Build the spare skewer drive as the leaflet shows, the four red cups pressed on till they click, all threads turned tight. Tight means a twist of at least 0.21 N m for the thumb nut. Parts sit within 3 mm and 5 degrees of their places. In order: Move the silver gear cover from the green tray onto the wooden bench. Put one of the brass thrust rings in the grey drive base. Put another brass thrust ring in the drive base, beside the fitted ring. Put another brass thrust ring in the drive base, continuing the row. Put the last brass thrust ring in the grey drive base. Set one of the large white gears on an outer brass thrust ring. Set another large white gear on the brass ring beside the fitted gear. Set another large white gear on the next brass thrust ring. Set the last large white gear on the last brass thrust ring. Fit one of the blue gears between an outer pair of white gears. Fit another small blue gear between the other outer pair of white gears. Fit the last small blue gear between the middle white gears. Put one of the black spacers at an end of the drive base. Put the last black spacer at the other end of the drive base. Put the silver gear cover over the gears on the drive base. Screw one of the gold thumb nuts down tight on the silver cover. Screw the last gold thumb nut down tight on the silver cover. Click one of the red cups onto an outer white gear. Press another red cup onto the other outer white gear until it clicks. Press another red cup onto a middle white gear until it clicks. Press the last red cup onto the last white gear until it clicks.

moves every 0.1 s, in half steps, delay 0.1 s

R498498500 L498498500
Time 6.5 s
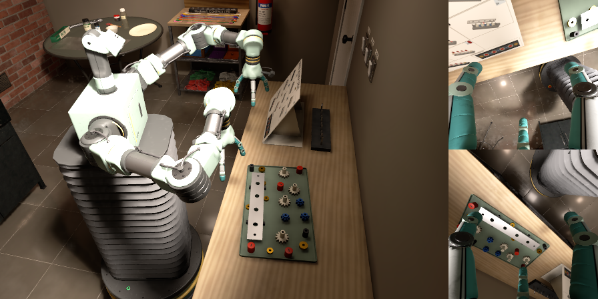C539 R492684460500600500501500600142t500418647i571541647m429541647e471642395 L525680568500600500499500400142t500582647i571459647m429459647e466627608

R498494500 L498492500
R498480500e502484502 L498480500e504484494
R496462500e502466502 L496462498e504468494
R496444500e500450502 L496444498e504450494
R496438500e500444502 L496436498e504444494
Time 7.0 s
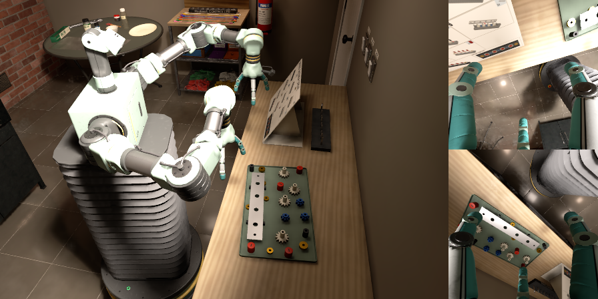C539 R492680460500600500501500600142t500418647i571541647m429541647e471638395 L525677568500600500499500400142t500582647i571459647m429459647e466622608

R496438498e502442502 L496436500e504444494
R498438498e502442502 L498436500e506444494
R498438498e502442502 L498438500e506444494
R498438500e502442502 L498440500e506442494
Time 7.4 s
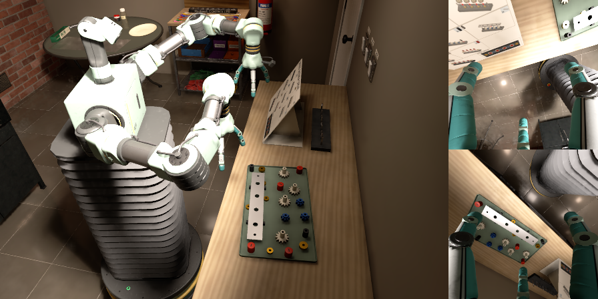C539 R492671460500600500501500600142t500418647i571541647m429541647e471630395 L525667568500600500499500400142t500582647i571459647m429459647e466615608

R498444500e502446502 L498446498e506446496
R498458500e502458500 L496458498e506456496
hold
hold
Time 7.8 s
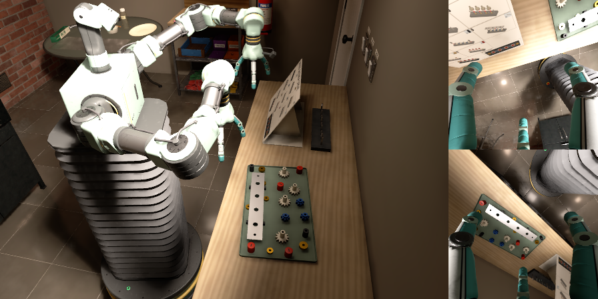C539 R492661460500600500501500600142t500418647i571541647m429541647e471620395 L525658568500600500499500400142t500582647i571459647m429459647e466604608

hold
hold
hold
R496496500
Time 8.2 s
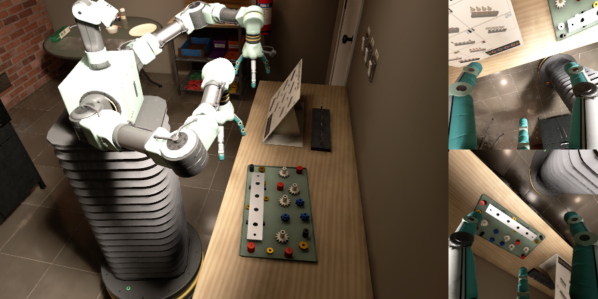C539 R492661460500600500501500600142t500418647i571541647m429541647e471620395 L525658568500600500499500400142t500582647i571459647m429459647e466604608

hold
B500501497
L498496500 B500502491
B500504483
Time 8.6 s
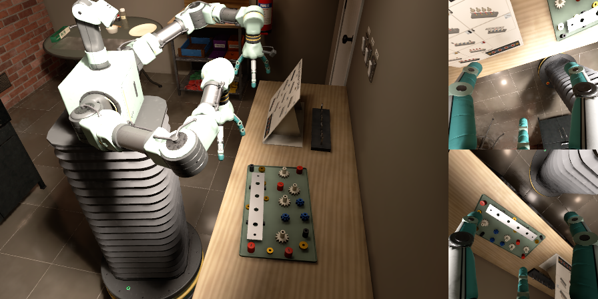C539 R491661459500600500501500600142t500418647i571541647m429541647e471620395 L525657567500600500498500400142t500582647i571459647m429459647e467604608

B500505475
B500507467
B501509459
B501511452
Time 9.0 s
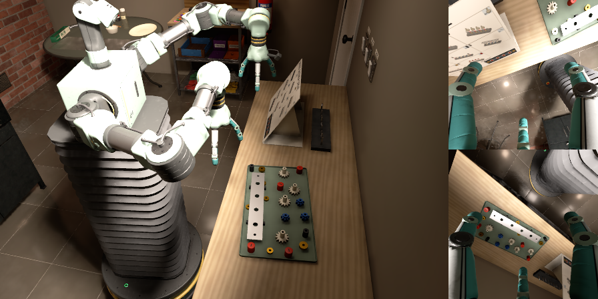C539 R487661452500600500511500599142t500418647i571541647m429541647e459620390 L531657556500600500488500401142t500582647i571459647m429459647e478604602

B501512446
B500513440
B501514434
B501515429
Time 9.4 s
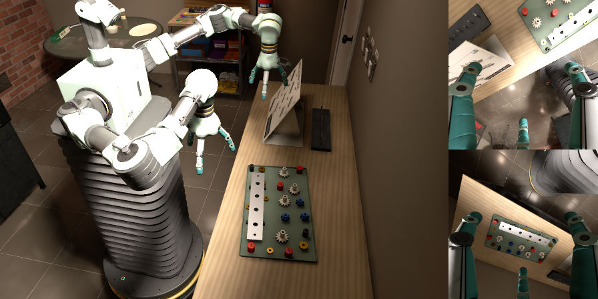C539 R477661441500600500529500596142t500418647i571541647m429541647e439620384 L539658535500600500471500404142t500582647i571459647m429459647e495604590

B501516425
B501517422
B502517420
B502518418
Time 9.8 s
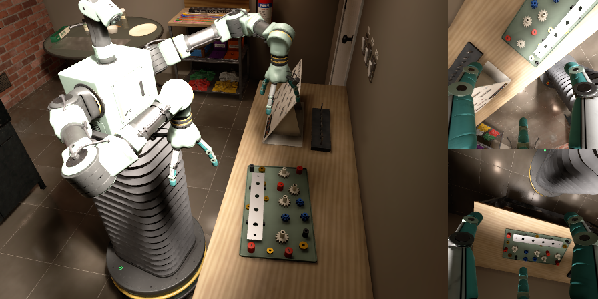C539 R464661430500600500547500588142t500418647i571541647m429541647e419620382 L544657510500600500452500412142t500582647i571459647m429459647e509604575

B501518416
B501518416
B502518417
B502518419
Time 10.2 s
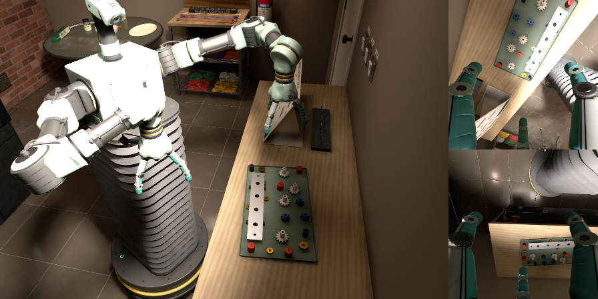C539 R445661420500600500568500573142t500418647i571541647m429541647e390620386 L542657478500600500432500427142t500582647i571459647m429459647e525604550

B501517421
B501516424
B501516427
B501515432
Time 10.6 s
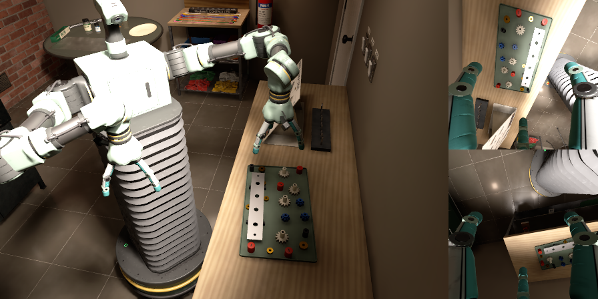C539 R423661416500600500585500553142t500418647i571541647m429541647e358620399 L532657446500600500415500447142t500582647i571459647m429459647e535604517

B501514437
B501512443
B501511449
B500509457
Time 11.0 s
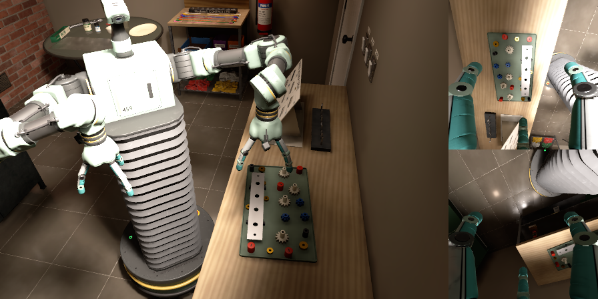C539 R409661416500600500593500538142t500418647i571541647m429541647e341620410 L521657427500600500407500462142t500582647i571459647m429459647e536604496

B500508464
B500506471
B500505479
B500503488
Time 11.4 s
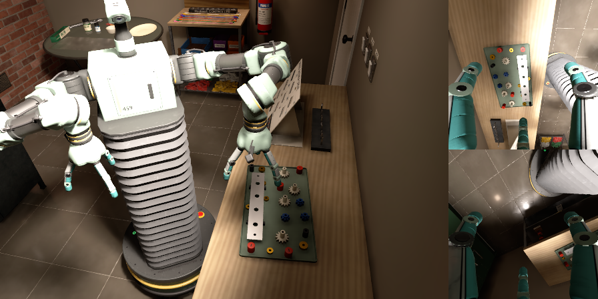C539 R402661417500600500595500530142t500418647i571541647m429541647e334620417 L514657419500600500404500470142t500582647i571459647m429459647e535604487

hold
hold
hold
hold
E503500
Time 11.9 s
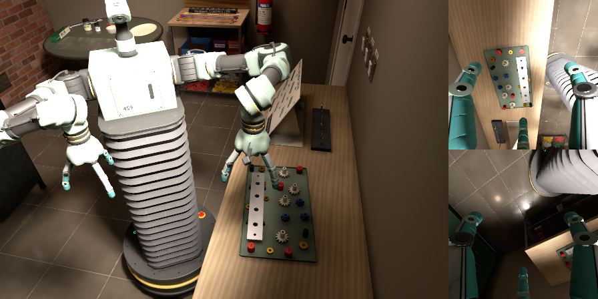C539 R401661417500600500596500528142t500418647i571541647m429541647e333620419 L514657417500600500404500472142t500582647i571459647m429459647e535604485

E518501
E545501
E578502
E609503
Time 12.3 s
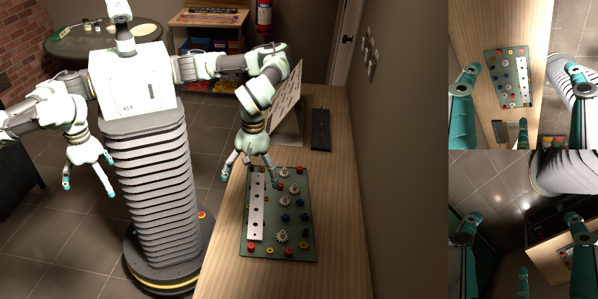C539 R401661418500600500596500528142t500418647i571541647m429541647e333620418 L514657418500600500404500472142t500582647i571459647m429459647e535604485

E632505
E645505
E646505
E634504
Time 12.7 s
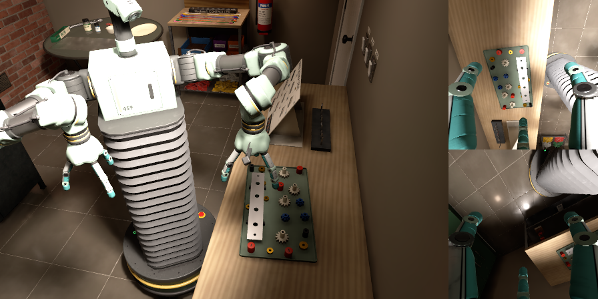C539 R401661418500600500596500528142t500418647i571541647m429541647e333620418 L514657418500600500404500472142t500582647i571459647m429459647e535604485

E611504
E578503
hold
hold
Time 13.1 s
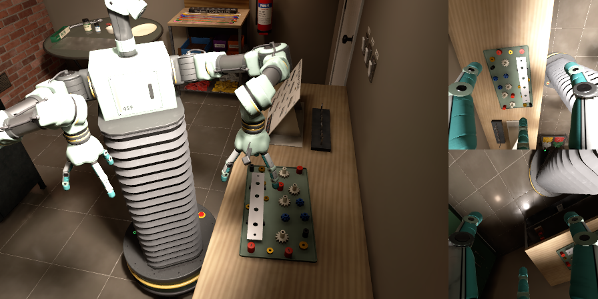C539 R401661418500600500596500528142t500418647i571541647m429541647e333620418 L514657418500600500404500472142t500582647i571459647m429459647e535604485

hold
hold
hold
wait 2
L499512512500474500500t500493500i494503500m506503500
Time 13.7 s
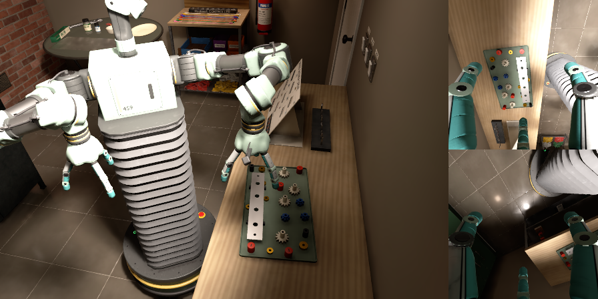C539 R401661418500600500596500528142t500418647i571541647m429541647e333620418 L514657418500600500404500472142t500582647i571459647m429459647e535604485

L500530522500448500500t500488500i489506500m511506500
L504556540500416500500t500489500i490506500m510506500
L508576553500396500500t500491500i491506500m509506500
L509594565500384500500t500494500i490506500m509506500
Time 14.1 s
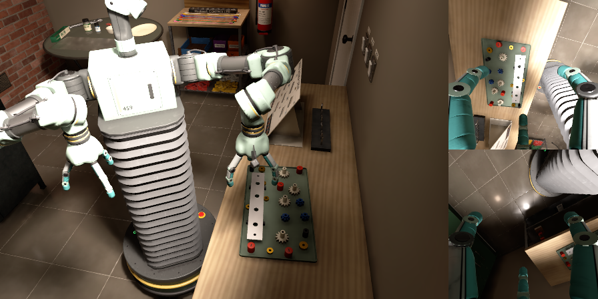C539 R400661417500600500596500528142t500418647i571541647m429541647e333620418 L514665422500600500422500438121t500569647i559466647m441466647e539610489

L508604572500378500500t500495500i490506500m510506500
L508610574500376500500t500495500i490505500m510505500
L508610576500376500500t500493500i496502500m504502500
L508610576500376500500t500492500i496502500m504502500
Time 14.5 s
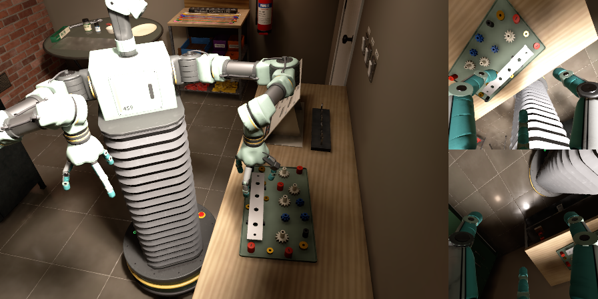C539 R401661418500600500596500528142t500418647i571541647m429541647e333620419 L516681432500600500471500404101t500562647i549472647m451472647e545620495

L508610576500376500500t500492500
L508612576500376500500t500499500i493504500m507504500
L508612574500376500500t500487499i477513496m523513496
L508610574500376500500t500498500i500500499m500500499
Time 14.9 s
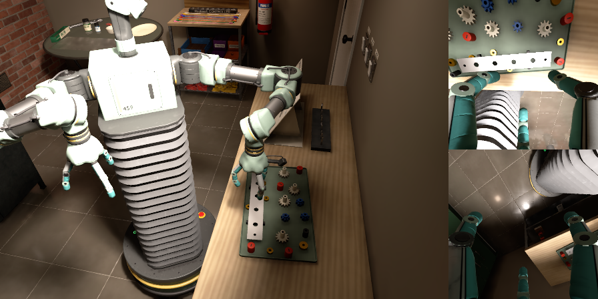C539 R401661418500600500596500528142t500418647i571541647m429541647e333620419 L517700444500600500540500408087t500555647i543475647m457475647e550633505

L508606572500376500500i507496500m494496500
L507600566500376500500t500504500
L506588556500382500500
L502572540500410498500
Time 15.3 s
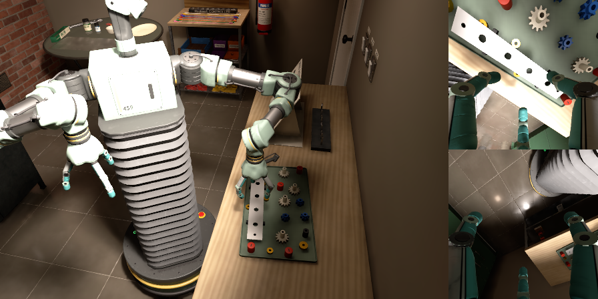C539 R401661418500600500596500528142t500418647i571541647m429541647e333620418 L519719457500600500593500463088t500553647i545474646m456474646e552647518

L501552526500444498500
L499532514500474500500m499500500
hold
hold
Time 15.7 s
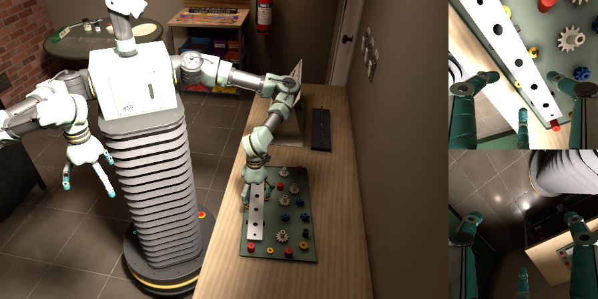C539 R401661418500600500596500528142t500418647i571541647m429541647e333620418 L520727460500600500599500487089t500553647i545474646m455474646e552651520

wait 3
L496496502
L496494502
hold
L496494502
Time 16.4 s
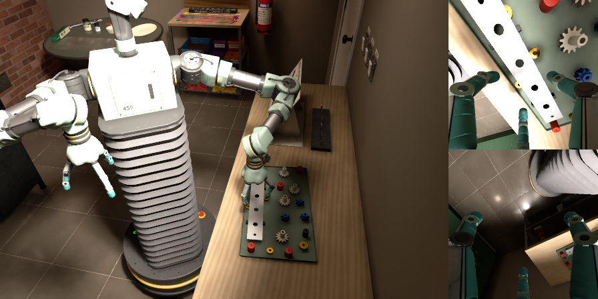C539 R401661418500600500596500528142t500418647i571541647m429541647e333620418 L519727460500600500599500487089t500553647i545474646m455474646e552651520

hold
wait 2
L500512500
L502526500
L500544500500498500500
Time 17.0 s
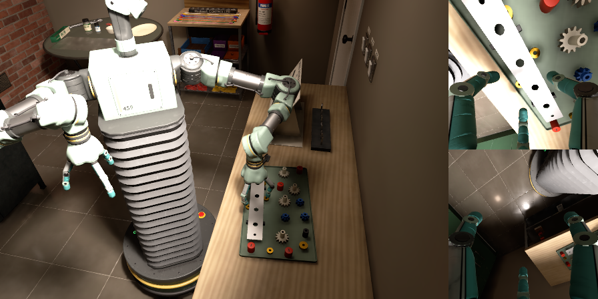C539 R401661418500600500596500528142t500418647i571541647m429541647e333620418 L519727460500600500599500487089t500553647i545474646m455474646e552651520

L498554500
L498550502
L498540502500500500500
L498522502
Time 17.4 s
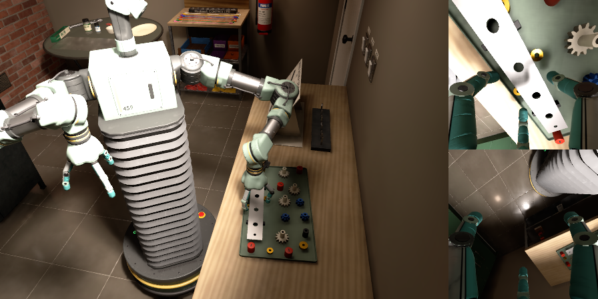C539 R401661418500600500596500528142t500418647i571541647m429541647e333620418 L520736460499600500599501488089t500553647i545474646m455474646e550656520

hold
hold
L498498500
hold
hold
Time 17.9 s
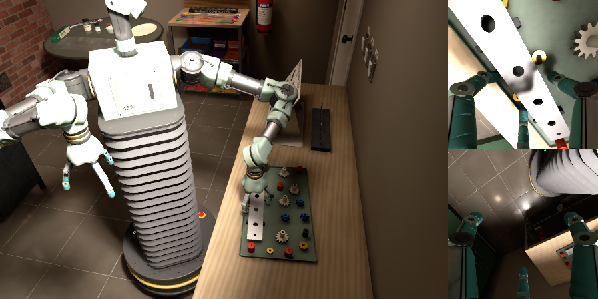C539 R401661418500600500596500528142t500418647i571541647m429541647e333620418 L519738460499600500599501488089t500553647i545474646m455474646e550656519

Lt500488500i492505500m508504500
hold
Lt500490500
Lt500493499i496502500m504503500
Lt500489499i495504500m505505500
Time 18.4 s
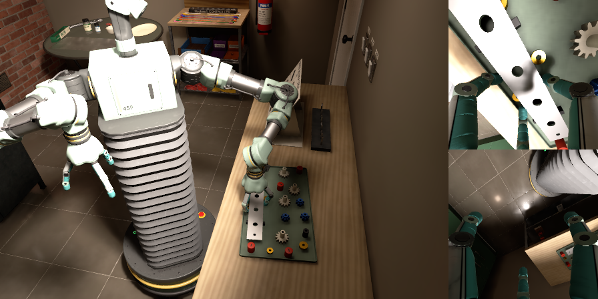C539 R401661418500600500596500528142t500418647i571541647m429541647e333620418 L520738460499600500599501488073t500543647i539476647m461476647e550656519

Lt500487498i494505500m505506500
Lt500486497i494507500m505508500
Lt500485497i495509499m505510499
Li495511499m505511499
Lt500485496
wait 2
L498474502
L500450502
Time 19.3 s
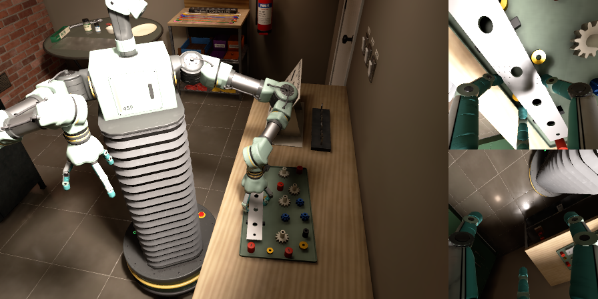C539 R401661418500600500596500528142t500418647i571541647m429541647e333620418 L519738460499600500599501488071t500541647i538477647m462477647e550656519

L504420504
L517404512
L549410529
L584430550502502500500
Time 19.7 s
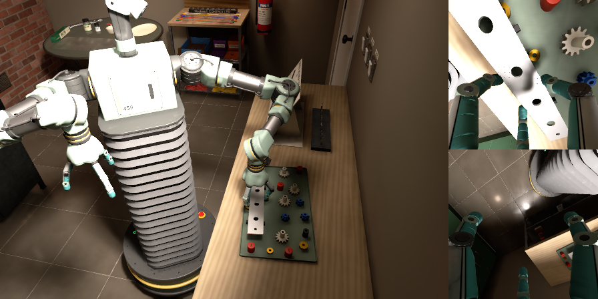C539 R401661417500600500596500528142t500418647i571541647m429541647e333620418 L521728460499600500599501488071t500541647i538477647m462477647e552652521

L618458568502504500500
L637478578504506500500
L648490585504506498500
L650494585504506498500
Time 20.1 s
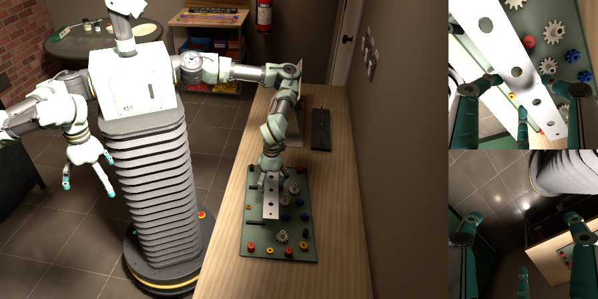C539 R401661418500600500596500528142t500418647i571541647m429541647e333620418 L540720471499600501599501486071t500541647i538477647m462477647e555641539

L650494585504506498500
L650494585504508498500
L650494585504508498500
L650498585504508498500
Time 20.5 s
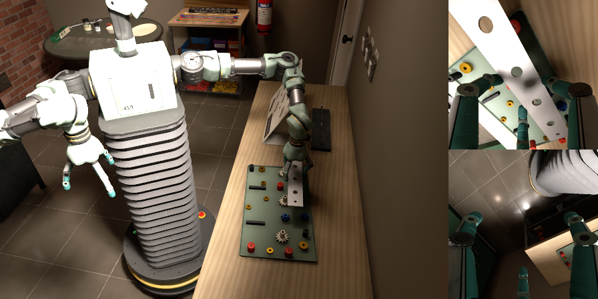C539 R401661418500600500596500528142t500418647i571541647m429541647e333620419 L566720485500600504598501482071t500541647i538477647m462477647e554637549

L641510582504508496500
L626528573
L597552558504506498500
L564570539
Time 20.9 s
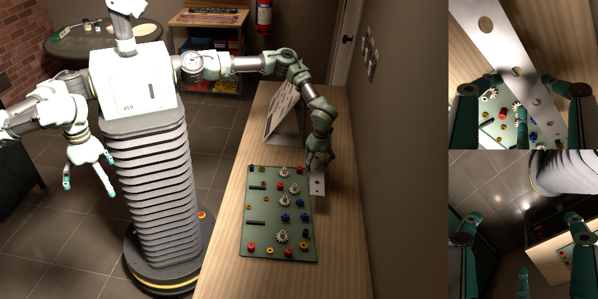C539 R401661418500600500596500528142t500418647i571541647m429541647e333620419 L586722496501600505598500479071t500541647i538477647m462477647e554636551

L532572521502502498500
L513560511e501524468
L503536506
hold
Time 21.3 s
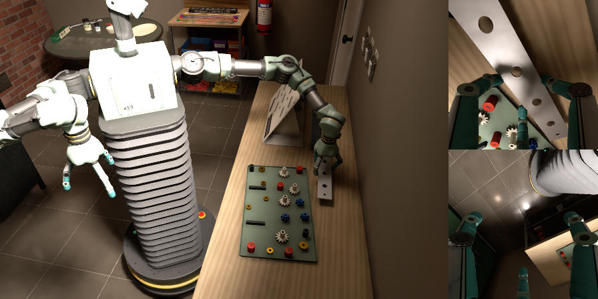C539 R401661417500600500596500528142t500418647i571541647m429541647e332620419 L595735501501600507597500477071t500541647i538477647m462477647e554642545

hold
hold
hold
L498506500500502500500
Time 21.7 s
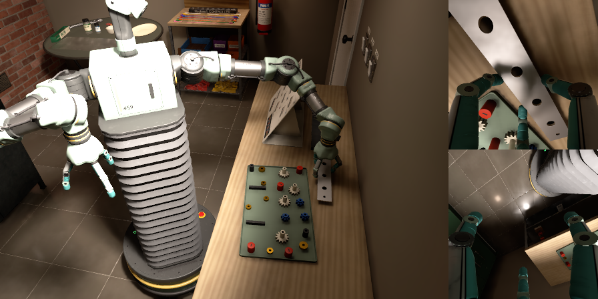C539 R401661418500600500596500528142t500418647i571541647m429541647e332620419 L595736502502600506597500477071t500541647i538477647m462477647e554642545

L498514498
L498520498
L496516500
L496510500
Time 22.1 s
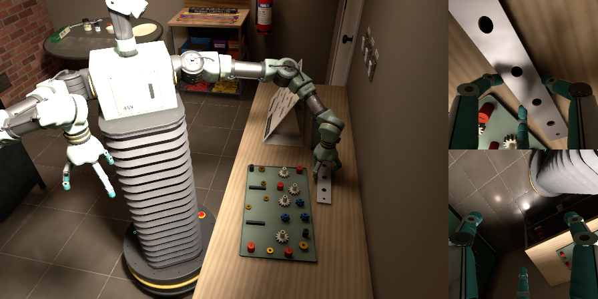C539 R401661418500600500596500528142t500418647i571541647m429541647e333620419 L595739501502600507597500476071t500541647i538477647m462477647e554644543

hold
hold
hold
hold
Lt500499500i500501500m500501500
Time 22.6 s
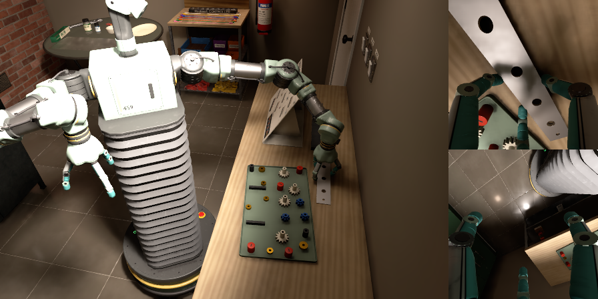C539 R401661418500600500596500528142t500418647i571541647m429541647e333620419 L595740501502600507597500476071t500542647i538477647m462477647e554644543

Lt500501500i499500500m500500501
Lt500501500i501499500m499499500
Lt500501500i503499500m497499500
L498498502t500503500i504498500m496498500
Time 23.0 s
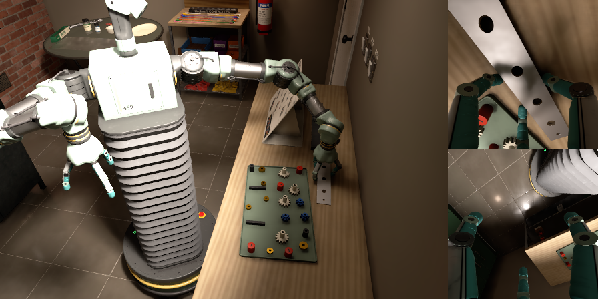C539 R401661418500600500596500528142t500418647i571541647m429541647e333620419 L595740501502600506597500476075t500544647i539475647m461476647e554644543

Lt500508500i507497500m493497500
Li504499499m492497499
Lt500504499m492497499
Lm494498499
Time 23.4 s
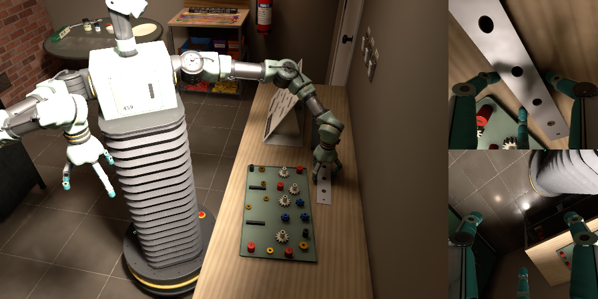C539 R401661418500600500596500528142t500418647i571541647m429541647e333620419 L595740501502600506597500476088t500552647i544474647m454473647e554644543

hold
L496484502
L496462502m499500500
L487438493m503502500
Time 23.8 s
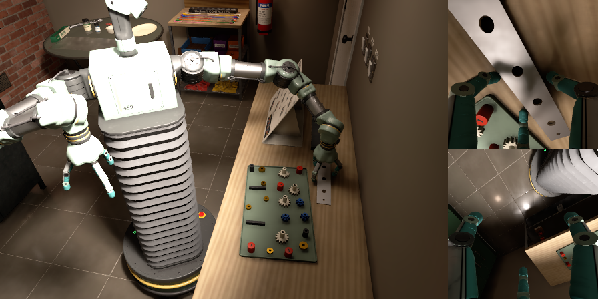C539 R401661418500600500596500528142t500418647i571541647m429541647e333620419 L595738501502600507597500476090t500552646i544474646m451472646e554643544

L470418479498500500500m504502500
L439418456496500500500
L406432431492500503500
L387450417492500503500
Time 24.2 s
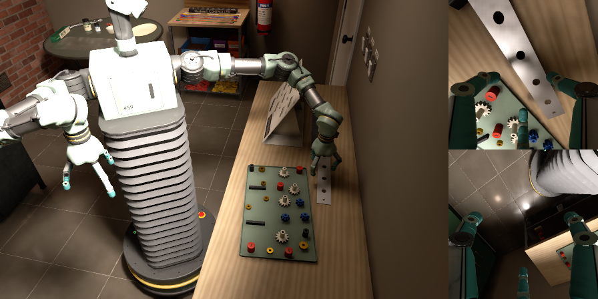C539 R401661418500600500596500528142t500418647i571541647m429541647e333620419 L588726495501600505597500476087t500551646i544474646m455474646e554638548

L380464414490500503500
L396474425
L420480442
L448486463
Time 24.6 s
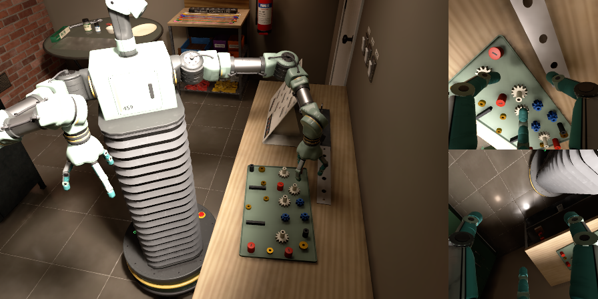C539 R401661417500600500596500528142t500418647i571541647m429541647e333620418 L570722482501600501597500476087t500551646i544474646m455474646e554638546

hold
L487494495
hold
hold
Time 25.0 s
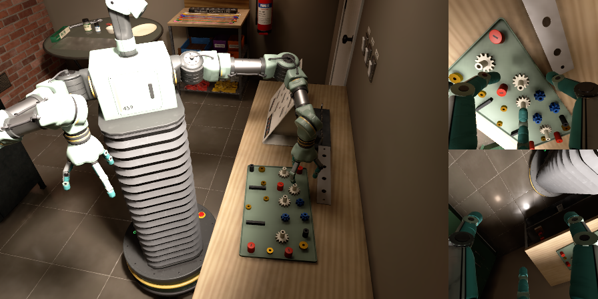C539 R401661418500600500596500528142t500418647i571541647m429541647e333620418 L567721480500600500597500476087t500551646i544474646m455474646e555638545

hold
Lt500501501i502500501m500499501
Lt500509502i508496502m493496502
Lt500519502i517490502m483490502
Lt500523501i522487500m478487500
Lt500519499i519489498m482489498
Lt500513498m490494498
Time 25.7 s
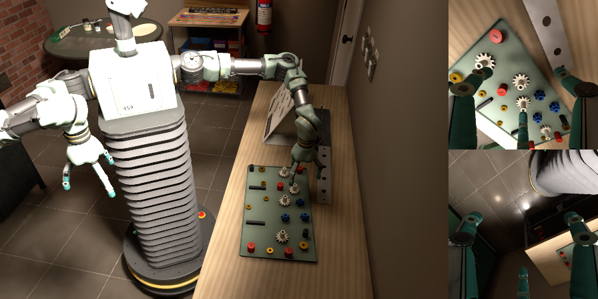C539 R401661418500600500596500528142t500418647i571541647m429541647e333620419 L567721480500600500597500476132t500574649i564463648m436463648e555638545

hold
Lt500502499
hold
L493498491t500490500i493504500m507504500
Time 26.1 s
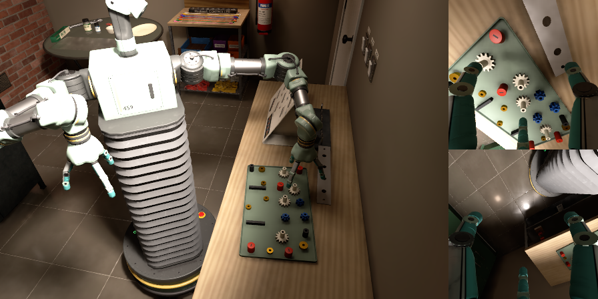C539 R401661418500600500596500528142t500418647i571541647m429541647e333620419 L567721480500600500597500476142t500583647i571459647m429459647e555638545

L483500476498502500500t500487500i490506500m510506500
L468502445498506500500t500489500i491506500m509506500
L451504415500512500500t500493499i491505499m509505499
L438508388500518500500t500495500i491505500m509506500
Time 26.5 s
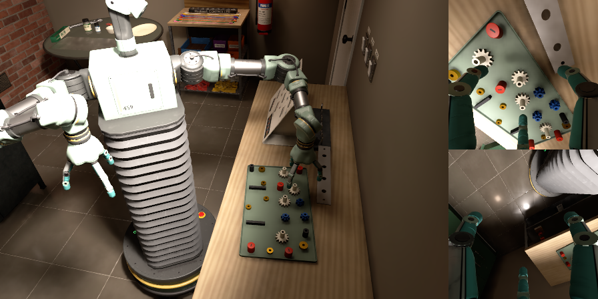C539 R401661418500600500596500528142t500418647i571541647m429541647e333620419 L564722474500600500597500475123t500569647i561465647m440465647e555641539

L430508373500524500500t500495500i491505500m509506500e489534378
L425510365500528500500t500494500i490506500m510506500e482530365
L423508363500532498500t500493500i490506500m510505500
L423510361500532498500t500492500i490506500m510505500
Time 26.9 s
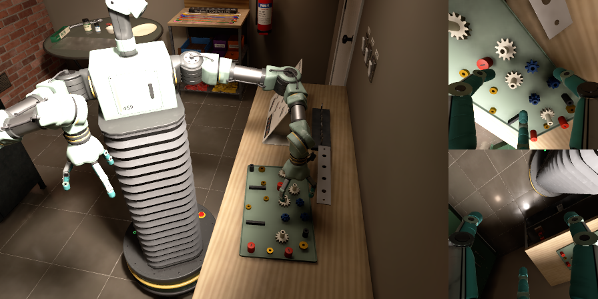C539 R401661417500600500596500528142t500418647i571541647m429541647e333620419 L553724453499600500592501462100t500562647i549472647m452472647e552646519

L423508361498534498500t500492500i490506499m510506498
L423508361498532500500t500492500i490506495m510506494
L423510363498530500500t500492500i490506490m510506490
L426510369500524500500t500492500i489506487m511506488
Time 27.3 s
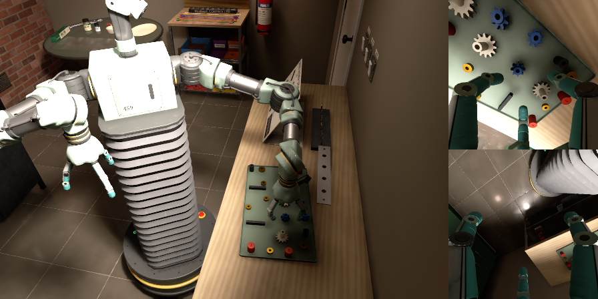C539 R401661418500600500596500528142t500418647i571541647m429541647e333620419 L543725433500600500585500447077t500553647i538478645m463479644e547649502

L431514381500518498500t500488494i490506491m510506492
L444516405498512498500t500488490i490505495m509505495
L461520436t500489488i491505499m508505499
L478518464t500489491i495503499m505503499
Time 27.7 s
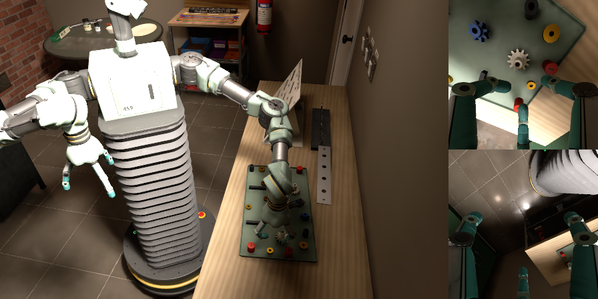C539 R401661417500600500596500528142t500418647i571541647m429541647e333620419 L531729411500600500578500437044t500537639i523486633m477487633e532653479

Lt500491495i497502500m504502500
Lt500493498i498501500
L498498500t500495500
L498496502500500500500t500495500
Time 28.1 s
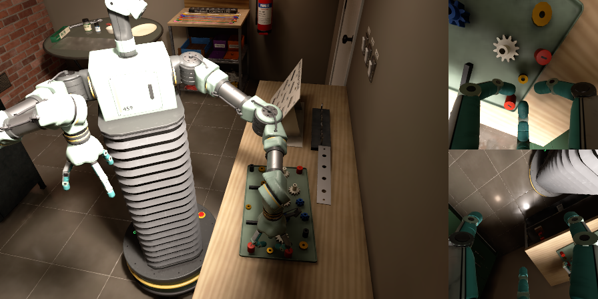C539 R401661418500600500596500528142t500418647i571541647m429541647e333620419 L529731408500600500577500436030t500526632i519489633m482489633e530654477

Lt500497500
L498496502t500496499i497502498m503502498
Lt500498500i500501500m500501500
L498500502i501500500m499500500
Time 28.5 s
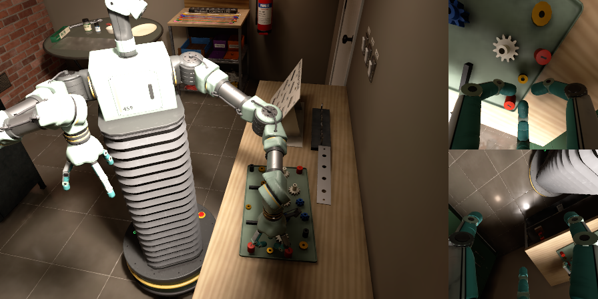C539 R401661417500600500596500528142t500418647i571541647m429541647e333620419 L529731407500600500577500436024t500521632i517490632m483490632e530654477

L500512504
L500528504
L500546504
L498556504
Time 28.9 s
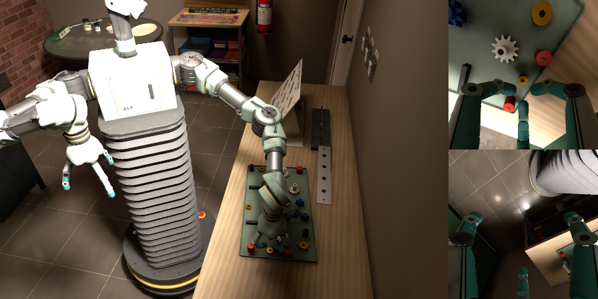C539 R401661418500600500596500528142t500418647i571541647m429541647e333620419 L529733408500600500577500436026t500521632i518490632m482490632e529655476

L496554502
L498542502
L498524502
hold
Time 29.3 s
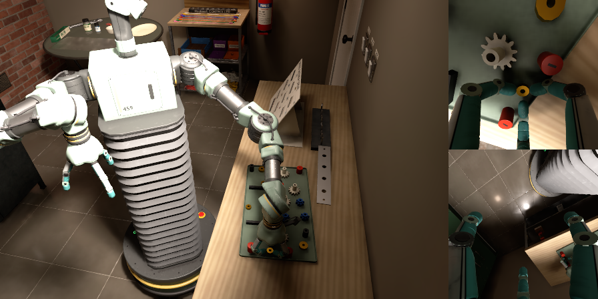C539 R401661417500600500596500528142t500418647i571541647m429541647e333620419 L529742407500600500577500436026t500521632i518490632m482490632e525661475

hold
hold
hold
Lt500496500i497502500m503502500
Li496502500m504502500
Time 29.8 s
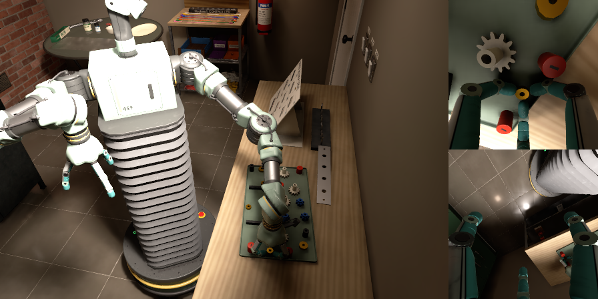C539 R401661418500600500596500528142t500418647i571541647m429541647e333620419 L529743407500600499577499436026t500520632i518490632m482490632e525661475

Lt500496500i496502500m504502500
Lt500496500i496502500m504502500
Li499500500m504502500
Lt500500499i498501499m502501499
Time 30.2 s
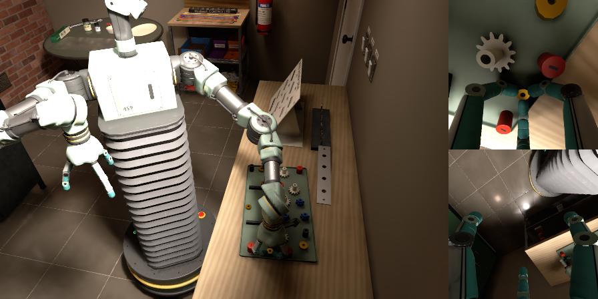C539 R401661418500600500596500528142t500418647i571541647m429541647e333620419 L530743407500600499577499436017t500516633i515492633m485492633e525661475

Lt500499498i495503497m504502497
Lt500497497i492505495m506504495
L498496504t500496498i493504495
L498476504m506503496
L499452506
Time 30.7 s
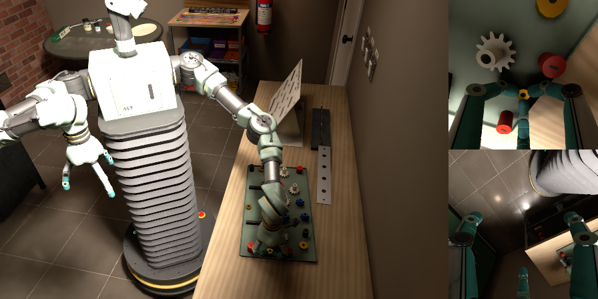C539 R401661418500600500596500528142t500418647i571541647m429541647e333620419 L529743407500600499577500436016t500516631i514492632m486493632e525661475

L506428517t500498499i496502498m504501498
L512418537500502500500
L530430575500504500500
L544450614500508500500
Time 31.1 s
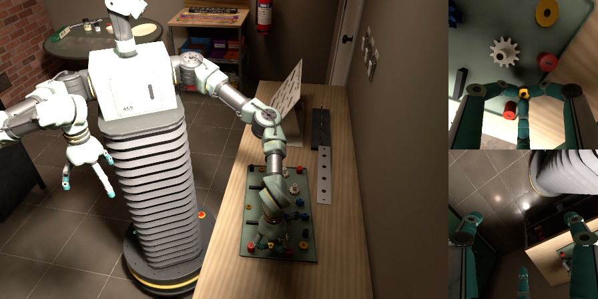C539 R401661417500600500596500528142t500418647i571541647m429541647e333620419 L530734409500600500577500436016t500517632i514492632m486493632e531655478

L557470643502514502500t500497498i495502497m505502497
L563480656502520502500i495503497
L563486660502524502500t500496498i494503496m506503496
L563488662502526500500t500497498i495503497m505502497
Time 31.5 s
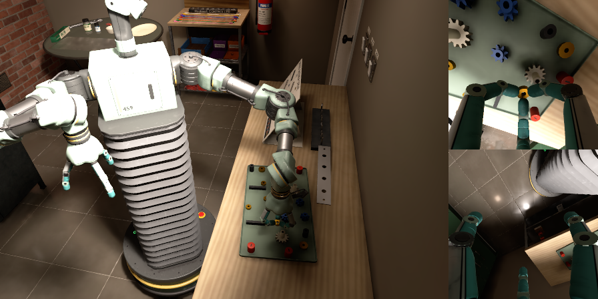C539 R401661418500600500596500528142t500418647i571541647m429541647e333620419 L540728433500600500571500430016t500516632i514492632m486493632e548649504

L561486660500528500500t500498499i496502498m504502498
L561484660500528500500
L563486660502526502500
L563486660502524502500m504502497
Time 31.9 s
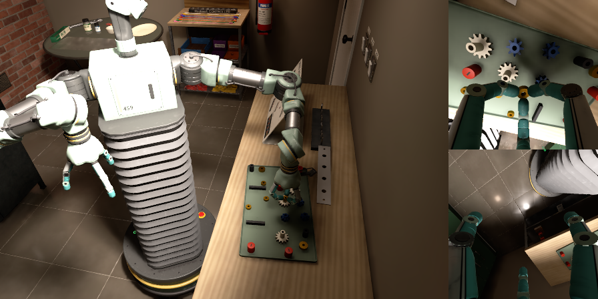C539 R401661418500600500596500528142t500418647i571541647m429541647e333620419 L551726459500600500559500420016t500517632i514492632m486493632e554643530

L560486651502520500500
L553486637500514500500
L539488606
L528492575
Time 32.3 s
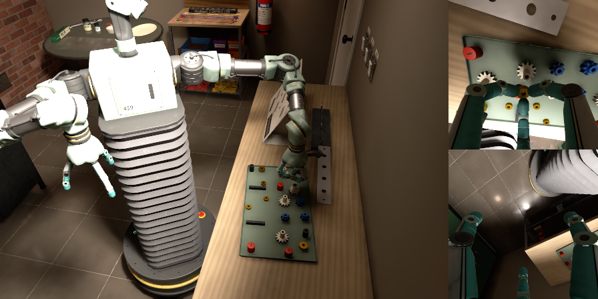C539 R401661418500600500596500528142t500418647i571541647m429541647e333620419 L560725481500600500551500414016t500517632i514492632m486493632e555638546

L515494543
L506496519502500500500
hold
hold
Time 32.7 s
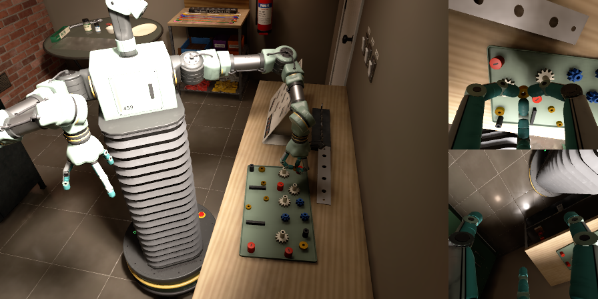C539 R401661418500600500596500528142t500418647i571541647m429541647e333620419 L564724491499600501550501413016t500517632i514492632m486493632e554635554

hold
hold
B498502500
B492508500
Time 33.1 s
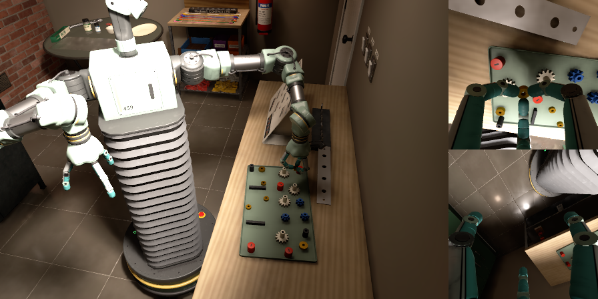C539 R401661418500600500596500528142t500418647i571541647m429541647e333620419 L564724491500600501550501413016t500517632i514492632m486493632e554635554

B483517500
L501498508498500500500 B475525500
B467533501
Lt500497498i497503498 B461539501
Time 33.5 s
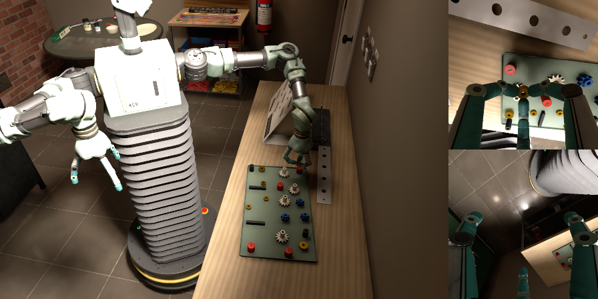C539 R407661430500600500596500529142t500418647i571541647m429541647e340620431 L570724503500600501550501413016t500517632i514492632m486493632e560635567

B457543501
B455545501
B454546501
B455545500
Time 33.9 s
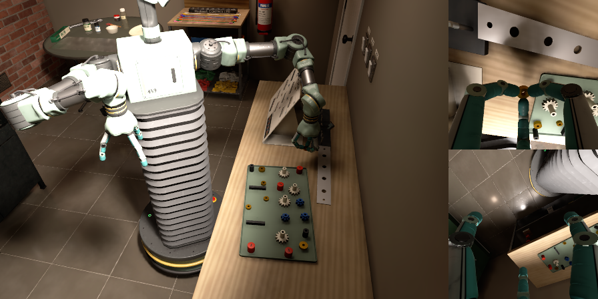C539 R421661454500600500596500529142t500418647i571541647m429541647e353620455 L584724528499600500550501414016t500517632i514493632m486493632e573635591

B458541500
B463537501
B469531501
B476524501
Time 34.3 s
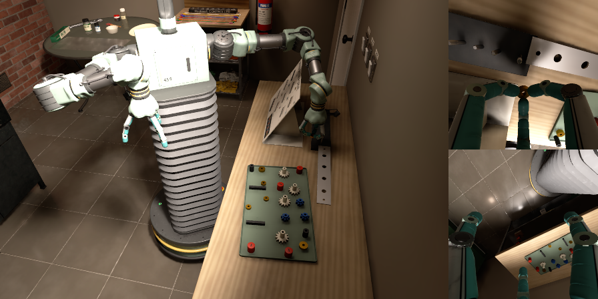C539 R431661473500600500596500529142t500418647i571541647m429541647e361620471 L594724547499600500550500414016t500517632i514493632m486493632e582635607

L496496496 B485515500
B494507500
hold
Lm503502498
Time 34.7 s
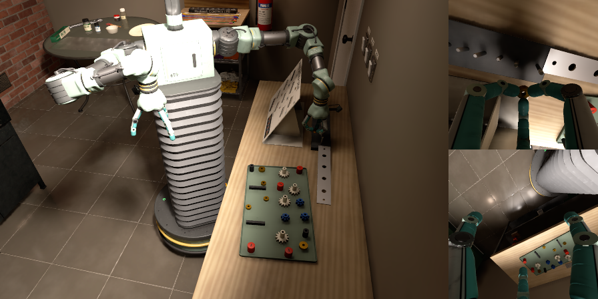C539 R435661479500600500596500529142t500418647i571541647m429541647e366620480 L598724553500600500550501414016t500517632i514493632m486493632e587635616

hold
hold
hold
hold
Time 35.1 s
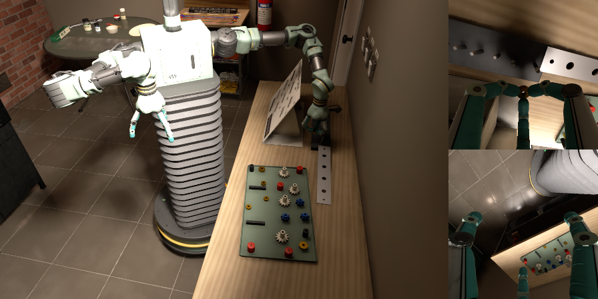C539 R435661479500600500596500529142t500418647i571541647m429541647e367620480 L597724553500600501550501414016t500517632i514493632m486493632e587635616

hold
hold
hold
hold
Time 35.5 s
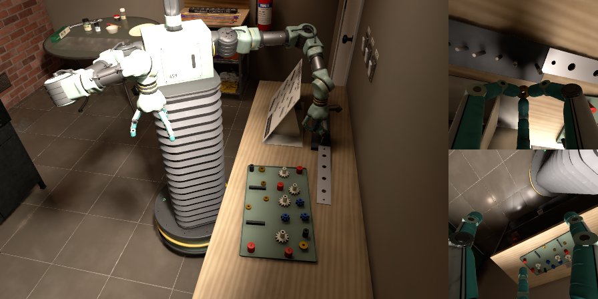C539 R435661479500600500596500529142t500418647i571541647m429541647e367620480 L597724553500600501550501414016t500517632i514493632m486493632e587635616

hold
hold
E499500
E484503
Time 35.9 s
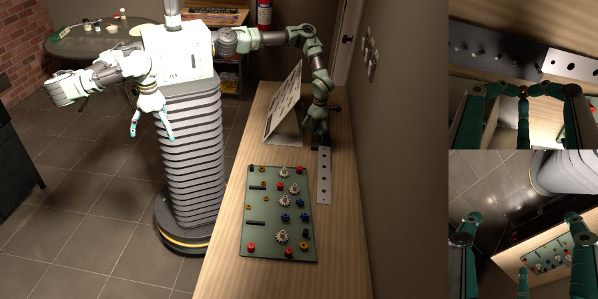C539 R435661479500600500596500529142t500418647i571541647m429541647e367620480 L598724553500600500550501414016t500517632i514493632m486493632e587635616

E456508
E425513
Lm502503499 E409516
E415515
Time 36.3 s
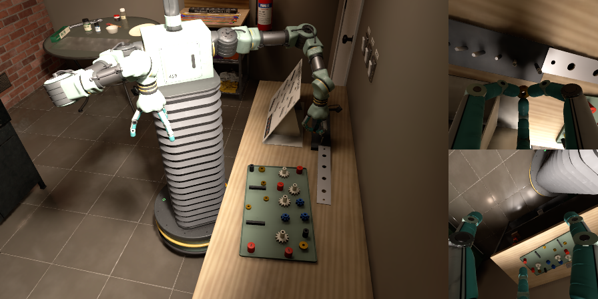C539 R435661479500600500596500529142t500418647i571541647m429541647e367620480 L597724553500600501550501414016t500517632i514493632m486493632e587635616

E442510
hold
Li497501498m504502497
hold
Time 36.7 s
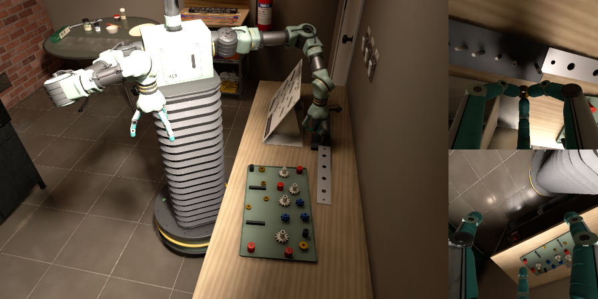C539 R435661479500600500596500529142t500418647i571541647m429541647e367620480 L597724553500600501550501414016t500516632i514493632m485493633e587635616

hold
hold
hold
L505496520
L516494544500504500500
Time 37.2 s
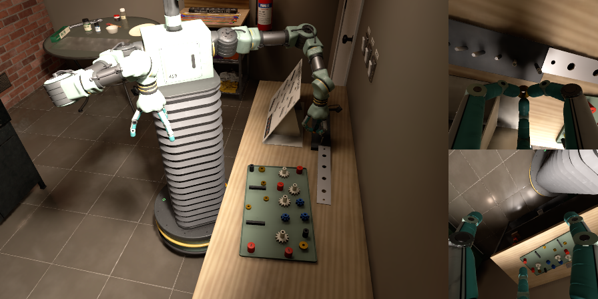C539 R435661479500600500596500529142t500418647i571541647m429541647e367620480 L598724554500600500550501414016t500516632i514493632m486493632e587635617

L530494583500508500500
L542492615500514500500
L553492636499520498500
R497498502 L558490648499522498500
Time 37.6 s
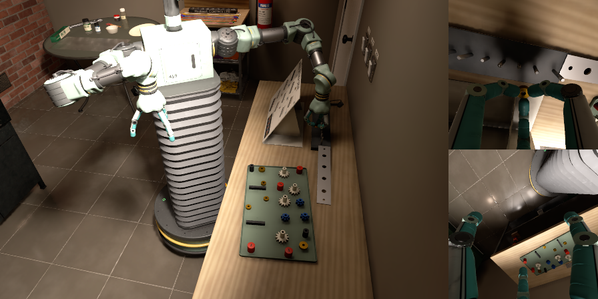C539 R435661479500600500596500529142t500418647i571541647m429541647e367620480 L604723570500600501544501410016t500516632i514493632m486493632e584630628

L560490651499524498500
L558490652500524500500e468468567
L556494641500520500500e468478559
L550498627500516500500
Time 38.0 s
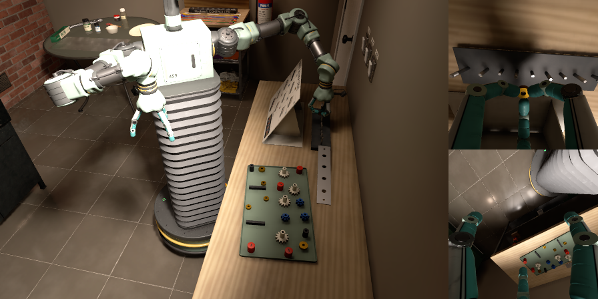C539 R435661479500600500596500529142t500418647i571541647m429541647e367620480 L613723591500600500534500406016t500516632i514493632m486493632e580624637

L535506596
L524512565
L511510533
hold
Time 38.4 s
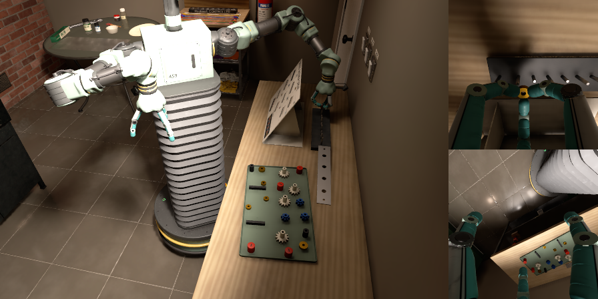C539 R435661479500600500596500529142t500418647i571541647m429541647e367620480 L620724607500600500529500404016t500516632i514493632m486493632e576623643

L499500506
hold
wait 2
L499510506
L498524508
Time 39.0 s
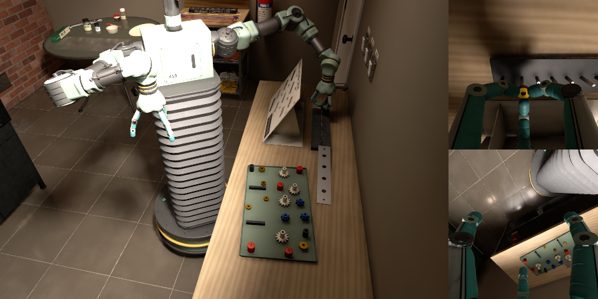C539 R435661479500600500596500529142t500418647i571541647m429541647e367620480 L620725608500600500529500404016t500516632i514493632m486493632e576623643

L499530506
L498528504502500499500
L498532504
L498538501
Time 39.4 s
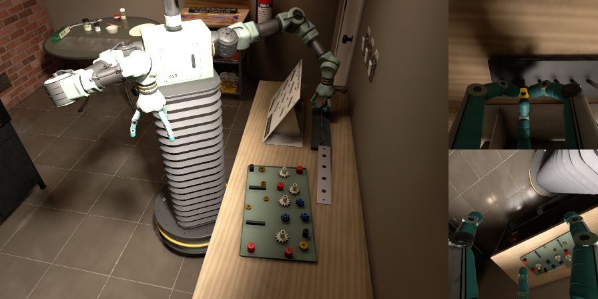C539 R435661479500600500596500529142t500418647i571541647m429541647e367620480 L620729608500600501528501404016t500516632i514493632m486493632e577625642

L498542501500500500500
L498538501
L498524501
hold
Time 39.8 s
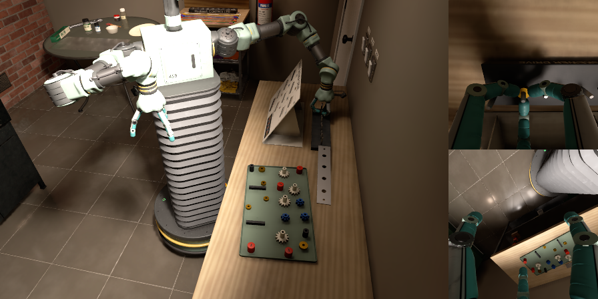C539 R435661479500600500596500529142t500418647i571541647m429541647e367620480 L620737608500600501528501404016t500516632i514493632m486493632e580628637

hold
hold
Lt500498499i498501499
Lt500499500i499500500m501501500
Lt500501500i501500500m499500500
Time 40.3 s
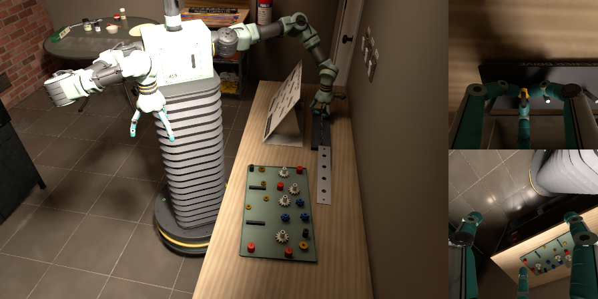C539 R435661479500600500596500529142t500418647i571541647m429541647e367620480 L620738608500600501528501404016t500516632i514493632m486493632e580628637

Lt500502500i502499500m498499500
Lt500504500i504498500m497498500
Li504497500m497497500
hold
hold
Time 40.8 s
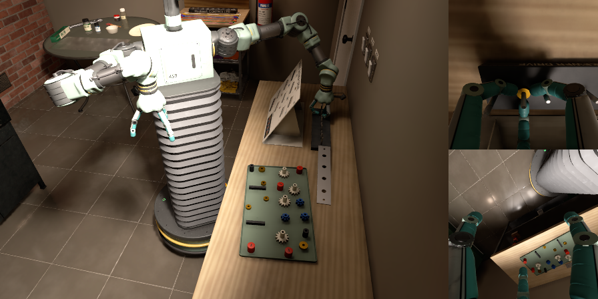C539 R435661479500600500596500529142t500418647i571541647m429541647e367620480 L620738608500600501528501404024t500520632i517491632m483491632e580628637

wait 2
L498494501t500501501
L498476501
L497454499m500499500
L493430493
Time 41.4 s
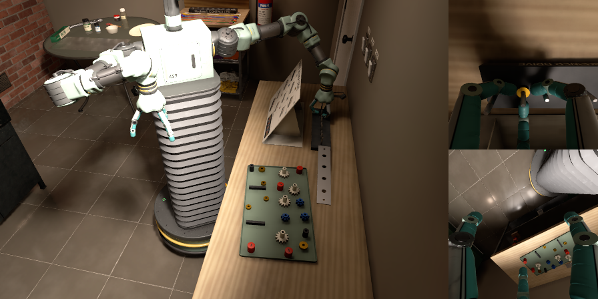C539 R435661479500600500596500529142t500418647i571541647m429541647e367620480 L620735608500600501528501404026t500521633i518490632m482490632e579627638

L486420478e483474529
L468432440500502500500
L454454402500504500500
L439476371500506500500
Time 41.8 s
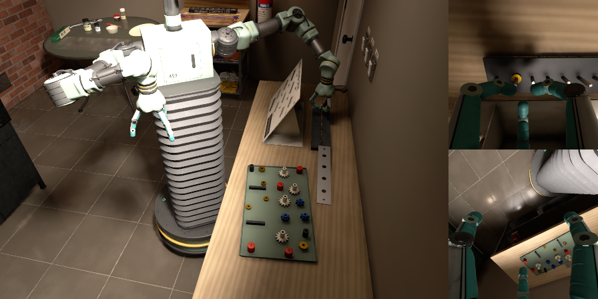C539 R435661479500600500596500529142t500418647i571541647m429541647e367620480 L617725603500600501528501404026t500521633i518490632m482489632e577624642

L433490353500510500500
L427496348500512500500
L426498346500516500500
L427498348500518500500
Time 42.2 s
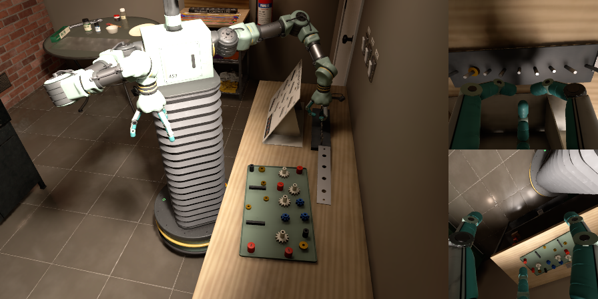C539 R435661479500600500596500529142t500418647i571541647m429541647e367620480 L605724576500600501521501402026t500521633i518490632m482489632e583627631

L427498348498522501500
L426498349498524501500
L423498348498524501500
L419498350499524498500
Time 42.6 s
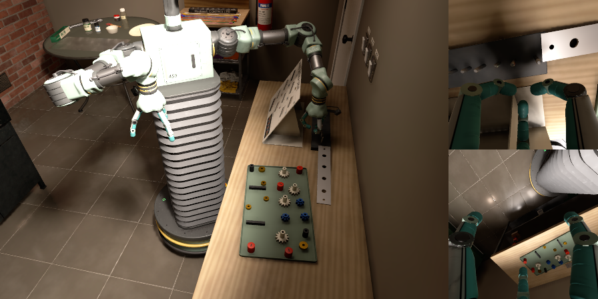C539 R435661479500600500596500529142t500418647i571541647m429541647e367620480 L595724554500600501510501401026t500521633i518490632m482489632e586634619

L414498353499524498500e508546364
L409498356499524498500
L404496359500526500500
L399496363498526501500
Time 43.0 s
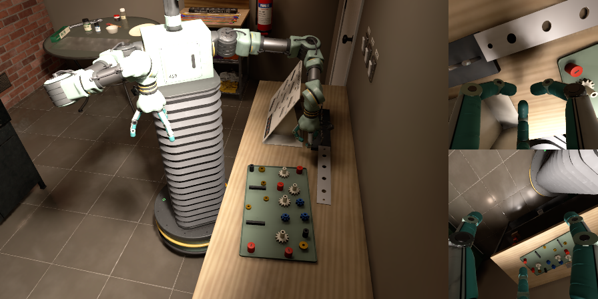C539 R435661479500600500596500529142t500418647i571541647m429541647e367620480 L581724529500600501497501400026t500521633i518490632m482489632e588642598

L396496365498526501500
L393498368497524499500
L390498371499522498500
L388498372500522500500
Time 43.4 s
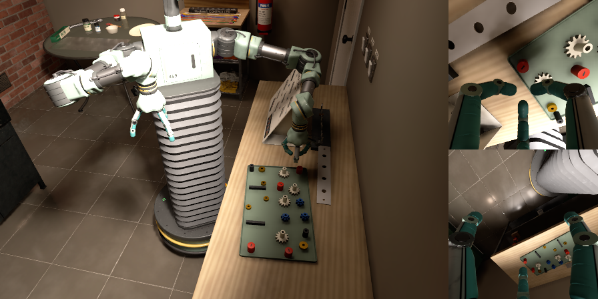C539 R435661479500600500596500529142t500418647i571541647m429541647e367620480 L565724506500600500482500402026t500521633i518490632m482489632e584647575

L387496370500520500500
L388498372498516501500
L389498373497514499500
L398508384
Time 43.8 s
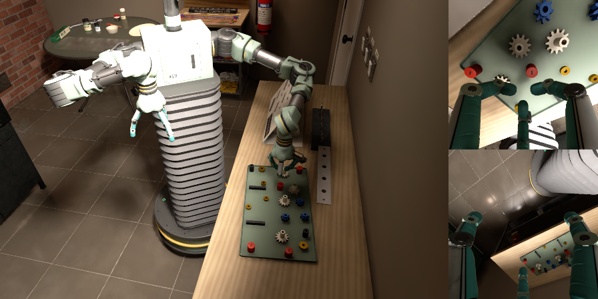C539 R435661479500600500596500529142t500418647i571541647m429541647e367620480 L547725485500600501472501404026t500521633i518490632m482489632e574650552

L412520399499506498500
L437530428500504500500
L460534459
L482526483
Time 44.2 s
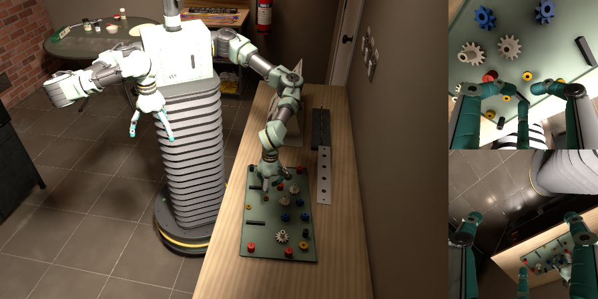C539 R434661479500600500596500529142t500418647i571541647m429541647e367620480 L532729468500600501468501405026t500521633i518490632m482489632e557654532

hold
hold
hold
L499498503
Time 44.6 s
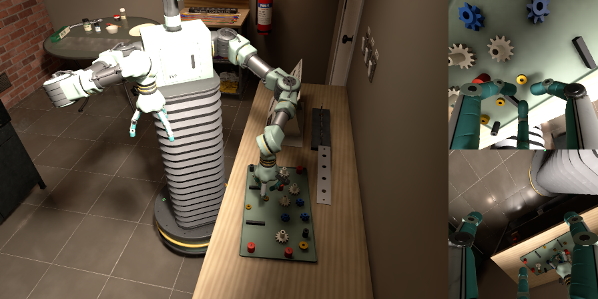C539 R435661479500600500596500529142t500418647i571541647m429541647e367620480 L532731467500600501468500405026t500521633i518490632m482489632e555655532

hold
hold
hold
L500498504
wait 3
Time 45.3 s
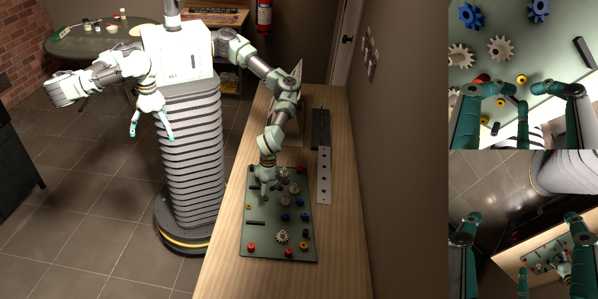C539 R435661479500600500596500529142t500418647i571541647m429541647e367620480 L532731467500600501468500405026t500521633i518490632m482489632e556655532

L502510503499498498500
L503526505497496499500
L503544505498494501500
L502554503498492501500
L501550502
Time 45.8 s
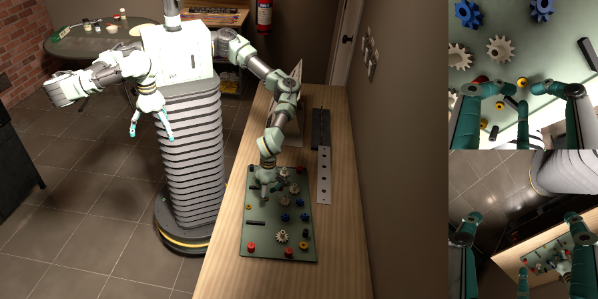C539 R434661479500600500596500529142t500418647i571541647m429541647e367620480 L532735467500600500470500405026t500521633i518490632m482489632e555658532

L499540503499494498500
L499522503
hold
L499502503
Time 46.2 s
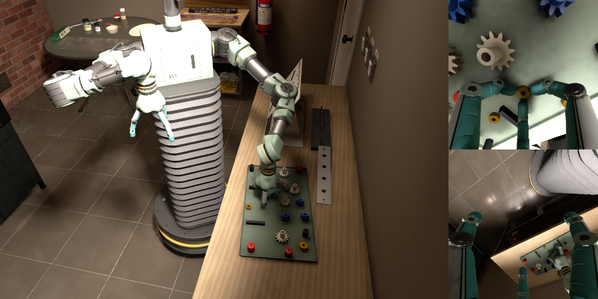C539 R435661479500600500596500529142t500418647i571541647m429541647e367620480 L532743467500600500473500404026t500521633i518490632m482489632e553662532

hold
hold
hold
Lt500494499i496502500m504503500
hold
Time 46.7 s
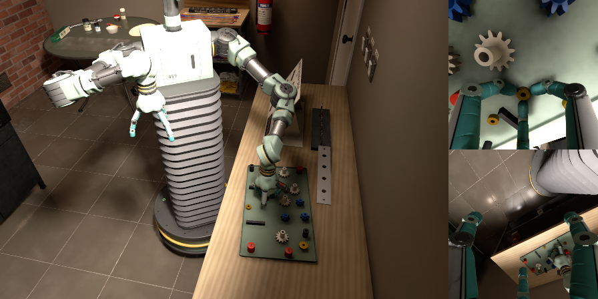C539 R435661479500600500596500529142t500418647i571541647m429541647e367620480 L532743467500600499473500404026t500521633i518490632m482489632e553663532

Lt500495500m504503500
Lt500501500m504502500
Lt500500499i498501498m502501498
Lt500498498i495503497m504502497
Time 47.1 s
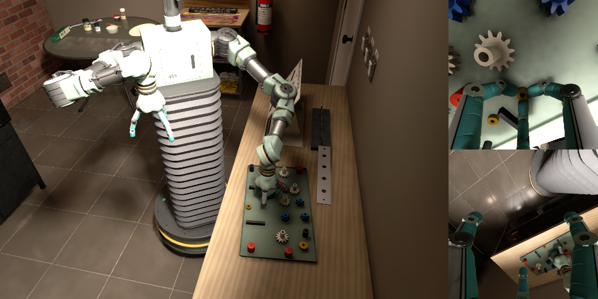C539 R434661479500600500596500529142t500418647i571541647m429541647e367620480 L532743467500600499473500404018t500517633i516491633m486492633e553662532

Lt500495497i493504495m506503495
Li493503496
L499484503
L499464503i494503497
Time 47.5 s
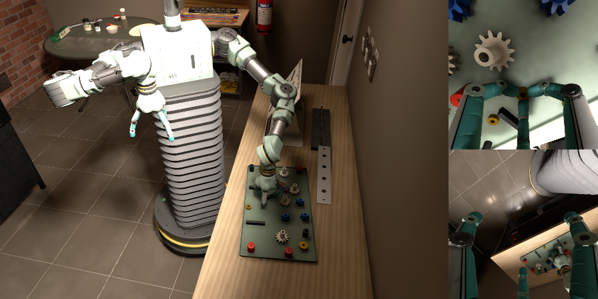C539 R435661479500600500596500529142t500418647i571541647m429541647e367620480 L532743467500600499473500404016t500516631i514492631m486492632e553662532

L502438503
L502416508
L520408525500498500500
L544416553
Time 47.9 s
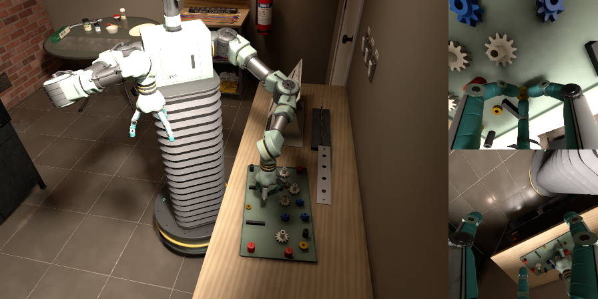C539 R435661479500600500596500529142t500418647i571541647m429541647e367620480 L533735468500600499473499404016t500516631i514492632m486492632e556658533

L571438581501494502500
L593462605501492502500
L606480618501488502500
L610490625500484500500
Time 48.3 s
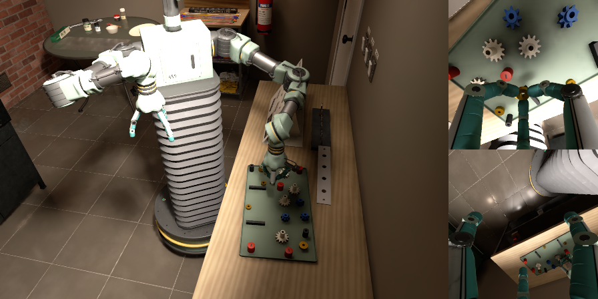C539 R434661479500600500596500529142t500418647i571541647m429541647e367620480 L545724481500600499476499403016t500516631i514492632m486492632e572650548

L611494627500480500500
L611496627500478500500
L609496628503478501500
L606494630503476501500
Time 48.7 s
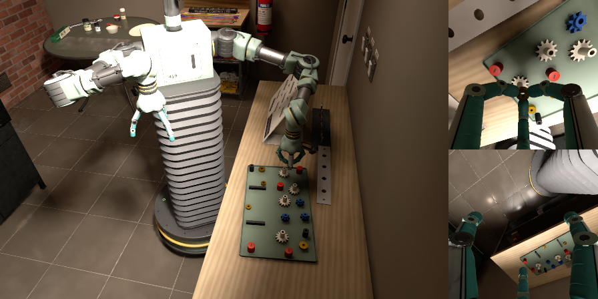C539 R435661479500600500596500529142t500418647i571541647m429541647e367620480 L561724499500600499486499401016t500516631i514492632m486492632e581648565

L602496635503476501500
L597494638500476500500
L593494640500476500500
L588494643500476500500
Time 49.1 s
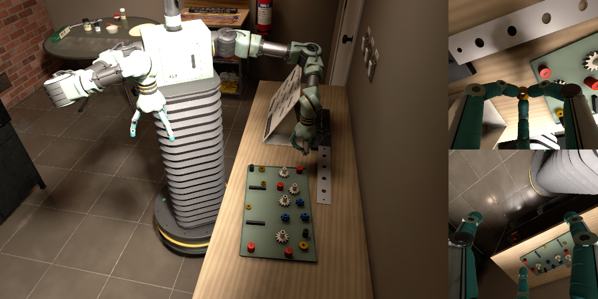C539 R435661479500600500596500529142t500418647i571541647m429541647e367620480 L578723520500600500499500400016t500516631i514492632m486492632e587644588

L581494647502476499500
L576494650502476499500
L573494653502476499500
L571494654500478500500
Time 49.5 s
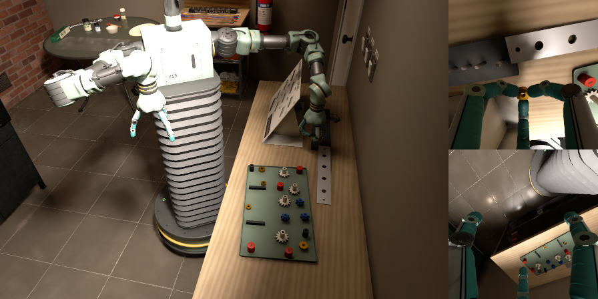C539 R435661479500600500596500529142t500418647i571541647m429541647e367620480 L593723544500600500513500401016t500516631i514492632m486492632e588638610

L569494655500480500500
L568494653500484500500
L565496648500488500500
L561498637500492500500e475472562
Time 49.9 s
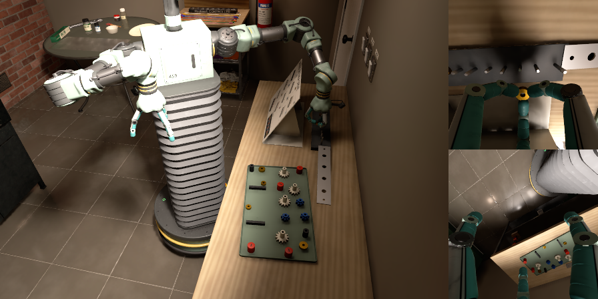C539 R435661479500600500596500529142t500418647i571541647m429541647e367620480 L606723572499600500525500403016t500516631i514492632m486492632e583627631

L550504612
L536512581
L520514551502498499500
hold
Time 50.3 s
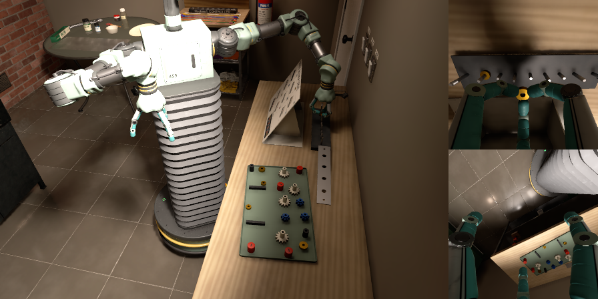C539 R435661479500600500596500529142t500418647i571541647m429541647e367620480 L614724589499600500528500404016t500516631i514492632m486492632e580625636

hold
Li494504496
L497498502499500498500
hold
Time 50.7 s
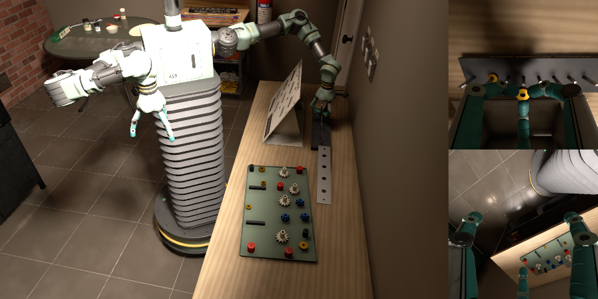C539 R435661479500600500596500529142t500418647i571541647m429541647e367620480 L615725592500600500529501404016t500516631i515492632m486492632e580625637

hold
L498496501
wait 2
L497496499
hold
L496496498
L497496499
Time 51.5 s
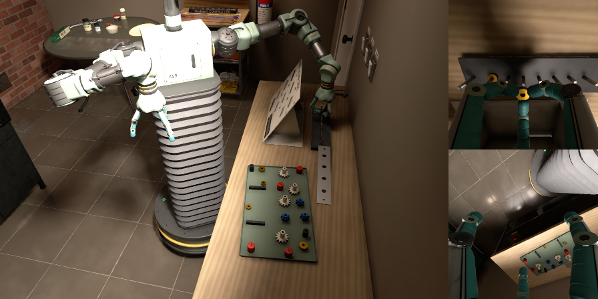C539 R435661479500600500596500529142t500418647i571541647m429541647e367620480 L615725592500600500529500404016t500516632i515492632m486492632e580625637

hold
hold
L498512501498500497500
L498526501498500492500
L498532501
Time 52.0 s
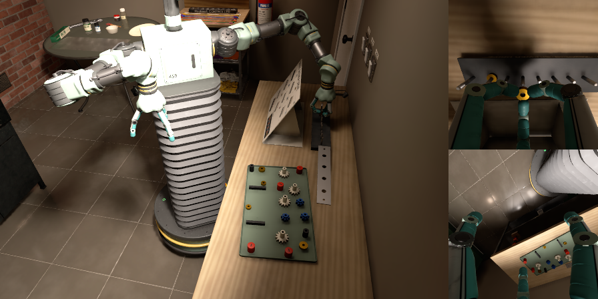C539 R435661479500600500596500529142t500418647i571541647m429541647e367620480 L615726591501600500529499404016t500516632i515492632m486492632e580625637

L498530501499500494500
L498532501
L498538501
L498540501
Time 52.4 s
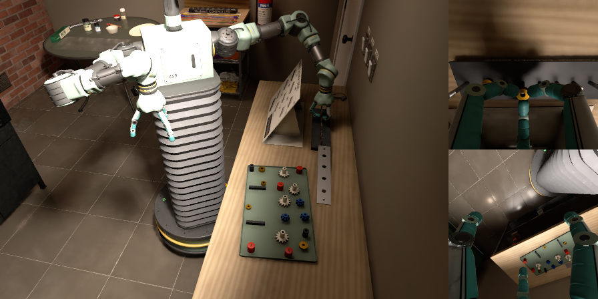C539 R435661479500600500596500529142t500418647i571541647m429541647e367620480 L616732591504600499529498404016t500516632i515492632m486492632e581627634

L498536501
L498524501
hold
L497502502
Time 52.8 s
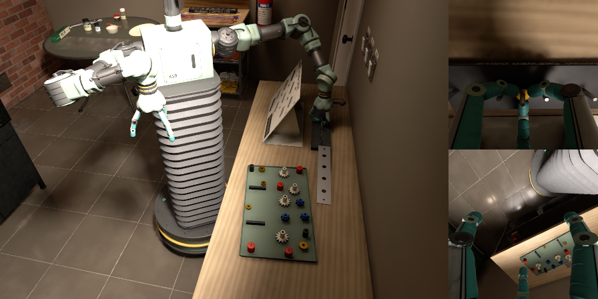C539 R435661479500600500596500529142t500418647i571541647m429541647e367620480 L616738591504600499529498404016t500516632i515492632m486492632e582629632

hold
hold
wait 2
Lt500497499i496503497m504502498
Lt500499499i498501499m501501499
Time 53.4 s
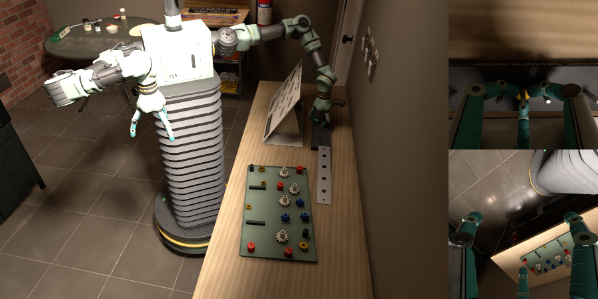C539 R435661479500600500596500529142t500418647i571541647m429541647e367620480 L616739591504600499529498404016t500516632i515492632m486492632e582629631

Lt500501500i501500500m499500500
Lt500502500i502499500m498499500
Lt500503500i503498500m497498500
hold
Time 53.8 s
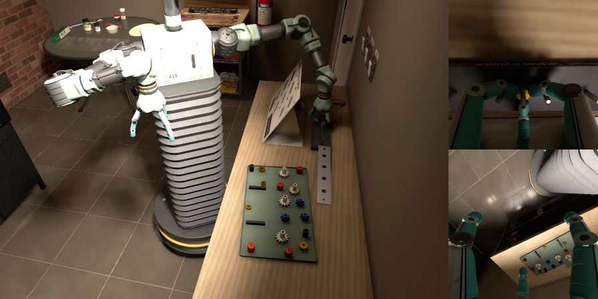C539 R435661479500600500596500529142t500418647i571541647m429541647e367620480 L616739591504600499529498404019t500517632i516492632m485492632e582629631

Lt500502500i501499500
Lm499499500
Li500499501
Lt500501501m499499501
L497492499
L497474499
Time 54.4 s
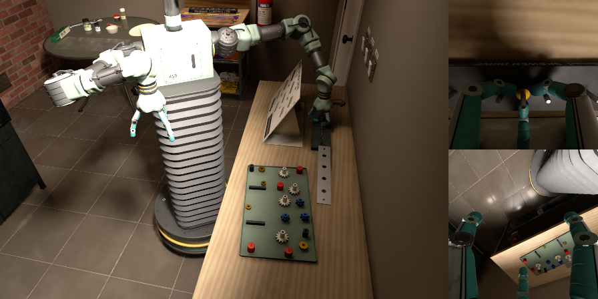C539 R435661479500600500596500529142t500418647i571541647m429541647e367620480 L616738591504600499529498404025t500521633i518490633m482490633e582629631

L496452498
L490430487
L478420469
L458434432500504500500
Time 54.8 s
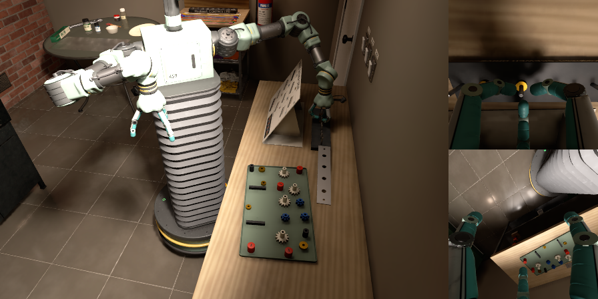C539 R435661479500600500596500529142t500418647i571541647m429541647e367620480 L615731590504600499528498404026t500521633i518490633m482490633e581627634

L439456397500508500500
L425478370501512502500
L419490357501516502500
L414496353501522502500
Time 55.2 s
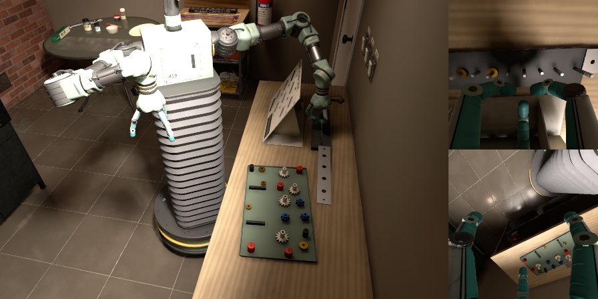C539 R435661479500600500596500529142t500418647i571541647m429541647e367620480 L604724570503600499523498403026t500521633i518490633m482490633e583629629

L414498353500528500500
L413498354500532500500
L413496354500534500500e518556376
L410496354501536502500e512548366
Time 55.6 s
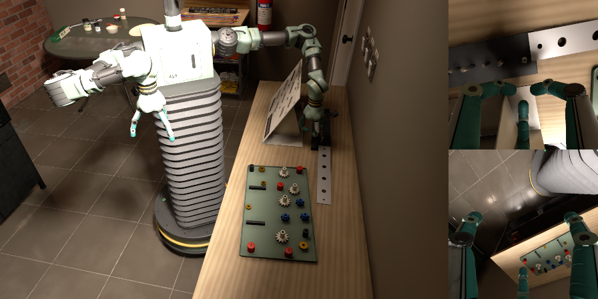C539 R435661479500600500596500529142t500418647i571541647m429541647e367620480 L590725546503600499506499400026t500521633i518490633m482490633e587638612

L408496355501538502500e503544360
L406496358501540502500
L401496362500540500500
L394496366500538500500
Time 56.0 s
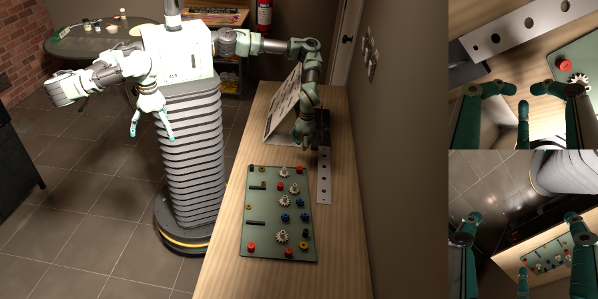C539 R435661479500600500596500529142t500418647i571541647m429541647e367620480 L575725522502600499484500401026t500521633i518490633m482490633e587645589

L391496370500538500500
L386498373501538502500
L384498376501538502500
L379498380501538502500
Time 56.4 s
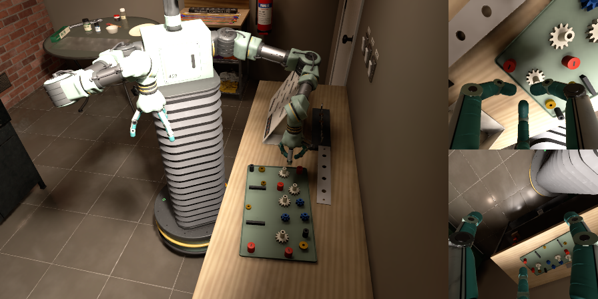C539 R435661479500600500596500529142t500418647i571541647m429541647e367620480 L557725500501600500463500407026t500521633i518490633m482490633e581649565

L377496381500536500500
L377496381500534500500
L377496381500530500500
L378498382500526500500
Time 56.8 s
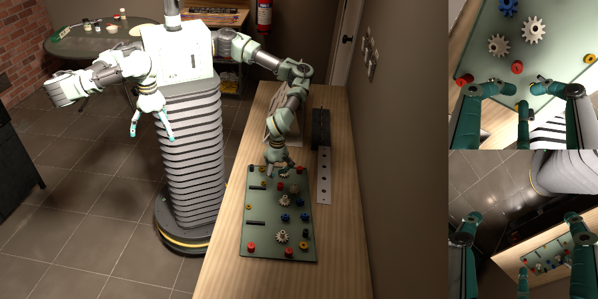C539 R435661479500600500596500529142t500418647i571541647m429541647e367620480 L537725480500600501445501416026t500521633i518490633m482490633e567651542

L381500383500520500500
L390510394498514501500
L404524409498510501500
L433534438
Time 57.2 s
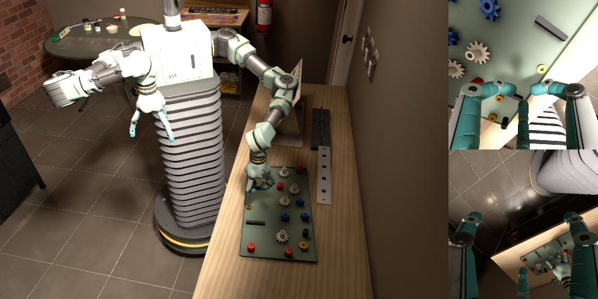C539 R434661479500600500596500529142t500418647i571541647m429541647e367620480 L521726463500600501438501422026t500521633i518490633m482490633e552651528

L460538466
L483528487
hold
hold
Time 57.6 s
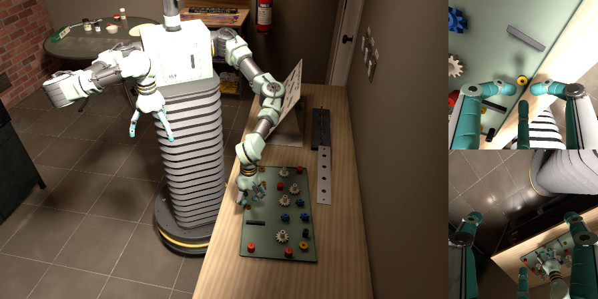C539 R434661479500600500596500529142t500418647i571541647m429541647e367620480 L514732457500600501437501423026t500521633i518490633m482490633e540655521

hold
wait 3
L501498506
hold
hold
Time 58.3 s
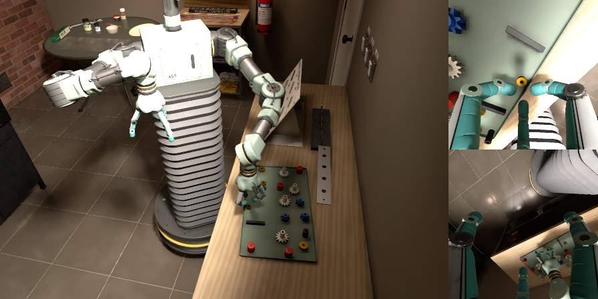C539 R434661479500600500596500529142t500418647i571541647m429541647e367620480 L514732457500600500437500423026t500521633i518490633m482490633e540656521

hold
hold
L503518505500494500500
L504538507500490500500
L502552508500484500500
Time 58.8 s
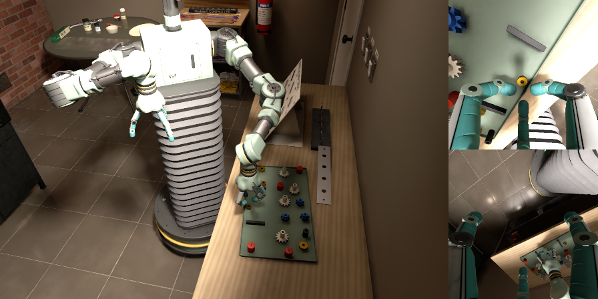C539 R434661479500600500596500529142t500418647i571541647m429541647e367620480 L514734457500600500438500422026t500521633i518490633m482490633e539657521

L500550504500484500500
L503534498
L509516492
L512502485
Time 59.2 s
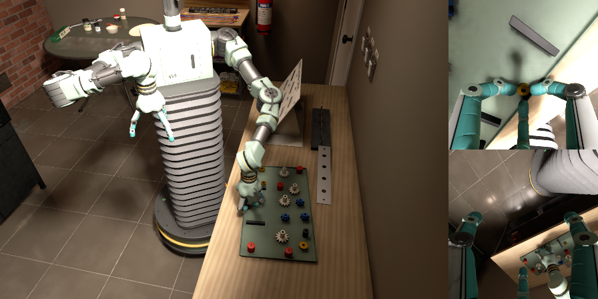C539 R434661479500600500596500529142t500418647i571541647m429541647e367620480 L515741457500600501444501417026t500521633i518490633m482490633e536661521

L514498484
L509496492
L501498502
L497502507
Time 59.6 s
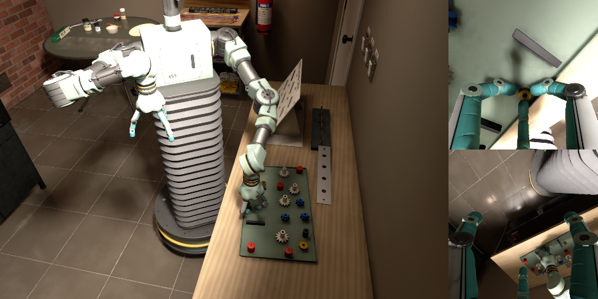C539 R434661479500600500596500529142t500418647i571541647m429541647e367620480 L516742455500600501444501417026t500521633i518490633m482490633e534661520

L498506508
hold
L500502504
hold
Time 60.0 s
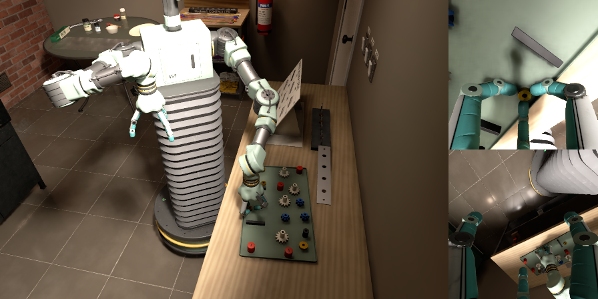C539 R434661479500600500596500529142t500418647i571541647m429541647e367620480 L516743455500600501444501417026t500521633i518490633m482490633e534662520

hold
hold
Lt500495500i496503500m505502500
hold
Lt500495500i495503500m505503500
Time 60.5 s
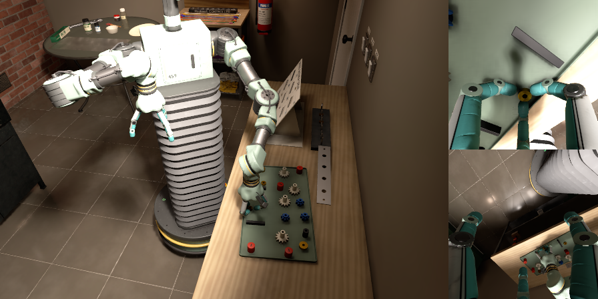C539 R434661479500600500596500529142t500418647i571541647m429541647e367620480 L516743455500600501444501417024t500520633i517490633m482490633e534662520

Lt500502500i495502500m499500500
Lt500499499i497501498m502502498
Lt500497497i496502496m506504496
Lt500495497i495503495m508504495
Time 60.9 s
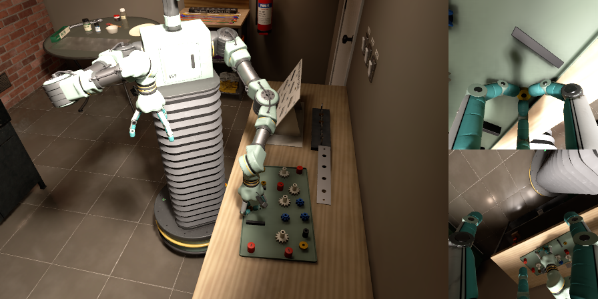C539 R434661479500600500596500529142t500418647i571541647m429541647e367620480 L516743455500600501444501417018t500517633i513493633m485491633e534662520

Lm507504496
L499486503
L500464504i494502497
L505436509
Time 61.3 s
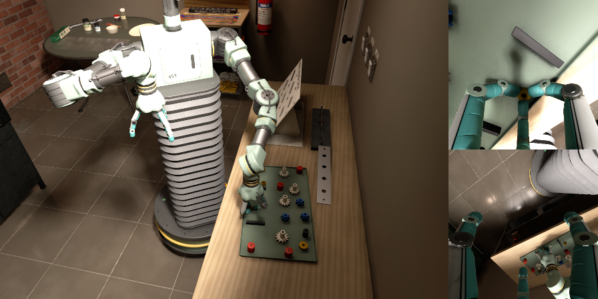C539 R434661479500600500596500529142t500418647i571541647m429541647e367620480 L516743455500600501444501417016t500517632i513493632m486492632e534662520

L510410517
L528404537
L548416567500498500500m507504496
L573442596t500496497
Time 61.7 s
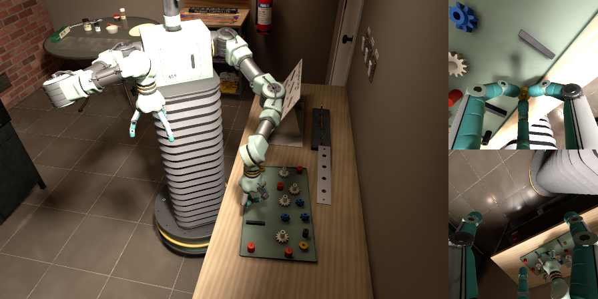C539 R434661479500600500596500529142t500418647i571541647m429541647e367620480 L518729458500600500444500417016t500517632i513493632m486492632e546653524

L590466616
L600484629
L602492632
L602494635e598496625
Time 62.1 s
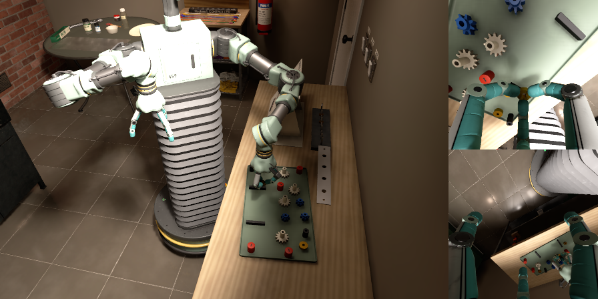C539 R435661479500600500596500529142t500418647i571541647m429541647e367620480 L533724476500600500445500417016t500517632i513493632m486492632e566649541

L602494635
L602494635
L602496635
L602496635
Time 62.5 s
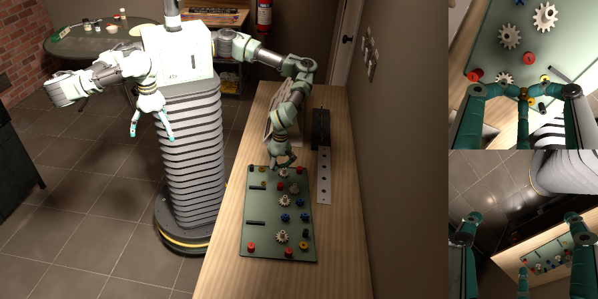C539 R435661479500600500596500529142t500418647i571541647m429541647e367620480 L550723498500600500445500417016t500517632i513493632m486492632e581647564

L602496635500496500500
L602496635500484500500
L603494634500470500500
L603494634502454499500
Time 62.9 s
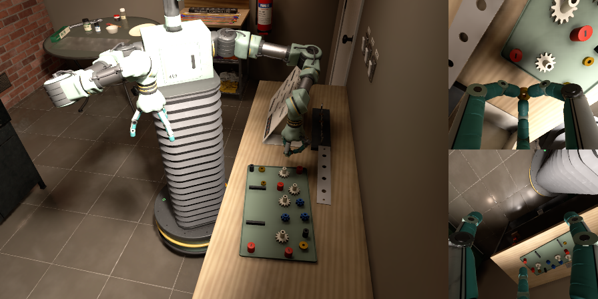C539 R435661479500600500596500529142t500418647i571541647m429541647e367620480 L565723517500600500447500415016t500517632i513493632m486492632e586644582

L601494633502440499500
L601494633500432500500
L601494633500428500500
L603494634500426500500
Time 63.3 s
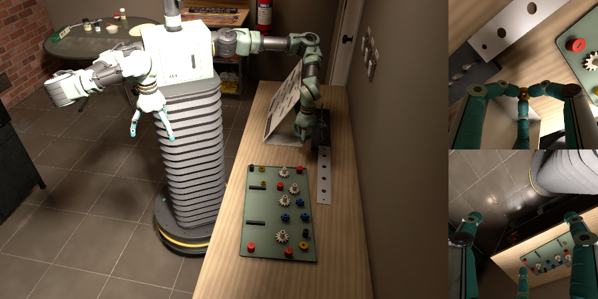C539 R435661479500600500596500529142t500418647i571541647m429541647e367620480 L583723539500600500475500403016t500517632i513493632m486492632e588639605

L602494632500428500500
L597496628499438498500
L590498619499452498500
L575504599501468497500
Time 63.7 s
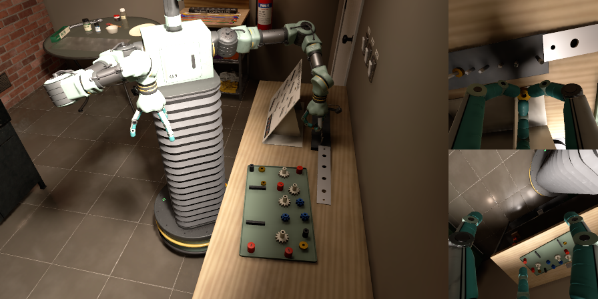C539 R435661479500600500596500529142t500418647i571541647m429541647e367620480 L600723561499600500515500401016t500517632i513493632m486492632e585632623

L553512571
L531514542
L513510520
hold
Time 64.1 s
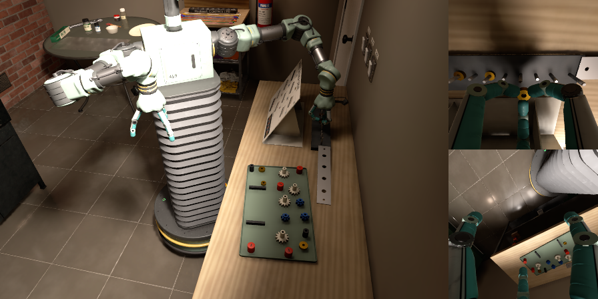C539 R435661479500600500596500529142t500418647i571541647m429541647e367620480 L611725574500600500529500404016t500517632i513493632m486492632e583629629

L499498503500500500500
hold
hold
L502510499499500503500
L503524498
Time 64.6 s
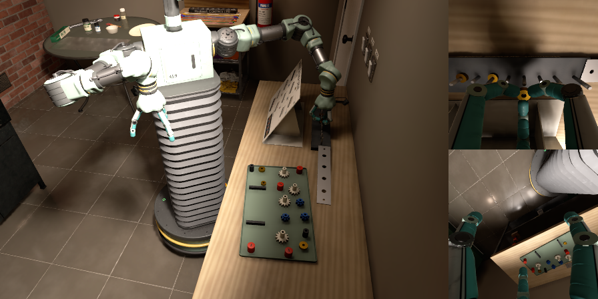C539 R435661479500600500596500529142t500418647i571541647m429541647e367620480 L611725575500600500529500404016t500517632i513493632m486492632e583630629

L503530498502500503500
L502530499501500502500
L501532502
L498536501
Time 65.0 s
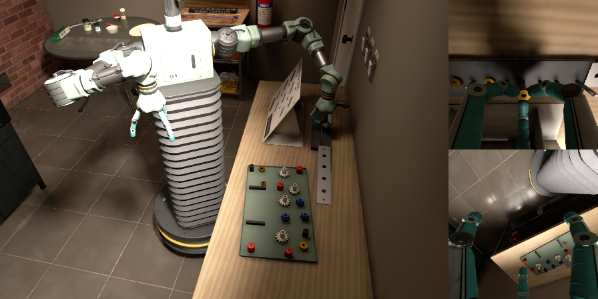C539 R435661479500600500596500529142t500418647i571541647m429541647e367620480 L612731574498600500529501404016t500517632i513493632m486492632e585632625

L497538502
L497536502
L497526502
L498512501
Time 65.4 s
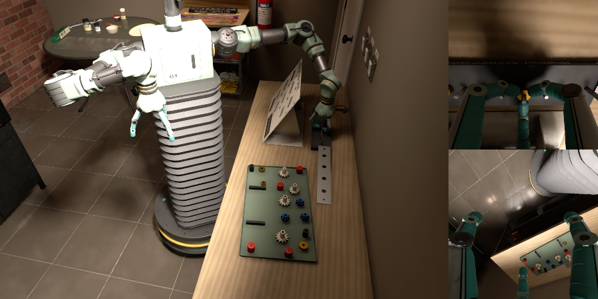C539 R435661479500600500596500529142t500418647i571541647m429541647e367620480 L612737574498600500529501404016t500517632i513493632m486492632e585634623

Lt500496498i493502496m508503495
hold
hold
hold
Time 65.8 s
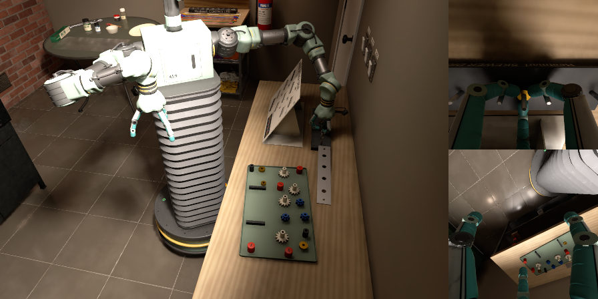C539 R435661479500600500596500529142t500418647i571541647m429541647e367620480 L612738574498600500529501404016t500516632i513493632m486491632e586634622

hold
L494496499
hold
hold
hold
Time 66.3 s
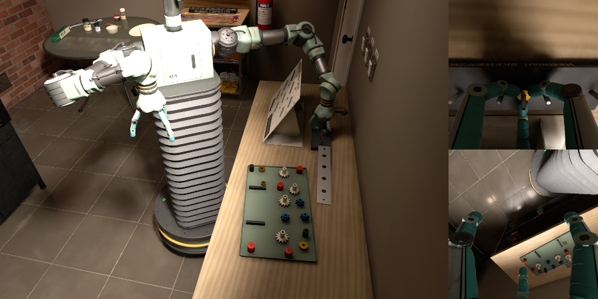C539 R435661479500600500596500529142t500418647i571541647m429541647e367620480 L612738574498600500529501404016t500516632i514493632m486491632e586634622

Lt500497498i494501497m505503497
Lt500499499i498500499m502501499
Lt500501500i501500500m499500500
Lt500502500i502499500m498499500
Lt500504500i502498500m497498500
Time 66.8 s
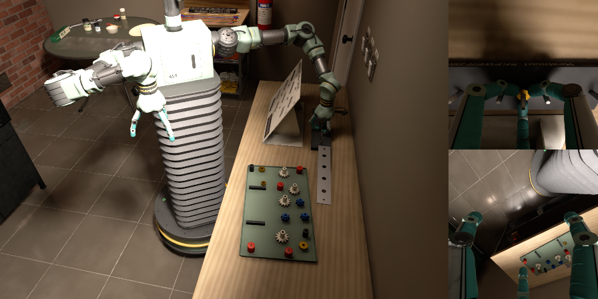C539 R435661479500600500596500529142t500418647i571541647m429541647e367620480 L612738574498600500529501404019t500518632i515492633m485491632e586634622

Li502499500
Lt500502500
Li502499500m499500500
hold
Lt500500501m499500500
L498494501i500499500m499500500
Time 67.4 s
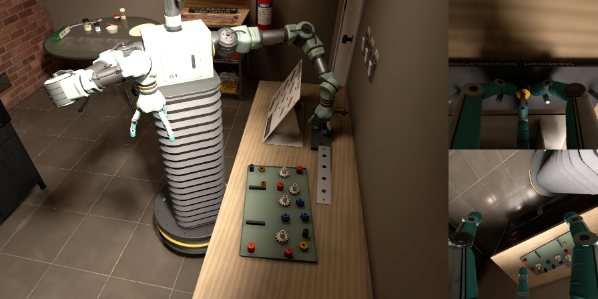C539 R435661479500600500596500529142t500418647i571541647m429541647e367620480 L612738574498600500529501404025t500521632i518491633m483489632e586634622

L498476501
L497456499
L491432489
L482422474500504500500
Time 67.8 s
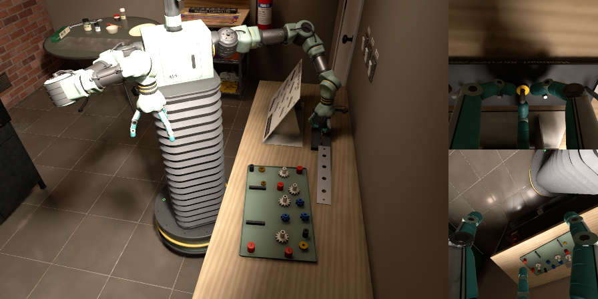C539 R435661479500600500596500529142t500418647i571541647m429541647e367620480 L611733574498600500529501404026t500521633i518490633m482489632e585632624

L460432442500512500500
L440454410500520500500
L423476383500534500500
L416488371500548500500
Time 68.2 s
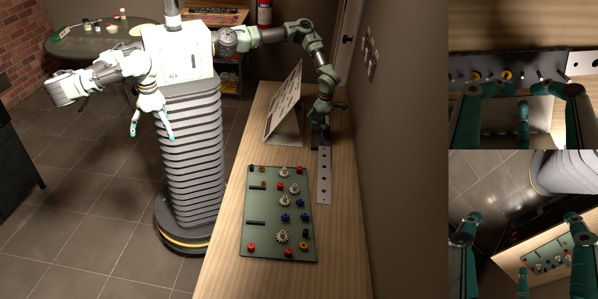C539 R435661479500600500596500529142t500418647i571541647m429541647e367620480 L604725561498600500519501402026t500521633i518490633m482489632e586633621

L412494369500562500500e518540400
L409494368500574500500e514532393
L406494370499582498500
L401494373499586498500
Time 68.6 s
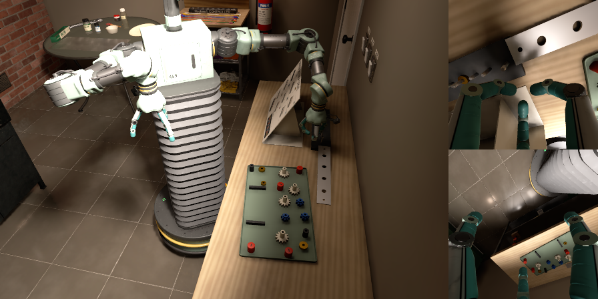C539 R435661479500600500596500529142t500418647i571541647m429541647e367620480 L589724539499600501480501402026t500521633i518490633m482489632e588639605

L393496380497586499500
L388496383497586499500
L382496389497586499500
L378496394500586500500
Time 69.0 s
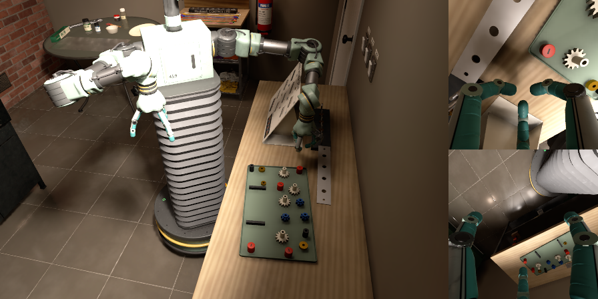C539 R435661479500600500596500529142t500418647i571541647m429541647e367620480 L574724522499600500441500419026t500521633i518490633m482489632e588642590

L374496399500584500500
L371496405500580500500
L370496406497570499500
L370500411498558501500
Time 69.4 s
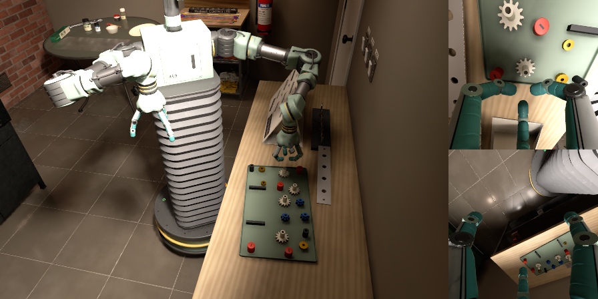C539 R435661479500600500596500529142t500418647i571541647m429541647e367620480 L554724505500600501411500455026t500521633i518490633m482489632e583645569

L381508418498542501500
L399520431498528501500
L428530452500516500500
L457534472
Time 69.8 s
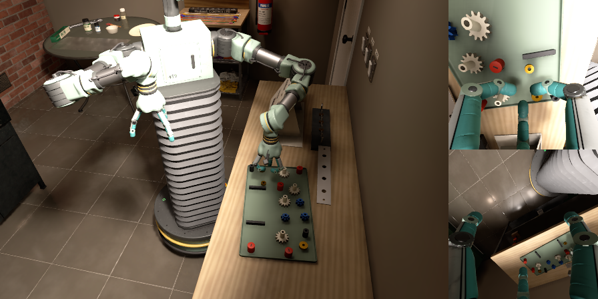C539 R435661479500600500596500529142t500418647i571541647m429541647e367620480 L534727490500600500402500479026t500521633i518490633m482489632e571648547

L481524488
hold
hold
hold
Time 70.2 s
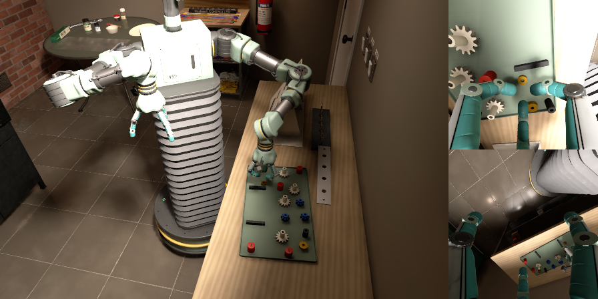C539 R435661479500600500596500529142t500418647i571541647m429541647e367620480 L532730489500600501402500480026t500521633i518490633m482489632e569651545

L499498503
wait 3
L500498504
hold
hold
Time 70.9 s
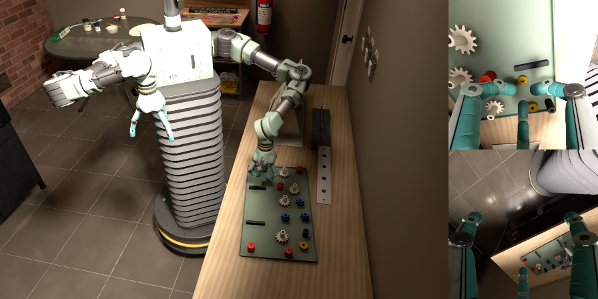C539 R435661479500600500596500529142t500418647i571541647m429541647e367620480 L532730489500600500402500480026t500521633i518490633m482489632e569651545

hold
hold
Le498486492
Le497474488
hold
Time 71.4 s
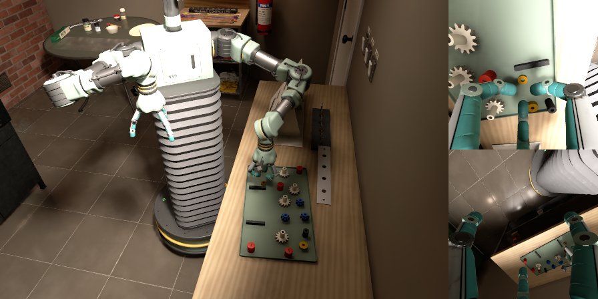C539 R435661479500600500596500529142t500418647i571541647m429541647e367620480 L532731489500600500402500480026t500521633i518490633m482489632e569649544

Le495480489
hold
hold
hold
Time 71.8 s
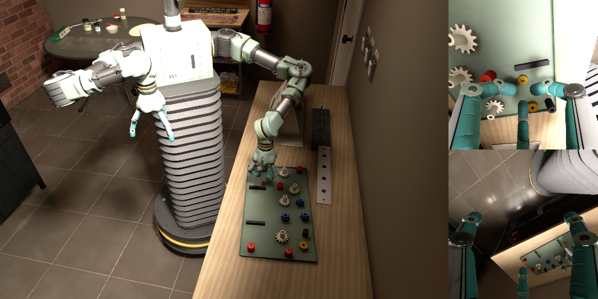C539 R435661479500600500596500529142t500418647i571541647m429541647e367620480 L532730489500600500402500480026t500521633i518490633m482489632e569646543

hold
L499512503
L500530504
L500550504497500499500
L500558504
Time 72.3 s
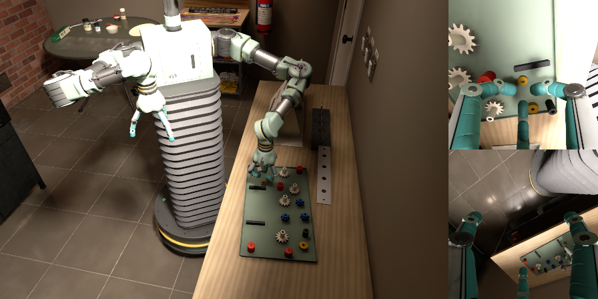C539 R435661479500600500596500529142t500418647i571541647m429541647e367620480 L532732489500600500402500480026t500521633i518490633m482489632e569647543

L499554503
L499542503
L499526503
hold
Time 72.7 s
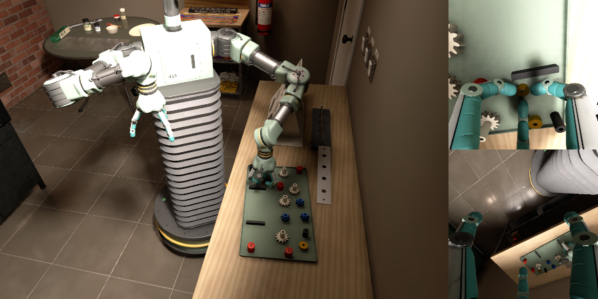C539 R435661479500600500596500529142t500418647i571541647m429541647e367620480 L532742489500600500402500480026t500521633i518490633m482489632e567653543

hold
hold
hold
Lt500495500i496502500m504503500
hold
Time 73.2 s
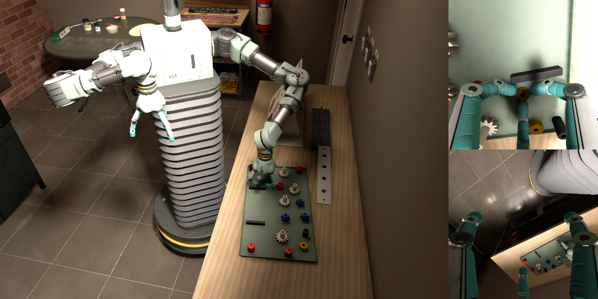C539 R435661479500600500596500529142t500418647i571541647m429541647e367620480 L532743489500600499402500480024t500520633i517490633m483490633e567654543

Lt500495500i496503500m504503500
Lt500501500i499500500m502501500
Lt500499498i497502498m503501498
Lt500497497i494503496m505503496
Lt500495497i492504495m507504495
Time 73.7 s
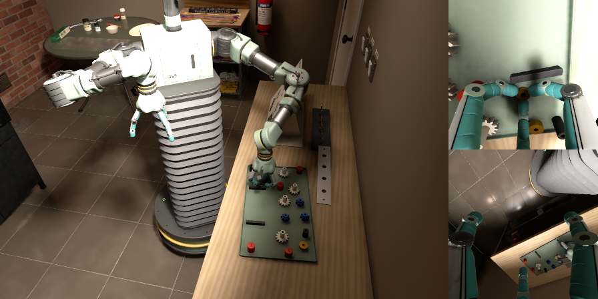C539 R435661479500600500596500529142t500418647i571541647m429541647e367620480 L532743489500600499402500480019t500517633i515491633m485491633e567654543

hold
L498486501i494504496
L498466501
L501442502
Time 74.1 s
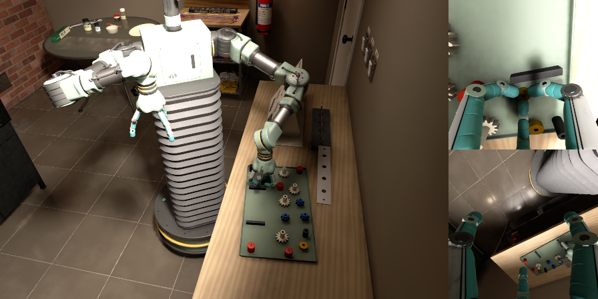C539 R435661479500600500596500529142t500418647i571541647m429541647e367620480 L532743489500600499402500480016t500517632i514492632m486492632e567653543

L503420505
L516410518500496500500
L537412538500488500500
L567430562502472499500
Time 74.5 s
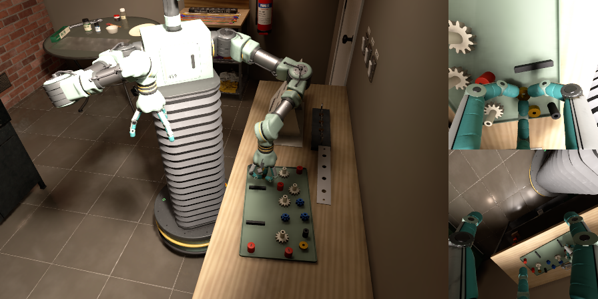C539 R435661479500600500596500529142t500418647i571541647m429541647e367620480 L533732490500600499402500480016t500517632i514492632m486492632e570647545

L592456584502456499500
L609476600500438500500
L617488606500422500500
L619492610500410500500
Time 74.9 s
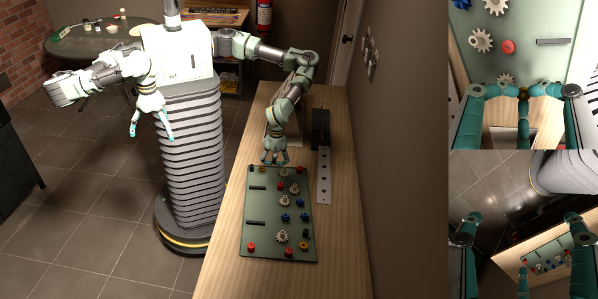C539 R435661479500600500596500529142t500418647i571541647m429541647e367620480 L546724501501600499409500459016t500517632i514492632m486492632e580642560

L618494611501404502500
L616494609500400500500
L616492609502400499500
L617492609502400499500
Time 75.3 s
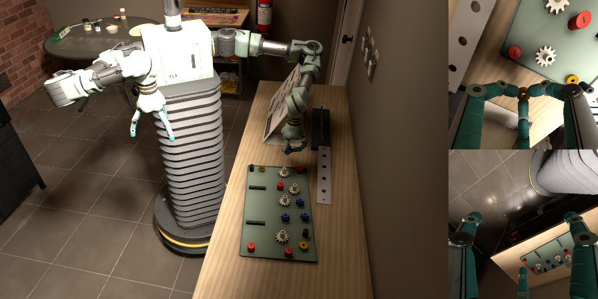C539 R435661479500600500596500529142t500418647i571541647m429541647e367620480 L568723521500600499448499415016t500517632i514492632m486492632e588640588

L618492608502402499500
L618492608502408499500i495505496m505504497
L617494609500420500500
L613494604499436498500
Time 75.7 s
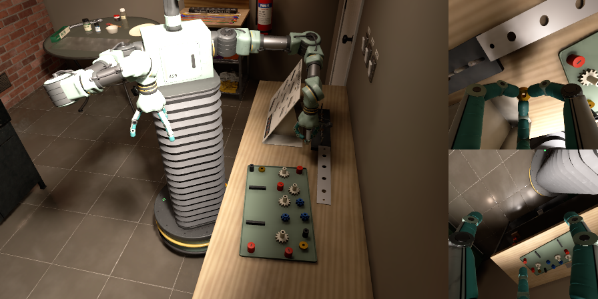C539 R435661479500600500596500529142t500418647i571541647m429541647e367620480 L588722539500600500500500400016t500517632i514492632m486492632e588637607

L604498596499454498500
L583504578501470497500
L558512556
L533512534
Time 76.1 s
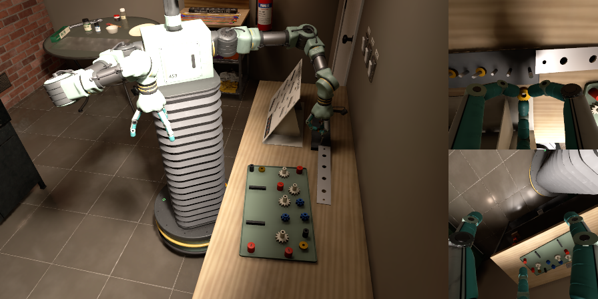C539 R435661479500600500596500529142t500418647i571541647m429541647e367620480 L603722553500600500525500403016t500517632i514493632m486493632e587635616

L515508517500498500500
hold
hold
hold
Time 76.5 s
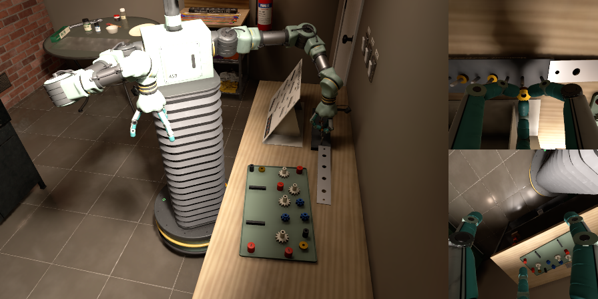C539 R435661479500600500596500529142t500418647i571541647m429541647e367620480 L608725557500600500528500404016t500517632i514493632m486493632e587635617

hold
hold
L496496500
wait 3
L497508502496500498500
L497522507495500496500
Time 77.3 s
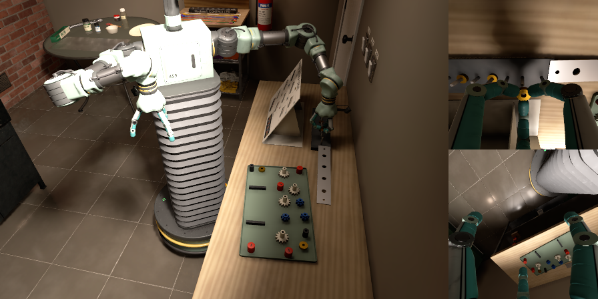C539 R435661479500600500596500529142t500418647i571541647m429541647e367620480 L608725557501600500528500404016t500517632i514493632m486493632e587635617

L497530507495500496500
L496530505
L497526502
L498524501
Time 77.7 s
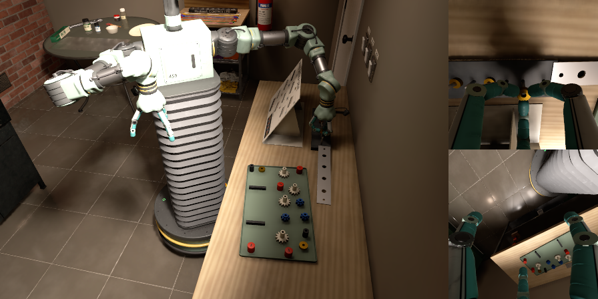C539 R435661479500600500596500529142t500418647i571541647m429541647e367620480 L608730557502600498528497404016t500517632i514493632m486493632e587636617

L498528501
L498532501
L498532501
L497528502t500495497m504505497
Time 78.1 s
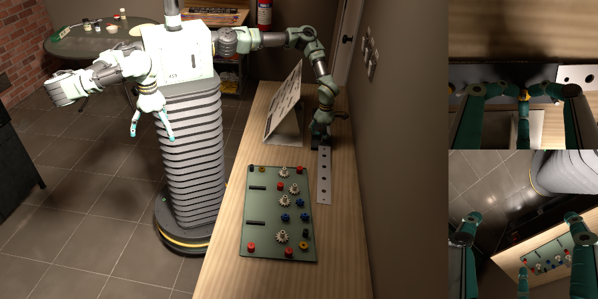C539 R435661479500600500596500529142t500418647i571541647m429541647e367620480 L608736557502600498528497404017t500517632i514493632m486493632e587637614

L497518502
hold
hold
hold
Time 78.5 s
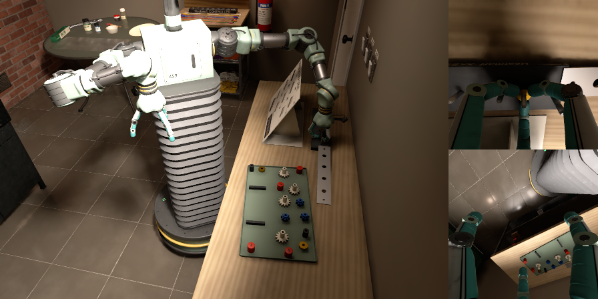C539 R435661479500600500596500529142t500418647i571541647m429541647e367620480 L608738557502600498528497404017t500517632i514493632m485493632e587638613

hold
Lt500497498i497502498m503502498
Lt500499500i499500500m501500500
Lt500501500i501499500m499499500
Lt500503500i503499500m497499500
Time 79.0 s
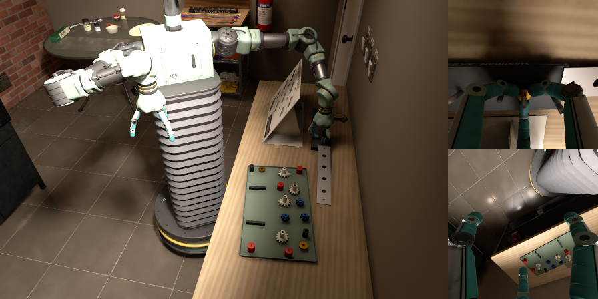C539 R435661479500600500596500529142t500418647i571541647m429541647e367620480 L608738557502600498528497404018t500518633i515492633m485492632e587638613

Lt500503499
Li502499500m498499500
Lt500501500
Li501499500m499498500
Li501499500
hold
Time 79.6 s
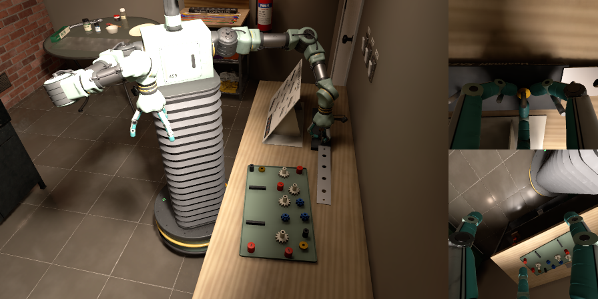C539 R435661479500600500596500529142t500418647i571541647m429541647e367620480 L608738557502600498528497404025t500521632i518490632m482490632e587638613

L498486501
L498466501
L496444498
L491424494
L474424476500506500500
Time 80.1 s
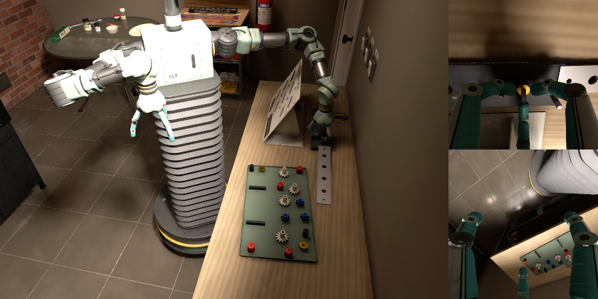C539 R435661479500600500596500529142t500418647i571541647m429541647e367620480 L607733557502600498528497404026t500521632i518490632m482490632e587636616

L448438450500516500500
L421460422500536500500
L402478398500558500500e512518424
L392490386503578501500e511520399
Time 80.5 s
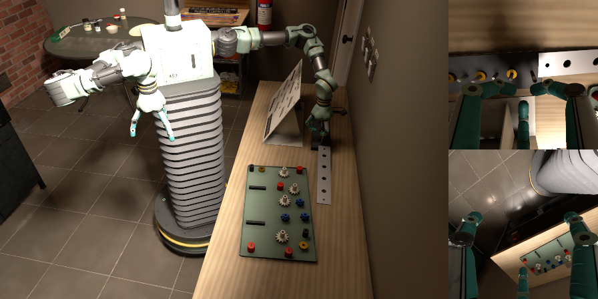C539 R435661479500600500596500529142t500418647i571541647m429541647e367620480 L601724551502600497520497402026t500521632i518490632m482490632e587636615

L388496383503594501500e508516387
L387498384503602501500
L385500385502608499500
L385500385502606499500
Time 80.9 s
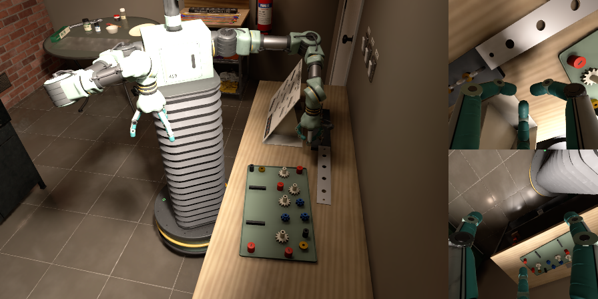C539 R435661479500600500596500529142t500418647i571541647m429541647e367620480 L583724531501600498472498404026t500521632i518490632m482490632e588639598

L385500383502600499500
L392506390502586499500
L403516400502566499500
L423528425500544500500
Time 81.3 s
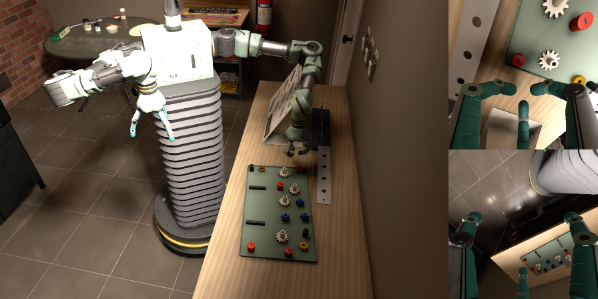C539 R435661479500600500596500529142t500418647i571541647m429541647e367620480 L563725510500600499421500439026t500521632i518490632m482490632e584642571

L449534452
L472530477
L489518493
hold
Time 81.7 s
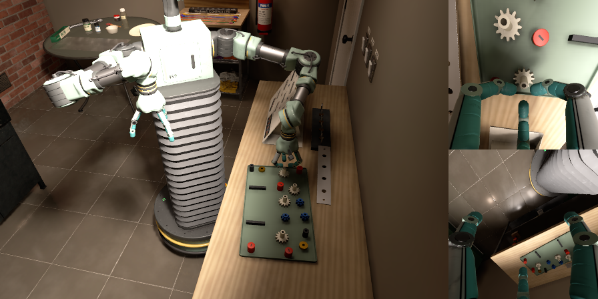C539 R435661479500600500596500529142t500418647i571541647m429541647e367620480 L555730502500600500413500451026t500521632i518490632m482490632e580645563

L498500501500500500500
hold
hold
L498514501t500501500i501499500m499499500
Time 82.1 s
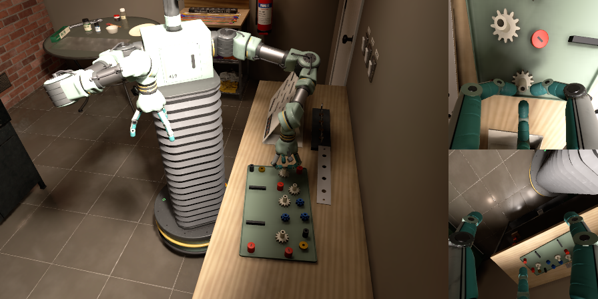C539 R435661479500600500596500529142t500418647i571541647m429541647e367620480 L555731501500600500413500451026t500521632i518490632m482490632e580645562

L499528503
L499538503
L501534502
L499524503
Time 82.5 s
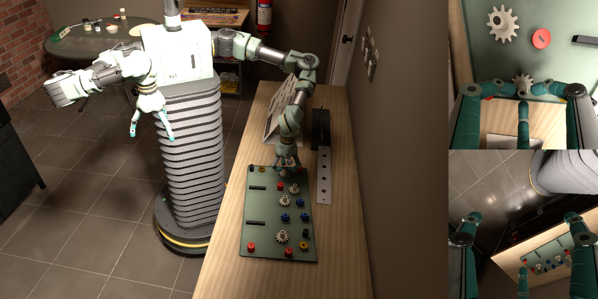C539 R435661479500600500596500529142t500418647i571541647m429541647e367620480 L555735501500600500413500451028t500522632i519489633m481489632e580647562

hold
hold
hold
L498496501
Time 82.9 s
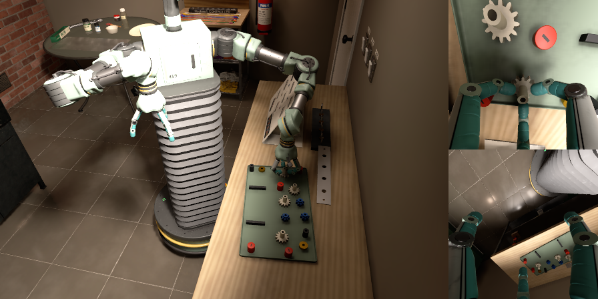C539 R435661479500600500596500529142t500418647i571541647m429541647e367620480 L555738502500600500413500451028t500522632i519489633m481489632e579649561

hold
Lt500495500i496502500m504502500
hold
Lt500495500i496502500m504502500
Lt500496500i496502500m504502500
Li496503500m504502500
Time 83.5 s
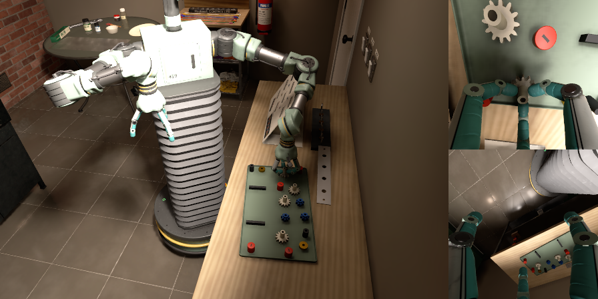C539 R435661479500600500596500529142t500418647i571541647m429541647e367620480 L555738501500600500413500451019t500516632i515491633m485491632e579649561

Lt500497500i496503500m504502500
Lt500496500i496503500m504502500
Lt500500499i498501498m502501499
Lt500497497i494503495m505503496
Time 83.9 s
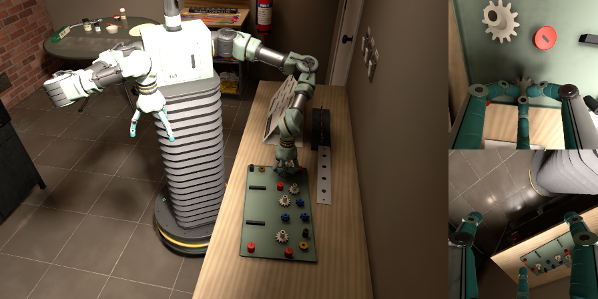C539 R435661479500600500596500529142t500418647i571541647m429541647e367620480 L555738501500600500413500451012t500513633i512493634m488493633e579649561

Lt500494495i490505492m509506492
L498486501t500493495i490505492m510506492
L498464501t500495497i492504495m508504495
L500436504t500496498i494503497m506503496
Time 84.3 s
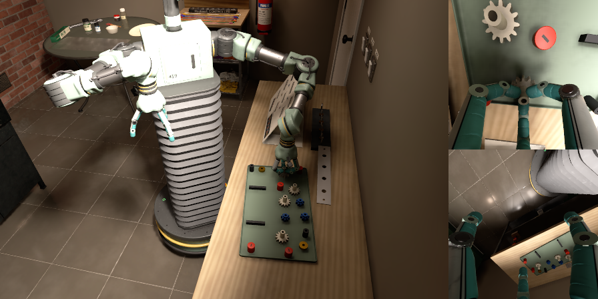C539 R435661479500600500596500529142t500418647i571541647m429541647e367620480 L555736501500600500413500451011t500513631i511494631m488494632e579648562

L504412507
L521408527500496500500
L545416554500490500500i494504496
L571438585503480501500
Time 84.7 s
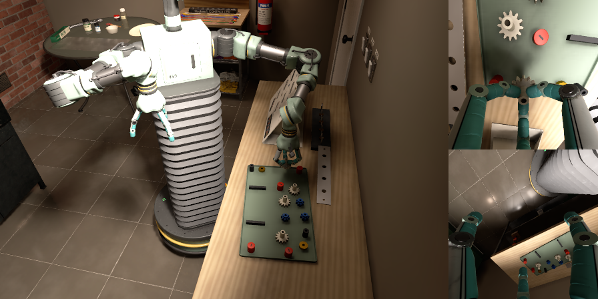C539 R435661479500600500596500529142t500418647i571541647m429541647e367620480 L557724503500600499413500450011t500513632i511494632m488493632e582643564

L593462609503470501500
L604480624500458500500
L610488629500446500500
L608492633500438500500
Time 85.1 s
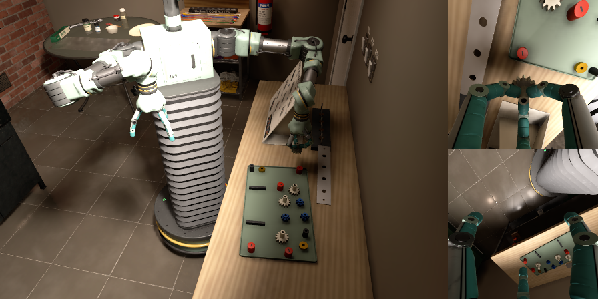C539 R435661479500600500596500529142t500418647i571541647m429541647e367620480 L575718523500600500427500432011t500513632i512494632m488493632e588637590

L606492634502432499500
L599492638502430499500
L594492642502430499500
L588492648502430499500
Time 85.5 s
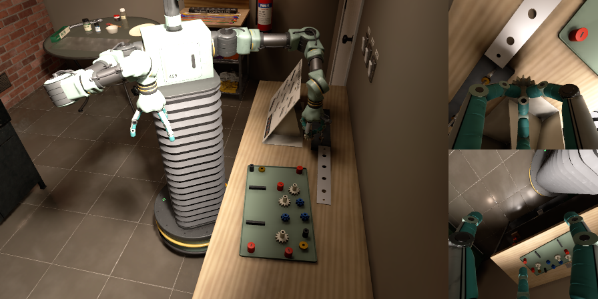C539 R435661479500600500596500529142t500418647i571541647m429541647e367620480 L590718543500600500454500411011t500513632i512494632m488493632e588636607

L582492652502430499500
L575492656499430498500e465484615
Re506502499 L567490658499432498500e459488612
L562492662500438500500e456490604
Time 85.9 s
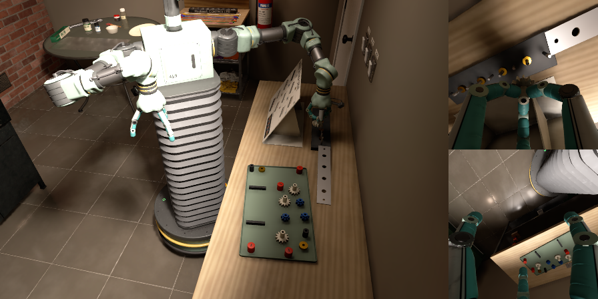C539 R435661479500600500596500529142t500418647i571541647m429541647e367620480 L605717571500600500497500400011t500513632i512494632m488493632e582632632

L559490661500446500500e454490594
L556494656502458499500e457488578
L551498645502470499500e463494563
L543504619502480499500
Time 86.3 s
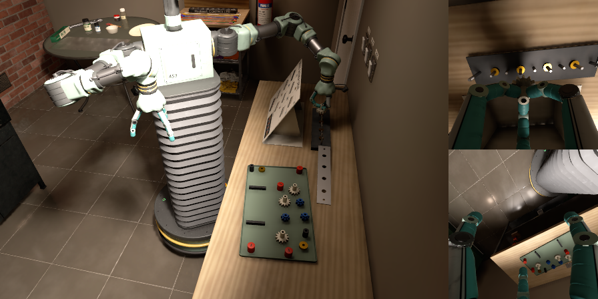C539 R435661479500600500596500529142t500418647i571541647m429541647e367620480 L615716596500600501524501403011t500513632i512494632m488493632e574630647

L530512587
L518512552
L507508526
L502502511
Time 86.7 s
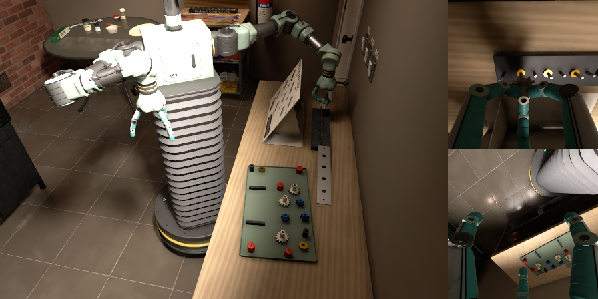C539 R435661479500600500596500529142t500418647i571541647m429541647e367620480 L620718608500600501528501404011t500513632i512494632m488493632e572630651

hold
hold
hold
L498512504497500499500
L498528504
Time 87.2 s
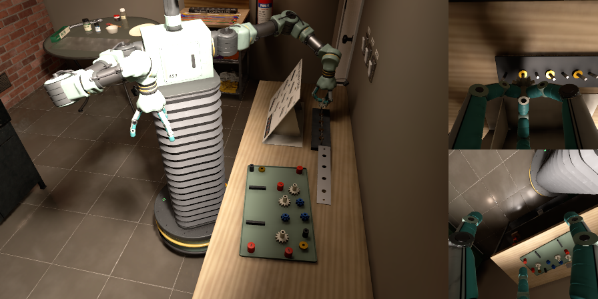C539 R435661479500600500596500529142t500418647i571541647m429541647e367620480 L620719608500600501528501404011t500513632i512494632m488493632e572630651

L498536504497498499500
L497536502
L498534501
L498534501499500498500e505518490
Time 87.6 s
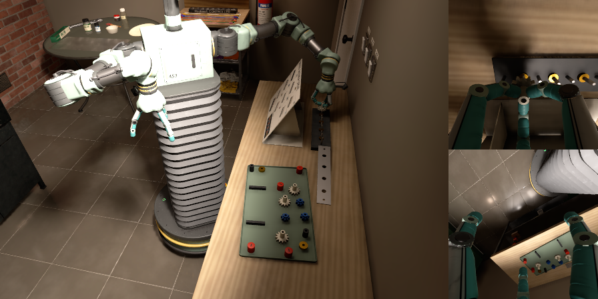C539 R435661479500600500596500529142t500418647i571541647m429541647e367620480 L620726608500600500529500404011t500513632i512494632m488493632e573632649

L498534501
L497534502
L497524502
hold
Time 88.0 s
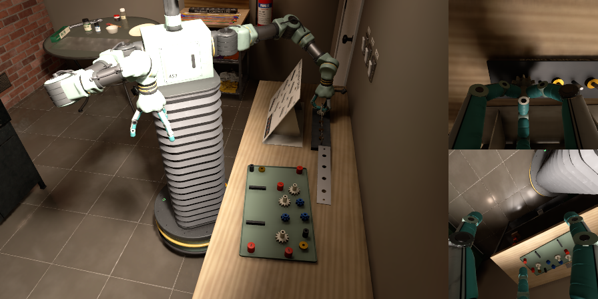C539 R435661479500600500596500529142t500418647i571541647m429541647e367620480 L620731608501600499529499404011t500514632i512494632m488493632e574635648

hold
Lt500495497i493503496m506504496
Li492504495m507505495
Lt500494496i491504494m508506494
Lt500497498i495502497m504503497
Lt500500501i500500501m501500500
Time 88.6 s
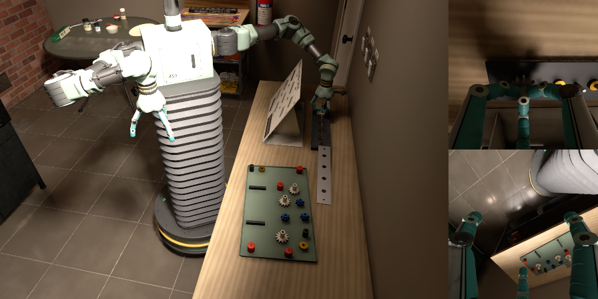C539 R435661479500600500596500529142t500418647i571541647m429541647e367620480 L620732608501600499529499404011t500514632i511494632m488494631e574635648

Lt500502500i501499500m499499500
Lt500503500i503499500m498498500
Lt500504500i503498500m497498500
Lt500506500i506496500m494497500
hold
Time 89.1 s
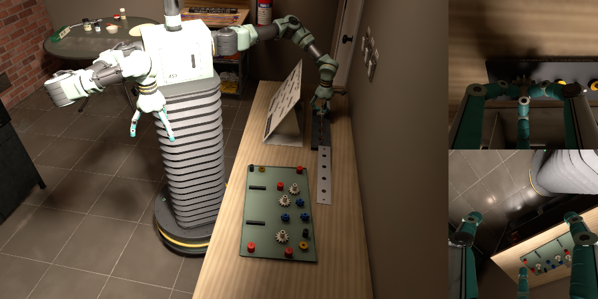C539 R435661479500600500596500529142t500418647i571541647m429541647e367620480 L620732609501600499529499404017t500517632i514493632m486492631e574635648

Lt500503500m497498501
Lm498499501
L498496501m499499501
Lt500500501
hold
L497484499
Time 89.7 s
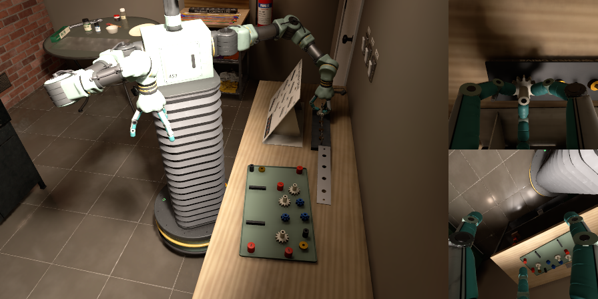C539 R435661479500600500596500529142t500418647i571541647m429541647e367620480 L620732609501600499529499404028t500522633i519489632m481489632e574635648

L496464498
L486450478
L471448445
L451458406500502500500e514494477
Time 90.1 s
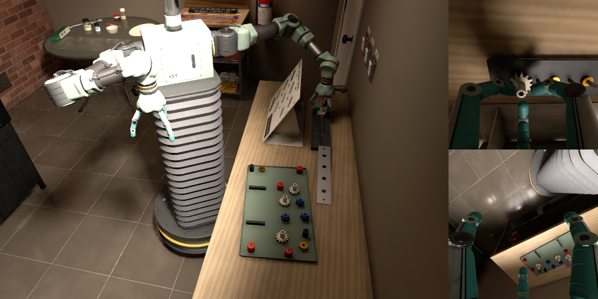C539 R435661479500600500596500529142t500418647i571541647m429541647e367620480 L618726605501600499529499404028t500522633i519489632m481489632e573632649

L439474373500504500500e528502454
L431488357500508500500e537508435
L426494349500510500500
L423496348500512500500
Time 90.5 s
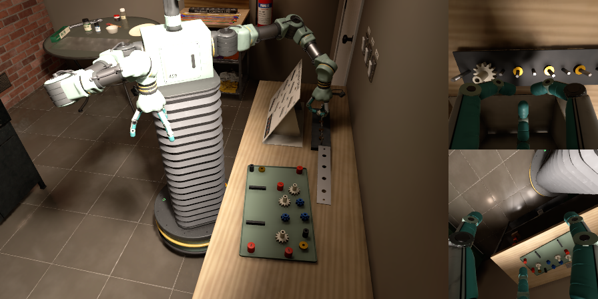C539 R435661479500600500596500529142t500418647i571541647m429541647e367620480 L609723586501600499526499404028t500522633i519489632m481489632e577633643

L423498348498514501500
L424498350498516501500
L424498350498518501500
L423498348500520500500
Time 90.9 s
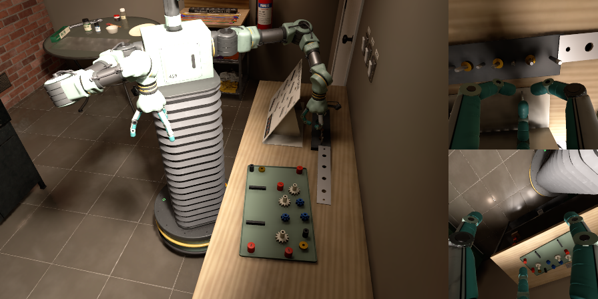C539 R435661479500600500596500529142t500418647i571541647m429541647e367620480 L596723558500600499517499401028t500522633i519489632m481489632e586634622

L423498348500520500500
L425496347500520500500e515506341
L425496347500518500500
L425496347500518500500
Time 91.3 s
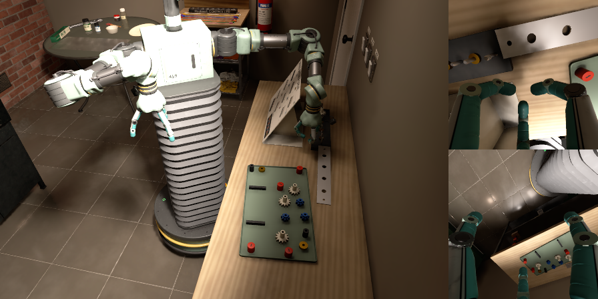C539 R435661479500600500596500529142t500418647i571541647m429541647e367620480 L585724536500600500507500400028t500522633i519489632m481489632e588636604

L423496348500518500500
L423498348500520500500
L423498348498520501500
L424498350498518501500
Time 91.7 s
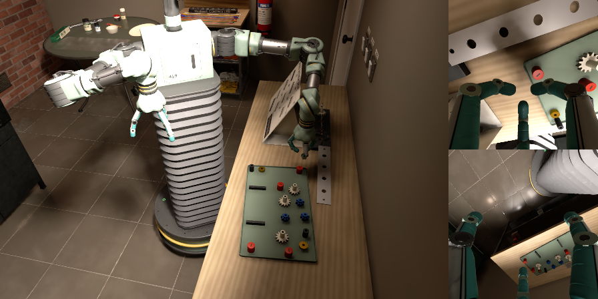C539 R435661479500600500596500529142t500418647i571541647m429541647e367620480 L572724507500600500495500400028t500522633i519489632m481489632e584637571

L423496348498516501500
L423496348499514498500
L423498348499512498500
L426504357
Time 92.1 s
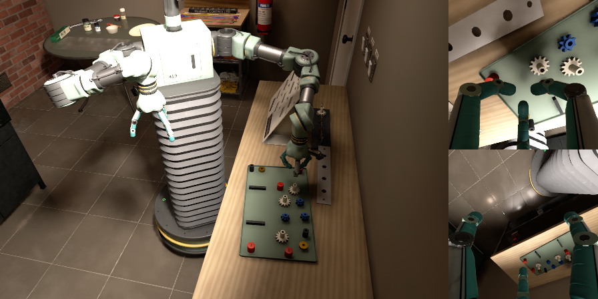C539 R435661479500600500596500529142t500418647i571541647m429541647e367620480 L560724481500600500486500401028t500522633i519489632m481489632e572640547

L432514370498506501500
L445526400
L465534435
L483532468499502498500
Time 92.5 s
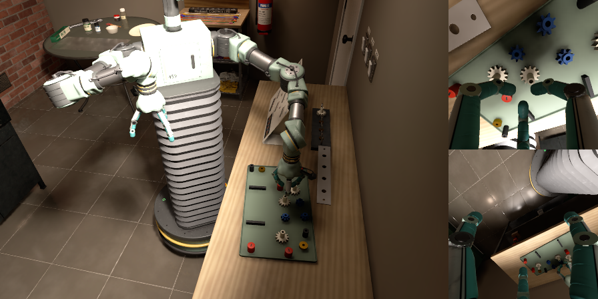C539 R434661479500600500596500529142t500418647i571541647m429541647e367620480 L550728463499600501484500401028t500522633i519489632m481489632e556645530

L494520490
hold
hold
hold
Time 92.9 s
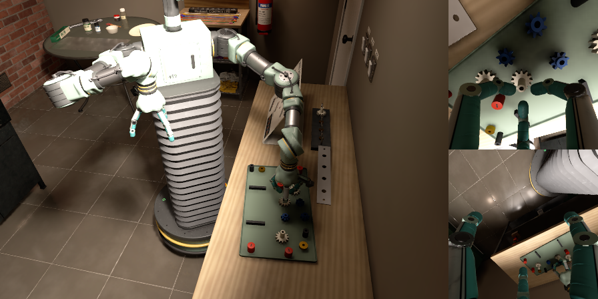C539 R435661479500600500596500529142t500418647i571541647m429541647e367620480 L549731461500600500483500401028t500522633i519489632m481489632e554647528

hold
hold
hold
L500496504
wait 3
L500512504500496500500
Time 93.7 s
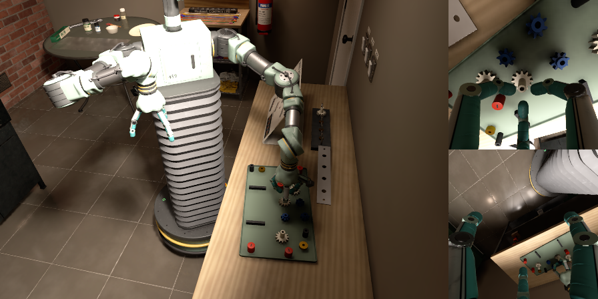C539 R435661479500600500596500529142t500418647i571541647m429541647e367620480 L550731461500600500483500401028t500522633i519489632m481489632e554647528

L501528506500494500500
L500538507500490500500
L499536506498490501500
L499524506
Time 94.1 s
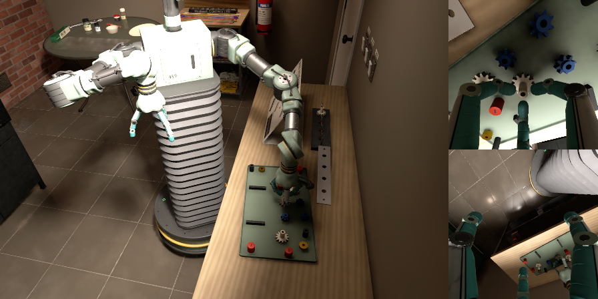C539 R435661479500600500596500529142t500418647i571541647m429541647e367620480 L550735462500600500487500401028t500522633i519489632m481489632e553650528

L498510504
hold
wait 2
Lt500495500i496502501m504502500
hold
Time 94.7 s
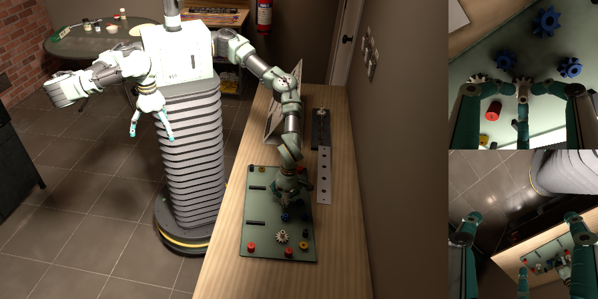C539 R435661479500600500596500529142t500418647i571541647m429541647e367620480 L550738462499600500489499401028t500522633i519489632m481489632e552652528

Lt500495500i496502500m504503500
Lt500496500i495503500m504503500
Lt500496500i495503500m504503500
Lt500496500i495503500m505502500
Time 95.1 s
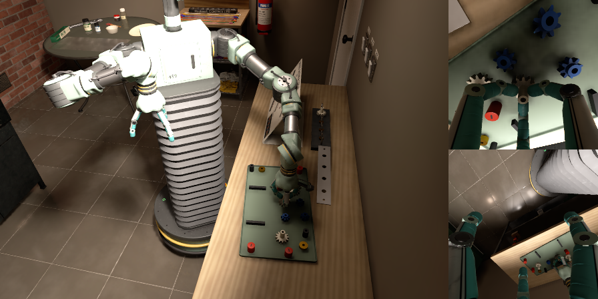C539 R435661479500600500596500529142t500418647i571541647m429541647e367620480 L550738462499600500489500401015t500515633i514492633m486492633e552652528

Lt500500499i499500500m502501500
Lt500498498i496503497m504502497
Lt500495496i492505493m508504494
Lt500492495i488506491m511506492
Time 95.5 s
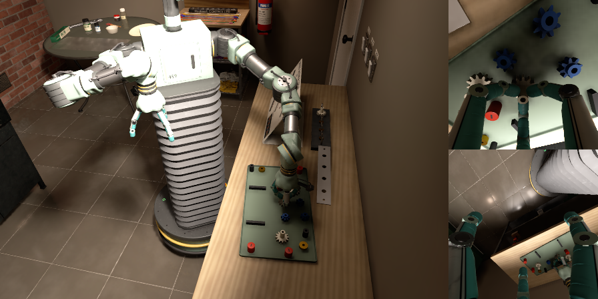C539 R435661479500600500596500529142t500418647i571541647m429541647e367620480 L550738462499600500489499401012t500514633i512493633m488493633e552652528

L499486503i489505492
L499466503
L500440504
L501416509t500494496
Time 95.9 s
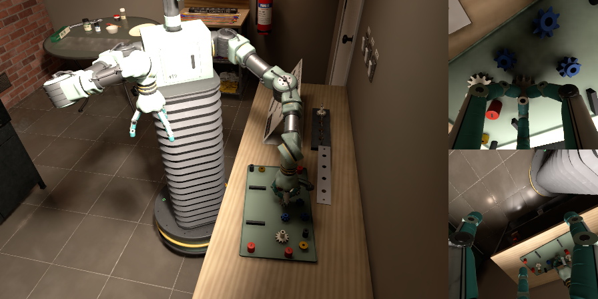C539 R435661479500600500596500529142t500418647i571541647m429541647e367620480 L550735461499600500489500401010t500513632i512494632m488494632e554649528

L511408529
L526412557500498500500
L544432590502496499500
L557458620500492500500
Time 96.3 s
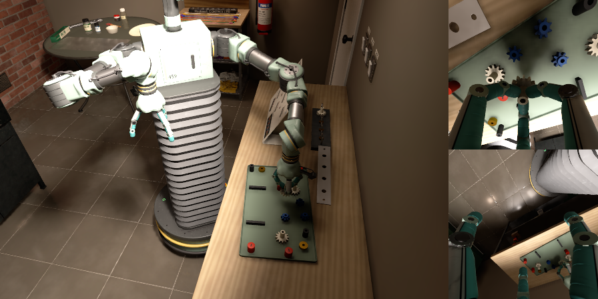C539 R434661479500600500596500529142t500418647i571541647m429541647e367620480 L552722466500600499489499401010t500513632i512494632m488494632e564639536

L567478640500490500500
L570490647501488502500
L572492648501486502500
L571494646503484501500
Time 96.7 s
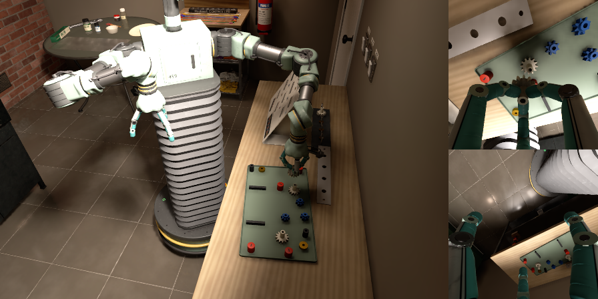C539 R435661479500600500596500529142t500418647i571541647m429541647e367620480 L562718485500600499494499400010t500513632i512494632m488494632e576636552

L572494648502482499500
L571494649502480499500
L571494649500480500500
L570492647500482500500
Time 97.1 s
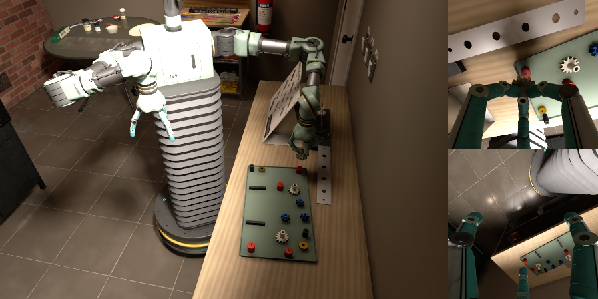C539 R435661479500600500596500529142t500418647i571541647m429541647e367620480 L576717513500600500505500400010t500513632i512494632m488494632e587634582

L570492647500482500500
L570492647502482499500
L570494647502480499500
L571494646502480499500
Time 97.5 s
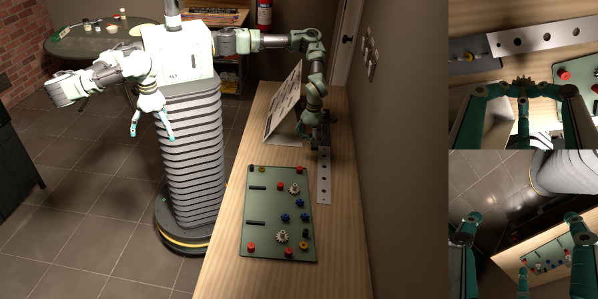C539 R435661479500600500596500529142t500418647i571541647m429541647e367620480 L588717537500600499516499401010t500513632i512494632m488494632e588634607

L571494649502482499500
L572492648500484500500
L571492649500486500500e463504615
L571494649500488500500e459508605
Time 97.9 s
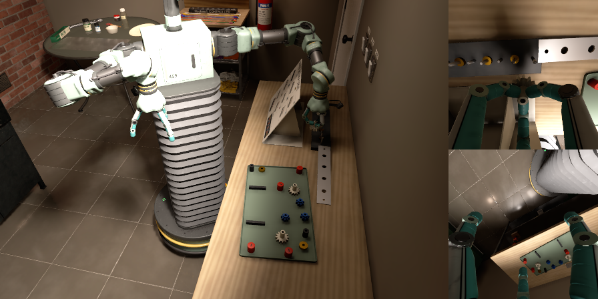C539 R435661479500600500596500529142t500418647i571541647m429541647e367620480 L599716558500600500525500403010t500513632i512494632m488494632e585634624

L566496642502490499500
L562498631
L549506606502496499500
L536512577
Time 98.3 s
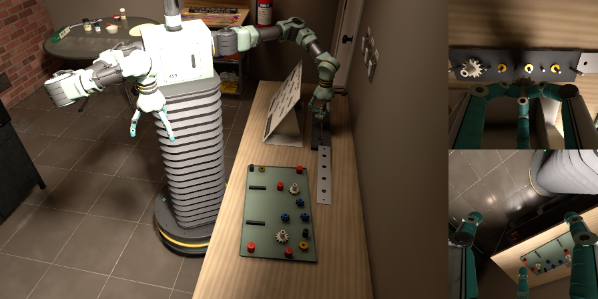C539 R435661479500600500596500529142t500418647i571541647m429541647e367620480 L612716584500600500531500405010t500513632i512494632m488494632e577634643

L521514546
hold
Lt500494497m510506492
hold
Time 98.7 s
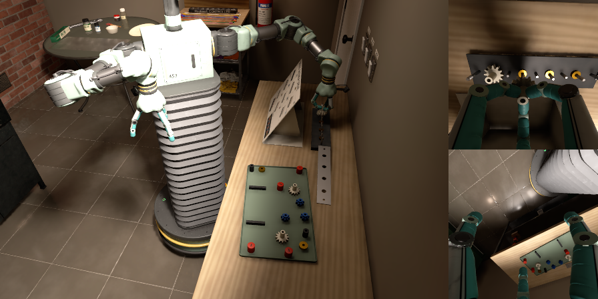C539 R435661479500600500596500529142t500418647i571541647m429541647e367620480 L615719591500600500532500405010t500513632i512494632m488494632e576634645

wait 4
L496496500
hold
hold
L497496499
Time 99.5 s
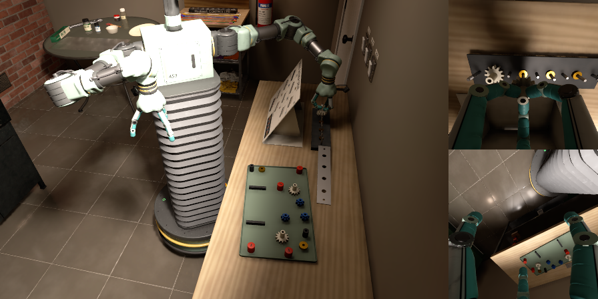C539 R435661479500600500596500529142t500418647i571541647m429541647e367620480 L615719591501600500532500405010t500513632i512494632m488494632e576634645

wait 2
L500514500
L501528502501498502500
L501538502
L501536502e511512479
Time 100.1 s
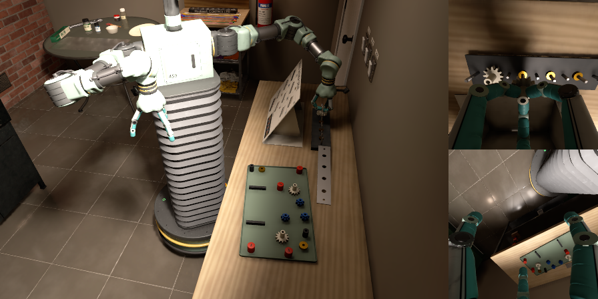C539 R435661479500600500596500529142t500418647i571541647m429541647e367620480 L616722591500600501532501405010t500513632i512494632m488494632e577635643

L498534501e508512483
L498534501e508512483
L497534502
L497532502
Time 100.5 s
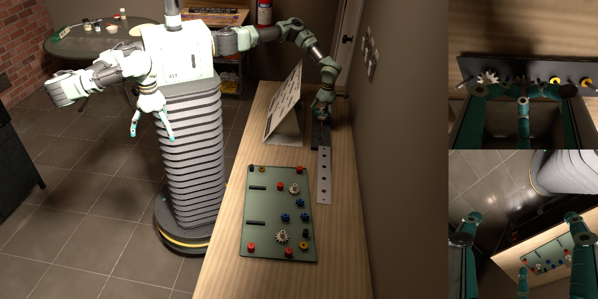C539 R435661479500600500596500529142t500418647i571541647m429541647e367620480 L616727591500600501532501405010t500513632i512494632m488494632e578636641

L498522501
hold
L498502501
hold
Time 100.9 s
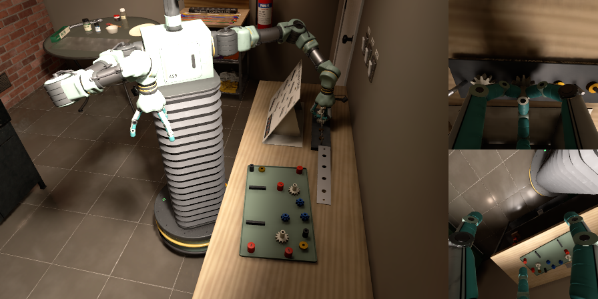C539 R435661479500600500596500529142t500418647i571541647m429541647e367620480 L616732591500600501532501405010t500513632i511494632m488494632e579637639

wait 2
Lt500497498i494502496m505503496
Lt500500501i499500500m501500500
Lt500502500i501499500m499499500
L497498502t500503500i503499500m498499500
Lt500504500i503498500m497498500
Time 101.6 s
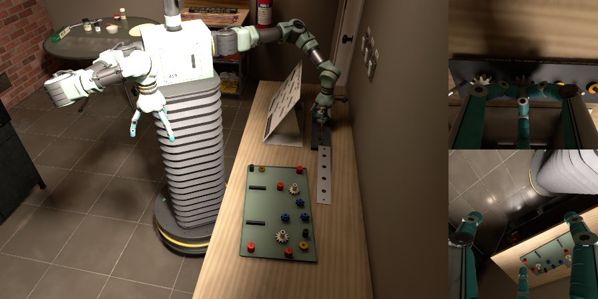C539 R435661479500600500596500529142t500418647i571541647m429541647e367620480 L616732591500600501532501405013t500514632i513493632m487493632e579637639

Lt500507500i506497500m494497500
Li505497500
hold
hold
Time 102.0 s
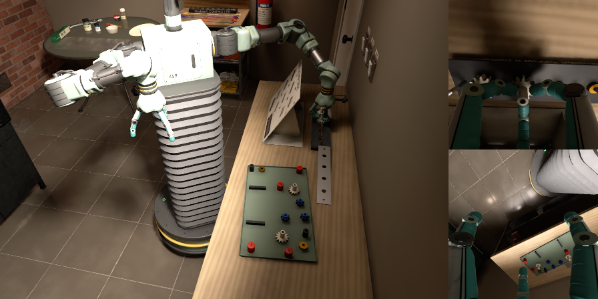C539 R435661479500600500596500529142t500418647i571541647m429541647e367620480 L616732591500600501532501405025t500521632i517490632m482490632e579637639

hold
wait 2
L497486499
L496466498
L488452481
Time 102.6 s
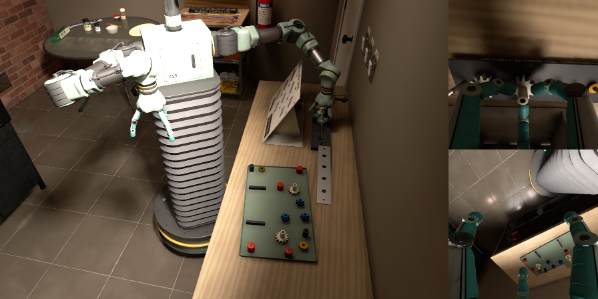C539 R435661479500600500596500529142t500418647i571541647m429541647e367620480 L616731591500600501532501405028t500522632i519489632m481490632e579636640

L474448450500502500500
L456456414500508500500
L442474383500514500500
L433488365500520500500
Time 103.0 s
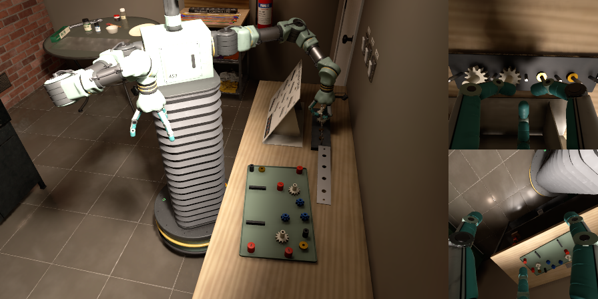C539 R435661479500600500596500529142t500418647i571541647m429541647e367620480 L610724580500600501529501404028t500522632i519489632m481490632e581635636

L431496357500526500500
L427498355500534500500
L427498355498540501500
L427498355498544501500e528494366
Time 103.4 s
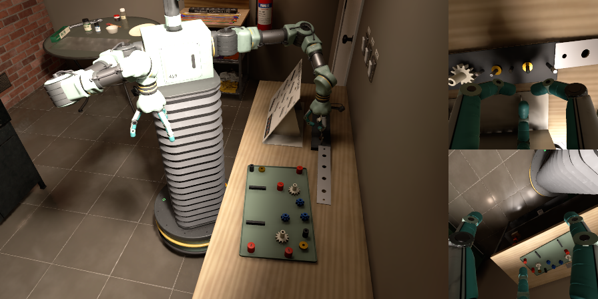C539 R435661479500600500596500529142t500418647i571541647m429541647e367620480 L599724556500600501512501401028t500522632i519489632m481490632e587635618

L427496355498544501500e517494356
L427496355499546498500e509492347
L428498356499546498500
L428498356497546499500
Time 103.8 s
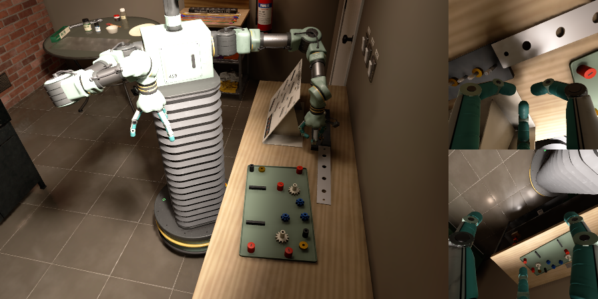C539 R435661479500600500596500529142t500418647i571541647m429541647e367620480 L588724531500600501486501401028t500522632i519489632m481490632e589633594

L428498356498546501500
L427498355498544501500
L427498355500542500500
L427498355500538500500
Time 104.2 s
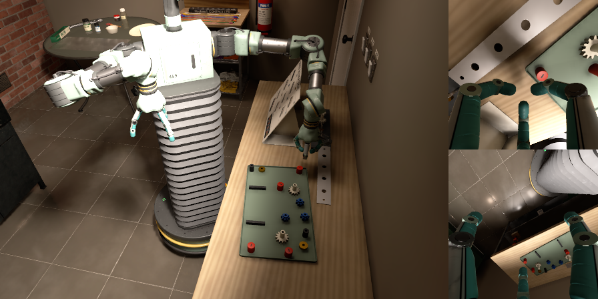C539 R435661479500600500596500529142t500418647i571541647m429541647e367620480 L576724507500600501461501408028t500522632i519489632m481490632e584634570

L427498355498532501500
L431504364498526501500
L437516379497518499500
L451528408497512499500
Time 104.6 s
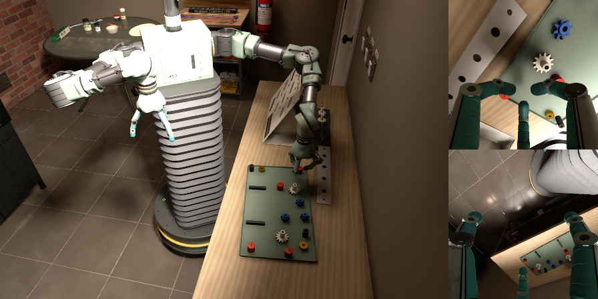C539 R435661479500600500596500529142t500418647i571541647m429541647e367620480 L565725484500600501447500415028t500522632i519489632m481490632e574637548

L469536442
L484530470
L494518490
hold
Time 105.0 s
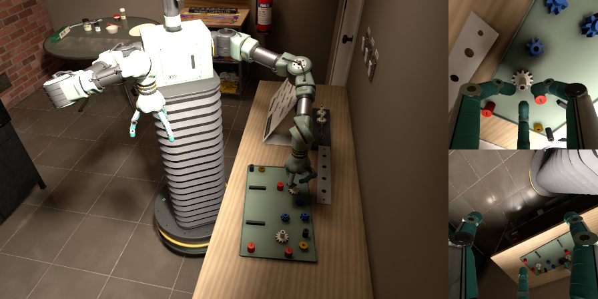C539 R435661479500600500596500529142t500418647i571541647m429541647e367620480 L561731476500600500445500417028t500522632i519489632m481490632e568641541

hold
hold
hold
L500512504502498499500
L501526506502494499500
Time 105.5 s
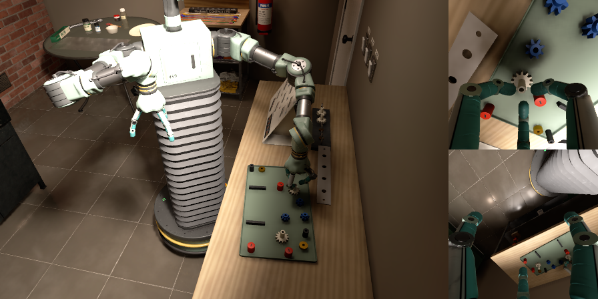C539 R435661479500600500596500529142t500418647i571541647m429541647e367620480 L561731476500600500445500417028t500522632i519489632m481490632e567642540

L500536507502492499500
L499534506500492500500
L498522504
hold
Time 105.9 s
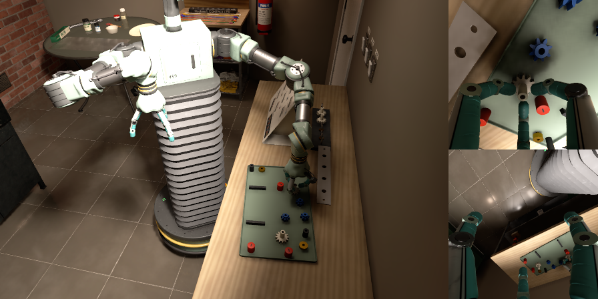C539 R435661479500600500596500529142t500418647i571541647m429541647e367620480 L562737476500600501448501414028t500522632i519489632m481490632e566646539

L499500503499498498500
L499498503
hold
hold
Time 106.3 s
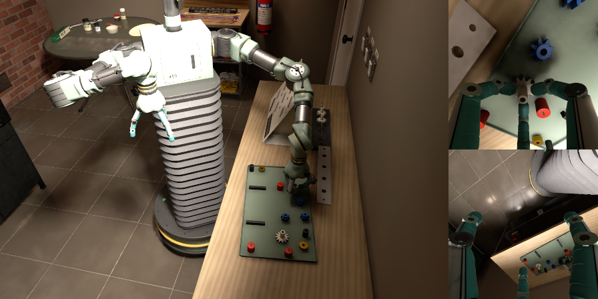C539 R435661479500600500596500529142t500418647i571541647m429541647e367620480 L562738476501600500449501414028t500522632i519489632m481490632e566646539

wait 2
Lt500495500i497502500m503501500
Li496502500m504502500
Lt500495500i496502500
Lt500496500i496502500m504502500
Li496502500m504502500
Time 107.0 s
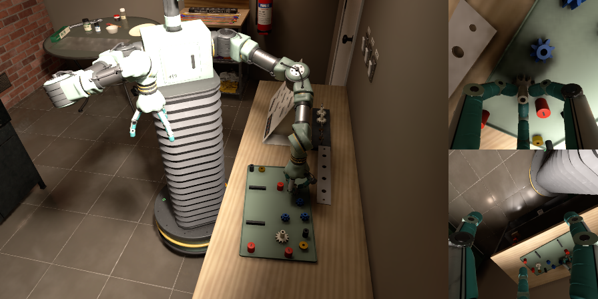C539 R435661479500600500596500529142t500418647i571541647m429541647e367620480 L562738476501600500449501414019t500516632i515491632m484491632e566646539

Lt500497500i496502500
Lt500496500i496502500m504502500
Lt500500499i499501499m501500499
Lt500498497i495503495m505503496
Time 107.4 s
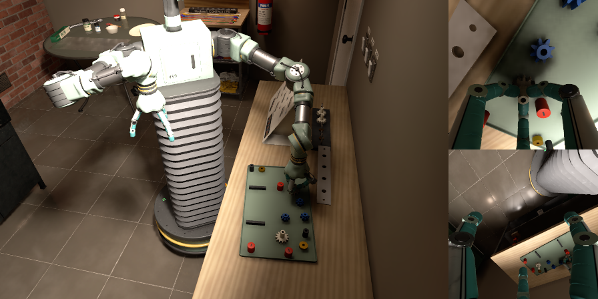C539 R435661479500600500596500529142t500418647i571541647m429541647e367620480 L562738476501600500449501414012t500513633i512492633m487493633e566646539

Lt500495495i491506492m509505493
L499494503t500493496i490506493m510506493
L498476501m509505494
L499452503
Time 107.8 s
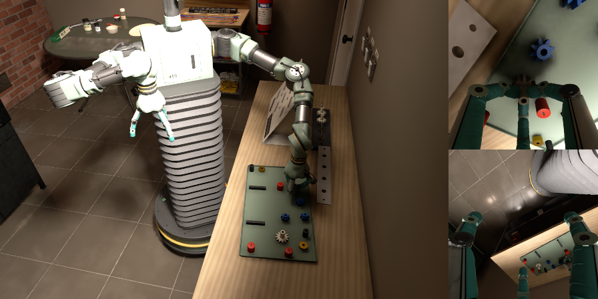C539 R435661479500600500596500529142t500418647i571541647m429541647e367620480 L562738476501600500449501414011t500514631i511494631m488494631e566646539

L501424509500498500500i491505494
L508406521500496500500
L523408552500490500500
L540422584500484500500t500496498i495503497m505503497
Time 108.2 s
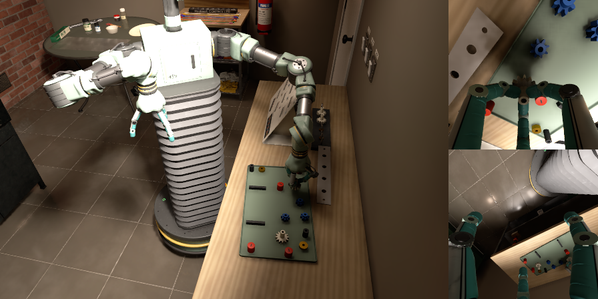C539 R435661479500600500596500529142t500418647i571541647m429541647e367620480 L562728477501600500450500414011t500513631i511493631m488494631e569640542

L556448618501474502500
L567470635501466502500e567474623
L572486648501458502500e560486632
L573492650500452500500e551492640
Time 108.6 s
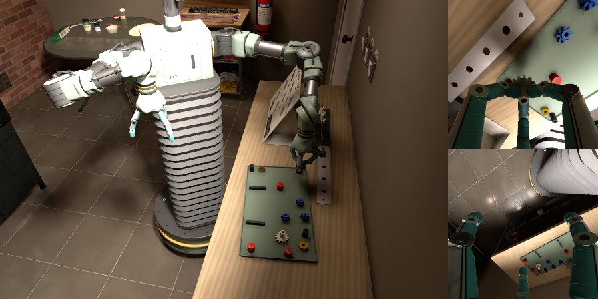C539 R435661479500600500596500529142t500418647i571541647m429541647e367620480 L572718496500600500464500407011t500514632i511493632m488493631e582631564

L573492653500450500500e542498645
L572492651500448500500e532502647
L573494653501448502500e520506647
L573494653501448502500
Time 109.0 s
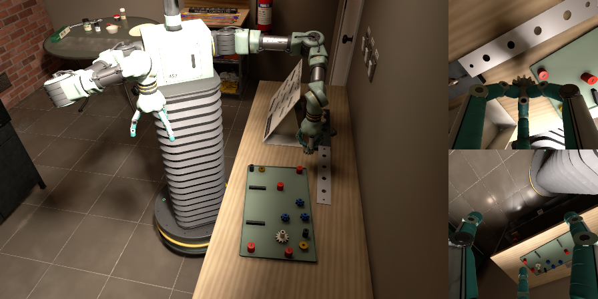C539 R435661479500600500596500529142t500418647i571541647m429541647e367620480 L585717521500600500491500400011t500514632i511493632m488493631e588631590

L573494652500450500500
L572492651502452499500
L573492650502456499500
L572492648500462500500
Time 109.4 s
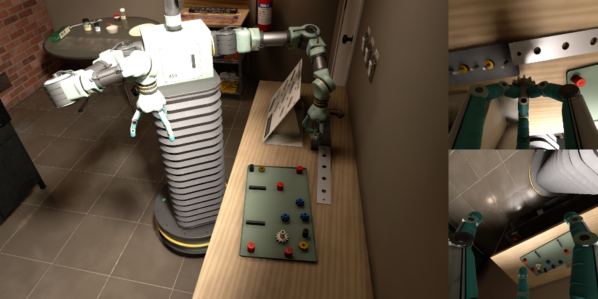C539 R435661479500600500596500529142t500418647i571541647m429541647e367620480 L597717546500600500520500402011t500514632i511493632m488493631e587633615

L568496641500472500500
L560500628500480500500e470518589
L544508595e479516558
L528514565
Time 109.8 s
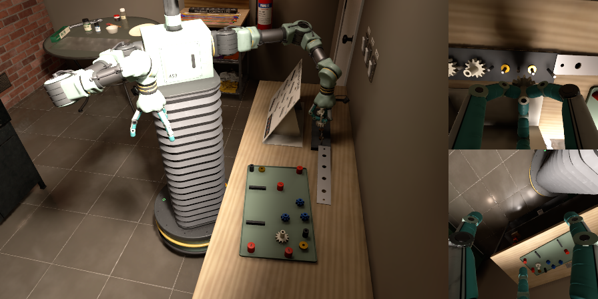C539 R435661479500600500596500529142t500418647i571541647m429541647e367620480 L609717568499600499536500407011t500514632i511493632m488493631e582636632

L514512534
L505506516502500499500
hold
Li495504496m505504496
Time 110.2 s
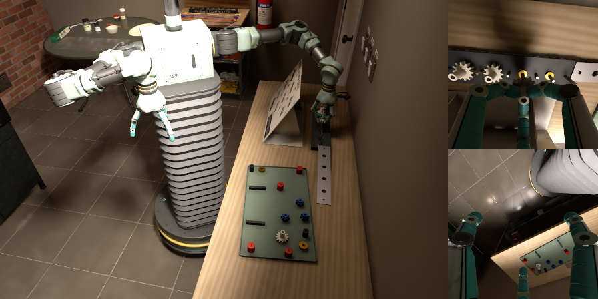C539 R435661479500600500596500529142t500418647i571541647m429541647e367620480 L612719574499600500537500407011t500514632i511493632m488493631e581637634

hold
hold
L497512502499500498500
L498528504
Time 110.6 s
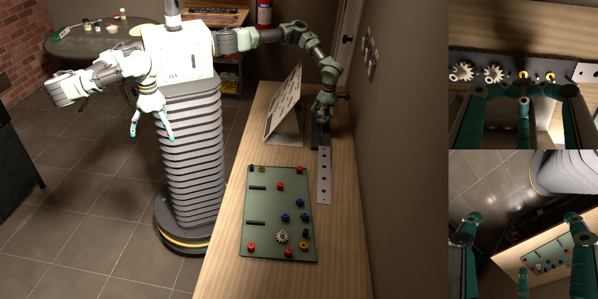C539 R435661479500600500596500529142t500418647i571541647m429541647e367620480 L612719574500600500537500407011t500514632i511494631m488494631e581637634

L498536504499502498500
L499532503
L498530501
L498532501
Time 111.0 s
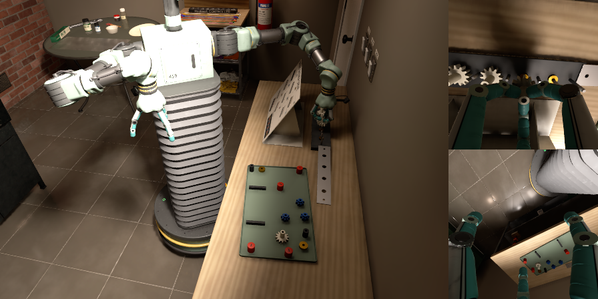C539 R435661479500600500596500529142t500418647i571541647m429541647e367620480 L612725574500600500536500407011t500514632i511494631m488494631e582637632

L497534502
L497532502
L498522501
hold
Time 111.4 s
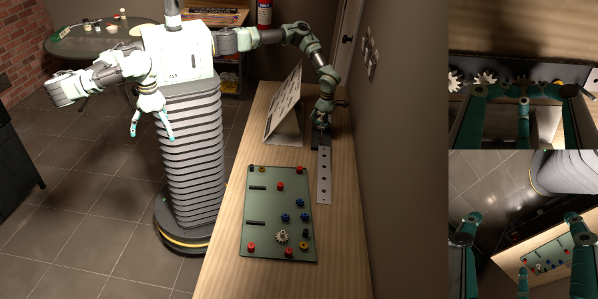C539 R435661479500600500596500529142t500418647i571541647m429541647e367620480 L612730574500600500536500407011t500514632i511494631m488494631e583636630

L498502501
Lt500495497i495504497m506504496
Lm505504496
Lm506504496
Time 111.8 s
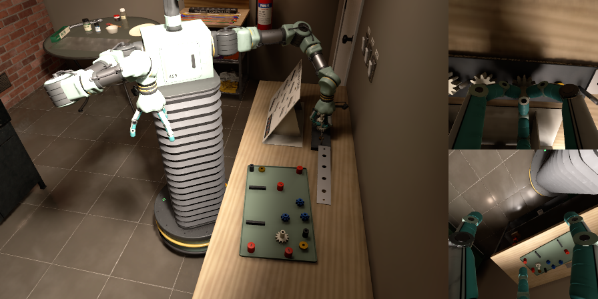C539 R435661479500600500596500529142t500418647i571541647m429541647e367620480 L612732574500600500536499407011t500514632i511494632m488494631e583636628

Lt500497498i497502498m503502498
Lt500500501i499500500m501500500
L497498502t500502500i501499500m499499500
Lt500503500i502499500m498499500
Lt500504500i504498500m496498500
Lt500506500i506497500m494497500
Lm495497501
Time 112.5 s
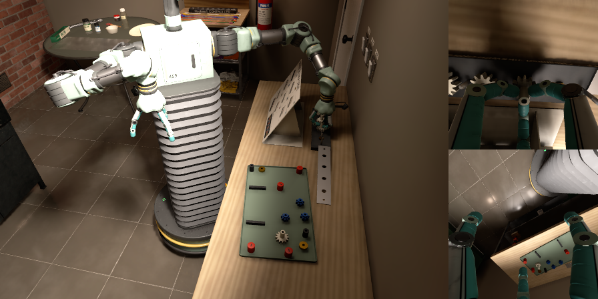C539 R435661479500600500596500529142t500418647i571541647m429541647e367620480 L612732574500600500536500407020t500519632i515491632m484492631e583636628

Li503498501
Lt500501501i502499501
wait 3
L497484499
L496464498
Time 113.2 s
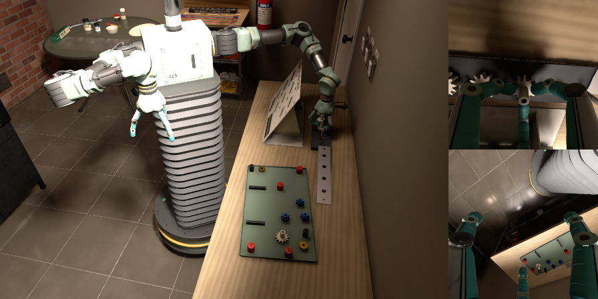C539 R435661479500600500596500529142t500418647i571541647m429541647e367620480 L612732574500600500536500407027t500522633i519489633m481490632e583636629

L486448478498502501500
L469442446500510500500
L448452408500520500500
L433466377500532500500
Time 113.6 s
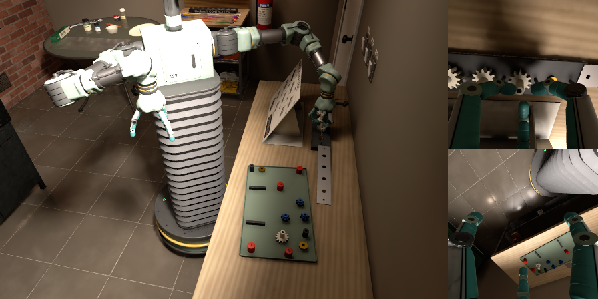C539 R435661479500600500596500529142t500418647i571541647m429541647e367620480 L609725569500600499533499406027t500522633i519489633m481490632e584636627

L426482365500536500500
L427492366500538500500
L439500390500530500500
L455508422
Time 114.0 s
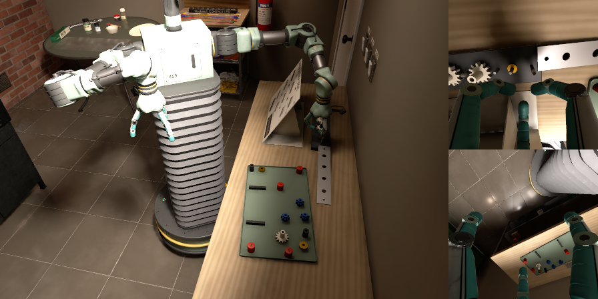C539 R435661479500600500596500529142t500418647i571541647m429541647e367620480 L598722548500600500514500401027t500522633i519489633m481490632e588634610

L472512454
hold
hold
hold
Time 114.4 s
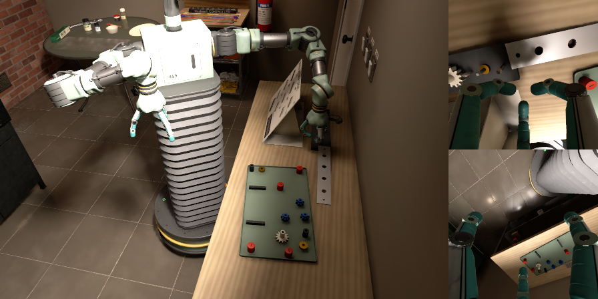C539 R435661479500600500596500529142t500418647i571541647m429541647e367620480 L594724540500600500509500400027t500522633i519489633m481490632e589634604

hold
B501500500
B506496500
B517490500
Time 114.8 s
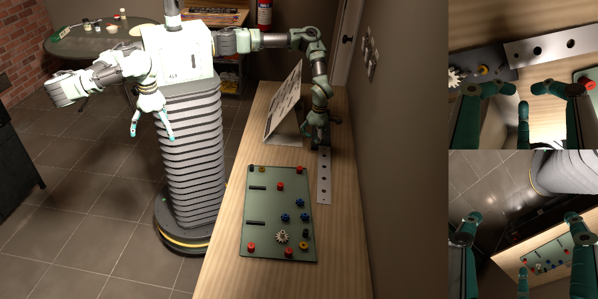C539 R435661479500600500596500529142t500418647i571541647m429541647e367620480 L594724539500600499509499400027t500522633i519489633m481490632e589634603

B529483499
B538478499
B544474499
B546473499
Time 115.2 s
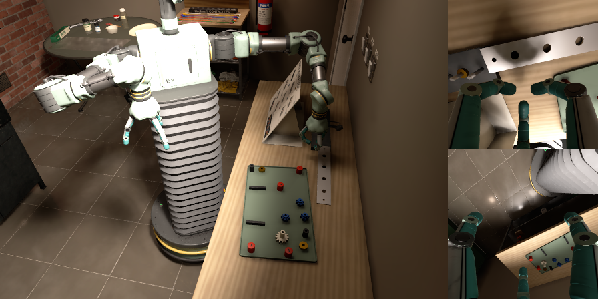C539 R431661465500600500596500529142t500418647i571541647m429541647e363621468 L590724524500600499509499400027t500522633i519489633m481490632e586634590

B543475499
B536479499
B526485500
B515491500
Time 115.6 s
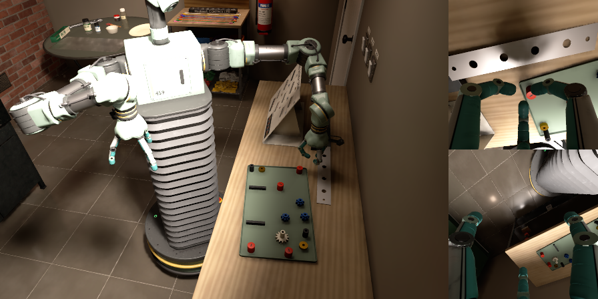C539 R425662442500600501596500529142t500418647i571541647m429541647e358620444 L584724502500600500508500400027t500522633i519489633m481490632e580634568

hold
hold
hold
hold
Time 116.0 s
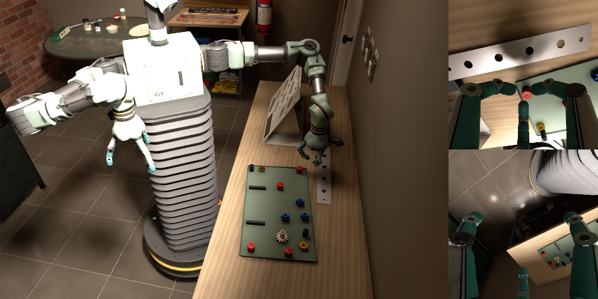C539 R425661443500600500596500529142t500418647i571541647m429541647e357620443 L584724502500600499508499400027t500522633i519489633m481490632e579634566

hold
hold
hold
hold
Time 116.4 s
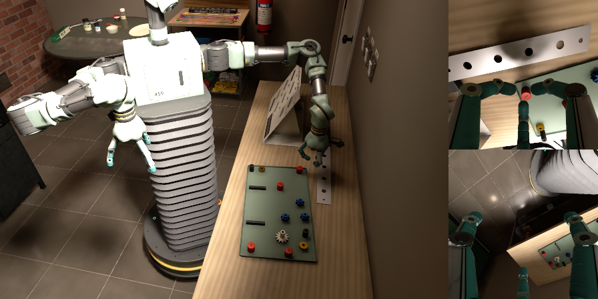C539 R425661441500600500596500529142t500418647i571541647m429541647e357620443 L584724501500600500508500400027t500522633i519489633m481490632e580634565

hold
hold
hold
hold
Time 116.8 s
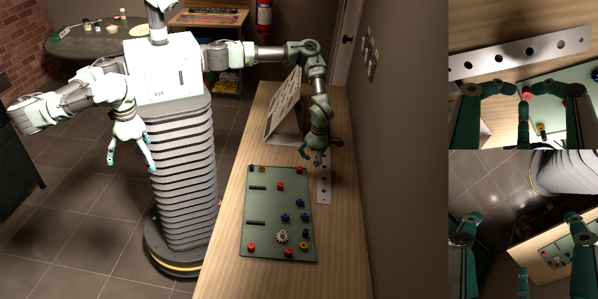C539 R425661442500600500596500529142t500418647i571541647m429541647e357620443 L584724502500600499508499400027t500522633i519489633m481490632e580634566

L486498481500502500500
L473498456500504500500
L453500416500512500500
L438502385500520500500
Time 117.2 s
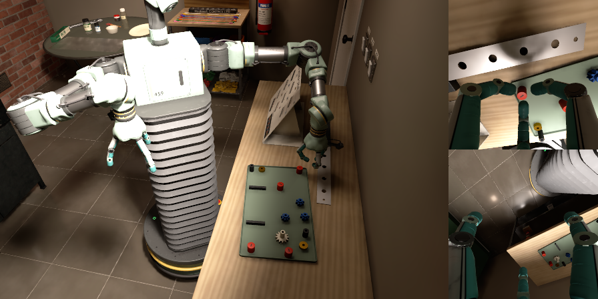C539 R425661442500600500596500529142t500418647i571541647m429541647e357620443 L581724496500600500506500400027t500522633i519489633m481490632e580634559

L425502361500530500500
L417504351500538500500
L415504348500544500500
L413504349499548498500
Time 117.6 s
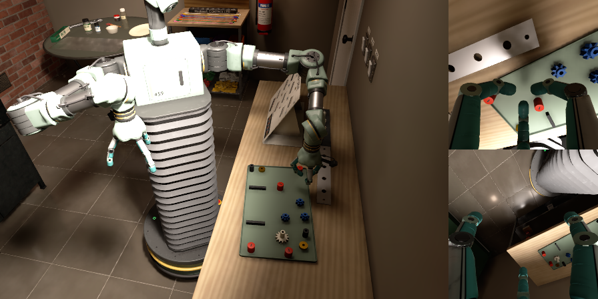C539 R425661442500600500596500529142t500418647i571541647m429541647e357620443 L571726475499600500490500401027t500522633i519489633m481490632e578635542

L415502348499550498500
L415502348499548498500
L415502348500546500500
L416504350500542500500
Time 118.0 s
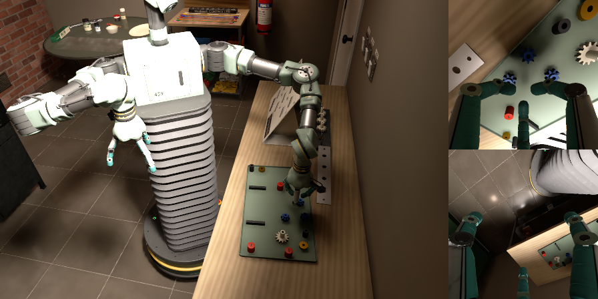C539 R425661442500600500596500529142t500418647i571541647m429541647e357620443 L557727450500600501463501407027t500522633i519489633m481490632e568637516

L420506359500534500500
L428510373497524499500
L443514404497514499500
L461518437
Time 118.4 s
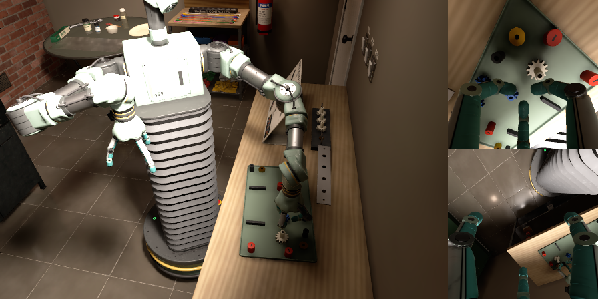C539 R425661442500600500596500529142t500418647i571541647m429541647e357620443 L543729424500600501445501416027t500522633i519489633m481490632e546643490

L479514470
hold
hold
hold
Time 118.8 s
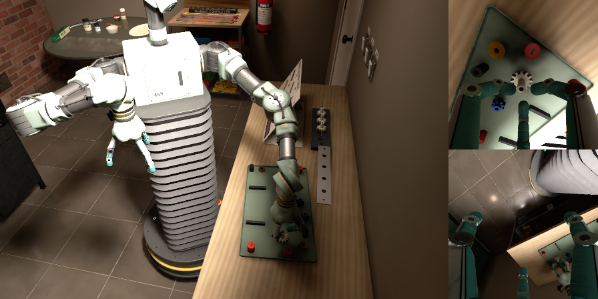C539 R425661442500600500596500529142t500418647i571541647m429541647e357620443 L541731420500600501445500417027t500522633i519489633m481490632e540646486

L499496503
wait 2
L501512506500488500500
L503528508498478501500
L503536508498480501500
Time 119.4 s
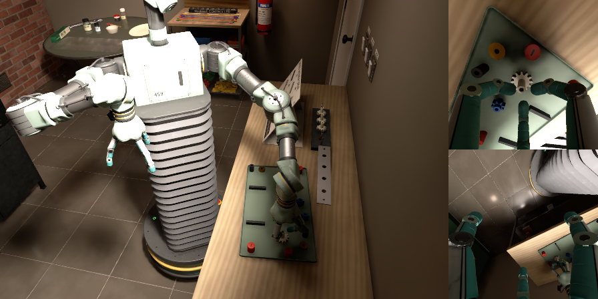C539 R425661442500600500596500529142t500418647i571541647m429541647e357620443 L541731420500600500446500416027t500522633i519489633m481490632e540646486

L500534507
L499522506
hold
hold
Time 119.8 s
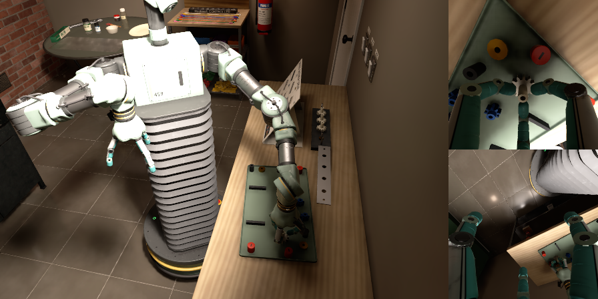C539 R425661442500600500596500529142t500418647i571541647m429541647e357620443 L542738420500600500453500411027t500522633i519489633m481490632e538651486

hold
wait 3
L500496507
hold
hold
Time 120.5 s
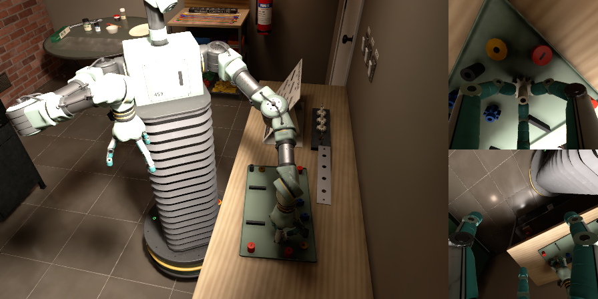C539 R425661442500600500596500529142t500418647i571541647m429541647e357620443 L542738421500600500453499412027t500522633i519489633m481490632e538651487

hold
hold
Lt500494500i496502500m504502501
hold
Lt500495500i495502500m504502500
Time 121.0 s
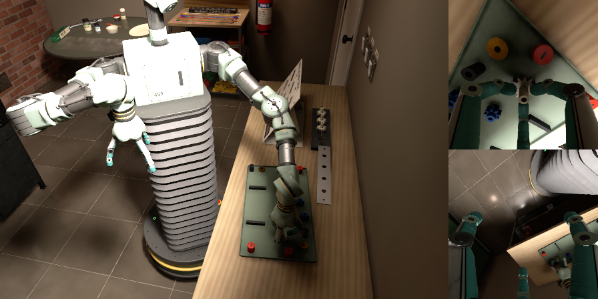C539 R425661442500600500596500529142t500418647i571541647m429541647e357620443 L542738421500600500453499412023t500519633i517490633m483491633e539651487

Lt500496500i496502500m505502500
Lt500496500i496502500m505502500
Lt500496500i496503500m505503500
Lt500500499i499501499m501501499
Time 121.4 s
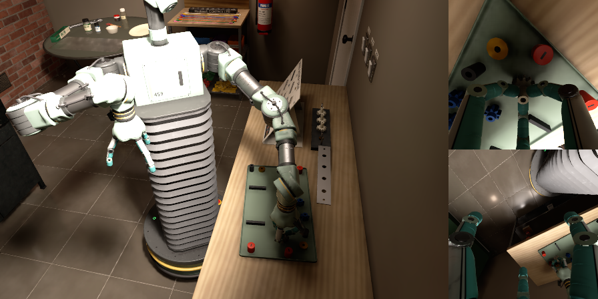C539 R425661442500600500596500529142t500418647i571541647m429541647e357620443 L542738421500600500453499412013t500514633i513493633m488493634e539651487

Lt500498497i495503496m505503496
Lt500494495i492505493m508505493
Lt500492495i490506493m511506492
L498484504m510506493
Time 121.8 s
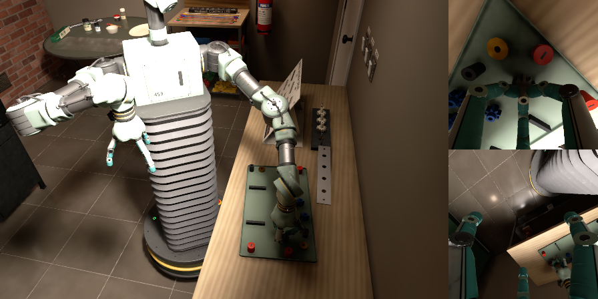C539 R425661442500600500596500529142t500418647i571541647m429541647e357620443 L542738421500600500453499412010t500513632i512493631m489493632e539651487

L498462504i491505494
L500436507
L504412514500498500500m509506493
L515406535500496500500
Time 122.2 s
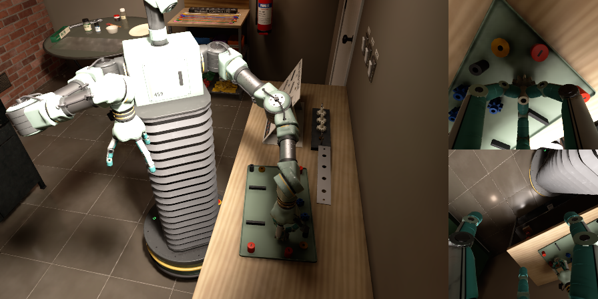C539 R425661442500600500596500529142t500418647i571541647m429541647e357620443 L542730421500600499454499411010t500513632i512493632m489493632e542645488

L531412568500492500500
L546436604502488499500
L559460633502484499500e602452606
L566480647500480500500e598466620
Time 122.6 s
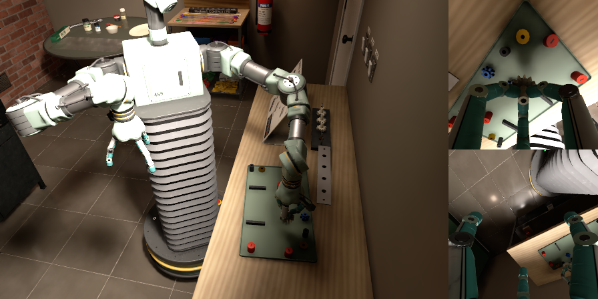C539 R425661442500600500596500529142t500418647i571541647m429541647e357620443 L547719432500600499458500409010t500513632i512493632m489493632e553636496

L569490653500474500500
L568494655501470502500
L568494655501466502500
L570494654501464502500
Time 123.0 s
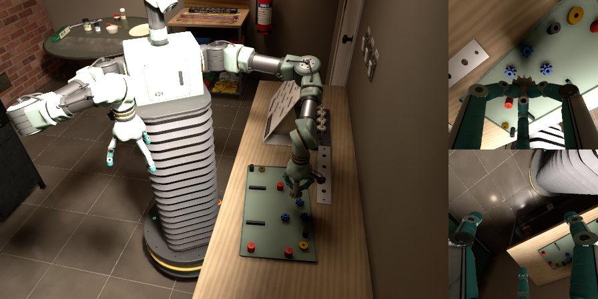C539 R425661442500600500596500529142t500418647i571541647m429541647e357620443 L560718460500600499474499403010t500513632i512493632m489493632e572630524

L570494654500462500500
L570494654502462499500
L567492654502462499500
L567492654502464499500
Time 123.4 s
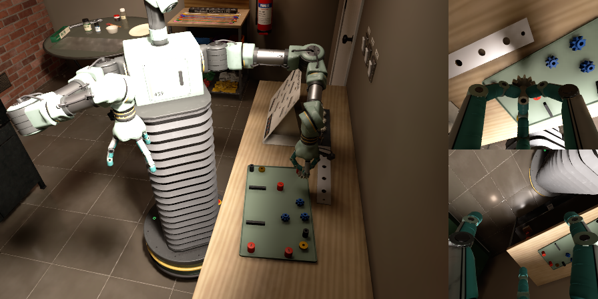C539 R425661442500600500596500529142t500418647i571541647m429541647e357620443 L571717482501600499493499400010t500513632i512493632m489493632e578630544

L567494654500464500500
L569494653500464500500
L569494653501462502500
L569492653503464501500
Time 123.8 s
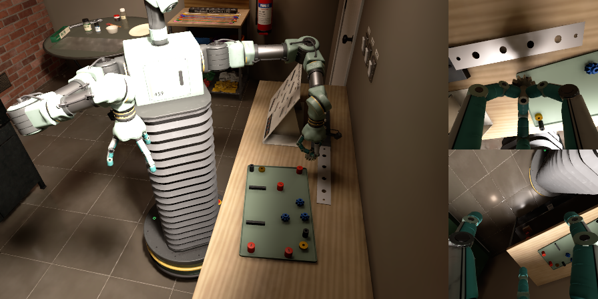C539 R425661442500600500596500529142t500418647i571541647m429541647e357620443 L583717507500600499513499401010t500513632i512493632m489493632e579633571

L569494653502468499500e460526633
L570494654502472499500
L567494654500476500500
L566496647500482500500
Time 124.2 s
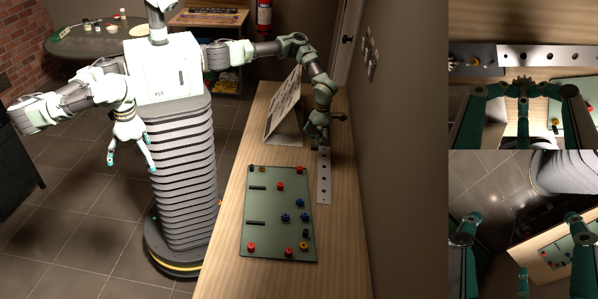C539 R425661442500600500596500529142t500418647i571541647m429541647e357620443 L596716535500600500533500406010t500513632i512493632m489493632e571638599

L561498639502488499500
L550504615502492499500
L536512581e480510532
L521514548e491510512
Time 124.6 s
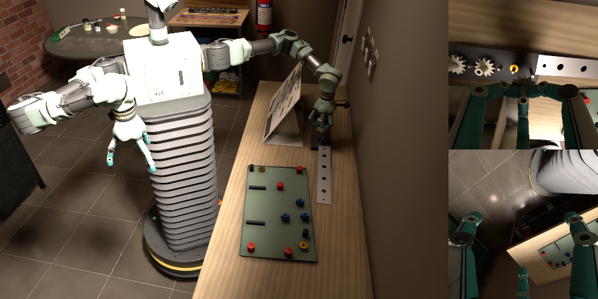C539 R425661442500600500596500529142t500418647i571541647m429541647e357620443 L605716554500600500538500408010t500513632i512493632m489493632e566638608

hold
L502502511
hold
Li491506494m509507493
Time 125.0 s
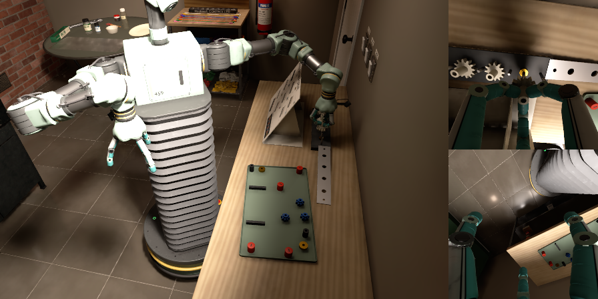C539 R425661442500600500596500529142t500418647i571541647m429541647e357620443 L607718558500600500539500408010t500513632i512493632m489493632e564639611

hold
hold
hold
L496496498
hold
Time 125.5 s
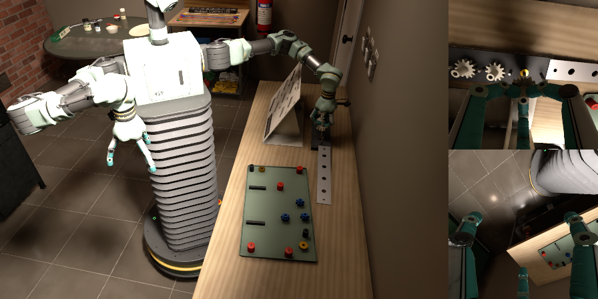C539 R425661442500600500596500529142t500418647i571541647m429541647e357620443 L607718558500600500539500408010t500513632i511494632m489494632e564639611

L496496498
hold
hold
hold
L503514501
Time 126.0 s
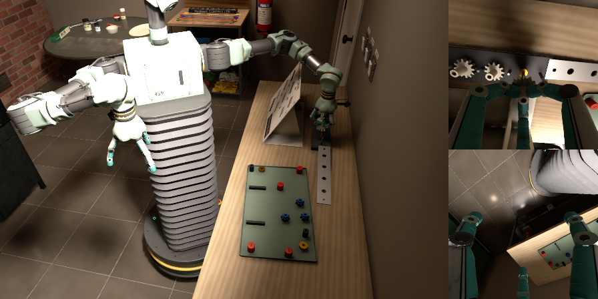C539 R425661442500600500596500529142t500418647i571541647m429541647e357620443 L607718557500600500539500408010t500513632i511494632m489494632e564639611

L504530500
L504538500498502501500
L501536502
L499534503
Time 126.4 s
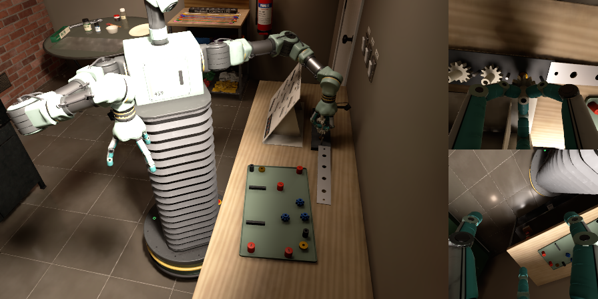C539 R425661442500600500596500529142t500418647i571541647m429541647e357620443 L608724557500600500538500408010t500513632i511494632m489494632e566640609

L498534501
L498536501e506514487
L498534501
L497524502
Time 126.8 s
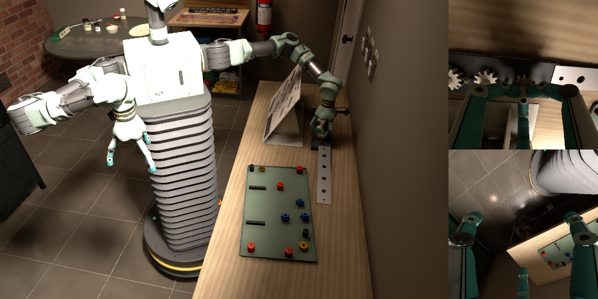C539 R425661442500600500596500529142t500418647i571541647m429541647e357620443 L608730557500600500538500407010t500513632i511494632m489494632e567642607

hold
hold
hold
hold
L498500501t500495496i493505495m506506495
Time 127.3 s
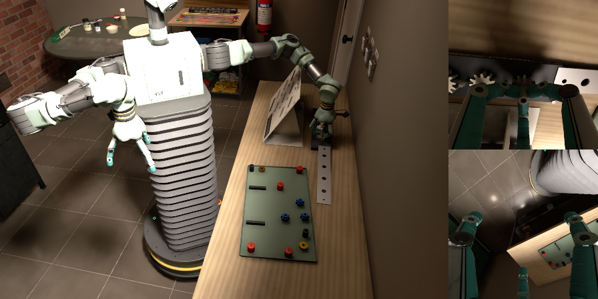C539 R425661442500600500596500529142t500418647i571541647m429541647e357620443 L608732557500600500538500407010t500514632i512494632m489494632e567642606

Lt500498499i498502499m502502499
Lt500501500i501500500m499500500
Lt500502500i502499500m498499500
Lt500503500i503498500m497498500
Lt500504500i504498500m497498500
Lt500506500i505497500m494496500
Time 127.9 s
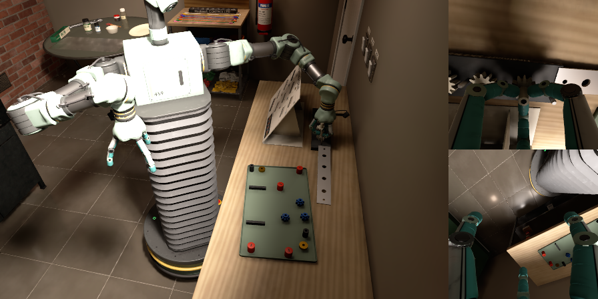C539 R425661442500600500596500529142t500418647i571541647m429541647e357620443 L608732557500600500538500407016t500516632i514492632m486492632e567642606

Li504497501
Lt500503501
hold
hold
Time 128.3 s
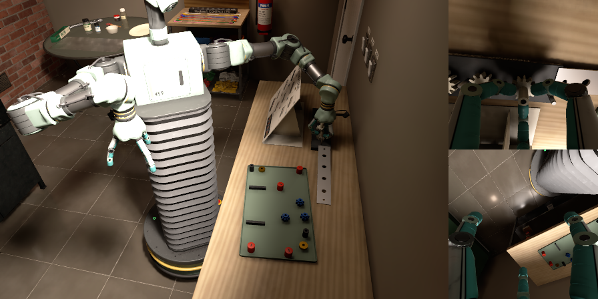C539 R425661442500600500596500529142t500418647i571541647m429541647e357620443 L608732557500600500538500407028t500522633i518489633m481489632e567642606

hold
L498492501
L497474499
L493456493
L478448464
L461452433500502500500
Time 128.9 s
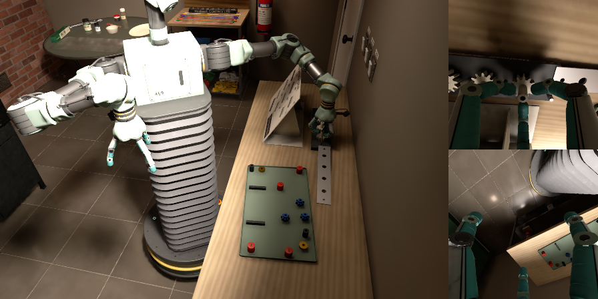C539 R425661442500600500596500529142t500418647i571541647m429541647e357620443 L607728556500600500538500407028t500522633i518489633m481489632e566641607

L443466397500506500500
L431480371500510500500
L426492358500514500500
L422496355500518500500
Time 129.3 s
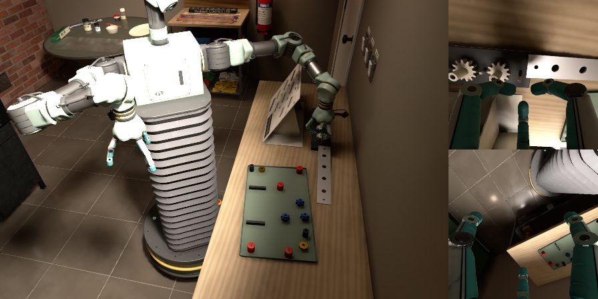C539 R425661442500600500596500529142t500418647i571541647m429541647e357620443 L600724542500600500535500406028t500522633i519489633m481489632e570639601

L419498355500522500500
L419498355500524500500
L419500355500526500500
L418498353500528500500
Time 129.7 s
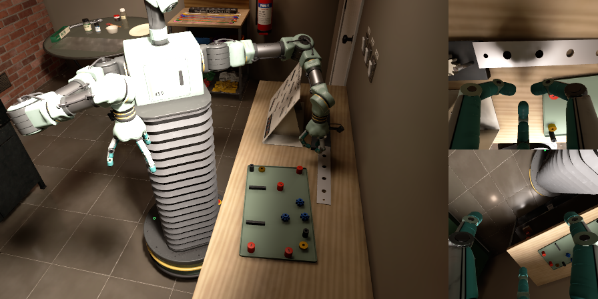C539 R425661442500600500596500529142t500418647i571541647m429541647e357620443 L588724518500600500525500403028t500522633i519489633m481489632e577635581

L420498352500528500500
L420498352498528501500
L421500354498528501500
L421500354498528501500
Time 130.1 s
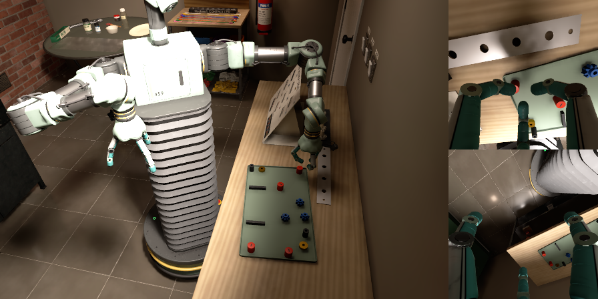C539 R425661442500600500596500529142t500418647i571541647m429541647e357620443 L575724494500600501509501400028t500522633i519489633m481489632e580632556

L419498355500526500500
L419498355500524500500
L419498355499522498500
L421500358497518499500
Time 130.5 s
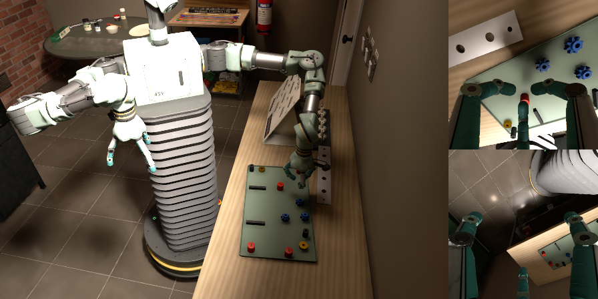C539 R425661442500600500596500529142t500418647i571541647m429541647e357620443 L563724469500600501494501400028t500522633i519489633m481489632e575632530

L428512368498514501500
L437524388
L457536423500504500500
L474538458
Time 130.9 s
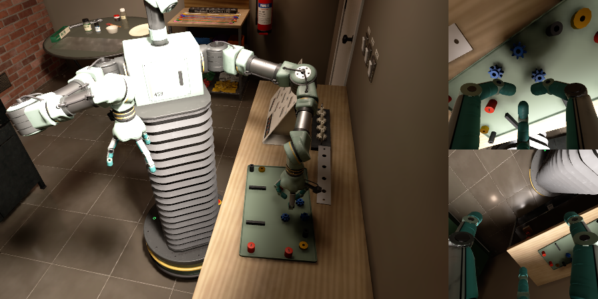C539 R425661442500600500596500529142t500418647i571541647m429541647e357620443 L551727447500600501485501401028t500522633i519489633m481489632e564636509

L489528483
L495512496497502499500
hold
hold
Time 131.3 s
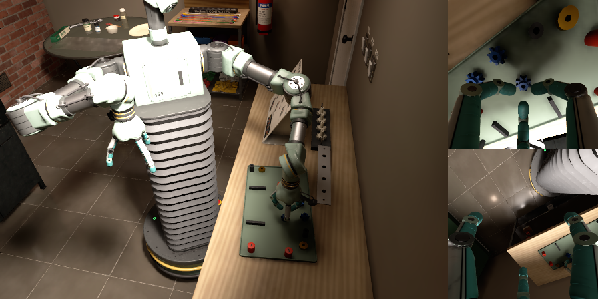C539 R425661442500600500596500529142t500418647i571541647m429541647e357620443 L548732441500600501484501401028t500522633i519489633m481489632e559640503

hold
hold
hold
L499498503
L500498504
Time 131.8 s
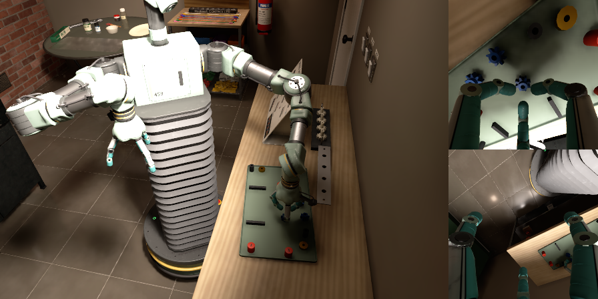C539 R425661442500600500596500529142t500418647i571541647m429541647e357620443 L548732441500600500484500401028t500522633i519489633m481489632e559640503

hold
hold
hold
L497510502t500498500
L495524503i499501500m502501501
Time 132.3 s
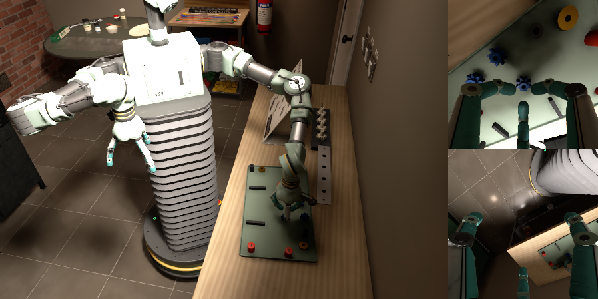C539 R425661442500600500596500529142t500418647i571541647m429541647e357620443 L548732441500600500484500401028t500522633i519489633m481489632e559641503

L495532503
L495532503
L497520502
hold
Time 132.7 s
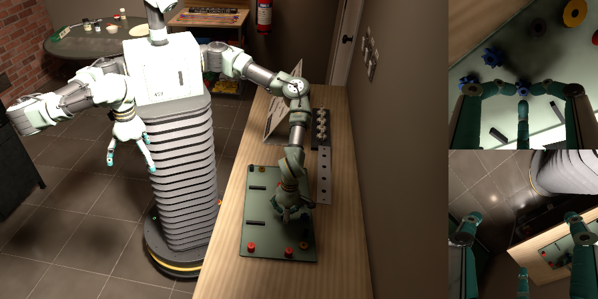C539 R425661442500600500596500529142t500418647i571541647m429541647e357620443 L547737441500600500484500401025t500520633i518490633m482490633e558644502

hold
hold
Lt500496500i496502500m504502500
Lt500495500m505503500
Li496502500
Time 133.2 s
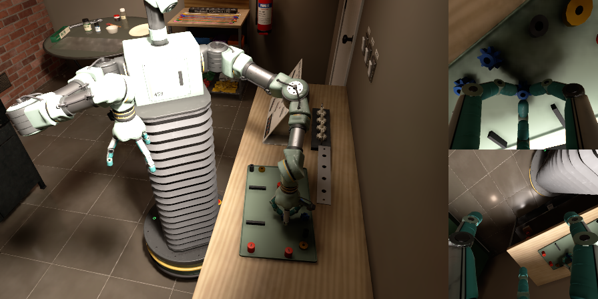C539 R425661442500600500596500529142t500418647i571541647m429541647e357620443 L547738441500600500484500401023t500519633i517490633m483490633e558644502

Lt500496500i496503500m505503500
Lt500498500i498501500m505503500
Lt500499498i498501498m503502497
Lt500497497i495503496m505503495
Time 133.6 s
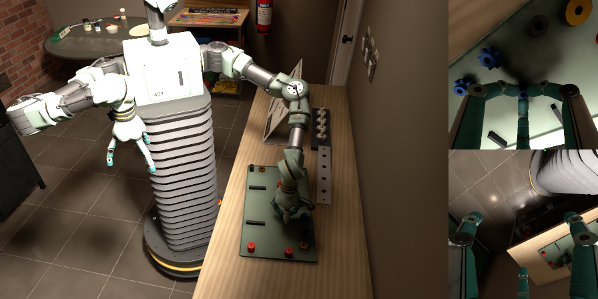C539 R425661442500600500596500529142t500418647i571541647m429541647e357620443 L547738441500600500484500401014t500515633i514492633m488493634e558644502

Lt500495496i492504494m507504493
L499494503t500497498i495502497m504502497
L499476503
L499450503
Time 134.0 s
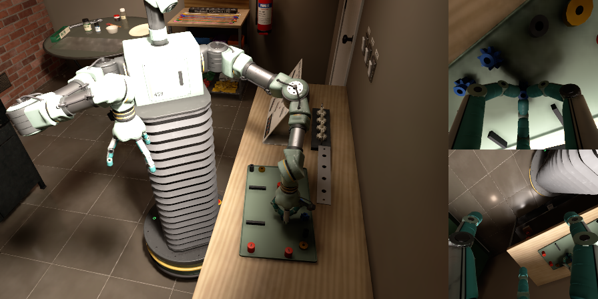C539 R425661442500600500596500529142t500418647i571541647m429541647e357620443 L547738441500600500484500401013t500515632i513493632m488493632e558644502

L501422509
L505406520500498500500
L523410552500496500500
L538424584500494500500m505503497
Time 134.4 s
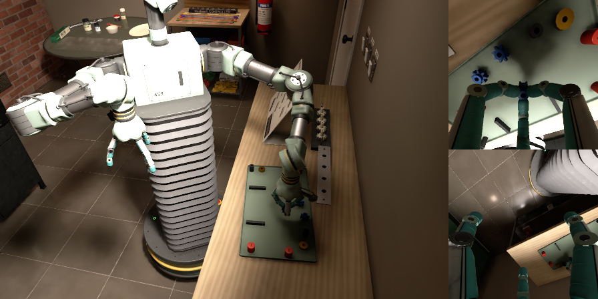C539 R425661442500600500596500529142t500418647i571541647m429541647e357620443 L548726443500600500484500401013t500515632i513493632m488493632e560638505

L557452618500492500500i495503497
L567474638500488500500
L572490650501484502500t500497498
L573496655501482502500
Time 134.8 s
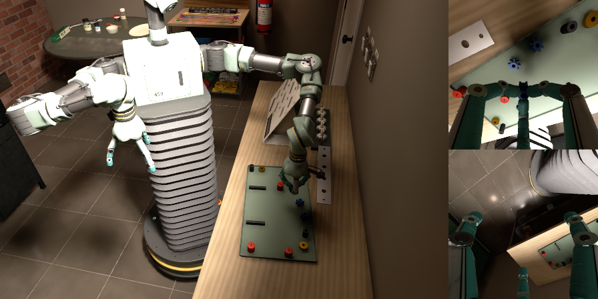C539 R425661442500600500596500529142t500418647i571541647m429541647e357620443 L559719464500600499490499400013t500515632i513493632m488493632e574630528

L573496655501480502500m506503496
L573498655502480499500
L572498653502478499500
L572496653502478499500t500496498i494503496
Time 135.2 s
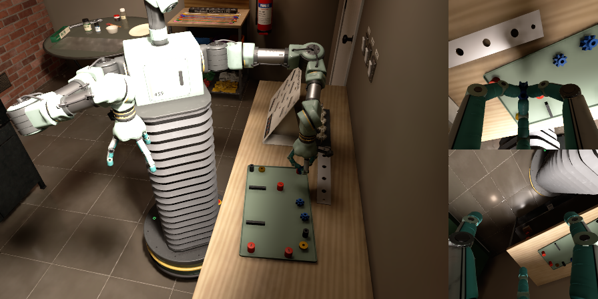C539 R425661442500600500596500529142t500418647i571541647m429541647e357620443 L570719487500600500500500400013t500515632i513493632m488493632e579631548

L572496653500478500500
L573498655500478500500
L572498653500478500500
L573496655502478499500e462526639
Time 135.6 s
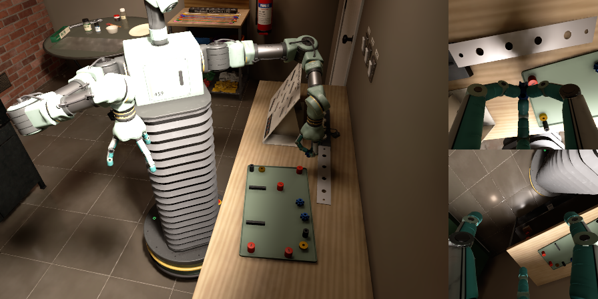C539 R425661442500600500596500529142t500418647i571541647m429541647e357620443 L584719515500600499515499401013t500515632i513493632m488493632e577634581

L572496653502480499500
L572496653502482499500
L572498653500484500500
L572498653500486500500e452514589
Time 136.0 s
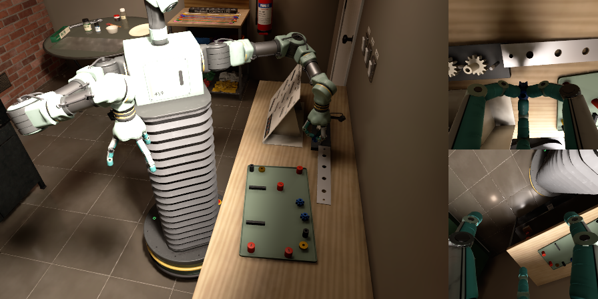C539 R425661442500600500596500529142t500418647i571541647m429541647e357620443 L595719537500600500524500403013t500515632i513493632m488493632e572638597

L566500645e459508570
L560504630502494499500e464508555
L545510599
L530514566
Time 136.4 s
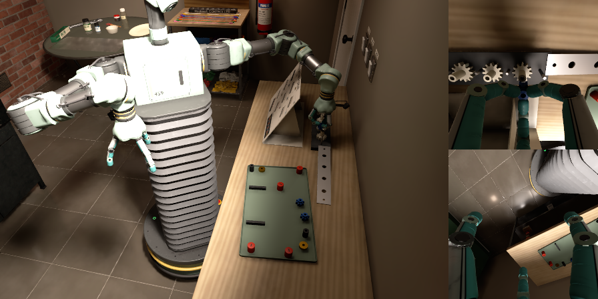C539 R425661442500600500596500529142t500418647i571541647m429541647e357620443 L606720560500600500529500404013t500515632i513493632m488493632e564639611

L515512535
hold
hold
hold
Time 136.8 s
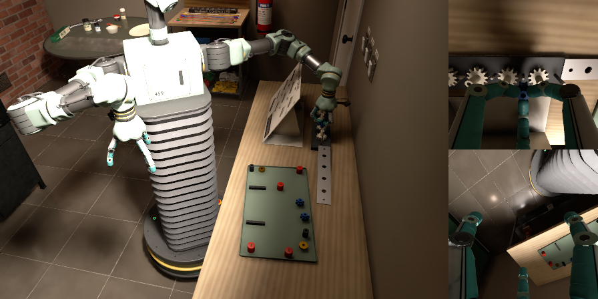C539 R425661442500600500596500529142t500418647i571541647m429541647e357620443 L609722566500600500530500405013t500515632i513493632m488493632e562640614

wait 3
L497496499
hold
hold
L496496500
hold
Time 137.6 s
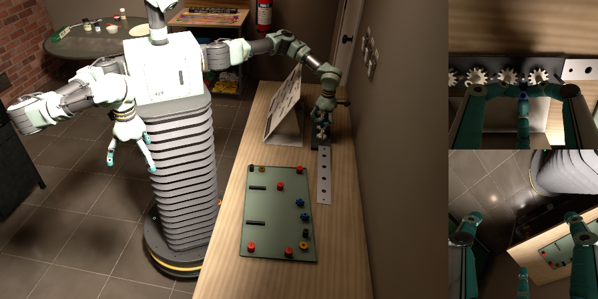C539 R425661442500600500596500529142t500418647i571541647m429541647e357620443 L609722566500600500530500405013t500515632i513493632m488493632e562640614

hold
hold
L501512502500500496500
L501528502500500493500
L501536502
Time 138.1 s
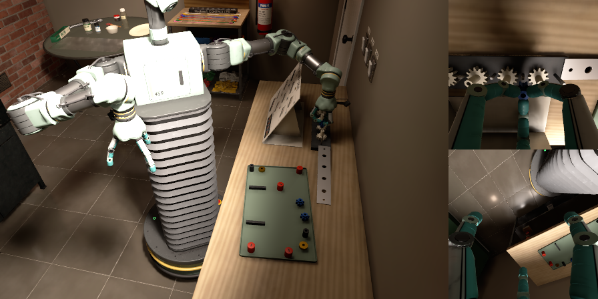C539 R425661442500600500596500529142t500418647i571541647m429541647e357620443 L609723566501600500530500405013t500515632i513493632m488493632e562640614

L500534500
L500532500
L498532501
L498532501
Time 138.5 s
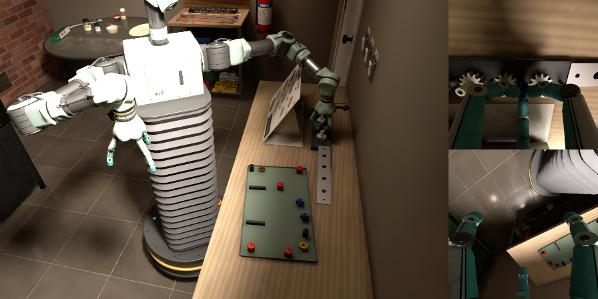C539 R425661442500600500596500529142t500418647i571541647m429541647e357620443 L610729566503600501530500404013t500515632i513493632m488493632e563642612

L497532502e504516491
L497522502i494502496m506504496
hold
hold
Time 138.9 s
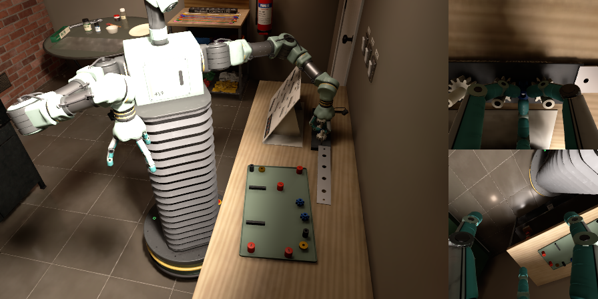C539 R425661442500600500596500529142t500418647i571541647m429541647e357620443 L610734566503600500530499404013t500515632i513493631m488493632e564644611

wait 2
Lt500497498i495501498m505503497
Lt500499499i498501499m502501499
Lt500501500i501500500m499500500
Lt500502500i502499500m498499500
Lt500503500i503498500m497498500
hold
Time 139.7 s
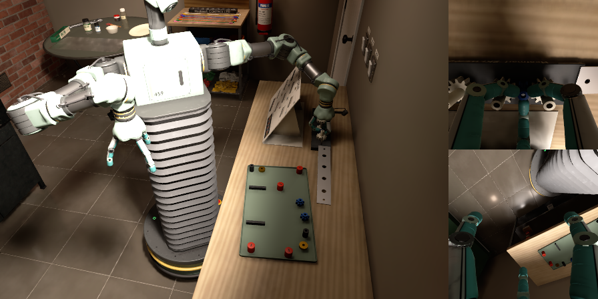C539 R425661442500600500596500529142t500418647i571541647m429541647e357620443 L610734566503600500530499405015t500516632i514492632m487493632e564644611

Li501499500
Lt500502501m498499501
hold
hold
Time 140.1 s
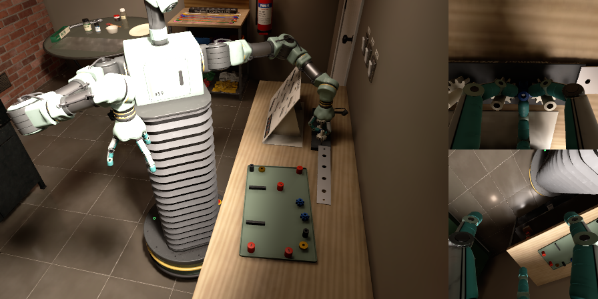C539 R425661442500600500596500529142t500418647i571541647m429541647e357620443 L610734566503600500530499405020t500519632i516491632m485492631e564644611

L498494501
L498476501
L496454498
L487436475499502498500m499499500
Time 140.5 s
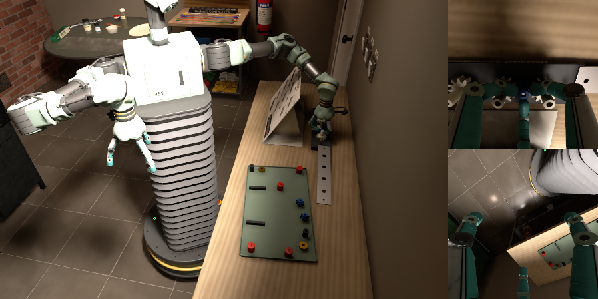C539 R425661442500600500596500529142t500418647i571541647m429541647e357620443 L610732566503600500530499405021t500519632i516491632m484492632e563643612

L476434447500504500500i501500500
L462450406500508500500i501499501e526484463
L451472372500514500500e541488434
L444488349500522500500m500500501e552490409
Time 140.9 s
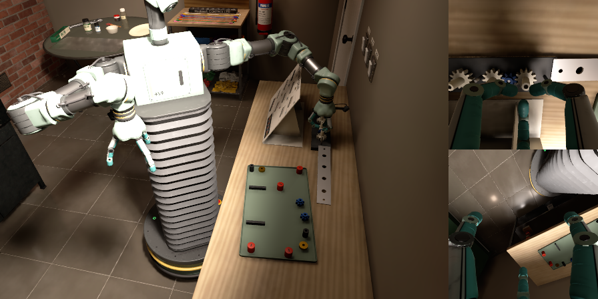C539 R425661442500600500596500529142t500418647i571541647m429541647e357620443 L605723553503600500526499403023t500520632i516490632m483491632e566640608

L441494341500530500500e559478386
L440496339501538502500
L438498340501544502500
L437498342499548503500
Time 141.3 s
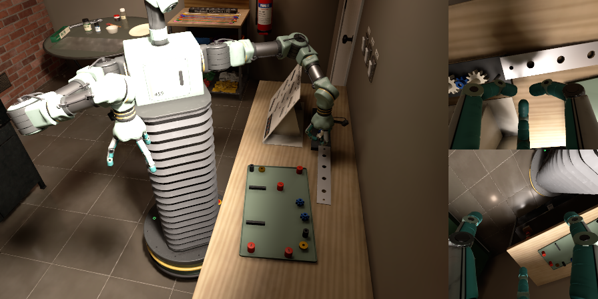C539 R425661442500600500596500529142t500418647i571541647m429541647e357620443 L596723526503600500507500400023t500520632i517490632m483491633e575636588

L436498340499550503500
L437498339499550503500
L437498339498550501500
L437500339498550501500
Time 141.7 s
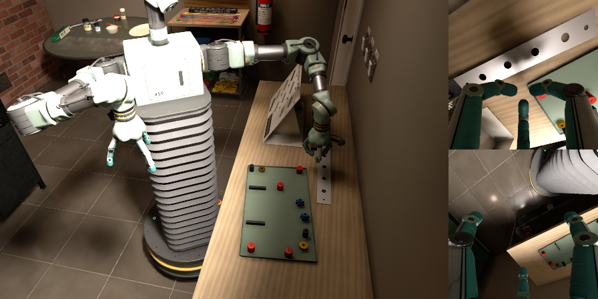C539 R425661442500600500596500529142t500418647i571541647m429541647e357620443 L587723503502600500482500402023t500520632i517490632m483491633e579633570

L437500339500550500500
L437498339501550502500
L438498340501546502500
L438498340501540502500
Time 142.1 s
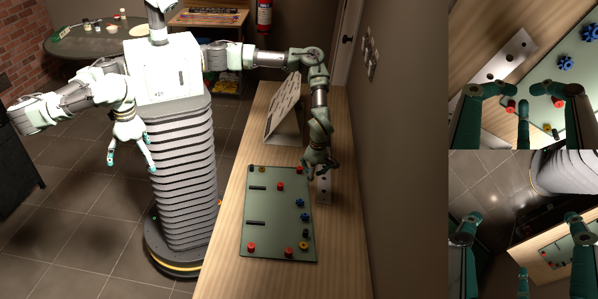C539 R425661442500600500596500529142t500418647i571541647m429541647e357620443 L578724476501600500455501411023t500520632i517490632m483491633e578633543

L440500342498534501500
L442512354498526501500
L448524375497518499500
L463536414499510498500
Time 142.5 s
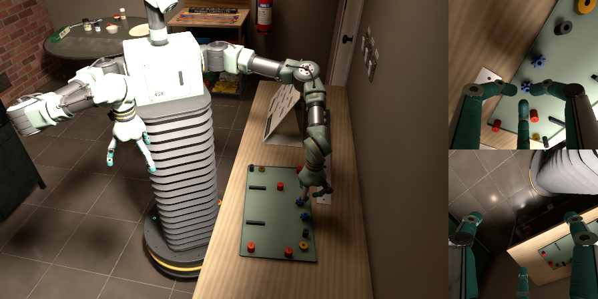C539 R425661442500600500596500529142t500418647i571541647m429541647e357620443 L567726448500600500438500422023t500520632i517490632m483491633e566637512

L477538451
L490526480
hold
L498502501
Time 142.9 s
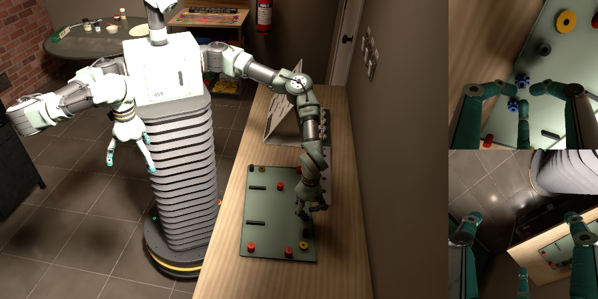C539 R425661442500600500596500529142t500418647i571541647m429541647e357620443 L565731441501600500436501423023t500520632i517490632m483491633e561641505

hold
hold
hold
L501512502t500501500i501500500m499499500
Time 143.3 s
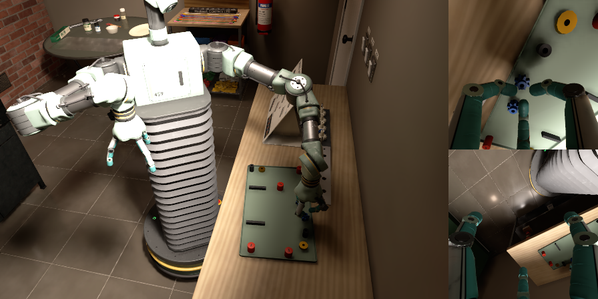C539 R425661442500600500596500529142t500418647i571541647m429541647e357620443 L565732441501600500436500423023t500520632i517490632m483491633e561642505

L504526502
L502536503501500502500
L499532503
L497522502
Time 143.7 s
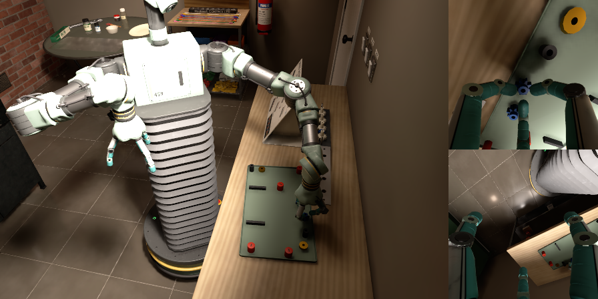C539 R425661442500600500596500529142t500418647i571541647m429541647e357620443 L565736441500600500436500423025t500520633i517490632m482490633e560644505

hold
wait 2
L499496503
hold
Lt500495500i496502500m505503500
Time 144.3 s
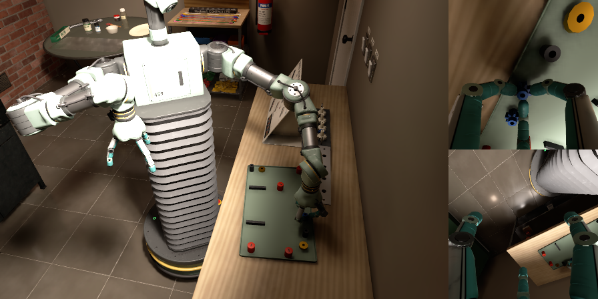C539 R425661442500600500596500529142t500418647i571541647m429541647e357620443 L565738441500600500436500423025t500521633i517490632m482490633e559647504

hold
Lt500495500i496502500m505503499
Lt500496500i496502500m505503499
Lt500501500i499500500m501500500
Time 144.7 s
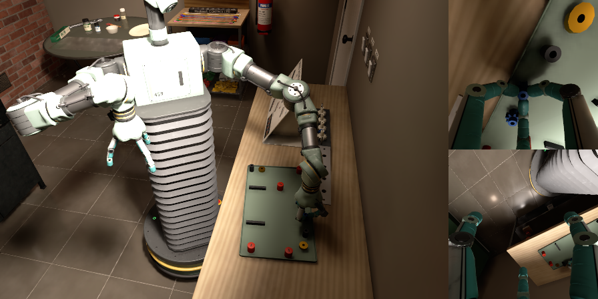C539 R425661442500600500596500529142t500418647i571541647m429541647e357620443 L565738441500600500436500423014t500515633i514492633m487493633e559647504

Lt500500499i497502498m503502498
Lt500497497i494503495m506503495
Lt500495497i493504495m508504495
L498486504
L498464504m507503496
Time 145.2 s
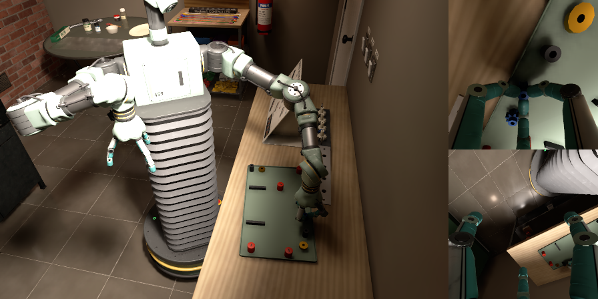C539 R425661442500600500596500529142t500418647i571541647m429541647e357620443 L565738441500600500436500423013t500515632i513493632m488493632e559646504

L499436506
L500412512
L507404534498496501500m506504496
L518412567498492501500
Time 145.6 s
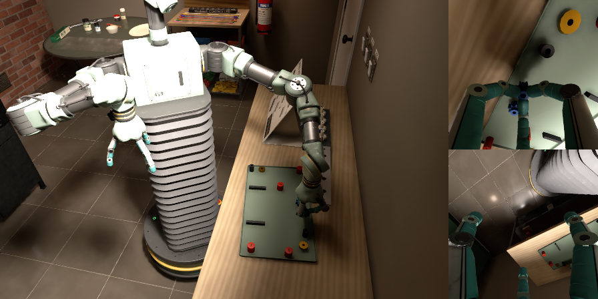C539 R425661442500600500596500529142t500418647i571541647m429541647e357620443 L566729442500600500436500423013t500515632i513493632m488493632e563638508

L532434605500486500500
L541460634500482500500
L546478653500476500500
L548488661501470502500
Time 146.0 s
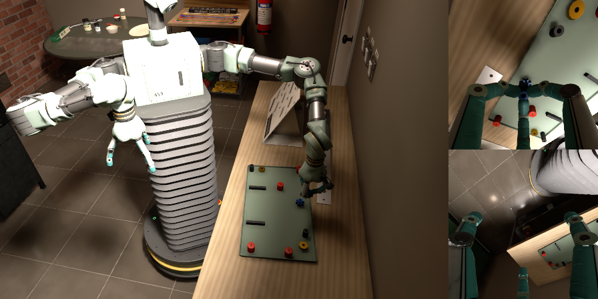C539 R425661442500600500596500529142t500418647i571541647m429541647e357620443 L571719459500600499443500418013t500515632i513493632m488494632e574631528

L548492661501468502500
L546494662501466502500
L546494662500466500500
L547494662502466499500
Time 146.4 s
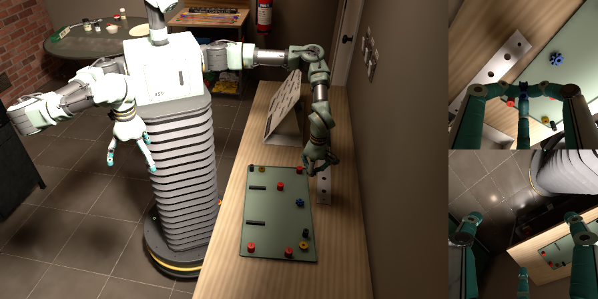C539 R425661442500600500596500529142t500418647i571541647m429541647e357620443 L580718485499600499459499409013t500515632i513493632m488494632e580631554

L547492662502466499500
L548492661502466499500
L549492662500468500500
L548494661500472500500e461524642
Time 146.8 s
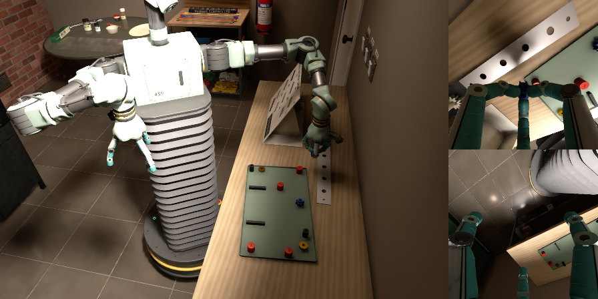C539 R425661442500600500596500529142t500418647i571541647m429541647e357620443 L587717508500600499475499403013t500515632i513493632m488494632e579633575

L545496656500478500500e455526632
L542498643501484502500e454526611
L533504618
L525512586502496499500
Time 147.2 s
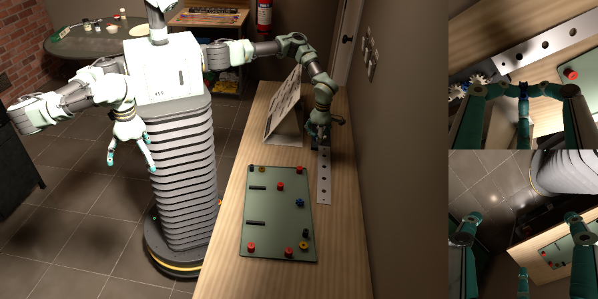C539 R425661442500600500596500529142t500418647i571541647m429541647e357620443 L596717536500600499489499401013t500515632i513493632m488494632e570638602

L513514551502498499500
L506510525
hold
hold
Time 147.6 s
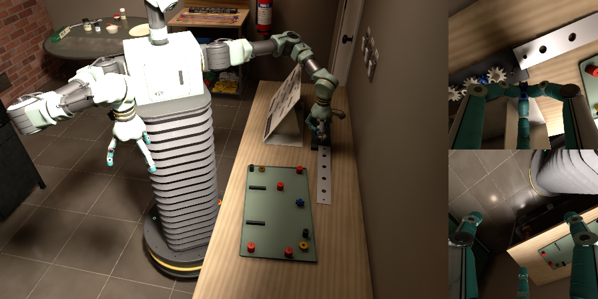C539 R425661442500600500596500529142t500418647i571541647m429541647e357620443 L599719545500600500491500400013t500515632i513493632m488494632e568639605

Lt500496497i495502497
hold
L497496502 B499501500
B492505500
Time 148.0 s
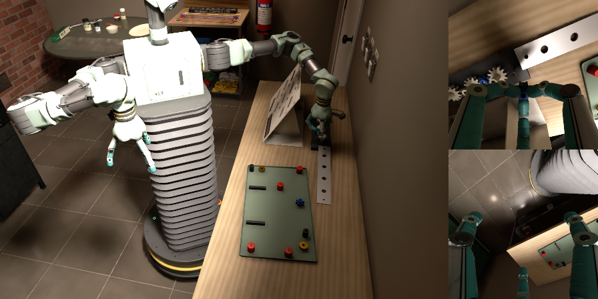C539 R425661442500600500596500529142t500418647i571541647m429541647e357620443 L599719545500600500491500400013t500515631i513493632m488494632e568639605

B480512500
B467520499
B458526499
B454527500
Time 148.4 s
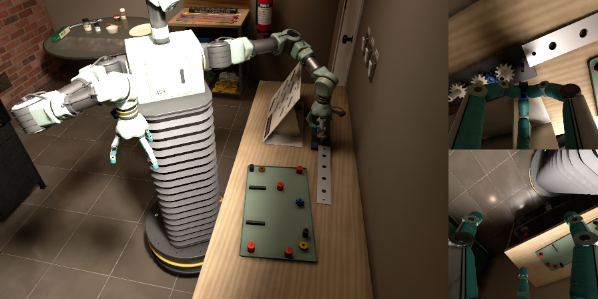C539 R427662452500600501596500528142t500418647i571541647m429541647e361620457 L601719555500600500490500400013t500515631i513493632m488494632e571639620

B458525500
B467520500
B481512500
hold
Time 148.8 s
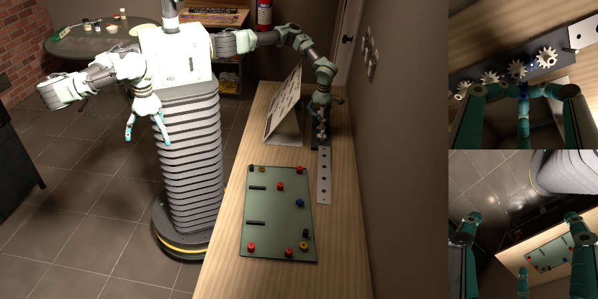C539 R434660475500600499596501529142t500418647i571541647m429541647e365620474 L607720577499600499491499400013t500515631i513493632m488494632e576639635

hold
hold
hold
hold
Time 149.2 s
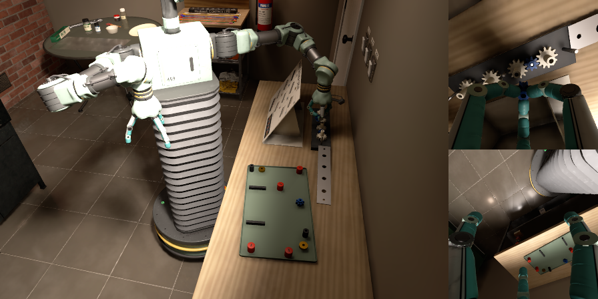C539 R432662470500600501596500528142t500418647i571541647m429541647e365620473 L606719573500600500490500400013t500515631i513493632m488494632e576639635

hold
hold
hold
hold
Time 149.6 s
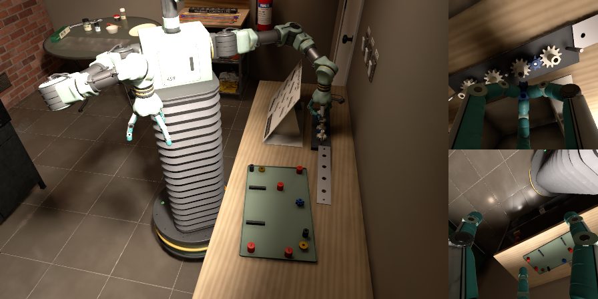C539 R433661473500600500596500529142t500418647i571541647m429541647e365620473 L607719576500600499491499400013t500515631i513493632m488494632e576639636

hold
hold
hold
hold
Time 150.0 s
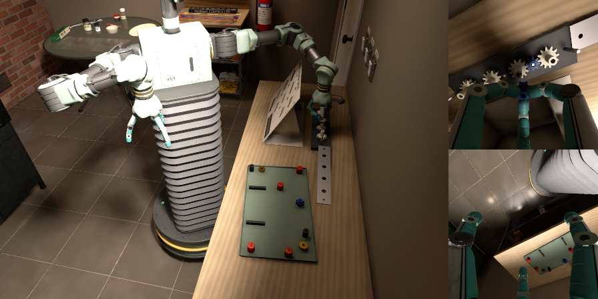C539 R433661472500600500596500528142t500418647i571541647m429541647e365620473 L606719575500600500491500400013t500515631i513493632m488494632e576639635

L504496518500494500500
L514496538500486500500
L527494570500466500500
L540494595500450500500
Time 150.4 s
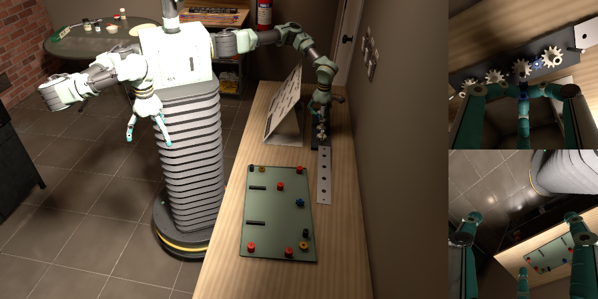C539 R433661472500600500596500528142t500418647i571541647m429541647e365620473 L608719579500600500495500400013t500515631i513493632m488494632e574639638

R497498502 L544498609500442500500e468516546
L544502605500448500500
L531510580501464497500
L519514554
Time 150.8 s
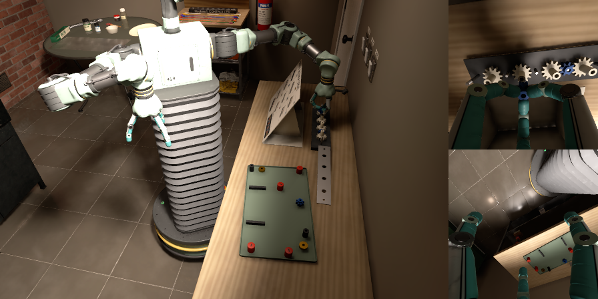C539 R433661473500600500596500528142t500418647i571541647m429541647e365620473 L615719595499600499525500403013t500515631i513493632m488494632e569641646

L510512527t500497498m506505495
L503504512500498500500
hold
L497498502500500500500
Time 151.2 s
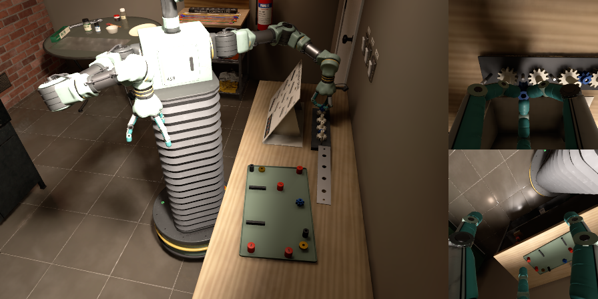C539 R433661472500600500596500528142t500418647i571541647m429541647e365620473 L618722600500600500530500405013t500515631i513493632m487494632e568642646

hold
hold
L498512501497502499500
L501528502494502499500
L501536502494502499500
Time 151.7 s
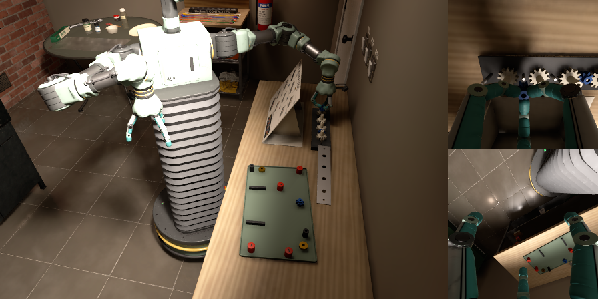C539 R433661472500600500596500528142t500418647i571541647m429541647e365620473 L617722600500600500530500405013t500515631i513493631m487494632e568642646

L499534503
L498532501
L498532501e504520491
L498532501
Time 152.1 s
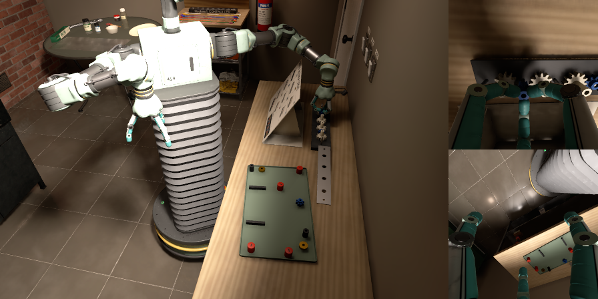C539 R433661472500600500596500528142t500418647i571541647m429541647e365620473 L618729600500600497529497404013t500515631i513493632m487494632e568644646

L498532501
L498522501
Lt500496498m507503496
hold
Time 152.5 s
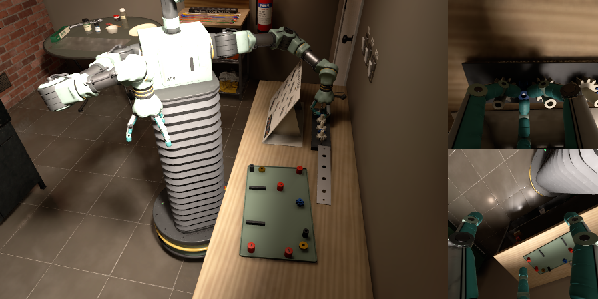C539 R433661472500600500596500528142t500418647i571541647m429541647e365620473 L618734600500600497529497404013t500515631i513493631m487494632e569647644

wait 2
Lt500497498i496502498m505502497
Lt500499499i499501499m502501499
Lt500501500i501500500m499500500
Lt500502500i502499500m498499500
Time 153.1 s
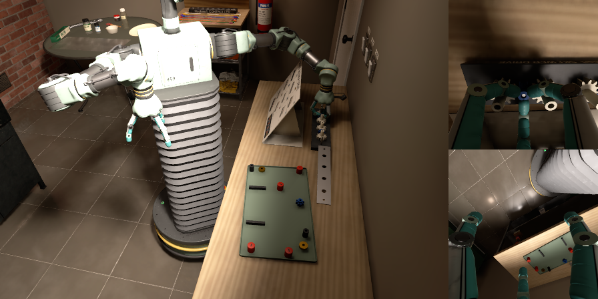C539 R433661472500600500596500528142t500418647i571541647m429541647e365620473 L618734600501600497529497404014t500516631i513493631m487494631e569647644

Lt500503500i502498500m497499500
hold
Li502499501m498499501
Li502499501m499499501
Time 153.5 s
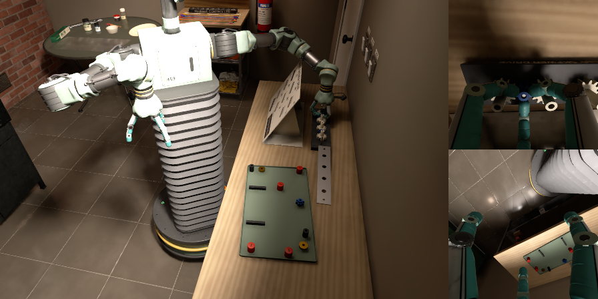C539 R433661472500600500596500528142t500418647i571541647m429541647e365620473 L618735600501600497529497404018t500519631i515492631m485493631e569647644

L496494500
L497478502m499499501
L496456498i501499501
L490438480m499499501
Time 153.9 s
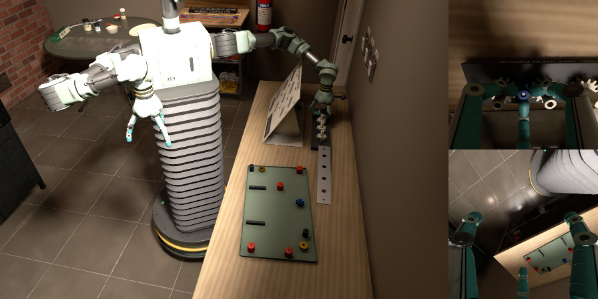C539 R433661472500600500596500528142t500418647i571541647m429541647e365620473 L618732600501600497529497404020t500519631i516492632m484492632e569646645

L480434456500502500500t500500501m499498501e507478496
L465448418500506500500e518488477
L454468385500510500500i501499501
L445486360500514500500
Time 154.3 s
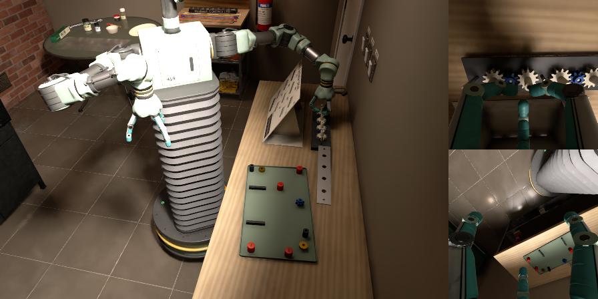C539 R433661472500600500596500528142t500418647i571541647m429541647e365620473 L614724589501600497526497404022t500519632i516491632m484491633e571643643

L440494351500518500500t500501500
L439496349500524500500e562464391
L437496350500530500500e560456378
L437498350500534500500
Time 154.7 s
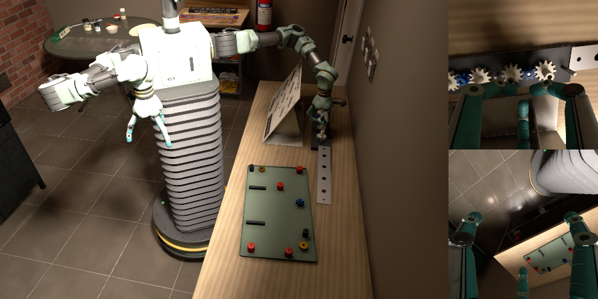C539 R433661472500600500596500528142t500418647i571541647m429541647e365620473 L606723567501600498516498401023t500520632i517491633m484491633e578640632

L435498347501538502500
L435498347501540502500
L436498349500540500500
L436498349500540500500
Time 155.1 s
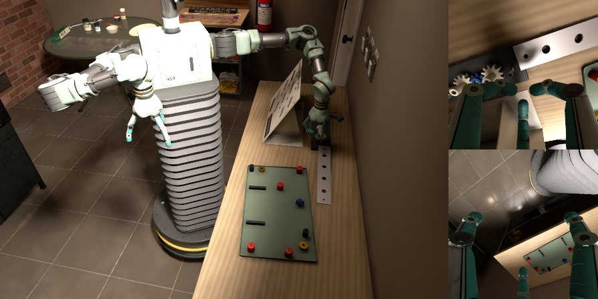C539 R433661472500600500596500528142t500418647i571541647m429541647e365620473 L594724539500600499492499400023t500520632i517491633m484491633e587633603

L438498348500540500500
L438498348500540500500
L438498348500540500500
L437498350500538500500
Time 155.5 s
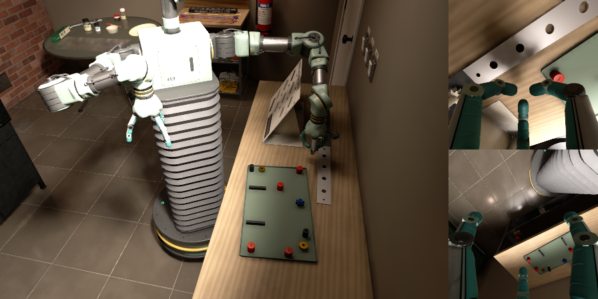C539 R433661472500600500596500528142t500418647i571541647m429541647e365620473 L586724516499600500472499404023t500520632i517491633m484491633e587632583

L436496349499538498500
L437496350499536498500
L438496348499532498500
L439498349500528500500
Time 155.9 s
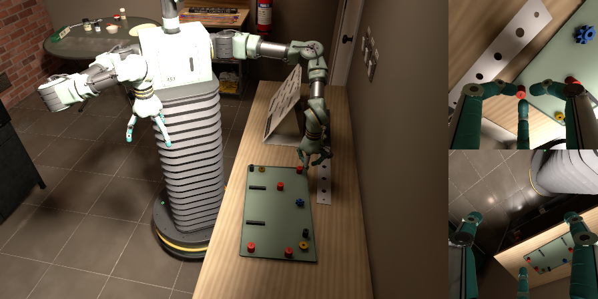C539 R433661472500600500596500528142t500418647i571541647m429541647e365620473 L576724491500600500453500412023t500520632i517491633m484491633e582633558

L438500352500522500500
L442512366499516498500
L451526387499512498500
L464536423
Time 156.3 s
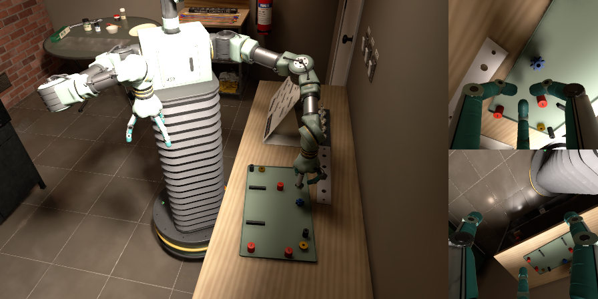C539 R433661472500600500596500528142t500418647i571541647m429541647e365620473 L566726465500600501441501419023t500520632i517491633m484491633e564639530

L480536456
L490526485
hold
hold
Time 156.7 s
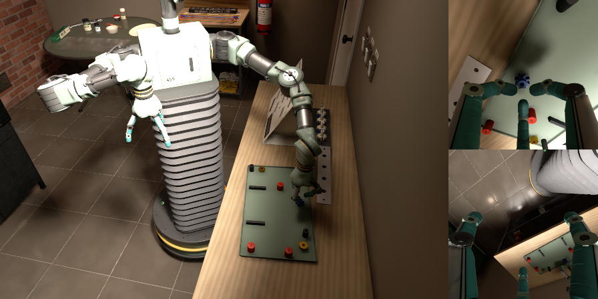C539 R433661472500600500596500528142t500418647i571541647m429541647e365620473 L563731459500600500440500420023t500520632i517491633m484491633e558644524

L499498503
hold
hold
L499512503t500501500i501499500m499499500
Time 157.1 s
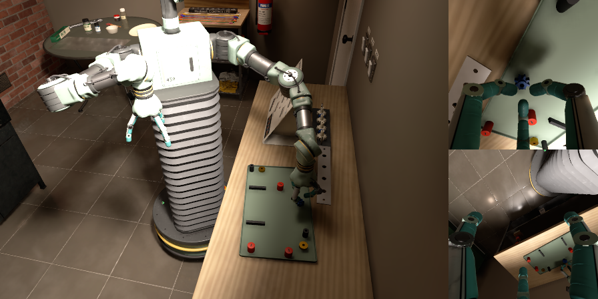C539 R433661472500600500596500528142t500418647i571541647m429541647e365620473 L564731459500600500440500420023t500520632i517491633m484491633e558644524

L502526503498500501500
L502536503
L502534503
hold
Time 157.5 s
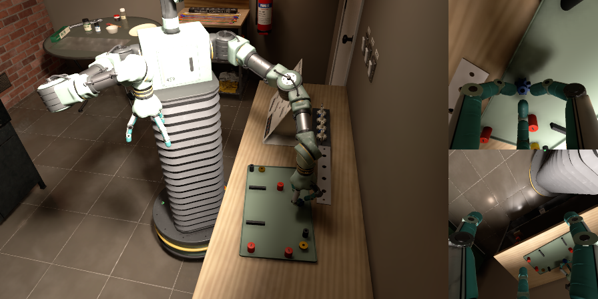C539 R433661472500600500596500528142t500418647i571541647m429541647e365620473 L564737459500600500440500420025t500521632i518490633m483490633e556648523

L498510504
hold
hold
hold
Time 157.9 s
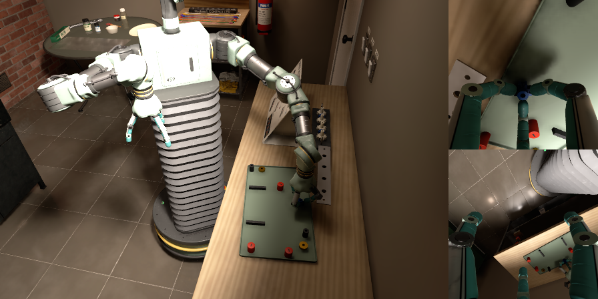C539 R433661472500600500596500528142t500418647i571541647m429541647e365620473 L564738459500600500440499420025t500521632i518490633m483490633e555649523

hold
hold
L499496506
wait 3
Lt500496500i496502500m504502500
Lt500495500i495503500m504503500
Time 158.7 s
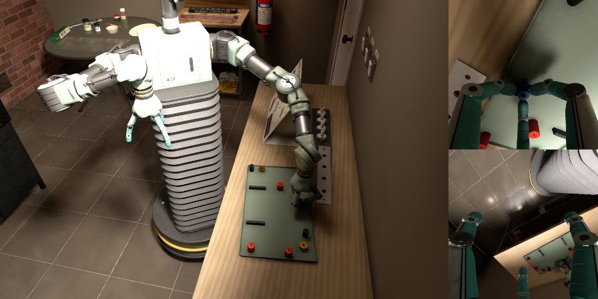C539 R433661472500600500596500528142t500418647i571541647m429541647e365620473 L564738459500600500440499420025t500521632i518490633m483490633e556649523

Lt500495500m504503500
Lt500496500i495503500m504503500
Lt500496500i495503500m505503500
Lt500500499i498501498m502501498
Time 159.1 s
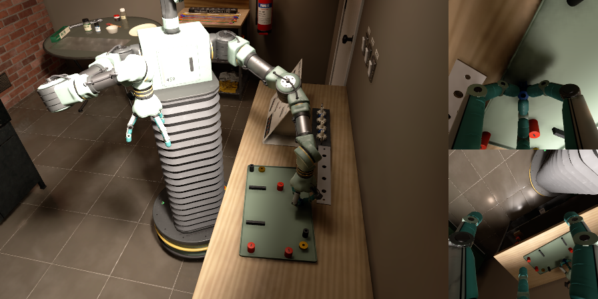C539 R433661472500600500596500528142t500418647i571541647m429541647e365620473 L564738459500600499440499420014t500515633i513493634m487493634e556649523

Lt500498497i495503495m505503495
Lt500496496i493504493m508504493
L498492504i493503495m507503495
L498474504i494503496
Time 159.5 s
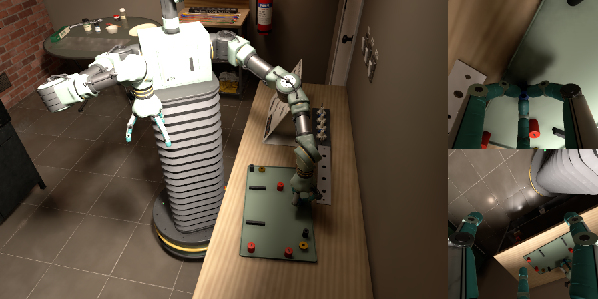C539 R433661472500600500596500528142t500418647i571541647m429541647e365620473 L564738459500600500440499420013t500515631i512494632m488493632e556649523

L499452506
L501426509500498500500
L505408520500496500500
L516408549500494500500
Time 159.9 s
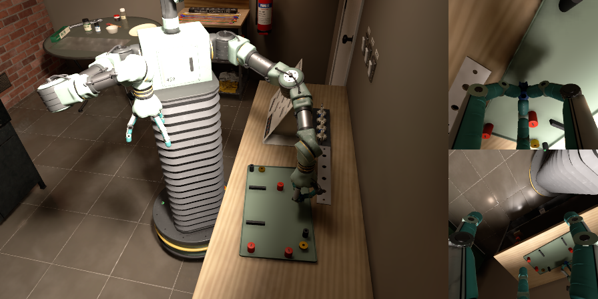C539 R433661472500600500596500528142t500418647i571541647m429541647e365620473 L564731460500600499441499420013t500515631i512494632m488493632e558645525

L529420581500490500500
L541446616500482500500
L551470638500476500500
L555488649501470502500
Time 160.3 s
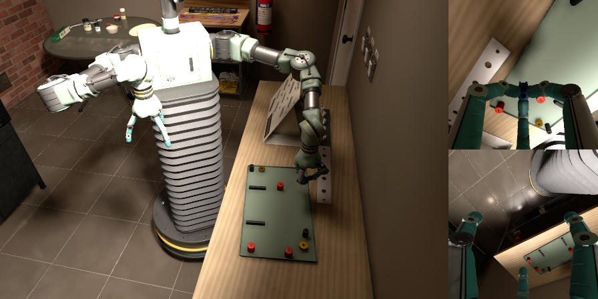C539 R433661472500600500596500528142t500418647i571541647m429541647e365620473 L570719473500600499446499416013t500515631i512494632m488493632e570634536

L556496654501466502500
L557498655503462501500
L557496655502460499500i494502496m506504496
L557496655502458499500
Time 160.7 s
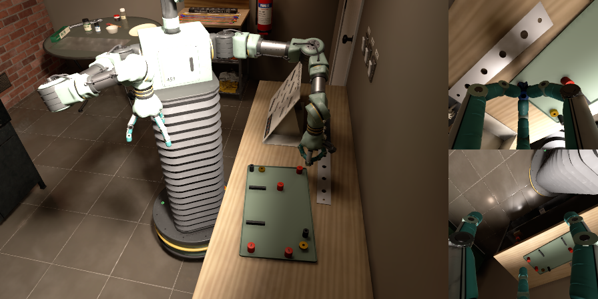C539 R433661472500600500596500528142t500418647i571541647m429541647e365620473 L579719498500600499464499407013t500515631i512494632m488493632e582631560

L557496655500458500500
L555498657501458502500
L556496654501458502500
L556496654500458500500
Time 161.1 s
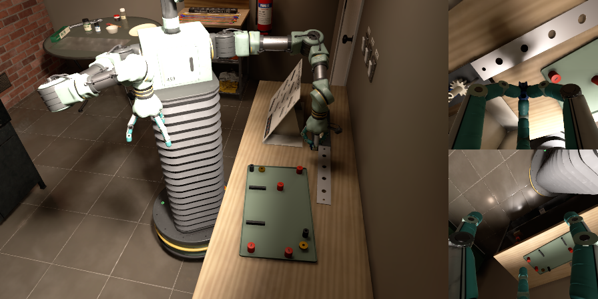C539 R433661472500600500596500528142t500418647i571541647m429541647e365620473 L589719523500600499487499401013t500515631i512494632m487493632e588631586

L556496654502458499500
L557496655502460499500
L556496654502462499500e466522630
L557498655500468500500e460526624
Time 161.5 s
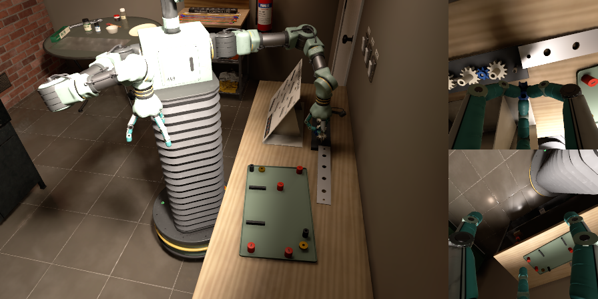C539 R433661472500600500596500528142t500418647i571541647m429541647e365620473 L601718551500600500513500401013t500515631i512494632m487493632e584635616

L555498652500474500500e454524616
L551502643500482500500e456520596
L546504627502488499500e461512577
L534510596502492499500
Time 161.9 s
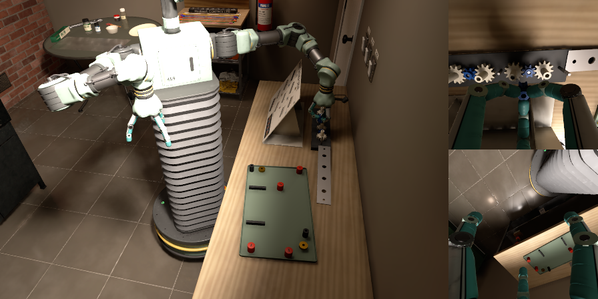C539 R433661472500600500596500528142t500418647i571541647m429541647e365620473 L609719573500600499525499403013t500515631i512494632m487493632e578638631

L521516564
L510512534
hold
hold
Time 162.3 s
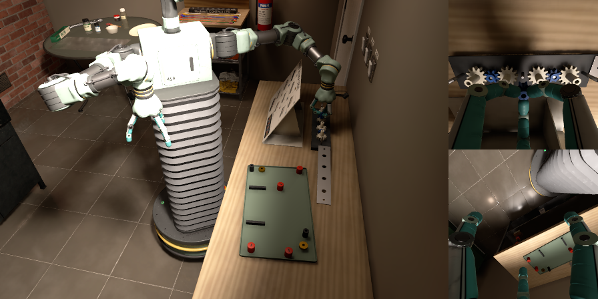C539 R433661472500600500596500528142t500418647i571541647m429541647e365620473 L613721583500600500527500404013t500515631i512494632m487493632e574639638

hold
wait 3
L497496499
hold
hold
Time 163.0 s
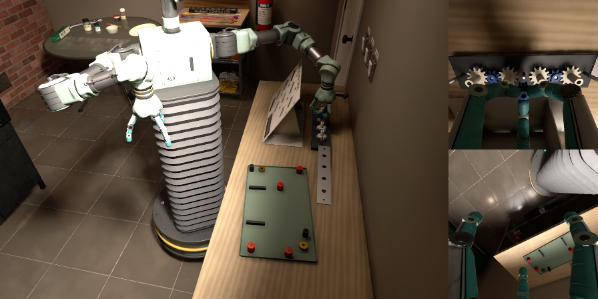C539 R433661472500600500596500528142t500418647i571541647m429541647e365620473 L613721583500600500527500404013t500515631i512494632m487493632e574639638

L497496499
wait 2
L503512501497500499500
L506528499494498499500
L506536499
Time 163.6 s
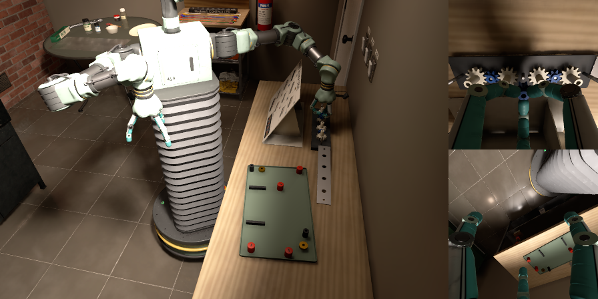C539 R433661472500600500596500528142t500418647i571541647m429541647e365620473 L613723583500600499527499404013t500515631i512494632m487493632e574639638

L503536501496498500500
L501534502
L498532501i494501497m506504496
L498534501
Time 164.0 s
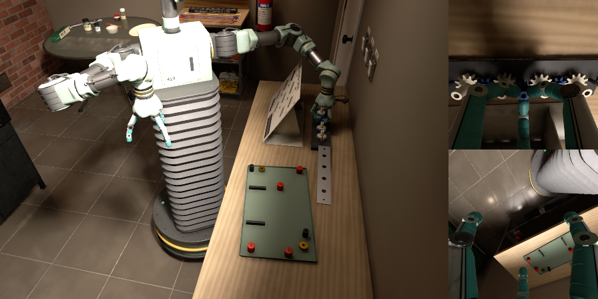C539 R433661472500600500596500528142t500418647i571541647m429541647e365620473 L614730583500600497528497404013t500515631i512493632m487493632e575641636

L497532502
L498522501
L498510501
hold
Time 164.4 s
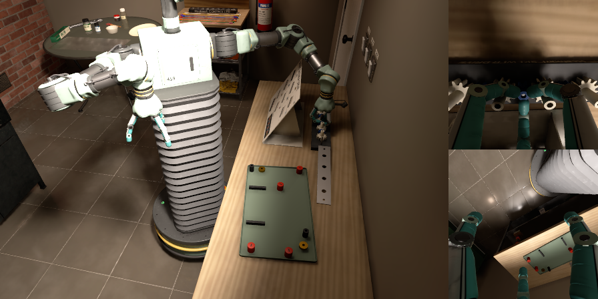C539 R433661472500600500596500528142t500418647i571541647m429541647e365620473 L614734583500600497528497404013t500515631i512493632m487494632e576641634

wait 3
Lt500498499i497502499m504502498
Lt500501500i499500500m501500500
Lt500502500i501499500m499499500
Lt500503500i503498500m498499500
Lm497499500
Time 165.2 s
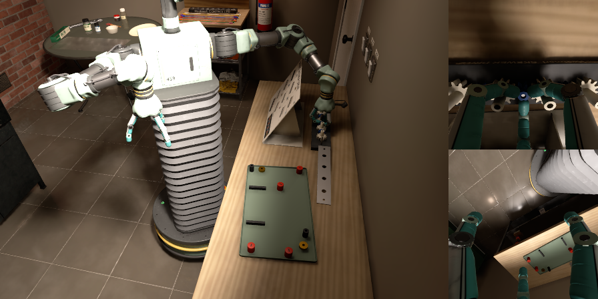C539 R433661472500600500596500528142t500418647i571541647m429541647e365620473 L614734583500600497528497404015t500516631i513492632m486493632e576641634

hold
Li502499501m498499501
Lm498499501
Le505494492
Li502499501
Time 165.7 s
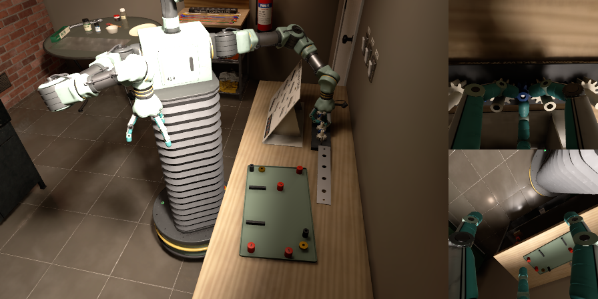C539 R433661472500600500596500528142t500418647i571541647m429541647e365620473 L614735582500600497528497404019t500518631i514491631m484492631e577641634

L497486502
L497464502m499499502
L493444488m499499501
L484432463500502500500t500501501
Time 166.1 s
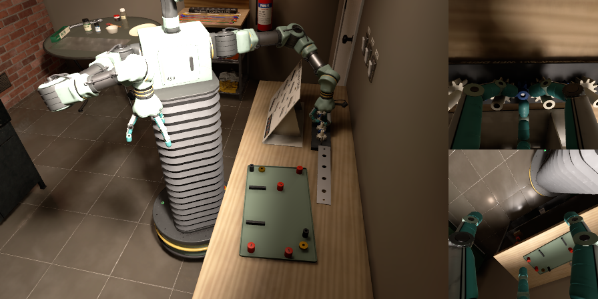C539 R433661472500600500596500528142t500418647i571541647m429541647e365620473 L614732583500600497528497404021t500518631i516490632m483491633e576639635

L473438423502504499500
L462456382502508499500i501500501
L454476354503510501500
L448488341503512501500m500499500
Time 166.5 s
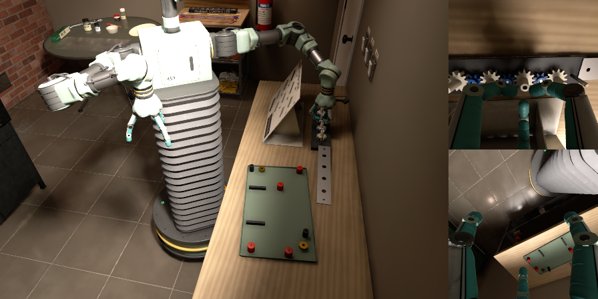C539 R433661472500600500596500528142t500418647i571541647m429541647e365620473 L610723569500600498526498403022t500519632i516490632m483491633e580636626

L448492337503512501500
L446492338502514499500
L446492342502512499500
L448496353502510499500
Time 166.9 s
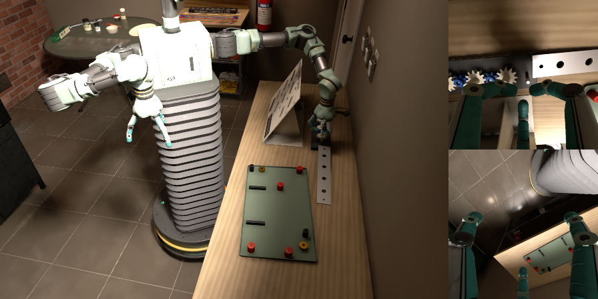C539 R433661472500600500596500528142t500418647i571541647m429541647e365620473 L602722542500600500519500402023t500519632i517490633m483490633e587633602

L457504378500508500500
L469512413
L480514449
L488508477500500500500
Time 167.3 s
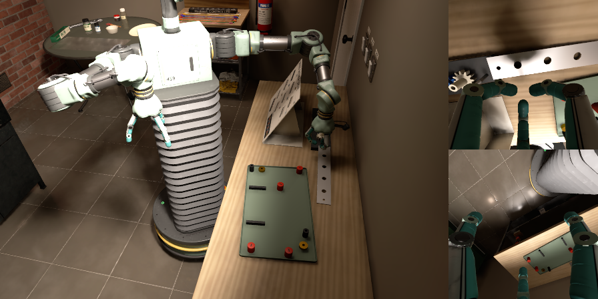C539 R433661472500600500596500528142t500418647i571541647m429541647e365620473 L596724523500600500515500401023t500519632i517490633m483490633e587633585

hold
L497498499
hold
hold
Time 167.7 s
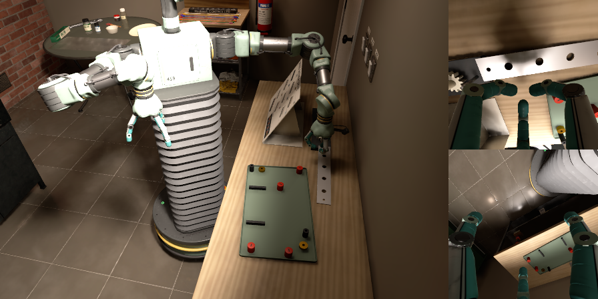C539 R433661472500600500596500528142t500418647i571541647m429541647e365620473 L595725521500600500515500401023t500519632i517490633m483490633e587633584

B501500500
B506496500
B516490500
B527484501
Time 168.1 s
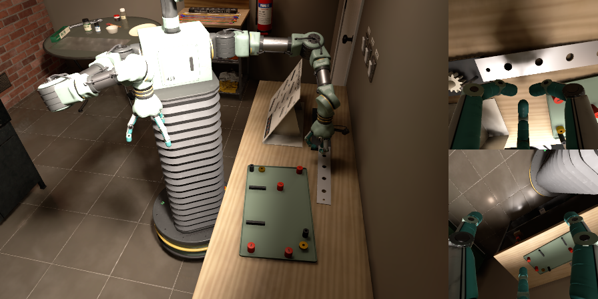C539 R433661471500600500596500528142t500418647i571541647m429541647e364620470 L595725520500600500515500401023t500519632i517490633m483490633e586633580

B536478501
B543474501
B546472501
B546472501
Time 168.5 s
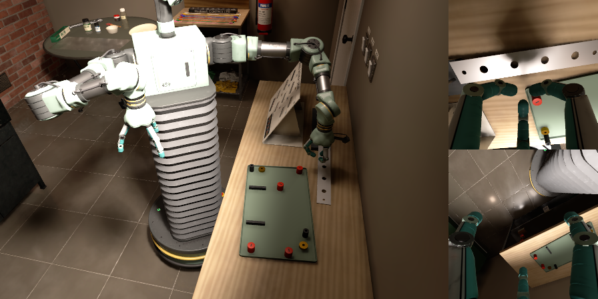C539 R429661455500600500596500529142t500418647i571541647m429541647e360620456 L590725504500600500515500401023t500519632i517490633m483490633e583633566

B542474500
B536478500
B527483501
B516490501
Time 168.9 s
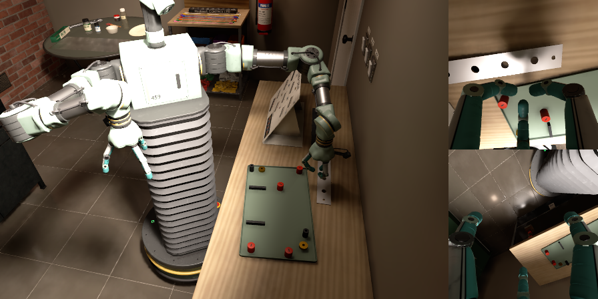C539 R423662432500600500596500529142t500418647i571541647m429541647e355620432 L584725481500600501515501401023t500519632i517490633m483490633e577633544

hold
hold
hold
hold
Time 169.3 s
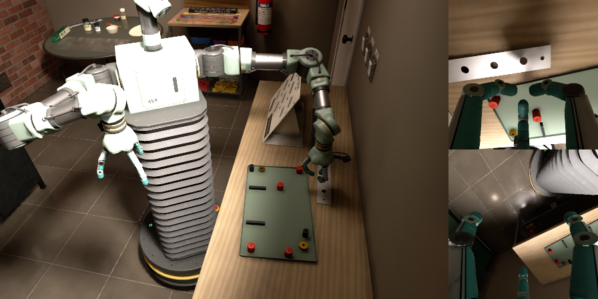C539 R422661430500600500596500529142t500418647i571541647m429541647e354620430 L584724480500600500515500401023t500519632i517490633m483490633e576633543

hold
hold
hold
hold
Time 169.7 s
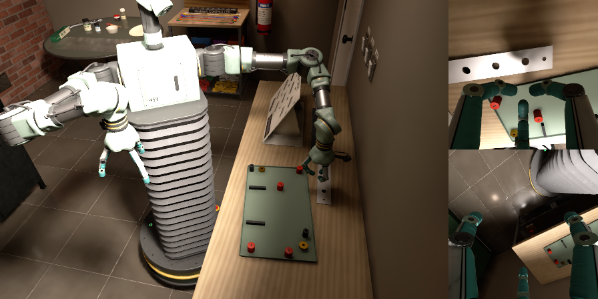C539 R422661429500600500596500529142t500418647i571541647m429541647e354620430 L584725479500600501515501401023t500519632i517490633m483490633e576633542

hold
hold
hold
hold
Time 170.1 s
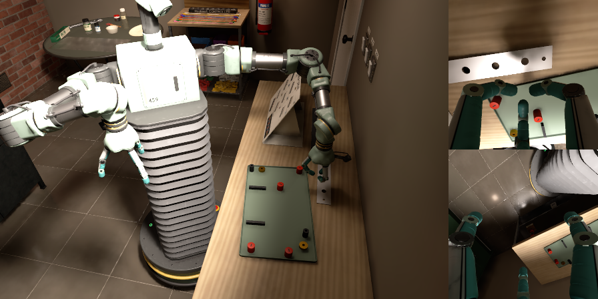C539 R422661430500600500596500529142t500418647i571541647m429541647e354620430 L584725479500600500515500401023t500519632i517490633m483490633e576633542

hold
L488498481500502500500
L480500456500504500500
L466502418500512500500
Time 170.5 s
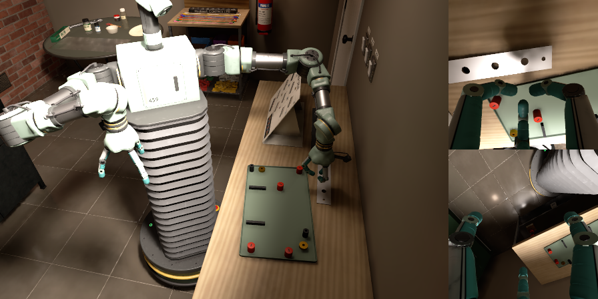C539 R422661430500600500596500529142t500418647i571541647m429541647e354620430 L583725478500600500515500401023t500519632i517490633m483490633e576634539

L452504384500518500500
L442504360500526500500
L437506348499530498500
L435506345499532498500
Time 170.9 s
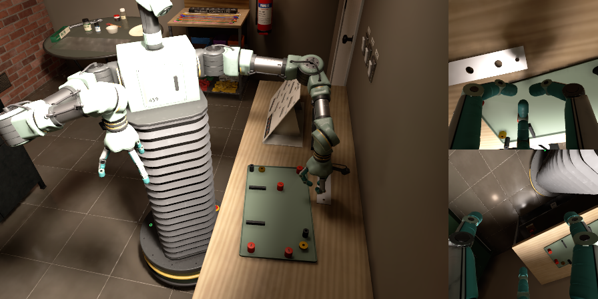C539 R422661430500600500596500529142t500418647i571541647m429541647e354620430 L576726459500600501504501400023t500519632i517490633m483490633e571635519

L436508347497530499500
L440508356498526501500
L446512374498520501500
L457516404
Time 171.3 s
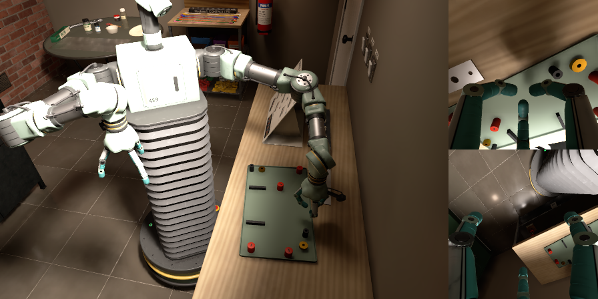C539 R422661430500600500596500529142t500418647i571541647m429541647e354620430 L567728434500600501488501401023t500519632i517490633m483490633e559640496

L471520438499506498500
L484514470
hold
L497500499
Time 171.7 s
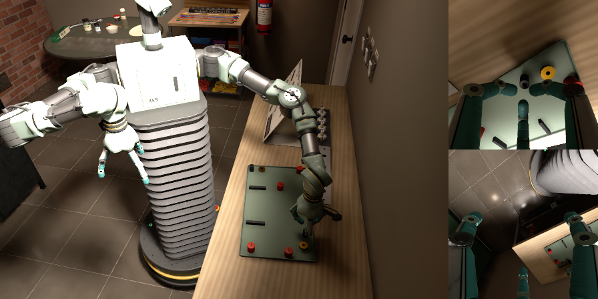C539 R422661430500600500596500529142t500418647i571541647m429541647e354620430 L562731423500600501484501401023t500519632i517490633m483490633e552644488

hold
hold
hold
hold
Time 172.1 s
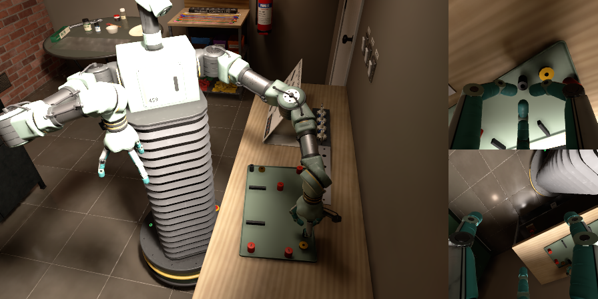C539 R422661430500600500596500529142t500418647i571541647m429541647e354620430 L562732423500600500484500401023t500519632i517490633m483490633e552644488

hold
hold
L499494506
hold
hold
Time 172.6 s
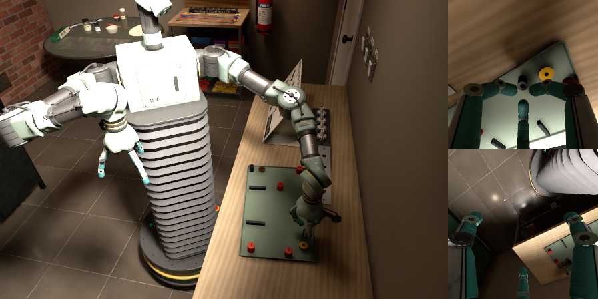C539 R422661430500600500596500529142t500418647i571541647m429541647e354620430 L562731423500600500484500401023t500519632i517490633m483490633e552644488

hold
L499512503500498500500t500504500i503498500m497498500
L499528503500494500500
L498538504500492500500
L498534504498492501500
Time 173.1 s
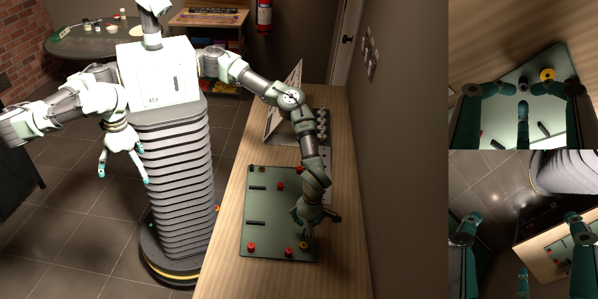C539 R422661430500600500596500529142t500418647i571541647m429541647e354620430 L562734423500600500485500401029t500523632i519489633m481489633e551647487

L498522504i501500500
hold
hold
hold
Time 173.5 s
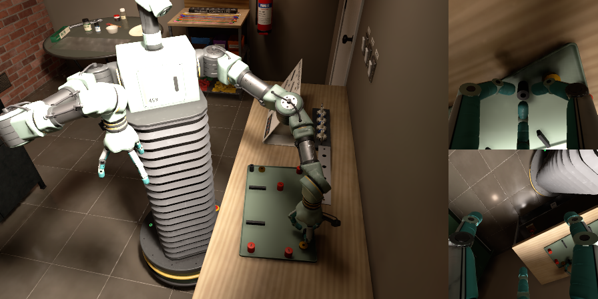C539 R422661430500600500596500529142t500418647i571541647m429541647e354620430 L562738423499600500488500401030t500523632i520489633m480488633e550649487

hold
Lt500495501i495503500m504503500
hold
Lt500495500m504503500
Lt500496500i495503500m505502500
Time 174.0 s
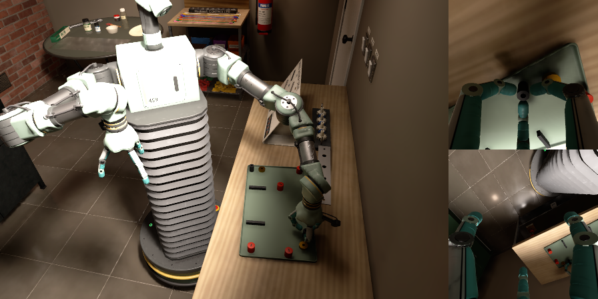C539 R422661430500600500596500529142t500418647i571541647m429541647e354620430 L562738423500600500488500401022t500519633i516491633m483491633e550649487

Lt500496500i495503500m505502500
Lt500496500i495503500m505502500
Lt500499499i497501498m502501498
Lt500497496i494503494m506503495
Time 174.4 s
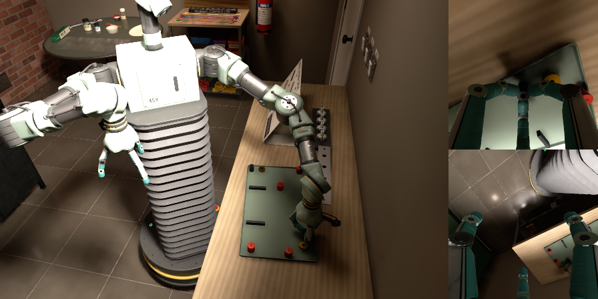C539 R422661430500600500596500529142t500418647i571541647m429541647e354620430 L562738423500600500488500401016t500516634i513492634m486492634e550649487

Lt500495495i491505492m509505493
Lt500494496
L497486502t500495497
L497466502
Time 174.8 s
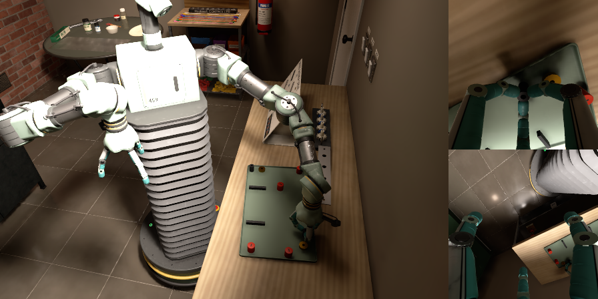C539 R422661430500600500596500529142t500418647i571541647m429541647e354620430 L562738423500600500488500401014t500516632i513493632m487493632e550649487

L499440506
L500416512
L506406532500498500500
L516408561502496499500
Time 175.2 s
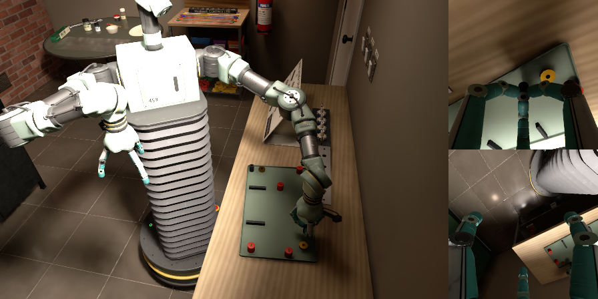C539 R422661430500600500596500529142t500418647i571541647m429541647e354620430 L562731423500600500488499401014t500516632i513493632m487493632e553644489

L528426595502492499500
L541452623500490500500
L547474645501488502500
L550486653501486502500e562478635
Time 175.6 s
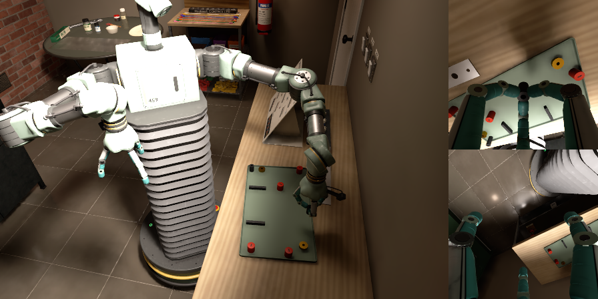C539 R422661430500600500596500529142t500418647i571541647m429541647e354620430 L568718439500600500492500400014t500516632i513493632m487493632e567632508

Re502502499 L549488655500484500500e552482637
L548490654500482500500
L548490654500482500500
L548488654502482499500
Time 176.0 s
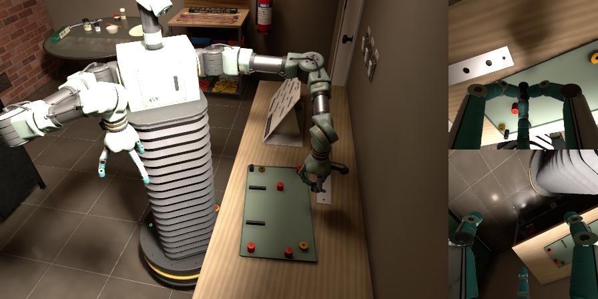C539 R422661430500600500596500529142t500418647i571541647m429541647e354620430 L575717461500600499500499400014t500516632i513493632m487493632e574630527

L549488655503482501500
L549490655503480501500
L549490655500480500500
L548490654500480500500
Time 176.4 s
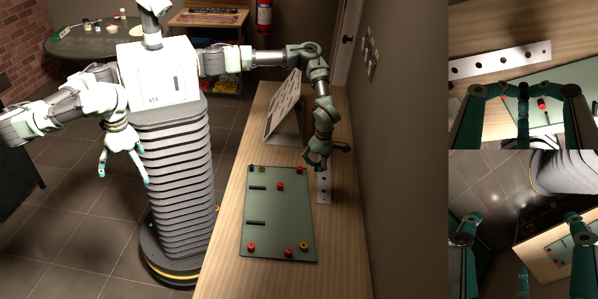C539 R422661430500600500596500529142t500418647i571541647m429541647e354620430 L584715486500600500511500401014t500516632i513493632m487493632e576631552

L548488654500482500500
L550488653502484499500
L549490655502486499500e457526621
L551490654502488499500e452528612
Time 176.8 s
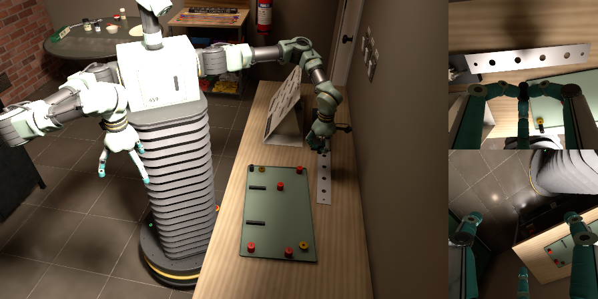C539 R422661430500600500596500529142t500418647i571541647m429541647e354620430 L594714514500600500522500403014t500516632i513493632m487493632e570636582

L546492648500490500500
L542496636500492500500
L533502611
L523510580
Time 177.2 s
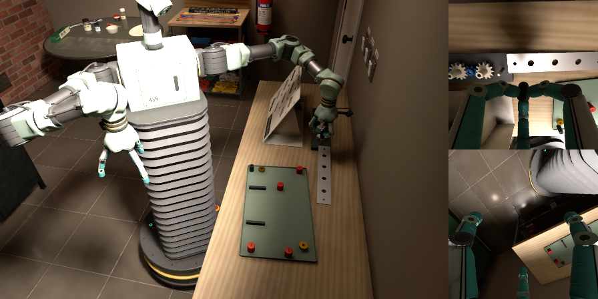C539 R422661430500600500596500529142t500418647i571541647m429541647e354620430 L602713538500600500528500404014t500516632i513493632m487493632e562639597

L515512547
hold
L501502509502500499500
hold
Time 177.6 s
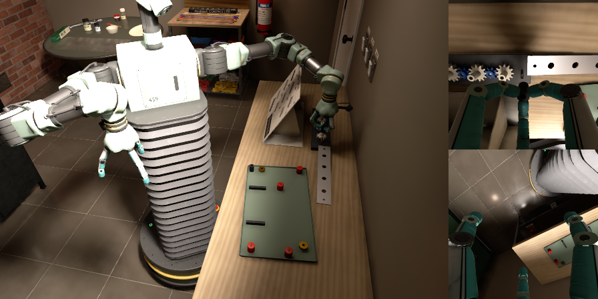C539 R422661430500600500596500529142t500418647i571541647m429541647e354620430 L604715546500600500528500404014t500516632i513493632m487493632e561639599

hold
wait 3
L497496499
hold
hold
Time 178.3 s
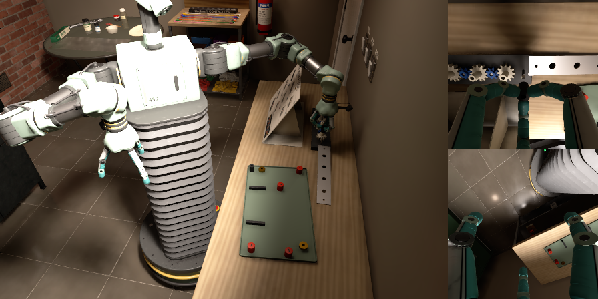C539 R422661430500600500596500529142t500418647i571541647m429541647e354620430 L604716546501600501528500404014t500516632i513493632m487493632e561638599

hold
L501510502
L504524502e509512485
L504534500501500502500e510514482
L503536501
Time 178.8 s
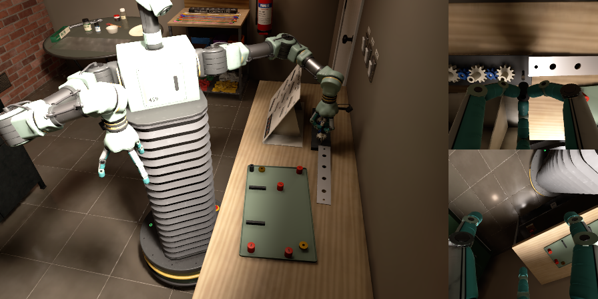C539 R422661430500600500596500529142t500418647i571541647m429541647e354620430 L605718546500600501528500404014t500516632i513493632m487493632e561640598

L500530500t500496498i492505494m509505493
L497526502
L497528502
L498534501
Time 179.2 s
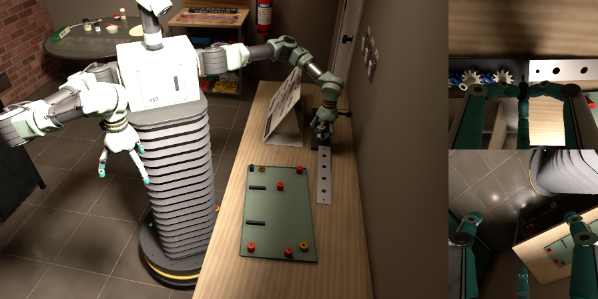C539 R423661430500600500596500529142t500418647i571541647m429541647e354620430 L605723546500600501528501404014t500516632i513493632m487493632e562641597

L498540501t500497499i494503496m506503496
L498540501
L498538501
L498532501e504514488
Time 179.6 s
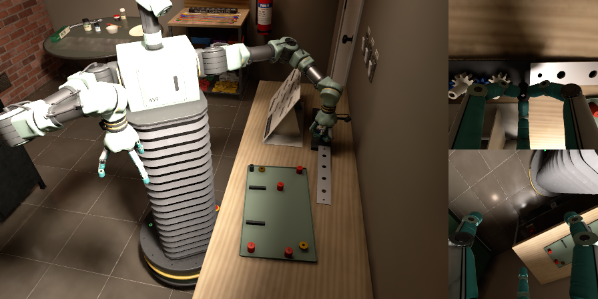C539 R422661430500600500596500529142t500418647i571541647m429541647e354620430 L605731546500600501528501404015t500516632i513493632m487493632e564642594

L498520501e504510491
hold
hold
hold
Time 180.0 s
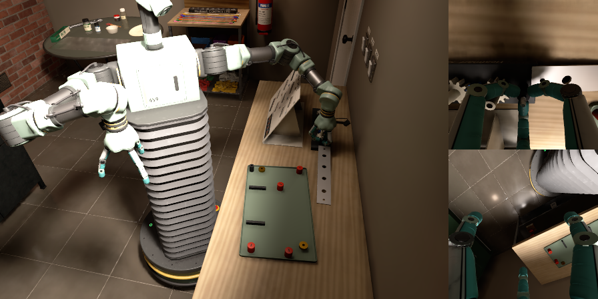C539 R422661430500600500596500529142t500418647i571541647m429541647e354620430 L605734546500600501528501404015t500516632i513493632m487493632e564643593

Li495503497m505503497
Lt500499499i498501499m502501499
Lt500501500i501500500m499500500
Lt500502500i502499500m498499500
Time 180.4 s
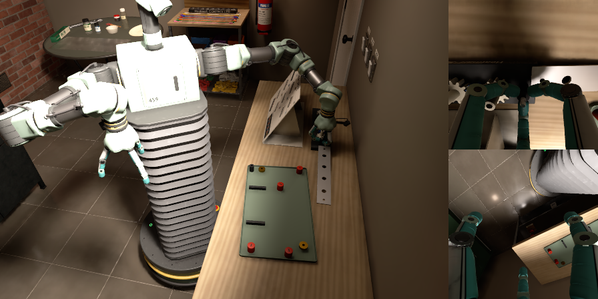C539 R422661430500600500596500529142t500418647i571541647m429541647e354620430 L605734546500600501528501404016t500517632i514493632m486492632e564643593

Lt500504500i503498500m497498500
Lt500505500i504498500m496498500
Li505497500m496497500
Lt500503500
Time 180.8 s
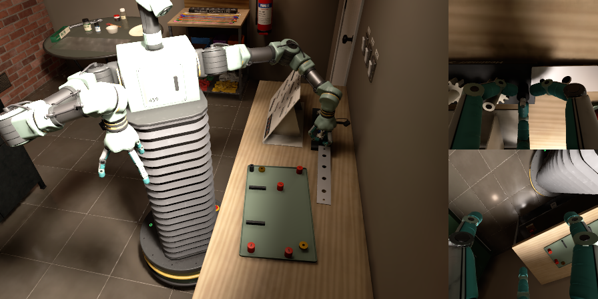C539 R422661430500600500596500529142t500418647i571541647m429541647e354620430 L605734546500600501528501404024t500521632i517491632m483490632e564643593

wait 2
Lm499500501
hold
L497494502
L497476502
L493454497
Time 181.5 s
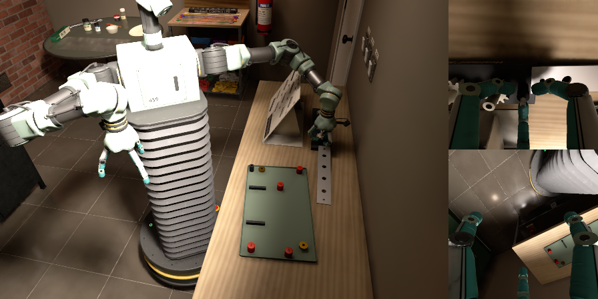C539 R422661430500600500596500529142t500418647i571541647m429541647e354620430 L605734546500600501528501404030t500523632i520489632m480489633e564643594

L478438480500502500500
L458434458500508500500
L430448428500520500500e509488488
L407468402500536500500e519490467
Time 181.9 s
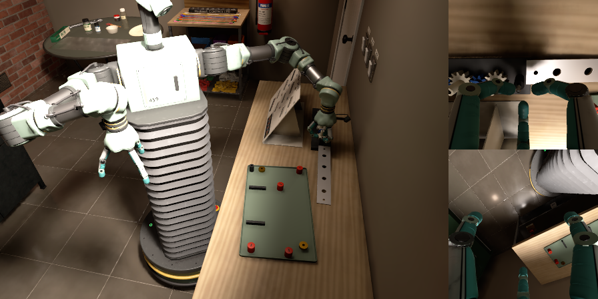C539 R422661430500600500596500529142t500418647i571541647m429541647e354620430 L603726543500600501527501404030t500523632i520489632m480489633e563641595

L392482386500556500500e530488446
L385490378500574500500e540478424
L384492377498588501500e546470403
L382494378498598501500
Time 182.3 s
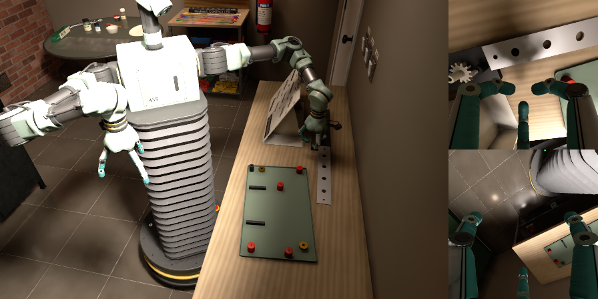C539 R422661430500600500596500529142t500418647i571541647m429541647e354620430 L585722523501600501494501400030t500523632i520489632m480489633e569637585

L381494379498602501500
L379494377498602501500
L379494377499602503500
L379494377499600503500
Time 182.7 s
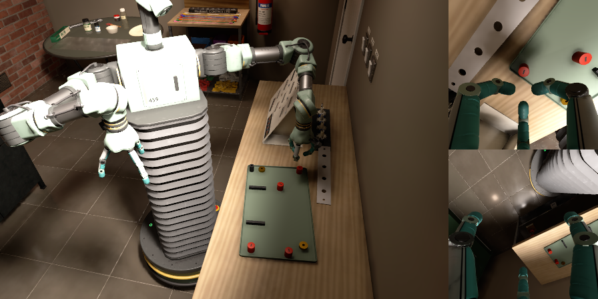C539 R422661430500600500596500529142t500418647i571541647m429541647e354620430 L566722503501600501441501420030t500523632i520489632m480489633e575634563

L382494378499594503500
L383494379498582501500
L389498385498562501500
L399502398498544501500
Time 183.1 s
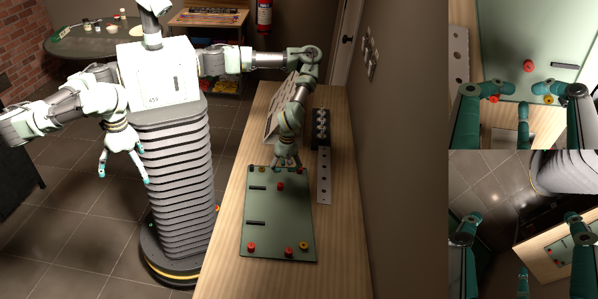C539 R422661430500600500596500529142t500418647i571541647m429541647e354620430 L547721482500600500408500460030t500523632i520489632m480489633e575632536

L422510423498526501500
L448514450
L473512475
hold
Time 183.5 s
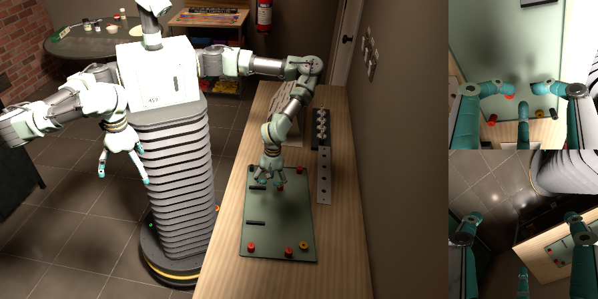C539 R422661430500600500596500529142t500418647i571541647m429541647e354620430 L535723470500600500403500474030t500523632i520489632m480489633e572633522

hold
hold
hold
hold
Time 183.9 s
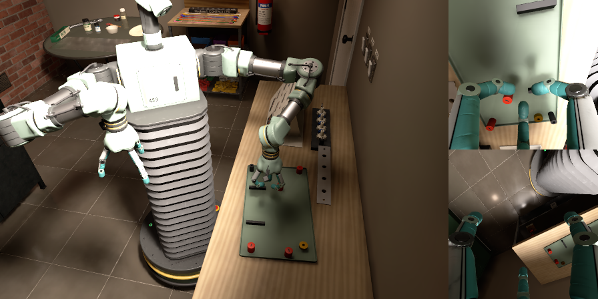C539 R422661430500600500596500529142t500418647i571541647m429541647e354620430 L534724469500600500403500475030t500523632i520489632m480489633e572634520

hold
L499498503
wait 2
B497502500
B490506500
B479513500
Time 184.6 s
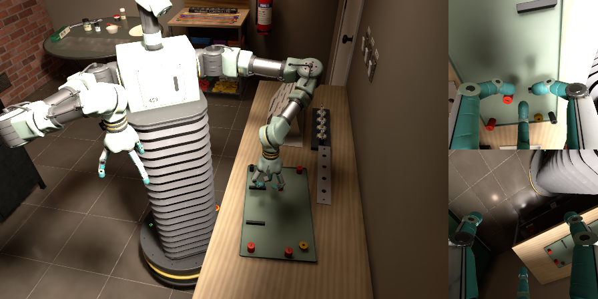C539 R422662430500600501596500529142t500418647i571541647m429541647e355620432 L534724470500600500403500475030t500523632i520489632m480489633e572634522

B468519500
B459525500
B452529500
B448532500
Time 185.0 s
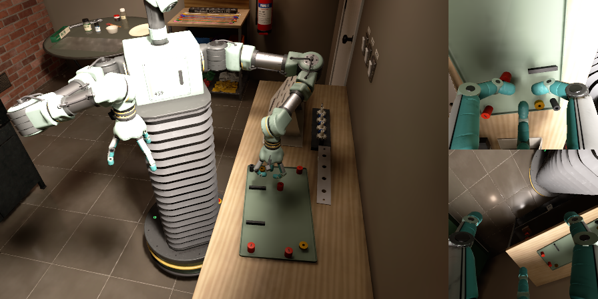C539 R427661451500600500596500529142t500418647i571541647m429541647e360620451 L539724490500600500403500475030t500523632i520489632m480489633e577634542

B446533500
B446533500
B449531500
B455528501
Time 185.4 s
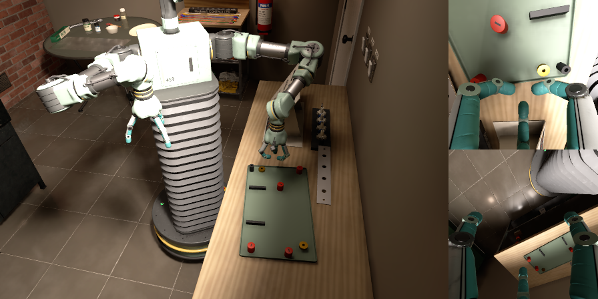C539 R435661477500600500596500529142t500418647i571541647m429541647e367620477 L546724516500600500403499475030t500523632i520489632m480489633e584634567

B462523501
B471517500
L496498498502500499500 B481511500
L495498496
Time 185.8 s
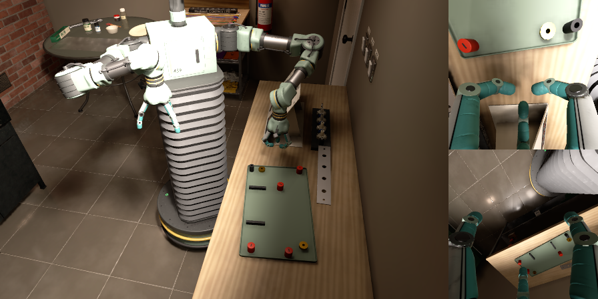C539 R439661492500600500596500529142t500418647i571541647m429541647e370620492 L550724531500600499403499475030t500523632i520489632m480489633e588634581

hold
L498498497
hold
hold
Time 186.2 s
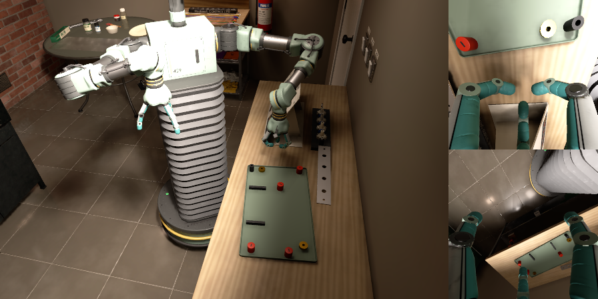C539 R438662490500600501596500529142t500418647i571541647m429541647e370620492 L550725530500600501403500475030t500523632i520489632m480489633e588634581

hold
hold
hold
hold
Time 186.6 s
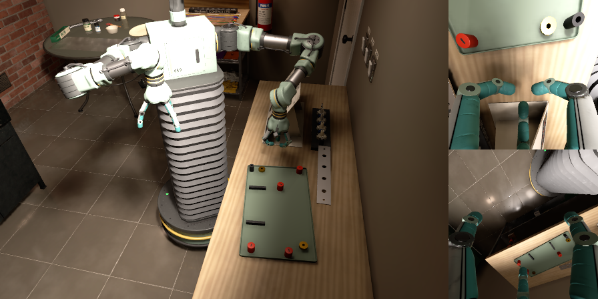C539 R439661492500600500596500529142t500418647i571541647m429541647e371620492 L550724531500600500403500474030t500523632i520489632m480489633e588634582

hold
hold
hold
hold
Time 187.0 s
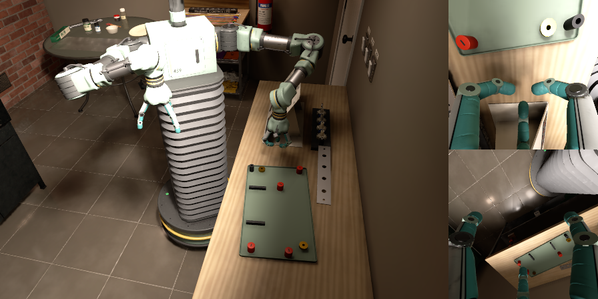C539 R438661491500600500596500529142t500418647i571541647m429541647e371620492 L550724531500600500403500475030t500523632i520489632m480489633e588634582

L484498493
L467502480
L441506461
L419510444
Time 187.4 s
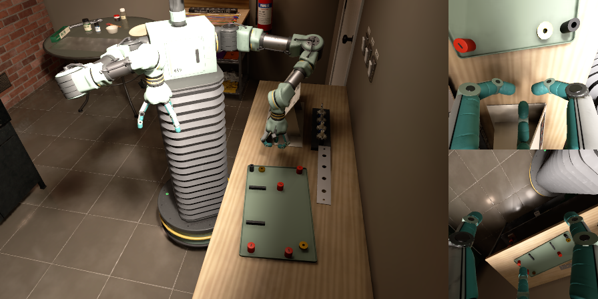C539 R439661492500600500596500529142t500418647i571541647m429541647e371620492 L546725528500600500403500475030t500523632i520489632m480489633e586635577

L400510432
L391512429
L395516433
L409518443
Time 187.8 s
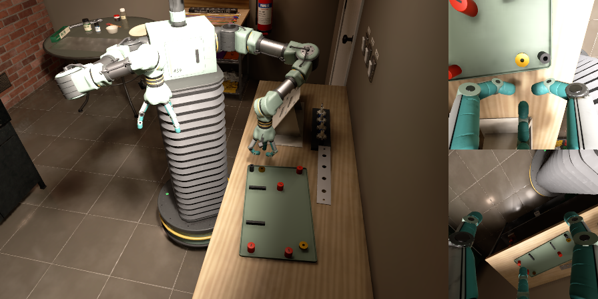C539 R438661491500600500596500529142t500418647i571541647m429541647e371620492 L530727516500600500403500474030t500523632i520489632m480489633e577639560

L435520460
L459520476
L479514489
L491506496
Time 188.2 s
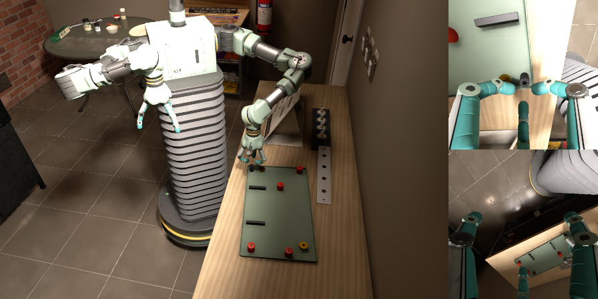C539 R438661491500600500596500529142t500418647i571541647m429541647e371620492 L521731511500600500403500475030t500523632i520489632m480489633e570642552

hold
hold
hold
L501514502
L501528502500496500500
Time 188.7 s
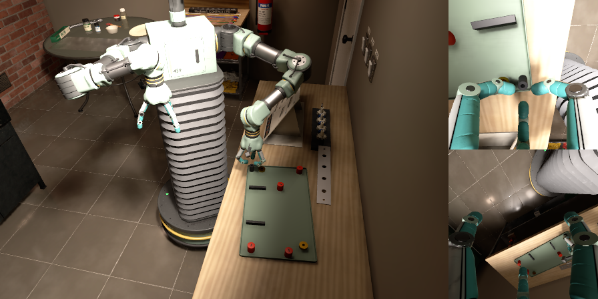C539 R438661491500600500596500529142t500418647i571541647m429541647e371620492 L521732510500600500403500474030t500523632i520489632m480489633e570643552

L501538502500494500500
L499536503499492498500
L499524503
hold
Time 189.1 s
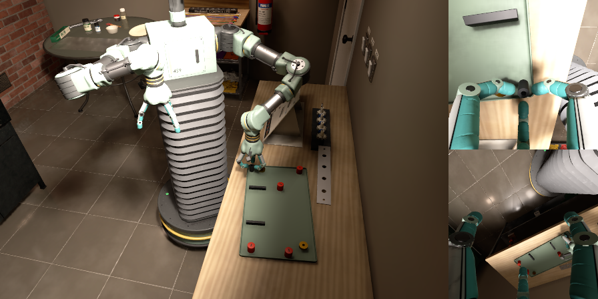C539 R438661491500600500596500529142t500418647i571541647m429541647e371620492 L521738511500600500404500471030t500523632i520489632m480489633e569647551

hold
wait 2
Lt500495501i496502501m505502500
hold
Lt500495500i495502500m505503500
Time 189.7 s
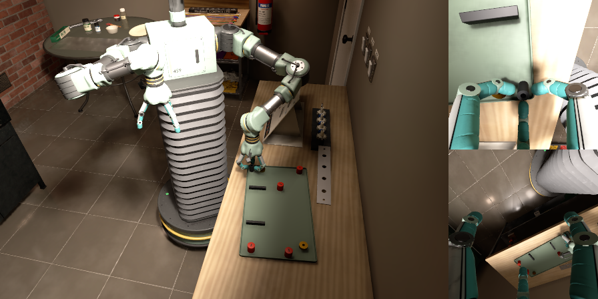C539 R438661491500600500596500529142t500418647i571541647m429541647e371620492 L521738511501600500404501471026t500521633i519490633m482489633e569647551

Lt500496500i495503500m505503500
Lt500496500i495503500m505503500
Lt500496500i495503500m505503500
Lt500500498i497501497m503502497
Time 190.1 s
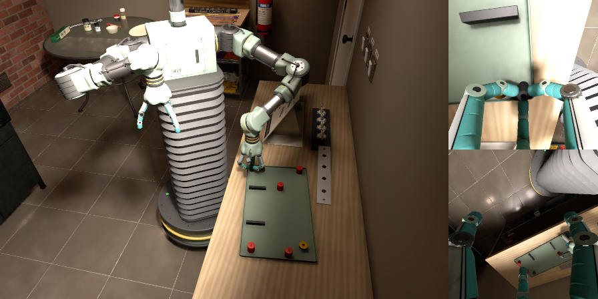C539 R438661491500600500596500529142t500418647i571541647m429541647e371620492 L521738511501600500404501471016t500516633i514492634m486492633e569647551

Lt500497496i494503494m506504494
Lt500494495i491505492m509505492
Li492505494m508504494
L498486501i492504495
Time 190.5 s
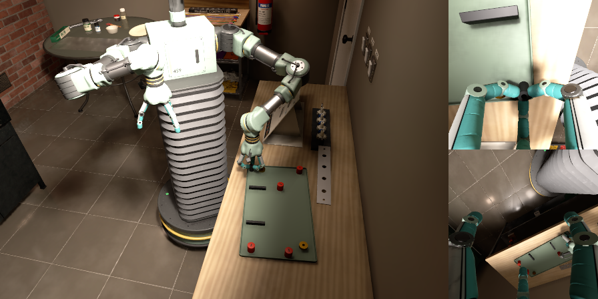C539 R438661491500600500596500529142t500418647i571541647m429541647e371620492 L521738511501600500404501471014t500516632i513493632m488493632e569647551

L498466501t500495497
L504440502
L511416507500496500500
L531406516500492500500
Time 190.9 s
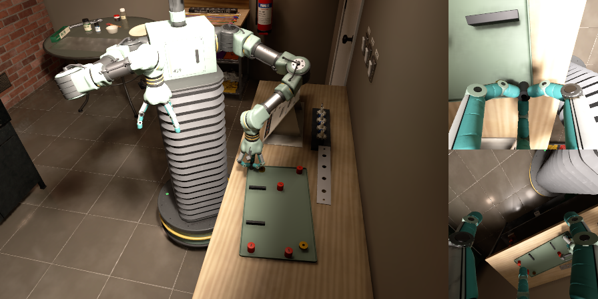C539 R438661491500600500596500529142t500418647i571541647m429541647e371620492 L521733510501600500404501471014t500516632i513493632m488493632e570642552

L560410529500486500500
L592430542501480502500
L621456555501472502500
L638478563501464502500
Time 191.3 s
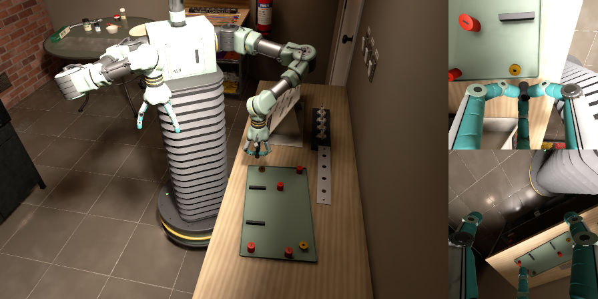C539 R438661491500600500596500529142t500418647i571541647m429541647e371620492 L532719515500600500407500463014t500516632i513493632m488493632e580634564

L647490567500458500500
L647492567500452500500
L647492567500446500500e539490617
L646492570502442499500
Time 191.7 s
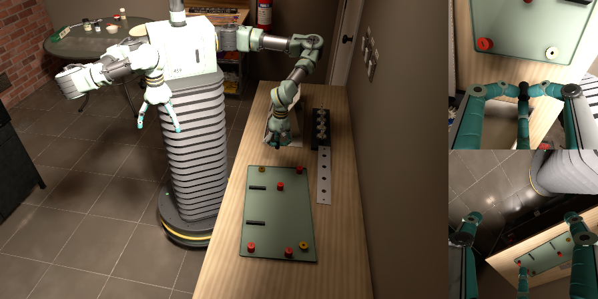C539 R439661492500600500596500529142t500418647i571541647m429541647e371620492 L556718525499600500419499441014t500516632i513493632m488493632e589633586

L646492573502440499500
L641492580502440499500
L633490590499440498500
L622490603499440498500i493505495m507505494
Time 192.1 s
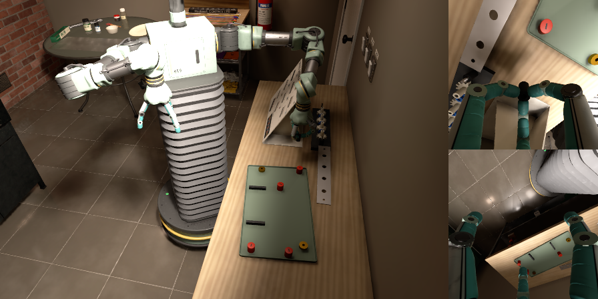C539 R438661492500600500596500529142t500418647i571541647m429541647e371620492 L577717536499600500440500420014t500516632i513493632m488493632e592632600

L610492618500440500500
L596492629502440499500
L582492637502442499500
L570490645502442499500
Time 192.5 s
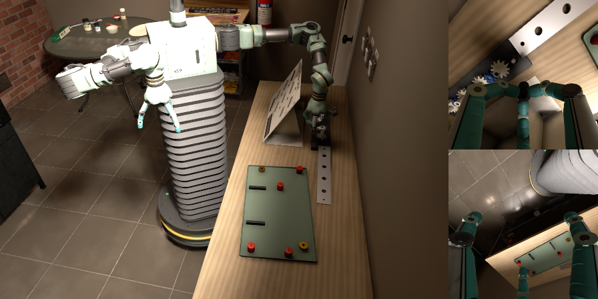C539 R439661492500600500596500529142t500418647i571541647m429541647e371620492 L598716556499600500474500403014t500516632i513493632m488493632e591634626

L560490651500442500500
L553492655500446500500
L550492655500452500500
L550492655502460499500e450506606
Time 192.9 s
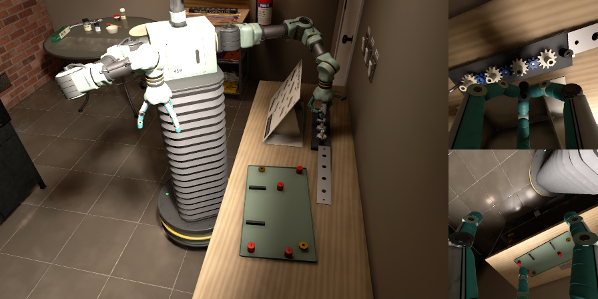C539 R439661492500600500596500529142t500418647i571541647m429541647e370620492 L609715581499600499506500400014t500516632i513493632m488493632e585634647

L550490655502468499500
L548494647502474499500
L543498638500482500500
L536504612500488500500e469504545
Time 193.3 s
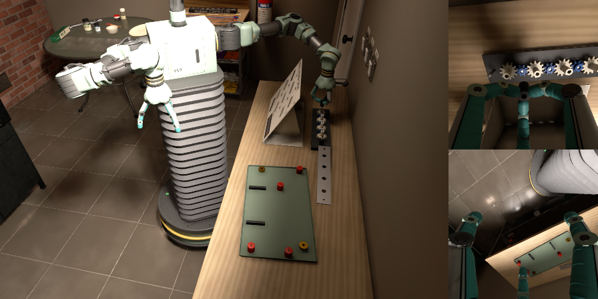C539 R439661492500600500596500529142t500418647i571541647m429541647e371620492 L617714603499600500523500403014t500516632i513493632m488493632e579635659

L526510580
L513514548
hold
Lm507506495
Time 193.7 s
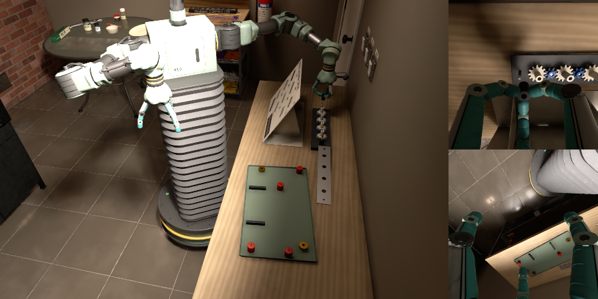C539 R439661492500600500596500529142t500418647i571541647m429541647e370620492 L622716619499600500528500404014t500516632i513493632m488493632e574635665

hold
hold
hold
hold
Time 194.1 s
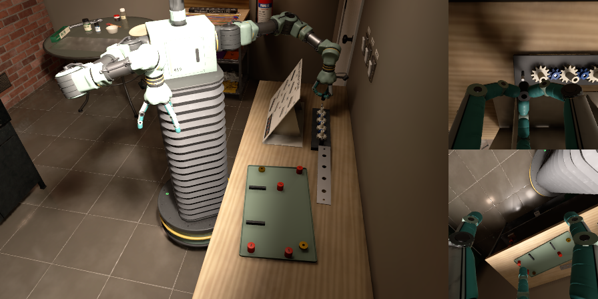C539 R439661492500600500596500529142t500418647i571541647m429541647e370620492 L622717619499600500528500404014t500516632i513493632m487493632e574635666

L499512503
L499528506
L499534506
L498532504499500498500
L499532503
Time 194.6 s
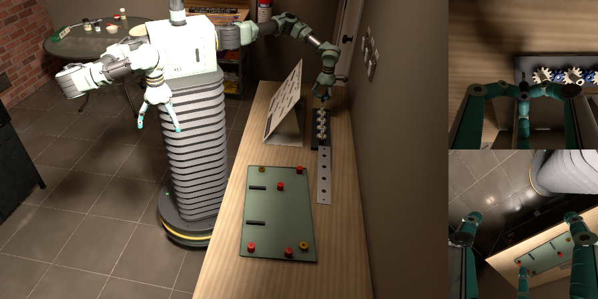C539 R439661492500600500596500529142t500418647i571541647m429541647e370620492 L622720620499600500528500404014t500517632i513493632m487493632e574636665

L498536501
L498542501e509520485
L498544501i495504497m506504496e508522486
L498544501
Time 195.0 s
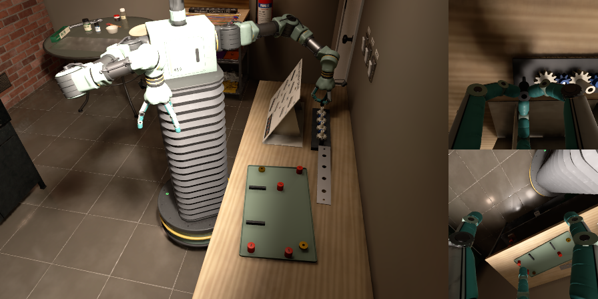C539 R439661492500600500596500529142t500418647i571541647m429541647e370620492 L622728620500600500528500404014t500517632i513493632m487494632e575639663

L498538501
L498524501t500496498i496503497m504504497
hold
L498502501
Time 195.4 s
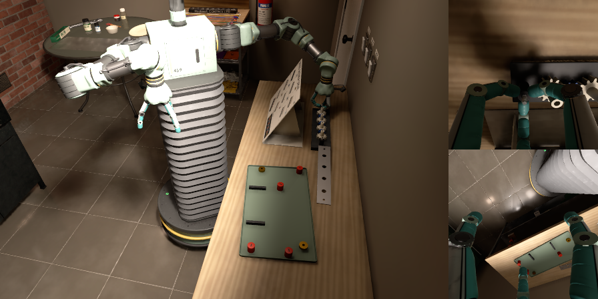C539 R439661492500600500596500529142t500418647i571541647m429541647e370620492 L622734620500600500528500404015t500517632i513493632m487493632e576641662

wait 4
Lt500497498i497503498m504503498
Lt500499499i499501499m501501499
Lt500501500i501500500m499500500
Lt500502500i502499500m498499500
Lt500503500i503498500m497498500
Lt500504500i504498500m496498500
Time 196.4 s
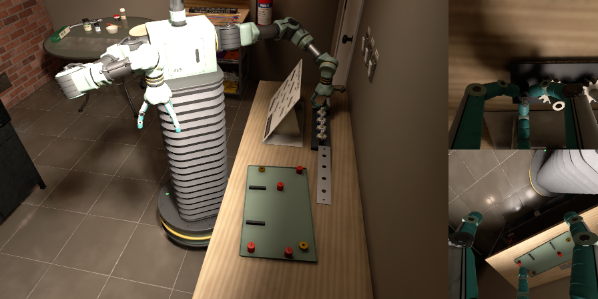C539 R439661492500600500596500529142t500418647i571541647m429541647e371620492 L622734620500600499528500404018t500519632i515493632m485493632e576641661

Lt500504500i504497500m495497500
Li503497501
Lt500501501m498498501
hold
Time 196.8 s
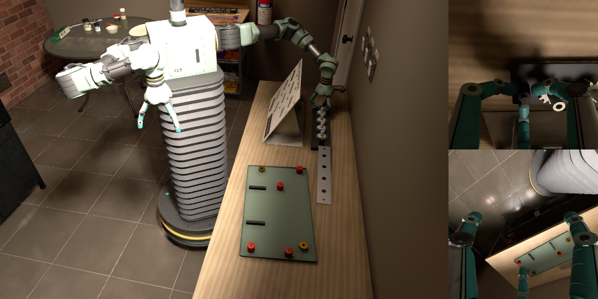C539 R439661492500600500596500529142t500418647i571541647m429541647e370620492 L623735620500600499528500404029t500523632i519489632m481490632e576641661

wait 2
L497492502
L497478502
L497460499
L493442485
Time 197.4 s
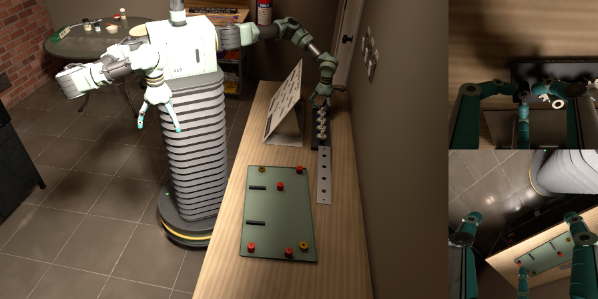C539 R439661492500600500596500529142t500418647i571541647m429541647e370620492 L622732620500600499528499404029t500523633i519489633m480489633e576640662

L489432467
L480440430e517486478
L474456401i501500500e529492456
L472474386e538500439
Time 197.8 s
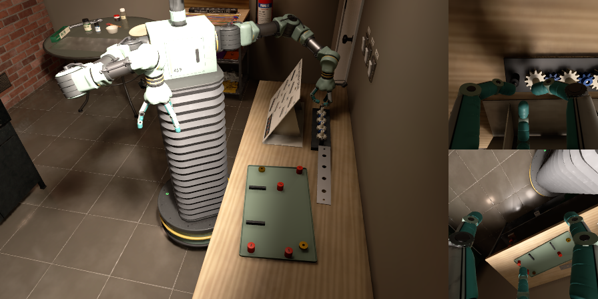C539 R438661492500600500596500529142t500418647i571541647m429541647e370620492 L621724613500600499528499404029t500523633i519489633m480489633e576638662

L473482392502500499500
L478488415
L482492441
L487494468
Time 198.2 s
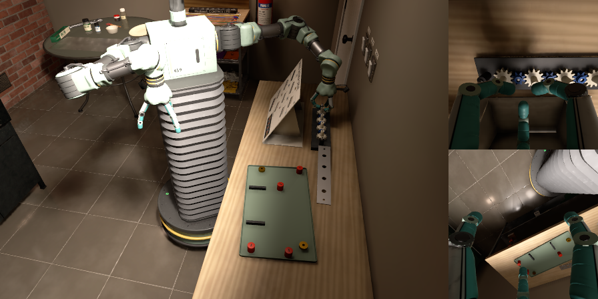C539 R439661491500600500596500529142t500418647i571541647m429541647e371620492 L617721595500600500528500404030t500523633i520489633m480489633e582637652

hold
hold
hold
hold
Lm499499500
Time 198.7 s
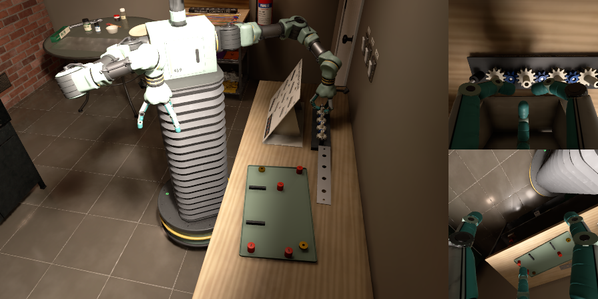C539 R439661492500600500596500529142t500418647i571541647m429541647e370620492 L616721593500600500528500404030t500523633i520489633m480489633e583637650

L498496501t500507506i506496506m494496506
Lt500525514i522487514m478487514
Lt500542515i536479515m464479515
Lt500548507i542476507m458476507
Lt500534500i530483500m470482500
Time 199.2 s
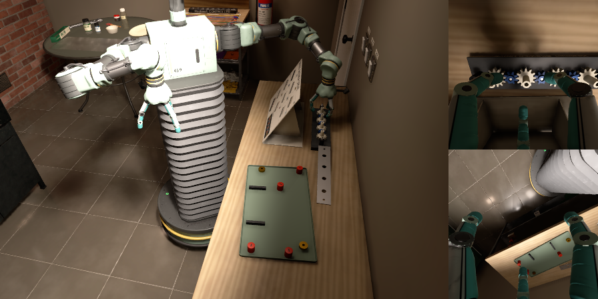C539 R439661492500600500596500529142t500418647i571541647m429541647e370620492 L616721593500600500528500404112t500565650i555469649m445469650e583636650

Lt500517497i516490497m484490497
hold
Lm498499499
L496496498t500495500i497502500m503502500
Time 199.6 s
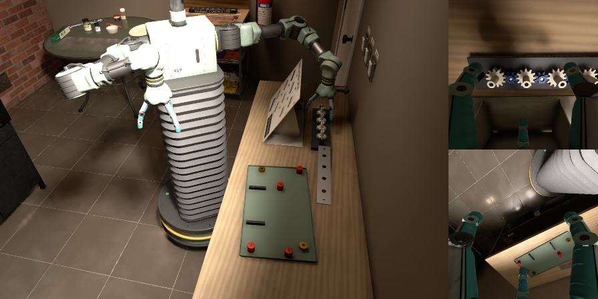C539 R439661492500600500596500529142t500418647i571541647m429541647e370620492 L616721593500600500528500404142t500582647i570459647m430459647e583636650

L494494483500498500500t500486500i490506500m510506500
L488490461500494500500t500488500i490506500m510506500
L479490424500486500500t500491499i491506499m509505499
L471492388500476500500t500495499i491506499m509505499
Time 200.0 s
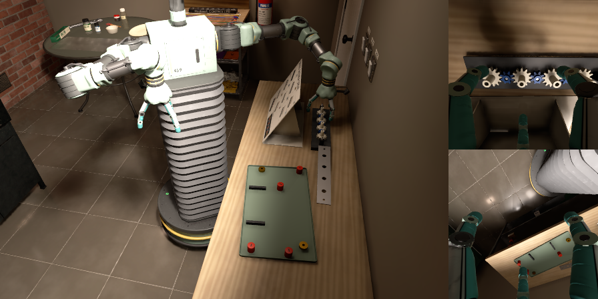C539 R439661492500600500596500529142t500418647i571541647m429541647e370620492 L615720589500600500530500405123t500569647i560465647m440465647e584636649

L466494364501462497500t500496500i490506500m509506500
L463494352502450496500t500495500i489506500m510506500
L460496346502442496500t500493500i495503500m504503500
L460496346502436496500t500492500i495502500m504502500
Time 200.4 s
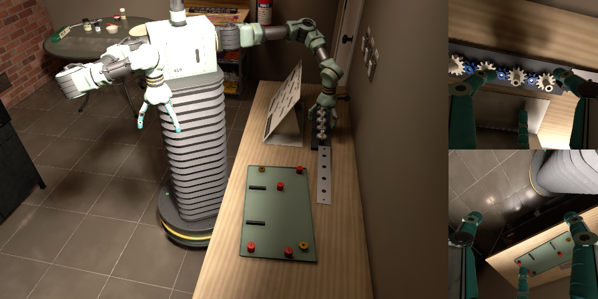C539 R439661491500600500596500529142t500418647i571541647m429541647e371620492 L610720564501600502554501416099t500561647i548473646m451472647e591633626

L461496345501434497500t500492500m503502500e511486338
L461496345501432497500t500501500i494503500m505503500e499490334
L461496345502432496500t500501500i499501500m502501500
L460496344502434496500t500497500
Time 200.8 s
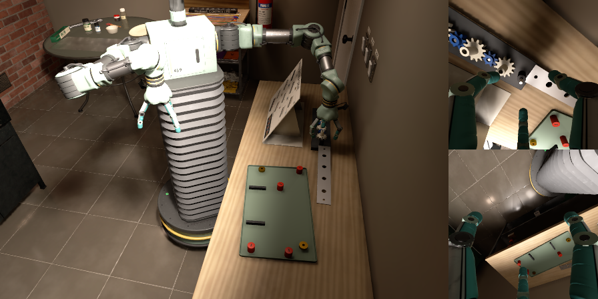C539 R439661492500600500596500529142t500418647i571541647m429541647e370620492 L604720538502600504581501442091t500557647i544474646m455474647e592631600

L460496346502440496500t500496500i497502500m504502500
L460500351502448499500t500492500i491505499m510506499
L463514368502460499500t500499500i501499500m499499500
L470530390502472499500
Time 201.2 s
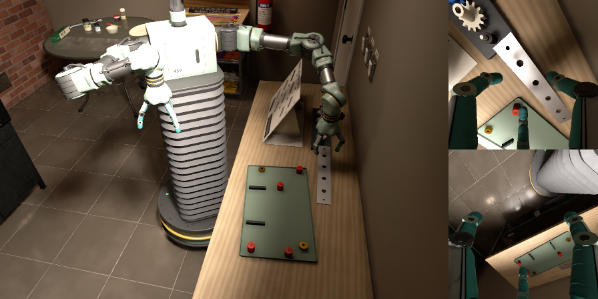C539 R439661491500600500596500529142t500418647i571541647m429541647e371620492 L598721513501600506595501470079t500551647i540477646m460477646e585634574

L478540426499484498500t500502500
L487540459
L493526485m499500500
Li501500500
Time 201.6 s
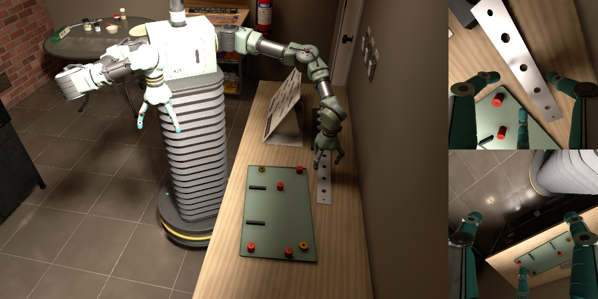C539 R438661491500600500596500529142t500418647i571541647m429541647e371620492 L595727503501600506597500476088t500552647i545474646m455474647e579640563

hold
hold
hold
L499512503
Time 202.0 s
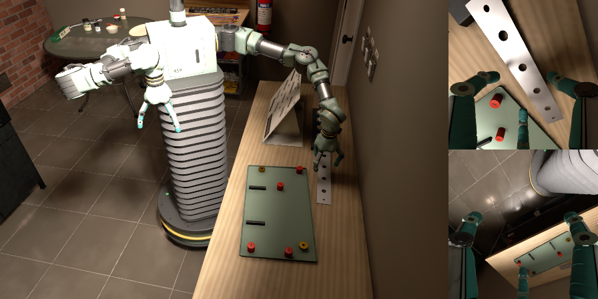C539 R439661492500600500596500529142t500418647i571541647m429541647e371620492 L595728503501600506597500476088t500552647i545474646m455474647e579640563

L499526503
L500544504503500501500
L499552506
L499550506
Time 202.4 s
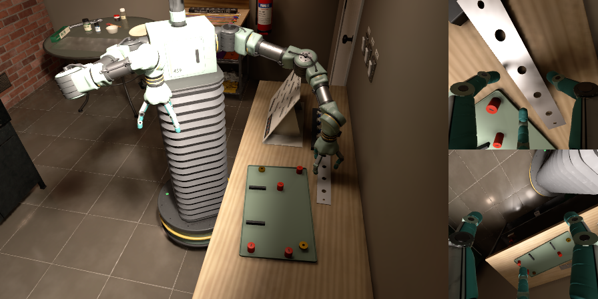C539 R438661492500600500596500529142t500418647i571541647m429541647e371620492 L596734504501600507597501476088t500552647i545474646m455474647e577645561

L497538507
L498522504
hold
hold
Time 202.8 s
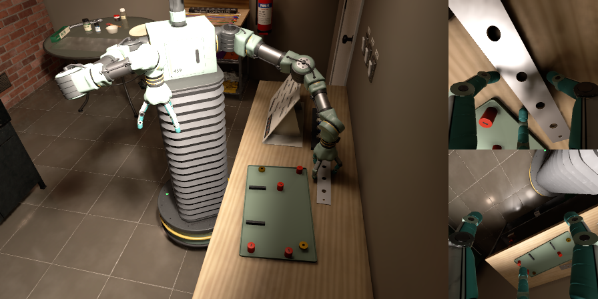C539 R439661491500600500596500529142t500418647i571541647m429541647e371620492 L596740504501600507597501476088t500552647i545474646m455474647e575648560

hold
L497496502
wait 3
L495494503
hold
hold
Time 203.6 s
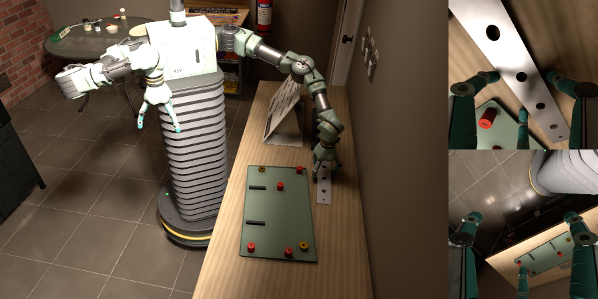C539 R439661491500600500596500529142t500418647i571541647m429541647e371620492 L596740504501600507597501476088t500552647i545474646m455474647e575648560

hold
Lt500489500i492504500m508504500
Lt500488500
Lt500490500
Lt500491499i497502500m503502500
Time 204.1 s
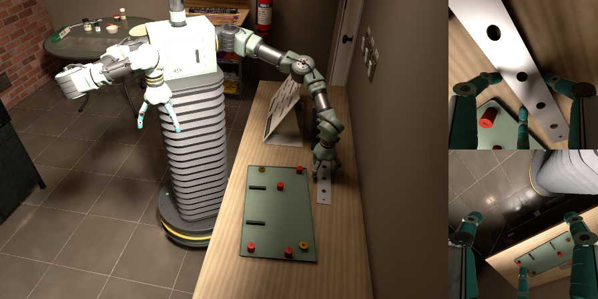C539 R439661491500600500596500529142t500418647i571541647m429541647e371620492 L596740504501600507597501476076t500545647i540476647m460477647e575648560

Lt500488499i496504500m504504500
Lt500486498i495507500m505506500
Lt500485497i495508500m506508499
Li495511499m506510499
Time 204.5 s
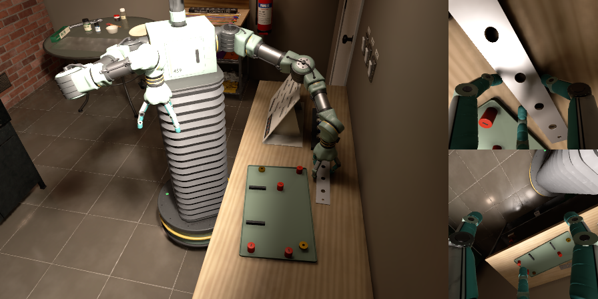C539 R438661491500600500596500529142t500418647i571541647m429541647e371620492 L596740504501600507597501476071t500541647i538476647m462476647e575648560

Lm505511499
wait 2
L498476504
L498452504
L498424501
L498408504
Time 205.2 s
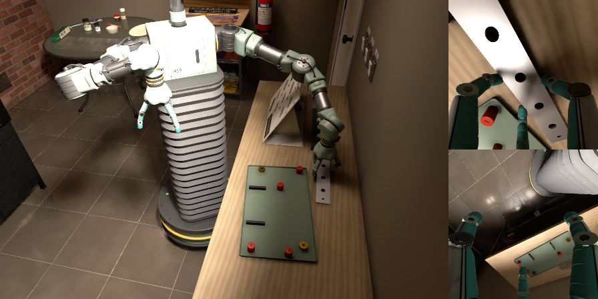C539 R439661491500600500596500529142t500418647i571541647m429541647e371620492 L596736504501600507597501476071t500541647i538476647m462476647e577644562

L496404517
L500410538
L502434579
L504458617498500501500
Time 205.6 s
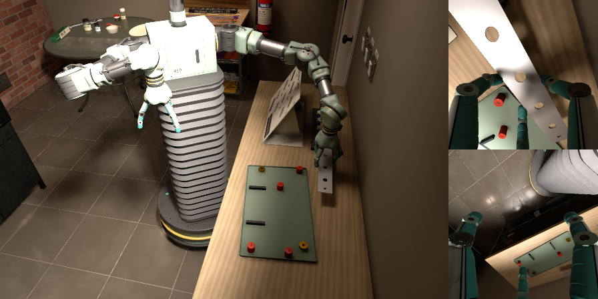C539 R438661491500600500596500529142t500418647i571541647m429541647e371620492 L596723506501600507597501476071t500541647i538476647m462476647e581637566

L507480648
L506490663496500500500e547484657
L506494666496500500500e536492661
L504496667494498501500e523498667
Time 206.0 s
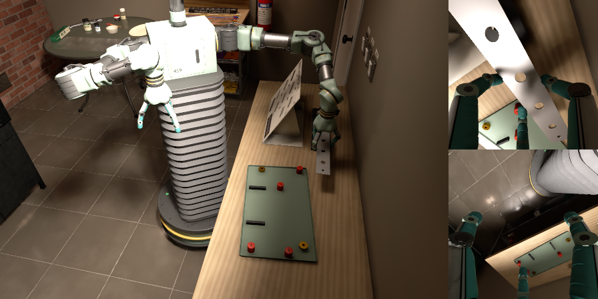C539 R439661492500600500596500529142t500418647i571541647m429541647e371620492 L597718527501600506597500476071t500541647i538476647m462476647e590632589

L504498667
L504498667497500502500
L504496667496500500500
L504498667496500500500
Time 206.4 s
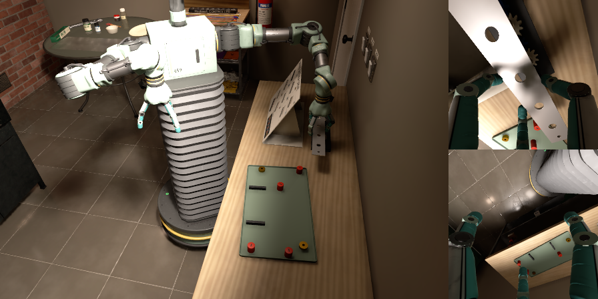C539 R439661492500600500596500529142t500418647i571541647m429541647e370620492 L599718558500600503597500477071t500541647i538476647m462476647e591633625

L504500655
L503504639498500501500e454522627
L503510604
L502514569
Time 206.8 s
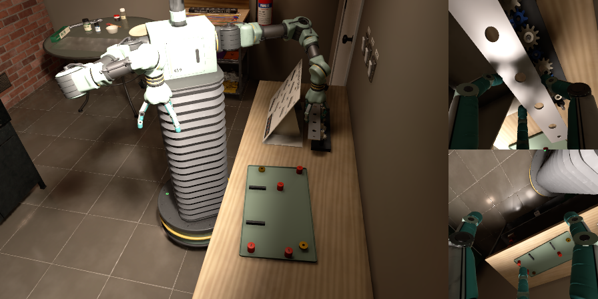C539 R439661492500600500596500529142t500418647i571541647m429541647e370620492 L600719580500600501597500477071t500541647i538476647m462476647e586635645

L499512536
hold
hold
hold
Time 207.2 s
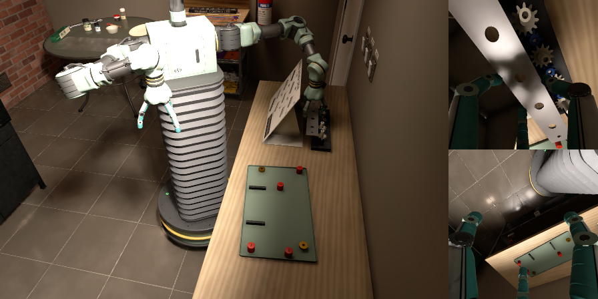C539 R439661491500600500596500529142t500418647i571541647m429541647e371620492 L600722589500600500597500477071t500541647i538476647m462476647e582637652

hold
L515498498502500511500
L535498492505500520500
L555500487508498533500
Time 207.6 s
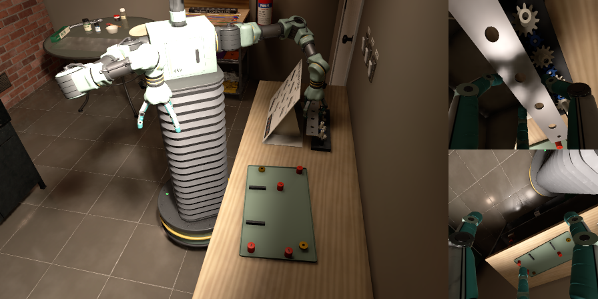C539 R438661492500600500596500529142t500418647i571541647m429541647e371620492 L602722589495600502597505477071t500541647i538476647m462476647e583637650

L563500485509498537500
L559502485505498532500
L545504486503500520500
L526506493501500509500
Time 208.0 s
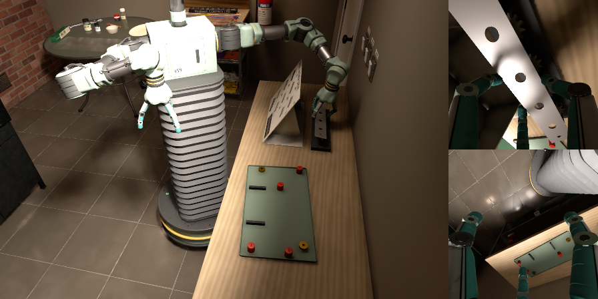C539 R439661491500600500596500529142t500418647i571541647m429541647e371620492 L611723587478597506595523478071t500541647i538476647m462476647e588635638

L509504499
L499504503
L495502503
L494502501
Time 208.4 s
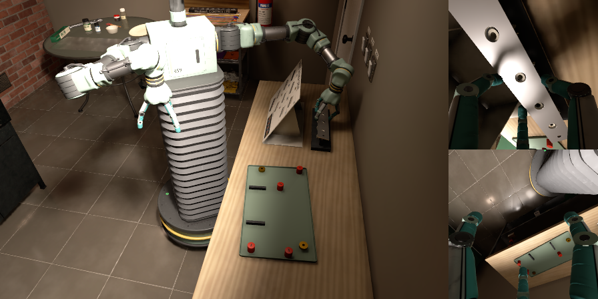C539 R438661492500600500596500529142t500418647i571541647m429541647e370620492 L613725586475597506594525478071t500541647i538476647m462476647e590635633

L494500501
L494500501500500496500
L495500503498500492500
L495500503496500486500
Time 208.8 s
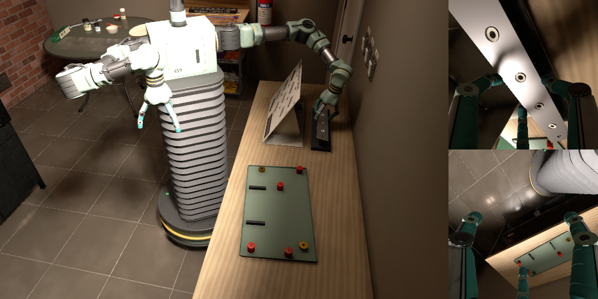C539 R439661491500600500596500529142t500418647i571541647m429541647e370620492 L613725586477597506595524478071t500541647i538476647m462476647e589635633

L495498503495500484500
L497498502496500486500
hold
L498496501
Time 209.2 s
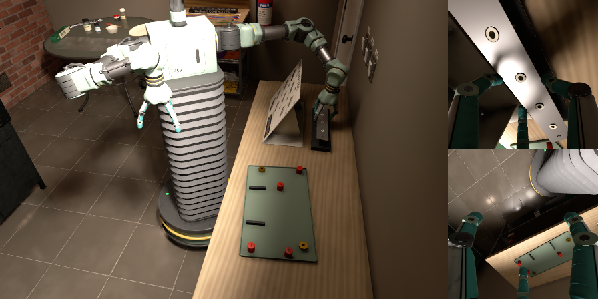C539 R438661492500600500596500529142t500418647i571541647m429541647e370620492 L612726586484599504596516478071t500541647i538477647m462477647e588635637

hold
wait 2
L497498502499500498500
L497504502
L498508501498500497500
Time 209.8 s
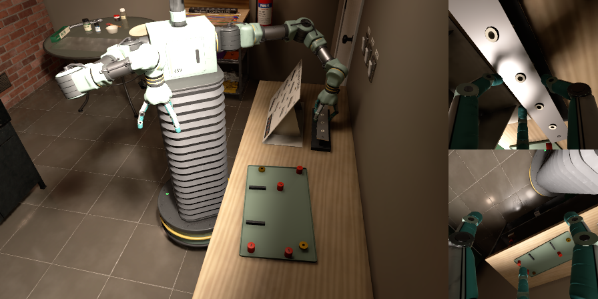C539 R439661492500600500596500529142t500418647i571541647m429541647e370620492 L613726586485599503596515477071t500541647i538477647m462477647e588635638

L498510501
L497506499
L497504499
L498500501501500497500
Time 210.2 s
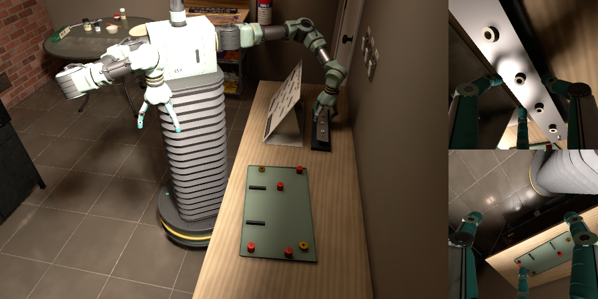C539 R439661492500600500596500529142t500418647i571541647m429541647e370620492 L613728586486599503596514477071t500541647i538477647m462476647e588635637

L498498504
L498498504499500491500
L495498503497498488500
L494500501496498482500
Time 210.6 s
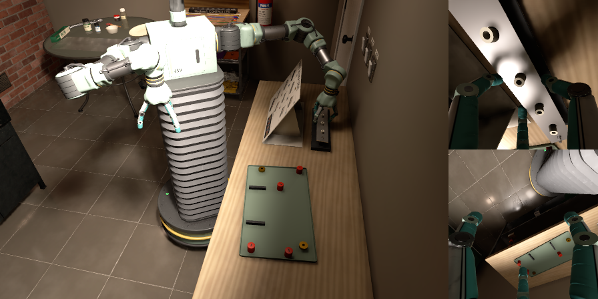C539 R439661491500600500596500529142t500418647i571541647m429541647e370620492 L613729586488599503597513477071t500541647i538476647m462476647e588635637

L492502502494500478500
L494500501496500482500
hold
hold
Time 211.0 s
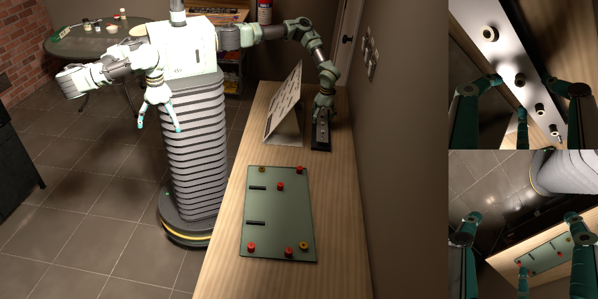C539 R438661492500600500596500529142t500418647i571541647m429541647e370620492 L612730586499600500597501477071t500541647i538477647m462476647e587635642

hold
hold
hold
L497498502t500493499i499501500m502505500
Lt500499500i500500501m501500500
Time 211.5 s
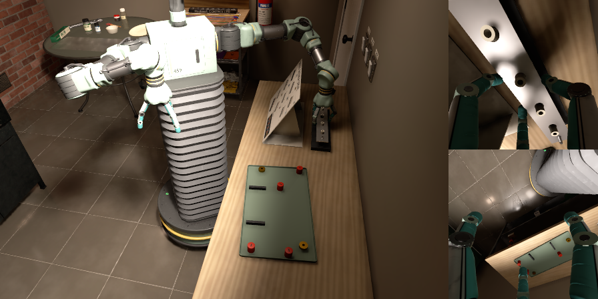C539 R439661492500600500596500529142t500418647i571541647m429541647e371620492 L612730586500600500597500478071t500541647i538477647m462476647e587635642

Lt500502500i501500500m499499500
Lt500503500i502500500m497499500
Lt500503500i504499500m496499500
Lt500509500i508497500m493497500
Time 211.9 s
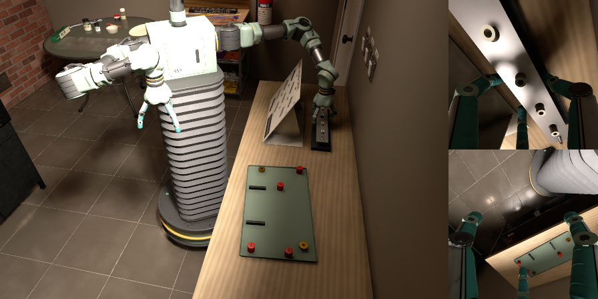C539 R439661492500600500596500529142t500418647i571541647m429541647e371620492 L612730586500600500597500478075t500544647i539475647m461475647e587635642

Lt500507499i506498499m495499499
Lt500504499i502500499m498500499
Li499501499
Lm500501500
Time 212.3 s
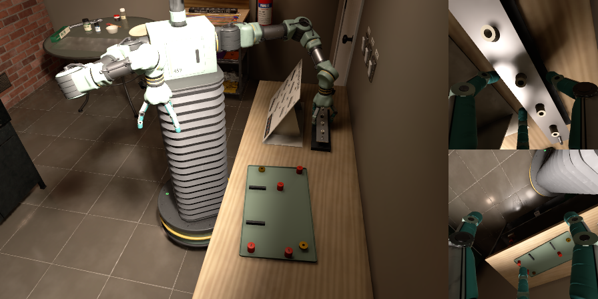C539 R439661492500600500596500529142t500418647i571541647m429541647e371620492 L612730586500600500597500478087t500551647i545474647m456474647e587635642

L498486501
L498468501
L498454501
L498448501
L497456502
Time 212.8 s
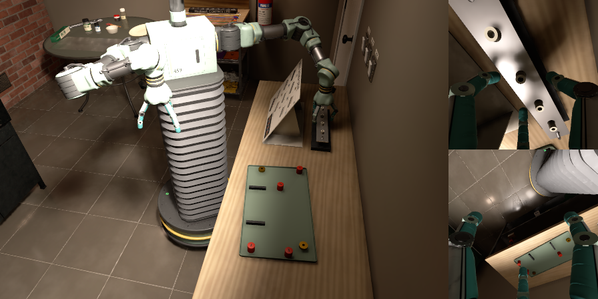C539 R439661492500600500596500529142t500418647i571541647m429541647e371620492 L612725586500600500597500478086t500551647i544474646m456474647e586635645

hold
hold
hold
hold
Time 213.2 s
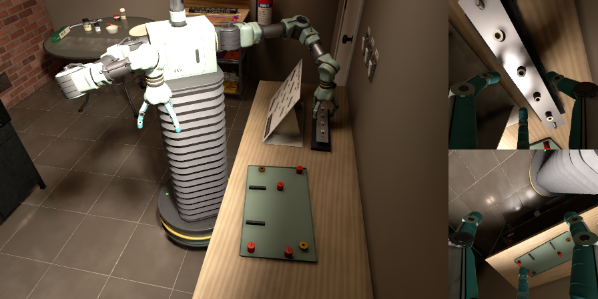C539 R438661492500600500596500529142t500418647i571541647m429541647e370620492 L612721586500600500597500478086t500551647i544474646m456474647e585635646

hold
hold
L488496481500502500500t500492500i493504500m507504500
L476496456500506500500t500488500i490506500m510506500
L457496414500516500500t500488500i490506500m510506500
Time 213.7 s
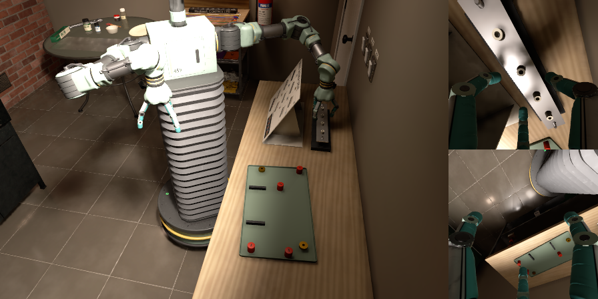C539 R439661492500600500596500529142t500418647i571541647m429541647e371620492 L611721584500600500597500477074t500544647i539477647m461477647e586635644

L442494383500528500500t500488500i490506500m511506500
L430494360500542500500t500488500i490506500m511506500
L425494351500556500500t500489500i490506500m510506500
L417494349500568500500t500495500i496503500m505503500e521492355
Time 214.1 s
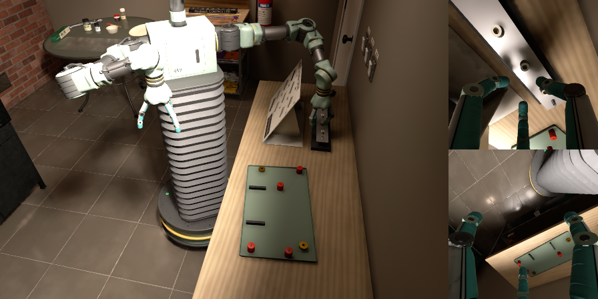C539 R439661491500600500596500529142t500418647i571541647m429541647e371620492 L603721566500600501592500461048t500531647i529483647m472484647e590634632

L410494353497576499500t500497500i496502500m504502500e512490352
L398494361497580499500t500496499i496502499m505503498
L388496372498582501500t500499500i498501500m501501500
L374496383500582500500
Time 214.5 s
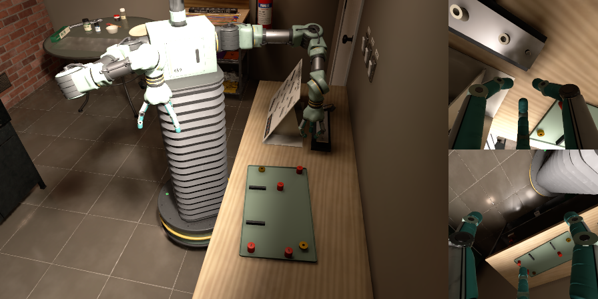C539 R439661491500600500596500529142t500418647i571541647m429541647e371620492 L586721539500600500563500423035t500525646i523487646m478487646e592632603

L363496396500582500500
L353496410500580500500e468494364
L346496421498578501500
L341496429498570501500
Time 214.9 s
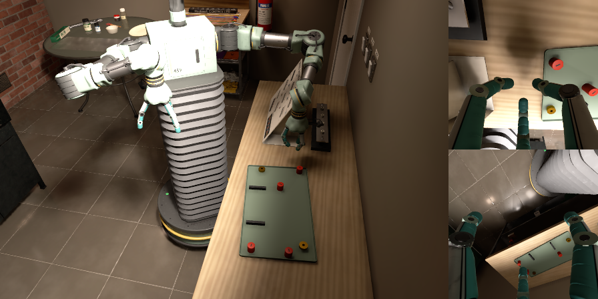C539 R439661491500600500596500529142t500418647i571541647m429541647e371620492 L563721522500600500522500402037t500526647i523487647m477487647e588632581

L343498435500560500500
L354510442500546500500
L373524449500532500500
L409534467498518501500
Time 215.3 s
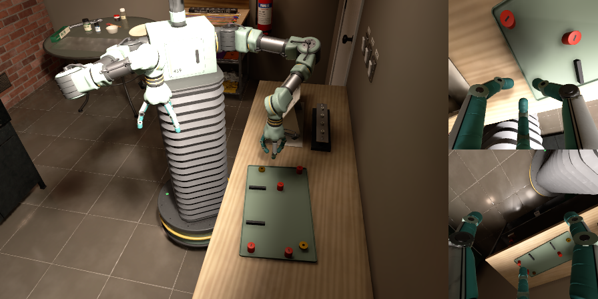C539 R438661491500600500596500529142t500418647i571541647m429541647e371620492 L539722512501600500492500400037t500526647i523487647m477487647e578633562

L445538480
L475528494
hold
hold
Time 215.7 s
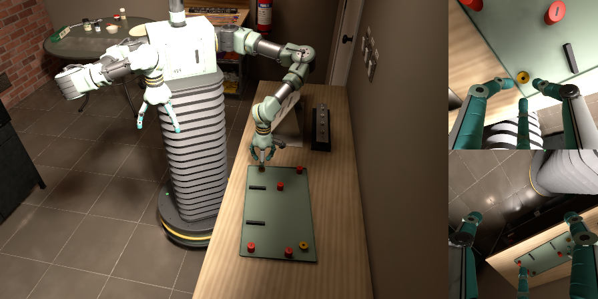C539 R438661491500600500596500529142t500418647i571541647m429541647e371620492 L532728509500600500489500401037t500526647i523487647m477487647e574637556

L499498503500500500500
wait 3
L500498500
L503498501
hold
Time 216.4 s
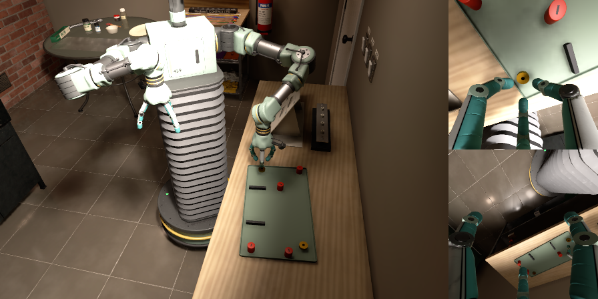C539 R438661491500600500596500529142t500418647i571541647m429541647e371620492 L532728509500600500489500401037t500526647i523487647m477487647e574637556

hold
L499498503
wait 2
L497510502
L497526502
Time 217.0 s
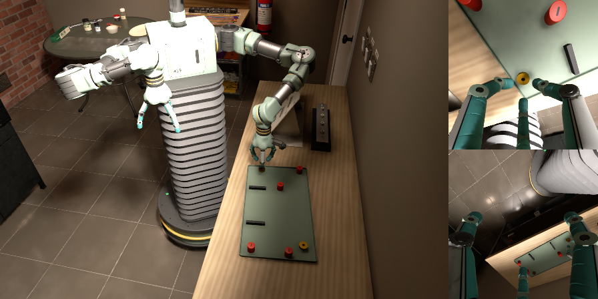C539 R438661491500600500596500529142t500418647i571541647m429541647e371620492 L532728509500600500489500401037t500526647i523487647m477487647e574637556

L497542502
L498552504
L499548503
L499536503
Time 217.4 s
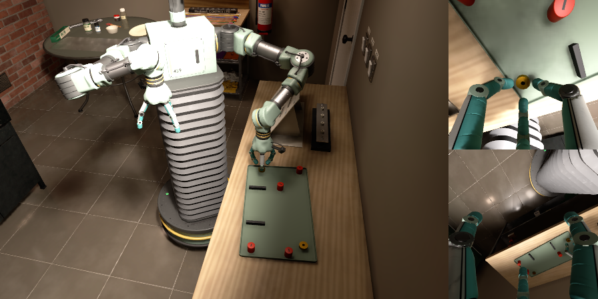C539 R438661491500600500596500529142t500418647i571541647m429541647e371620492 L532735509500600500489500401037t500526647i523487647m477487647e573643555

L498520501
hold
hold
hold
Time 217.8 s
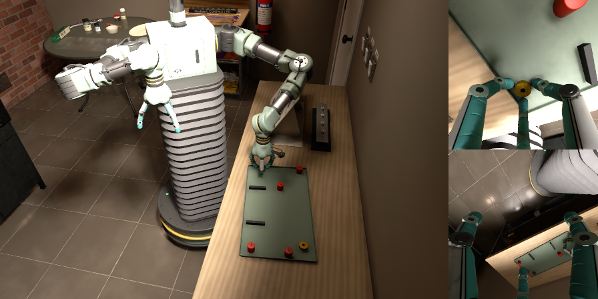C539 R438661491500600500596500529142t500418647i571541647m429541647e371620492 L532739509500600500489500401037t500526647i523487647m477487647e572645555

Lt500496500i497502500m504502500
Lt500495500i496502500m505502500
Lt500495500i496502500m505503500
Lt500495500i496502500m505503500
Lt500495500i496503500m505503500
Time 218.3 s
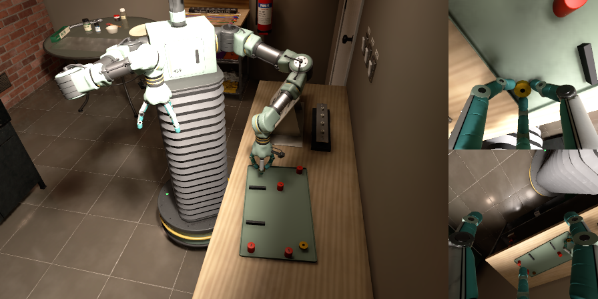C539 R438661491500600500596500529142t500418647i571541647m429541647e371620492 L532739509500600500489500401028t500521647i520488647m482489647e572645555

Lt500500499i500501500m505503500
Lt500496498i495503497m505503497
Lt500491496i489507494m510506494
Lt500487495i484508492m514508492
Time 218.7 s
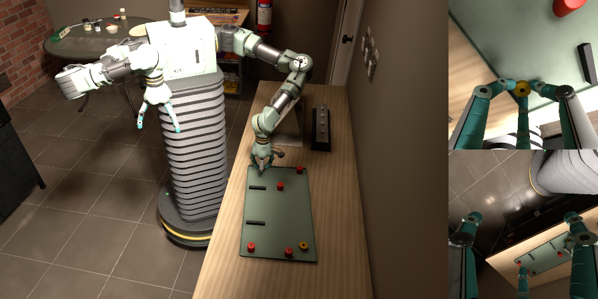C539 R438661491500600500596500529142t500418647i571541647m429541647e371620492 L532739509500600500489500401024t500520647i519489647m484491647e572645555

Li485508493
L499494503e496492493
L499476503i485509493m514507492
L501452502t500489495i485510492
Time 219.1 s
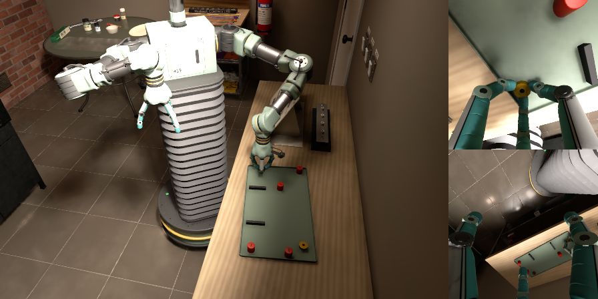C539 R438661491500600500596500529142t500418647i571541647m429541647e371620492 L532739509500600500489500401023t500519646i518489646m484491646e572644555

L509422506500494500500
L523404514500484500500t500488495i484510492m515508492
L553408529500466500500t500488494i483510491
L586424544500446500500
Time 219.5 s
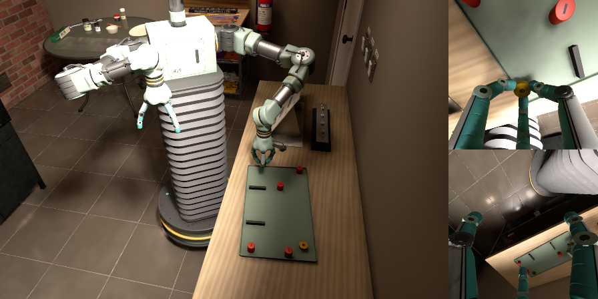C539 R438661491500600500596500529142t500418647i571541647m429541647e371620492 L534727510500600500494500400023t500519646i518489646m485491646e577635559

L617452560501424502500
L635472570501404502500
L645486575500390500500
L648492576502382499500
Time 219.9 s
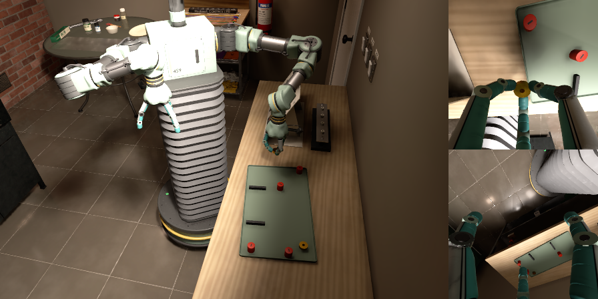C539 R438661492500600500596500529142t500418647i571541647m429541647e371620492 L553719519499600500537500407022t500518646i518489646m485491646e587633579

L648494576502378499500
L647494579502376499500e524502607
L644492585502376499500e517498604
L638492594499376498500
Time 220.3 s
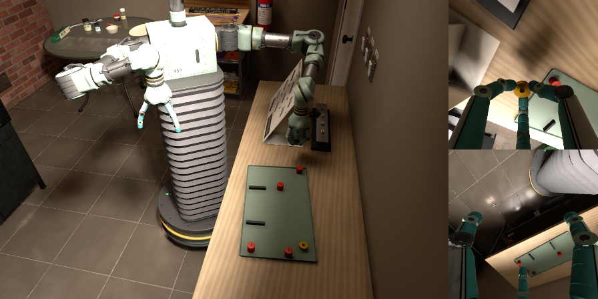C539 R439661492500600500596500529142t500418647i571541647m429541647e371620492 L578719532500600500588500452022t500518646i518489646m485491646e592633599

L627492607500376500500m516507492
L614492620502376499500
L599492634502376499500
L582492645502374499500
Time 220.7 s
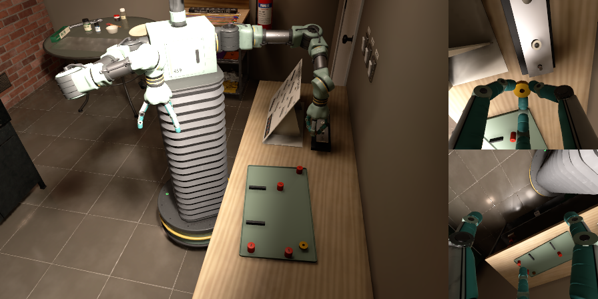C539 R439661492500600500596500529142t500418647i571541647m429541647e371620492 L599718549499600500598501521022t500518646i518489646m485491646e592634618

L566492654501374497500
L552492658501376497500
L545492660499378498500
L541492663500382500500e456500619
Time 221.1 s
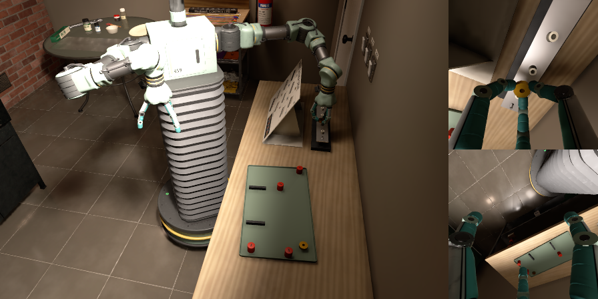C539 R439661492500600500596500529142t500418647i571541647m429541647e370620492 L609717571500600500567500575022t500518646i518489646m485491646e589633634

L539492664500394500500e450504613
L540492661500410500500e448510602
L538492653500432500500
L533494637500452500500
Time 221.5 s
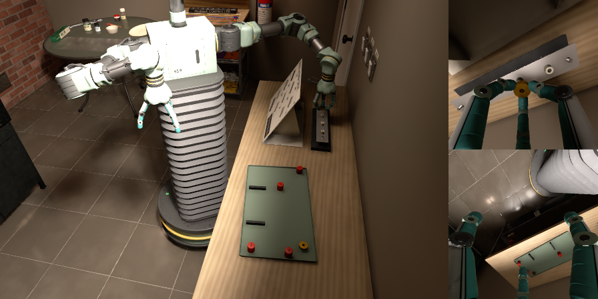C539 R439661492500600500596500529142t500418647i571541647m429541647e370620492 L618716601500600500505500600022t500518646i518489646m485491646e579634658

L524496607
L517494577502488499500
L508494544
hold
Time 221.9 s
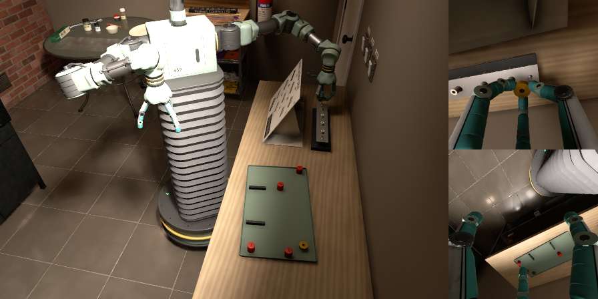C539 R439661492500600500596500529142t500418647i571541647m429541647e370620492 L622716617500600500489500599022t500518646i518489646m485491646e575633664

hold
hold
hold
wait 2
L496496500
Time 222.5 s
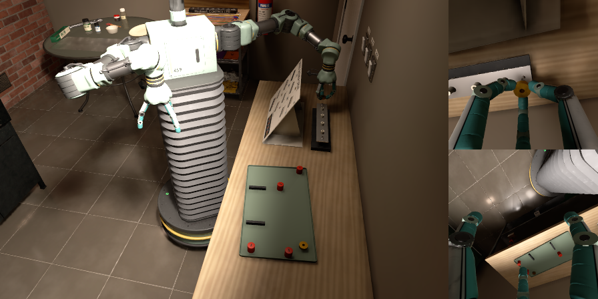C539 R439661492500600500596500529142t500418647i571541647m429541647e370620492 L622716619500600500489500599022t500518646i518489646m485491646e574633665

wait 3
L500512500499500503500
L503528501
L506538501
L503538501
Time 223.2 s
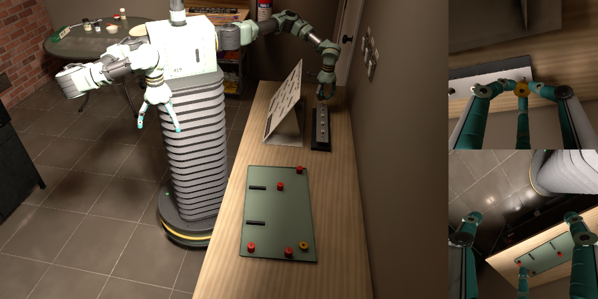C539 R438661492500600500596500529142t500418647i571541647m429541647e370620492 L622718619499600500489500599022t500518646i518489646m485491646e575633665

L500532500
L498524501
L497514502t501488495i483512491m516506492
hold
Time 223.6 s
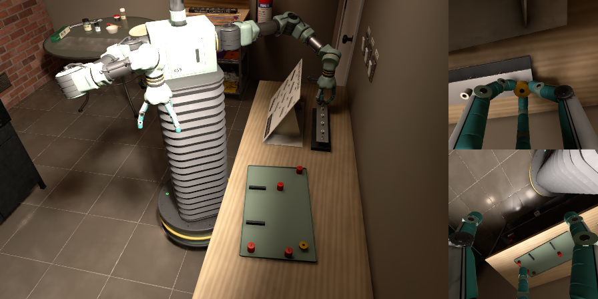C539 R439661492500600500596500529142t500418647i571541647m429541647e370620492 L623724619499600500489500599022t500518646i518489646m485491646e576635662

hold
hold
L497500499500546500500e502504496
L499500498500590500500
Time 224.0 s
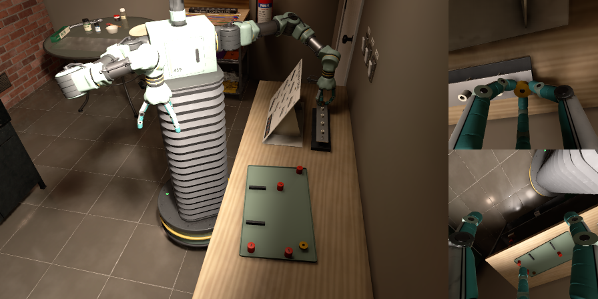C539 R438661492500600500596500529142t500418647i571541647m429541647e370620492 L623725619499600500490500599022t500519646i519490646m485491646e576635662

L499500498500626500500
L499500498500640500500e509488488
L499500498500644500500
L499500498500646500500
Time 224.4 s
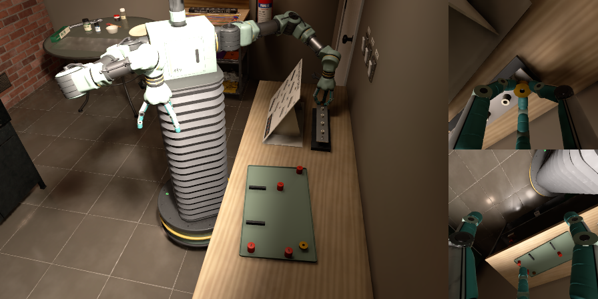C539 R438661492500600500596500529142t500418647i571541647m429541647e371620492 L623725619499600501553500585022t500519646i519490646m485491646e577634661

L497500499499646498500e505488492
L496500498499646498500t501488495i483510491
L497500499499646498500e502492496
L497500499500648500500
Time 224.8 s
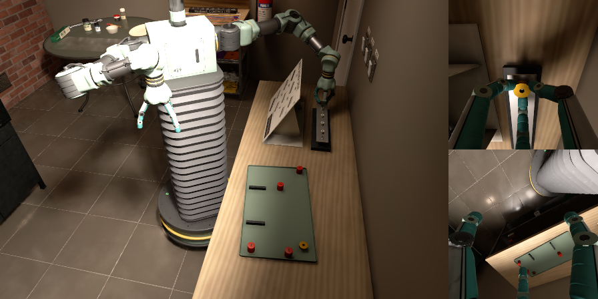C539 R438661492500600500596500529142t500418647i571541647m429541647e371620492 L623725619500600501598500519022t500518646i519489646m485491646e578632660

L497500499500648500500
L496500500500646500500e502492496
L496500500499646498500
L496500500499646498500
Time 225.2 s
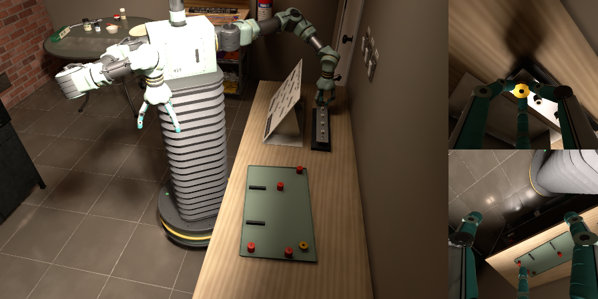C539 R438661492500600500596500529142t500418647i571541647m429541647e371620492 L622725618500600501581500441022t500517646i518488646m485490646e578630660

L497500502499646498500e500494500
L498500501499646498500
L498500501500646500500
L498500501500648500500e505494492
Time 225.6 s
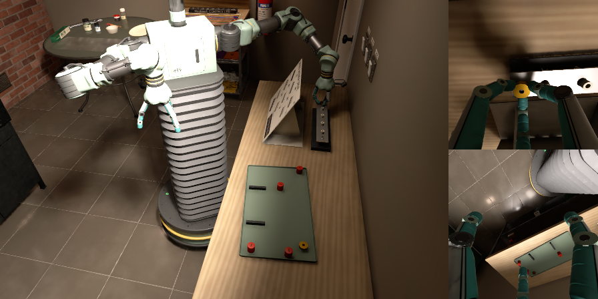C539 R438661492500600500596500529142t500418647i571541647m429541647e371620492 L622725619501600499502499400022t500517646i518488646m484490646e578628660

L498500501500648500500
L499500503499646498500
R498498501 L499500503499646498500e504500495
L501500502500646500500
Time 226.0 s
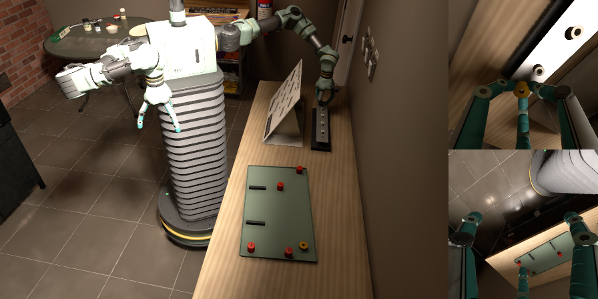C539 R438661492500600500596500529142t500418647i571541647m429541647e371620492 L622725619500600499429499430022t500517646i518488646m484491646e578627659

L501500502500646500500
L500500500500640500500t501489495i483512490e505500492
L500500500498602501500
hold
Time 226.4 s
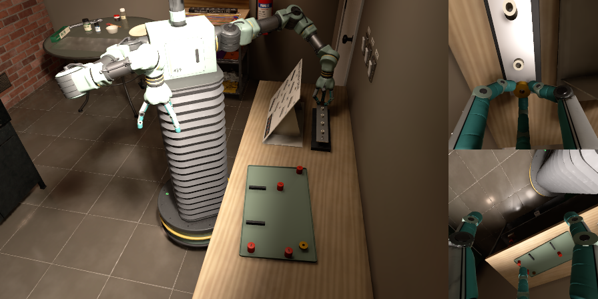C539 R439661492500600500596500529142t500418647i571541647m429541647e371620492 L622725620499600499400499498022t500518646i518488646m484491646e579626659

Lt501489495i484512491
L499500498500508500500
hold
hold
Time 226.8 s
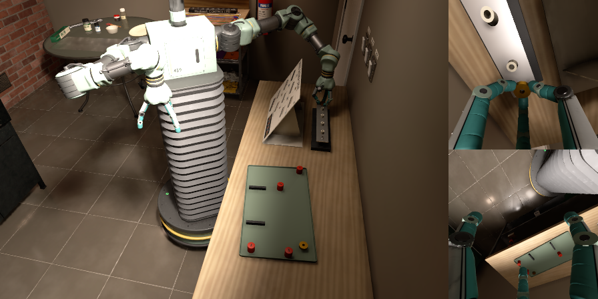C539 R439661492500600500596500529142t500418647i571541647m429541647e371620492 L622725620499600499400499508022t500518646i518489646m484491646e579627659

hold
L499500498499500498500t500494497i492506496m508503496
L499500498499496498500t500499500i499500500m501500500
L497500499499492498500t500501500i501499500m499499500
L497498499500480500500t500502500i502499500m498498500
L498498497500440500500t500503500i503498500m497498500
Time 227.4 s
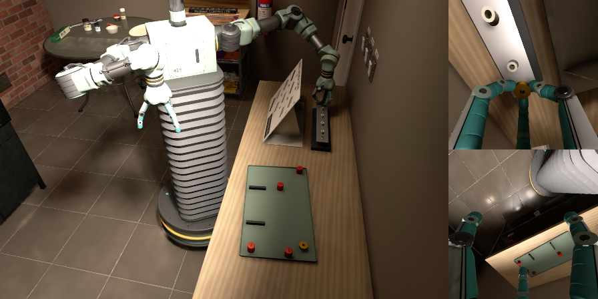C539 R438661492500600500596500529142t500418647i571541647m429541647e371620492 L622725620499600499400499505026t500520647i519488646m482490646e579627659

L498496497500398500500t500503500i503498500
L497494499500366500500t500503500i501499500e502504499
L497494499502352499500t500501500i499501500
L498496501501346502500e499514503
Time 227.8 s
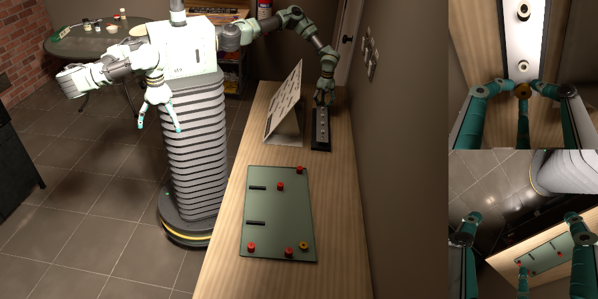C539 R439661491500600500596500529142t500418647i571541647m429541647e371620492 L622726619500600499408499461032t500523647i521486646m479488647e579626658

L497496499501344502500
L500496500501344502500t500501500i501500500m499499500
L498496501501344502500e502508499
L498496501502344499500
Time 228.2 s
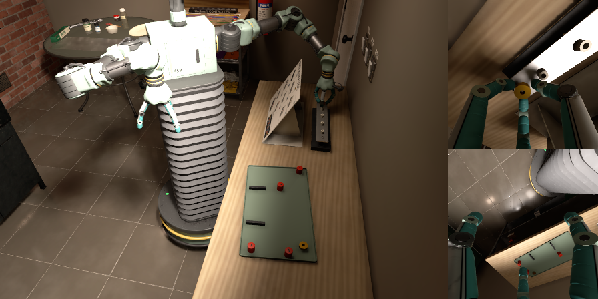C539 R439661492500600500596500529142t500418647i571541647m429541647e370620492 L622725619500600499471499404032t500524647i520487646m479488647e578628659

L499496503502344499500t500501500e499512503
L497496502500346500500
L497498502500346500500
L498496501500346500500e501512502
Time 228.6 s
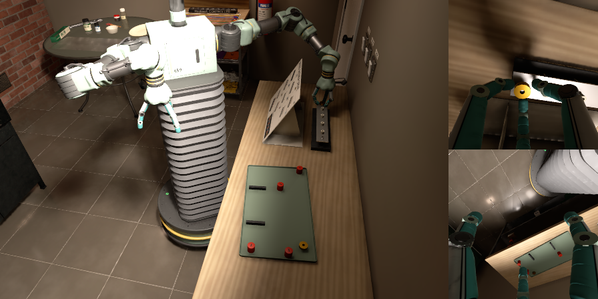C539 R439661491500600500596500529142t500418647i571541647m429541647e371620492 L623725619500600500555500417034t500525647i521487646m478487647e578629660

L498496501500344500500
L498496501500344500500i501500501e499514503
L498496501500344500500
Re503502498 L498498501500344500500e498516504
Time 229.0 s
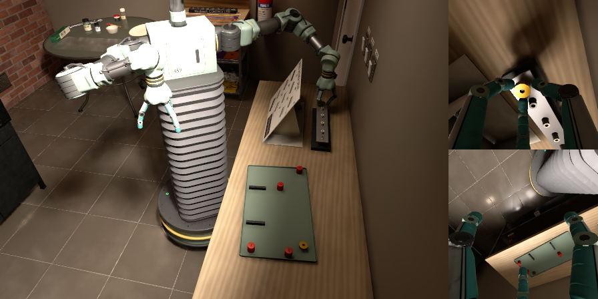C539 R439661491500600500596500529142t500418647i571541647m429541647e371621492 L623725619500600500600500500035t500525647i522487647m478487647e577631661

L498496501500344500500
L497496502500344500500e496514505
L497498502500346500500
L497498502500346500500e496522505
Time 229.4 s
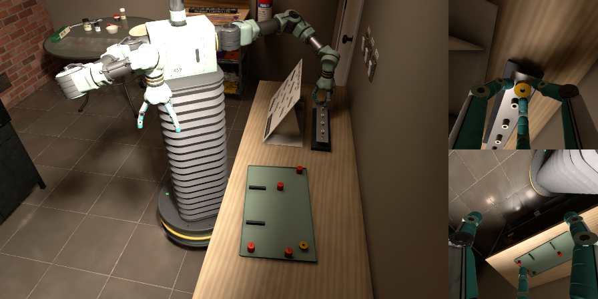C539 R439661491500600500596500529142t500418647i571541647m429541647e371621492 L623725619500600500563500577035t500525647i522487647m478487647e577633662

L497498499500352500500
L497498499500392500500
hold
hold
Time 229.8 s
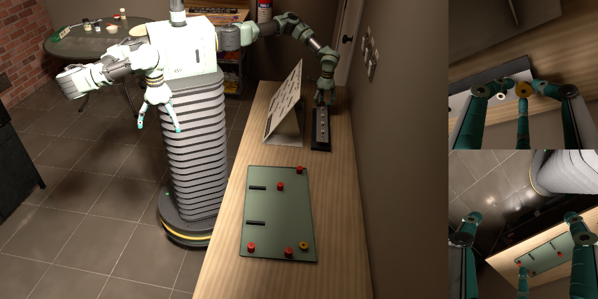C539 R439661492500600500596500529142t500418647i571541647m429541647e371621492 L623725619500600500494500600035t500525647i522487647m478487647e576636663

hold
hold
hold
Lt500495500i495503500m504503500
L498496501500504500500
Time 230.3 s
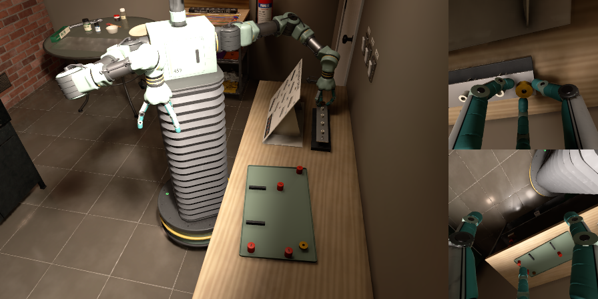C539 R439661492500600500596500529142t500418647i571541647m429541647e371621492 L623725619500600500489500599033t500524647i521487647m479488647e576636663

L498496501500510500500t500497500i495503500m504503500
L498496501498522501500t500501500i495504500m505502500
L498498501498560501500i499501499m505502500
L498498501500602500500t500494498i494504497m505502498e506490491
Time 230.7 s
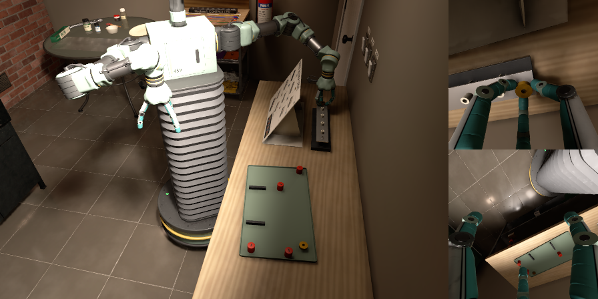C539 R439661492500600500596500529142t500418647i571541647m429541647e371621492 L623725619500600500502501600027t500524647i518489648m483491647e576635662

L497498502500634500500t500484494i483510490m516508491
L497498502499648498500t500481491i477514486m521511486e506490491
L497496502499654498500t500483492m521510487
L497496502499656498500t500483492i478516486m522510487e506490491
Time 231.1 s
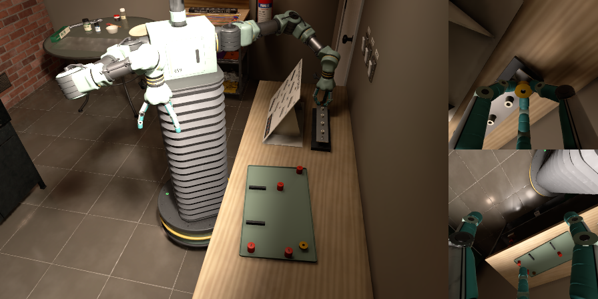C539 R439661491500600500596500529142t500418647i571541647m429541647e371621492 L623726619500600500572501569022t500520646i516488647m484493646e577633661

L498496501499656498500t500485493i479516487m521509488
L498496501500656500500t500482491i477517484m523510486e506492491
L498496501499656498500t500480490i474519482m526511484
L501496502499656498500t500478488i472520479m529512481
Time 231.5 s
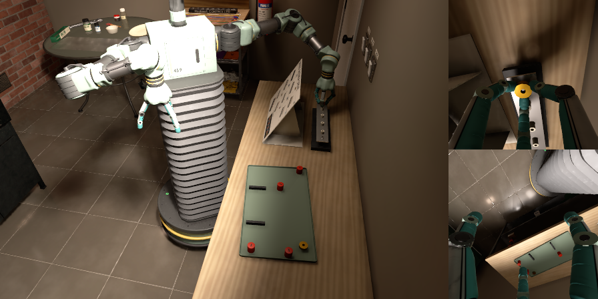C539 R438661491500600500596500529142t500418647i571541647m429541647e371621492 L622726619499600500599501489022t500519646i516488647m484493646e578631660

L501496502499656498500e505490492
L500496500499654498500
L500496500499654498500t500479489
L500496500499656498500e506496491
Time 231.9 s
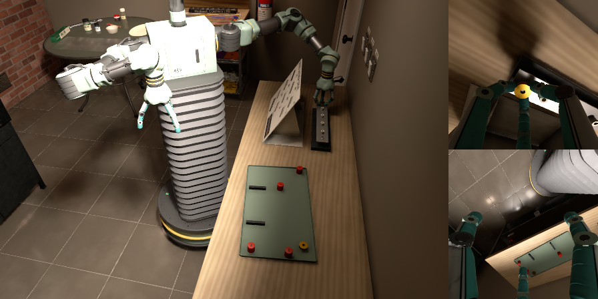C539 R438661492500600500596500529142t500418647i571541647m429541647e371621492 L622726619500600500555500416022t500519646i516488646m484493646e578629659

L502496499499656498500
L502496499499656498500
L502496499499656498500i472521479m529511481e505494492
L502496499499656498500
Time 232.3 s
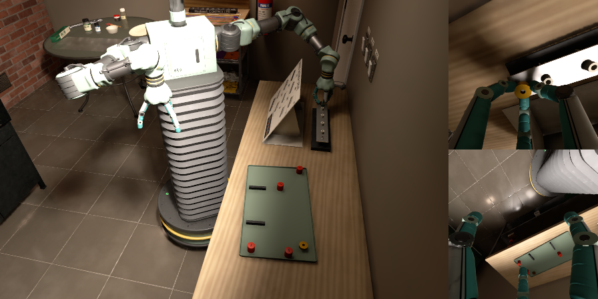C539 R439661492500600500596500529142t500418647i571541647m429541647e371621492 L622726619500600500471500404022t500519646i515488646m484493646e579628659

L501496497498656501500e505498492
L501496497498656501500
L501496497500656500500m530510481
L500494496499648498500e502498496
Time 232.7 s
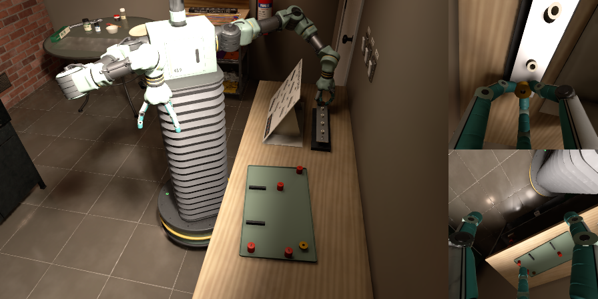C539 R439661492500600500596500529142t500418647i571541647m429541647e371621492 L622726620499600500412499452022t500519646i515488646m484493646e579627658

L500496496499608498500
hold
L498496497498524501500
Li472521479m531509481
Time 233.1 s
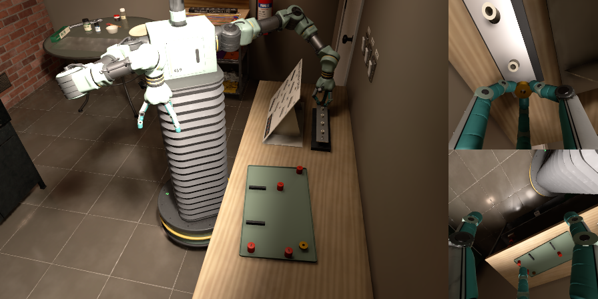C539 R439661492500600500596500529142t500418647i571541647m429541647e371621492 L623726620500600500400500508022t500519646i516488646m484493646e579626658

hold
hold
hold
L497494495499496498500t500489495i485511492m516506492
L497494495499494498500t500501500i499500500m501500500
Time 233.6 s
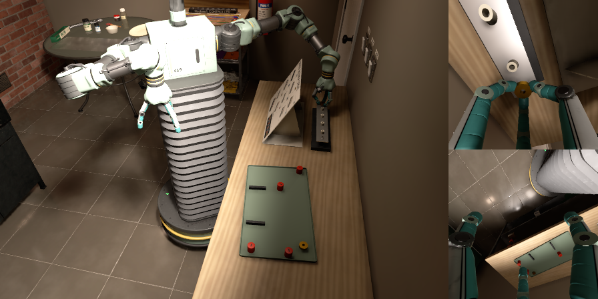C539 R439661492500600500596500529142t500418647i571541647m429541647e371621492 L623726620500600500400500509022t500519646i516489646m484492646e579626658

L497494495500490500500t500501500i501499500m499499500
L498494497500478500500t500502500i502499500m499499500
L498494497500440500500t500503499i503499499m498498499
L497494499500396500500
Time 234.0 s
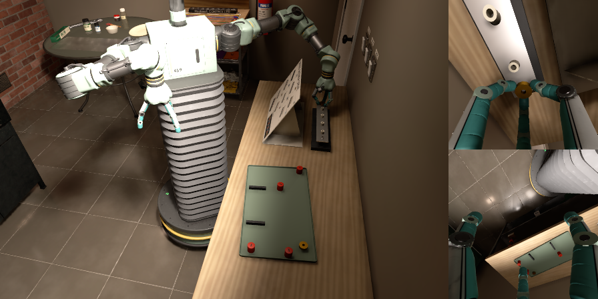C539 R439661491500600500596500529142t500418647i571541647m429541647e371621492 L623726619500600500400500501028t500523647i517487647m481491647e579626658

L497494499500364500500i502499500e499510503
L497494502500350500500t500499500
L497496502500346500500t500499500
L497496502500346500500
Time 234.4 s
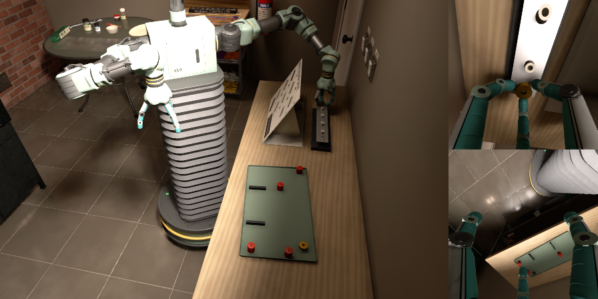C539 R439661491500600500596500529142t500418647i571541647m429541647e371621492 L623725619500600500425500434032t500524646i520487646m479488646e579627658

L497496502500346500500e499510503
L498496501500344500500t500501500i502500500m499499500
L498498501500344500500
L498498501500344500500t500501501e499512503
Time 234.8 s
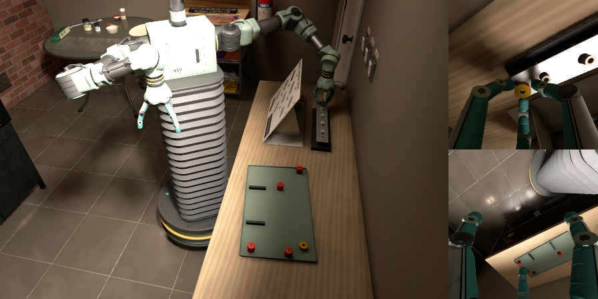C539 R439661491500600500596500529142t500418647i571541647m429541647e371621492 L623725619499600500492500400032t500524646i520486647m479489646e578628659

L498498501500344500500
L497496502500344500500
Re502500499 L497496502500346500500i501501500e498512504
L497496502500346500500t500501500
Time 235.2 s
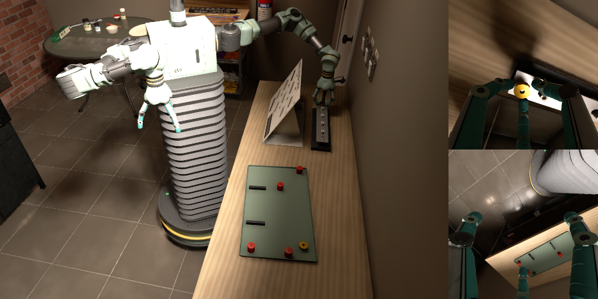C539 R439661492500600500596500529142t500418647i571541647m429541647e371621492 L623725619499600499579500439034t500525647i522487647m479488646e578630660

L498496501500346500500e497514502
L498498501500344500500
L497498499500344500500e497516502
L498496501501344502500
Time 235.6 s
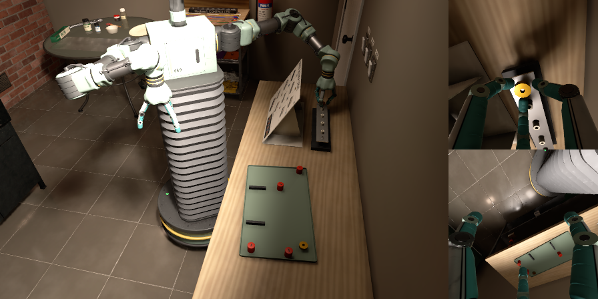C539 R439661492500600500596500529142t500418647i571541647m429541647e371621492 L623725619500600499598500522035t500526647i522487647m479488646e577632661

L497496502501344502500e498520501
L498496501501344502500
L497498502500344500500
L498500501500354500500e498518501
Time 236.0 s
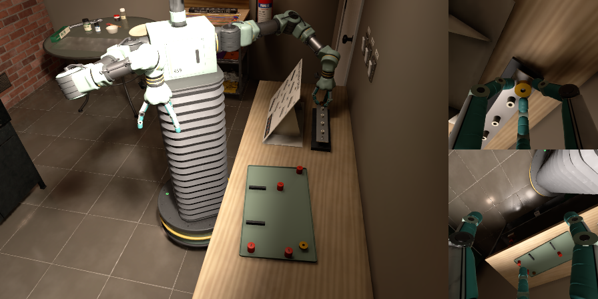C539 R439661491500600500596500529142t500418647i571541647m429541647e371621492 L623725619499600500555501584035t500526647i522487647m479488646e577634662

L497500502500394500500
L497500499500440500500
hold
hold
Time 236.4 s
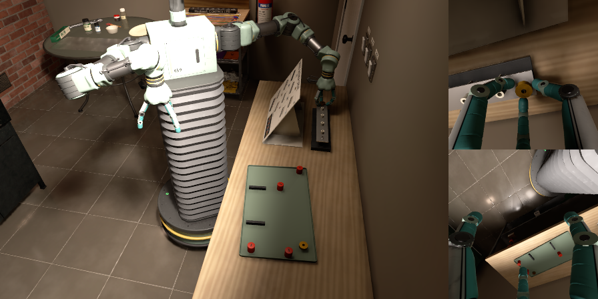C539 R439661492500600500596500529142t500418647i571541647m429541647e371621492 L623726619500600500490500599035t500526647i522487647m479488646e576636663

hold
hold
L498496501500502500500t500495500i496502500m503502500
L497496502500506500500
L497496502500510500500t500495500i496502500m503502501
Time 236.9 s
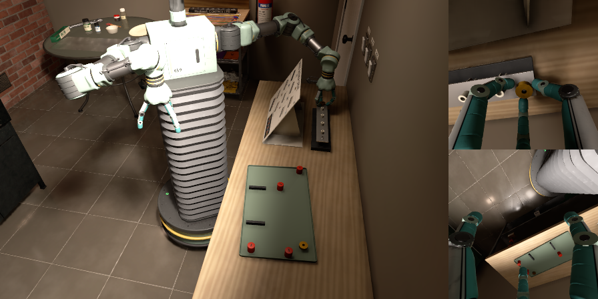C539 R439661492500600500596500529142t500418647i571541647m429541647e371621492 L623726619500600500489500599031t500524647i521488647m480489646e576636662

L498496501500522500500t500501500i495502500m504502501
L497496499500560500500i496502500m504502500
L498496501499602498500t500498499i499501499m502500499e504492495
L498498501499634498500t500488496i489507494m512506494
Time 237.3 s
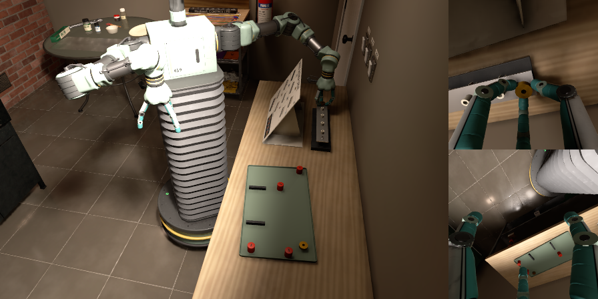C539 R439661492500600500596500529142t500418647i571541647m429541647e371621492 L623726619499600500509500600027t500524647i517489647m482491647e577635662

L497498502500648500500t500480491i479513486m522512486
L498496501500654500500t500479490i476516484m524514485e507488489
L498496501500656500500m523514485
L498496501499656498500t500480490m523514485
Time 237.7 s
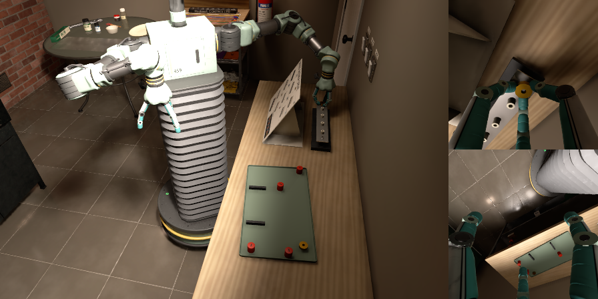C539 R439661492500600500596500529142t500418647i571541647m429541647e371621492 L622726619499600500579501561022t500520646i515488646m485491646e577633661

L499496503499656498500t500478488i475519482m525515482e504488491
L500496500499656498500i475520481m526516482
L500496500499656498500t500478488e506494491
L500496500499656498500
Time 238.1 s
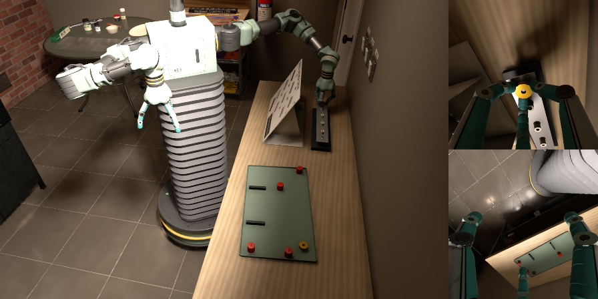C539 R438661491500600500596500529142t500418647i571541647m429541647e371621492 L622726619500600500598500478021t500520646i514488646m485491646e578630660

L502496499499656498500e505494492
L502496499500656500500
L502496499500656500500e505496492
L501496497499656498500
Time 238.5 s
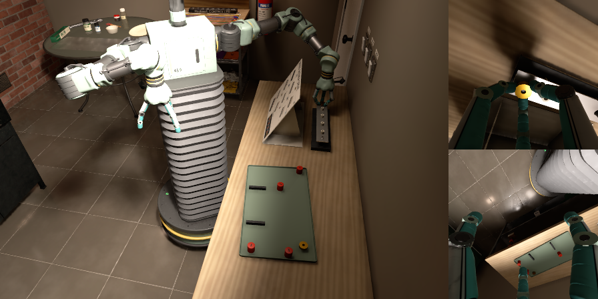C539 R439661492500600500596500529142t500418647i571541647m429541647e371621492 L622726619500600500555500416021t500520646i514488646m485491646e578629659

L501496497497656499500
L501494497497656499500i477521481e505494492
L501496497499656498500
L500496496499656498500
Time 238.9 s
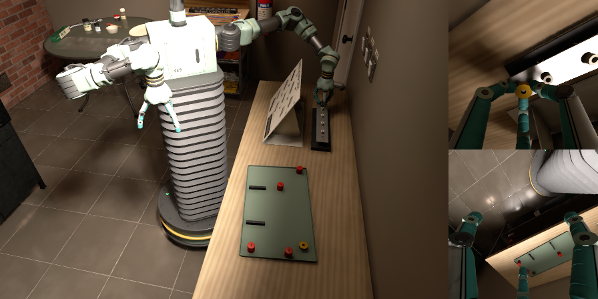C539 R439661492500600500596500529142t500418647i571541647m429541647e371621492 L622726620499600500460500408021t500520646i514488645m484491646e579628659

L498494497499656498500e505494492
L498496497500656500500
L498496497500648500500e502502496
L498496497500606500500
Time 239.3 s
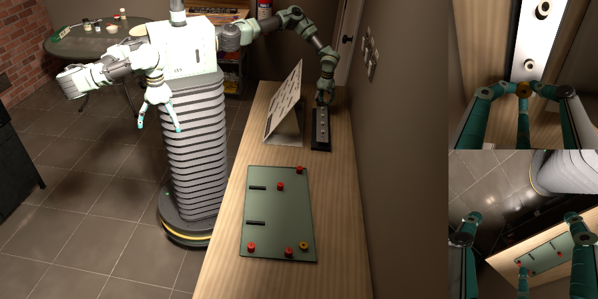C539 R439661492500600500596500529142t500418647i571541647m429541647e371621492 L623726619500600500404500472021t500520646i514488645m484491646e579626658

L496494498498560501500t500477488i478521483m527515482
L496494498
hold
hold
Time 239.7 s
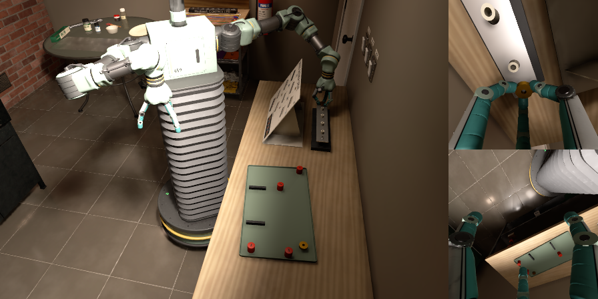C539 R439661492500600500596500529142t500418647i571541647m429541647e371621492 L623726619499600500400499509021t500520646i514489646m485491646e579627658

hold
L496496498499496498500t500488495i487511493m514508493
L496496498499494498500t500500499i499500500m501500500
L496494498500490500500t500501500i501499500m499499500
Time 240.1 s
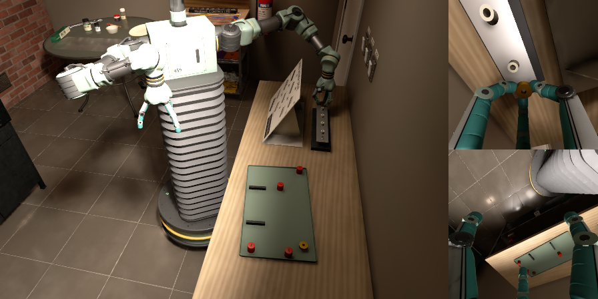C539 R439661492500600500596500529142t500418647i571541647m429541647e371621492 L623726619500600500400500508023t500521646i515488646m484491646e579627658

L496494498500478500500t500502500i502499500m498499500
L496492498500440500500t500503500i503499499m498499499
L497492499500396500500
L497492502500364500500t500501500e499506503
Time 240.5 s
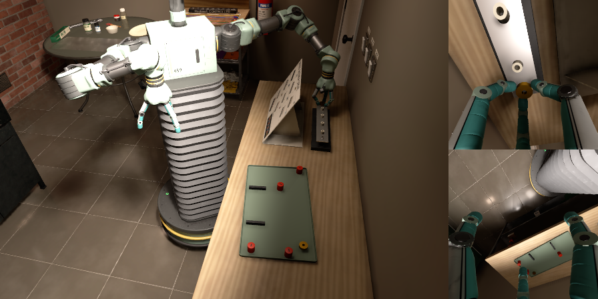C539 R439661491500600500596500529142t500418647i571541647m429541647e371621492 L623726619500600500402500480031t500524646i517487645m480488646e579626658

L497494502500350500500e499510503
L497496502500346500500
L497498502500346500500
L498496501500346500500m501502499e498508504
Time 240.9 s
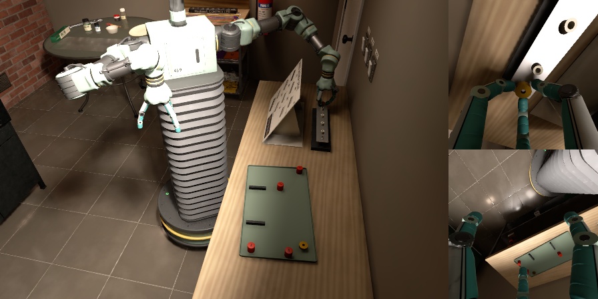C539 R439661492500600500596500529142t500418647i571541647m429541647e371621492 L622725619499600500441500419031t500524646i518486645m480488646e579627658

L498496501500346500500i501500501m499500500
L498496501500344500500i502500501
L498496501500344500500e499510503
L498496501500344500500
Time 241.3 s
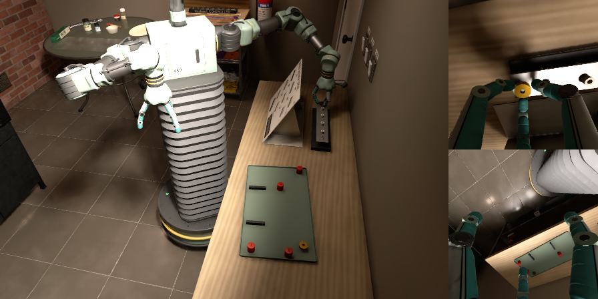C539 R439661491500600500596500529142t500418647i571541647m429541647e371621492 L623725619499600500535500406032t500524646i520486646m479488646e578628659

L497498502500344500500i501500500m499499500e499514506
L497498502500344500500t500501500i502501500
L497498499500344500500e501512502
L497496499501346502500e500512500
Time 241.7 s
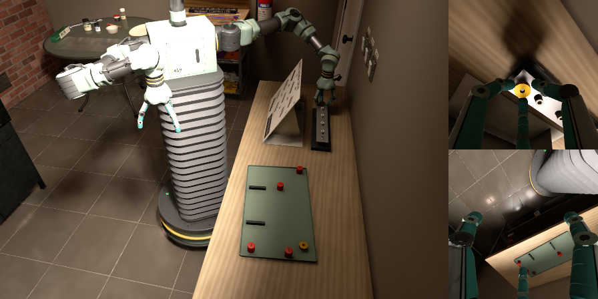C539 R439661492500600500596500529142t500418647i571541647m429541647e371621492 L623725619500600499595500468034t500525646i521487646m479487646e578630660

L498496501501346502500
Re502500499 L498496501500344500500e498516504
L497496502502344499500
L497496502500344500500e496516505
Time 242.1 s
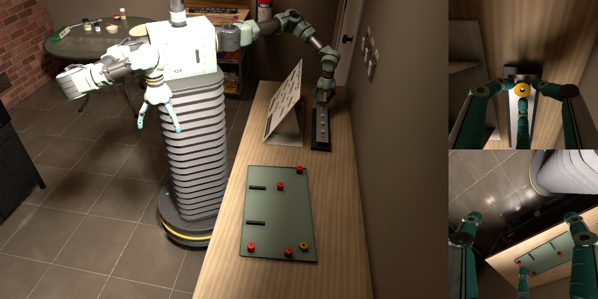C539 R439661491500600500596500529142t500418647i571541647m429541647e371621492 L623725619500600500590501543034t500525646i522487646m479487646e577632661

L497498502500346500500
L498500501500344500500e498520501
L498502501500352500500
L497502499500394500500
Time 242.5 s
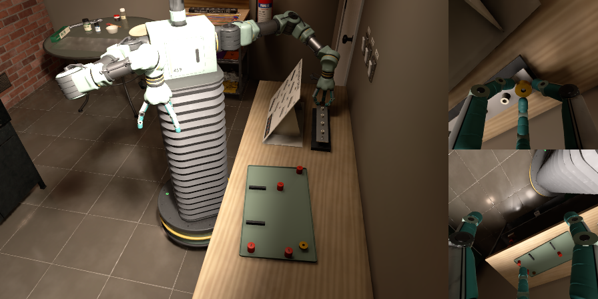C539 R439661492500600500596500529142t500418647i571541647m429541647e371621492 L623725619500600500525500597034t500525646i522487646m479487646e576634662

L498500501500440500500
hold
hold
hold
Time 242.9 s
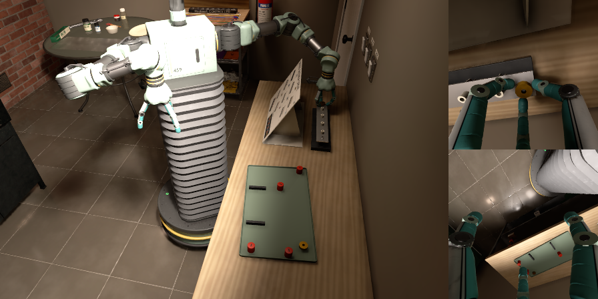C539 R439661491500600500596500529142t500418647i571541647m429541647e371621492 L623726619500600500488500599034t500525646i522487646m479487646e576636662

hold
L498496501500502500500t500496500i496502500m503502500
L498496501500506500500
L497496502500510500500t500496500i496502500
L496496500500522500500t500501500i496502500m503502501
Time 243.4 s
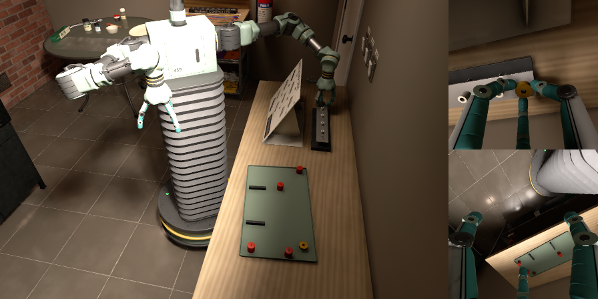C539 R439661492500600500596500529142t500418647i571541647m429541647e371621492 L623726619500600500490500599028t500522647i519489646m481489646e576635662

L497498499500560500500t500501500i496502500m503502501e502500496
L498498501500602500500i501500500m504502500
L498498501500634500500t500494498i494504497m506503497
L499496503499648498500t500487495i486510492m513508492e506486491
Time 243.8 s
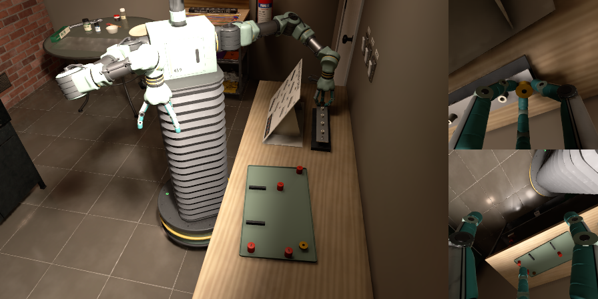C539 R439661491500600500596500529142t500418647i571541647m429541647e371621492 L623726619500600500536500593026t500523647i517488647m484491647e577634662

L497496502499654498500t500482492i479515487m518510488
L499496503499656498500m517510489e506490491
L498496501500656500500t500482492i478516485m519512488
L501496502500656500500t500480490i475518482m521513485e506492491
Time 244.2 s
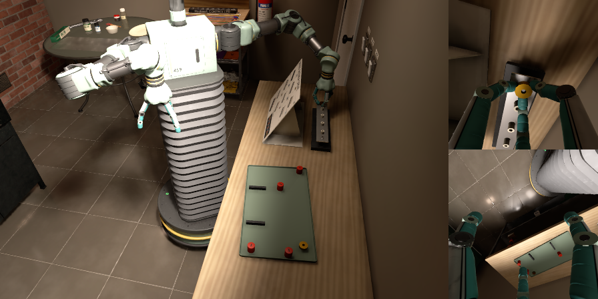C539 R439661492500600500596500529142t500418647i571541647m429541647e371621492 L622726619500600500595500532022t500520646i515488646m485491645e577632661

L500494500499656498500t500478489i473520480m524515483
L500494500499656498500i474520480
L500494500499656498500e506494494
L502494499499656498500
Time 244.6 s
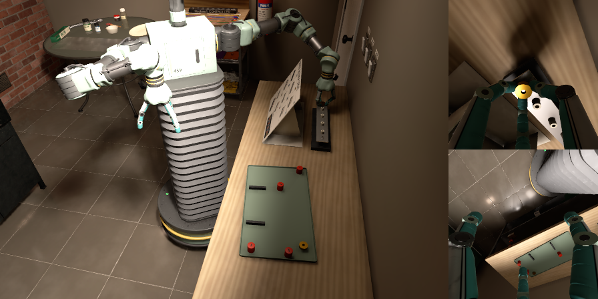C539 R439661492500600500596500529142t500418647i571541647m429541647e371621492 L622726619500600500585500447022t500520646i515488646m485490645e578630660

L502494499497656499500
L502494499497656499500e505492492
L501494497499656498500
L501494497499656498500e505494492
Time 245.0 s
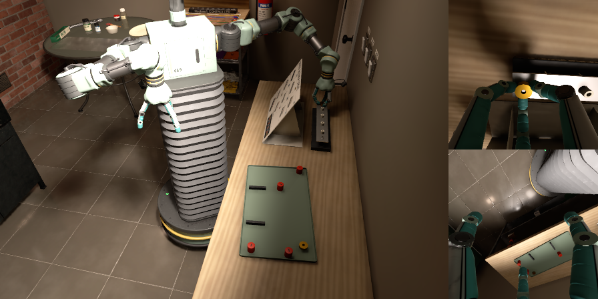C539 R439661492500600500596500529142t500418647i571541647m429541647e371621492 L622726619500600500514500401022t500520646i515488646m485490645e578629659

L501494497499656498500
L500494496500656500500e505498492
L500494496500656500500
L500494496500656500500t500479488i475521480m524514483
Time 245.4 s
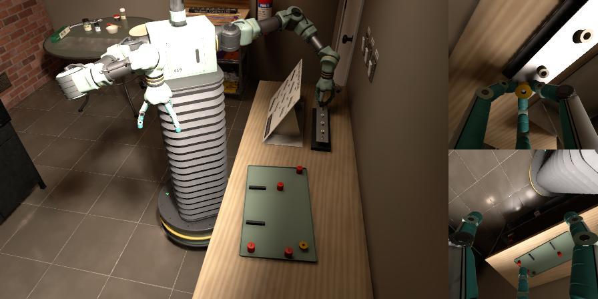C539 R439661492500600500596500529142t500418647i571541647m429541647e371621492 L622726620500600500441500419022t500520646i514488646m485491645e579628658

L498494497497656499500e506498491
L498494497497648499500
L498494497497606499500
L496494498500560500500
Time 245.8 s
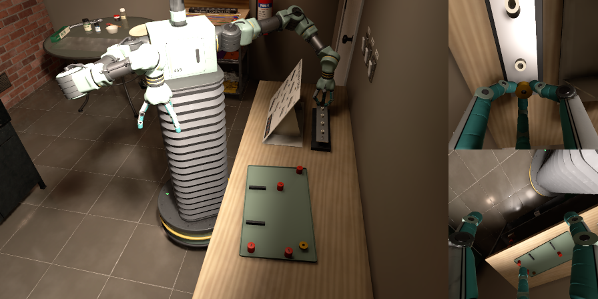C539 R439661492500600500596500529142t500418647i571541647m429541647e371621492 L623727619500600500400500492022t500520646i515489646m485491645e579627658

hold
hold
hold
Li476522480m524513484
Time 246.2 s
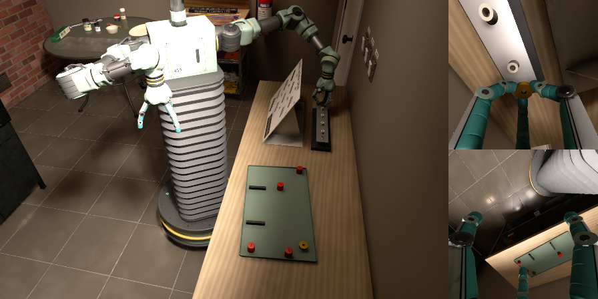C539 R439661492500600500596500529142t500418647i571541647m429541647e371621492 L623727619500600500400500509022t500520646i515489646m485491645e579626657

Lt500489495i487511492m513507493
L496494498498496501500t500501500i499500500m500501500
L496494498498492501500t500501500i501499500m499500500
L496492498500486500500t500502500i502499500m498499500
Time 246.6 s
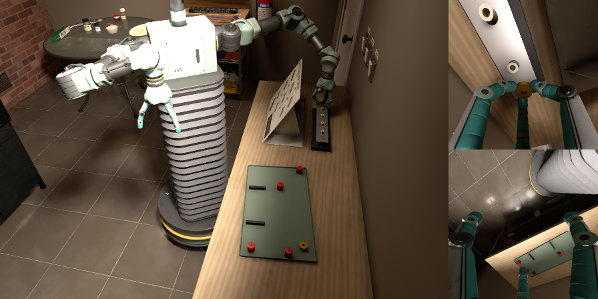C539 R439661492500600500596500529142t500418647i571541647m429541647e371621492 L623726619499600500400499508025t500522646i516488646m483490646e579626657

L496492498500460500500t500502500i502499500
L497490499500418500500m500500499e498504504
L497492502500378500500t500500499e497510507
L497494502500356500500t500499500e495510508
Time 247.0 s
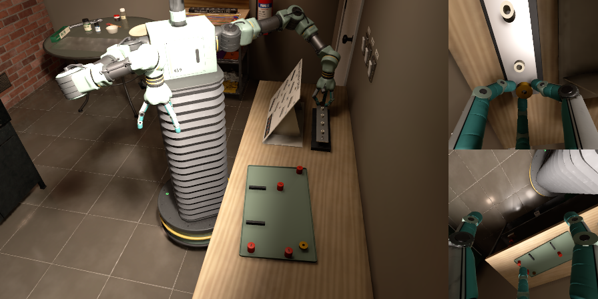C539 R439661491500600500596500529142t500418647i571541647m429541647e371621492 L623726619499600500404499471030t500524646i518487646m481487646e579627658

L497494502500348500500
L497496502500346500500
L497496499500344500500m501502499e499510503
L497496499500344500500m501503499
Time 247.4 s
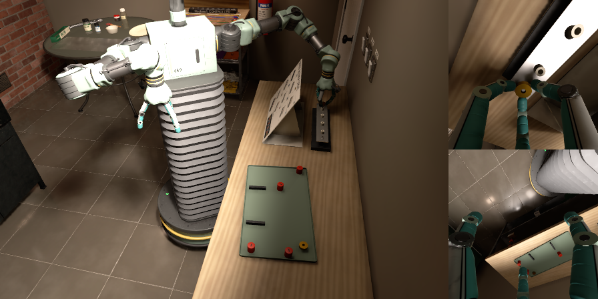C539 R439661492500600500596500529142t500418647i571541647m429541647e371621492 L623725619499600500450499413029t500523646i518487646m481487646e579627659

L497496499500344500500
L498496501500344500500e499510503
L498498501500344500500i500500499
L498498501500344500500m502503499e501514502
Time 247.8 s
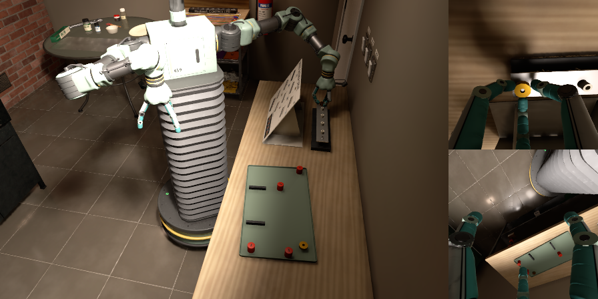C539 R439661492500600500596500529142t500418647i571541647m429541647e371621492 L623725619500600499536499407029t500523646i518487646m481489646e578629660

L498498501501346502500
L498496501500346500500e500512504
L498496501500344500500i499500500
L497496502500344500500e495514503
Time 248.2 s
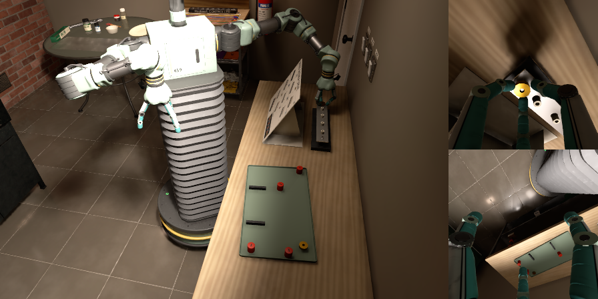C539 R439661491500600500596500529142t500418647i571541647m429541647e371621492 L623725619500600499598500478029t500523646i519487646m482490645e577631661

L497496499500344500500m501501499
L498496501501344502500m501500500e497518502
L498496501501344502500m501500500
L498496501500344500500m500499501
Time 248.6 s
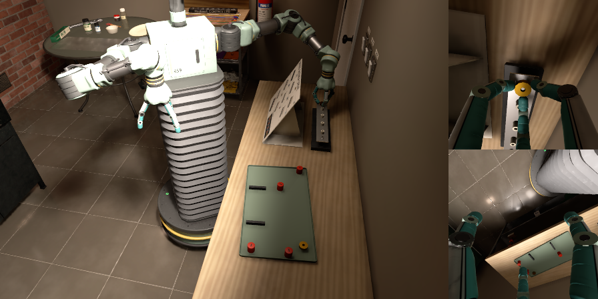C539 R439661492500600500596500529142t500418647i571541647m429541647e371621492 L623725619500600500579501562028t500523646i519486646m483490645e577633662

L497500502500346500500e498516501
L497504502500346500500m499499500
L497504502500372500500e498522501
L498502501500418500500
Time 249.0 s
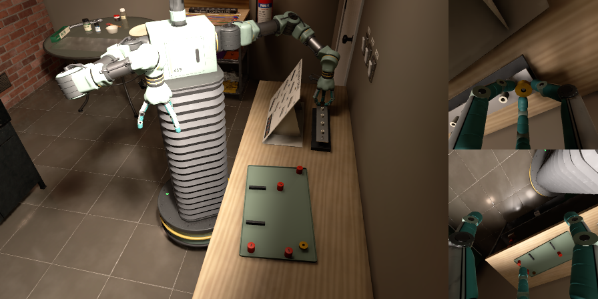C539 R439661492500600500596500529142t500418647i571541647m429541647e371621492 L623726619500600500506500600029t500523646i518487646m482489645e576635662

L498500501500460500500
Lt500501500i502500500m498499501
hold
hold
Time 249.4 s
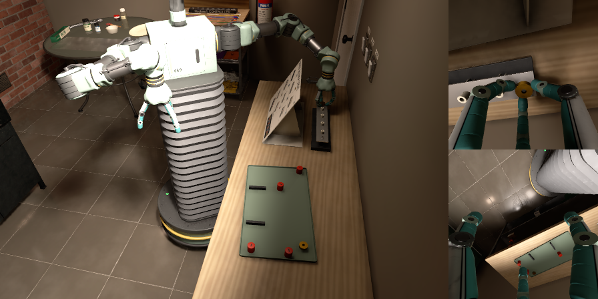C539 R439661491500600500596500529142t500418647i571541647m429541647e371621492 L623726619500600500488500599031t500524646i520487646m481488646e576637663

L497496502500502500500t500497501i498503501m502502501
L497496502500506500500t500496501m503502501
L498496501500510500500t500495500i497503500m504503500
L498496501500522500500t500500499i496503500m505503500
L497498499500560500500t500497499i498502499m502502499
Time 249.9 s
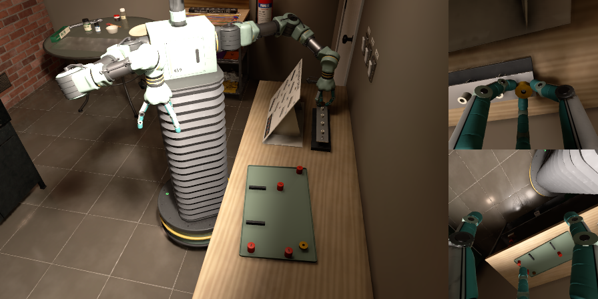C539 R439661492500600500596500529142t500418647i571541647m429541647e371621492 L623726619500600500491500600026t500521647i518489647m482489647e576636663

L497498499500602500500t500488495i488508493m512507493e506490491
L498498501500634500500t500480491i479513486m522512486
L498496501499648498500i480513488m521511487
L498496501499654498500i482514488m520511488e506484491
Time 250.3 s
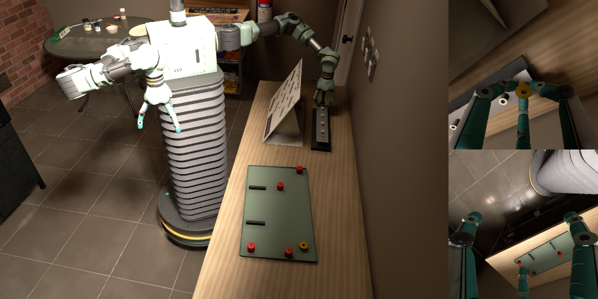C539 R439661491500600500596500529142t500418647i571541647m429541647e371621492 L622727619499600500546500589022t500520646i515489646m484491646e577634661

L498496501499656498500t500483492
L498496501500656500500t500481491i479516486m522513486e503492493
L500496500500656500500t500482491i480515487m521513487
L500496500500656500500t500480490i478517485m523514485
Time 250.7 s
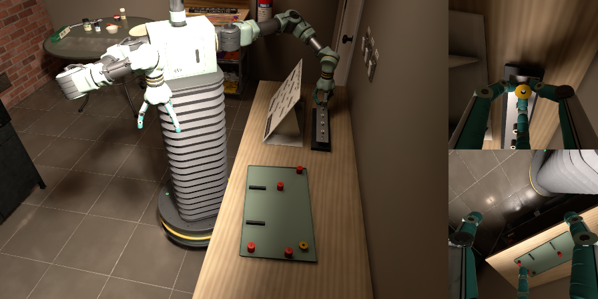C539 R439661492500600500596500529142t500418647i571541647m429541647e371621492 L622727619500600500598500521022t500519646i516489646m485490646e578632661

L500496500499656498500t500478488i475519482m526516482e506490494
L500496500497656499500t500477488i474520481m527517481
L500496500497656499500
L500496500500656500500i475520481e505492492
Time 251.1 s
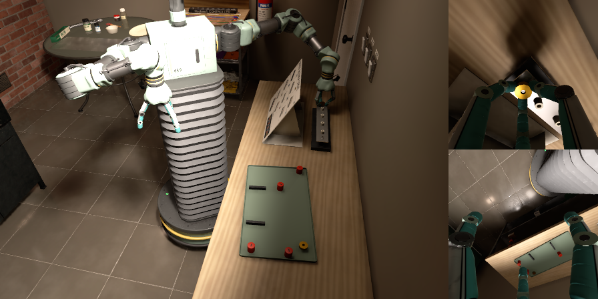C539 R439661492500600500596500529142t500418647i571541647m429541647e371621492 L622727619500600500585500447022t500519646i515489646m485490646e578631660

L499496498499656498500
L499496498499654498500
L499496498499654498500e506496491
L499496498500656500500
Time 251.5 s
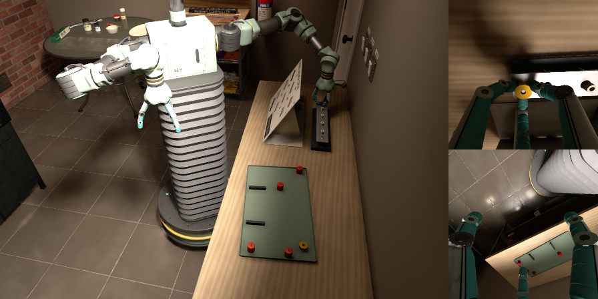C539 R439661492500600500596500529142t500418647i571541647m429541647e371621492 L622727619500600500503500400022t500519646i515489646m485490646e579628659

L499496498500656500500e505498492
L499496498500656500500
L499496498497656499500
L498496497497656499500e505496492
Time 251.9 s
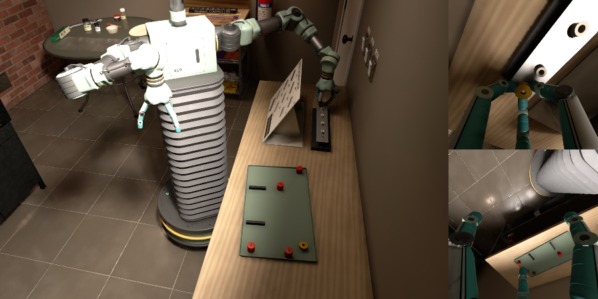C539 R439661492500600500596500529142t500418647i571541647m429541647e371621492 L622727619500600500425500434022t500519646i515489646m484490646e579627658

L498496497500648500500
L498496497500606500500i476521481
L498496497500560500500
hold
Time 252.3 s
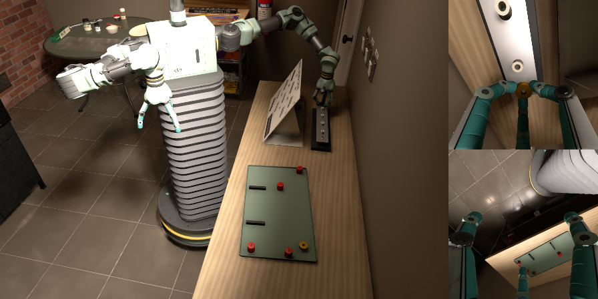C539 R439661492500600500596500529142t500418647i571541647m429541647e371621492 L623727619500600500400500502022t500519646i515489646m484490646e580626657

hold
hold
hold
L496496498499498498500t500488494i487511492m515509492
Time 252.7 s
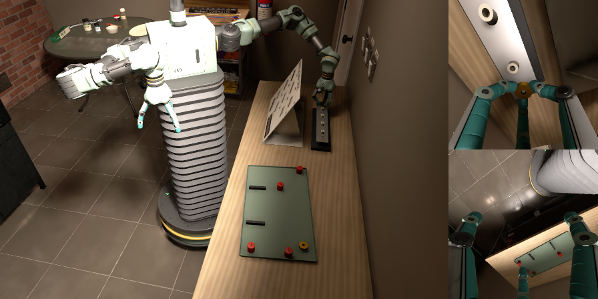C539 R439661492500600500596500529142t500418647i571541647m429541647e371621492 L623727619500600500400500509022t500520646i515489646m484491646e580626657

L496494498499494498500t500499500i499500500m501500500
L496494498500490500500t500501500i501499500m499499500
L497492499500478500500t500502500i502499500m498499500
L497490499500440500500t500503499i503499499m498499499e499508503
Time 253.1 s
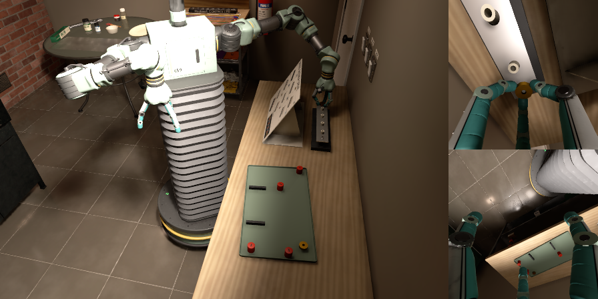C539 R439661492500600500596500529142t500418647i571541647m429541647e371621492 L623726619500600500400500504027t500522647i517488646m481489647e580626657

L498488501500396500500t500503500i503499500m498499499e497510507
L497490502500364500500e497510507
L497494502500350500500t500501500e498506504
L497496502500346500500
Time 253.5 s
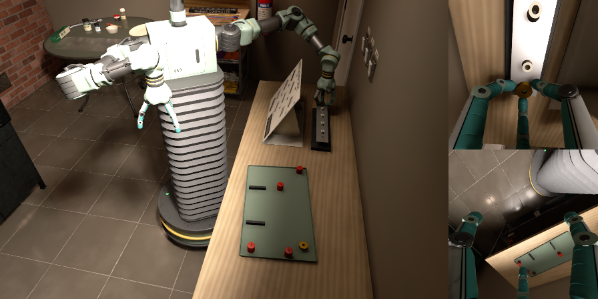C539 R439661491500600500596500529142t500418647i571541647m429541647e371621492 L623725619500600500413500451032t500525647i519487646m479487646e579627658

L498496501500346500500i502500500m499500500e498508504
L498496501500346500500
L498496501500344500500
L497498502500344500500e499510503
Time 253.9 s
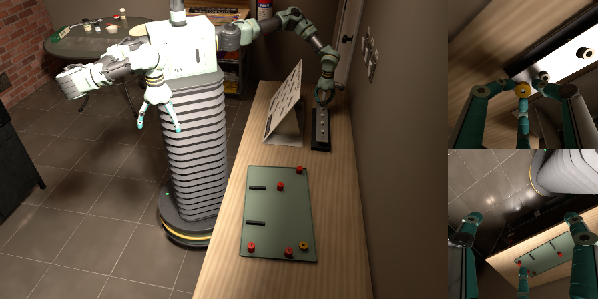C539 R439661491500600500596500529142t500418647i571541647m429541647e371621492 L623725619500600500481500402033t500525646i521487646m479488646e578628659

L497498502500344500500i501500500
L497498502500344500500e499514506
L498496501500346500500t500501500
L498496501500346500500
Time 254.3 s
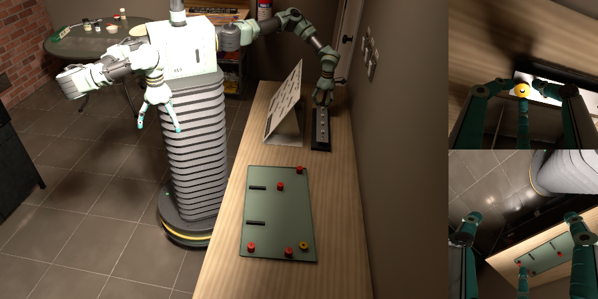C539 R439661492500600500596500529142t500418647i571541647m429541647e371621492 L623725619500600500564500423034t500525646i521487646m479488646e578630660

L497496502500344500500m499500500e499512503
L497496502500344500500
Re506502499 L497496499500344500500e498518504
L498496501500344500500
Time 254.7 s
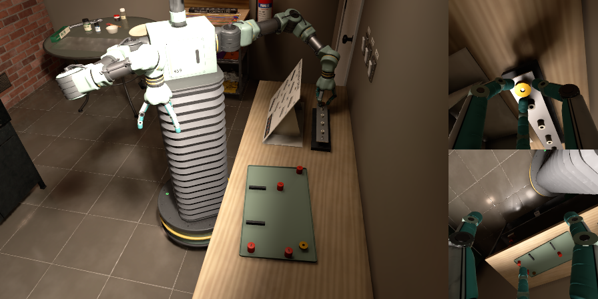C539 R439661492500600500596500529142t500418647i571541647m429541647e371621492 L623725619500600499599500511035t500526646i522487646m478488646e577632661

L498496501501344502500e498520501
Re500496500 L498498501501346502500
L496498500500346500500
L497502502500346500500
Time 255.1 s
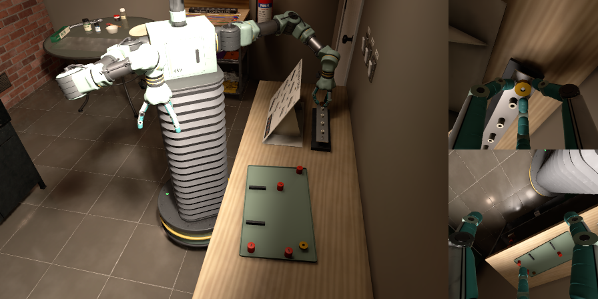C539 R439661492500600500596500529142t500418647i571541647m429541647e371621492 L623725619500600500555500584035t500526646i522487646m478487646e576635662

L497506502500352500500e497518502
L498506501500392500500
hold
hold
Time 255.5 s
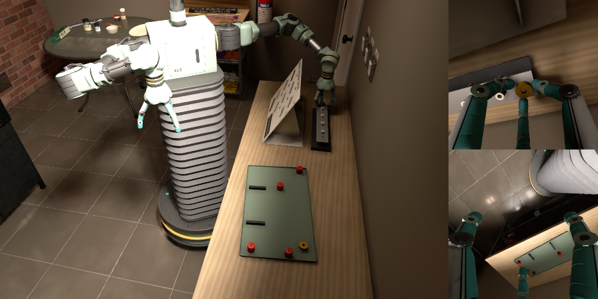C539 R439661492500600500596500529142t500418647i571541647m429541647e371621492 L623727619500600500494500600035t500526646i522487646m478487646e576637663

L498496501500494500500
hold
hold
L498496501500502500500t500495500i497502500m504502500
L498496501500504500500
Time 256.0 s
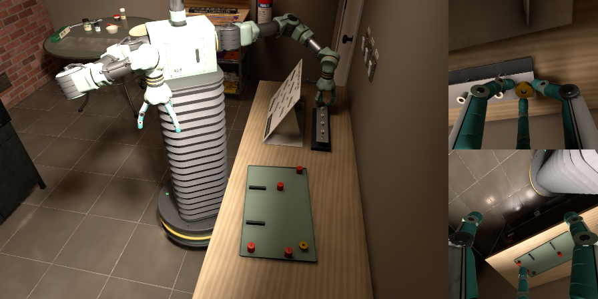C539 R439661491500600500596500529142t500418647i571541647m429541647e371621492 L623727619500600500489500599035t500526646i522487646m478488646e576637663

L498496501500510500500t500495500i497502500m504502500
L498496501500520500500t500501500i497502500m504502500
L497498499499550498500t500501500i497502500m504502500
L497498499499582498500i499501500m500499500
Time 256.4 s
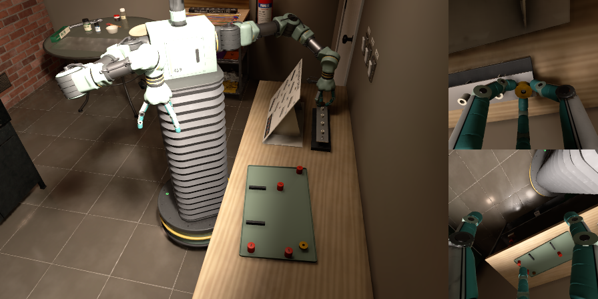C539 R439661492500600500596500529142t500418647i571541647m429541647e371621492 L623727619499600500494500600027t500522647i518489646m482490647e576637662

L497498502500606500500t500490496i490506495m510506495e506492491
L497496502500616500500t500482492i482512489m519511489
L499496503500620500500t500482492i481513489m519511489
L498496501499622498500e504490495
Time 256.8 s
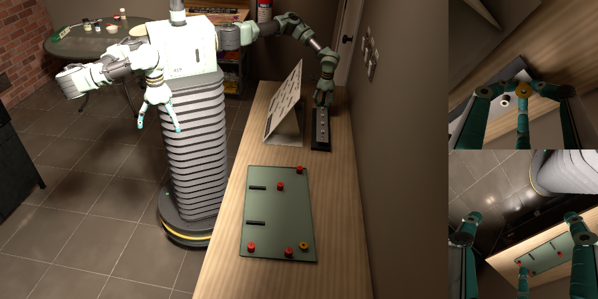C539 R439661491500600500596500529142t500418647i571541647m429541647e371620492 L622727619500600500551500586022t500521646i516489646m485491646e577634661

L498496501499622498500i483513489m517511489
L498496501499616498500t500482491i480515486m519513487
L498496501500584500500t500480490i477517484m521515485
Lt500477488i475518482m524516483
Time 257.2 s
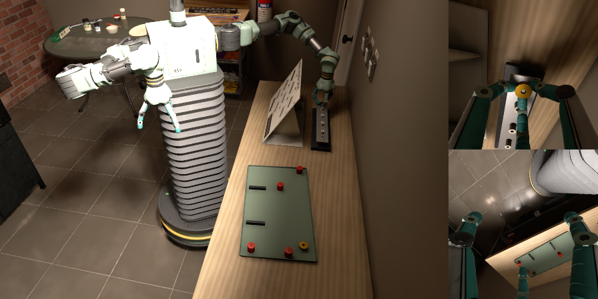C539 R438661492500600500596500529142t500418647i571541647m429541647e371621492 L622727619500600500591500542022t500520646i516489646m486490645e577633661

L501496502500518500500
hold
Lt500478488
hold
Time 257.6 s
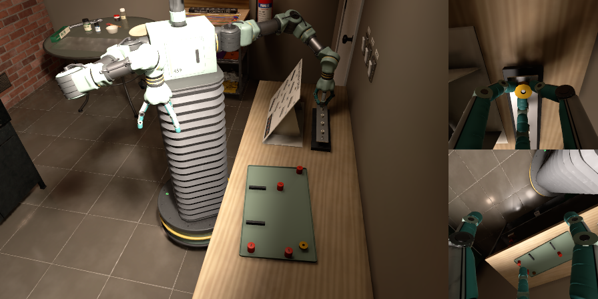C539 R439661491500600500596500529142t500418647i571541647m429541647e371621492 L622727619499600500597501523022t500520646i515488645m486490645e578632660

L500494500499516498500
L500494500499546498500e502502496
L500494500499572498500
L500496500499590498500i476520482
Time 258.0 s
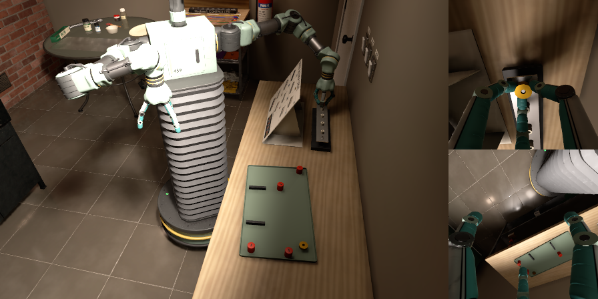C539 R439661492500600500596500529142t500418647i571541647m429541647e371621492 L622727619499600500599501514022t500520646i515488645m486490645e578632660

L500496500499580498500
L500494500500552500500
hold
Lm523517483
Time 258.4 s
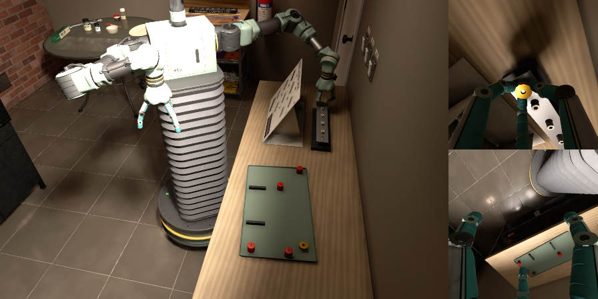C539 R438661492500600500596500529142t500418647i571541647m429541647e371621492 L622727619499600500595501469022t500520646i515489645m486490645e578631660

hold
L500494500499500498500
hold
hold
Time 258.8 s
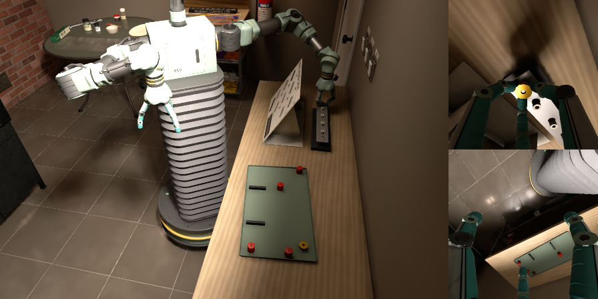C539 R439661492500600500596500529142t500418647i571541647m429541647e371621492 L622727619499600500595501467022t500520646i515489645m486490645e578631660

L502494499499530498500e503502498
L502494499499562498500
L502494499499586498500
L502494499499590498500e504498495
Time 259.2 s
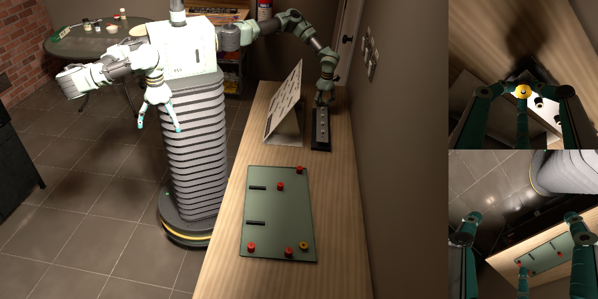C539 R439661492500600500596500529142t500418647i571541647m429541647e371621492 L622727619500600500583500444022t500520646i515488645m486490645e578630660

L502494499499566498500
hold
L502494499500514500500i477521482m524517482
hold
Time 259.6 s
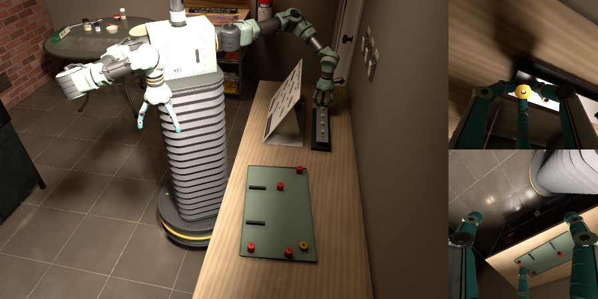C539 R439661492500600500596500529142t500418647i571541647m429541647e371621492 L622727619499600500564500423022t500520646i515488645m485490645e578630660

hold
hold
L501494497499532498500
L501494497499562498500
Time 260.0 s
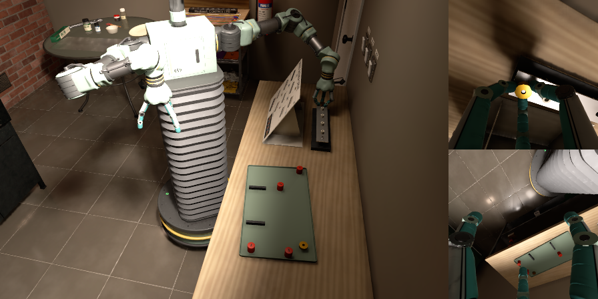C539 R439661492500600500596500529142t500418647i571541647m429541647e371621492 L622727619499600500561501421022t500520646i515488645m485490645e578630659

L501494497499586498500e504498495
L501494497499590498500
L501494497499568498500
Li479522482m525516482
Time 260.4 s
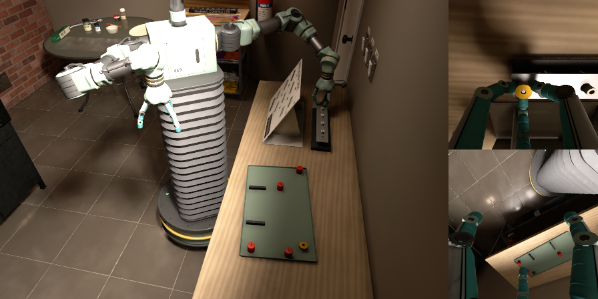C539 R439661492500600500596500529142t500418647i571541647m429541647e371621492 L622727619500600500524500403022t500520646i514488645m484491645e578630659

hold
Li481523483m527514482
hold
hold
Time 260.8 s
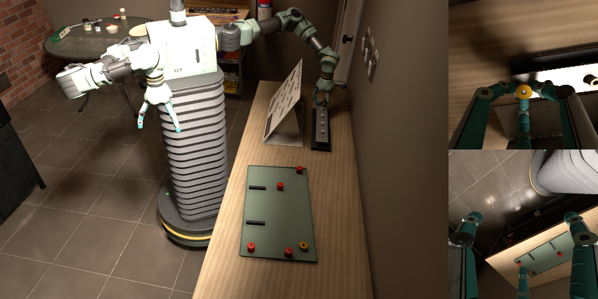C539 R439661492500600500596500529142t500418647i571541647m429541647e371621492 L622727620500600500513500401022t500520646i513488645m484492645e579629659

L500494496498526501500i481524483m527513482
L500494496498552501500
L500494496497574499500
L498494497499578498500e504500495
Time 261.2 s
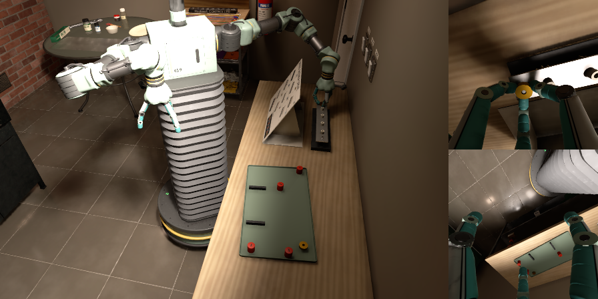C539 R439661492500600500596500529142t500418647i571541647m429541647e371621492 L623727620499600500492500400022t500520646i513488645m484492645e579629658

L498494497499558498500i482525483m527512482
hold
Li483527483m528511482
hold
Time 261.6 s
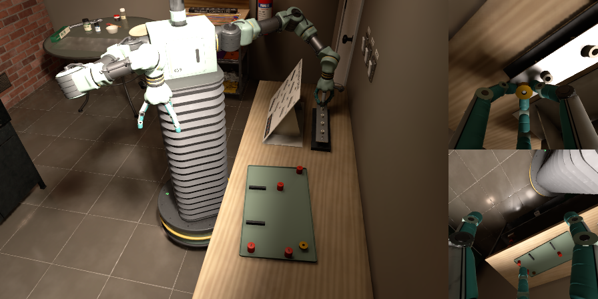C539 R439661492500600500596500529142t500418647i571541647m429541647e370621492 L623727619500600500468500405022t500520646i512487645m483492646e579629659

hold
Li484528483m529510482
Lt500488495i490515493m516505493
Lt500499500i499500500m500501500
Lt500501500i501499500m499499500
Lt500503500i503500500m499499500
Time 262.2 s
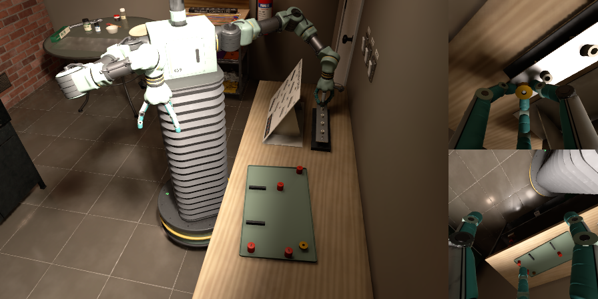C539 R439661492500600500596500529142t500418647i571541647m429541647e370621492 L623727619500600500467500406026t500522647i513484646m481491646e579629659

Lt500503499i503501499m499499499
hold
Li501501499
Li501501500
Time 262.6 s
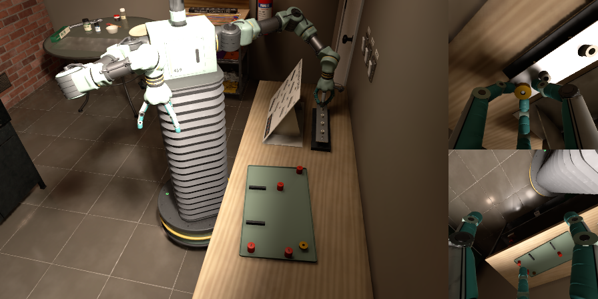C539 R439661491500600500596500529142t500418647i571541647m429541647e370621492 L623727619500600500467500406031t500524646i516485645m479490646e579629659

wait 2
L496486498t500499501
L496466493
L489452467i499500500
L479448428
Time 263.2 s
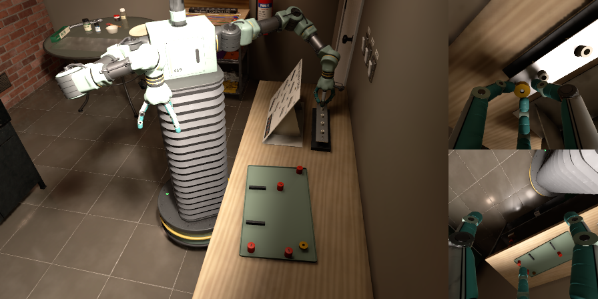C539 R439661492500600500596500529142t500418647i571541647m429541647e371621492 L622724618500600500467500406030t500524646i517485645m479490646e578628659

L470460394t500501500i502501501m499499501e524504459
L466476373i504502501m499498501e533514442
L469494385t500502500i505502501
L475506414t500501500m499498500
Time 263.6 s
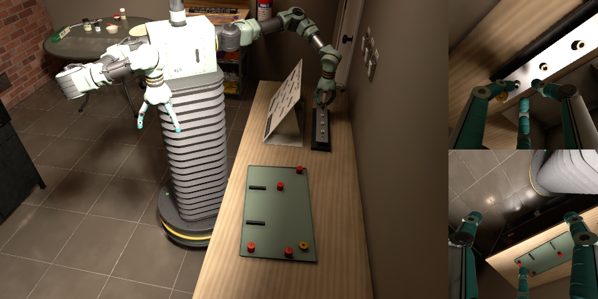C539 R439661491500600500596500529142t500418647i571541647m429541647e371621492 L618718599500600500467500406032t500525647i520487646m479489646e582628652

L483512449
hold
L495502491i501500500
hold
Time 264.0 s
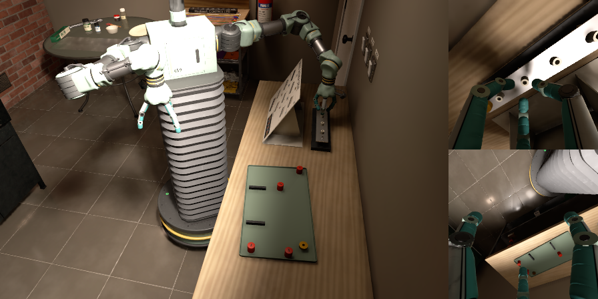C539 R439661492500600500596500529142t500418647i571541647m429541647e371621492 L616720592500600500467500406035t500525647i521487646m478488646e585629648

hold
hold
hold
B504497500
B511491500
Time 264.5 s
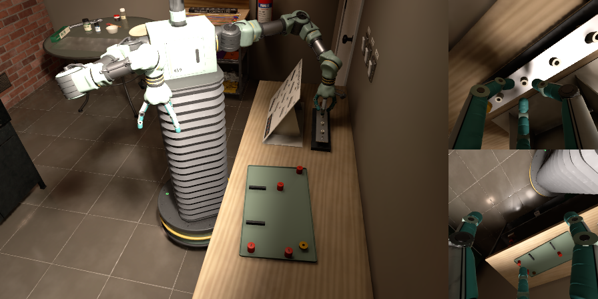C539 R439661491500600500596500529142t500418647i571541647m429541647e370621491 L616720592500600500467500406035t500525647i522487646m478488646e584630647

B518484500
B525477500
B533471500
B539466500
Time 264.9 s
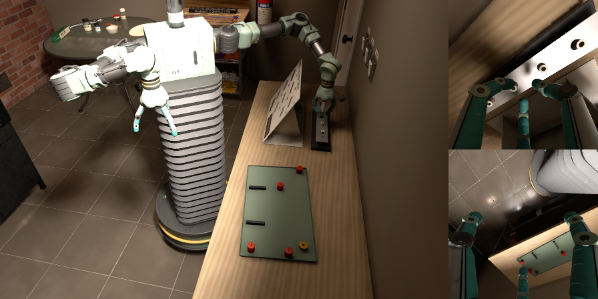C539 R434661481500600500596500529142t500418647i571541647m429541647e364621479 L611721582500600499467499406035t500525647i522487646m478487646e579630634

B543462501
B547459501
B550457500
B551456500
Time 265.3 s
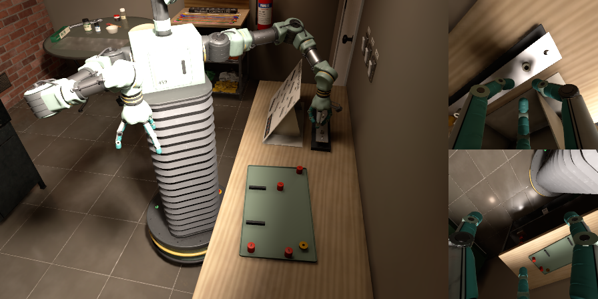C539 R425661461500600500596500529142t500418647i571541647m429541647e357621461 L602720562500600500467500406035t500525647i522487646m478487646e571630617

B551455500
B551455500
B549457500
B546460501
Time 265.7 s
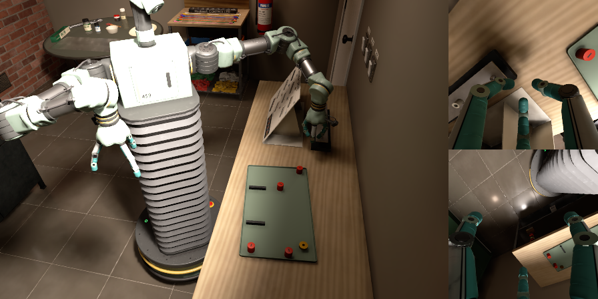C539 R411661431500600500596500529142t500418647i571541647m429541647e342621428 L589720532500600500467500406035t500525647i522487646m478487646e556630584

B542463501
B537468500
B531473500
B524479500
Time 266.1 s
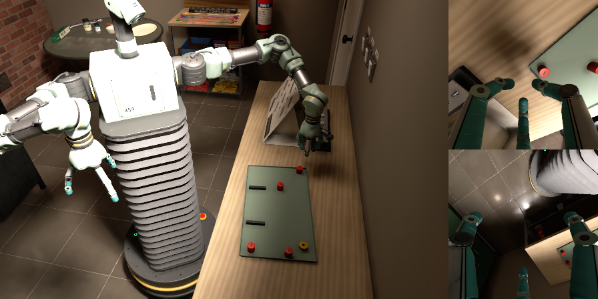C539 R403661411500600500596500529142t500418647i571541647m429541647e335620412 L580720513500600500467500406035t500525647i522487646m478487646e549629568

B517485500
B509492500
hold
hold
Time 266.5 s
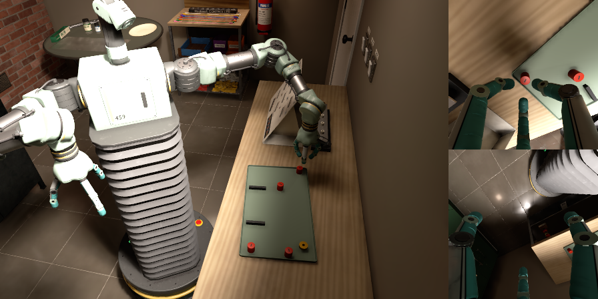C539 R398662401500600501596500529142t500418647i571541647m429541647e331620402 L575720503500600500467500406035t500525647i522487646m478487646e544629559

hold
hold
hold
hold
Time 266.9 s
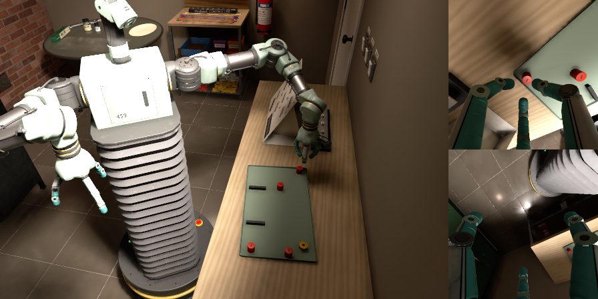C539 R399661403500600500596500529142t500418647i571541647m429541647e331620403 L576721504500600499467499405035t500525647i522487646m478487646e544630559

hold
hold
hold
hold
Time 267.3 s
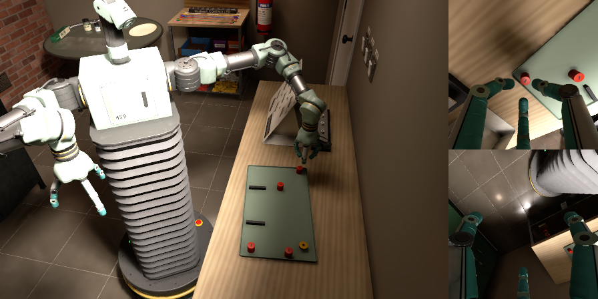C539 R399661402500600500596500529142t500418647i571541647m429541647e331621403 L576720503500600500467500406035t500525647i522487646m478487646e544630559

hold
hold
hold
E507499
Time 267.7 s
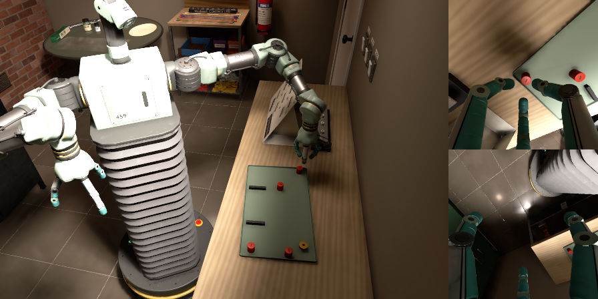C539 R399661402500600500596500529142t500418647i571541647m429541647e331621403 L576720504500600500467500406035t500525647i522487646m478487646e544630559

E529496
E559493
E582490
E587489
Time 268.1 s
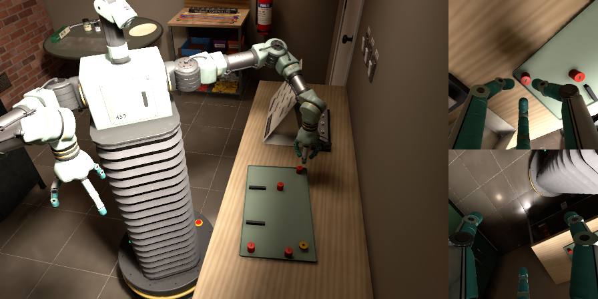C539 R399661402500600500596500529142t500418647i571541647m429541647e331621403 L576720504500600500467500406035t500525647i522487646m478487646e544630559

E568491
hold
hold
hold
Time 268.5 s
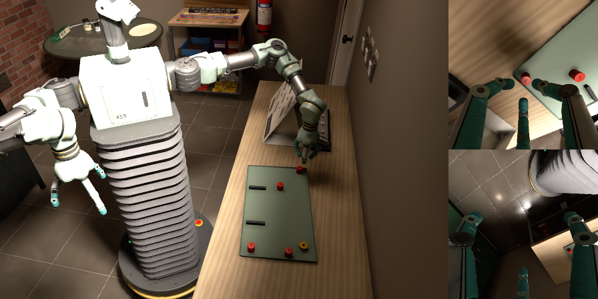C539 R399661402500600500596500529142t500418647i571541647m429541647e331621403 L576720504500600500467500406035t500525647i522487646m478487646e544630559

hold
hold
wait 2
L494498483500496500500
L489498459500488500500
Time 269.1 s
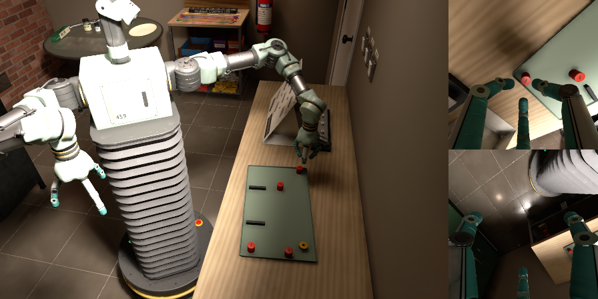C539 R399661402500600500596500529142t500418647i571541647m429541647e331621403 L576720503500600500468500405035t500525647i522487646m478487646e544630558

L483500421500468500500
L477502390500446500500
L472504364500420500500
L469504353500402500500
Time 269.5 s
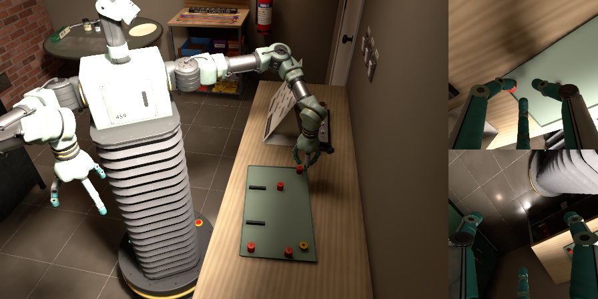C539 R399661402500600500596500529142t500418647i571541647m429541647e331621403 L573721487499600500493500400035t500525647i522487646m478487646e549633547

L468504347500390498500
L466504347500384498500
L466504347500382498500
L466504347500382500500e499526355
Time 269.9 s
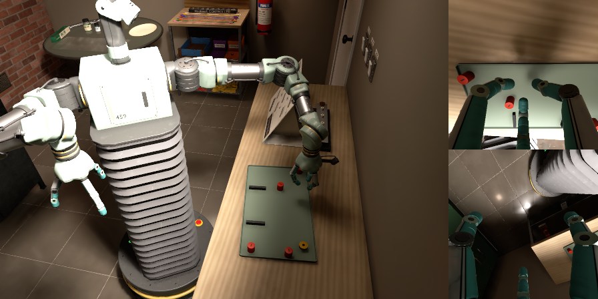C539 R399661402500600500596500529142t500418647i571541647m429541647e331621403 L568723462500600500553500415035t500525647i522487646m478487646e552638526

L466504347500382500500
L468502347500382500500
L468504347500386498500
L468504349498394498500
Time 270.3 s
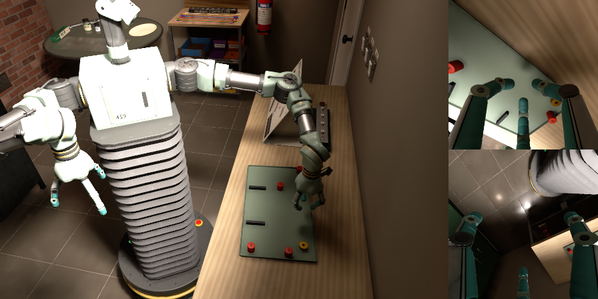C539 R399661402500600500596500529142t500418647i571541647m429541647e331620403 L563724436500600500594500466035t500525647i522487646m478487646e549642502

L468508361500414498500
L472510378500436500500
L478516412500464500500
L483518444498482498500
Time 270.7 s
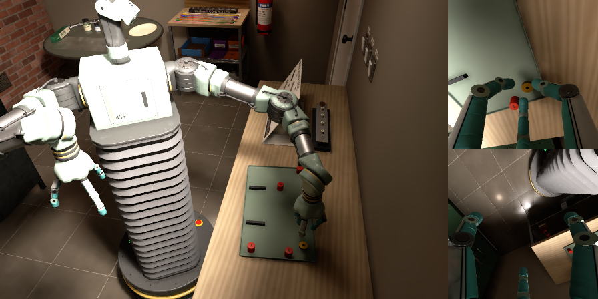C539 R399661402500600500596500529142t500418647i571541647m429541647e331620403 L559726417500600501600500505035t500525647i522487646m478487646e543646485

L491512473498494498500
hold
hold
hold
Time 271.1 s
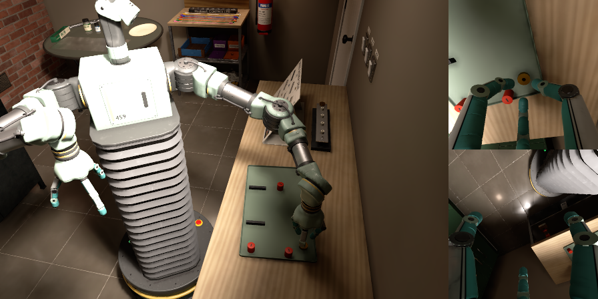C539 R399661402500600500596500529142t500418647i571541647m429541647e331620403 L558728411500600500600500510035t500525647i522487646m478487646e539648477

hold
L498510500500484500500t500501500i501500500m499499500
L498526498500470500500
L498542498500470500500
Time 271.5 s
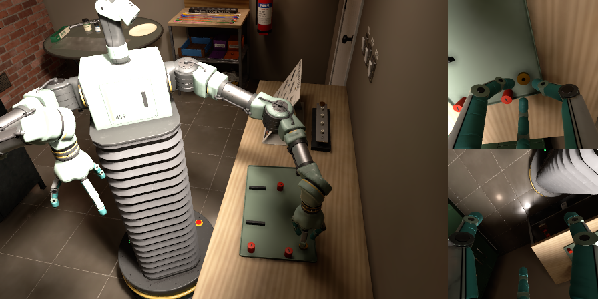C539 R399661402500600500596500529142t500418647i571541647m429541647e331620403 L558730411500600500599500516036t500526647i522487647m477487646e538650476

L498550500
L498546502500492500500
L498536502
L496520502
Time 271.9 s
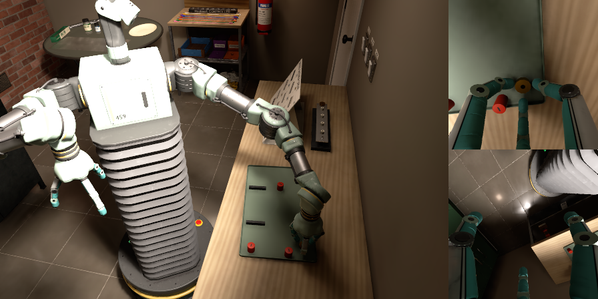C539 R399661402500600500596500529142t500418647i571541647m429541647e331620403 L559738411500600500597500525037t500526647i523487647m477487646e535655473

hold
L496500504
hold
hold
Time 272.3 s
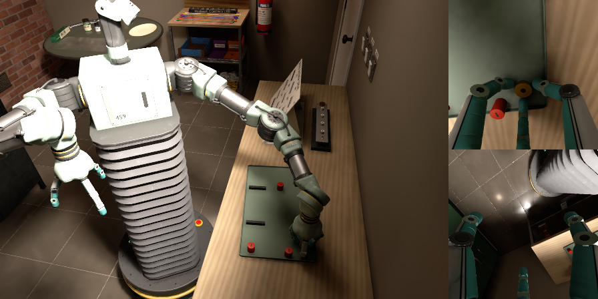C539 R399661402500600500596500529142t500418647i571541647m429541647e331620403 L558739411500600500597500525037t500526647i523487647m477487646e534656473

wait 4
Lt500495500i496502500m504502500
hold
Lt500495500i496502500m504502500
Lt500495500i496502500m504502500
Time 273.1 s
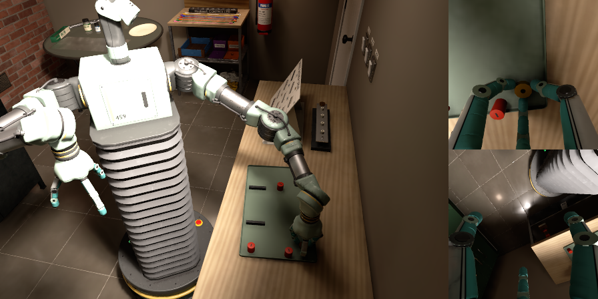C539 R399661402500600500596500529142t500418647i571541647m429541647e331620403 L558739411500600500597500525029t500522647i520488647m480488646e534656473

Lt500500499i500500499m504502500
Lt500501500m504502500
Lt500496499i496503499m502502499
Lt500491497i489506496m508505496
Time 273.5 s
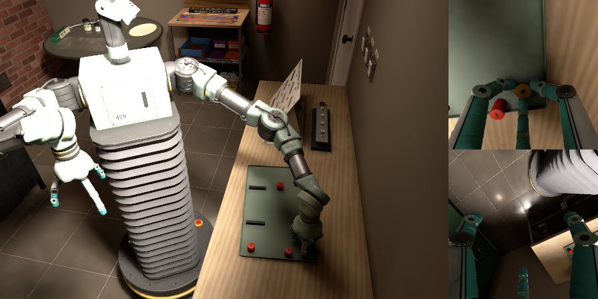C539 R399661402500600500596500529142t500418647i571541647m429541647e331620403 L558739411500600500597500525027t500521647i520489646m483490647e534656473

Lt500490497i489506496
Lt500490496i489507495m510506495
L496482504i488508494m511506494
L496460504
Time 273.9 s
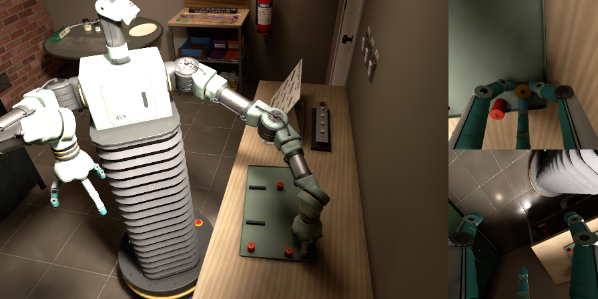C539 R399661402500600500596500529142t500418647i571541647m429541647e331620403 L558739411500600500597500525024t500519647i518489646m483490646e534656473

L499432508500498498500
L502410514500496500500m509507495
L511402539500488500500
L521410574500476500500t500489496i487508494m510507495
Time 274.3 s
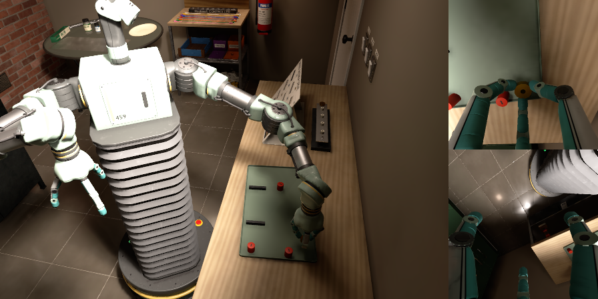C539 R399661402500600500596500529142t500418647i571541647m429541647e331620403 L559727413500600500596500527024t500520647i518489646m484490646e540648479

L533434611500460500500t500488495i486509493m512508494
L545460640500444500500t500487494i484510492m513508493
L551478657500426500500t500486493i484510491m514509492
L552488665500408500500
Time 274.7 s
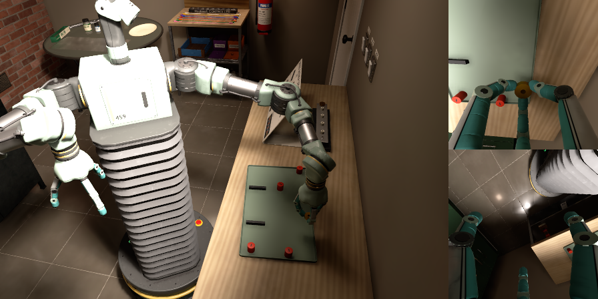C539 R399661402500600500596500529142t500418647i571541647m429541647e331620403 L566719433500600500585500553023t500519647i517489646m484490646e549642500

L552490665500396500500
L552490665500388500500
L552492665500384500500
L554492665500382500500
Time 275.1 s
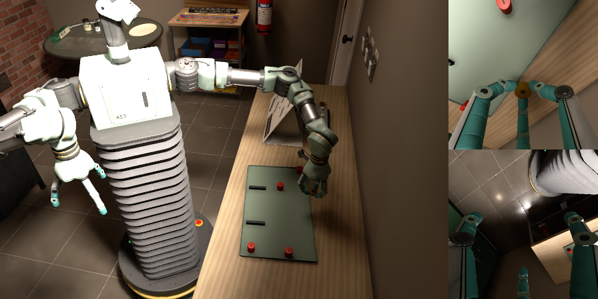C539 R399661402500600500596500529142t500418647i571541647m429541647e331621403 L575718460501600500539500592023t500519646i517489646m484490646e552639524

L554492665500380502500
L554490665500380500500
L554490665500382500500
L554490665500382500500
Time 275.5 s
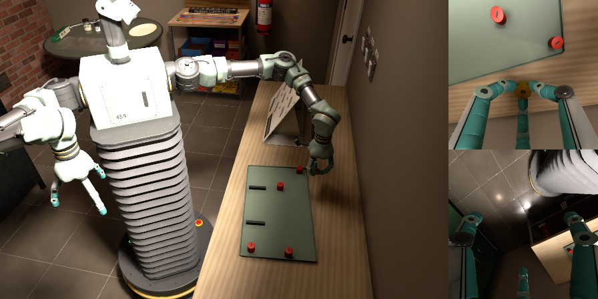C539 R399661402500600500596500529142t500418647i571541647m429541647e331621403 L583718484500600500481500598023t500519646i517489646m484490646e550634539

L554490667500386500500e475468581
L554490665500392500500e474476573
L552492667500404500500t500491496i489508494m509506496
L552490665500418498500
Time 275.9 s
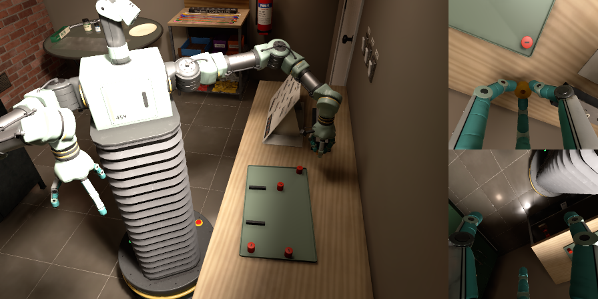C539 R399661402500600500596500529142t500418647i571541647m429541647e331621403 L594716514500600500421500562023t500519646i517489646m484490646e545628556

L551492661500436498500t500490496
L548492649500454498500
L539492626500472500500
L529492595502484500500
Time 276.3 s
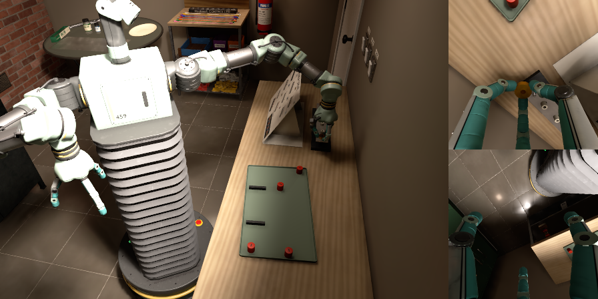C539 R399661402500600500596500529142t500418647i571541647m429541647e331621403 L602716539500600500406500535024t500519647i517489646m483490646e542626562

L517494560
hold
L501496512
hold
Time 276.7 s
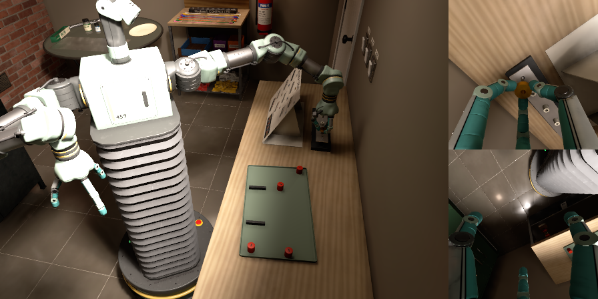C539 R399661402500600500596500529142t500418647i571541647m429541647e331621403 L605716546500600500405500532024t500519647i517489646m483490646e542626562

hold
hold
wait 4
L500508498498500500500
L500522498
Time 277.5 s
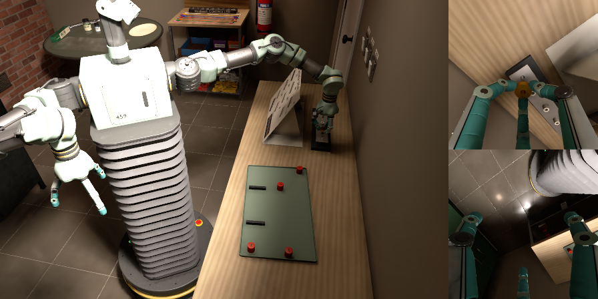C539 R399661402500600500596500529142t500418647i571541647m429541647e331621403 L605716546500600500405500532024t500519647i517489646m483490646e543626562

L502532498
L500536500498500502500
L500530500
L498524500
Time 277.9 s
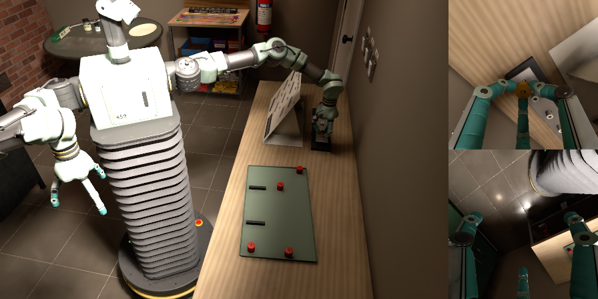C539 R399661402500600500596500529142t500418647i571541647m429541647e331621403 L605721546499600500405499532024t500519647i517489646m483490646e544629560

L498518500
L496514500
L496510500
hold
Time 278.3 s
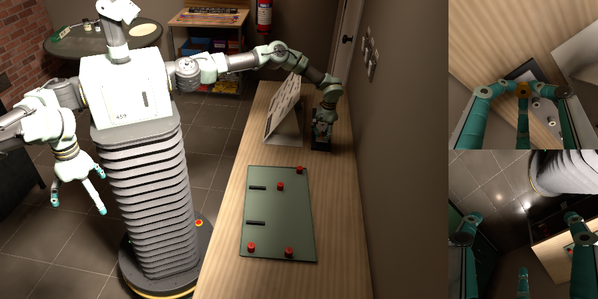C539 R399661402500600500596500529142t500418647i571541647m429541647e331621403 L605725546499600499405499532024t500519647i517489646m483490646e545631557

Lt499489495i490509494
Lt499488495i488510494m511507495
Lt499487494i486511493m512508494
Lt499486493i485511491m514509493
L498498498500526500500t499486493
L496498498500572498500t499486493e500506500
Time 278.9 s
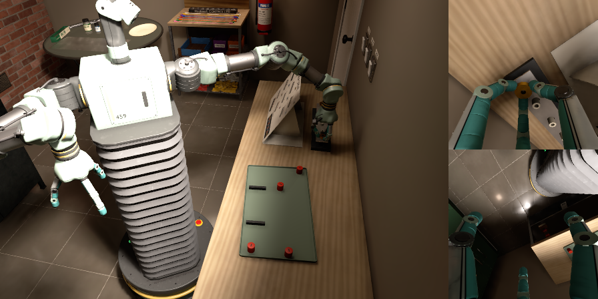C539 R399661402500600500596500529142t500418647i571541647m429541647e331621403 L605725546499600499406499534023t500519646i517489646m483491646e545631556

L496498500500616498500t499486494m514508493
L496498500500640498500
L496498500500650500500t499486493i486511492m515507493
Re504500498 L496498500500652500500e500508500
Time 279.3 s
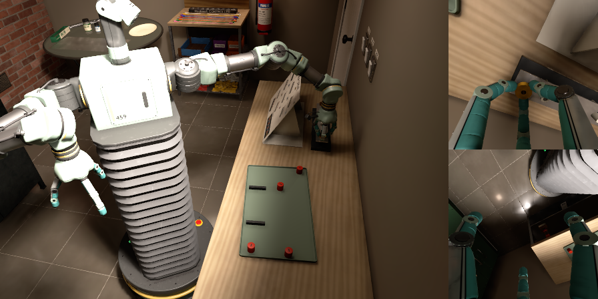C539 R399661402500600500596500529142t500418647i571541647m429541647e331621403 L605725546500600500441500581023t500519646i516489646m483491646e545631557

L496498500500652500500t499485493
L498498502500652500500
L498498502500654498500t499485493i486512492
L498498502500654498500t499486493
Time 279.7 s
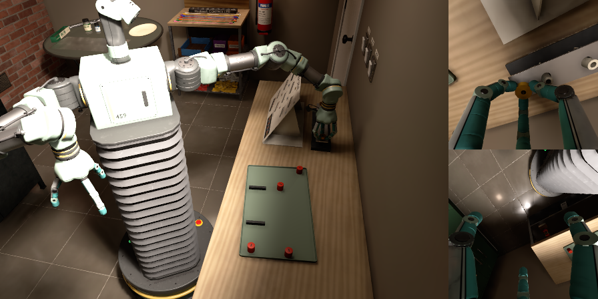C539 R399661402500600500596500529142t500418647i571541647m429541647e331621402 L605726546500600500533500594023t500519646i516489646m483490646e545632558

L498498502500654498500t499486494e498508502
L498498502500652500500t499485494
L498498502500652498500t499485494
L498498502500652498500t499485493
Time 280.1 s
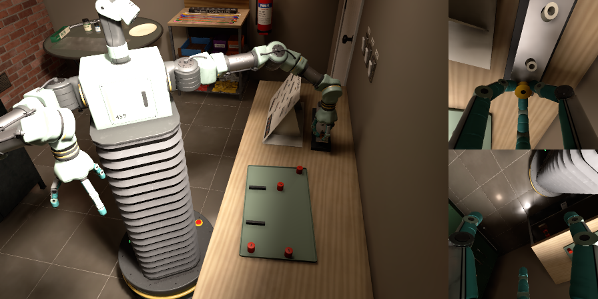C539 R399661402500600500596500529142t500418647i571541647m429541647e331621402 L605726546500600500589500545023t500519646i517489646m483490646e544632558

L498498500500654498500t499486493
L498498500502654498500t499486493e498508500
L498498500502654498500t499486493
L498498500500652498500t499486493
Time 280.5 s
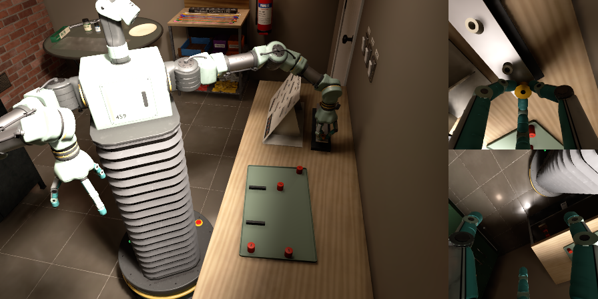C539 R399661402500600500596500529142t500418647i571541647m429541647e331621402 L605726546501600500592499462023t500519646i517489646m484490646e544632559

L498498500500652498500t499486493
L500498500500652500500t499486493
L500498500500654498500t499486494e503508494
L498500500500654498500t499486493
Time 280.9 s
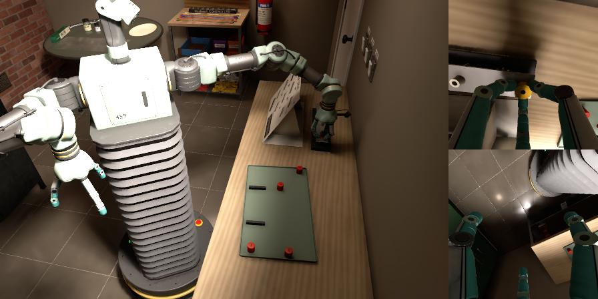C539 R399661402500600500596500529142t500418647i571541647m429541647e331621402 L605726546500600499520499402023t500519646i517489646m483490646e544633559

L498498500500654498500t499486493m514508493
L498498500500652498500t499486494
L498498500500652500500t499486493m515508492e503506492
L498498498500652500500t499486493
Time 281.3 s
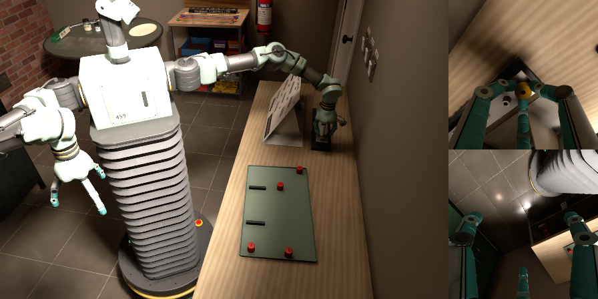C539 R399661402500600500596500529142t500418647i571541647m429541647e331621402 L605726546500600499448499415023t500519646i517489646m483490646e544633559

L498498498500628500500t499486494m515508493
L498498498500582498500t499486493m514508493
Lt499486493
Lt499486494m515508493
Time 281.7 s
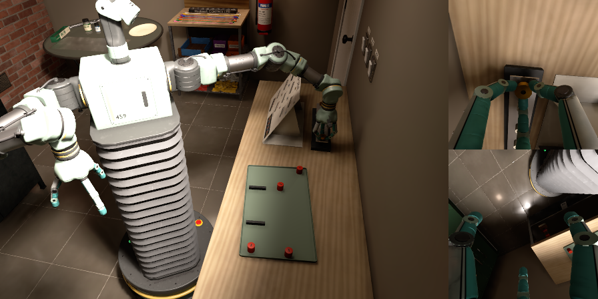C539 R399661402500600500596500529142t500418647i571541647m429541647e331621402 L605726546500600499406499466023t500519646i517489646m483490646e544634559

Lt499486494
Lt499486494
Lt499489495i489509494m511506495
L498498500500498500500t500496498i496503498m504502498
L498498500500494500500t500501500i501500500m499500500
L498498500500490500500t500502500i502499500m498499500
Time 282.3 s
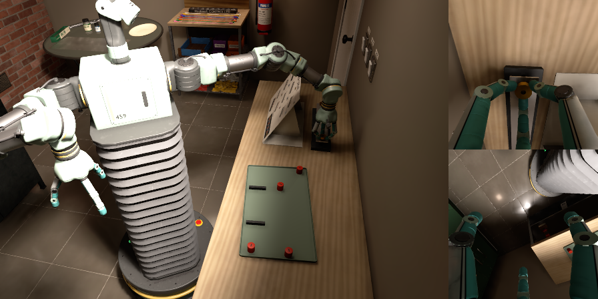C539 R399661402500600500596500529142t500418647i571541647m429541647e331621402 L605726546500600499406500467025t500520646i517489646m482490646e544634559

L498498500500478500500t500503500i503499500m498498500
L498496500500440500500t500503500i503498500m498498500e498506500
L496494500500400500500i502499500m498499500
L496494502500370500500
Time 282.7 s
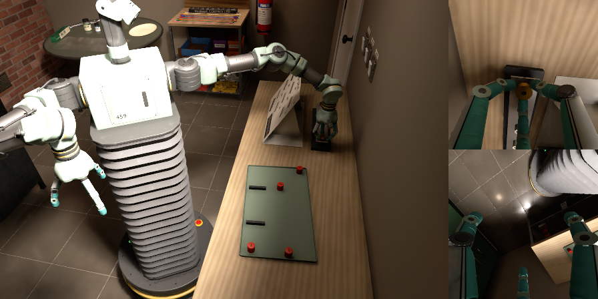C539 R399661402500600500596500529142t500418647i571541647m429541647e331621403 L606726546500600499414499449032t500523647i520487646m480488647e544634559

L496496502500356500500
L496496502500350500500t500501500
L496496500500350500500i501500500
L496496500500350502500t500501500e499502494
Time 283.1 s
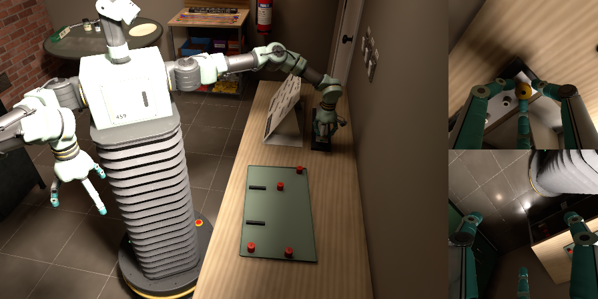C539 R399661402500600500596500529142t500418647i571541647m429541647e331621403 L605726546500600499477499403033t500524647i520487646m478488647e544633559

L496496502500350502500
L496496500500348500500i501500500
L498496502500348500500
L496496500500348500500
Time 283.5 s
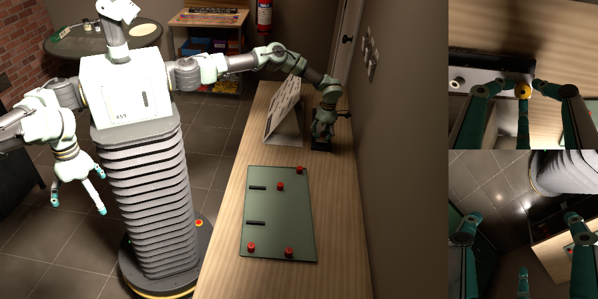C539 R399661402500600500596500529142t500418647i571541647m429541647e331621403 L605726546500600500558500419034t500525647i522487646m478488647e544633559

L496496500498350500500e502500496
L496496500500350500500
L498496502500350500500
L498496502500350502500
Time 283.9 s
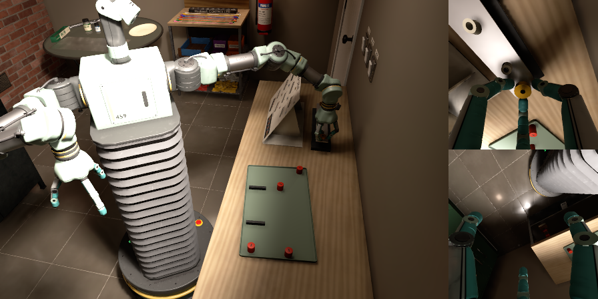C539 R399661402500600500596500529142t500418647i571541647m429541647e331621403 L605726546500600499598500480034t500525647i522487646m478488647e544632559

L498496500500350500500e501504494
L498496500500348500500
L496494500500348500500
L496494502498348500500
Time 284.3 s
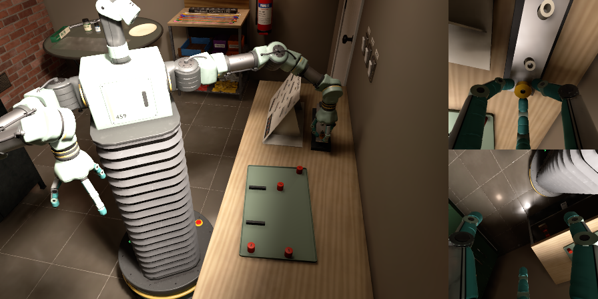C539 R399661402500600500596500529142t500418647i571541647m429541647e331621403 L605726546500600500573500569034t500525647i522487646m478488647e544632558

L496496502498350500500
L496496500500350500500
L496496500500350502500e503502492
L496496500500350502500
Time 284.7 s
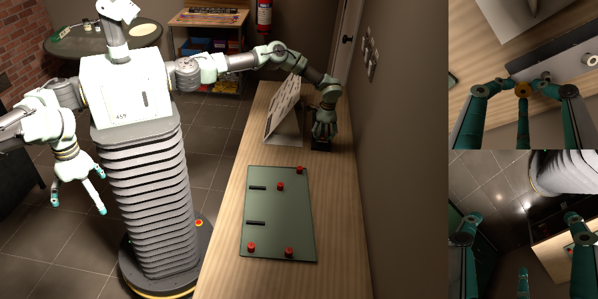C539 R399661402500600500596500529142t500418647i571541647m429541647e331621403 L605725546500600500496501600034t500525647i522487646m478488647e545631558

L498496500498348500500
L498496500500348500500
Re504500498 L498498502500356500500e502504496
L496498502500398500500
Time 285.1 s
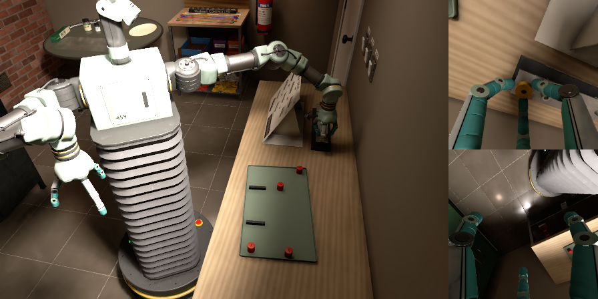C539 R399661402500600500596500529142t500418647i571541647m429541647e331621403 L605725546500600500422500563034t500525647i522487646m478488647e545631557

L496498500498442500500
L496498502500478500500
hold
L498496500
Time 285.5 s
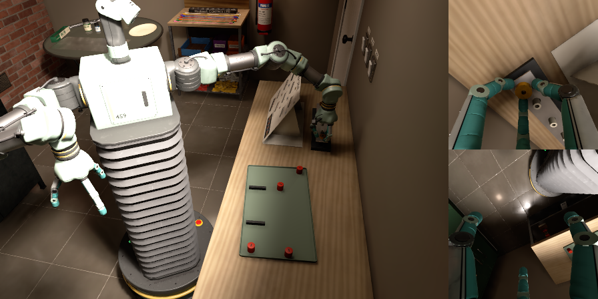C539 R399661402500600500596500529142t500418647i571541647m429541647e331621402 L605726546500600499405500532034t500525647i522487646m478488647e545631558

hold
Lt500495500i496502500m504502500
L496496500500504500500
L496496500500508500500t500495500i496502500m504502500
L496496500500512500500t500499500i496503500m505503500
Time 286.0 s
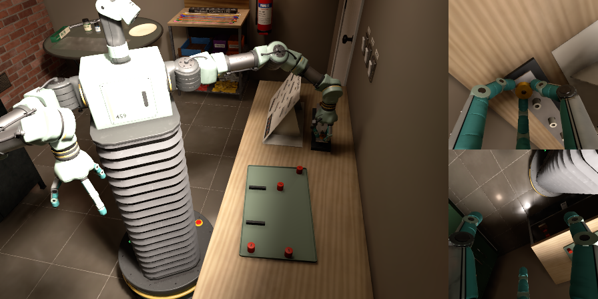C539 R399661402500600500596500529142t500418647i571541647m429541647e331621402 L605726546500600500406500533028t500521647i519489646m481489647e545632558

L498496500500538500500m501500500
L498496502500578500500t500495498i496503498m506503497
L496498502500616498500t500485493i485509491m517509490
L496498502500638498500t500481491i481512488m522512487
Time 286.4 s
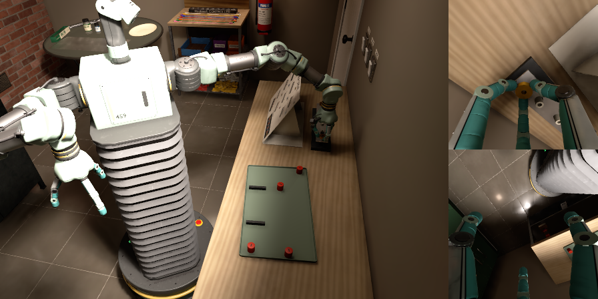C539 R399661402500600500596500529142t500418647i571541647m429541647e331621402 L605726546500600500418500557025t500521647i517489646m482490647e545631557

L496496502500648498500m520512488
L498496500500650500500e498508496
L498496500500652500500i483513489
L498496500500652500500
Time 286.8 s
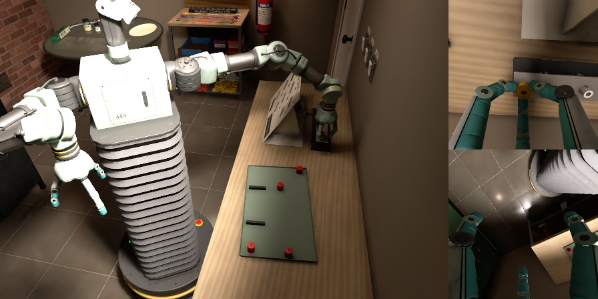C539 R399661402500600500596500529142t500418647i571541647m429541647e331621402 L605726546500600500486500599022t500519646i516489646m484490646e545632558

L498494500500652498500t500481491i480514487m521514487
L498496500500650498500t500482491i481513488m519513488
L498496500500650498500t500481491i480514487m521514487
L498496500500650498500t500479489i477516484m523516484e500508498
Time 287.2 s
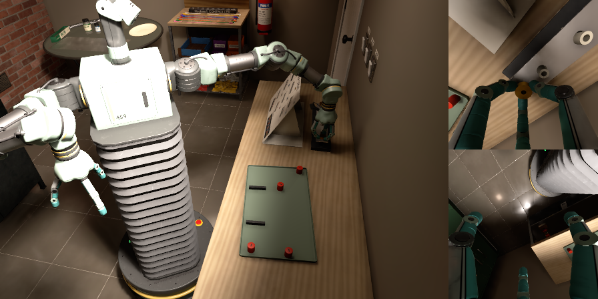C539 R399661402500600500596500529142t500418647i571541647m429541647e331621402 L605726546500600500565500576022t500519646i516489646m484490646e545632558

L498496500500652500500t500477488i475517482m526518482
L498496500500652500500t500477487
L498494500500652500500m525518482
L498494500500650498500t500479489i478516485m522516485e498508500
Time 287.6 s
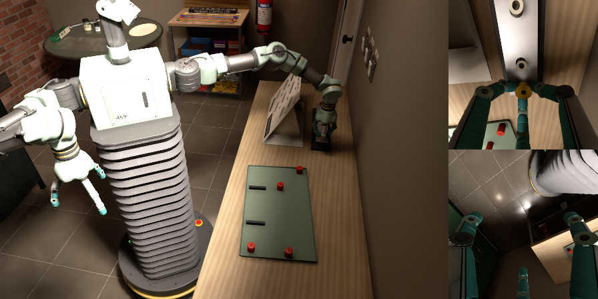C539 R399661402500600500596500529142t500418647i571541647m429541647e331621402 L605726546500600500600500500022t500519646i516490646m484490646e544632558

L498494500498650498500t500477488i475518482m525518482
L498496498498650498500
L498496498500652498500
L498496498500652498500
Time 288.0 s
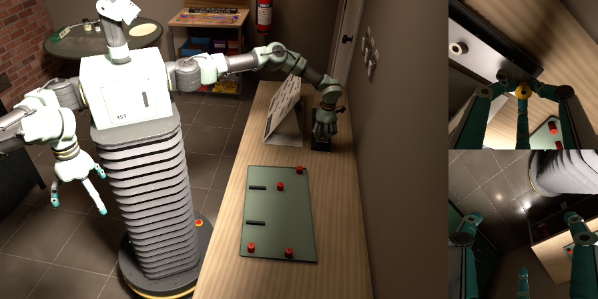C539 R399661402500600500596500529142t500418647i571541647m429541647e331621402 L605726546500600499574499433022t500519646i516490646m484490646e544633559

L498494498500652500500
L498494498500652500500e500508496
L498496498500650500500
L496496498500650498500
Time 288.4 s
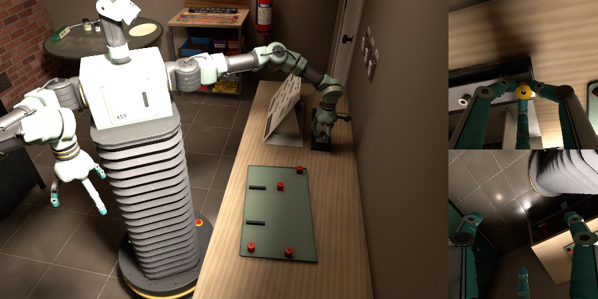C539 R399661402500600500596500529142t500418647i571541647m429541647e331621402 L605726546500600500497500400022t500519646i516490645m484490646e544633559

L496494498500650498500
L496494498500652498500
L496496500500626500500
L496496500500580500500i476519482m525519482
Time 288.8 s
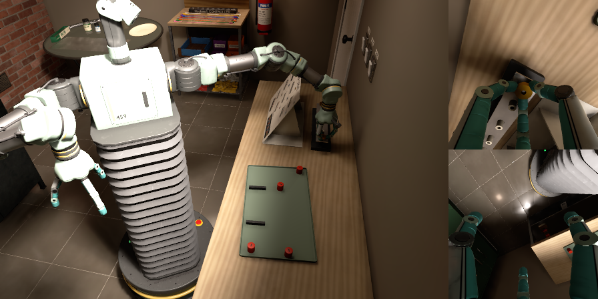C539 R399661402500600500596500529142t500418647i571541647m429541647e331621402 L605726546500600500423500436022t500519646i515490645m484490646e544633559

L496494500500538500500
Lt500482491i483516488m518515488
Lt500481491i482516487m520516487
Lt500478489i479518485m522517484
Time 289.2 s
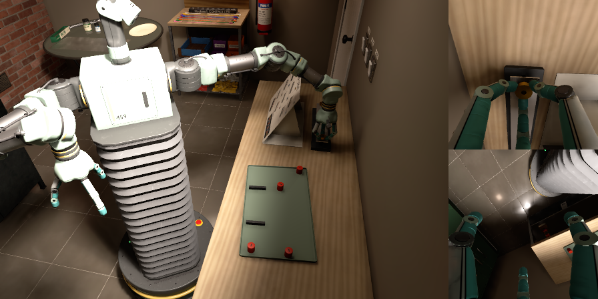C539 R399661402500600500596500529142t500418647i571541647m429541647e331621402 L605726546500600500406500467022t500520646i516490646m484490646e544633559

Lt500482491i482514488m518514488
L496496500500498500500t500494498i494505497m507505497
L496496500500496500500t500501500i501500500m499500500
L496494500500490500500t500502500i502499500m498499500e498506498
L496494500500478500500t500503500i502499500m497499500
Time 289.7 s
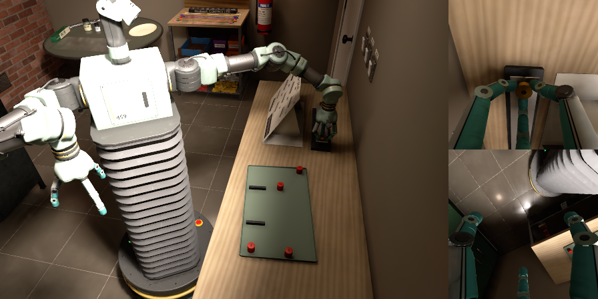C539 R399661402500600500596500529142t500418647i571541647m429541647e331621403 L605726546500600500406500465027t500521647i517489646m482489647e544634559

L496494500500442500500t500503500i502499500
L496494502500400500500
L496494502500370500500
L496494500500356500500e500500498
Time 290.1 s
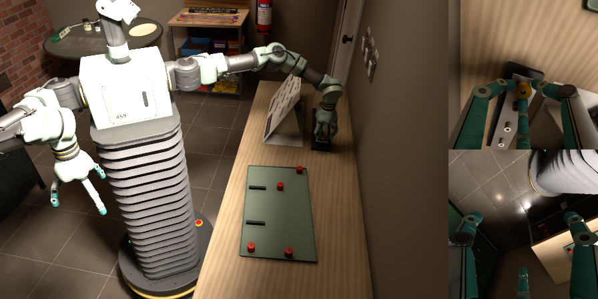C539 R399661402500600500596500529142t500418647i571541647m429541647e331621402 L605726546500600500431500427031t500524647i519488646m480488647e544633559

L498494500500352500500i501500500m499499500
L498496500500350500500t500501500i502500500
L498496502500348500500m499499500
L496496502500348500500e502500496
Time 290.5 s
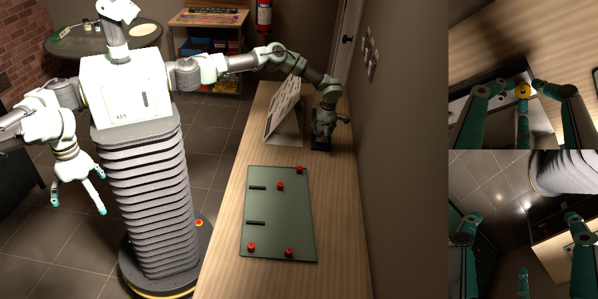C539 R399661402500600500596500529142t500418647i571541647m429541647e331621402 L605725546500600500509500400033t500525647i521488646m479488647e544633559

L496496502500350500500m499500500
L496496500500350500500i501500500
L498496500500350500500
L498496500500350500500e501504494
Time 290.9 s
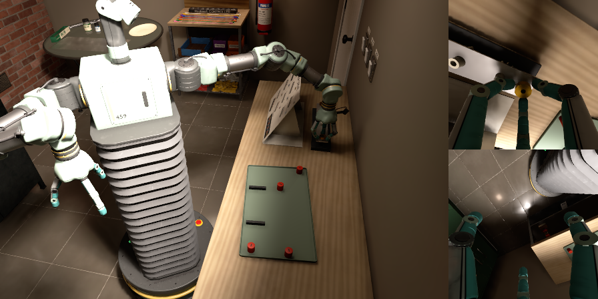C539 R399661402500600500596500529142t500418647i571541647m429541647e331621402 L605725546500600500581500441034t500525647i522488646m478488647e544633559

L498496500500348500500
L496496502500348500500
L496496502500348500500
L496496500498350500500
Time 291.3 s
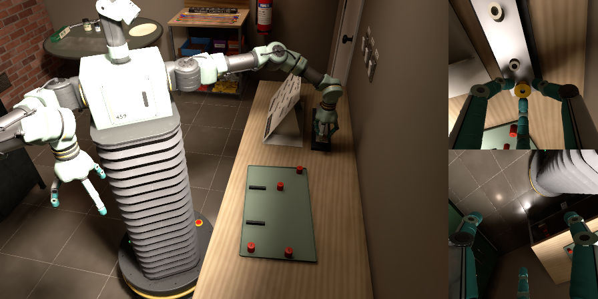C539 R399661402500600500596500529142t500418647i571541647m429541647e331621402 L605725546500600500599500512034t500525647i522488646m478488647e544633559

L496496500498350500500
L496496500500350500500e501502494
L498496500500350502500
L498496500500350502500
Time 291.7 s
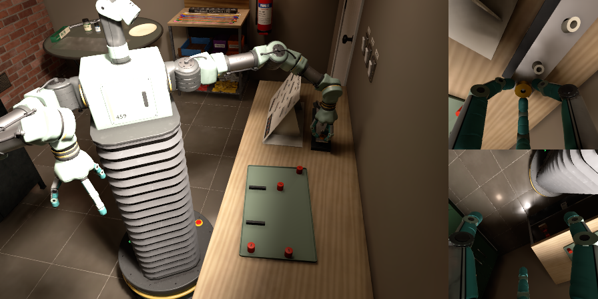C539 R399661402500600500596500529142t500418647i571541647m429541647e331621402 L605725546500600500548500588034t500525647i522488646m478488647e544632559

L498496500500348500500
L496496502500348500500e500502496
L496496502500348500500
L496496500498350500500
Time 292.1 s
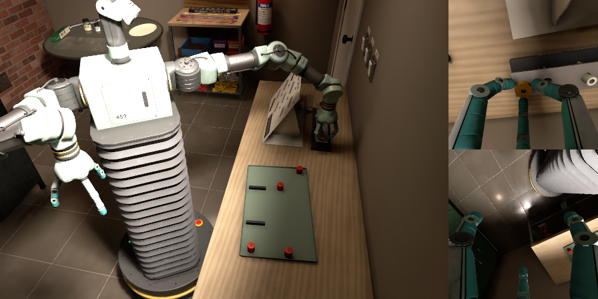C539 R399661402500600500596500529142t500418647i571541647m429541647e331621402 L605725546500600500465500594034t500525647i522488646m478488647e545632558

L496498500498350500500
L496500500500358500500
L496502500500396500500
L498500500500442500500
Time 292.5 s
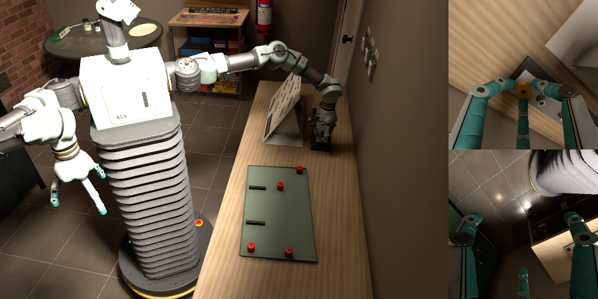C539 R399661402500600500596500529142t500418647i571541647m429541647e331621402 L605726546500600499412500547034t500525647i522488646m478488647e545631558

hold
hold
hold
hold
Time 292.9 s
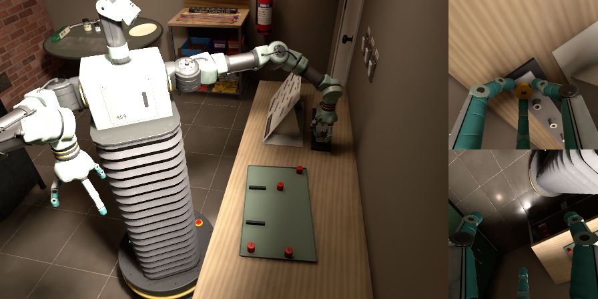C539 R399661402500600500596500529142t500418647i571541647m429541647e331621402 L605726546500600499405500532034t500525647i522488646m478488647e545631557

L496496500500502500500t500495500i496502500m505502500
L496496500500504500500
L496496500500510500500t500494500m505503500
L498496502500520500500t500494500i496502501m501501500
Re504500498 L498496502500558500500t500500499i496502500e500508500
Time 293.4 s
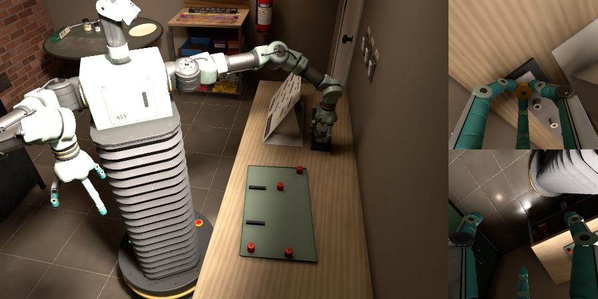C539 R399661402500600500596500529142t500418647i571541647m429541647e331621402 L605726546500600500406500535027t500521647i519489646m481489647e545631557

L498496500500600500500t500495498i495503498m507504497
L498498502500632498500t500486493i485510491m519510490
L498498502500644498500t500480491i481513488m523513487
L498496502500648498500m521512488
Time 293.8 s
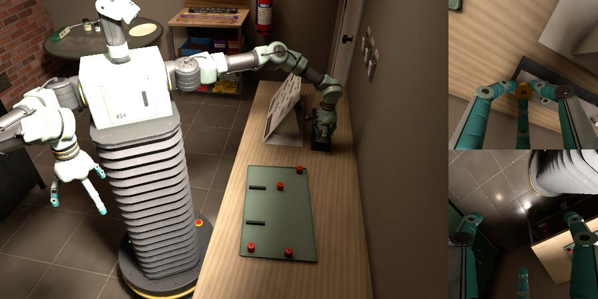C539 R399661402500600500596500529142t500418647i571541647m429541647e331621402 L605726546500600499438500579023t500520647i516490646m484490646e545632557

L498496502500650498500e500504498
L498496500500652498500t500482491m519513488
L498496500500652498500t500481490i481513487m520514487
L498496500500652498500t500479489i478515485m522516485e498510500
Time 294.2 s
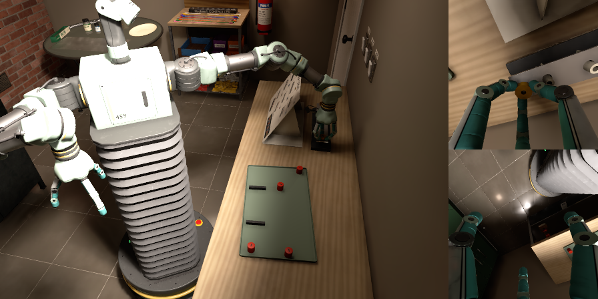C539 R399661402500600500596500529142t500418647i571541647m429541647e331622402 L605726546500600499528501596022t500519647i516490646m484489646e545632558

L498496500500650500500t500477487i476517482m525517482
L498496500500650498500t500476487i475517481m526518481
L498496500500650498500
L498496500500652498500
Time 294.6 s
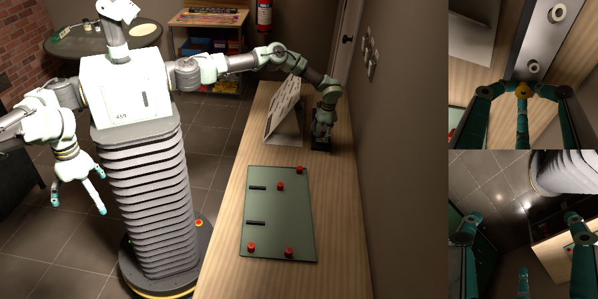C539 R399661402500600500596500529142t500418647i571541647m429541647e331622402 L605726546500600499591500542022t500519646i516490646m485489646e544633558

L498496500500652498500
L498496498500652498500e500506498
Re502494500 L498496498500650498500
L498496498500650500500i476518482m525519482
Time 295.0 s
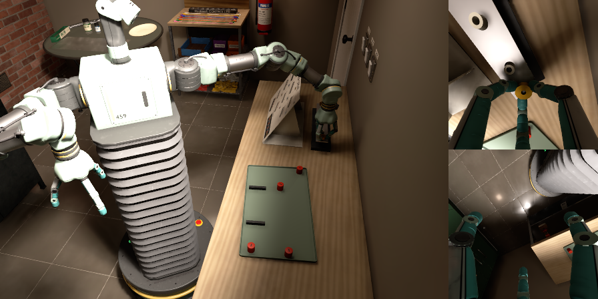C539 R399661402500600500596500529142t500418647i571541647m429541647e331621402 L605726546500600499591500459022t500519646i516490646m485489646e544633559

L498496498500650500500e500506496
L498496498500652498500t500479489i478517485m522518485
L498496498500652498500t500477488i477518483m524519483
L498496498500652498500t500476487i476519482m525519482
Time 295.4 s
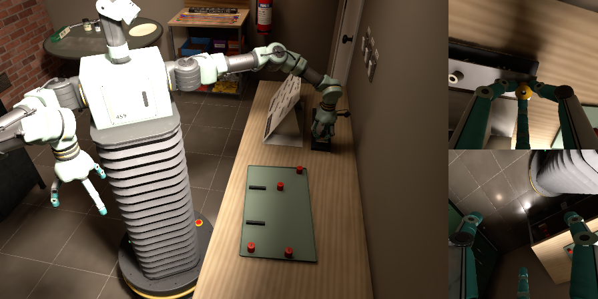C539 R399661402500600500596500529142t500418647i571541647m429541647e331621402 L605726546500600499539499408022t500519646i516490646m484490646e544633559

L496496498500652500500
L496496498500650500500e500504496
L496496498500650500500
L496496498500650498500
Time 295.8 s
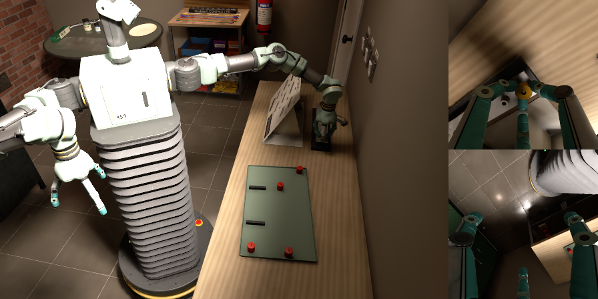C539 R399661402500600500596500529142t500418647i571541647m429541647e331621403 L605726546500600500456500410022t500519646i516490646m484490646e544634559

L496496500500644498500
L496496500500604500500
L496496500500558500500e500508498
Lt500481491i483516488m518516488
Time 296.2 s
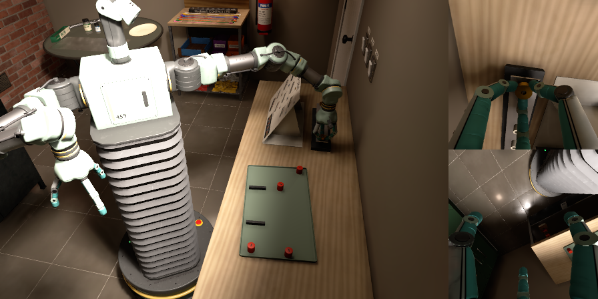C539 R399661402500600500596500529142t500418647i571541647m429541647e331621403 L605726546500600500408500462022t500519646i516490646m484490646e544634559

hold
Lt500479489i480517485m521518485
Lt500476487i478519483m524519483
Lt500475486i477519482m525519482
Lt500487494i487511492m513510492
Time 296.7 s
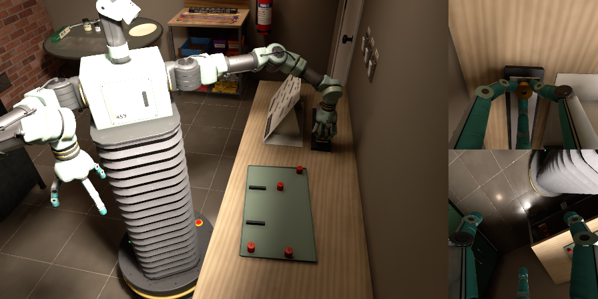C539 R399661402500600500596500529142t500418647i571541647m429541647e331621403 L605726546500600499406500467022t500519647i516490646m484490646e544635559

L496496500500498500500t500501500i500500501m500500501
L496494500500494500500t500502500i501499500m499499500
L496494500500488500500t500503500i502499500m498499500
L496494500500462500500t500503500i503499499m497499499
L496492500500420500500t500503500
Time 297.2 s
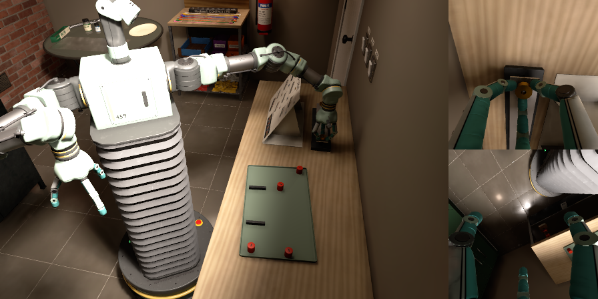C539 R399661402500600500596500529142t500418647i571541647m429541647e331621403 L605726546500600500408500460029t500523647i518489646m481488647e544634559

L496490500500382500500m497500500
L496492502500360500500
L496494502500352500500m499500500e502498496
L498496500500350500500i501499501
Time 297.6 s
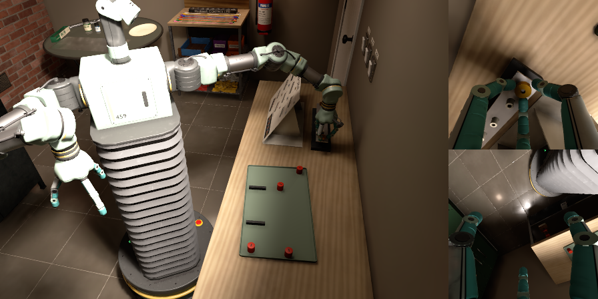C539 R399661402500600500596500529142t500418647i571541647m429541647e331621403 L605725546500600500457500410033t500525647i520488646m479488646e544633559

L498496500500350500500i502499501
L498496500500350500500e500502496
L496496502500350500500
L496496502500350500500
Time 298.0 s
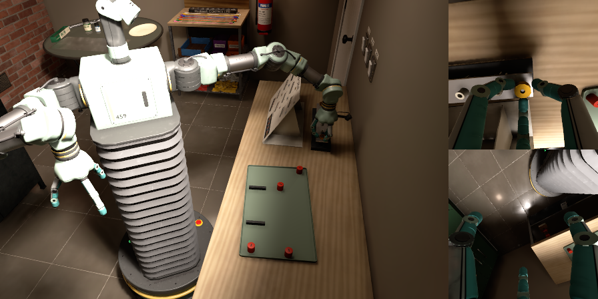C539 R399661402500600500596500529142t500418647i571541647m429541647e331621403 L605725546500600500529500404034t500525647i521487647m478488646e544633559

L496496502500350500500
L498496500500350500500
L498496500500348500500e501504494
L498496500500348500500
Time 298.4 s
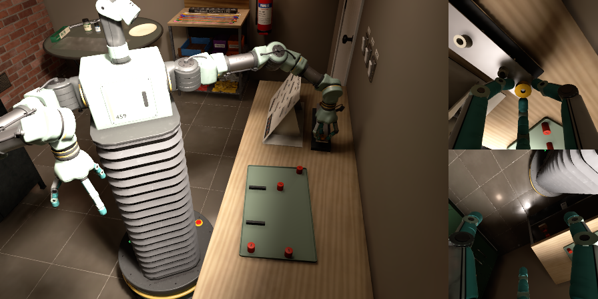C539 R399661402500600500596500529142t500418647i571541647m429541647e331621403 L605725546500600500595500469034t500525647i522487647m478488646e544633559

L496496500500348500500
L496496502500350500500
L496496500498350500500
L496496500498350500500e502502496
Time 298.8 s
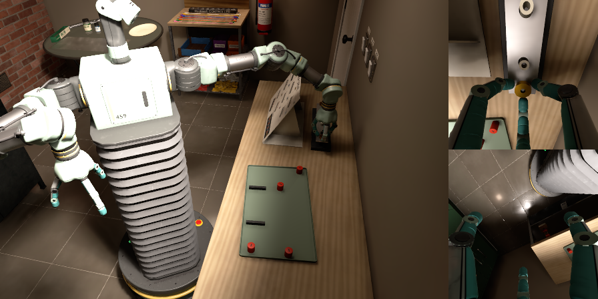C539 R399661402500600500596500529142t500418647i571541647m429541647e331621403 L605725546500600500591500542034t500525647i522487647m478488646e544632559

L496496500500350500500
L498496500500348502500
L498496502500348502500
L498496500500348500500
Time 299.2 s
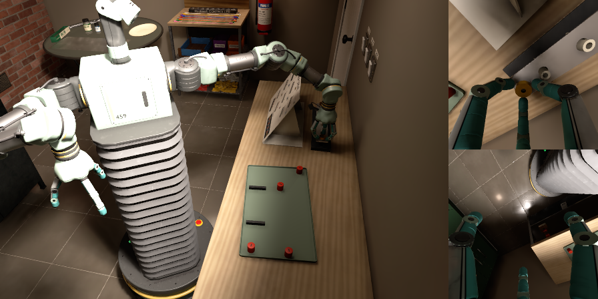C539 R399661402500600500596500529142t500418647i571541647m429541647e331621403 L605725546500600499517501599034t500525647i522487647m478488646e545632558

L496496502500350500500e500502496
L496496500500350500500
L496498502498350500500
L496502502500350500500
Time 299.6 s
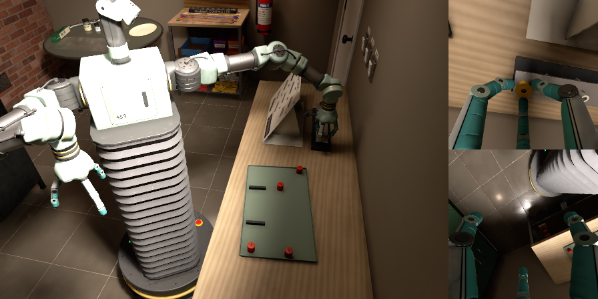C539 R399661402500600500596500529142t500418647i571541647m429541647e331621403 L605725546500600500437500578034t500525647i522487647m478488646e545632558

L498502500500374500500
L498502500500420500500
hold
hold
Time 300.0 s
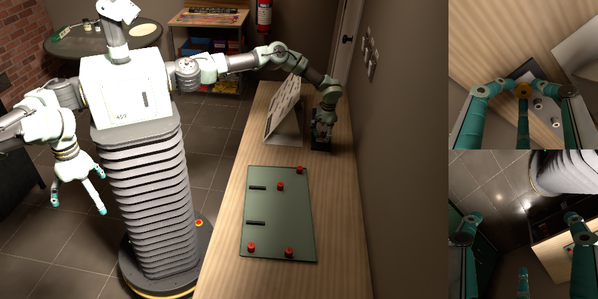C539 R399661402500600500596500529142t500418647i571541647m429541647e331621403 L605726546500600500406500533034t500525647i522487647m478488646e545631557

hold
hold
Lt500495500i497502500m503502500
L496496500500504500500t500494500i496503500m504502500
L496496500500510500500t500494500i496503500m504502500
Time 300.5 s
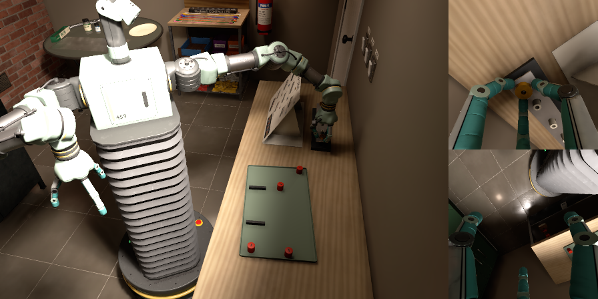C539 R399661402500600500596500529142t500418647i571541647m429541647e331621403 L605726546500600500405500532030t500522647i520488647m480488646e545631557

L496496500500520500500t500499500i496503500m504502500
Re504500498 L498496500500558500500i498501500m500500499e500508500
L498496500500600500500t500489496i489506495m511506495
L498496500500630498500t500481491i480513488m521512488
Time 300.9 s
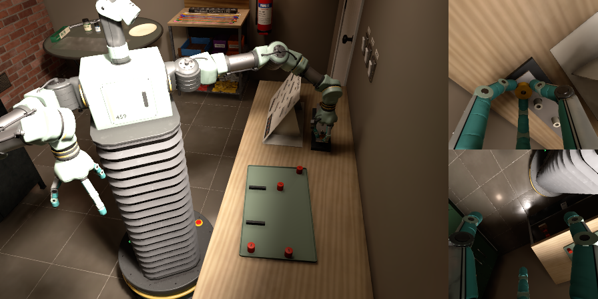C539 R399661402500600500596500529142t500418647i571541647m429541647e331621402 L605726546500600500413500550026t500521647i517489647m481489646e545632557

L496496502500644498500t500480491i481513488
L498496502500648498500t500479489i479515486m521513487
L498496502500650500500e500508496
L498496500500652500500i480515486
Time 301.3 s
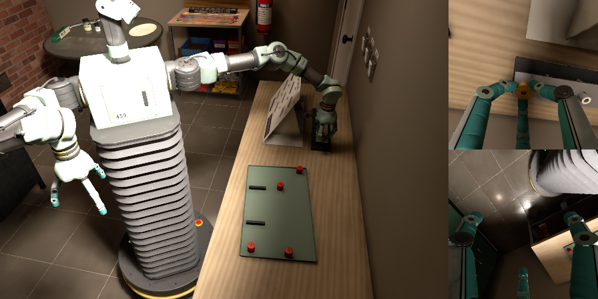C539 R399661402500600500596500529142t500418647i571541647m429541647e331621402 L605727546500600499475501597022t500519647i516489646m484490646e545632558

L498496500500652498500t500478488i477517483m523515485
L498496500500652498500t500476486i475518481m525517482
L498496500500650498500
L498496500500650498500e500506498
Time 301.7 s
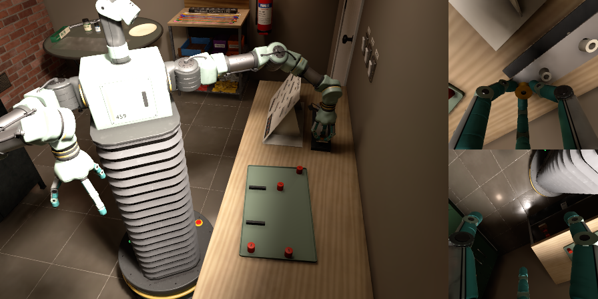C539 R399661402500600500596500529142t500418647i571541647m429541647e331621402 L605727546500600499557500582022t500519647i515489646m484490646e545633558

L498494500500650498500t500476487i475519481
L498494500500652498500
L498496500500652500500
L498496498500652500500e501506494
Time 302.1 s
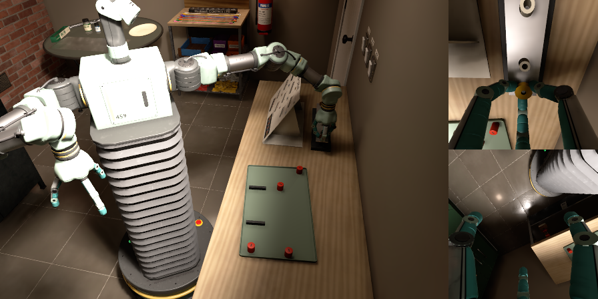C539 R399661402500600500596500529142t500418647i571541647m429541647e331621402 L605727546500600499598500522022t500519646i515490646m484490646e544633559

L498496498500650500500
L498494498500650498500
L498494498500652498500i476520481m524518483
L498496498500652498500e498506500
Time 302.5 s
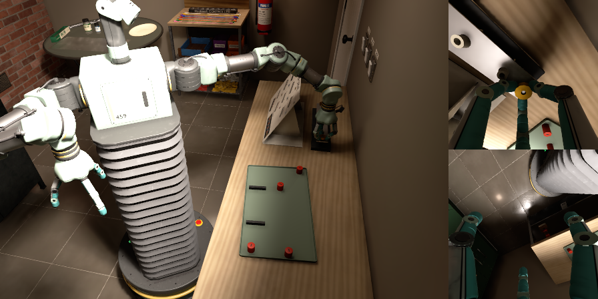C539 R399661402500600500596500529142t500418647i571541647m429541647e331621402 L605727546500600500574500433022t500519646i515490646m484489646e544633559

L498496498500652500500
L498496498500650500500
L496496498500650500500
L496496498500650500500
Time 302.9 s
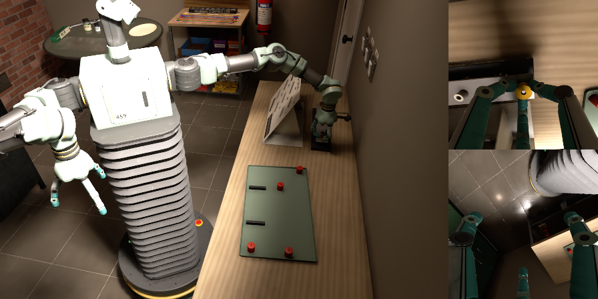C539 R399661402500600500596500529142t500418647i571541647m429541647e331621402 L605727546500600500497500400022t500519646i515490646m484490646e544634559

L496496498498652500500e498506498
L496496498498652500500
L496494500498644500500
L496496500500604498500
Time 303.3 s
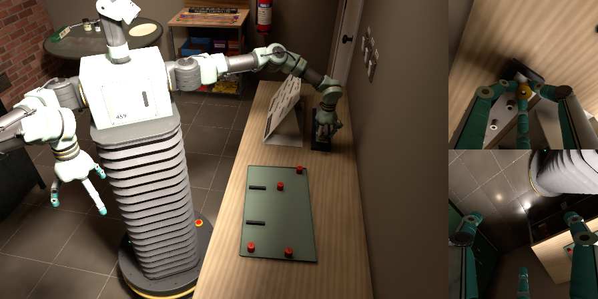C539 R399661402500600500596500529142t500418647i571541647m429541647e331621402 L605727546500600499430499428022t500519646i515490646m484490646e544634559

L496496500500558498500
Li477520481m523518483
hold
hold
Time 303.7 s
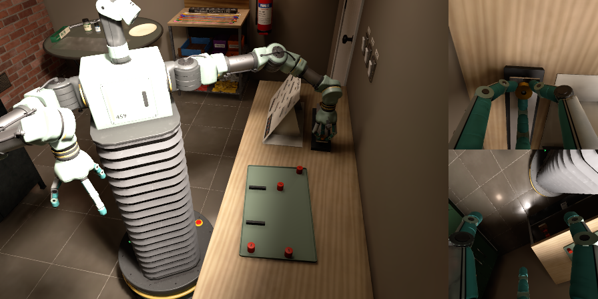C539 R399661402500600500596500529142t500418647i571541647m429541647e331621402 L605727546500600499406500467022t500519647i515490646m484490646e544634559

hold
L496494500500498500500t500487494i487511492m512510493
L496494500500496500500t500499500i499500500m501500500
L496494500500490500500t500501500i501499500m499499500
L496492500500480500500t500502500i502499500m498499500
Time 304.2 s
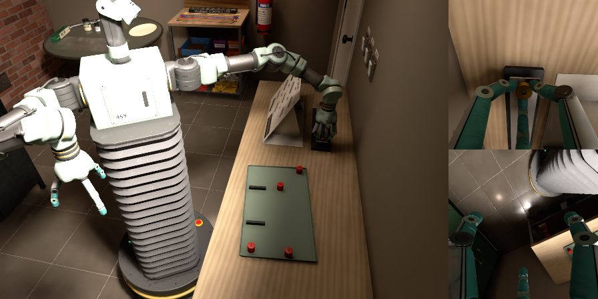C539 R399661402500600500596500529142t500418647i571541647m429541647e331621402 L605727546500600499406500466025t500520647i517489646m483489646e544634559

L496490500500442500500t500503499i503499499m497499499
L496488500500400500500t500504499e500502502
L496490502500368500500t500503500i502499500m498500500
L498494502500356500500
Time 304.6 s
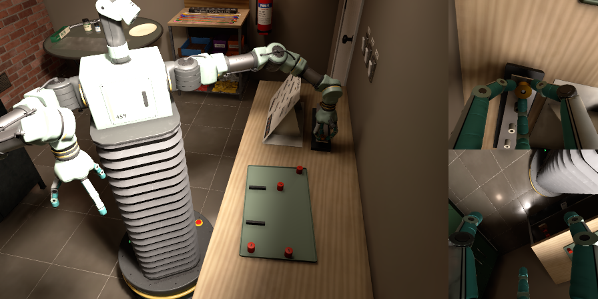C539 R399661402500600500596500529142t500418647i571541647m429541647e331621402 L605726546500600499424500435031t500524646i519488646m480487645e544634560

L496496502500352500500i501500500
L498496500500350500500i502500501
L498496500500350500500m499500501e501502494
L498496500498350500500
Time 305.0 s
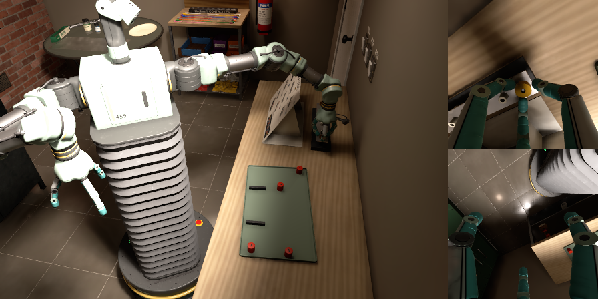C539 R399661402500600500596500529142t500418647i571541647m429541647e331621402 L605726546500600500498500400033t500525647i521488646m479487646e544633559

L496496500498350500500
L496496502500348500500
L496496502500348502500e503500492
L496496500500348502500
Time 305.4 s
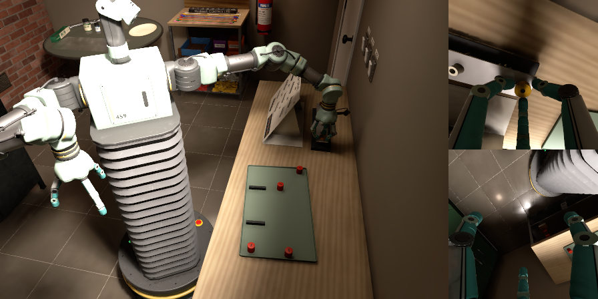C539 R399661402500600500596500529142t500418647i571541647m429541647e331621402 L605726546500600499574499433034t500525647i522487647m478487647e544633559

L496496500500350500500
L498496500500350500500
L498496500500350500500e501502494
L498496500500350500500
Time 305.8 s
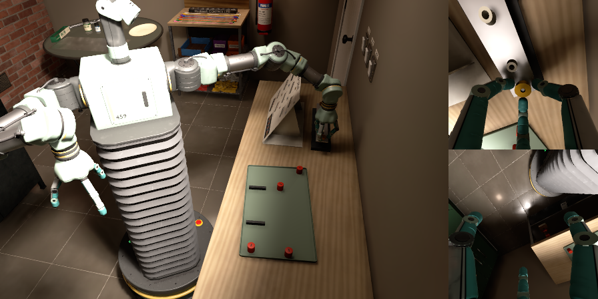C539 R399661402500600500596500529142t500418647i571541647m429541647e331621402 L605726546500600499599500511034t500525647i522487647m478487647e544633559

L496496500500350500500
L496496502500348500500
L496496500498348500500e502502496
L496496500498348500500
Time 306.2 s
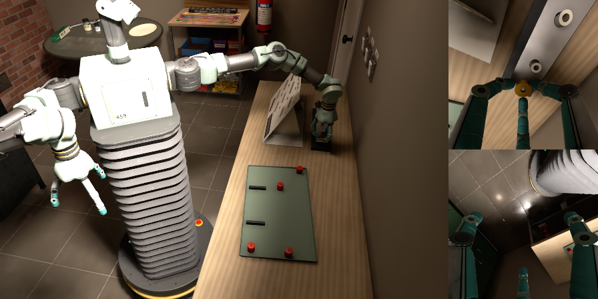C539 R399661402500600500596500529142t500418647i571541647m429541647e331621402 L605725546500600500557500582034t500525647i522487647m478487647e544632559

L498496500498350500500
L496496502500350502500
L498496502500350502500
L498498500500350502500e501504492
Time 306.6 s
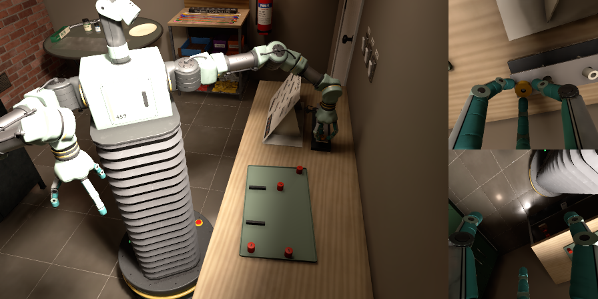C539 R399661402500600500596500529142t500418647i571541647m429541647e331621402 L605725546500600499486501599034t500525647i522487647m478487647e544632559

L498502500500350500500
L496504500500356500500
L496502502500396500500
L496500502500442500500
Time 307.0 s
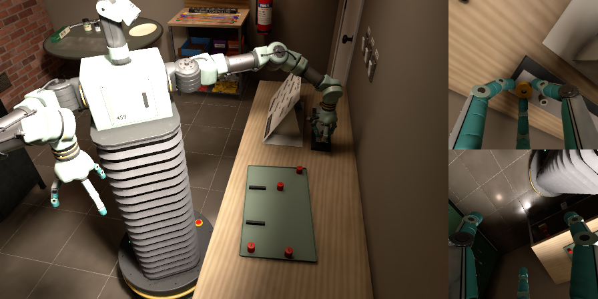C539 R399661402500600500596500529142t500418647i571541647m429541647e331621403 L605726546500600500412500547034t500525647i522487647m478487647e545632558

hold
hold
hold
hold
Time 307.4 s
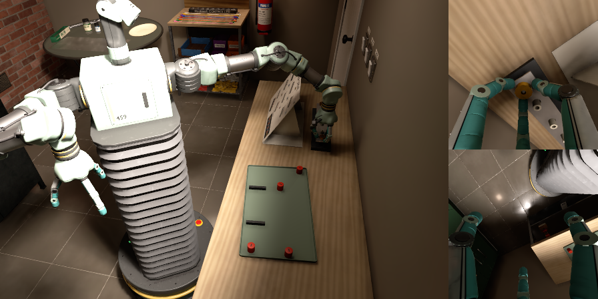C539 R399661402500600500596500529142t500418647i571541647m429541647e331621403 L605727546500600500405500532034t500525647i522487647m478487647e545632557

L496496500500502500500t500495500i495503500m505503500
L496496500500504500500
L496496500498510500500t500495500i495503500m505503500
L498496500498520500500t500497500i495503500m501501500
L498496500500558500500t500495497i493504496m508505496
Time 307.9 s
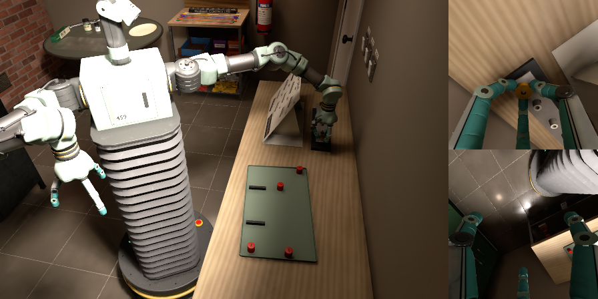C539 R399661402500600500596500529142t500418647i571541647m429541647e331621403 L605727546500600499406500535026t500521647i518490647m481489648e545632557

L498498500500600498500t500486493i483511489m519511489
L498498502500632498500t500482491i480513486m523512486
Re504500498 L496496502500646498500t500483492i481513488m522511488e498506502
L496494502500652498500
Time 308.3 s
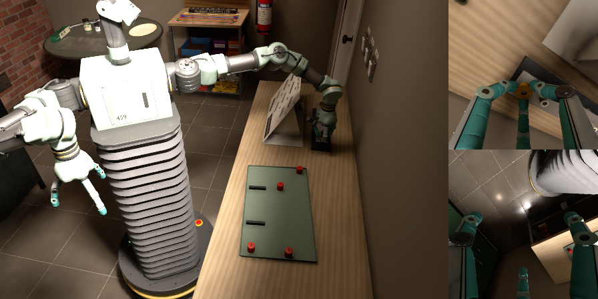C539 R399661402500600500596500529142t500418647i571541647m429541647e331621403 L605727546500600499438501579022t500520646i515490646m483490646e545632557

L498494502500652498500m520511488
L498496502500652498500
L498496502500652498500t500482491i480514487m521512487e500508498
L498496500500654498500t500480490i478515485m523514485
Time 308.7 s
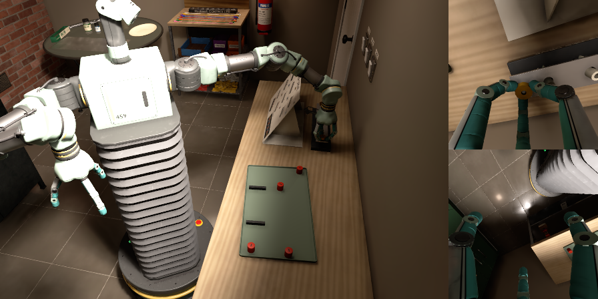C539 R399661402500600500596500529142t500418647i571541647m429541647e331621402 L605727546500600499509501600022t500520646i516490646m484490646e545633558

L498496500500654498500t500478488i475517482m526516482
L500496500500654498500t500477487i474517481m527516481
L500496500500652498500t500477488
L500494500500652498500i474518481e500508498
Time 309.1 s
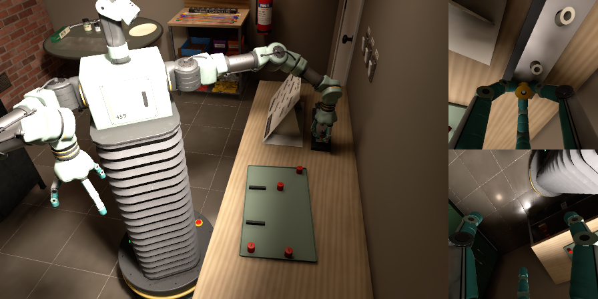C539 R399661402500600500596500529142t500418647i571541647m429541647e331622402 L605727546500600499582501558022t500519646i515490646m484490646e544633558

L498494498500652498500
L498496498500654498500
L498496498500646498500
L498494498500606498500
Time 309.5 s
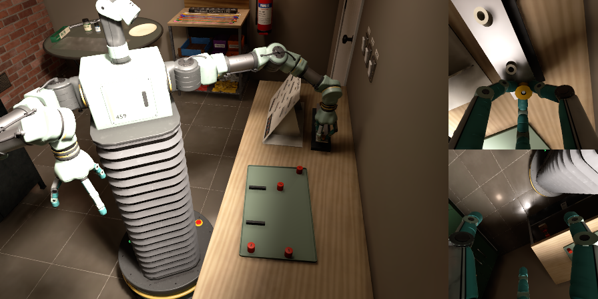C539 R399661402500600500596500529142t500418647i571541647m429541647e331621402 L605727546500600500594500466022t500519646i515490646m484490646e544634559

Li475519481
hold
hold
L498496498500502500500i476520481
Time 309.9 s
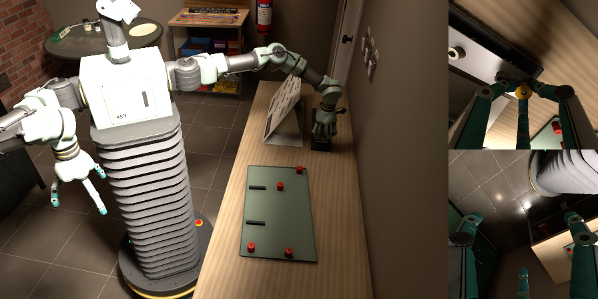C539 R399661402500600500596500529142t500418647i571541647m429541647e331622402 L605727546500600500576500436022t500519646i515489646m483490646e544634559

hold
hold
hold
L498494498498532500500
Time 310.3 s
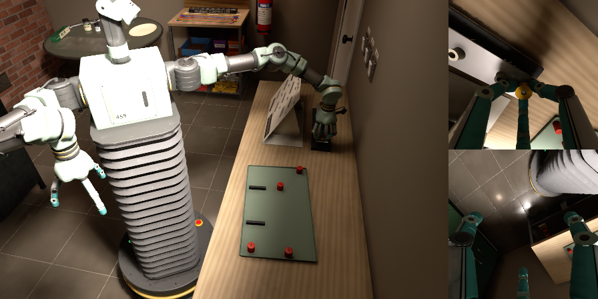C539 R399661402500600500596500529142t500418647i571541647m429541647e331622402 L605727546500600500576500435022t500519646i515489646m483491646e544634558

L498494498498562500500
L498494498500586498500i477521481e502506500
L496494498500590498500
L496494496500568498500
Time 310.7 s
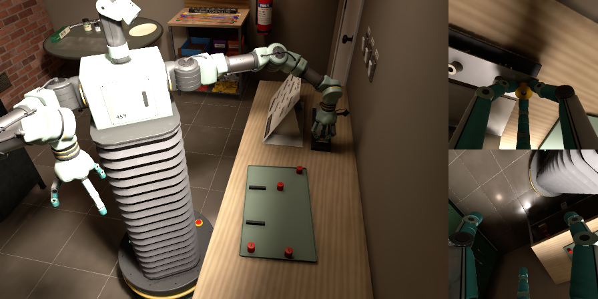C539 R399661402500600500596500529142t500418647i571541647m429541647e331621402 L605727546500600500551500414022t500519646i514489646m483491646e544634559

hold
Li478523482m529513482
hold
hold
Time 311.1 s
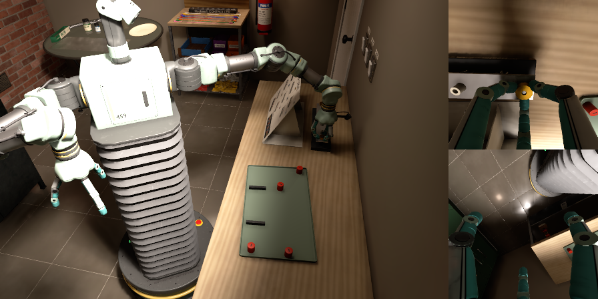C539 R399661402500600500596500529142t500418647i571541647m429541647e331622402 L605727547500600500531500405022t500519646i514489646m482492646e544634559

Li479524481m530512481
L496496496500520500500
L496496496500556500500i480525481m530511481
L496496496500568500500
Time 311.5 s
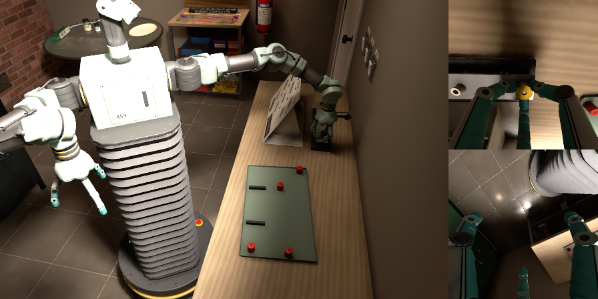C539 R399661402500600500596500529142t500418647i571541647m429541647e331622402 L605727546500600500526500403022t500519646i514489646m482492646e544634559

L496496498498554500500
hold
L494496499i481526481m532509481
L492496501500504500500t499478488i478517484m533509481
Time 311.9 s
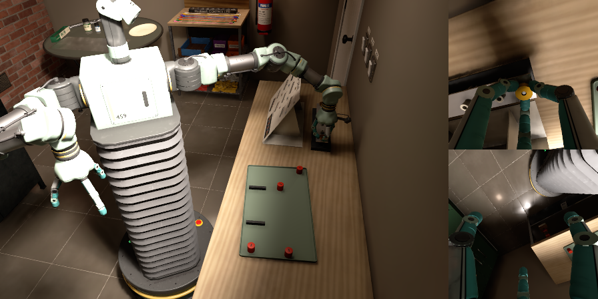C539 R399661402500600500596500529142t500418647i571541647m429541647e331622402 L606727546500600499499499400021t500518646i516495645m480493646e544634559

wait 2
L494496501t499484492i482511489m524510487
Lt500494498i494504497m510503497
Lt500501500i501500500m499500500
L492496501t500502500i502500500m499499500
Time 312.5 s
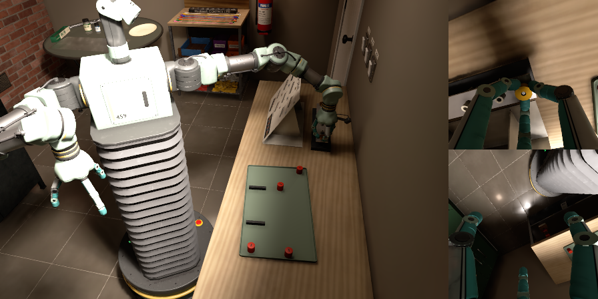C539 R399661402500600500596500529142t500418647i571541647m429541647e331622402 L606727546500600499498499400023t500519646i517495645m480492647e544634558

Lt500503500i503499500m498498500
Lt500503500m497498500
Lt500502499i502499499
hold
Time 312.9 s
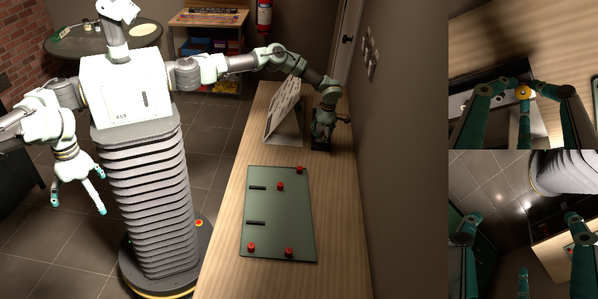C539 R399661402500600500596500529142t500418647i571541647m429541647e331621402 L605727546500600499498499400030t500523646i520494646m477491646e544634559

Lm498499500
hold
L496492500
L494476497m499499500
L486460487t500501501i500499501m501499500e491488523
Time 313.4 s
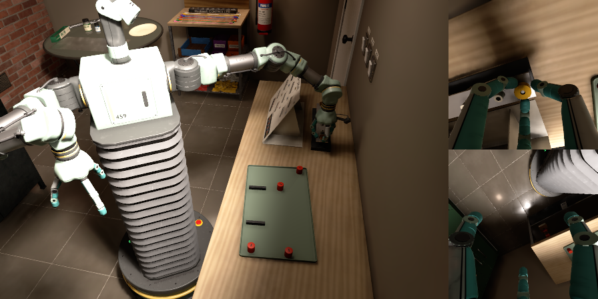C539 R399661402500600500596500529142t500418647i571541647m429541647e331621402 L605726546500600499498499400032t500523645i522493645m475490646e544634560

L467454456500502500500i500497501m502499500e486484534
L443458422500504500500
L423470390500508500500t500501500i500497501m501499500
L411482374500512500500i501497501m501499500
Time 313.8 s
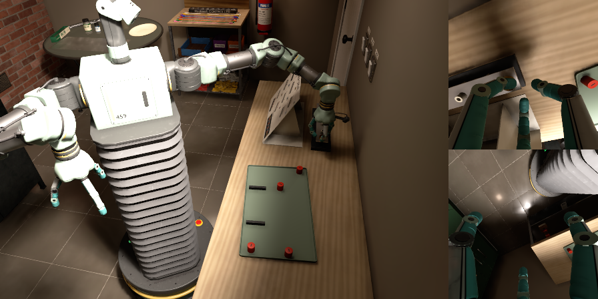C539 R399661402500600500596500529142t500418647i571541647m429541647e331622402 L599720538500600499496499400033t500524646i521490646m477489646e542631564

L404492364500516500500t500501500
L401498361500522500500e515502474
L399498361500526500500e520510461
L401498361498530500500i500499500
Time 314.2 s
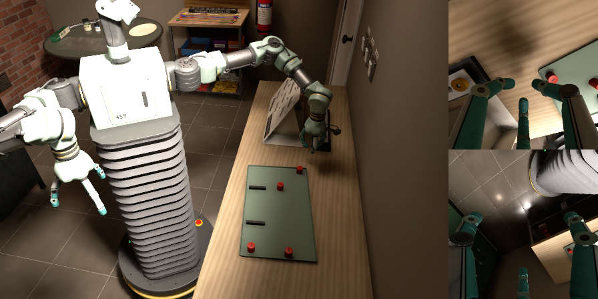C539 R399661402500600500596500529142t500418647i571541647m429541647e331621402 L584720516500600500486500401035t500525646i522488647m478488646e542629564

L401498361498534500500
L399498361500536500500
L399498361500536500500
L399498361500536500500
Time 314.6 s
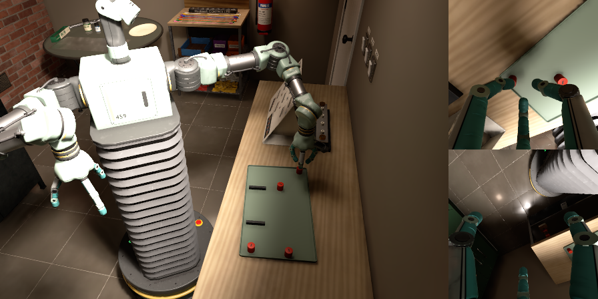C539 R399661402500600500596500529142t500418647i571541647m429541647e331621402 L566720489500600500465500406035t500525646i522487647m478488646e547632551

L401498361500536500500
L401498363500536500500
L401498363500536500500
L399498363500536500500e512518358
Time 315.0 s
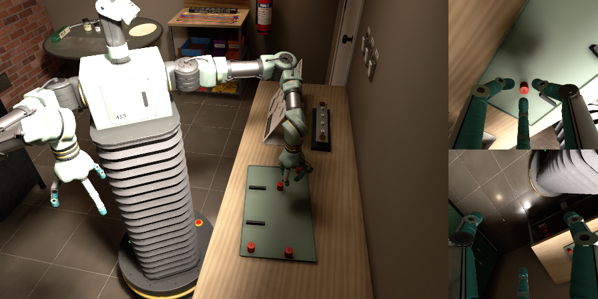C539 R399661402500600500596500529142t500418647i571541647m429541647e331621402 L552720469500600500449500414035t500525646i522487647m478488646e551635538

Re500494500 L399496361498534500500e503516351
L401496361498534500500
L401496363500532500500
L401498363500530500500
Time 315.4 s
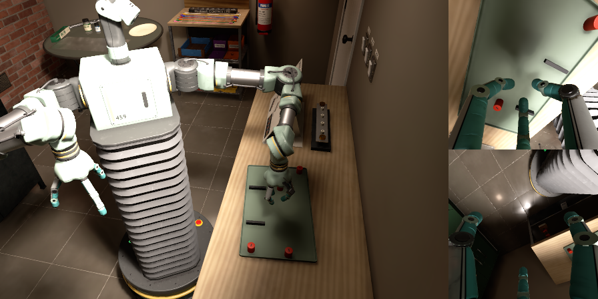C539 R399661402500600500596500529142t500418647i571541647m429541647e331621403 L537720446500600500433500426035t500525646i522487647m478488646e552638514

L401498363500524500500
L402500365500520500500
L409512376498514500500
L421524392498510500500
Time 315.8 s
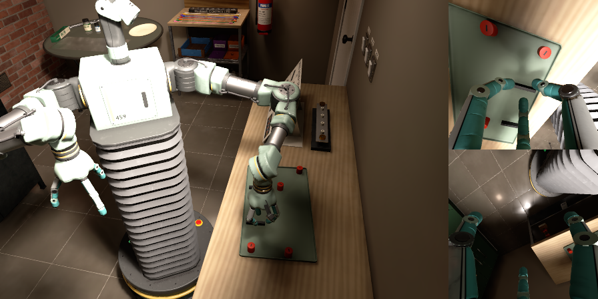C539 R399661402500600500596500529142t500418647i571541647m429541647e331621403 L519721420500600501423500436035t500525646i522487647m478488646e543641483

L445536428
L467538458
L486528484
hold
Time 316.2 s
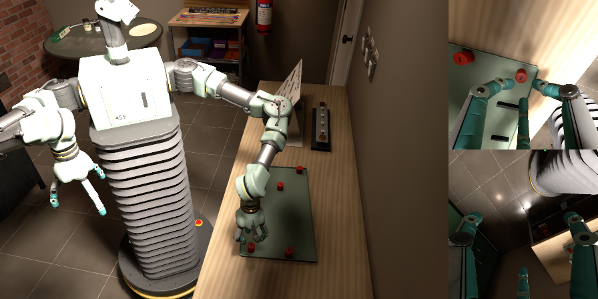C539 R399661402500600500596500529142t500418647i571541647m429541647e331621403 L512726411500600500421500438035t500525646i522487647m478488646e538645474

hold
hold
hold
hold
L498498502
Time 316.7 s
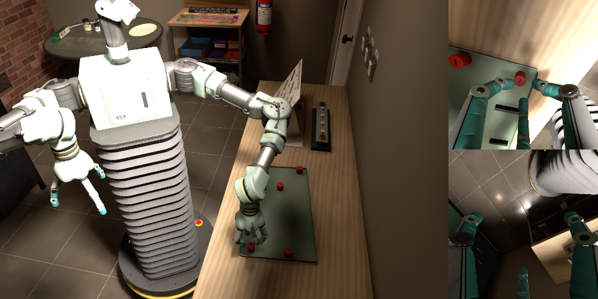C539 R399661402500600500596500529142t500418647i571541647m429541647e331621403 L512728410500600500421500438035t500525646i522487647m478488646e537646473

hold
hold
L500498504
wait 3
L504518500500498500500
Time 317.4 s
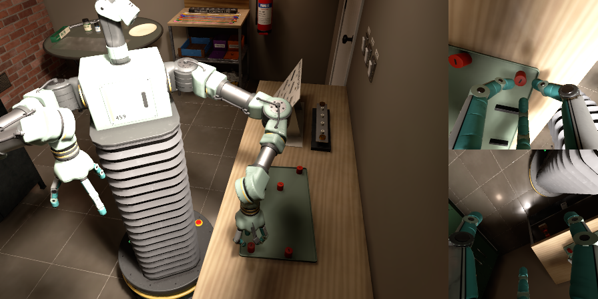C539 R399661402500600500596500529142t500418647i571541647m429541647e331621403 L512728411500600500421500438035t500525646i522487647m478488646e537646473

L508538499500494500500
L508552499500492500500
L504550502500490500500
L500534502
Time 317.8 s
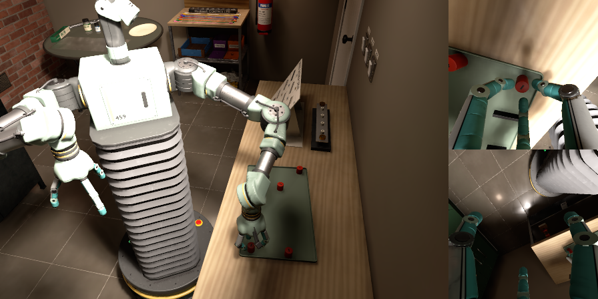C539 R399661402500600500596500529142t500418647i571541647m429541647e331621403 L513735410500600500424500435035t500525646i522487647m478488646e536650473

hold
hold
hold
hold
Lt500496500i496502500m504502500
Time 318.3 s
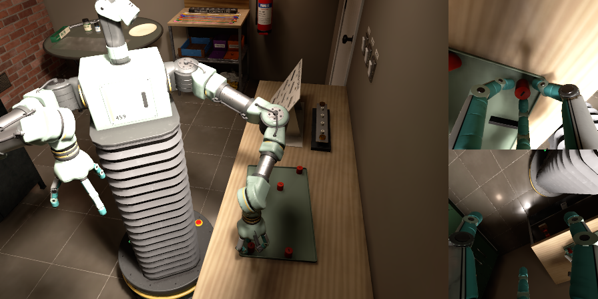C539 R399661402500600500596500529142t500418647i571541647m429541647e331621403 L513738410500600500425500434035t500525646i522487647m478488646e535652472

hold
Lt500496500i496503500m504502500
Lt500496500i496503500m504502500
Lt500496500i496503500m504502500
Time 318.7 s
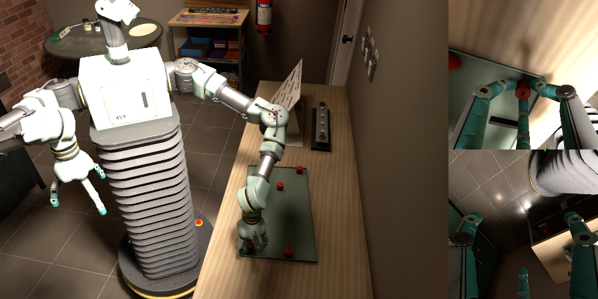C539 R399661402500600500596500529142t500418647i571541647m429541647e331621403 L513738410500600500425500434026t500521646i518490647m482490646e535652472

Lt500496500i495503500m504502500
Lt500496498i494503497m505503497
Lt500489495i484509491m515508492
Lt500481489i476514483m524513484
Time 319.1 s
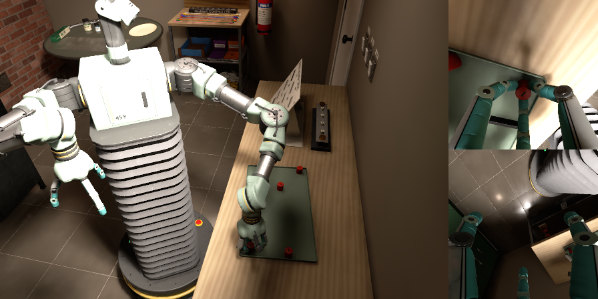C539 R399661402500600500596500529142t500418647i571541647m429541647e331621403 L513738410500600500425500434021t500519646i516491647m484491646e535652472

Lt500479489i474515482m525514483
L500486502t500480489
L500466502i475515483
L503438506500498500500
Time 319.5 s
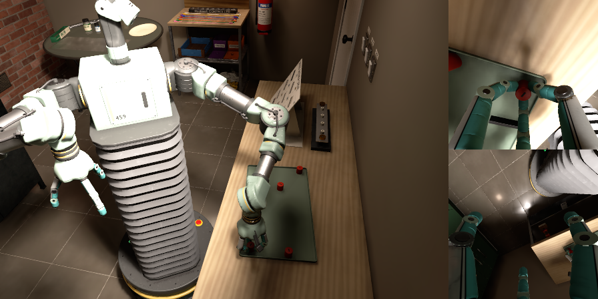C539 R399661402500600500596500529142t500418647i571541647m429541647e331621403 L513736410500600500425500434019t500518646i515491646m484491646e536651473

L505414511500494500500
L516404532502486500500
L535412560502476500500
L553432590502462500500
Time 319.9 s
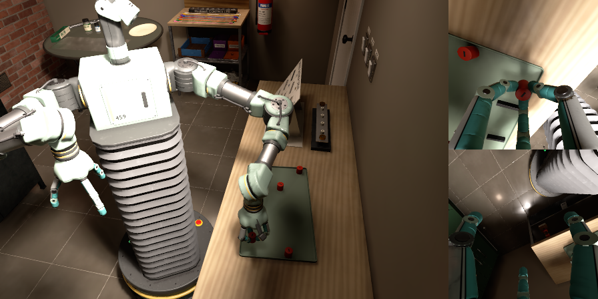C539 R399661402500600500596500529142t500418647i571541647m429541647e331621403 L515724413500600500428500431019t500518646i515491646m484491646e538645475

L570460615502448500500
L580480630504434502500
L585490639504420504500
L587492641504408504500
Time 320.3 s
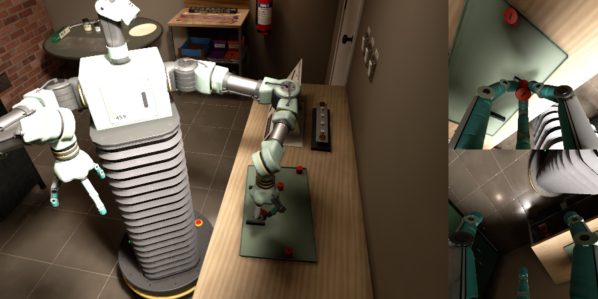C539 R399661402500600500596500529142t500418647i571541647m429541647e331621403 L529718434499600501457501410019t500518646i515491646m484491646e549640499

L587494641504396504500
L585494639504388504500
L585494639503384506500
L585492641503382506500
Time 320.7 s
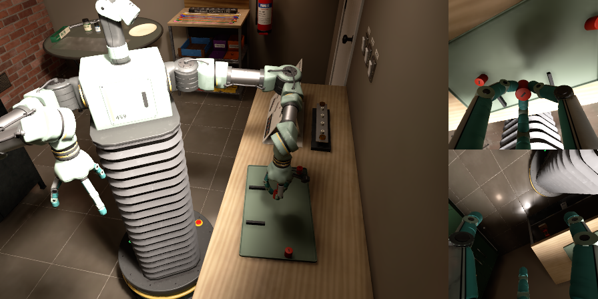C539 R399661402500600500596500529142t500418647i571541647m429541647e331621403 L543717457495600502517502402019t500518646i515491646m484491646e552638524

L587492641501382506500
L587492641501382506500
L585492641498382504500
L585492641498382504500
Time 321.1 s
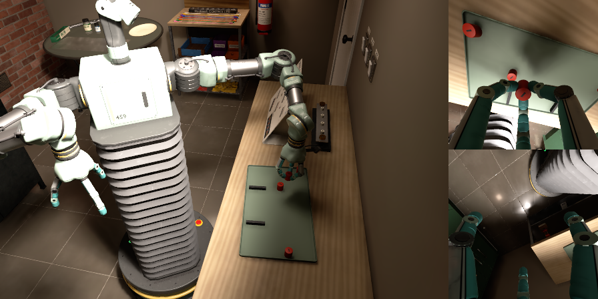C539 R399661402500600500596500529142t500418647i571541647m429541647e331621403 L558716480492600497575504434019t500518646i515491646m484491646e549632546

L585494641496382504500e462470607
L585494641496382504500e459482597
L585494641494382503500
L583494641494384503500
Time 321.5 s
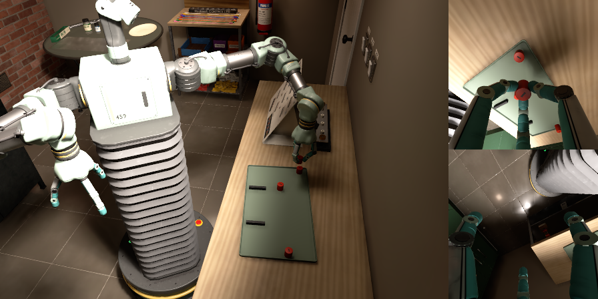C539 R399661402500600500596500529142t500418647i571541647m429541647e331621403 L572716503493599490600506495019t500518646i515491646m484491646e542628564

L583494641494390501500
L583492641496400500500
L583492641496410498500e473508543
L583492641496424498500
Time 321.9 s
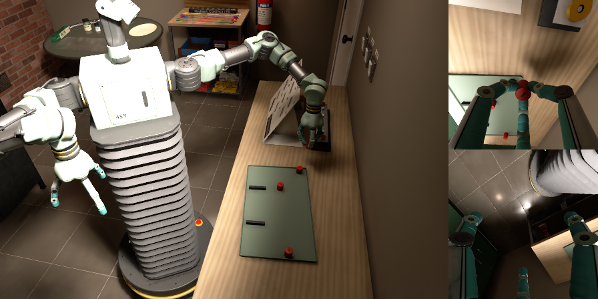C539 R399661402500600500596500529142t500418647i571541647m429541647e331621403 L585715523499599485588508547019t500518646i515491646m484491646e537626572

L583494639498438498500
L580494634498452498500
L575494624500466498500
L562492601500480498500
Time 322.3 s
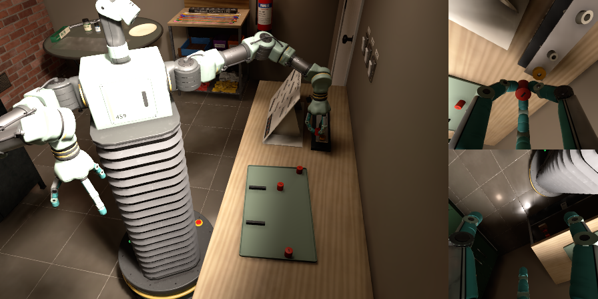C539 R399661402500600500596500529142t500418647i571541647m429541647e331621403 L600715548506599484565509576019t500518646i515491646m484491646e535629576

L545494577500490498500
L528494549i476516483
hold
hold
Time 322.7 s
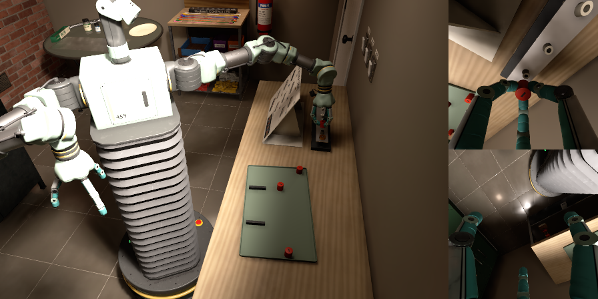C539 R399661402500600500596500529142t500418647i571541647m429541647e331621403 L607715558507598484561509578019t500518646i515491646m485491645e537632572

L498496504
hold
hold
L498508504502498502500t500477487i471518478m528516480
L499520506502496502500t500469479i463522465m537521468
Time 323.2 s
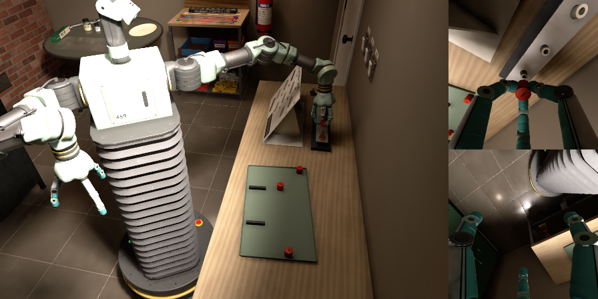C539 R399661402500600500596500529142t500418647i571541647m429541647e331621403 L607715558507599484561508579019t500518646i515491646m485491645e537632572

L501528506t500468478i462523463m538521466
L498528504
L498524502
L496518500
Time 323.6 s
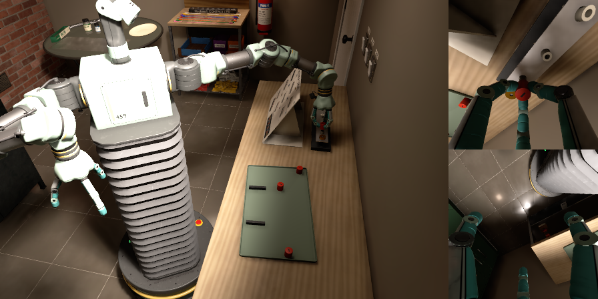C539 R399661402500600500596500529142t500418647i571541647m429541647e331621403 L607720559506599485560508580019t500517645i515491646m485491645e538635570

L498512500
L498506496
L499502494
L497500494
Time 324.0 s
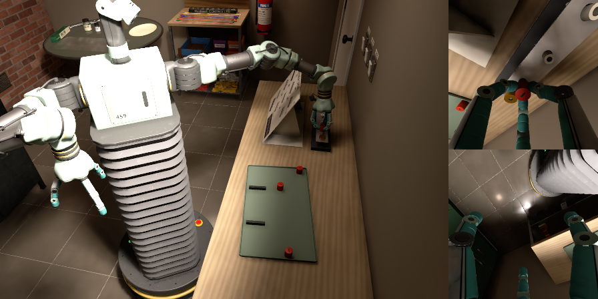C539 R399661402500600500596500529142t500418647i571541647m429541647e331621403 L607722558506599485560508580018t500517645i515491646m485491645e539636569

L500500496
L502500498
L502502498506500503500e510506481
L500504496515500506500e515502472
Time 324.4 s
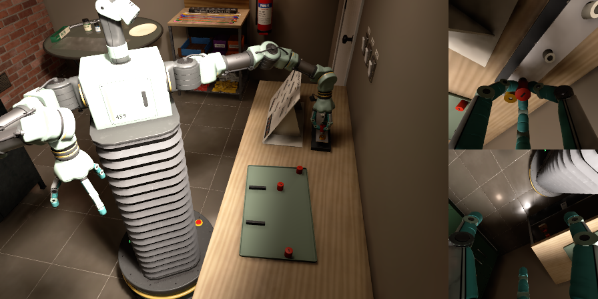C539 R399661402500600500596500529142t500418647i571541647m429541647e331621403 L608722558506599485560508580018t500517645i516492646m485491645e539636568

L499504494523500509500
L501506494527500511500
L500506496523500509500i461522464m536522468
hold
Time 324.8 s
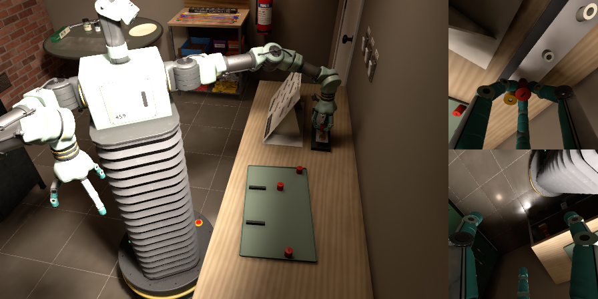C539 R398661402500600500596500529142t500418647i571541647m429541647e331621402 L608722557501600497560502580018t500517645i516492646m486491644e542636563

hold
L498508500
hold
hold
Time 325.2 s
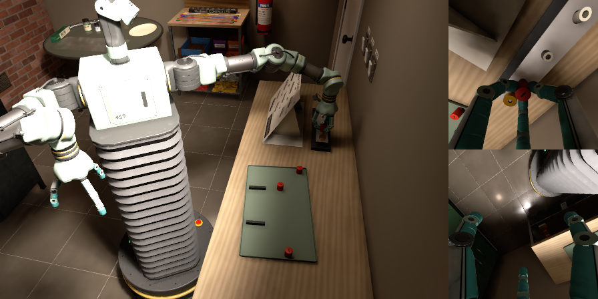C539 R398661402500600500596500529142t500418647i571541647m429541647e331621402 L608722557500600501559499580018t500517645i516492646m486492644e544635560

hold
L498498500
L496490500498500500500
L496482504492500497500
L495472507483500492500
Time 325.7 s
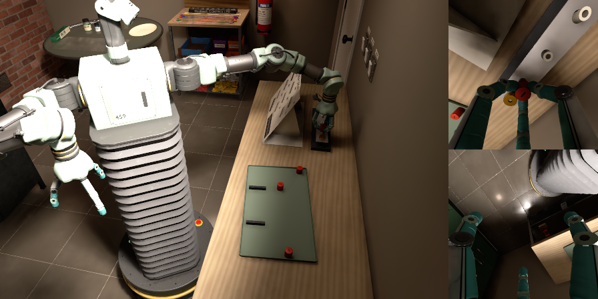C539 R399661402500600500596500529142t500418647i571541647m429541647e331621402 L608722557500600501560499580018t500517645i516492646m485492645e544635560

L493462509475500489500
L491458509475500489500
L493466507481500490500
L495480505489500495500
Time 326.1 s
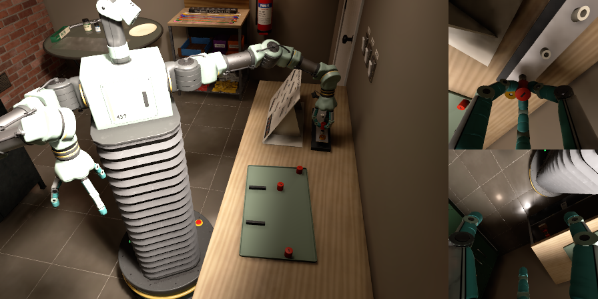C539 R399661402500600500596500529142t500418647i571541647m429541647e331621403 L608716558505599488560507580018t500517645i515492646m485492645e538633570

L498492502
hold
hold
hold
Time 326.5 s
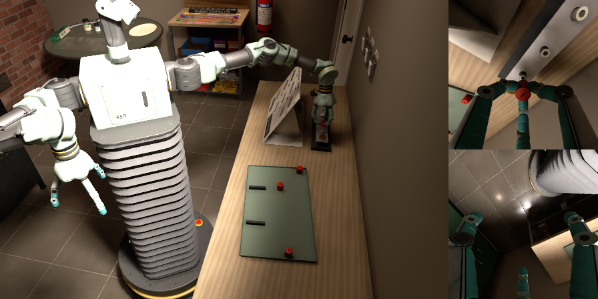C539 R399661402500600500596500529142t500418647i571541647m429541647e331621403 L608715558506599485560508580018t500517645i515492646m485492645e538633571

hold
hold
L494494501
hold
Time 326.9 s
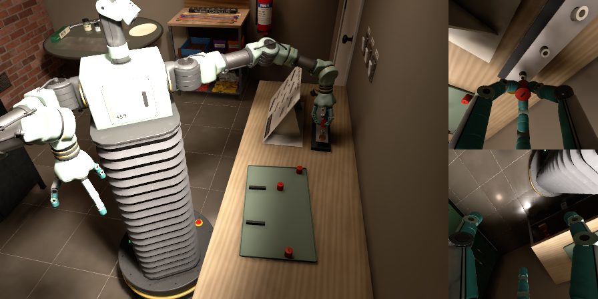C539 R399661402500600500596500529142t500418647i571541647m429541647e331621403 L608715558506599485560508580018t500517645i515492646m485492645e538633571

hold
Li461522463m536522469
hold
hold
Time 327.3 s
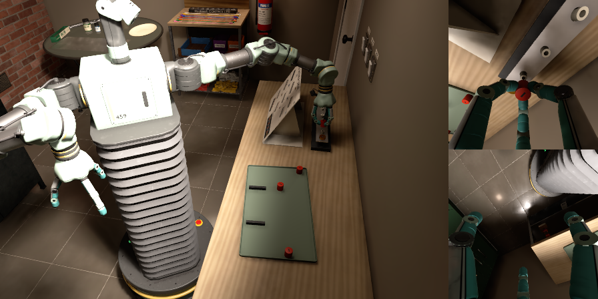C539 R399661402500600500596500529142t500418647i571541647m429541647e331621403 L607715558506599485560508580018t500517645i515491646m485492645e537633572

L498506502500498500500
L498516504502496500500
L498524502
L498526502
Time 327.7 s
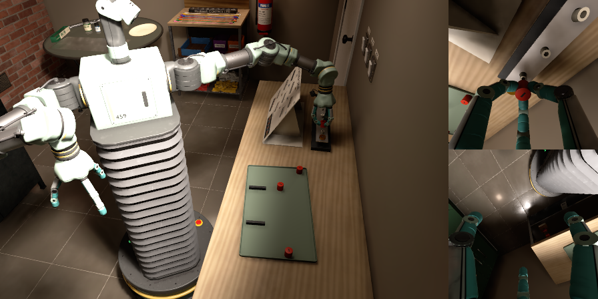C539 R399661402500600500596500529142t500418647i571541647m429541647e331621403 L607716558506599486559508580018t500517645i515491646m485492645e538633571

L496524500
L496518502
L498512498
hold
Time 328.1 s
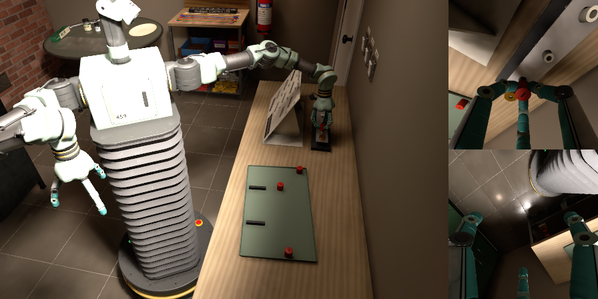C539 R399661402500600500596500529142t500418647i571541647m429541647e331621403 L607721558506599486558508581018t500517645i515491646m485492645e538635570

L499502494
L497500494
L498500496
L500500500
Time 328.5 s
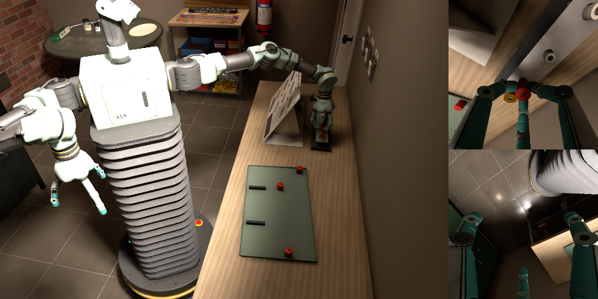C539 R399661402500600500596500529142t500418647i571541647m429541647e331621403 L608722558506599486558507581018t500517645i515491646m485492645e539636569

L500498498506500503500
L500500496515500506500
L499500494523500509500
L499502494527500511500
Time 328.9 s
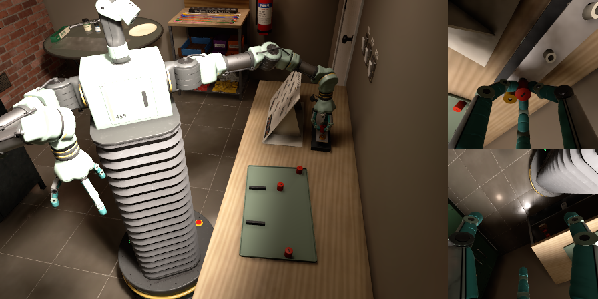C539 R399661402500600500596500529142t500418647i571541647m429541647e331621403 L608723558504600491558505581018t500517645i515491646m485492645e541636565

L500500496521500508500
hold
hold
hold
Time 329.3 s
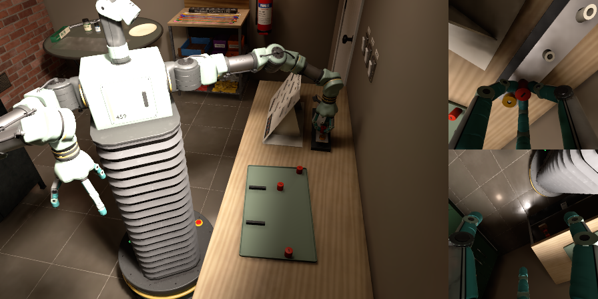C539 R399661402500600500596500529142t500418647i571541647m429541647e331621403 L608723557500600502558499581018t500517645i515491646m485492645e544635560

hold
hold
L496496500
L496498500
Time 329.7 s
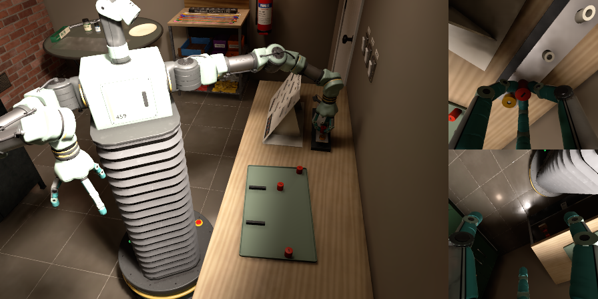C539 R399661402500600500596500529142t500418647i571541647m429541647e331621403 L608723557500600502558498581018t500517645i515491646m485492645e544635560

L496506500
L496516500e507516487
L496524500e510520481
L496526500500500500500e511518477
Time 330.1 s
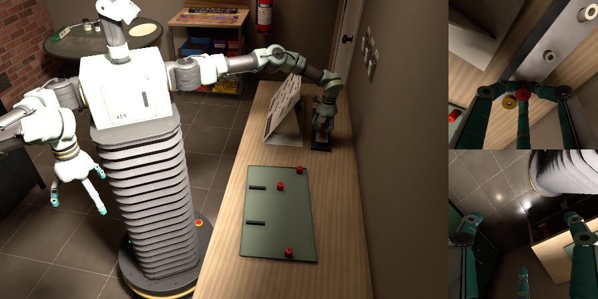C539 R399661402500600500596500529142t500418647i571541647m429541647e331621403 L608725557500600502558498581018t500517645i515491645m485492645e544636559

L496530500i462522465m538521466e515506460
L498538500500500502500e520498449
L498542502
L498542502
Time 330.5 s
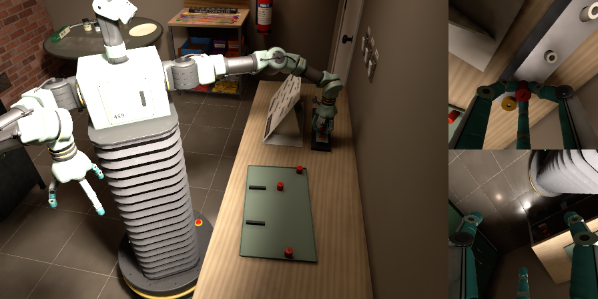C539 R397661402500600500596500529142t500418647i571541647m429541647e331620402 L608725557500600502558498582018t500517644i515491645m485492644e546637554

hold
L496540498i462523467m537522468
L496540498
hold
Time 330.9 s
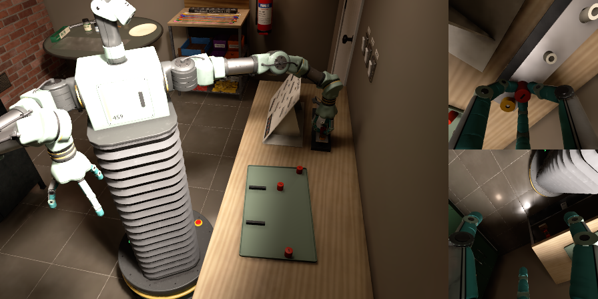C539 R397662402500600500596499529142t500418647i571541647m429541647e332620402 L608726557501600502557498582018t500516644i515491644m486491643e548637550

hold
L494530497
L496518498
L496508498
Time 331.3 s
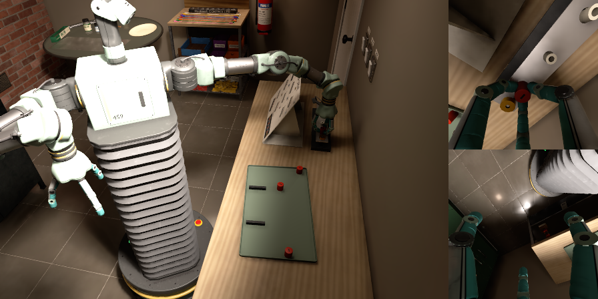C539 R397662402500600500596500529142t500418647i571541647m429541647e332620402 L608726557501600502557498582018t500516644i515491644m485491643e547636551

L496500498
L496500498
hold
hold
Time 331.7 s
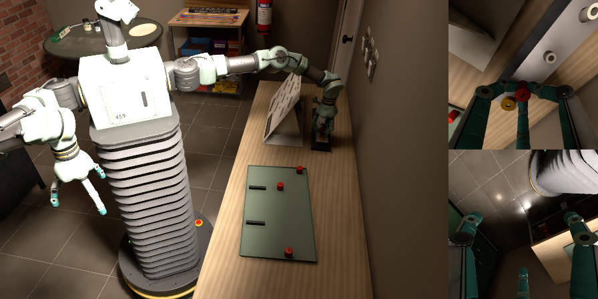C539 R399661402500600500596500529142t500418647i571541647m429541647e331621402 L608725557499600502558499582018t500516644i515491644m485491644e546634555

L496502500
L496502500
hold
Lt500483491i477513486m521513487
Lt500501500i499500500m501500500
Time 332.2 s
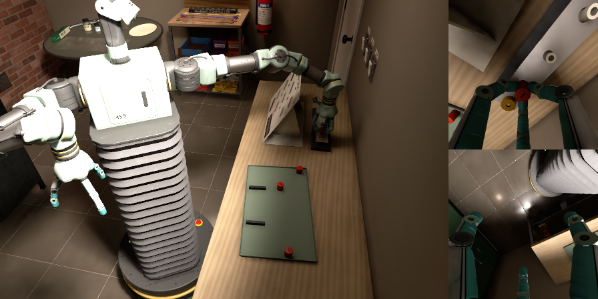C539 R399661402500600500596500529142t500418647i571541647m429541647e331621403 L608725557499600502558499582018t500517644i516491645m485491644e546634555

Lt500501500i501500500m499500500
Lt500502500i502499500m498499500
Lt500502500
hold
hold
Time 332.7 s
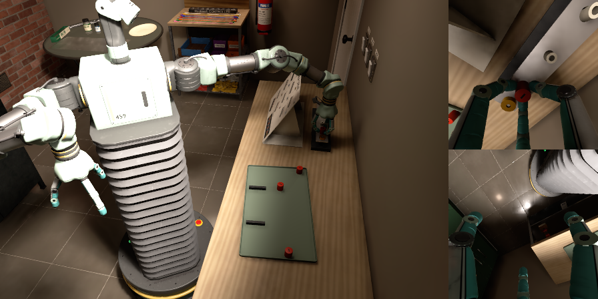C539 R399661402500600500596500529142t500418647i571541647m429541647e331621402 L608726557499600502558499581025t500520645i518490645m483490645e546634555

hold
hold
hold
L496486500t500499500
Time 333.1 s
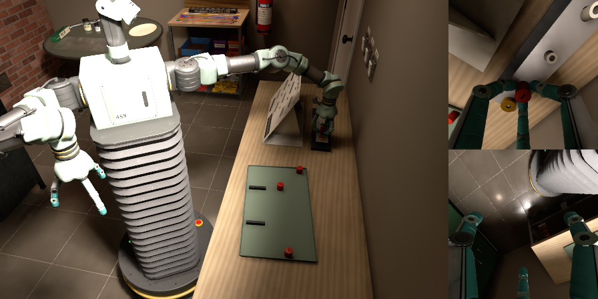C539 R399661402500600500596500529142t500418647i571541647m429541647e331621403 L608726557499600502558499581026t500521645i518489645m483490645e546634555

L496466498
L488450483500502500500
L475442455500504500500
L460450416500514500500
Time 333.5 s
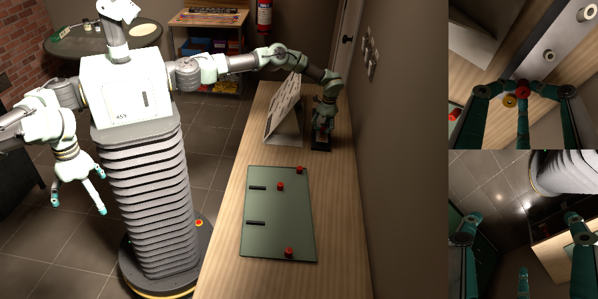C539 R399661402500600500596500529142t500418647i571541647m429541647e331621403 L607721556499600502558499581026t500522645i518490645m483490645e544630560

L448466379500528498500
L441482360500546498500t500501500i502499501m498499501
L436492350498562500500t500504501i503498501m496498501
L434496347498580500500t500505501i503498501
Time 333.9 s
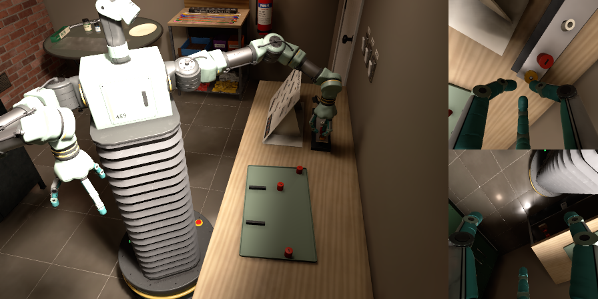C539 R399661402500600500596500529142t500418647i571541647m429541647e331621403 L601716540500600503568498573026t500520645i519489645m482490645e542626563

L432498349498596500500t500504501m497498501
L432498349498610500500t500502501i502499501m498499501
L432498349498618500500
L432498347500622502500
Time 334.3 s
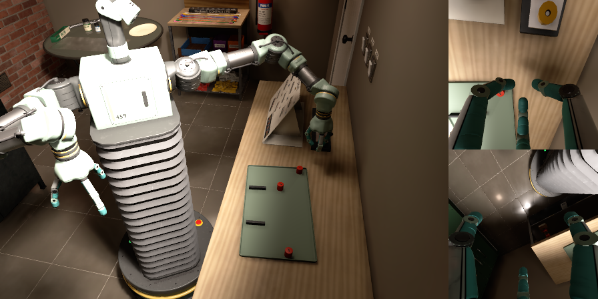C539 R399661402500600500596500529142t500418647i571541647m429541647e331621403 L589716511501600502597499522035t500526646i522487647m478487646e545626556

L432498347500622500500
L432498349500622502500
L432498349498622502500
L434498349498622502500
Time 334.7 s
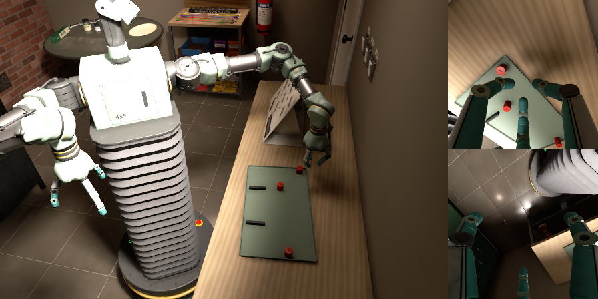C539 R399661402500600500596500529142t500418647i571541647m429541647e331621403 L578717486501600501589500454035t500526646i522487647m478487646e550632543

L434498349498624500500e517542389
L434498349500624500500
L434496349500624500500
L434496349500622500500
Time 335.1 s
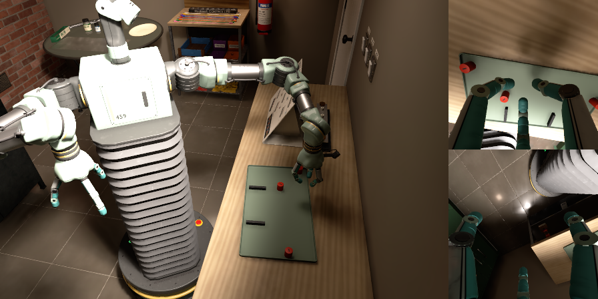C539 R399661402500600500596500529142t500418647i571541647m429541647e331621403 L569717464500600500546500411035t500526646i522487647m478487646e552638530

L432498349500622500500
L432498349500618500500
L432496349500612500500
L434498351500598500500
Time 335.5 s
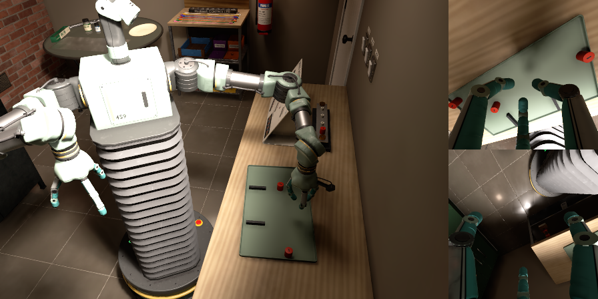C539 R399661402500600500596500529142t500418647i571541647m429541647e331621403 L558717439500600500479500402035t500526646i522487647m478487646e550642507

L434502353498582500500
L440518368498564500500
L449540393498546500500
L463556428500530500500
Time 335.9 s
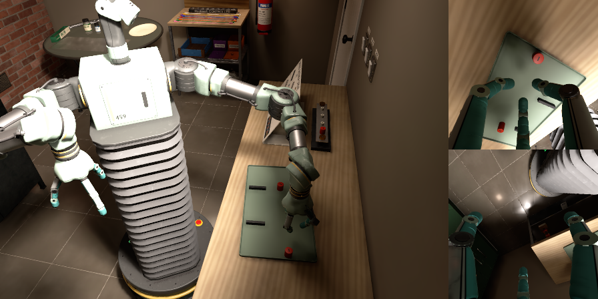C539 R399661402500600500596500529142t500418647i571541647m429541647e331620403 L548718414500600500434500425035t500526646i522487647m478487646e543644483

L479558460
L490542483
hold
hold
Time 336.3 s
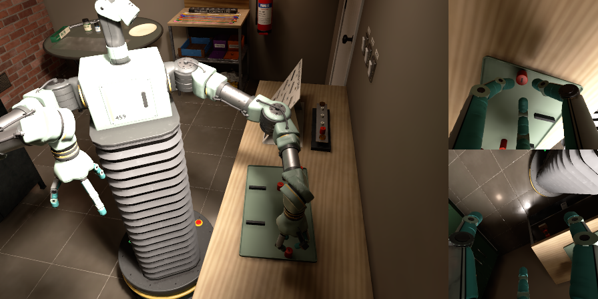C539 R399661402500600500596500529142t500418647i571541647m429541647e331620403 L544727404500600501425500434035t500526646i522487647m478487646e536649472

L498500502
hold
hold
hold
hold
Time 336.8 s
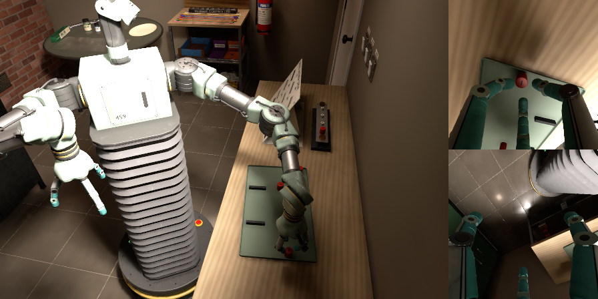C539 R399661402500600500596500529142t500418647i571541647m429541647e331620403 L544729404500600500425500434035t500526646i522487647m478487646e535650472

hold
L500496502
hold
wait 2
L498516504500488498500
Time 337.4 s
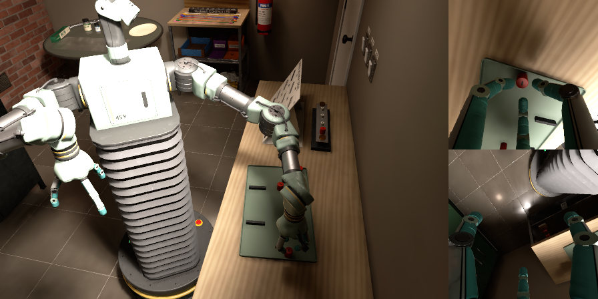C539 R399661402500600500596500529142t500418647i571541647m429541647e331620403 L544729404500600500425500434035t500526646i522487647m478487646e535650472

L501536506498478498500
L501548506498480498500
L500544504
L498528502500494500500
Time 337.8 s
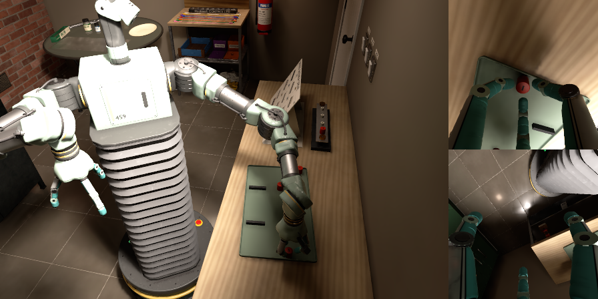C539 R399661402500600500596500529142t500418647i571541647m429541647e331620403 L545736404500600500432500427035t500526646i522487647m478487646e534654472

L496514502500498500500
hold
hold
hold
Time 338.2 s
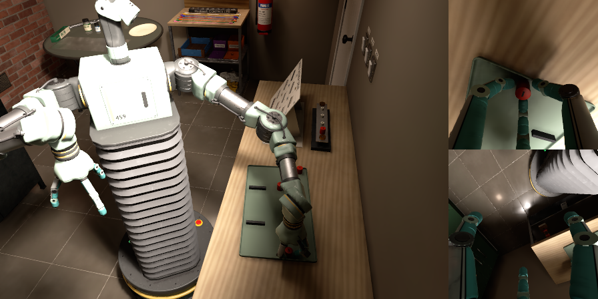C539 R399661402500600500596500529142t500418647i571541647m429541647e331620403 L544738404500600500432500426035t500526646i522487647m478487646e533656471

hold
L498496502t500495500i495503500m504502500
hold
Lt500495500i495503499m504502500
Lt500495500i495503499m504502500
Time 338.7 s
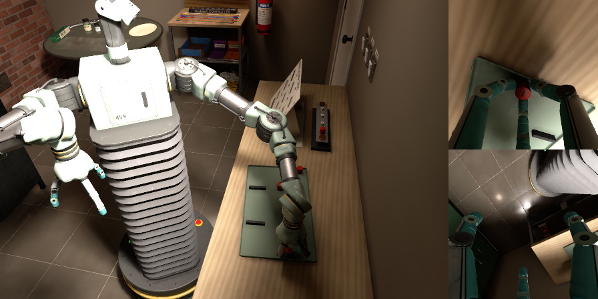C539 R399661402500600500596500529142t500418647i571541647m429541647e331620403 L544738404500600500432500426027t500521646i518489647m481489646e533656471

Lt500495500i495503500m504502500
Lt500501500i500501500m504503500
Lt500495498i494504497m505504498
Lt500487493i484510490m515509491
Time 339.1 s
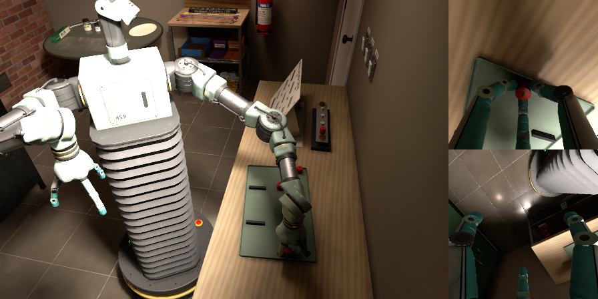C539 R399661402500600500596500529142t500418647i571541647m429541647e331620403 L544738404500600500432500426023t500520647i517491647m484491647e533656471

Lt500480490i476513485m522512486
Lt500484492i481510489m517510489
L498484502t500485493m516510490
L498462502i482511489
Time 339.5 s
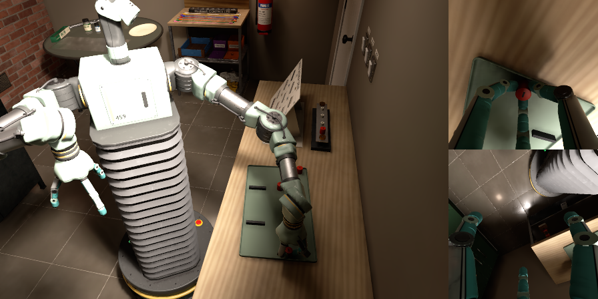C539 R399661402500600500596500529142t500418647i571541647m429541647e331620403 L544738404500600500432500426020t500518646i515491646m485491646e533656471

L501434506500496500500
L501410512500490500500
L509396527500478500500
L518394548500462500500
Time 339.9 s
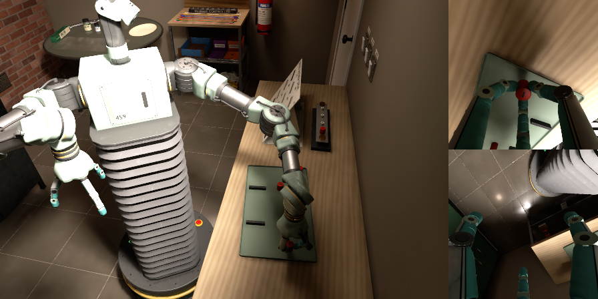C539 R399661402500600500596500529142t500418647i571541647m429541647e331620403 L545725406500600500436500423020t500518646i515491646m485491646e537648475

L534412581500442500500
L547442611500422500500
L560470636500402500500
L566484649500388502500
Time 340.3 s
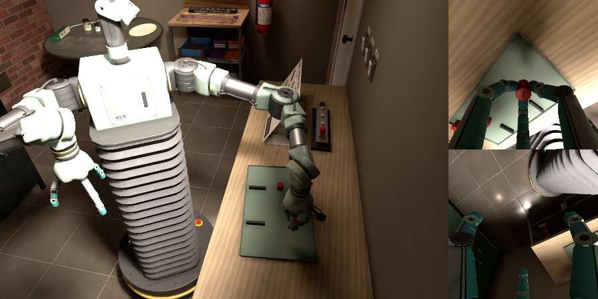C539 R399661402500600500596500529142t500418647i571541647m429541647e331620403 L552714421501600499471500404020t500518646i515491646m485491646e546642491

L566492655500380502500
L569492657500376502500t500484492i481512488m518510489
L566492655500374500500t500482491i479514486m521512487
L566492655502374500500t500480490i477515484m523513485
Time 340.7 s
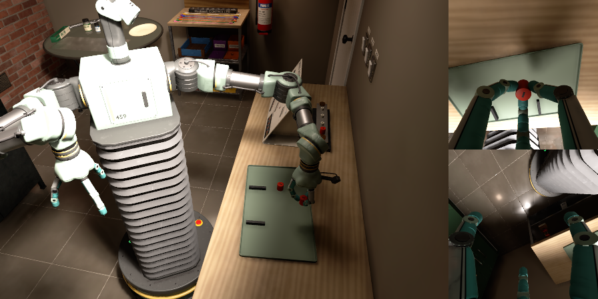C539 R399661402500600500596500529142t500418647i571541647m429541647e331621403 L564714447500600499539499408020t500518646i515491646m485491646e552641516

L568492655502374500500t500479489i475515483m524514484
L568492655500374500500
L569492657500372500500t500480489
L569492657500372500500
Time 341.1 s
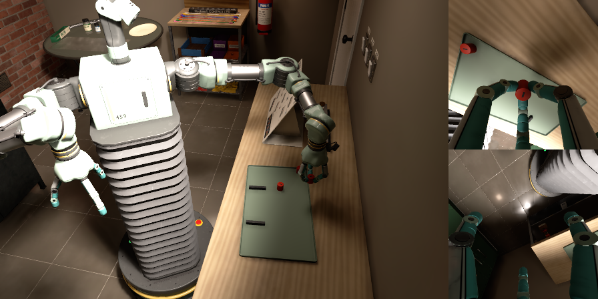C539 R399661402500600500596500529142t500418647i571541647m429541647e331621403 L574713469500600500585500448019t500518646i515491646m485491646e551637531

L569492657500376500500
L568492655500382500500
L568492655500394500500
L568492655500408500500e479476561
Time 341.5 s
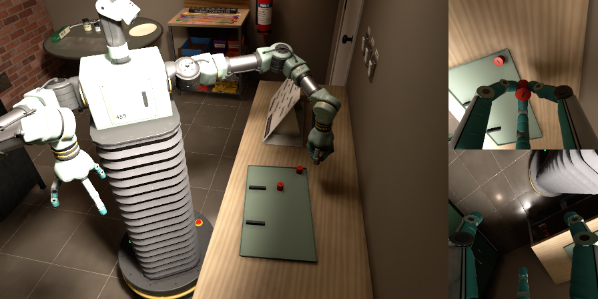C539 R399661402500600500596500529142t500418647i571541647m429541647e331621403 L587712497500600500597500523019t500518646i515491646m485491646e547628551

L566494651502428500500
L561498640500448498500
L548504615500468498500
L534510583500482498500
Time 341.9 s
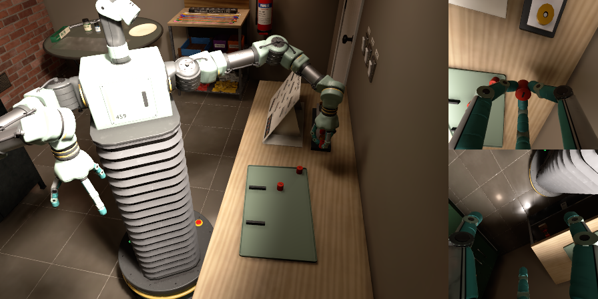C539 R399661402500600500596500529142t500418647i571541647m429541647e331621403 L598713521500600500584500555019t500518646i515491646m485491646e544625558

L520512550
L509508525502498500500
hold
Li476516483m523515484
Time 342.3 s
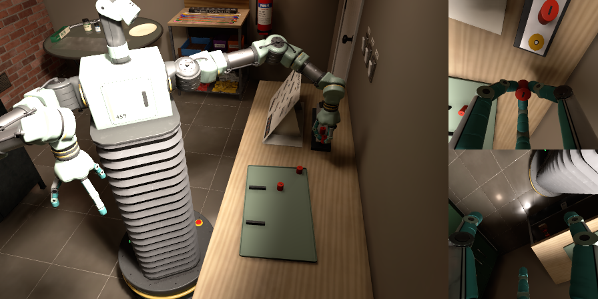C539 R399661402500600500596500529142t500418647i571541647m429541647e331621403 L601714527500600500582500557019t500518646i515491646m485491646e544626558

hold
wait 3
L496498498
hold
hold
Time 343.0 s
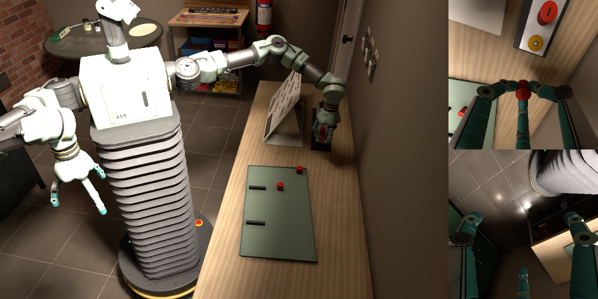C539 R399661402500600500596500529142t500418647i571541647m429541647e331621403 L601715527500600500582500557019t500518646i515491646m485491646e544626558

hold
hold
B498501500
B491505500
B482511500
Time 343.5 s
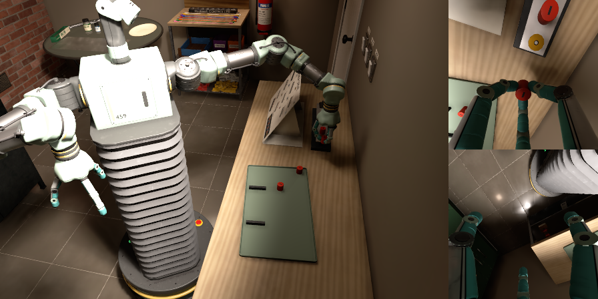C539 R399661402500600500596500529142t500418647i571541647m429541647e331621404 L601715527500600501582500557019t500518646i515491646m485491646e545626560

L499496510498500500500 B472516500
B463521500
B455525499
B450529499
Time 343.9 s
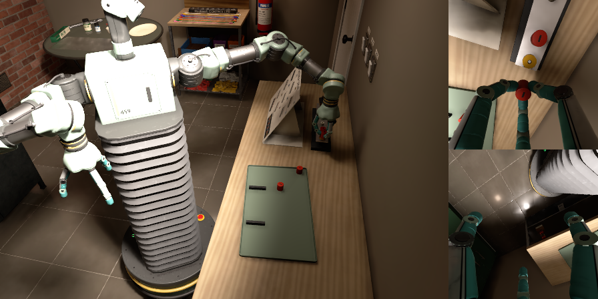C539 R401662414500600501596500530142t500418647i571541647m429541647e334620415 L603714539500600500582500557019t500518646i515491646m485491646e547626571

B446532500
B443533500
B442533499
B443533499
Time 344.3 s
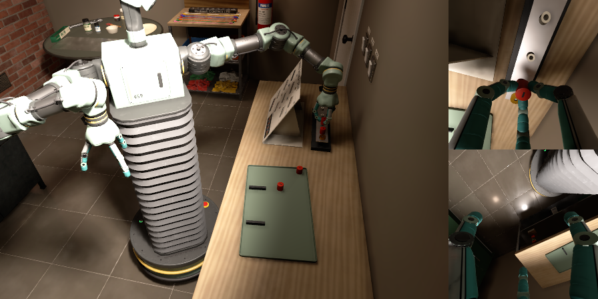C539 R408661441500600500596500529142t500418647i571541647m429541647e340621441 L610715565500600500582500557019t500518646i515491646m485491646e553626597

B445532500
B449530500
B454526500
B461522499
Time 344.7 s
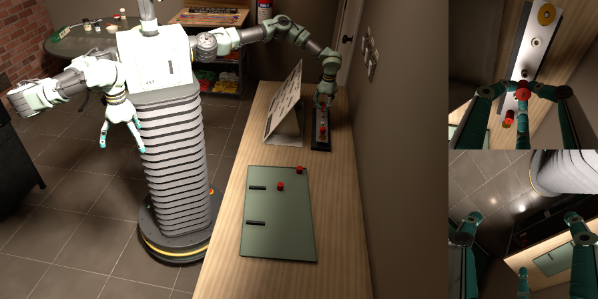C539 R414661471500600500596500529142t500418647i571541647m429541647e347621474 L617714595500600500582500557019t500518646i515491646m485491646e561626628

L495496495 B469518500
B479513500
B488507500
hold
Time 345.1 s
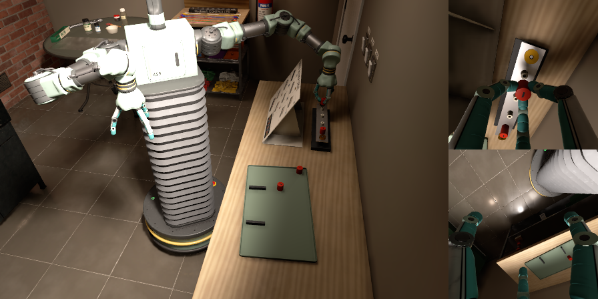C539 R417661485500600500596500529142t500418647i571541647m429541647e349621485 L620715608500600500582500557019t500518646i515491646m485491646e564626640

hold
hold
hold
hold
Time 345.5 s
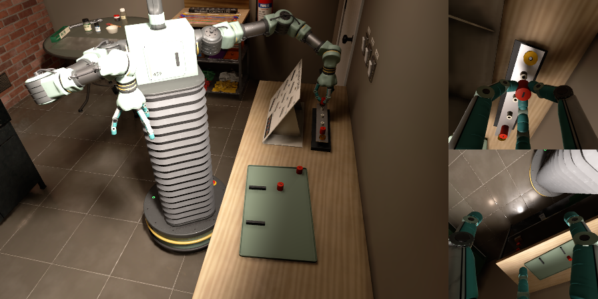C539 R417662483500600501596500529142t500418647i571541647m429541647e349621485 L619714607500600500582500557019t500518646i515491646m485491646e564626640

hold
hold
hold
Li476517483
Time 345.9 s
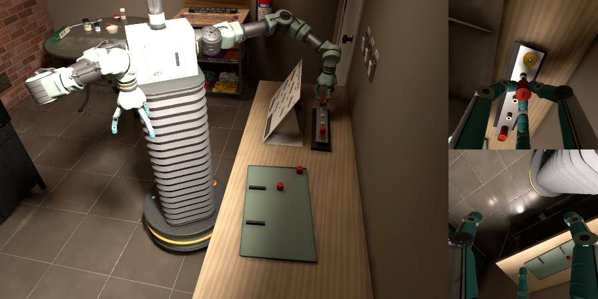C539 R417661485500600500596500529142t500418647i571541647m429541647e349621485 L620715608500600500582500557019t500518646i515491646m485491646e564626640

hold
hold
hold
hold
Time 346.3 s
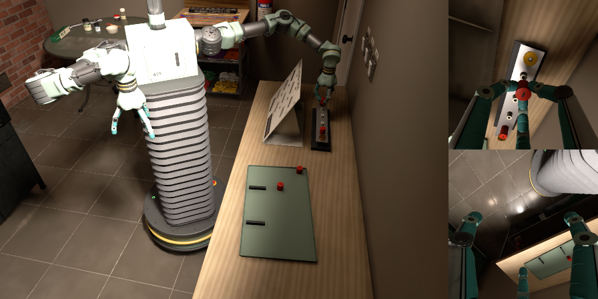C539 R417661484500600500596500529142t500418647i571541647m429541647e349621485 L620714608500600500582500557019t500518646i516491646m485491646e564626640

L499498508480500498500
L499500512465500496500
L500498514465500496500
hold
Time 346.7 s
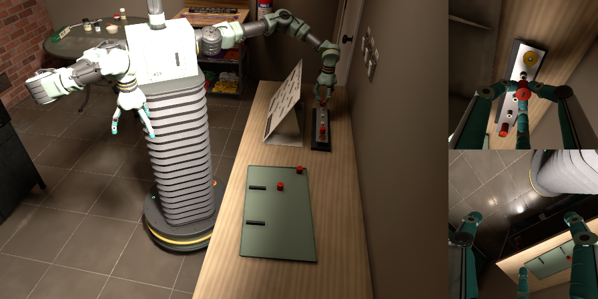C539 R417661484500600500596500529142t500418647i571541647m429541647e349621485 L620715608500600492582504557019t500518646i516491646m485491646e562625642

hold
hold
hold
hold
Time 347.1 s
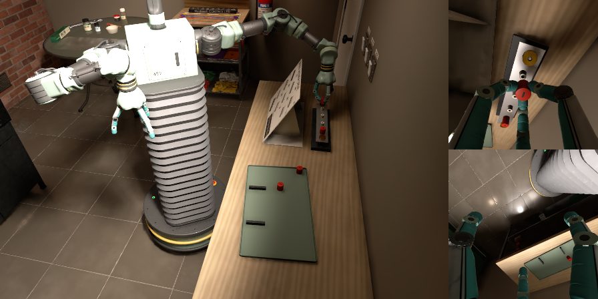C539 R417661484500600500596500529142t500418647i571541647m429541647e349621485 L620715609501599483583509556019t500518646i516491646m485491646e561625645

L495506507500502498500t501471482i467522471m532520473
L493516509t501467478i463524465m536522466
L495526509500502496500t501467477i462524464m536523466
L497528504500502498500t501467477
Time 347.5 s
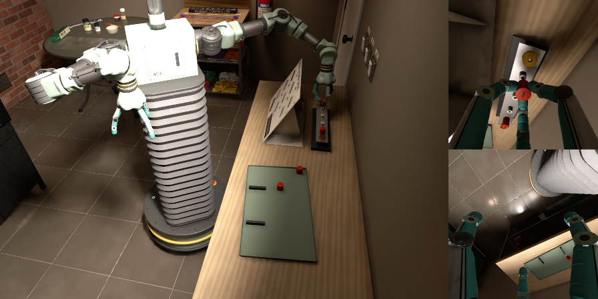C539 R417661484500600500596500529142t500418647i571541647m429541647e349621485 L620717610502598483583508555019t500517646i515492646m486491645e561626645

L498524500t501467477
L498518500
L496512498
L496506497
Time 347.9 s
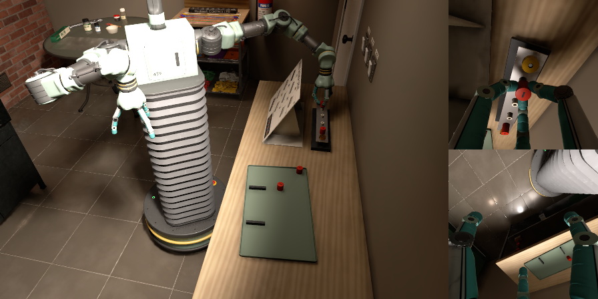C539 R417661484500600500596500529142t500418647i571541647m429541647e349621485 L620721610503598483583507555018t500517646i515492646m486491645e562627644

L495502495
L495500495
L498500498
L500498498
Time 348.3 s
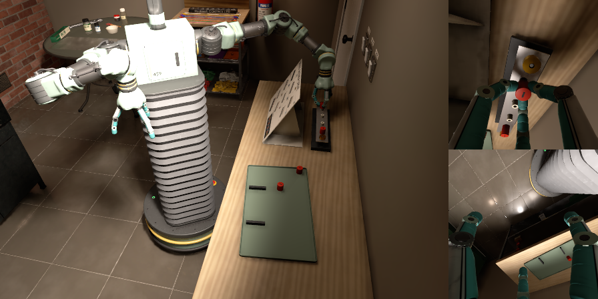C539 R417661484500600500596500529142t500418647i571541647m429541647e349621485 L620722609503598483583507555018t500517646i515492646m486491645e562628643

L500500498506500501500
L498500496514500502500
L497502494524500501500
L497502494530500500500
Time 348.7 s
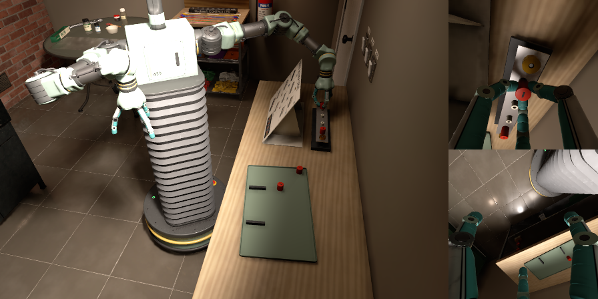C539 R417661484500600500596500529142t500418647i571541647m429541647e349621485 L620723609502599487583505555018t500517646i515492646m486491645e563628640

L498500496524500501500
hold
hold
hold
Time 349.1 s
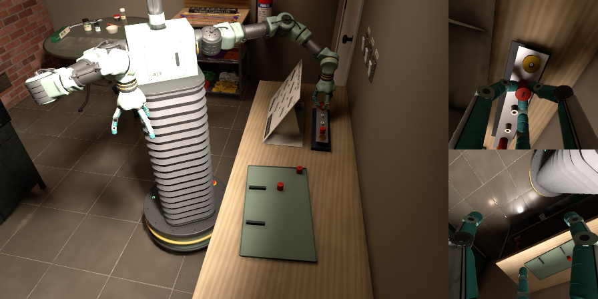C539 R417661484500600500596500529142t500418647i571541647m429541647e349621485 L620723608501600500583499555018t500517646i515492646m486491645e565628637

hold
hold
L498506500
L498516500
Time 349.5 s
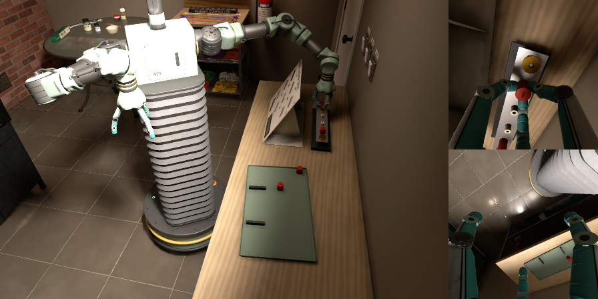C539 R417661484500600500596500529142t500418647i571541647m429541647e349621485 L620723608501600500583499555018t500517646i515492646m486491645e565628637

L498524500
L498528502
L496538502t501468478m535524468
L498544502i462522465m537522467
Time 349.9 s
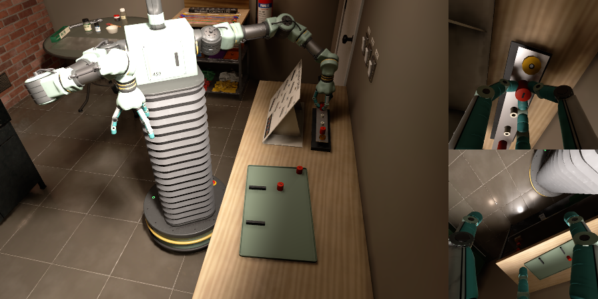C539 R416661484500600500596500529142t500418647i571541647m429541647e349621485 L620725608502600500583499555018t500517645i515492645m486491644e566630635

L498544500
hold
hold
hold
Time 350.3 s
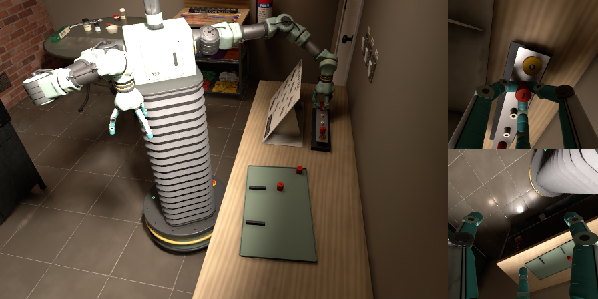C539 R416661484500600500596499529142t500418647i571541647m429541647e350621485 L620726608503600499583498556018t500517644i515491644m486491644e566630634

Li462522467m536522468
hold
L496534500
L496524500
L498514500
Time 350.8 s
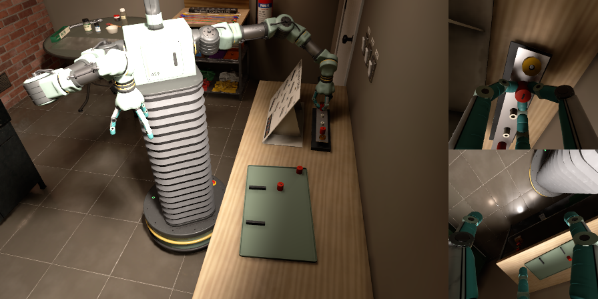C539 R416661484500600500596500529142t500418647i571541647m429541647e350621485 L620726608503600499583498556018t500517644i515491644m486490644e566630635

L498504500
L496500500
L496500500
hold
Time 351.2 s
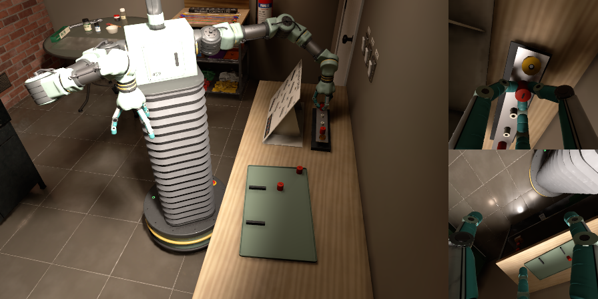C539 R417661484500600500596500529142t500418647i571541647m429541647e350621485 L620725608502600500583499555018t500517644i515491644m486490644e565629635

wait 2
Lt500483491i478513486m521513486
Lt500499500i499500500m501500500
Lt500501500i501499500m499499500
Lt500502500i502499500m498499500
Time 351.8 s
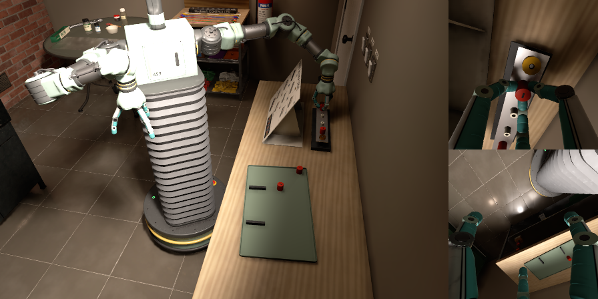C539 R417661484500600500596500529142t500418647i571541647m429541647e349621485 L620725608501600500583499555022t500519645i517490645m484489645e565629636

Lt500503500i502499500m498499500
hold
hold
Li501499500
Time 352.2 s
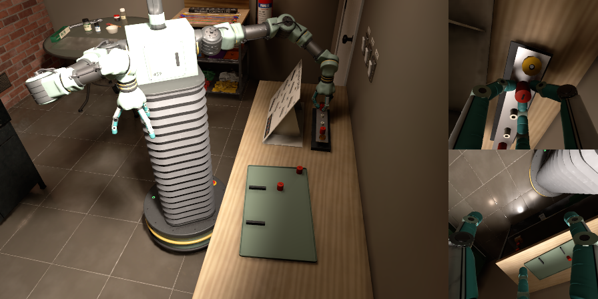C539 R417661484500600500596500529142t500418647i571541647m429541647e349621485 L620726608501600500583499555027t500521645i518489645m482488645e565629635

Lt500502501i502499501m497499501
Lt500503501i503499501m496499501
L498484500t500503501i503499501
L498464500t500503501
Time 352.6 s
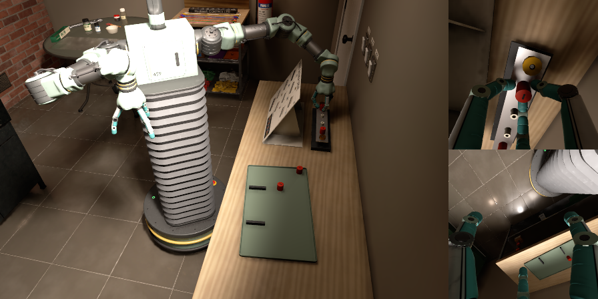C539 R417661484500600500596500529142t500418647i571541647m429541647e349621485 L620726608501600500583499555031t500524646i521488646m480488646e565629636

L488448483m498499501
L474444453500504500500i501499500e494490515
L455454415500510500500
L443470380500520500500
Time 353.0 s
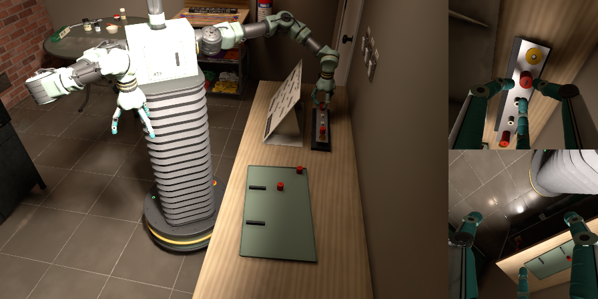C539 R417661485500600500596500529142t500418647i571541647m429541647e349621485 L617718602501600500584499554036t500526647i522487646m478487647e564627638

L433486359500532500500
L429496349500544500500
L427498348500554500500
L425498348498560500500
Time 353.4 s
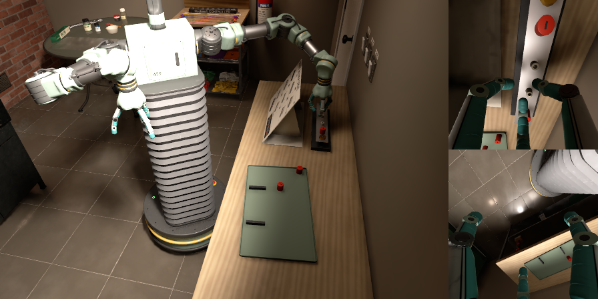C539 R417661484500600500596500529142t500418647i571541647m429541647e349621485 L607716581501600500593499538036t500526647i522487646m478487647e566628634

L425498348498564500500
L425498348500566500500
L425498348500568500500
L427498348500568500500
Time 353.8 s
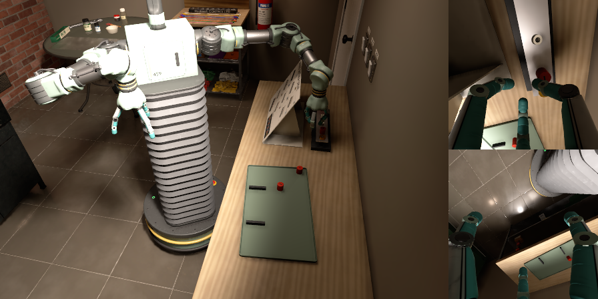C539 R417661484500600500596500529142t500418647i571541647m429541647e349621485 L596717556501600500600499502036t500526647i522487646m478487647e569634621

L427496348500568500500e505532373
L425498348500566500500
L427498350500562500500
L428500352500554500500
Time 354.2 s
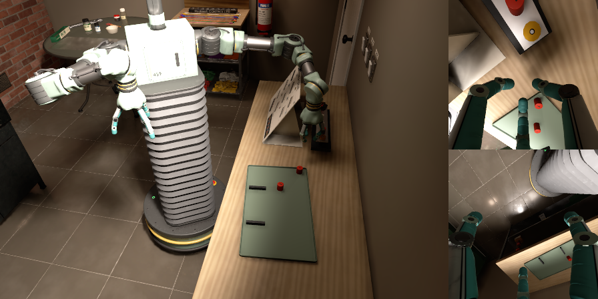C539 R417661484500600500596500529142t500418647i571541647m429541647e349621485 L584717530500600500593500464036t500526647i522487646m478487647e571640601

L433516367500542500500
L444538390500532500500
L461554424500520500500
L477558457
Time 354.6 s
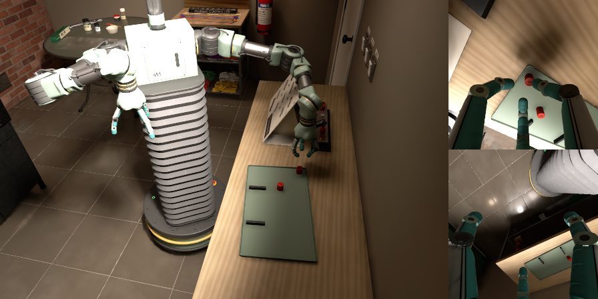C539 R417661484500600500596500529142t500418647i571541647m429541647e349621485 L574721509500600500582500443036t500526647i522487646m478487647e567644580

L488544481
hold
hold
hold
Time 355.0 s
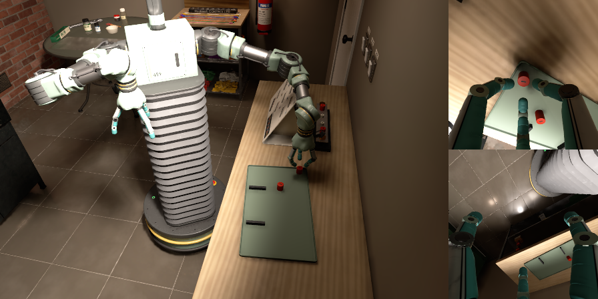C539 R417661484500600500596500529142t500418647i571541647m429541647e349621485 L572728505500600500580500441036t500526647i522487646m478487647e564649573

hold
hold
Le497494492
Le499484488
Le499478488
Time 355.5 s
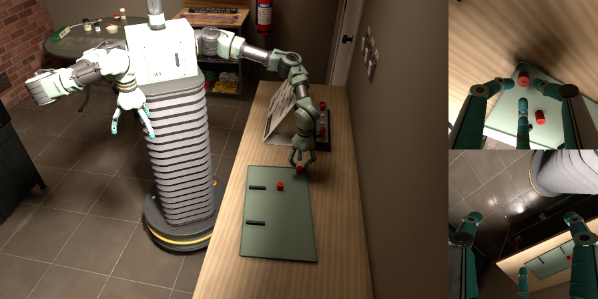C539 R417661484500600500596500529142t500418647i571541647m429541647e349621485 L572728505500600500580500441036t500526647i522487646m478487647e564649573

Le498478486
hold
hold
hold
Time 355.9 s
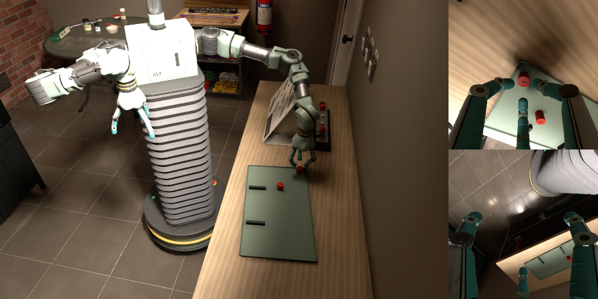C539 R417661484500600500596500529142t500418647i571541647m429541647e349620485 L572728505500600500581500441036t500526647i522487646m478487647e564645572

hold
L498518500500498500500m500501500
L498538500500496500500
L498552500500492500500
L498548500500492498500
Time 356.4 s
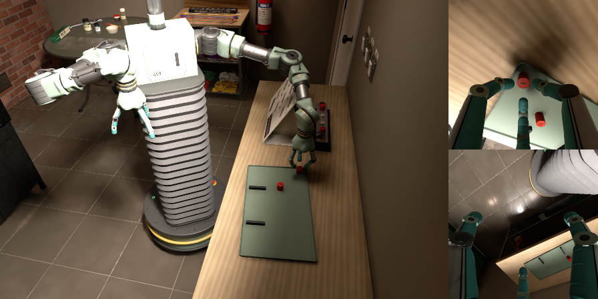C539 R417661484500600500596500529142t500418647i571541647m429541647e349620485 L572731505500600500581500441036t500526647i522487646m478487647e564647571

L498532500
hold
hold
L498498502
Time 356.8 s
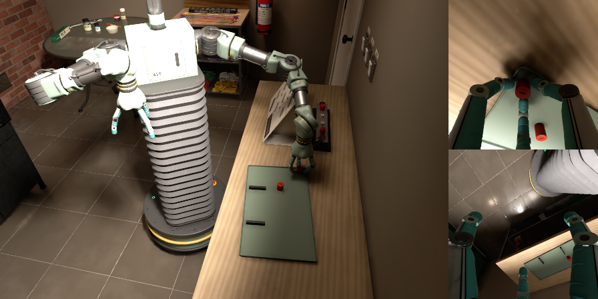C539 R417661484500600500596500529142t500418647i571541647m429541647e349620485 L572738504500600500583500444036t500526647i522487646m478488647e562651569

hold
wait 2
Lt500495500i497502500m504502500
Lm505502500
Lt500494500i496502500m505502500
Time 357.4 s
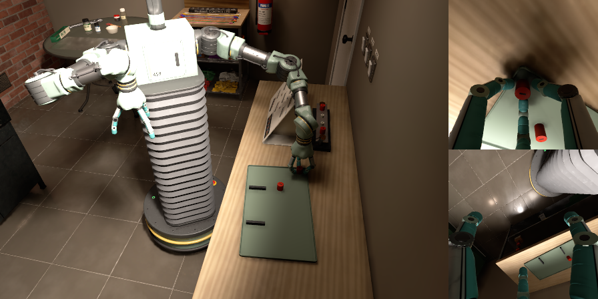C539 R417661484500600500596500529142t500418647i571541647m429541647e349620485 L572738504500600500583500444030t500522647i521488646m480489647e562651569

Lt500494500i496502500m505502500
Lt500494500i496502500m504503500
Lt500499500i501500500m505503500
Lt500495497i494504497m506504497
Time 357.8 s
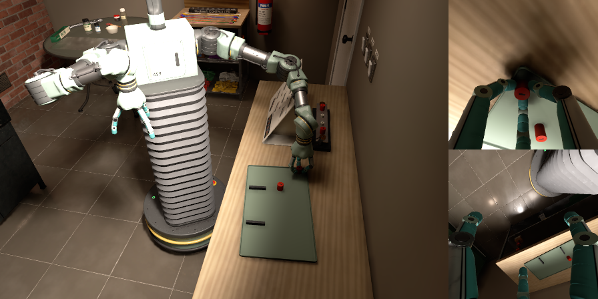C539 R417661484500600500596500529142t500418647i571541647m429541647e349620485 L572738504500600500583500444023t500518648i519489647m484490647e562651569

Lt500487493i484510491m516509490
Lt500484492i480511489m518511488
hold
L496492502
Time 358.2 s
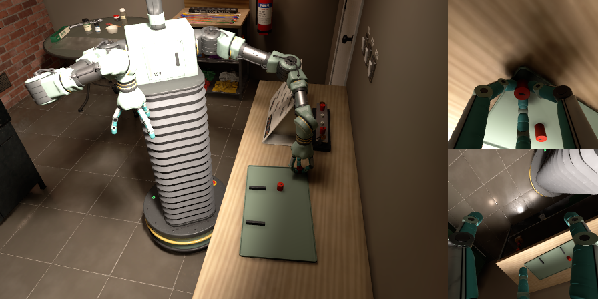C539 R417661484500600500596500529142t500418647i571541647m429541647e349620485 L572738504500600500583500444020t500517646i518490646m486491646e562651569

L496476502
L498454502m517510490
L501428506
L503408512498502502500
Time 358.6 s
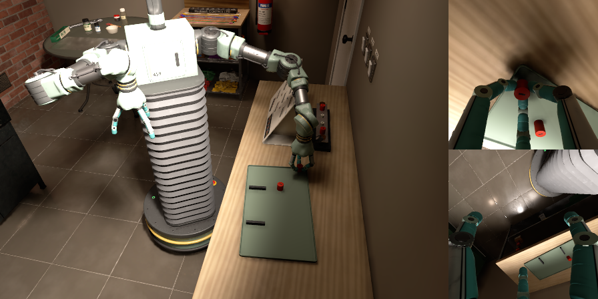C539 R417661484500600500596500529142t500418647i571541647m429541647e349620485 L572734504500600500583500444020t500517646i518490646m486491646e563649570

L512396529498506502500
L520396548498510504500
L538420578499514506500
L551448605499518508500
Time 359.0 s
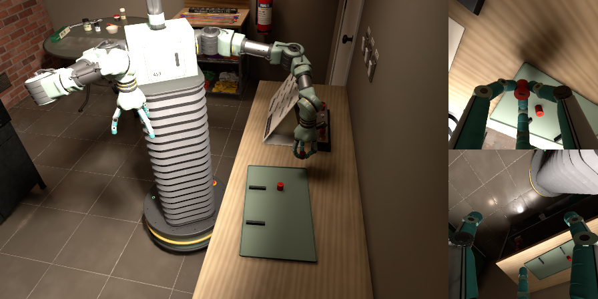C539 R417661484500600500596500529142t500418647i571541647m429541647e349620485 L576717511499600499580500440020t500517646i518490646m486491646e568639580

L564474627497522508500
L569486639497524508500
L572492642497526508500
L570494643497526510500
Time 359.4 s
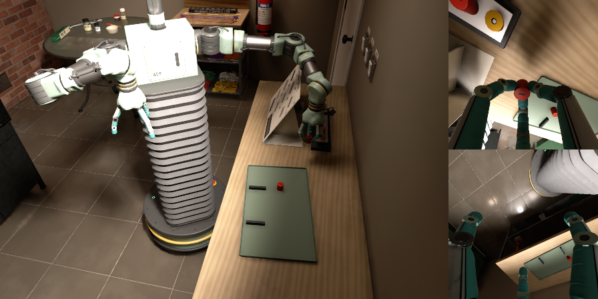C539 R417661484500600500596500529142t500418647i571541647m429541647e349620485 L587714532493600498572503430020t500517646i518490646m486491646e571636600

L570494643499526510500
L572492644499526510500
L572492644499526508500
L572492644499524508500
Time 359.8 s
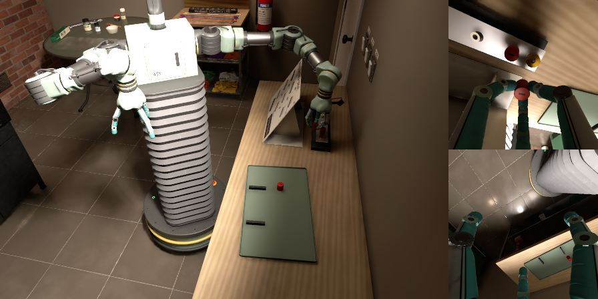C539 R417661484500600500596500529142t500418647i571541647m429541647e349621485 L599713556487599498561506421020t500517646i518490646m486491646e570634615

L572494644499522508500
L572494642501518506500
L564498631500514504500
L556500616500510502500
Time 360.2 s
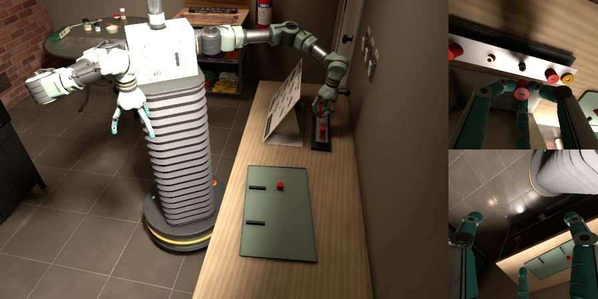C539 R417661484500600500596500529142t500418647i571541647m429541647e349621485 L610713576483599499552508415020t500517646i518490646m486491646e569633622

L539508588
L523512560500504500500
L510510533
hold
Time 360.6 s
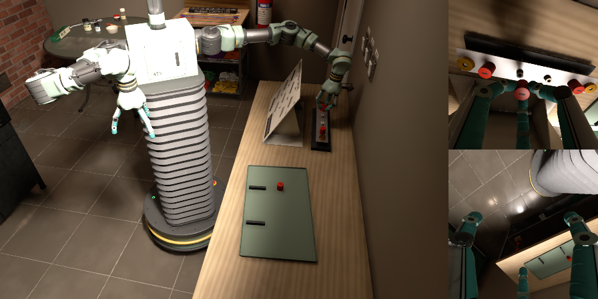C539 R417661484500600500596500529142t500418647i571541647m429541647e349621485 L616715591482598500549509413020t500517646i518490646m486491646e569633624

L498500504
Li482512490m517509490
hold
hold
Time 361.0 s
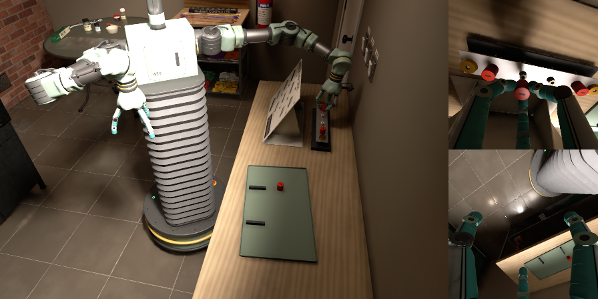C539 R417661484500600500596500529142t500418647i571541647m429541647e349621485 L617715591482598500549509413020t500517646i518490646m486491646e569634624

L500504498t501479488i473515482m524514483
L500512496502500500500t501476486i470517479m527516480
L500522498t501475486i469517478m528517479
L500524498t501476486
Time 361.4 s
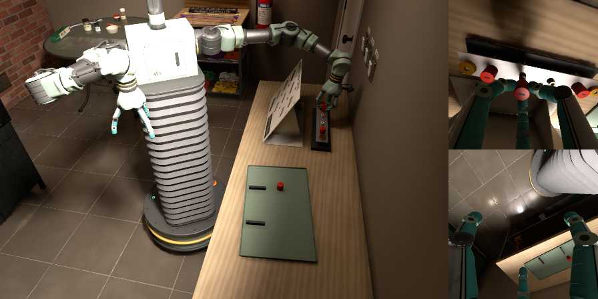C539 R417661484500600500596500529142t500418647i571541647m429541647e349621485 L617717591482598501549509413019t500516646i518490646m487491646e569634623

L498522500t501476486
L496518502
L494512501
L492506501
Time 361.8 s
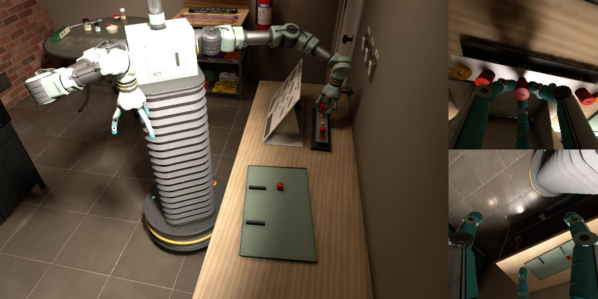C539 R417661484500600500596500529142t500418647i571541647m429541647e349621485 L617721591482598501549510413019t500516646i518490646m487491646e569636621

L490502501
L490500503
hold
L496498498500502498500
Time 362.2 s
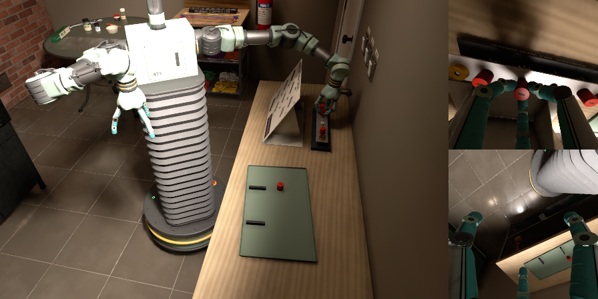C539 R417661484500600500596500529142t500418647i571541647m429541647e349621485 L616722591482598501549510413019t500516646i518490646m487491646e569635621

L494500501501500492500
L492500501500500484500
L492502503499500474500
L490500501498500470500
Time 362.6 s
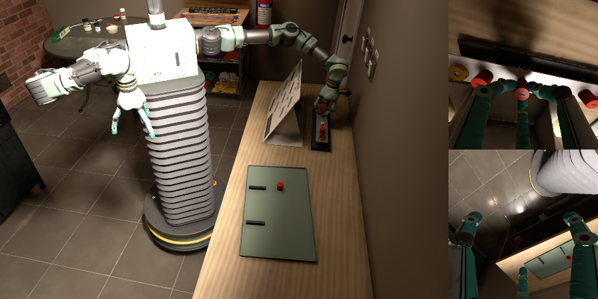C539 R417661484500600500596500529142t500418647i571541647m429541647e349621485 L616723591490599501549506413019t500516646i518490646m487491646e568634626

L492500501499500476500
Lt501477486i468517477m527518479
Lt501477486
Lt501477486
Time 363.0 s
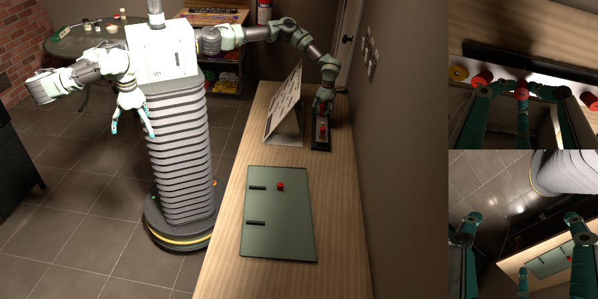C539 R417661484500600500596500529142t500418647i571541647m429541647e349621485 L615723591500600501549501413019t500516646i518490646m486491646e567632630

Lt501477486i469517478
Lt501477486
L496500502t501477487
L496510502t501477487
L496520502t501477486
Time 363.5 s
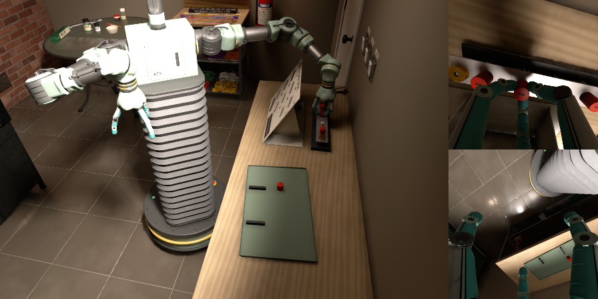C539 R417661484500600500596500529142t500418647i571541647m429541647e349621485 L616723591500600501549501413019t500516646i517490646m486491646e567632631

L498526500t501477486
L498530500t501475485i467518476m529518477
L498540500t500472482i465520473m533520472
L498542502t500469479i462522468m536522467
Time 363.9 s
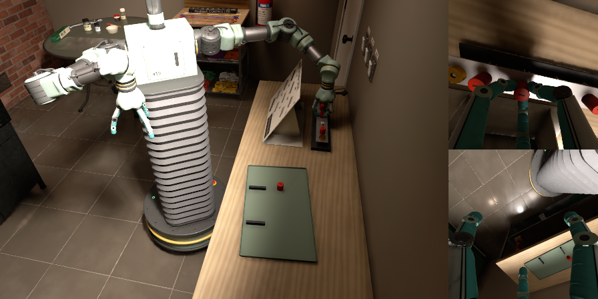C539 R416661484500600500596500529142t500418647i571541647m429541647e349620485 L615725591501600500550500413019t500515645i517490645m486491645e568633629

Lt500468478i461523467m537522466
L498540502
hold
hold
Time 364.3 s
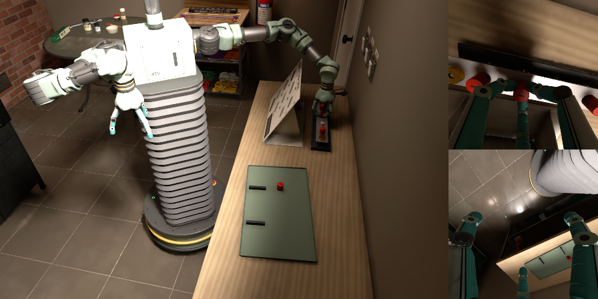C539 R416661484500600500596500529142t500418647i571541647m429541647e350621485 L615726590502600500550499414018t500515645i518490644m487491644e568633628

hold
L498542502
L496544502
hold
hold
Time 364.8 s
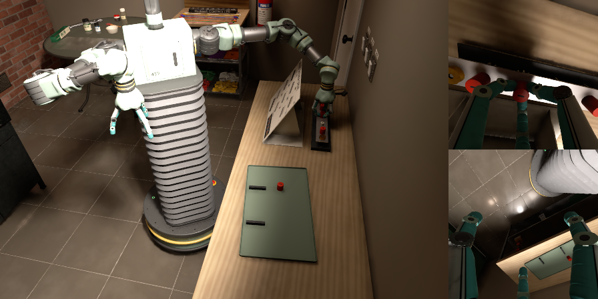C539 R416661484500600500596500529142t500418647i571541647m429541647e350621485 L616726590502600500550499414018t500514644i518489644m487490644e568633628

hold
L498532504
L498520504
L498510504
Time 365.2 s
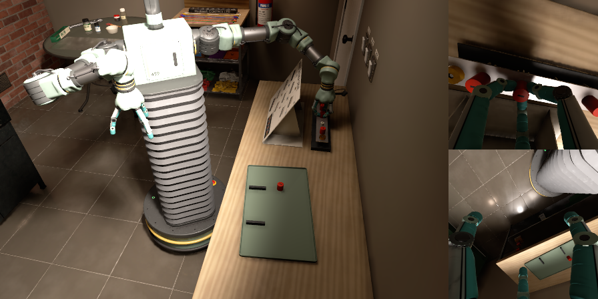C539 R416661484500600500596500529142t500418647i571541647m429541647e350621485 L616726590502600501550500413018t500514644i518490644m487490644e568633628

L498502504
L496500502
hold
L496502502
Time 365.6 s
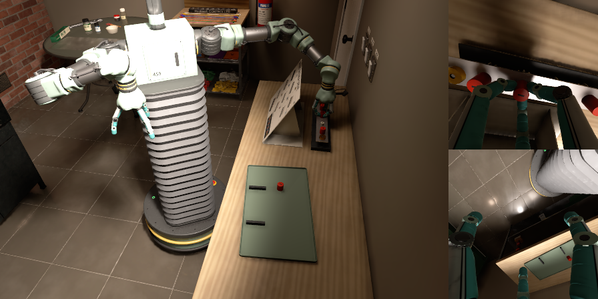C539 R417661484500600500596500529142t500418647i571541647m429541647e349621485 L616725590500600501550501413018t500515645i518490645m487490644e567632629

hold
hold
hold
L496502502500490500500
L496502502500482500500
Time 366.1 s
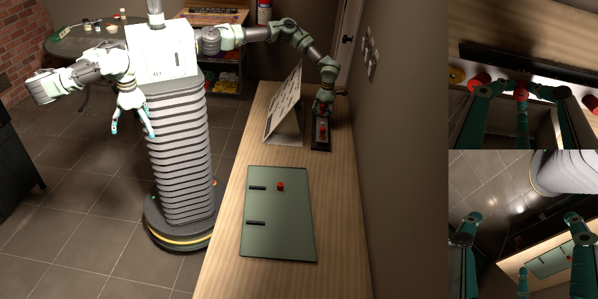C539 R417661484500600500596500529142t500418647i571541647m429541647e349620485 L616725591500600501550501413018t500515645i518490645m487490644e567632629

L496502502500482500500
hold
hold
hold
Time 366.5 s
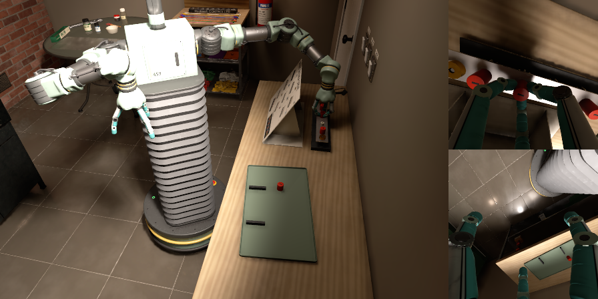C539 R417661484500600500596500529142t500418647i571541647m429541647e349620485 L616725590501600501557500418018t500515645i519491645m488490644e567632630

hold
Lt500483491i476512487m520514487
Lt500499500i499500500m501500500
Lt500501500i501500500m499499500
Lt500502500i502499500m498499500
Lt500503500i502499500m498499500
Lt500503500i502499500m497499500
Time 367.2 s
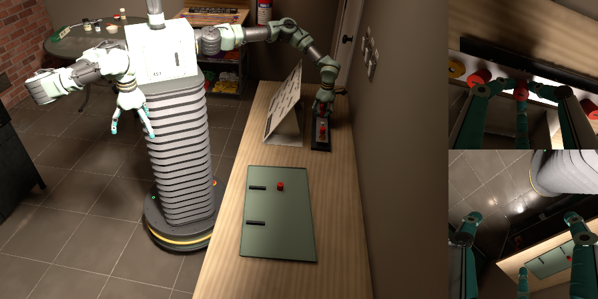C539 R417661484500600500596500529142t500418647i571541647m429541647e349621485 L615725591500600501557500418023t500517645i521490646m486488645e567632630

hold
Li499500500
Lt500503500m497499500
Lt500504501i499499501m496500501
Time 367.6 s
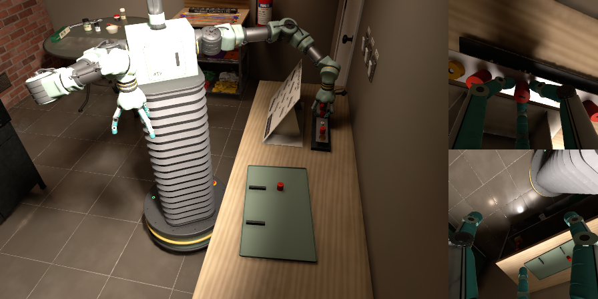C539 R417661484500600500596500529142t500418647i571541647m429541647e349621485 L615726591500600501557501418028t500520645i522489646m483487645e567632630

Lt500504501m496500501
Lt500503501
L498486500i500499500m498500501
L498464498m498500501
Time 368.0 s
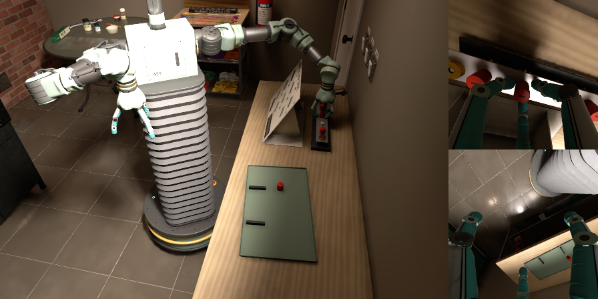C539 R417661484500600500596500529142t500418647i571541647m429541647e349621485 L615726591500600501557501418033t500525646i522488647m479487646e567632630

L486448484500502500500t500501500i501499500
L468442455500506500500
L446452420500516500500
L428470386500530500500
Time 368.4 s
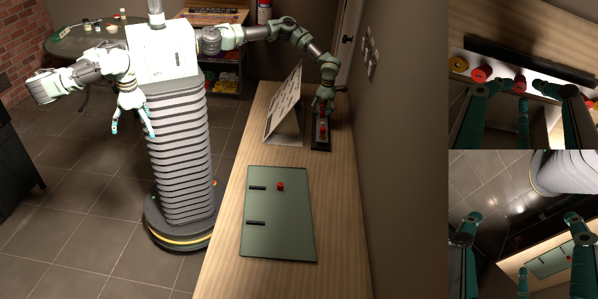C539 R417661484500600500596500529142t500418647i571541647m429541647e349621485 L614720588500600501556501417036t500526646i523486647m478487647e567631632

L415486367500548500500
L410496360500566502500
L408498358498582502500
L408498358498596502500
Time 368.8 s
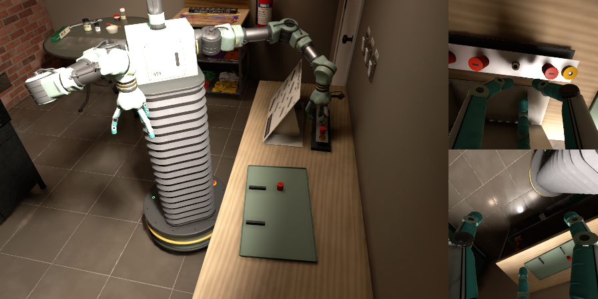C539 R417661484500600500596500529142t500418647i571541647m429541647e349621485 L600717565500600501530501405036t500526646i523487647m478487647e569634622

L406498358498606500500e514526398
L406498358498612500500e509524388
L408496356498614500500e503518379
L408496356498616500500
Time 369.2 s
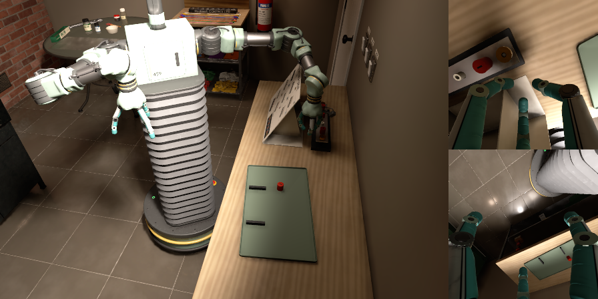C539 R417661484500600500596500529142t500418647i571541647m429541647e349621485 L587717544500600500479500402036t500526646i523487647m478487647e571637610

L408498356500616500500
L408498358500614500500
L408496358498612500500
L408496358498608500500
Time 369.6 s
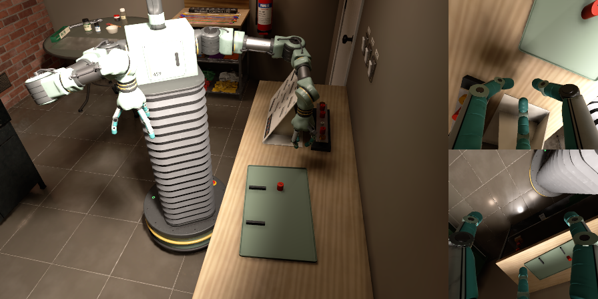C539 R417661484500600500596500529142t500418647i571541647m429541647e349620485 L570717517500600500419500442036t500526646i523487647m478487647e568640583

L408498360498598500500
L408502360500586500500
L416516375500568500500
L431540396500550500500
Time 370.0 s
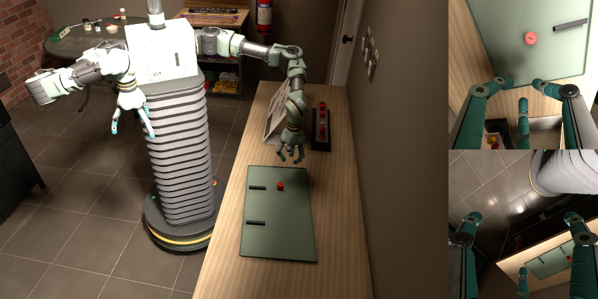C539 R417661484500600500596500529142t500418647i571541647m429541647e349620485 L556718494499600501400499493036t500526646i523487647m478487647e559641560

L449554430498530500500
L469558461498516500500
L486542484
L496524497
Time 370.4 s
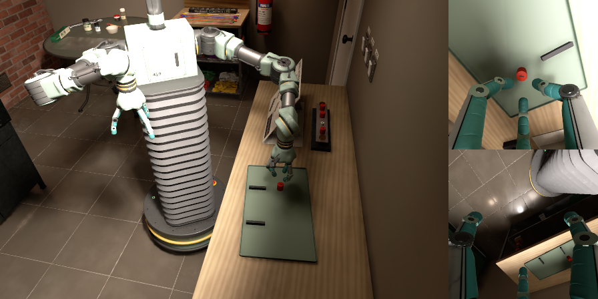C539 R417661484500600500596500529142t500418647i571541647m429541647e349620485 L548725482499600501401499511036t500526646i523487647m478487647e553645550

hold
hold
hold
hold
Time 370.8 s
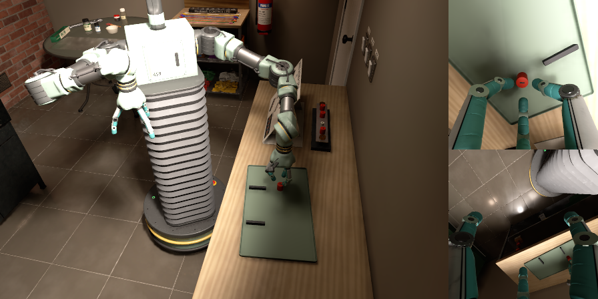C539 R417661484500600500596500529142t500418647i571541647m429541647e349620485 L548728481499600500401499512036t500526646i523487647m478487647e552647549

L500518502500496498500i499501500
L502538502500494498500
R498498502 L502550502500492498500
L500546502500492498500
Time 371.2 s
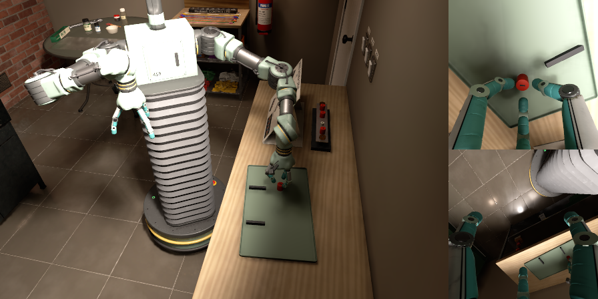C539 R417661484500600500596500529142t500418647i571541647m429541647e349620485 L548732481500600500400500509035t500526646i522487647m478487647e551649549

L498530502
L498514502
hold
hold
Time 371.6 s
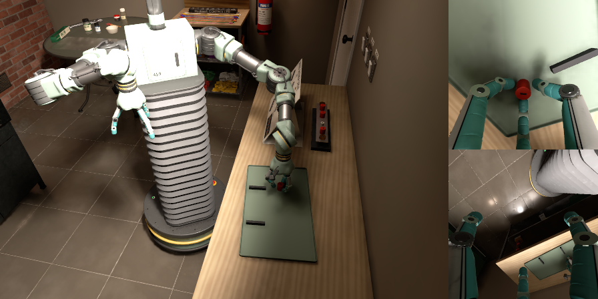C539 R417661484500600500596500529142t500418647i571541647m429541647e349620485 L548738481500600500400500506035t500526646i522487647m478487647e549653548

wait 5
L500496504
hold
hold
L498496502
hold
Lt500496500i496502500m504502500
Lt500495500
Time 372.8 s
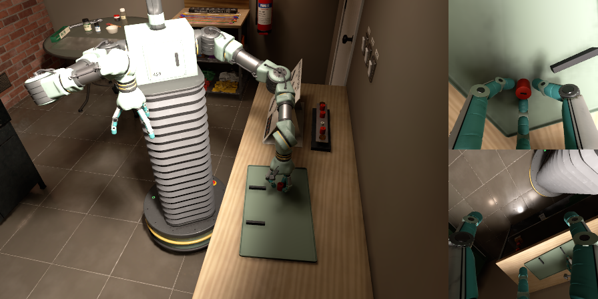C539 R417661484500600500596500529142t500418647i571541647m429541647e349620485 L549738481500600500400500506035t500526646i522488647m478487647e549653548

Lt500495500i495502500m505503500
Lt500495500i495502500m505503500
Lt500495500i495503500m505503500
Lt500501500i500501500m502501500
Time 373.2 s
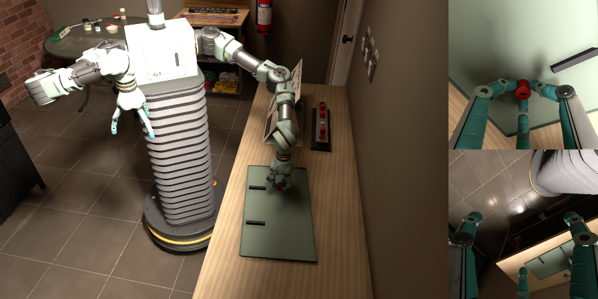C539 R417661484500600500596500529142t500418647i571541647m429541647e349620485 L549738481500600500400500506024t500520647i517489647m483490647e549653548

Lt500493496i490506494m510506494
Lt500484492i480512488m520511488
L498494502t500478488i474515482m526515482
L498476502t500479489m525514483
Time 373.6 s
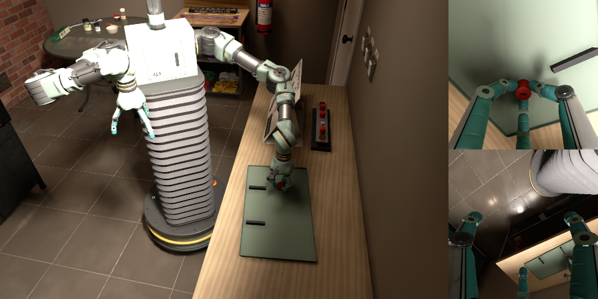C539 R417661484500600500596500529142t500418647i571541647m429541647e349620485 L549738481500600500400500506021t500519646i516491646m485492646e549653548

L498454504500498500500
L501426508500494500500
L506408513500488500500
L516396528502476500500
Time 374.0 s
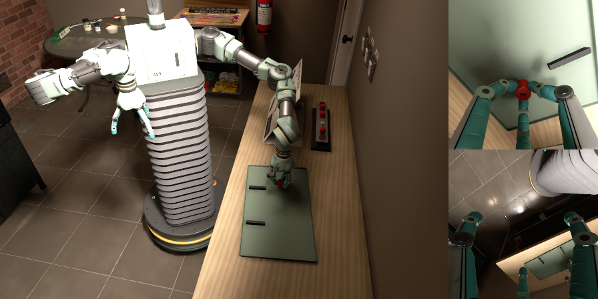C539 R417661484500600500596500529142t500418647i571541647m429541647e349620485 L549730482500600500400500505020t500518646i516491646m485492646e552647550

L528398547502464500500
L547422575504446500500
L567450601506430499500
L581476621508416499500
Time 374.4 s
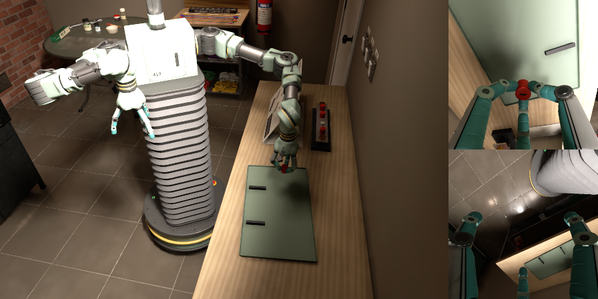C539 R417661484500600500596500529142t500418647i571541647m429541647e349620485 L553716488501600501401501487019t500518646i516491646m485492646e558640556

L586488631510406499500
L589492634510402501500
L589494634508398501500
L589494634508398503500
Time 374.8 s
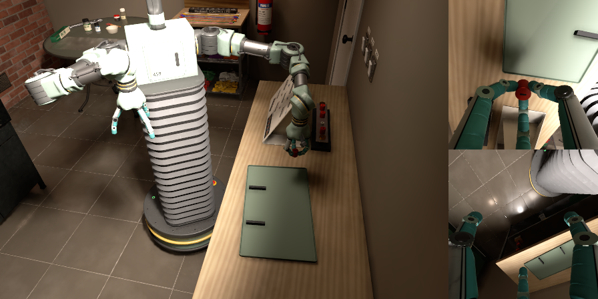C539 R417661484500600500596500529142t500418647i571541647m429541647e349620485 L569714511499600506424503435019t500518646i515491646m485492646e568638579

L589494634508398503500
L591492636509398505500
L591492636507398505500
L591494636507402507500
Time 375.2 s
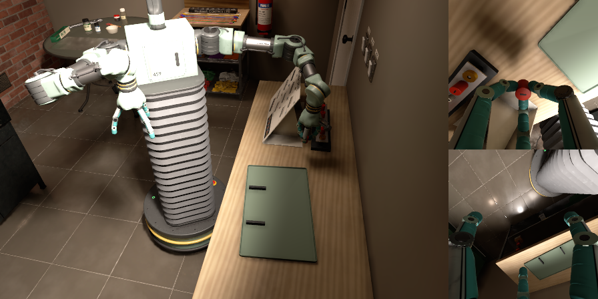C539 R417661484500600500596500529142t500418647i571541647m429541647e349621485 L584713533492599508472505404019t500518646i515491646m485492646e571637597

L589494634505408505500
L589494636503420506500
L587492633502434504500
L582496625500452504500
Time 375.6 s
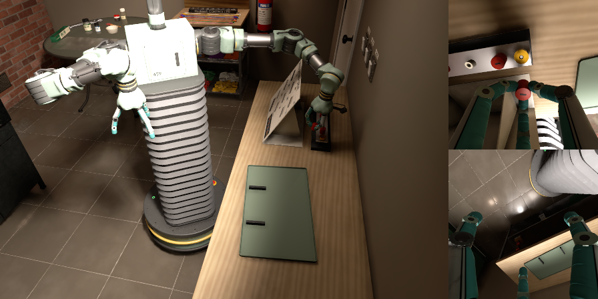C539 R417661484500600500596500529142t500418647i571541647m429541647e349621485 L599713555485599504523508403019t500518646i515491646m485492646e571636612

L570500610500466502500
L551508585
L531512557
L516510530
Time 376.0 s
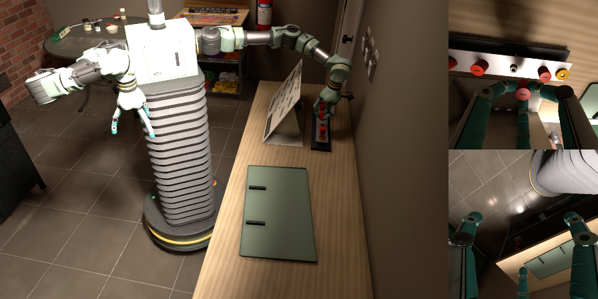C539 R417661484500600500596500529142t500418647i571541647m429541647e349621485 L610714572482598501541508409019t500518646i515491646m485492646e570635617

hold
L499500506
hold
hold
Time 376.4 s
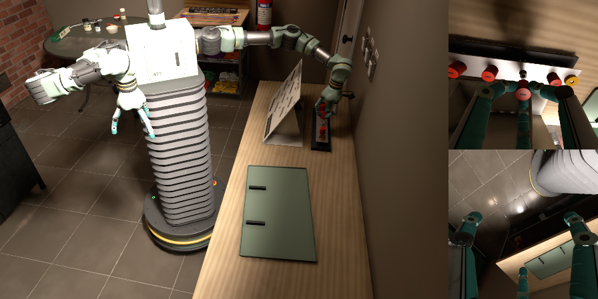C539 R417661484500600500596500529142t500418647i571541647m429541647e349621485 L612715574483598501541509409019t500518646i515491646m485492646e570635617

hold
L504506500502502502500t500472483i466520472m534519472
L508514497t500468479i462523466m538521465
L506524497502504502500t500468478i462523464m538522464
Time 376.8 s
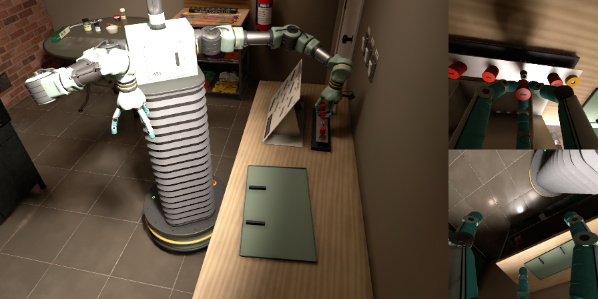C539 R417661484500600500596500529142t500418647i571541647m429541647e349621485 L613716574482598502540510409019t500517645i515491646m485492646e570636615

L502526498t500473483i466521472m534519472
L500524500t500477487i471518478m529516479
L498518502
L494510503m529516478
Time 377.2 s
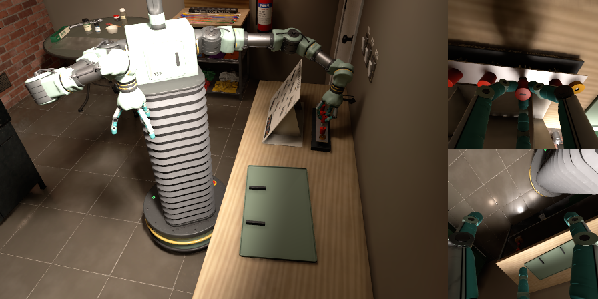C539 R417661484500600500596500529142t500418647i571541647m429541647e349621485 L613721574482598503539510408019t500517645i516490646m485492646e570638612

L492506503
L490502503
L490500503
L492498501
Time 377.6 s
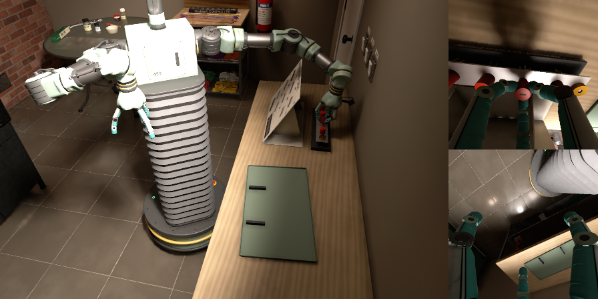C539 R417661484500600500596500529142t500418647i571541647m429541647e349621485 L612722574482598503539510408019t500517645i516491646m485492646e570638613

L494500499
L494500501499500492500t500475485i469519475m531517476
L494500503498500484500t500477487i470518478m529516479
L492500503497500474500
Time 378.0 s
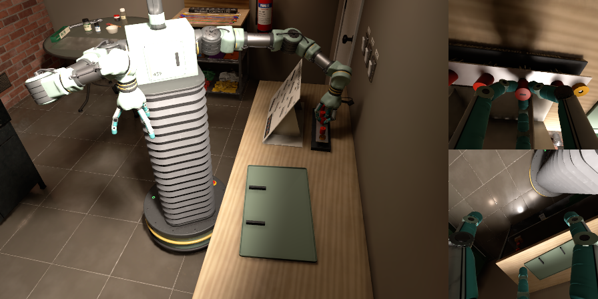C539 R417661484500600500596500529142t500418647i571541647m429541647e349621485 L612723574485599503539509408019t500517645i516491646m485492646e570638615

L490500503496500470500m529516478
L492500501497500476500
L494498501
hold
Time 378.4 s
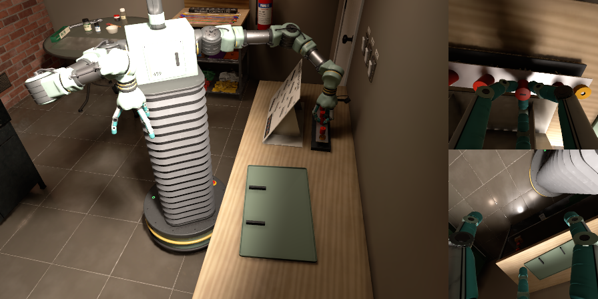C539 R417661484500600500596500529142t500418647i571541647m429541647e349621485 L612723574499600501540502408019t500517645i516490646m485492646e569635621

hold
hold
hold
L496506502
L496514502
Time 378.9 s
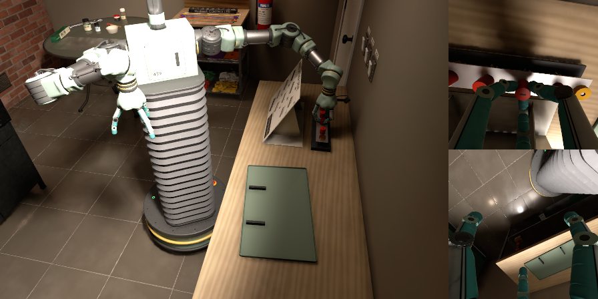C539 R417661484500600500596500529142t500418647i571541647m429541647e349621485 L612723574499600501540502408019t500517645i516490646m485492646e569635622

L496524500
L498528500
L498538500t500474484i467521473m533518474
L498544502t500471481i464522469m535521469
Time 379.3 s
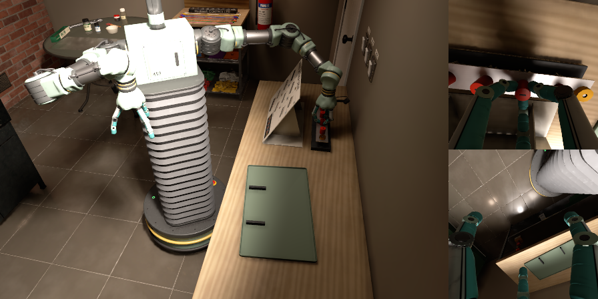C539 R416661484500600500596500529142t500418647i571541647m429541647e349620485 L612725574500600501540501409019t500517645i515490646m486491645e569636621

L498544502t500468479i461523465m538522466
Lt500469479
hold
hold
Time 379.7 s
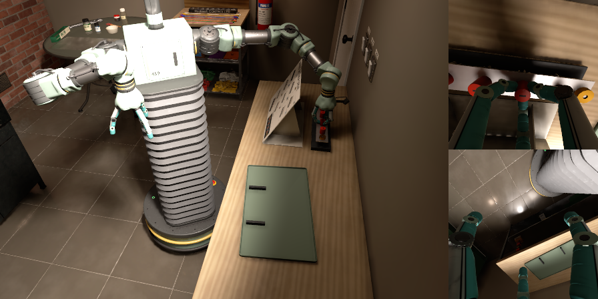C539 R416661484500600500596500529142t500418647i571541647m429541647e350621485 L612725574501600500541500409018t500516644i515490645m486491644e570636620

hold
hold
L498530504
L498518504
L498508504
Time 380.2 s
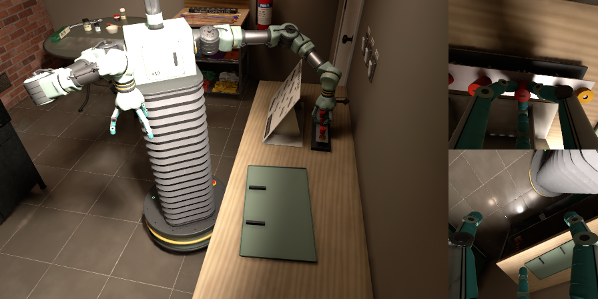C539 R416661484500600500596500529142t500418647i571541647m429541647e350621485 L612725574500600501541501409018t500516644i515490645m486491644e570636620

L498502502
L498500502
hold
hold
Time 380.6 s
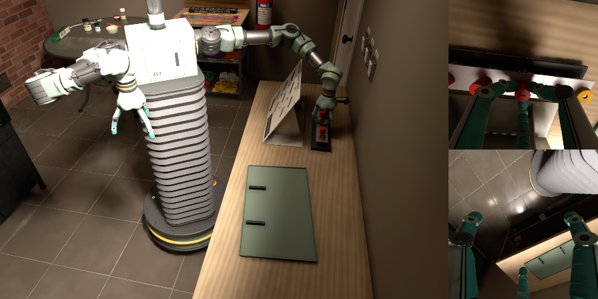C539 R417661484500600500596500529142t500418647i571541647m429541647e349621485 L612725574499600501540502408018t500516644i515490645m486491645e569636621

L496502502
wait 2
Lt500483491i478514486m522513486
Lt500499500i499500500m501500500
Lt500501500i501499500m499499500
Lt500502500i502499500m498499500
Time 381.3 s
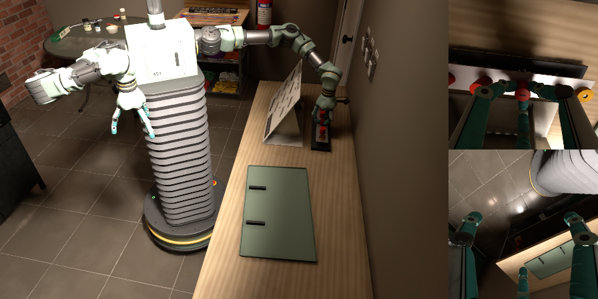C539 R417661484500600500596500529142t500418647i571541647m429541647e349620485 L612725574499600501540501408022t500518645i517489646m484490646e569635621

Lt500503500i502499500m498499500
Lt500507500i505498500m494497500
Lt500508501i506498501m493496501
Lt500505501m495497501
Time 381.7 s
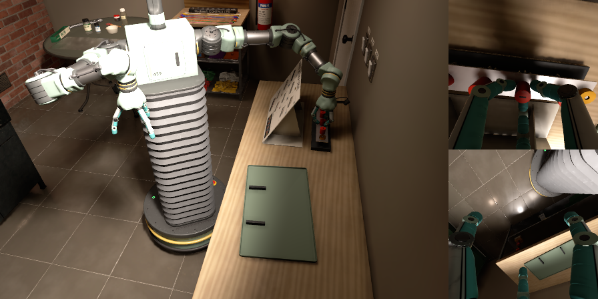C539 R417661484500600500596500529142t500418647i571541647m429541647e349621485 L612726574499600501540502408031t500524645i520487646m480488646e569636621

Lt500502501
Lt500501501
L498486500
L498466500
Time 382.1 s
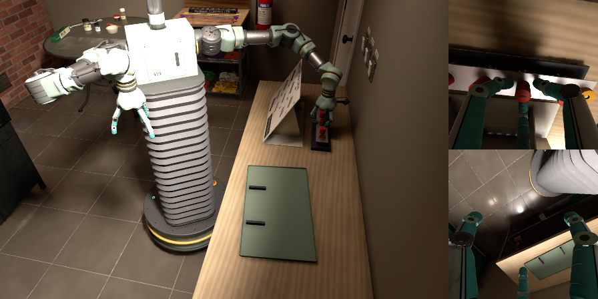C539 R417661484500600500596500529142t500418647i571541647m429541647e349621485 L612725574499600501540502408039t500528647i524486647m477486647e569635621

L498438502
L498410502
L496392502m499500500
L496382502
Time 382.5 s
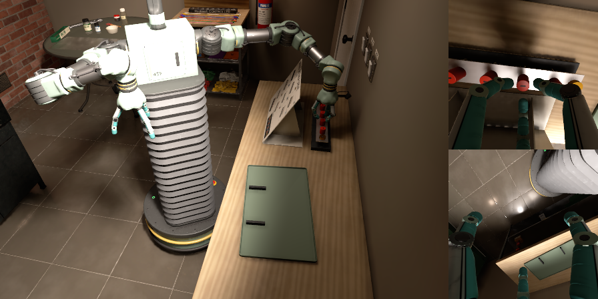C539 R417661484500600500596500529142t500418647i571541647m429541647e349621485 L612713574499600501540501408039t500528647i524486647m476486647e569632625

L498390502
L498412500
L498442502
hold
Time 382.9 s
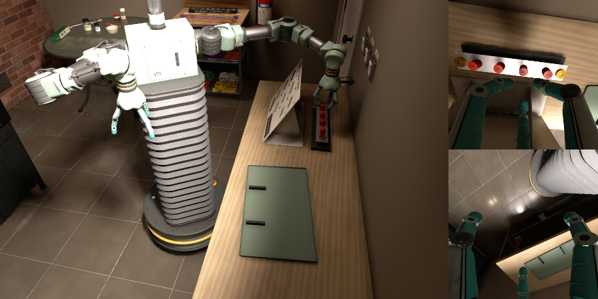C539 R417661484500600500596500529142t500418647i571541647m429541647e349621485 L612698574499600501540501408039t500528647i524486647m476486647e568630628

L496486500
L496494500
hold
hold
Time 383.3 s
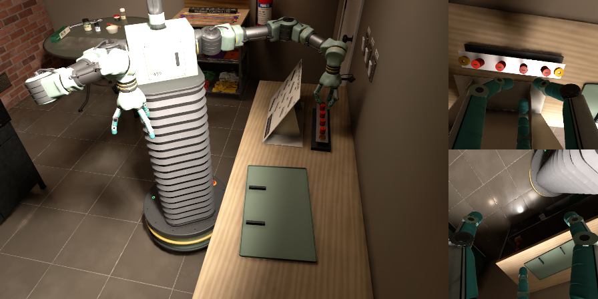C539 R417661484500600500596500529142t500418647i571541647m429541647e349621485 L612697574499600501540502408039t500528647i524486647m476486647e568630628

hold
hold
hold
hold
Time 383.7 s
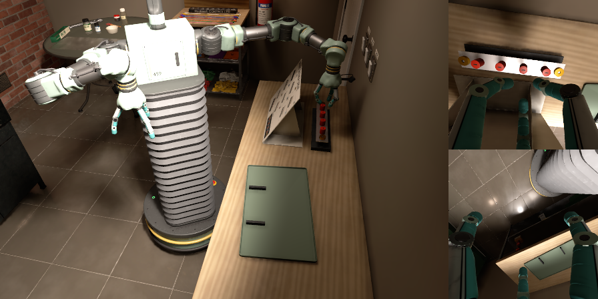C539 R417661484500600500596500529142t500418647i571541647m429541647e349621485 L612697574499600501540502408039t500528647i524486647m476486647e568630628

hold
hold
hold
hold
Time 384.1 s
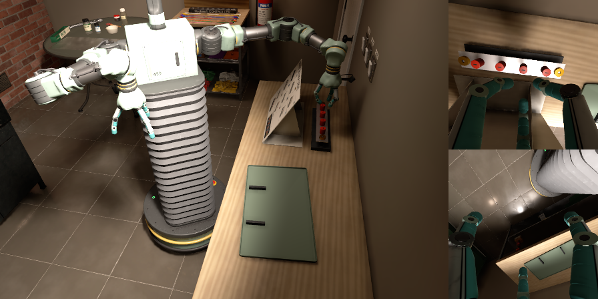C539 R417661484500600500596500529142t500418647i571541647m429541647e349621485 L612697574499600501540502408039t500528647i524486647m476486647e568630628

done
